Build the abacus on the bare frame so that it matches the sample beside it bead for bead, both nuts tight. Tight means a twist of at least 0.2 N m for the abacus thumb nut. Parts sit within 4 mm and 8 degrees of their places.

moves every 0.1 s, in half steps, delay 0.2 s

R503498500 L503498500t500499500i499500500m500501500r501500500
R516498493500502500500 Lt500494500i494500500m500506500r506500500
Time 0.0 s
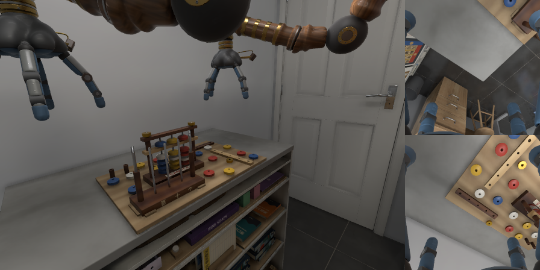C516 R526515463500600500418500442195t500390679i609500679m500609679r391500679e617471417 L412509358500600500582500558195t500610679i610500679m500390679r390500679e506472327

R537498481500506500500 L503496500t500488500i488500500m500512500r512500500
R560500469500510500500 Lt500489500i488500500m500512500r512500500
R576500462500512500500 Lt500491500i489500500m500511500r511500500
R568500466500512500500 Lt500495500i489500500m500511500r511500500
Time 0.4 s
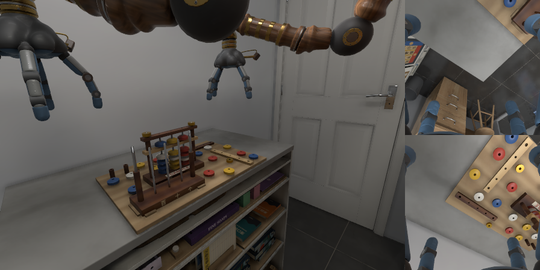C516 R533515460500600500416500446195t500390679i609500679m500609679r391500679e622474412 L412509358500600500582500558177t500599679i598500679m500402679r402500679e506472327

R542500481 L504496498t500495500i489500500m500511500r511500500
R523500491498504499500 Lt500494500i489500500m500511500r511500500
R516500493 Lt500493500i489500500m500511500r511500500
R518500491500502497500 Lt500492500i489500500m500511500r511500500
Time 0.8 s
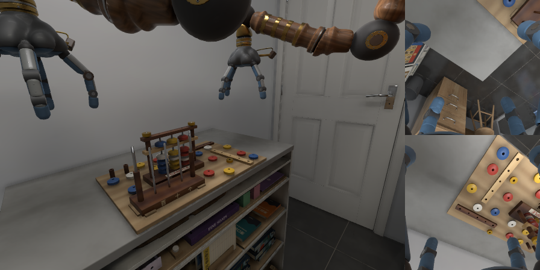C516 R543515454499600500413499451195t500390679i609500679m500609679r391500679e629478405 L412508358500600500582500558157t500591679i585500679m500415679r415500679e506471327

R521498491501502498500 Lt500492500i488500500m500512500r512500500
R521498491500504500500e513502500 Lt500491500i488500500m500512500r512500500
R521500491e519500511 Lt500491500i488500500m500512500r512500500
R521500491500502500500e521500515 Lt500491500i488500500m500512500r512500500
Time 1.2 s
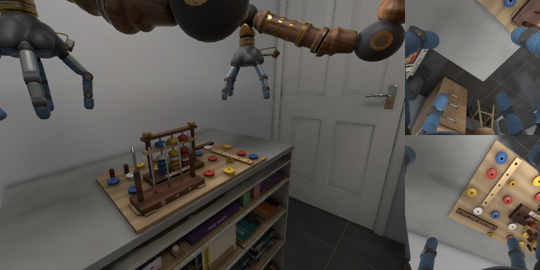C516 R546515453500600500412500453195t500390679i609500679m500609679r391500679e631479402 L412509358500600500582500558132t500581679i571500679m500429679r429500679e506472327

R518498491500502500500e521500518 Lt500491500i488500500m500512500r512500500
R516498493500504500500e523498522 Lt500489500i488500500m500512500r512500500
R519500493e526498522 Lt500488500i488500500m500512500r512500500
R525500489500504500500e530498520 Lt500488500i487500500m500513500r513500500
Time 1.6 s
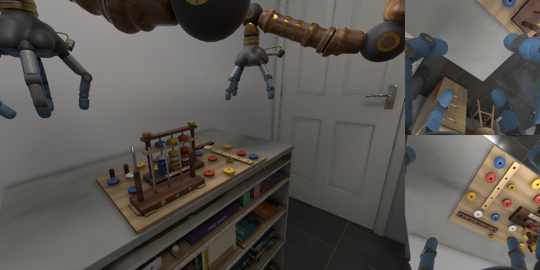C516 R549515451500600501411500454195t500390679i609500679m500609679r391500679e636479404 L412509358500600500582500558110t500570679i559500679m500441679r441500679e506472327

R527498486497504500500e530498520 Lt500488500i487500500m500513500r513500500
R526498488497504500500e529498519 Lt500487500i488500500m500512500r512500500
R526500488498504499500e529498519 Lt500487500i494500500m500506500r506500500
R526500488500504500500e530496517 Lt500487500i495500500m500505500r505500500
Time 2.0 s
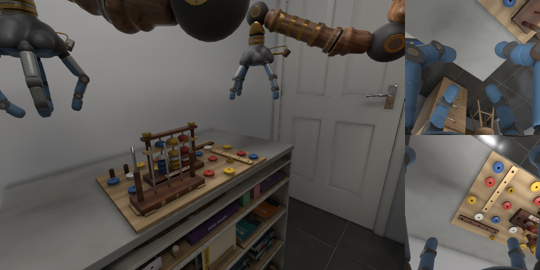C516 R554515449500600500410500457195t500390679i609500679m500609679r391500679e644480406 L412509358500600500582500558075t500553679i542500679m500458679r458500679e506472327

R526500488500504500500e530496514 Lt500498499i496500499m500504499r504500499
R527500489498504499500e527498512 Lt500492496i484500494m500516494r516500494
R529500488e525498511 Lt500496500i499500500m500501500r501500500
R534500484498504499500e532498509 L503496500t500497501i503500501m500497501r497500501
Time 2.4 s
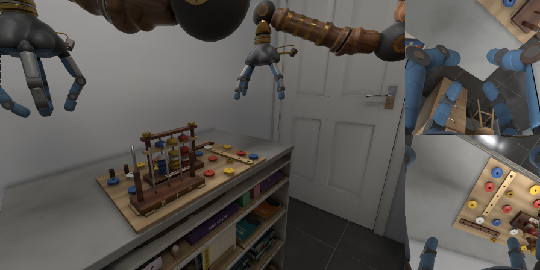C516 R559515446500600501408500460195t500390679i609500679m500609679r391500679e650480407 L412509358500600500582500558057t500542678i534500678m500466678r466500678e506471327

R540498481498506499500e540496508 Lt500499502
R542498481498506499500e544494513
R542498481500506500500e549490520
R544500479500508500500e555486528 Lt500499500
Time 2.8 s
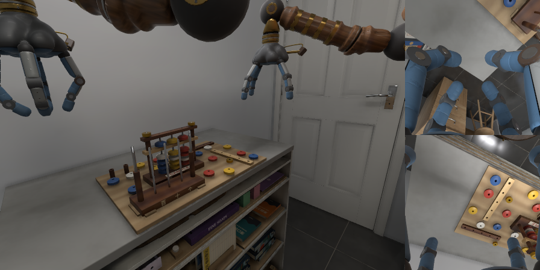C516 R567515442500600501407500464195t500390679i609500679m500609679r391500679e660479408 L412508358500600500582500558055t500538679i536500679m500464679r464500679e506471327

R560500472498510499500e577474542
R578500464497512500500e594470535
R591498457497514500500e600470511
R594498454497516500500 L504496498
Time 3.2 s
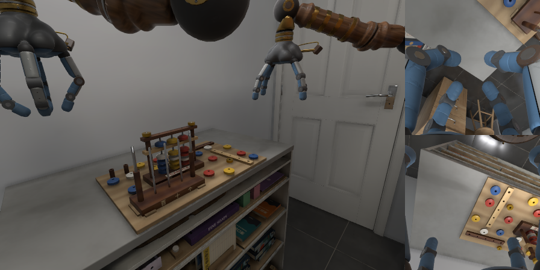C516 R579515436500600501404500471195t500390679i609500679m500609679r391500679e678474415 L412508358500600500582500558054t500537679i537500679m500463679r463500679e505471327

R587498456497514500500e592456512
R576498462497512497500e583446535
R560498472497510497500e565446544 L502498501
R544500479498508499500e547454540 L502498501
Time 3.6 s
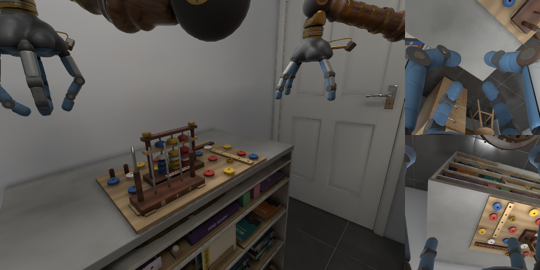C516 R598515426500600501402500482195t500390679i609500679m500609679r391500679e701463418 L412508358500600500582500558054t500537679i537500679m500463679r463500679e505471327

R525500489e525472526
Re505490512
R501498498497500500500
R501498498
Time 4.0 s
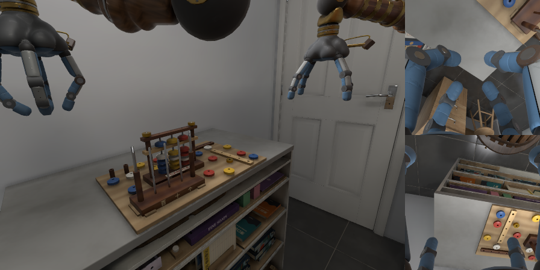C516 R604515423500600501401500486195t500390679i609500679m500609679r391500679e708457424 L412508358500600500582500558054t500537679i537500679m500463679r463500679e505471327

hold
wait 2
L501496498
R503498500 L503496497
hold
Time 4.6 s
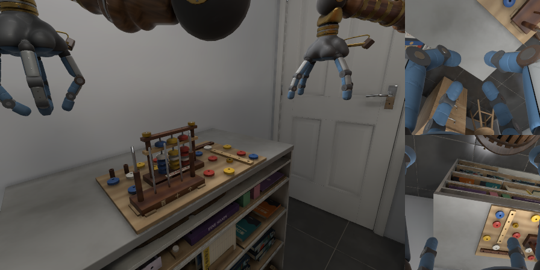C516 R604515423500600500401500486195t500390679i609500679m500609679r391500679e708457424 L412508358500600500582500558054t500537679i537500679m500463679r463500679e505471327

R504500498 L504498498
hold
hold
B500500497
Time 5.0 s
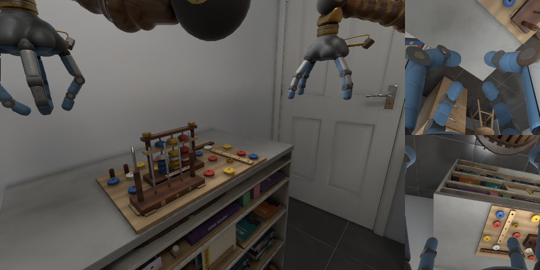C516 R604515423500600500401500486195t500390679i609500679m500609679r391500679e708456424 L412508358500600500582500558054t500537679i537500679m500463679r463500679e506471327

B500500485
B500500468
B500500452
B500500443
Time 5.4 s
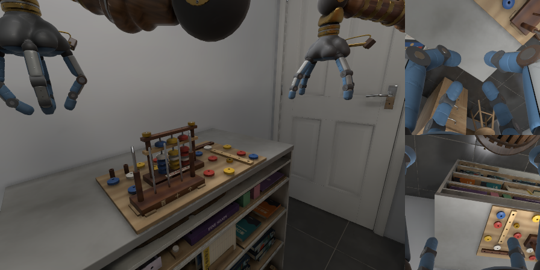C516 R607515423500600500401500489195t500390679i609500679m500609679r391500679e712456419 L413508364500600500583499555054t500537679i537500679m500463679r463500679e506471332

B500500442
B500500447
B500500459
R499498497 B500500477
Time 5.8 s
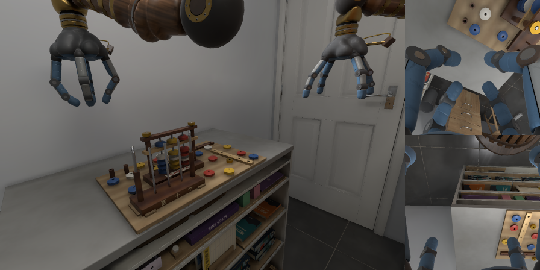C516 R624515423500600500400500506195t500390679i609500679m500609679r391500679e727456401 L422508398500600500591500540054t500537679i537500679m500463679r463500679e508471350

hold
hold
hold
hold
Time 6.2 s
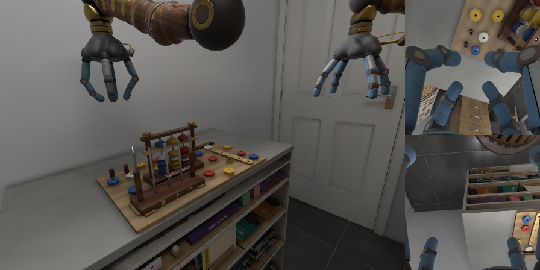C516 R629515423500600500401500512195t500390679i609500679m500609679r391500679e729456396 L427508409500600500594500535054t500537679i537500679m500463679r463500679e509471355

hold
hold
hold
L504498500500496500500
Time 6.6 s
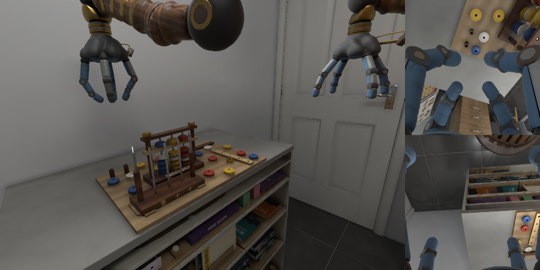C516 R629515423500600500401500512195t500390679i609500679m500609679r391500679e729456396 L427508409500600500594500535054t500537679i537500679m500463679r463500679e509471355

L506500505500492500500
L510502511500488500500
L515502516500482500500
L521502521500476500500
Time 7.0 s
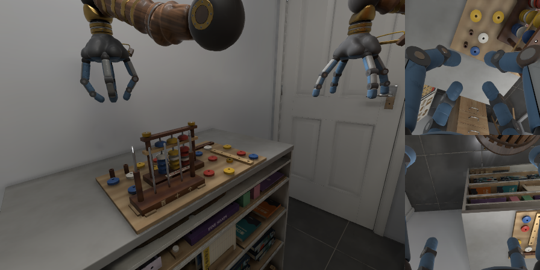C516 R629515423500600500401500512195t500390679i609500679m500609679r391500679e729456396 L427508410500600500592500539054t500537679i537500679m500463679r463500679e509471355

L524504524500472500500
L527506528500470500500
L528506529502466501500
L530506530502464501500
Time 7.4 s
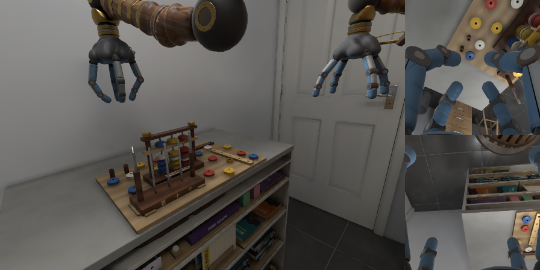C516 R629515423500600500401500512195t500390679i609500679m500609679r391500679e729456396 L432509415500600500583500556054t500537679i537500679m500463679r463500679e512472357

L532506531500464500500
L534506531500462500500e510500507
L535506530500462500500
L534506527500464500500
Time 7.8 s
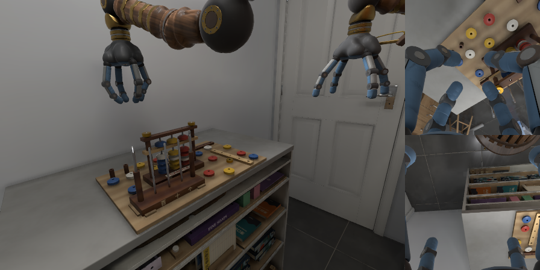C516 R629515423500600500401500512195t500390679i609500679m500609679r391500679e729456396 L438511422500600500564500577054t500537679i537500679m500463679r463500679e515472359

L530506525500466500500
L527504524502470501500
L526504521502472501500
L524504516500476500500
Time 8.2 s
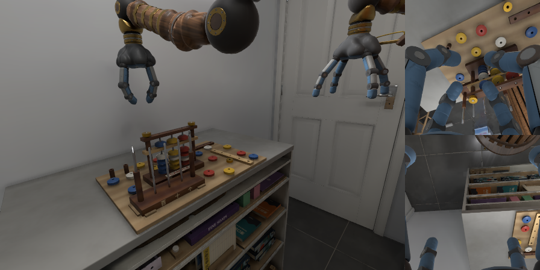C516 R629515423500600500401500512195t500390679i609500679m500609679r391500679e729456396 L445512429500600500540500591054t500537679i537500679m500463679r463500679e518473361

L517502510500482500500
L512500508500488500500
L507500503500492500500
hold
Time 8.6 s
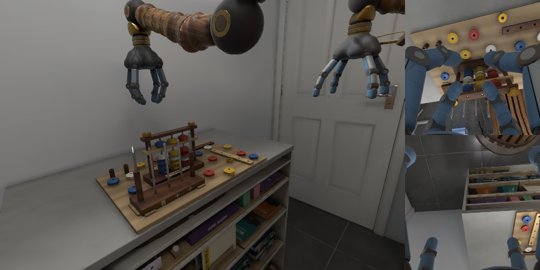C516 R629515423500600500401500512195t500390679i609500679m500609679r391500679e729456396 L450513432500600500525500597054t500537679i537500679m500463679r463500679e520473362

hold
L501498498
hold
L501500498
L501516498500504500500
L502536496501510498500
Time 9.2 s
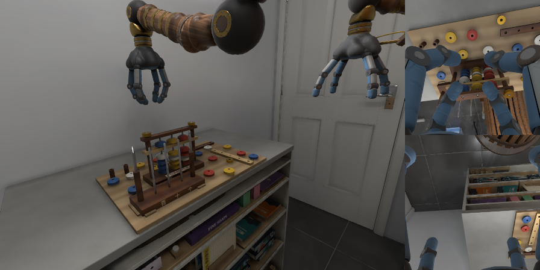C516 R629515423500600500401500512195t500390679i609500679m500609679r391500679e729456396 L450514433500600500522500597054t500537679i537500679m500463679r463500679e521473362

L502560496503512499500
L501578494502512501500
L501590494500512500500
L503594495502512501500
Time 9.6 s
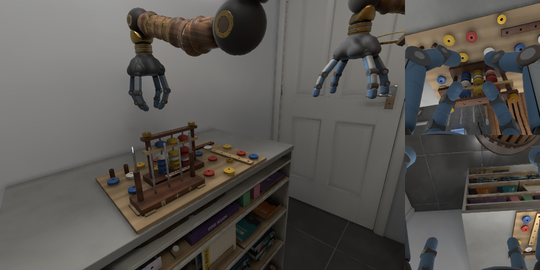C516 R629515423500600500401500512195t500390679i609500679m500609679r391500679e729456396 L450524433501600500529500596054t500537679i537500679m500463679r463500679e522474360

L502596496502512501500
L503596495502512501500
L503586495502512501500
L503574495503510504500
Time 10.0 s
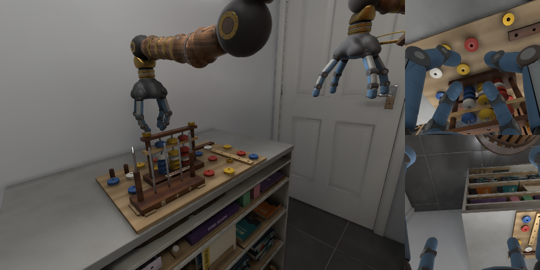C516 R629515423500600500401500512195t500390679i609500679m500609679r391500679e729456396 L450545432501600499538500593054t500537679i537500679m500463679r463500679e523475358

L502556496503510504500
L502542496502510501500
L499522497502506501500
L502506496
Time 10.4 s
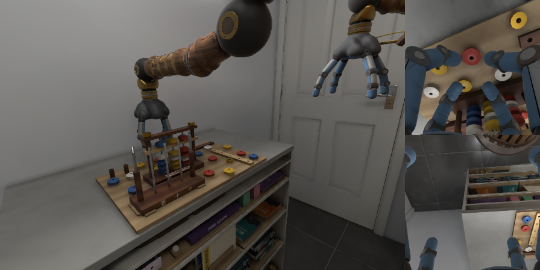C516 R629515423500600500401500512195t500390679i609500679m500609679r391500679e729456396 L451559432501600500544500590054t500537679i537500679m500463679r463500679e523475358

L502500496
hold
hold
hold
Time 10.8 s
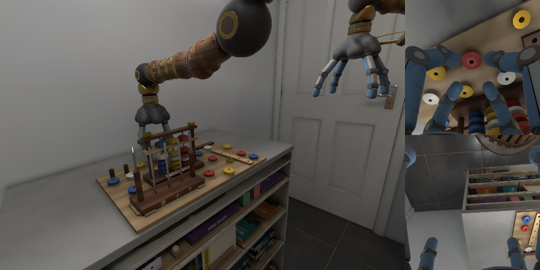C516 R629515423500600500401500512195t500390679i609500679m500609679r391500679e729456396 L451562432500600500547500588054t500537679i537500679m500463679r463500679e523475358

L500500500
L500504500
L501508498
L499508497
L499508497
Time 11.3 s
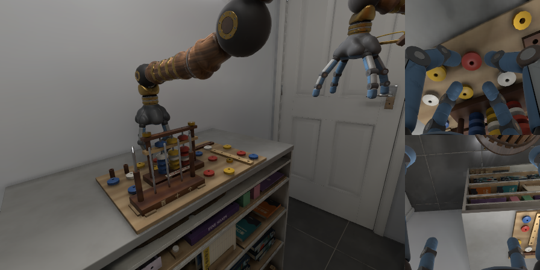C516 R629515423500600500401500512195t500390679i609500679m500609679r391500679e729456396 L451564432500600500547500588054t500537679i537500679m500463679r463500679e523475358

L498508499
L500508500
L501508498
L501508498
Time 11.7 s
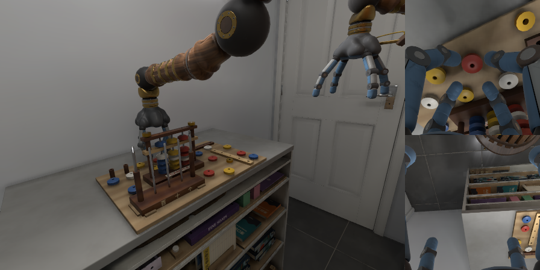C516 R629515423500600500401500512195t500390679i609500679m500609679r391500679e729456396 L450566432500600500547500588054t500537679i537500679m500463679r463500679e522474359

L499508497
L499508497
L501510498
L500508500
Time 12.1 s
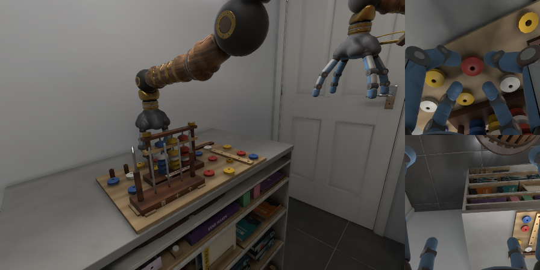C516 R629515423500600500401500512195t500390679i609500679m500609679r391500679e729456396 L450568432500600500547500588054t500537679i537500679m500463679r463500679e522474359

L501508498
L502508496
L502510496
L501508498
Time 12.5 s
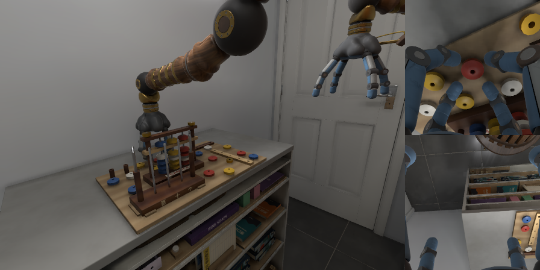C516 R629515423500600500401500512195t500390679i609500679m500609679r391500679e729456396 L450570432500600500547500588054t500537679i537500679m500463679r463500679e521474359

L500508500
L501510498
L501510498
L501508498
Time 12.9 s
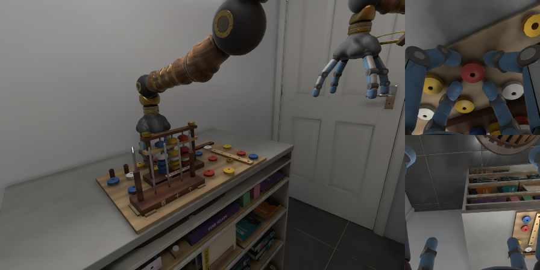C516 R629515423500600500401500512195t500390679i609500679m500609679r391500679e729456396 L450573432500600500547500588054t500537679i537500679m500463679r463500679e521473360

L501498498
hold
hold
hold
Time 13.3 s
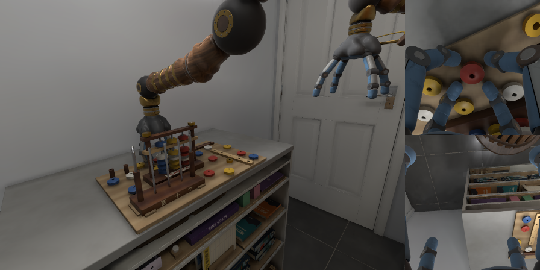C516 R629515423500600500401500512195t500390679i609500679m500609679r391500679e729456396 L450573432500600500547500588055t500537679i537500679m500463679r463500679e521473360

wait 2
Lt500497500i497500500m500503500r503500500
Lt500491500i492500500m500508500r508500500
Lt500488500i489500500m500512500r512500500
Lt500488500i488500500m500512500r512500500
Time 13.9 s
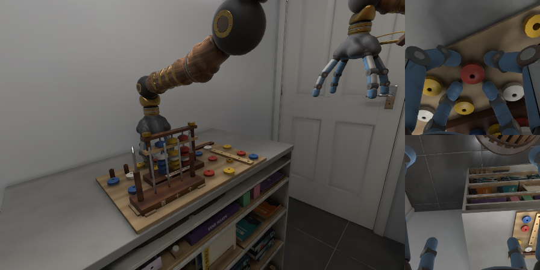C516 R629515423500600500401500512195t500390679i609500679m500609679r391500679e729456396 L450573432500600500547500588052t500535679i535500679m500464679r464500679e521473360

Lt500497499i496500499m500504499r504500499
Lt500495497i492500496m500509496r508500496
Lt500491494i487500492m500515492r513500492
Li486500493r514500493
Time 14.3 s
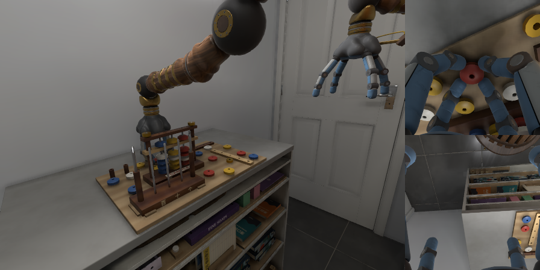C516 R629515423500600500401500512195t500390679i609500679m500609679r391500679e729456396 L450573432500600500547500588035t500526679i527500679m500471680r473500679e521473360

L501494498
L501472498
L501448498
L501424498
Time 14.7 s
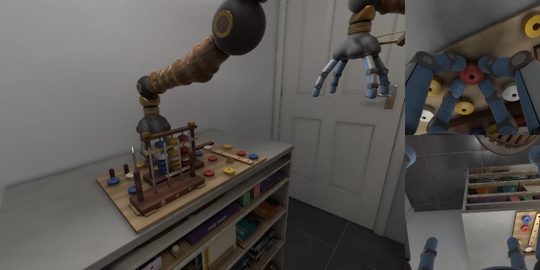C516 R629515423500600500401500512195t500390679i609500679m500609679r391500679e729456396 L450572432500600500547500588033t500525678i526500678m500473679r474500678e521474360

L501406494
L508400484498494499500
L515402472498488499500
L527412453499484497500
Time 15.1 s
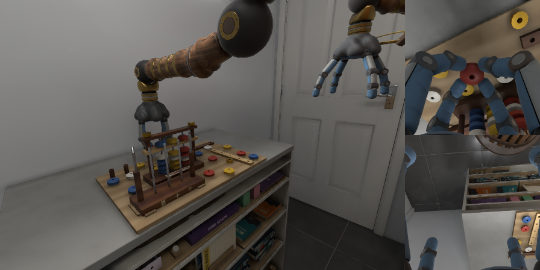C516 R629515423500600500401500512195t500390679i609500679m500609679r391500679e729456396 L451554431500600501546499589033t500525678i526500678m500473679r474500678e525476356

L538426434499482497500
L546444420498484499500
L552456414498484499500
L553468410497482496500
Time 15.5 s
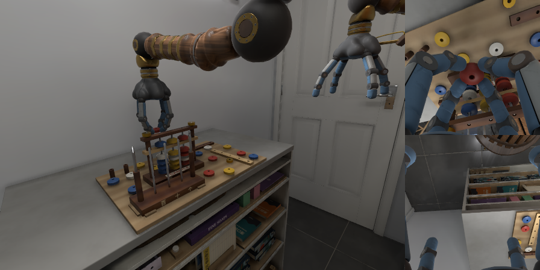C516 R629515423500600500401500512195t500390679i609500679m500609679r391500679e729456396 L457536420499600501535499594033t500525678i526500678m500473679r474500678e533480345

L552478407497482496500
L552486407499484497500
L554492408499484497500
L548500417496482498500
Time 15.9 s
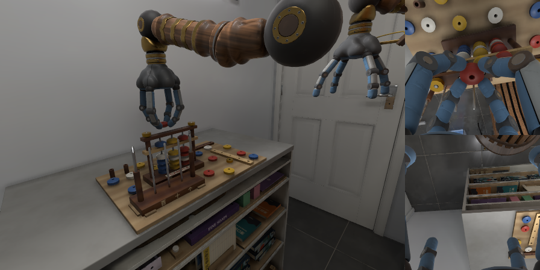C516 R629515423500600500401500512195t500390679i609500679m500609679r391500679e729456396 L469530401499600501523499597033t500525678i526500678m500473679r474500678e545483328

L540506428498482499500
L532512446499484497500
L521514464499486497500
L509510482498492499500
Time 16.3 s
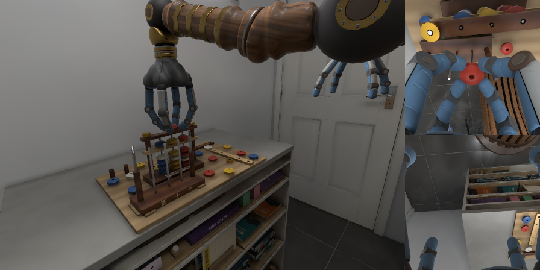C516 R629515423500600500401500512195t500390679i609500679m500609679r391500679e729456396 L479530384500600501510499599033t500525678i526500678m500473679r474500678e556482315

hold
hold
hold
hold
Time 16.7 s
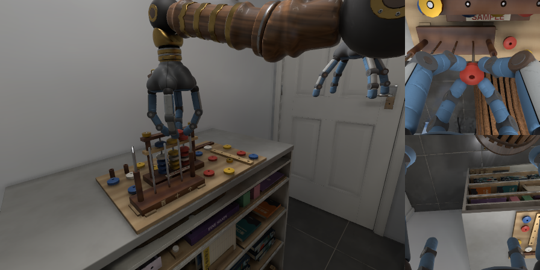C516 R629515423500600500401500512195t500390679i609500679m500609679r391500679e729456396 L481532381500600500505500600033t500525678i526500678m500473679r474500678e557482313

hold
L500500496
hold
hold
Lm501514493r513499494
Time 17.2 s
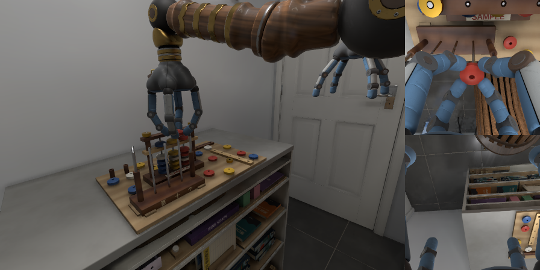C516 R629515423500600500401500512195t500390679i609500679m500609679r391500679e729456396 L481532381500600500506500600033t500525678i526500678m500473679r474500678e557482313

L499504502
L502506505
L503508504
L500510500
L499524497
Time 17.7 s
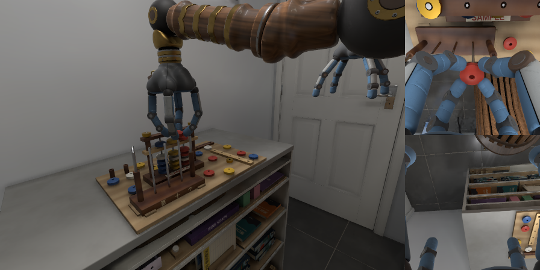C516 R629515423500600500401500512195t500390679i609500679m500609679r391500679e729456396 L481533382500600500506500600033t500525678i526500678m500473678r474500678e557482314

L499540497
L501562498
L501578498
L501582498
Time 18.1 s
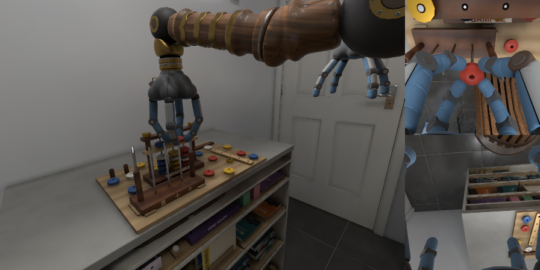C516 R629515423500600500401500512195t500390679i609500679m500609679r391500679e729456396 L481540382500600500506500600033t500525678i526500678m500473678r474500678e558482313

L499574497
L499558497
L501542498
L501522498t500492497m499514493
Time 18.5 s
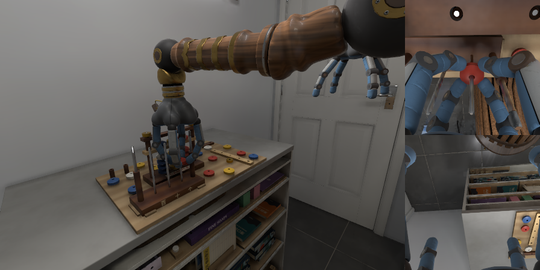C516 R629515423500600500401500512195t500390679i609500679m500609679r391500679e729456396 L481557382501600499506501600033t500525678i526500678m500473678r474500678e558482313

hold
hold
hold
hold
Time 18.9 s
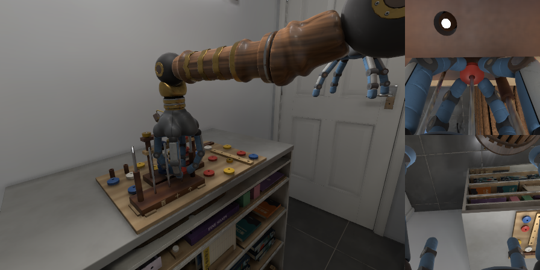C516 R629515423500600500401500512195t500390679i609500679m500609679r391500679e729456396 L481562382500600500506500600033t500525679i526500678m500473678r474500678e558482313

hold
hold
L498500499
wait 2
L500498500502502501500t500494497i491499496m500511495r510499495
L500500500502506501500t500498499i497500499m500504499r503500499
L499500497500510500500t500501500i501500500m500499500r499500500
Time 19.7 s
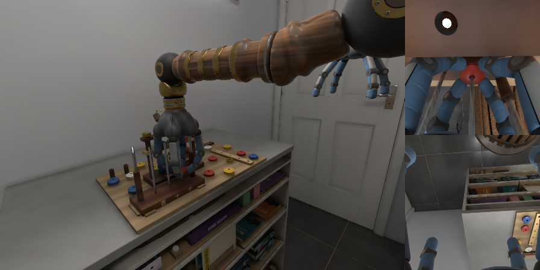C516 R629515423500600500401500512195t500390679i609500679m500609679r391500679e729456396 L481562382500600500506500600033t500525679i526500678m499473678r474500678e558482313

L499496497500510500500t500502500r499500500
L499474497t500502500i502500500m500499500r498500500
L501450498t500502500i502500500m500498500r498500500
L501424498t500506500i506500500m500494500r495500500
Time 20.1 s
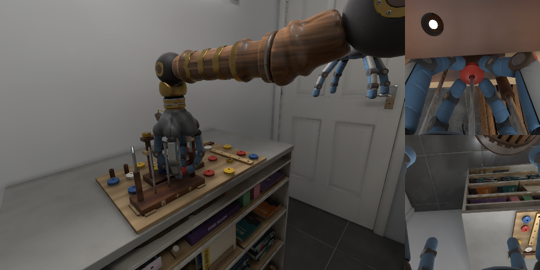C516 R629515423500600500401500512195t500390679i609500679m500609679r391500679e729456396 L481561382500600500512500599037t500527679i528500678m499471679r472500679e558482312

L499406497t500506500i505500500r495500500
L499396497m500497500
L503396499
L512412503498504499500i501500500m501500500
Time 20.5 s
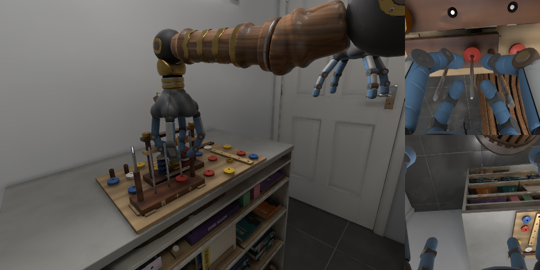C516 R629515423500600500401500512195t500390679i609500679m500609679r391500679e729456396 L481543382499600501512499599047t500533679i533500678m499466679r467500679e558482312

L524434509498508499500
L548466520499510497500
L570494531499512497500
L582522536498512499500
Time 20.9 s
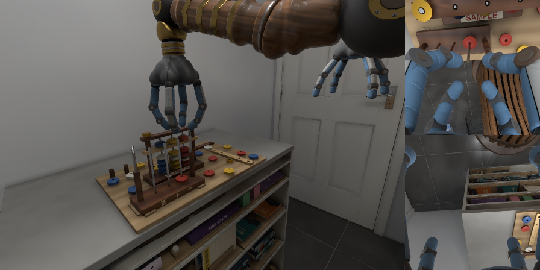C516 R629515423500600500401500512195t500390679i609500679m500609679r391500679e729456396 L484525384499600501516499599048t500534679i534500678m500466679r466500679e558482313

L588542539498512499500
L585556536501510498500
L577566534503510499500
L568578530501510498500
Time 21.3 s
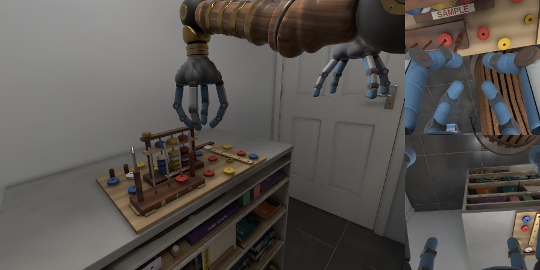C516 R629515423500600500401500512195t500390679i609500679m500609679r391500679e729456396 L503532392499600500525501597048t500534679i534500678m500466679r466500679e561481308

L559584525501510498500
L542582518503510499500
L524576509
L510564502503504499500
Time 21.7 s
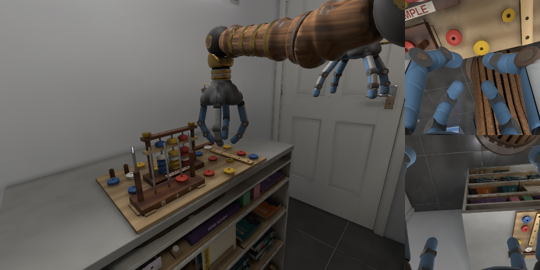C516 R629515423500600500401500512195t500390679i609500679m500609679r391500679e729456396 L517549399500600499532501595049t500534679i534500678m500466679r466500679e562480306

L501546498
L499524497
hold
hold
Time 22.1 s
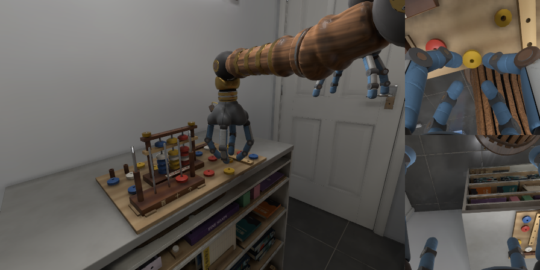C516 R629515423500600500401500512195t500390679i609500679m500609679r391500679e729456396 L519562400500600500535500594049t500534679i534500678m500466679r466500679e562480306

hold
L499514497
L497528496
L497536496
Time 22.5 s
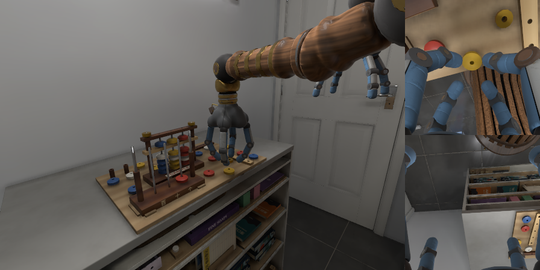C516 R629515423500600500401500512195t500390679i609500679m500609679r391500679e729456396 L519562400500600500535500594049t500534679i534500678m500466679r466500679e562480306

L499538497501498503500
L499534497
L499524497
L499510497
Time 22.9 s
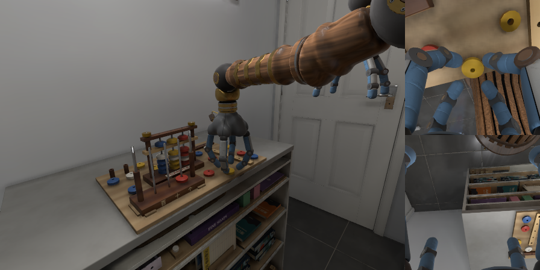C516 R629515423500600500401500512195t500390679i609500679m500609679r391500679e729456396 L519571400500600500534500594049t500534679i534500678m500466679r466500679e562480307

L501502498
hold
L499500497
hold
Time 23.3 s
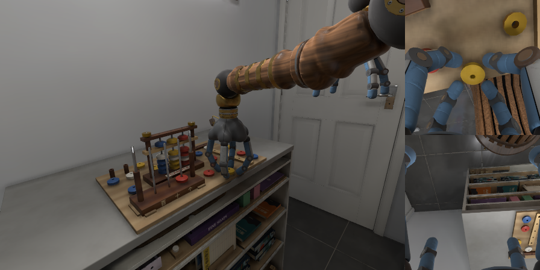C516 R629515423500600500401500512195t500390679i609500679m500609679r391500679e729456396 L519573400499600500534500594049t500534679i534500678m500466679r466500679e562481307

hold
Lt500495500i495500500m500506500r506500500
Lt500489500i490500500m500511500r511500500
Lt500489500i489500500m500512500r505500500
Lt500501499i499500499m500502498r504500497
L496502498500500500500t500500497i497500496m500504495r508500495
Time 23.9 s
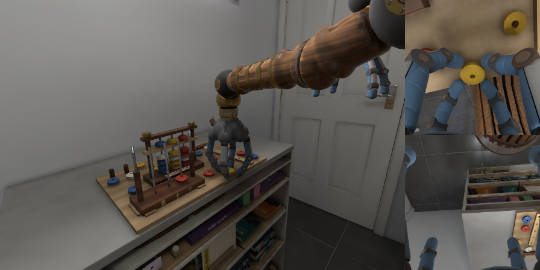C516 R629515423500600500401500512195t500390679i609500679m500609679r391500679e729456396 L520573400500600500534500594035t500527679i528500679m500472680r468500680e562480307

Lt500499496i497500496m500505495r508500495
L498486499t500491497i491500497m500510497r511500497
L501462498t500490497i490500497m500510497r511500496
L502436496i489500496m500511496r512500496
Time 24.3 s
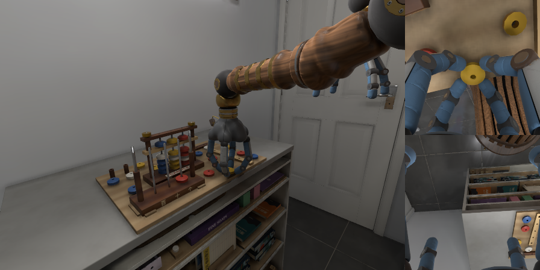C516 R629515423500600500401500512195t500390679i609500679m500609679r391500679e729456396 L519573400500600500534500594034t500528677i526500677m500474677r473500677e562481307

L499414497t500490496i488501495m500513494r514500494
L499400497m500514494
L499394497
L488396492498498499500i488501494e490502502
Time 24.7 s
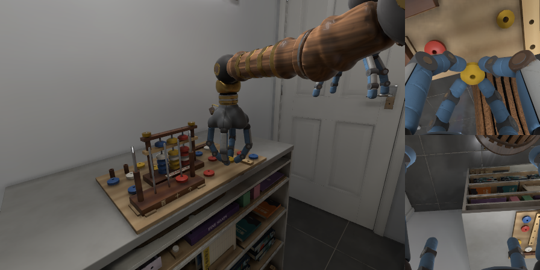C516 R629515423500600500401500512195t500390679i609500679m500609679r391500679e729456396 L519557400499600501534499594032t500526678i526499678m500474678r473500678e563480305

L473404483498492499500
L454420472498488499500
L431440459498486499500
L415462451498486499500
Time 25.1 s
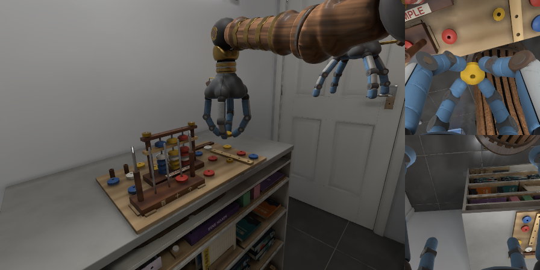C516 R629515423500600500401500512195t500390679i609500679m500609679r391500679e729456396 L515535398499600501530499595032t500526678i526500678m500474678r473500678e562480305

L406480447498486499500
L402494445498486499500t500492496i490502496m500511495r512501495
L403504443500486500500t500491496i489502495m500512495r514501494
L410510447500488500500t500492496i490502495m500511495r512501494
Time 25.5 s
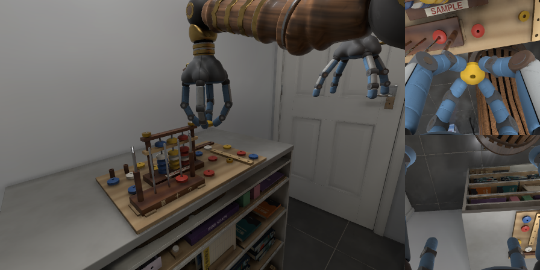C516 R629515423500600500401500512195t500390679i609500679m500609679r391500679e729456396 L497528387500600501520499598032t500526678i526500678m500474678r473500678e561481309

L420512454499488502500t500490496i488502495m500512495r514501494
L436512461499488502500t500490495i487502494m500513494r514501493
L452512471499488502500
L469508481499490502500t500491496i490502495m500510495r512501494
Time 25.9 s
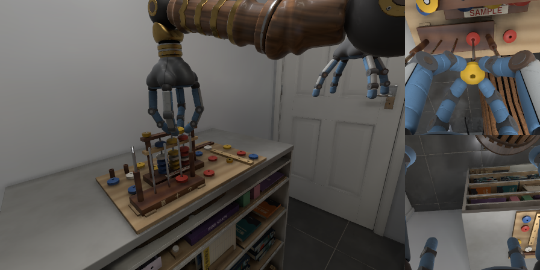C516 R629515423500600500401500512195t500390679i609500679m500609679r391500679e729456396 L478530377500600501511499599032t500526679i526500678m500474678r474500678e557482314

Li488502494m500512494r514501493
Li490502495m500510495r512501494
Lt500493497i492502497m500508497r510501496
hold
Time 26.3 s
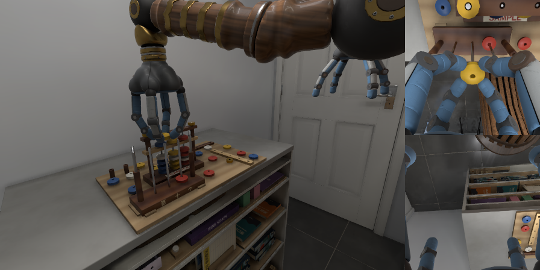C516 R629515423500600500401500512195t500390679i609500679m500609679r391500679e729456396 L472532374500600501505499600032t500526679i526500678m501474678r474500678e556482315

L499502497t500492496
L499506497499500502500i491501496r510501495
L501508498
L501510498
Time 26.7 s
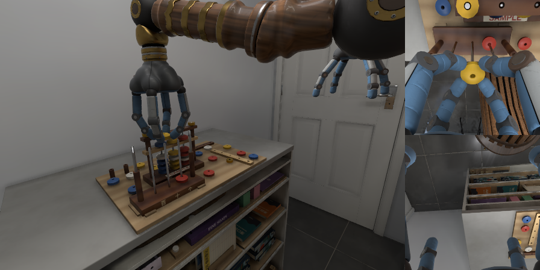C516 R629515423500600500401500512195t500390679i609500679m500609679r391500679e729456396 L472532374500600500505500600033t500526679i526500678m501474679r473500679e556482315

L501518498
L501530498
L499550497
L499570497
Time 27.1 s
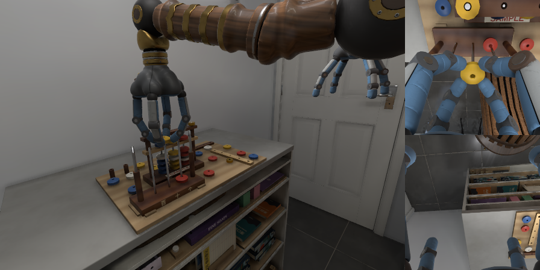C516 R629515423500600500401500512195t500390679i609500679m500609679r391500679e729456396 L472536374499600500505500600033t500526679i526500678m501474679r474500678e557482314

L501580498500500500500
L501578498t500491496i489502495m500510495r512502494
L501566498t500490495i488502494m500512494r514502493
L501550498i487502493r515502493
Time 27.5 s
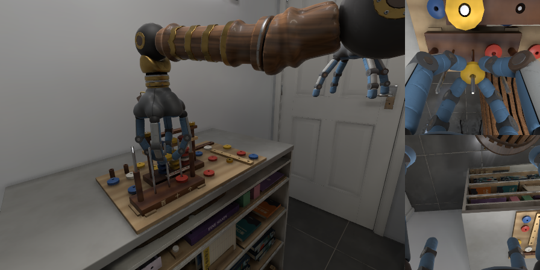C516 R629515423500600500401500512195t500390679i609500679m500609679r391500679e729456396 L472551374500600499505501600033t500526679i526500678m501474679r474500678e557482314

L502532496
hold
L501502498t501491496i490502495m500509496r512501494
Lt501493496i492502496m500507497r510501495
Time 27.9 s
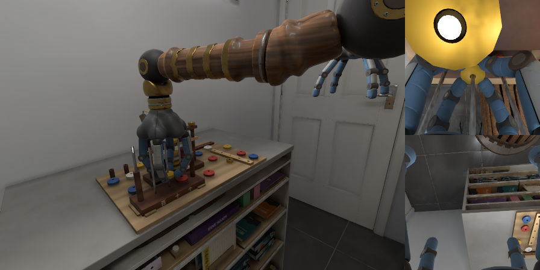C516 R629515423500600500401500512195t500390679i609500679m500609679r391500679e729456396 L472561374500600499505501600032t500526679i526500678m501474678r474501678e557482314

hold
L499498497500502500500t500496498i496501498m500503499r505501498
L499498497500506500500t500499500i499500500m500501500r501500500
L501498498500508500500t500501500i501500500m500499500r499500500
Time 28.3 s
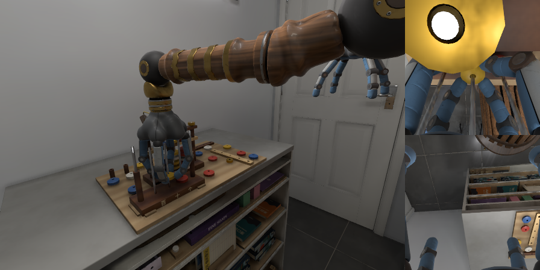C516 R629515423500600500401500512195t500390679i609500679m500609679r391500679e729456396 L472561374499600500505500600033t500527678i526501678m501474679r474501678e557482314

L501500498500510500500t500501500i501500500m500499500r499500500
L501488498t500502499i502500499m500498499r498500499
L499464497t500502500i503500500m500497500r497500500
L499438497t500505500i506500500m500494500r494500500
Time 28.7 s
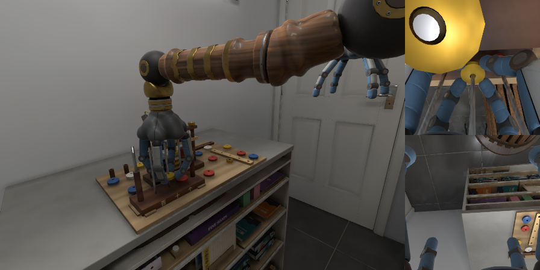C516 R629515423500600500401500512195t500390679i609500679m500609679r391500679e729456396 L472561374499600499512501599036t500529679i528501678m501472679r472501679e557482314

L501418498501502498500r495500500
L499406502m499496500
L493404506
L483414518r500499500
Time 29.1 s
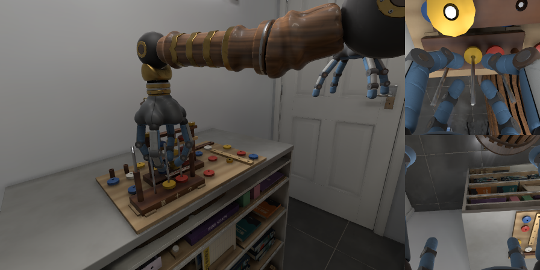C516 R629515423500600500401500512195t500390679i609500679m500609679r391500679e729456396 L472546374499600500513500599046t500533679i533501678m501467679r467501678e557482314

L469430538498502499500
L453450557
L442472572498502499500
L435494578500502500500
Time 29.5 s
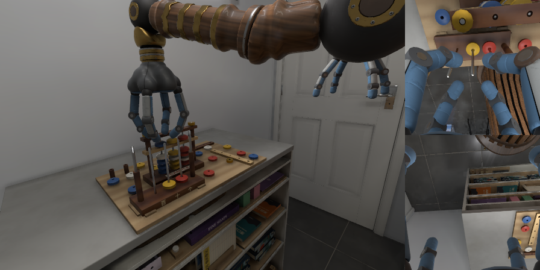C516 R629515423500600500401500512195t500390679i609500679m500609679r391500679e729456396 L468529380499600500514500599048t500534679i534501678m500466679r466500678e548483324

L434508579500502500500
L437520577500502500500
L438532575502502501500
L442542572
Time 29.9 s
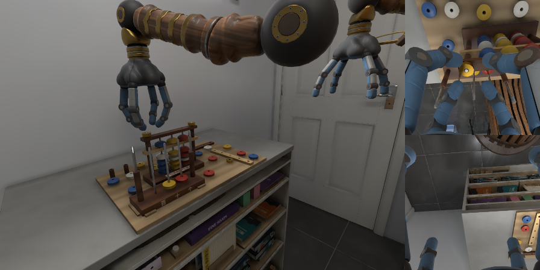C516 R629515423500600500401500512195t500390679i609500679m500609679r391500679e729456396 L453529398500600499515501599048t500534679i534501678m500466679r466500678e534481341

L446550567503502504500
L451562561503504504500
L458574551
L471578533501502503500
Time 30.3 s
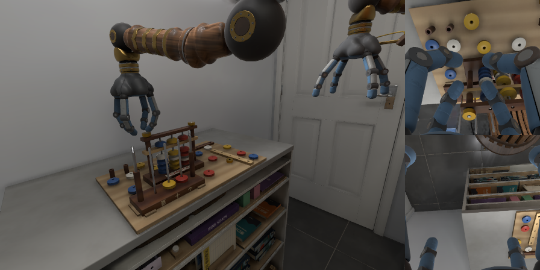C516 R629515423500600500401500512195t500390679i609500679m500609679r391500679e729456396 L441539414501600499517501599048t500534679i534501678m500466679r466500678e522476354

L487578514
L497568501
L502552496
L502532496
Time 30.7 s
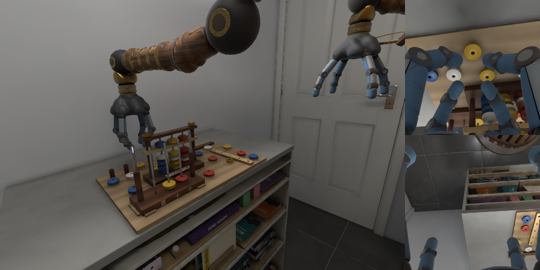C516 R629515423500600500401500512195t500390679i609500679m500609679r391500679e729456396 L435556421501600498518502598048t500534679i534501678m500466679r466500678e517473359

L502514496
hold
L504500497502500501500
hold
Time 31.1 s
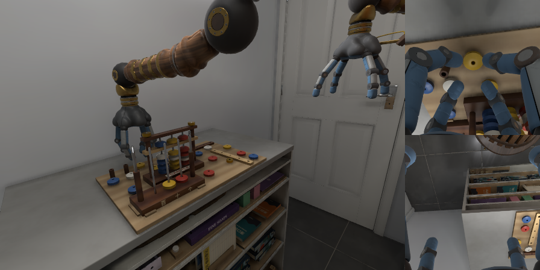C516 R629515423500600500401500512195t500390679i609500679m500609679r391500679e729456396 L435562421500600499518501598048t500534679i534501678m500466679r466500678e517473359

hold
hold
L501512498
L501526498
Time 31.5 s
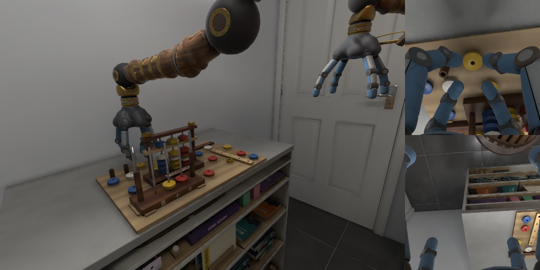C516 R629515423500600500401500512195t500390679i609500679m500609679r391500679e729456396 L435562421500600500518500598048t500534679i534501678m500466679r466500678e517473359

L501536498
L500538500
L501532498502502501500
L502520496
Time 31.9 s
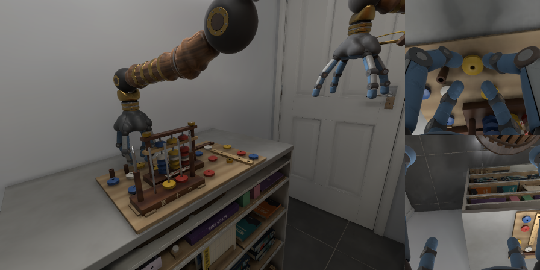C516 R629515423500600500401500512195t500390679i609500679m500609679r391500679e729456396 L435569421500600500518500598048t500534679i534501678m500466679r466500678e515472360

L502510496
L501502498500500500500
hold
hold
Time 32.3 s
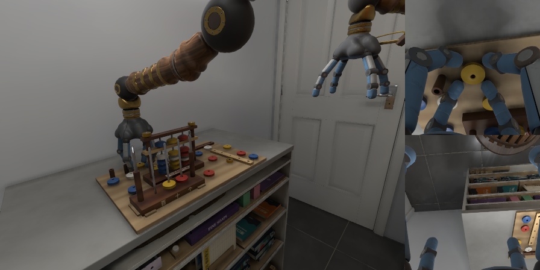C516 R629515423500600500401500512195t500390679i609500679m500609679r391500679e729456396 L435573420500600500519500598048t500534679i534501678m500466679r466500678e515472360

Lt500498500i499499500m500502500r502500500
Lt500492500i493499500m500508500r507500500
Lt500488500i489500500m500512500r511500500
Lt500495500i489500500m500507500r510500500
Li495500500m500501500r501500500
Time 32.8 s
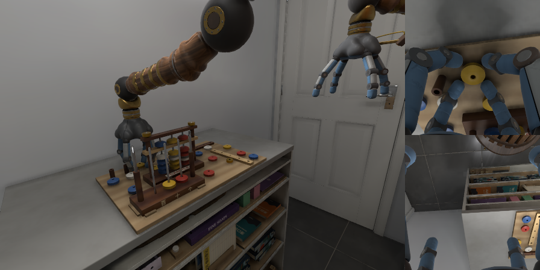C516 R629515423500600500401500512195t500390679i609500679m500609679r391500679e729456396 L435573421500600500519500598039t500529679i531500679m500470679r470500679e515472360

Lt500496498i498500498m500505497r504500498
Lt500492497i492500496m500511495r509500495
Lt500489495i488500493m500516493r514500493
L501494498t500492496i490500495m500513494r511500494
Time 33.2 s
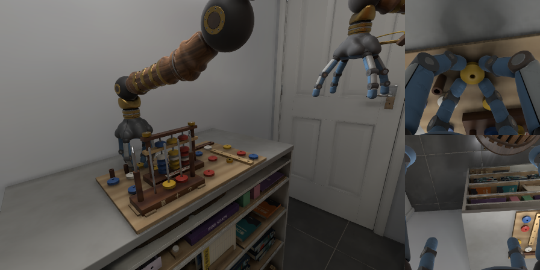C516 R629515423500600500401500512195t500390679i609500679m500609679r391500679e729456396 L435573420500600500519500598034t500526679i526500679m500473679r473500679e515472360

L501476498t500492496r511500495
L501456498
L502434496t500491496i489500495m500513494r512500495
L505416494t500490496i488500494m500515493r514500494
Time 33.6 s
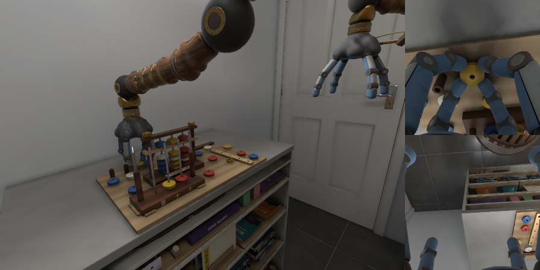C516 R629515423500600500401500512195t500390679i609500679m500609679r391500679e729456396 L435571421500600500519500598032t500525679i526500678m500473679r474500678e516472360

L511408485500498500500t500489495i486500493m500516492r515500493
L519410474498496499500
L529414461499494497500
L539422450499494497500
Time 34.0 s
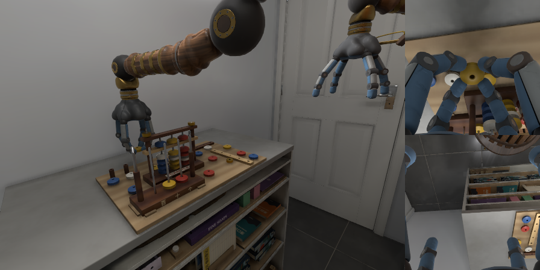C516 R629515423500600500401500512195t500390679i609500679m500609679r391500679e729456396 L437551418499600501518500598032t500525679i525500678m500473679r474500679e522475355

L546432440499496497500
L550440435499496497500
L554448432499496497500
L556456429499496497500
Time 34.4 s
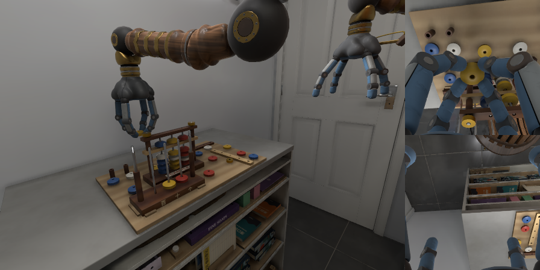C516 R629515423500600500401500512195t500390679i609500679m500609679r391500679e729456396 L446535407499600501515499599032t500525679i525500678m500473679r474500679e531480344

L557464425497494496500
L559472422496494498500
L560484420498494499500
L561496422499494497500
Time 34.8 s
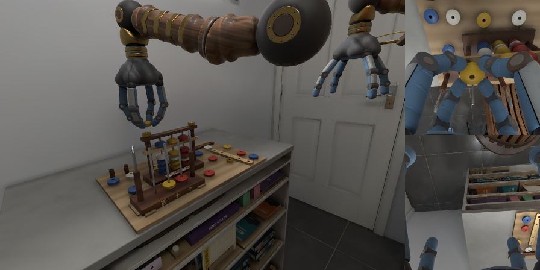C516 R629515423500600500401500512195t500390679i609500679m500609679r391500679e729456396 L458525392499600501511499599032t500525679i525500678m500473679r474500679e542482331

L551512433499494497500
L540528448499496497500
L524536467499496497500
L509534485
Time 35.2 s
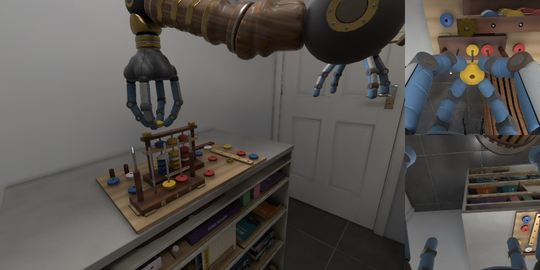C516 R629515422500600500401500512195t500390679i609500679m500609679r391500679e729456396 L470526377499600501507499600032t500525679i525500678m500473679r474500679e553482317

L503522493
hold
hold
hold
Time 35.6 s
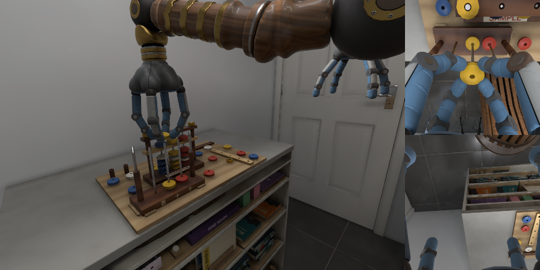C516 R629515423500600500401500512195t500390679i609500679m500609679r391500679e729456396 L472532374500600500505500600032t500525679i525500678m500473679r474500679e555482315

Lm499516493
hold
L500502500
L500506500
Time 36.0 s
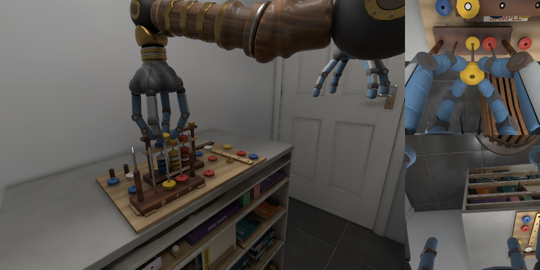C516 R629515423500600500401500512195t500390679i609500679m500609679r391500679e729456396 L472532374500600500505500600032t500525679i525500678m500473679r474500679e555482315

L500508500
L501508498
L501516498
L501530498
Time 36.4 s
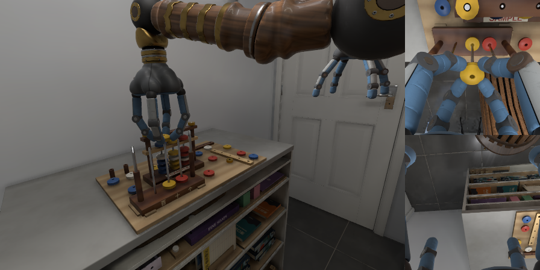C516 R629515423500600500401500512195t500390679i609500679m500609679r391500679e729456396 L472533374500600500505500600032t500525679i525500678m500473679r474500679e556482315

L501550498
L499570497
L499580497
L501578498
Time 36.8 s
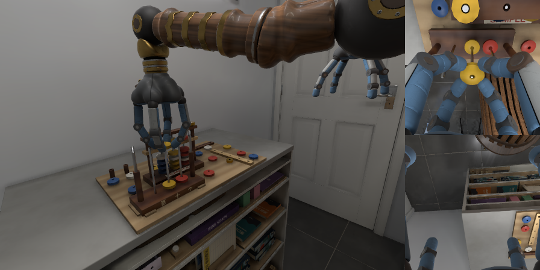C516 R629515423500600500401500512195t500390679i609500679m500609679r391500679e729456396 L472542374500600500505500600032t500525679i525500678m500473679r474500679e556482314

L502566496
L502550496
L501530498
L501512498
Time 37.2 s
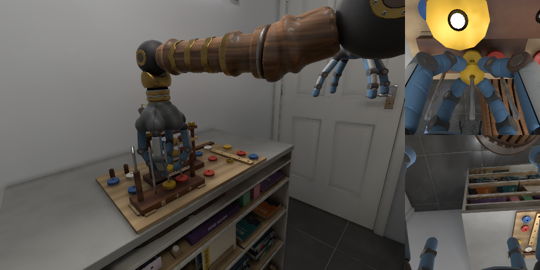C516 R629515423500600500401500512195t500390679i609500679m500609679r391500679e729456396 L472558374501600500505500600032t500525679i525500678m500473679r474500679e556482314

hold
hold
hold
L501500498500504500500t500495497i493500497m499508496r508500496
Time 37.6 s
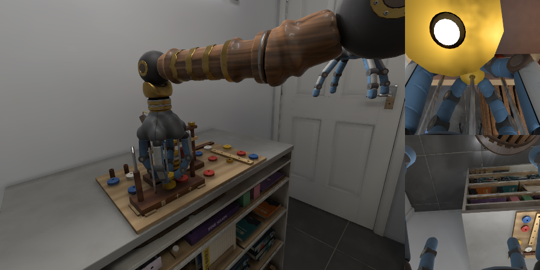C516 R629515423500600500401500512195t500390679i609500679m500609679r391500679e729456396 L472561374500600500505500600032t500525679i525500678m500473679r474500679e557482314

L501500498500508500500t500501500i499500500m500501500r501500500
L499498497500508500500i501500500m500499500r499500500
L499496497500508500500t500501500i502500500m500498500r499500500
L501478498t500502499i502500499m500498499r498500499
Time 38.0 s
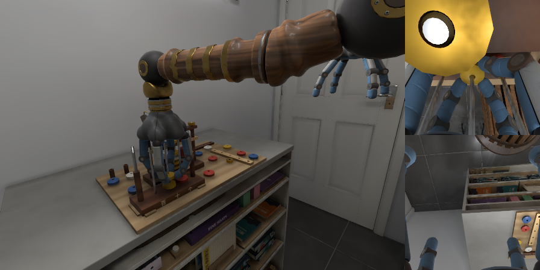C516 R629515423500600500401500512195t500390679i609500679m500609679r391500679e729456396 L472561374500600500509500600034t500526679i526500679m500472680r473500679e557482314

L501454498t500503500i503500500m500498500r497500500
L499432497t500508500i507500500m500494500r493500500
L499416497t500506500i506500500m500495500r495500500
L496408500500502500500
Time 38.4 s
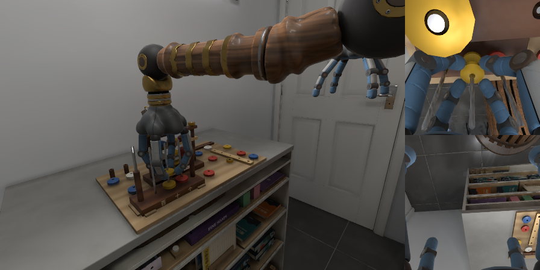C516 R629515423500600500401500512195t500390679i609500679m500609679r391500679e729456396 L472554374500600500512500599039t500529679i529500678m500470679r470500679e557482313

L490406502500504500500
L472418507498508499500
L453436515499512497500i500500501
L432460523499514497500
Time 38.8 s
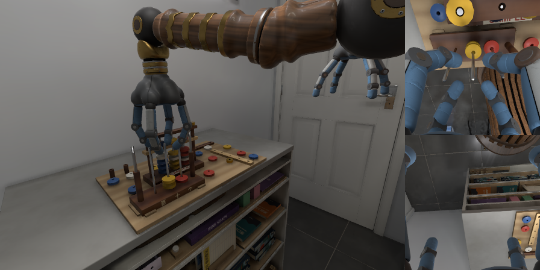C516 R629515423500600500401500512195t500390679i609500679m500609679r391500679e729456396 L471534375499600501514500599049t500534679i534500678m500466679r466500679e554482316

L414480528498514499500
L406498531500512500500
L406514531500512500500
L409528528499512502500
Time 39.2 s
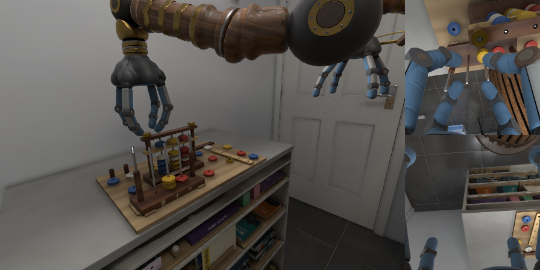C516 R629515423500600500401500512195t500390679i609500679m500609679r391500679e729456396 L455527380500600500525500597049t500534679i534500679m500466679r466500679e540482332

L415538526499512502500
L422550525501512503500
L427560523501512503500
L440570520500514504500
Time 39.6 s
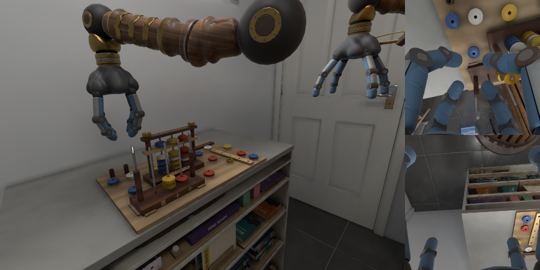C516 R629515423500600500401500512195t500390679i609500679m500609679r391500679e729456396 L435534387502600499534500594049t500534679i534500679m500466679r466500679e526479345

L454578514502514505500
L475578506503508504500
L493570501
L501558498
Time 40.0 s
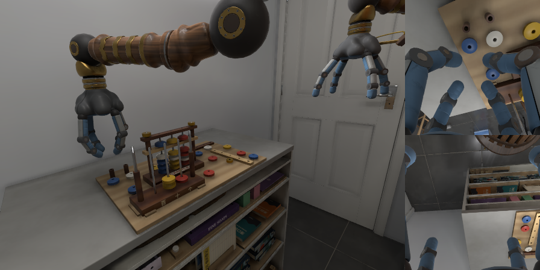C516 R629515423500600500401500512195t500390679i609500679m500609679r391500679e729456396 L423551392501600500543500590049t500534679i534500679m500466679r466500679e517475351

L504542495
L504522497
hold
hold
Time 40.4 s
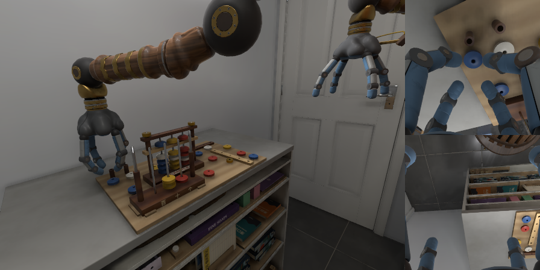C516 R629515422500600500401500512195t500390679i609500679m500609679r391500679e729456396 L422562392501600500543500590049t500534679i534500679m500466679r466500679e516475351

hold
hold
hold
L504498497
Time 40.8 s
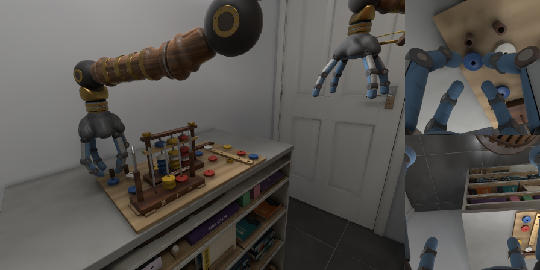C516 R629515423500600500401500512195t500390679i609500679m500609679r391500679e729456396 L422562392500600500543500590049t500534679i534500679m500466679r466500679e517475351

hold
hold
hold
L503512499
L503528499
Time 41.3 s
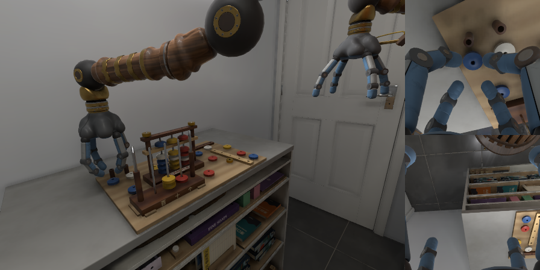C516 R629515423500600500401500512195t500390679i609500679m500609679r391500679e729456396 L422562392500600500543500590049t500534679i534500679m500466679r466500679e517475351

L503536499
L503538499
L503532499
L501522498499502502500
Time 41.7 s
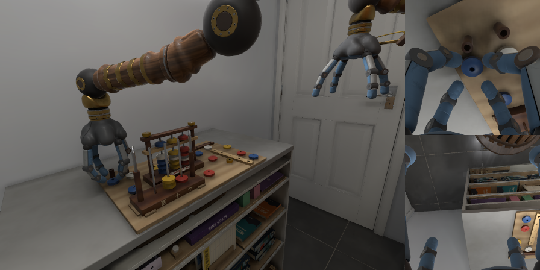C516 R629515423500600500401500512195t500390679i609500679m500609679r391500679e729456396 L423570392500600500543500590049t500534679i534500679m500466679r466500679e515474351

hold
hold
L503500499
hold
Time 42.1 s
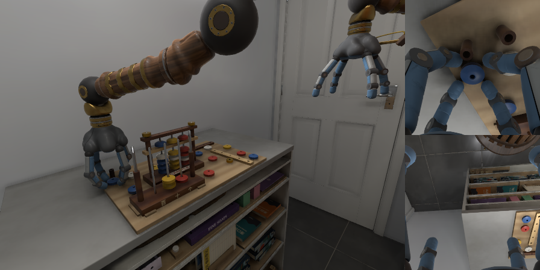C516 R629515423500600500401500512195t500390679i609500679m500609679r391500679e729456396 L423573392500600499544501590049t500534679i534500679m500466679r466500679e515474352

Lt500498500i497500500m500504500r503500500
Lt500492500i491500500m500509500r508500500
Lt500488500i488500500m500512500r512500500
Lt500498499i495500498m500504498r504500499
Lt500496497i490500495m500509495r508500496
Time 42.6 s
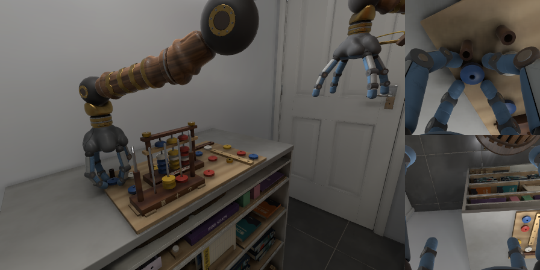C516 R629515423500600500401500512195t500390679i609500679m500609679r391500679e729456396 L422573392499600500544501590039t500529679i531500680m500471680r470500679e515474352

Lt500492495i487500493m500514492r512500493
L501494498t500490496i486500494m500515494r514500494
L502474496500498500500m501514494
L507452494500496500500r513499494
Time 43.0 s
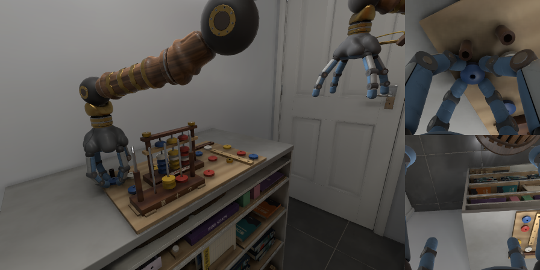C516 R629515423500600500401500512195t500390679i609500679m500609679r391500679e729456396 L423573392500600500544501590032t500526678i526500678m499474678r474500678e515474352

L519430487500492500500
L534416480501488498500
L544412472501486498500
L554416466500486500500
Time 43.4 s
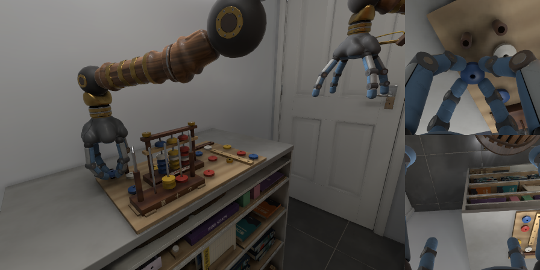C516 R629515423500600500401500512195t500390679i609500679m500609679r391500679e729456396 L425561390499600500539500592032t500526678i526500679m500474678r474500678e522477347

L560420462498486499500
L565424460499486497500
L569430457500486496500
L572436454500484496500
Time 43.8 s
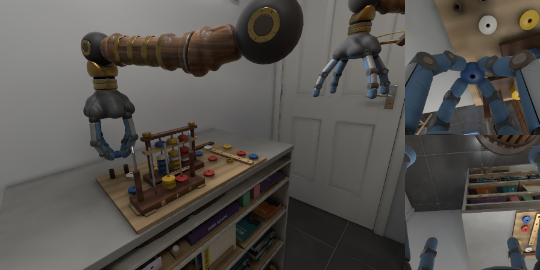C516 R629515422500600500401500512195t500390679i609500679m500609679r391500679e729456396 L437543383498600500530500596032t500526678i526500679m500474678r474500678e534481337

L575442453499484497500
L578452451499482497500
L571476456499482497500
L557500463499482497500
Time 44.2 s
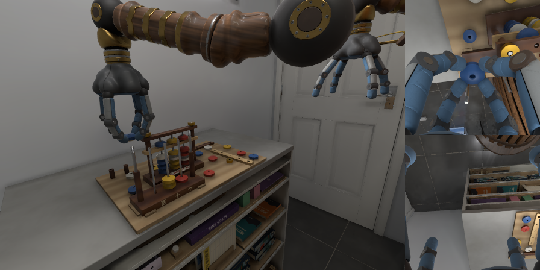C516 R629515423500600500401500512195t500390679i609500679m500609679r391500679e729456396 L453529373498600500518500598032t500526678i526500679m500474678r474500678e546483325

L536520475499486497500
L518530486499492497500
L507522494
hold
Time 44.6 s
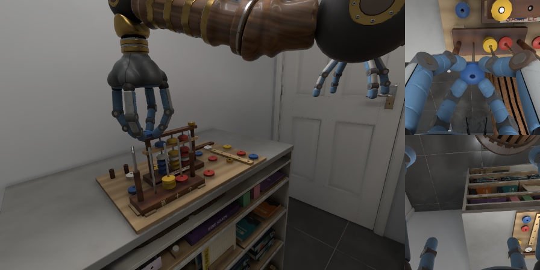C516 R629515422500600500401500512195t500390679i609500679m500609679r391500679e729456396 L464530367499600500506500600032t500526678i526500679m500474678r474500678e553482317

L501500498501500498500m499513494
hold
hold
L499502497500498500500
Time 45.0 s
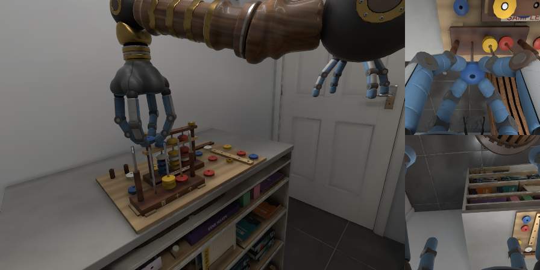C516 R629515423500600500401500512195t500390679i609500679m500609679r391500679e729456396 L464532367500600500506500600032t500526678i526500678m499474678r474500678e553482317

L499506497
L499510497
L499512497
L501522498
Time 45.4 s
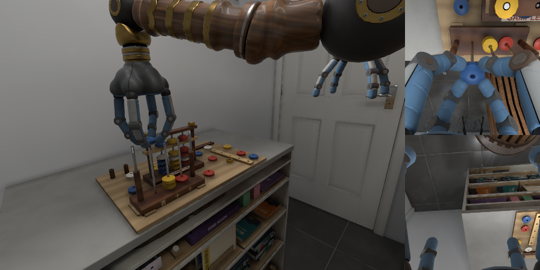C516 R629515423500600500401500512195t500390679i609500679m500609679r391500679e729456396 L464533366500600500505500600032t500526678i526500678m499474678r474500678e553482317

L501540498502500501500
L501562498
L501578498
L501580498
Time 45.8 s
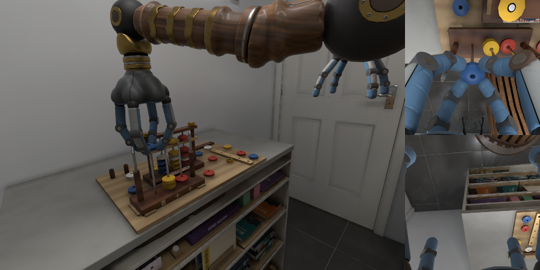C516 R629515423500600500401500512195t500390679i609500679m500609679r391500679e729456396 L464540366500600500505500600032t500526678i526500678m499474678r474500678e554482316

L501576498
L501560498i488501494m500513493
L502542496
L502522496
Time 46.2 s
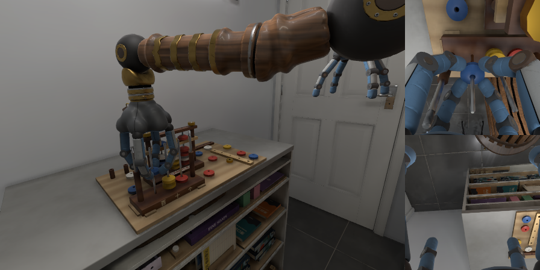C516 R629515423500600500401500512195t500390679i609500679m500609679r391500679e729456396 L464557367501600500505500600032t500526678i526500678m499474678r474500678e554482316

hold
hold
hold
L501498498500496500500t500493497i491501496m500510496r510500495
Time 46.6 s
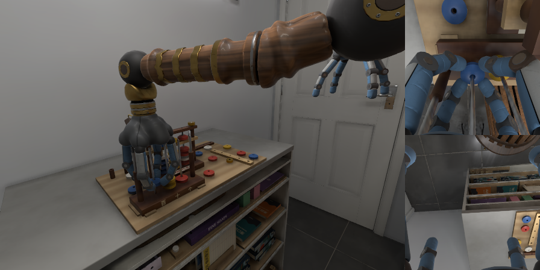C516 R629515423500600500401500512195t500390679i609500679m500609679r391500679e729456396 L464562366500600500505500600032t500526678i526500678m499474678r474500678e554482315

L500498500500492500500t500498499i497500499m500503499r504500499
L498500499500490500500t500501500i501500500m500499500r499500500
L499496497500492500500t500501500i501500500m500499500r499500500
L501476498500496500500t500502500i502500500m500498500r498500500
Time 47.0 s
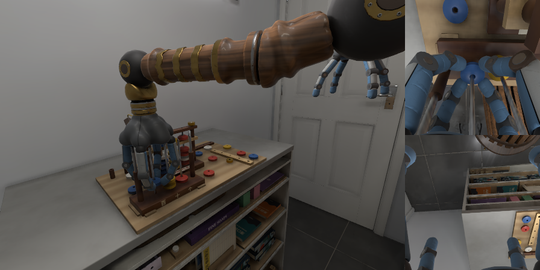C516 R629515423500600500401500512195t500390679i609500679m500609679r391500679e729456396 L464562367500600500501500600034t500527678i527500679m499473679r473500679e554482316

L501452498t500502500i502500500r498500500
L501430498t500505500i506500500m500495500r495500500
L501414498m500495500r495500500
L496408503500498500500t500504500
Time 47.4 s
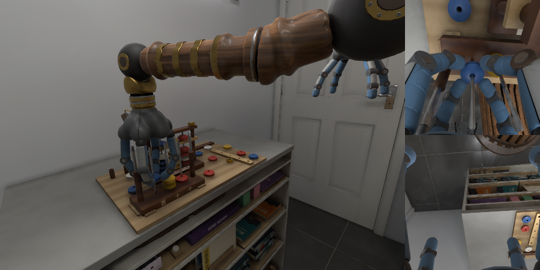C516 R629515423500600500401500512195t500390679i609500679m500609679r391500679e729456396 L464556367500600500498500600038t500529678i529500679m499471679r471500679e555482315

L488410512501496498500m501497500
L471420528499492497500r499500500
L456432548498490499500
L442450563498490499500
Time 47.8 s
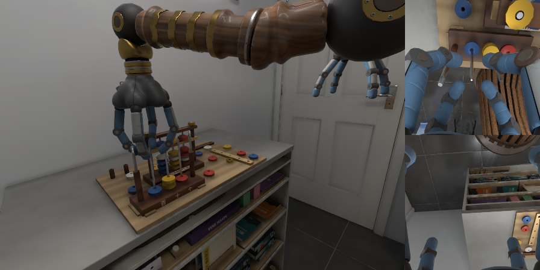C516 R629515423500600500401500512195t500390679i609500679m500609679r391500679e729456396 L463535368500600501496499600048t500534678i534500679m500466679r467500679e551483320

L436466571499492497500
L434482575500492500500
L435496573500490500500
L439514569500490500500
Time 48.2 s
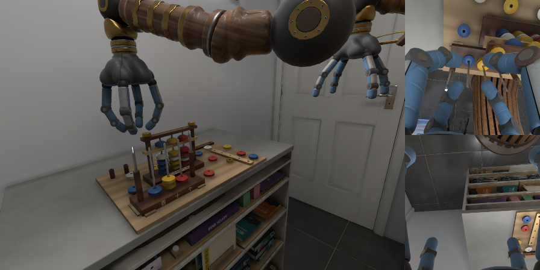C516 R629515423500600500401500512195t500390679i609500679m500609679r391500679e729456396 L451526381501600500489500599049t500534678i534500679m500466679r466500679e539482332

L446532563501490503500
L461554546501492503500
L476570527501494503500
L491586509
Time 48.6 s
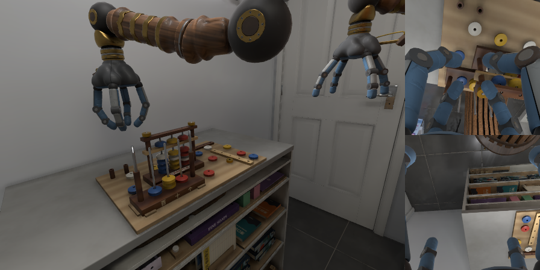C516 R629515423500600500401500512195t500390679i609500679m500609679r391500679e729456396 L436530398501600500481501598049t500534678i534500679m500466679r466500679e524478349

L501596498
L504592495
L504578497
L502562496
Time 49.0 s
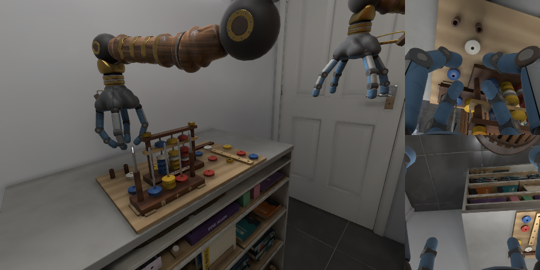C516 R629515423500600500401500512195t500390679i609500679m500609679r391500679e729456396 L434550401501600499479501598049t500534678i534500679m500466679r466500679e524477349

L502544496
L502524496
hold
hold
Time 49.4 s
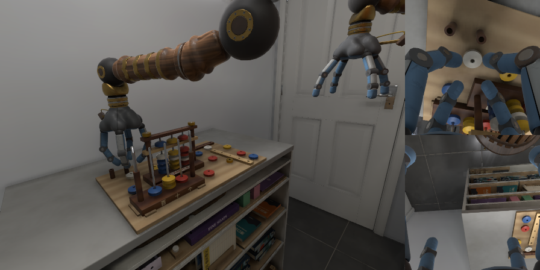C516 R629515423500600500401500512195t500390679i609500679m500609679r391500679e729456396 L434562401501600499479501598049t500534678i534500679m500466679r466500679e523477349

hold
L504512497502500501500
L503528499
L504538497
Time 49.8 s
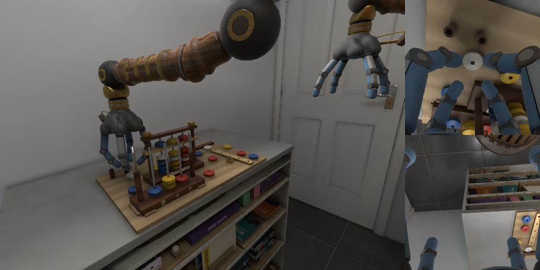C516 R629515423500600500401500512195t500390679i609500679m500609679r391500679e729456396 L434562401500600500479500598049t500534678i534500679m500466679r466500679e524477349

L501538498
L501530498
L501520498
L501510498
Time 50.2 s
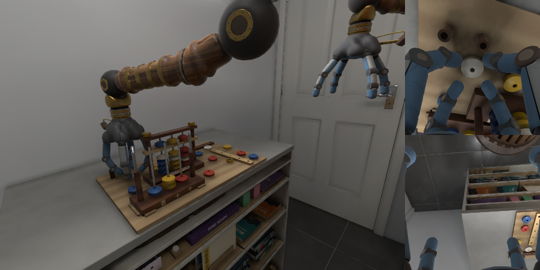C516 R629515423500600500401500512195t500390679i609500679m500609679r391500679e729456396 L435571400501600500479500598049t500534678i534500679m500466679r466500679e523477350

hold
hold
Lt500498500i497500500m500503500r503500500
Lt500492500i491500500m500508500r508500500
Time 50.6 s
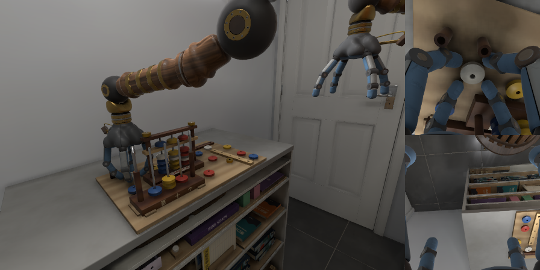C516 R629515423500600500401500512195t500390679i609500679m500609679r391500679e729456396 L435573400500600500479500598049t500534678i534500679m500466679r466500679e522477350

Lt500489500i488500500m500512500r512500500
Lt500499500i498500499m500502499r502500499
Lt500497498i493500496m500507496r507500496
Lt500493496i488500493m500512494r512500493
L501496498t500490496i485500493m500514494r515500493
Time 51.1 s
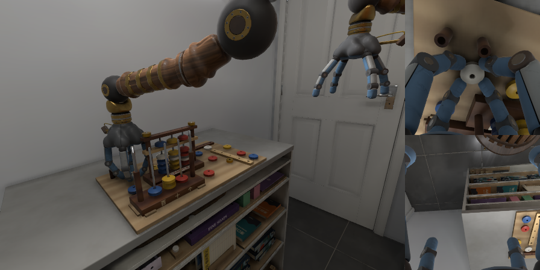C516 R629515423500600500401500512195t500390679i609500679m500609679r391500679e729456396 L435573400500600500479500598036t500528679i528500679m500472679r472500679e523477350

L501474498
L501450498t500492496
L501426498
L503408499
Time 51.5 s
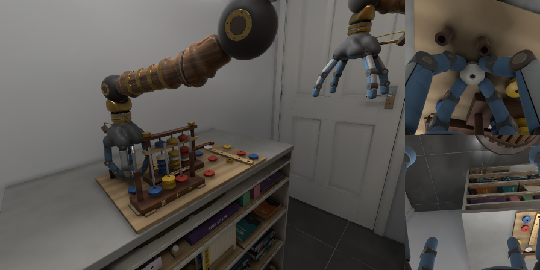C516 R629515423500600500401500512195t500390679i609500679m500609679r391500679e729456396 L435569401500600501479499598032t500526678i526500678m500474678r474500678e524477349

L503398499
L504394495
L516398490499504497500
L534406485499508497500
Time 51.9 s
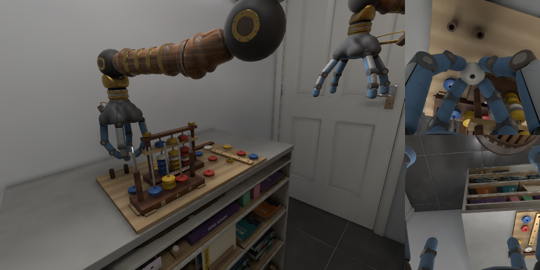C516 R629515423500600500401500512195t500390679i609500679m500609679r391500679e729456396 L435549400499600501479499598032t500526678i526500678m500474678r474500678e526478348

L558422476498510499500
L577440468498512499500
L590462458499514497500
L597480457499514497500
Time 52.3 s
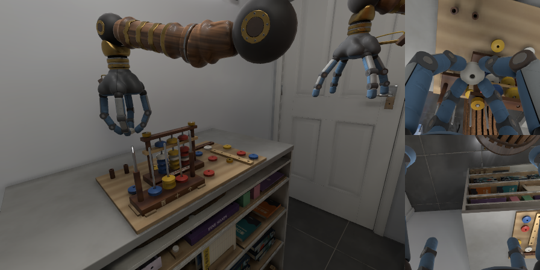C516 R629515423500600500401500512195t500390679i609500679m500609679r391500679e729456396 L442531398499600501484499599032t500526678i526500678m500474678r474500678e531480344

L600496456499512497500
L599508458499512497500
L589516462499512497500
L574522469499512497500
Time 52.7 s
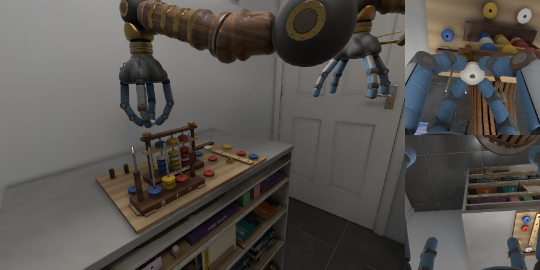C516 R629515422500600500401500512195t500390679i609500679m500609679r391500679e729456396 L462526389498600501494499600032t500526678i526500678m500474678r474500678e544483328

L556524475500510496500
L536522484499508497500
L515514492
L504506495501502498500i486498493m501512494r513502494
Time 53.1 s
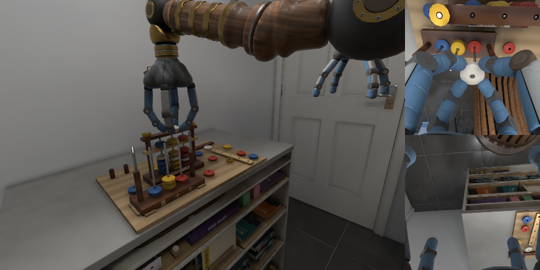C516 R629515423500600500401500512195t500390679i609500679m500609679r391500679e729456396 L480531382499600501503499600032t500526678i526500678m500475678r474500678e556482312

hold
hold
hold
hold
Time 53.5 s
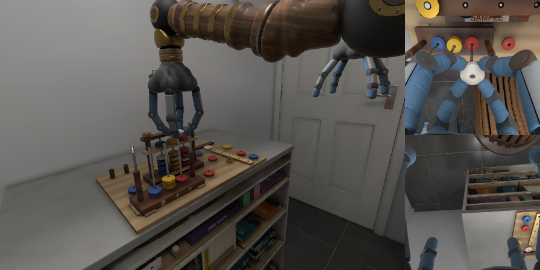C516 R629515423500600500401500512195t500390679i609500679m500609679r391500679e729456396 L481532382500600501505499600032t500526678i526500678m500475678r474500678e556482312

L499502497
L497508496498500499500
L497510496
L499510497
L501522498
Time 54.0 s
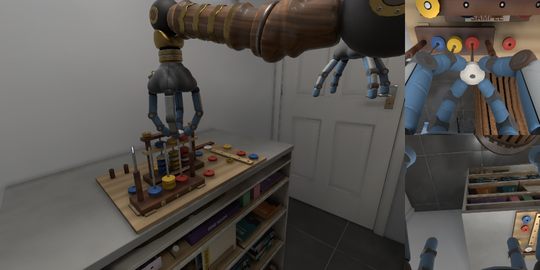C516 R629515423500600500401500512195t500390679i609500679m500609679r391500679e729456396 L481533381500600500505500600032t500526678i526500678m500475678r474500678e556482312

L502540496
L502562496
L499578497
L499582497
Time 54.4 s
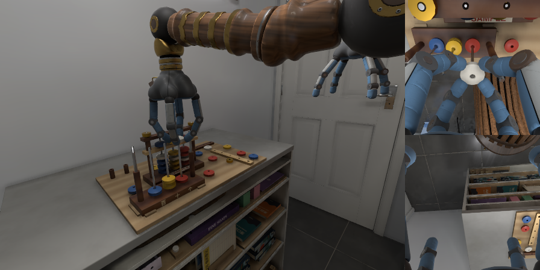C516 R629515423500600500401500512195t500390679i609500679m500609679r391500679e729456396 L481540381501600500505500600032t500526678i526500678m500475678r474500678e557482311

L501576498
L501560498
L501542498i486497493m503512494
L501520498
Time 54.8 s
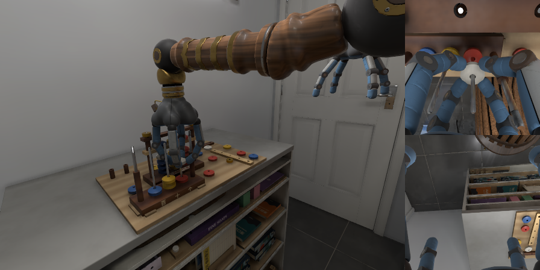C516 R629515423500600500401500512195t500390679i609500679m500609679r391500679e729456396 L481558381501600499505501600032t500526678i526500678m500475678r474500678e557482311

hold
hold
hold
L499500497500504500500t500494497i489498495m502509495r509501496
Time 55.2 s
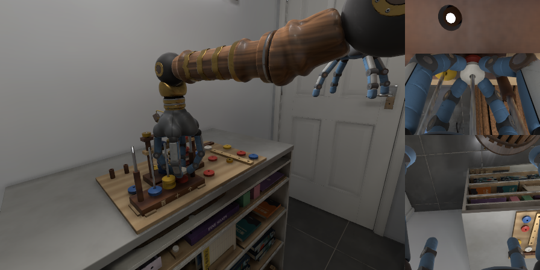C516 R629515423500600500401500512195t500390679i609500679m500609679r391500679e729456396 L481562381500600500505500600032t500526678i526500678m500474678r474500678e557482311

L499500497500508500500t500498499i496499499m501503499r503500499
L501500498502510501500t500501500i501500500m500499500r499500500
L501496498502508501500t500501500i501500500m500499500r499500500
L499476497500504500500t500502500i502500500m500499500r498500500
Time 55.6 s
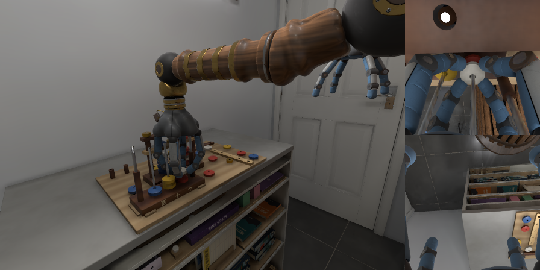C516 R629515423500600500401500512195t500390679i609500679m500609679r391500679e729456396 L481562381500600500509500600034t500527678i527500679m500474678r474500678e557481311

L499452497t500502500i502500500m500498500r498500500
L499428497t500504500i504500500m500496500r496500500
L501412498500502500500i504500500m500496500r496500500
L502404505500508500500t500503500i504500500m500496500r496500500
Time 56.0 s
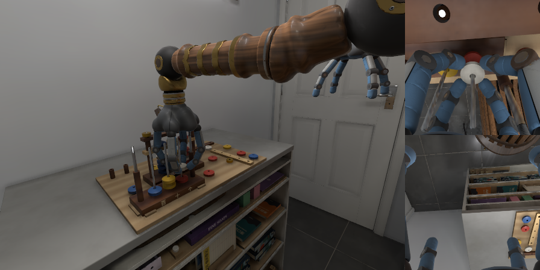C516 R629515423500600500401500512195t500390679i609500679m500609679r391500679e729456396 L481554381500600500512500599038t500530678i529500679m500472678r471500678e557481310

L503406512498514499500
L505420527498524499500t500502500m500498500r498500500
L506434543499532497500t500501501m500498501r498500501
L510448558499534497500
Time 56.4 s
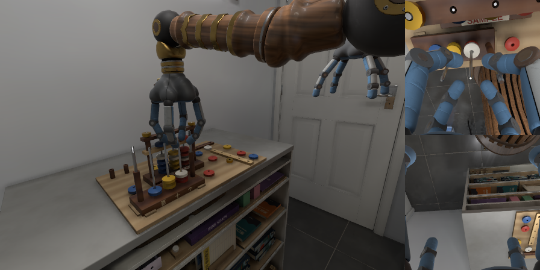C516 R629515423500600500401500512195t500390679i609500679m500609679r391500679e729456396 L481534384499600500520500598046t500533678i533500679m500467678r467500678e555482313

L511460571498536499500
L514472579498536499500
L517482585500536500500
L517492590500536500500
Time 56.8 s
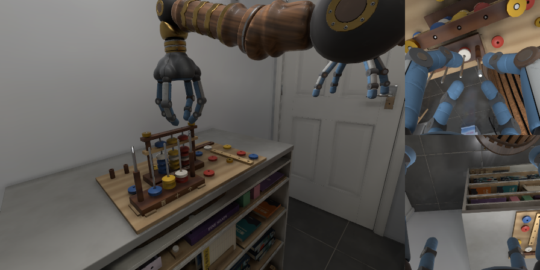C516 R629515423500600500401500512195t500390679i609500679m500609679r391500679e729456396 L484524398500600500546500589048t500534679i534500679m500466679r466500679e548483324

L517502592501536498500
L517514592503536499500
L516524589502534501500
L516536583502534501500
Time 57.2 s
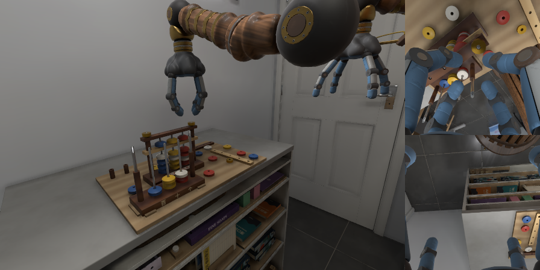C516 R629515423500600500401500512195t500390679i609500679m500609679r391500679e729456396 L487523418500600499568500573048t500534679i534500679m500466679r466500679e543482337

L513544575503536499500
L510554562503536499500
L509564551502534501500
L506576534504528502500
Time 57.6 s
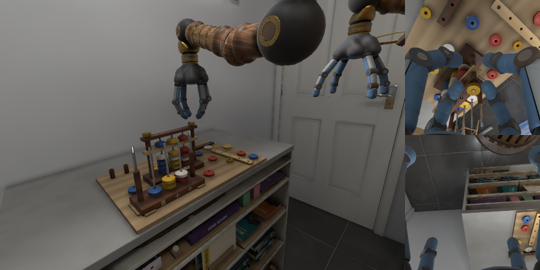C516 R629515423500600500401500512195t500390679i609500679m500609679r391500679e729456396 L491532437500600499586500552048t500534679i534500679m500466679r466500679e539480348

L503586517504522500500
L502586505503512499500
L499578497
L498562495
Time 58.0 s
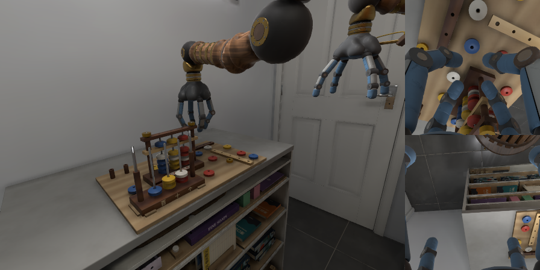C516 R629515423500600500401500512195t500390679i609500679m500609679r391500679e729456396 L492550444500600499594500534048t500534679i534500679m500466679r466500679e538479351

L498546495
L500524496
hold
hold
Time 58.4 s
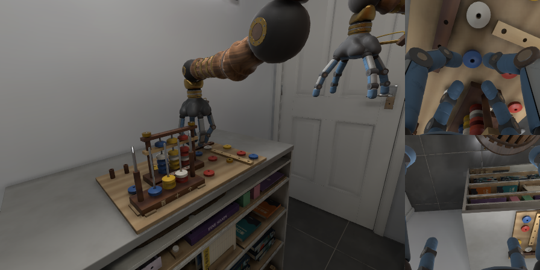C516 R629515423500600500401500512195t500390679i609500679m500609679r391500679e729456396 L492562444501600499594500533048t500534679i534500679m500466679r466500679e538479351

hold
hold
L499500497
L497500496
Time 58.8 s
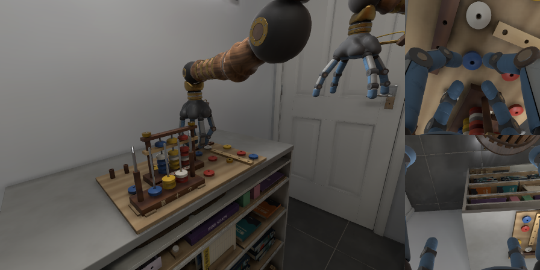C516 R629515423500600500401500512195t500390679i609500679m500609679r391500679e729456396 L492562444500600500594500534048t500534679i534500679m500466679r466500679e538479351

hold
hold
hold
L501514498
L501528498502500501500
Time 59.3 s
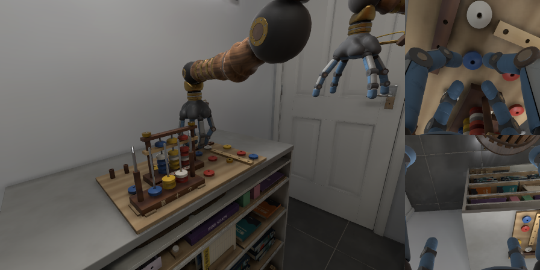C516 R629515423500600500401500512195t500390679i609500679m500609679r391500679e729456396 L492562444500600500594500534048t500534679i534500679m500466679r466500679e538479351

L501536498
L501538498
L501532498
L499522497
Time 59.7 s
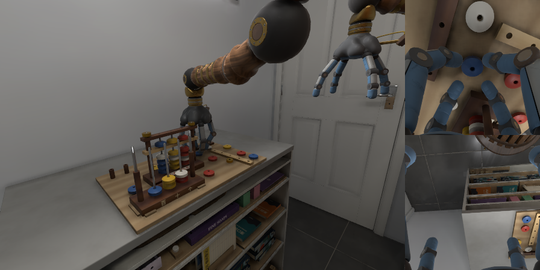C516 R629515423500600500401500512195t500390679i609500679m500609679r391500679e729456396 L492570444500600500594500534048t500534679i534500679m500466679r466500679e538479352

L499510497
hold
hold
Lt500494500i495500500m500506500r506500500
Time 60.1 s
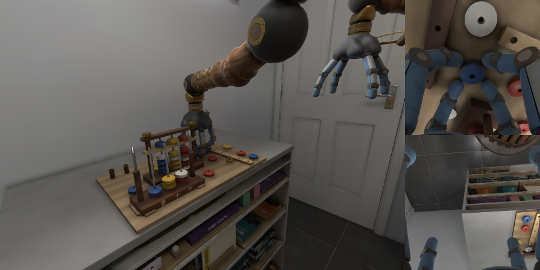C516 R629515423500600500401500512195t500390679i609500679m500609679r391500679e729456396 L492573444500600500594500534048t500534679i534500679m500466679r466500679e537479352

Lt500488500i489500500m500512500r512500500
Lt500494500i494500500m500506500r507500500
Lt500495498i493500497m500508497r510500496
Lt500493495i489500494m500512493r513500493
Lt500490494i486500493m501515492r514500493
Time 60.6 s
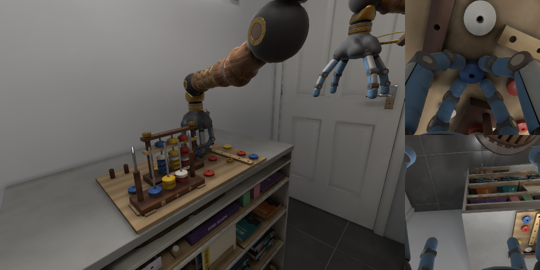C516 R629515423500600500401500512195t500390679i609500679m500609679r391500679e729456396 L492573443500600500594500534034t500526680i527500679m500472680r471500680e537479352

L501486498r512500494
L501462498
L499438497t500491496i488499494
L499418497
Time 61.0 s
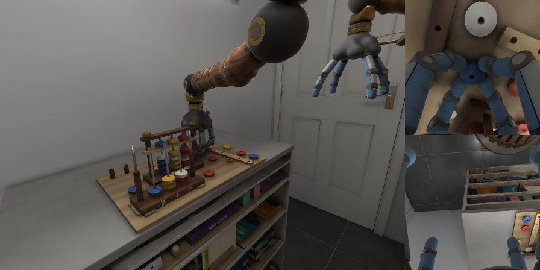C516 R629515423500600500401500512195t500390679i609500679m500609679r391500679e729456396 L492571444500600500594500534032t500525678i526501678m500474678r474500678e538479351

L501404498
L501396498
L498396495
L494402489498504499500
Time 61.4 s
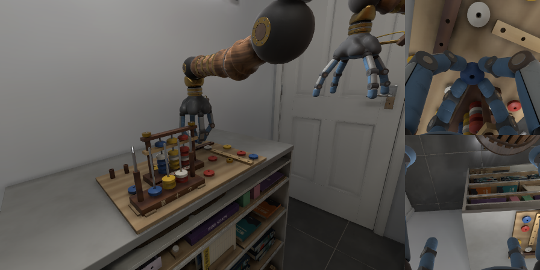C516 R629515423500600500401500512195t500390679i609500679m500609679r391500679e729456396 L492552444500600501594500534032t500525678i526500678m500474678r474500678e539480349

L488414470498508499500
L480428444498512499500
L471448420498514499500
L466466407498512499500
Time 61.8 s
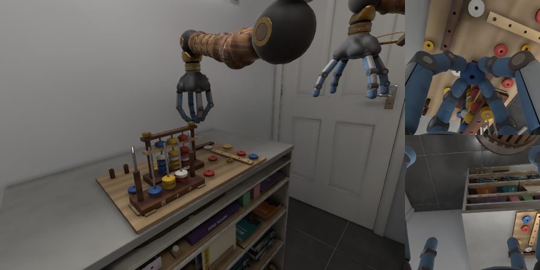C516 R629515423500600500401500512195t500390679i609500679m500609679r391500679e729456396 L490532439499600501596500529032t500525678i526500678m500474678r474500678e539480346

L464480399496512498500
L463490396496512498500
L463498396498510499500
L464504397497510501500
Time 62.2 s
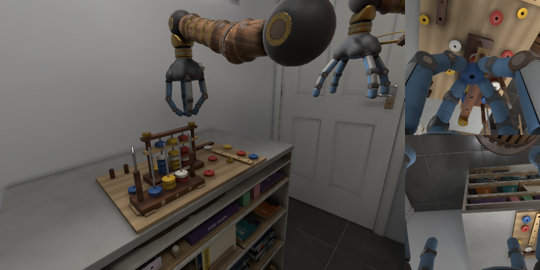C516 R629515422500600500401500512195t500390679i609500679m500609679r391500679e729456396 L483525419500600501598500520032t500525678i526500678m500474678r474500678e543482335

L464508399497510501500
L462512398498510499500
L464514397500512500500
L465516400499512502500
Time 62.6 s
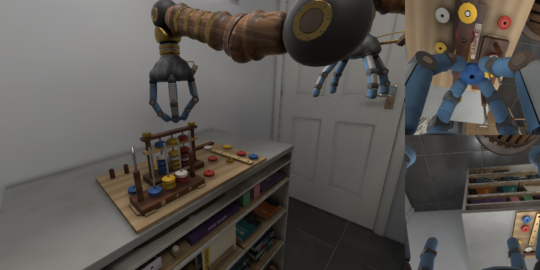C516 R629515423500600500401500512195t500390679i609500679m500609679r391500679e729456396 L475526397500600501599500512032t500525678i526500678m500474678r474500678e547483325

L466516407497512501500i487500494m502514493r511500495
L471516416498512499500
L477514432500512500500
L483512448499510502500
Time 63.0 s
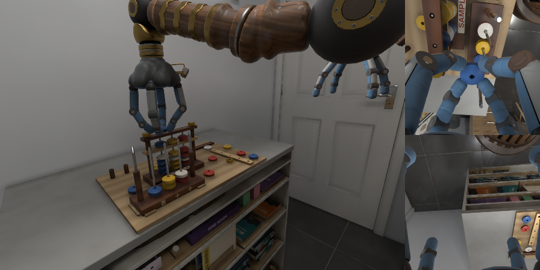C516 R629515422500600500401500512195t500390679i609500679m500609679r391500679e729456396 L468530376500600501600500502032t500525678i526501678m500474678r474500678e552482318

L488508468499508502500
L495502487
hold
hold
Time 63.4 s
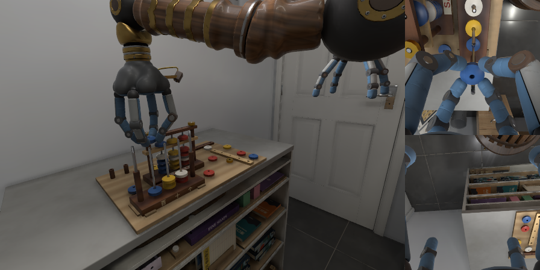C516 R629515423500600500401500512195t500390679i609500679m500609679r391500679e729456396 L464532366500600501600500495032t500525678i526501678m500474678r474500678e553482316

hold
hold
L502504496
L502508496498500499500r510500496
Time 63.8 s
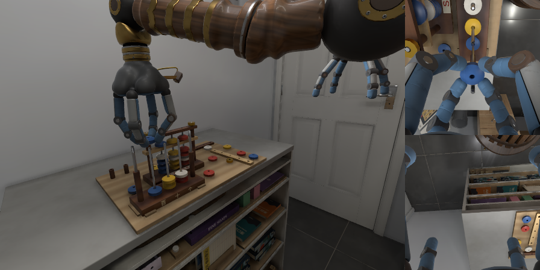C516 R629515423500600500401500512195t500390679i609500679m500609679r391500679e729456396 L464532367500600500600500495032t500525678i526501678m500474678r474500678e553482316

L502508496
L501510498
L501522498
L501540498
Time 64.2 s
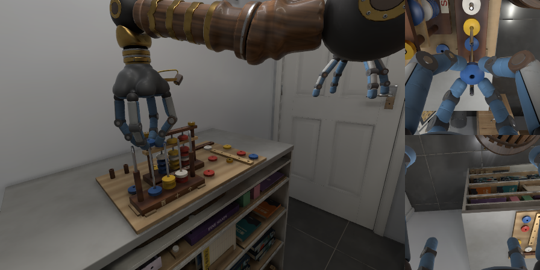C516 R629515423500600500401500512195t500390679i609500679m500609679r391500679e729456396 L464534366500600499600500495032t500526678i526501678m500474678r474500678e553482316

L501562498
L499578497
L502580496
L502576496
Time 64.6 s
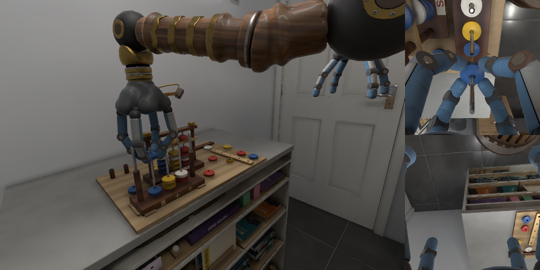C516 R629515423500600500401500512195t500390679i609500679m500609679r391500679e729456396 L464547366501600499600499495032t500526678i526501678m500474678r474500678e554482315

L501560498
L501542498
L502522496
hold
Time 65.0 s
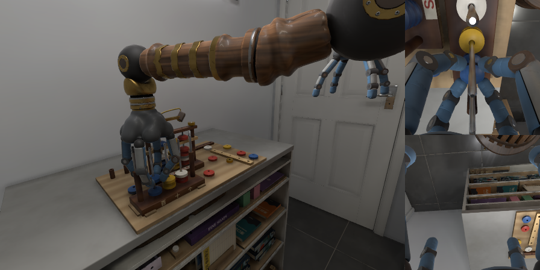C516 R629515423500600500401500512195t500390679i609500679m500609679r391500679e729456396 L464561366501600499600499495032t500525678i526501678m500474678r474500678e554482315

hold
L501500498500496500500t500493496i490500495m501510495r507501496
L501500498500492500500t500498499i497500499m500504499r502500499
L501498498500492500500t500501500i501500500m500499500r499500500
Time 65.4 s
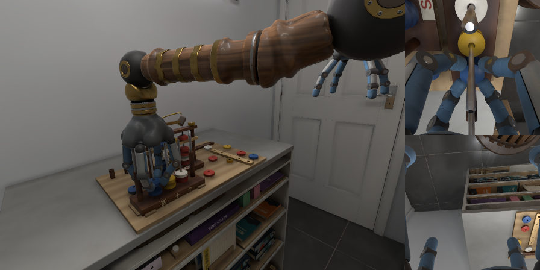C516 R629515423500600500401500512195t500390679i609500679m500609679r391500679e729456396 L464562366500600499600500496032t500526678i526501678m500474678r474500678e554482315

L501494498500492500500t500501500i501500500m500499500r499500500
L505480503t500502500i502500500m500498500r498500500
L512464508t500502500i502500500m500498500r498500500
L527460522502502501500t500506500i506500500m500495499r494500500
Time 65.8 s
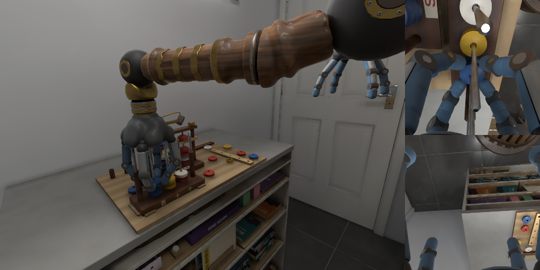C516 R629515423500600500401500512195t500390679i609500679m500609679r391500679e729456396 L465560366500600499600500502037t500527678i528501678m500471679r472500679e554482314

L547468537t500511500i511500500m500489499r489500500
L562482551500504500500t500514500i514499500m500487500r486500500
L572496558
L573508561501504498500i506499501m500494501
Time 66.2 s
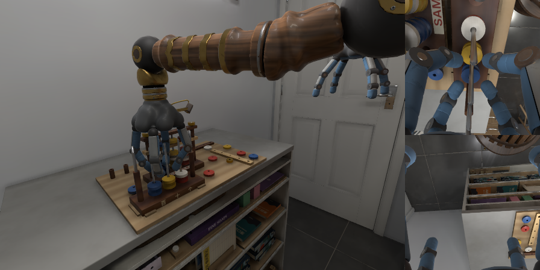C516 R629515423500600500401500512195t500390679i609500679m500609679r391500679e729456396 L474553374499600500600501500057t500538678i538501678m500462678r462500678e557482311

L573516561
L572522558501502498500
L568524557501502498500
L561524549501504498500
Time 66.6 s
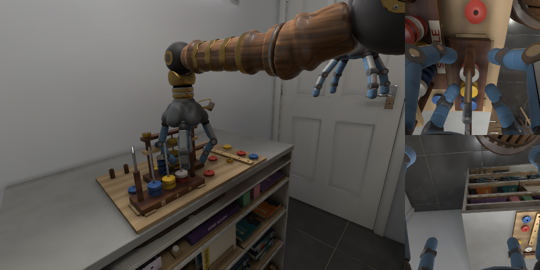C516 R629515423500600500401500512195t500390679i609500679m500609679r391500679e729456396 L489556387500600499600500498067t500544678i544500679m500456679r457500678e559481310

L551520542
L540516532503502499500
L529512523503504499500
L515506509
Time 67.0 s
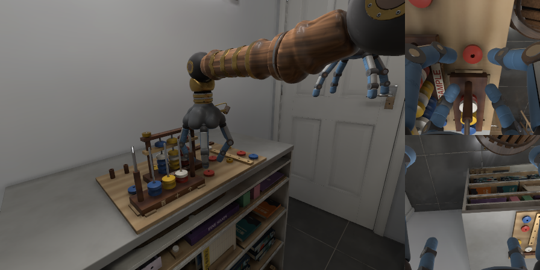C516 R629515423500600500401500512195t500390679i609500679m500609679r391500679e729456396 L502561398500600499600500496068t500544678i544500679m500456679r456500678e558481311

L504502502500500500500
L499500497
hold
L497502496
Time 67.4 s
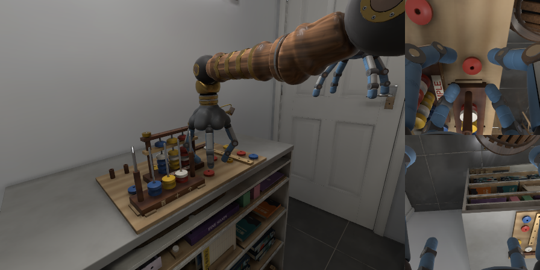C516 R629515423500600500401500512195t500390679i609500679m500609679r391500679e729456396 L504562400500600499600500495068t500544678i544500679m500456679r456500678e558482311

L497514496
L498526499503500499500
L498534499
L499538497
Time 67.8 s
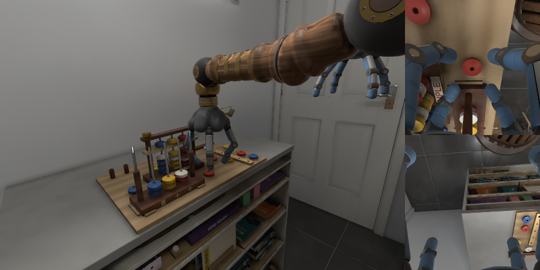C516 R629515423500600500401500512195t500390679i609500679m500609679r391500679e729456396 L504565400500600500600500495068t500544678i544500679m500456679r456500678e558482312

L499532497
L499522497
L499512497
hold
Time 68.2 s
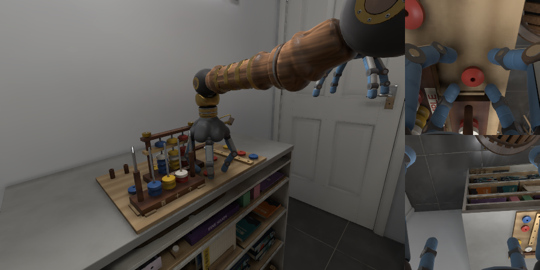C516 R629515423500600500401500512195t500390679i609500679m500609679r391500679e729456396 L504573400501600500600499495068t500544678i544500679m500456679r456500678e557482313

hold
Lt500498500i497500500m500503500r502500500
Lt500493500i491500500m500508500r508500500
Lt500489500i488500500m500512500r511500500
Lt500489500i487500500m500512500r511500500
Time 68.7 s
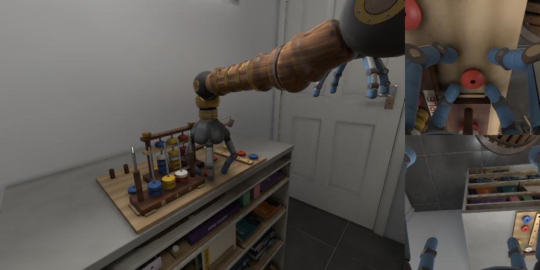C516 R629515423500600500401500512195t500390679i609500679m500609679r391500679e729456396 L504573400500600500600500495063t500541678i541500679m500459679r459500679e557482313

Lt500489500i487500499m500513499r512500500
Lt500489500i492500499m500512499r512500500
L501500498t500496500i494500500m500506500r505500500
Li498500499m500501499r502500499
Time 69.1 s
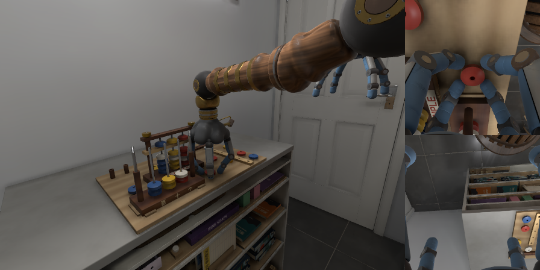C516 R629515423500600500401500512195t500390679i609500679m500609679r391500679e729456396 L504573400500600500600500495035t500527679i527500679m500472679r471500679e557482313

Lt500496497i492500496m500507496r507500496
Lt500492495i487500493m500513493r513500493
L498496499t500490495i485500492m500515492r516500492
L499478497t500491496i486500493
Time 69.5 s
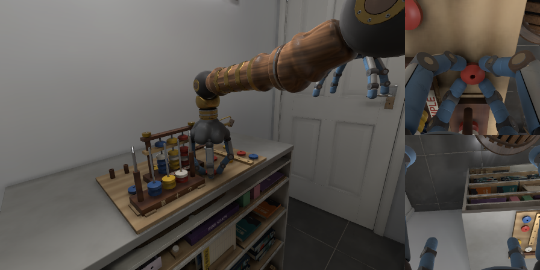C516 R629515423500600500401500512195t500390679i609500679m500609679r391500679e729456396 L504573400500600500600500495033t500526678i525500678m500473679r472500679e557482313

L499456497m500514493
L499434497
L499418497
L499408497
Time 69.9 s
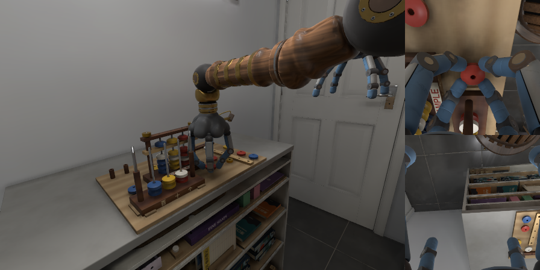C516 R629515423500600500401500512195t500390679i609500679m500609679r391500679e729456396 L504564400500600501600500495032t500526678i525500678m500474678r473500678e558481311

L497404496
L491406491
L482408483
L463418470
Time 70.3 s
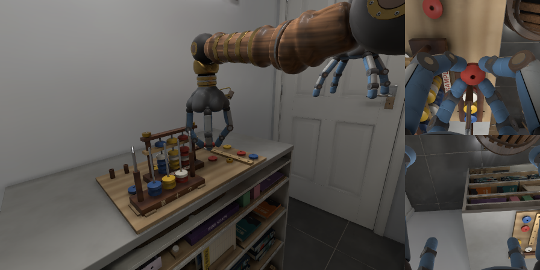C516 R629515423500600500401500512195t500390679i609500679m500609679r391500679e729456396 L503543399500600501600500495032t500526678i525500678m500474678r473500678e559481310

L448432456
L436452448
L432470443
L436492448
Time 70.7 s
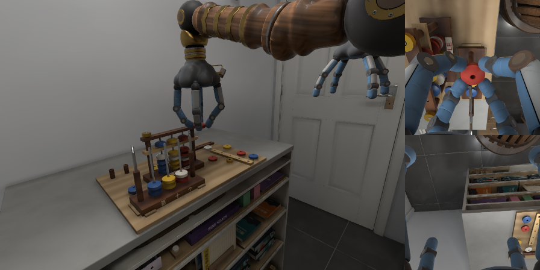C516 R629515423500600500401500512195t500390679i609500679m500609679r391500679e729456396 L493528391500600501600500495032t500526678i525500678m500474678r473500678e557482312

L445512457
L465526470
L483528483
L494518493
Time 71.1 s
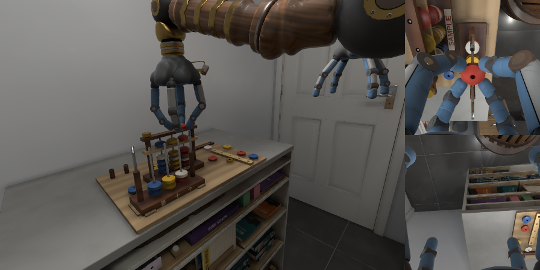C516 R629515423500600500401500512195t500390679i609500679m500609679r391500679e729456396 L481530382501600501600499495032t500526678i525500678m500474678r473500678e556482313

hold
hold
hold
L501502498
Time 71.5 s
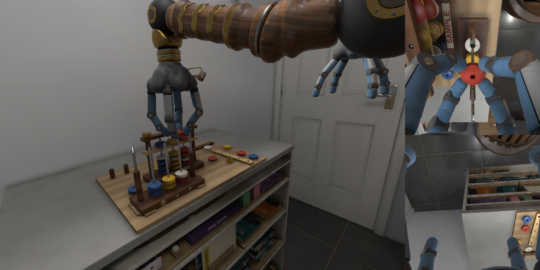C516 R629515423500600500401500512195t500390679i609500679m500609679r391500679e729456396 L480532381501600501600499495032t500526678i525500678m500474678r473500678e556482313

L502506501499500502500
L502508501
L503510499
L501522498
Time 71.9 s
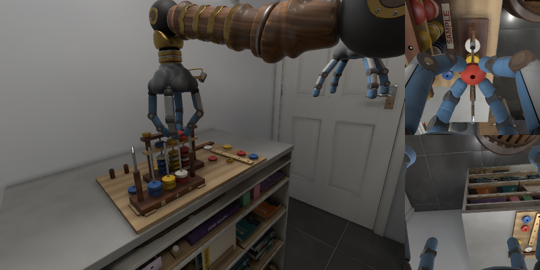C516 R629515423500600500401500512195t500390679i609500679m500609679r391500679e729456396 L481533382500600500600500495032t500526678i525500678m500474678r473500678e557482313

L499538497
L499556497
L499570497t500491495i487501493m501513494r514500493
L501574498
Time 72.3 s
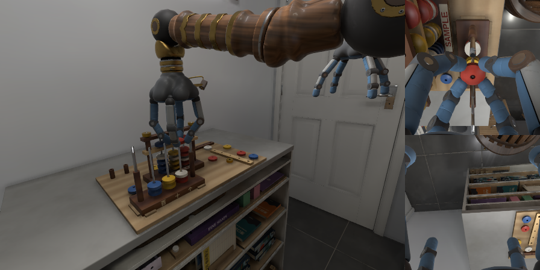C516 R629515423500600500401500512195t500390679i609500679m500609679r391500679e729456396 L481542382500600500600500495032t500526678i525500678m500474678r473500678e557482312

L502568496
L500554496
L499540497
L501520498
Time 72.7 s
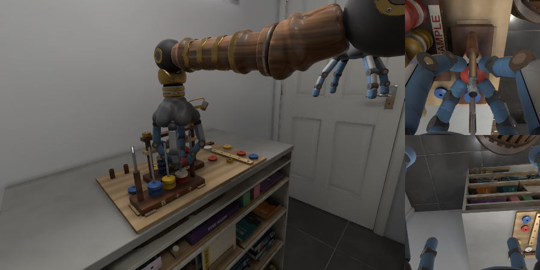C516 R629515423500600500401500512195t500390679i609500679m500609679r391500679e729456396 L481557382500600499600500495032t500526678i525500678m500474678r473500678e558482312

L501504498
hold
hold
L499500497500496500500t500493497i490501496m500510496r511500495
L499500497500492500500t500498499i497500499m500503499r504500499
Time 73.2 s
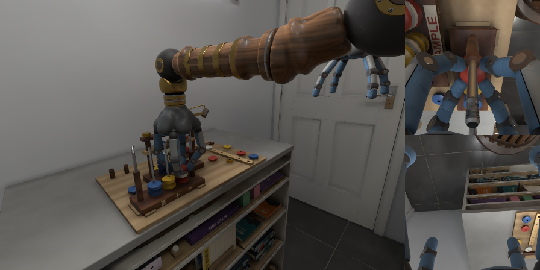C516 R629515423500600500401500512195t500390679i609500679m500609679r391500679e729456396 L481559382500600500600500495032t500526678i525500678m500474678r473500678e558482311

L501498498500490500500t500501500i501500500m500499500r499500500
L501494498500490500500t500501500m500499500r499500500
L501476498t500502499i502500499m500498499r498500499
L501454498t500502499m500498499r498500499
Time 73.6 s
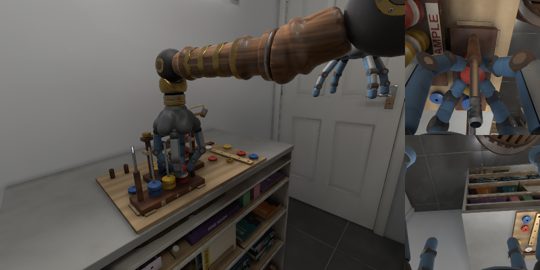C516 R629515423500600500401500512195t500390679i609500679m500609679r391500679e729456396 L481559382500600500600500501035t500527678i527500679m500473679r472500679e558482312

L501430498t500505500i506500500m500495500r495500500
L501414498m500495501
L505410503t500504501i505500501m500496501
L512416508
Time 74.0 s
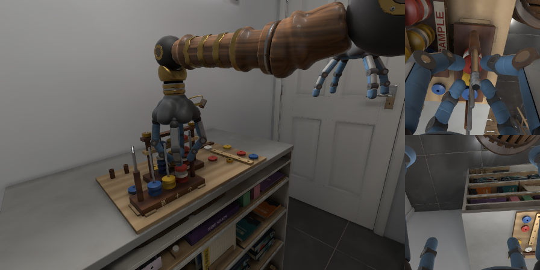C516 R629515423500600500401500512195t500390679i609500679m500609679r391500679e729456396 L481547382499600500600501502042t500531678i530500678m500469678r468500678e558481311

L530434521499502497500
L550454535m500499500
L568478548500502500500
L580498555500504500500i501500500
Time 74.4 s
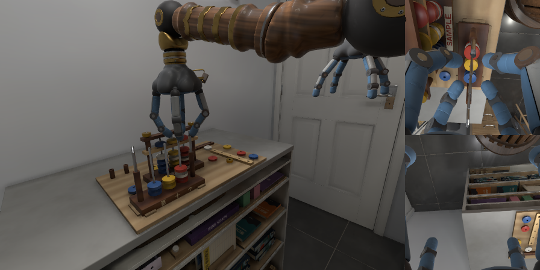C516 R629515423500600500401500512195t500390679i609500679m500609679r391500679e729456396 L486531385500600500600500501047t500534678i533500679m500467679r466500679e558482312

L584512557
L585522555501502498500
L583530554501502498500
L578534554
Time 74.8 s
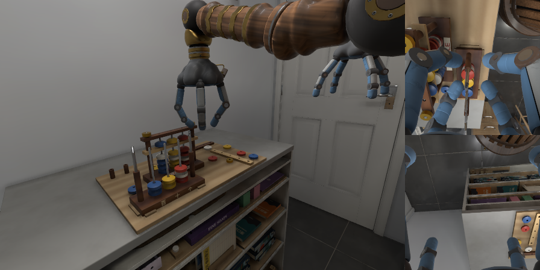C516 R629515423500600500401500512195t500390679i609500679m500609679r391500679e729456396 L503531398499600500600501500048t500534678i534500679m500466679r466500679e558481311

L576538554501502498500
L577540552
L577544552503502499500
L574546550
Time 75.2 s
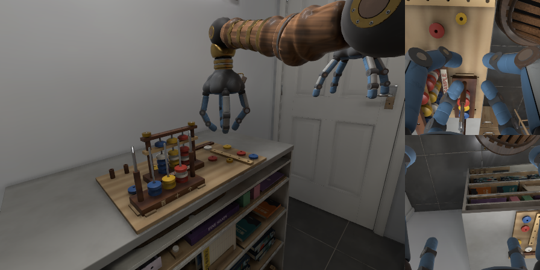C516 R629515423500600500401500512195t500390679i609500679m500609679r391500679e729456396 L521539410500600499600500498048t500534678i534500679m500466679r466500679e557482314

L572550549503502499500
L568552548503504499500
L558552541
L547550531
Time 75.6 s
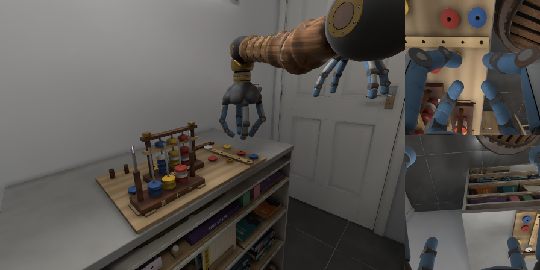C516 R629515423500600500401500512195t500390679i609500679m500609679r391500679e729456396 L538550422499600499600501497048t500534678i534500679m500466679r466500679e555482320

L532542522504502497500
L517534510
L505518503
hold
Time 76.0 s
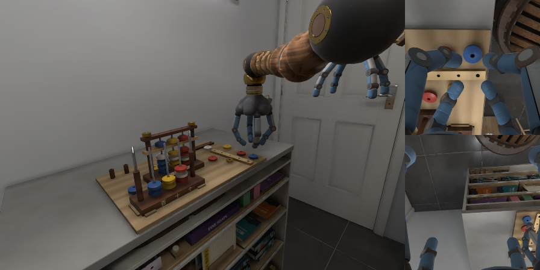C516 R629515423500600500401500512195t500390679i609500679m500609679r391500679e729456396 L547561429500600499600500495048t500534678i534500679m500466679r466500679e553483325

hold
hold
L499514497
L499530497500502500500
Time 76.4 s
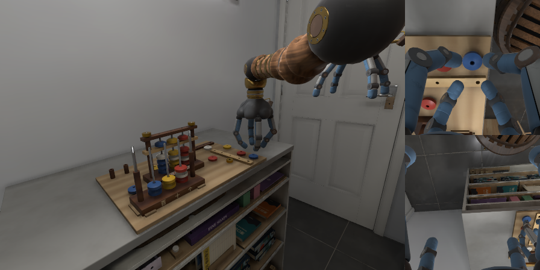C516 R629515423500600500401500512195t500390679i609500679m500609679r391500679e729456396 L548562429500600500600500495048t500534678i534500679m500466679r466500679e553483325

L498536499
L496538498500500500500
L499532497
L500522496
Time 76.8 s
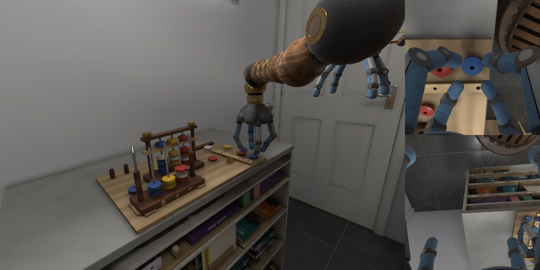C516 R629515423500600500401500512195t500390679i609500679m500609679r391500679e729456396 L548569429500600500600500495048t500534678i534500679m500466679r466500679e553483326

L500512496
hold
hold
Lt500498500i498500500m500502500r502500500
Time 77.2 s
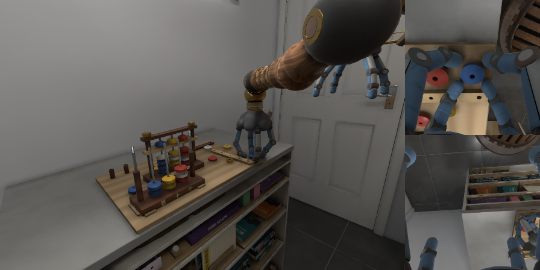C516 R629515423500600500401500512195t500390679i609500679m500609679r391500679e729456396 L548573429500600500600500495048t500534678i534500678m500466679r466500679e553483327

Lt500493500i493500500m500508500r508500500
Lt500489500i489500500m500511500r511500500
Lt500497500i498500500m500502500r502500500
Lt500496498i493500497m500508497r507500497
Lt500493496i489500494m500513494r512500494
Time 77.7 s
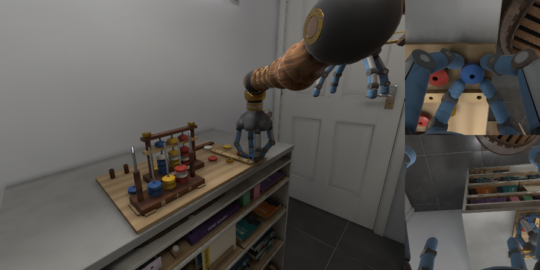C516 R629515423500600500401500512195t500390679i609500679m500609679r391500679e729456396 L548573429500600500600500495035t500526679i528500679m500472679r473500679e553483327

L499496497t500491495i486500493m500515493r515500493
L495476496i487500494
L489452490t500492496
L473436478r513500494
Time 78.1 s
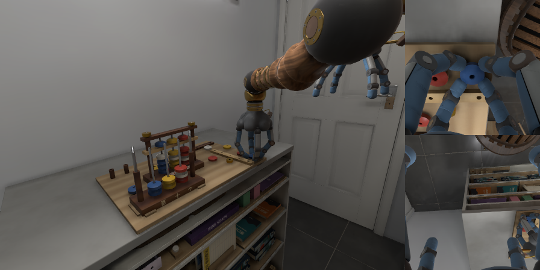C516 R629515423500600500401500512195t500390679i609500679m500609679r391500679e729456396 L548572429500600500600500495032t500526678i526500678m500474678r474500678e553483326

L454428465
L440428454
L431432450
L426438445
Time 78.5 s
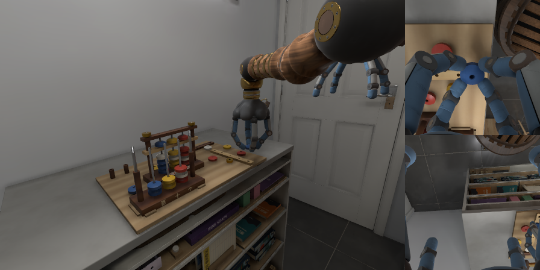C516 R629515423500600500401500512195t500390679i609500679m500609679r391500679e729456396 L541558423500600501600500495032t500526678i526500678m500474678r474500678e556482319

L423442442
L422444441
L422446441
L420450440
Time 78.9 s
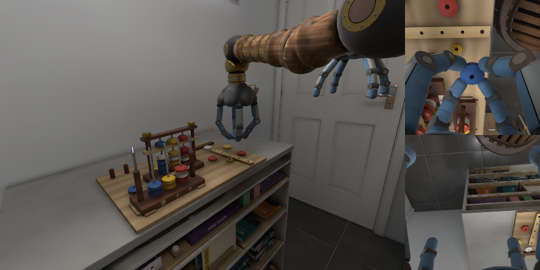C516 R629515423500600500401500512195t500390679i609500679m500609679r391500679e729456396 L525544412500600501600500495032t500526678i526500678m500474678r474500678e558482312

L419454438
L417456437
L418458439
L416460439
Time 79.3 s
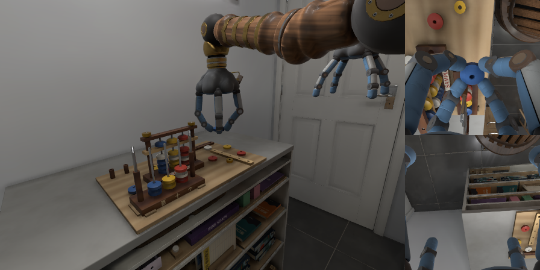C516 R629515423500600500401500512195t500390679i609500679m500609679r391500679e729456396 L507534399500600501600500495032t500526678i526500678m500474678r474500678e559481310

L415464436
L415470436
L413476435
L413486435
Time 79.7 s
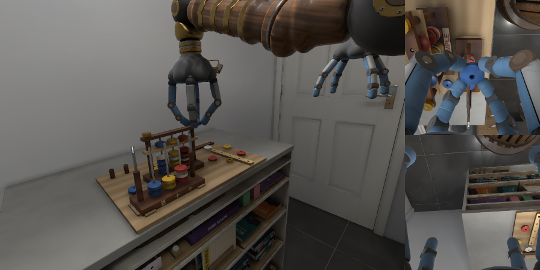C516 R629515423500600500401500512195t500390679i609500679m500609679r391500679e729456396 L489525385500600501600500495032t500526678i526500678m500474678r474500678e557482312

L415498436
L427514444
L443530456
L464540472
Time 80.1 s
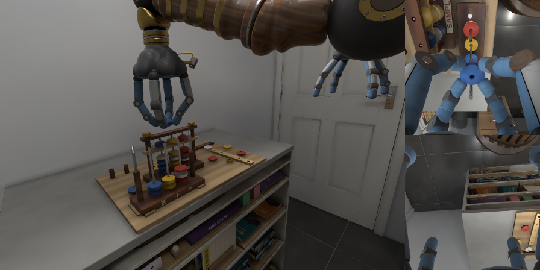C516 R629515423500600500401500512195t500390679i609500679m500609679r391500679e729456396 L470523372501600501600499495032t500526677i526500678m500474678r474500678e553482317

L484538486
L496524494
hold
hold
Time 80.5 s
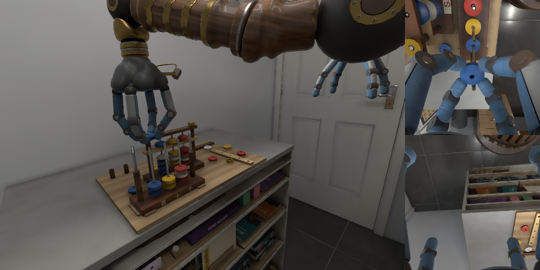C516 R629515423500600500401500512195t500390679i609500679m500609679r391500679e729456396 L464531367501600500600499495032t500526678i526500678m500474678r474500678e552482317

hold
L504504497
L504508495
L504508497
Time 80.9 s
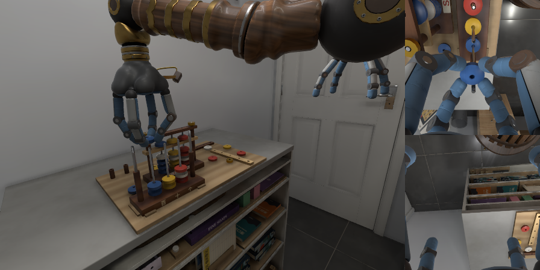C516 R629515423500600500401500512195t500390679i609500679m500609679r391500679e729456396 L464532367500600500600500495032t500526677i526500678m500474678r474500678e553482317

L501510498
L501522498
L501538498
L501556498
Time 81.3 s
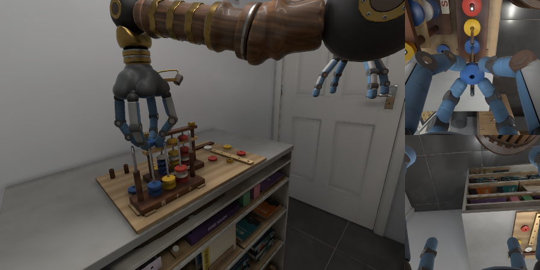C516 R629515423500600500401500512195t500390679i609500679m500609679r391500679e729456396 L464535366500600500600500495032t500526677i526500678m500474678r474500678e554482316

L499570497
L501574498
L502570496
L502556496
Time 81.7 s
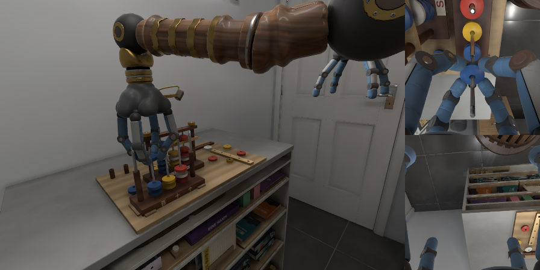C516 R629515423500600500401500512195t500390679i609500679m500609679r391500679e729456396 L464548366501600500600499495032t500526678i526500678m500474678r474500678e554482315

L501538498
L501518498
L501504498
hold
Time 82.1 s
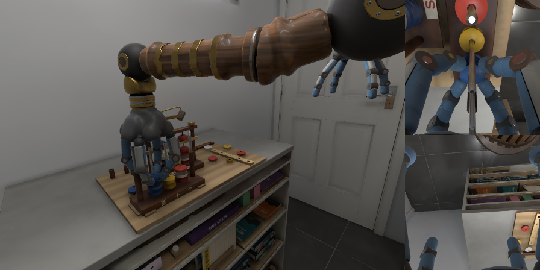C516 R629515423500600500401500512195t500390679i609500679m500609679r391500679e729456396 L464559366500600500600500495032t500526678i526500678m500474678r474500678e554482315

L501500498
hold
hold
L501498498500498500500t500496499i494500498m500507497r507500497
L501498498500494500500t500499500i499500500m500501500r501500500
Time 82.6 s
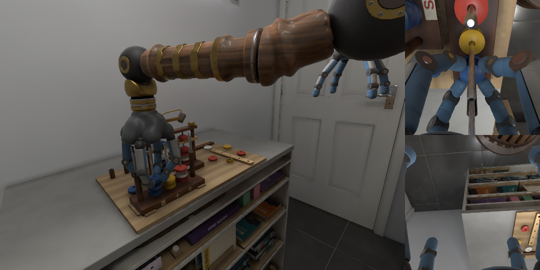C516 R629515423500600500401500512195t500390679i609500679m500609679r391500679e729456396 L464560366500600500600500495032t500526678i526500678m500474678r474500678e554482315

L499500497500490500500t500501500i501500500m500499500r499500500
L499496497500490500500t500501500i501500500m500498500r498500500
L501476498t500502499i502500499m500498499r498500499
L501454498t500503499i503500499m500497499r497500499
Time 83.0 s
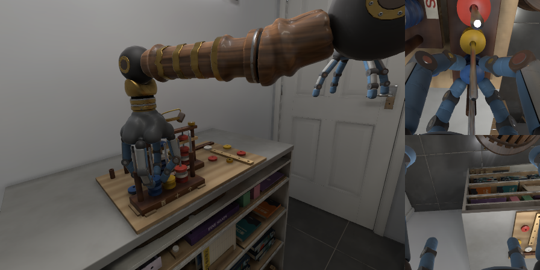C516 R629515423500600500401500512195t500390679i609500679m500609679r391500679e729456396 L464559366500600500600500500035t500527678i528500678m500472679r473500679e554482315

L502434501t500509500i509500500m500491500r491500500
L506418507t500511501i511500501m500488501r488500501
L518414524500502500500t500509501i510500501
L530420540t500505501r494500501
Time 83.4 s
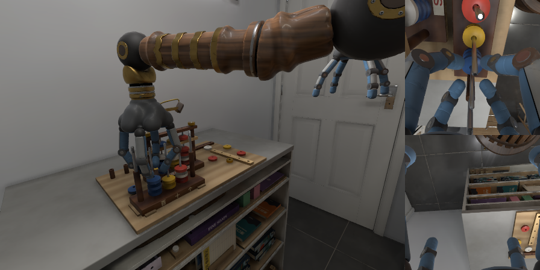C516 R629515423500600500401500512195t500390679i609500679m500609679r391500679e729456396 L465548367500600500600500501047t500534678i533500678m500467678r467500678e555482315

L541430554
L548442567499502497500
L552456573499504497500
L555464577
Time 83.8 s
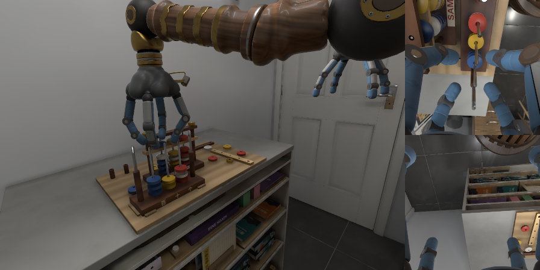C516 R629515423500600500401500512195t500390679i609500679m500609679r391500679e729456396 L472531377499600500600501500062t500541679i541500679m500459679r460500679e554482317

L556472579
L557482580501502498500
L559490581
L557496580500502500500
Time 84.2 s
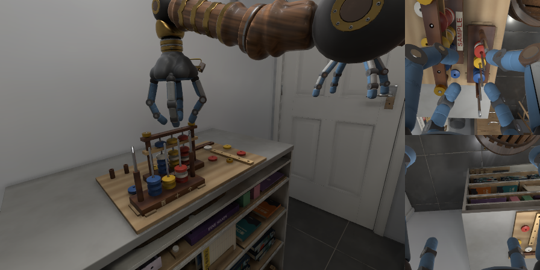C516 R629515423500600500401500512195t500390679i609500679m500609679r391500679e729456396 L484524394500600499600500499062t500541679i541500679m500459679r459500679e551483321

L557506580500504500500
L557516580503504499500
L555528575
L549540569503502499500
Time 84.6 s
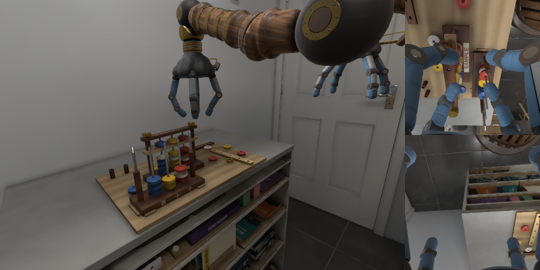C516 R629515423500600500401500512195t500390679i609500679m500609679r391500679e729456396 L497525413499600499600501497062t500541679i541500679m500459679r459500679e548483328

L540558556
L529572542503502499500
L517586521
L505592504503502499500
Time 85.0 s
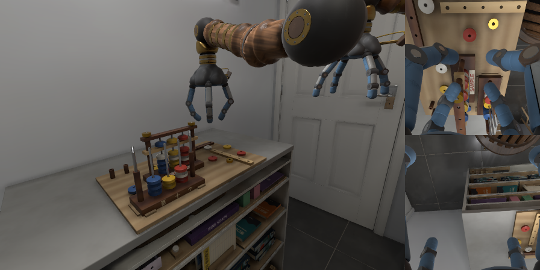C516 R629515423500600500401500512195t500390679i609500679m500609679r391500679e729456396 L507535428499600499600501495062t500541679i541500679m500459679r459500679e547482334

L499586497
L498576495
L498560495
L498542495
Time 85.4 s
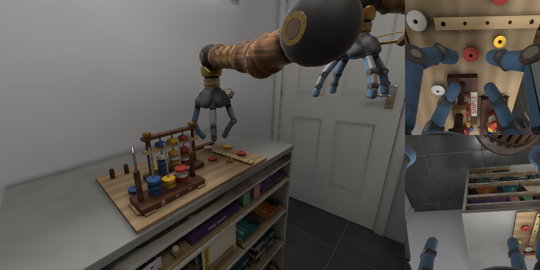C516 R629515423500600500401500512195t500390679i609500679m500609679r391500679e729456396 L509554430500600499600500494062t500541679i541500679m500459679r459500679e547482333

L497522496
hold
hold
hold
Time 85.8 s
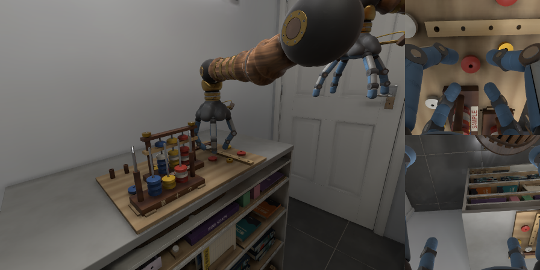C516 R629515423500600500401500512195t500390679i609500679m500609679r391500679e729456396 L509562430500600499600500494062t500541679i541500679m500459679r459500679e547482333

L498512499
L496528500
L496536500
L498536499
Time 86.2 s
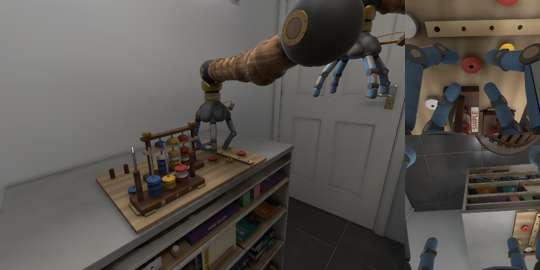C516 R629515423500600500401500512195t500390679i609500679m500609679r391500679e729456396 L508564430500600500600500494062t500541679i541500679m500459679r459500679e547482334

L499532497502498501500
L499522497
L499510497
L499502497
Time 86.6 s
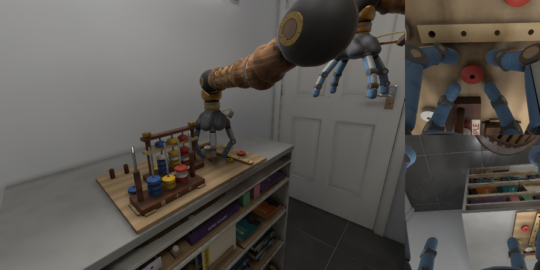C516 R629515423500600500401500512195t500390679i609500679m500609679r391500679e729456396 L508572430500600500600500495062t500541679i541500679m500459679r459500679e546482335

hold
Lt500501500
Lt500497500i498500500m500503500r503500500
Lt500491500i492500500m500508500r509500500
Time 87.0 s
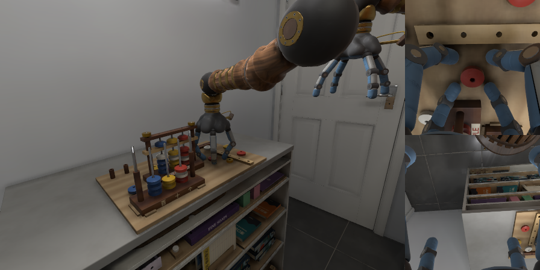C516 R629515423500600500401500512195t500390679i609500679m500609679r391500679e729456396 L508573430500600500600500495062t500541679i541500679m500459679r459500679e546482335

Lt500488500i489500500m500512500r512500500
Lt500487500i489500500m500512500r513500500
Lt500489500i488500500m500513500r513500499
Lt500494500i490500500m500506500r507500499
Lt500500499i495500500m500501499r503500499
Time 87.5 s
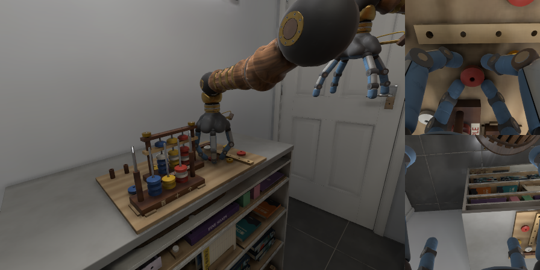C516 R629515423500600500401500512195t500390679i609500679m500609679r391500679e729456396 L508573430500600500600500495040t500529679i532500679m500469679r468500680e546482335

L500502500t500495497i498500498m500506497r506499497
Lt500491496i493500496m500512495r512499495
Lt500488495i488500493m500518492r518500492
L500496500t500488494i486500493m499519491r519500491
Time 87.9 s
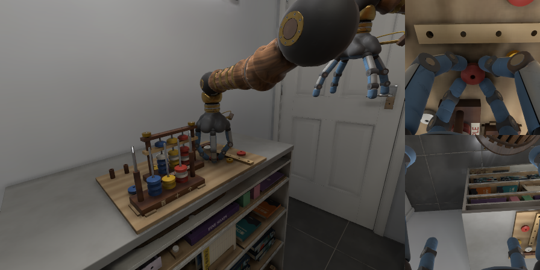C516 R629515423500600500401500512195t500390679i609500679m500609679r391500679e729456396 L508573430500600500600500495033t500525679i525500679m500472680r471500680e546482335

L501478498
L499454497t500491496i491500496m499513494r513500494
L499430497
L499412497t500490496i490500495m499515493r514500493
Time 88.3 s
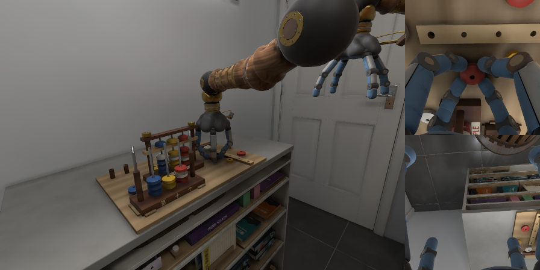C516 R629515423500600500401500512195t500390679i609500679m500609679r391500679e729456396 L508570430500600500600500495032t500524679i525500678m501473680r473500679e547482334

L500402496t500489495i488500494m499517492r516500493
L500400496t500488494i486500493m499518491r517500492
L497406492
L490414484
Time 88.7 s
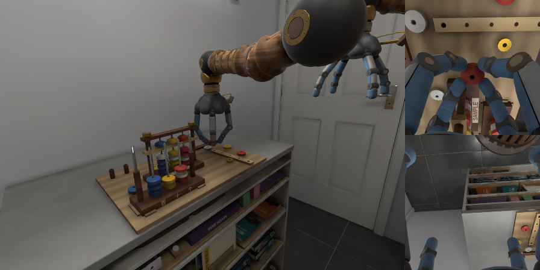C516 R629515423500600500401500512195t500390679i609500679m500609679r391500679e729456396 L508550430499600501600501495032t500524679i525500678m501473680r473500680e547483332

L478428463
L466444440
L458460420
L451474411
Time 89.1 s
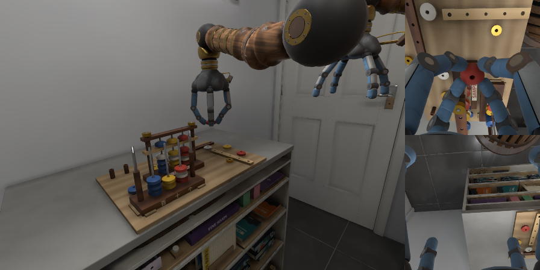C516 R629515423500600500401500512195t500390679i609500679m500609679r391500679e729456396 L505532424499600501600501495031t500524679i524500678m501473679r473500680e548483330

L449486407
L448494405498500499500
L449502407
L450508410
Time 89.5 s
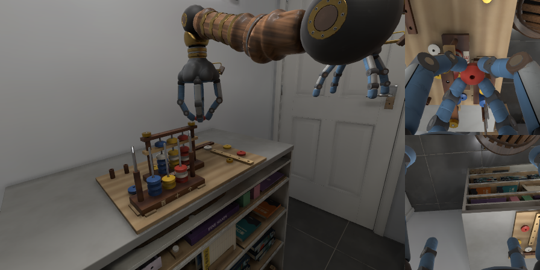C516 R629515422500600500401500512195t500390679i609500679m500609679r391500679e729456396 L495527405500600501600500495031t500524679i524500678m501473679r473500680e552483320

L456512420
L464514430
L472516447
L481518465t500492496i491499496m498514494r513500494
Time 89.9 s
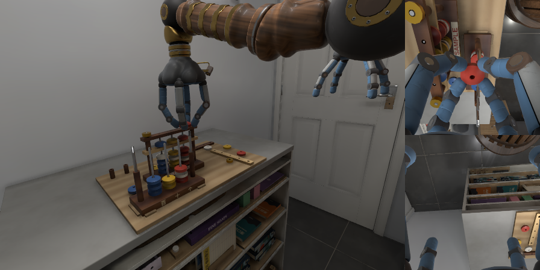C516 R629515423500600500401500512195t500390679i609500679m500609679r391500679e729456396 L484529387500600501600500495031t500524679i524500678m501473679r473500680e556482314

L491512482
hold
L501498498i491500496
hold
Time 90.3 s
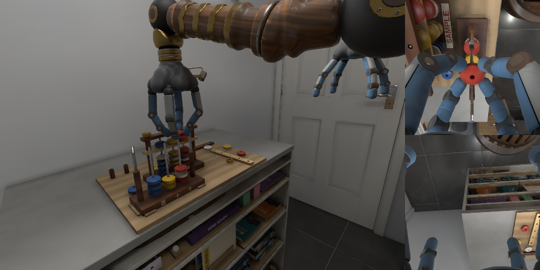C516 R629515423500600500401500512195t500390679i609500679m500609679r391500679e729456396 L481532381500600500600500495032t500525679i525500678m500473680r473500680e557482313

hold
hold
L500502500
L501506503
L501508503
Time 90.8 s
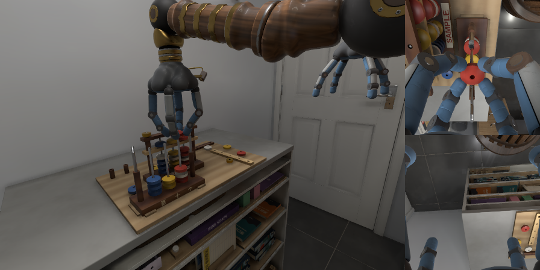C516 R629515423500600500401500512195t500390679i609500679m500609679r391500679e729456396 L481532381500600500600500495032t500525679i525500678m500473680r473500680e557482312

L500510500
L499520497
L500532496
L502546496
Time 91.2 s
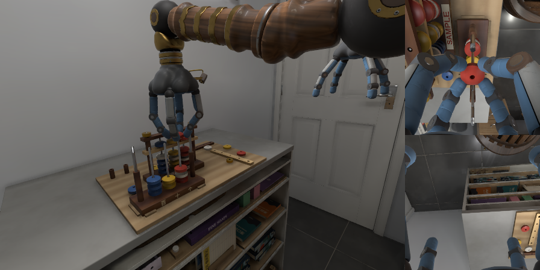C516 R629515423500600500401500512195t500390679i609500679m500609679r391500679e729456396 L481534382500600500600500495032t500525679i525500678m500473680r473500680e557482312

L501558498t500491496i490500495m498515493r514500494
L498562499t500490496m499516493
L499556497t500489495i488500494m499518491r516500492
L501544498t500488495i487500494m499519491r518500492
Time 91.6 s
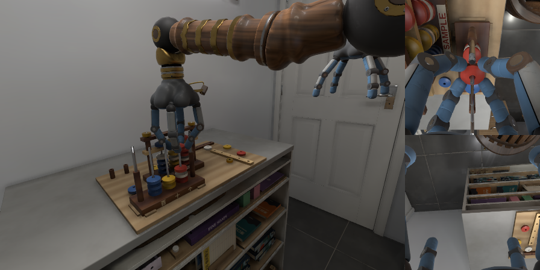C516 R629515423500600500401500512195t500390679i609500679m500609679r391500679e729456396 L481546382500600500600500495032t500525679i525500678m500473680r473500680e557482312

L501532498r518499491
L499516497
Lt500490495i489500495m499516493r515500493
Lt500492496i492500496m498514494r513500494
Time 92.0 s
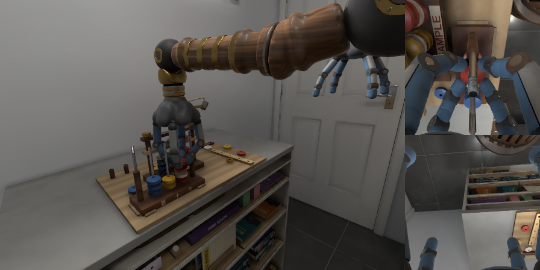C516 R629515423500600500401500512195t500390679i609500679m500609679r391500679e729456396 L481555382500600500600500495031t500524680i524500678m500473680r473500680e558482311

hold
L501500498t500494497i493500497m499511495r510500495
L501500498500496500500t500498499i498500499m500504499r503500499
L499500497500492500500t500501500i501500500m500499500r499500500
L499500497500492500500t500501500i501500500m500499500r499500500
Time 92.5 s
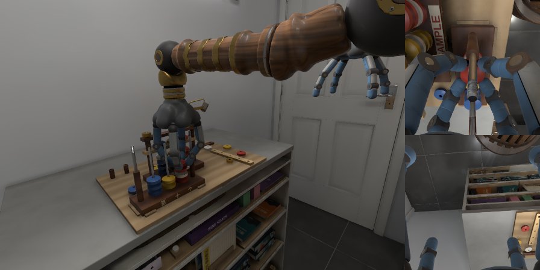C516 R629515423500600500401500512195t500390679i609500679m500609679r391500679e729456396 L481555382500600500600500495032t500525680i525500679m500473680r472500680e558481311

L501496498500492500500t500501500i502500500m500498500r498500500
L501476498500494500500t500502500i502500500m500498500r498500500
L501454498t500506499i505500499m500495499r495500499
L499430497i505500500m500496499r497500499
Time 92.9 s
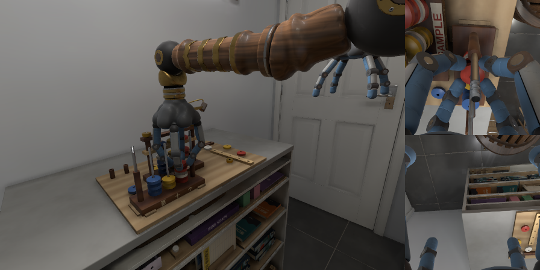C516 R629515423500600500401500512195t500390679i609500679m500609679r391500679e729456396 L481554382500600500600500502036t500527680i527500679m500471680r470500680e558481311

L499414497i503500500m500498499r499500499
L500408500t500501500
L498412504m500501500
L493434525497498496500t500499500
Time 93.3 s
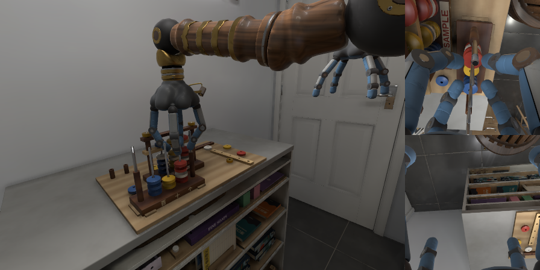C516 R629515423500600500401500512195t500390679i609500679m500609679r391500679e729456396 L481538382499600500600501502045t500532679i531500678m500467679r467500679e557482312

L485462550496498494500
L478484576496498494500
L474500594495498496500
L474510598495498496500
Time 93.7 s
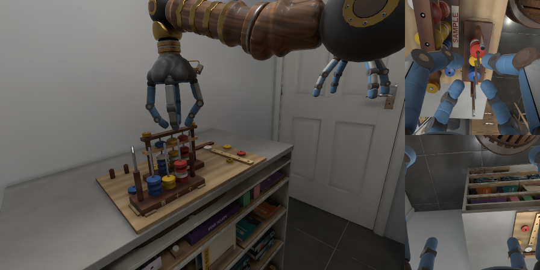C516 R629515423500600500401500512195t500390679i609500679m500609679r391500679e729456396 L479526389502600499600498503044t500532679i531500678m500468679r468500679e549483323

L475518596495498496500
L478526594494498493500
L477532591494498490500
L478542580491496487500
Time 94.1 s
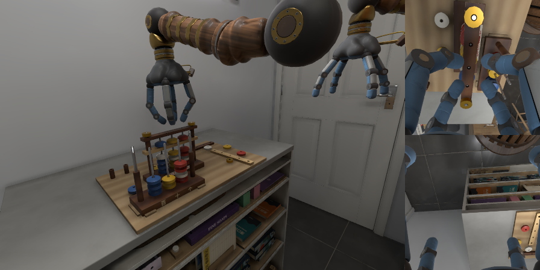C516 R629515423500600500401500512195t500390679i609500679m500609679r391500679e729456396 L473529412506600494600494505044t500531679i531500678m500468679r468500679e536481343

L482552567487496485500
L488566541492498489500
L495576515496500494500
L501578498
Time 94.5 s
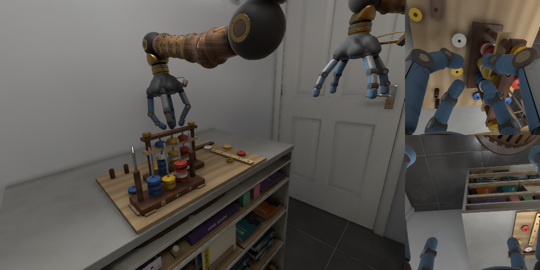C516 R629515423500600500401500512195t500390679i609500679m500609679r391500679e729456396 L470538427516598486599485508044t500531679i531500678m500468679r468500679e527476358

L500572496
L501560494
L502544496
L501522498
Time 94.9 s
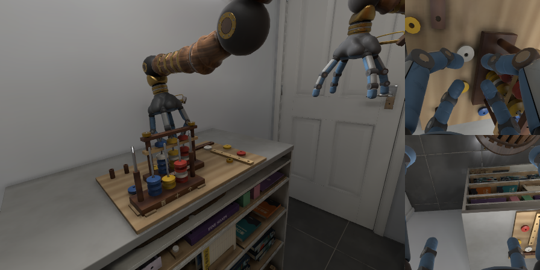C516 R629515422500600500401500512195t500390679i609500679m500609679r391500679e729456396 L469557429519597483598482509044t500531679i531500678m500468679r468500679e523473363

hold
hold
hold
L500510496t500497500i498500501m500504500r503500500
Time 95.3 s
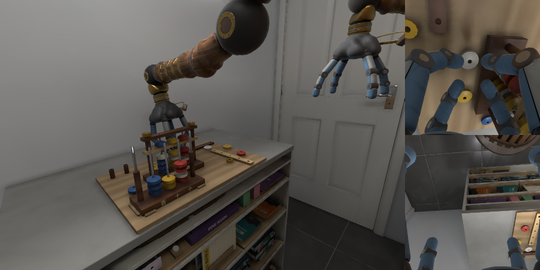C516 R629515423500600500401500512195t500390679i609500679m500609679r391500679e729456396 L469561429519597484598482509044t500531679i531500678m500468679r468500679e523473363

L500522496t500495500i496500501m500506500r505500500
L502526496t500495500i495500500r505500500
L502526496t500496500i495500500m500504500r505500500
L501526498501500503500t500496498i494500497m500506497r506500497
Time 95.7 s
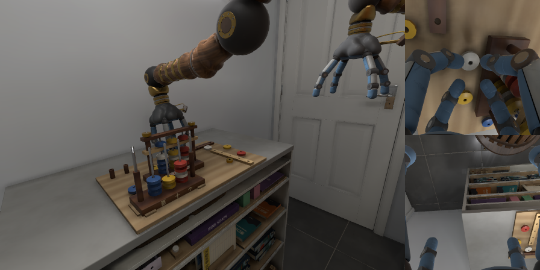C516 R629515423500600500401500512195t500390679i609500679m500609679r391500679e729456396 L469564429519597484598482509036t500528679i529500679m500472679r471500679e523473363

L501524498t500499500i498500500m500502500r502500500
L501522498
L499518497i501500501
L499510497
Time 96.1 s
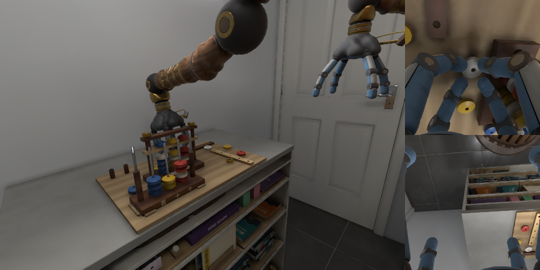C516 R629515423500600500401500512195t500390679i609500679m500609679r391500679e729456396 L469570429518597484598483509028t500524678i524500678m500477678r476500678e522473364

L498504499
L490502506r501499500
L480502515
L475502519t500499500
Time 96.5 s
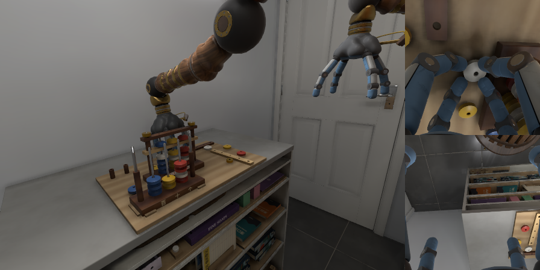C516 R629515423500600500401500512195t500390679i609500679m500609679r391500679e729456396 L469572429518597484598483509030t500525679i525500679m500476679r474501679e521472366

L475502519
L483502512r502498499
Lt500497499
Lr503498499
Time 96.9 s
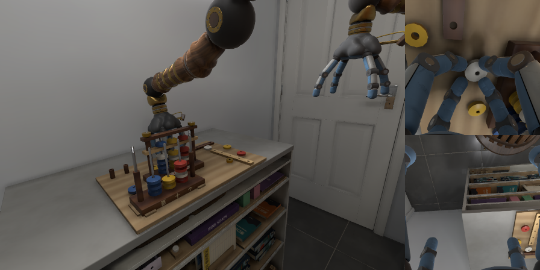C516 R629515423500600500401500512195t500390679i609500679m500609679r391500679e729456396 L464572433518597484598483509031t500527680i525500679m500476679r474501680e516468371

hold
L499498497t500500499i503500500m500497500r500499499
L499482497504500502500t500506499i508500500m500492500r494499499
L501464498505502504500t500507499i507500500r493500499
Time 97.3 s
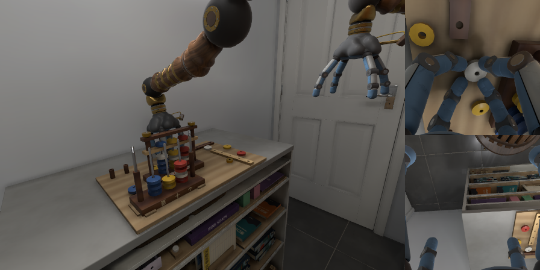C516 R629515423500600500401500512195t500390679i609500679m500609679r391500679e729456396 L464572433518597484598483509030t500526679i525500679m500476679r474500679e516468371

L505460494510508511500r494501500
L512464488518514517500t500502500r497501501
L516474485521516521500t500500501
L512484488519514520500
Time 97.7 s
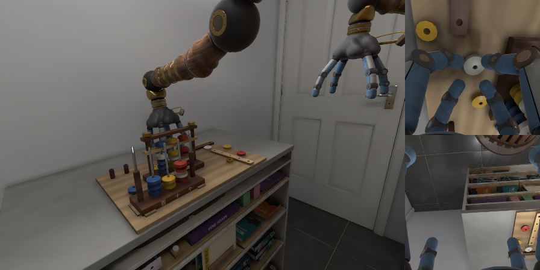C516 R629515423500600500401500512195t500390679i609500679m500609679r391500679e729456396 L464565433511599490599489504044t500532678i532500679m500468679r469499678e525474360

L508494493510510511500
L504500497503504504500
hold
hold
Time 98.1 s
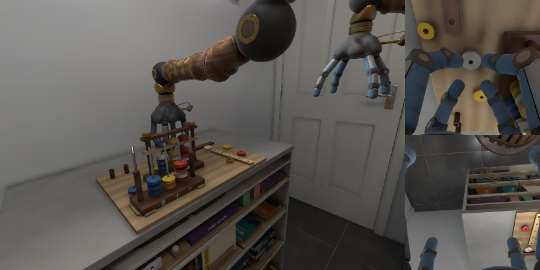C516 R629515422500600500401500512195t500390679i609500679m500609679r391500679e729456396 L466562431499600500600501494044t500532679i532500679m500468679r468500679e532478351

L498512499t500502500i502500500m500498500r498500500
L498526499
L499536497
L499538497
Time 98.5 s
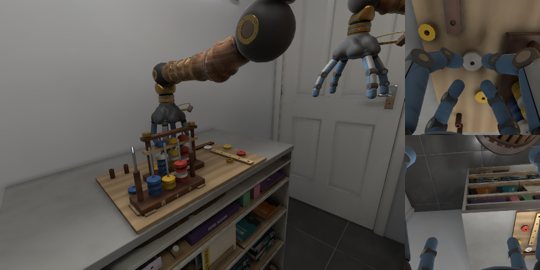C516 R629515423500600500401500512195t500390679i609500679m500609679r391500679e729456396 L465565432500600500600500494046t500533679i533500679m500467679r467500679e531478352

L500532500
L500522500
L501512498
hold
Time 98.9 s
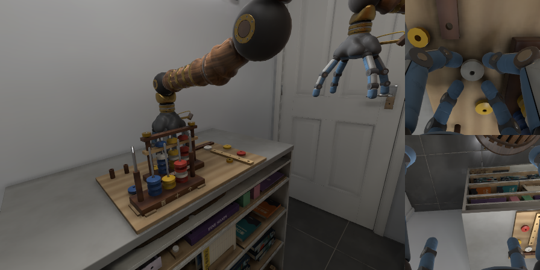C516 R629515423500600500401500512195t500390679i609500679m500609679r391500679e729456396 L465572432500600500600500494048t500534679i534500679m500466679r466500679e530477354

hold
Lt500494500i494500500m500506500r506500500
Lt500489500i489500500m500512500r511500500
Lt500497499i497500499m500504499r503500499
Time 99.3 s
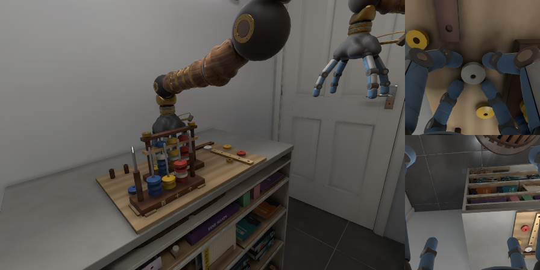C516 R629515423500600500401500512195t500390679i609500679m500609679r391500679e729456396 L465573432500600500600500494048t500534679i534500679m500466679r466500679e530477354

Lt500492496i491500496m500509496r509500496
Lt500490495i487500493m500514493r514500493
Lt500488496i485500494m500515494r515500494
L499488497t500490496
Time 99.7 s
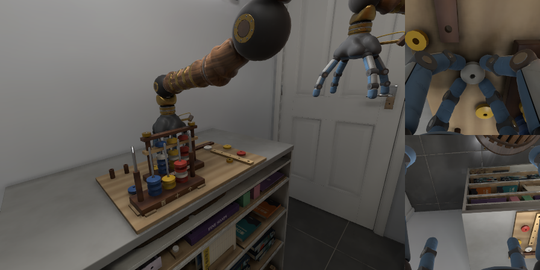C516 R629515423500600500401500512195t500390679i609500679m500609679r391500679e729456396 L465573432500600500600500494034t500528678i527500678m500474678r473500678e530477354

L499468497m499513494
L501444498
L501424498
L499410497
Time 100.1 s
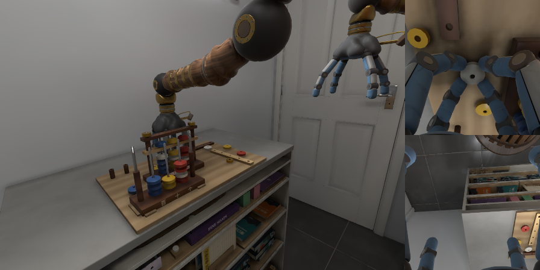C516 R629515423500600500401500512195t500390679i609500679m500609679r391500679e729456396 L465569432500600500600500494032t500526678i526500678m501474678r474499678e531478352

L500404496
L501404483
L505410467
L506422445499498497500
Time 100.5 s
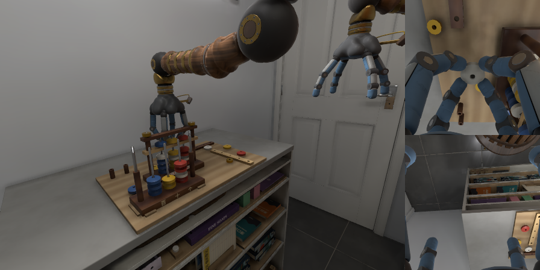C516 R629515423500600500401500512195t500390679i609500679m500609679r391500679e729456396 L465549431499600501600501494032t500526678i526500678m500474678r474499678e533479350

L509436425
L510452412
L511466406
L511478401
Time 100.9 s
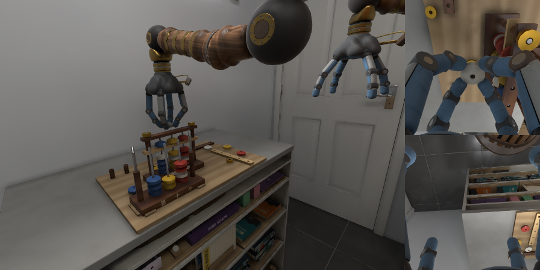C516 R629515423500600500401500512195t500390679i609500679m500609679r391500679e729456396 L467533419499600501600501495032t500526678i526500678m500474678r474499678e538481340

L512486400
L512494400
L512500400i486499493r514502493
L511506406
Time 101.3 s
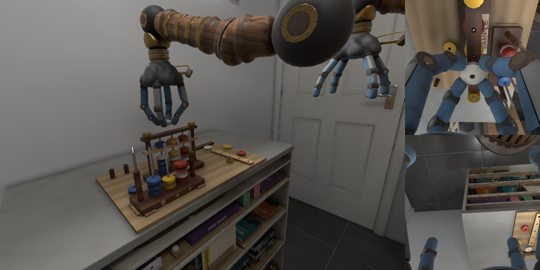C516 R629515423500600500401500512195t500390679i609500679m500609679r391500679e729456396 L470528398500600501600500495032t500526678i526500678m500474678r474499678e546483327

L510510418
L508514435
L504518453
L502514472
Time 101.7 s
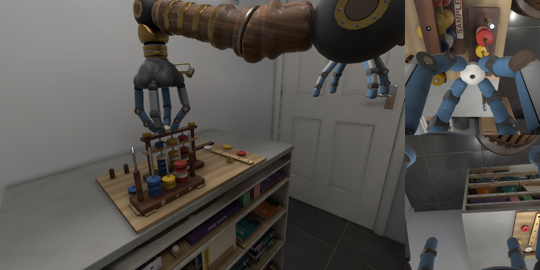C516 R629515422500600500401500512195t500390679i609500679m500609679r391500679e729456396 L472530378500600501600500495032t500526678i526500678m500474678r474500678e554482316

hold
L499500497
hold
L501500498
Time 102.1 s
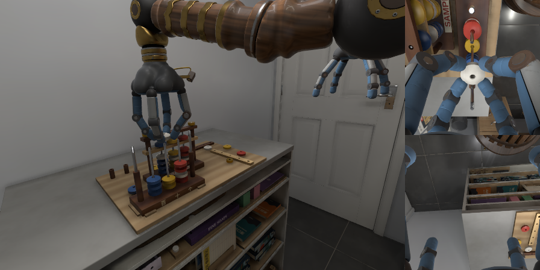C516 R629515423500600500401500512195t500390679i609500679m500609679r391500679e729456396 L473532374500600501600500495032t500526678i526500678m500474678r474500678e556482314

hold
hold
L501500498
hold
L501500498
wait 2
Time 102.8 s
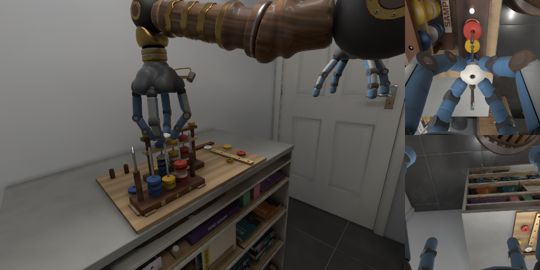C516 R629515423500600500401500512195t500390679i609500679m500609679r391500679e729456396 L473532374500600500600500495032t500526678i526500678m500474678r474500678e556482314

L499502497
L499504497
L499506497
L501510498
L501522498
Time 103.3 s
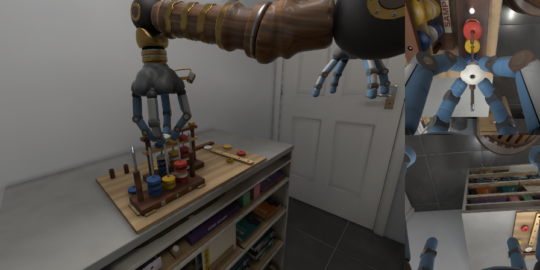C516 R629515423500600500401500512195t500390679i609500679m500609679r391500679e729456396 L473533374500600500600500495032t500526678i526500678m500474678r474500678e556482314

L499536497
L499556497
L501570498
L502574496i486500493r514500493
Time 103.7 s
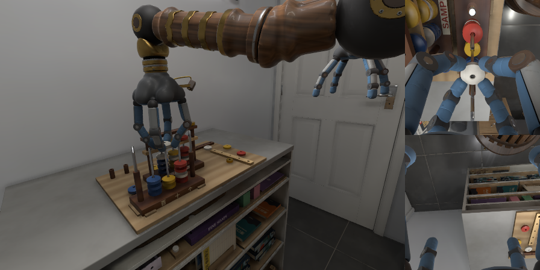C516 R629515423500600500401500512195t500390679i609500679m500609679r391500679e729456396 L472542374500600500600500495032t500526678i526500678m500474678r474500678e556482314

L502570496
L501556498
L501538498
L501520498
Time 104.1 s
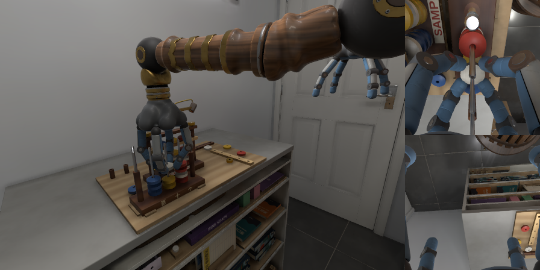C516 R629515423500600500401500512195t500390679i609500679m500609679r391500679e729456396 L472557374501600500600499495032t500526678i526500678m500474678r474500678e557482313

hold
hold
hold
hold
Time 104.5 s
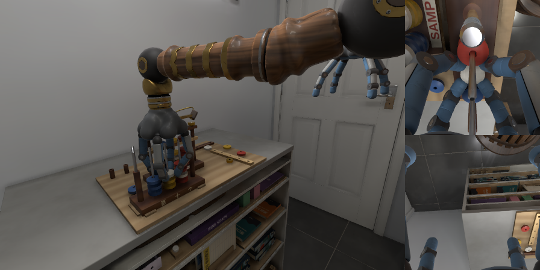C516 R629515423500600500401500512195t500390679i609500679m500609679r391500679e729456396 L473559374500600500600500495032t500526678i526500678m500474678r474500678e557482313

L499498497500496500500t500493497i490500495m500510495r510501495
L499498497500492500500t500498499i496500498m500504498r504500498
L501500498500490500500t500501500i501500500m500499500r499500500
L501496498500492500500t500501500i501500500m500499500r499500500
L501476498500496500500t500502500i502500500m500498500r498500500
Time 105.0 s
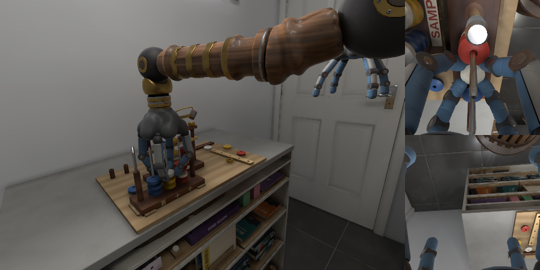C516 R629515423500600500401500512195t500390679i609500679m500609679r391500679e729456396 L472559374500600500600500499034t500527679i526500678m500474679r473500678e557482313

L501452498t500502500i502500500m500498500r498500500
L501426498t500505500i505500500m500494500r495500500
L501410498i505500500r495500500
L505408504
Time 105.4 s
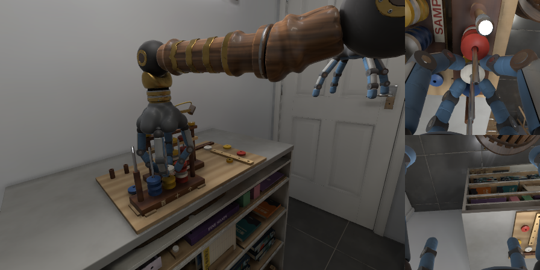C516 R629515423500600500401500512195t500390679i609500679m500609679r391500679e729456396 L473552374500600500600500502039t500530679i529500679m500471679r471500679e557482313

L510412516
L523426540t500501500i501500500
L537442562498502499500i501500500
L546458577
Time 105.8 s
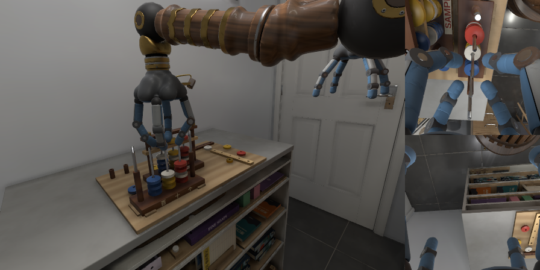C516 R629515423500600500401500512195t500390679i609500679m500609679r391500679e729456396 L474532377499600501600501502047t500533679i533500678m500466679r466500679e556482315

L553472585499502497500
L556486588501502498500
L556496588
L554502587501502498500
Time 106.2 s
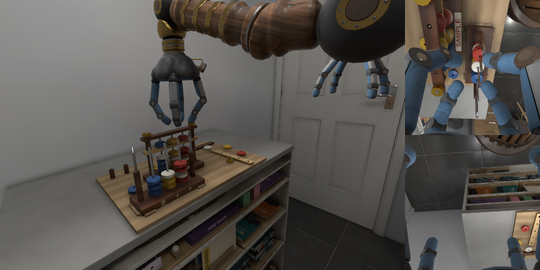C516 R629515423500600500401500512195t500390679i609500679m500609679r391500679e729456396 L485524394500600500600500500048t500534679i534500679m500466679r466500679e552483321

L554506587
L554512587503502499500
L554518587502502501500
L552522586
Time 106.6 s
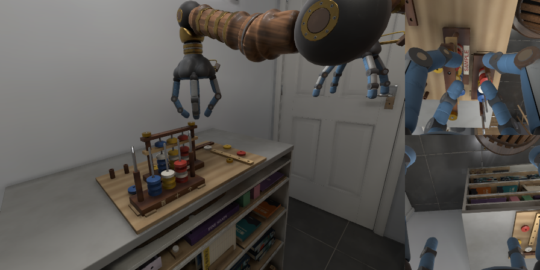C516 R629515423500600500401500512195t500390679i609500679m500609679r391500679e729456396 L497525414500600499600500499048t500534679i534500679m500466679r466500679e548483329

L553526585503502499500
L552532582
L550538581503502499500
L548544580503504499500
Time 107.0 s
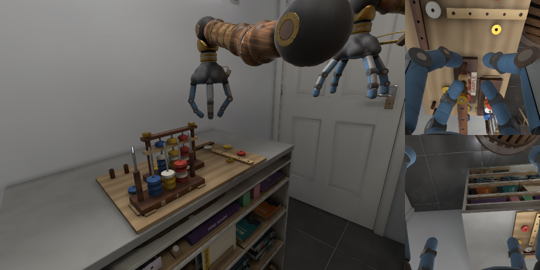C516 R629515423500600500401500512195t500390679i609500679m500609679r391500679e729456396 L509531434499600499600500498048t500534679i534500679m500466679r466500679e544482340

L548550576
L543560569
L536570559503502499500
L525574541
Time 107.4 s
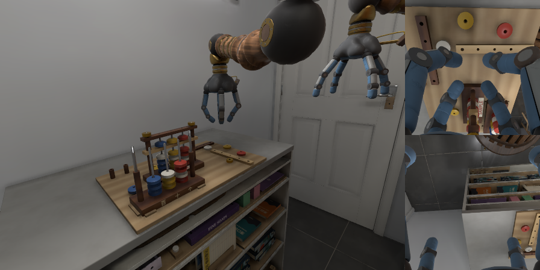C516 R629515423500600500401500512195t500390679i609500679m500609679r391500679e729456396 L520542452499600499600500496048t500534679i534500679m500466679r466500679e541479352

L514570522
L506558507
L498544499
L495524496
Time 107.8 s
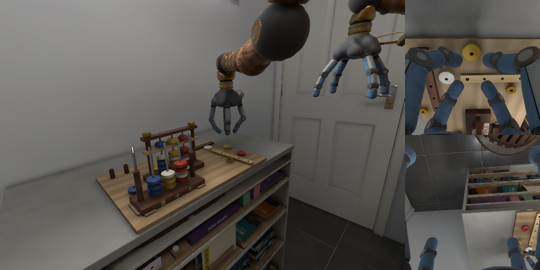C516 R629515423500600500401500512195t500390679i609500679m500609679r391500679e729456396 L526558460500600498600500496048t500534679i534500679m500466679r466500679e541477359

hold
hold
hold
hold
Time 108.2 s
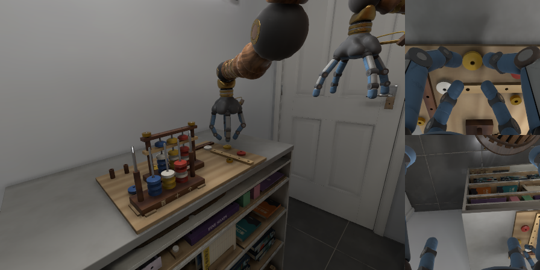C516 R629515423500600500401500512195t500390679i609500679m500609679r391500679e729456396 L525562460500600499600500495048t500534679i534500679m500466679r466500679e541478358

hold
L496498498
hold
hold
hold
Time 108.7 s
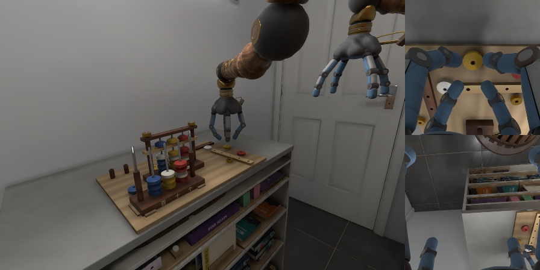C516 R629515423500600500401500512195t500390679i609500679m500609679r391500679e729456396 L525562461500600500600500495048t500534679i534500679m500466679r466500679e541478358

L500512496502502501500
L500528496
L500538496
L501538498501500498500
L500532496
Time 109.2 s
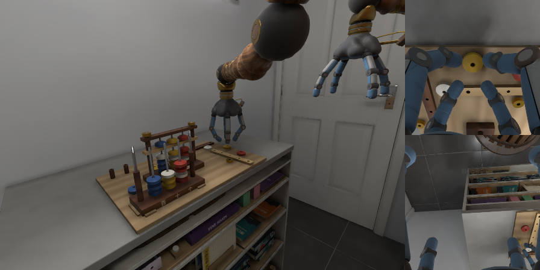C516 R629515423500600500401500512195t500390679i609500679m500609679r391500679e729456396 L525566460499600500600501495048t500534679i534500679m500466679r466500679e541477359

L500522496
L499512497
hold
Lm500499500
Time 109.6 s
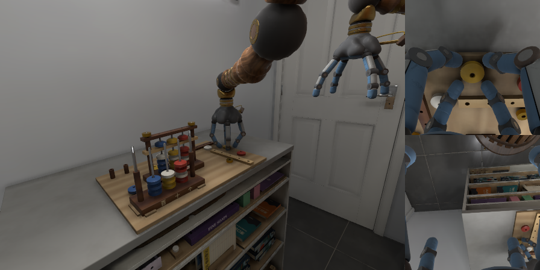C516 R629515423500600500401500512195t500390679i609500679m500609679r391500679e729456396 L525573460500600500600500495048t500534679i534500679m500466679r466500679e540477360

hold
Lt500497500i498500500m500502500r502500500
Lt500492500i492500500m500508500r508500500
Lt500488500i489500500m500512500r511500500
Lt500498499i498500499m500502499r502500499
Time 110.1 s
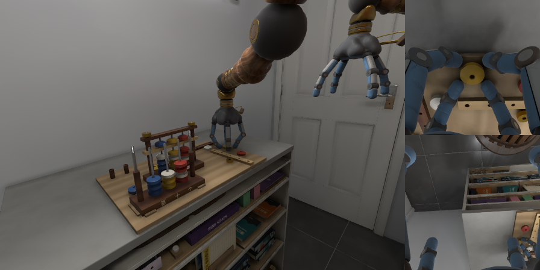C516 R629515423500600500401500512195t500390679i609500679m500609679r391500679e729456396 L525573460500600500600500495047t500533679i533500679m500467679r467500679e540477360

Lt500494497i492500496m500508496r508500496
Lt500491495i487500493m500513493r513500493
L499494497t500489496i486500494m500515494r514500494
L499476497
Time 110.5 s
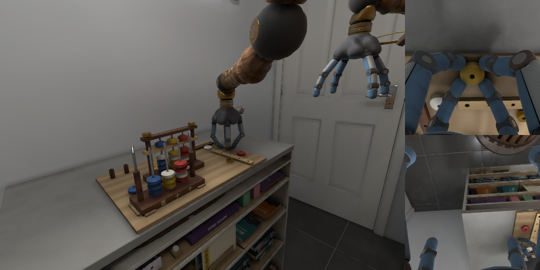C516 R629515423500600500401500512195t500390679i609500679m500609679r391500679e729456396 L525573460500600500600500495034t500527678i527500678m500473678r473500678e540477360

L499454497
L498432495r513501494
L495416491t500491495
L484412477
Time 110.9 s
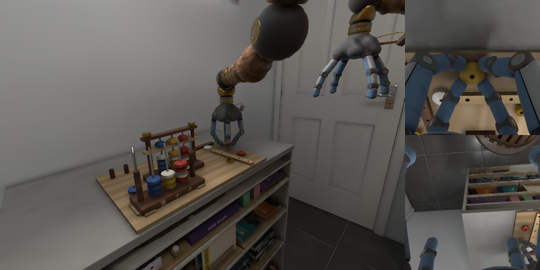C516 R629515423500600500401500512195t500390679i609500679m500609679r391500679e729456396 L525566460500600501600500495032t500526679i526500678m500474678r474499678e541478357

L474416457
L465426442
L459436432
L452446424
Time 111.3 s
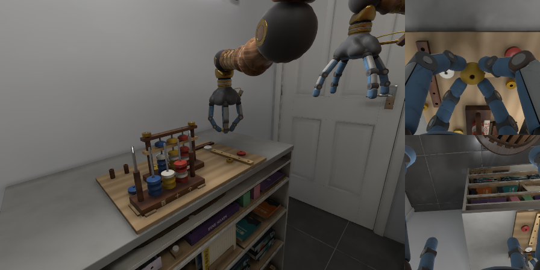C516 R629515423500600500401500512195t500390679i609500679m500609679r391500679e729456396 L522549455500600501600500495032t500526678i526500678m500474678r474500678e542479352

L450452419
L450458419
L449462416
L448468414
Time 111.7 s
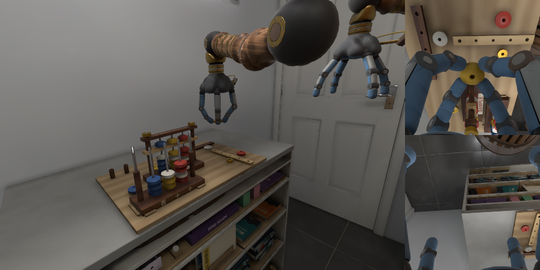C516 R629515423500600500401500512195t500390679i609500679m500609679r391500679e729456396 L511536437500600501600500495032t500526678i526500678m500474678r474500678e545482338

L446472413
L446474413
L446476413
L447482411
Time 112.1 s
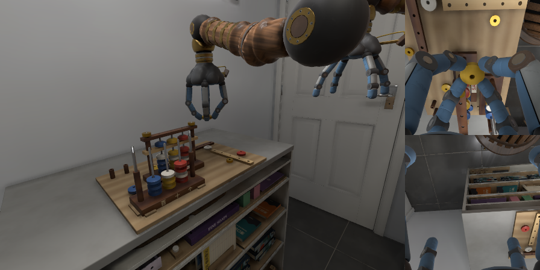C516 R629515423500600500401500512195t500390679i609500679m500609679r391500679e729456396 L500529419500600501600500494032t500526678i526500678m500474678r474500678e548483328

L447486411
L445490410
L445494410
L446500413
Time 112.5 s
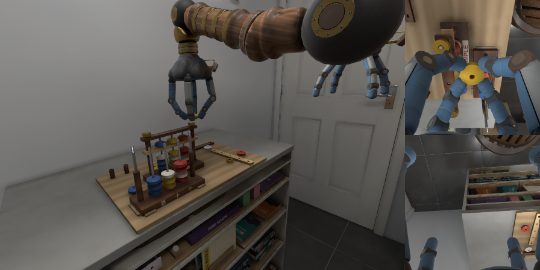C516 R629515423500600500401500512195t500390679i609500679m500609679r391500679e729456396 L488525400501600501600500494032t500526678i526500678m500474678r474500678e552483321

L447508415
L453516425
L463524438
L478532458
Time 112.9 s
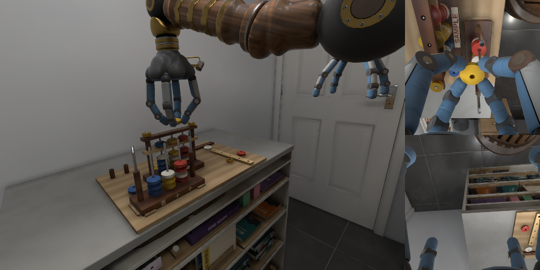C516 R629515423500600500401500512195t500390679i609500679m500609679r391500679e729456396 L476525381501600501600499495032t500526678i526500678m500474678r474500678e554482317

L489532477
L496520489
hold
Lm499514493r512501494
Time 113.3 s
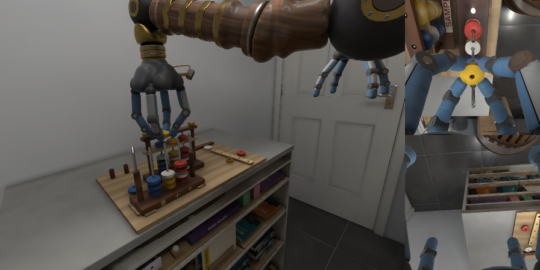C516 R629515423500600500401500512195t500390679i609500679m500609679r391500679e729456396 L472532374501600500600499495032t500526678i526500678m500474678r474500678e555482315

hold
hold
hold
hold
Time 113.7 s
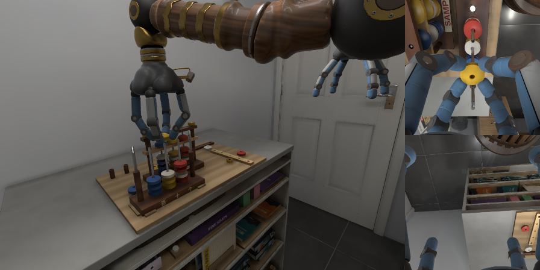C516 R629515423500600500401500512195t500390679i609500679m500609679r391500679e729456396 L472532374500600500600500495032t500526678i526500678m500474678r474500678e555482315

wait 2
L503502499
L504506500
L503508499
L501508498
L501518498
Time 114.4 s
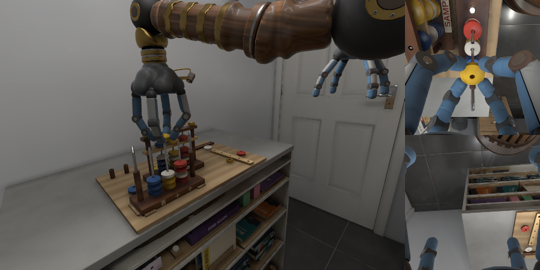C516 R629515423500600500401500512195t500390679i609500679m500609679r391500679e729456396 L473533374500600500600500495032t500526678i526500678m500474678r474500678e556482314

L501532498
L502548496
L501558498
L501560498
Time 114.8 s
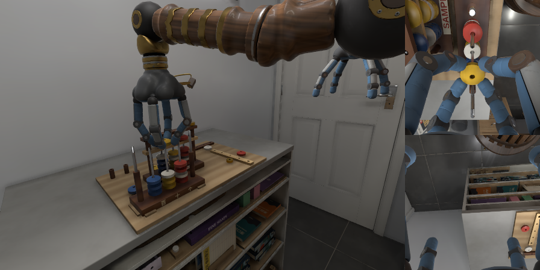C516 R629515423500600500401500512195t500390679i609500679m500609679r391500679e729456396 L473539374500600500600500495032t500526678i526500678m500474678r474500678e556482314

L501556498
L501546498
L501534498
L502518496
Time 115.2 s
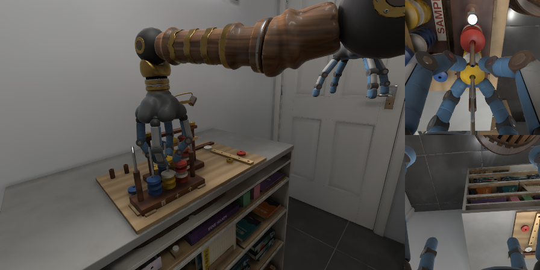C516 R629515423500600500401500512195t500390679i609500679m500609679r391500679e729456396 L473552374501600500600499495032t500526678i526500678m500474678r474500678e557482313

hold
hold
hold
L501498498500496500500t500495498i494500498m500507497r506500498
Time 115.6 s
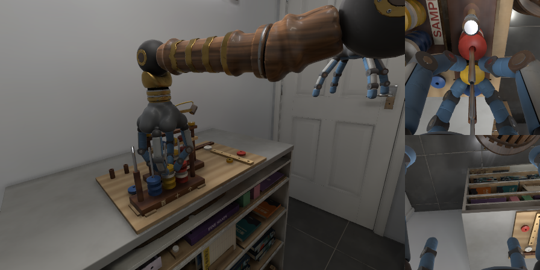C516 R629515423500600500401500512195t500390679i609500679m500609679r391500679e729456396 L473555374500600500600500495032t500526678i526500678m500474678r474500678e557482313

L501498498500492500500t500501500i499500500m500501500r501500500
L501498498500490500500i501500500m500499500r499500500
L501496498500492500500t500502500i501500500m500499500r498500500
L501476498i502500499m500498499r498500499
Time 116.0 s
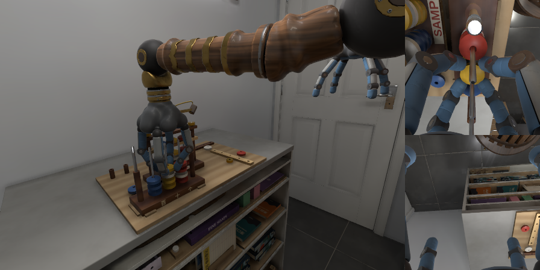C516 R629515423500600500401500512195t500390679i609500679m500609679r391500679e729456396 L473555374500600500600500499034t500527679i527500678m500473679r473500679e557482313

L499450497500498500500t500503499i503500499m500498499r498500499
L499426497t500502500m500498500
L501410503t500502500i502500500m500497500r498500500
L509410519502500501500t500502501i501500501r498500501
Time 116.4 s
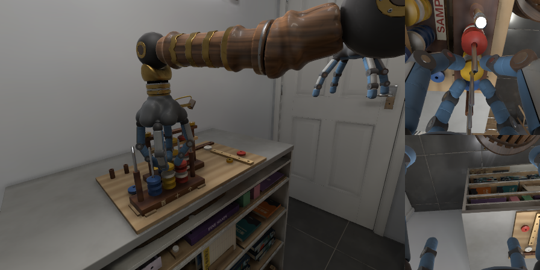C516 R629515423500600500401500512195t500390679i609500679m500609679r391500679e729456396 L473548374500600500600500502039t500529678i529500678m500471678r471500678e557482313

L514420540i501500501m500498500
L523436564502500501500i501500501
L527452583501500503500r499500501
L533468595501502503500
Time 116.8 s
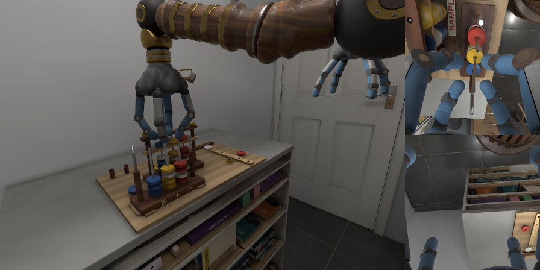C516 R629515423500600500401500512195t500390679i609500679m500609679r391500679e729456396 L475529380499600502600501502043t500532679i531500678m500468678r469500678e554482317

L535478598
L535488598503500499500
L535496598504500500500
L536504597504500502500
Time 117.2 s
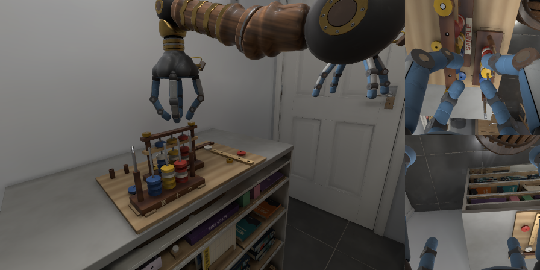C516 R629515423500600500401500512195t500390679i609500679m500609679r391500679e729456396 L482523402497600502600503501044t500532679i532500679m500468678r468500679e548483326

L536510597504500502500
L535516598504502502500
L535522596504502502500
L534528593504500502500
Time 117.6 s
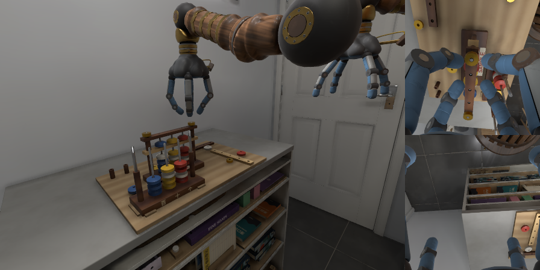C516 R629515423500600500401500512195t500390679i609500679m500609679r391500679e729456396 L490524424496600503600504501044t500532679i532500679m500468678r468500679e543482337

L533536590505500503500
L532546588
L531556581
L525568569505502503500
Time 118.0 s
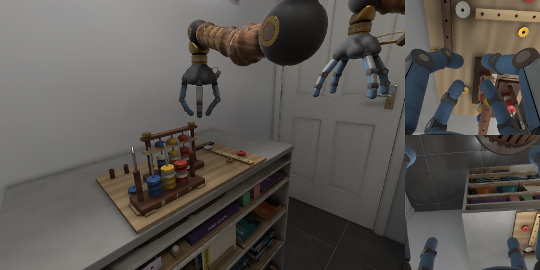C516 R629515423500600500401500512195t500390679i609500679m500609679r391500679e729456396 L497531443494600504600506501044t500532679i532500679m500468678r468500679e541481345

L519578553507502503500
L511582527
L505578509
L499564497
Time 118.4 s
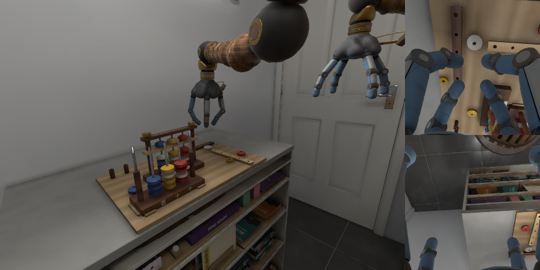C516 R629515423500600500401500512195t500390679i609500679m500609679r391500679e729456396 L503548460492600506600508501044t500532679i532500679m500468678r468500679e538478356

L498546495
L498524495
hold
hold
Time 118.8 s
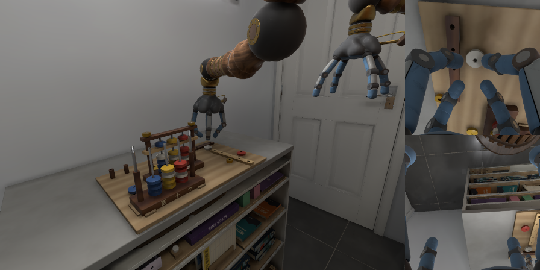C516 R629515423500600500401500512195t500390679i609500679m500609679r391500679e729456396 L503561460493599507600507501044t500532679i532500679m500468678r468500679e538478356

hold
hold
L497514496
L495530496
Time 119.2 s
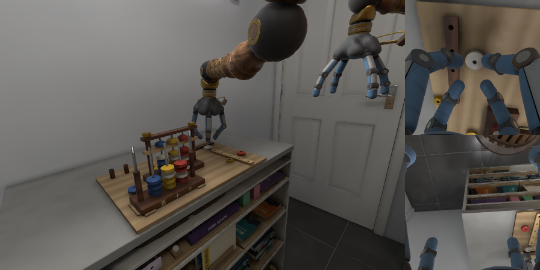C516 R629515423500600500401500512195t500390679i609500679m500609679r391500679e729456396 L503561460492599507600508501044t500532679i532500679m500468678r468500679e539478356

L497540496
L499542497
L499534497
L498524499
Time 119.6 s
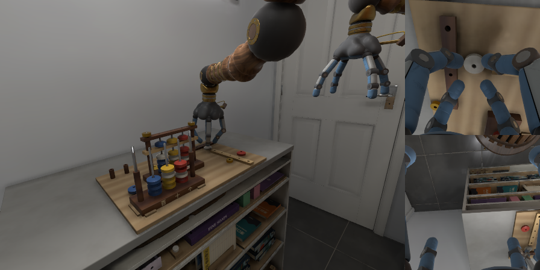C516 R629515423500600500401500512195t500390679i609500679m500609679r391500679e729456396 L503568460493599507600507501044t500532679i532500679m500468678r468500679e538478357

L499512497
L500502496
L501500487
L506500478
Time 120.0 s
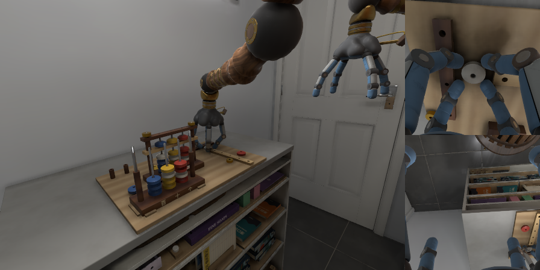C516 R629515423500600500401500512195t500390679i609500679m500609679r391500679e729456396 L503572460493599507600507501044t500532679i532500679m500468678r468500679e538477358

L506500474t500501500
L505500476
L503500484
Lr499501500
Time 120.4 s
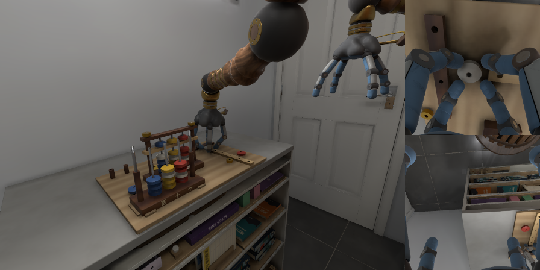C516 R629515423500600500401500512195t500390679i609500679m500609679r391500679e729456396 L504572457493599508600507501044t500531679i532500679m500468678r469500679e539479354

hold
hold
L499478497498500499500t500505500i504500500m500496500r496500500
L498454499497498496500t500506500
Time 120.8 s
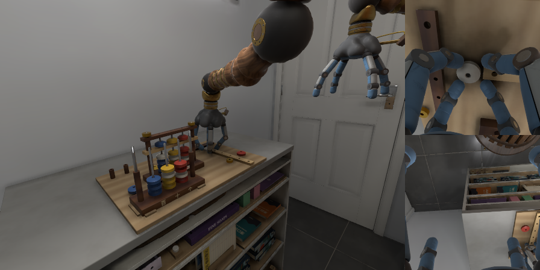C516 R629515423500600500401500512195t500390679i609500679m500609679r391500679e729456396 L504572455493599507600507501044t500532679i532500679m500468678r468500679e540479353

L496450505493498492500t500503500m500497501
L494460508486500487500
L495476506t500499500
L498490504495500496500
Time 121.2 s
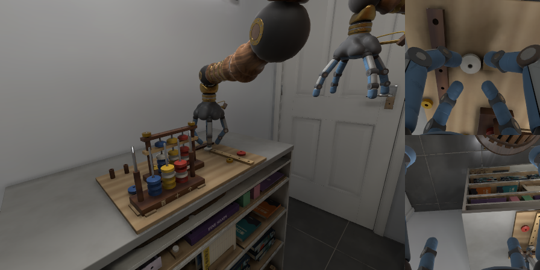C516 R629515422500600500401500512195t500390679i609500679m500609679r391500679e729456396 L504563456498600502600502501053t500537679i535500679m500464679r465500679e538478357

L501498498
hold
hold
hold
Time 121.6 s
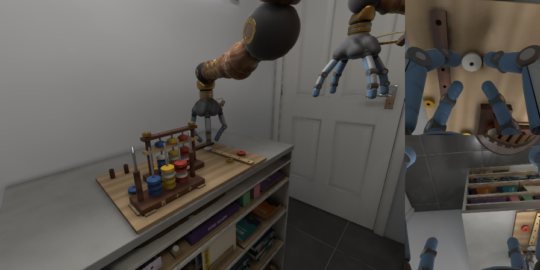C516 R629515423500600500401500512195t500390679i609500679m500609679r391500679e729456396 L504562457500600500600500501052t500536679i535500679m500464679r465500679e537477359

L496514498t500499500i498500499m500503499r502500499
L495528497t500495498i493500497m500509497r508500497
L495536497t500499500i498500500m500503499r502500500
L496536498t500496498i493500498m500507497r507500498
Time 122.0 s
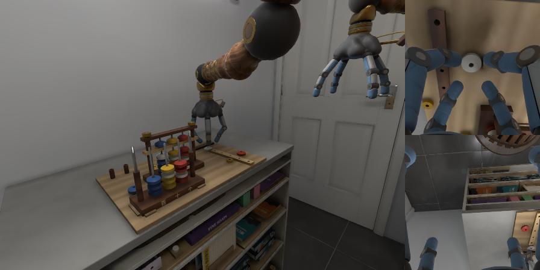C516 R629515423500600500401500512195t500390679i609500679m500609679r391500679e729456396 L503566457500600500600500501048t500535678i533500678m500467678r467500678e536477359

L499530497t500501502i503500502m500496502r496500502
L499522497t500501501
L499512497m500495502
hold
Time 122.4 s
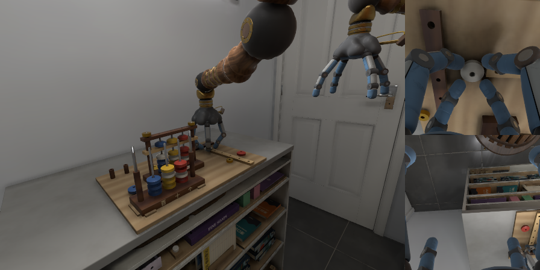C516 R629515423500600500401500512195t500390679i609500679m500609679r391500679e729456396 L503573457500600500600500501046t500534679i532500678m500468679r468500678e536476361

hold
Lt500497500i497500500m500503500r503500500
Lt500492500i492500500m500509500r509500500
Lt500488500i488500500m500512500r512500500
Lt500496498i494500497m500506497r508500497
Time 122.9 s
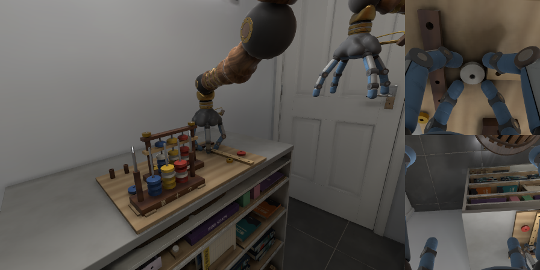C516 R629515423500600500401500512195t500390679i609500679m500609679r391500679e729456396 L503573457500600500600500501045t500532679i533500679m500468679r467500679e536476361

Lt500494496i490500494m500510494r513500493
Lt500492495i489500493m501512493r512501493
L501494498t500494497i492500496m501508496r508501496
L501474498i492500497r507501497
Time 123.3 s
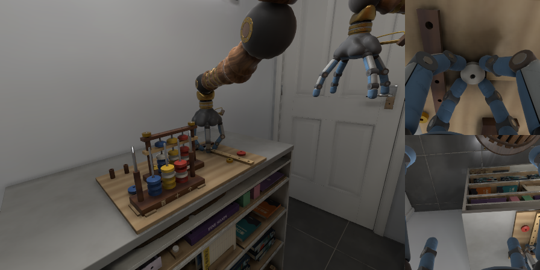C516 R629515423500600500401500512195t500390679i609500679m500609679r391500679e729456396 L503573457500600500600500501033t500527678i526500677m500474678r473500678e536476361

L499452497m501508497
L499428497t500493497i491500496m501509496r508501496
L499410497t500492496i489500495m501511495r510501495
L499400497t500491496i488500494m501512494r511501495
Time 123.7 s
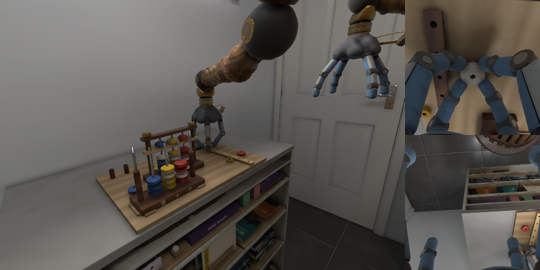C516 R629515423500600500401500512195t500390679i609500679m500609679r391500679e729456396 L503566457500600500600500501033t500527678i526500678m500474678r473500678e537477359

L496398494
L491406481
L484420464498502499500
L473438439
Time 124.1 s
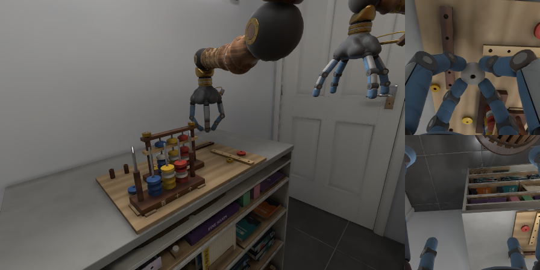C516 R629515423500600500401500512195t500390679i609500679m500609679r391500679e729456396 L503547456500600501600500501032t500527678i526500678m500474677r473500678e537478357

L464452417498502499500
L458464405
L457476403498502499500
L456486402
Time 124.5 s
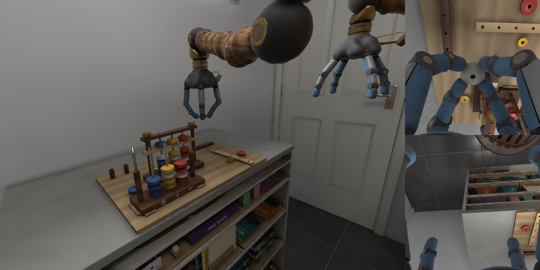C516 R629515423500600500401500512195t500390679i609500679m500609679r391500679e729456396 L496531442500600501600500499032t500527678i526500677m500474677r473500678e540481346

L456490400i488501495m502512495
L456496400
L456500400498502499500
L456502400
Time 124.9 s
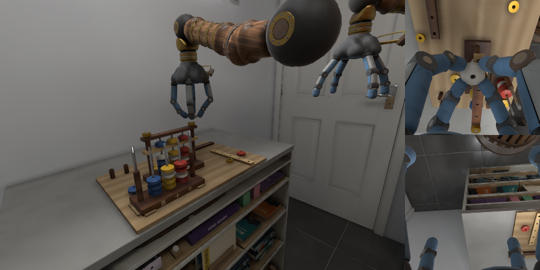C516 R629515423500600500401500512195t500390679i609500679m500609679r391500679e729456396 L487528420500600501600500498032t500527678i526500678m500475678r473500678e544482334

L457502398
L458506401497502501500
L458508401
L458510401
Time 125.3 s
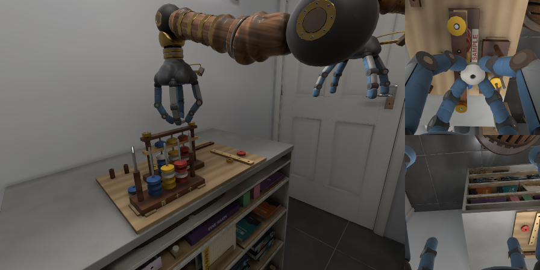C516 R629515423500600500401500512195t500390679i609500679m500609679r391500679e729456396 L479528401500600501600500497032t500527678i526500678m500475678r473500678e547483326

L458508405
L463510414500502500500
L469510426
L477508441
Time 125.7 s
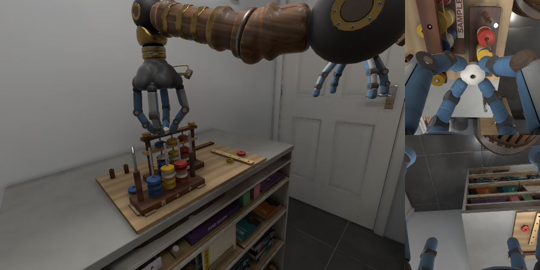C516 R629515423500600500401500512195t500390679i609500679m500609679r391500679e729456396 L469530378500600501600500496032t500527678i526500678m500475678r473500678e552482319

L485506457497502501500t500490495i487501494m503512494r510502496
L491502478
L497500492
hold
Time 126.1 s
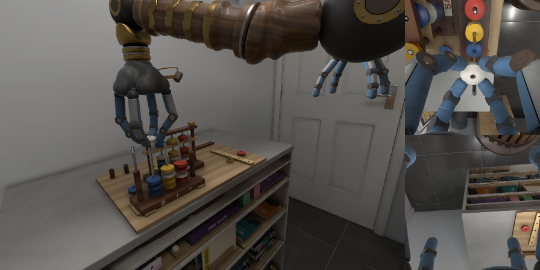C516 R629515423500600500401500512195t500390679i609500679m500609679r391500679e729456396 L464532366501600500600499494032t500527678i526500678m500475678r473500678e553482317

hold
L503502499
L503506499e506500505
L503506499500498500500
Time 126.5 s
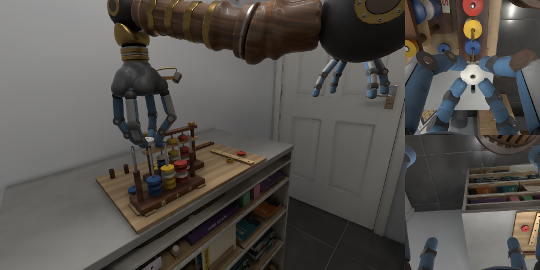C516 R629515423500600500401500512195t500390679i609500679m500609679r391500679e729456396 L464532366500600500600500494032t500527678i526500678m500475678r473500678e553482317

L501508498
L500518500
L501530498
L501548498
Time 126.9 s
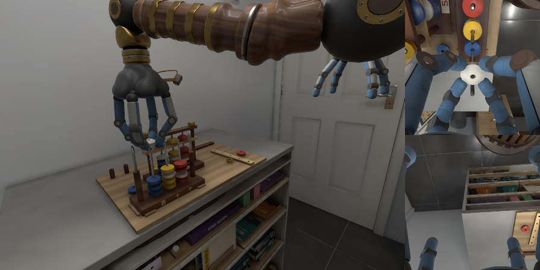C516 R629515423500600500401500512195t500390679i609500679m500609679r391500679e729456396 L464535366500600500600500495032t500527678i526500678m501475678r473500678e554482318

L501560498
L501560498
L501556498501500503500
L501546498
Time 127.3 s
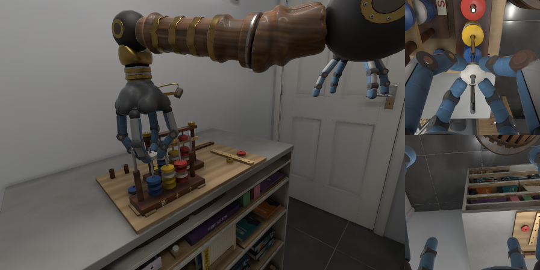C516 R629515423500600500401500512195t500390679i609500679m500609679r391500679e729456396 L464546366501600500600499495032t500527678i526500678m501475678r473500678e555482317

L502532496
L502516496
Li486501493m502511495r509502496
hold
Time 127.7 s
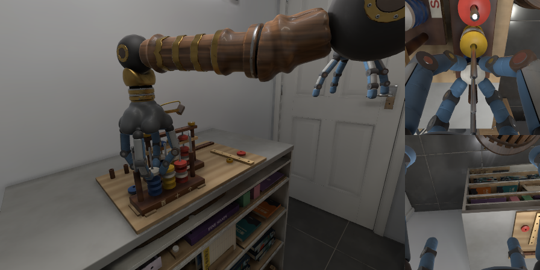C516 R629515423500600500401500512195t500390679i609500679m500609679r391500679e729456396 L464555366500600500600500495032t500527678i526500678m501475678r473500678e555482316

hold
L499500497500504500500t500495498i493500497m501506498r505501499
L499500497500508500500t500501500i500500501m500501500r501500500
L500498500500510500500i501500500m500499500r499500500
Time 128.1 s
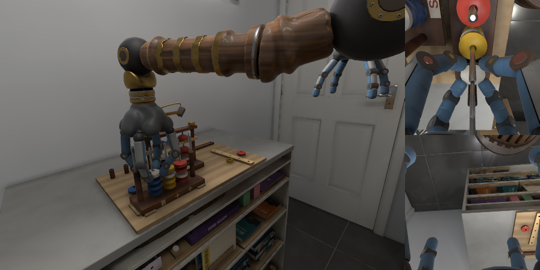C516 R629515423500600500401500512195t500390679i609500679m500609679r391500679e729456396 L464555366500600500600500494033t500527678i526500678m500474678r473500679e555482316

L501494498500508500500t500501499i502500499m500499499r499500499
L501476498t500502499i502500499m500498499r498500499
L501454498500502500500t500503500i503500500m500497500r497500500
L504434502500506500500t500509501i509500501m500490501r491500501
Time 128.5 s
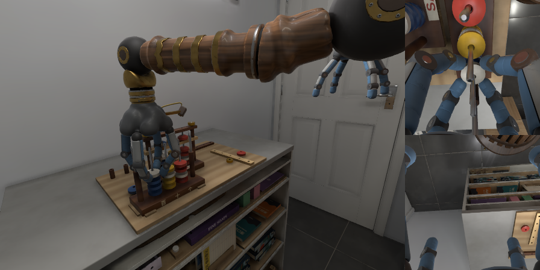C516 R629515423500600500401500512195t500390679i609500679m500609679r391500679e729456396 L464553366500600500599500489037t500529678i528500678m500473678r471500678e555482316

L508424506501510498500t500510501i512500501m500488501r489500501
L517432515501520498500t500508501m500490501r491500500
L527446524500532500500t500504500m500494500
L536458532498536499500t500502500r497500500
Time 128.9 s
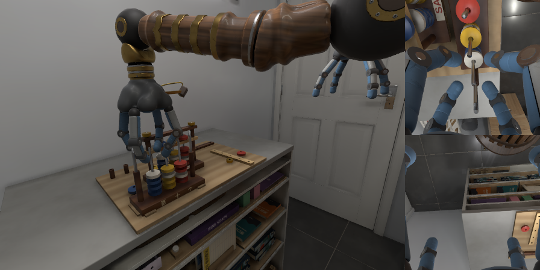C516 R629515423500600500401500512195t500390679i609500679m500609679r391500679e729456396 L466538368499600501598501480058t500539679i539500679m500462679r461500679e555482316

L544464543498536499500i501500500
L551472551501536498500
L560478557501536498500
L563486563500534500500
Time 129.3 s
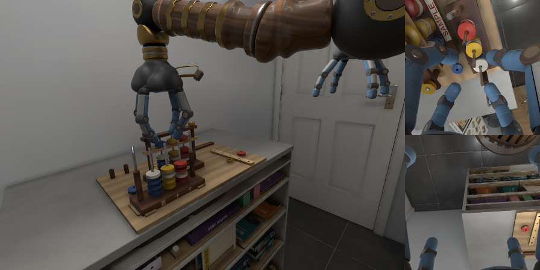C516 R629515423500600500401500512195t500390679i609500679m500609679r391500679e729456396 L476530378499600500588501453062t500541679i541500679m500459679r459500679e556482315

L569492565500534500500
L571498569501536498500
L573504570501536498500
L573512570501534498500
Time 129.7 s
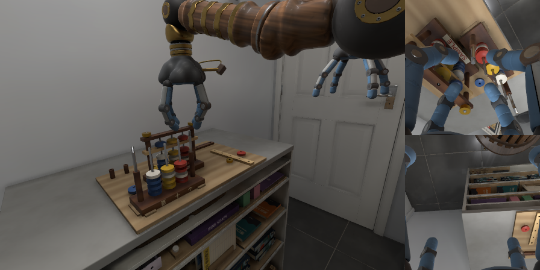C516 R629515423500600500401500512195t500390679i609500679m500609679r391500679e729456396 L491528393499600500573501431062t500541679i541500679m500459679r459500679e556482315

L572516572501534498500
L571522569501536498500
L570528566501536498500
L567532565503536499500
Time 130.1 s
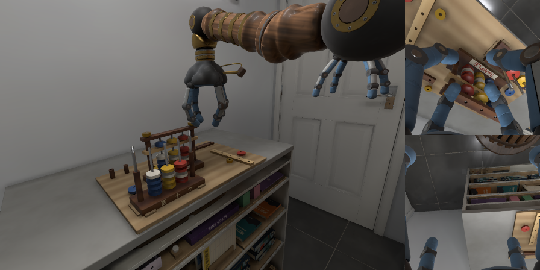C516 R629515423500600500401500512195t500390679i609500679m500609679r391500679e729456396 L507532409499600499551500414062t500541679i541500679m500459679r459500679e553482318

L562536560503536499500
L557542553501534498500
L549546547501534498500
L539552538503536499500
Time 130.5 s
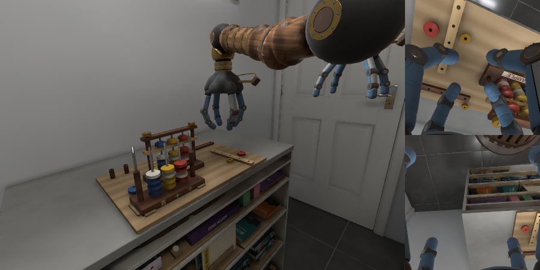C516 R629515423500600500401500512195t500390679i609500679m500609679r391500679e729456396 L521540423499600499526499404063t500541679i541500679m500459679r459500679e551483324

L534556531503534499500
L522560519503528499500
L512562512503520499500
L505554504503510499500
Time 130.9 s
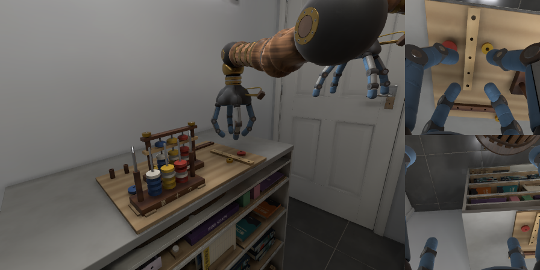C516 R629515423500600500401500512195t500390679i609500679m500609679r391500679e729456396 L529553431500600499501499400063t500541679i541500679m500459679r459500679e550483329

L499542497
L498522495
hold
hold
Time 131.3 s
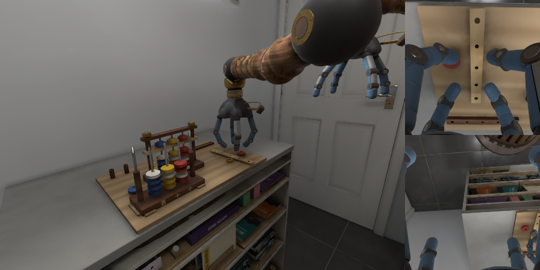C516 R629515423500600500401500512195t500390679i609500679m500609679r391500679e729456396 L530562431500600500497500400063t500541679i541500679m500459679r459500679e550483330

hold
hold
L498514495
L499528493
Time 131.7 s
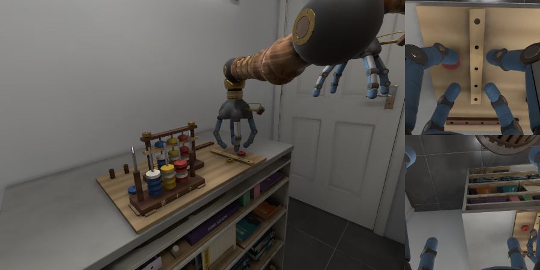C516 R629515423500600500401500512195t500390679i609500679m500609679r391500679e729456396 L530562431500600500497500400063t500541679i541500679m500459679r459500679e550483329

L499536493
L498538495
L499532497
L499524497
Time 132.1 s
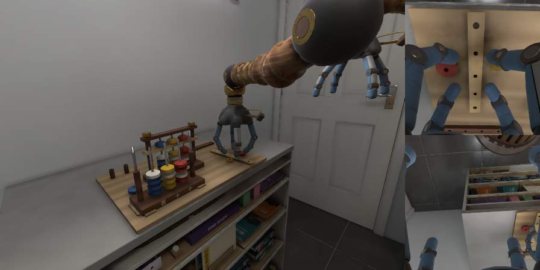C516 R629515423500600500401500512195t500390679i609500679m500609679r391500679e729456396 L530570430500600500497500400063t500541679i541500679m500459679r459500679e550483330

L499512497
hold
hold
Lt500498500i497500500m500502500r503500500
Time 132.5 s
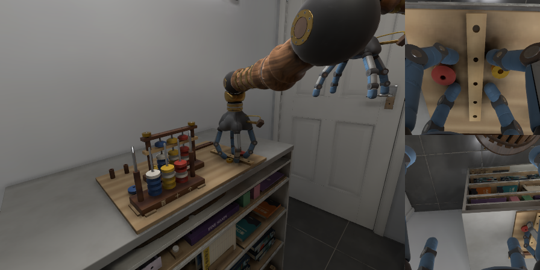C516 R629515423500600500401500512195t500390679i609500679m500609679r391500679e729456396 L529573431500600500497500400062t500541679i541500679m500459679r459500679e549483330

Lt500492500i492500500m500508500r508500500
Lt500488500i488500500m500511500r512500500
Lt500488500i488500500m500512500r512500500
Lt500489500i488500500m500512500r512500500
Lt500496498i493500497m500507497r508500497
Lt500493496i487500493m500511494r513499493
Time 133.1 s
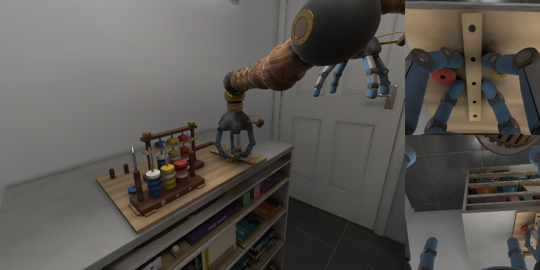C516 R629515423500600500401500512195t500390679i609500679m500609679r391500679e729456396 L529573431500600500497500400039t500529679i530500679m500470679r469500680e550483330

Lt500489493i481501489m499515491r517499490
Li484503491m498513493r514498492
Lt500491495i490505495m497508496r509496495
Lt500495497i490503494m497509495r510496494
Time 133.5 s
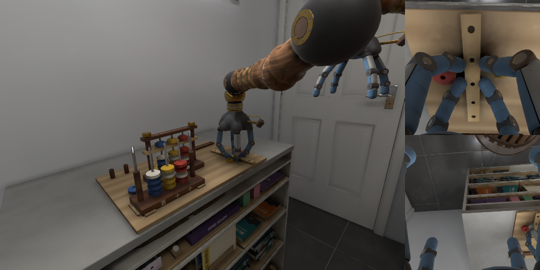C516 R629515423500600500401500512195t500390679i609500679m500609679r391500679e729456396 L529573431500600500497500400027t500524677i523497676m503478675r477503676e550483330

Li489504494m497510494r511496494
L499498497
L499480497
L499456497
L499430497
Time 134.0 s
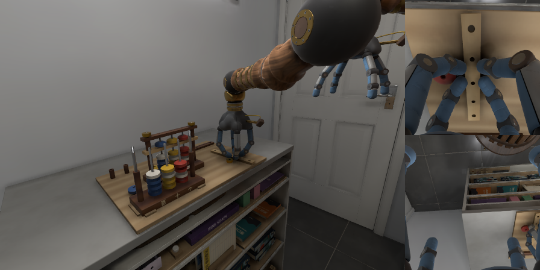C516 R629515423500600500401500512195t500390679i609500679m500609679r391500679e729456396 L529571431500600500497500400024t500522675i522496676m503479675r478504675e550483330

L499412497
L499402497
L499402497498498499500
L493412492498488499500
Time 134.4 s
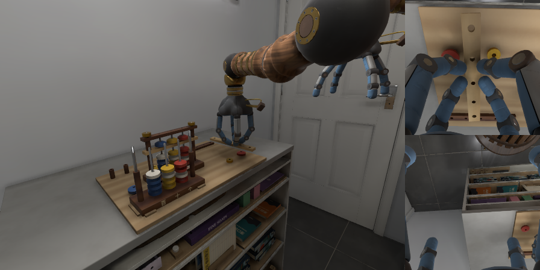C516 R629515423500600500401500512195t500390679i609500679m500609679r391500679e729456396 L530553430500600501497501400024t500522675i522496675m504479675r478504675e550483327

L485426489497478501500
L478440481497470501500
L473452474498466499500
L466460464498466499500
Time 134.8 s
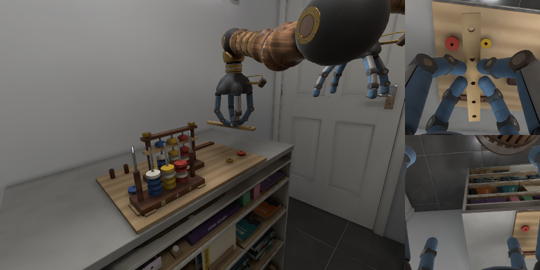C516 R629515423500600500401500512195t500390679i609500679m500609679r391500679e729456396 L527536428499600500512500401024t500522675i522496675m504479674r478504675e550483327

L460464459497466501500
L455470455497464501500
L452474451498464499500
L449478449498466499500
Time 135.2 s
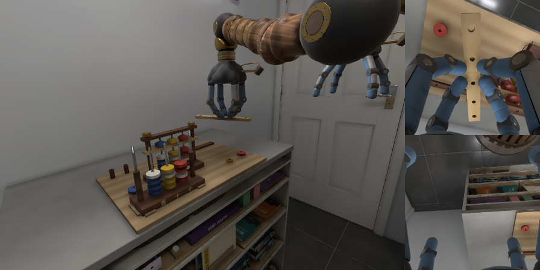C516 R629515423500600500401500512195t500390679i609500679m500609679r391500679e729456396 L519528420500600499538499407024t500522675i522496675m504479675r478504675e551483324

L446482446497466501500
L445484443497466501500
L443486442499466502500
L443492442499466502500
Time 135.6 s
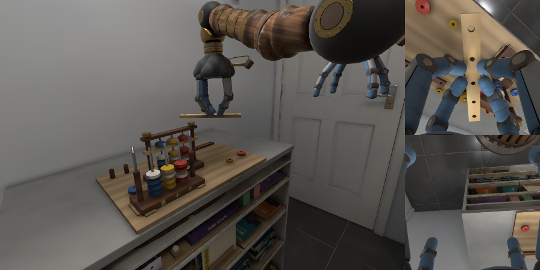C516 R629515423500600500401500512195t500390679i609500679m500609679r391500679e729456396 L507524408500600498561499421024t500522675i522496675m504479675r478504675e552483320

L444496441496466503500
L445498443496466503500
L446498446499466502500
L448502447499466502500
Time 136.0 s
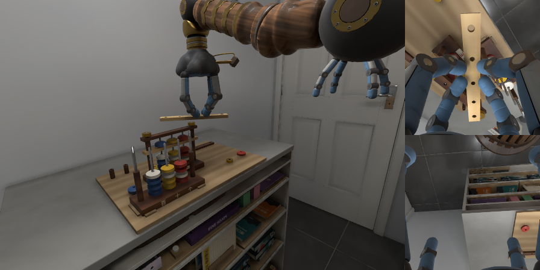C516 R629515423500600500401500512195t500390679i609500679m500609679r391500679e729456396 L495523396500600497580499440024t500522675i522496675m504479675r478504675e554482317

L450504450499466502500
L455504455498466504500
L460506457498466504500
L467508462497466501500
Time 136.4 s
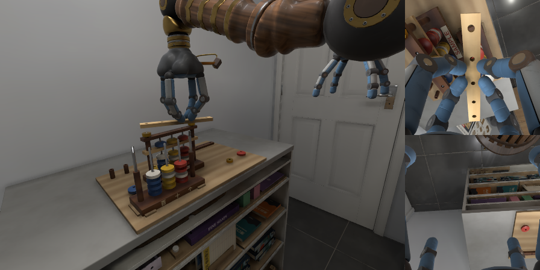C516 R629515423500600500401500512195t500390679i609500679m500609679r391500679e729456396 L484524385499600497593499463024t500522675i522496675m504479674r478504675e555482317

L471508468497466501500
L478510476499468502500
L484512482499472502500
L492506489499484502500
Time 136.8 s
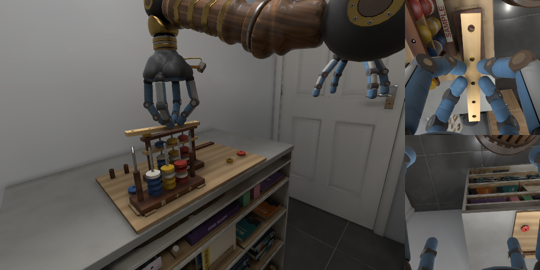C516 R629515423500600500401500512195t500390679i609500679m500609679r391500679e729456396 L477526378500600496599500488024t500522675i522496675m504479675r478504675e554482317

hold
L501500498
hold
hold
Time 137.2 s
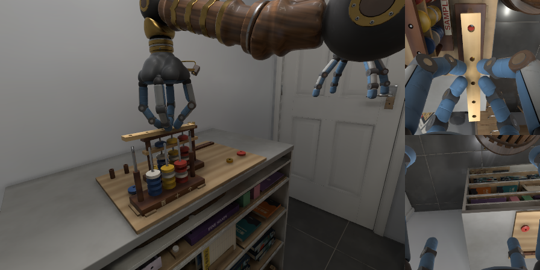C516 R629515423500600500401500512195t500390679i609500679m500609679r391500679e729456396 L476527377500600495600500495024t500522675i522496675m504479675r478504675e555482317

hold
L499500497503502499500
L499504497505506494500
L499508497506506492500
L497510496
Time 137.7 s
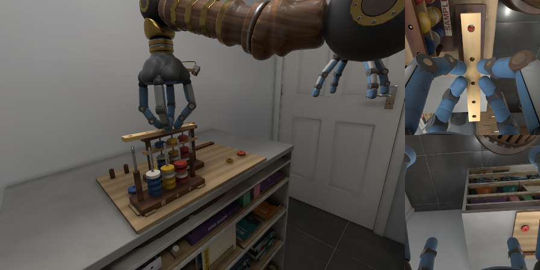C516 R629515423500600500401500512195t500390679i609500679m500609679r391500679e729456396 L476527377502600497600498493024t500522675i522496675m504479674r478504675e554482317

L499508497
L501508498
L501510498
L499512497
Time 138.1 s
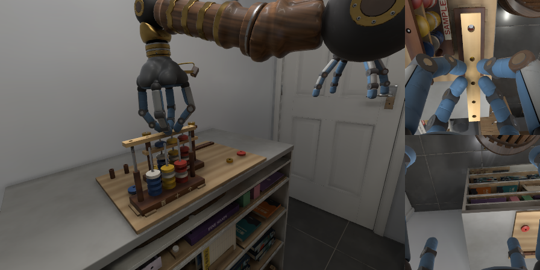C516 R629515423500600500401500512195t500390679i609500679m500609679r391500679e729456396 L476530377503600498600497492024t500522675i522496675m504479674r478504675e554482317

L499510497
L501510498
L501510498
L502510496
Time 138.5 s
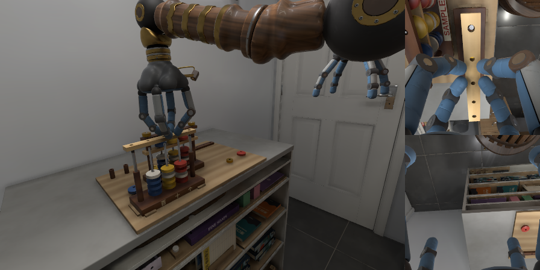C516 R629515423500600500401500512195t500390679i609500679m500609679r391500679e729456396 L476532377503600498600496492024t500522675i522496675m504479674r478504675e555482317

L500510496
L499510497
L501510498
L501510498
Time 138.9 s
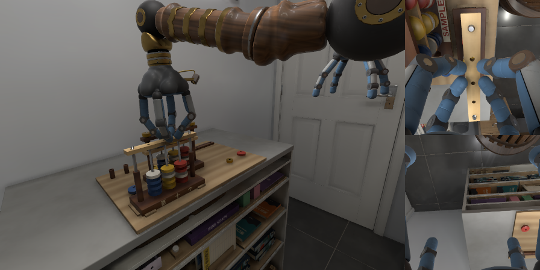C516 R629515423500600500401500512195t500390679i609500679m500609679r391500679e729456396 L476535377503600498600496492024t500522675i522496675m504479674r478504675e555482317

L499510497
L499510497
L501510498
L501510498
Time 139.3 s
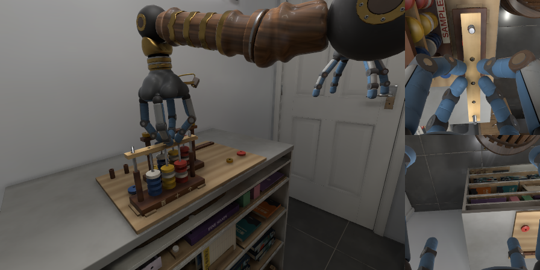C516 R629515423500600500401500512195t500390679i609500679m500609679r391500679e729456396 L476537377503600498600496492024t500522675i522496675m504479674r478504675e555482316

L499510497
L499510497
L501510498
L501510498
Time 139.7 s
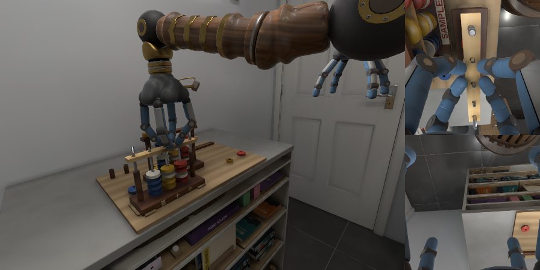C516 R629515423500600500401500512195t500390679i609500679m500609679r391500679e729456396 L476540377503600498600496492024t500522675i522496675m504479674r478504675e556482316

L499510497
L499512497
L501512498
L501510498
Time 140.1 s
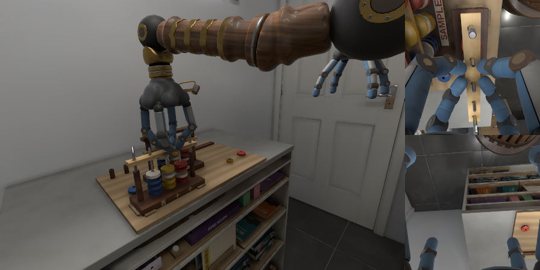C516 R629515423500600500401500512195t500390679i609500679m500609679r391500679e729456396 L476542377503600498600496492024t500522675i522496675m504479674r478504675e556482316

L501508498
L499510497
L499510497
L501510498
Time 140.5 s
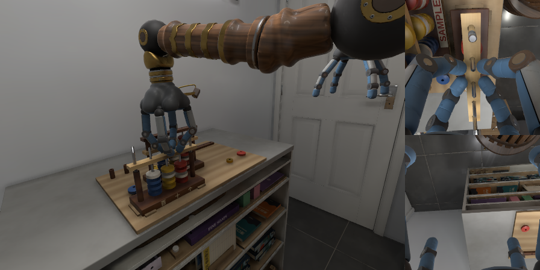C516 R629515423500600500401500512195t500390679i609500679m500609679r391500679e729456396 L476545377503600498600496492024t500522675i522496675m504479674r478504675e556482316

L501510498
L499510497
L499508497
hold
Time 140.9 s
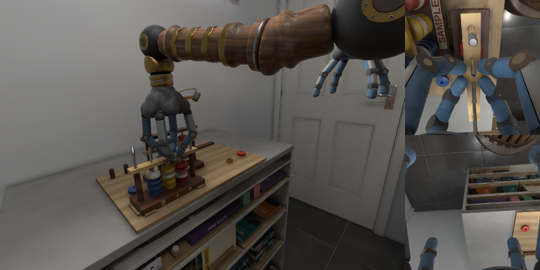C516 R629515423500600500401500512195t500390679i609500679m500609679r391500679e729456396 L476547377503600498600496492023t500522675i522496675m504479674r478505675e556482316

L499500497
hold
hold
hold
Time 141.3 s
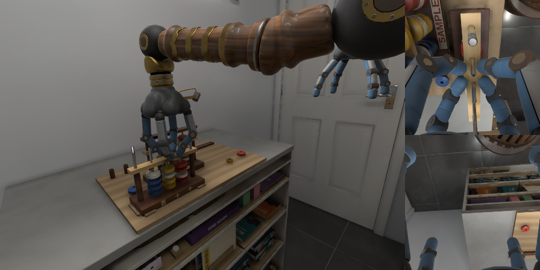C516 R629515423500600500401500512195t500390679i609500679m500609679r391500679e729456396 L476547377503600498600496492023t500522675i522496675m504479674r478505675e556482316

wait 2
Lt500496498i491504495m496507496r509496495
Lt500502501i499504499m496500500r502496499
Lt500509503i508504502m496491503r492496502
Lt500511504i512504504m496487505r488496504
Lt500511504i513503504m498487505r487495504
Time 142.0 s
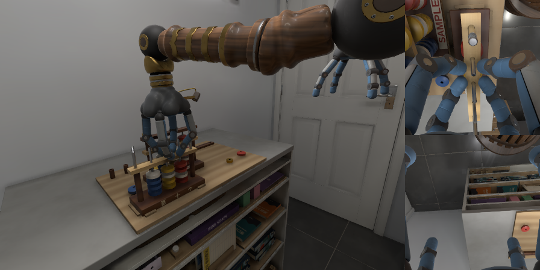C516 R629515423500600500401500512195t500390679i609500679m500609679r391500679e729456396 L476547377503600498600496492027t500524676i523497675m502477675r477504676e556482316

Lt500505501m500493502r490497502
L501488498i503500500r497499500
L501464498r501500500
L498442499i499500500r502501500
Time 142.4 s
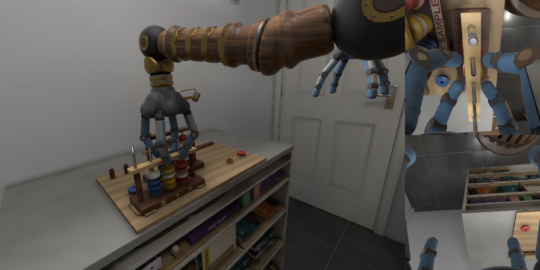C516 R629515423500600500401500512195t500390679i609500679m500609679r391500679e729456396 L476547377503600498600496492049t500534679i535500679m500466679r464499679e556482316

L493422501
L481418507
L460432514t500499500
L438452524500500500500m500501500
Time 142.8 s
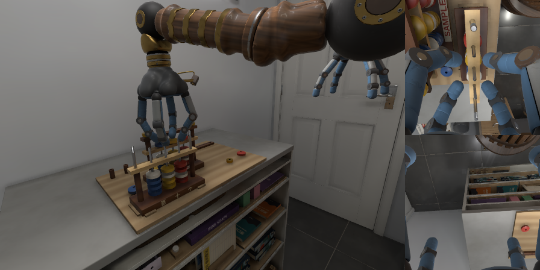C516 R629515423500600500401500512195t500390679i609500679m500609679r391500679e729456396 L474530378503600499600497492049t500535679i534500679m500466679r466500679e553482318

L416474533
L405496537
L403516538501500503500
L405530537
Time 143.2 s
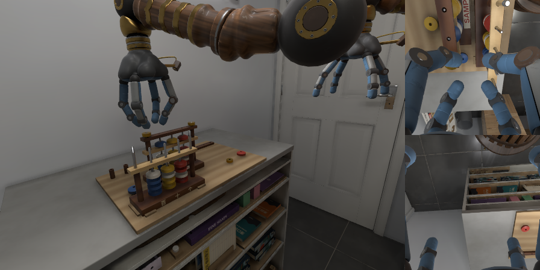C516 R629515423500600500401500512195t500390679i609500679m500609679r391500679e729456396 L457524385503600499600497492048t500534679i534500679m500466679r466500679e539482333

L409538534
L414548532
L419558531502500505500
L425566529
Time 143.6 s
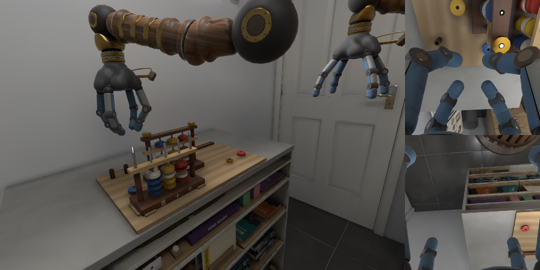C516 R629515423500600500401500512195t500390679i609500679m500609679r391500679e729456396 L436533394503600499600497492047t500534679i534500679m500466679r466500679e525478346

L432574528
L443578522502500505500
L460578514
L476570509
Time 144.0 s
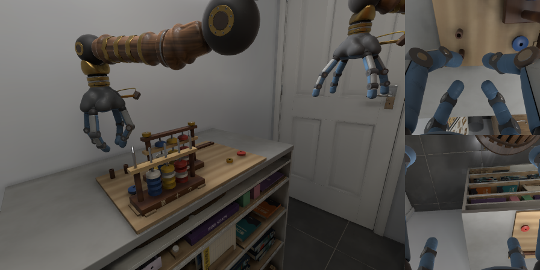C516 R629515423500600500401500512195t500390679i609500679m500609679r391500679e729456396 L421549400502600499600498492047t500533679i534500679m500466679r466500679e513473354

L489556504
L498538499
hold
L503502499
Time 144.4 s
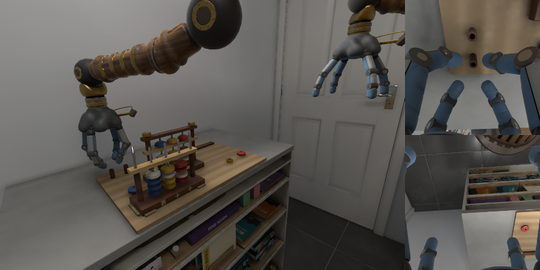C516 R629515423500600500401500512195t500390679i609500679m500609679r391500679e729456396 L417562402501600500600499492047t500533679i534500679m500466679r466500679e508470357

hold
hold
hold
L502508496t500498500i497500500m500502500r502500500
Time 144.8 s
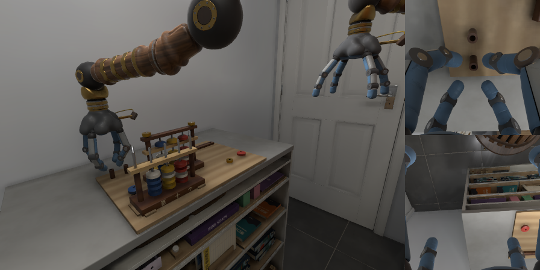C516 R629515423500600500401500512195t500390679i609500679m500609679r391500679e729456396 L417562402500600500600500492047t500533679i534500679m500466679r466500679e509470357

L504518495t500495500i495500500m500505500r505500500
L504522497502498501500i494500500r505500500
L501520498t500495500i494500500m500505500r505500500
L502520496t500495500i495500500m500505500r505500500
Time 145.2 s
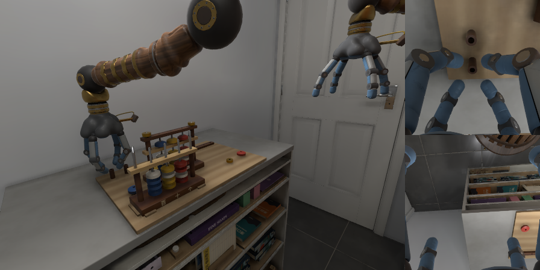C516 R629515423500600500401500512195t500390679i609500679m500609679r391500679e729456396 L417566402500600500600500492040t500529679i530500679m500470679r469500679e508470357

L501520498t500498499i496500498m500504498r504500498
L503520499t500494498i490500496m500509496r510500496
L501518498t500499500i497500499m500502499r502500499
L501510498t500495499i493500498m500507498r507500498
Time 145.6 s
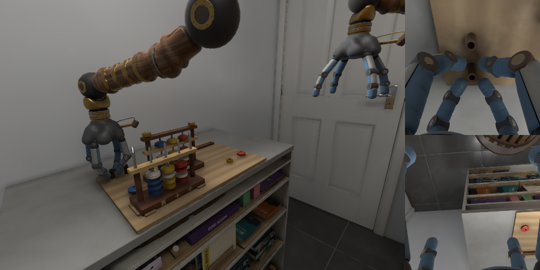C516 R629515423500600500401500512195t500390679i609500679m500609679r391500679e729456396 L417571402500600501600500492029t500525678i523500677m500476677r476500677e507469357

Lt500493496i490500495m500511495r510500495
Lt500502501i504500502m500497502r497500502
hold
Li510500505m500491505r491500505
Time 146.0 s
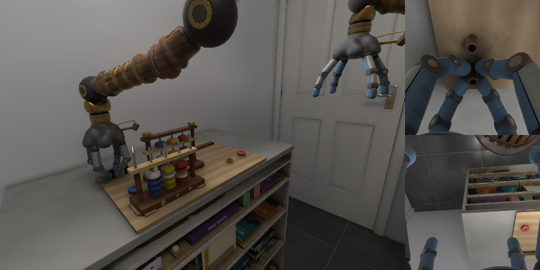C516 R629515423500600500401500512195t500390679i609500679m500609679r391500679e729456396 L417572401500600501600500492016t500519676i517500675m500484675r482500675e506469357

Li504500502m500496502r497500502
Lt500496500i495500500m500504500r504500500
Lr506500500
Lt500495500i494500499m500505500r506500500
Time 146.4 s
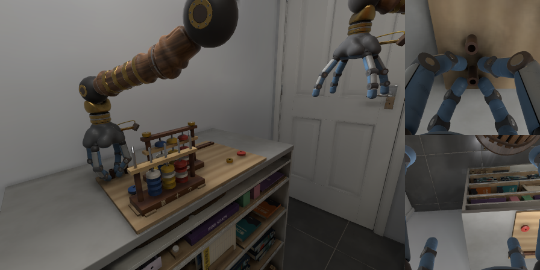C516 R629515423500600500401500512195t500390679i609500679m500609679r391500679e729456396 L417572402500600501600500492028t500524679i524500679m500476679r476500679e506469357

Lt500495500i494500500m500505500r506500500
Lt500496500i495500500m500505500r506500499
Lt500495500i495500500m500505500r506500499
Lt500495500m500505500r501500500
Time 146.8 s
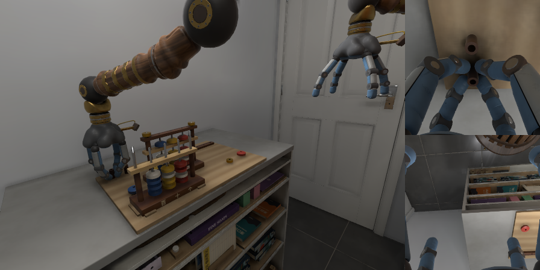C516 R629515423500600500401500512195t500390679i609500679m500609679r391500679e729456396 L417572401500600501600500492017t500518679i518500679m500482679r482500679e506469357

Lt500499499i496500498m500503498r503500498
Lt500496497i492500495m500507495r508500495
Lt500493495i488500493m500511493r513500493
L501486498t500492495i488500493r513499493
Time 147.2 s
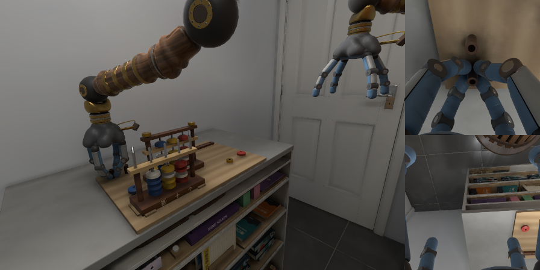C516 R629515423500600500401500512195t500390679i609500679m500609679r391500679e729456396 L417572401500600501600500492013t500516679i516500680m500484679r483500679e506469357

L502464496t500493496
L510440489
L522424477i489501494
L538420462i489502494m502510494
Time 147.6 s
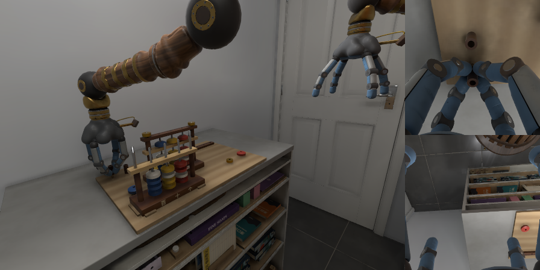C516 R629515423500600500401500512195t500390679i609500679m500609679r391500679e729456396 L418565401499600501600501493010t500515678i514499678m499485678r485501679e510471356

L549424448498498499500
L558432439
L562440434
L563446432
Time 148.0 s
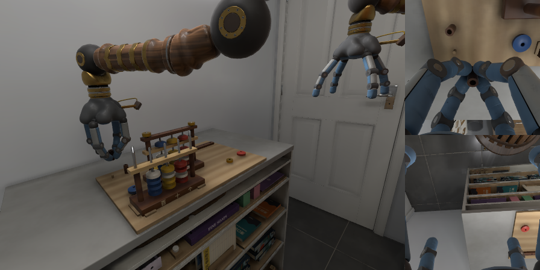C516 R629515422500600500401500512195t500390679i609500679m500609679r391500679e729456396 L427548390499600500600502493010t500515678i515500678m499485678r485501678e523478346

L564450430
L566452430499498497500
L567456428
L564460430
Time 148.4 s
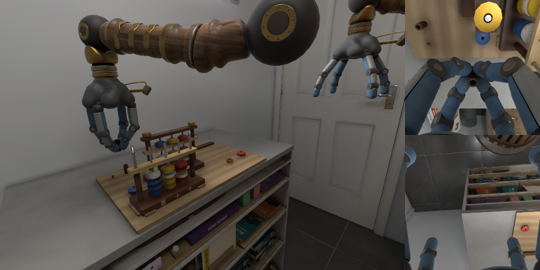C516 R629515423500600500401500512195t500390679i609500679m500609679r391500679e729456396 L441537375498600501600502494010t500515678i515500678m500485678r485501678e537482333

L557466436
L546474449499498497500
L536482462
L523490475
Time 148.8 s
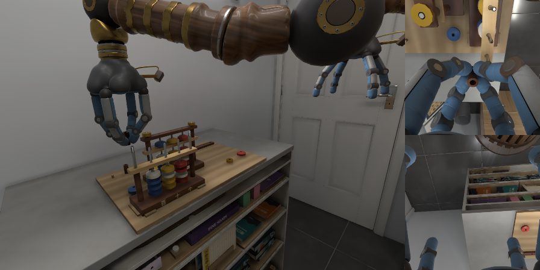C516 R629515422500600500401500512195t500390679i609500679m500609679r391500679e729456396 L454529362499600500600501495010t500515678i515500678m499485678r485501678e548483323

L510496487
hold
hold
hold
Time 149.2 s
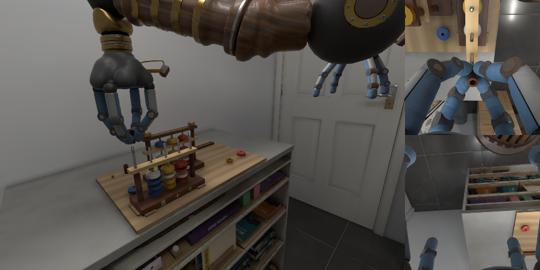C516 R629515423500600500401500512195t500390679i609500679m500609679r391500679e729456396 L457528359499600500600501495010t500515678i515500678m500485678r485501678e550483320

L499500497i489503494m502509495r512497493
L496502498501500498500
L496504500
L496504498
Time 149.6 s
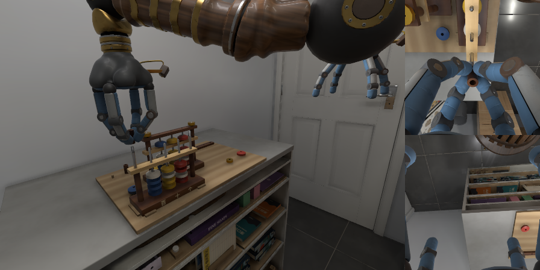C516 R629515423500600500401500512195t500390679i609500679m500609679r391500679e729456396 L456528359500600500600500495010t500515678i515500678m500485678r485500678e550483321

L499504497
L501506498
L501510498
L501512498
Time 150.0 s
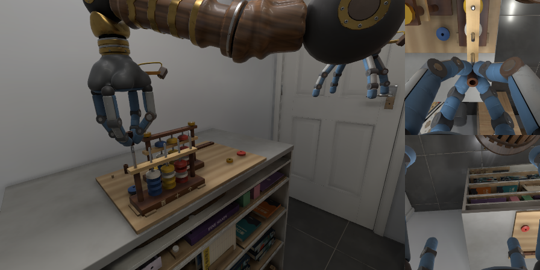C516 R629515423500600500401500512195t500390679i609500679m500609679r391500679e729456396 L456530359500600500600500495010t500515678i515500678m500485678r485500678e550483321

L501510498
L501510498
L501510498
L501510498
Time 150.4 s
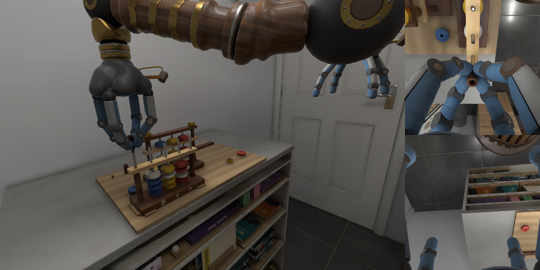C516 R629515423500600500401500512195t500390679i609500679m500609679r391500679e729456396 L456532359501600500600499495010t500515678i515500679m500485678r485500678e550483321

L501510498
L501512498r512499494
L501512498
L499510497
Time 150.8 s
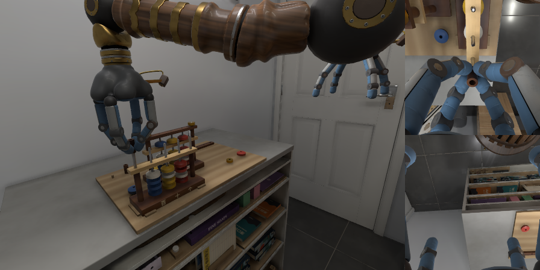C516 R629515423500600500401500512195t500390679i609500679m500609679r391500679e729456396 L456535359501600500600500495010t500515678i515501679m500485678r485500678e550483320

L500508496
L501510498
L501512498
L501510498
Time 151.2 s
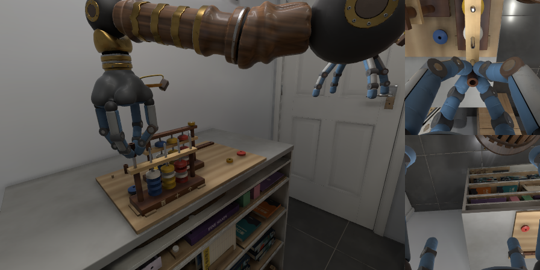C516 R629515423500600500401500512195t500390679i609500679m500609679r391500679e729456396 L456537359501600500600499495010t500515678i515501679m500485678r485500679e551483320

L501510498
L501510498
L501510498
L501510498
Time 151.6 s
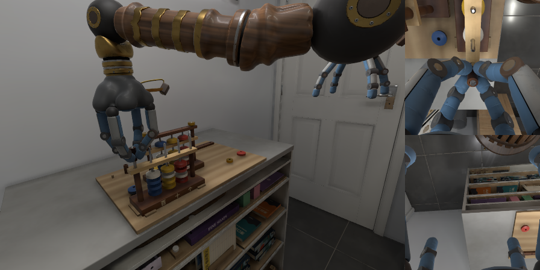C516 R629515423500600500401500512195t500390679i609500679m500609679r391500679e729456396 L456540359501600500600499495010t500515678i515501679m500485678r485500679e551483320

L501510498
L499510497t500493496i488501494m501509496
L501510498
L501510498
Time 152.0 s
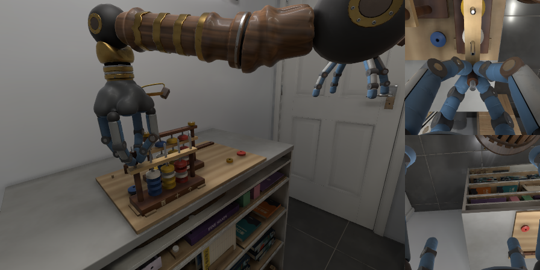C516 R629515423500600500401500512195t500390679i609500679m500609679r391500679e729456396 L456542359500600500600500495010t500515678i515501679m500485678r485500679e551483320

L501510498
L499510497
L501508498
L501506498
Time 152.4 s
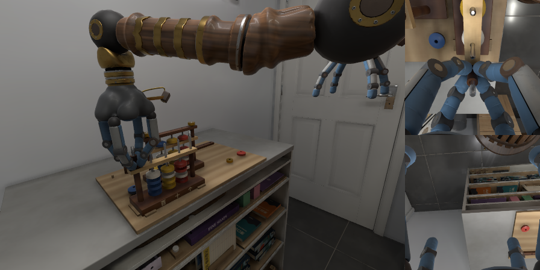C516 R629515423500600500401500512195t500390679i609500679m500609679r391500679e729456396 L456544359500600500600500495010t500515678i515500679m500485678r485500679e552482320

L499500497
hold
hold
hold
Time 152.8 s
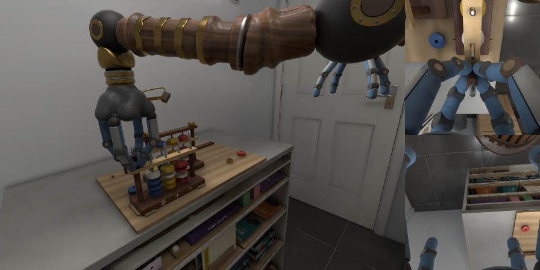C516 R629515423500600500401500512195t500390679i609500679m500609679r391500679e729456396 L456544359500600500600500495010t500515678i515500679m500485678r485500679e552483320

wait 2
L501500498500496500500t500494497i490501495m500508496r510499495
L501500498500492500500t500498499i496500498m500503499r504500498
L501502498500492500500t500501500i501500500m500499500r499500500
L499498497500492500500t500501500i501500500
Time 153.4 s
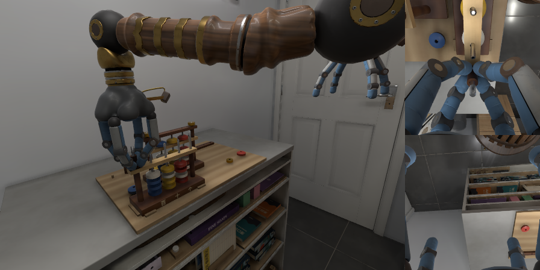C516 R629515423500600500401500512195t500390679i609500679m500609679r391500679e729456396 L456544359500600500600500497010t500515678i515500679m500485679r485500679e552482320

L499478497500494500500t500502500i502500500m500498500r498500500
L501454498t500502500i502500500m500498500r498500500
L501432498t500504500i505500500m500495500r495500500
L497422501t500506500i508500500m500493500r493500500
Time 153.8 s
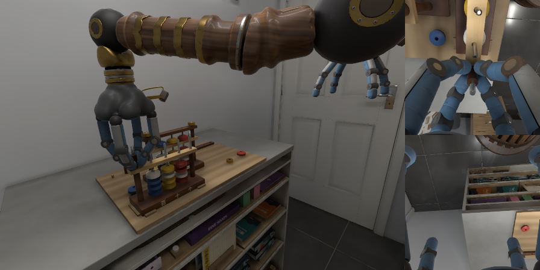C516 R629515423500600500401500512195t500390679i609500679m500609679r391500679e729456396 L456541359500600500600500502015t500517678i517500679m500483679r483500679e551483320

L487438518
L478464538499502497500t500504500m500496500
L464486563499504497500
L454504580500504500500
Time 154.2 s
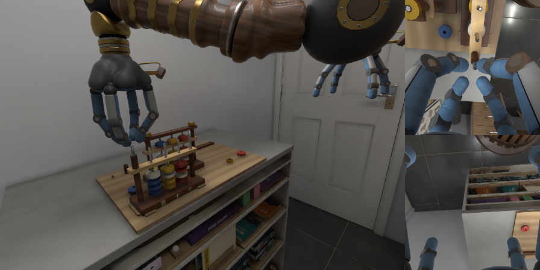C516 R629515422500600500401500512195t500390679i609500679m500609679r391500679e729456396 L455528361500600501600500502026t500523678i523500679m500477679r477500679e548483322

L448518586500504500500
L450526583t500500501
L454532580502502501500
L456540579501502503500
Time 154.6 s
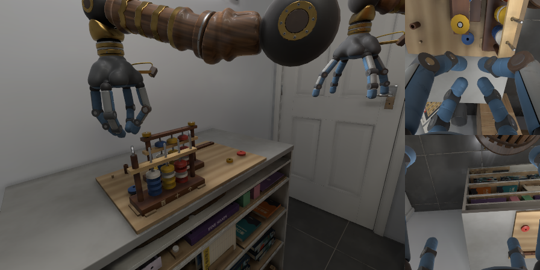C516 R629515423500600500401500512195t500390679i609500679m500609679r391500679e729456396 L444529380501600500600499499029t500525678i525500679m500476679r476500679e533481337

L458548575501504503500
L461556570
L464564563
L467572555503502504500
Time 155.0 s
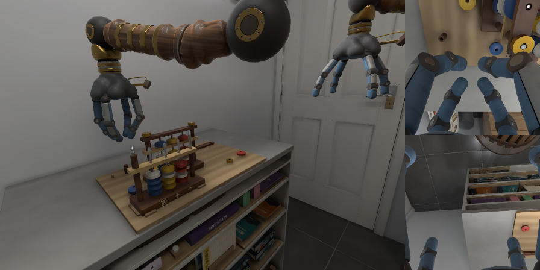C516 R629515423500600500401500512195t500390679i609500679m500609679r391500679e729456396 L434539397502600499600498497029t500525679i525500679m500476679r476500679e522477349

L477572540
L486568524501502503500
L492556512
L498542504
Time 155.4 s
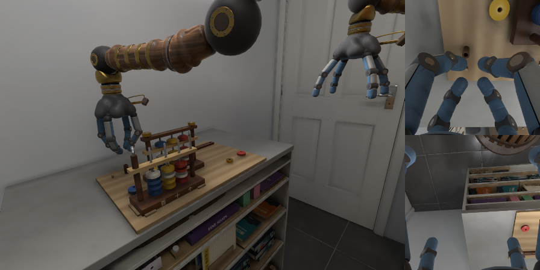C516 R629515423500600500401500512195t500390679i609500679m500609679r391500679e729456396 L427555409501600499600498496029t500525679i525500679m500476679r476500679e515473356

L501522498
L502506496
hold
hold
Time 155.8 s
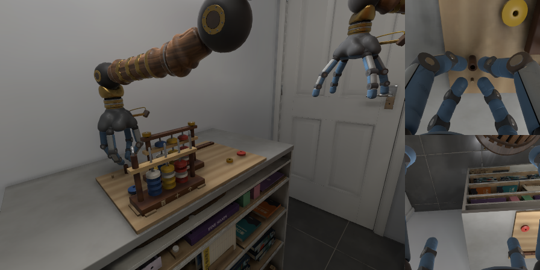C516 R629515423500600500401500512195t500390679i609500679m500609679r391500679e729456396 L426562410501600499600499496029t500525679i525500679m500476679r476500679e514472357

L503512499502502501500
L503526499
L504532497502500501500
L504534497
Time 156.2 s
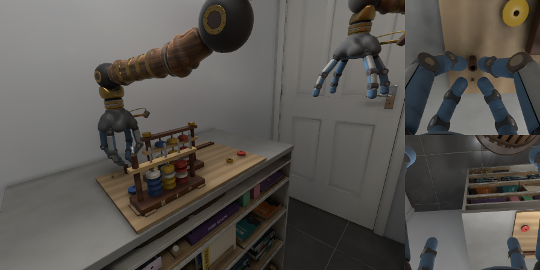C516 R629515423500600500401500512195t500390679i609500679m500609679r391500679e729456396 L427565410500600500600500495029t500525679i525500679m500476679r476500679e513472357

L503528499
L500518500
L501508498
hold
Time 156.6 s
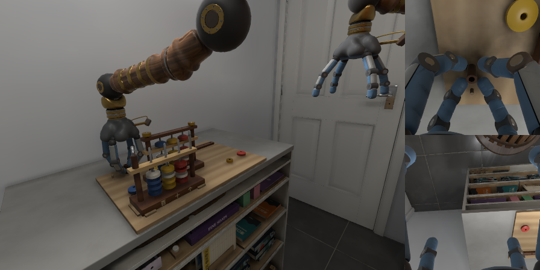C516 R629515423500600500401500512195t500390679i609500679m500609679r391500679e729456396 L427572410500600501600500495029t500525679i525500679m500476679r476500679e512471358

hold
hold
hold
hold
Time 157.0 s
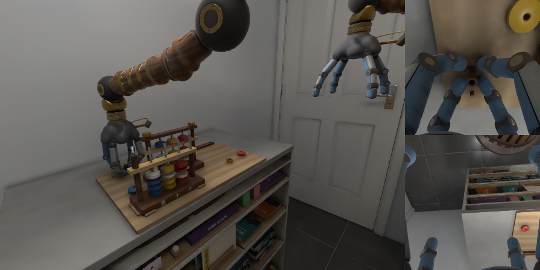C516 R629515423500600500401500512195t500390679i609500679m500609679r391500679e729456396 L427572410500600501600500495029t500525679i525500679m500476679r476500679e512471358

Lt500494500i494500500m500505500r505500500
hold
Lt500494500i494500500m500505500r505500500
Lt500494500i494500500m500505500r506500500
Lt500494500i494500500m500505500r506500500
Lt500494500i494500500m500505500r506500500
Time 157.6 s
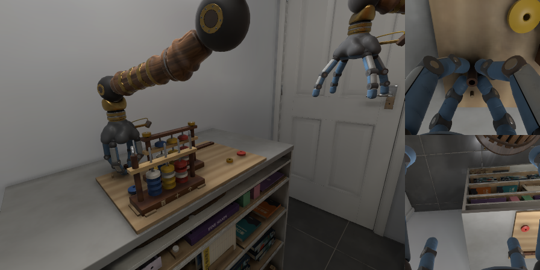C516 R629515423500600500401500512195t500390679i609500679m500609679r391500679e729456396 L427572410500600501600500495017t500517679i519500680m500481679r481500679e512471358

Lt500499499i498500499m500501499
L501500498t500495497i494500496m500506497r506500497
Lt500492495i489500493m500510494r510500493
Lt500490495i486500492m500513493r513500492
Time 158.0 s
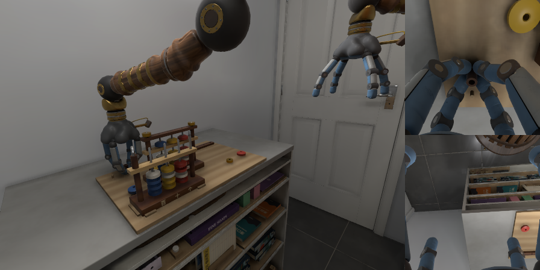C516 R629515423500600500401500512195t500390679i609500679m500609679r391500679e729456396 L427572410500600501600500495013t500515680i516500680m500482679r484500680e512471358

L501486498t500491495m500513493
L501464498
L501440498r512499493
L501420498t500493496i489497494r511497494
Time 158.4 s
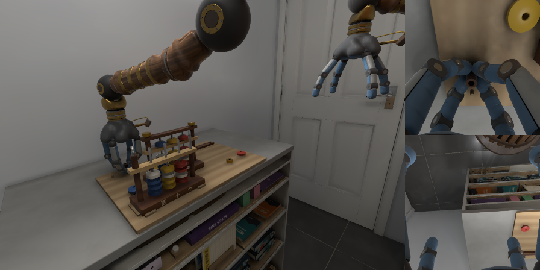C516 R629515423500600500401500512195t500390679i609500679m500609679r391500679e729456396 L427569410500600501600500495011t500513679i514502678m500482679r486502679e513472357

L506408496
L510402494i491497496m497514493r511496494
L526408488i493498496m495514492r512495493
L546416482
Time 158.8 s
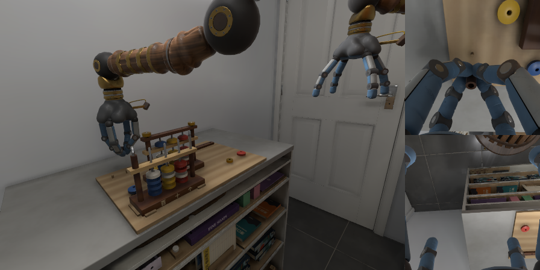C516 R629515423500600500401500512195t500390679i609500679m500609679r391500679e729456396 L428550409499600501600501495009t500511677i512500678m503482680r485503679e517474355

L567430476i493499496m494515492r512494493
L581446469i494499497m494515492
L590460467m493515492r512493493
L594470465
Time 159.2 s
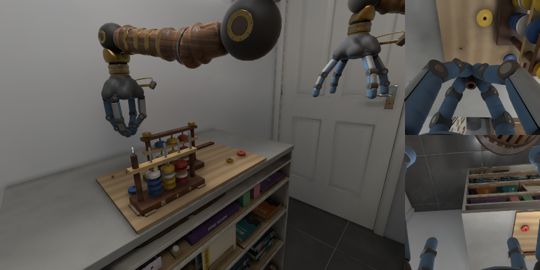C516 R629515423500600500401500512195t500390679i609500679m500609679r391500679e729456396 L441534405499600501600501495009t500511677i512500678m503482679r485503679e528479347

L596478465i495500497
L596484465m493516491
L598490465r512492493
L597494464i496501498
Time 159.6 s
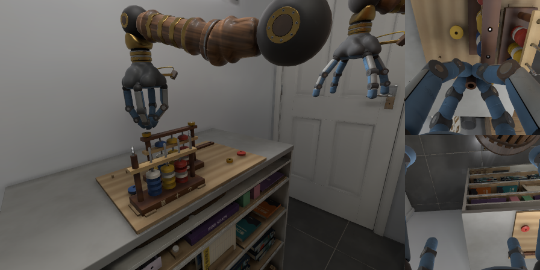C516 R629515423500600500401500512195t500390679i609500679m500609679r391500679e729456396 L459529399499600501600501495010t500511677i512500678m502482680r485502679e538482337

L591496466
L581500469
L567502476i490500495m494515492r511493494
L551502482
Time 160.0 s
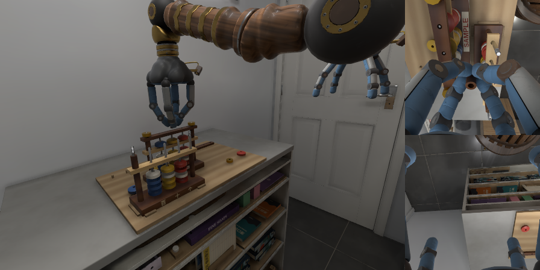C516 R629515423500600500401500512195t500390679i609500679m500609679r391500679e729456396 L481527391499600501600501495010t500511677i512500678m502482680r485502679e553482318

L531502486i493501496m493516491r512492493
hold
hold
L499500497i491500495m494516492r512493494
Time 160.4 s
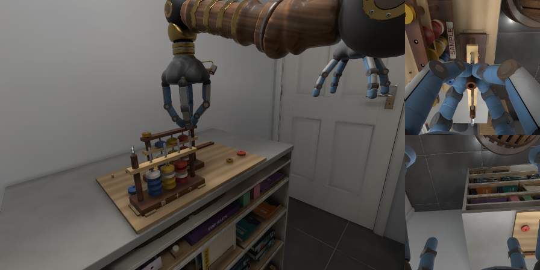C516 R629515423500600500401500512195t500390679i609500679m500609679r391500679e729456396 L489528388500600501600500495009t500511677i512500678m502482680r485502679e557482312

hold
Li493501496m493516491r512492494
L501500498i493502496
L502502501i491500495m494516491
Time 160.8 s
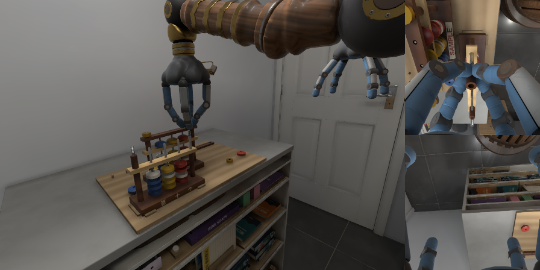C516 R629515423500600500401500512195t500390679i609500679m500609679r391500679e729456396 L489528388500600501600500495010t500511677i512500677m502481680r484502679e557482313

L502504501498500499500r512493493
L500506500
L500506500i493502496r512492493
L501508498
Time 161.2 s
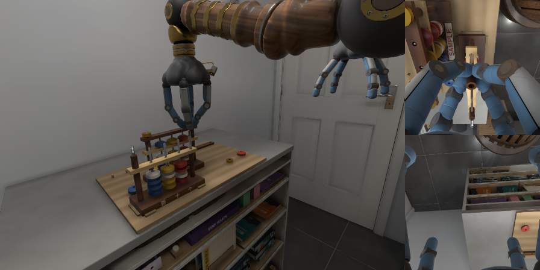C516 R629515423500600500401500512195t500390679i609500679m500609679r391500679e729456396 L489529389500600500600500495009t500511677i512500677m502482680r485502679e556482313

L500510496i491500495r511493494
L500510496
L499510497i493501496r512492494
L499512497
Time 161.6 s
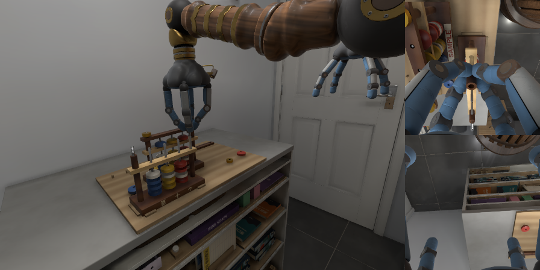C516 R629515423500600500401500512195t500390679i609500679m500609679r391500679e729456396 L489531389501600500600499495009t500511677i512500677m502482680r485502679e557482313

L499512497
L497510496
L497510496
L497512496
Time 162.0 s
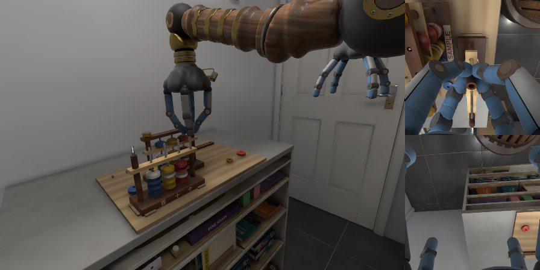C516 R629515423500600500401500512195t500390679i609500679m500609679r391500679e729456396 L490533389501600500600499495009t500511677i512500677m502482679r485502679e557482312

L497512496t500494497
L497512496
L497512496i492501496
L497512496
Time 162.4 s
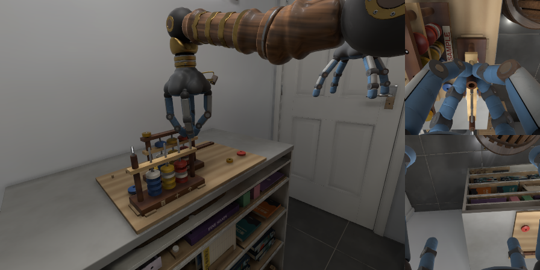C516 R629515423500600500401500512195t500390679i609500679m500609679r391500679e729456396 L490536389501600500600499495009t500511678i512500678m502482679r485502679e557482312

L497510496
L497510496
L497512496
L497512496i492501495
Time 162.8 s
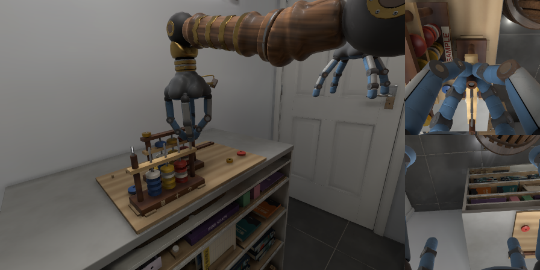C516 R629515423500600500401500512195t500390679i609500679m500609679r391500679e729456396 L490538389501600500600499495009t500511678i512501678m502482679r485502679e557482312

L497512496
L497512496
L497510496
L497510496m493515492
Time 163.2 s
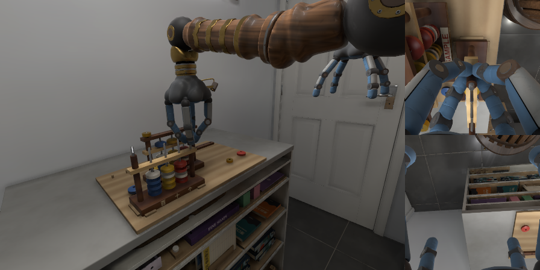C516 R629515423500600500401500512195t500390679i609500679m500609679r391500679e729456396 L490541389501600500600499495009t500511678i512501678m502482679r485502679e558481312

L497512496
L497512496
L497512496
L497512496
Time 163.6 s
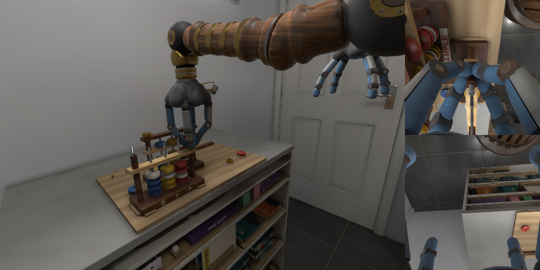C516 R629515423500600500401500512195t500390679i609500679m500609679r391500679e729456396 L490543389501600500600499495009t500511678i512501678m502482679r485502679e558481311

L497510496
L499500497
hold
Li491499495
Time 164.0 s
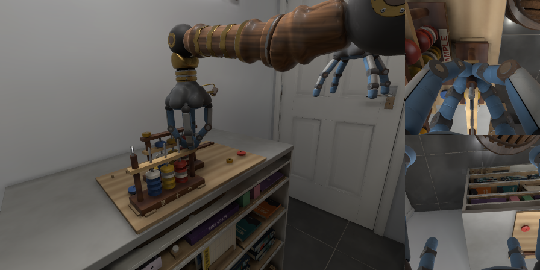C516 R629515423500600500401500512195t500390679i609500679m500609679r391500679e729456396 L490544389500600500600500495009t500511678i512501677m502482679r484502679e558481311

Lm494515492r512493493
Li493501496m493515492r512492493
hold
L497500496t500496498i495501498m496510495r508496496
L497500496500496500500t500499499i499500499m499502499r502499499
L497500496500492500500t500501500i501500500m500499500r499500500
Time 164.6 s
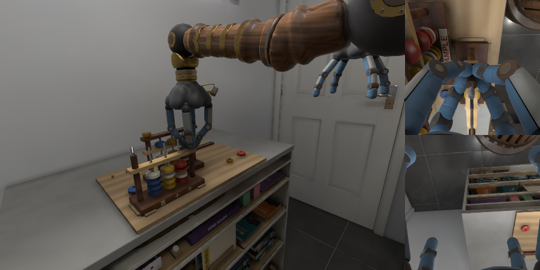C516 R629515423500600500401500512195t500390679i609500679m500609679r391500679e729456396 L490544389500600500600500495009t500511678i512501677m502482679r484502679e558481311

L499500497500490500500t500501500m500498500r498500500
L501494498502492501500t500502500i502500500m499498500r498499500
L502474501t500502500m499498500r497499500
L510458507500500500500t500508500i507499500m499494500r494499500
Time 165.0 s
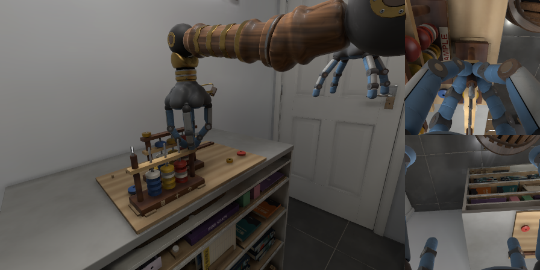C516 R629515423500600500401500512195t500390679i609500679m500609679r391500679e729456396 L489544389500600500600500501013t500513678i514501678m503480680r483503679e558481311

L525456523t500513500i513499500m499489499r489499499
L539468538500502500500t500517501i518500501m499485500r485498500
L552488553500504500500t500513501i514500501m499489500
L562506565i509500501m499495500
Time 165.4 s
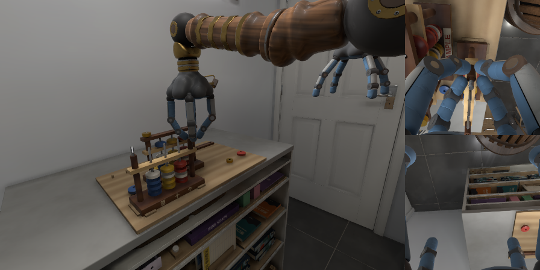C516 R629515423500600500401500512195t500390679i609500679m500609679r391500679e729456396 L493536393500600500600500501031t500524678i522500678m501473679r475502678e557482312

L568522567t500503500
L568532567501502498500
L564538566501504498500
L563542563
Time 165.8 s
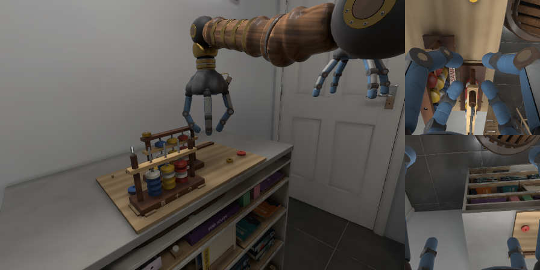C516 R629515423500600500401500512195t500390679i609500679m500609679r391500679e729456396 L507538407500600499600500499049t500534679i534500679m500465679r466500679e555482317

L563544563503502499500
L562546560503502499500
L560548559503502499500
L557550558503502499500
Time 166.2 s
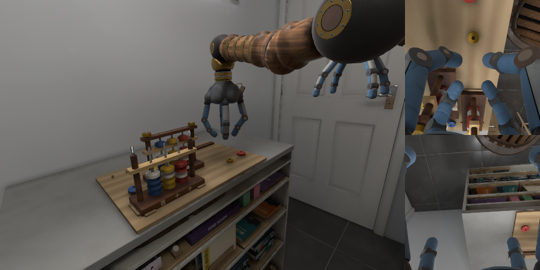C516 R629515423500600500401500512195t500390679i609500679m500609679r391500679e729456396 L521548422500600499600500498049t500534679i534500679m500465679r465500679e552483324

L550544550503504499500
L540538541
L532530531503502499500
L519518520
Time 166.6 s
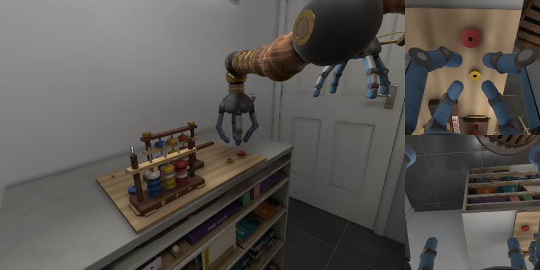C516 R629515423500600500401500512195t500390679i609500679m500609679r391500679e729456396 L534559434500600499600500495049t500534679i534500679m500465679r465500679e549482333

L510508507
hold
hold
hold
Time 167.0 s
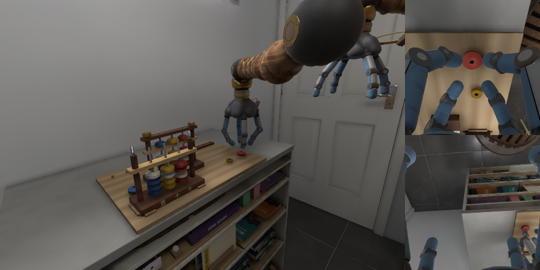C516 R629515423500600500401500512195t500390679i609500679m500609679r391500679e729456396 L538562438500600499600500495049t500534679i534500679m500465679r465500679e549482335

hold
L497514501
L497528501
L497536501
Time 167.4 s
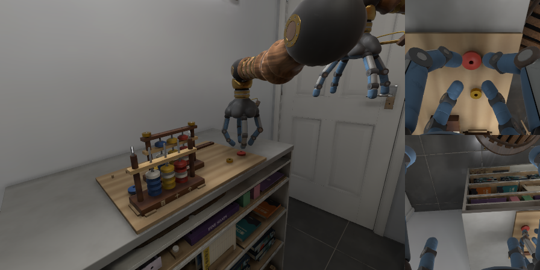C516 R629515423500600500401500512195t500390679i609500679m500609679r391500679e729456396 L538562438500600500600500495049t500534679i534500679m500465679r465500679e549482335

L498538499
L499532497
L500522496
L499510497
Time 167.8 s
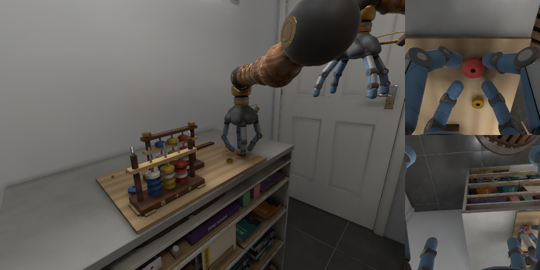C516 R629515423500600500401500512195t500390679i609500679m500609679r391500679e729456396 L537571439500600499600500495049t500534679i534500679m500465679r465500679e548482337

L499502497
hold
Lr501500500
Lt500497500i497500500m500503500r504500500
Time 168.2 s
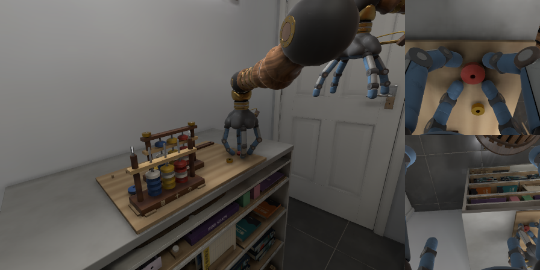C516 R629515423500600500401500512195t500390679i609500679m500609679r391500679e729456396 L537573439500600500600500495049t500534679i534500679m500465679r465500679e548482337

Lt500491500i492500500m500508500r509500500
Lt500488500i488500500m500512500r513500500
Lt500498499i496500499m500504499r506500498
Lt500495497i491500496m500509496r512500495
Lt500491494i488500493m500514492r514500492
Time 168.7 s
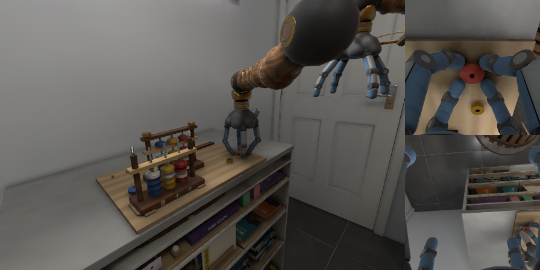C516 R629515423500600500401500512195t500390679i609500679m500609679r391500679e729456396 L537573439500600499600500495034t500526680i527500679m500472680r471500680e548482337

L499496497i487500493m500514493
L496476494
L492454489i488499494
L478436476
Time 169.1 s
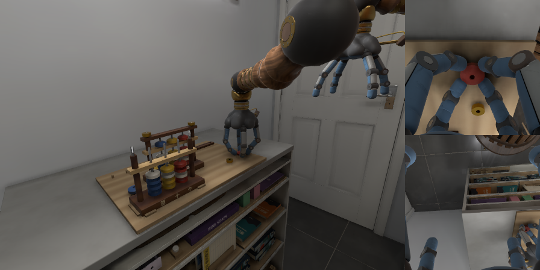C516 R629515423500600500401500512195t500390679i609500679m500609679r391500679e729456396 L537572439500600500600500495032t500525678i525501678m500473678r474500678e548482336

L462426462
L450426450
L441430441
L437436437
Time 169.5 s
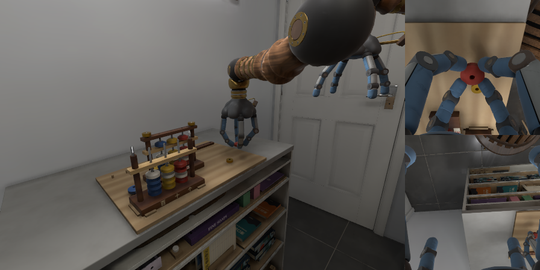C516 R629515423500600500401500512195t500390679i609500679m500609679r391500679e729456396 L532558433500600501600500495032t500525678i525500678m500473678r474500678e551483329

L436440434
L432444433
L430446432
L429450429
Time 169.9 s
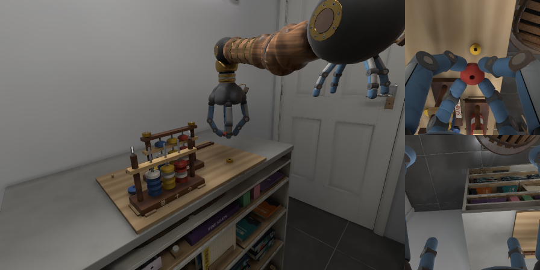C516 R629515423500600500401500512195t500390679i609500679m500609679r391500679e729456396 L518544420500600501600500495032t500525678i525500678m500473678r474500678e554482320

L430454427
L428458427
L427462426
L425470425
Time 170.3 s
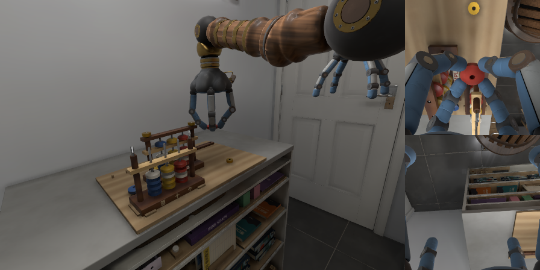C516 R629515423500600500401500512195t500390679i609500679m500609679r391500679e729456396 L503533405500600501600500495032t500525678i525500678m500473678r474500678e556482316

L425478425
L432492433
L445506443m501514493
L463522461
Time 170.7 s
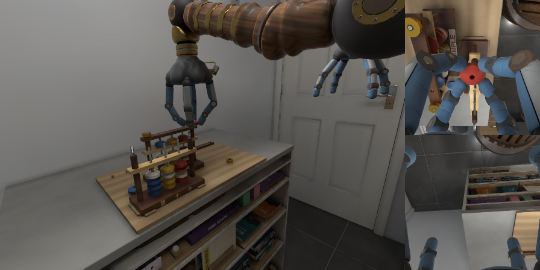C516 R629515423500600500401500512195t500390679i609500679m500609679r391500679e729456396 L487527389500600501600500495032t500525678i525500678m500473678r474500678e556482314

L480528477
L494520490
Lr511500495
hold
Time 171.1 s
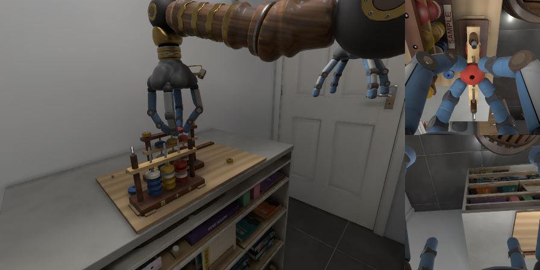C516 R629515423500600500401500512195t500390679i609500679m500609679r391500679e729456396 L480532382501600500600499495032t500525678i525500678m501474678r474500678e556482314

hold
L502502496
L504506495
L504508497
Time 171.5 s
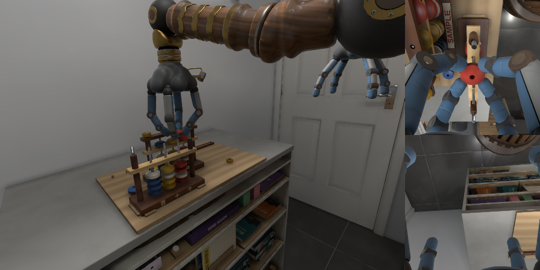C516 R629515423500600500401500512195t500390679i609500679m500609679r391500679e729456396 L480532382500600500600500495032t500525678i525500678m501474678r474500678e556482314

L501510498
L499516497
L501524498
L501532498
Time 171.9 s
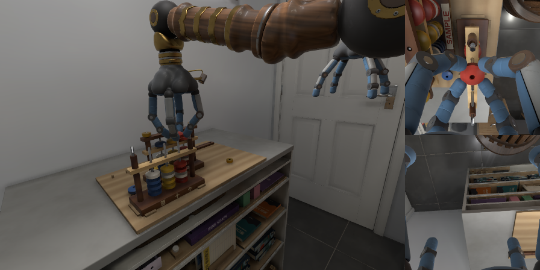C516 R629515423500600500401500512195t500390679i609500679m500609679r391500679e729456396 L481534382500600500600500495032t500525678i525500678m501474678r474500678e557482313

L499536497
L499532497
L501524498
L501514498
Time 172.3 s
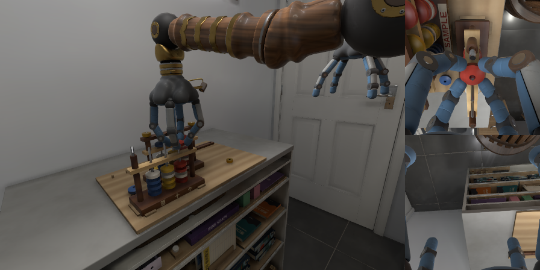C516 R629515423500600500401500512195t500390679i609500679m500609679r391500679e729456396 L481542382500600500600500495032t500525678i525500678m501474678r474500678e557482312

hold
hold
hold
L501498498500498500500t500496498i494500497m501507497r506500498
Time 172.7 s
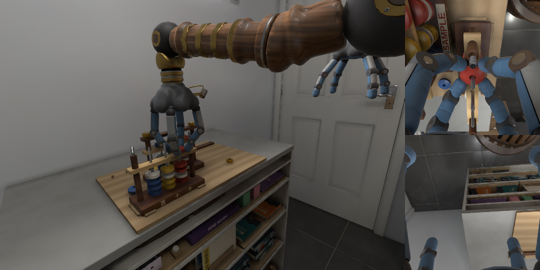C516 R629515423500600500401500512195t500390679i609500679m500609679r391500679e729456396 L481545382500600500600500495032t500525678i525500678m501474678r474500678e558482312

L499500497500494500500t500499500i499500500m500501500r501500500
L499500497500490500500t500501500i501500500m500499500r499500500
L501496498500490500500t500502500i501500500m500498500r498500500
L501476498t500502499i502500499m500498499r498500499
L499458497t500503499i503500499m500498499r497500499
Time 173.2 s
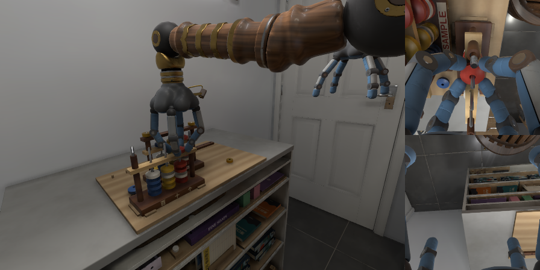C516 R629515423500600500401500512195t500390679i609500679m500609679r391500679e729456396 L481545382500600500600500500035t500527678i527501678m501472679r472500679e558482312

L497444501t500502500m500498500
L492440507499500497500t500502501i503500501
L475448526497500496500t500502501m500498501r498500501
L455462543495502496500t500502501i502499501m499498501
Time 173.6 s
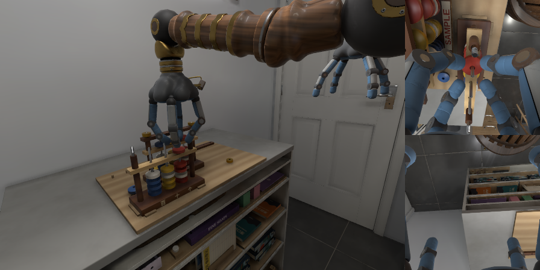C516 R629515423500600500401500512195t500390679i609500679m500609679r391500679e729456396 L480535382500600500600500501040t500530678i530501677m501470678r469500678e556482314

L441476560495502496500
L434486570495500496500
L431496571495500496500t500501500
L433506568495502496500
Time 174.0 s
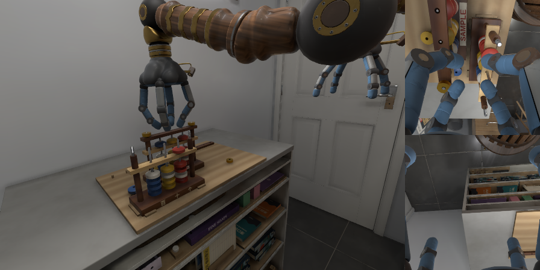C516 R629515423500600500401500512195t500390679i609500679m500609679r391500679e729456396 L470527393503600497600497501044t500532679i532500678m500468679r468500679e542482332

L436518565494502495500
L442528561491500491500
L457540544490500489500
L476554524490500489500
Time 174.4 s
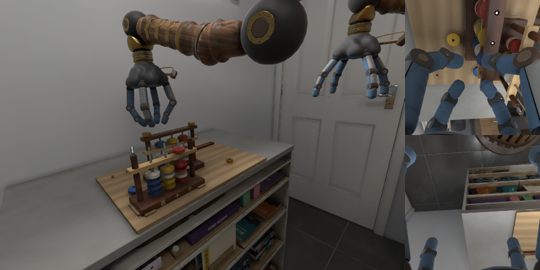C516 R629515423500600500401500512195t500390679i609500679m500609679r391500679e729456396 L456530408509599492600491500045t500532679i532500678m500468679r468500679e527477351

L491574509491500491500
L500586500495502496500
L502584496498502499500
L504574497501500503500
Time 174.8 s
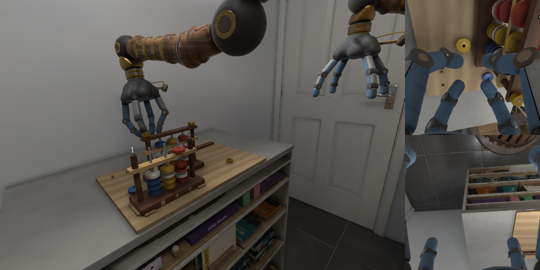C516 R629515423500600500401500512195t500390679i609500679m500609679r391500679e729456396 L451544414518597483598482501045t500532679i532500678m500468679r468500679e519473359

L503556499
L502540496
L502520496
L502506496
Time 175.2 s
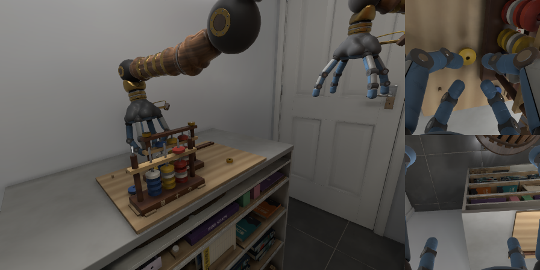C516 R629515423500600500401500512195t500390679i609500679m500609679r391500679e729456396 L451559414518597482598482501045t500532679i532500678m500468679r468500679e518472360

L501500498
hold
L501500498t500498500i498500500m500502500r503500500
L501510498t500496500i496500500m500505500r505500500
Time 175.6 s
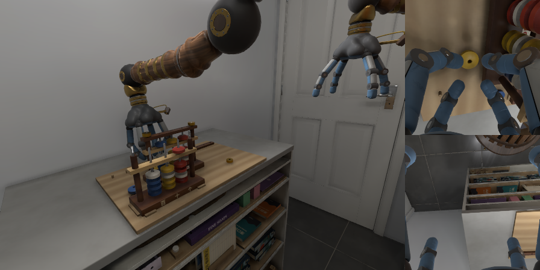C516 R629515423500600500401500512195t500390679i609500679m500609679r391500679e729456396 L451561413517597483599483501045t500532679i532500678m500468679r468500679e518473360

L501520498t500496500r505500500
L501524498t500496500i496500500m500505500r505500500
L501524498t500496500i496500500m500504500
L502524496t500498499i496500499m500504498r505500498
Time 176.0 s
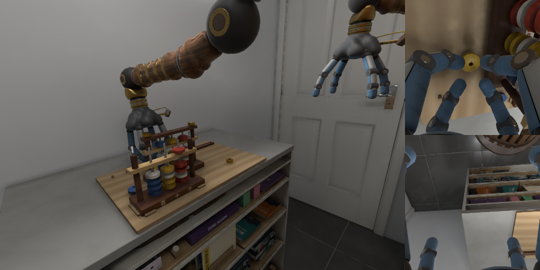C516 R629515423500600500401500512195t500390679i609500679m500609679r391500679e729456396 L451565413517597483599483501036t500528679i528500678m500473679r473500679e517472361

L502524496t500499500i499500500m500501500r501500500
L501522498t500498499i497500498m500504498r504500498
L501520498t500493498i491500496m500510496r510500496
L501510498t500499501i500500501m500499501r499500501
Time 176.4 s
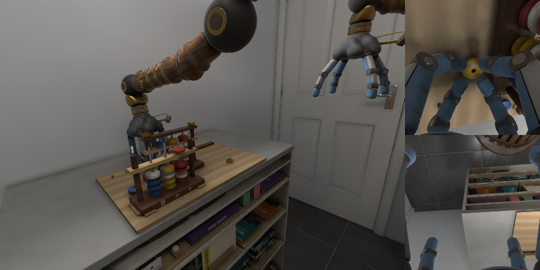C516 R629515423500600500401500512195t500390679i609500679m500609679r391500679e729456396 L451571413517597483598483501030t500525678i525500678m500476678r476500678e516471362

L500504500t500499500i498500500m500502500r503499499
L492504507t500499499i496501499m500502499r506499498
L483504517i495500498m500504498r506499497
L476502524i496500498
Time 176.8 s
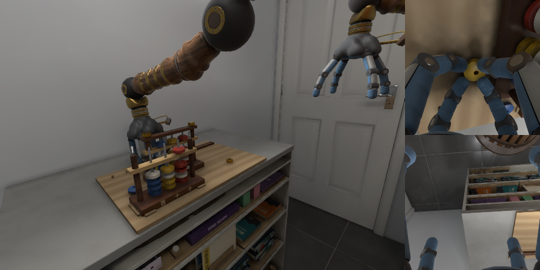C516 R629515422500600500401500512195t500390679i609500679m500609679r391500679e729456396 L451572414517597483598483501025t500524678i523500678m500479677r477501678e515470363

L476502524i497500498m500502499
L485502513m500501499r507498496
Li498500499
hold
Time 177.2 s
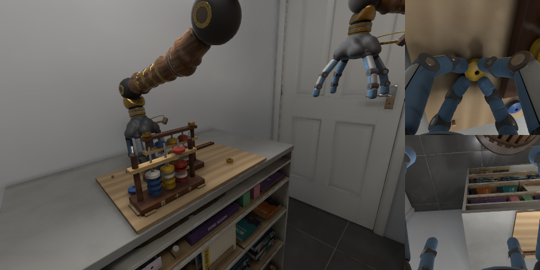C516 R629515423500600500401500512195t500390679i609500679m500609679r391500679e729456396 L446572418518597482598482501024t500524678i522500677m500480676r476502678e509466368

hold
L498484499t500499499i499500499r504499498
L500466500503498504500t500501500i499500500m500501500r500501500
L505460494511498510500i502500500m500498500r496501501
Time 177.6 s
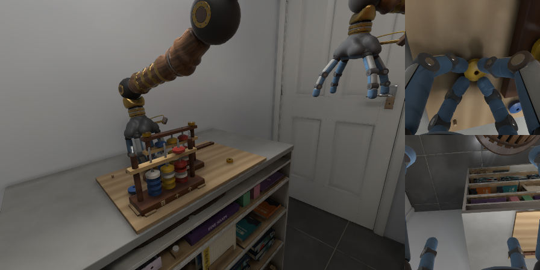C516 R629515422500600500401500512195t500390679i609500679m500609679r391500679e729456396 L446572418517597483598483501024t500524677i523500677m500480676r477500678e509466368

L510464487517500517500t500508501i508500501m500490502r489500502
L514472484521500521500t500507501i509500501m500489502
L513482486521500521500t500506501i508500502m500491502
L509492491514500513500
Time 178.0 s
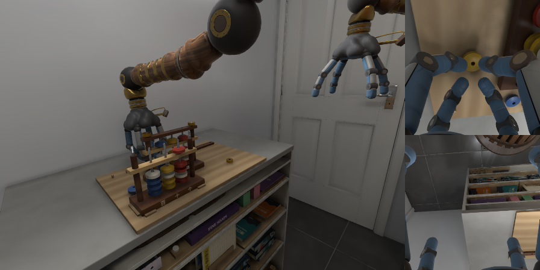C516 R629515423500600500401500512195t500390679i609500679m500609679r391500679e729456396 L447563417506600494600494500037t500530678i528500677m500473677r471501678e522475356

Lm500497501
hold
hold
L500512500t500502500i503500500m500497500r497500500
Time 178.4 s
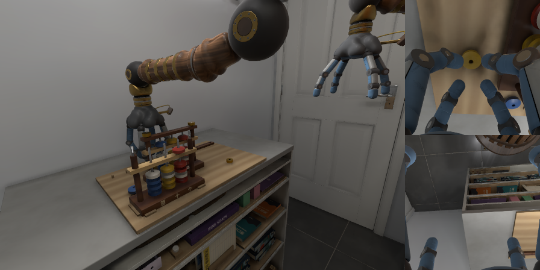C516 R629515423500600500401500512195t500390679i609500679m500609679r391500679e729456396 L448562417500600500600500500044t500532679i532500679m500468679r469501679e527478350

L503526499
L503536499i502500500m500498500
L501538498
L501532498
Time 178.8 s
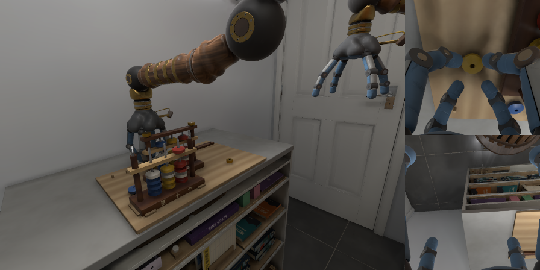C516 R629515423500600500401500512195t500390679i609500679m500609679r391500679e729456396 L448568417501600500600499500048t500534679i534500679m500466679r466501679e526477351

L501524498
L501512498
hold
Lr500499500
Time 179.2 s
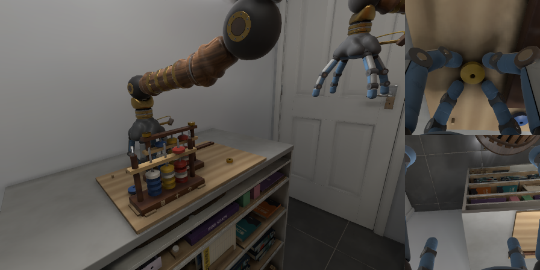C516 R629515423500600500401500512195t500390679i609500679m500609679r391500679e729456396 L448573417500600500600500500048t500534679i534500679m500466678r466501679e525477352

L501500498
Lt500498500i498500500m500502500r502500500
Lt500492500i492500500m500508500r508500500
Lt500489500i488500500m500511500r511500500
Lt500497500i498500500m500503500r502500500
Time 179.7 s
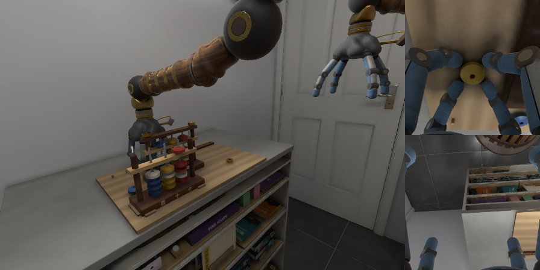C516 R629515423500600500401500512195t500390679i609500679m500609679r391500679e729456396 L448573417500600500600500500047t500533679i534500679m500466679r466500679e526477352

Lt500497498i494500497m500507497r506500497
Lt500494496i489500494m500512494r511500494
L503496499t500491496i485500493m500516493r515500493
L501476498r513500494
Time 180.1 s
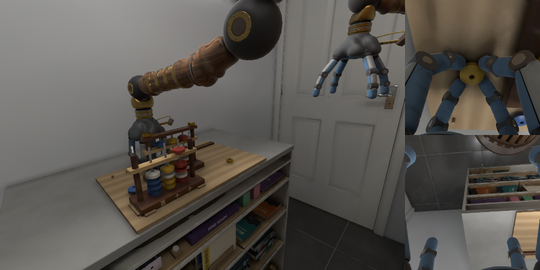C516 R629515423500600500401500512195t500390679i609500679m500609679r391500679e729456396 L448573417500600500600500500035t500526678i527500678m500471679r473500678e526477352

L501452498r513499494
L501428498t500492496i487499494m500513494
L501410498
L499398497
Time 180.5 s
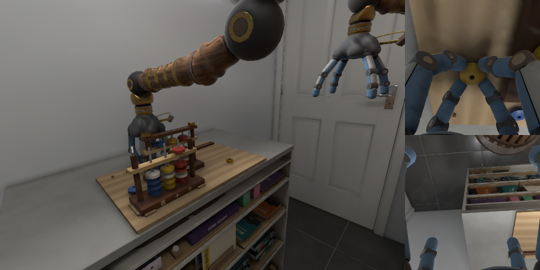C516 R629515423500600500401500512195t500390679i609500679m500609679r391500679e729456396 L448566417500600500600500500033t500525678i526501678m500473678r474501678e527478350

L500396496
L507400486498502499500
L515408472
L528426449498502499500
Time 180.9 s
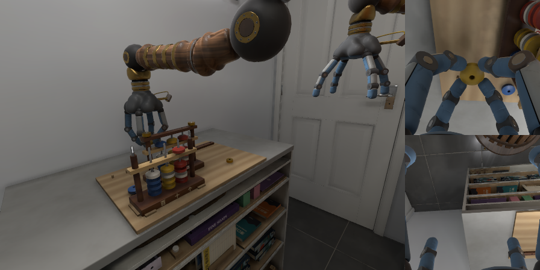C516 R629515423500600500401500512195t500390679i609500679m500609679r391500679e729456396 L448544417500600501600500500033t500525678i526500678m500473678r474500678e529478349

L539444427
L547466414499502497500
L550484408499502497500
L551498405498502499500
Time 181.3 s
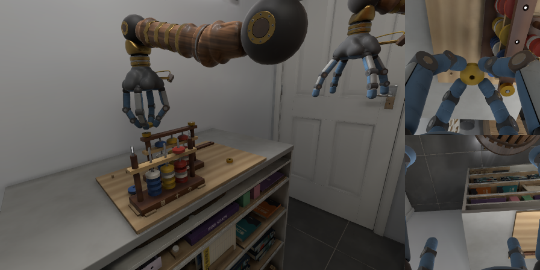C516 R629515423500600500401500512195t500390679i609500679m500609679r391500679e729456396 L455529404499600501600501498033t500525678i526500678m500473678r474500678e537481338

L551508407
L545514417499502497500
L539516430499504497500
L530514446
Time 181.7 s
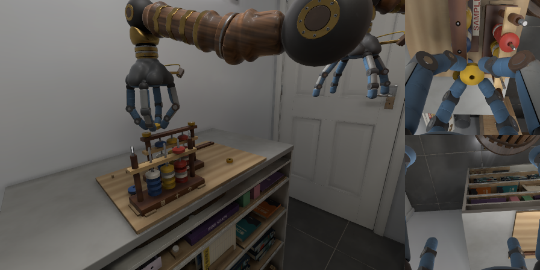C516 R629515423500600500401500512195t500390679i609500679m500609679r391500679e729456396 L466529385499600501600501497033t500525678i526500678m500473678r474500678e549483322

L521512459
L511506476
hold
hold
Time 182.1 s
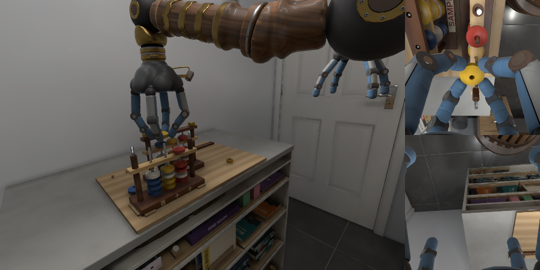C516 R629515423500600500401500512195t500390679i609500679m500609679r391500679e729456396 L472532374500600500600500495033t500525678i526500678m500473678r474500678e556482314

hold
L501504498498502499500
L503508499
L501508498
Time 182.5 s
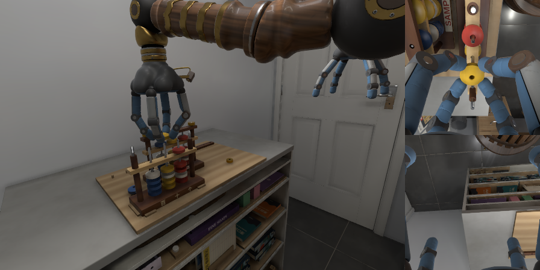C516 R629515423500600500401500512195t500390679i609500679m500609679r391500679e729456396 L472532374500600500600500495033t500525678i526500678m500473678r474500678e555482315

L502510496
L502516496
L501524498
L499532497
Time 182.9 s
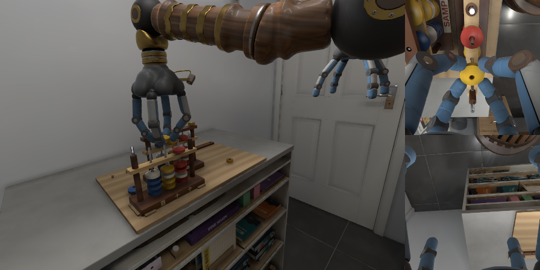C516 R629515423500600500401500512195t500390679i609500679m500609679r391500679e729456396 L473535374500600499600500495033t500525678i526500678m500473678r474500678e556482314

L499536497
L501534498
L501526498
L502514496
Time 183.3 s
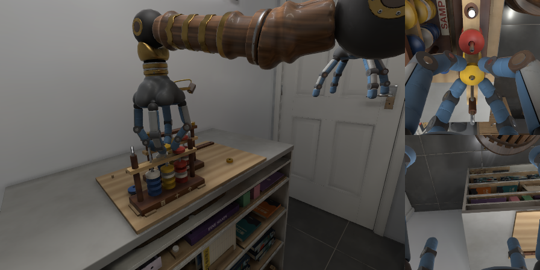C516 R629515423500600500401500512195t500390679i609500679m500609679r391500679e729456396 L472542374501600499600499495033t500525678i526500678m500473678r474500678e556482314

hold
hold
hold
L499498497500496500500t500494497i490499495m500510495r509500496
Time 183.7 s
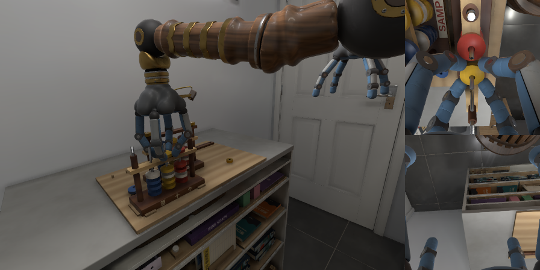C516 R629515423500600500401500512195t500390679i609500679m500609679r391500679e729456396 L473545374500600499600500495033t500525678i526500678m500473678r474500678e556482313

L499498497500492500500t500498499i497500499m500504499r503500499
L498500499502490501500t500501500i501500500m500499500r499500500
L501496498502492501500t500501500i501500500m500499500r499500500
L501476498500496500500t500502500i502500500m500498500r498500500
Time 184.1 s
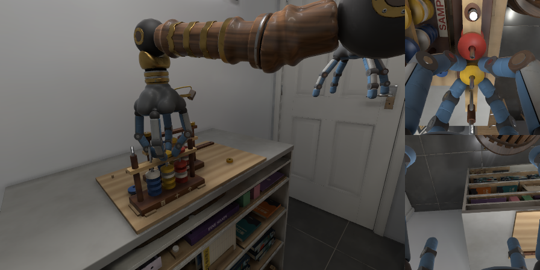C516 R629515423500600500401500512195t500390679i609500679m500609679r391500679e729456396 L472545374500600499600500499034t500526678i527500678m500472679r473501678e557482313

L499458497500496500500t500502500i502500500m500498500r498500500
L494458499501484498500t500503500i503500500m500498500r498500500
L489468499502472496500t500503500
L482474500501468494500t500503500i502500500r498500500
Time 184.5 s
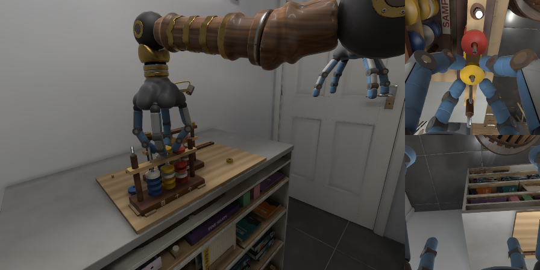C516 R629515423500600500401500512195t500390679i609500679m500609679r391500679e729456396 L472539374500600500600500504039t500528678i529500678m500470679r471501678e556482314

L478478501501466494500i502500500m500499500
L473480501502466496500t500501501m500499500r498499501
L471482500501466498500t500501501
L469486501499466497500
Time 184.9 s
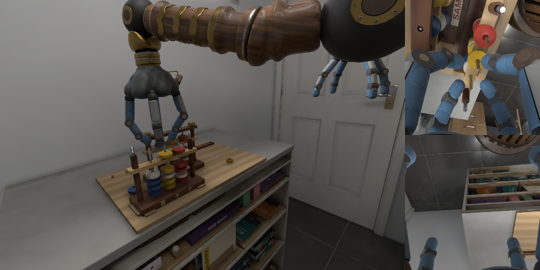C516 R629515423500600500401500512195t500390679i609500679m500609679r391500679e729456396 L468533374504600502596496529043t500532678i531500678m500468679r469501678e552482320

L466488502500466496500
L464490501500466496500
L463492503499466497500
L463494503499466497500
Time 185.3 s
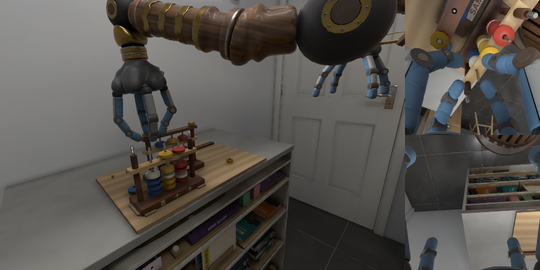C516 R629515423500600500401500512195t500390679i609500679m500609679r391500679e729456396 L461530375506600503585494553045t500532679i532500678m500468679r468500679e546483326

L464498501499466497500
L464500501500466496500
L466502502500468496500
L471506502500468496500
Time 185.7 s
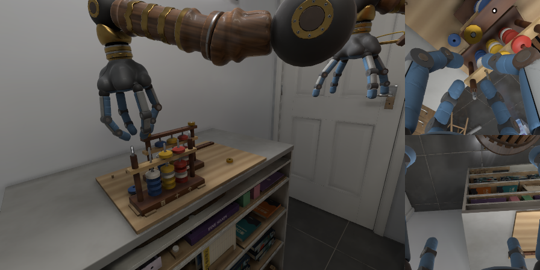C516 R629515423500600500401500512195t500390679i609500679m500609679r391500679e729456396 L453530376508600504567492574045t500532679i532500678m500468679r468500679e539482331

L473510501500466496500
L476512500501466494500
L480516500500468491500
L485524499501472489500
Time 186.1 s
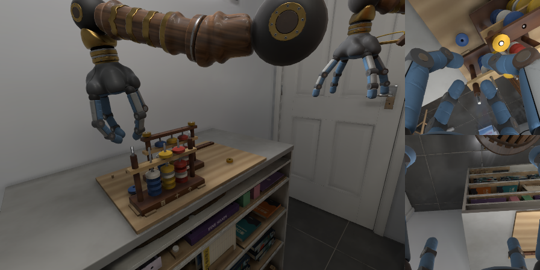C516 R629515423500600500401500512195t500390679i609500679m500609679r391500679e729456396 L447531377511599506549490587045t500532679i532500678m500468679r468500679e534481335

L490536498503476488500
L495564497505486489500
L499586497504496491500
L502586496
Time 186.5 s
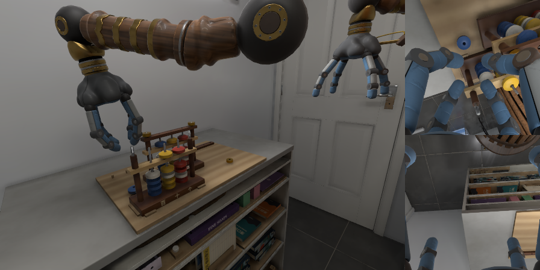C516 R629515423500600500401500512195t500390679i609500679m500609679r391500679e729456396 L443537377518598509527486595045t500532679i532500678m500468679r468500679e529480338

L502574496
L501558498
L503540499
L503520499
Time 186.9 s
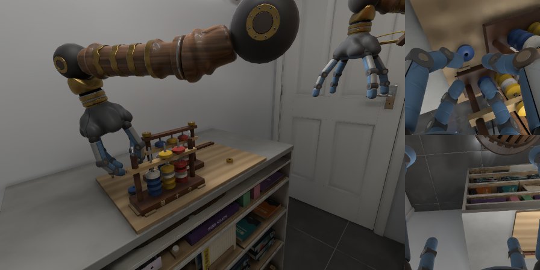C516 R629515423500600500401500512195t500390679i609500679m500609679r391500679e729456396 L443557377523597511525483595045t500532679i532500678m500468679r468500679e527480339

hold
hold
hold
hold
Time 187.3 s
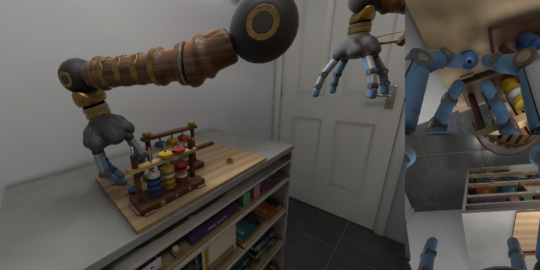C516 R629515423500600500401500512195t500390679i609500679m500609679r391500679e729456396 L443561377522597511525483595045t500532679i532500678m500468679r468500679e527480339

L501510498502498501500t500497500i498500501m500503500r504500500
L501520498t500495500i496500501m500505500r506500500
L502524496t500495500i495500500m500505500
L499524497t500495500i494500500m500505500r505500500
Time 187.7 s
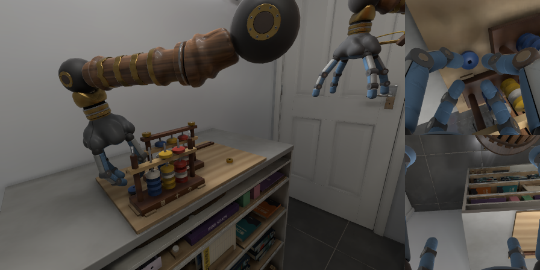C516 R629515423500600500401500512195t500390679i609500679m500609679r391500679e729456396 L443563377521597512524483596042t500531679i532500679m500469679r469500679e527480339

L501524498t500497499i494500498m500505498r506500498
L501522498t500498500i498500500m500502500r502500500
L503522499i499500500
L501520498
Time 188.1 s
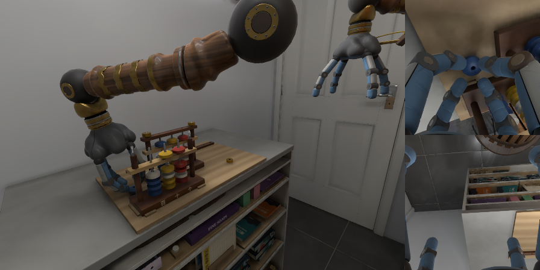C516 R629515423500600500401500512195t500390679i609500679m500609679r391500679e729456396 L443569377521597512524483595030t500525679i525500678m500475678r476500679e526479339

L501512498
L499504497
L491502491
L478502485
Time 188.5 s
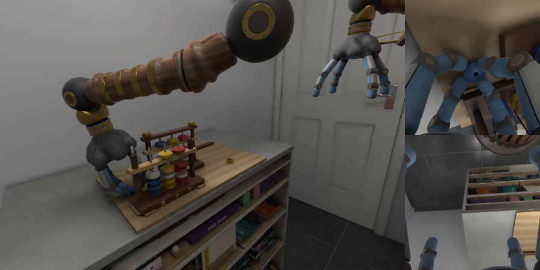C516 R629515423500600500401500512195t500390679i609500679m500609679r391500679e729456396 L443572377521597512524482595030t500525679i525500679m500475679r475500679e525479340

L471504482r501499499
L472502480t500499499
L483502485r502497499
hold
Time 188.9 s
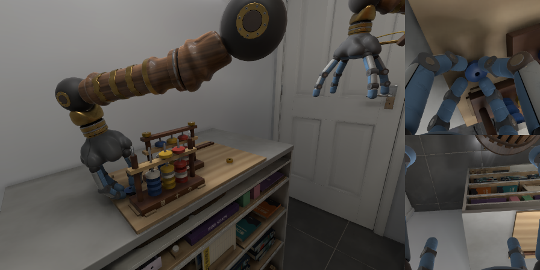C516 R629515423500600500401500512195t500390679i609500679m500609679r391500679e729456396 L439572375522597513524482595031t500526679i525500679m500475679r473502679e521478341

Lt500498499r503497499
hold
L501498498499498502500t500502500i503500500m500497500r499498499
L501482498498496504500t500508500i507500500m500493500r493498499
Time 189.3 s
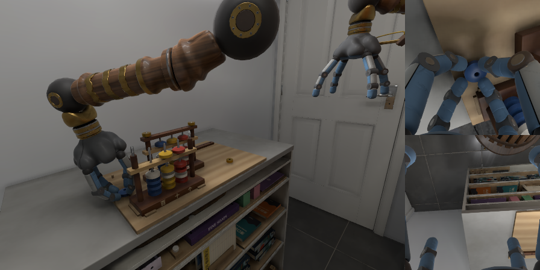C516 R629515423500600500401500512195t500390679i609500679m500609679r391500679e729456396 L437572373522597513524482595030t500525679i525500679m500475679r474500679e520478342

L502464496496492505500t500509500r492498500
L504460500492482507500t500505500r494501501
L510470502488474512500
L512478503487470514500t500499500
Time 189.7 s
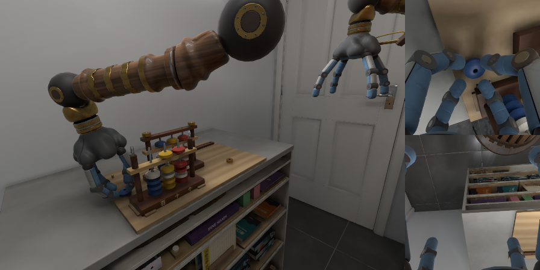C516 R629515423500600500401500512195t500390679i609500679m500609679r391500679e729456396 L437567373518598511519485597044t500533679i531500679m500469679r469498678e525479340

L511484505487468514500r500501500
L511490505488468516500
L507494503491472515500
L504496500494484508500
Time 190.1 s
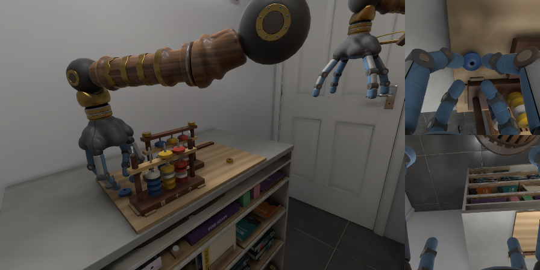C516 R629515423500600500401500512195t500390679i609500679m500609679r391500679e729456396 L439563374506600504497496600044t500532679i532500679m500468679r467500679e533481336

L503498499
hold
L501500498500500500500
hold
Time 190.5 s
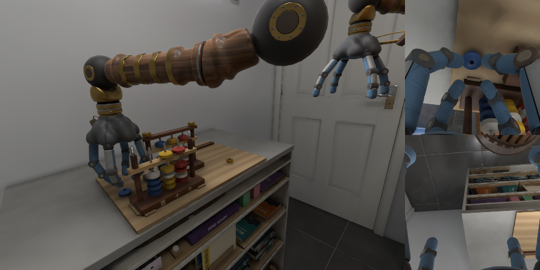C516 R629515423500600500401500512195t500390679i609500679m500609679r391500679e729456396 L439562375500600500487500599044t500532679i532500679m500468679r467500679e535481334

L501500498t500502500i503500500m500497500r498500500
L499512497
L499526497m500498500
L501536498
L501538498
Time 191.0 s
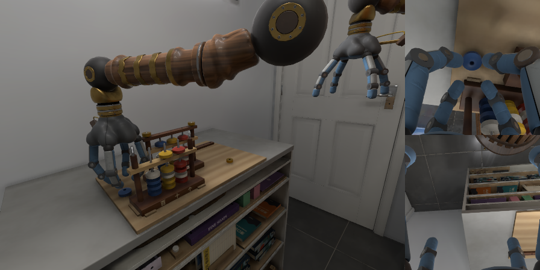C516 R629515423500600500401500512195t500390679i609500679m500609679r391500679e729456396 L439564375500600500487500599048t500534679i534500679m500466679r466500679e535481335

L501532498
L501524498
L501512498
hold
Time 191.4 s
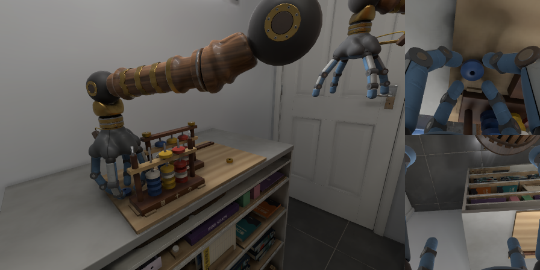C516 R629515423500600500401500512195t500390679i609500679m500609679r391500679e729456396 L439572375500600500487500599049t500534679i535500679m500466679r466500679e533481336

hold
Lt500495500i495499500m500505500r505500500
Lt500489500i489499500m500511500r511500500
Lt500489500i488499500m500512500r512500500
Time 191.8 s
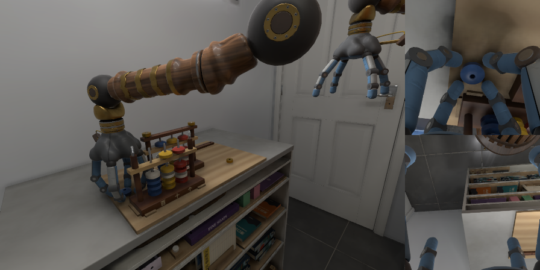C516 R629515423500600500401500512195t500390679i609500679m500609679r391500679e729456396 L439573374500600500487500599047t500533679i534501679m500466679r466500679e533481336

Lt500498499i495500498m500507498r505500498
Lt500496497i491500495m500511494r509500495
Lt500492495i486500492m500516491r514500492
L500488500m500514493
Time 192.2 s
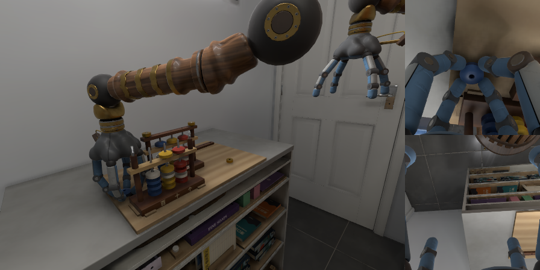C516 R629515423500600500401500512195t500390679i609500679m500609679r391500679e729456396 L439573374500600500487500599034t500526678i527500679m500473679r473501678e533481336

L501466498m500513494
L501444498
L501426498
L501412498t500492496
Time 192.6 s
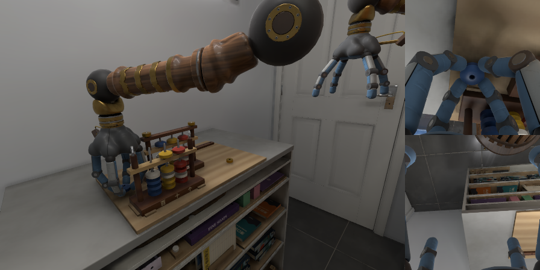C516 R629515423500600500401500512195t500390679i609500679m500609679r391500679e729456396 L439566375500600500487500599032t500525678i526500678m500473678r474501678e535481335

L501404498
L502406496
L504412495498502499500
L519420491498506499500
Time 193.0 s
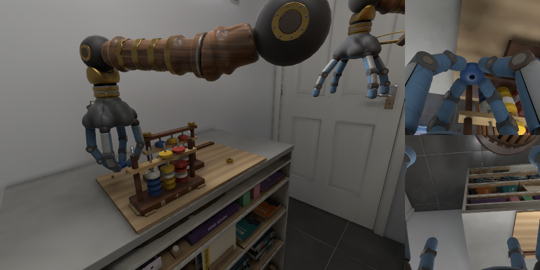C516 R629515423500600500401500512195t500390679i609500679m500609679r391500679e729456396 L439549375499600501487499599032t500525678i526500678m500473678r474501678e536482334

L540428486499510497500
L561440478499512497500
L577456472499512497500
L580476471499514497500
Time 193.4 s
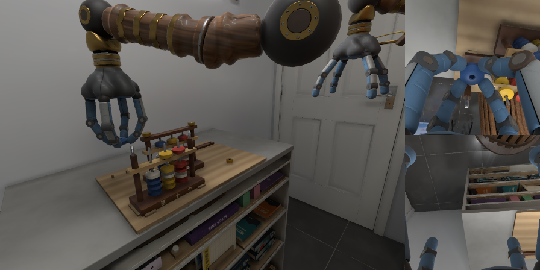C516 R629515423500600500401500512195t500390679i609500679m500609679r391500679e729456396 L447530372499600500494500600032t500525678i526500678m500473678r474501678e541482330

L572496474499512497500
L553514481499510497500
L529526489501508498500
L511524494
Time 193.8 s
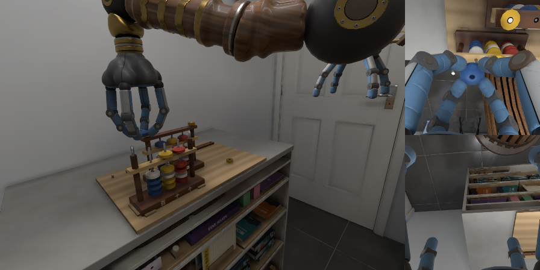C516 R629515422500600500401500512195t500390679i609500679m500609679r391500679e729456396 L462529367499600500503500600032t500525678i526500678m500473678r474501678e552482319

L504514495
hold
hold
hold
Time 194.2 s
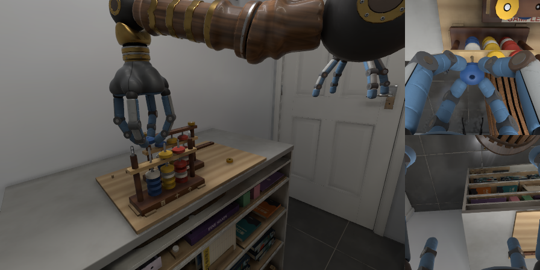C516 R629515423500600500401500512195t500390679i609500679m500609679r391500679e729456396 L464532366500600500504500600032t500525678i526500678m500473678r474501678e553482317

L501502498500502500500i487500494m500512495r513501494
L500506500
L498508499
L499508497
L501514498
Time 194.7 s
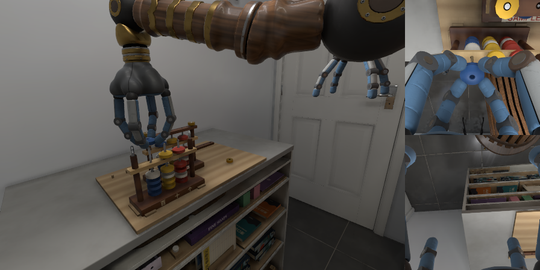C516 R629515423500600500401500512195t500390679i609500679m500609679r391500679e729456396 L464533367500600500505500600032t500525678i526501678m500473679r474501678e553482317

L501524498
L501532498
L502536496
L502534496
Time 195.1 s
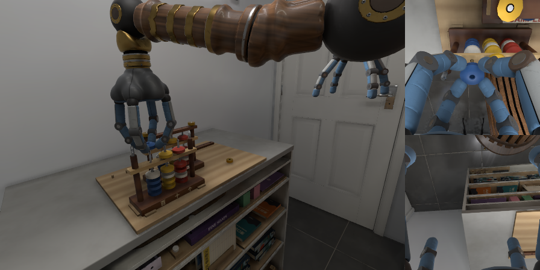C516 R629515423500600500401500512195t500390679i609500679m500609679r391500679e729456396 L464538367500600500505500600032t500525678i526501678m500473679r474501678e554482316

L499526497500500500500
L501514498
hold
hold
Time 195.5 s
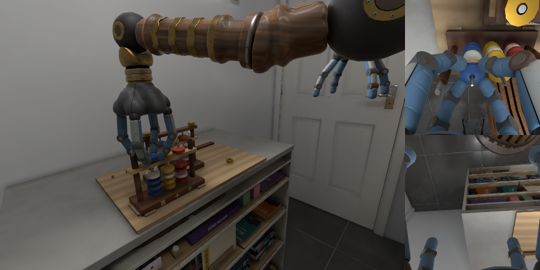C516 R629515423500600500401500512195t500390679i609500679m500609679r391500679e729456396 L464544366500600500505500600032t500525678i526501678m500473679r474501678e554482316

hold
L499498497500504500500t500496498i493500497m500506497r507500497
L499498497500508500500t500501500i499500500m500501500r501500500
L501500498500510500500i501500500m500499500r499500500
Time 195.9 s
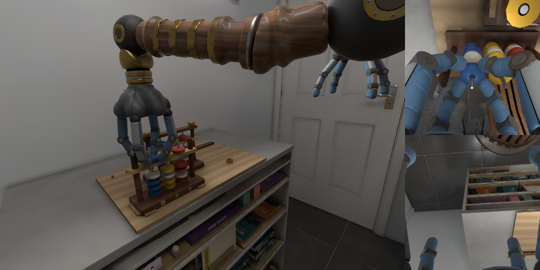C516 R629515423500600500401500512195t500390679i609500679m500609679r391500679e729456396 L464544366500600500506500600032t500525678i526501678m500473679r474501678e554482316

L501496498500508500500t500501500i502500500m500498500r498500500
L501474498500506500500t500502499i502500499m500498499r498500499
L500452500500504500500t500503500i503500500m500497500r497500500
L504442511500512500500t500506500i505500500m500495500r495500500
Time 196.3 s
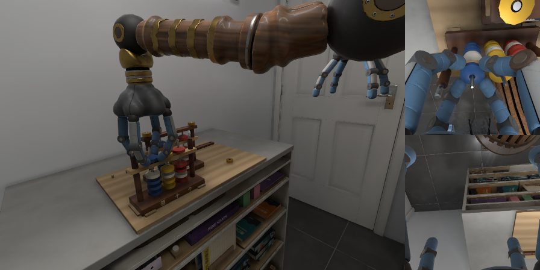C516 R629515423500600500401500512195t500390679i609500679m500609679r391500679e729456396 L464542366500600500513500599037t500528678i528501678m500471679r472501678e554482316

L507440523500524500500t500505501
L510446540500532500500i504499500r496499500
L515456553501536498500
L520466567499536497500
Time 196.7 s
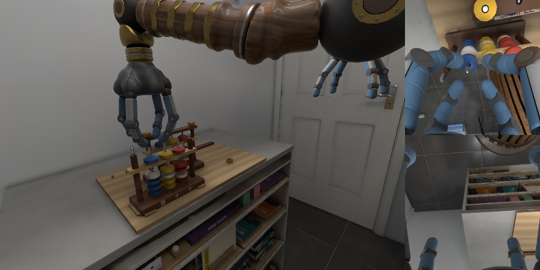C516 R629515423500600500401500512195t500390679i609500679m500609679r391500679e729456396 L465529372499600500528500596047t500533678i533501678m500466679r467501678e552482318

L521472578498536499500
L525480589500536500500
L526486594501536498500
L527494597501536498500t500501500
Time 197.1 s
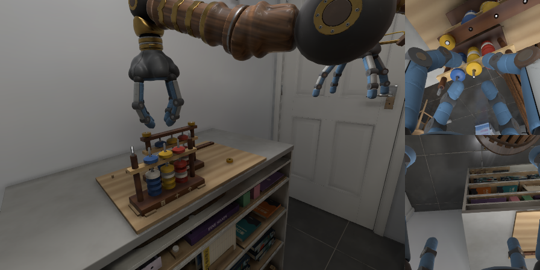C516 R629515423500600500401500512195t500390679i609500679m500609679r391500679e729456396 L470523389500600500554501584048t500533678i534500678m500466679r466500678e547483325

L529500602500534500500
L529504602502534501500
L527508601503534499500
L528516600503532499500
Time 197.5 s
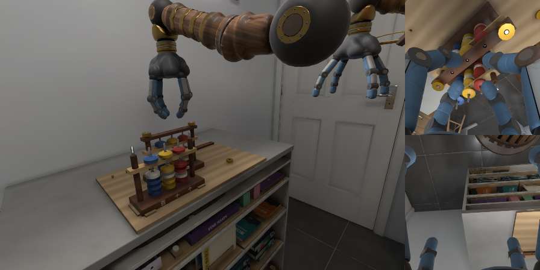C516 R629515423500600500401500512195t500390679i609500679m500609679r391500679e729456396 L476523412500600499575501566048t500534678i534500678m500466679r466500678e541482336

L528520600502532501500
L527526597502534501500
L527530597503536499500
L525536592503536499500
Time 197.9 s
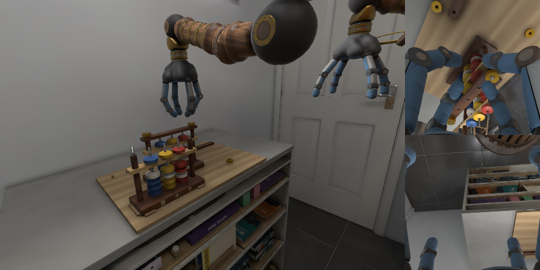C516 R629515423500600500401500512195t500390679i609500679m500609679r391500679e729456396 L482528435500600499589501545048t500534678i534500678m500466679r466500678e537480349

L524542584503536499500
L521548574503536499500
L517552563504536500500
L513556548504536500500
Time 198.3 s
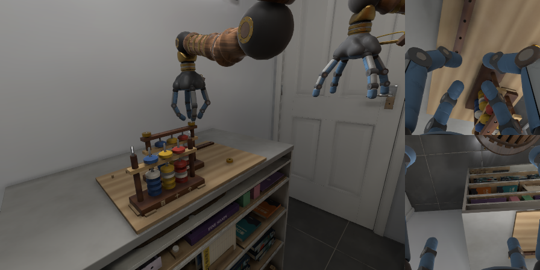C516 R629515423500600500401500512195t500390679i609500679m500609679r391500679e729456396 L487536452500600498598500522048t500534678i534500678m500466679r466500678e534477359

L510562536504534500500
L504570520504522502500
L502574505502508501500
L501564498
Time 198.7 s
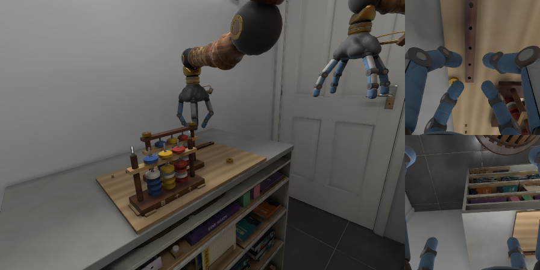C516 R629515423500600500401500512195t500390679i609500679m500609679r391500679e729456396 L490552463500600499600500495048t500534678i534500678m500466679r466500678e531473368

L497546496
L498524495
hold
hold
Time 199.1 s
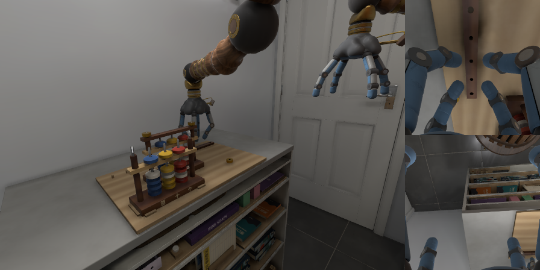C516 R629515423500600500401500512195t500390679i609500679m500609679r391500679e729456396 L490562464500600499600500495048t500534678i534500678m500466679r466500678e530472370

hold
L497514496
L495528497503500499500
L496536498
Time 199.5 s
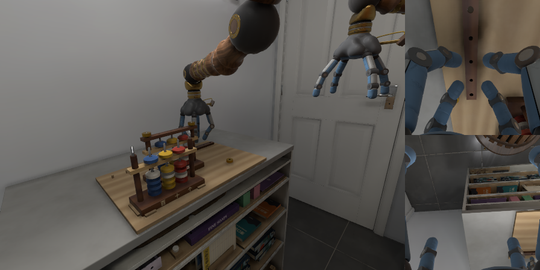C516 R629515423500600500401500512195t500390679i609500679m500609679r391500679e729456396 L490564464500600499600500495048t500534678i534500678m500466679r466500678e530472370

L498536499
L499530497
L499520497
L499510497
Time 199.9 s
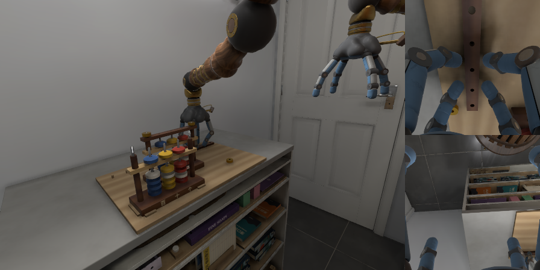C516 R629515423500600500401500512195t500390679i609500679m500609679r391500679e729456396 L490572464500600500600500495048t500534678i534500678m500466679r466500678e529471372

hold
hold
Lt500498500i498500500m500502500r502500500
Lt500493500i493500500m500508500r507500500
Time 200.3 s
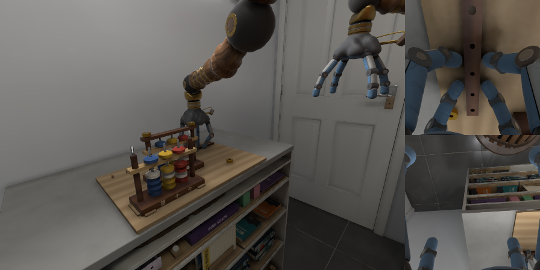C516 R629515423500600500401500512195t500390679i609500679m500609679r391500679e729456396 L490573464500600500600500495048t500534678i534500678m500466679r466500678e529471372

Lt500489500i489500500m500511500r511500500
Lt500499500i498500499m500503499r502500499
L501500498t500497497i493500496m500508495r507500496
Lt500492494i487501492m500515491r513499492
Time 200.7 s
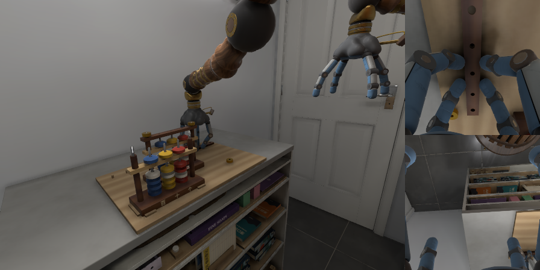C516 R629515423500600500401500512195t500390679i609500679m500609679r391500679e729456396 L489573464500600500600500495036t500528679i528499679m500472680r472501679e529471372

Lt500489494i484501492m499517491r516499492
Li488502494m498513494r513498494
Lt500495498i491502496m498509496r510497495
Li491503495m497510495r511497495
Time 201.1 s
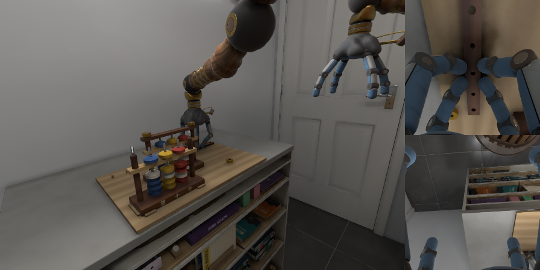C516 R629515423500600500401500512195t500390679i609500679m500609679r391500679e729456396 L490573464500600500600500495025t500523675i523497675m503478675r476503675e529471372

L499498497t500495498i490503495m497511494
L499478497
L501454498m497510495e498506486
L501426498e499506484
L499410493
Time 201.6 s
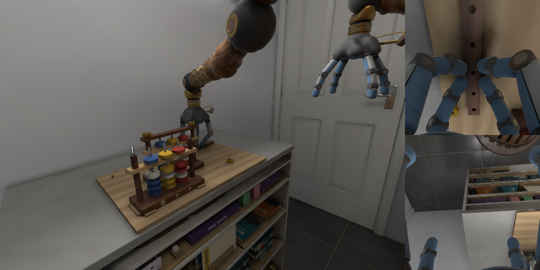C516 R629515423500600500401500512195t500390679i609500679m500609679r391500679e729456396 L490568464500600501600500495024t500523675i522497675m503479675r477504676e529472370

L495404482
L491408467
L488418446
L486428427496500500500
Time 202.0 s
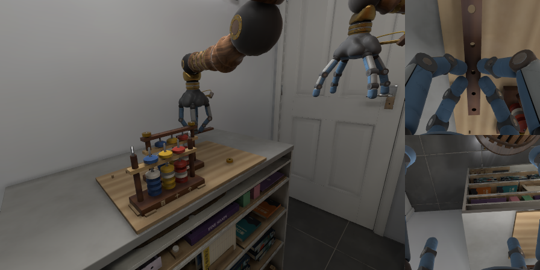C516 R629515423500600500401500512195t500390679i609500679m500609679r391500679e729456396 L489548460500600501600500495024t500523675i522497675m503479675r477504676e531475364

L483440415
L480448407
L480456402
L479464399496500500500
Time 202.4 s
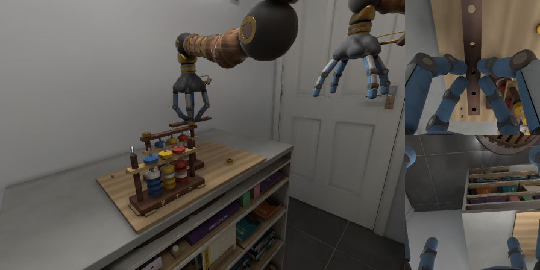C516 R629515423500600500401500512195t500390679i609500679m500609679r391500679e729456396 L486534443500600501600501494024t500523675i522497675m503479675r477504676e535479352

L481470398
L480474398
L478478397496498500500
L479480395
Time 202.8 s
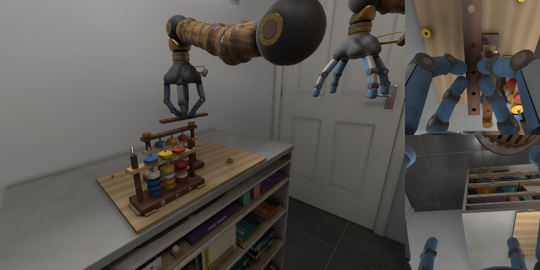C516 R629515423500600500401500512195t500390679i609500679m500609679r391500679e729456396 L481527421499600500600501494024t500523675i522497675m503479675r477504676e541482339

L480484393
L480488393496500498500
L478494392
L478498397496500500500
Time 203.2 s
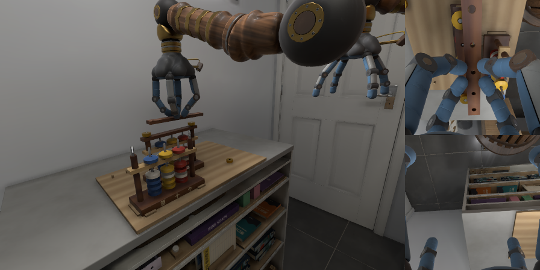C516 R629515423500600500401500512195t500390679i609500679m500609679r391500679e729456396 L477523399500600499600500495024t500523675i522497675m503479675r477504676e547483328

L482504407
L485510420
L490518442497500501500
L493522463
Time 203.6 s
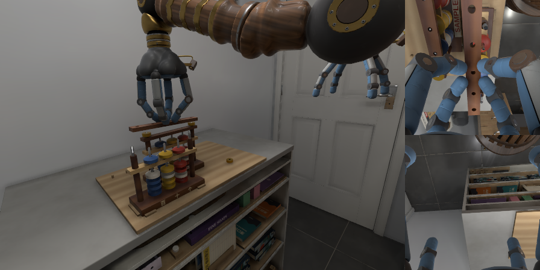C516 R629515423500600500401500512195t500390679i609500679m500609679r391500679e729456396 L473524378500600497600500494024t500523675i522497675m503479675r477504676e552482320

L497516483
hold
L501498498
hold
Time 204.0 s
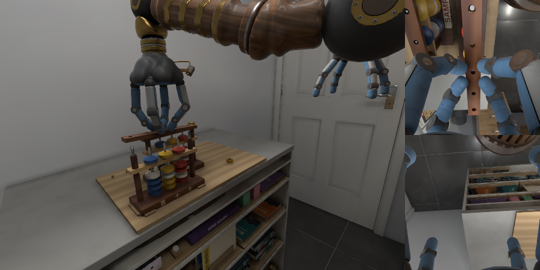C516 R629515423500600500401500512195t500390679i609500679m500609679r391500679e729456396 L472527374499600496600500494024t500523675i522497675m503479675r477504676e554482317

hold
L501500498498500499500
L499502497500500496500
L496504498504502491500
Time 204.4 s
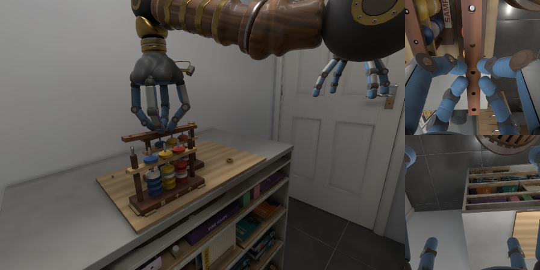C516 R629515423500600500401500512195t500390679i609500679m500609679r391500679e729456396 L472527374499600496600500494024t500523675i522497675m503479675r477504676e554482318

L496506498504502491500
L497508496
L500508496501500498500
L502508496
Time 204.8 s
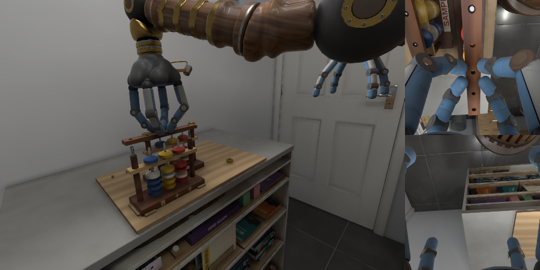C516 R629515423500600500401500512195t500390679i609500679m500609679r391500679e729456396 L472529374505600498600495493024t500523675i522497675m503479675r477504676e552482319

L502508496
L501508498
L501510498
L501510498
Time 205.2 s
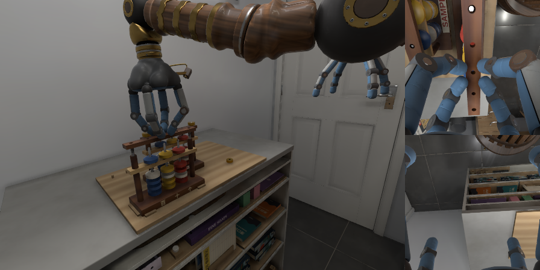C516 R629515423500600500401500512195t500390679i609500679m500609679r391500679e729456396 L472531374505600498600495493024t500523675i522497675m503479675r477504676e553482319

L501510498
L499508497
L499508497
L501508498
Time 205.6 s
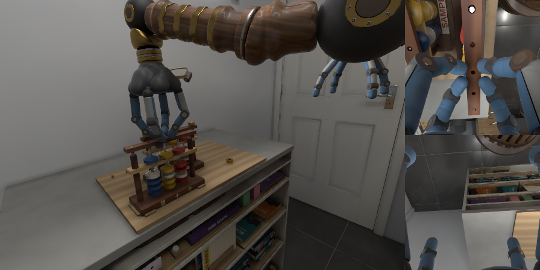C516 R629515423500600500401500512195t500390679i609500679m500609679r391500679e729456396 L472533374505600498600495493024t500523675i522497675m503479675r477504676e553482319

L501510498
L501510498
L501508498
L501508498
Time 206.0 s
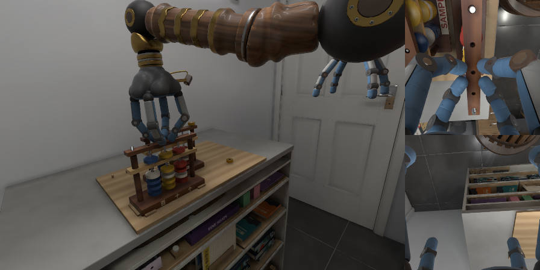C516 R629515423500600500401500512195t500390679i609500679m500609679r391500679e729456396 L472535374505600498600495493024t500523675i522497675m503479675r477504676e553482318

L499508497
hold
L499498497
hold
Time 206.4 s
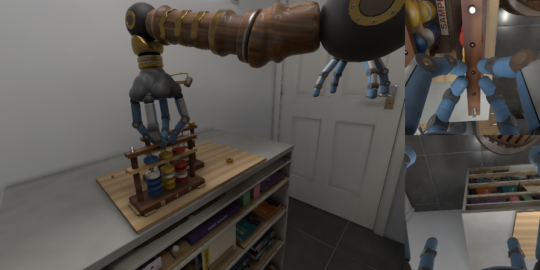C516 R629515423500600500401500512195t500390679i609500679m500609679r391500679e729456396 L472536374505600498600495493024t500523675i521497675m504480675r477505675e553482318

hold
L501500498
hold
hold
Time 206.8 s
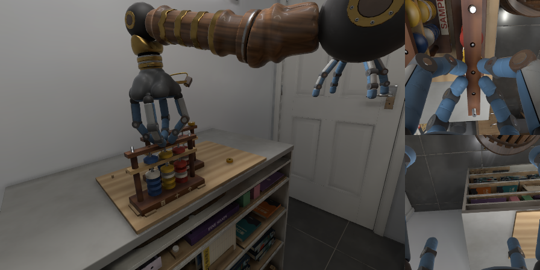C516 R629515423500600500401500512195t500390679i609500679m500609679r391500679e729456396 L472536374505600498600495493024t500523675i522497675m504480675r477505675e553482318

Lt500496498i493503496m496507496r508496495
Lt500502501i501503500m496499500r501496499
Lt500508503i509503503m496490503r492496502
Lt500511503i513503504m496486504r489496503
Lt500511503i512502504m498486504r488496504
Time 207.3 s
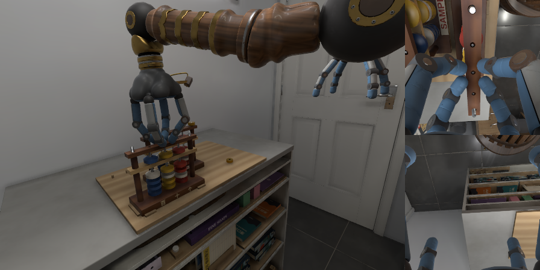C516 R629515423500600500401500512195t500390679i609500679m500609679r391500679e729456396 L472536374505600498600495493025t500524675i522497675m503479675r477504675e553482318

Lt500505501i506501502m500492502
L501488498500498500500m500498501r497499501
L504468502500496500500t500499500r501500500
L515454511500488500500r501500500
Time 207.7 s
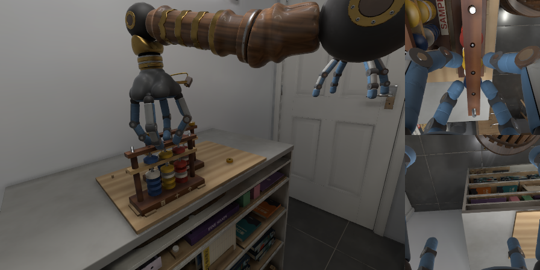C516 R629515423500600500401500512195t500390679i609500679m500609679r391500679e729456396 L472536374505600498600495494050t500535679i534500679m500465679r465500679e553482318

L528452524499480502500
L546464539499474502500
L560482555499470502500
L568500563499470502500
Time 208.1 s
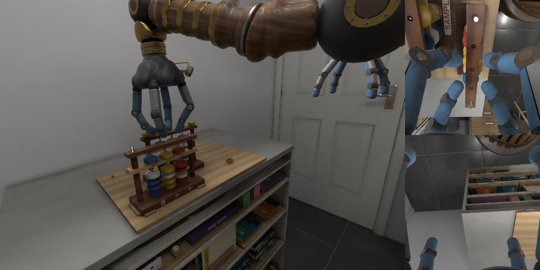C516 R629515423500600500401500512195t500390679i609500679m500609679r391500679e729456396 L476526378504600498600496505049t500534679i534500679m500466679r466500679e554482318

L570514564502474501500
L570526564502476501500
L569534561500478500500
L568540558500478500500
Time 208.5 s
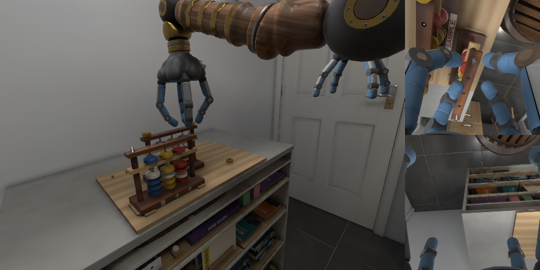C516 R629515423500600500401500512195t500390679i609500679m500609679r391500679e729456396 L491527392503600498596498527049t500534679i534500679m500466679r466500679e556482318

L565544559502478501500
L562550556504478502500
L559554552504478502500
L556558551502478501500
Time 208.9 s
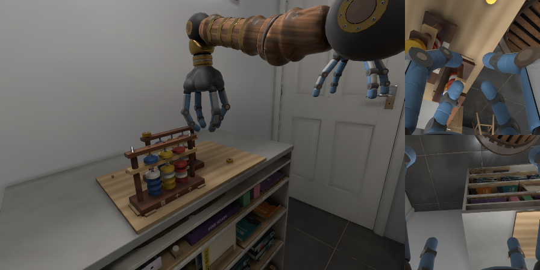C516 R629515423500600500401500512195t500390679i609500679m500609679r391500679e729456396 L506537406502600498590499543049t500534679i534500679m500466679r466500679e556482319

L555564548502478501500
L545564541502478501500
L535562530504478502500
L524554520504480500500
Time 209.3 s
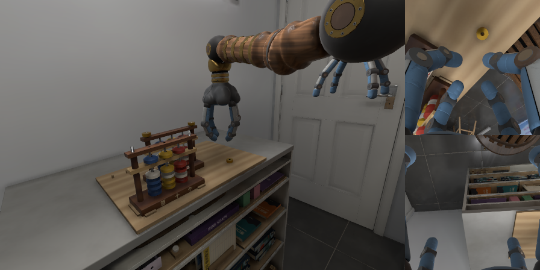C516 R629515423500600500401500512195t500390679i609500679m500609679r391500679e729456396 L517549417501600498582501557049t500534679i534500679m500466679r466500679e555482321

L513544510503488499500
L503528504503494499500
L499512497
hold
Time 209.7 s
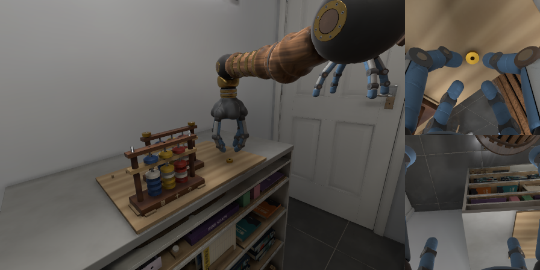C516 R629515423500600500401500512195t500390679i609500679m500609679r391500679e729456396 L523562422500600498573501568049t500534679i534500679m500466679r466500679e554483324

hold
hold
L499514497502502501500t500495500i495500500m500506500r506500500
L499530497
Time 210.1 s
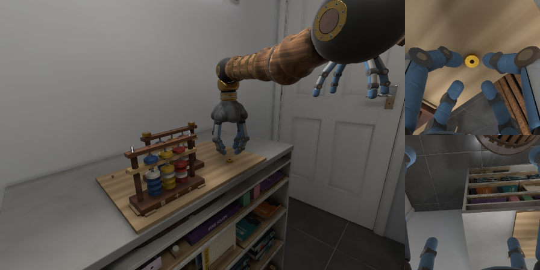C516 R629515423500600500401500512195t500390679i609500679m500609679r391500679e729456396 L523562422501600499573500568049t500534679i534500679m500466679r466500679e554483324

L499536497t500499499i499500499m500502499r502500499
L498536499502500501500t500496498i494500497m500507497r507500497
L499532497t500499500i498500500m500501500r501500500
L499524497t500497499i495500498m500506498r506500498
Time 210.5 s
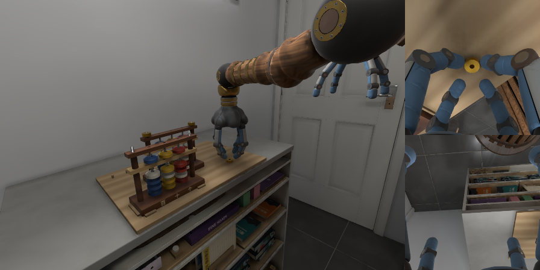C516 R629515423500600500401500512195t500390679i609500679m500609679r391500679e729456396 L523569422500600500574500568040t500530678i531500678m500470679r470500679e554483324

L499512497t500494498i491500497m500510496r510500496
Lt500490496i486500494m500515493r515500493
Lt500493497i490500495m500510495r510500495
Lt500506503i508500504m500490504r490500504
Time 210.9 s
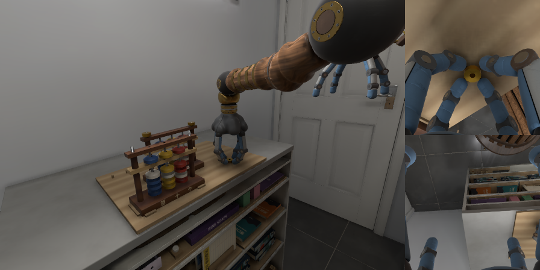C516 R629515423500600500401500512195t500390679i609500679m500609679r391500679e729456396 L523573422500600500574500568026t500525676i523500676m500479676r479500676e554483324

Li507500504m500491504r492500504
Lt500500501i499500500m500500501r501500500
L499500497t500493497i489500495m500511495r512500495
Lt500490495i485500493m500516493r515500493
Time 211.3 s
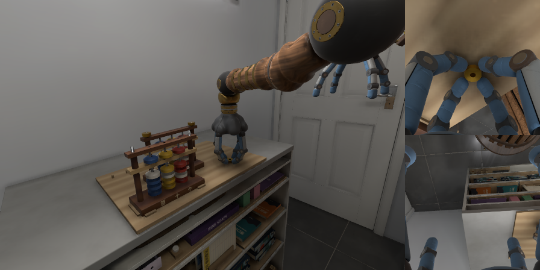C516 R629515423500600500401500512195t500390679i609500679m500609679r391500679e729456396 L523573422500600500574500568034t500527678i527500678m500474678r474500678e554483324

Lt500492496r511500494
Lr510500495
L499498497m501508496
L497484496500496500500i490500495
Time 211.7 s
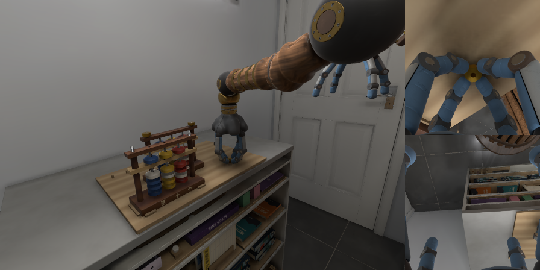C516 R629515423500600500401500512195t500390679i609500679m500609679r391500679e729456396 L523573422500600500574500568022t500523676i521500676m499481675r480500675e554483324

L496466494500490500500
L490458489500480500500r510499495
L483458483500472500500
L479456479500468500500
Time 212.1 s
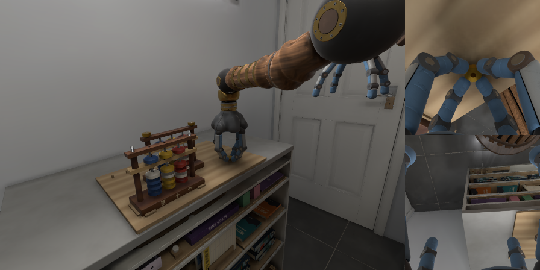C516 R629515423500600500401500512195t500390679i609500679m500609679r391500679e729456396 L522569421500600500570500572022t500522676i521500676m499481675r480500676e555482323

L474454475500466500500
L471452468498466499500
L466448464498466499500t500495498i490501495
L462448462500466500500
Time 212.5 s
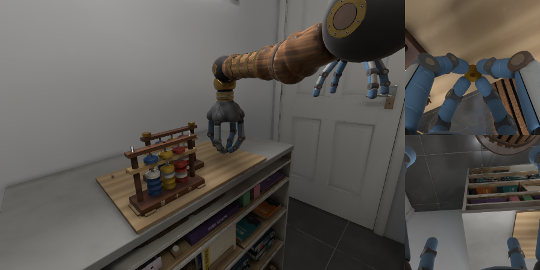C516 R629515423500600500401500512195t500390679i609500679m500609679r391500679e729456396 L517559417500600501550499587021t500522676i521500676m500481675r481500675e557482319

L461448462500466500500
L460448459498466499500
L458448458498466499500
L458450458498466499500
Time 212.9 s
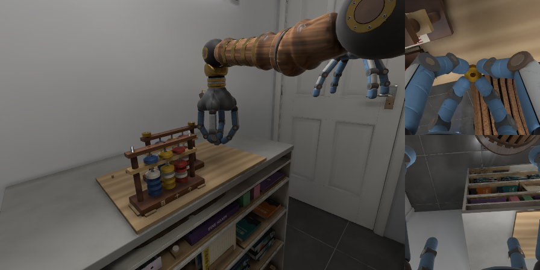C516 R629515423500600500401500512195t500390679i609500679m500609679r391500679e729456396 L510549410500600501528499596021t500522676i521500676m500481675r481500675e560482317

L458452458497466501500
L461456460497466501500i490501495
L463458461498466499500r509499495
L464462463500466500500
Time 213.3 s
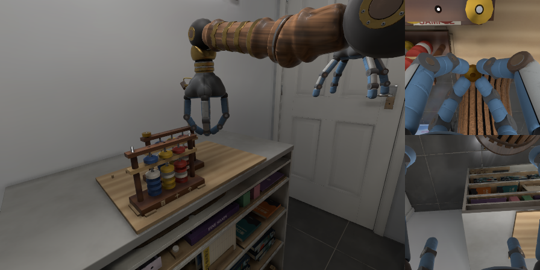C516 R629515423500600500401500512195t500390679i609500679m500609679r391500679e729456396 L500536400500600501499499600021t500522676i521500676m500481675r481500675e561482316

L465468466500466500500
L470474470498466499500
L474478475498466499500
L481488480498466499500
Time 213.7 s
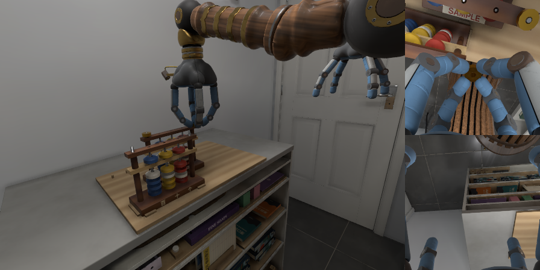C516 R629515423500600500401500512195t500390679i609500679m500609679r391500679e729456396 L492528392500600501472499596021t500522676i521500676m500481675r481500675e561482317

L485496484499470502500
L492500489499482502500
L498500495500494500500
hold
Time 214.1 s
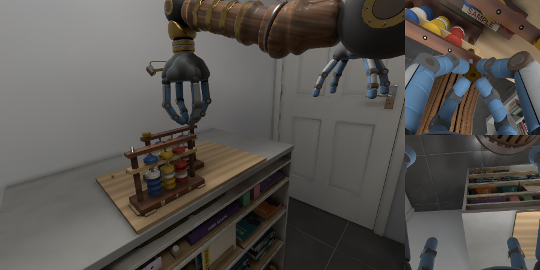C516 R629515423500600500401500512195t500390679i609500679m500609679r391500679e729456396 L488526389500600500451500587021t500522676i521500676m500481675r481500675e561482318

hold
hold
L501506498
L501510498
L501510498
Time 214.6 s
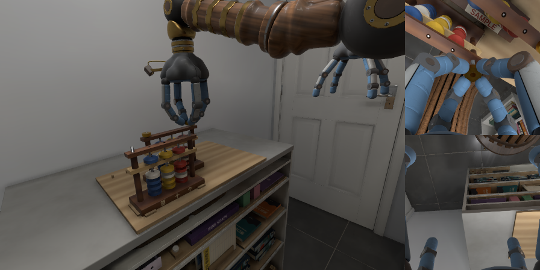C516 R629515423500600500401500512195t500390679i609500679m500609679r391500679e729456396 L488526389500600500450500586021t500522676i521500676m500481675r481500675e561482318

L499510497500498500500
L499510497
L501510498500500500500
L501508498
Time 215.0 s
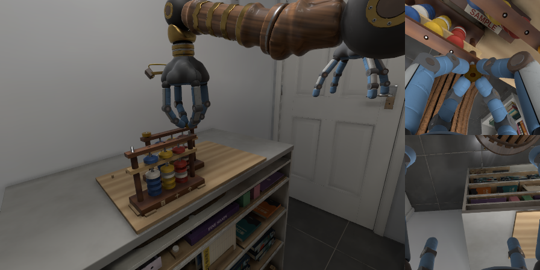C516 R629515423500600500401500512195t500390679i609500679m500609679r391500679e729456396 L488529389500600500449500586021t500522676i521500676m500481675r481500675e561482318

L499508497
L499508497
L500508496
L500512496r509498496
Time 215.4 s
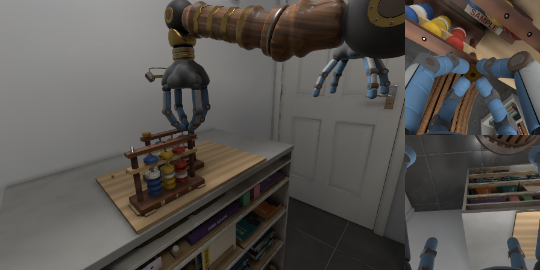C516 R629515423500600500401500512195t500390679i609500679m500609679r391500679e729456396 L488531389500600500449500586020t500522676i521500676m500482675r481500675e562482318

L502514496m500507497
L499498497m500506498
hold
L499502497
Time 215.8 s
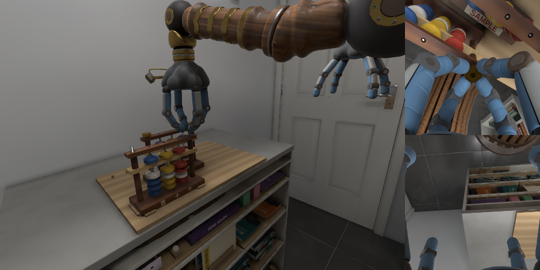C516 R629515423500600500401500512195t500390679i609500679m500609679r391500679e729456396 L489531389500600500449500586020t500522677i521501676m500482675r481500675e562482318

Lm500507496r509500495
hold
hold
L502490496m500507497
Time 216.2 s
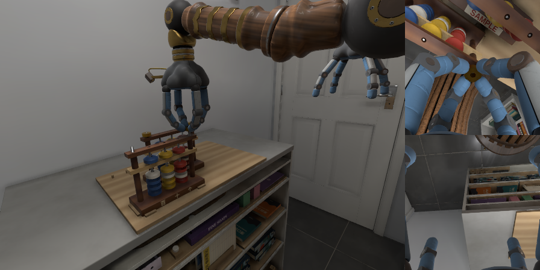C516 R629515423500600500401500512195t500390679i609500679m500609679r391500679e729456396 L488531389500600500449500586020t500522676i521501676m500482675r481500675e562482318

L502480496
L502478496
L500480496
L499488497
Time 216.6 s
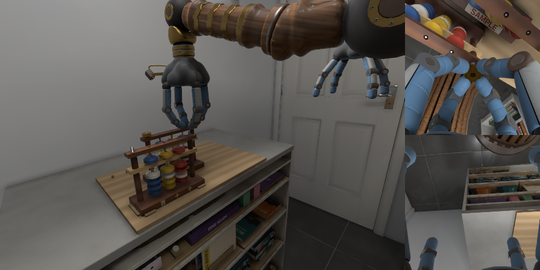C516 R629515423500600500401500512195t500390679i609500679m500609679r391500679e729456396 L489528388500600500449500586021t500522676i521501676m500482676r481500675e561482318

hold
hold
hold
L499502497
L499506497
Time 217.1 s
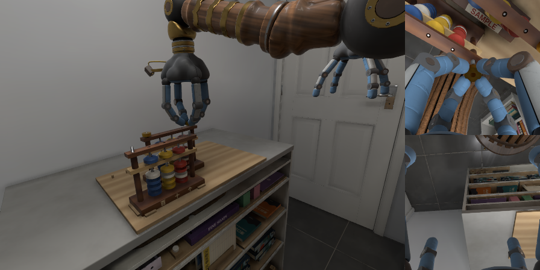C516 R629515423500600500401500512195t500390679i609500679m500609679r391500679e729456396 L489526388500600500449500586021t500522676i521501676m500482676r481500675e561482318

L499508497
L499510497
L499512497
L499510497
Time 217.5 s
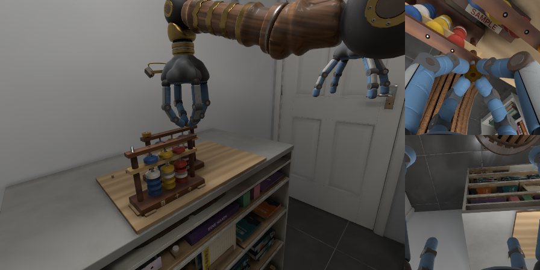C516 R629515423500600500401500512195t500390679i609500679m500609679r391500679e729456396 L489528388500600500449500586021t500522676i521501676m500482676r481500675e561482318

L499508497
L501508498
L501508498
L499508497
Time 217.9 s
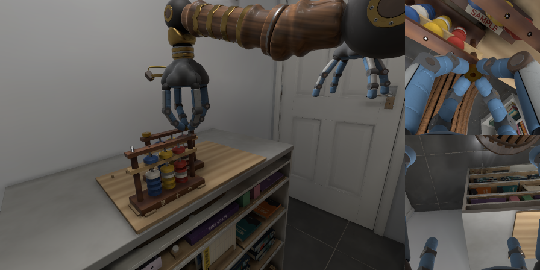C516 R629515423500600500401500512195t500390679i609500679m500609679r391500679e729456396 L488530388500600500449500586021t500522676i521501676m500482676r481500675e562482318

L499510497i489501494
L499512497
L498508499
hold
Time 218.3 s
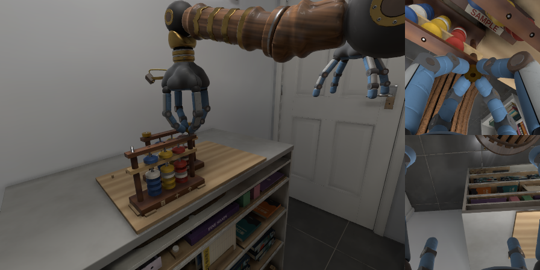C516 R629515423500600500401500512195t500390679i609500679m500609679r391500679e729456396 L489533388500600500449500586021t500522676i521501676m500482676r481500675e562482317

Li490501495
L499502497m500508496
hold
hold
L498500499500510500500
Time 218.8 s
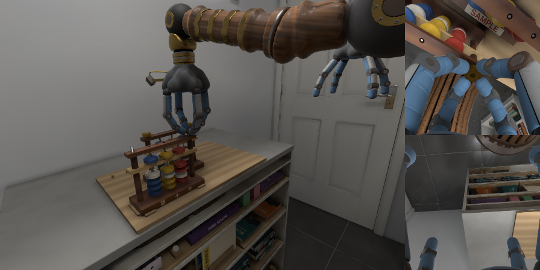C516 R629515423500600500401500512195t500390679i609500679m500609679r391500679e729456396 L489533388500600500449500586020t500522676i520500675m500481676r481500676e562482317

L498500499500526500500
L499502497500550500500
L499502497500576500500m501508496
L499500497500590500500i490502495
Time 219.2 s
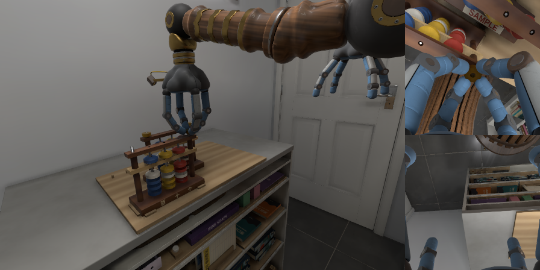C516 R629515423500600500401500512195t500390679i609500679m500609679r391500679e729456396 L489533388500600500462500593020t500521676i520500676m499481676r481500676e562482317

L498502499500594500500
L498502499500596500500
L499500497500596500500t500496498
L501502498501596498500
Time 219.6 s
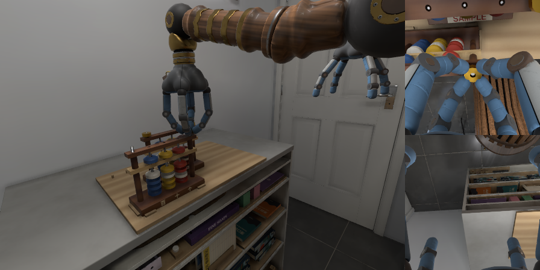C516 R629515423500600500401500512195t500390679i609500679m500609679r391500679e729456396 L489533388500600500520500598020t500521676i520500676m499481676r481500676e560482315

L501502498501594498500
L501500498500594500500
L501502498500596500500
L501502498500596500500
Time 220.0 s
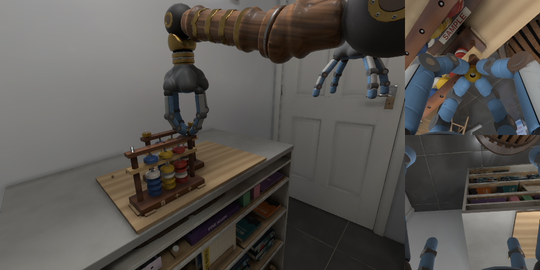C516 R629515423500600500401500512195t500390679i609500679m500609679r391500679e729456396 L488533388500600500586500552020t500521676i520500676m500481676r481500676e558482313

L501500498500594500500m501508495r509499495
L502502496500594500500
L502502496500594500500
L502500496498594499500
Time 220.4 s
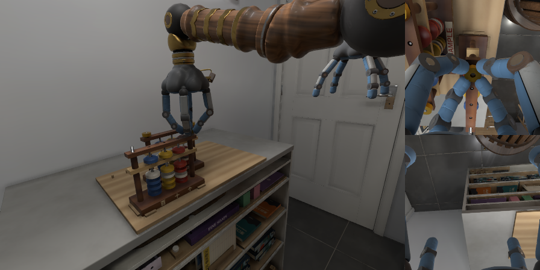C516 R629515423500600500401500512195t500390679i609500679m500609679r391500679e729456396 L488533389500600500598500481020t500521676i520500676m500481676r481500676e557482312

L502502496498588499500
L501502498500564500500
L499500497500540500500i490503495
L500500496500532500500
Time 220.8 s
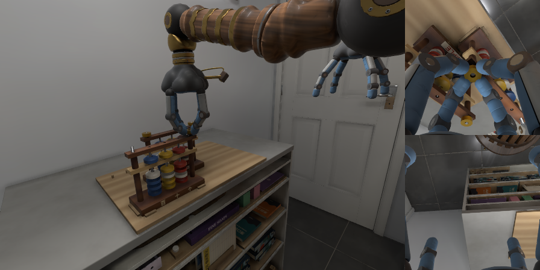C516 R629515423500600500401500512195t500390679i609500679m500609679r391500679e729456396 L488533389500600500564500423020t500521676i520500676m500481675r481500675e555481310

L502502496500532500500
L500502496500532500500i490502495
L499498497500486500500
hold
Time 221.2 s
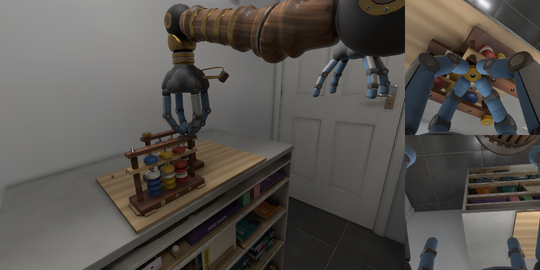C516 R629515423500600500401500512195t500390679i609500679m500609679r391500679e729456396 L489533389500600500542500409020t500521676i520500676m500481675r481500675e554481310

hold
hold
hold
Lt500498499i495500497m500504498r505500498
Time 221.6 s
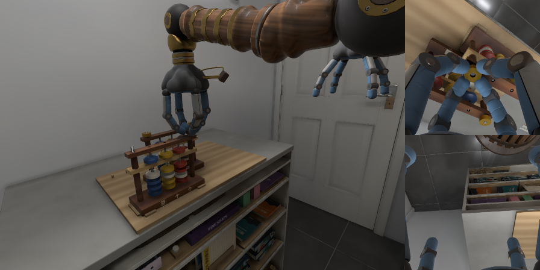C516 R629515423500600500401500512195t500390679i609500679m500609679r391500679e729456396 L488533389500600500550500414021t500522676i521501676m501481675r481499675e554481310

L500498496500496500500t500499500i499500500m500501500r501500500
Lt500501500i501500500m500499500r499500500
L502498496500494500500t500502500i501500500m500499500r498500500
L502498496500490500500t500503499i502500499m500498499r498500499
L499498497500482500500t500502500r498500500
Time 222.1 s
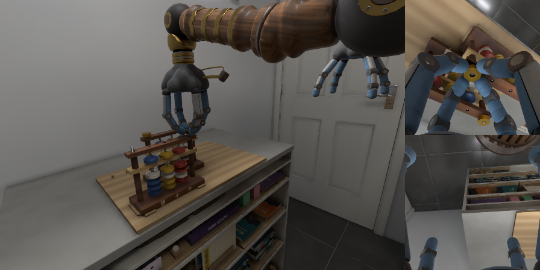C516 R629515423500600500401500512195t500390679i609500679m500609679r391500679e729456396 L489533388500600500553500415024t500523677i523501676m501479676r479499676e554481310

L499498497500452500500
L501498498500420500500m499500499
L501498498500406500500
L499498497500406500500
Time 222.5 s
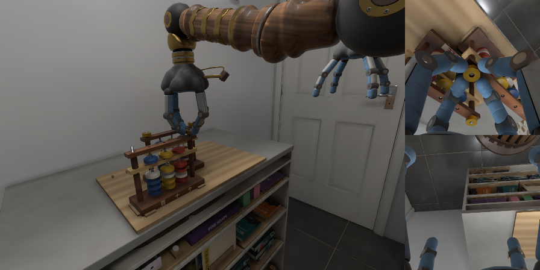C516 R629515423500600500401500512195t500390679i609500679m500609679r391500679e729456396 L489533388500600500580499440028t500525676i524501675m501477675r478499676e555482311

L499500497500406500500t500501500i501500501m500498501r498501500
L501500498500404500500t500503501i504500502m500495502r495501501
L501500498500404500500t500504502i505500503m500494503r494501502
L499498497502404501500t500504502
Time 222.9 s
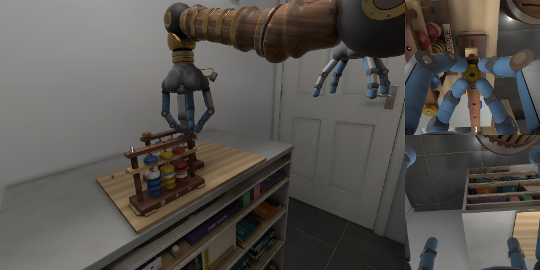C516 R629515423500600500401500512195t500390679i609500679m500609679r391500679e729456396 L489533388501600500600499509031t500526677i525501676m500476676r476499676e557482313

L499498497500404500500i503499501m500497502r497500502
L502500496500404500500m500498501r498500501
L499500497500406500500
L499500497500406500500
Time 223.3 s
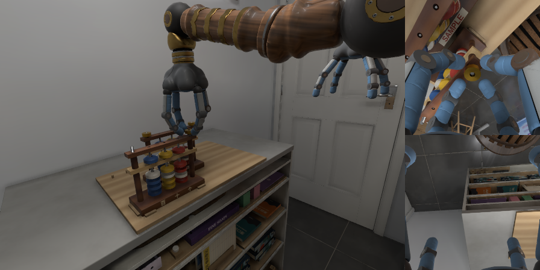C516 R629515423500600500401500512195t500390679i609500679m500609679r391500679e729456396 L489533389501600500567500574039t500530679i529500678m500471678r471500678e559482315

L501500498500404500500
L501500498500404500500
L499498497500404500500
L499498497500406500500
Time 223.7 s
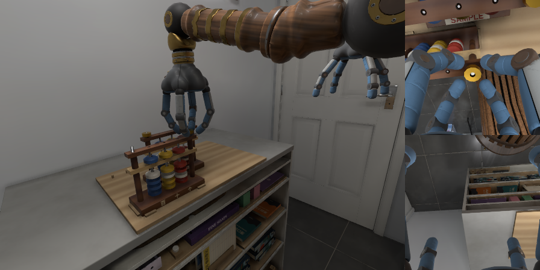C516 R629515423500600500401500512195t500390679i609500679m500609679r391500679e729456396 L489533388501600500500500600040t500530679i530500678m500470679r470500678e561482316

L499500497500418500500
L499500497500454500500
L501500498500486500500
hold
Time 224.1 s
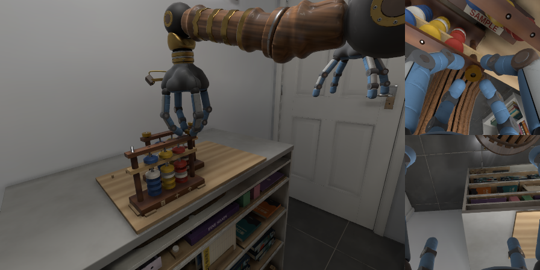C516 R629515423500600500401500512195t500390679i609500679m500609679r391500679e729456396 L488533388501600500446500584040t500530679i530500678m500470679r470500678e562482318

hold
L499498497500504500500t500496500i497500500m500503500r503500500
Lt500491500i492500500m500509500r509500500
L499498497500506500500t500499499i498500499m500502499r502500499
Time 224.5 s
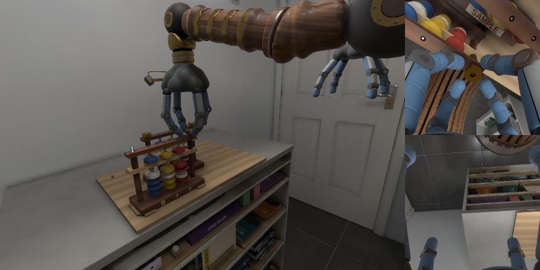C516 R629515423500600500401500512195t500390679i609500679m500609679r391500679e729456396 L489533388501600500446500584039t500529679i529500678m500471679r471500678e562482318

L501500498500510500500t500495498i492500497m500508497r508500497
L501500498500516500500t500496500i497500500m500503500r503500500
L499500497500526500500t500497501i498500501m500502501r502500501
L499498497500554500500t500503501i499500502m500501502r501500502
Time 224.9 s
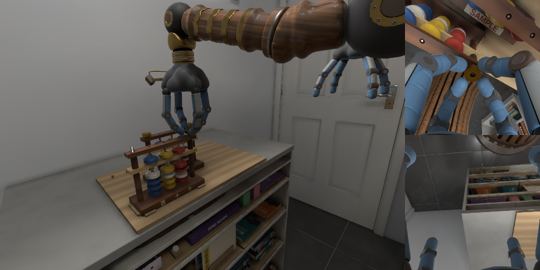C516 R629515423500600500401500512195t500390679i609500679m500609679r391500679e729456396 L489533389500600500453500588024t500522678i522500677m500478677r478500677e562482318

L502500496500582500500t500499500i501500500m499500500r501500500
L500500496502592501500t500494498i494500497m500507497r507500497
L499500497502594501500t500489495i488500493m500513493r513500493
L499500497500596500500t500488494i485501492m501515492r515500492
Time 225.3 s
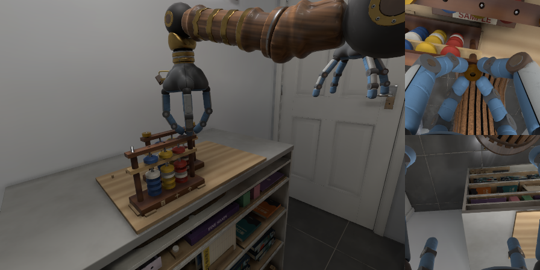C516 R629515423500600500401500512195t500390679i609500679m500609679r391500679e729456396 L489533388500600500506500600024t500522679i522499678m500479678r478500679e561482316

L499498497500596500500
L499498497500596500500m501513493
L499498497500596500500r513500493
L499498497500596500500
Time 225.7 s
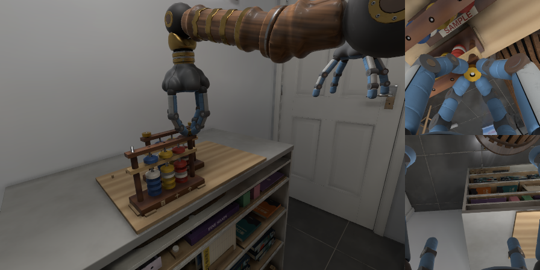C516 R629515423500600500401500512195t500390679i609500679m500609679r391500679e729456396 L489533388500600500572500570021t500521679i521499677m500480678r480500678e559482314

L501498498500594500500
L501498498500590500500
L499498497500568500500
L501498498500544500500
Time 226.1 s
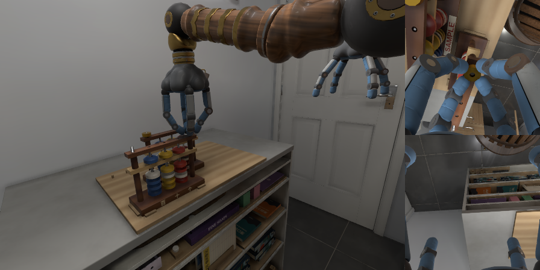C516 R629515423500600500401500512195t500390679i609500679m500609679r391500679e729456396 L488533388500600500600500505021t500521678i521499677m500480678r480499678e557482313

L501498498500534500500
L499498497500532500500
L501498498500530500500
L501498498500530500500
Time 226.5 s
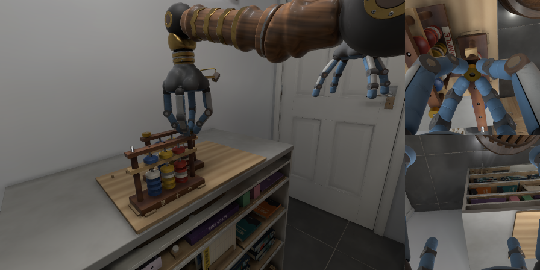C516 R629515423500600500401500512195t500390679i609500679m500609679r391500679e729456396 L488533388500600500597500475021t500521679i521499677m500480678r480499678e557482312

L499498497501532498500
L499498497500532500500
L501498498500532500500
L501498498500532500500
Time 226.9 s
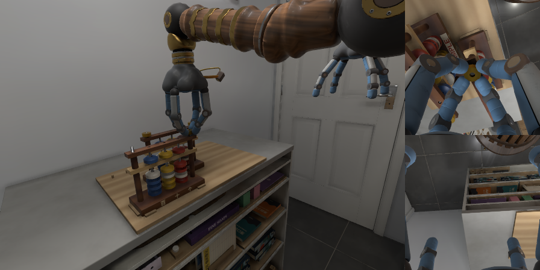C516 R629515423500600500401500512195t500390679i609500679m500609679r391500679e729456396 L488533388500600500588500452021t500521678i521499677m500480678r480499678e556482312

L499498497500532500500
L502498496500532500500t500489494i487502494r512502493
L502498496500532500500
L499498497500532500500
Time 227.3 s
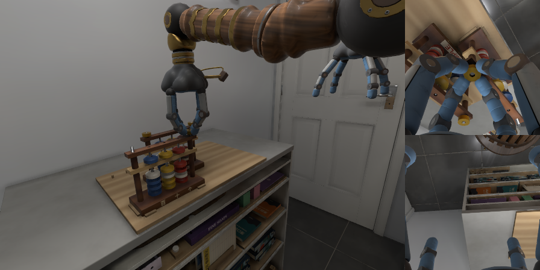C516 R629515423500600500401500512195t500390679i609500679m500609679r391500679e729456396 L489533388500600500573500432021t500521678i521499677m500480678r480499678e555482311

L499500497500488500500
hold
L501498498
hold
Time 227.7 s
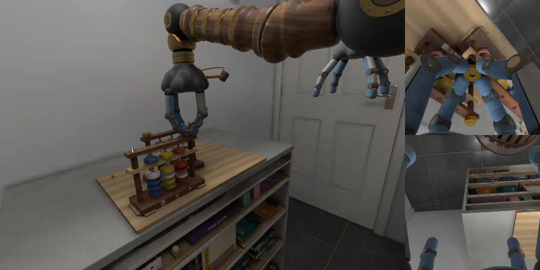C516 R629515423500600500401500512195t500390679i609500679m500609679r391500679e729456396 L488533388500600500572499431021t500521678i521500678m501480678r480499677e555482311

hold
L501498498500496500500t500494497i493500496m499507496r507502497
L501496498500486500500t500499500i499500500m500501500r501500500
L501496498500454500500t500501500i501500500m500499500r499500500
L501496498500420500500t500502500i502500500m500499500r499500500
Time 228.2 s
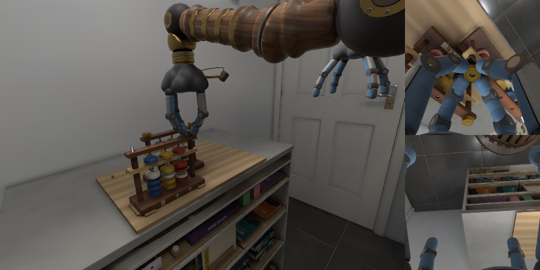C516 R629515423500600500401500512195t500390679i609500679m500609679r391500679e729456396 L489533388500600500574499433021t500521678i521501678m501480678r480498678e555482311

L499498497500406500500t500502499m500498499r498501499
L499500497500404500500t500503500i503500500m500497500r497501500
L501500498500402500500i502500500
L501500498500402500500t500501500r499500500
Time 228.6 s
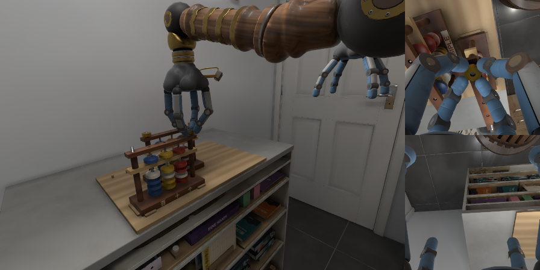C516 R629515423500600500401500512195t500390679i609500679m500609679r391500679e729456396 L488533388501600500599499486026t500524678i523501678m502478677r478498678e557482313

L499498497499404502500t500501500m499498500r499500500
L499498497499404502500t500501500i501499501m499498501r498501501
L499500497500404500500i502499501m499498501
L502500496500404500500t500501500r498501501
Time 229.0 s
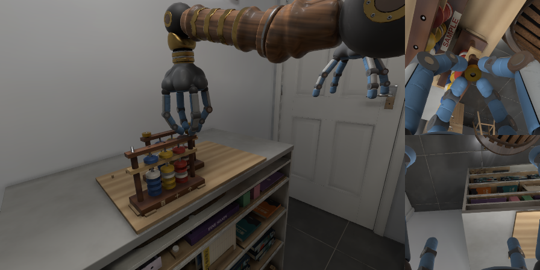C516 R629515423500600500401500512195t500390679i609500679m500609679r391500679e729456396 L488532389500600499582500558030t500525679i525501678m501476678r476499678e559482315

L502500496500404500500m499499500
L499500497502404501500
L499500497500404500500
L501498498500402500500
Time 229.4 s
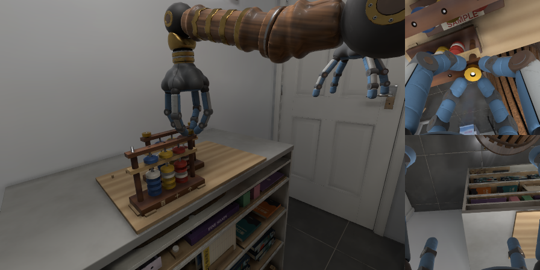C516 R629515423500600500401500512195t500390679i609500679m500609679r391500679e729456396 L489533389501600500521500598033t500526679i526500679m500474679r474500679e561482316

L499498497499404502500
L499500497499430502500
L501500498500470500500
hold
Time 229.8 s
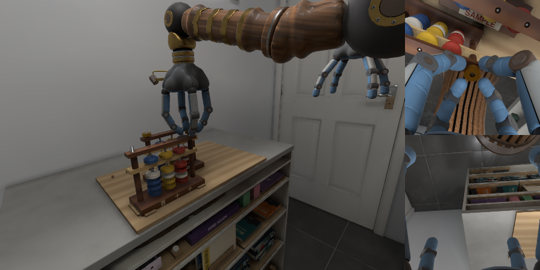C516 R629515423500600500401500512195t500390679i609500679m500609679r391500679e729456396 L488533388500600499451500587033t500527679i526500679m500474679r474500679e562482318

hold
Lr501500500
Lt500496500i495500500m500504500r505500500
L499500497500504500500
L499500497500506500500t500496500i495500500m500505500r505500500
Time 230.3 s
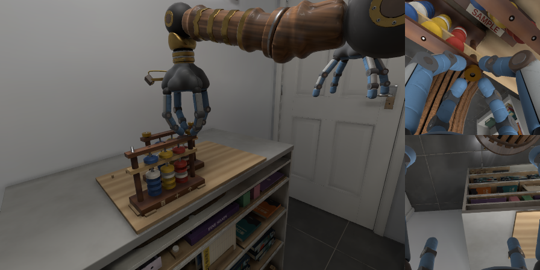C516 R629515423500600500401500512195t500390679i609500679m500609679r391500679e729456396 L489533388500600499445501584032t500526679i526500679m500474679r475500679e562482318

L499500497500510500500t500500499i499500499m500501500r502500499
L499500497500516500500t500498498i495500497m500504497r506500496
L499500497500524500500t500495497i490500495m500509495r510500494
L499500497502552501500i492500496m500508496
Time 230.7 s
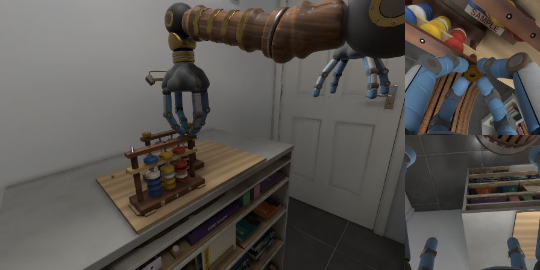C516 R629515423500600500401500512195t500390679i609500679m500609679r391500679e729456396 L489533388500600499453501588025t500522678i522500678m500478678r478500679e562482318

L499498497503582499500t500495498i490500495m501509496r511499495
L499498497501594498500t500494498i490501495m501510495r513498494
L499498497500596500500t500493497i488501494m501511494r514498493
L499498497500596500500t500493496i487501493m502512493r515497492
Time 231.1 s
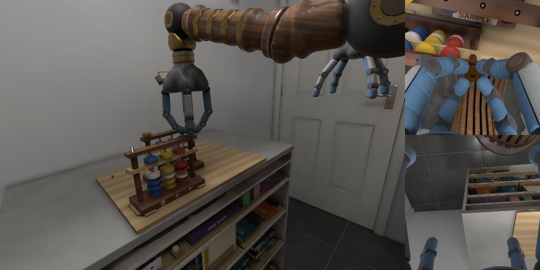C516 R629515423500600500401500512195t500390679i609500679m500609679r391500679e729456396 L489533388501600500505500600021t500520677i520499677m499480677r479502678e561482316

L499498497500596500500
L499498497500596500500
L499498497500596500500i487502493
L499498497501596498500
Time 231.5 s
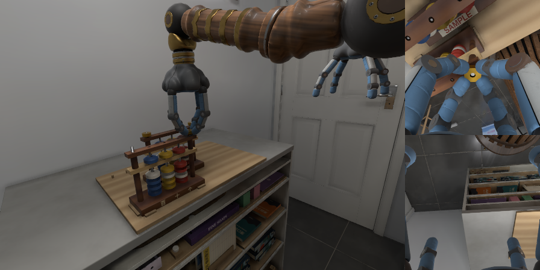C516 R629515423500600500401500512195t500390679i609500679m500609679r391500679e729456396 L489533388500600499571500570020t500520677i520499677m499480677r480501678e559482315

L499498497501594498500
L499498497500594500500
L499498497500596500500
L499498497500596500500m501511494
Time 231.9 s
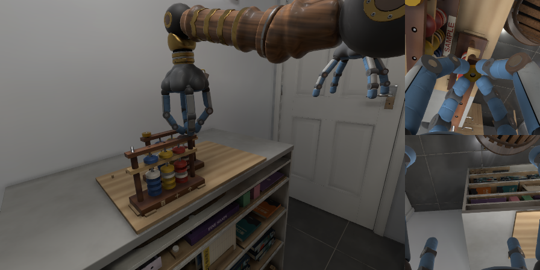C516 R629515423500600500401500512195t500390679i609500679m500609679r391500679e729456396 L489533389500600500600500504020t500520677i520500677m500480677r480501678e557482313

L499498497500596500500
L499498497500596500500
L499498497501594498500
L499498497501594498500
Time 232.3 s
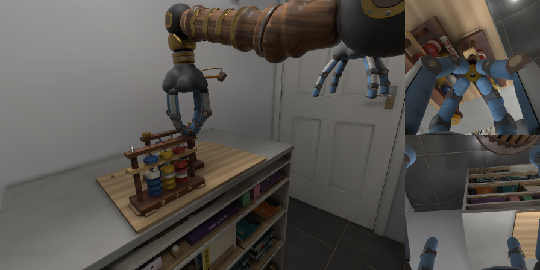C516 R629515423500600500401500512195t500390679i609500679m500609679r391500679e729456396 L489533389500600499576500435020t500520677i520500677m500480677r480501678e555482311

L499498497500584500500
L499498497502558501500
L499498497502538501500
L499498497500532500500
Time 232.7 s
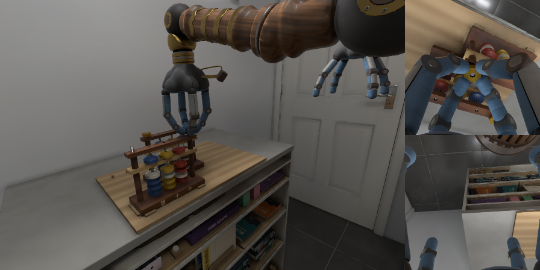C516 R629515423500600500401500512195t500390679i609500679m500609679r391500679e729456396 L489533389501600500526500404020t500520677i520500677m500480677r480501678e554481310

L499500497500500500500t500494497i489501494m501508496r512496493
hold
Lr512497494
Lm499509495r511498494
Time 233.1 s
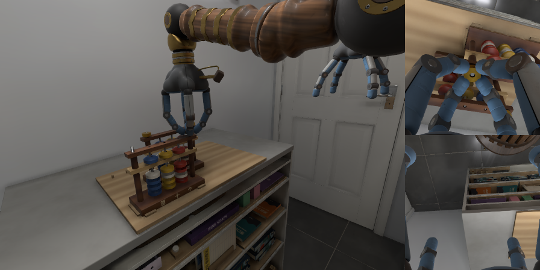C516 R629515423500600500401500512195t500390679i609500679m500609679r391500679e729456396 L489533388500600500520500402021t500520677i520500678m501480677r480500677e554481310

hold
Lt500495498m499509496
L501498498500498500500t500498499i494500497m500504498r505499497
L499496497500494500500t500500499i500500501m501500500r500500501
L498496499500468500500t500501500i501500500m500499500r499500500
L500498500500432500500t500502500i501500500m500499500r499500500
L501498498500410500500t500502500i502499499m499498500r498500499
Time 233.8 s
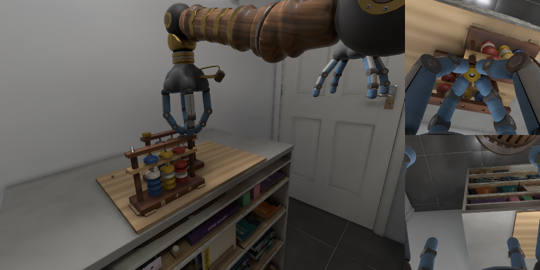C516 R629515423500600500401500512195t500390679i609500679m500609679r391500679e729456396 L488533388501600500525500403023t500521677i522501679m502478678r479500678e554481310

L499498497500404500500
L499500497500404500500
L501500498500404500500t500501500i502500500m500498500r497500500
L501500498500404500500t500502501i503500501m500498501r497500501
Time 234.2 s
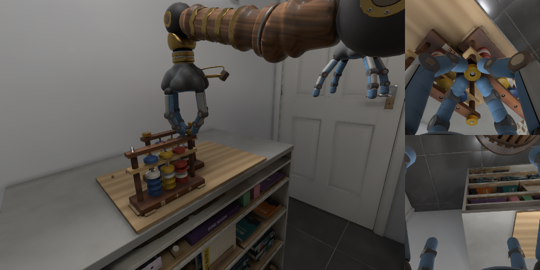C516 R629515423500600500401500512195t500390679i609500679m500609679r391500679e729456396 L488533389500600500575500433027t500523677i523500678m501477678r477499678e555482312

L500498496500404500500t500503501m499497501r497500501
L500498496500404500500r498500501
L501500498500406500500t500502501
L501500498500406500500i501500500
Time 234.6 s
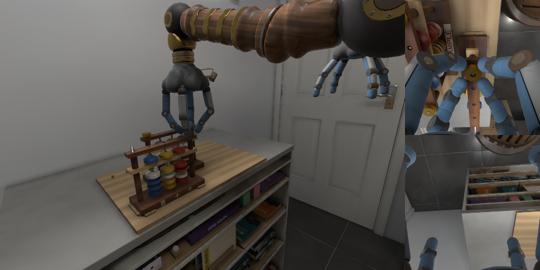C516 R629515423500600500401500512195t500390679i609500679m500609679r391500679e729456396 L488533389500600500599500511032t500526678i526500679m500474678r474500678e558482314

L499500497500404500500m500499500
L499500497500404500500
L499498497500404500500r499500500
L501498498500406500500
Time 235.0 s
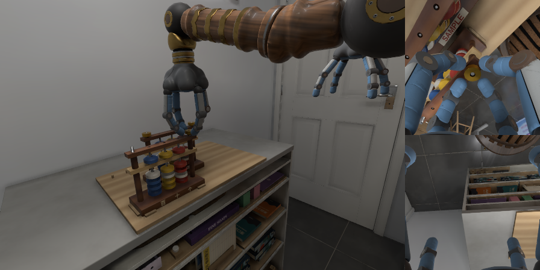C516 R629515423500600500401500512195t500390679i609500679m500609679r391500679e729456396 L488533389500600500566500575034t500527679i527500679m500473679r474500679e559482315

L501500498500406500500
L499500497500404500500
L499500497500404500500
L501498498500406500500
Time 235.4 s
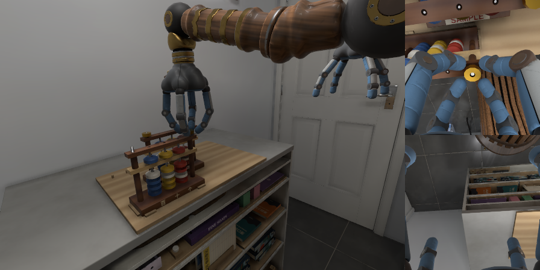C516 R629515423500600500401500512195t500390679i609500679m500609679r391500679e729456396 L489533389501600500499500600035t500527679i527500679m500473679r473500679e561482317

L500498496500434500500
L499500497500474500500
L501500498
hold
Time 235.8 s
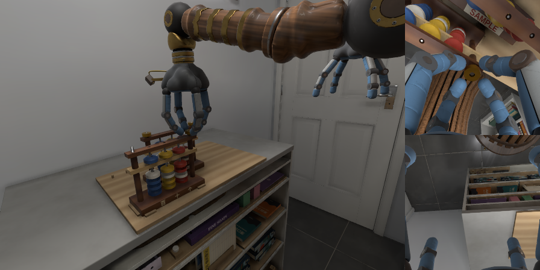C516 R629515423500600500401500512195t500390679i609500679m500609679r391500679e729456396 L488533388501600500446500584035t500527679i527500679m500473679r473500679e562482318

Lt500499500i499500500r501500500
Lt500495500i496500500m500504500r505500500
L499500497500504500500
L499500497500506500500t500495500i495500500m500504500r505500500
L499500497500508500500t500496500i495500500m500505500r504500500
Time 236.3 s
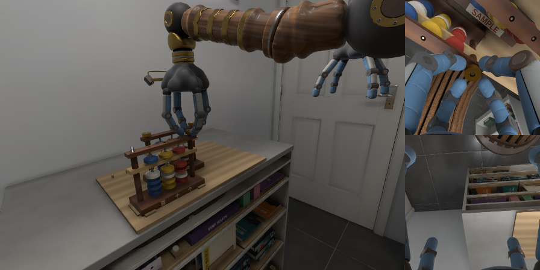C516 R629515423500600500401500512195t500390679i609500679m500609679r391500679e729456396 L489533389501600500445500584030t500524679i525500679m500474679r475500679e562482318

L501500498500514500500t500499499i498500499m500502499r503500499
L501500498500520500500t500496497i494500496m500506496r507500496
L499500497502544501500t500495497i493500496m500507496r508500496
L499498497502574501500t500495497i492501495m500508496r508500495
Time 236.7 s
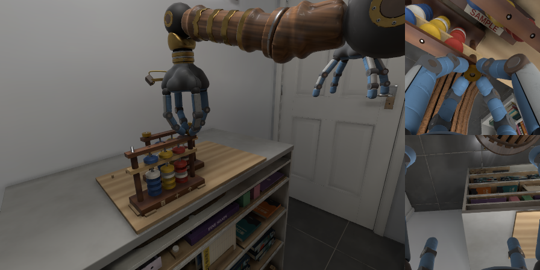C516 R629515423500600500401500512195t500390679i609500679m500609679r391500679e729456396 L489533389501600500453500588024t500522679i522500679m500478679r478500679e562482318

L499498497500592500500t500494497i491501495m501509496r510499495
L499498497500596500500t500493497i489502495m501510495r511498494
L499498497500596500500t500492496i487502494m502512494r513498493
L499498497500596500500
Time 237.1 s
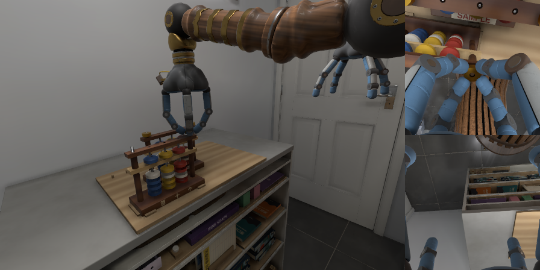C516 R629515423500600500401500512195t500390679i609500679m500609679r391500679e729456396 L489533389500600500509500600021t500520677i520499677m499479677r480501678e561482316

L499498497502594501500i488502493
L499498497502594501500r513497493
L499498497500596500500
L499498497500596500500
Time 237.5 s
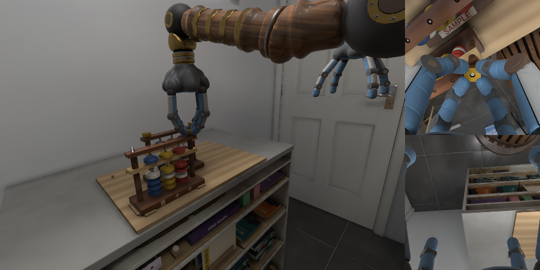C516 R629515423500600500401500512195t500390679i609500679m500609679r391500679e729456396 L489533389500600500573500568020t500520678i520499677m499480677r480501678e559482314

L499498497500596500500
L499498497500596500500
L499498497500596500500
L499498497500596500500
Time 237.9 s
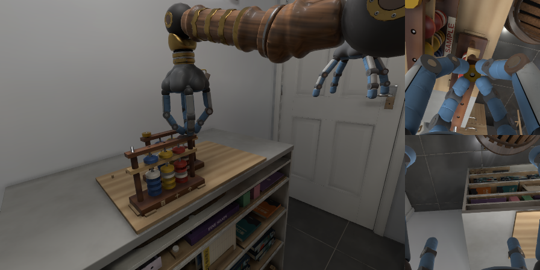C516 R629515423500600500401500512195t500390679i609500679m500609679r391500679e729456396 L489533389500600500600500501020t500520678i520500677m500480677r480501678e557482313

L498498499500596500500i488503493m502511494r513497493
L499498497500584500500
L499498497500560500500
L499498497500540500500
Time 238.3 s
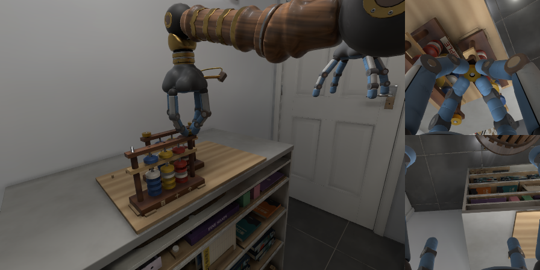C516 R629515423500600500401500512195t500390679i609500679m500609679r391500679e729456396 L489533389500600500575500434020t500520678i520500677m500480677r480500678e555482311

L501498498500532500500
L501498498500532500500
L501498498500532500500
L501498498500532500500
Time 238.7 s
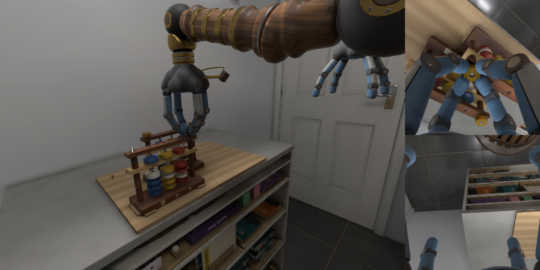C516 R629515423500600500401500512195t500390679i609500679m500609679r391500679e729456396 L489533389500600500550500413020t500520678i521500677m501480677r480500677e555481311

L499498497500532500500
L499498497500532500500i489502494m501509495r511497494
L501498498502532501500t500493497i490502495r510497495
L501498498503532499500t500495497i492502496m500506497r507497496
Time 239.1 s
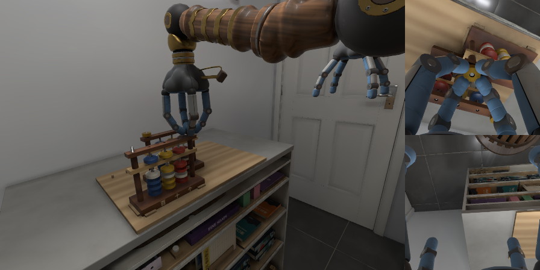C516 R629515423500600500401500512195t500390679i609500679m500609679r391500679e729456396 L488533389500600500527500404020t500520678i521500677m501480677r481500677e554481310

L501498498501532498500
L501498498500532500500
L499498497500532500500
L501498498500532500500t500494497i491502495m501509496r510498495
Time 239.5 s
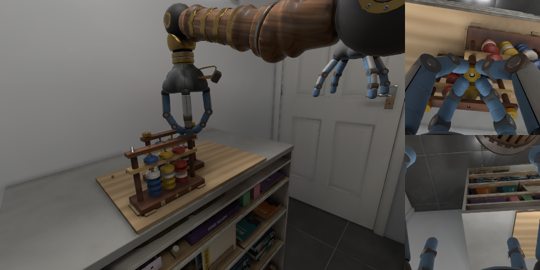C516 R629515423500600500401500512195t500390679i609500679m500609679r391500679e729456396 L489533389501600500502500400021t500520677i521500677m500479677r480499678e553481309

L501498498500532500500t500493496i489502494m501510494r511499494
L499498497500532500500t500492496i487502494m501512494r513499493
L499498497500532500500
L501498498502532501500
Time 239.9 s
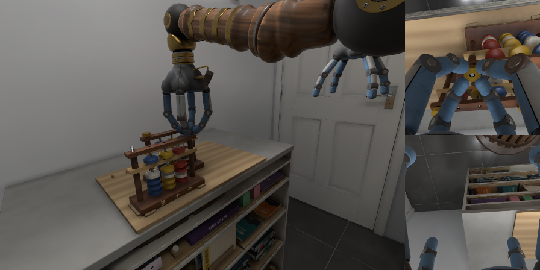C516 R629515423500600500401500512195t500390679i609500679m500609679r391500679e729456396 L488533389501600500477500403021t500520677i521500677m500479677r480499677e552481309

L501498498502532501500i487502493
L499500497500494500500
hold
hold
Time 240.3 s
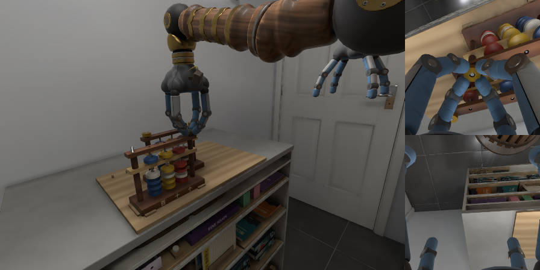C516 R629515423500600500401500512195t500390679i609500679m500609679r391500679e729456396 L488533389501600500457501410020t500520677i520501678m500480677r481499677e552481308

hold
hold
L501498498500496500500t500494497i490500495m500508496r509500496
L502496496500486500500t500498499i497500499m500503499r503500499
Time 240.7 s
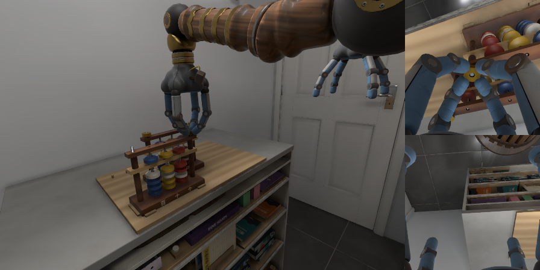C516 R629515423500600500401500512195t500390679i609500679m500609679r391500679e729456396 L488533389501600500465500406020t500520677i520501678m501480677r481499677e552481309

L502498496500454500500t500501500i501500500m500499500r499500500
L501498498500422500500t500501500i501500500m500499500
L499498497500406500500t500502499i502500499m500498499r499500499
L501498498500404500500t500502499r498500499
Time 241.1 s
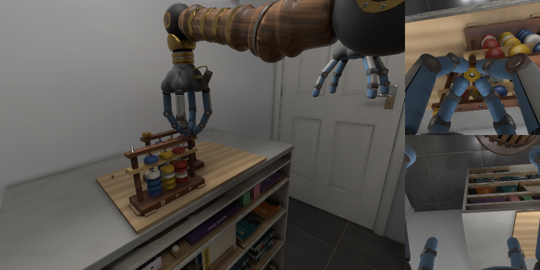C516 R629515423500600500401500512195t500390679i609500679m500609679r391500679e729456396 L488533389501600500498500400024t500522678i522501678m501478678r479499678e553481309

L501498498500404500500t500502500i502500500m500499500
L499500497498404499500i501500500m500499500
L499500497498406499500t500501501i502500501m500499501r498501501
L499500497500406500500t500502501i502499501m499498501r498501501
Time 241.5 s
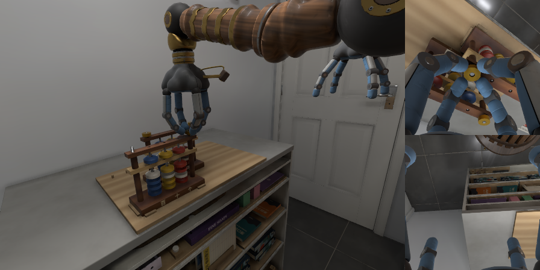C516 R629515423500600500401500512195t500390679i609500679m500609679r391500679e729456396 L489533388501600500566499425028t500524677i524501678m501476677r477499677e555482311

L499498497500404500500t500502501i502499501m499498501r497501501
L501498498500404500500m499498501r498501501
L501500498500406500500
L502500496500406500500r499500501
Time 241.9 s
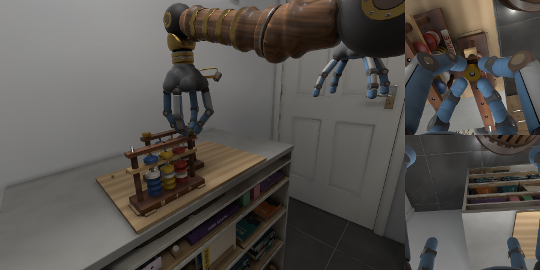C516 R629515423500600500401500512195t500390679i609500679m500609679r391500679e729456396 L488533389501600500599499489031t500526678i526500678m500475678r474500678e557482313

L499500497500404500500t500501500i501500500
L499500497500404500500
L499498497500406500500
L501498498500406500500
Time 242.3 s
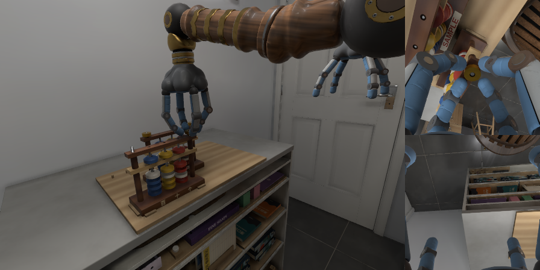C516 R629515423500600500401500512195t500390679i609500679m500609679r391500679e729456396 L488533389501600500581499559033t500526679i526500678m500474679r473500679e559482315

L501500498500404500500
L499500497500404500500
L499500497500406500500
L501498498498406499500
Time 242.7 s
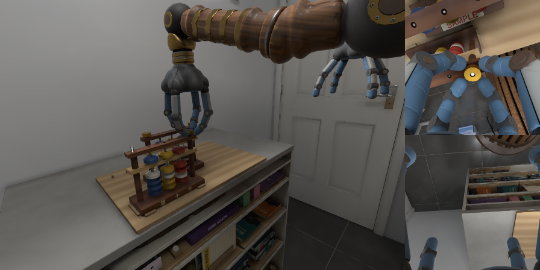C516 R629515423500600500401500512195t500390679i609500679m500609679r391500679e729456396 L488533389501600500520500598033t500527679i527500678m500474679r473500679e561482316

L501498498498404499500
L499500497500412500500
L500500496500446500500
hold
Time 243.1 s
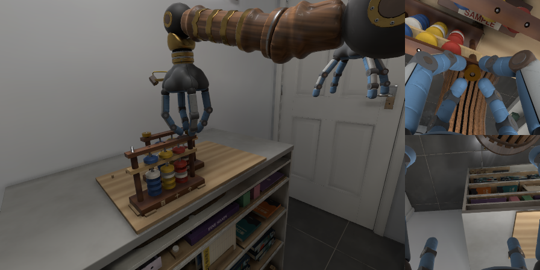C516 R629515423500600500401500512195t500390679i609500679m500609679r391500679e729456396 L489533389501600500451500587033t500527679i527500678m500474679r473500679e562482318

L501500498500498500500
hold
hold
L499498497500502500500t500498500i498500500m500502500r503500500
L499498497500504500500t500496500i496500500m500505500r505500500
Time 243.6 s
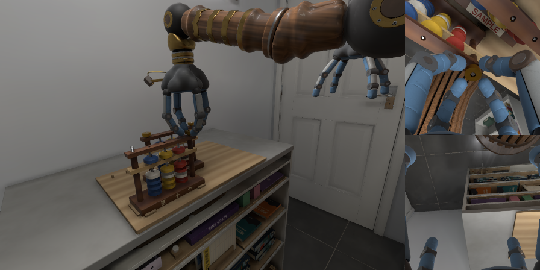C516 R629515423500600500401500512195t500390679i609500679m500609679r391500679e729456396 L489533388501600500444501583033t500527679i527500678m500474679r473500679e562482318

L499498497500508500500t500496500r505500500
L501498498500510500500t500496500i496500500m500505500r505500500
L501498498502514501500t500499500i499500499m500502499r503500499
L499500497502526501500t500496498i494500497m500506497r507500496
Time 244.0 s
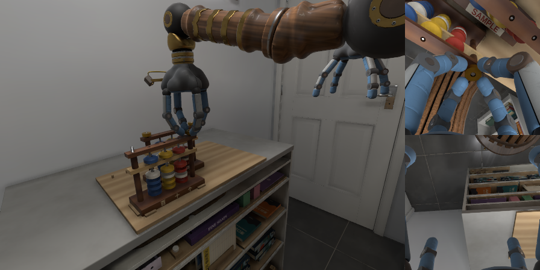C516 R629515423500600500401500512195t500390679i609500679m500609679r391500679e729456396 L489533388501600500448501585025t500523679i523500679m500478679r477500679e562482318

L499500497500554500500t500493496i490500495m500510494r511500494
L499500497500582500500t500493496i489500495m500511494r512499494
L499498497500594500500t500492496i489500495m500512494r512499494
L499498497502596501500t500492496i488500494m500513494r514500493
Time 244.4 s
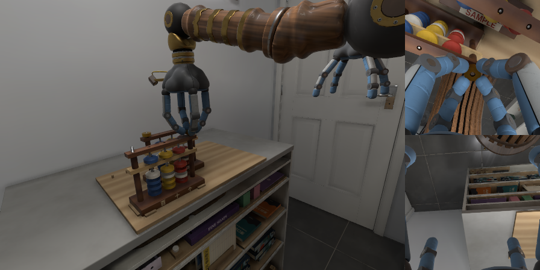C516 R629515423500600500401500512195t500390679i609500679m500609679r391500679e729456396 L489533389501600500477500597021t500521678i520500677m500480678r480500678e561482317

L499498497503596499500t500491495i487500493m500513493r514500492
L499498497500594500500
L499498497500594500500r514499492
L501498498500596500500
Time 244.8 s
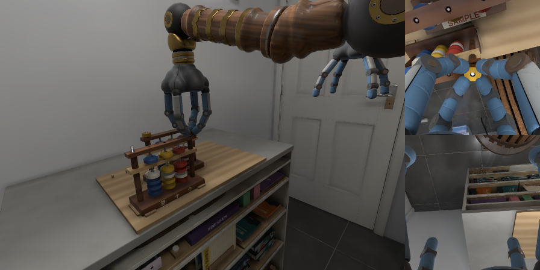C516 R629515423500600500401500512195t500390679i609500679m500609679r391500679e729456396 L489533388501600500549499587020t500521678i520500677m500481678r480500678e560482315

L501498498501596498500
L499498497501596498500
L499498497502596501500
L501498498502596501500
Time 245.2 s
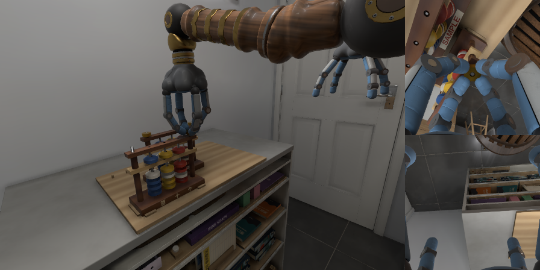C516 R629515423500600500401500512195t500390679i609500679m500609679r391500679e729456396 L489533388501600500595499532020t500520677i520500677m500481678r480500678e558482314

L501498498500594500500
L499498497500574500500
L499498497500548500500
L499498497500534500500
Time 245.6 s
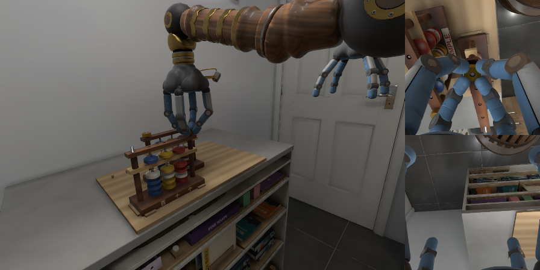C516 R629515423500600500401500512195t500390679i609500679m500609679r391500679e729456396 L489533389500600500595500469020t500520677i520500677m500481678r480500678e557482312

L499498497500530500500
L501498498500530500500t500493496i488500494m500511494r512500494
L501498498500532500500t500495498i491500496m500508496r508500496
L499498497500532500500r509500496
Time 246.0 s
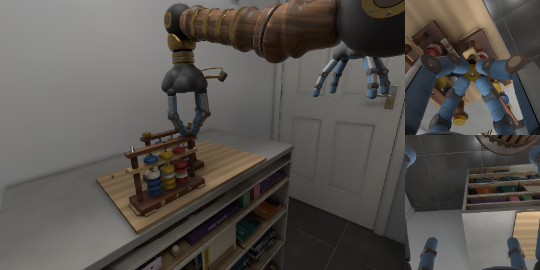C516 R629515423500600500401500512195t500390679i609500679m500609679r391500679e729456396 L489533389500600500579500438020t500520677i520500677m500481678r481500678e556482312

L499498497500530500500i491500495
L501498498500530500500t500494497
L501498498500532500500
L500500496501532498500t500493496i490500494m500510495r511499494
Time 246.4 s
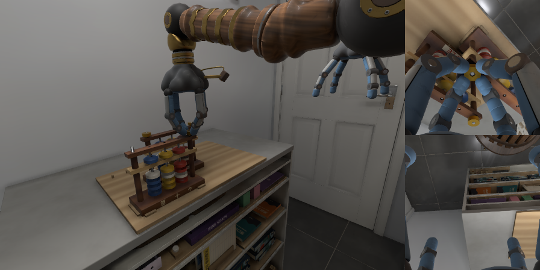C516 R629515423500600500401500512195t500390679i609500679m500609679r391500679e729456396 L489533389500600500561500421021t500521678i520500678m500481678r480500678e555482311

L500500496501532498500t500492496i488500494m500511494r512499493
L501498498499488502500m500512494
L501498498499474502500r512500494
hold
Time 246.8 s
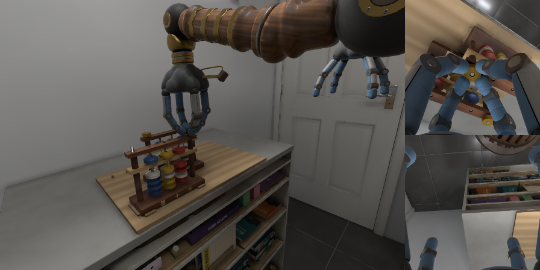C516 R629515423500600500401500512195t500390679i609500679m500609679r391500679e729456396 L489533389501600500544499410020t500520678i520500677m500480678r481499678e555482311

hold
hold
L499498497500496500500t500496498i493499497m499507497r507501497
L499498497500486500500t500499500i499500500m500501500r501500500
L501498498500454500500t500501500i501500500m500499500r499500500
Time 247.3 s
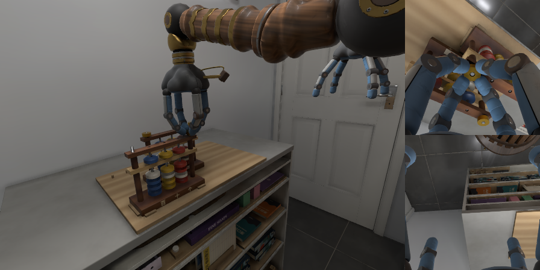C516 R629515423500600500401500512195t500390679i609500679m500609679r391500679e729456396 L489533389500600500553499415020t500520678i520501677m501480678r481499678e555482311

L501498498500420500500t500502500i501500500m500498500r498500500
L499498497500406500500t500502499i502500499m500498499r498500499
L499500497500404500500t500503499i503500499m499497499r498500499
L501500498500402500500
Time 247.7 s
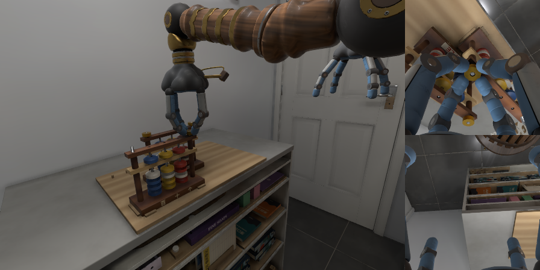C516 R629515423500600500401500512195t500390679i609500679m500609679r391500679e729456396 L489533389501600500584499445024t500522678i522501678m501478678r478499679e556482312

L501500498500402500500t500501500
L499498497500404500500i501499501m500498501r497501501
L499498497500404500500t500501501i501499501m500498501
L501500498500404500500i502499501m500498501
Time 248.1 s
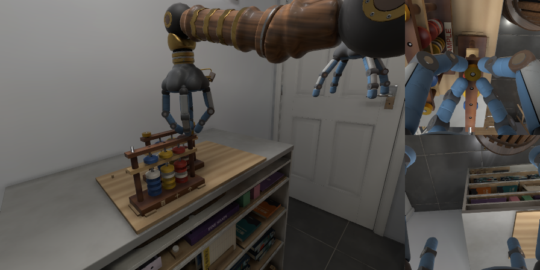C516 R629515423500600500401500512195t500390679i609500679m500609679r391500679e729456396 L489533389501600500598499517029t500525677i524501677m500476677r477499678e558482314

L501500498499404502500t500501501r498501500
L500500496499404502500t500501501i501500501
L499498497500404500500
L501498498500404500500
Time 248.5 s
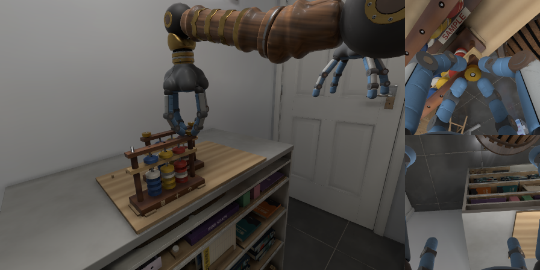C516 R629515423500600500401500512195t500390679i609500679m500609679r391500679e729456396 L489533389500600499561500579032t500526678i526500678m500474678r474500679e560482316

L499500497500402500500
L499500497500402500500
L501500498500404500500
L501500498500416500500
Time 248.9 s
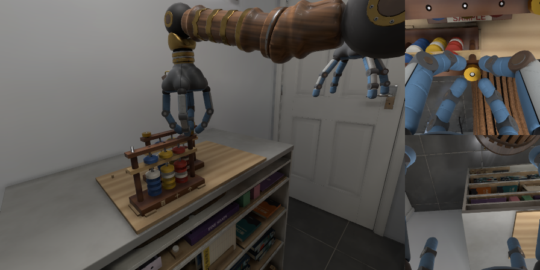C516 R629515423500600500401500512195t500390679i609500679m500609679r391500679e729456396 L488533389501600500490500600033t500527679i526500679m500474678r473500678e561482318

L499498497500454500500
L499498497
L501500498500500500500
hold
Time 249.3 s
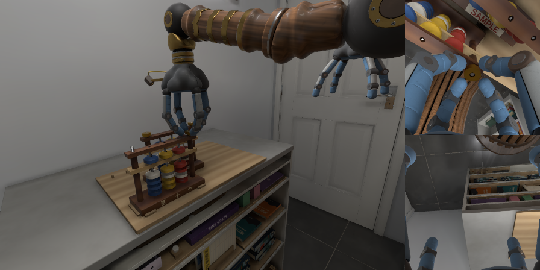C516 R629515423500600500401500512195t500390679i609500679m500609679r391500679e729456396 L488533389501600500445501583033t500527679i526500679m500474678r473500678e562482318

hold
L499498497500502500500t500496500i496500500m500503501r503500501
L499498497500504500500t500495500i495500500m500504501r504500501
L499500497500506500500t500494500i495500500m500505500r505500500
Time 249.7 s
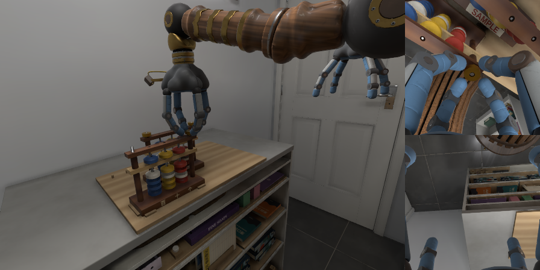C516 R629515423500600500401500512195t500390679i609500679m500609679r391500679e729456396 L489533389501600500445501584032t500526679i526500679m500474679r474500679e562482318

L499500497500510500500t500498499i498500499m500502499r503500499
L501500498502516501500t500496498i494500497m500507497r507500497
L501500498502526501500t500492496i488500494m500513494r512500494
L499500497500552500500t500489495i484500492m500517491r516500492
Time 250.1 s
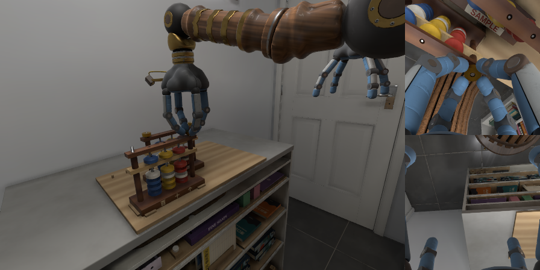C516 R629515423500600500401500512195t500390679i609500679m500609679r391500679e729456396 L489533389500600500452500588024t500521679i521500678m500478679r478500679e562482318

L499498497500580500500t500493496i489500494m500512494r510499494
L499498497500594500500t500492496i488500494m500513493r512499494
L499498497500596500500t500491495i487500493m500514492r513500493
L499498497501596498500t500490495i486499493m500515492r514500493
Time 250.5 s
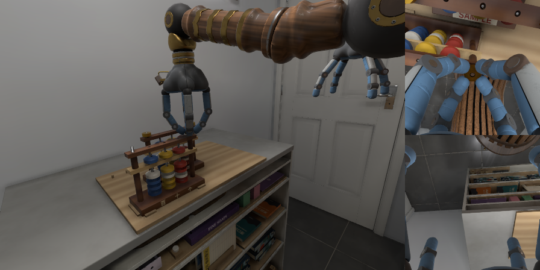C516 R629515423500600500401500512195t500390679i609500679m500609679r391500679e729456396 L489533389500600500505500600021t500520678i520501678m500480678r480500678e561482317

L499498497501596498500
L499498497500596500500
L499498497502596501500
L499498497503594499500
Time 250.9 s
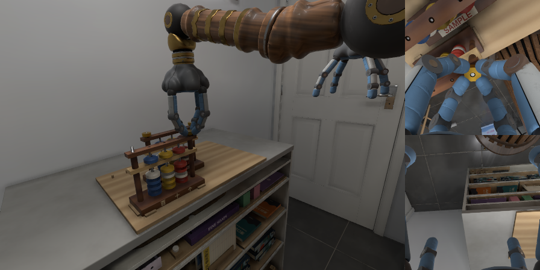C516 R629515423500600500401500512195t500390679i609500679m500609679r391500679e729456396 L489533389500600499571500570020t500520678i520500678m500480678r480501678e559482315

L499498497500594500500
L499498497500596500500
L499498497500596500500
L499500497500596500500
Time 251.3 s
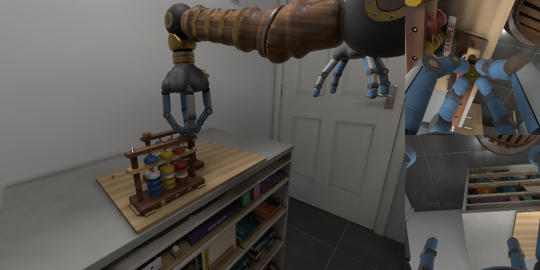C516 R629515423500600500401500512195t500390679i609500679m500609679r391500679e729456396 L489533389500600500600500505020t500520678i520500678m500480678r480501678e558482313

L499500497500596500500
L499498497500594500500
L499498497500578500500
L499498497500552500500
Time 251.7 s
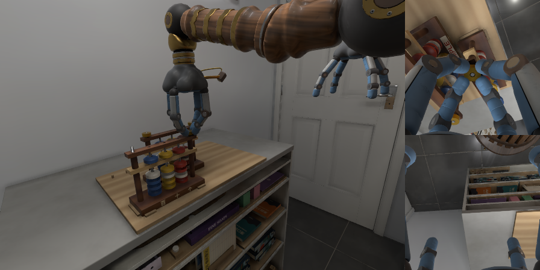C516 R629515423500600500401500512195t500390679i609500679m500609679r391500679e729456396 L489533389500600500582500443020t500520678i520500678m500480678r480500678e556482312

L498498499500536500500
L498498499500532500500
L499498497500532500500
L499498497500532500500
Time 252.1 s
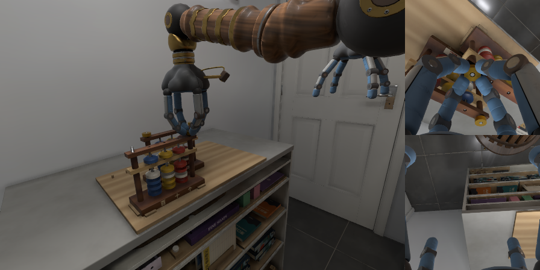C516 R629515423500600500401500512195t500390679i609500679m500609679r391500679e729456396 L489533389500600500551499414020t500520678i520500678m500480678r480500678e555482311

L499498497500532500500
L499498497500532500500
L499498497501532498500
L499498497501532498500t500492496i488500494m501512494r510500495
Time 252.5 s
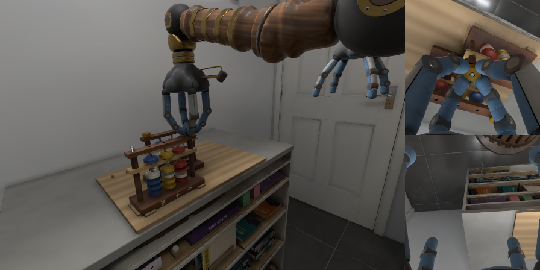C516 R629515423500600500401500512195t500390679i609500679m500609679r391500679e729456396 L489533389500600499528499404020t500520678i520500678m501480678r480500678e554482311

L499498497502532501500t500494497i490500495m501509496r508500496
L499500497502532501500
L499500497500532500500i490499495m500510495
L499498497500532500500
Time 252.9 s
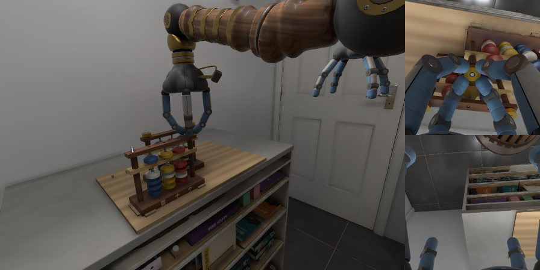C516 R629515423500600500401500512195t500390679i609500679m500609679r391500679e729456396 L489533389501600500504500400021t500520678i520501678m501479679r480500678e554481310

L499498497500532500500t500493496i489499494m500511494r509500495
L499500497500488500500t500492496i488499494m500512494r510501495
hold
Li488499493m499512494
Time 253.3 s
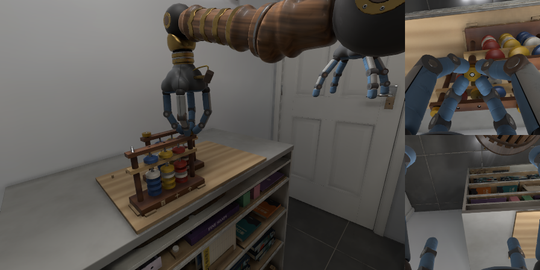C516 R629515423500600500401500512195t500390679i609500679m500609679r391500679e729456396 L488533389501600500492500400020t500520678i520501678m502479678r480500678e553481310

hold
hold
L499498497500496500500t500496498i493499497m499507497r505501498
L499496497500486500500t500499500i499500500m500501500r501500500
L499498497500454500500t500501500i501500500m500499500r499500500
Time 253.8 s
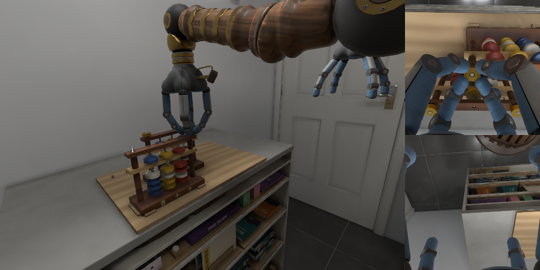C516 R629515423500600500401500512195t500390679i609500679m500609679r391500679e729456396 L488533389501600500497500400021t500520678i520501678m502479679r480500678e553481310

L501498498500420500500t500502500i501500500m500499500r498500500
L501498498500404500500t500502499i502499499m499498499
L499500497500402500500t500503500i502499500m499497500r497500500
L501500498500402500500t500503500i504499500m499496500r497500500
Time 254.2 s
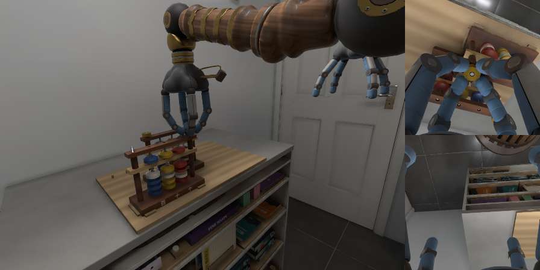C516 R629515423500600500401500512195t500390679i609500679m500609679r391500679e729456396 L488533389501600500548500412025t500522678i522502678m502477679r478499678e555482311

L501500498498402499500m500497500
L499498497498402499500t500502500m500498500
L499498497500402500500m499499500r498501500
L501500498500404500500t500501500
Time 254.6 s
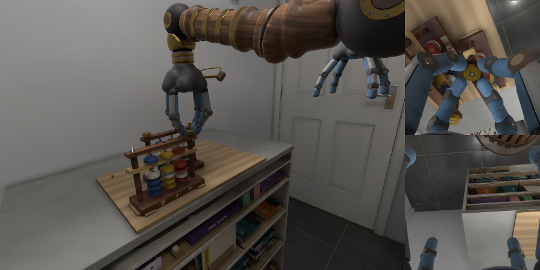C516 R629515423500600500401500512195t500390679i609500679m500609679r391500679e729456396 L488533389501600500595499469031t500525678i526501678m501474679r475499678e556482313

L502500496500404500500t500501500
L500500496500402500500
L499500497500402500500
L499500497497402501500
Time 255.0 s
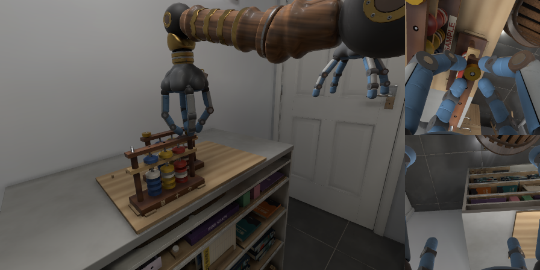C516 R629515423500600500401500512195t500390679i609500679m500609679r391500679e729456396 L489533389501600500590499543033t500526678i526501678m500473679r474500678e559482314

L499498497497402501500
L501498498500404500500
L501500498500404500500
L501500498500402500500
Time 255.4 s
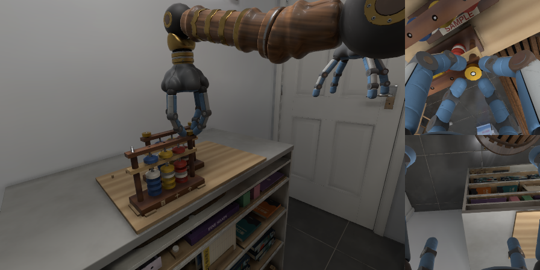C516 R629515423500600500401500512195t500390679i609500679m500609679r391500679e729456396 L488533389501600500537500593033t500526678i526501678m500473679r474500678e560482316

L501498498500402500500
L500500496499402502500
L499500497499416502500
L501498498500454500500
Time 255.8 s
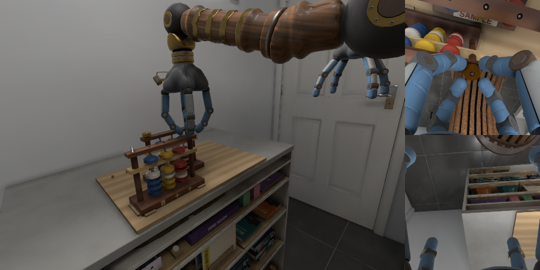C516 R629515423500600500401500512195t500390679i609500679m500609679r391500679e729456396 L488533388501600500463501593033t500526678i526501678m500473679r474500678e562482318

L501498498500486500500
L499500497
hold
hold
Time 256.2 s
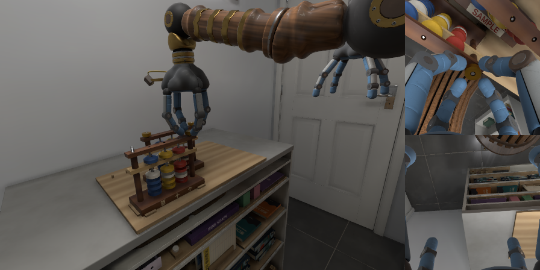C516 R629515423500600500401500512195t500390679i609500679m500609679r391500679e729456396 L489533388501600500444501583033t500526678i526501678m500473679r474500678e562482318

L501500498500502500500m500501500
L501500498500504500500t500496500i496499500m500505500r504500500
L499500497501508498500
L499498497501510498500t500496500i496500500m500505500r504500500
L499498497500514500500i498500500m500501500r502500500
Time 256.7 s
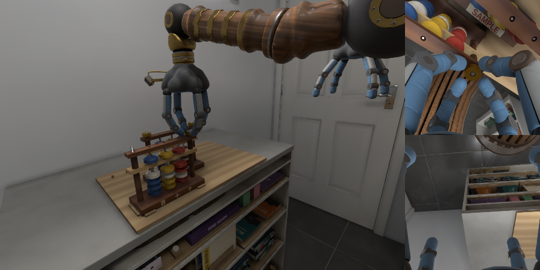C516 R629515423500600500401500512195t500390679i609500679m500609679r391500679e729456396 L489533389501600499446501584029t500524678i525500679m500476679r475500679e562482318

L499500497502526501500t500497499i496500498m500505498r504500498
L501500498502554501500t500494496i491500495m500511494r510500494
L501500498500582500500t500493496i489500494m500513493r512499494
L499500497500594500500t500493496i488501494m500512493r511499495
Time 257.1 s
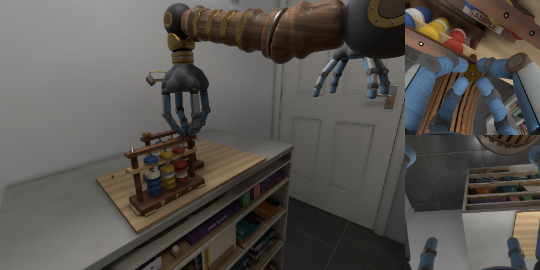C516 R629515423500600500401500512195t500390679i609500679m500609679r391500679e729456396 L488533389501600500462500592023t500522679i521500678m500479679r478500678e562482318

L499498497502596501500t500492496i487501493m501513493r511499495
L499498497503596499500
L499498497501594498500m502512493
L501498498500594500500i488502494
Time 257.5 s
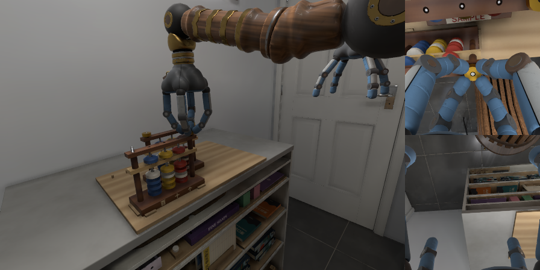C516 R629515423500600500401500512195t500390679i609500679m500609679r391500679e729456396 L488533389501600500532500595020t500521677i520499677m499481677r481501677e560482316

L501498498502596501500
L501498498502596501500
L501498498500596500500
L501498498500596500500
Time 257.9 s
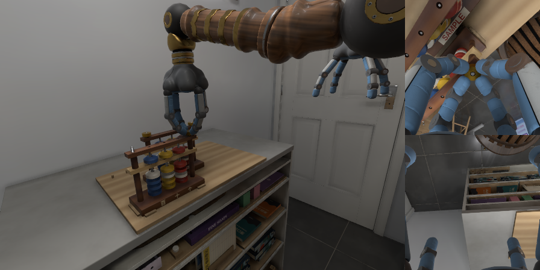C516 R629515423500600500401500512195t500390679i609500679m500609679r391500679e729456396 L488533389501600500587499549020t500520677i520500677m500481677r481501677e559482314

L501498498501596498500
L501498498501596498500
L501500498502596501500
L500498496502596501500
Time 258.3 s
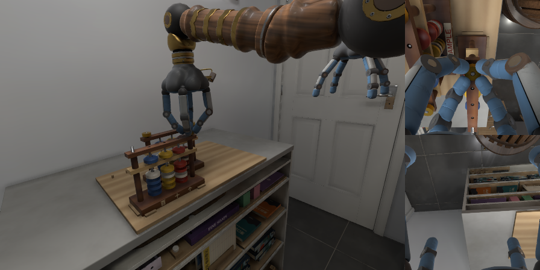C516 R629515423500600500401500512195t500390679i609500679m500609679r391500679e729456396 L488533389501600500597499477019t500520677i520500677m500481677r481501677e556482313

L500498496500596500500
L499500497500594500500
L499498497500594500500i487502493m502511495r510498495
L499498497500596500500
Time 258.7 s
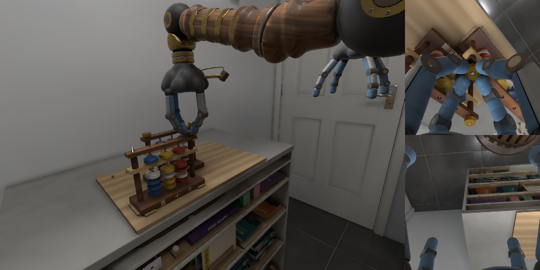C516 R629515423500600500401500512195t500390679i609500679m500609679r391500679e729456396 L489533389501600500564500423019t500520677i520500677m500482677r481501677e555482311

L499500497500588500500
L499500497501562498500
L499500497501542498500
L499500497502534501500
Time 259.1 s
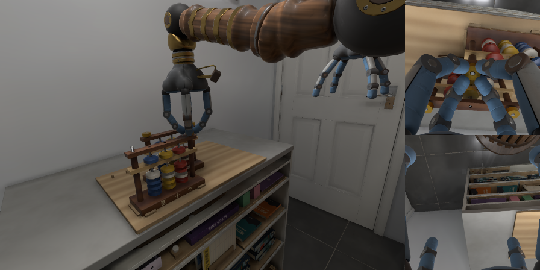C516 R629515423500600500401500512195t500390679i609500679m500609679r391500679e729456396 L489533389501600500492500400019t500520677i520500677m501482677r481500677e553481310

L499500497502532501500
L499500497500486500500
L499500497498472499500
Lm500511494r509500495
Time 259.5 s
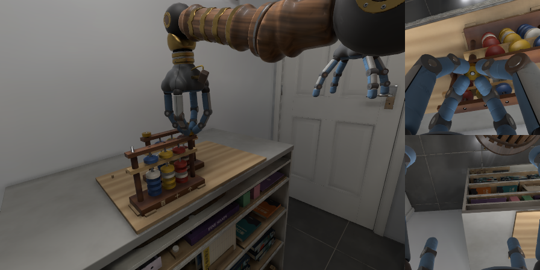C516 R629515423500600500401500512195t500390679i609500679m500609679r391500679e729456396 L489533389501600500470501404019t500520677i520500677m501481677r481500677e553481309

Lt500494496i488501493m500509494r507501496
Lt500496498i491500495m499506497r504501498
L499500497500498500500t500498499i495500498m500503499r502500499
L499498497500494500500t500499500i499500500m500500501r500499500
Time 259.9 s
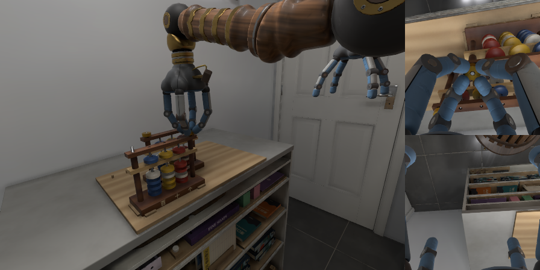C516 R629515423500600500401500512195t500390679i609500679m500609679r391500679e729456396 L489533389501600500481500402019t500520677i520501677m502482677r481500677e553481310

L497498496500472500500t500501500i501500500m500499500
L499500497500436500500t500501500i501500500r499500500
L499500497500412500500t500502500i501500499m500498499r498501500
L499500497500404500500t500502500i502500500r498501500
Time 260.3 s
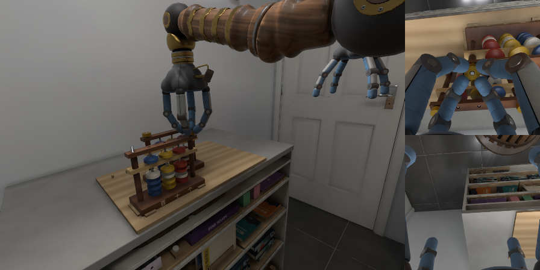C516 R629515423500600500401500512195t500390679i609500679m500609679r391500679e729456396 L488533389502600500497500400022t500521678i522501678m502480678r480499677e553482310

L499500497498404499500t500502500i501500500r498500500
L501500498498404499500i501499499
L501498498497404501500i501499500m499497501r498500500
L499498497497404501500t500502501i502499501m498496501r497501501
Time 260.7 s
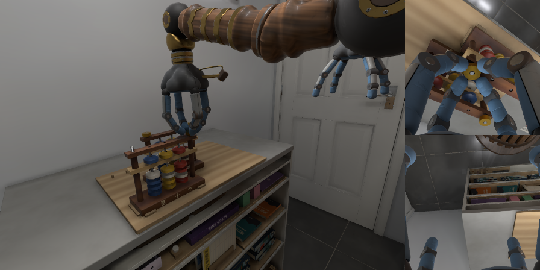C516 R629515423500600500401500512195t500390679i609500679m500609679r391500679e729456396 L488533388502600500565499424026t500524678i524501678m502478677r478499677e555482312

L499500497500404500500r496501501
L501500498500404500500t500502501i502500501
L502500496500404500500r498500501
L501500498500406500500
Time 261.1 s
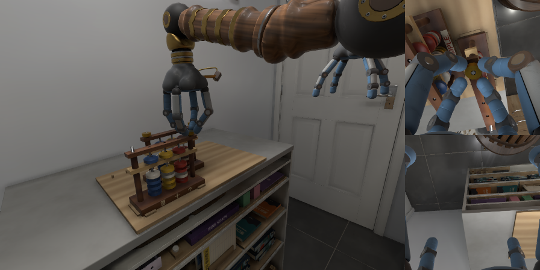C516 R629515423500600500401500512195t500390679i609500679m500609679r391500679e729456396 L488533389502600500599498488031t500525678i525500679m501474678r475500678e557482314

L499500497498406499500
L499498497497404501500m500499500
L501498498499404502500
L499500497500404500500
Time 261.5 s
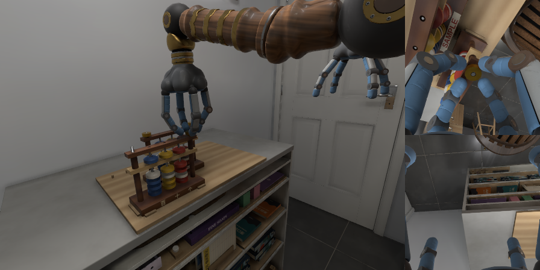C516 R629515423500600500401500512195t500390679i609500679m500609679r391500679e729456396 L488533389502600500582499558032t500526679i526500679m500474678r474500679e559482316

L500500496500404500500
L501498498498404499500
L501498498498404499500
L499500497499406502500
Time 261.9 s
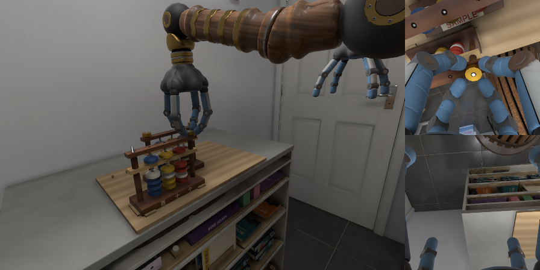C516 R629515423500600500401500512195t500390679i609500679m500609679r391500679e729456396 L488533388502600500521500598033t500526679i526500679m500473678r474500679e560482317

L499500497499406502500
L499500497500426500500
L501500498500466500500
hold
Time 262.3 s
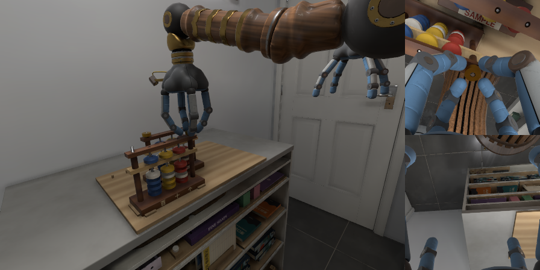C516 R629515423500600500401500512195t500390679i609500679m500609679r391500679e729456396 L488533389501600500458501591033t500526679i526500679m500473678r474500679e562482318

L499498497500500500500
L499498497
hold
L501500498500502500500t500495500i495500500m500504500r505500500
L499500497500504500500
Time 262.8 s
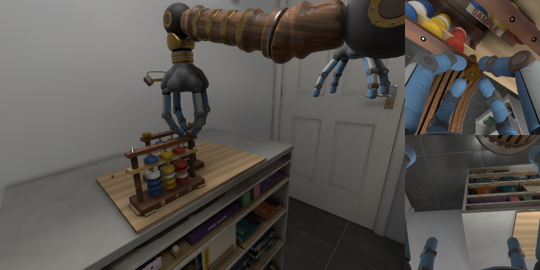C516 R629515423500600500401500512195t500390679i609500679m500609679r391500679e729456396 L488533389501600500445501583033t500526679i526500679m500473678r474500679e562482318

L499500497500506500500t500495500i495500500m500504500r505500500
L499500497500508500500t500497500i496500500m500504500r504500500
L501500498500512500500t500499499i497500498m500502499r503500498
L501500498500518500500t500496498i493500496m500506497r508500496
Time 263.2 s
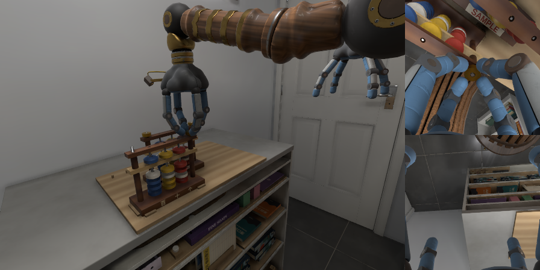C516 R629515423500600500401500512195t500390679i609500679m500609679r391500679e729456396 L488533389501600500448501585024t500521679i522500679m500477679r478500679e562482318

L499500497500538500500t500494496i490500494m500509494r510500494
L499500497503568499500m500509495r509499495
L499500497503590499500t500494497i490500495r510499495
L499498497502596501500t500494497i489500494m500510495r512499494
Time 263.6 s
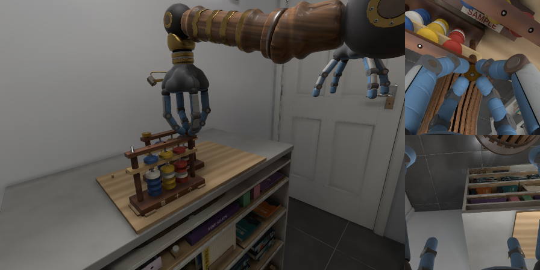C516 R629515423500600500401500512195t500390679i609500679m500609679r391500679e729456396 L489533389501600499469501595021t500519678i520500678m500479677r480500678e561482318

L499498497502596501500t500492496i487500493m500512494r513499493
L499498497500596500500i486500493r514499493
L497498496501596498500i487500493
L497498496503596499500
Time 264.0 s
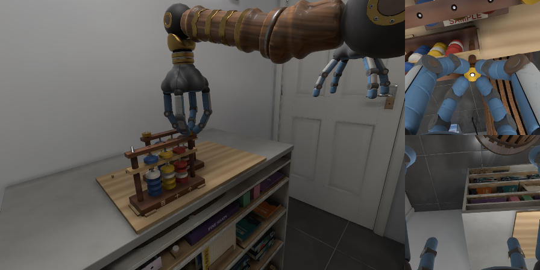C516 R629515423500600500401500512195t500390679i609500679m500609679r391500679e729456396 L489533389501600500541500591020t500519677i519501678m500479677r480500678e560482316

L499500497502596501500
L499500497502596501500
L497498496503596499500
L497498496501596498500
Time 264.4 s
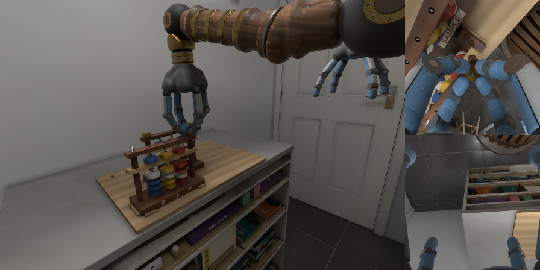C516 R629515423500600500401500512195t500390679i609500679m500609679r391500679e729456396 L489533389501600500592499539020t500519678i519501678m501480677r480500678e558482314

L499500497500596500500
L499500497502594501500
L499498497502580501500
L499498497500556500500
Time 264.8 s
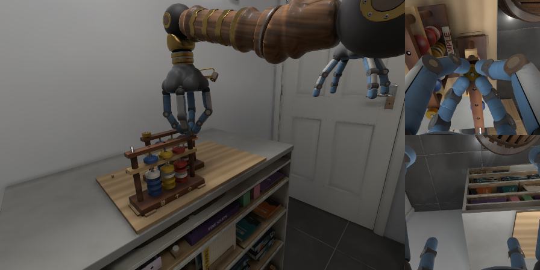C516 R629515423500600500401500512195t500390679i609500679m500609679r391500679e729456396 L489533389501600500594499467019t500519678i519501678m501480677r480500678e556482313

L497498496500538500500
L499498497500532500500
L499500497500530500500
L499498497501530498500t500493496i489500494m499508496r510499494
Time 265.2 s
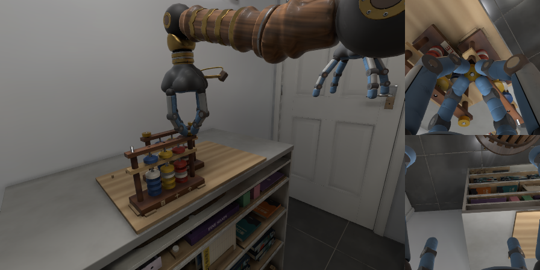C516 R629515423500600500401500512195t500390679i609500679m500609679r391500679e729456396 L489533389501600500575499434019t500519678i520501678m501480677r481500678e556482312

L499498497503532499500t500495497i491500495m499506497r508499495
L499500497502532501500
L499498497500532500500r508499496
L499498497500488500500
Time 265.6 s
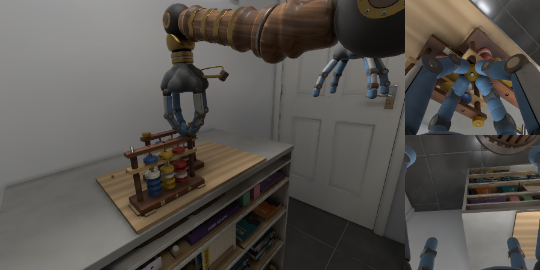C516 R629515423500600500401500512195t500390679i609500679m500609679r391500679e729456396 L489533389502600500554499416020t500519677i520500678m500479677r480500678e555482311

hold
hold
hold
hold
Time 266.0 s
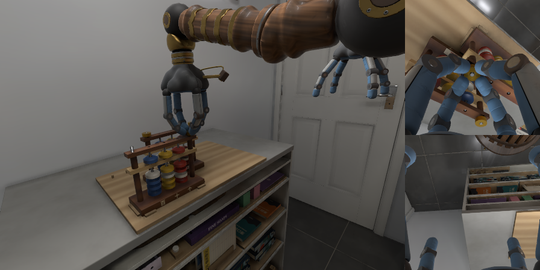C516 R629515423500600500401500512195t500390679i609500679m500609679r391500679e729456396 L489533389501600500556499417020t500519677i520501678m501479677r480499678e555482311

Lt500498499i495499498m499504498r505501498
L499498497500496500500t500499500i499500500m500501500r501500500
L499498497500492500500t500501500i501500500m500499500r499500500
L499498497500486500500t500502500i501500500m500498500r498500500
L501498498500468500500t500502499i502500499m500497499r497500499
L501500498500456500500t500503500m500497500r497500500
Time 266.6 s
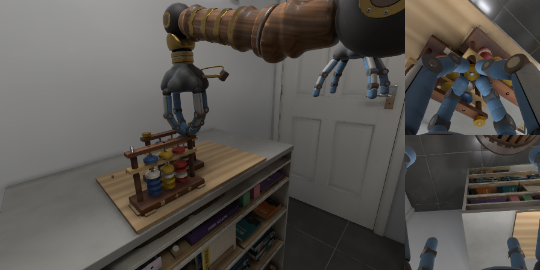C516 R629515423500600500401500512195t500390679i609500679m500609679r391500679e729456396 L488533388501600500560499420022t500520678i521502678m501478677r479499678e555482312

L499500497500470500500t500503500i503499500m500498500r497500500
Lt500503501i503499501m499498501r497500501
Lt500503501i503499501m499498501
Li503499501
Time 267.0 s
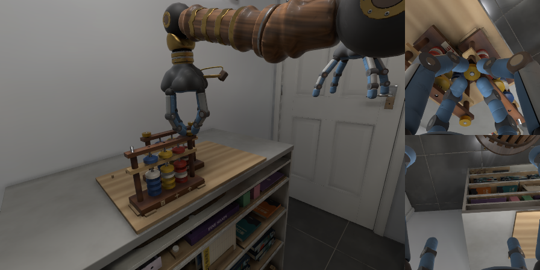C516 R629515423500600500401500512195t500390679i609500679m500609679r391500679e729456396 L488533388501600500577499436028t500523677i523501678m501476677r476499678e556482312

Lt500499501i499499501m499500501r501501501
L501502498500502500500t500497501i496500501m499503501r504501501
L501502498500504500500t500496500i495500500m500503501
L499502497500504500500t500495500i494500499m500504500r506500500
L499504497500506500500t500496500m500505500
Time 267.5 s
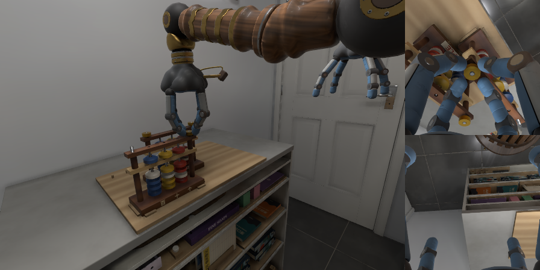C516 R629515423500600500401500512195t500390679i609500679m500609679r391500679e729456396 L489533389501600500576499435028t500523679i523500679m500476679r476500679e556482312

L499504497500508500500t500498498i494500497m500505497r506500497
L499504497500512500500t500493495i487500493m500511493r512500492
L499504497501522498500t500489493i481500489m500517490r519500489
L499502497503530499500t500492496i486500493m501512494r514499493
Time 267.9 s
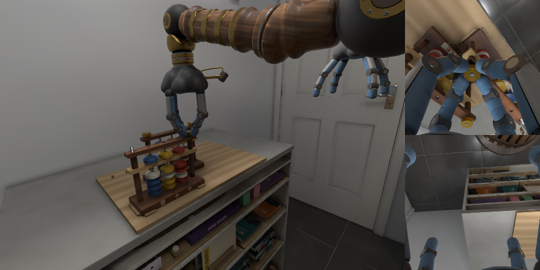C516 R629515423500600500401500512195t500390679i609500679m500609679r391500679e729456396 L488534389501600500572499431022t500521678i521500679m500479678r480500679e555482312

L499500497502532501500i486501493r514499493
L501500498500532500500t500491495i484502491m502513493r516498491
L499500497500534500500t500489494i482502489m502516491r518497489
L499500497500532500500t500492496i486503493m503512494r514497492
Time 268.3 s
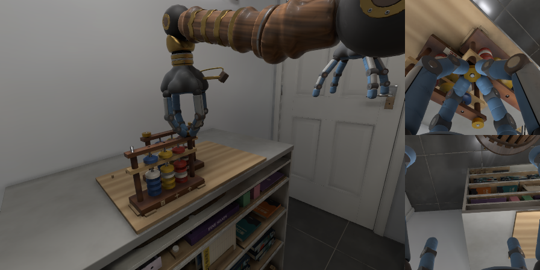C516 R629515423500600500401500512195t500390679i609500679m500609679r391500679e729456396 L489534389502600500555499417020t500519677i519499678m499480678r480502678e555482311

L499500497500524500500
L499500497502516501500t500491495i484503491m503514492r516497491
L499500497502512501500t500492496i485503492m503513493r515497492
L499500497500510500500t500490495i483503491m503515492r517497491
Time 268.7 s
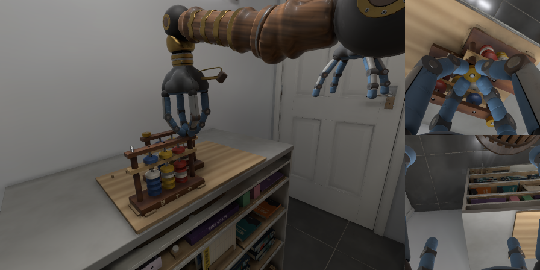C516 R629515423500600500401500512195t500390679i609500679m500609679r391500679e729456396 L488534389502600500537499407020t500519677i519499678m499480677r480501678e554482311

L499500497500510500500t500489494i481504489m503517491r519497489
L499500497500512500500t500488493i480504488m503518490r520497488
L499500497500512500500
L499500497500510500500m504518490
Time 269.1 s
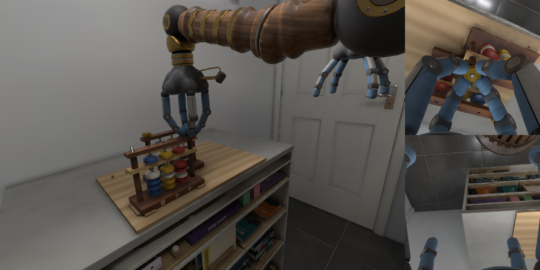C516 R629515423500600500401500512195t500390679i609500679m500609679r391500679e729456396 L488534389502600500529500404019t500519677i519499678m499480677r480501678e554482311

L499500497500510500500
L499500497500512500500
L499500497502512501500
L501500498502512501500
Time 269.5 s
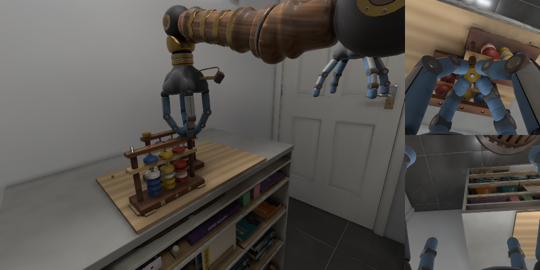C516 R629515423500600500401500512195t500390679i609500679m500609679r391500679e729456396 L488534389502600500521499402019t500519677i519499678m499480677r481501678e554482311

L501500498500512500500i480505489r520496489
L499500497500512500500
L499500497500512500500
L499500497500512500500
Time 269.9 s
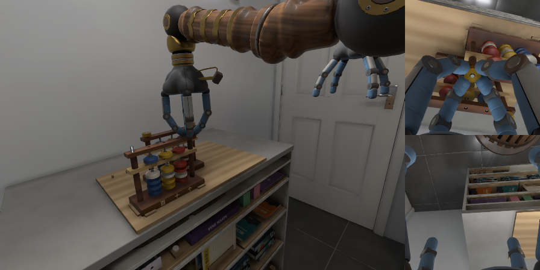C516 R629515423500600500401500512195t500390679i609500679m500609679r391500679e729456396 L488534389502600500513500401019t500519677i519499678m499480677r481501678e554481310

L499500497500512500500
L501500498500512500500
L501500498500510500500
L499500497502512501500
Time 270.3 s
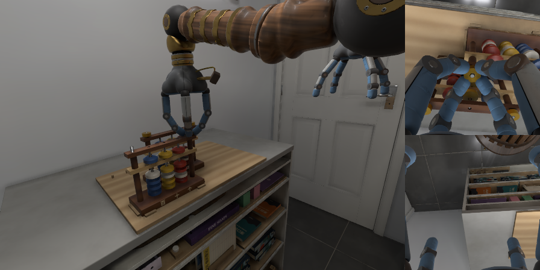C516 R629515423500600500401500512195t500390679i609500679m500609679r391500679e729456396 L488534389502600500504500400019t500519677i519499678m499480677r481501678e553481310

L499500497502512501500
L499500497500512500500i480506488m505518490r520495488
L499500497500512500500
L499500497500510500500
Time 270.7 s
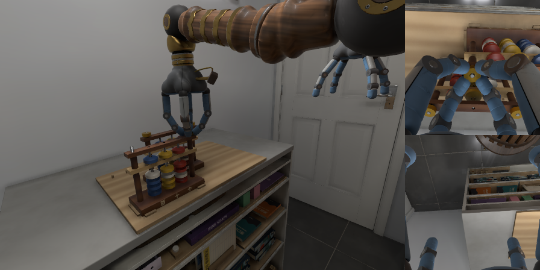C516 R629515423500600500401500512195t500390679i609500679m500609679r391500679e729456396 L488534389501600500496500400019t500519677i519499678m499480677r481501678e553481310

L501500498501506498500
hold
L499500497500502500500
hold
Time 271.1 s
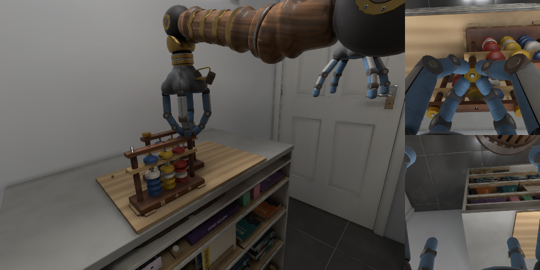C516 R629515423500600500401500512195t500390679i609500679m500609679r391500679e729456396 L488534389502600500491500400019t500519677i519500678m499480677r481501678e553481310

Lt500491496i484504492m504513493r515496492
Lt500497499i495502498m501505498r505499498
Lt500501500i501500500m500499500r499500500
Lm500499500r499500500
Lt500502499i502500499m501498499r499499499
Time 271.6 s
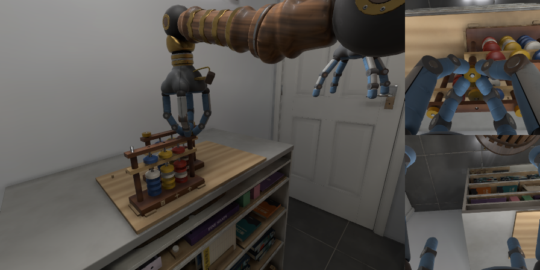C516 R629515423500600500401500512195t500390679i609500679m500609679r391500679e729456396 L488534389502600500490500400020t500520678i520499678m499480678r480501678e553481310

Lt500502499i502501499m501498499r498499499
L501500498t500503500i503501500m501497500r496499500
hold
Lt500502501i503500501r497500501
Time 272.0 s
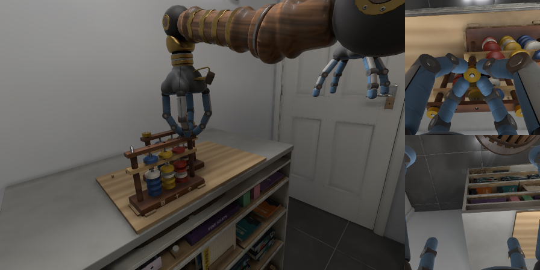C516 R629515423500600500401500512195t500390679i609500679m500609679r391500679e729456396 L488534389502600500490500401025t500522677i522499678m499477677r478501678e553481310

Li502500500
Lr498500500
hold
Lr498500500
L499498497500502500500
L499494497500516500500r500500501
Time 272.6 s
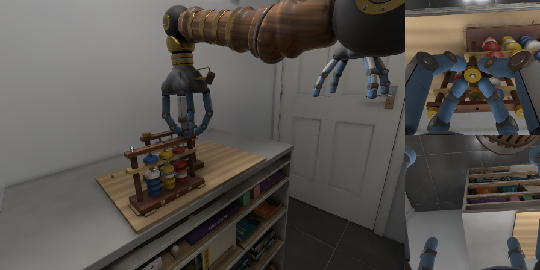C516 R629515423500600500401500512195t500390679i609500679m500609679r391500679e729456396 L489534389502600500490500401029t500524678i525500678m500475678r474501678e553481310

L501492498502530501500t500501501i501500501m500499501r500500501
L501494498502532501500t500502501m500498501
L499496497500526500500i501500501r499499500
L499498497500514500500t500502500i501500500
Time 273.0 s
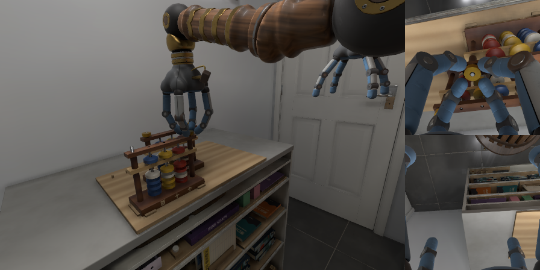C516 R629515423500600500401500512195t500390679i609500679m500609679r391500679e729456396 L489533389501600500472501404031t500525679i526500679m500474678r473501679e553481309

Lt500501500
Lm500499500
hold
L501500498500502500500t500497500i497500500m500502500r502500500
Lt500495500i495500500m500504500r505500500
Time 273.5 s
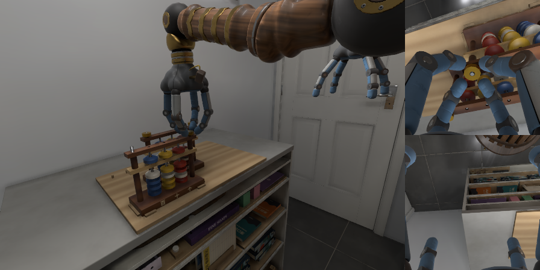C516 R629515423500600500401500512195t500390679i609500679m500609679r391500679e729456396 L488533389501600500466500406034t500527679i527500679m500473678r473500679e552481309

L499502497500504500500t500495500
L499504497t500495500i495500500m500505500r505500500
L501504498500504500500t500496500i495500500m500504500r505500500
L501502498501510498500t500499500i498500500m500502500r502500500
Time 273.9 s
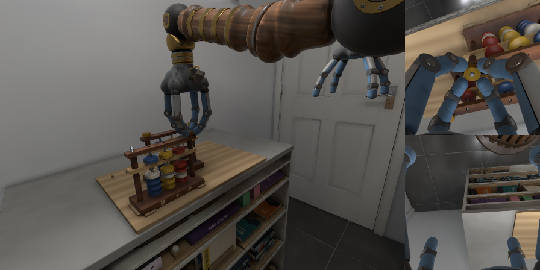C516 R629515423500600500401500512195t500390679i609500679m500609679r391500679e729456396 L488533388501600500464500407025t500522679i523500679m500477679r477500679e552481309

L501504498501514498500t500495497i492500496m501507496r508500496
L501504498502522501500t500489494i484500491m501515491r516500491
L501502498502530501500t500487492i481501488m501519489r519499488
L501502498500532500500t500486492i480502488m502519489r520498488
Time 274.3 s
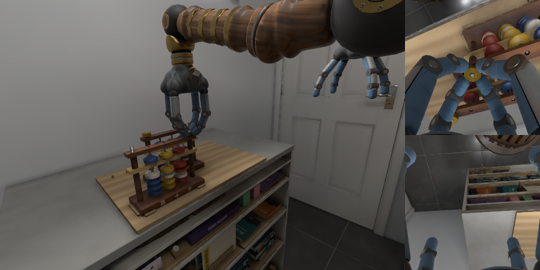C516 R629515423500600500401500512195t500390679i609500679m500609679r391500679e729456396 L488534389502600500454501411022t500520679i521499679m499479678r479501679e552481309

L501502498500532500500m503519489r520497488
L501500498500534500500m505519489r520496489
L501500498502532501500i481504488r520495488
L499500497502524501500t500489494i484505491m506516492r517493491
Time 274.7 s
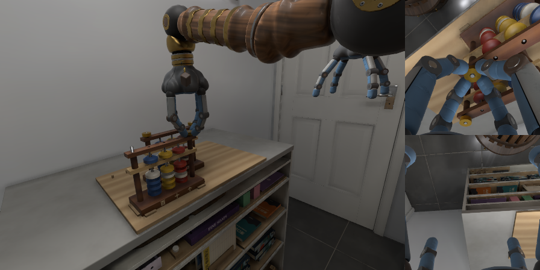C516 R629515423500600500401500512195t500390679i609500679m500609679r391500679e729456396 L488534389502600500433501426020t500519678i520497678m497480677r480503678e551481308

L499500497500516500500t500491495i486507492m507513493r514492492
L501500498500512500500t500489494i484508491m507515492r516492491
L501500498500512500500t500488493i482508490m507518490r518492490
L501500498501512498500t500487493i481508489r519492489
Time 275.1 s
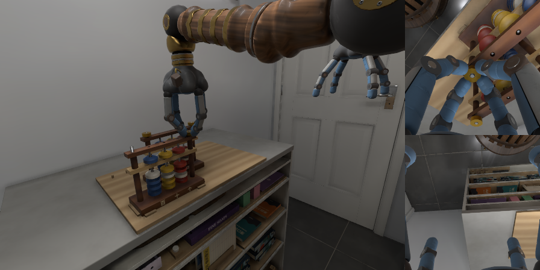C516 R629515423500600500401500512195t500390679i609500679m500609679r391500679e729456396 L488534389501600500424501436020t500519678i519497678m497480677r480502678e551481308

L501500498501512498500m507518490
L501500498500512500500m508518490r519492489
L501500498500512500500
L501498498502512501500
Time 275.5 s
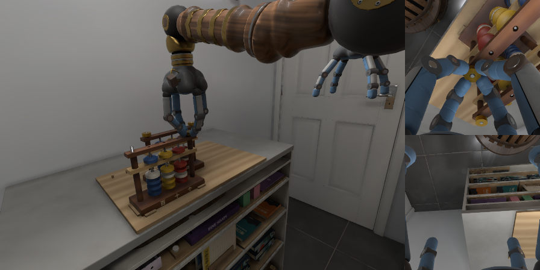C516 R629515423500600500401500512195t500390679i609500679m500609679r391500679e729456396 L488534389502600500418501442019t500519678i519498677m497480677r480502678e550481308

L501498498502512501500i482509489r519492489
L499500497500512500500
L499500497500512500500
L501500498500512500500
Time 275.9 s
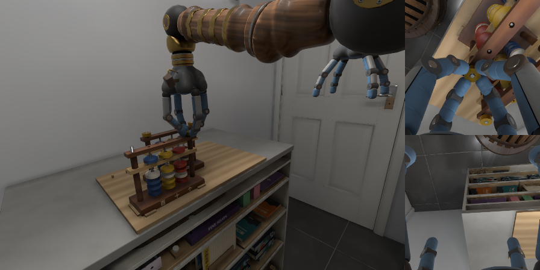C516 R629515423500600500401500512195t500390679i609500679m500609679r391500679e729456396 L488534389501600500414501449019t500519678i519499677m498480677r480501678e550481307

L501500498500512500500
L501500498500514500500t499487493m509518490r519491489
L501500498501514498500
L501498498501514498500
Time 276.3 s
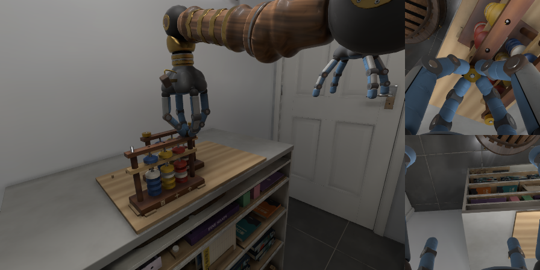C516 R629515423500600500401500512195t500390679i609500679m500609679r391500679e729456396 L488534389501600500410501456019t500519678i519499677m498480677r480501678e550481307

L501500498502512501500
L501500498502512501500
L501498498500498500500
Lt499487493i482509489m510518489r519491489
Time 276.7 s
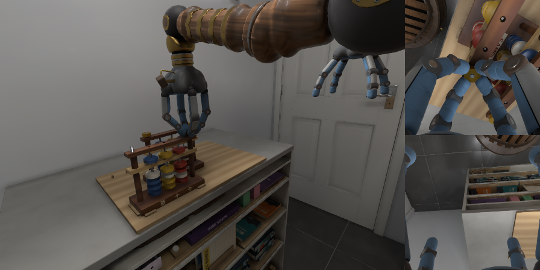C516 R629515423500600500401500512195t500390679i609500679m500609679r391500679e729456396 L488534388501600500407501464019t500519678i519499677m498480677r480501678e550481307

hold
hold
Lt499487493i481507489m506518490r518493490
Lt499490494i485504492m504514492r513496492
Lt500497499i495502498m502505498r505498498
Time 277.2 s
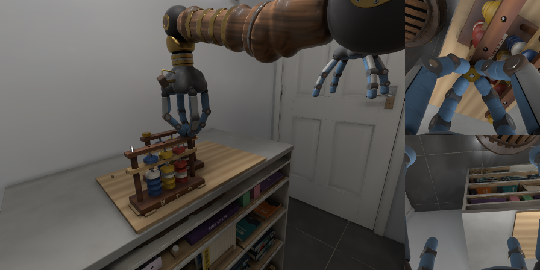C516 R629515423500600500401500512195t500390679i609500679m500609679r391500679e729456396 L488534389502600500408501460020t500520678i520500678m500479678r480499678e550481307

Lt500501500i501500500m500499500r499500500
Lt500501500i501500500
Lt500502499i502501499m501498499r499499499
Lt500502499i502501499m501498499r498499499
Lt500504500i504501500m501496500r496499500
Lt500503500i503500500m500497500r497500500
Lt500503501i502500501m500498501r497501501
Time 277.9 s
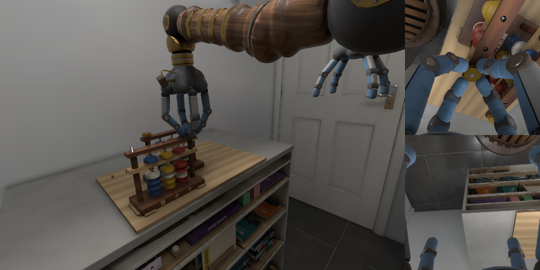C516 R629515423500600500401500512195t500390679i609500679m500609679r391500679e729456396 L488534389502600500408501461027t500523678i523501677m501476677r477499677e550481307

Lt500502501i502499501m499499501r498501501
Lt500502501m499499501r498501501
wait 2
L499478497t500504500i502500500m500498500r497500500
L498456499500498500500
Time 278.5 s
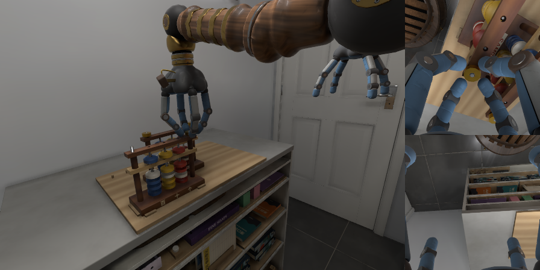C516 R629515423500600500401500512195t500390679i609500679m500609679r391500679e729456396 L489534389502600500408501461032t500526678i526500679m500474678r474500678e550481307

L497454505500488500500t500502500i502500500
L495464511500474500500
L491472518498466499500
L491480524498466499500
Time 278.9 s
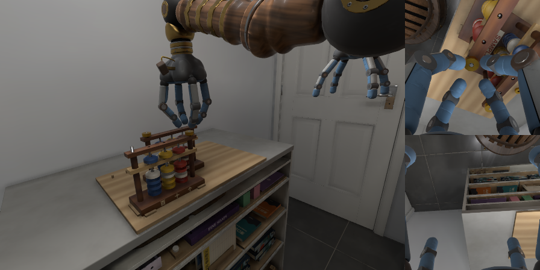C516 R629515423500600500401500512195t500390679i609500679m500609679r391500679e729456396 L488525390501600501412501452037t500529679i528500679m500472678r471500678e549482310

L488486530500466500500
L486492533500464500500
L485494537500464500500
L485498542500466500500
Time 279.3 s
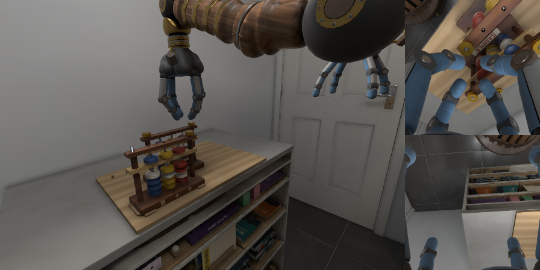C516 R629515423500600500401500512195t500390679i609500679m500609679r391500679e729456396 L485522397502600500428501430037t500529679i529500679m500472678r471500678e547482319

L483502545500466500500
L481506549499466502500
L480510552499466502500
L482512553500464500500
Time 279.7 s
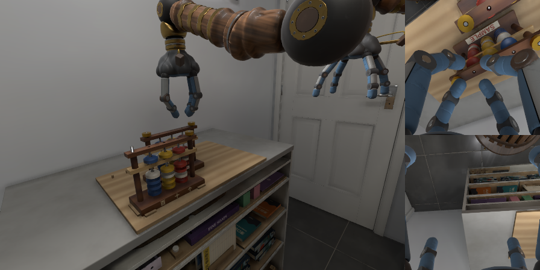C516 R629515423500600500401500512195t500390679i609500679m500609679r391500679e729456396 L481523407501600500450501414037t500529679i529500679m500472678r471500678e544482330

L480516552500464500500
L479518554502466501500
L478522556501466503500
L481524555501466503500
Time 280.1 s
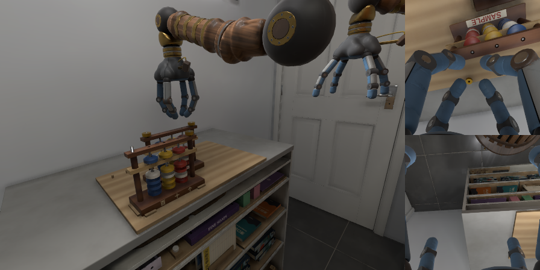C516 R629515423500600500401500512195t500390679i609500679m500609679r391500679e729456396 L477526420502600500475500403037t500529679i529500679m500472678r471500678e540481342

L481526555502466501500
L479528554502464501500
L480532552501464503500
L481534551501466503500
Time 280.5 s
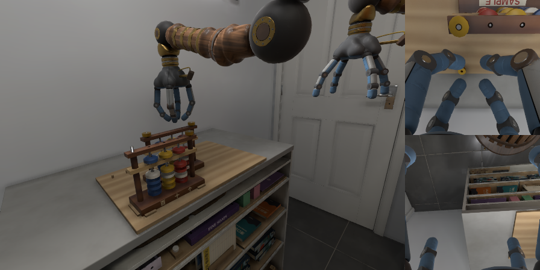C516 R629515423500600500401500512195t500390679i609500679m500609679r391500679e729456396 L472533433502600500502499400037t500529679i529500679m500472678r471500678e537478354

L482536547502466501500
L484538543502466501500
L484540539501466503500
L485542537501466503500
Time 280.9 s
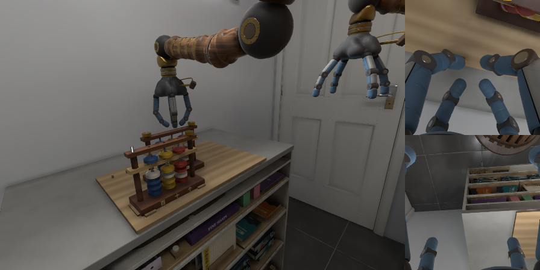C516 R629515423500600500401500512195t500390679i609500679m500609679r391500679e729456396 L468541444502600499529499404037t500529679i529500679m500472678r471500678e534475364

L488544534502464501500
L489546528504464502500
L491546520503466504500
L495546515501468503500
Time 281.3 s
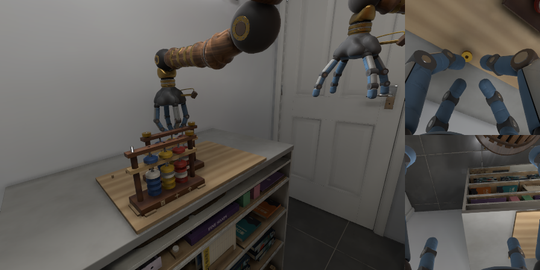C516 R629515423500600500401500512195t500390679i609500679m500609679r391500679e729456396 L465552452501600500554499416037t500529679i529500679m500472678r471500678e531471372

L496544509502478501500
L498538504502488501500
L499522497
hold
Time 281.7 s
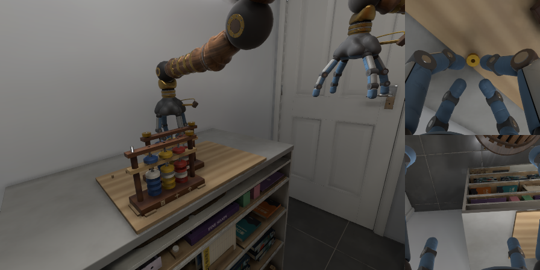C516 R629515423500600500401500512195t500390679i609500679m500609679r391500679e729456396 L464562455501600500568499426037t500529679i529500679m500472678r471500678e529468377

hold
L501498498
L501502498
L497514496
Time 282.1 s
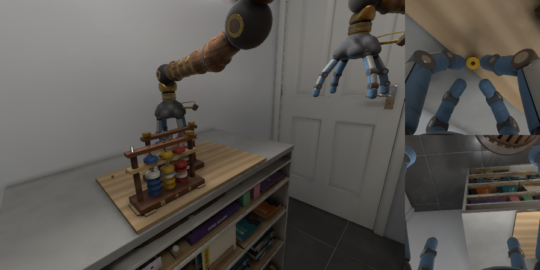C516 R629515423500600500401500512195t500390679i609500679m500609679r391500679e729456396 L464562455500600500568500427037t500529679i529500679m500472678r471500678e529469376

L495526496
L495534496500498500500
L496538498
L499532497
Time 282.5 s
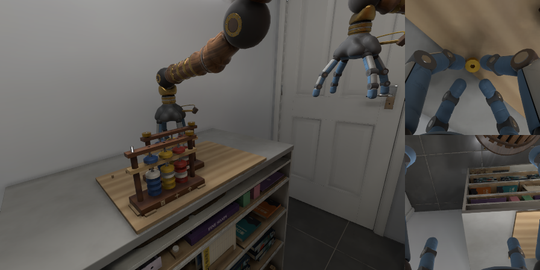C516 R629515423500600500401500512195t500390679i609500679m500609679r391500679e729456396 L464568455500600500568500427037t500529679i529500679m500472678r471500678e528467378

L502522496
L501510498
hold
L501500498502500501500
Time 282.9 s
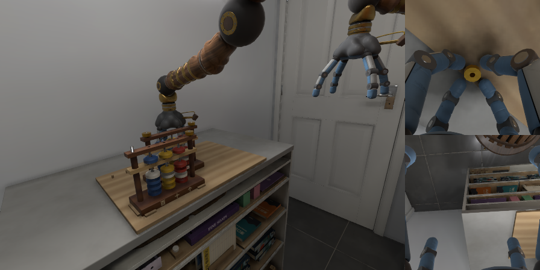C516 R629515423500600500401500512195t500390679i609500679m500609679r391500679e729456396 L463573455500600500569499427037t500529679i528500678m500472678r471500678e526466379

hold
Lt500499500
Lt500498500i498500500m500502500r502500500
Lt500492500i493500500m500507500r507500500
Lt500496500i498500500m500502500r502500500
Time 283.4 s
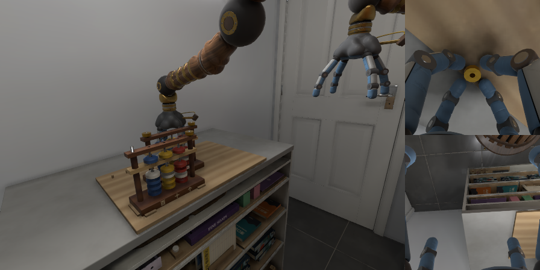C516 R629515423500600500401500512195t500390679i609500679m500609679r391500679e729456396 L463573455500600500569500427037t500529679i528500678m500472678r471500678e526466379

Lt500495498i494500498m500505498r505500498
Lt500492496i488500495m500511495r511500495
Lt500489494i484500492m500516492r516500492
Lt500491496
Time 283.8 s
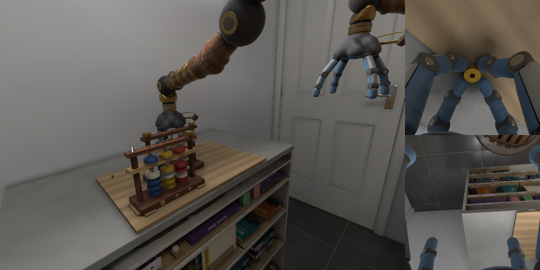C516 R629515423500600500401500512195t500390679i609500679m500609679r391500679e729456396 L464573455500600500569500427024t500522677i521500677m500478677r478500677e526466379

Lm500512494r513500494
L502492496i488499494m499512494
L502474496r512501494
L499452497500498500500
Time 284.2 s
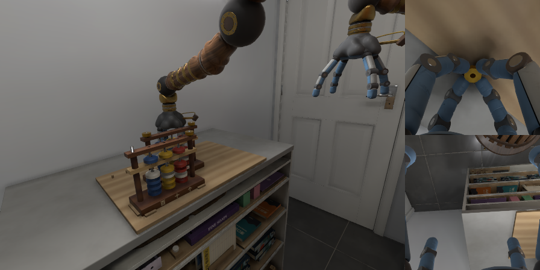C516 R629515423500600500401500512195t500390679i609500679m500609679r391500679e729456396 L464573455500600500569500427021t500521677i520501677m501480677r479499677e526467379

L497440492500490500500
L499438484500480500500
L500446480500470500500e519508493
L499456475498464499500
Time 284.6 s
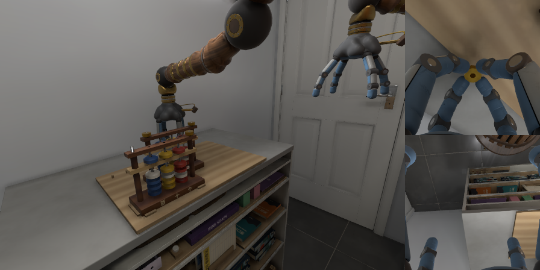C516 R629515423500600500401500512195t500390679i609500679m500609679r391500679e729456396 L463563454500600501572501431021t500521677i520501677m501480677r479500677e529469376

L498462471498462499500
L496464465498464499500
L496466461501464498500
L495466458501462498500
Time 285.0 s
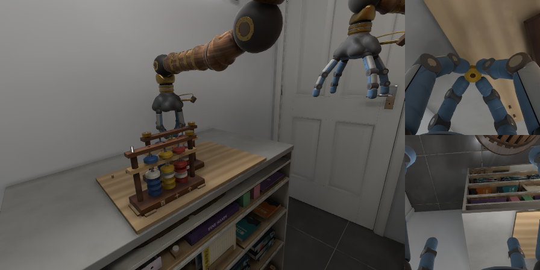C516 R629515423500600500401500512195t500390679i609500679m500609679r391500679e729456396 L463552447499600500590501456021t500521677i520501677m501480677r479500677e534472371

L497466454498464499500i488498494m498512494r512502494
L497466450498464499500
L496470447498464499500
L495470445498464499500
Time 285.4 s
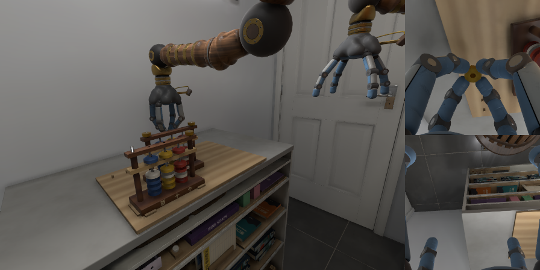C516 R629515423500600500401500512195t500390679i609500679m500609679r391500679e729456396 L462544438500600501598501483021t500521677i520501677m500480677r479500677e537475364

L494470442500464500500
L495472440501464498500
L496474438499464497500
L495474436498462499500
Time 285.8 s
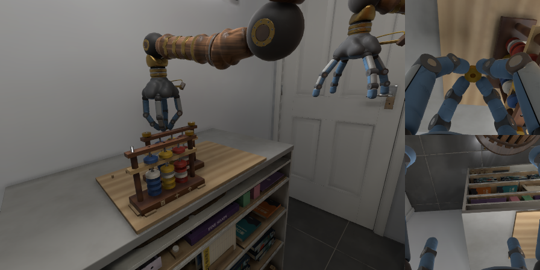C516 R629515423500600500401500512195t500390679i609500679m500609679r391500679e729456396 L461538426500600501599500511021t500521677i520500677m500480677r479500677e539478355

L495476436500462500500
L495476436500464500500
L494478433498464499500
L496480434499464497500
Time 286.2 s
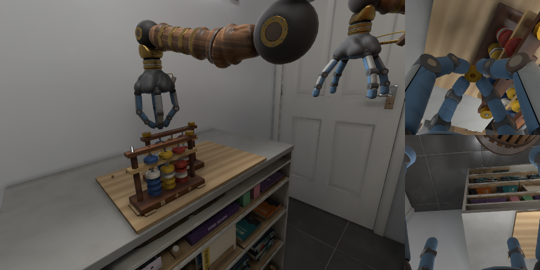C516 R629515423500600500401500512195t500390679i609500679m500609679r391500679e729456396 L460532412499600501592500539021t500521677i520500677m500480677r479500677e540480346

L494480433501464498500
L496482434498464499500
L495484436498464499500
L494486438500464500500
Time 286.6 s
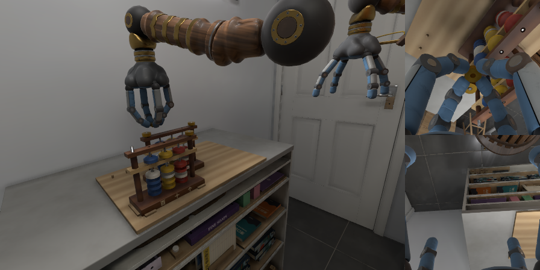C516 R629515423500600500401500512195t500390679i609500679m500609679r391500679e729456396 L459528397499600500578500563021t500521677i520500677m500480677r479500677e541482337

L495486436500464500500
L496488438501464498500
L496490443501464498500
L496490443498464499500m498511494r513501493
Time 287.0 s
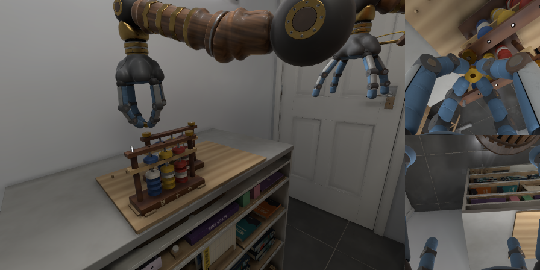C516 R629515423500600500401500512195t500390679i609500679m500609679r391500679e729456396 L458525386499600501560500580021t500521677i520500677m500480677r479500677e541482330

L496492447498464499500
L497494450500464500500
L498496453500464500500
L497498454500464500500
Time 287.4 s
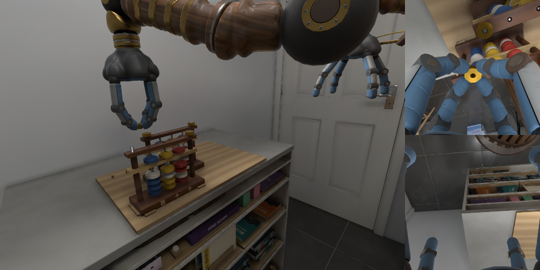C516 R629515423500600500401500512195t500390679i609500679m500609679r391500679e729456396 L457524372500600501532500595021t500521677i520500677m500480677r479500677e543482321

L496500461500464500500
L498502466500464500500
L499504469498464499500
L499506473498464499500e501500483
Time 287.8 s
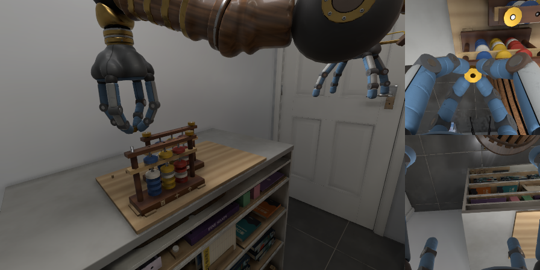C516 R629515423500600500401500512195t500390679i609500679m500609679r391500679e729456396 L456524364500600501504499600021t500521677i520500677m500480677r479500677e544482316

L499510479500468500500e501498483
L499514484500474500500e505498489
L501510489500486500500e504500495
hold
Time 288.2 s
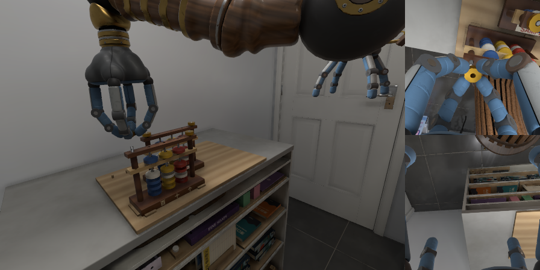C516 R629515423500600500401500512195t500390679i609500679m500609679r391500679e729456396 L456526359500600500480500598021t500521677i520500677m500480677r479500677e545482313

L501498498
hold
hold
L501504498502498501500
L501508498
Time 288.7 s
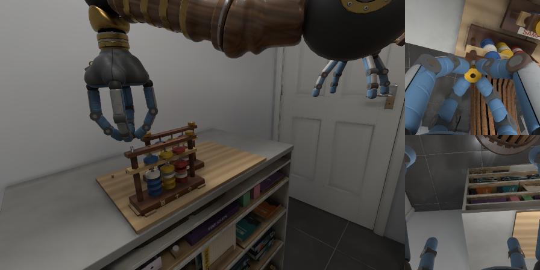C516 R629515423500600500401500512195t500390679i609500679m500609679r391500679e729456396 L456527359500600500478500598021t500521677i520500677m500480677r479500677e545482313

L501510498500498500500
L503510499
L503508499
L501508498
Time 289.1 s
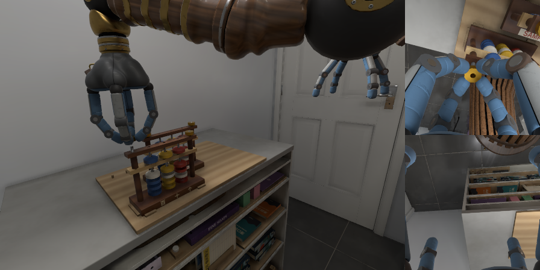C516 R629515423500600500401500512195t500390679i609500679m500609679r391500679e729456396 L456529359500600500477500597021t500521677i520500677m500480677r479500677e546482312

L499508497
L499508497
L501508498
L501508498
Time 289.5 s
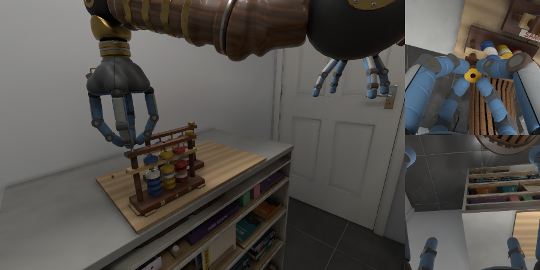C516 R629515423500600500401500512195t500390679i609500679m500609679r391500679e729456396 L456531359500600500477500597021t500521677i520500677m500480677r479500677e546482312

L501510498i489499495r514500493
L501508498
L501506498
hold
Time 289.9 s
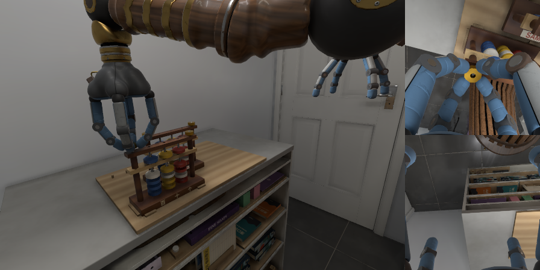C516 R629515423500600500401500512195t500390679i609500679m500609679r391500679e729456396 L456533359500600500477500597021t500521677i520500677m500480677r479500677e546482311

hold
L501502498500516500500
L501502498500536500500
L501502498500560500500
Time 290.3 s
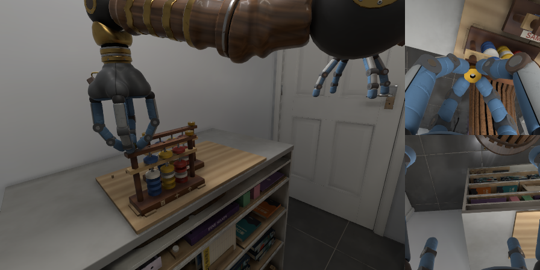C516 R629515423500600500401500512195t500390679i609500679m500609679r391500679e729456396 L456533359500600500481500598021t500521677i520500677m500480677r479500677e546482311

L501502498500582500500
L501502498500594500500e489496481
L501502498500596500500
L501502498500594500500
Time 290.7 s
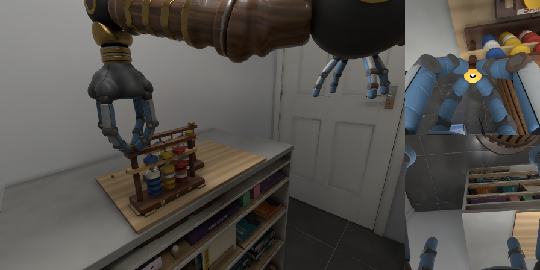C516 R629515423500600500401500512195t500390679i609500679m500609679r391500679e729456396 L456533359500600500537500593021t500521677i520500677m500480677r479500677e545481308

L499502497500594500500e482494472
L501502498500596500500
L501502498500596500500
L499502497500594500500e470486455
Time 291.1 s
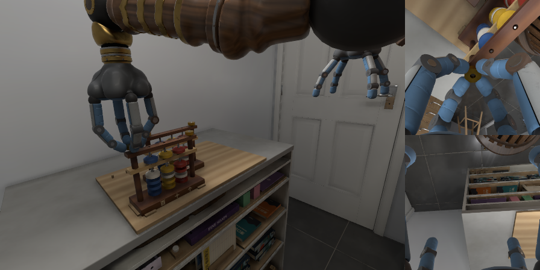C516 R629515423500600500401500512195t500390679i609500679m500609679r391500679e729456396 L456533359500600500589500545021t500521677i520500677m499479677r479500677e541480302

L499502497500594500500
L499502497500596500500i489500494m500512494e457476440
L500502496502588501500
L499502497502554501500
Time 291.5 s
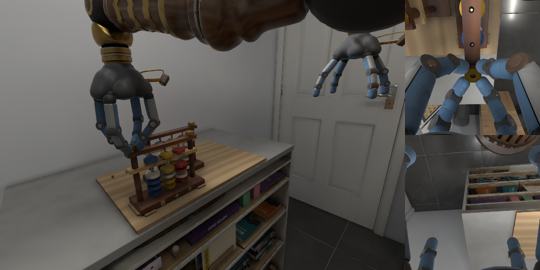C516 R629515423500600500401500512195t500390679i609500679m500609679r391500679e729456396 L456533359500600500597500474021t500521677i520500677m499480677r479500677e533476291

hold
L499502497500504500500
hold
hold
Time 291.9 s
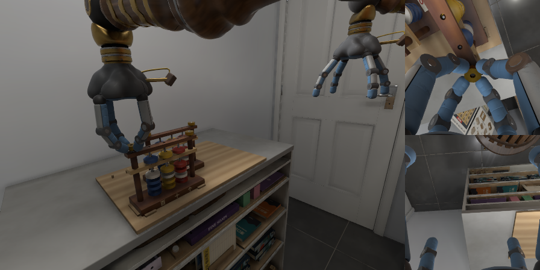C516 R629515423500600500401500512195t500390679i609500679m500609679r391500679e729456396 L456533359500600500588500452021t500521677i520500677m500480677r480500677e530474287

hold
Le513508515
Le526516530
L501502498e531518537
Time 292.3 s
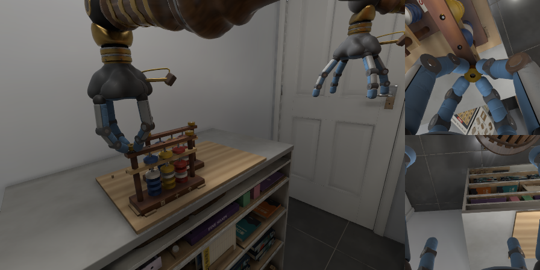C516 R629515423500600500401500512195t500390679i609500679m500609679r391500679e729456396 L456533359500600500588500452021t500521677i520500677m500480677r480500677e531474288

Le529518538
Le527516537
Le524512538
Le522510537
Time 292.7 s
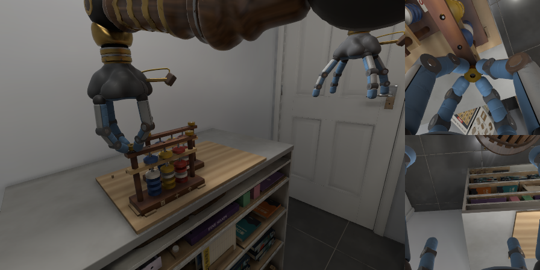C516 R629515423500600500401500512195t500390679i609500679m500609679r391500679e729456396 L456533359500600501588501452021t500521677i520500677m500480677r480500677e537478296

Le521510536
Le520510534
Le517508530
Le515506529
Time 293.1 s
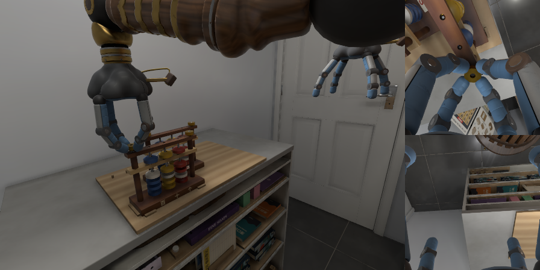C516 R629515423500600500401500512195t500390679i609500679m500609679r391500679e729456396 L456533359500600500588501452021t500521677i520500677m501480677r480500677e542480303

Le513506528
Le512504526
Li488498494m498511495e511504523
Le509504522
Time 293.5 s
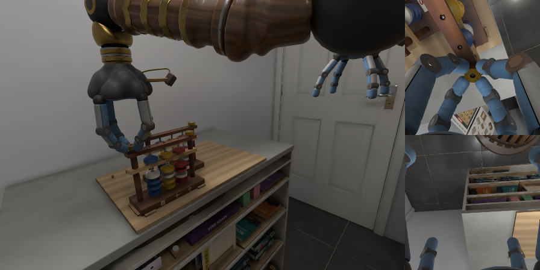C516 R629515423500600500401500512195t500390679i609500679m500609679r391500679e729456396 L456533359500600500588501452021t500521677i520500677m501480677r480500677e544481307

hold
Le507502519
hold
Le509502519
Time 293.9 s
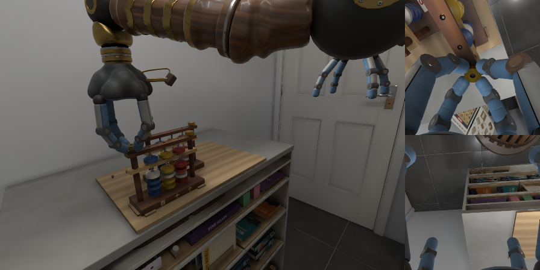C516 R629515423500600500401500512195t500390679i609500679m500609679r391500679e729456396 L456533359499600500588501452021t500521677i520500677m500480677r480500677e547482312

hold
Le505502518
hold
Le506502516
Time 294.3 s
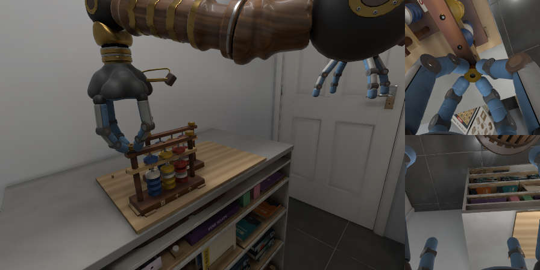C516 R629515423500600500401500512195t500390679i609500679m500609679r391500679e729456396 L456533359499600500588501452021t500521677i520500677m500480677r479500677e549482316

hold
hold
hold
hold
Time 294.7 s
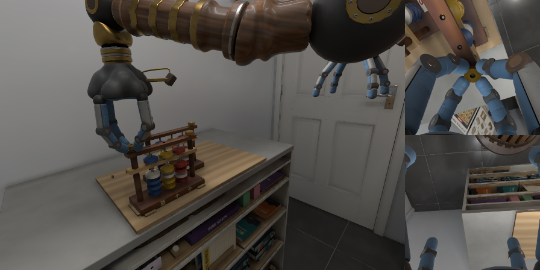C516 R629515423500600500401500512195t500390679i609500679m500609679r391500679e729456396 L456533359499600500588501452021t500521677i520500677m500480677r479500677e549482318

L499498497500516500500
L499494497500534500500
L499496497500560500500
L501496498500584500500
L501496498500594500500
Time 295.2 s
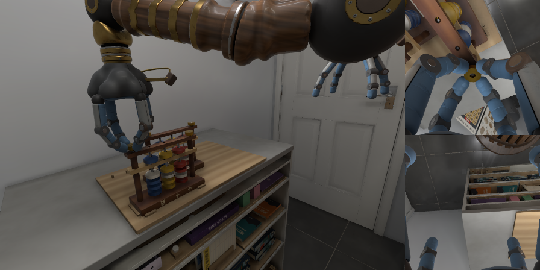C516 R629515423500600500401500512195t500390679i609500679m500609679r391500679e729456396 L456533359500600500577500436022t500521677i520500677m500480677r479500677e549482317

L499496497500596500500
L499496497500596500500
L501496498499594502500
L501496498499594502500i488500493m499512493r514500492
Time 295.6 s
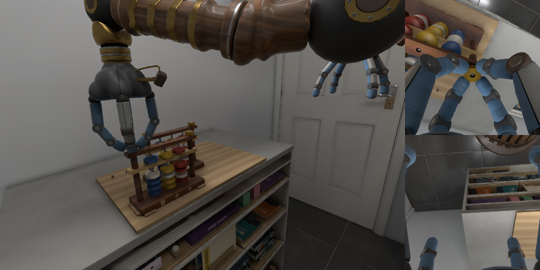C516 R629515423500600500401500512195t500390679i609500679m500609679r391500679e729456396 L456533359500600500516500401022t500521677i521499677m500479678r479500677e548482317

L501496498500594500500
L499496497500596500500
L499496497502596501500
L502496496502594501500
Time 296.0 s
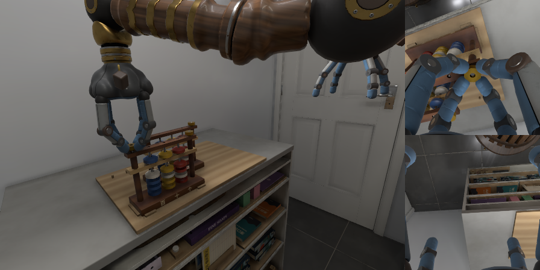C516 R629515423500600500401500512195t500390679i609500679m500609679r391500679e729456396 L456533359500600500446500416022t500521677i520500677m500479677r479500677e548482315

L502496496499594502500
L501496498499594502500
L501496498500596500500
L501496498500580500500
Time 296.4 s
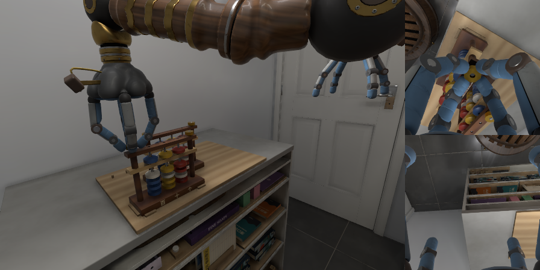C516 R629515423500600500401500512195t500390679i609500679m500609679r391500679e729456396 L456533359500600500404500473022t500521677i520500677m500479677r479500677e547482313

L499496497502542501500
hold
L501496498
hold
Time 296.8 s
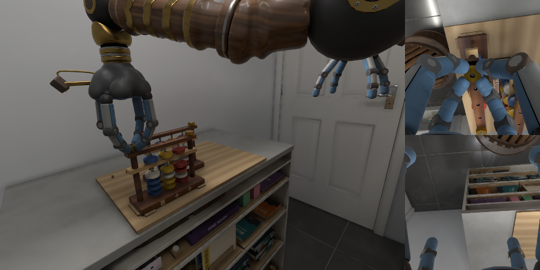C516 R629515423500600500401500512195t500390679i609500679m500609679r391500679e729456396 L456533359500600501402500520022t500521677i520500677m500479677r479500677e547482312

L501498498500500500500
hold
hold
hold
L501498498
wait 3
L501498498500498500500t501495498i491500496m500510495r511500494
L501496498500496500500t500498499i496500498m500504498r504500498
L501496498499496502500t500501500i501500500m500499500r499500500
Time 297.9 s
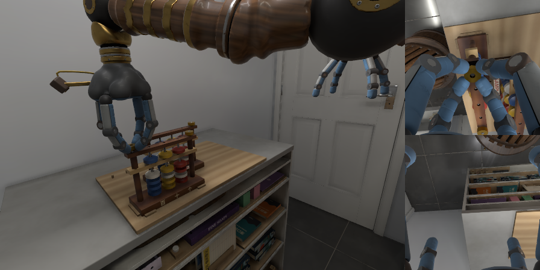C516 R629515423500600500401500512195t500390679i609500679m500609679r391500679e729456396 L456533359500600501402500519021t500521677i520500677m500479677r479500677e547482312

L501496498499496502500r499500500
L501496498500492500500t500502500i502500500m499499500r498500500
L501498498501482498500t500502500m500498500
L501500498500450500500i502500500
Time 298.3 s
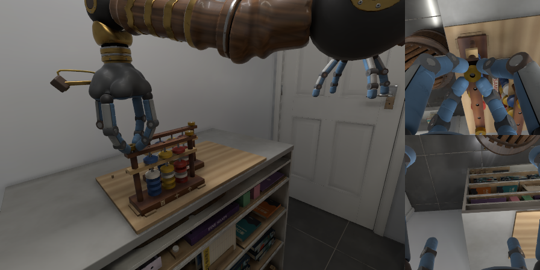C516 R629515423500600500401500512195t500390679i609500679m500609679r391500679e729456396 L456533359500600500401500515025t500522678i522500677m500478678r477499678e547482312

L501500498500420500500t500502500m500498500r498500500
L501498498500406500500t500502501i503500501m500497501r497501501
L501498498500404500500t500503501i503500501m500497501
L499500497500404500500i503500501r497500501
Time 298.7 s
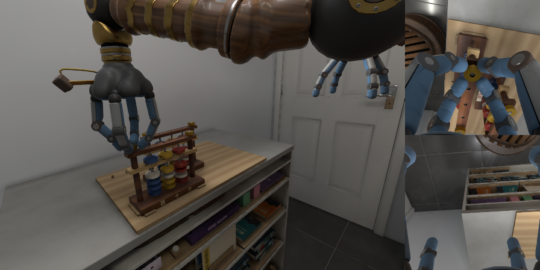C516 R629515423500600500401500512195t500390679i609500679m500609679r391500679e729456396 L456533359500600500404500471029t500525678i524500677m500476678r476499677e547482314

L499500497500402500500
L501500498501404498500t500501500m500499500
L501498498501404498500r499500500
L501498498500404500500
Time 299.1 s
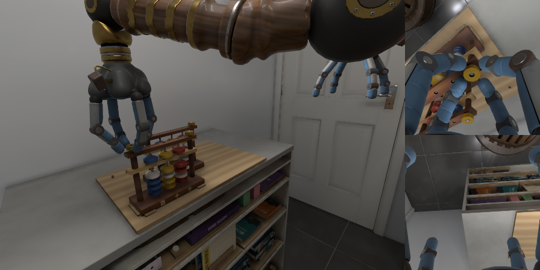C516 R629515423500600500401500512195t500390679i609500679m500609679r391500679e729456396 L456533359500600500450500413034t500527679i527500678m500473679r473500679e548482316

L501500498500404500500
L502500496500404500500i501500500
L501498498500404500500
L501498498500404500500
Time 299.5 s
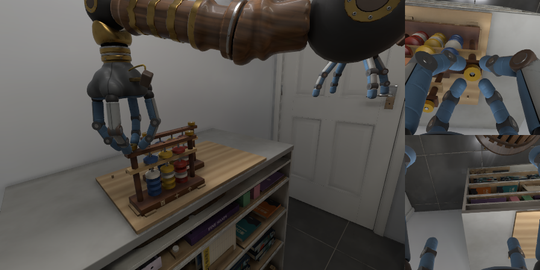C516 R629515423500600500401500512195t500390679i609500679m500609679r391500679e729456396 L456533359500600500513500401035t500528678i527500678m500473678r472500679e549482317

L501500498503404499500
L501500498503406499500
L501498498500408500500
L499498497500408500500
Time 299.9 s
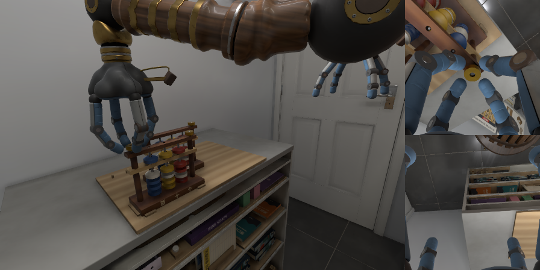C516 R629515423500600500401500512195t500390679i609500679m500609679r391500679e729456396 L456533359500600501582500443035t500528678i528500678m500473678r472500679e549482318

L501500498500408500500
L501500498500408500500
L501498498501408498500
L501498498501408498500
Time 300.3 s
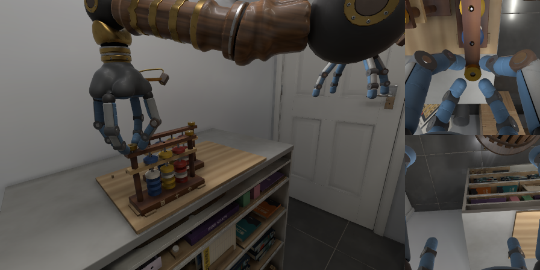C516 R629515423500600500401500512195t500390679i609500679m500609679r391500679e729456396 L456533359500600500599500510035t500528678i528500678m500473678r472500679e550483319

L501500498500410500500
L502500496500408500500
L502500496502408501500
L501498498500408500500
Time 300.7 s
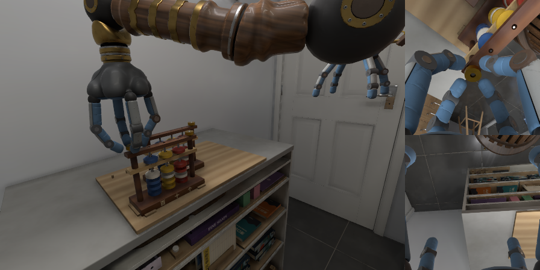C516 R629515423500600500401500512195t500390679i609500679m500609679r391500679e729456396 L456533359500600500569500573035t500528678i528500678m500473678r472500679e550483320

L501498498500408500500
L501500498500408500500
L501500498500408500500
L501498498500408500500
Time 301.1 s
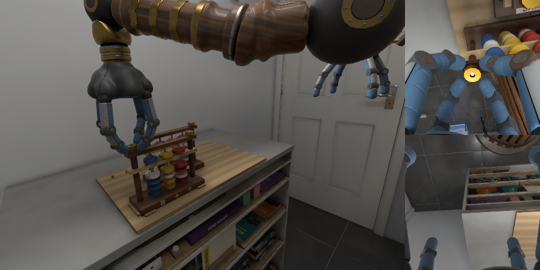C516 R629515423500600500401500512195t500390679i609500679m500609679r391500679e729456396 L456533359500600500513500599035t500528678i528500678m500473678r472500679e550483321

L501498498500408500500
L501500498500408500500
L501500498500426500500
L499498497502464501500
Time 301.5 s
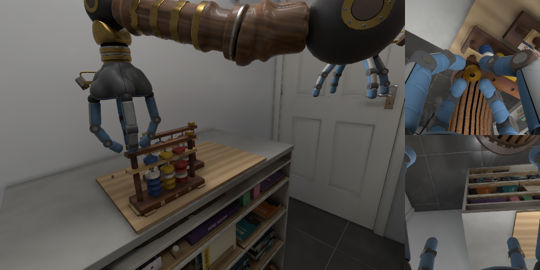C516 R629515423500600500401500512195t500390679i609500679m500609679r391500679e729456396 L456533359500600500445500584035t500528678i528500678m500473678r472500679e550483321

L501498498
L501500498500500500500
L501500498
hold
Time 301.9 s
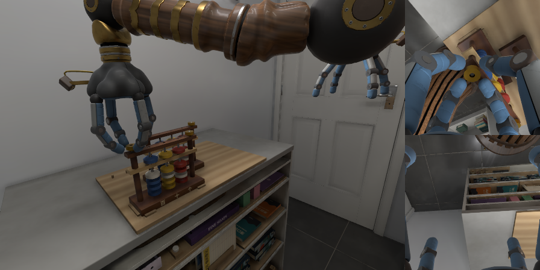C516 R629515423500600500401500512195t500390679i609500679m500609679r391500679e729456396 L456533359500600501420499560035t500528678i528500678m500473678r472500679e551483321

L501500498500502500500t500496500i496500500m500504500r504500500
L501500498500504500500
L501498498500504500500t500496500i496500500m500504500r505500500
L501498498500506500500t500496500i495500500m500505500r505500500
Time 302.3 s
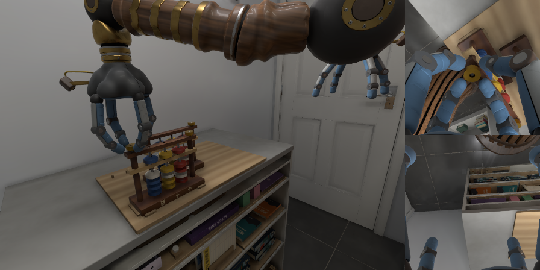C516 R629515423500600500401500512195t500390679i609500679m500609679r391500679e729456396 L456533359500600500421500561032t500526679i526500679m500474679r474500679e551483322

L501500498500512500500t500496500r505500500
L501500498500518500500t500498499i497500498m500503498r503500498
L501500498500536500500t500495497i492500495m500508495r508500495
L499500497500566500500t500491495i486500492m500514492r513500492
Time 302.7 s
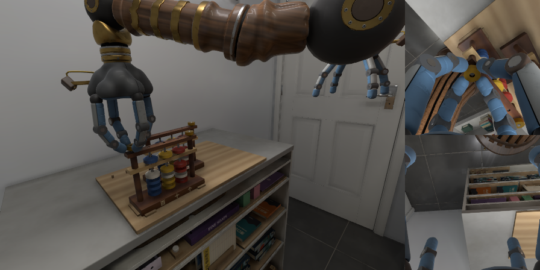C516 R629515423500600500401500512195t500390679i609500679m500609679r391500679e729456396 L456533359500600500425500567023t500521679i522500679m500478679r479500679e551483321

L499498497500586500500t500491495i486501493m501515493r514500493
L501498498502594501500m501514493
L501498498502596501500
L499498497500594500500
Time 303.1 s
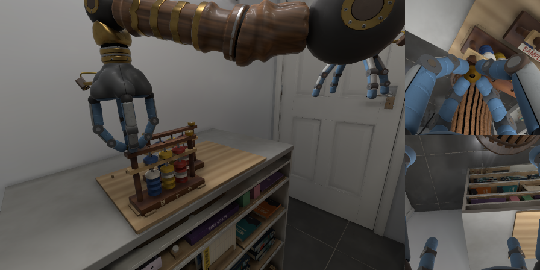C516 R629515423500600500401500512195t500390679i609500679m500609679r391500679e729456396 L456533359500600500469500595020t500520677i520500677m499480678r480500677e551483321

L499498497500594500500
L501498498500596500500
L501498498499596502500
L501498498500594500500
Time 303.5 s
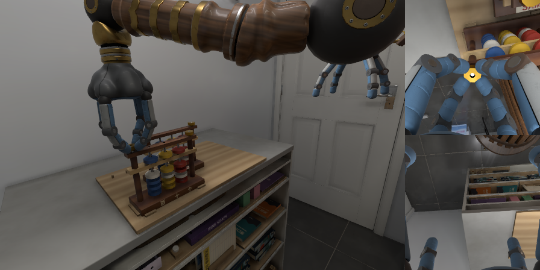C516 R629515423500600500401500512195t500390679i609500679m500609679r391500679e729456396 L456533359500600500541500591020t500520677i520500677m499480678r480500677e550483320

L501498498500594500500
L501498498500596500500
L501498498500596500500
L501498498500594500500
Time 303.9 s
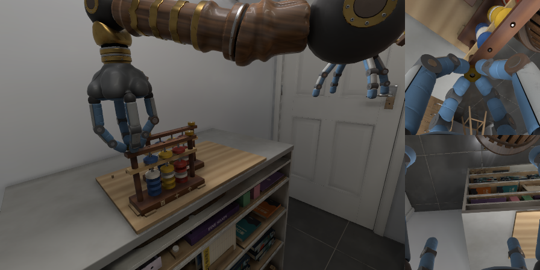C516 R629515423500600500401500512195t500390679i609500679m500609679r391500679e729456396 L456533359500600500587500549020t500520677i520500677m500480678r480500677e550483319

L501498498500594500500m502513493r512498493
L501498498500596500500
L501498498500596500500
L500498500500594500500
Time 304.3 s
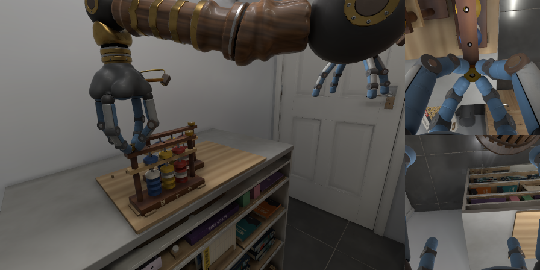C516 R629515423500600500401500512195t500390679i609500679m500609679r391500679e729456396 L456533359500600500597500478020t500520677i520500677m500480678r481500677e550483319

L500498500500594500500
L501498498500596500500
L501498498500596500500
L501498498500594500500
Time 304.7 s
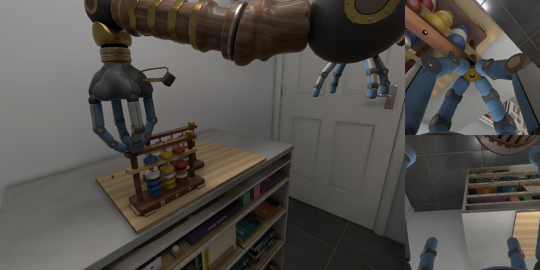C516 R629515423500600500401500512195t500390679i609500679m500609679r391500679e729456396 L456533359500600500549500413020t500520677i520501677m500480678r481500677e549482318

L501498498500582500500
L501498498502556501500
L501498498501538503500m500513493r512500494
L501498498499532502500
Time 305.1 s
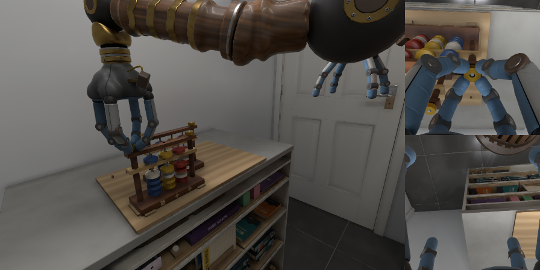C516 R629515423500600500401500512195t500390679i609500679m500609679r391500679e729456396 L456533359500600500486500401020t500520677i520501677m501480678r481500677e549482317

L501498498500530500500
L501498498500530500500
L501498498500532500500
L501498498500532500500
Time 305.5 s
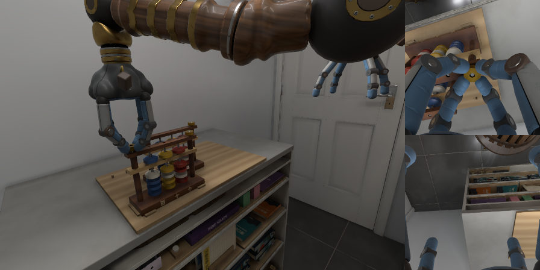C516 R629515423500600500401500512195t500390679i609500679m500609679r391500679e729456396 L456533359500600500462500407020t500520677i520500677m500480678r481500677e549482316

L501498498500532500500
L501498498500530500500
L501498498500530500500
L501498498500532500500
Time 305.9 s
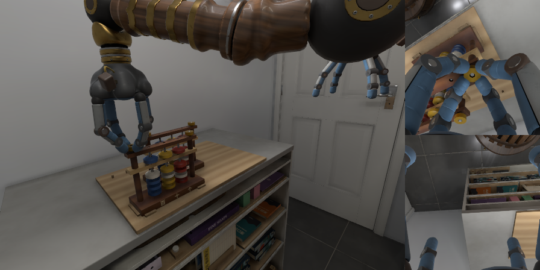C516 R629515423500600500401500512195t500390679i609500679m500609679r391500679e729456396 L456533359500600500440500420020t500520677i520500677m500480678r481500677e548482316

L501498498502532501500
L501498498502540501500
L501498498499564502500
L501498498499584502500
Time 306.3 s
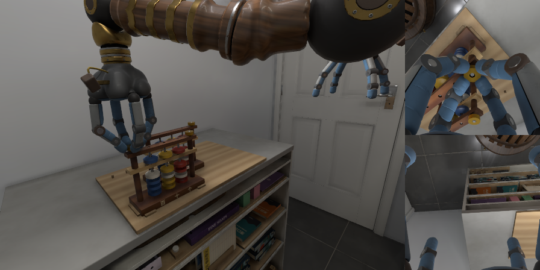C516 R629515423500600500401500512195t500390679i609500679m500609679r391500679e729456396 L456533359500600501422501437020t500520677i520500677m500480678r481500677e548482315

L501498498500594500500e492498485
L501498498500592500500
L499498497500562500500
L499498497502524501500
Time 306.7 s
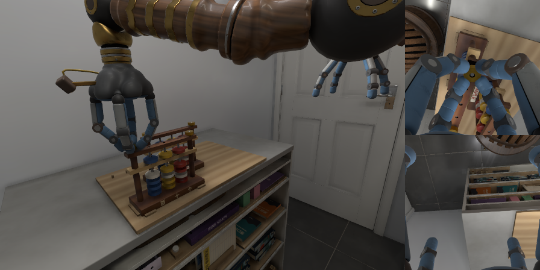C516 R629515423500600500401500512195t500390679i609500679m500609679r391500679e729456396 L456533359500600500401500488020t500520677i520500677m500480678r481500677e547482313

hold
hold
L501498498500494500500i489500494m501511494r510500495
L501498498500486500500t500497499i495500498m500505498r504500498
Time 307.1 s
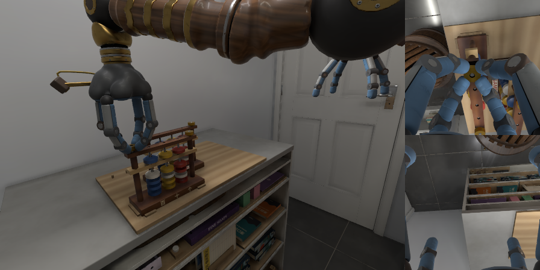C516 R629515423500600500401500512195t500390679i609500679m500609679r391500679e729456396 L456533359500600501401500516020t500520677i520500677m500480678r481500677e547482312

L499498497500454500500t500501500i501500500m500499500r499500500
L501498498500418500500
L501498498500404500500t500502500i502500500m499499500r498501500
L501498498500402500500t500502500i502499500m499498500r498501500
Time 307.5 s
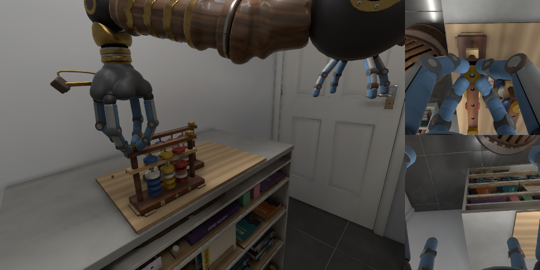C516 R629515423500600500401500512195t500390679i609500679m500609679r391500679e729456396 L456533359500600500401500490022t500521678i521501678m500479678r479499678e547482313

L501500498500404500500t500502500i502499500
L501500498500406500500t500502499m499498499r499500499
L501500498501406498500t500501500m500498500r498500500
L499498497501406498500t500502500i502500500m500498500
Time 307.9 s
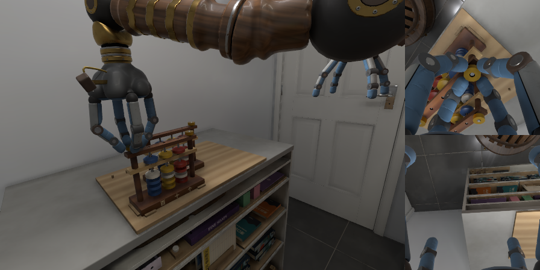C516 R629515423500600500401500512195t500390679i609500679m500609679r391500679e729456396 L456533359499600500434500425027t500523678i524500678m500477678r477500678e548482315

L501498498500408500500t500502501i502500501m500498501r497500501
L501500498500408500500t500502501i502500501
L502500496500408500500r498500501
L501498498500408500500
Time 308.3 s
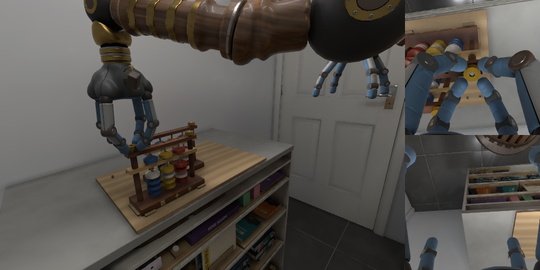C516 R629515423500600500401500512195t500390679i609500679m500609679r391500679e729456396 L456533359500600500500500400031t500526678i525500678m500475678r475500678e549482316

L501498498501406498500i501500500m500499500
L501500498501406498500
L499500497500408500500
L501498498500408500500
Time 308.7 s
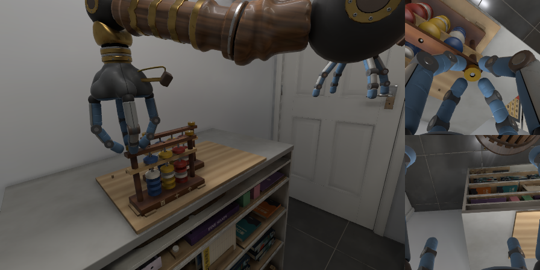C516 R629515423500600500401500512195t500390679i609500679m500609679r391500679e729456396 L456533359500600500566500425033t500526679i526500679m500474679r474500679e549482318

L501498498502406501500
L501500498502408501500
L501500498500408500500
L501498498501408498500
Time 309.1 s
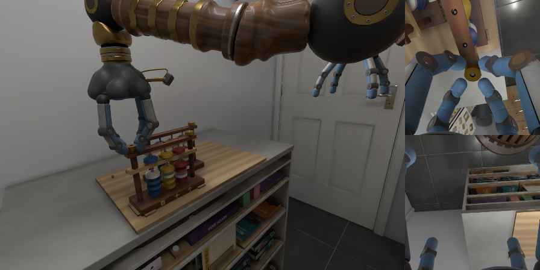C516 R629515423500600500401500512195t500390679i609500679m500609679r391500679e729456396 L456533359500600500599500487033t500526679i527500679m500473679r474500679e550482318

L499498497501406498500
L501500498500406500500
L501500498500408500500
L502500496500408500500
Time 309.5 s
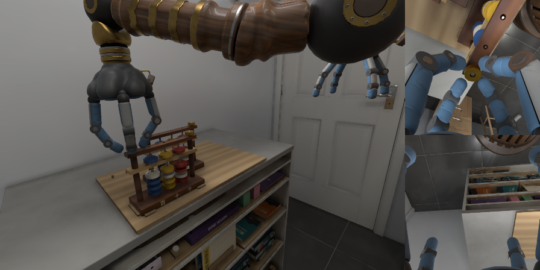C516 R629515423500600500401500512195t500390679i609500679m500609679r391500679e729456396 L456533359500600500583500556033t500526679i527500679m500473679r474500679e550483320

L502500496500406500500
L501498498500406500500
L501498498500408500500
L501500498500408500500
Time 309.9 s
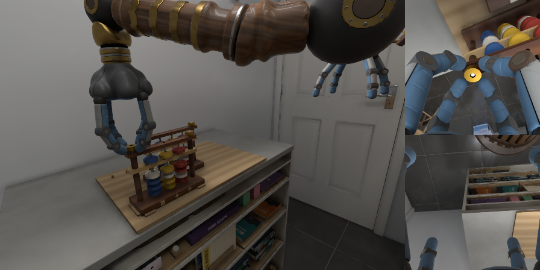C516 R629515423500600500401500512195t500390679i609500679m500609679r391500679e729456396 L456533359500600500526500597033t500526679i527500679m500473679r474500679e550483321

L501500498502408501500
L501498498502408501500
L502498496500406500500
L501500498500414500500
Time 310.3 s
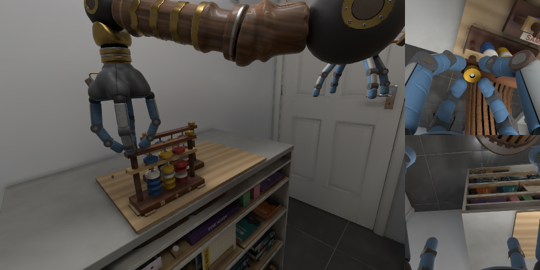C516 R629515423500600500401500512195t500390679i609500679m500609679r391500679e729456396 L456533359500600501456499590033t500526679i527500679m500473679r474500679e551483321

L501500498500448500500
L501500498500482500500
hold
hold
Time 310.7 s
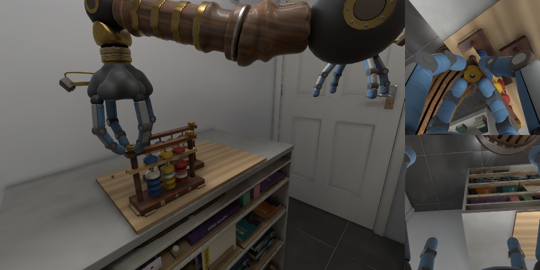C516 R629515423500600500401500512195t500390679i609500679m500609679r391500679e729456396 L456533359500600500418500557033t500526679i527500679m500473679r474500679e551483321

L501498498500504500500t500498500i497500500m500502500r502500500
L501498498500506500500t500496500i495500500m500504500r505500500
L501498498500506500500t500496500
L501498498500508500500t500496500i495500500m500505500r505500500
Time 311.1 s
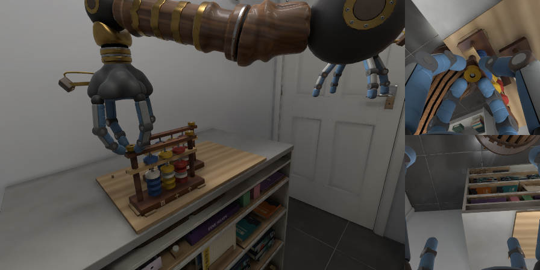C516 R629515423500600500401500512195t500390679i609500679m500609679r391500679e729456396 L456533359500600500419500558031t500525679i526500679m500474679r474500679e551483321

L501498498500514500500t500499500i498500499m500502499r502500499
L501500498500526500500t500496497i492500496m500507496r507500496
L501500498500554500500t500492496i487500493m500512494r513500493
L501498498500582500500t500490495i485501492m501514493r515499492
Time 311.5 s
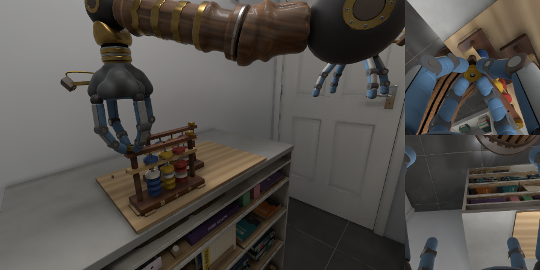C516 R629515423500600500401500512195t500390679i609500679m500609679r391500679e729456396 L456533359500600500424500566024t500522679i521500679m499478678r479500679e551483321

L499498497500594500500
L499498497500596500500
L501498498500596500500
L501498498500596500500
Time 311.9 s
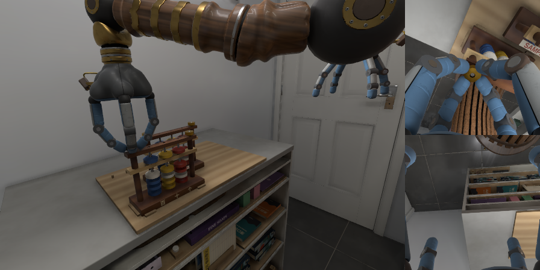C516 R629515423500600500401500512195t500390679i609500679m500609679r391500679e729456396 L456533359500600500477500597020t500520678i520500678m500480677r480500678e550483321

L501498498500596500500
L499498497500596500500
L499498497500596500500
L501498498500594500500
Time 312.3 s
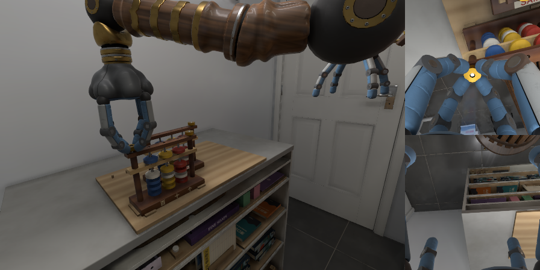C516 R629515423500600500401500512195t500390679i609500679m500609679r391500679e729456396 L456533359500600500548500587020t500520678i520500678m500480677r480500678e550483320

L501498498500594500500
L501498498500596500500
L501498498500596500500
L501498498500596500500
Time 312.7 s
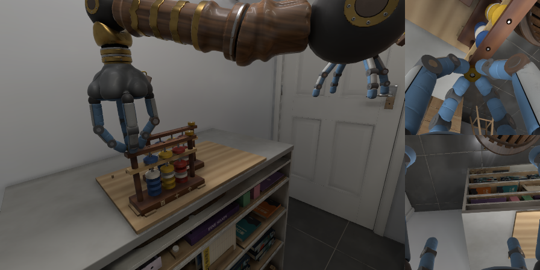C516 R629515423500600500401500512195t500390679i609500679m500609679r391500679e729456396 L456533359500600500595500532020t500520678i520500678m500480677r480500678e550483319

L501498498500596500500
L501498498500596500500
L501498498500596500500
L501498498500596500500
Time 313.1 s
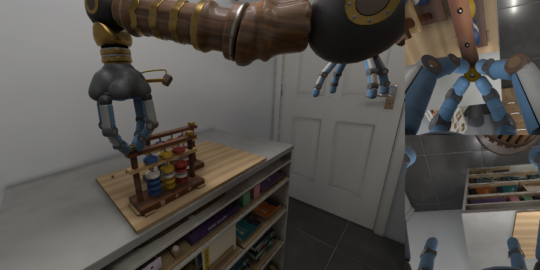C516 R629515423500600500401500512195t500390679i609500679m500609679r391500679e729456396 L456533359500600500592500460020t500520678i520500678m500480677r480500678e550482318

L501498498500596500500
L501498498500594500500
L501498498500594500500
L501498498499592502500
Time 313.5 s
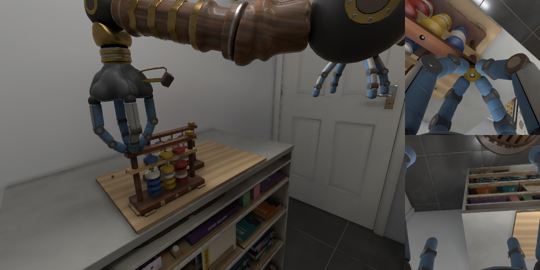C516 R629515423500600500401500512195t500390679i609500679m500609679r391500679e729456396 L456534359500600500541500409020t500520678i520500678m500480677r480500678e549482317

L501498498499568502500
L501498498500544500500
L501498498500534500500
L501498498500530500500
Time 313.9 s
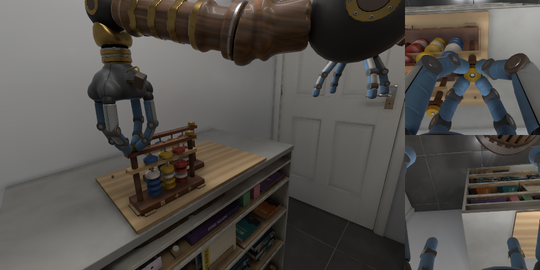C516 R629515423500600500401500512195t500390679i609500679m500609679r391500679e729456396 L456534359500600500483500401020t500520678i520500678m500480677r480500678e549482316

L501498498502530501500
L501498498502530501500
L501498498500530500500m499512493r513500493
L501498498500532500500
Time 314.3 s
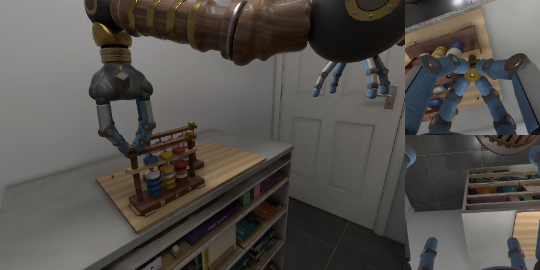C516 R629515423500600500401500512195t500390679i609500679m500609679r391500679e729456396 L456534359500600501459500409020t500520678i520500678m500480677r480500678e549482316

L501498498500532500500
L501498498500532500500
L501498498500532500500
L501498498500532500500
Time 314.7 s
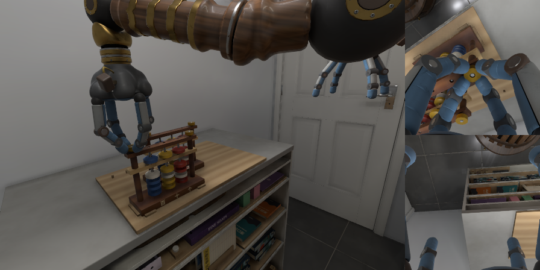C516 R629515423500600500401500512195t500390679i609500679m500609679r391500679e729456396 L456534359500600500439500421020t500520678i520500678m499480677r480500678e548482316

L499498497502532501500
L501498498502550501500
L501498498499576502500
L501498498499592502500
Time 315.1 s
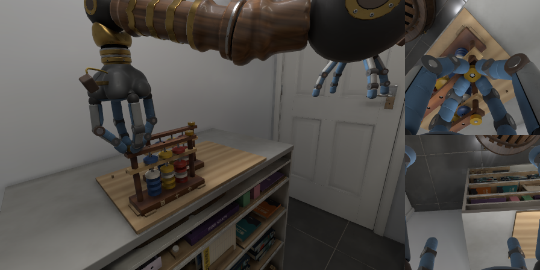C516 R629515423500600500401500512195t500390679i609500679m500609679r391500679e729456396 L456534359500600501420501440020t500520678i520500678m499480677r480500678e548482315

L501498498500596500500
L499498497500580500500
L501498498500542500500
L501498498500512500500
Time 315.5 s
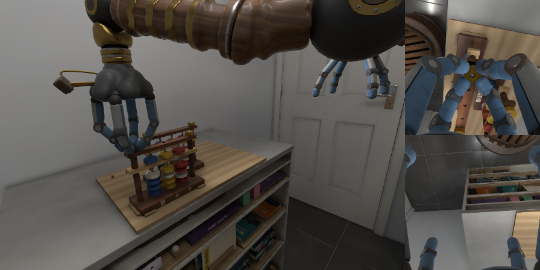C516 R629515423500600500401500512195t500390679i609500679m500609679r391500679e729456396 L456534359500600500400500504020t500520678i520500678m499480677r480500678e547482313

hold
hold
L501498498502496501500t500495497i491501495m500508496r508500496
L501498498502486501500t500499499i498500499m500501499r501500499
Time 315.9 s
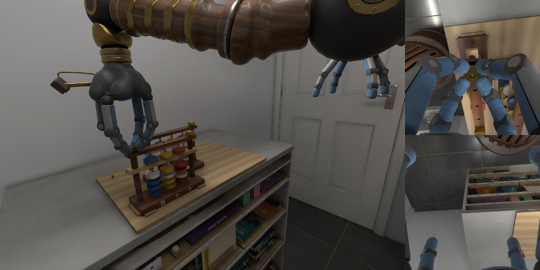C516 R629515423500600500401500512195t500390679i609500679m500609679r391500679e729456396 L456534359500600500401500516020t500520678i520500678m499480677r480500678e547482313

L501498498500452500500t500501500i501500500m500499500r499500500
L501498498500418500500t500501500i501500500m500499500r499500500
L501498498500406500500t500502500i502499500m499498500r498500500
L501498498500404500500t500503500i502499500m499498500r498501500
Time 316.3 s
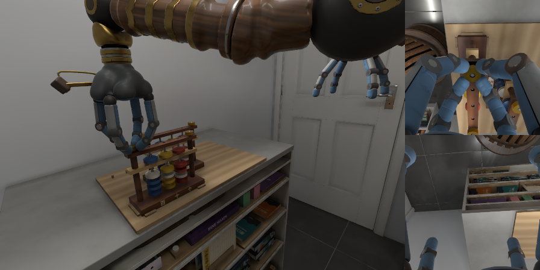C516 R629515423500600500401500512195t500390679i609500679m500609679r391500679e729456396 L456534359500600500401500490023t500521678i521500678m500479678r479500678e548482314

L501500498501404498500i502499500m499498500r498501500
L499500497501404498500
L501498498500406500500t500501500i502500500r498500500
L501498498500408500500t500502500i502500500m501498500r498500500
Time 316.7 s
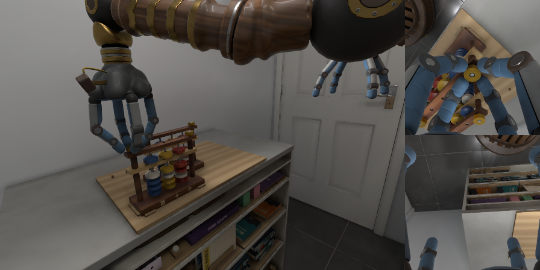C516 R629515423500600500401500512195t500390679i609500679m500609679r391500679e729456396 L456534359500600500434500425028t500524678i524499678m499476678r477500678e548482316

L501500498500408500500t500502501m501498501r498500501
L501500498500406500500i502501501
L501498498501406498500r499500501
L501498498501408498500m500499500
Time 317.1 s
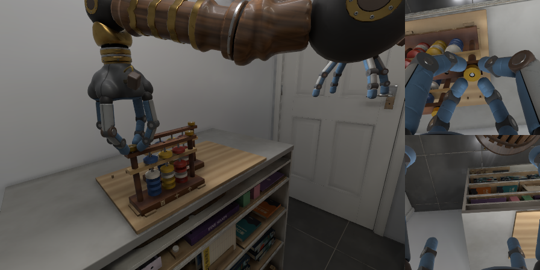C516 R629515423500600500401500512195t500390679i609500679m500609679r391500679e729456396 L456534359500600500499500400032t500526678i525499678m500474678r474500679e549482317

L499500497500408500500
L501500498500408500500
L501498498502406501500
L501498498502406501500
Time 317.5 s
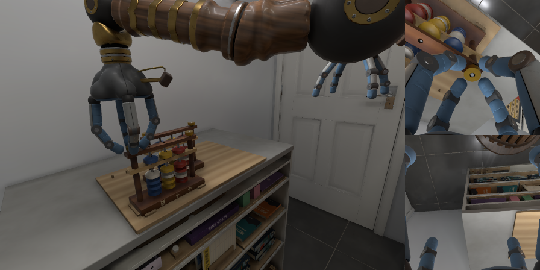C516 R629515423500600500401500512195t500390679i609500679m500609679r391500679e729456396 L456533359500600500566500424033t500526679i526500679m500473678r474500679e549482318

L501500498501408498500
L501500498501408498500
L499500497500408500500
L501498498500408500500
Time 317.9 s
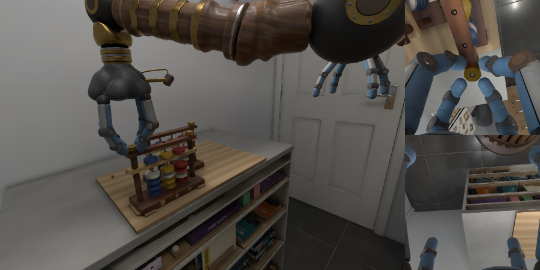C516 R629515423500600500401500512195t500390679i609500679m500609679r391500679e729456396 L456533359500600500599500486033t500526679i526500679m500473678r474500679e550483319

L501498498500406500500
L501500498500406500500
L502500496500408500500
L502498496500408500500
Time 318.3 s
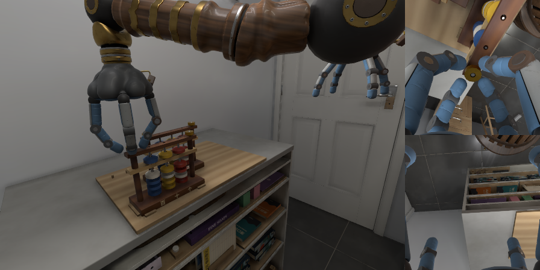C516 R629515423500600500401500512195t500390679i609500679m500609679r391500679e729456396 L456533359500600500583500555033t500526679i526500679m500473678r474500679e550483320

L501498498502408501500
L501500498502406501500
L501500498500406500500
L501500498500408500500
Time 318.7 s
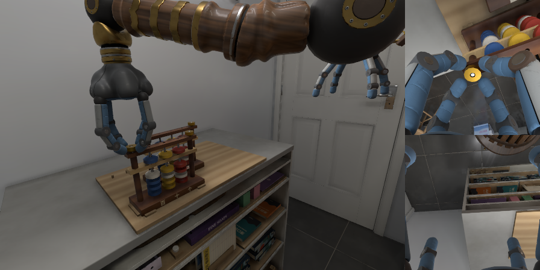C516 R629515423500600500401500512195t500390679i609500679m500609679r391500679e729456396 L456533359500600500527500596033t500526679i526500679m500473678r474500679e551483321

L501498498500408500500
L501498498500408500500
L499500497502408501500
L501500498502414501500
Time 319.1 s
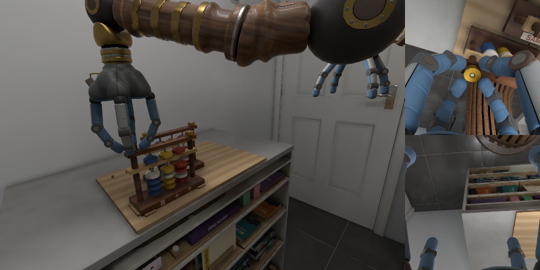C516 R629515423500600500401500512195t500390679i609500679m500609679r391500679e729456396 L456533359500600500456500590033t500526679i526500679m500473678r474500679e551483321

L501498498500446500500
hold
L501500498
hold
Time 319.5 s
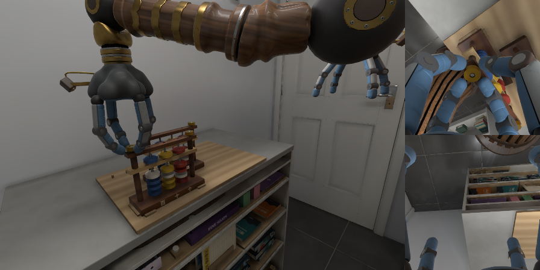C516 R629515423500600500401500512195t500390679i609500679m500609679r391500679e729456396 L456533359499600500418500557033t500526679i526500679m500473678r474500679e551483322

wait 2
Lt500495500i494500500m500504501r506500500
L501498498500504500500
L501498498500506500500t500495500i494500499m500505500
L501500498500510500500t500499500m500503499r503500499
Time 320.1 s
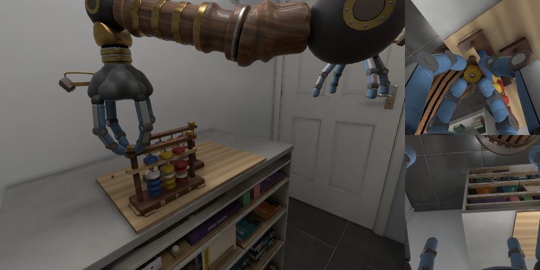C516 R629515423500600500401500512195t500390679i609500679m500609679r391500679e729456396 L456533359500600500419500558030t500524679i524500680m500475679r476500679e551483322

L501500498500516500500t500495498i492500496m500508496r508500496
L501500498501524498500t500492495i487500493m500513493r514500492
L499498497500552500500t500490495i484500492m500514493r516499492
L499498497502582501500t500491495i485500492m500513493r515499492
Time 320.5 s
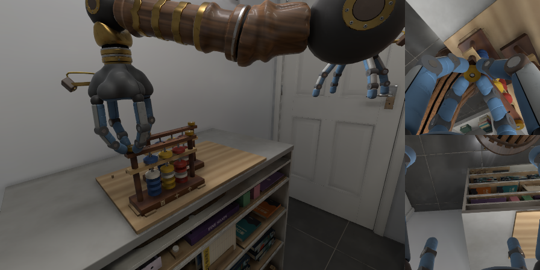C516 R629515423500600500401500512195t500390679i609500679m500609679r391500679e729456396 L456534359500600500425500566022t500520679i521500679m500479678r480501679e551483322

L501498498502594501500i485501492
L501498498500596500500m501514493r516499491
L501498498500596500500
L501498498500596500500
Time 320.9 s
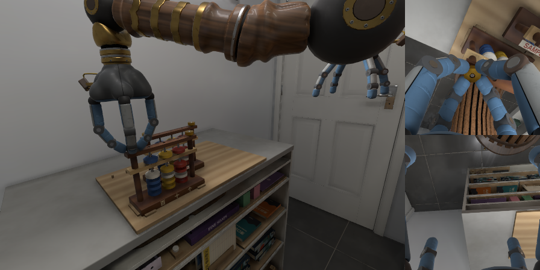C516 R629515423500600500401500512195t500390679i609500679m500609679r391500679e729456396 L456534359500600501477499597020t500519678i519499678m499480678r480501678e551483321

L501498498499596502500
L501498498500594500500
L501498498500594500500
L499498497500596500500
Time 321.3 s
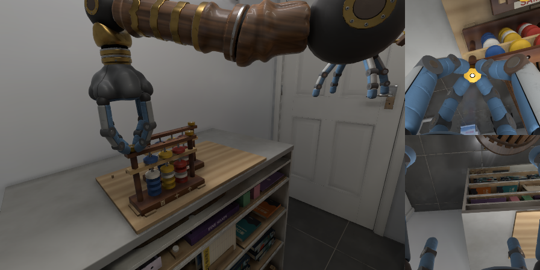C516 R629515423500600500401500512195t500390679i609500679m500609679r391500679e729456396 L456534359500600500540500592020t500520678i519500678m499480678r480501678e551483320

L499498497500596500500
L501498498500596500500
L501498498500596500500
L501498498500594500500
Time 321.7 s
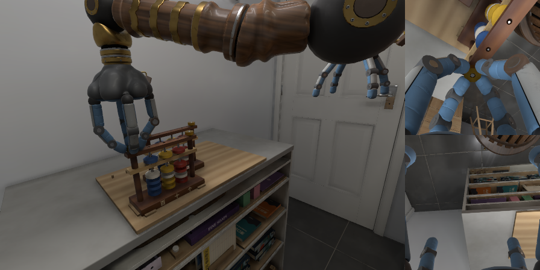C516 R629515423500600500401500512195t500390679i609500679m500609679r391500679e729456396 L456534359500600500595500532020t500520678i519500678m499480678r480501678e550483319

L501498498500594500500
L501498498500596500500
L501498498500596500500
L501498498500582500500i485501492m502513493r515498492
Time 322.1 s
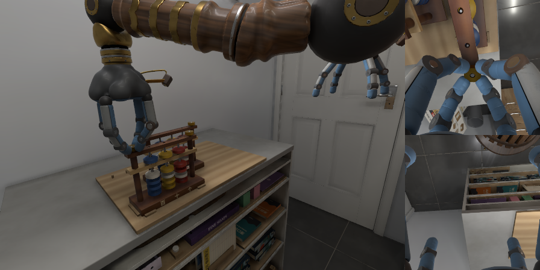C516 R629515423500600500401500512195t500390679i609500679m500609679r391500679e729456396 L456534359500600500592500461020t500520678i519500678m499480678r480501678e550482319

L501498498500558500500
L501498498500538500500
L501498498500532500500
L501498498500530500500
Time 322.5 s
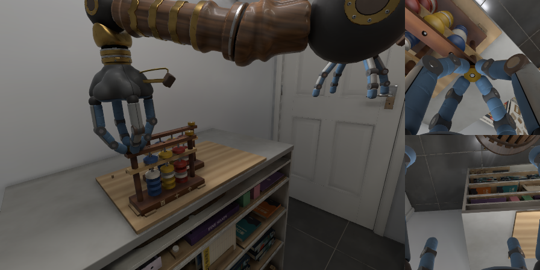C516 R629515423500600500401500512195t500390679i609500679m500609679r391500679e729456396 L456534359500600500558500418020t500520678i520500678m500480678r480501678e549482318

L501498498502530501500
L501498498502530501500
L501498498500530500500
L501498498500532500500
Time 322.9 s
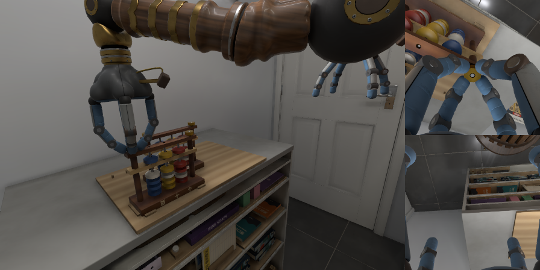C516 R629515423500600500401500512195t500390679i609500679m500609679r391500679e729456396 L456534359500600501537501407020t500520678i520500678m500480678r480501678e549482317

L501498498499532502500
L501498498499530502500
L501498498500530500500
L501498498500532500500
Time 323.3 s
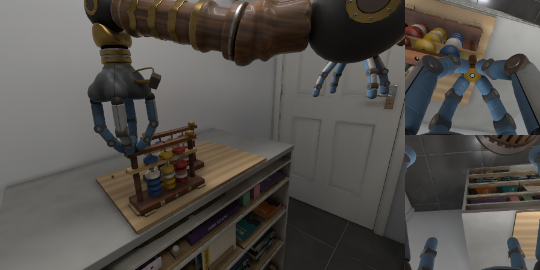C516 R629515423500600500401500512195t500390679i609500679m500609679r391500679e729456396 L456534359500600500513500401020t500520678i520500678m500480678r480501678e549482317

L501498498500532500500
L501498498500530500500
L501498498500530500500
L501498498500532500500
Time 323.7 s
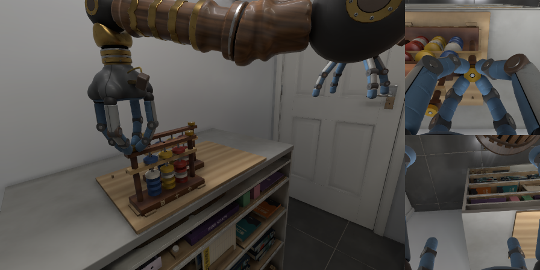C516 R629515423500600500401500512195t500390679i609500679m500609679r391500679e729456396 L456534359500600500489500401020t500520678i520500678m500480678r480501678e549482317

L501498498500532500500m500513493
L501498498500532500500e495500491
L501498498502532501500
L501498498502544501500
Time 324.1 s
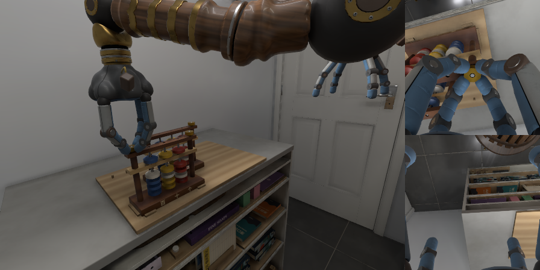C516 R629515423500600500401500512195t500390679i609500679m500609679r391500679e729456396 L456534359500600500465500406020t500520678i520500678m500480678r480501678e548482316

L501498498500568500500
L501498498499588502500
L501498498499596502500
L501498498500596500500
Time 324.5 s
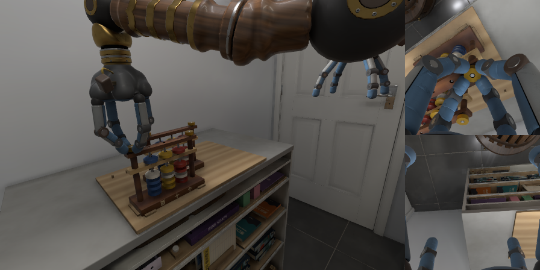C516 R629515423500600500401500512195t500390679i609500679m500609679r391500679e729456396 L456534359500600500429500430020t500520678i520500678m500480678r480501678e548482314

L499498497500594500500
L501498498500592500500
L501498498502562501500
L501498498502524501500
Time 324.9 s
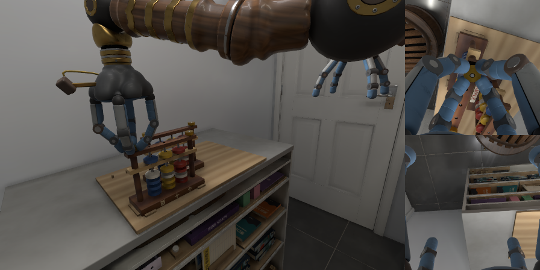C516 R629515423500600500401500512195t500390679i609500679m500609679r391500679e729456396 L456534359500600500400500495020t500520678i520500678m500480678r480501678e547482313

hold
hold
L501496498500496500500t500495497i490501495m500508496r509500495
L501496498500486500500t500499499i498500499m500501499r502500499
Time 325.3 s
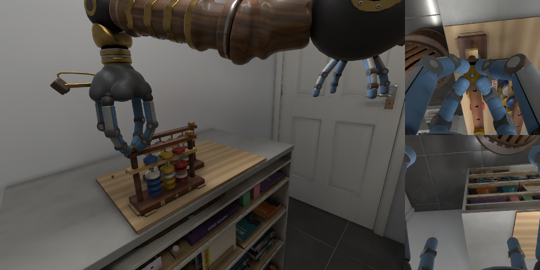C516 R629515423500600500401500512195t500390679i609500679m500609679r391500679e729456396 L456534359500600500401500515020t500520678i520500678m500480678r480501678e547482312

L501496498500452500500t500501500i501500500m500499500r499500500
L501496498500420500500t500501500i501500500m500499500r499500500
L501498498500406500500t500502500i502499500m499498500r498500500
L501498498500402500500t500502500i502499500m499498500r498500500
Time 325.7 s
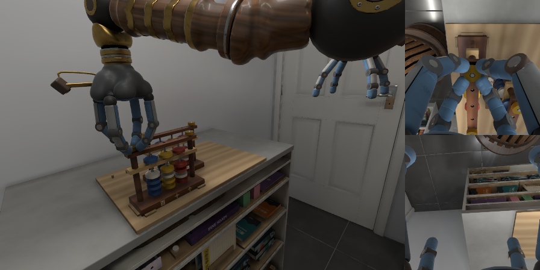C516 R629515423500600500401500512195t500390679i609500679m500609679r391500679e729456396 L456534359500600500401500489023t500521678i521501679m500478678r479500679e547482313

L501500498500402500500t500503499i503499499m499497499r497501499
L501500498500406500500
L501500498501408498500t500502500i503500500m500498500r497500500
L501498498501406498500m500498501
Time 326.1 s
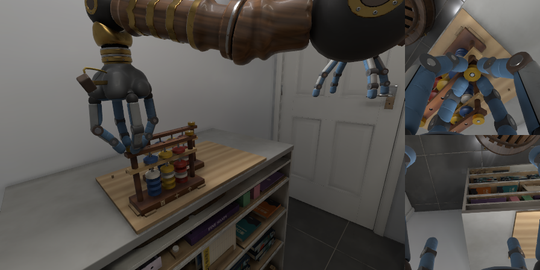C516 R629515423500600500401500512195t500390679i609500679m500609679r391500679e729456396 L456534359499600500435500424028t500524678i524500678m500476678r476500678e548482315

L499498497500406500500t500501501
L501500498500408500500t500501501
L501500498500408500500
L501498498500408500500
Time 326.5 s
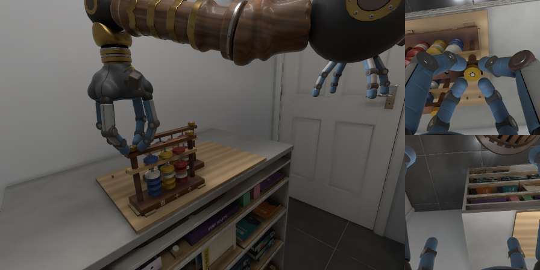C516 R629515423500600500401500512195t500390679i609500679m500609679r391500679e729456396 L456533359500600500501500400032t500526678i526500678m500474678r474500678e549482316

L501498498500406500500
L501500498501406498500
L499500497503408499500
L499498497502408501500
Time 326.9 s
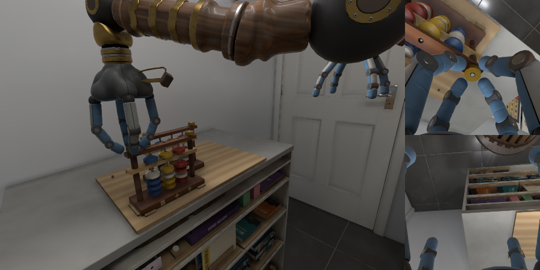C516 R629515423500600500401500512195t500390679i609500679m500609679r391500679e729456396 L456534359500600500567500425033t500526679i526500678m500474678r474500678e549483318

L501498498500408500500
L501500498500408500500
L501500498500406500500
L501498498501406498500
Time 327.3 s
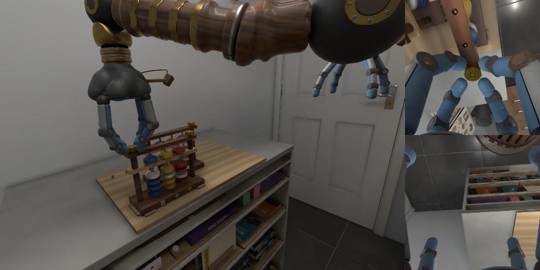C516 R629515423500600500401500512195t500390679i609500679m500609679r391500679e729456396 L456533359500600500599500487033t500526679i526500678m500474678r474500678e550483319

L501498498501408498500
L501500498500408500500
L502500496500406500500
L502500496500406500500
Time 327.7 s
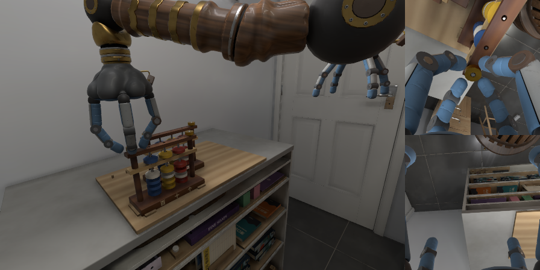C516 R629515423500600500401500512195t500390679i609500679m500609679r391500679e729456396 L456533359500600500583500556033t500526679i526500678m500474678r474500678e550483320

L501500498500408500500
L501498498500408500500
L501498498500408500500
L501500498502408501500
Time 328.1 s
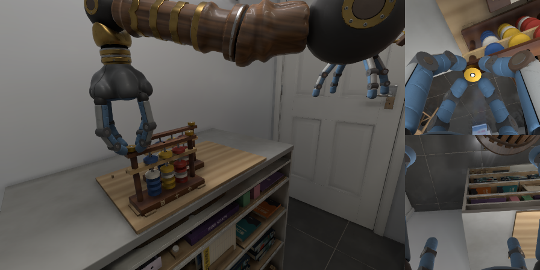C516 R629515423500600500401500512195t500390679i609500679m500609679r391500679e729456396 L456534359500600500534500594033t500526679i526500678m500474678r474500678e550483320

L501500498502406501500
L502498496500406500500
L501498498500408500500
L501500498500414500500
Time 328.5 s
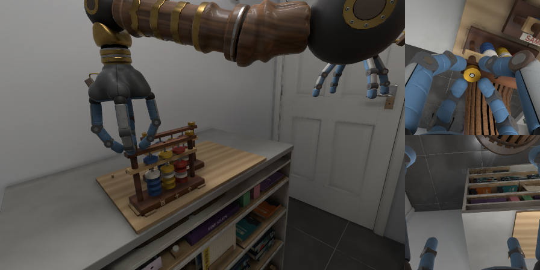C516 R629515423500600500401500512195t500390679i609500679m500609679r391500679e729456396 L456534359500600501455499589033t500526679i526500678m500474678r474500678e551483321

L499500497500446500500
hold
hold
hold
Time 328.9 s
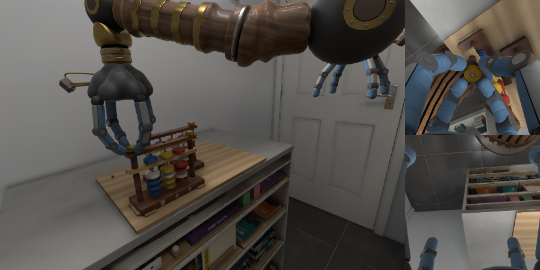C516 R629515423500600500401500512195t500390679i609500679m500609679r391500679e729456396 L456534359500600500417500556033t500526679i526500678m500474678r474500678e551483322

L501498498500502500500t500495500i496500500m500504500r504500500
L501500498500504500500
L501500498500508500500t500495500i495500500m500504500r504500500
L501500498500510500500t500499500i499500500m501500500r501500500
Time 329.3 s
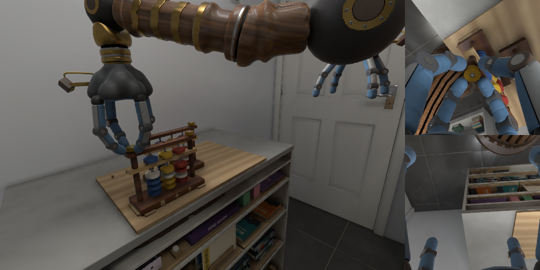C516 R629515423500600500401500512195t500390679i609500679m500609679r391500679e729456396 L456534359500600500418500558027t500523679i524500679m500476679r476500679e551483322

L501500498500514500500t500496498i495500498m500505498r505500498
L501500498500526500500t500492496i489500495m500511495r511500495
L501498498500554500500t500489495i484500492m500516492r516500492
L501498498500582500500t500490495i486500492
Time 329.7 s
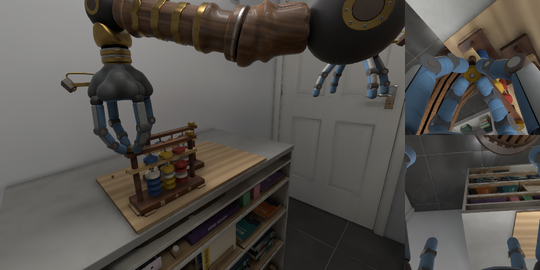C516 R629515423500600500401500512195t500390679i609500679m500609679r391500679e729456396 L456534359500600500426500568021t500520678i520500678m499479678r479501678e551483321

L501498498500594500500
L501498498500594500500i487501493
L501498498500594500500m501514493
L502498496500596500500r514499493
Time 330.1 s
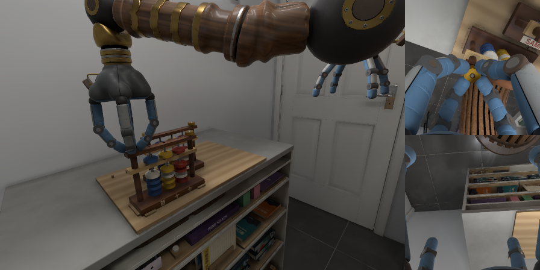C516 R629515423500600500401500512195t500390679i609500679m500609679r391500679e729456396 L456534359500600500485500599020t500519678i519500678m499480678r480501678e550483321

L502498496500596500500
L501498498500596500500
L499498497500596500500
L499498497500596500500
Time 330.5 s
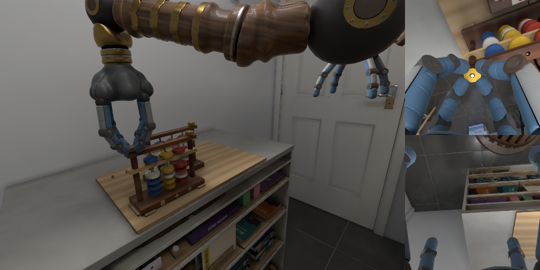C516 R629515423500600500401500512195t500390679i609500679m500609679r391500679e729456396 L456534359500600500555500583020t500519678i519500678m500480678r480501678e550483320

L499498497500596500500
L499498497500594500500
L499498497500594500500
L499498497500596500500
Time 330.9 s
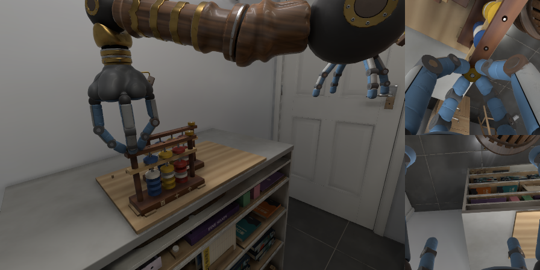C516 R629515423500600500401500512195t500390679i609500679m500609679r391500679e729456396 L456534359500600500594500533020t500519678i519500678m500480678r480501678e550483319

L501498498500596500500
L499498497502596501500
L499498497502596501500
L501496498500596500500
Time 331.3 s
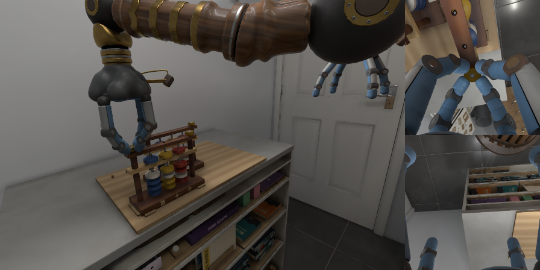C516 R629515423500600500401500512195t500390679i609500679m500609679r391500679e729456396 L456534359500600500588500453020t500519678i520500678m500480678r480501678e550483318

L500496500499594502500
L498498499499594502500
L501498498500592500500
L501498498500568500500
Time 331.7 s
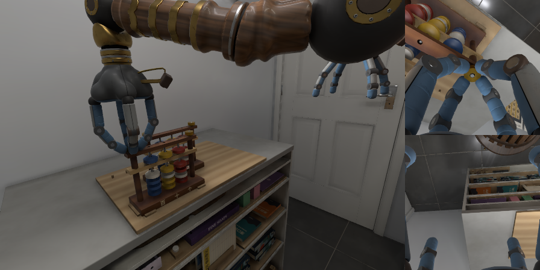C516 R629515423500600500401500512195t500390679i609500679m500609679r391500679e729456396 L456534359500600500542500409020t500519678i520500678m500480678r480501678e549483317

L501498498500544500500
L501496498500534500500
L501496498500530500500
L501498498500530500500
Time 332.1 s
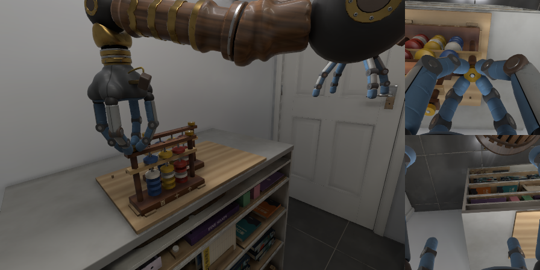C516 R629515423500600500401500512195t500390679i609500679m500609679r391500679e729456396 L456534359500600500493500400020t500519678i520500678m499480678r480501678e549482317

L501498498500532500500
L501496498502532501500
L501496498502532501500i487502493m503514492r514497492
L501498498499532502500
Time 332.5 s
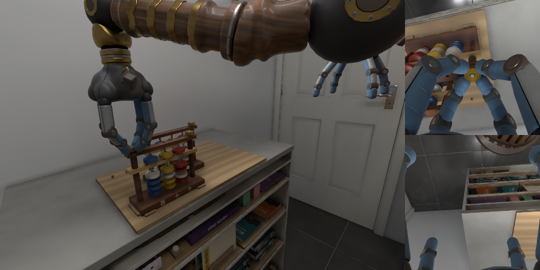C516 R629515423500600500401500512195t500390679i609500679m500609679r391500679e729456396 L456534359500600501470501405020t500519678i520499678m499480678r480501678e549482316

L500498500499532502500
L501496498500532500500
L501496498500532500500
L501498498500526500500i487504493
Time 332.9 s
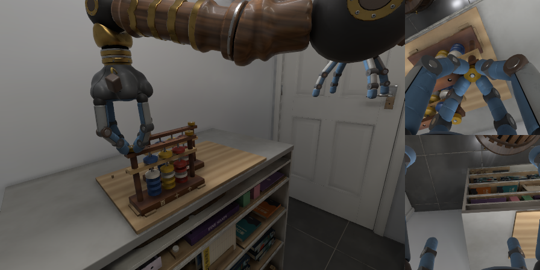C516 R629515423500600500401500512195t500390679i609500679m500609679r391500679e729456396 L456534359500600500447500415020t500519678i520499678m499480678r480501678e549482316

L501498498500514500500
hold
hold
Lm504514492r514495492
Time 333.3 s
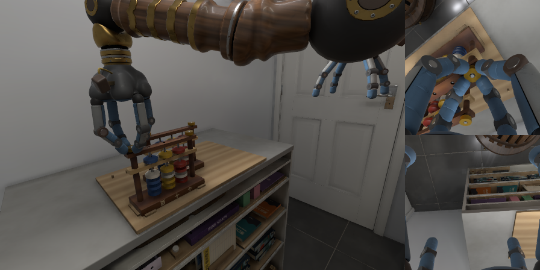C516 R629515423500600500401500512195t500390679i609500679m500609679r391500679e729456396 L456534359500600500438500422020t500519678i520499678m499480678r480502678e548482316

hold
L501496498
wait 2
L501496498500500500500t500494497i492503496m503509496r509497496
L501494498500498500500t500499499i499501499m500502499r502500499
L501494498502492501500t500501500i501500500m500499500r499500500
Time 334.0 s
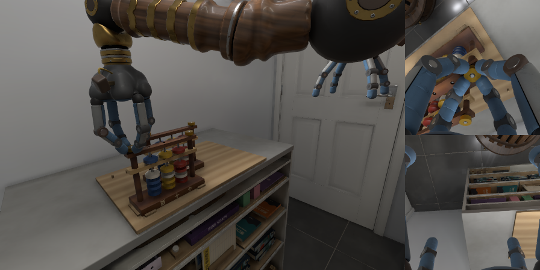C516 R629515423500600500401500512195t500390679i609500679m500609679r391500679e729456396 L456534359500600500438500422020t500519678i520499678m499480678r480501678e548482316

L501496498502490501500t500501500i501500500m500499500r499500500
L501496498500494500500t500502500i501500500m500498500r498500500
Lt500502499i502500499m500498499r497500499
Lt500503499i503500499m500497499
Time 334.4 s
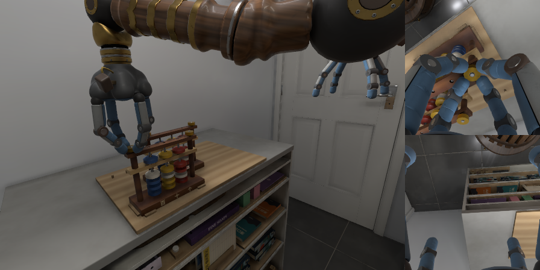C516 R629515423500600500401500512195t500390679i609500679m500609679r391500679e729456396 L456533359500600501442500418023t500521679i522499679m499478678r479501678e549482315

L501500498t500503500m500498500
Lt500503501i503500501m501498501r498499501
Lm501498501r498499501
Lr498499501
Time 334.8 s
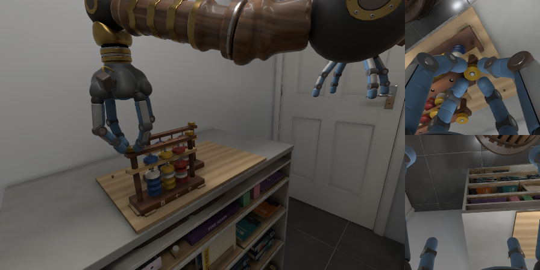C516 R629515423500600500401500512195t500390679i609500679m500609679r391500679e729456396 L456533359500600500443500418030t500525678i524499678m499475678r476501677e549482316

L502500496t500501500
Li501501500
L501500498
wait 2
L501500498500502500500t500496500i496500500m500504500r504500500
L501500498500504500500
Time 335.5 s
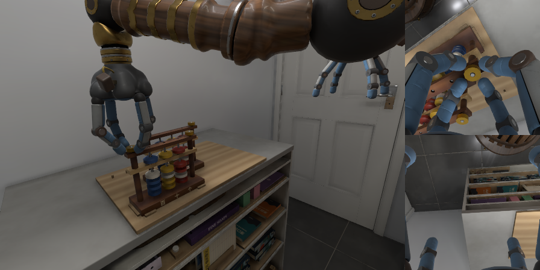C516 R629515423500600500401500512195t500390679i609500679m500609679r391500679e729456396 L456534359500600500443500418033t500527679i526500678m500474679r474500678e549482316

L501502498500504500500t500496500i496500500m500505500r504500500
L501502498500504500500t500496500i496500500m500505500r505500500
L501502498500508500500t500496500i496500500
L502500496500514500500t500497499i496500498m500504498r504500498
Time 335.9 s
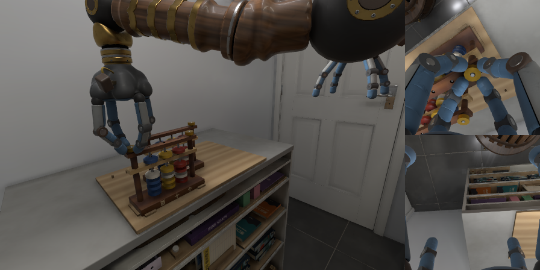C516 R629515423500600500401500512195t500390679i609500679m500609679r391500679e729456396 L456534359500600500441500420025t500522679i523500679m500478679r478500679e549482316

L502502496500522500500t500492495i488500493m500512493r512499493
L501502498500530500500t500487492i481500489m501520488r520499488
L501500498500532500500t500487492i482501489m502520488r520498488
L501500498500534500500r520497488
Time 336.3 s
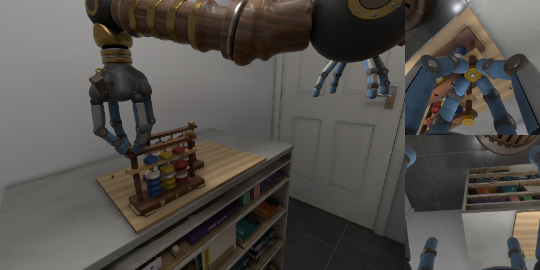C516 R629515423500600500401500512195t500390679i609500679m500609679r391500679e729456396 L456534359500600500430500428021t500520678i520499678m498480678r479501678e549482315

L501500498500534500500i483503490m504519489
L501498498500534500500i483504490m505519489r520496488
L501498498500534500500
L501498498500534500500
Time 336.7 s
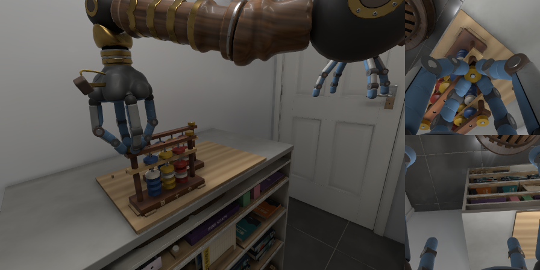C516 R629515423500600500401500512195t500390679i609500679m500609679r391500679e729456396 L456534359500600500415500448020t500520678i519498677m497481678r480502678e548482315

L501498498500534500500
L501498498502534501500i483505490m505519489r520495488
L501498498502534501500
L501498498500534500500
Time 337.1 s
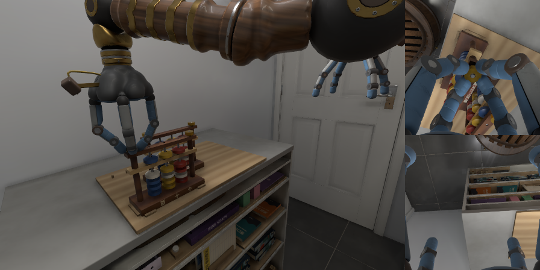C516 R629515423500600500401500512195t500390679i609500679m500609679r391500679e729456396 L456534359500600500404500471020t500520678i519498677m497481678r480502678e548482314

L501498498500534500500i483507490m507519489r520493488
L501498498500532500500
L501498498500520500500
Li483510490m509519489r520490488
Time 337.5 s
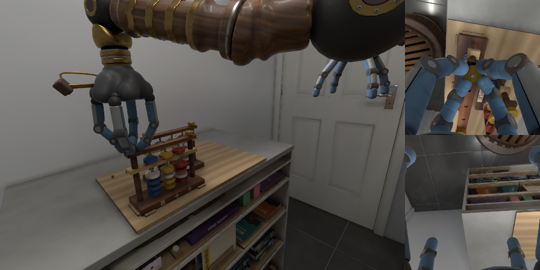C516 R629515423500600500401500512195t500390679i609500679m500609679r391500679e729456396 L456534359500600501400500495020t500520678i520497677m496480678r480504678e548482313

hold
Lt499487493i482511490m510519489r519489489
Lt499490495i486508493m508515492r515496492
Lt500497499i495503498m503505498r505497498
Lt500501500i501500500m500499500r499500500
Lt500501500m500499500r499499500
Lt500502499i502501499m500498499r498499499
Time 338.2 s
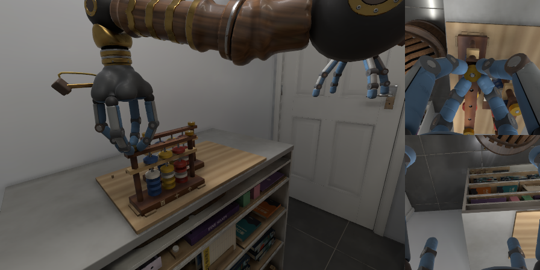C516 R629515423500600500401500512195t500390679i609500679m500609679r391500679e729456396 L456534359500600500400500501023t500522679i522496678m496479678r479505678e548482314

Lt500502499i502501499m501498499r498499499
L501500498t500503500i503501500m501497500r497499500
Lt500502500m501498500
Lm501498500r498499500
Lt500501501i502501501m502498501r498498501
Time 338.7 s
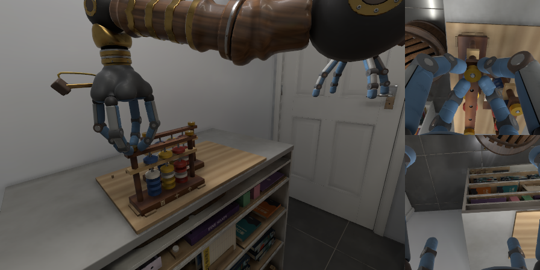C516 R629515423500600500401500512195t500390679i609500679m500609679r391500679e729456396 L456534359500600500400500501029t500525678i525498678m496476678r476504678e548482314

Li502502501m503497501r498497501
Lt500501501
Lt500501500
L501496498t500503500i503501500m501496501r497499500
L501478498t500508500i509501500m501489501r491500500
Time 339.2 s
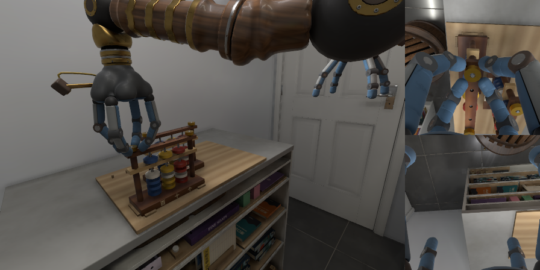C516 R629515423500600500401500512195t500390679i609500679m500609679r391500679e729456396 L456534359500600500400500501032t500526679i526499678m499474678r474501679e548482314

L502458496t500513500i514500500m501486500r486500500
L505452494501490503500t500515500i516500500m500485500r484500500
L512456488500478504500i511500501
L523464484501472503500
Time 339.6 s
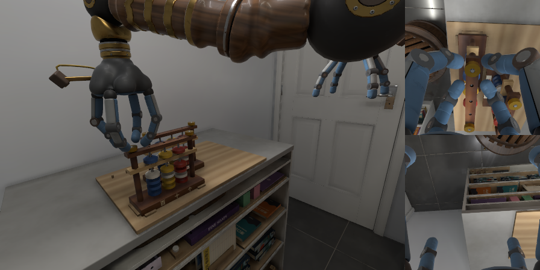C516 R629515423500600500401500512195t500390679i609500679m500609679r391500679e729456396 L456528359500600501400500500054t500537679i536500678m500463679r464500679e547482314

L530470479503468504500m500498500e517494459
L535476472503466504500i501500500
L540480470503466504500
L543484469503468504500
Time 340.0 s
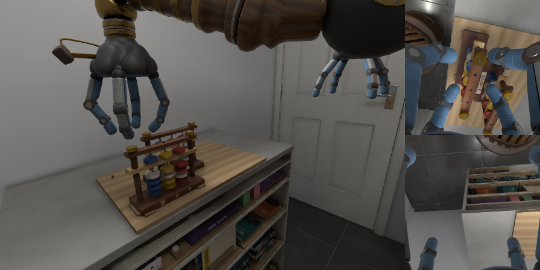C516 R629515423500600500401500512195t500390679i609500679m500609679r391500679e729456396 L461520355496600501403496477069t500545679i544500679m500455679r455500679e552481305

L546486468505468504500
L546490468505468504500
L544492468505468503500
L540494472505466503500
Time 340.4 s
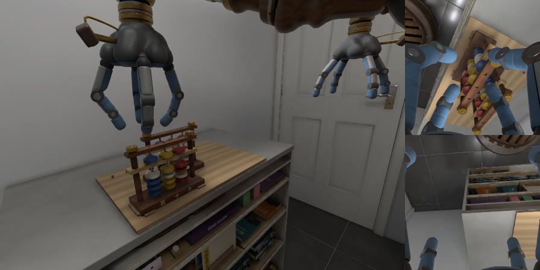C516 R629515423500600500401500512195t500390679i609500679m500609679r391500679e729456396 L469517350492600502410493456069t500545679i545500679m500455679r455500679e559478296

L533496476505466503500e539478463
L527498480505468503500e527478457
L519498483505472503500e517480459
L510498489504482502500e508488477
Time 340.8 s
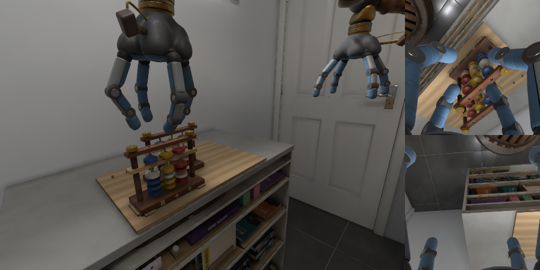C516 R629515423500600500401500512195t500390679i609500679m500609679r391500679e729456396 L479516344488599503427493432069t500545679i545500679m500455679r455500679e571472284

hold
hold
hold
hold
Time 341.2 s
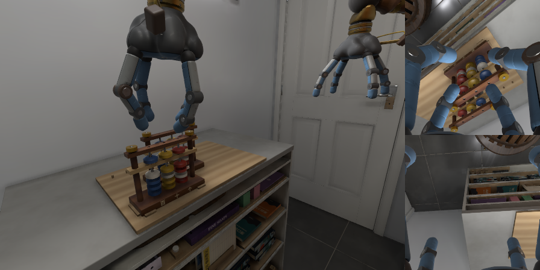C516 R629515422500600500401500512195t500390679i609500679m500609679r391500679e729456396 L481516342486599504435494424069t500545679i545500679m500455679r455500679e572471281

hold
L499502497
hold
hold
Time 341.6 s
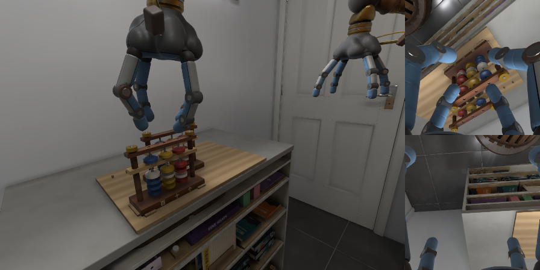C516 R629515423500600500401500512195t500390679i609500679m500609679r391500679e729456396 L480516342486599504435494424069t500545679i545500679m500455679r455500679e572471281

hold
hold
hold
hold
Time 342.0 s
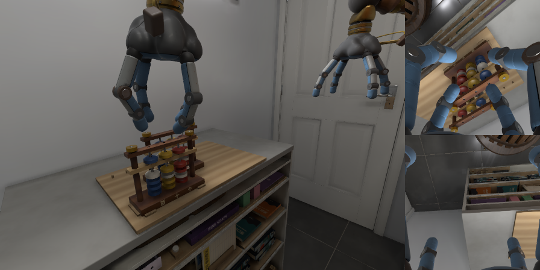C516 R629515423500600500401500512195t500390679i609500679m500609679r391500679e729456396 L480516342486599504435494424069t500545679i545500679m500455679r455500679e572471281

hold
hold
hold
hold
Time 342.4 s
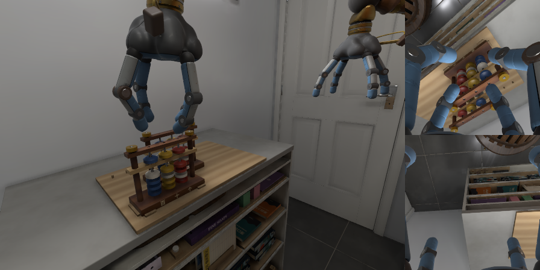C516 R629515423500600500401500512195t500390679i609500679m500609679r391500679e729456396 L480516342486599504435494424069t500545679i545500679m500455679r455500679e572471281

done
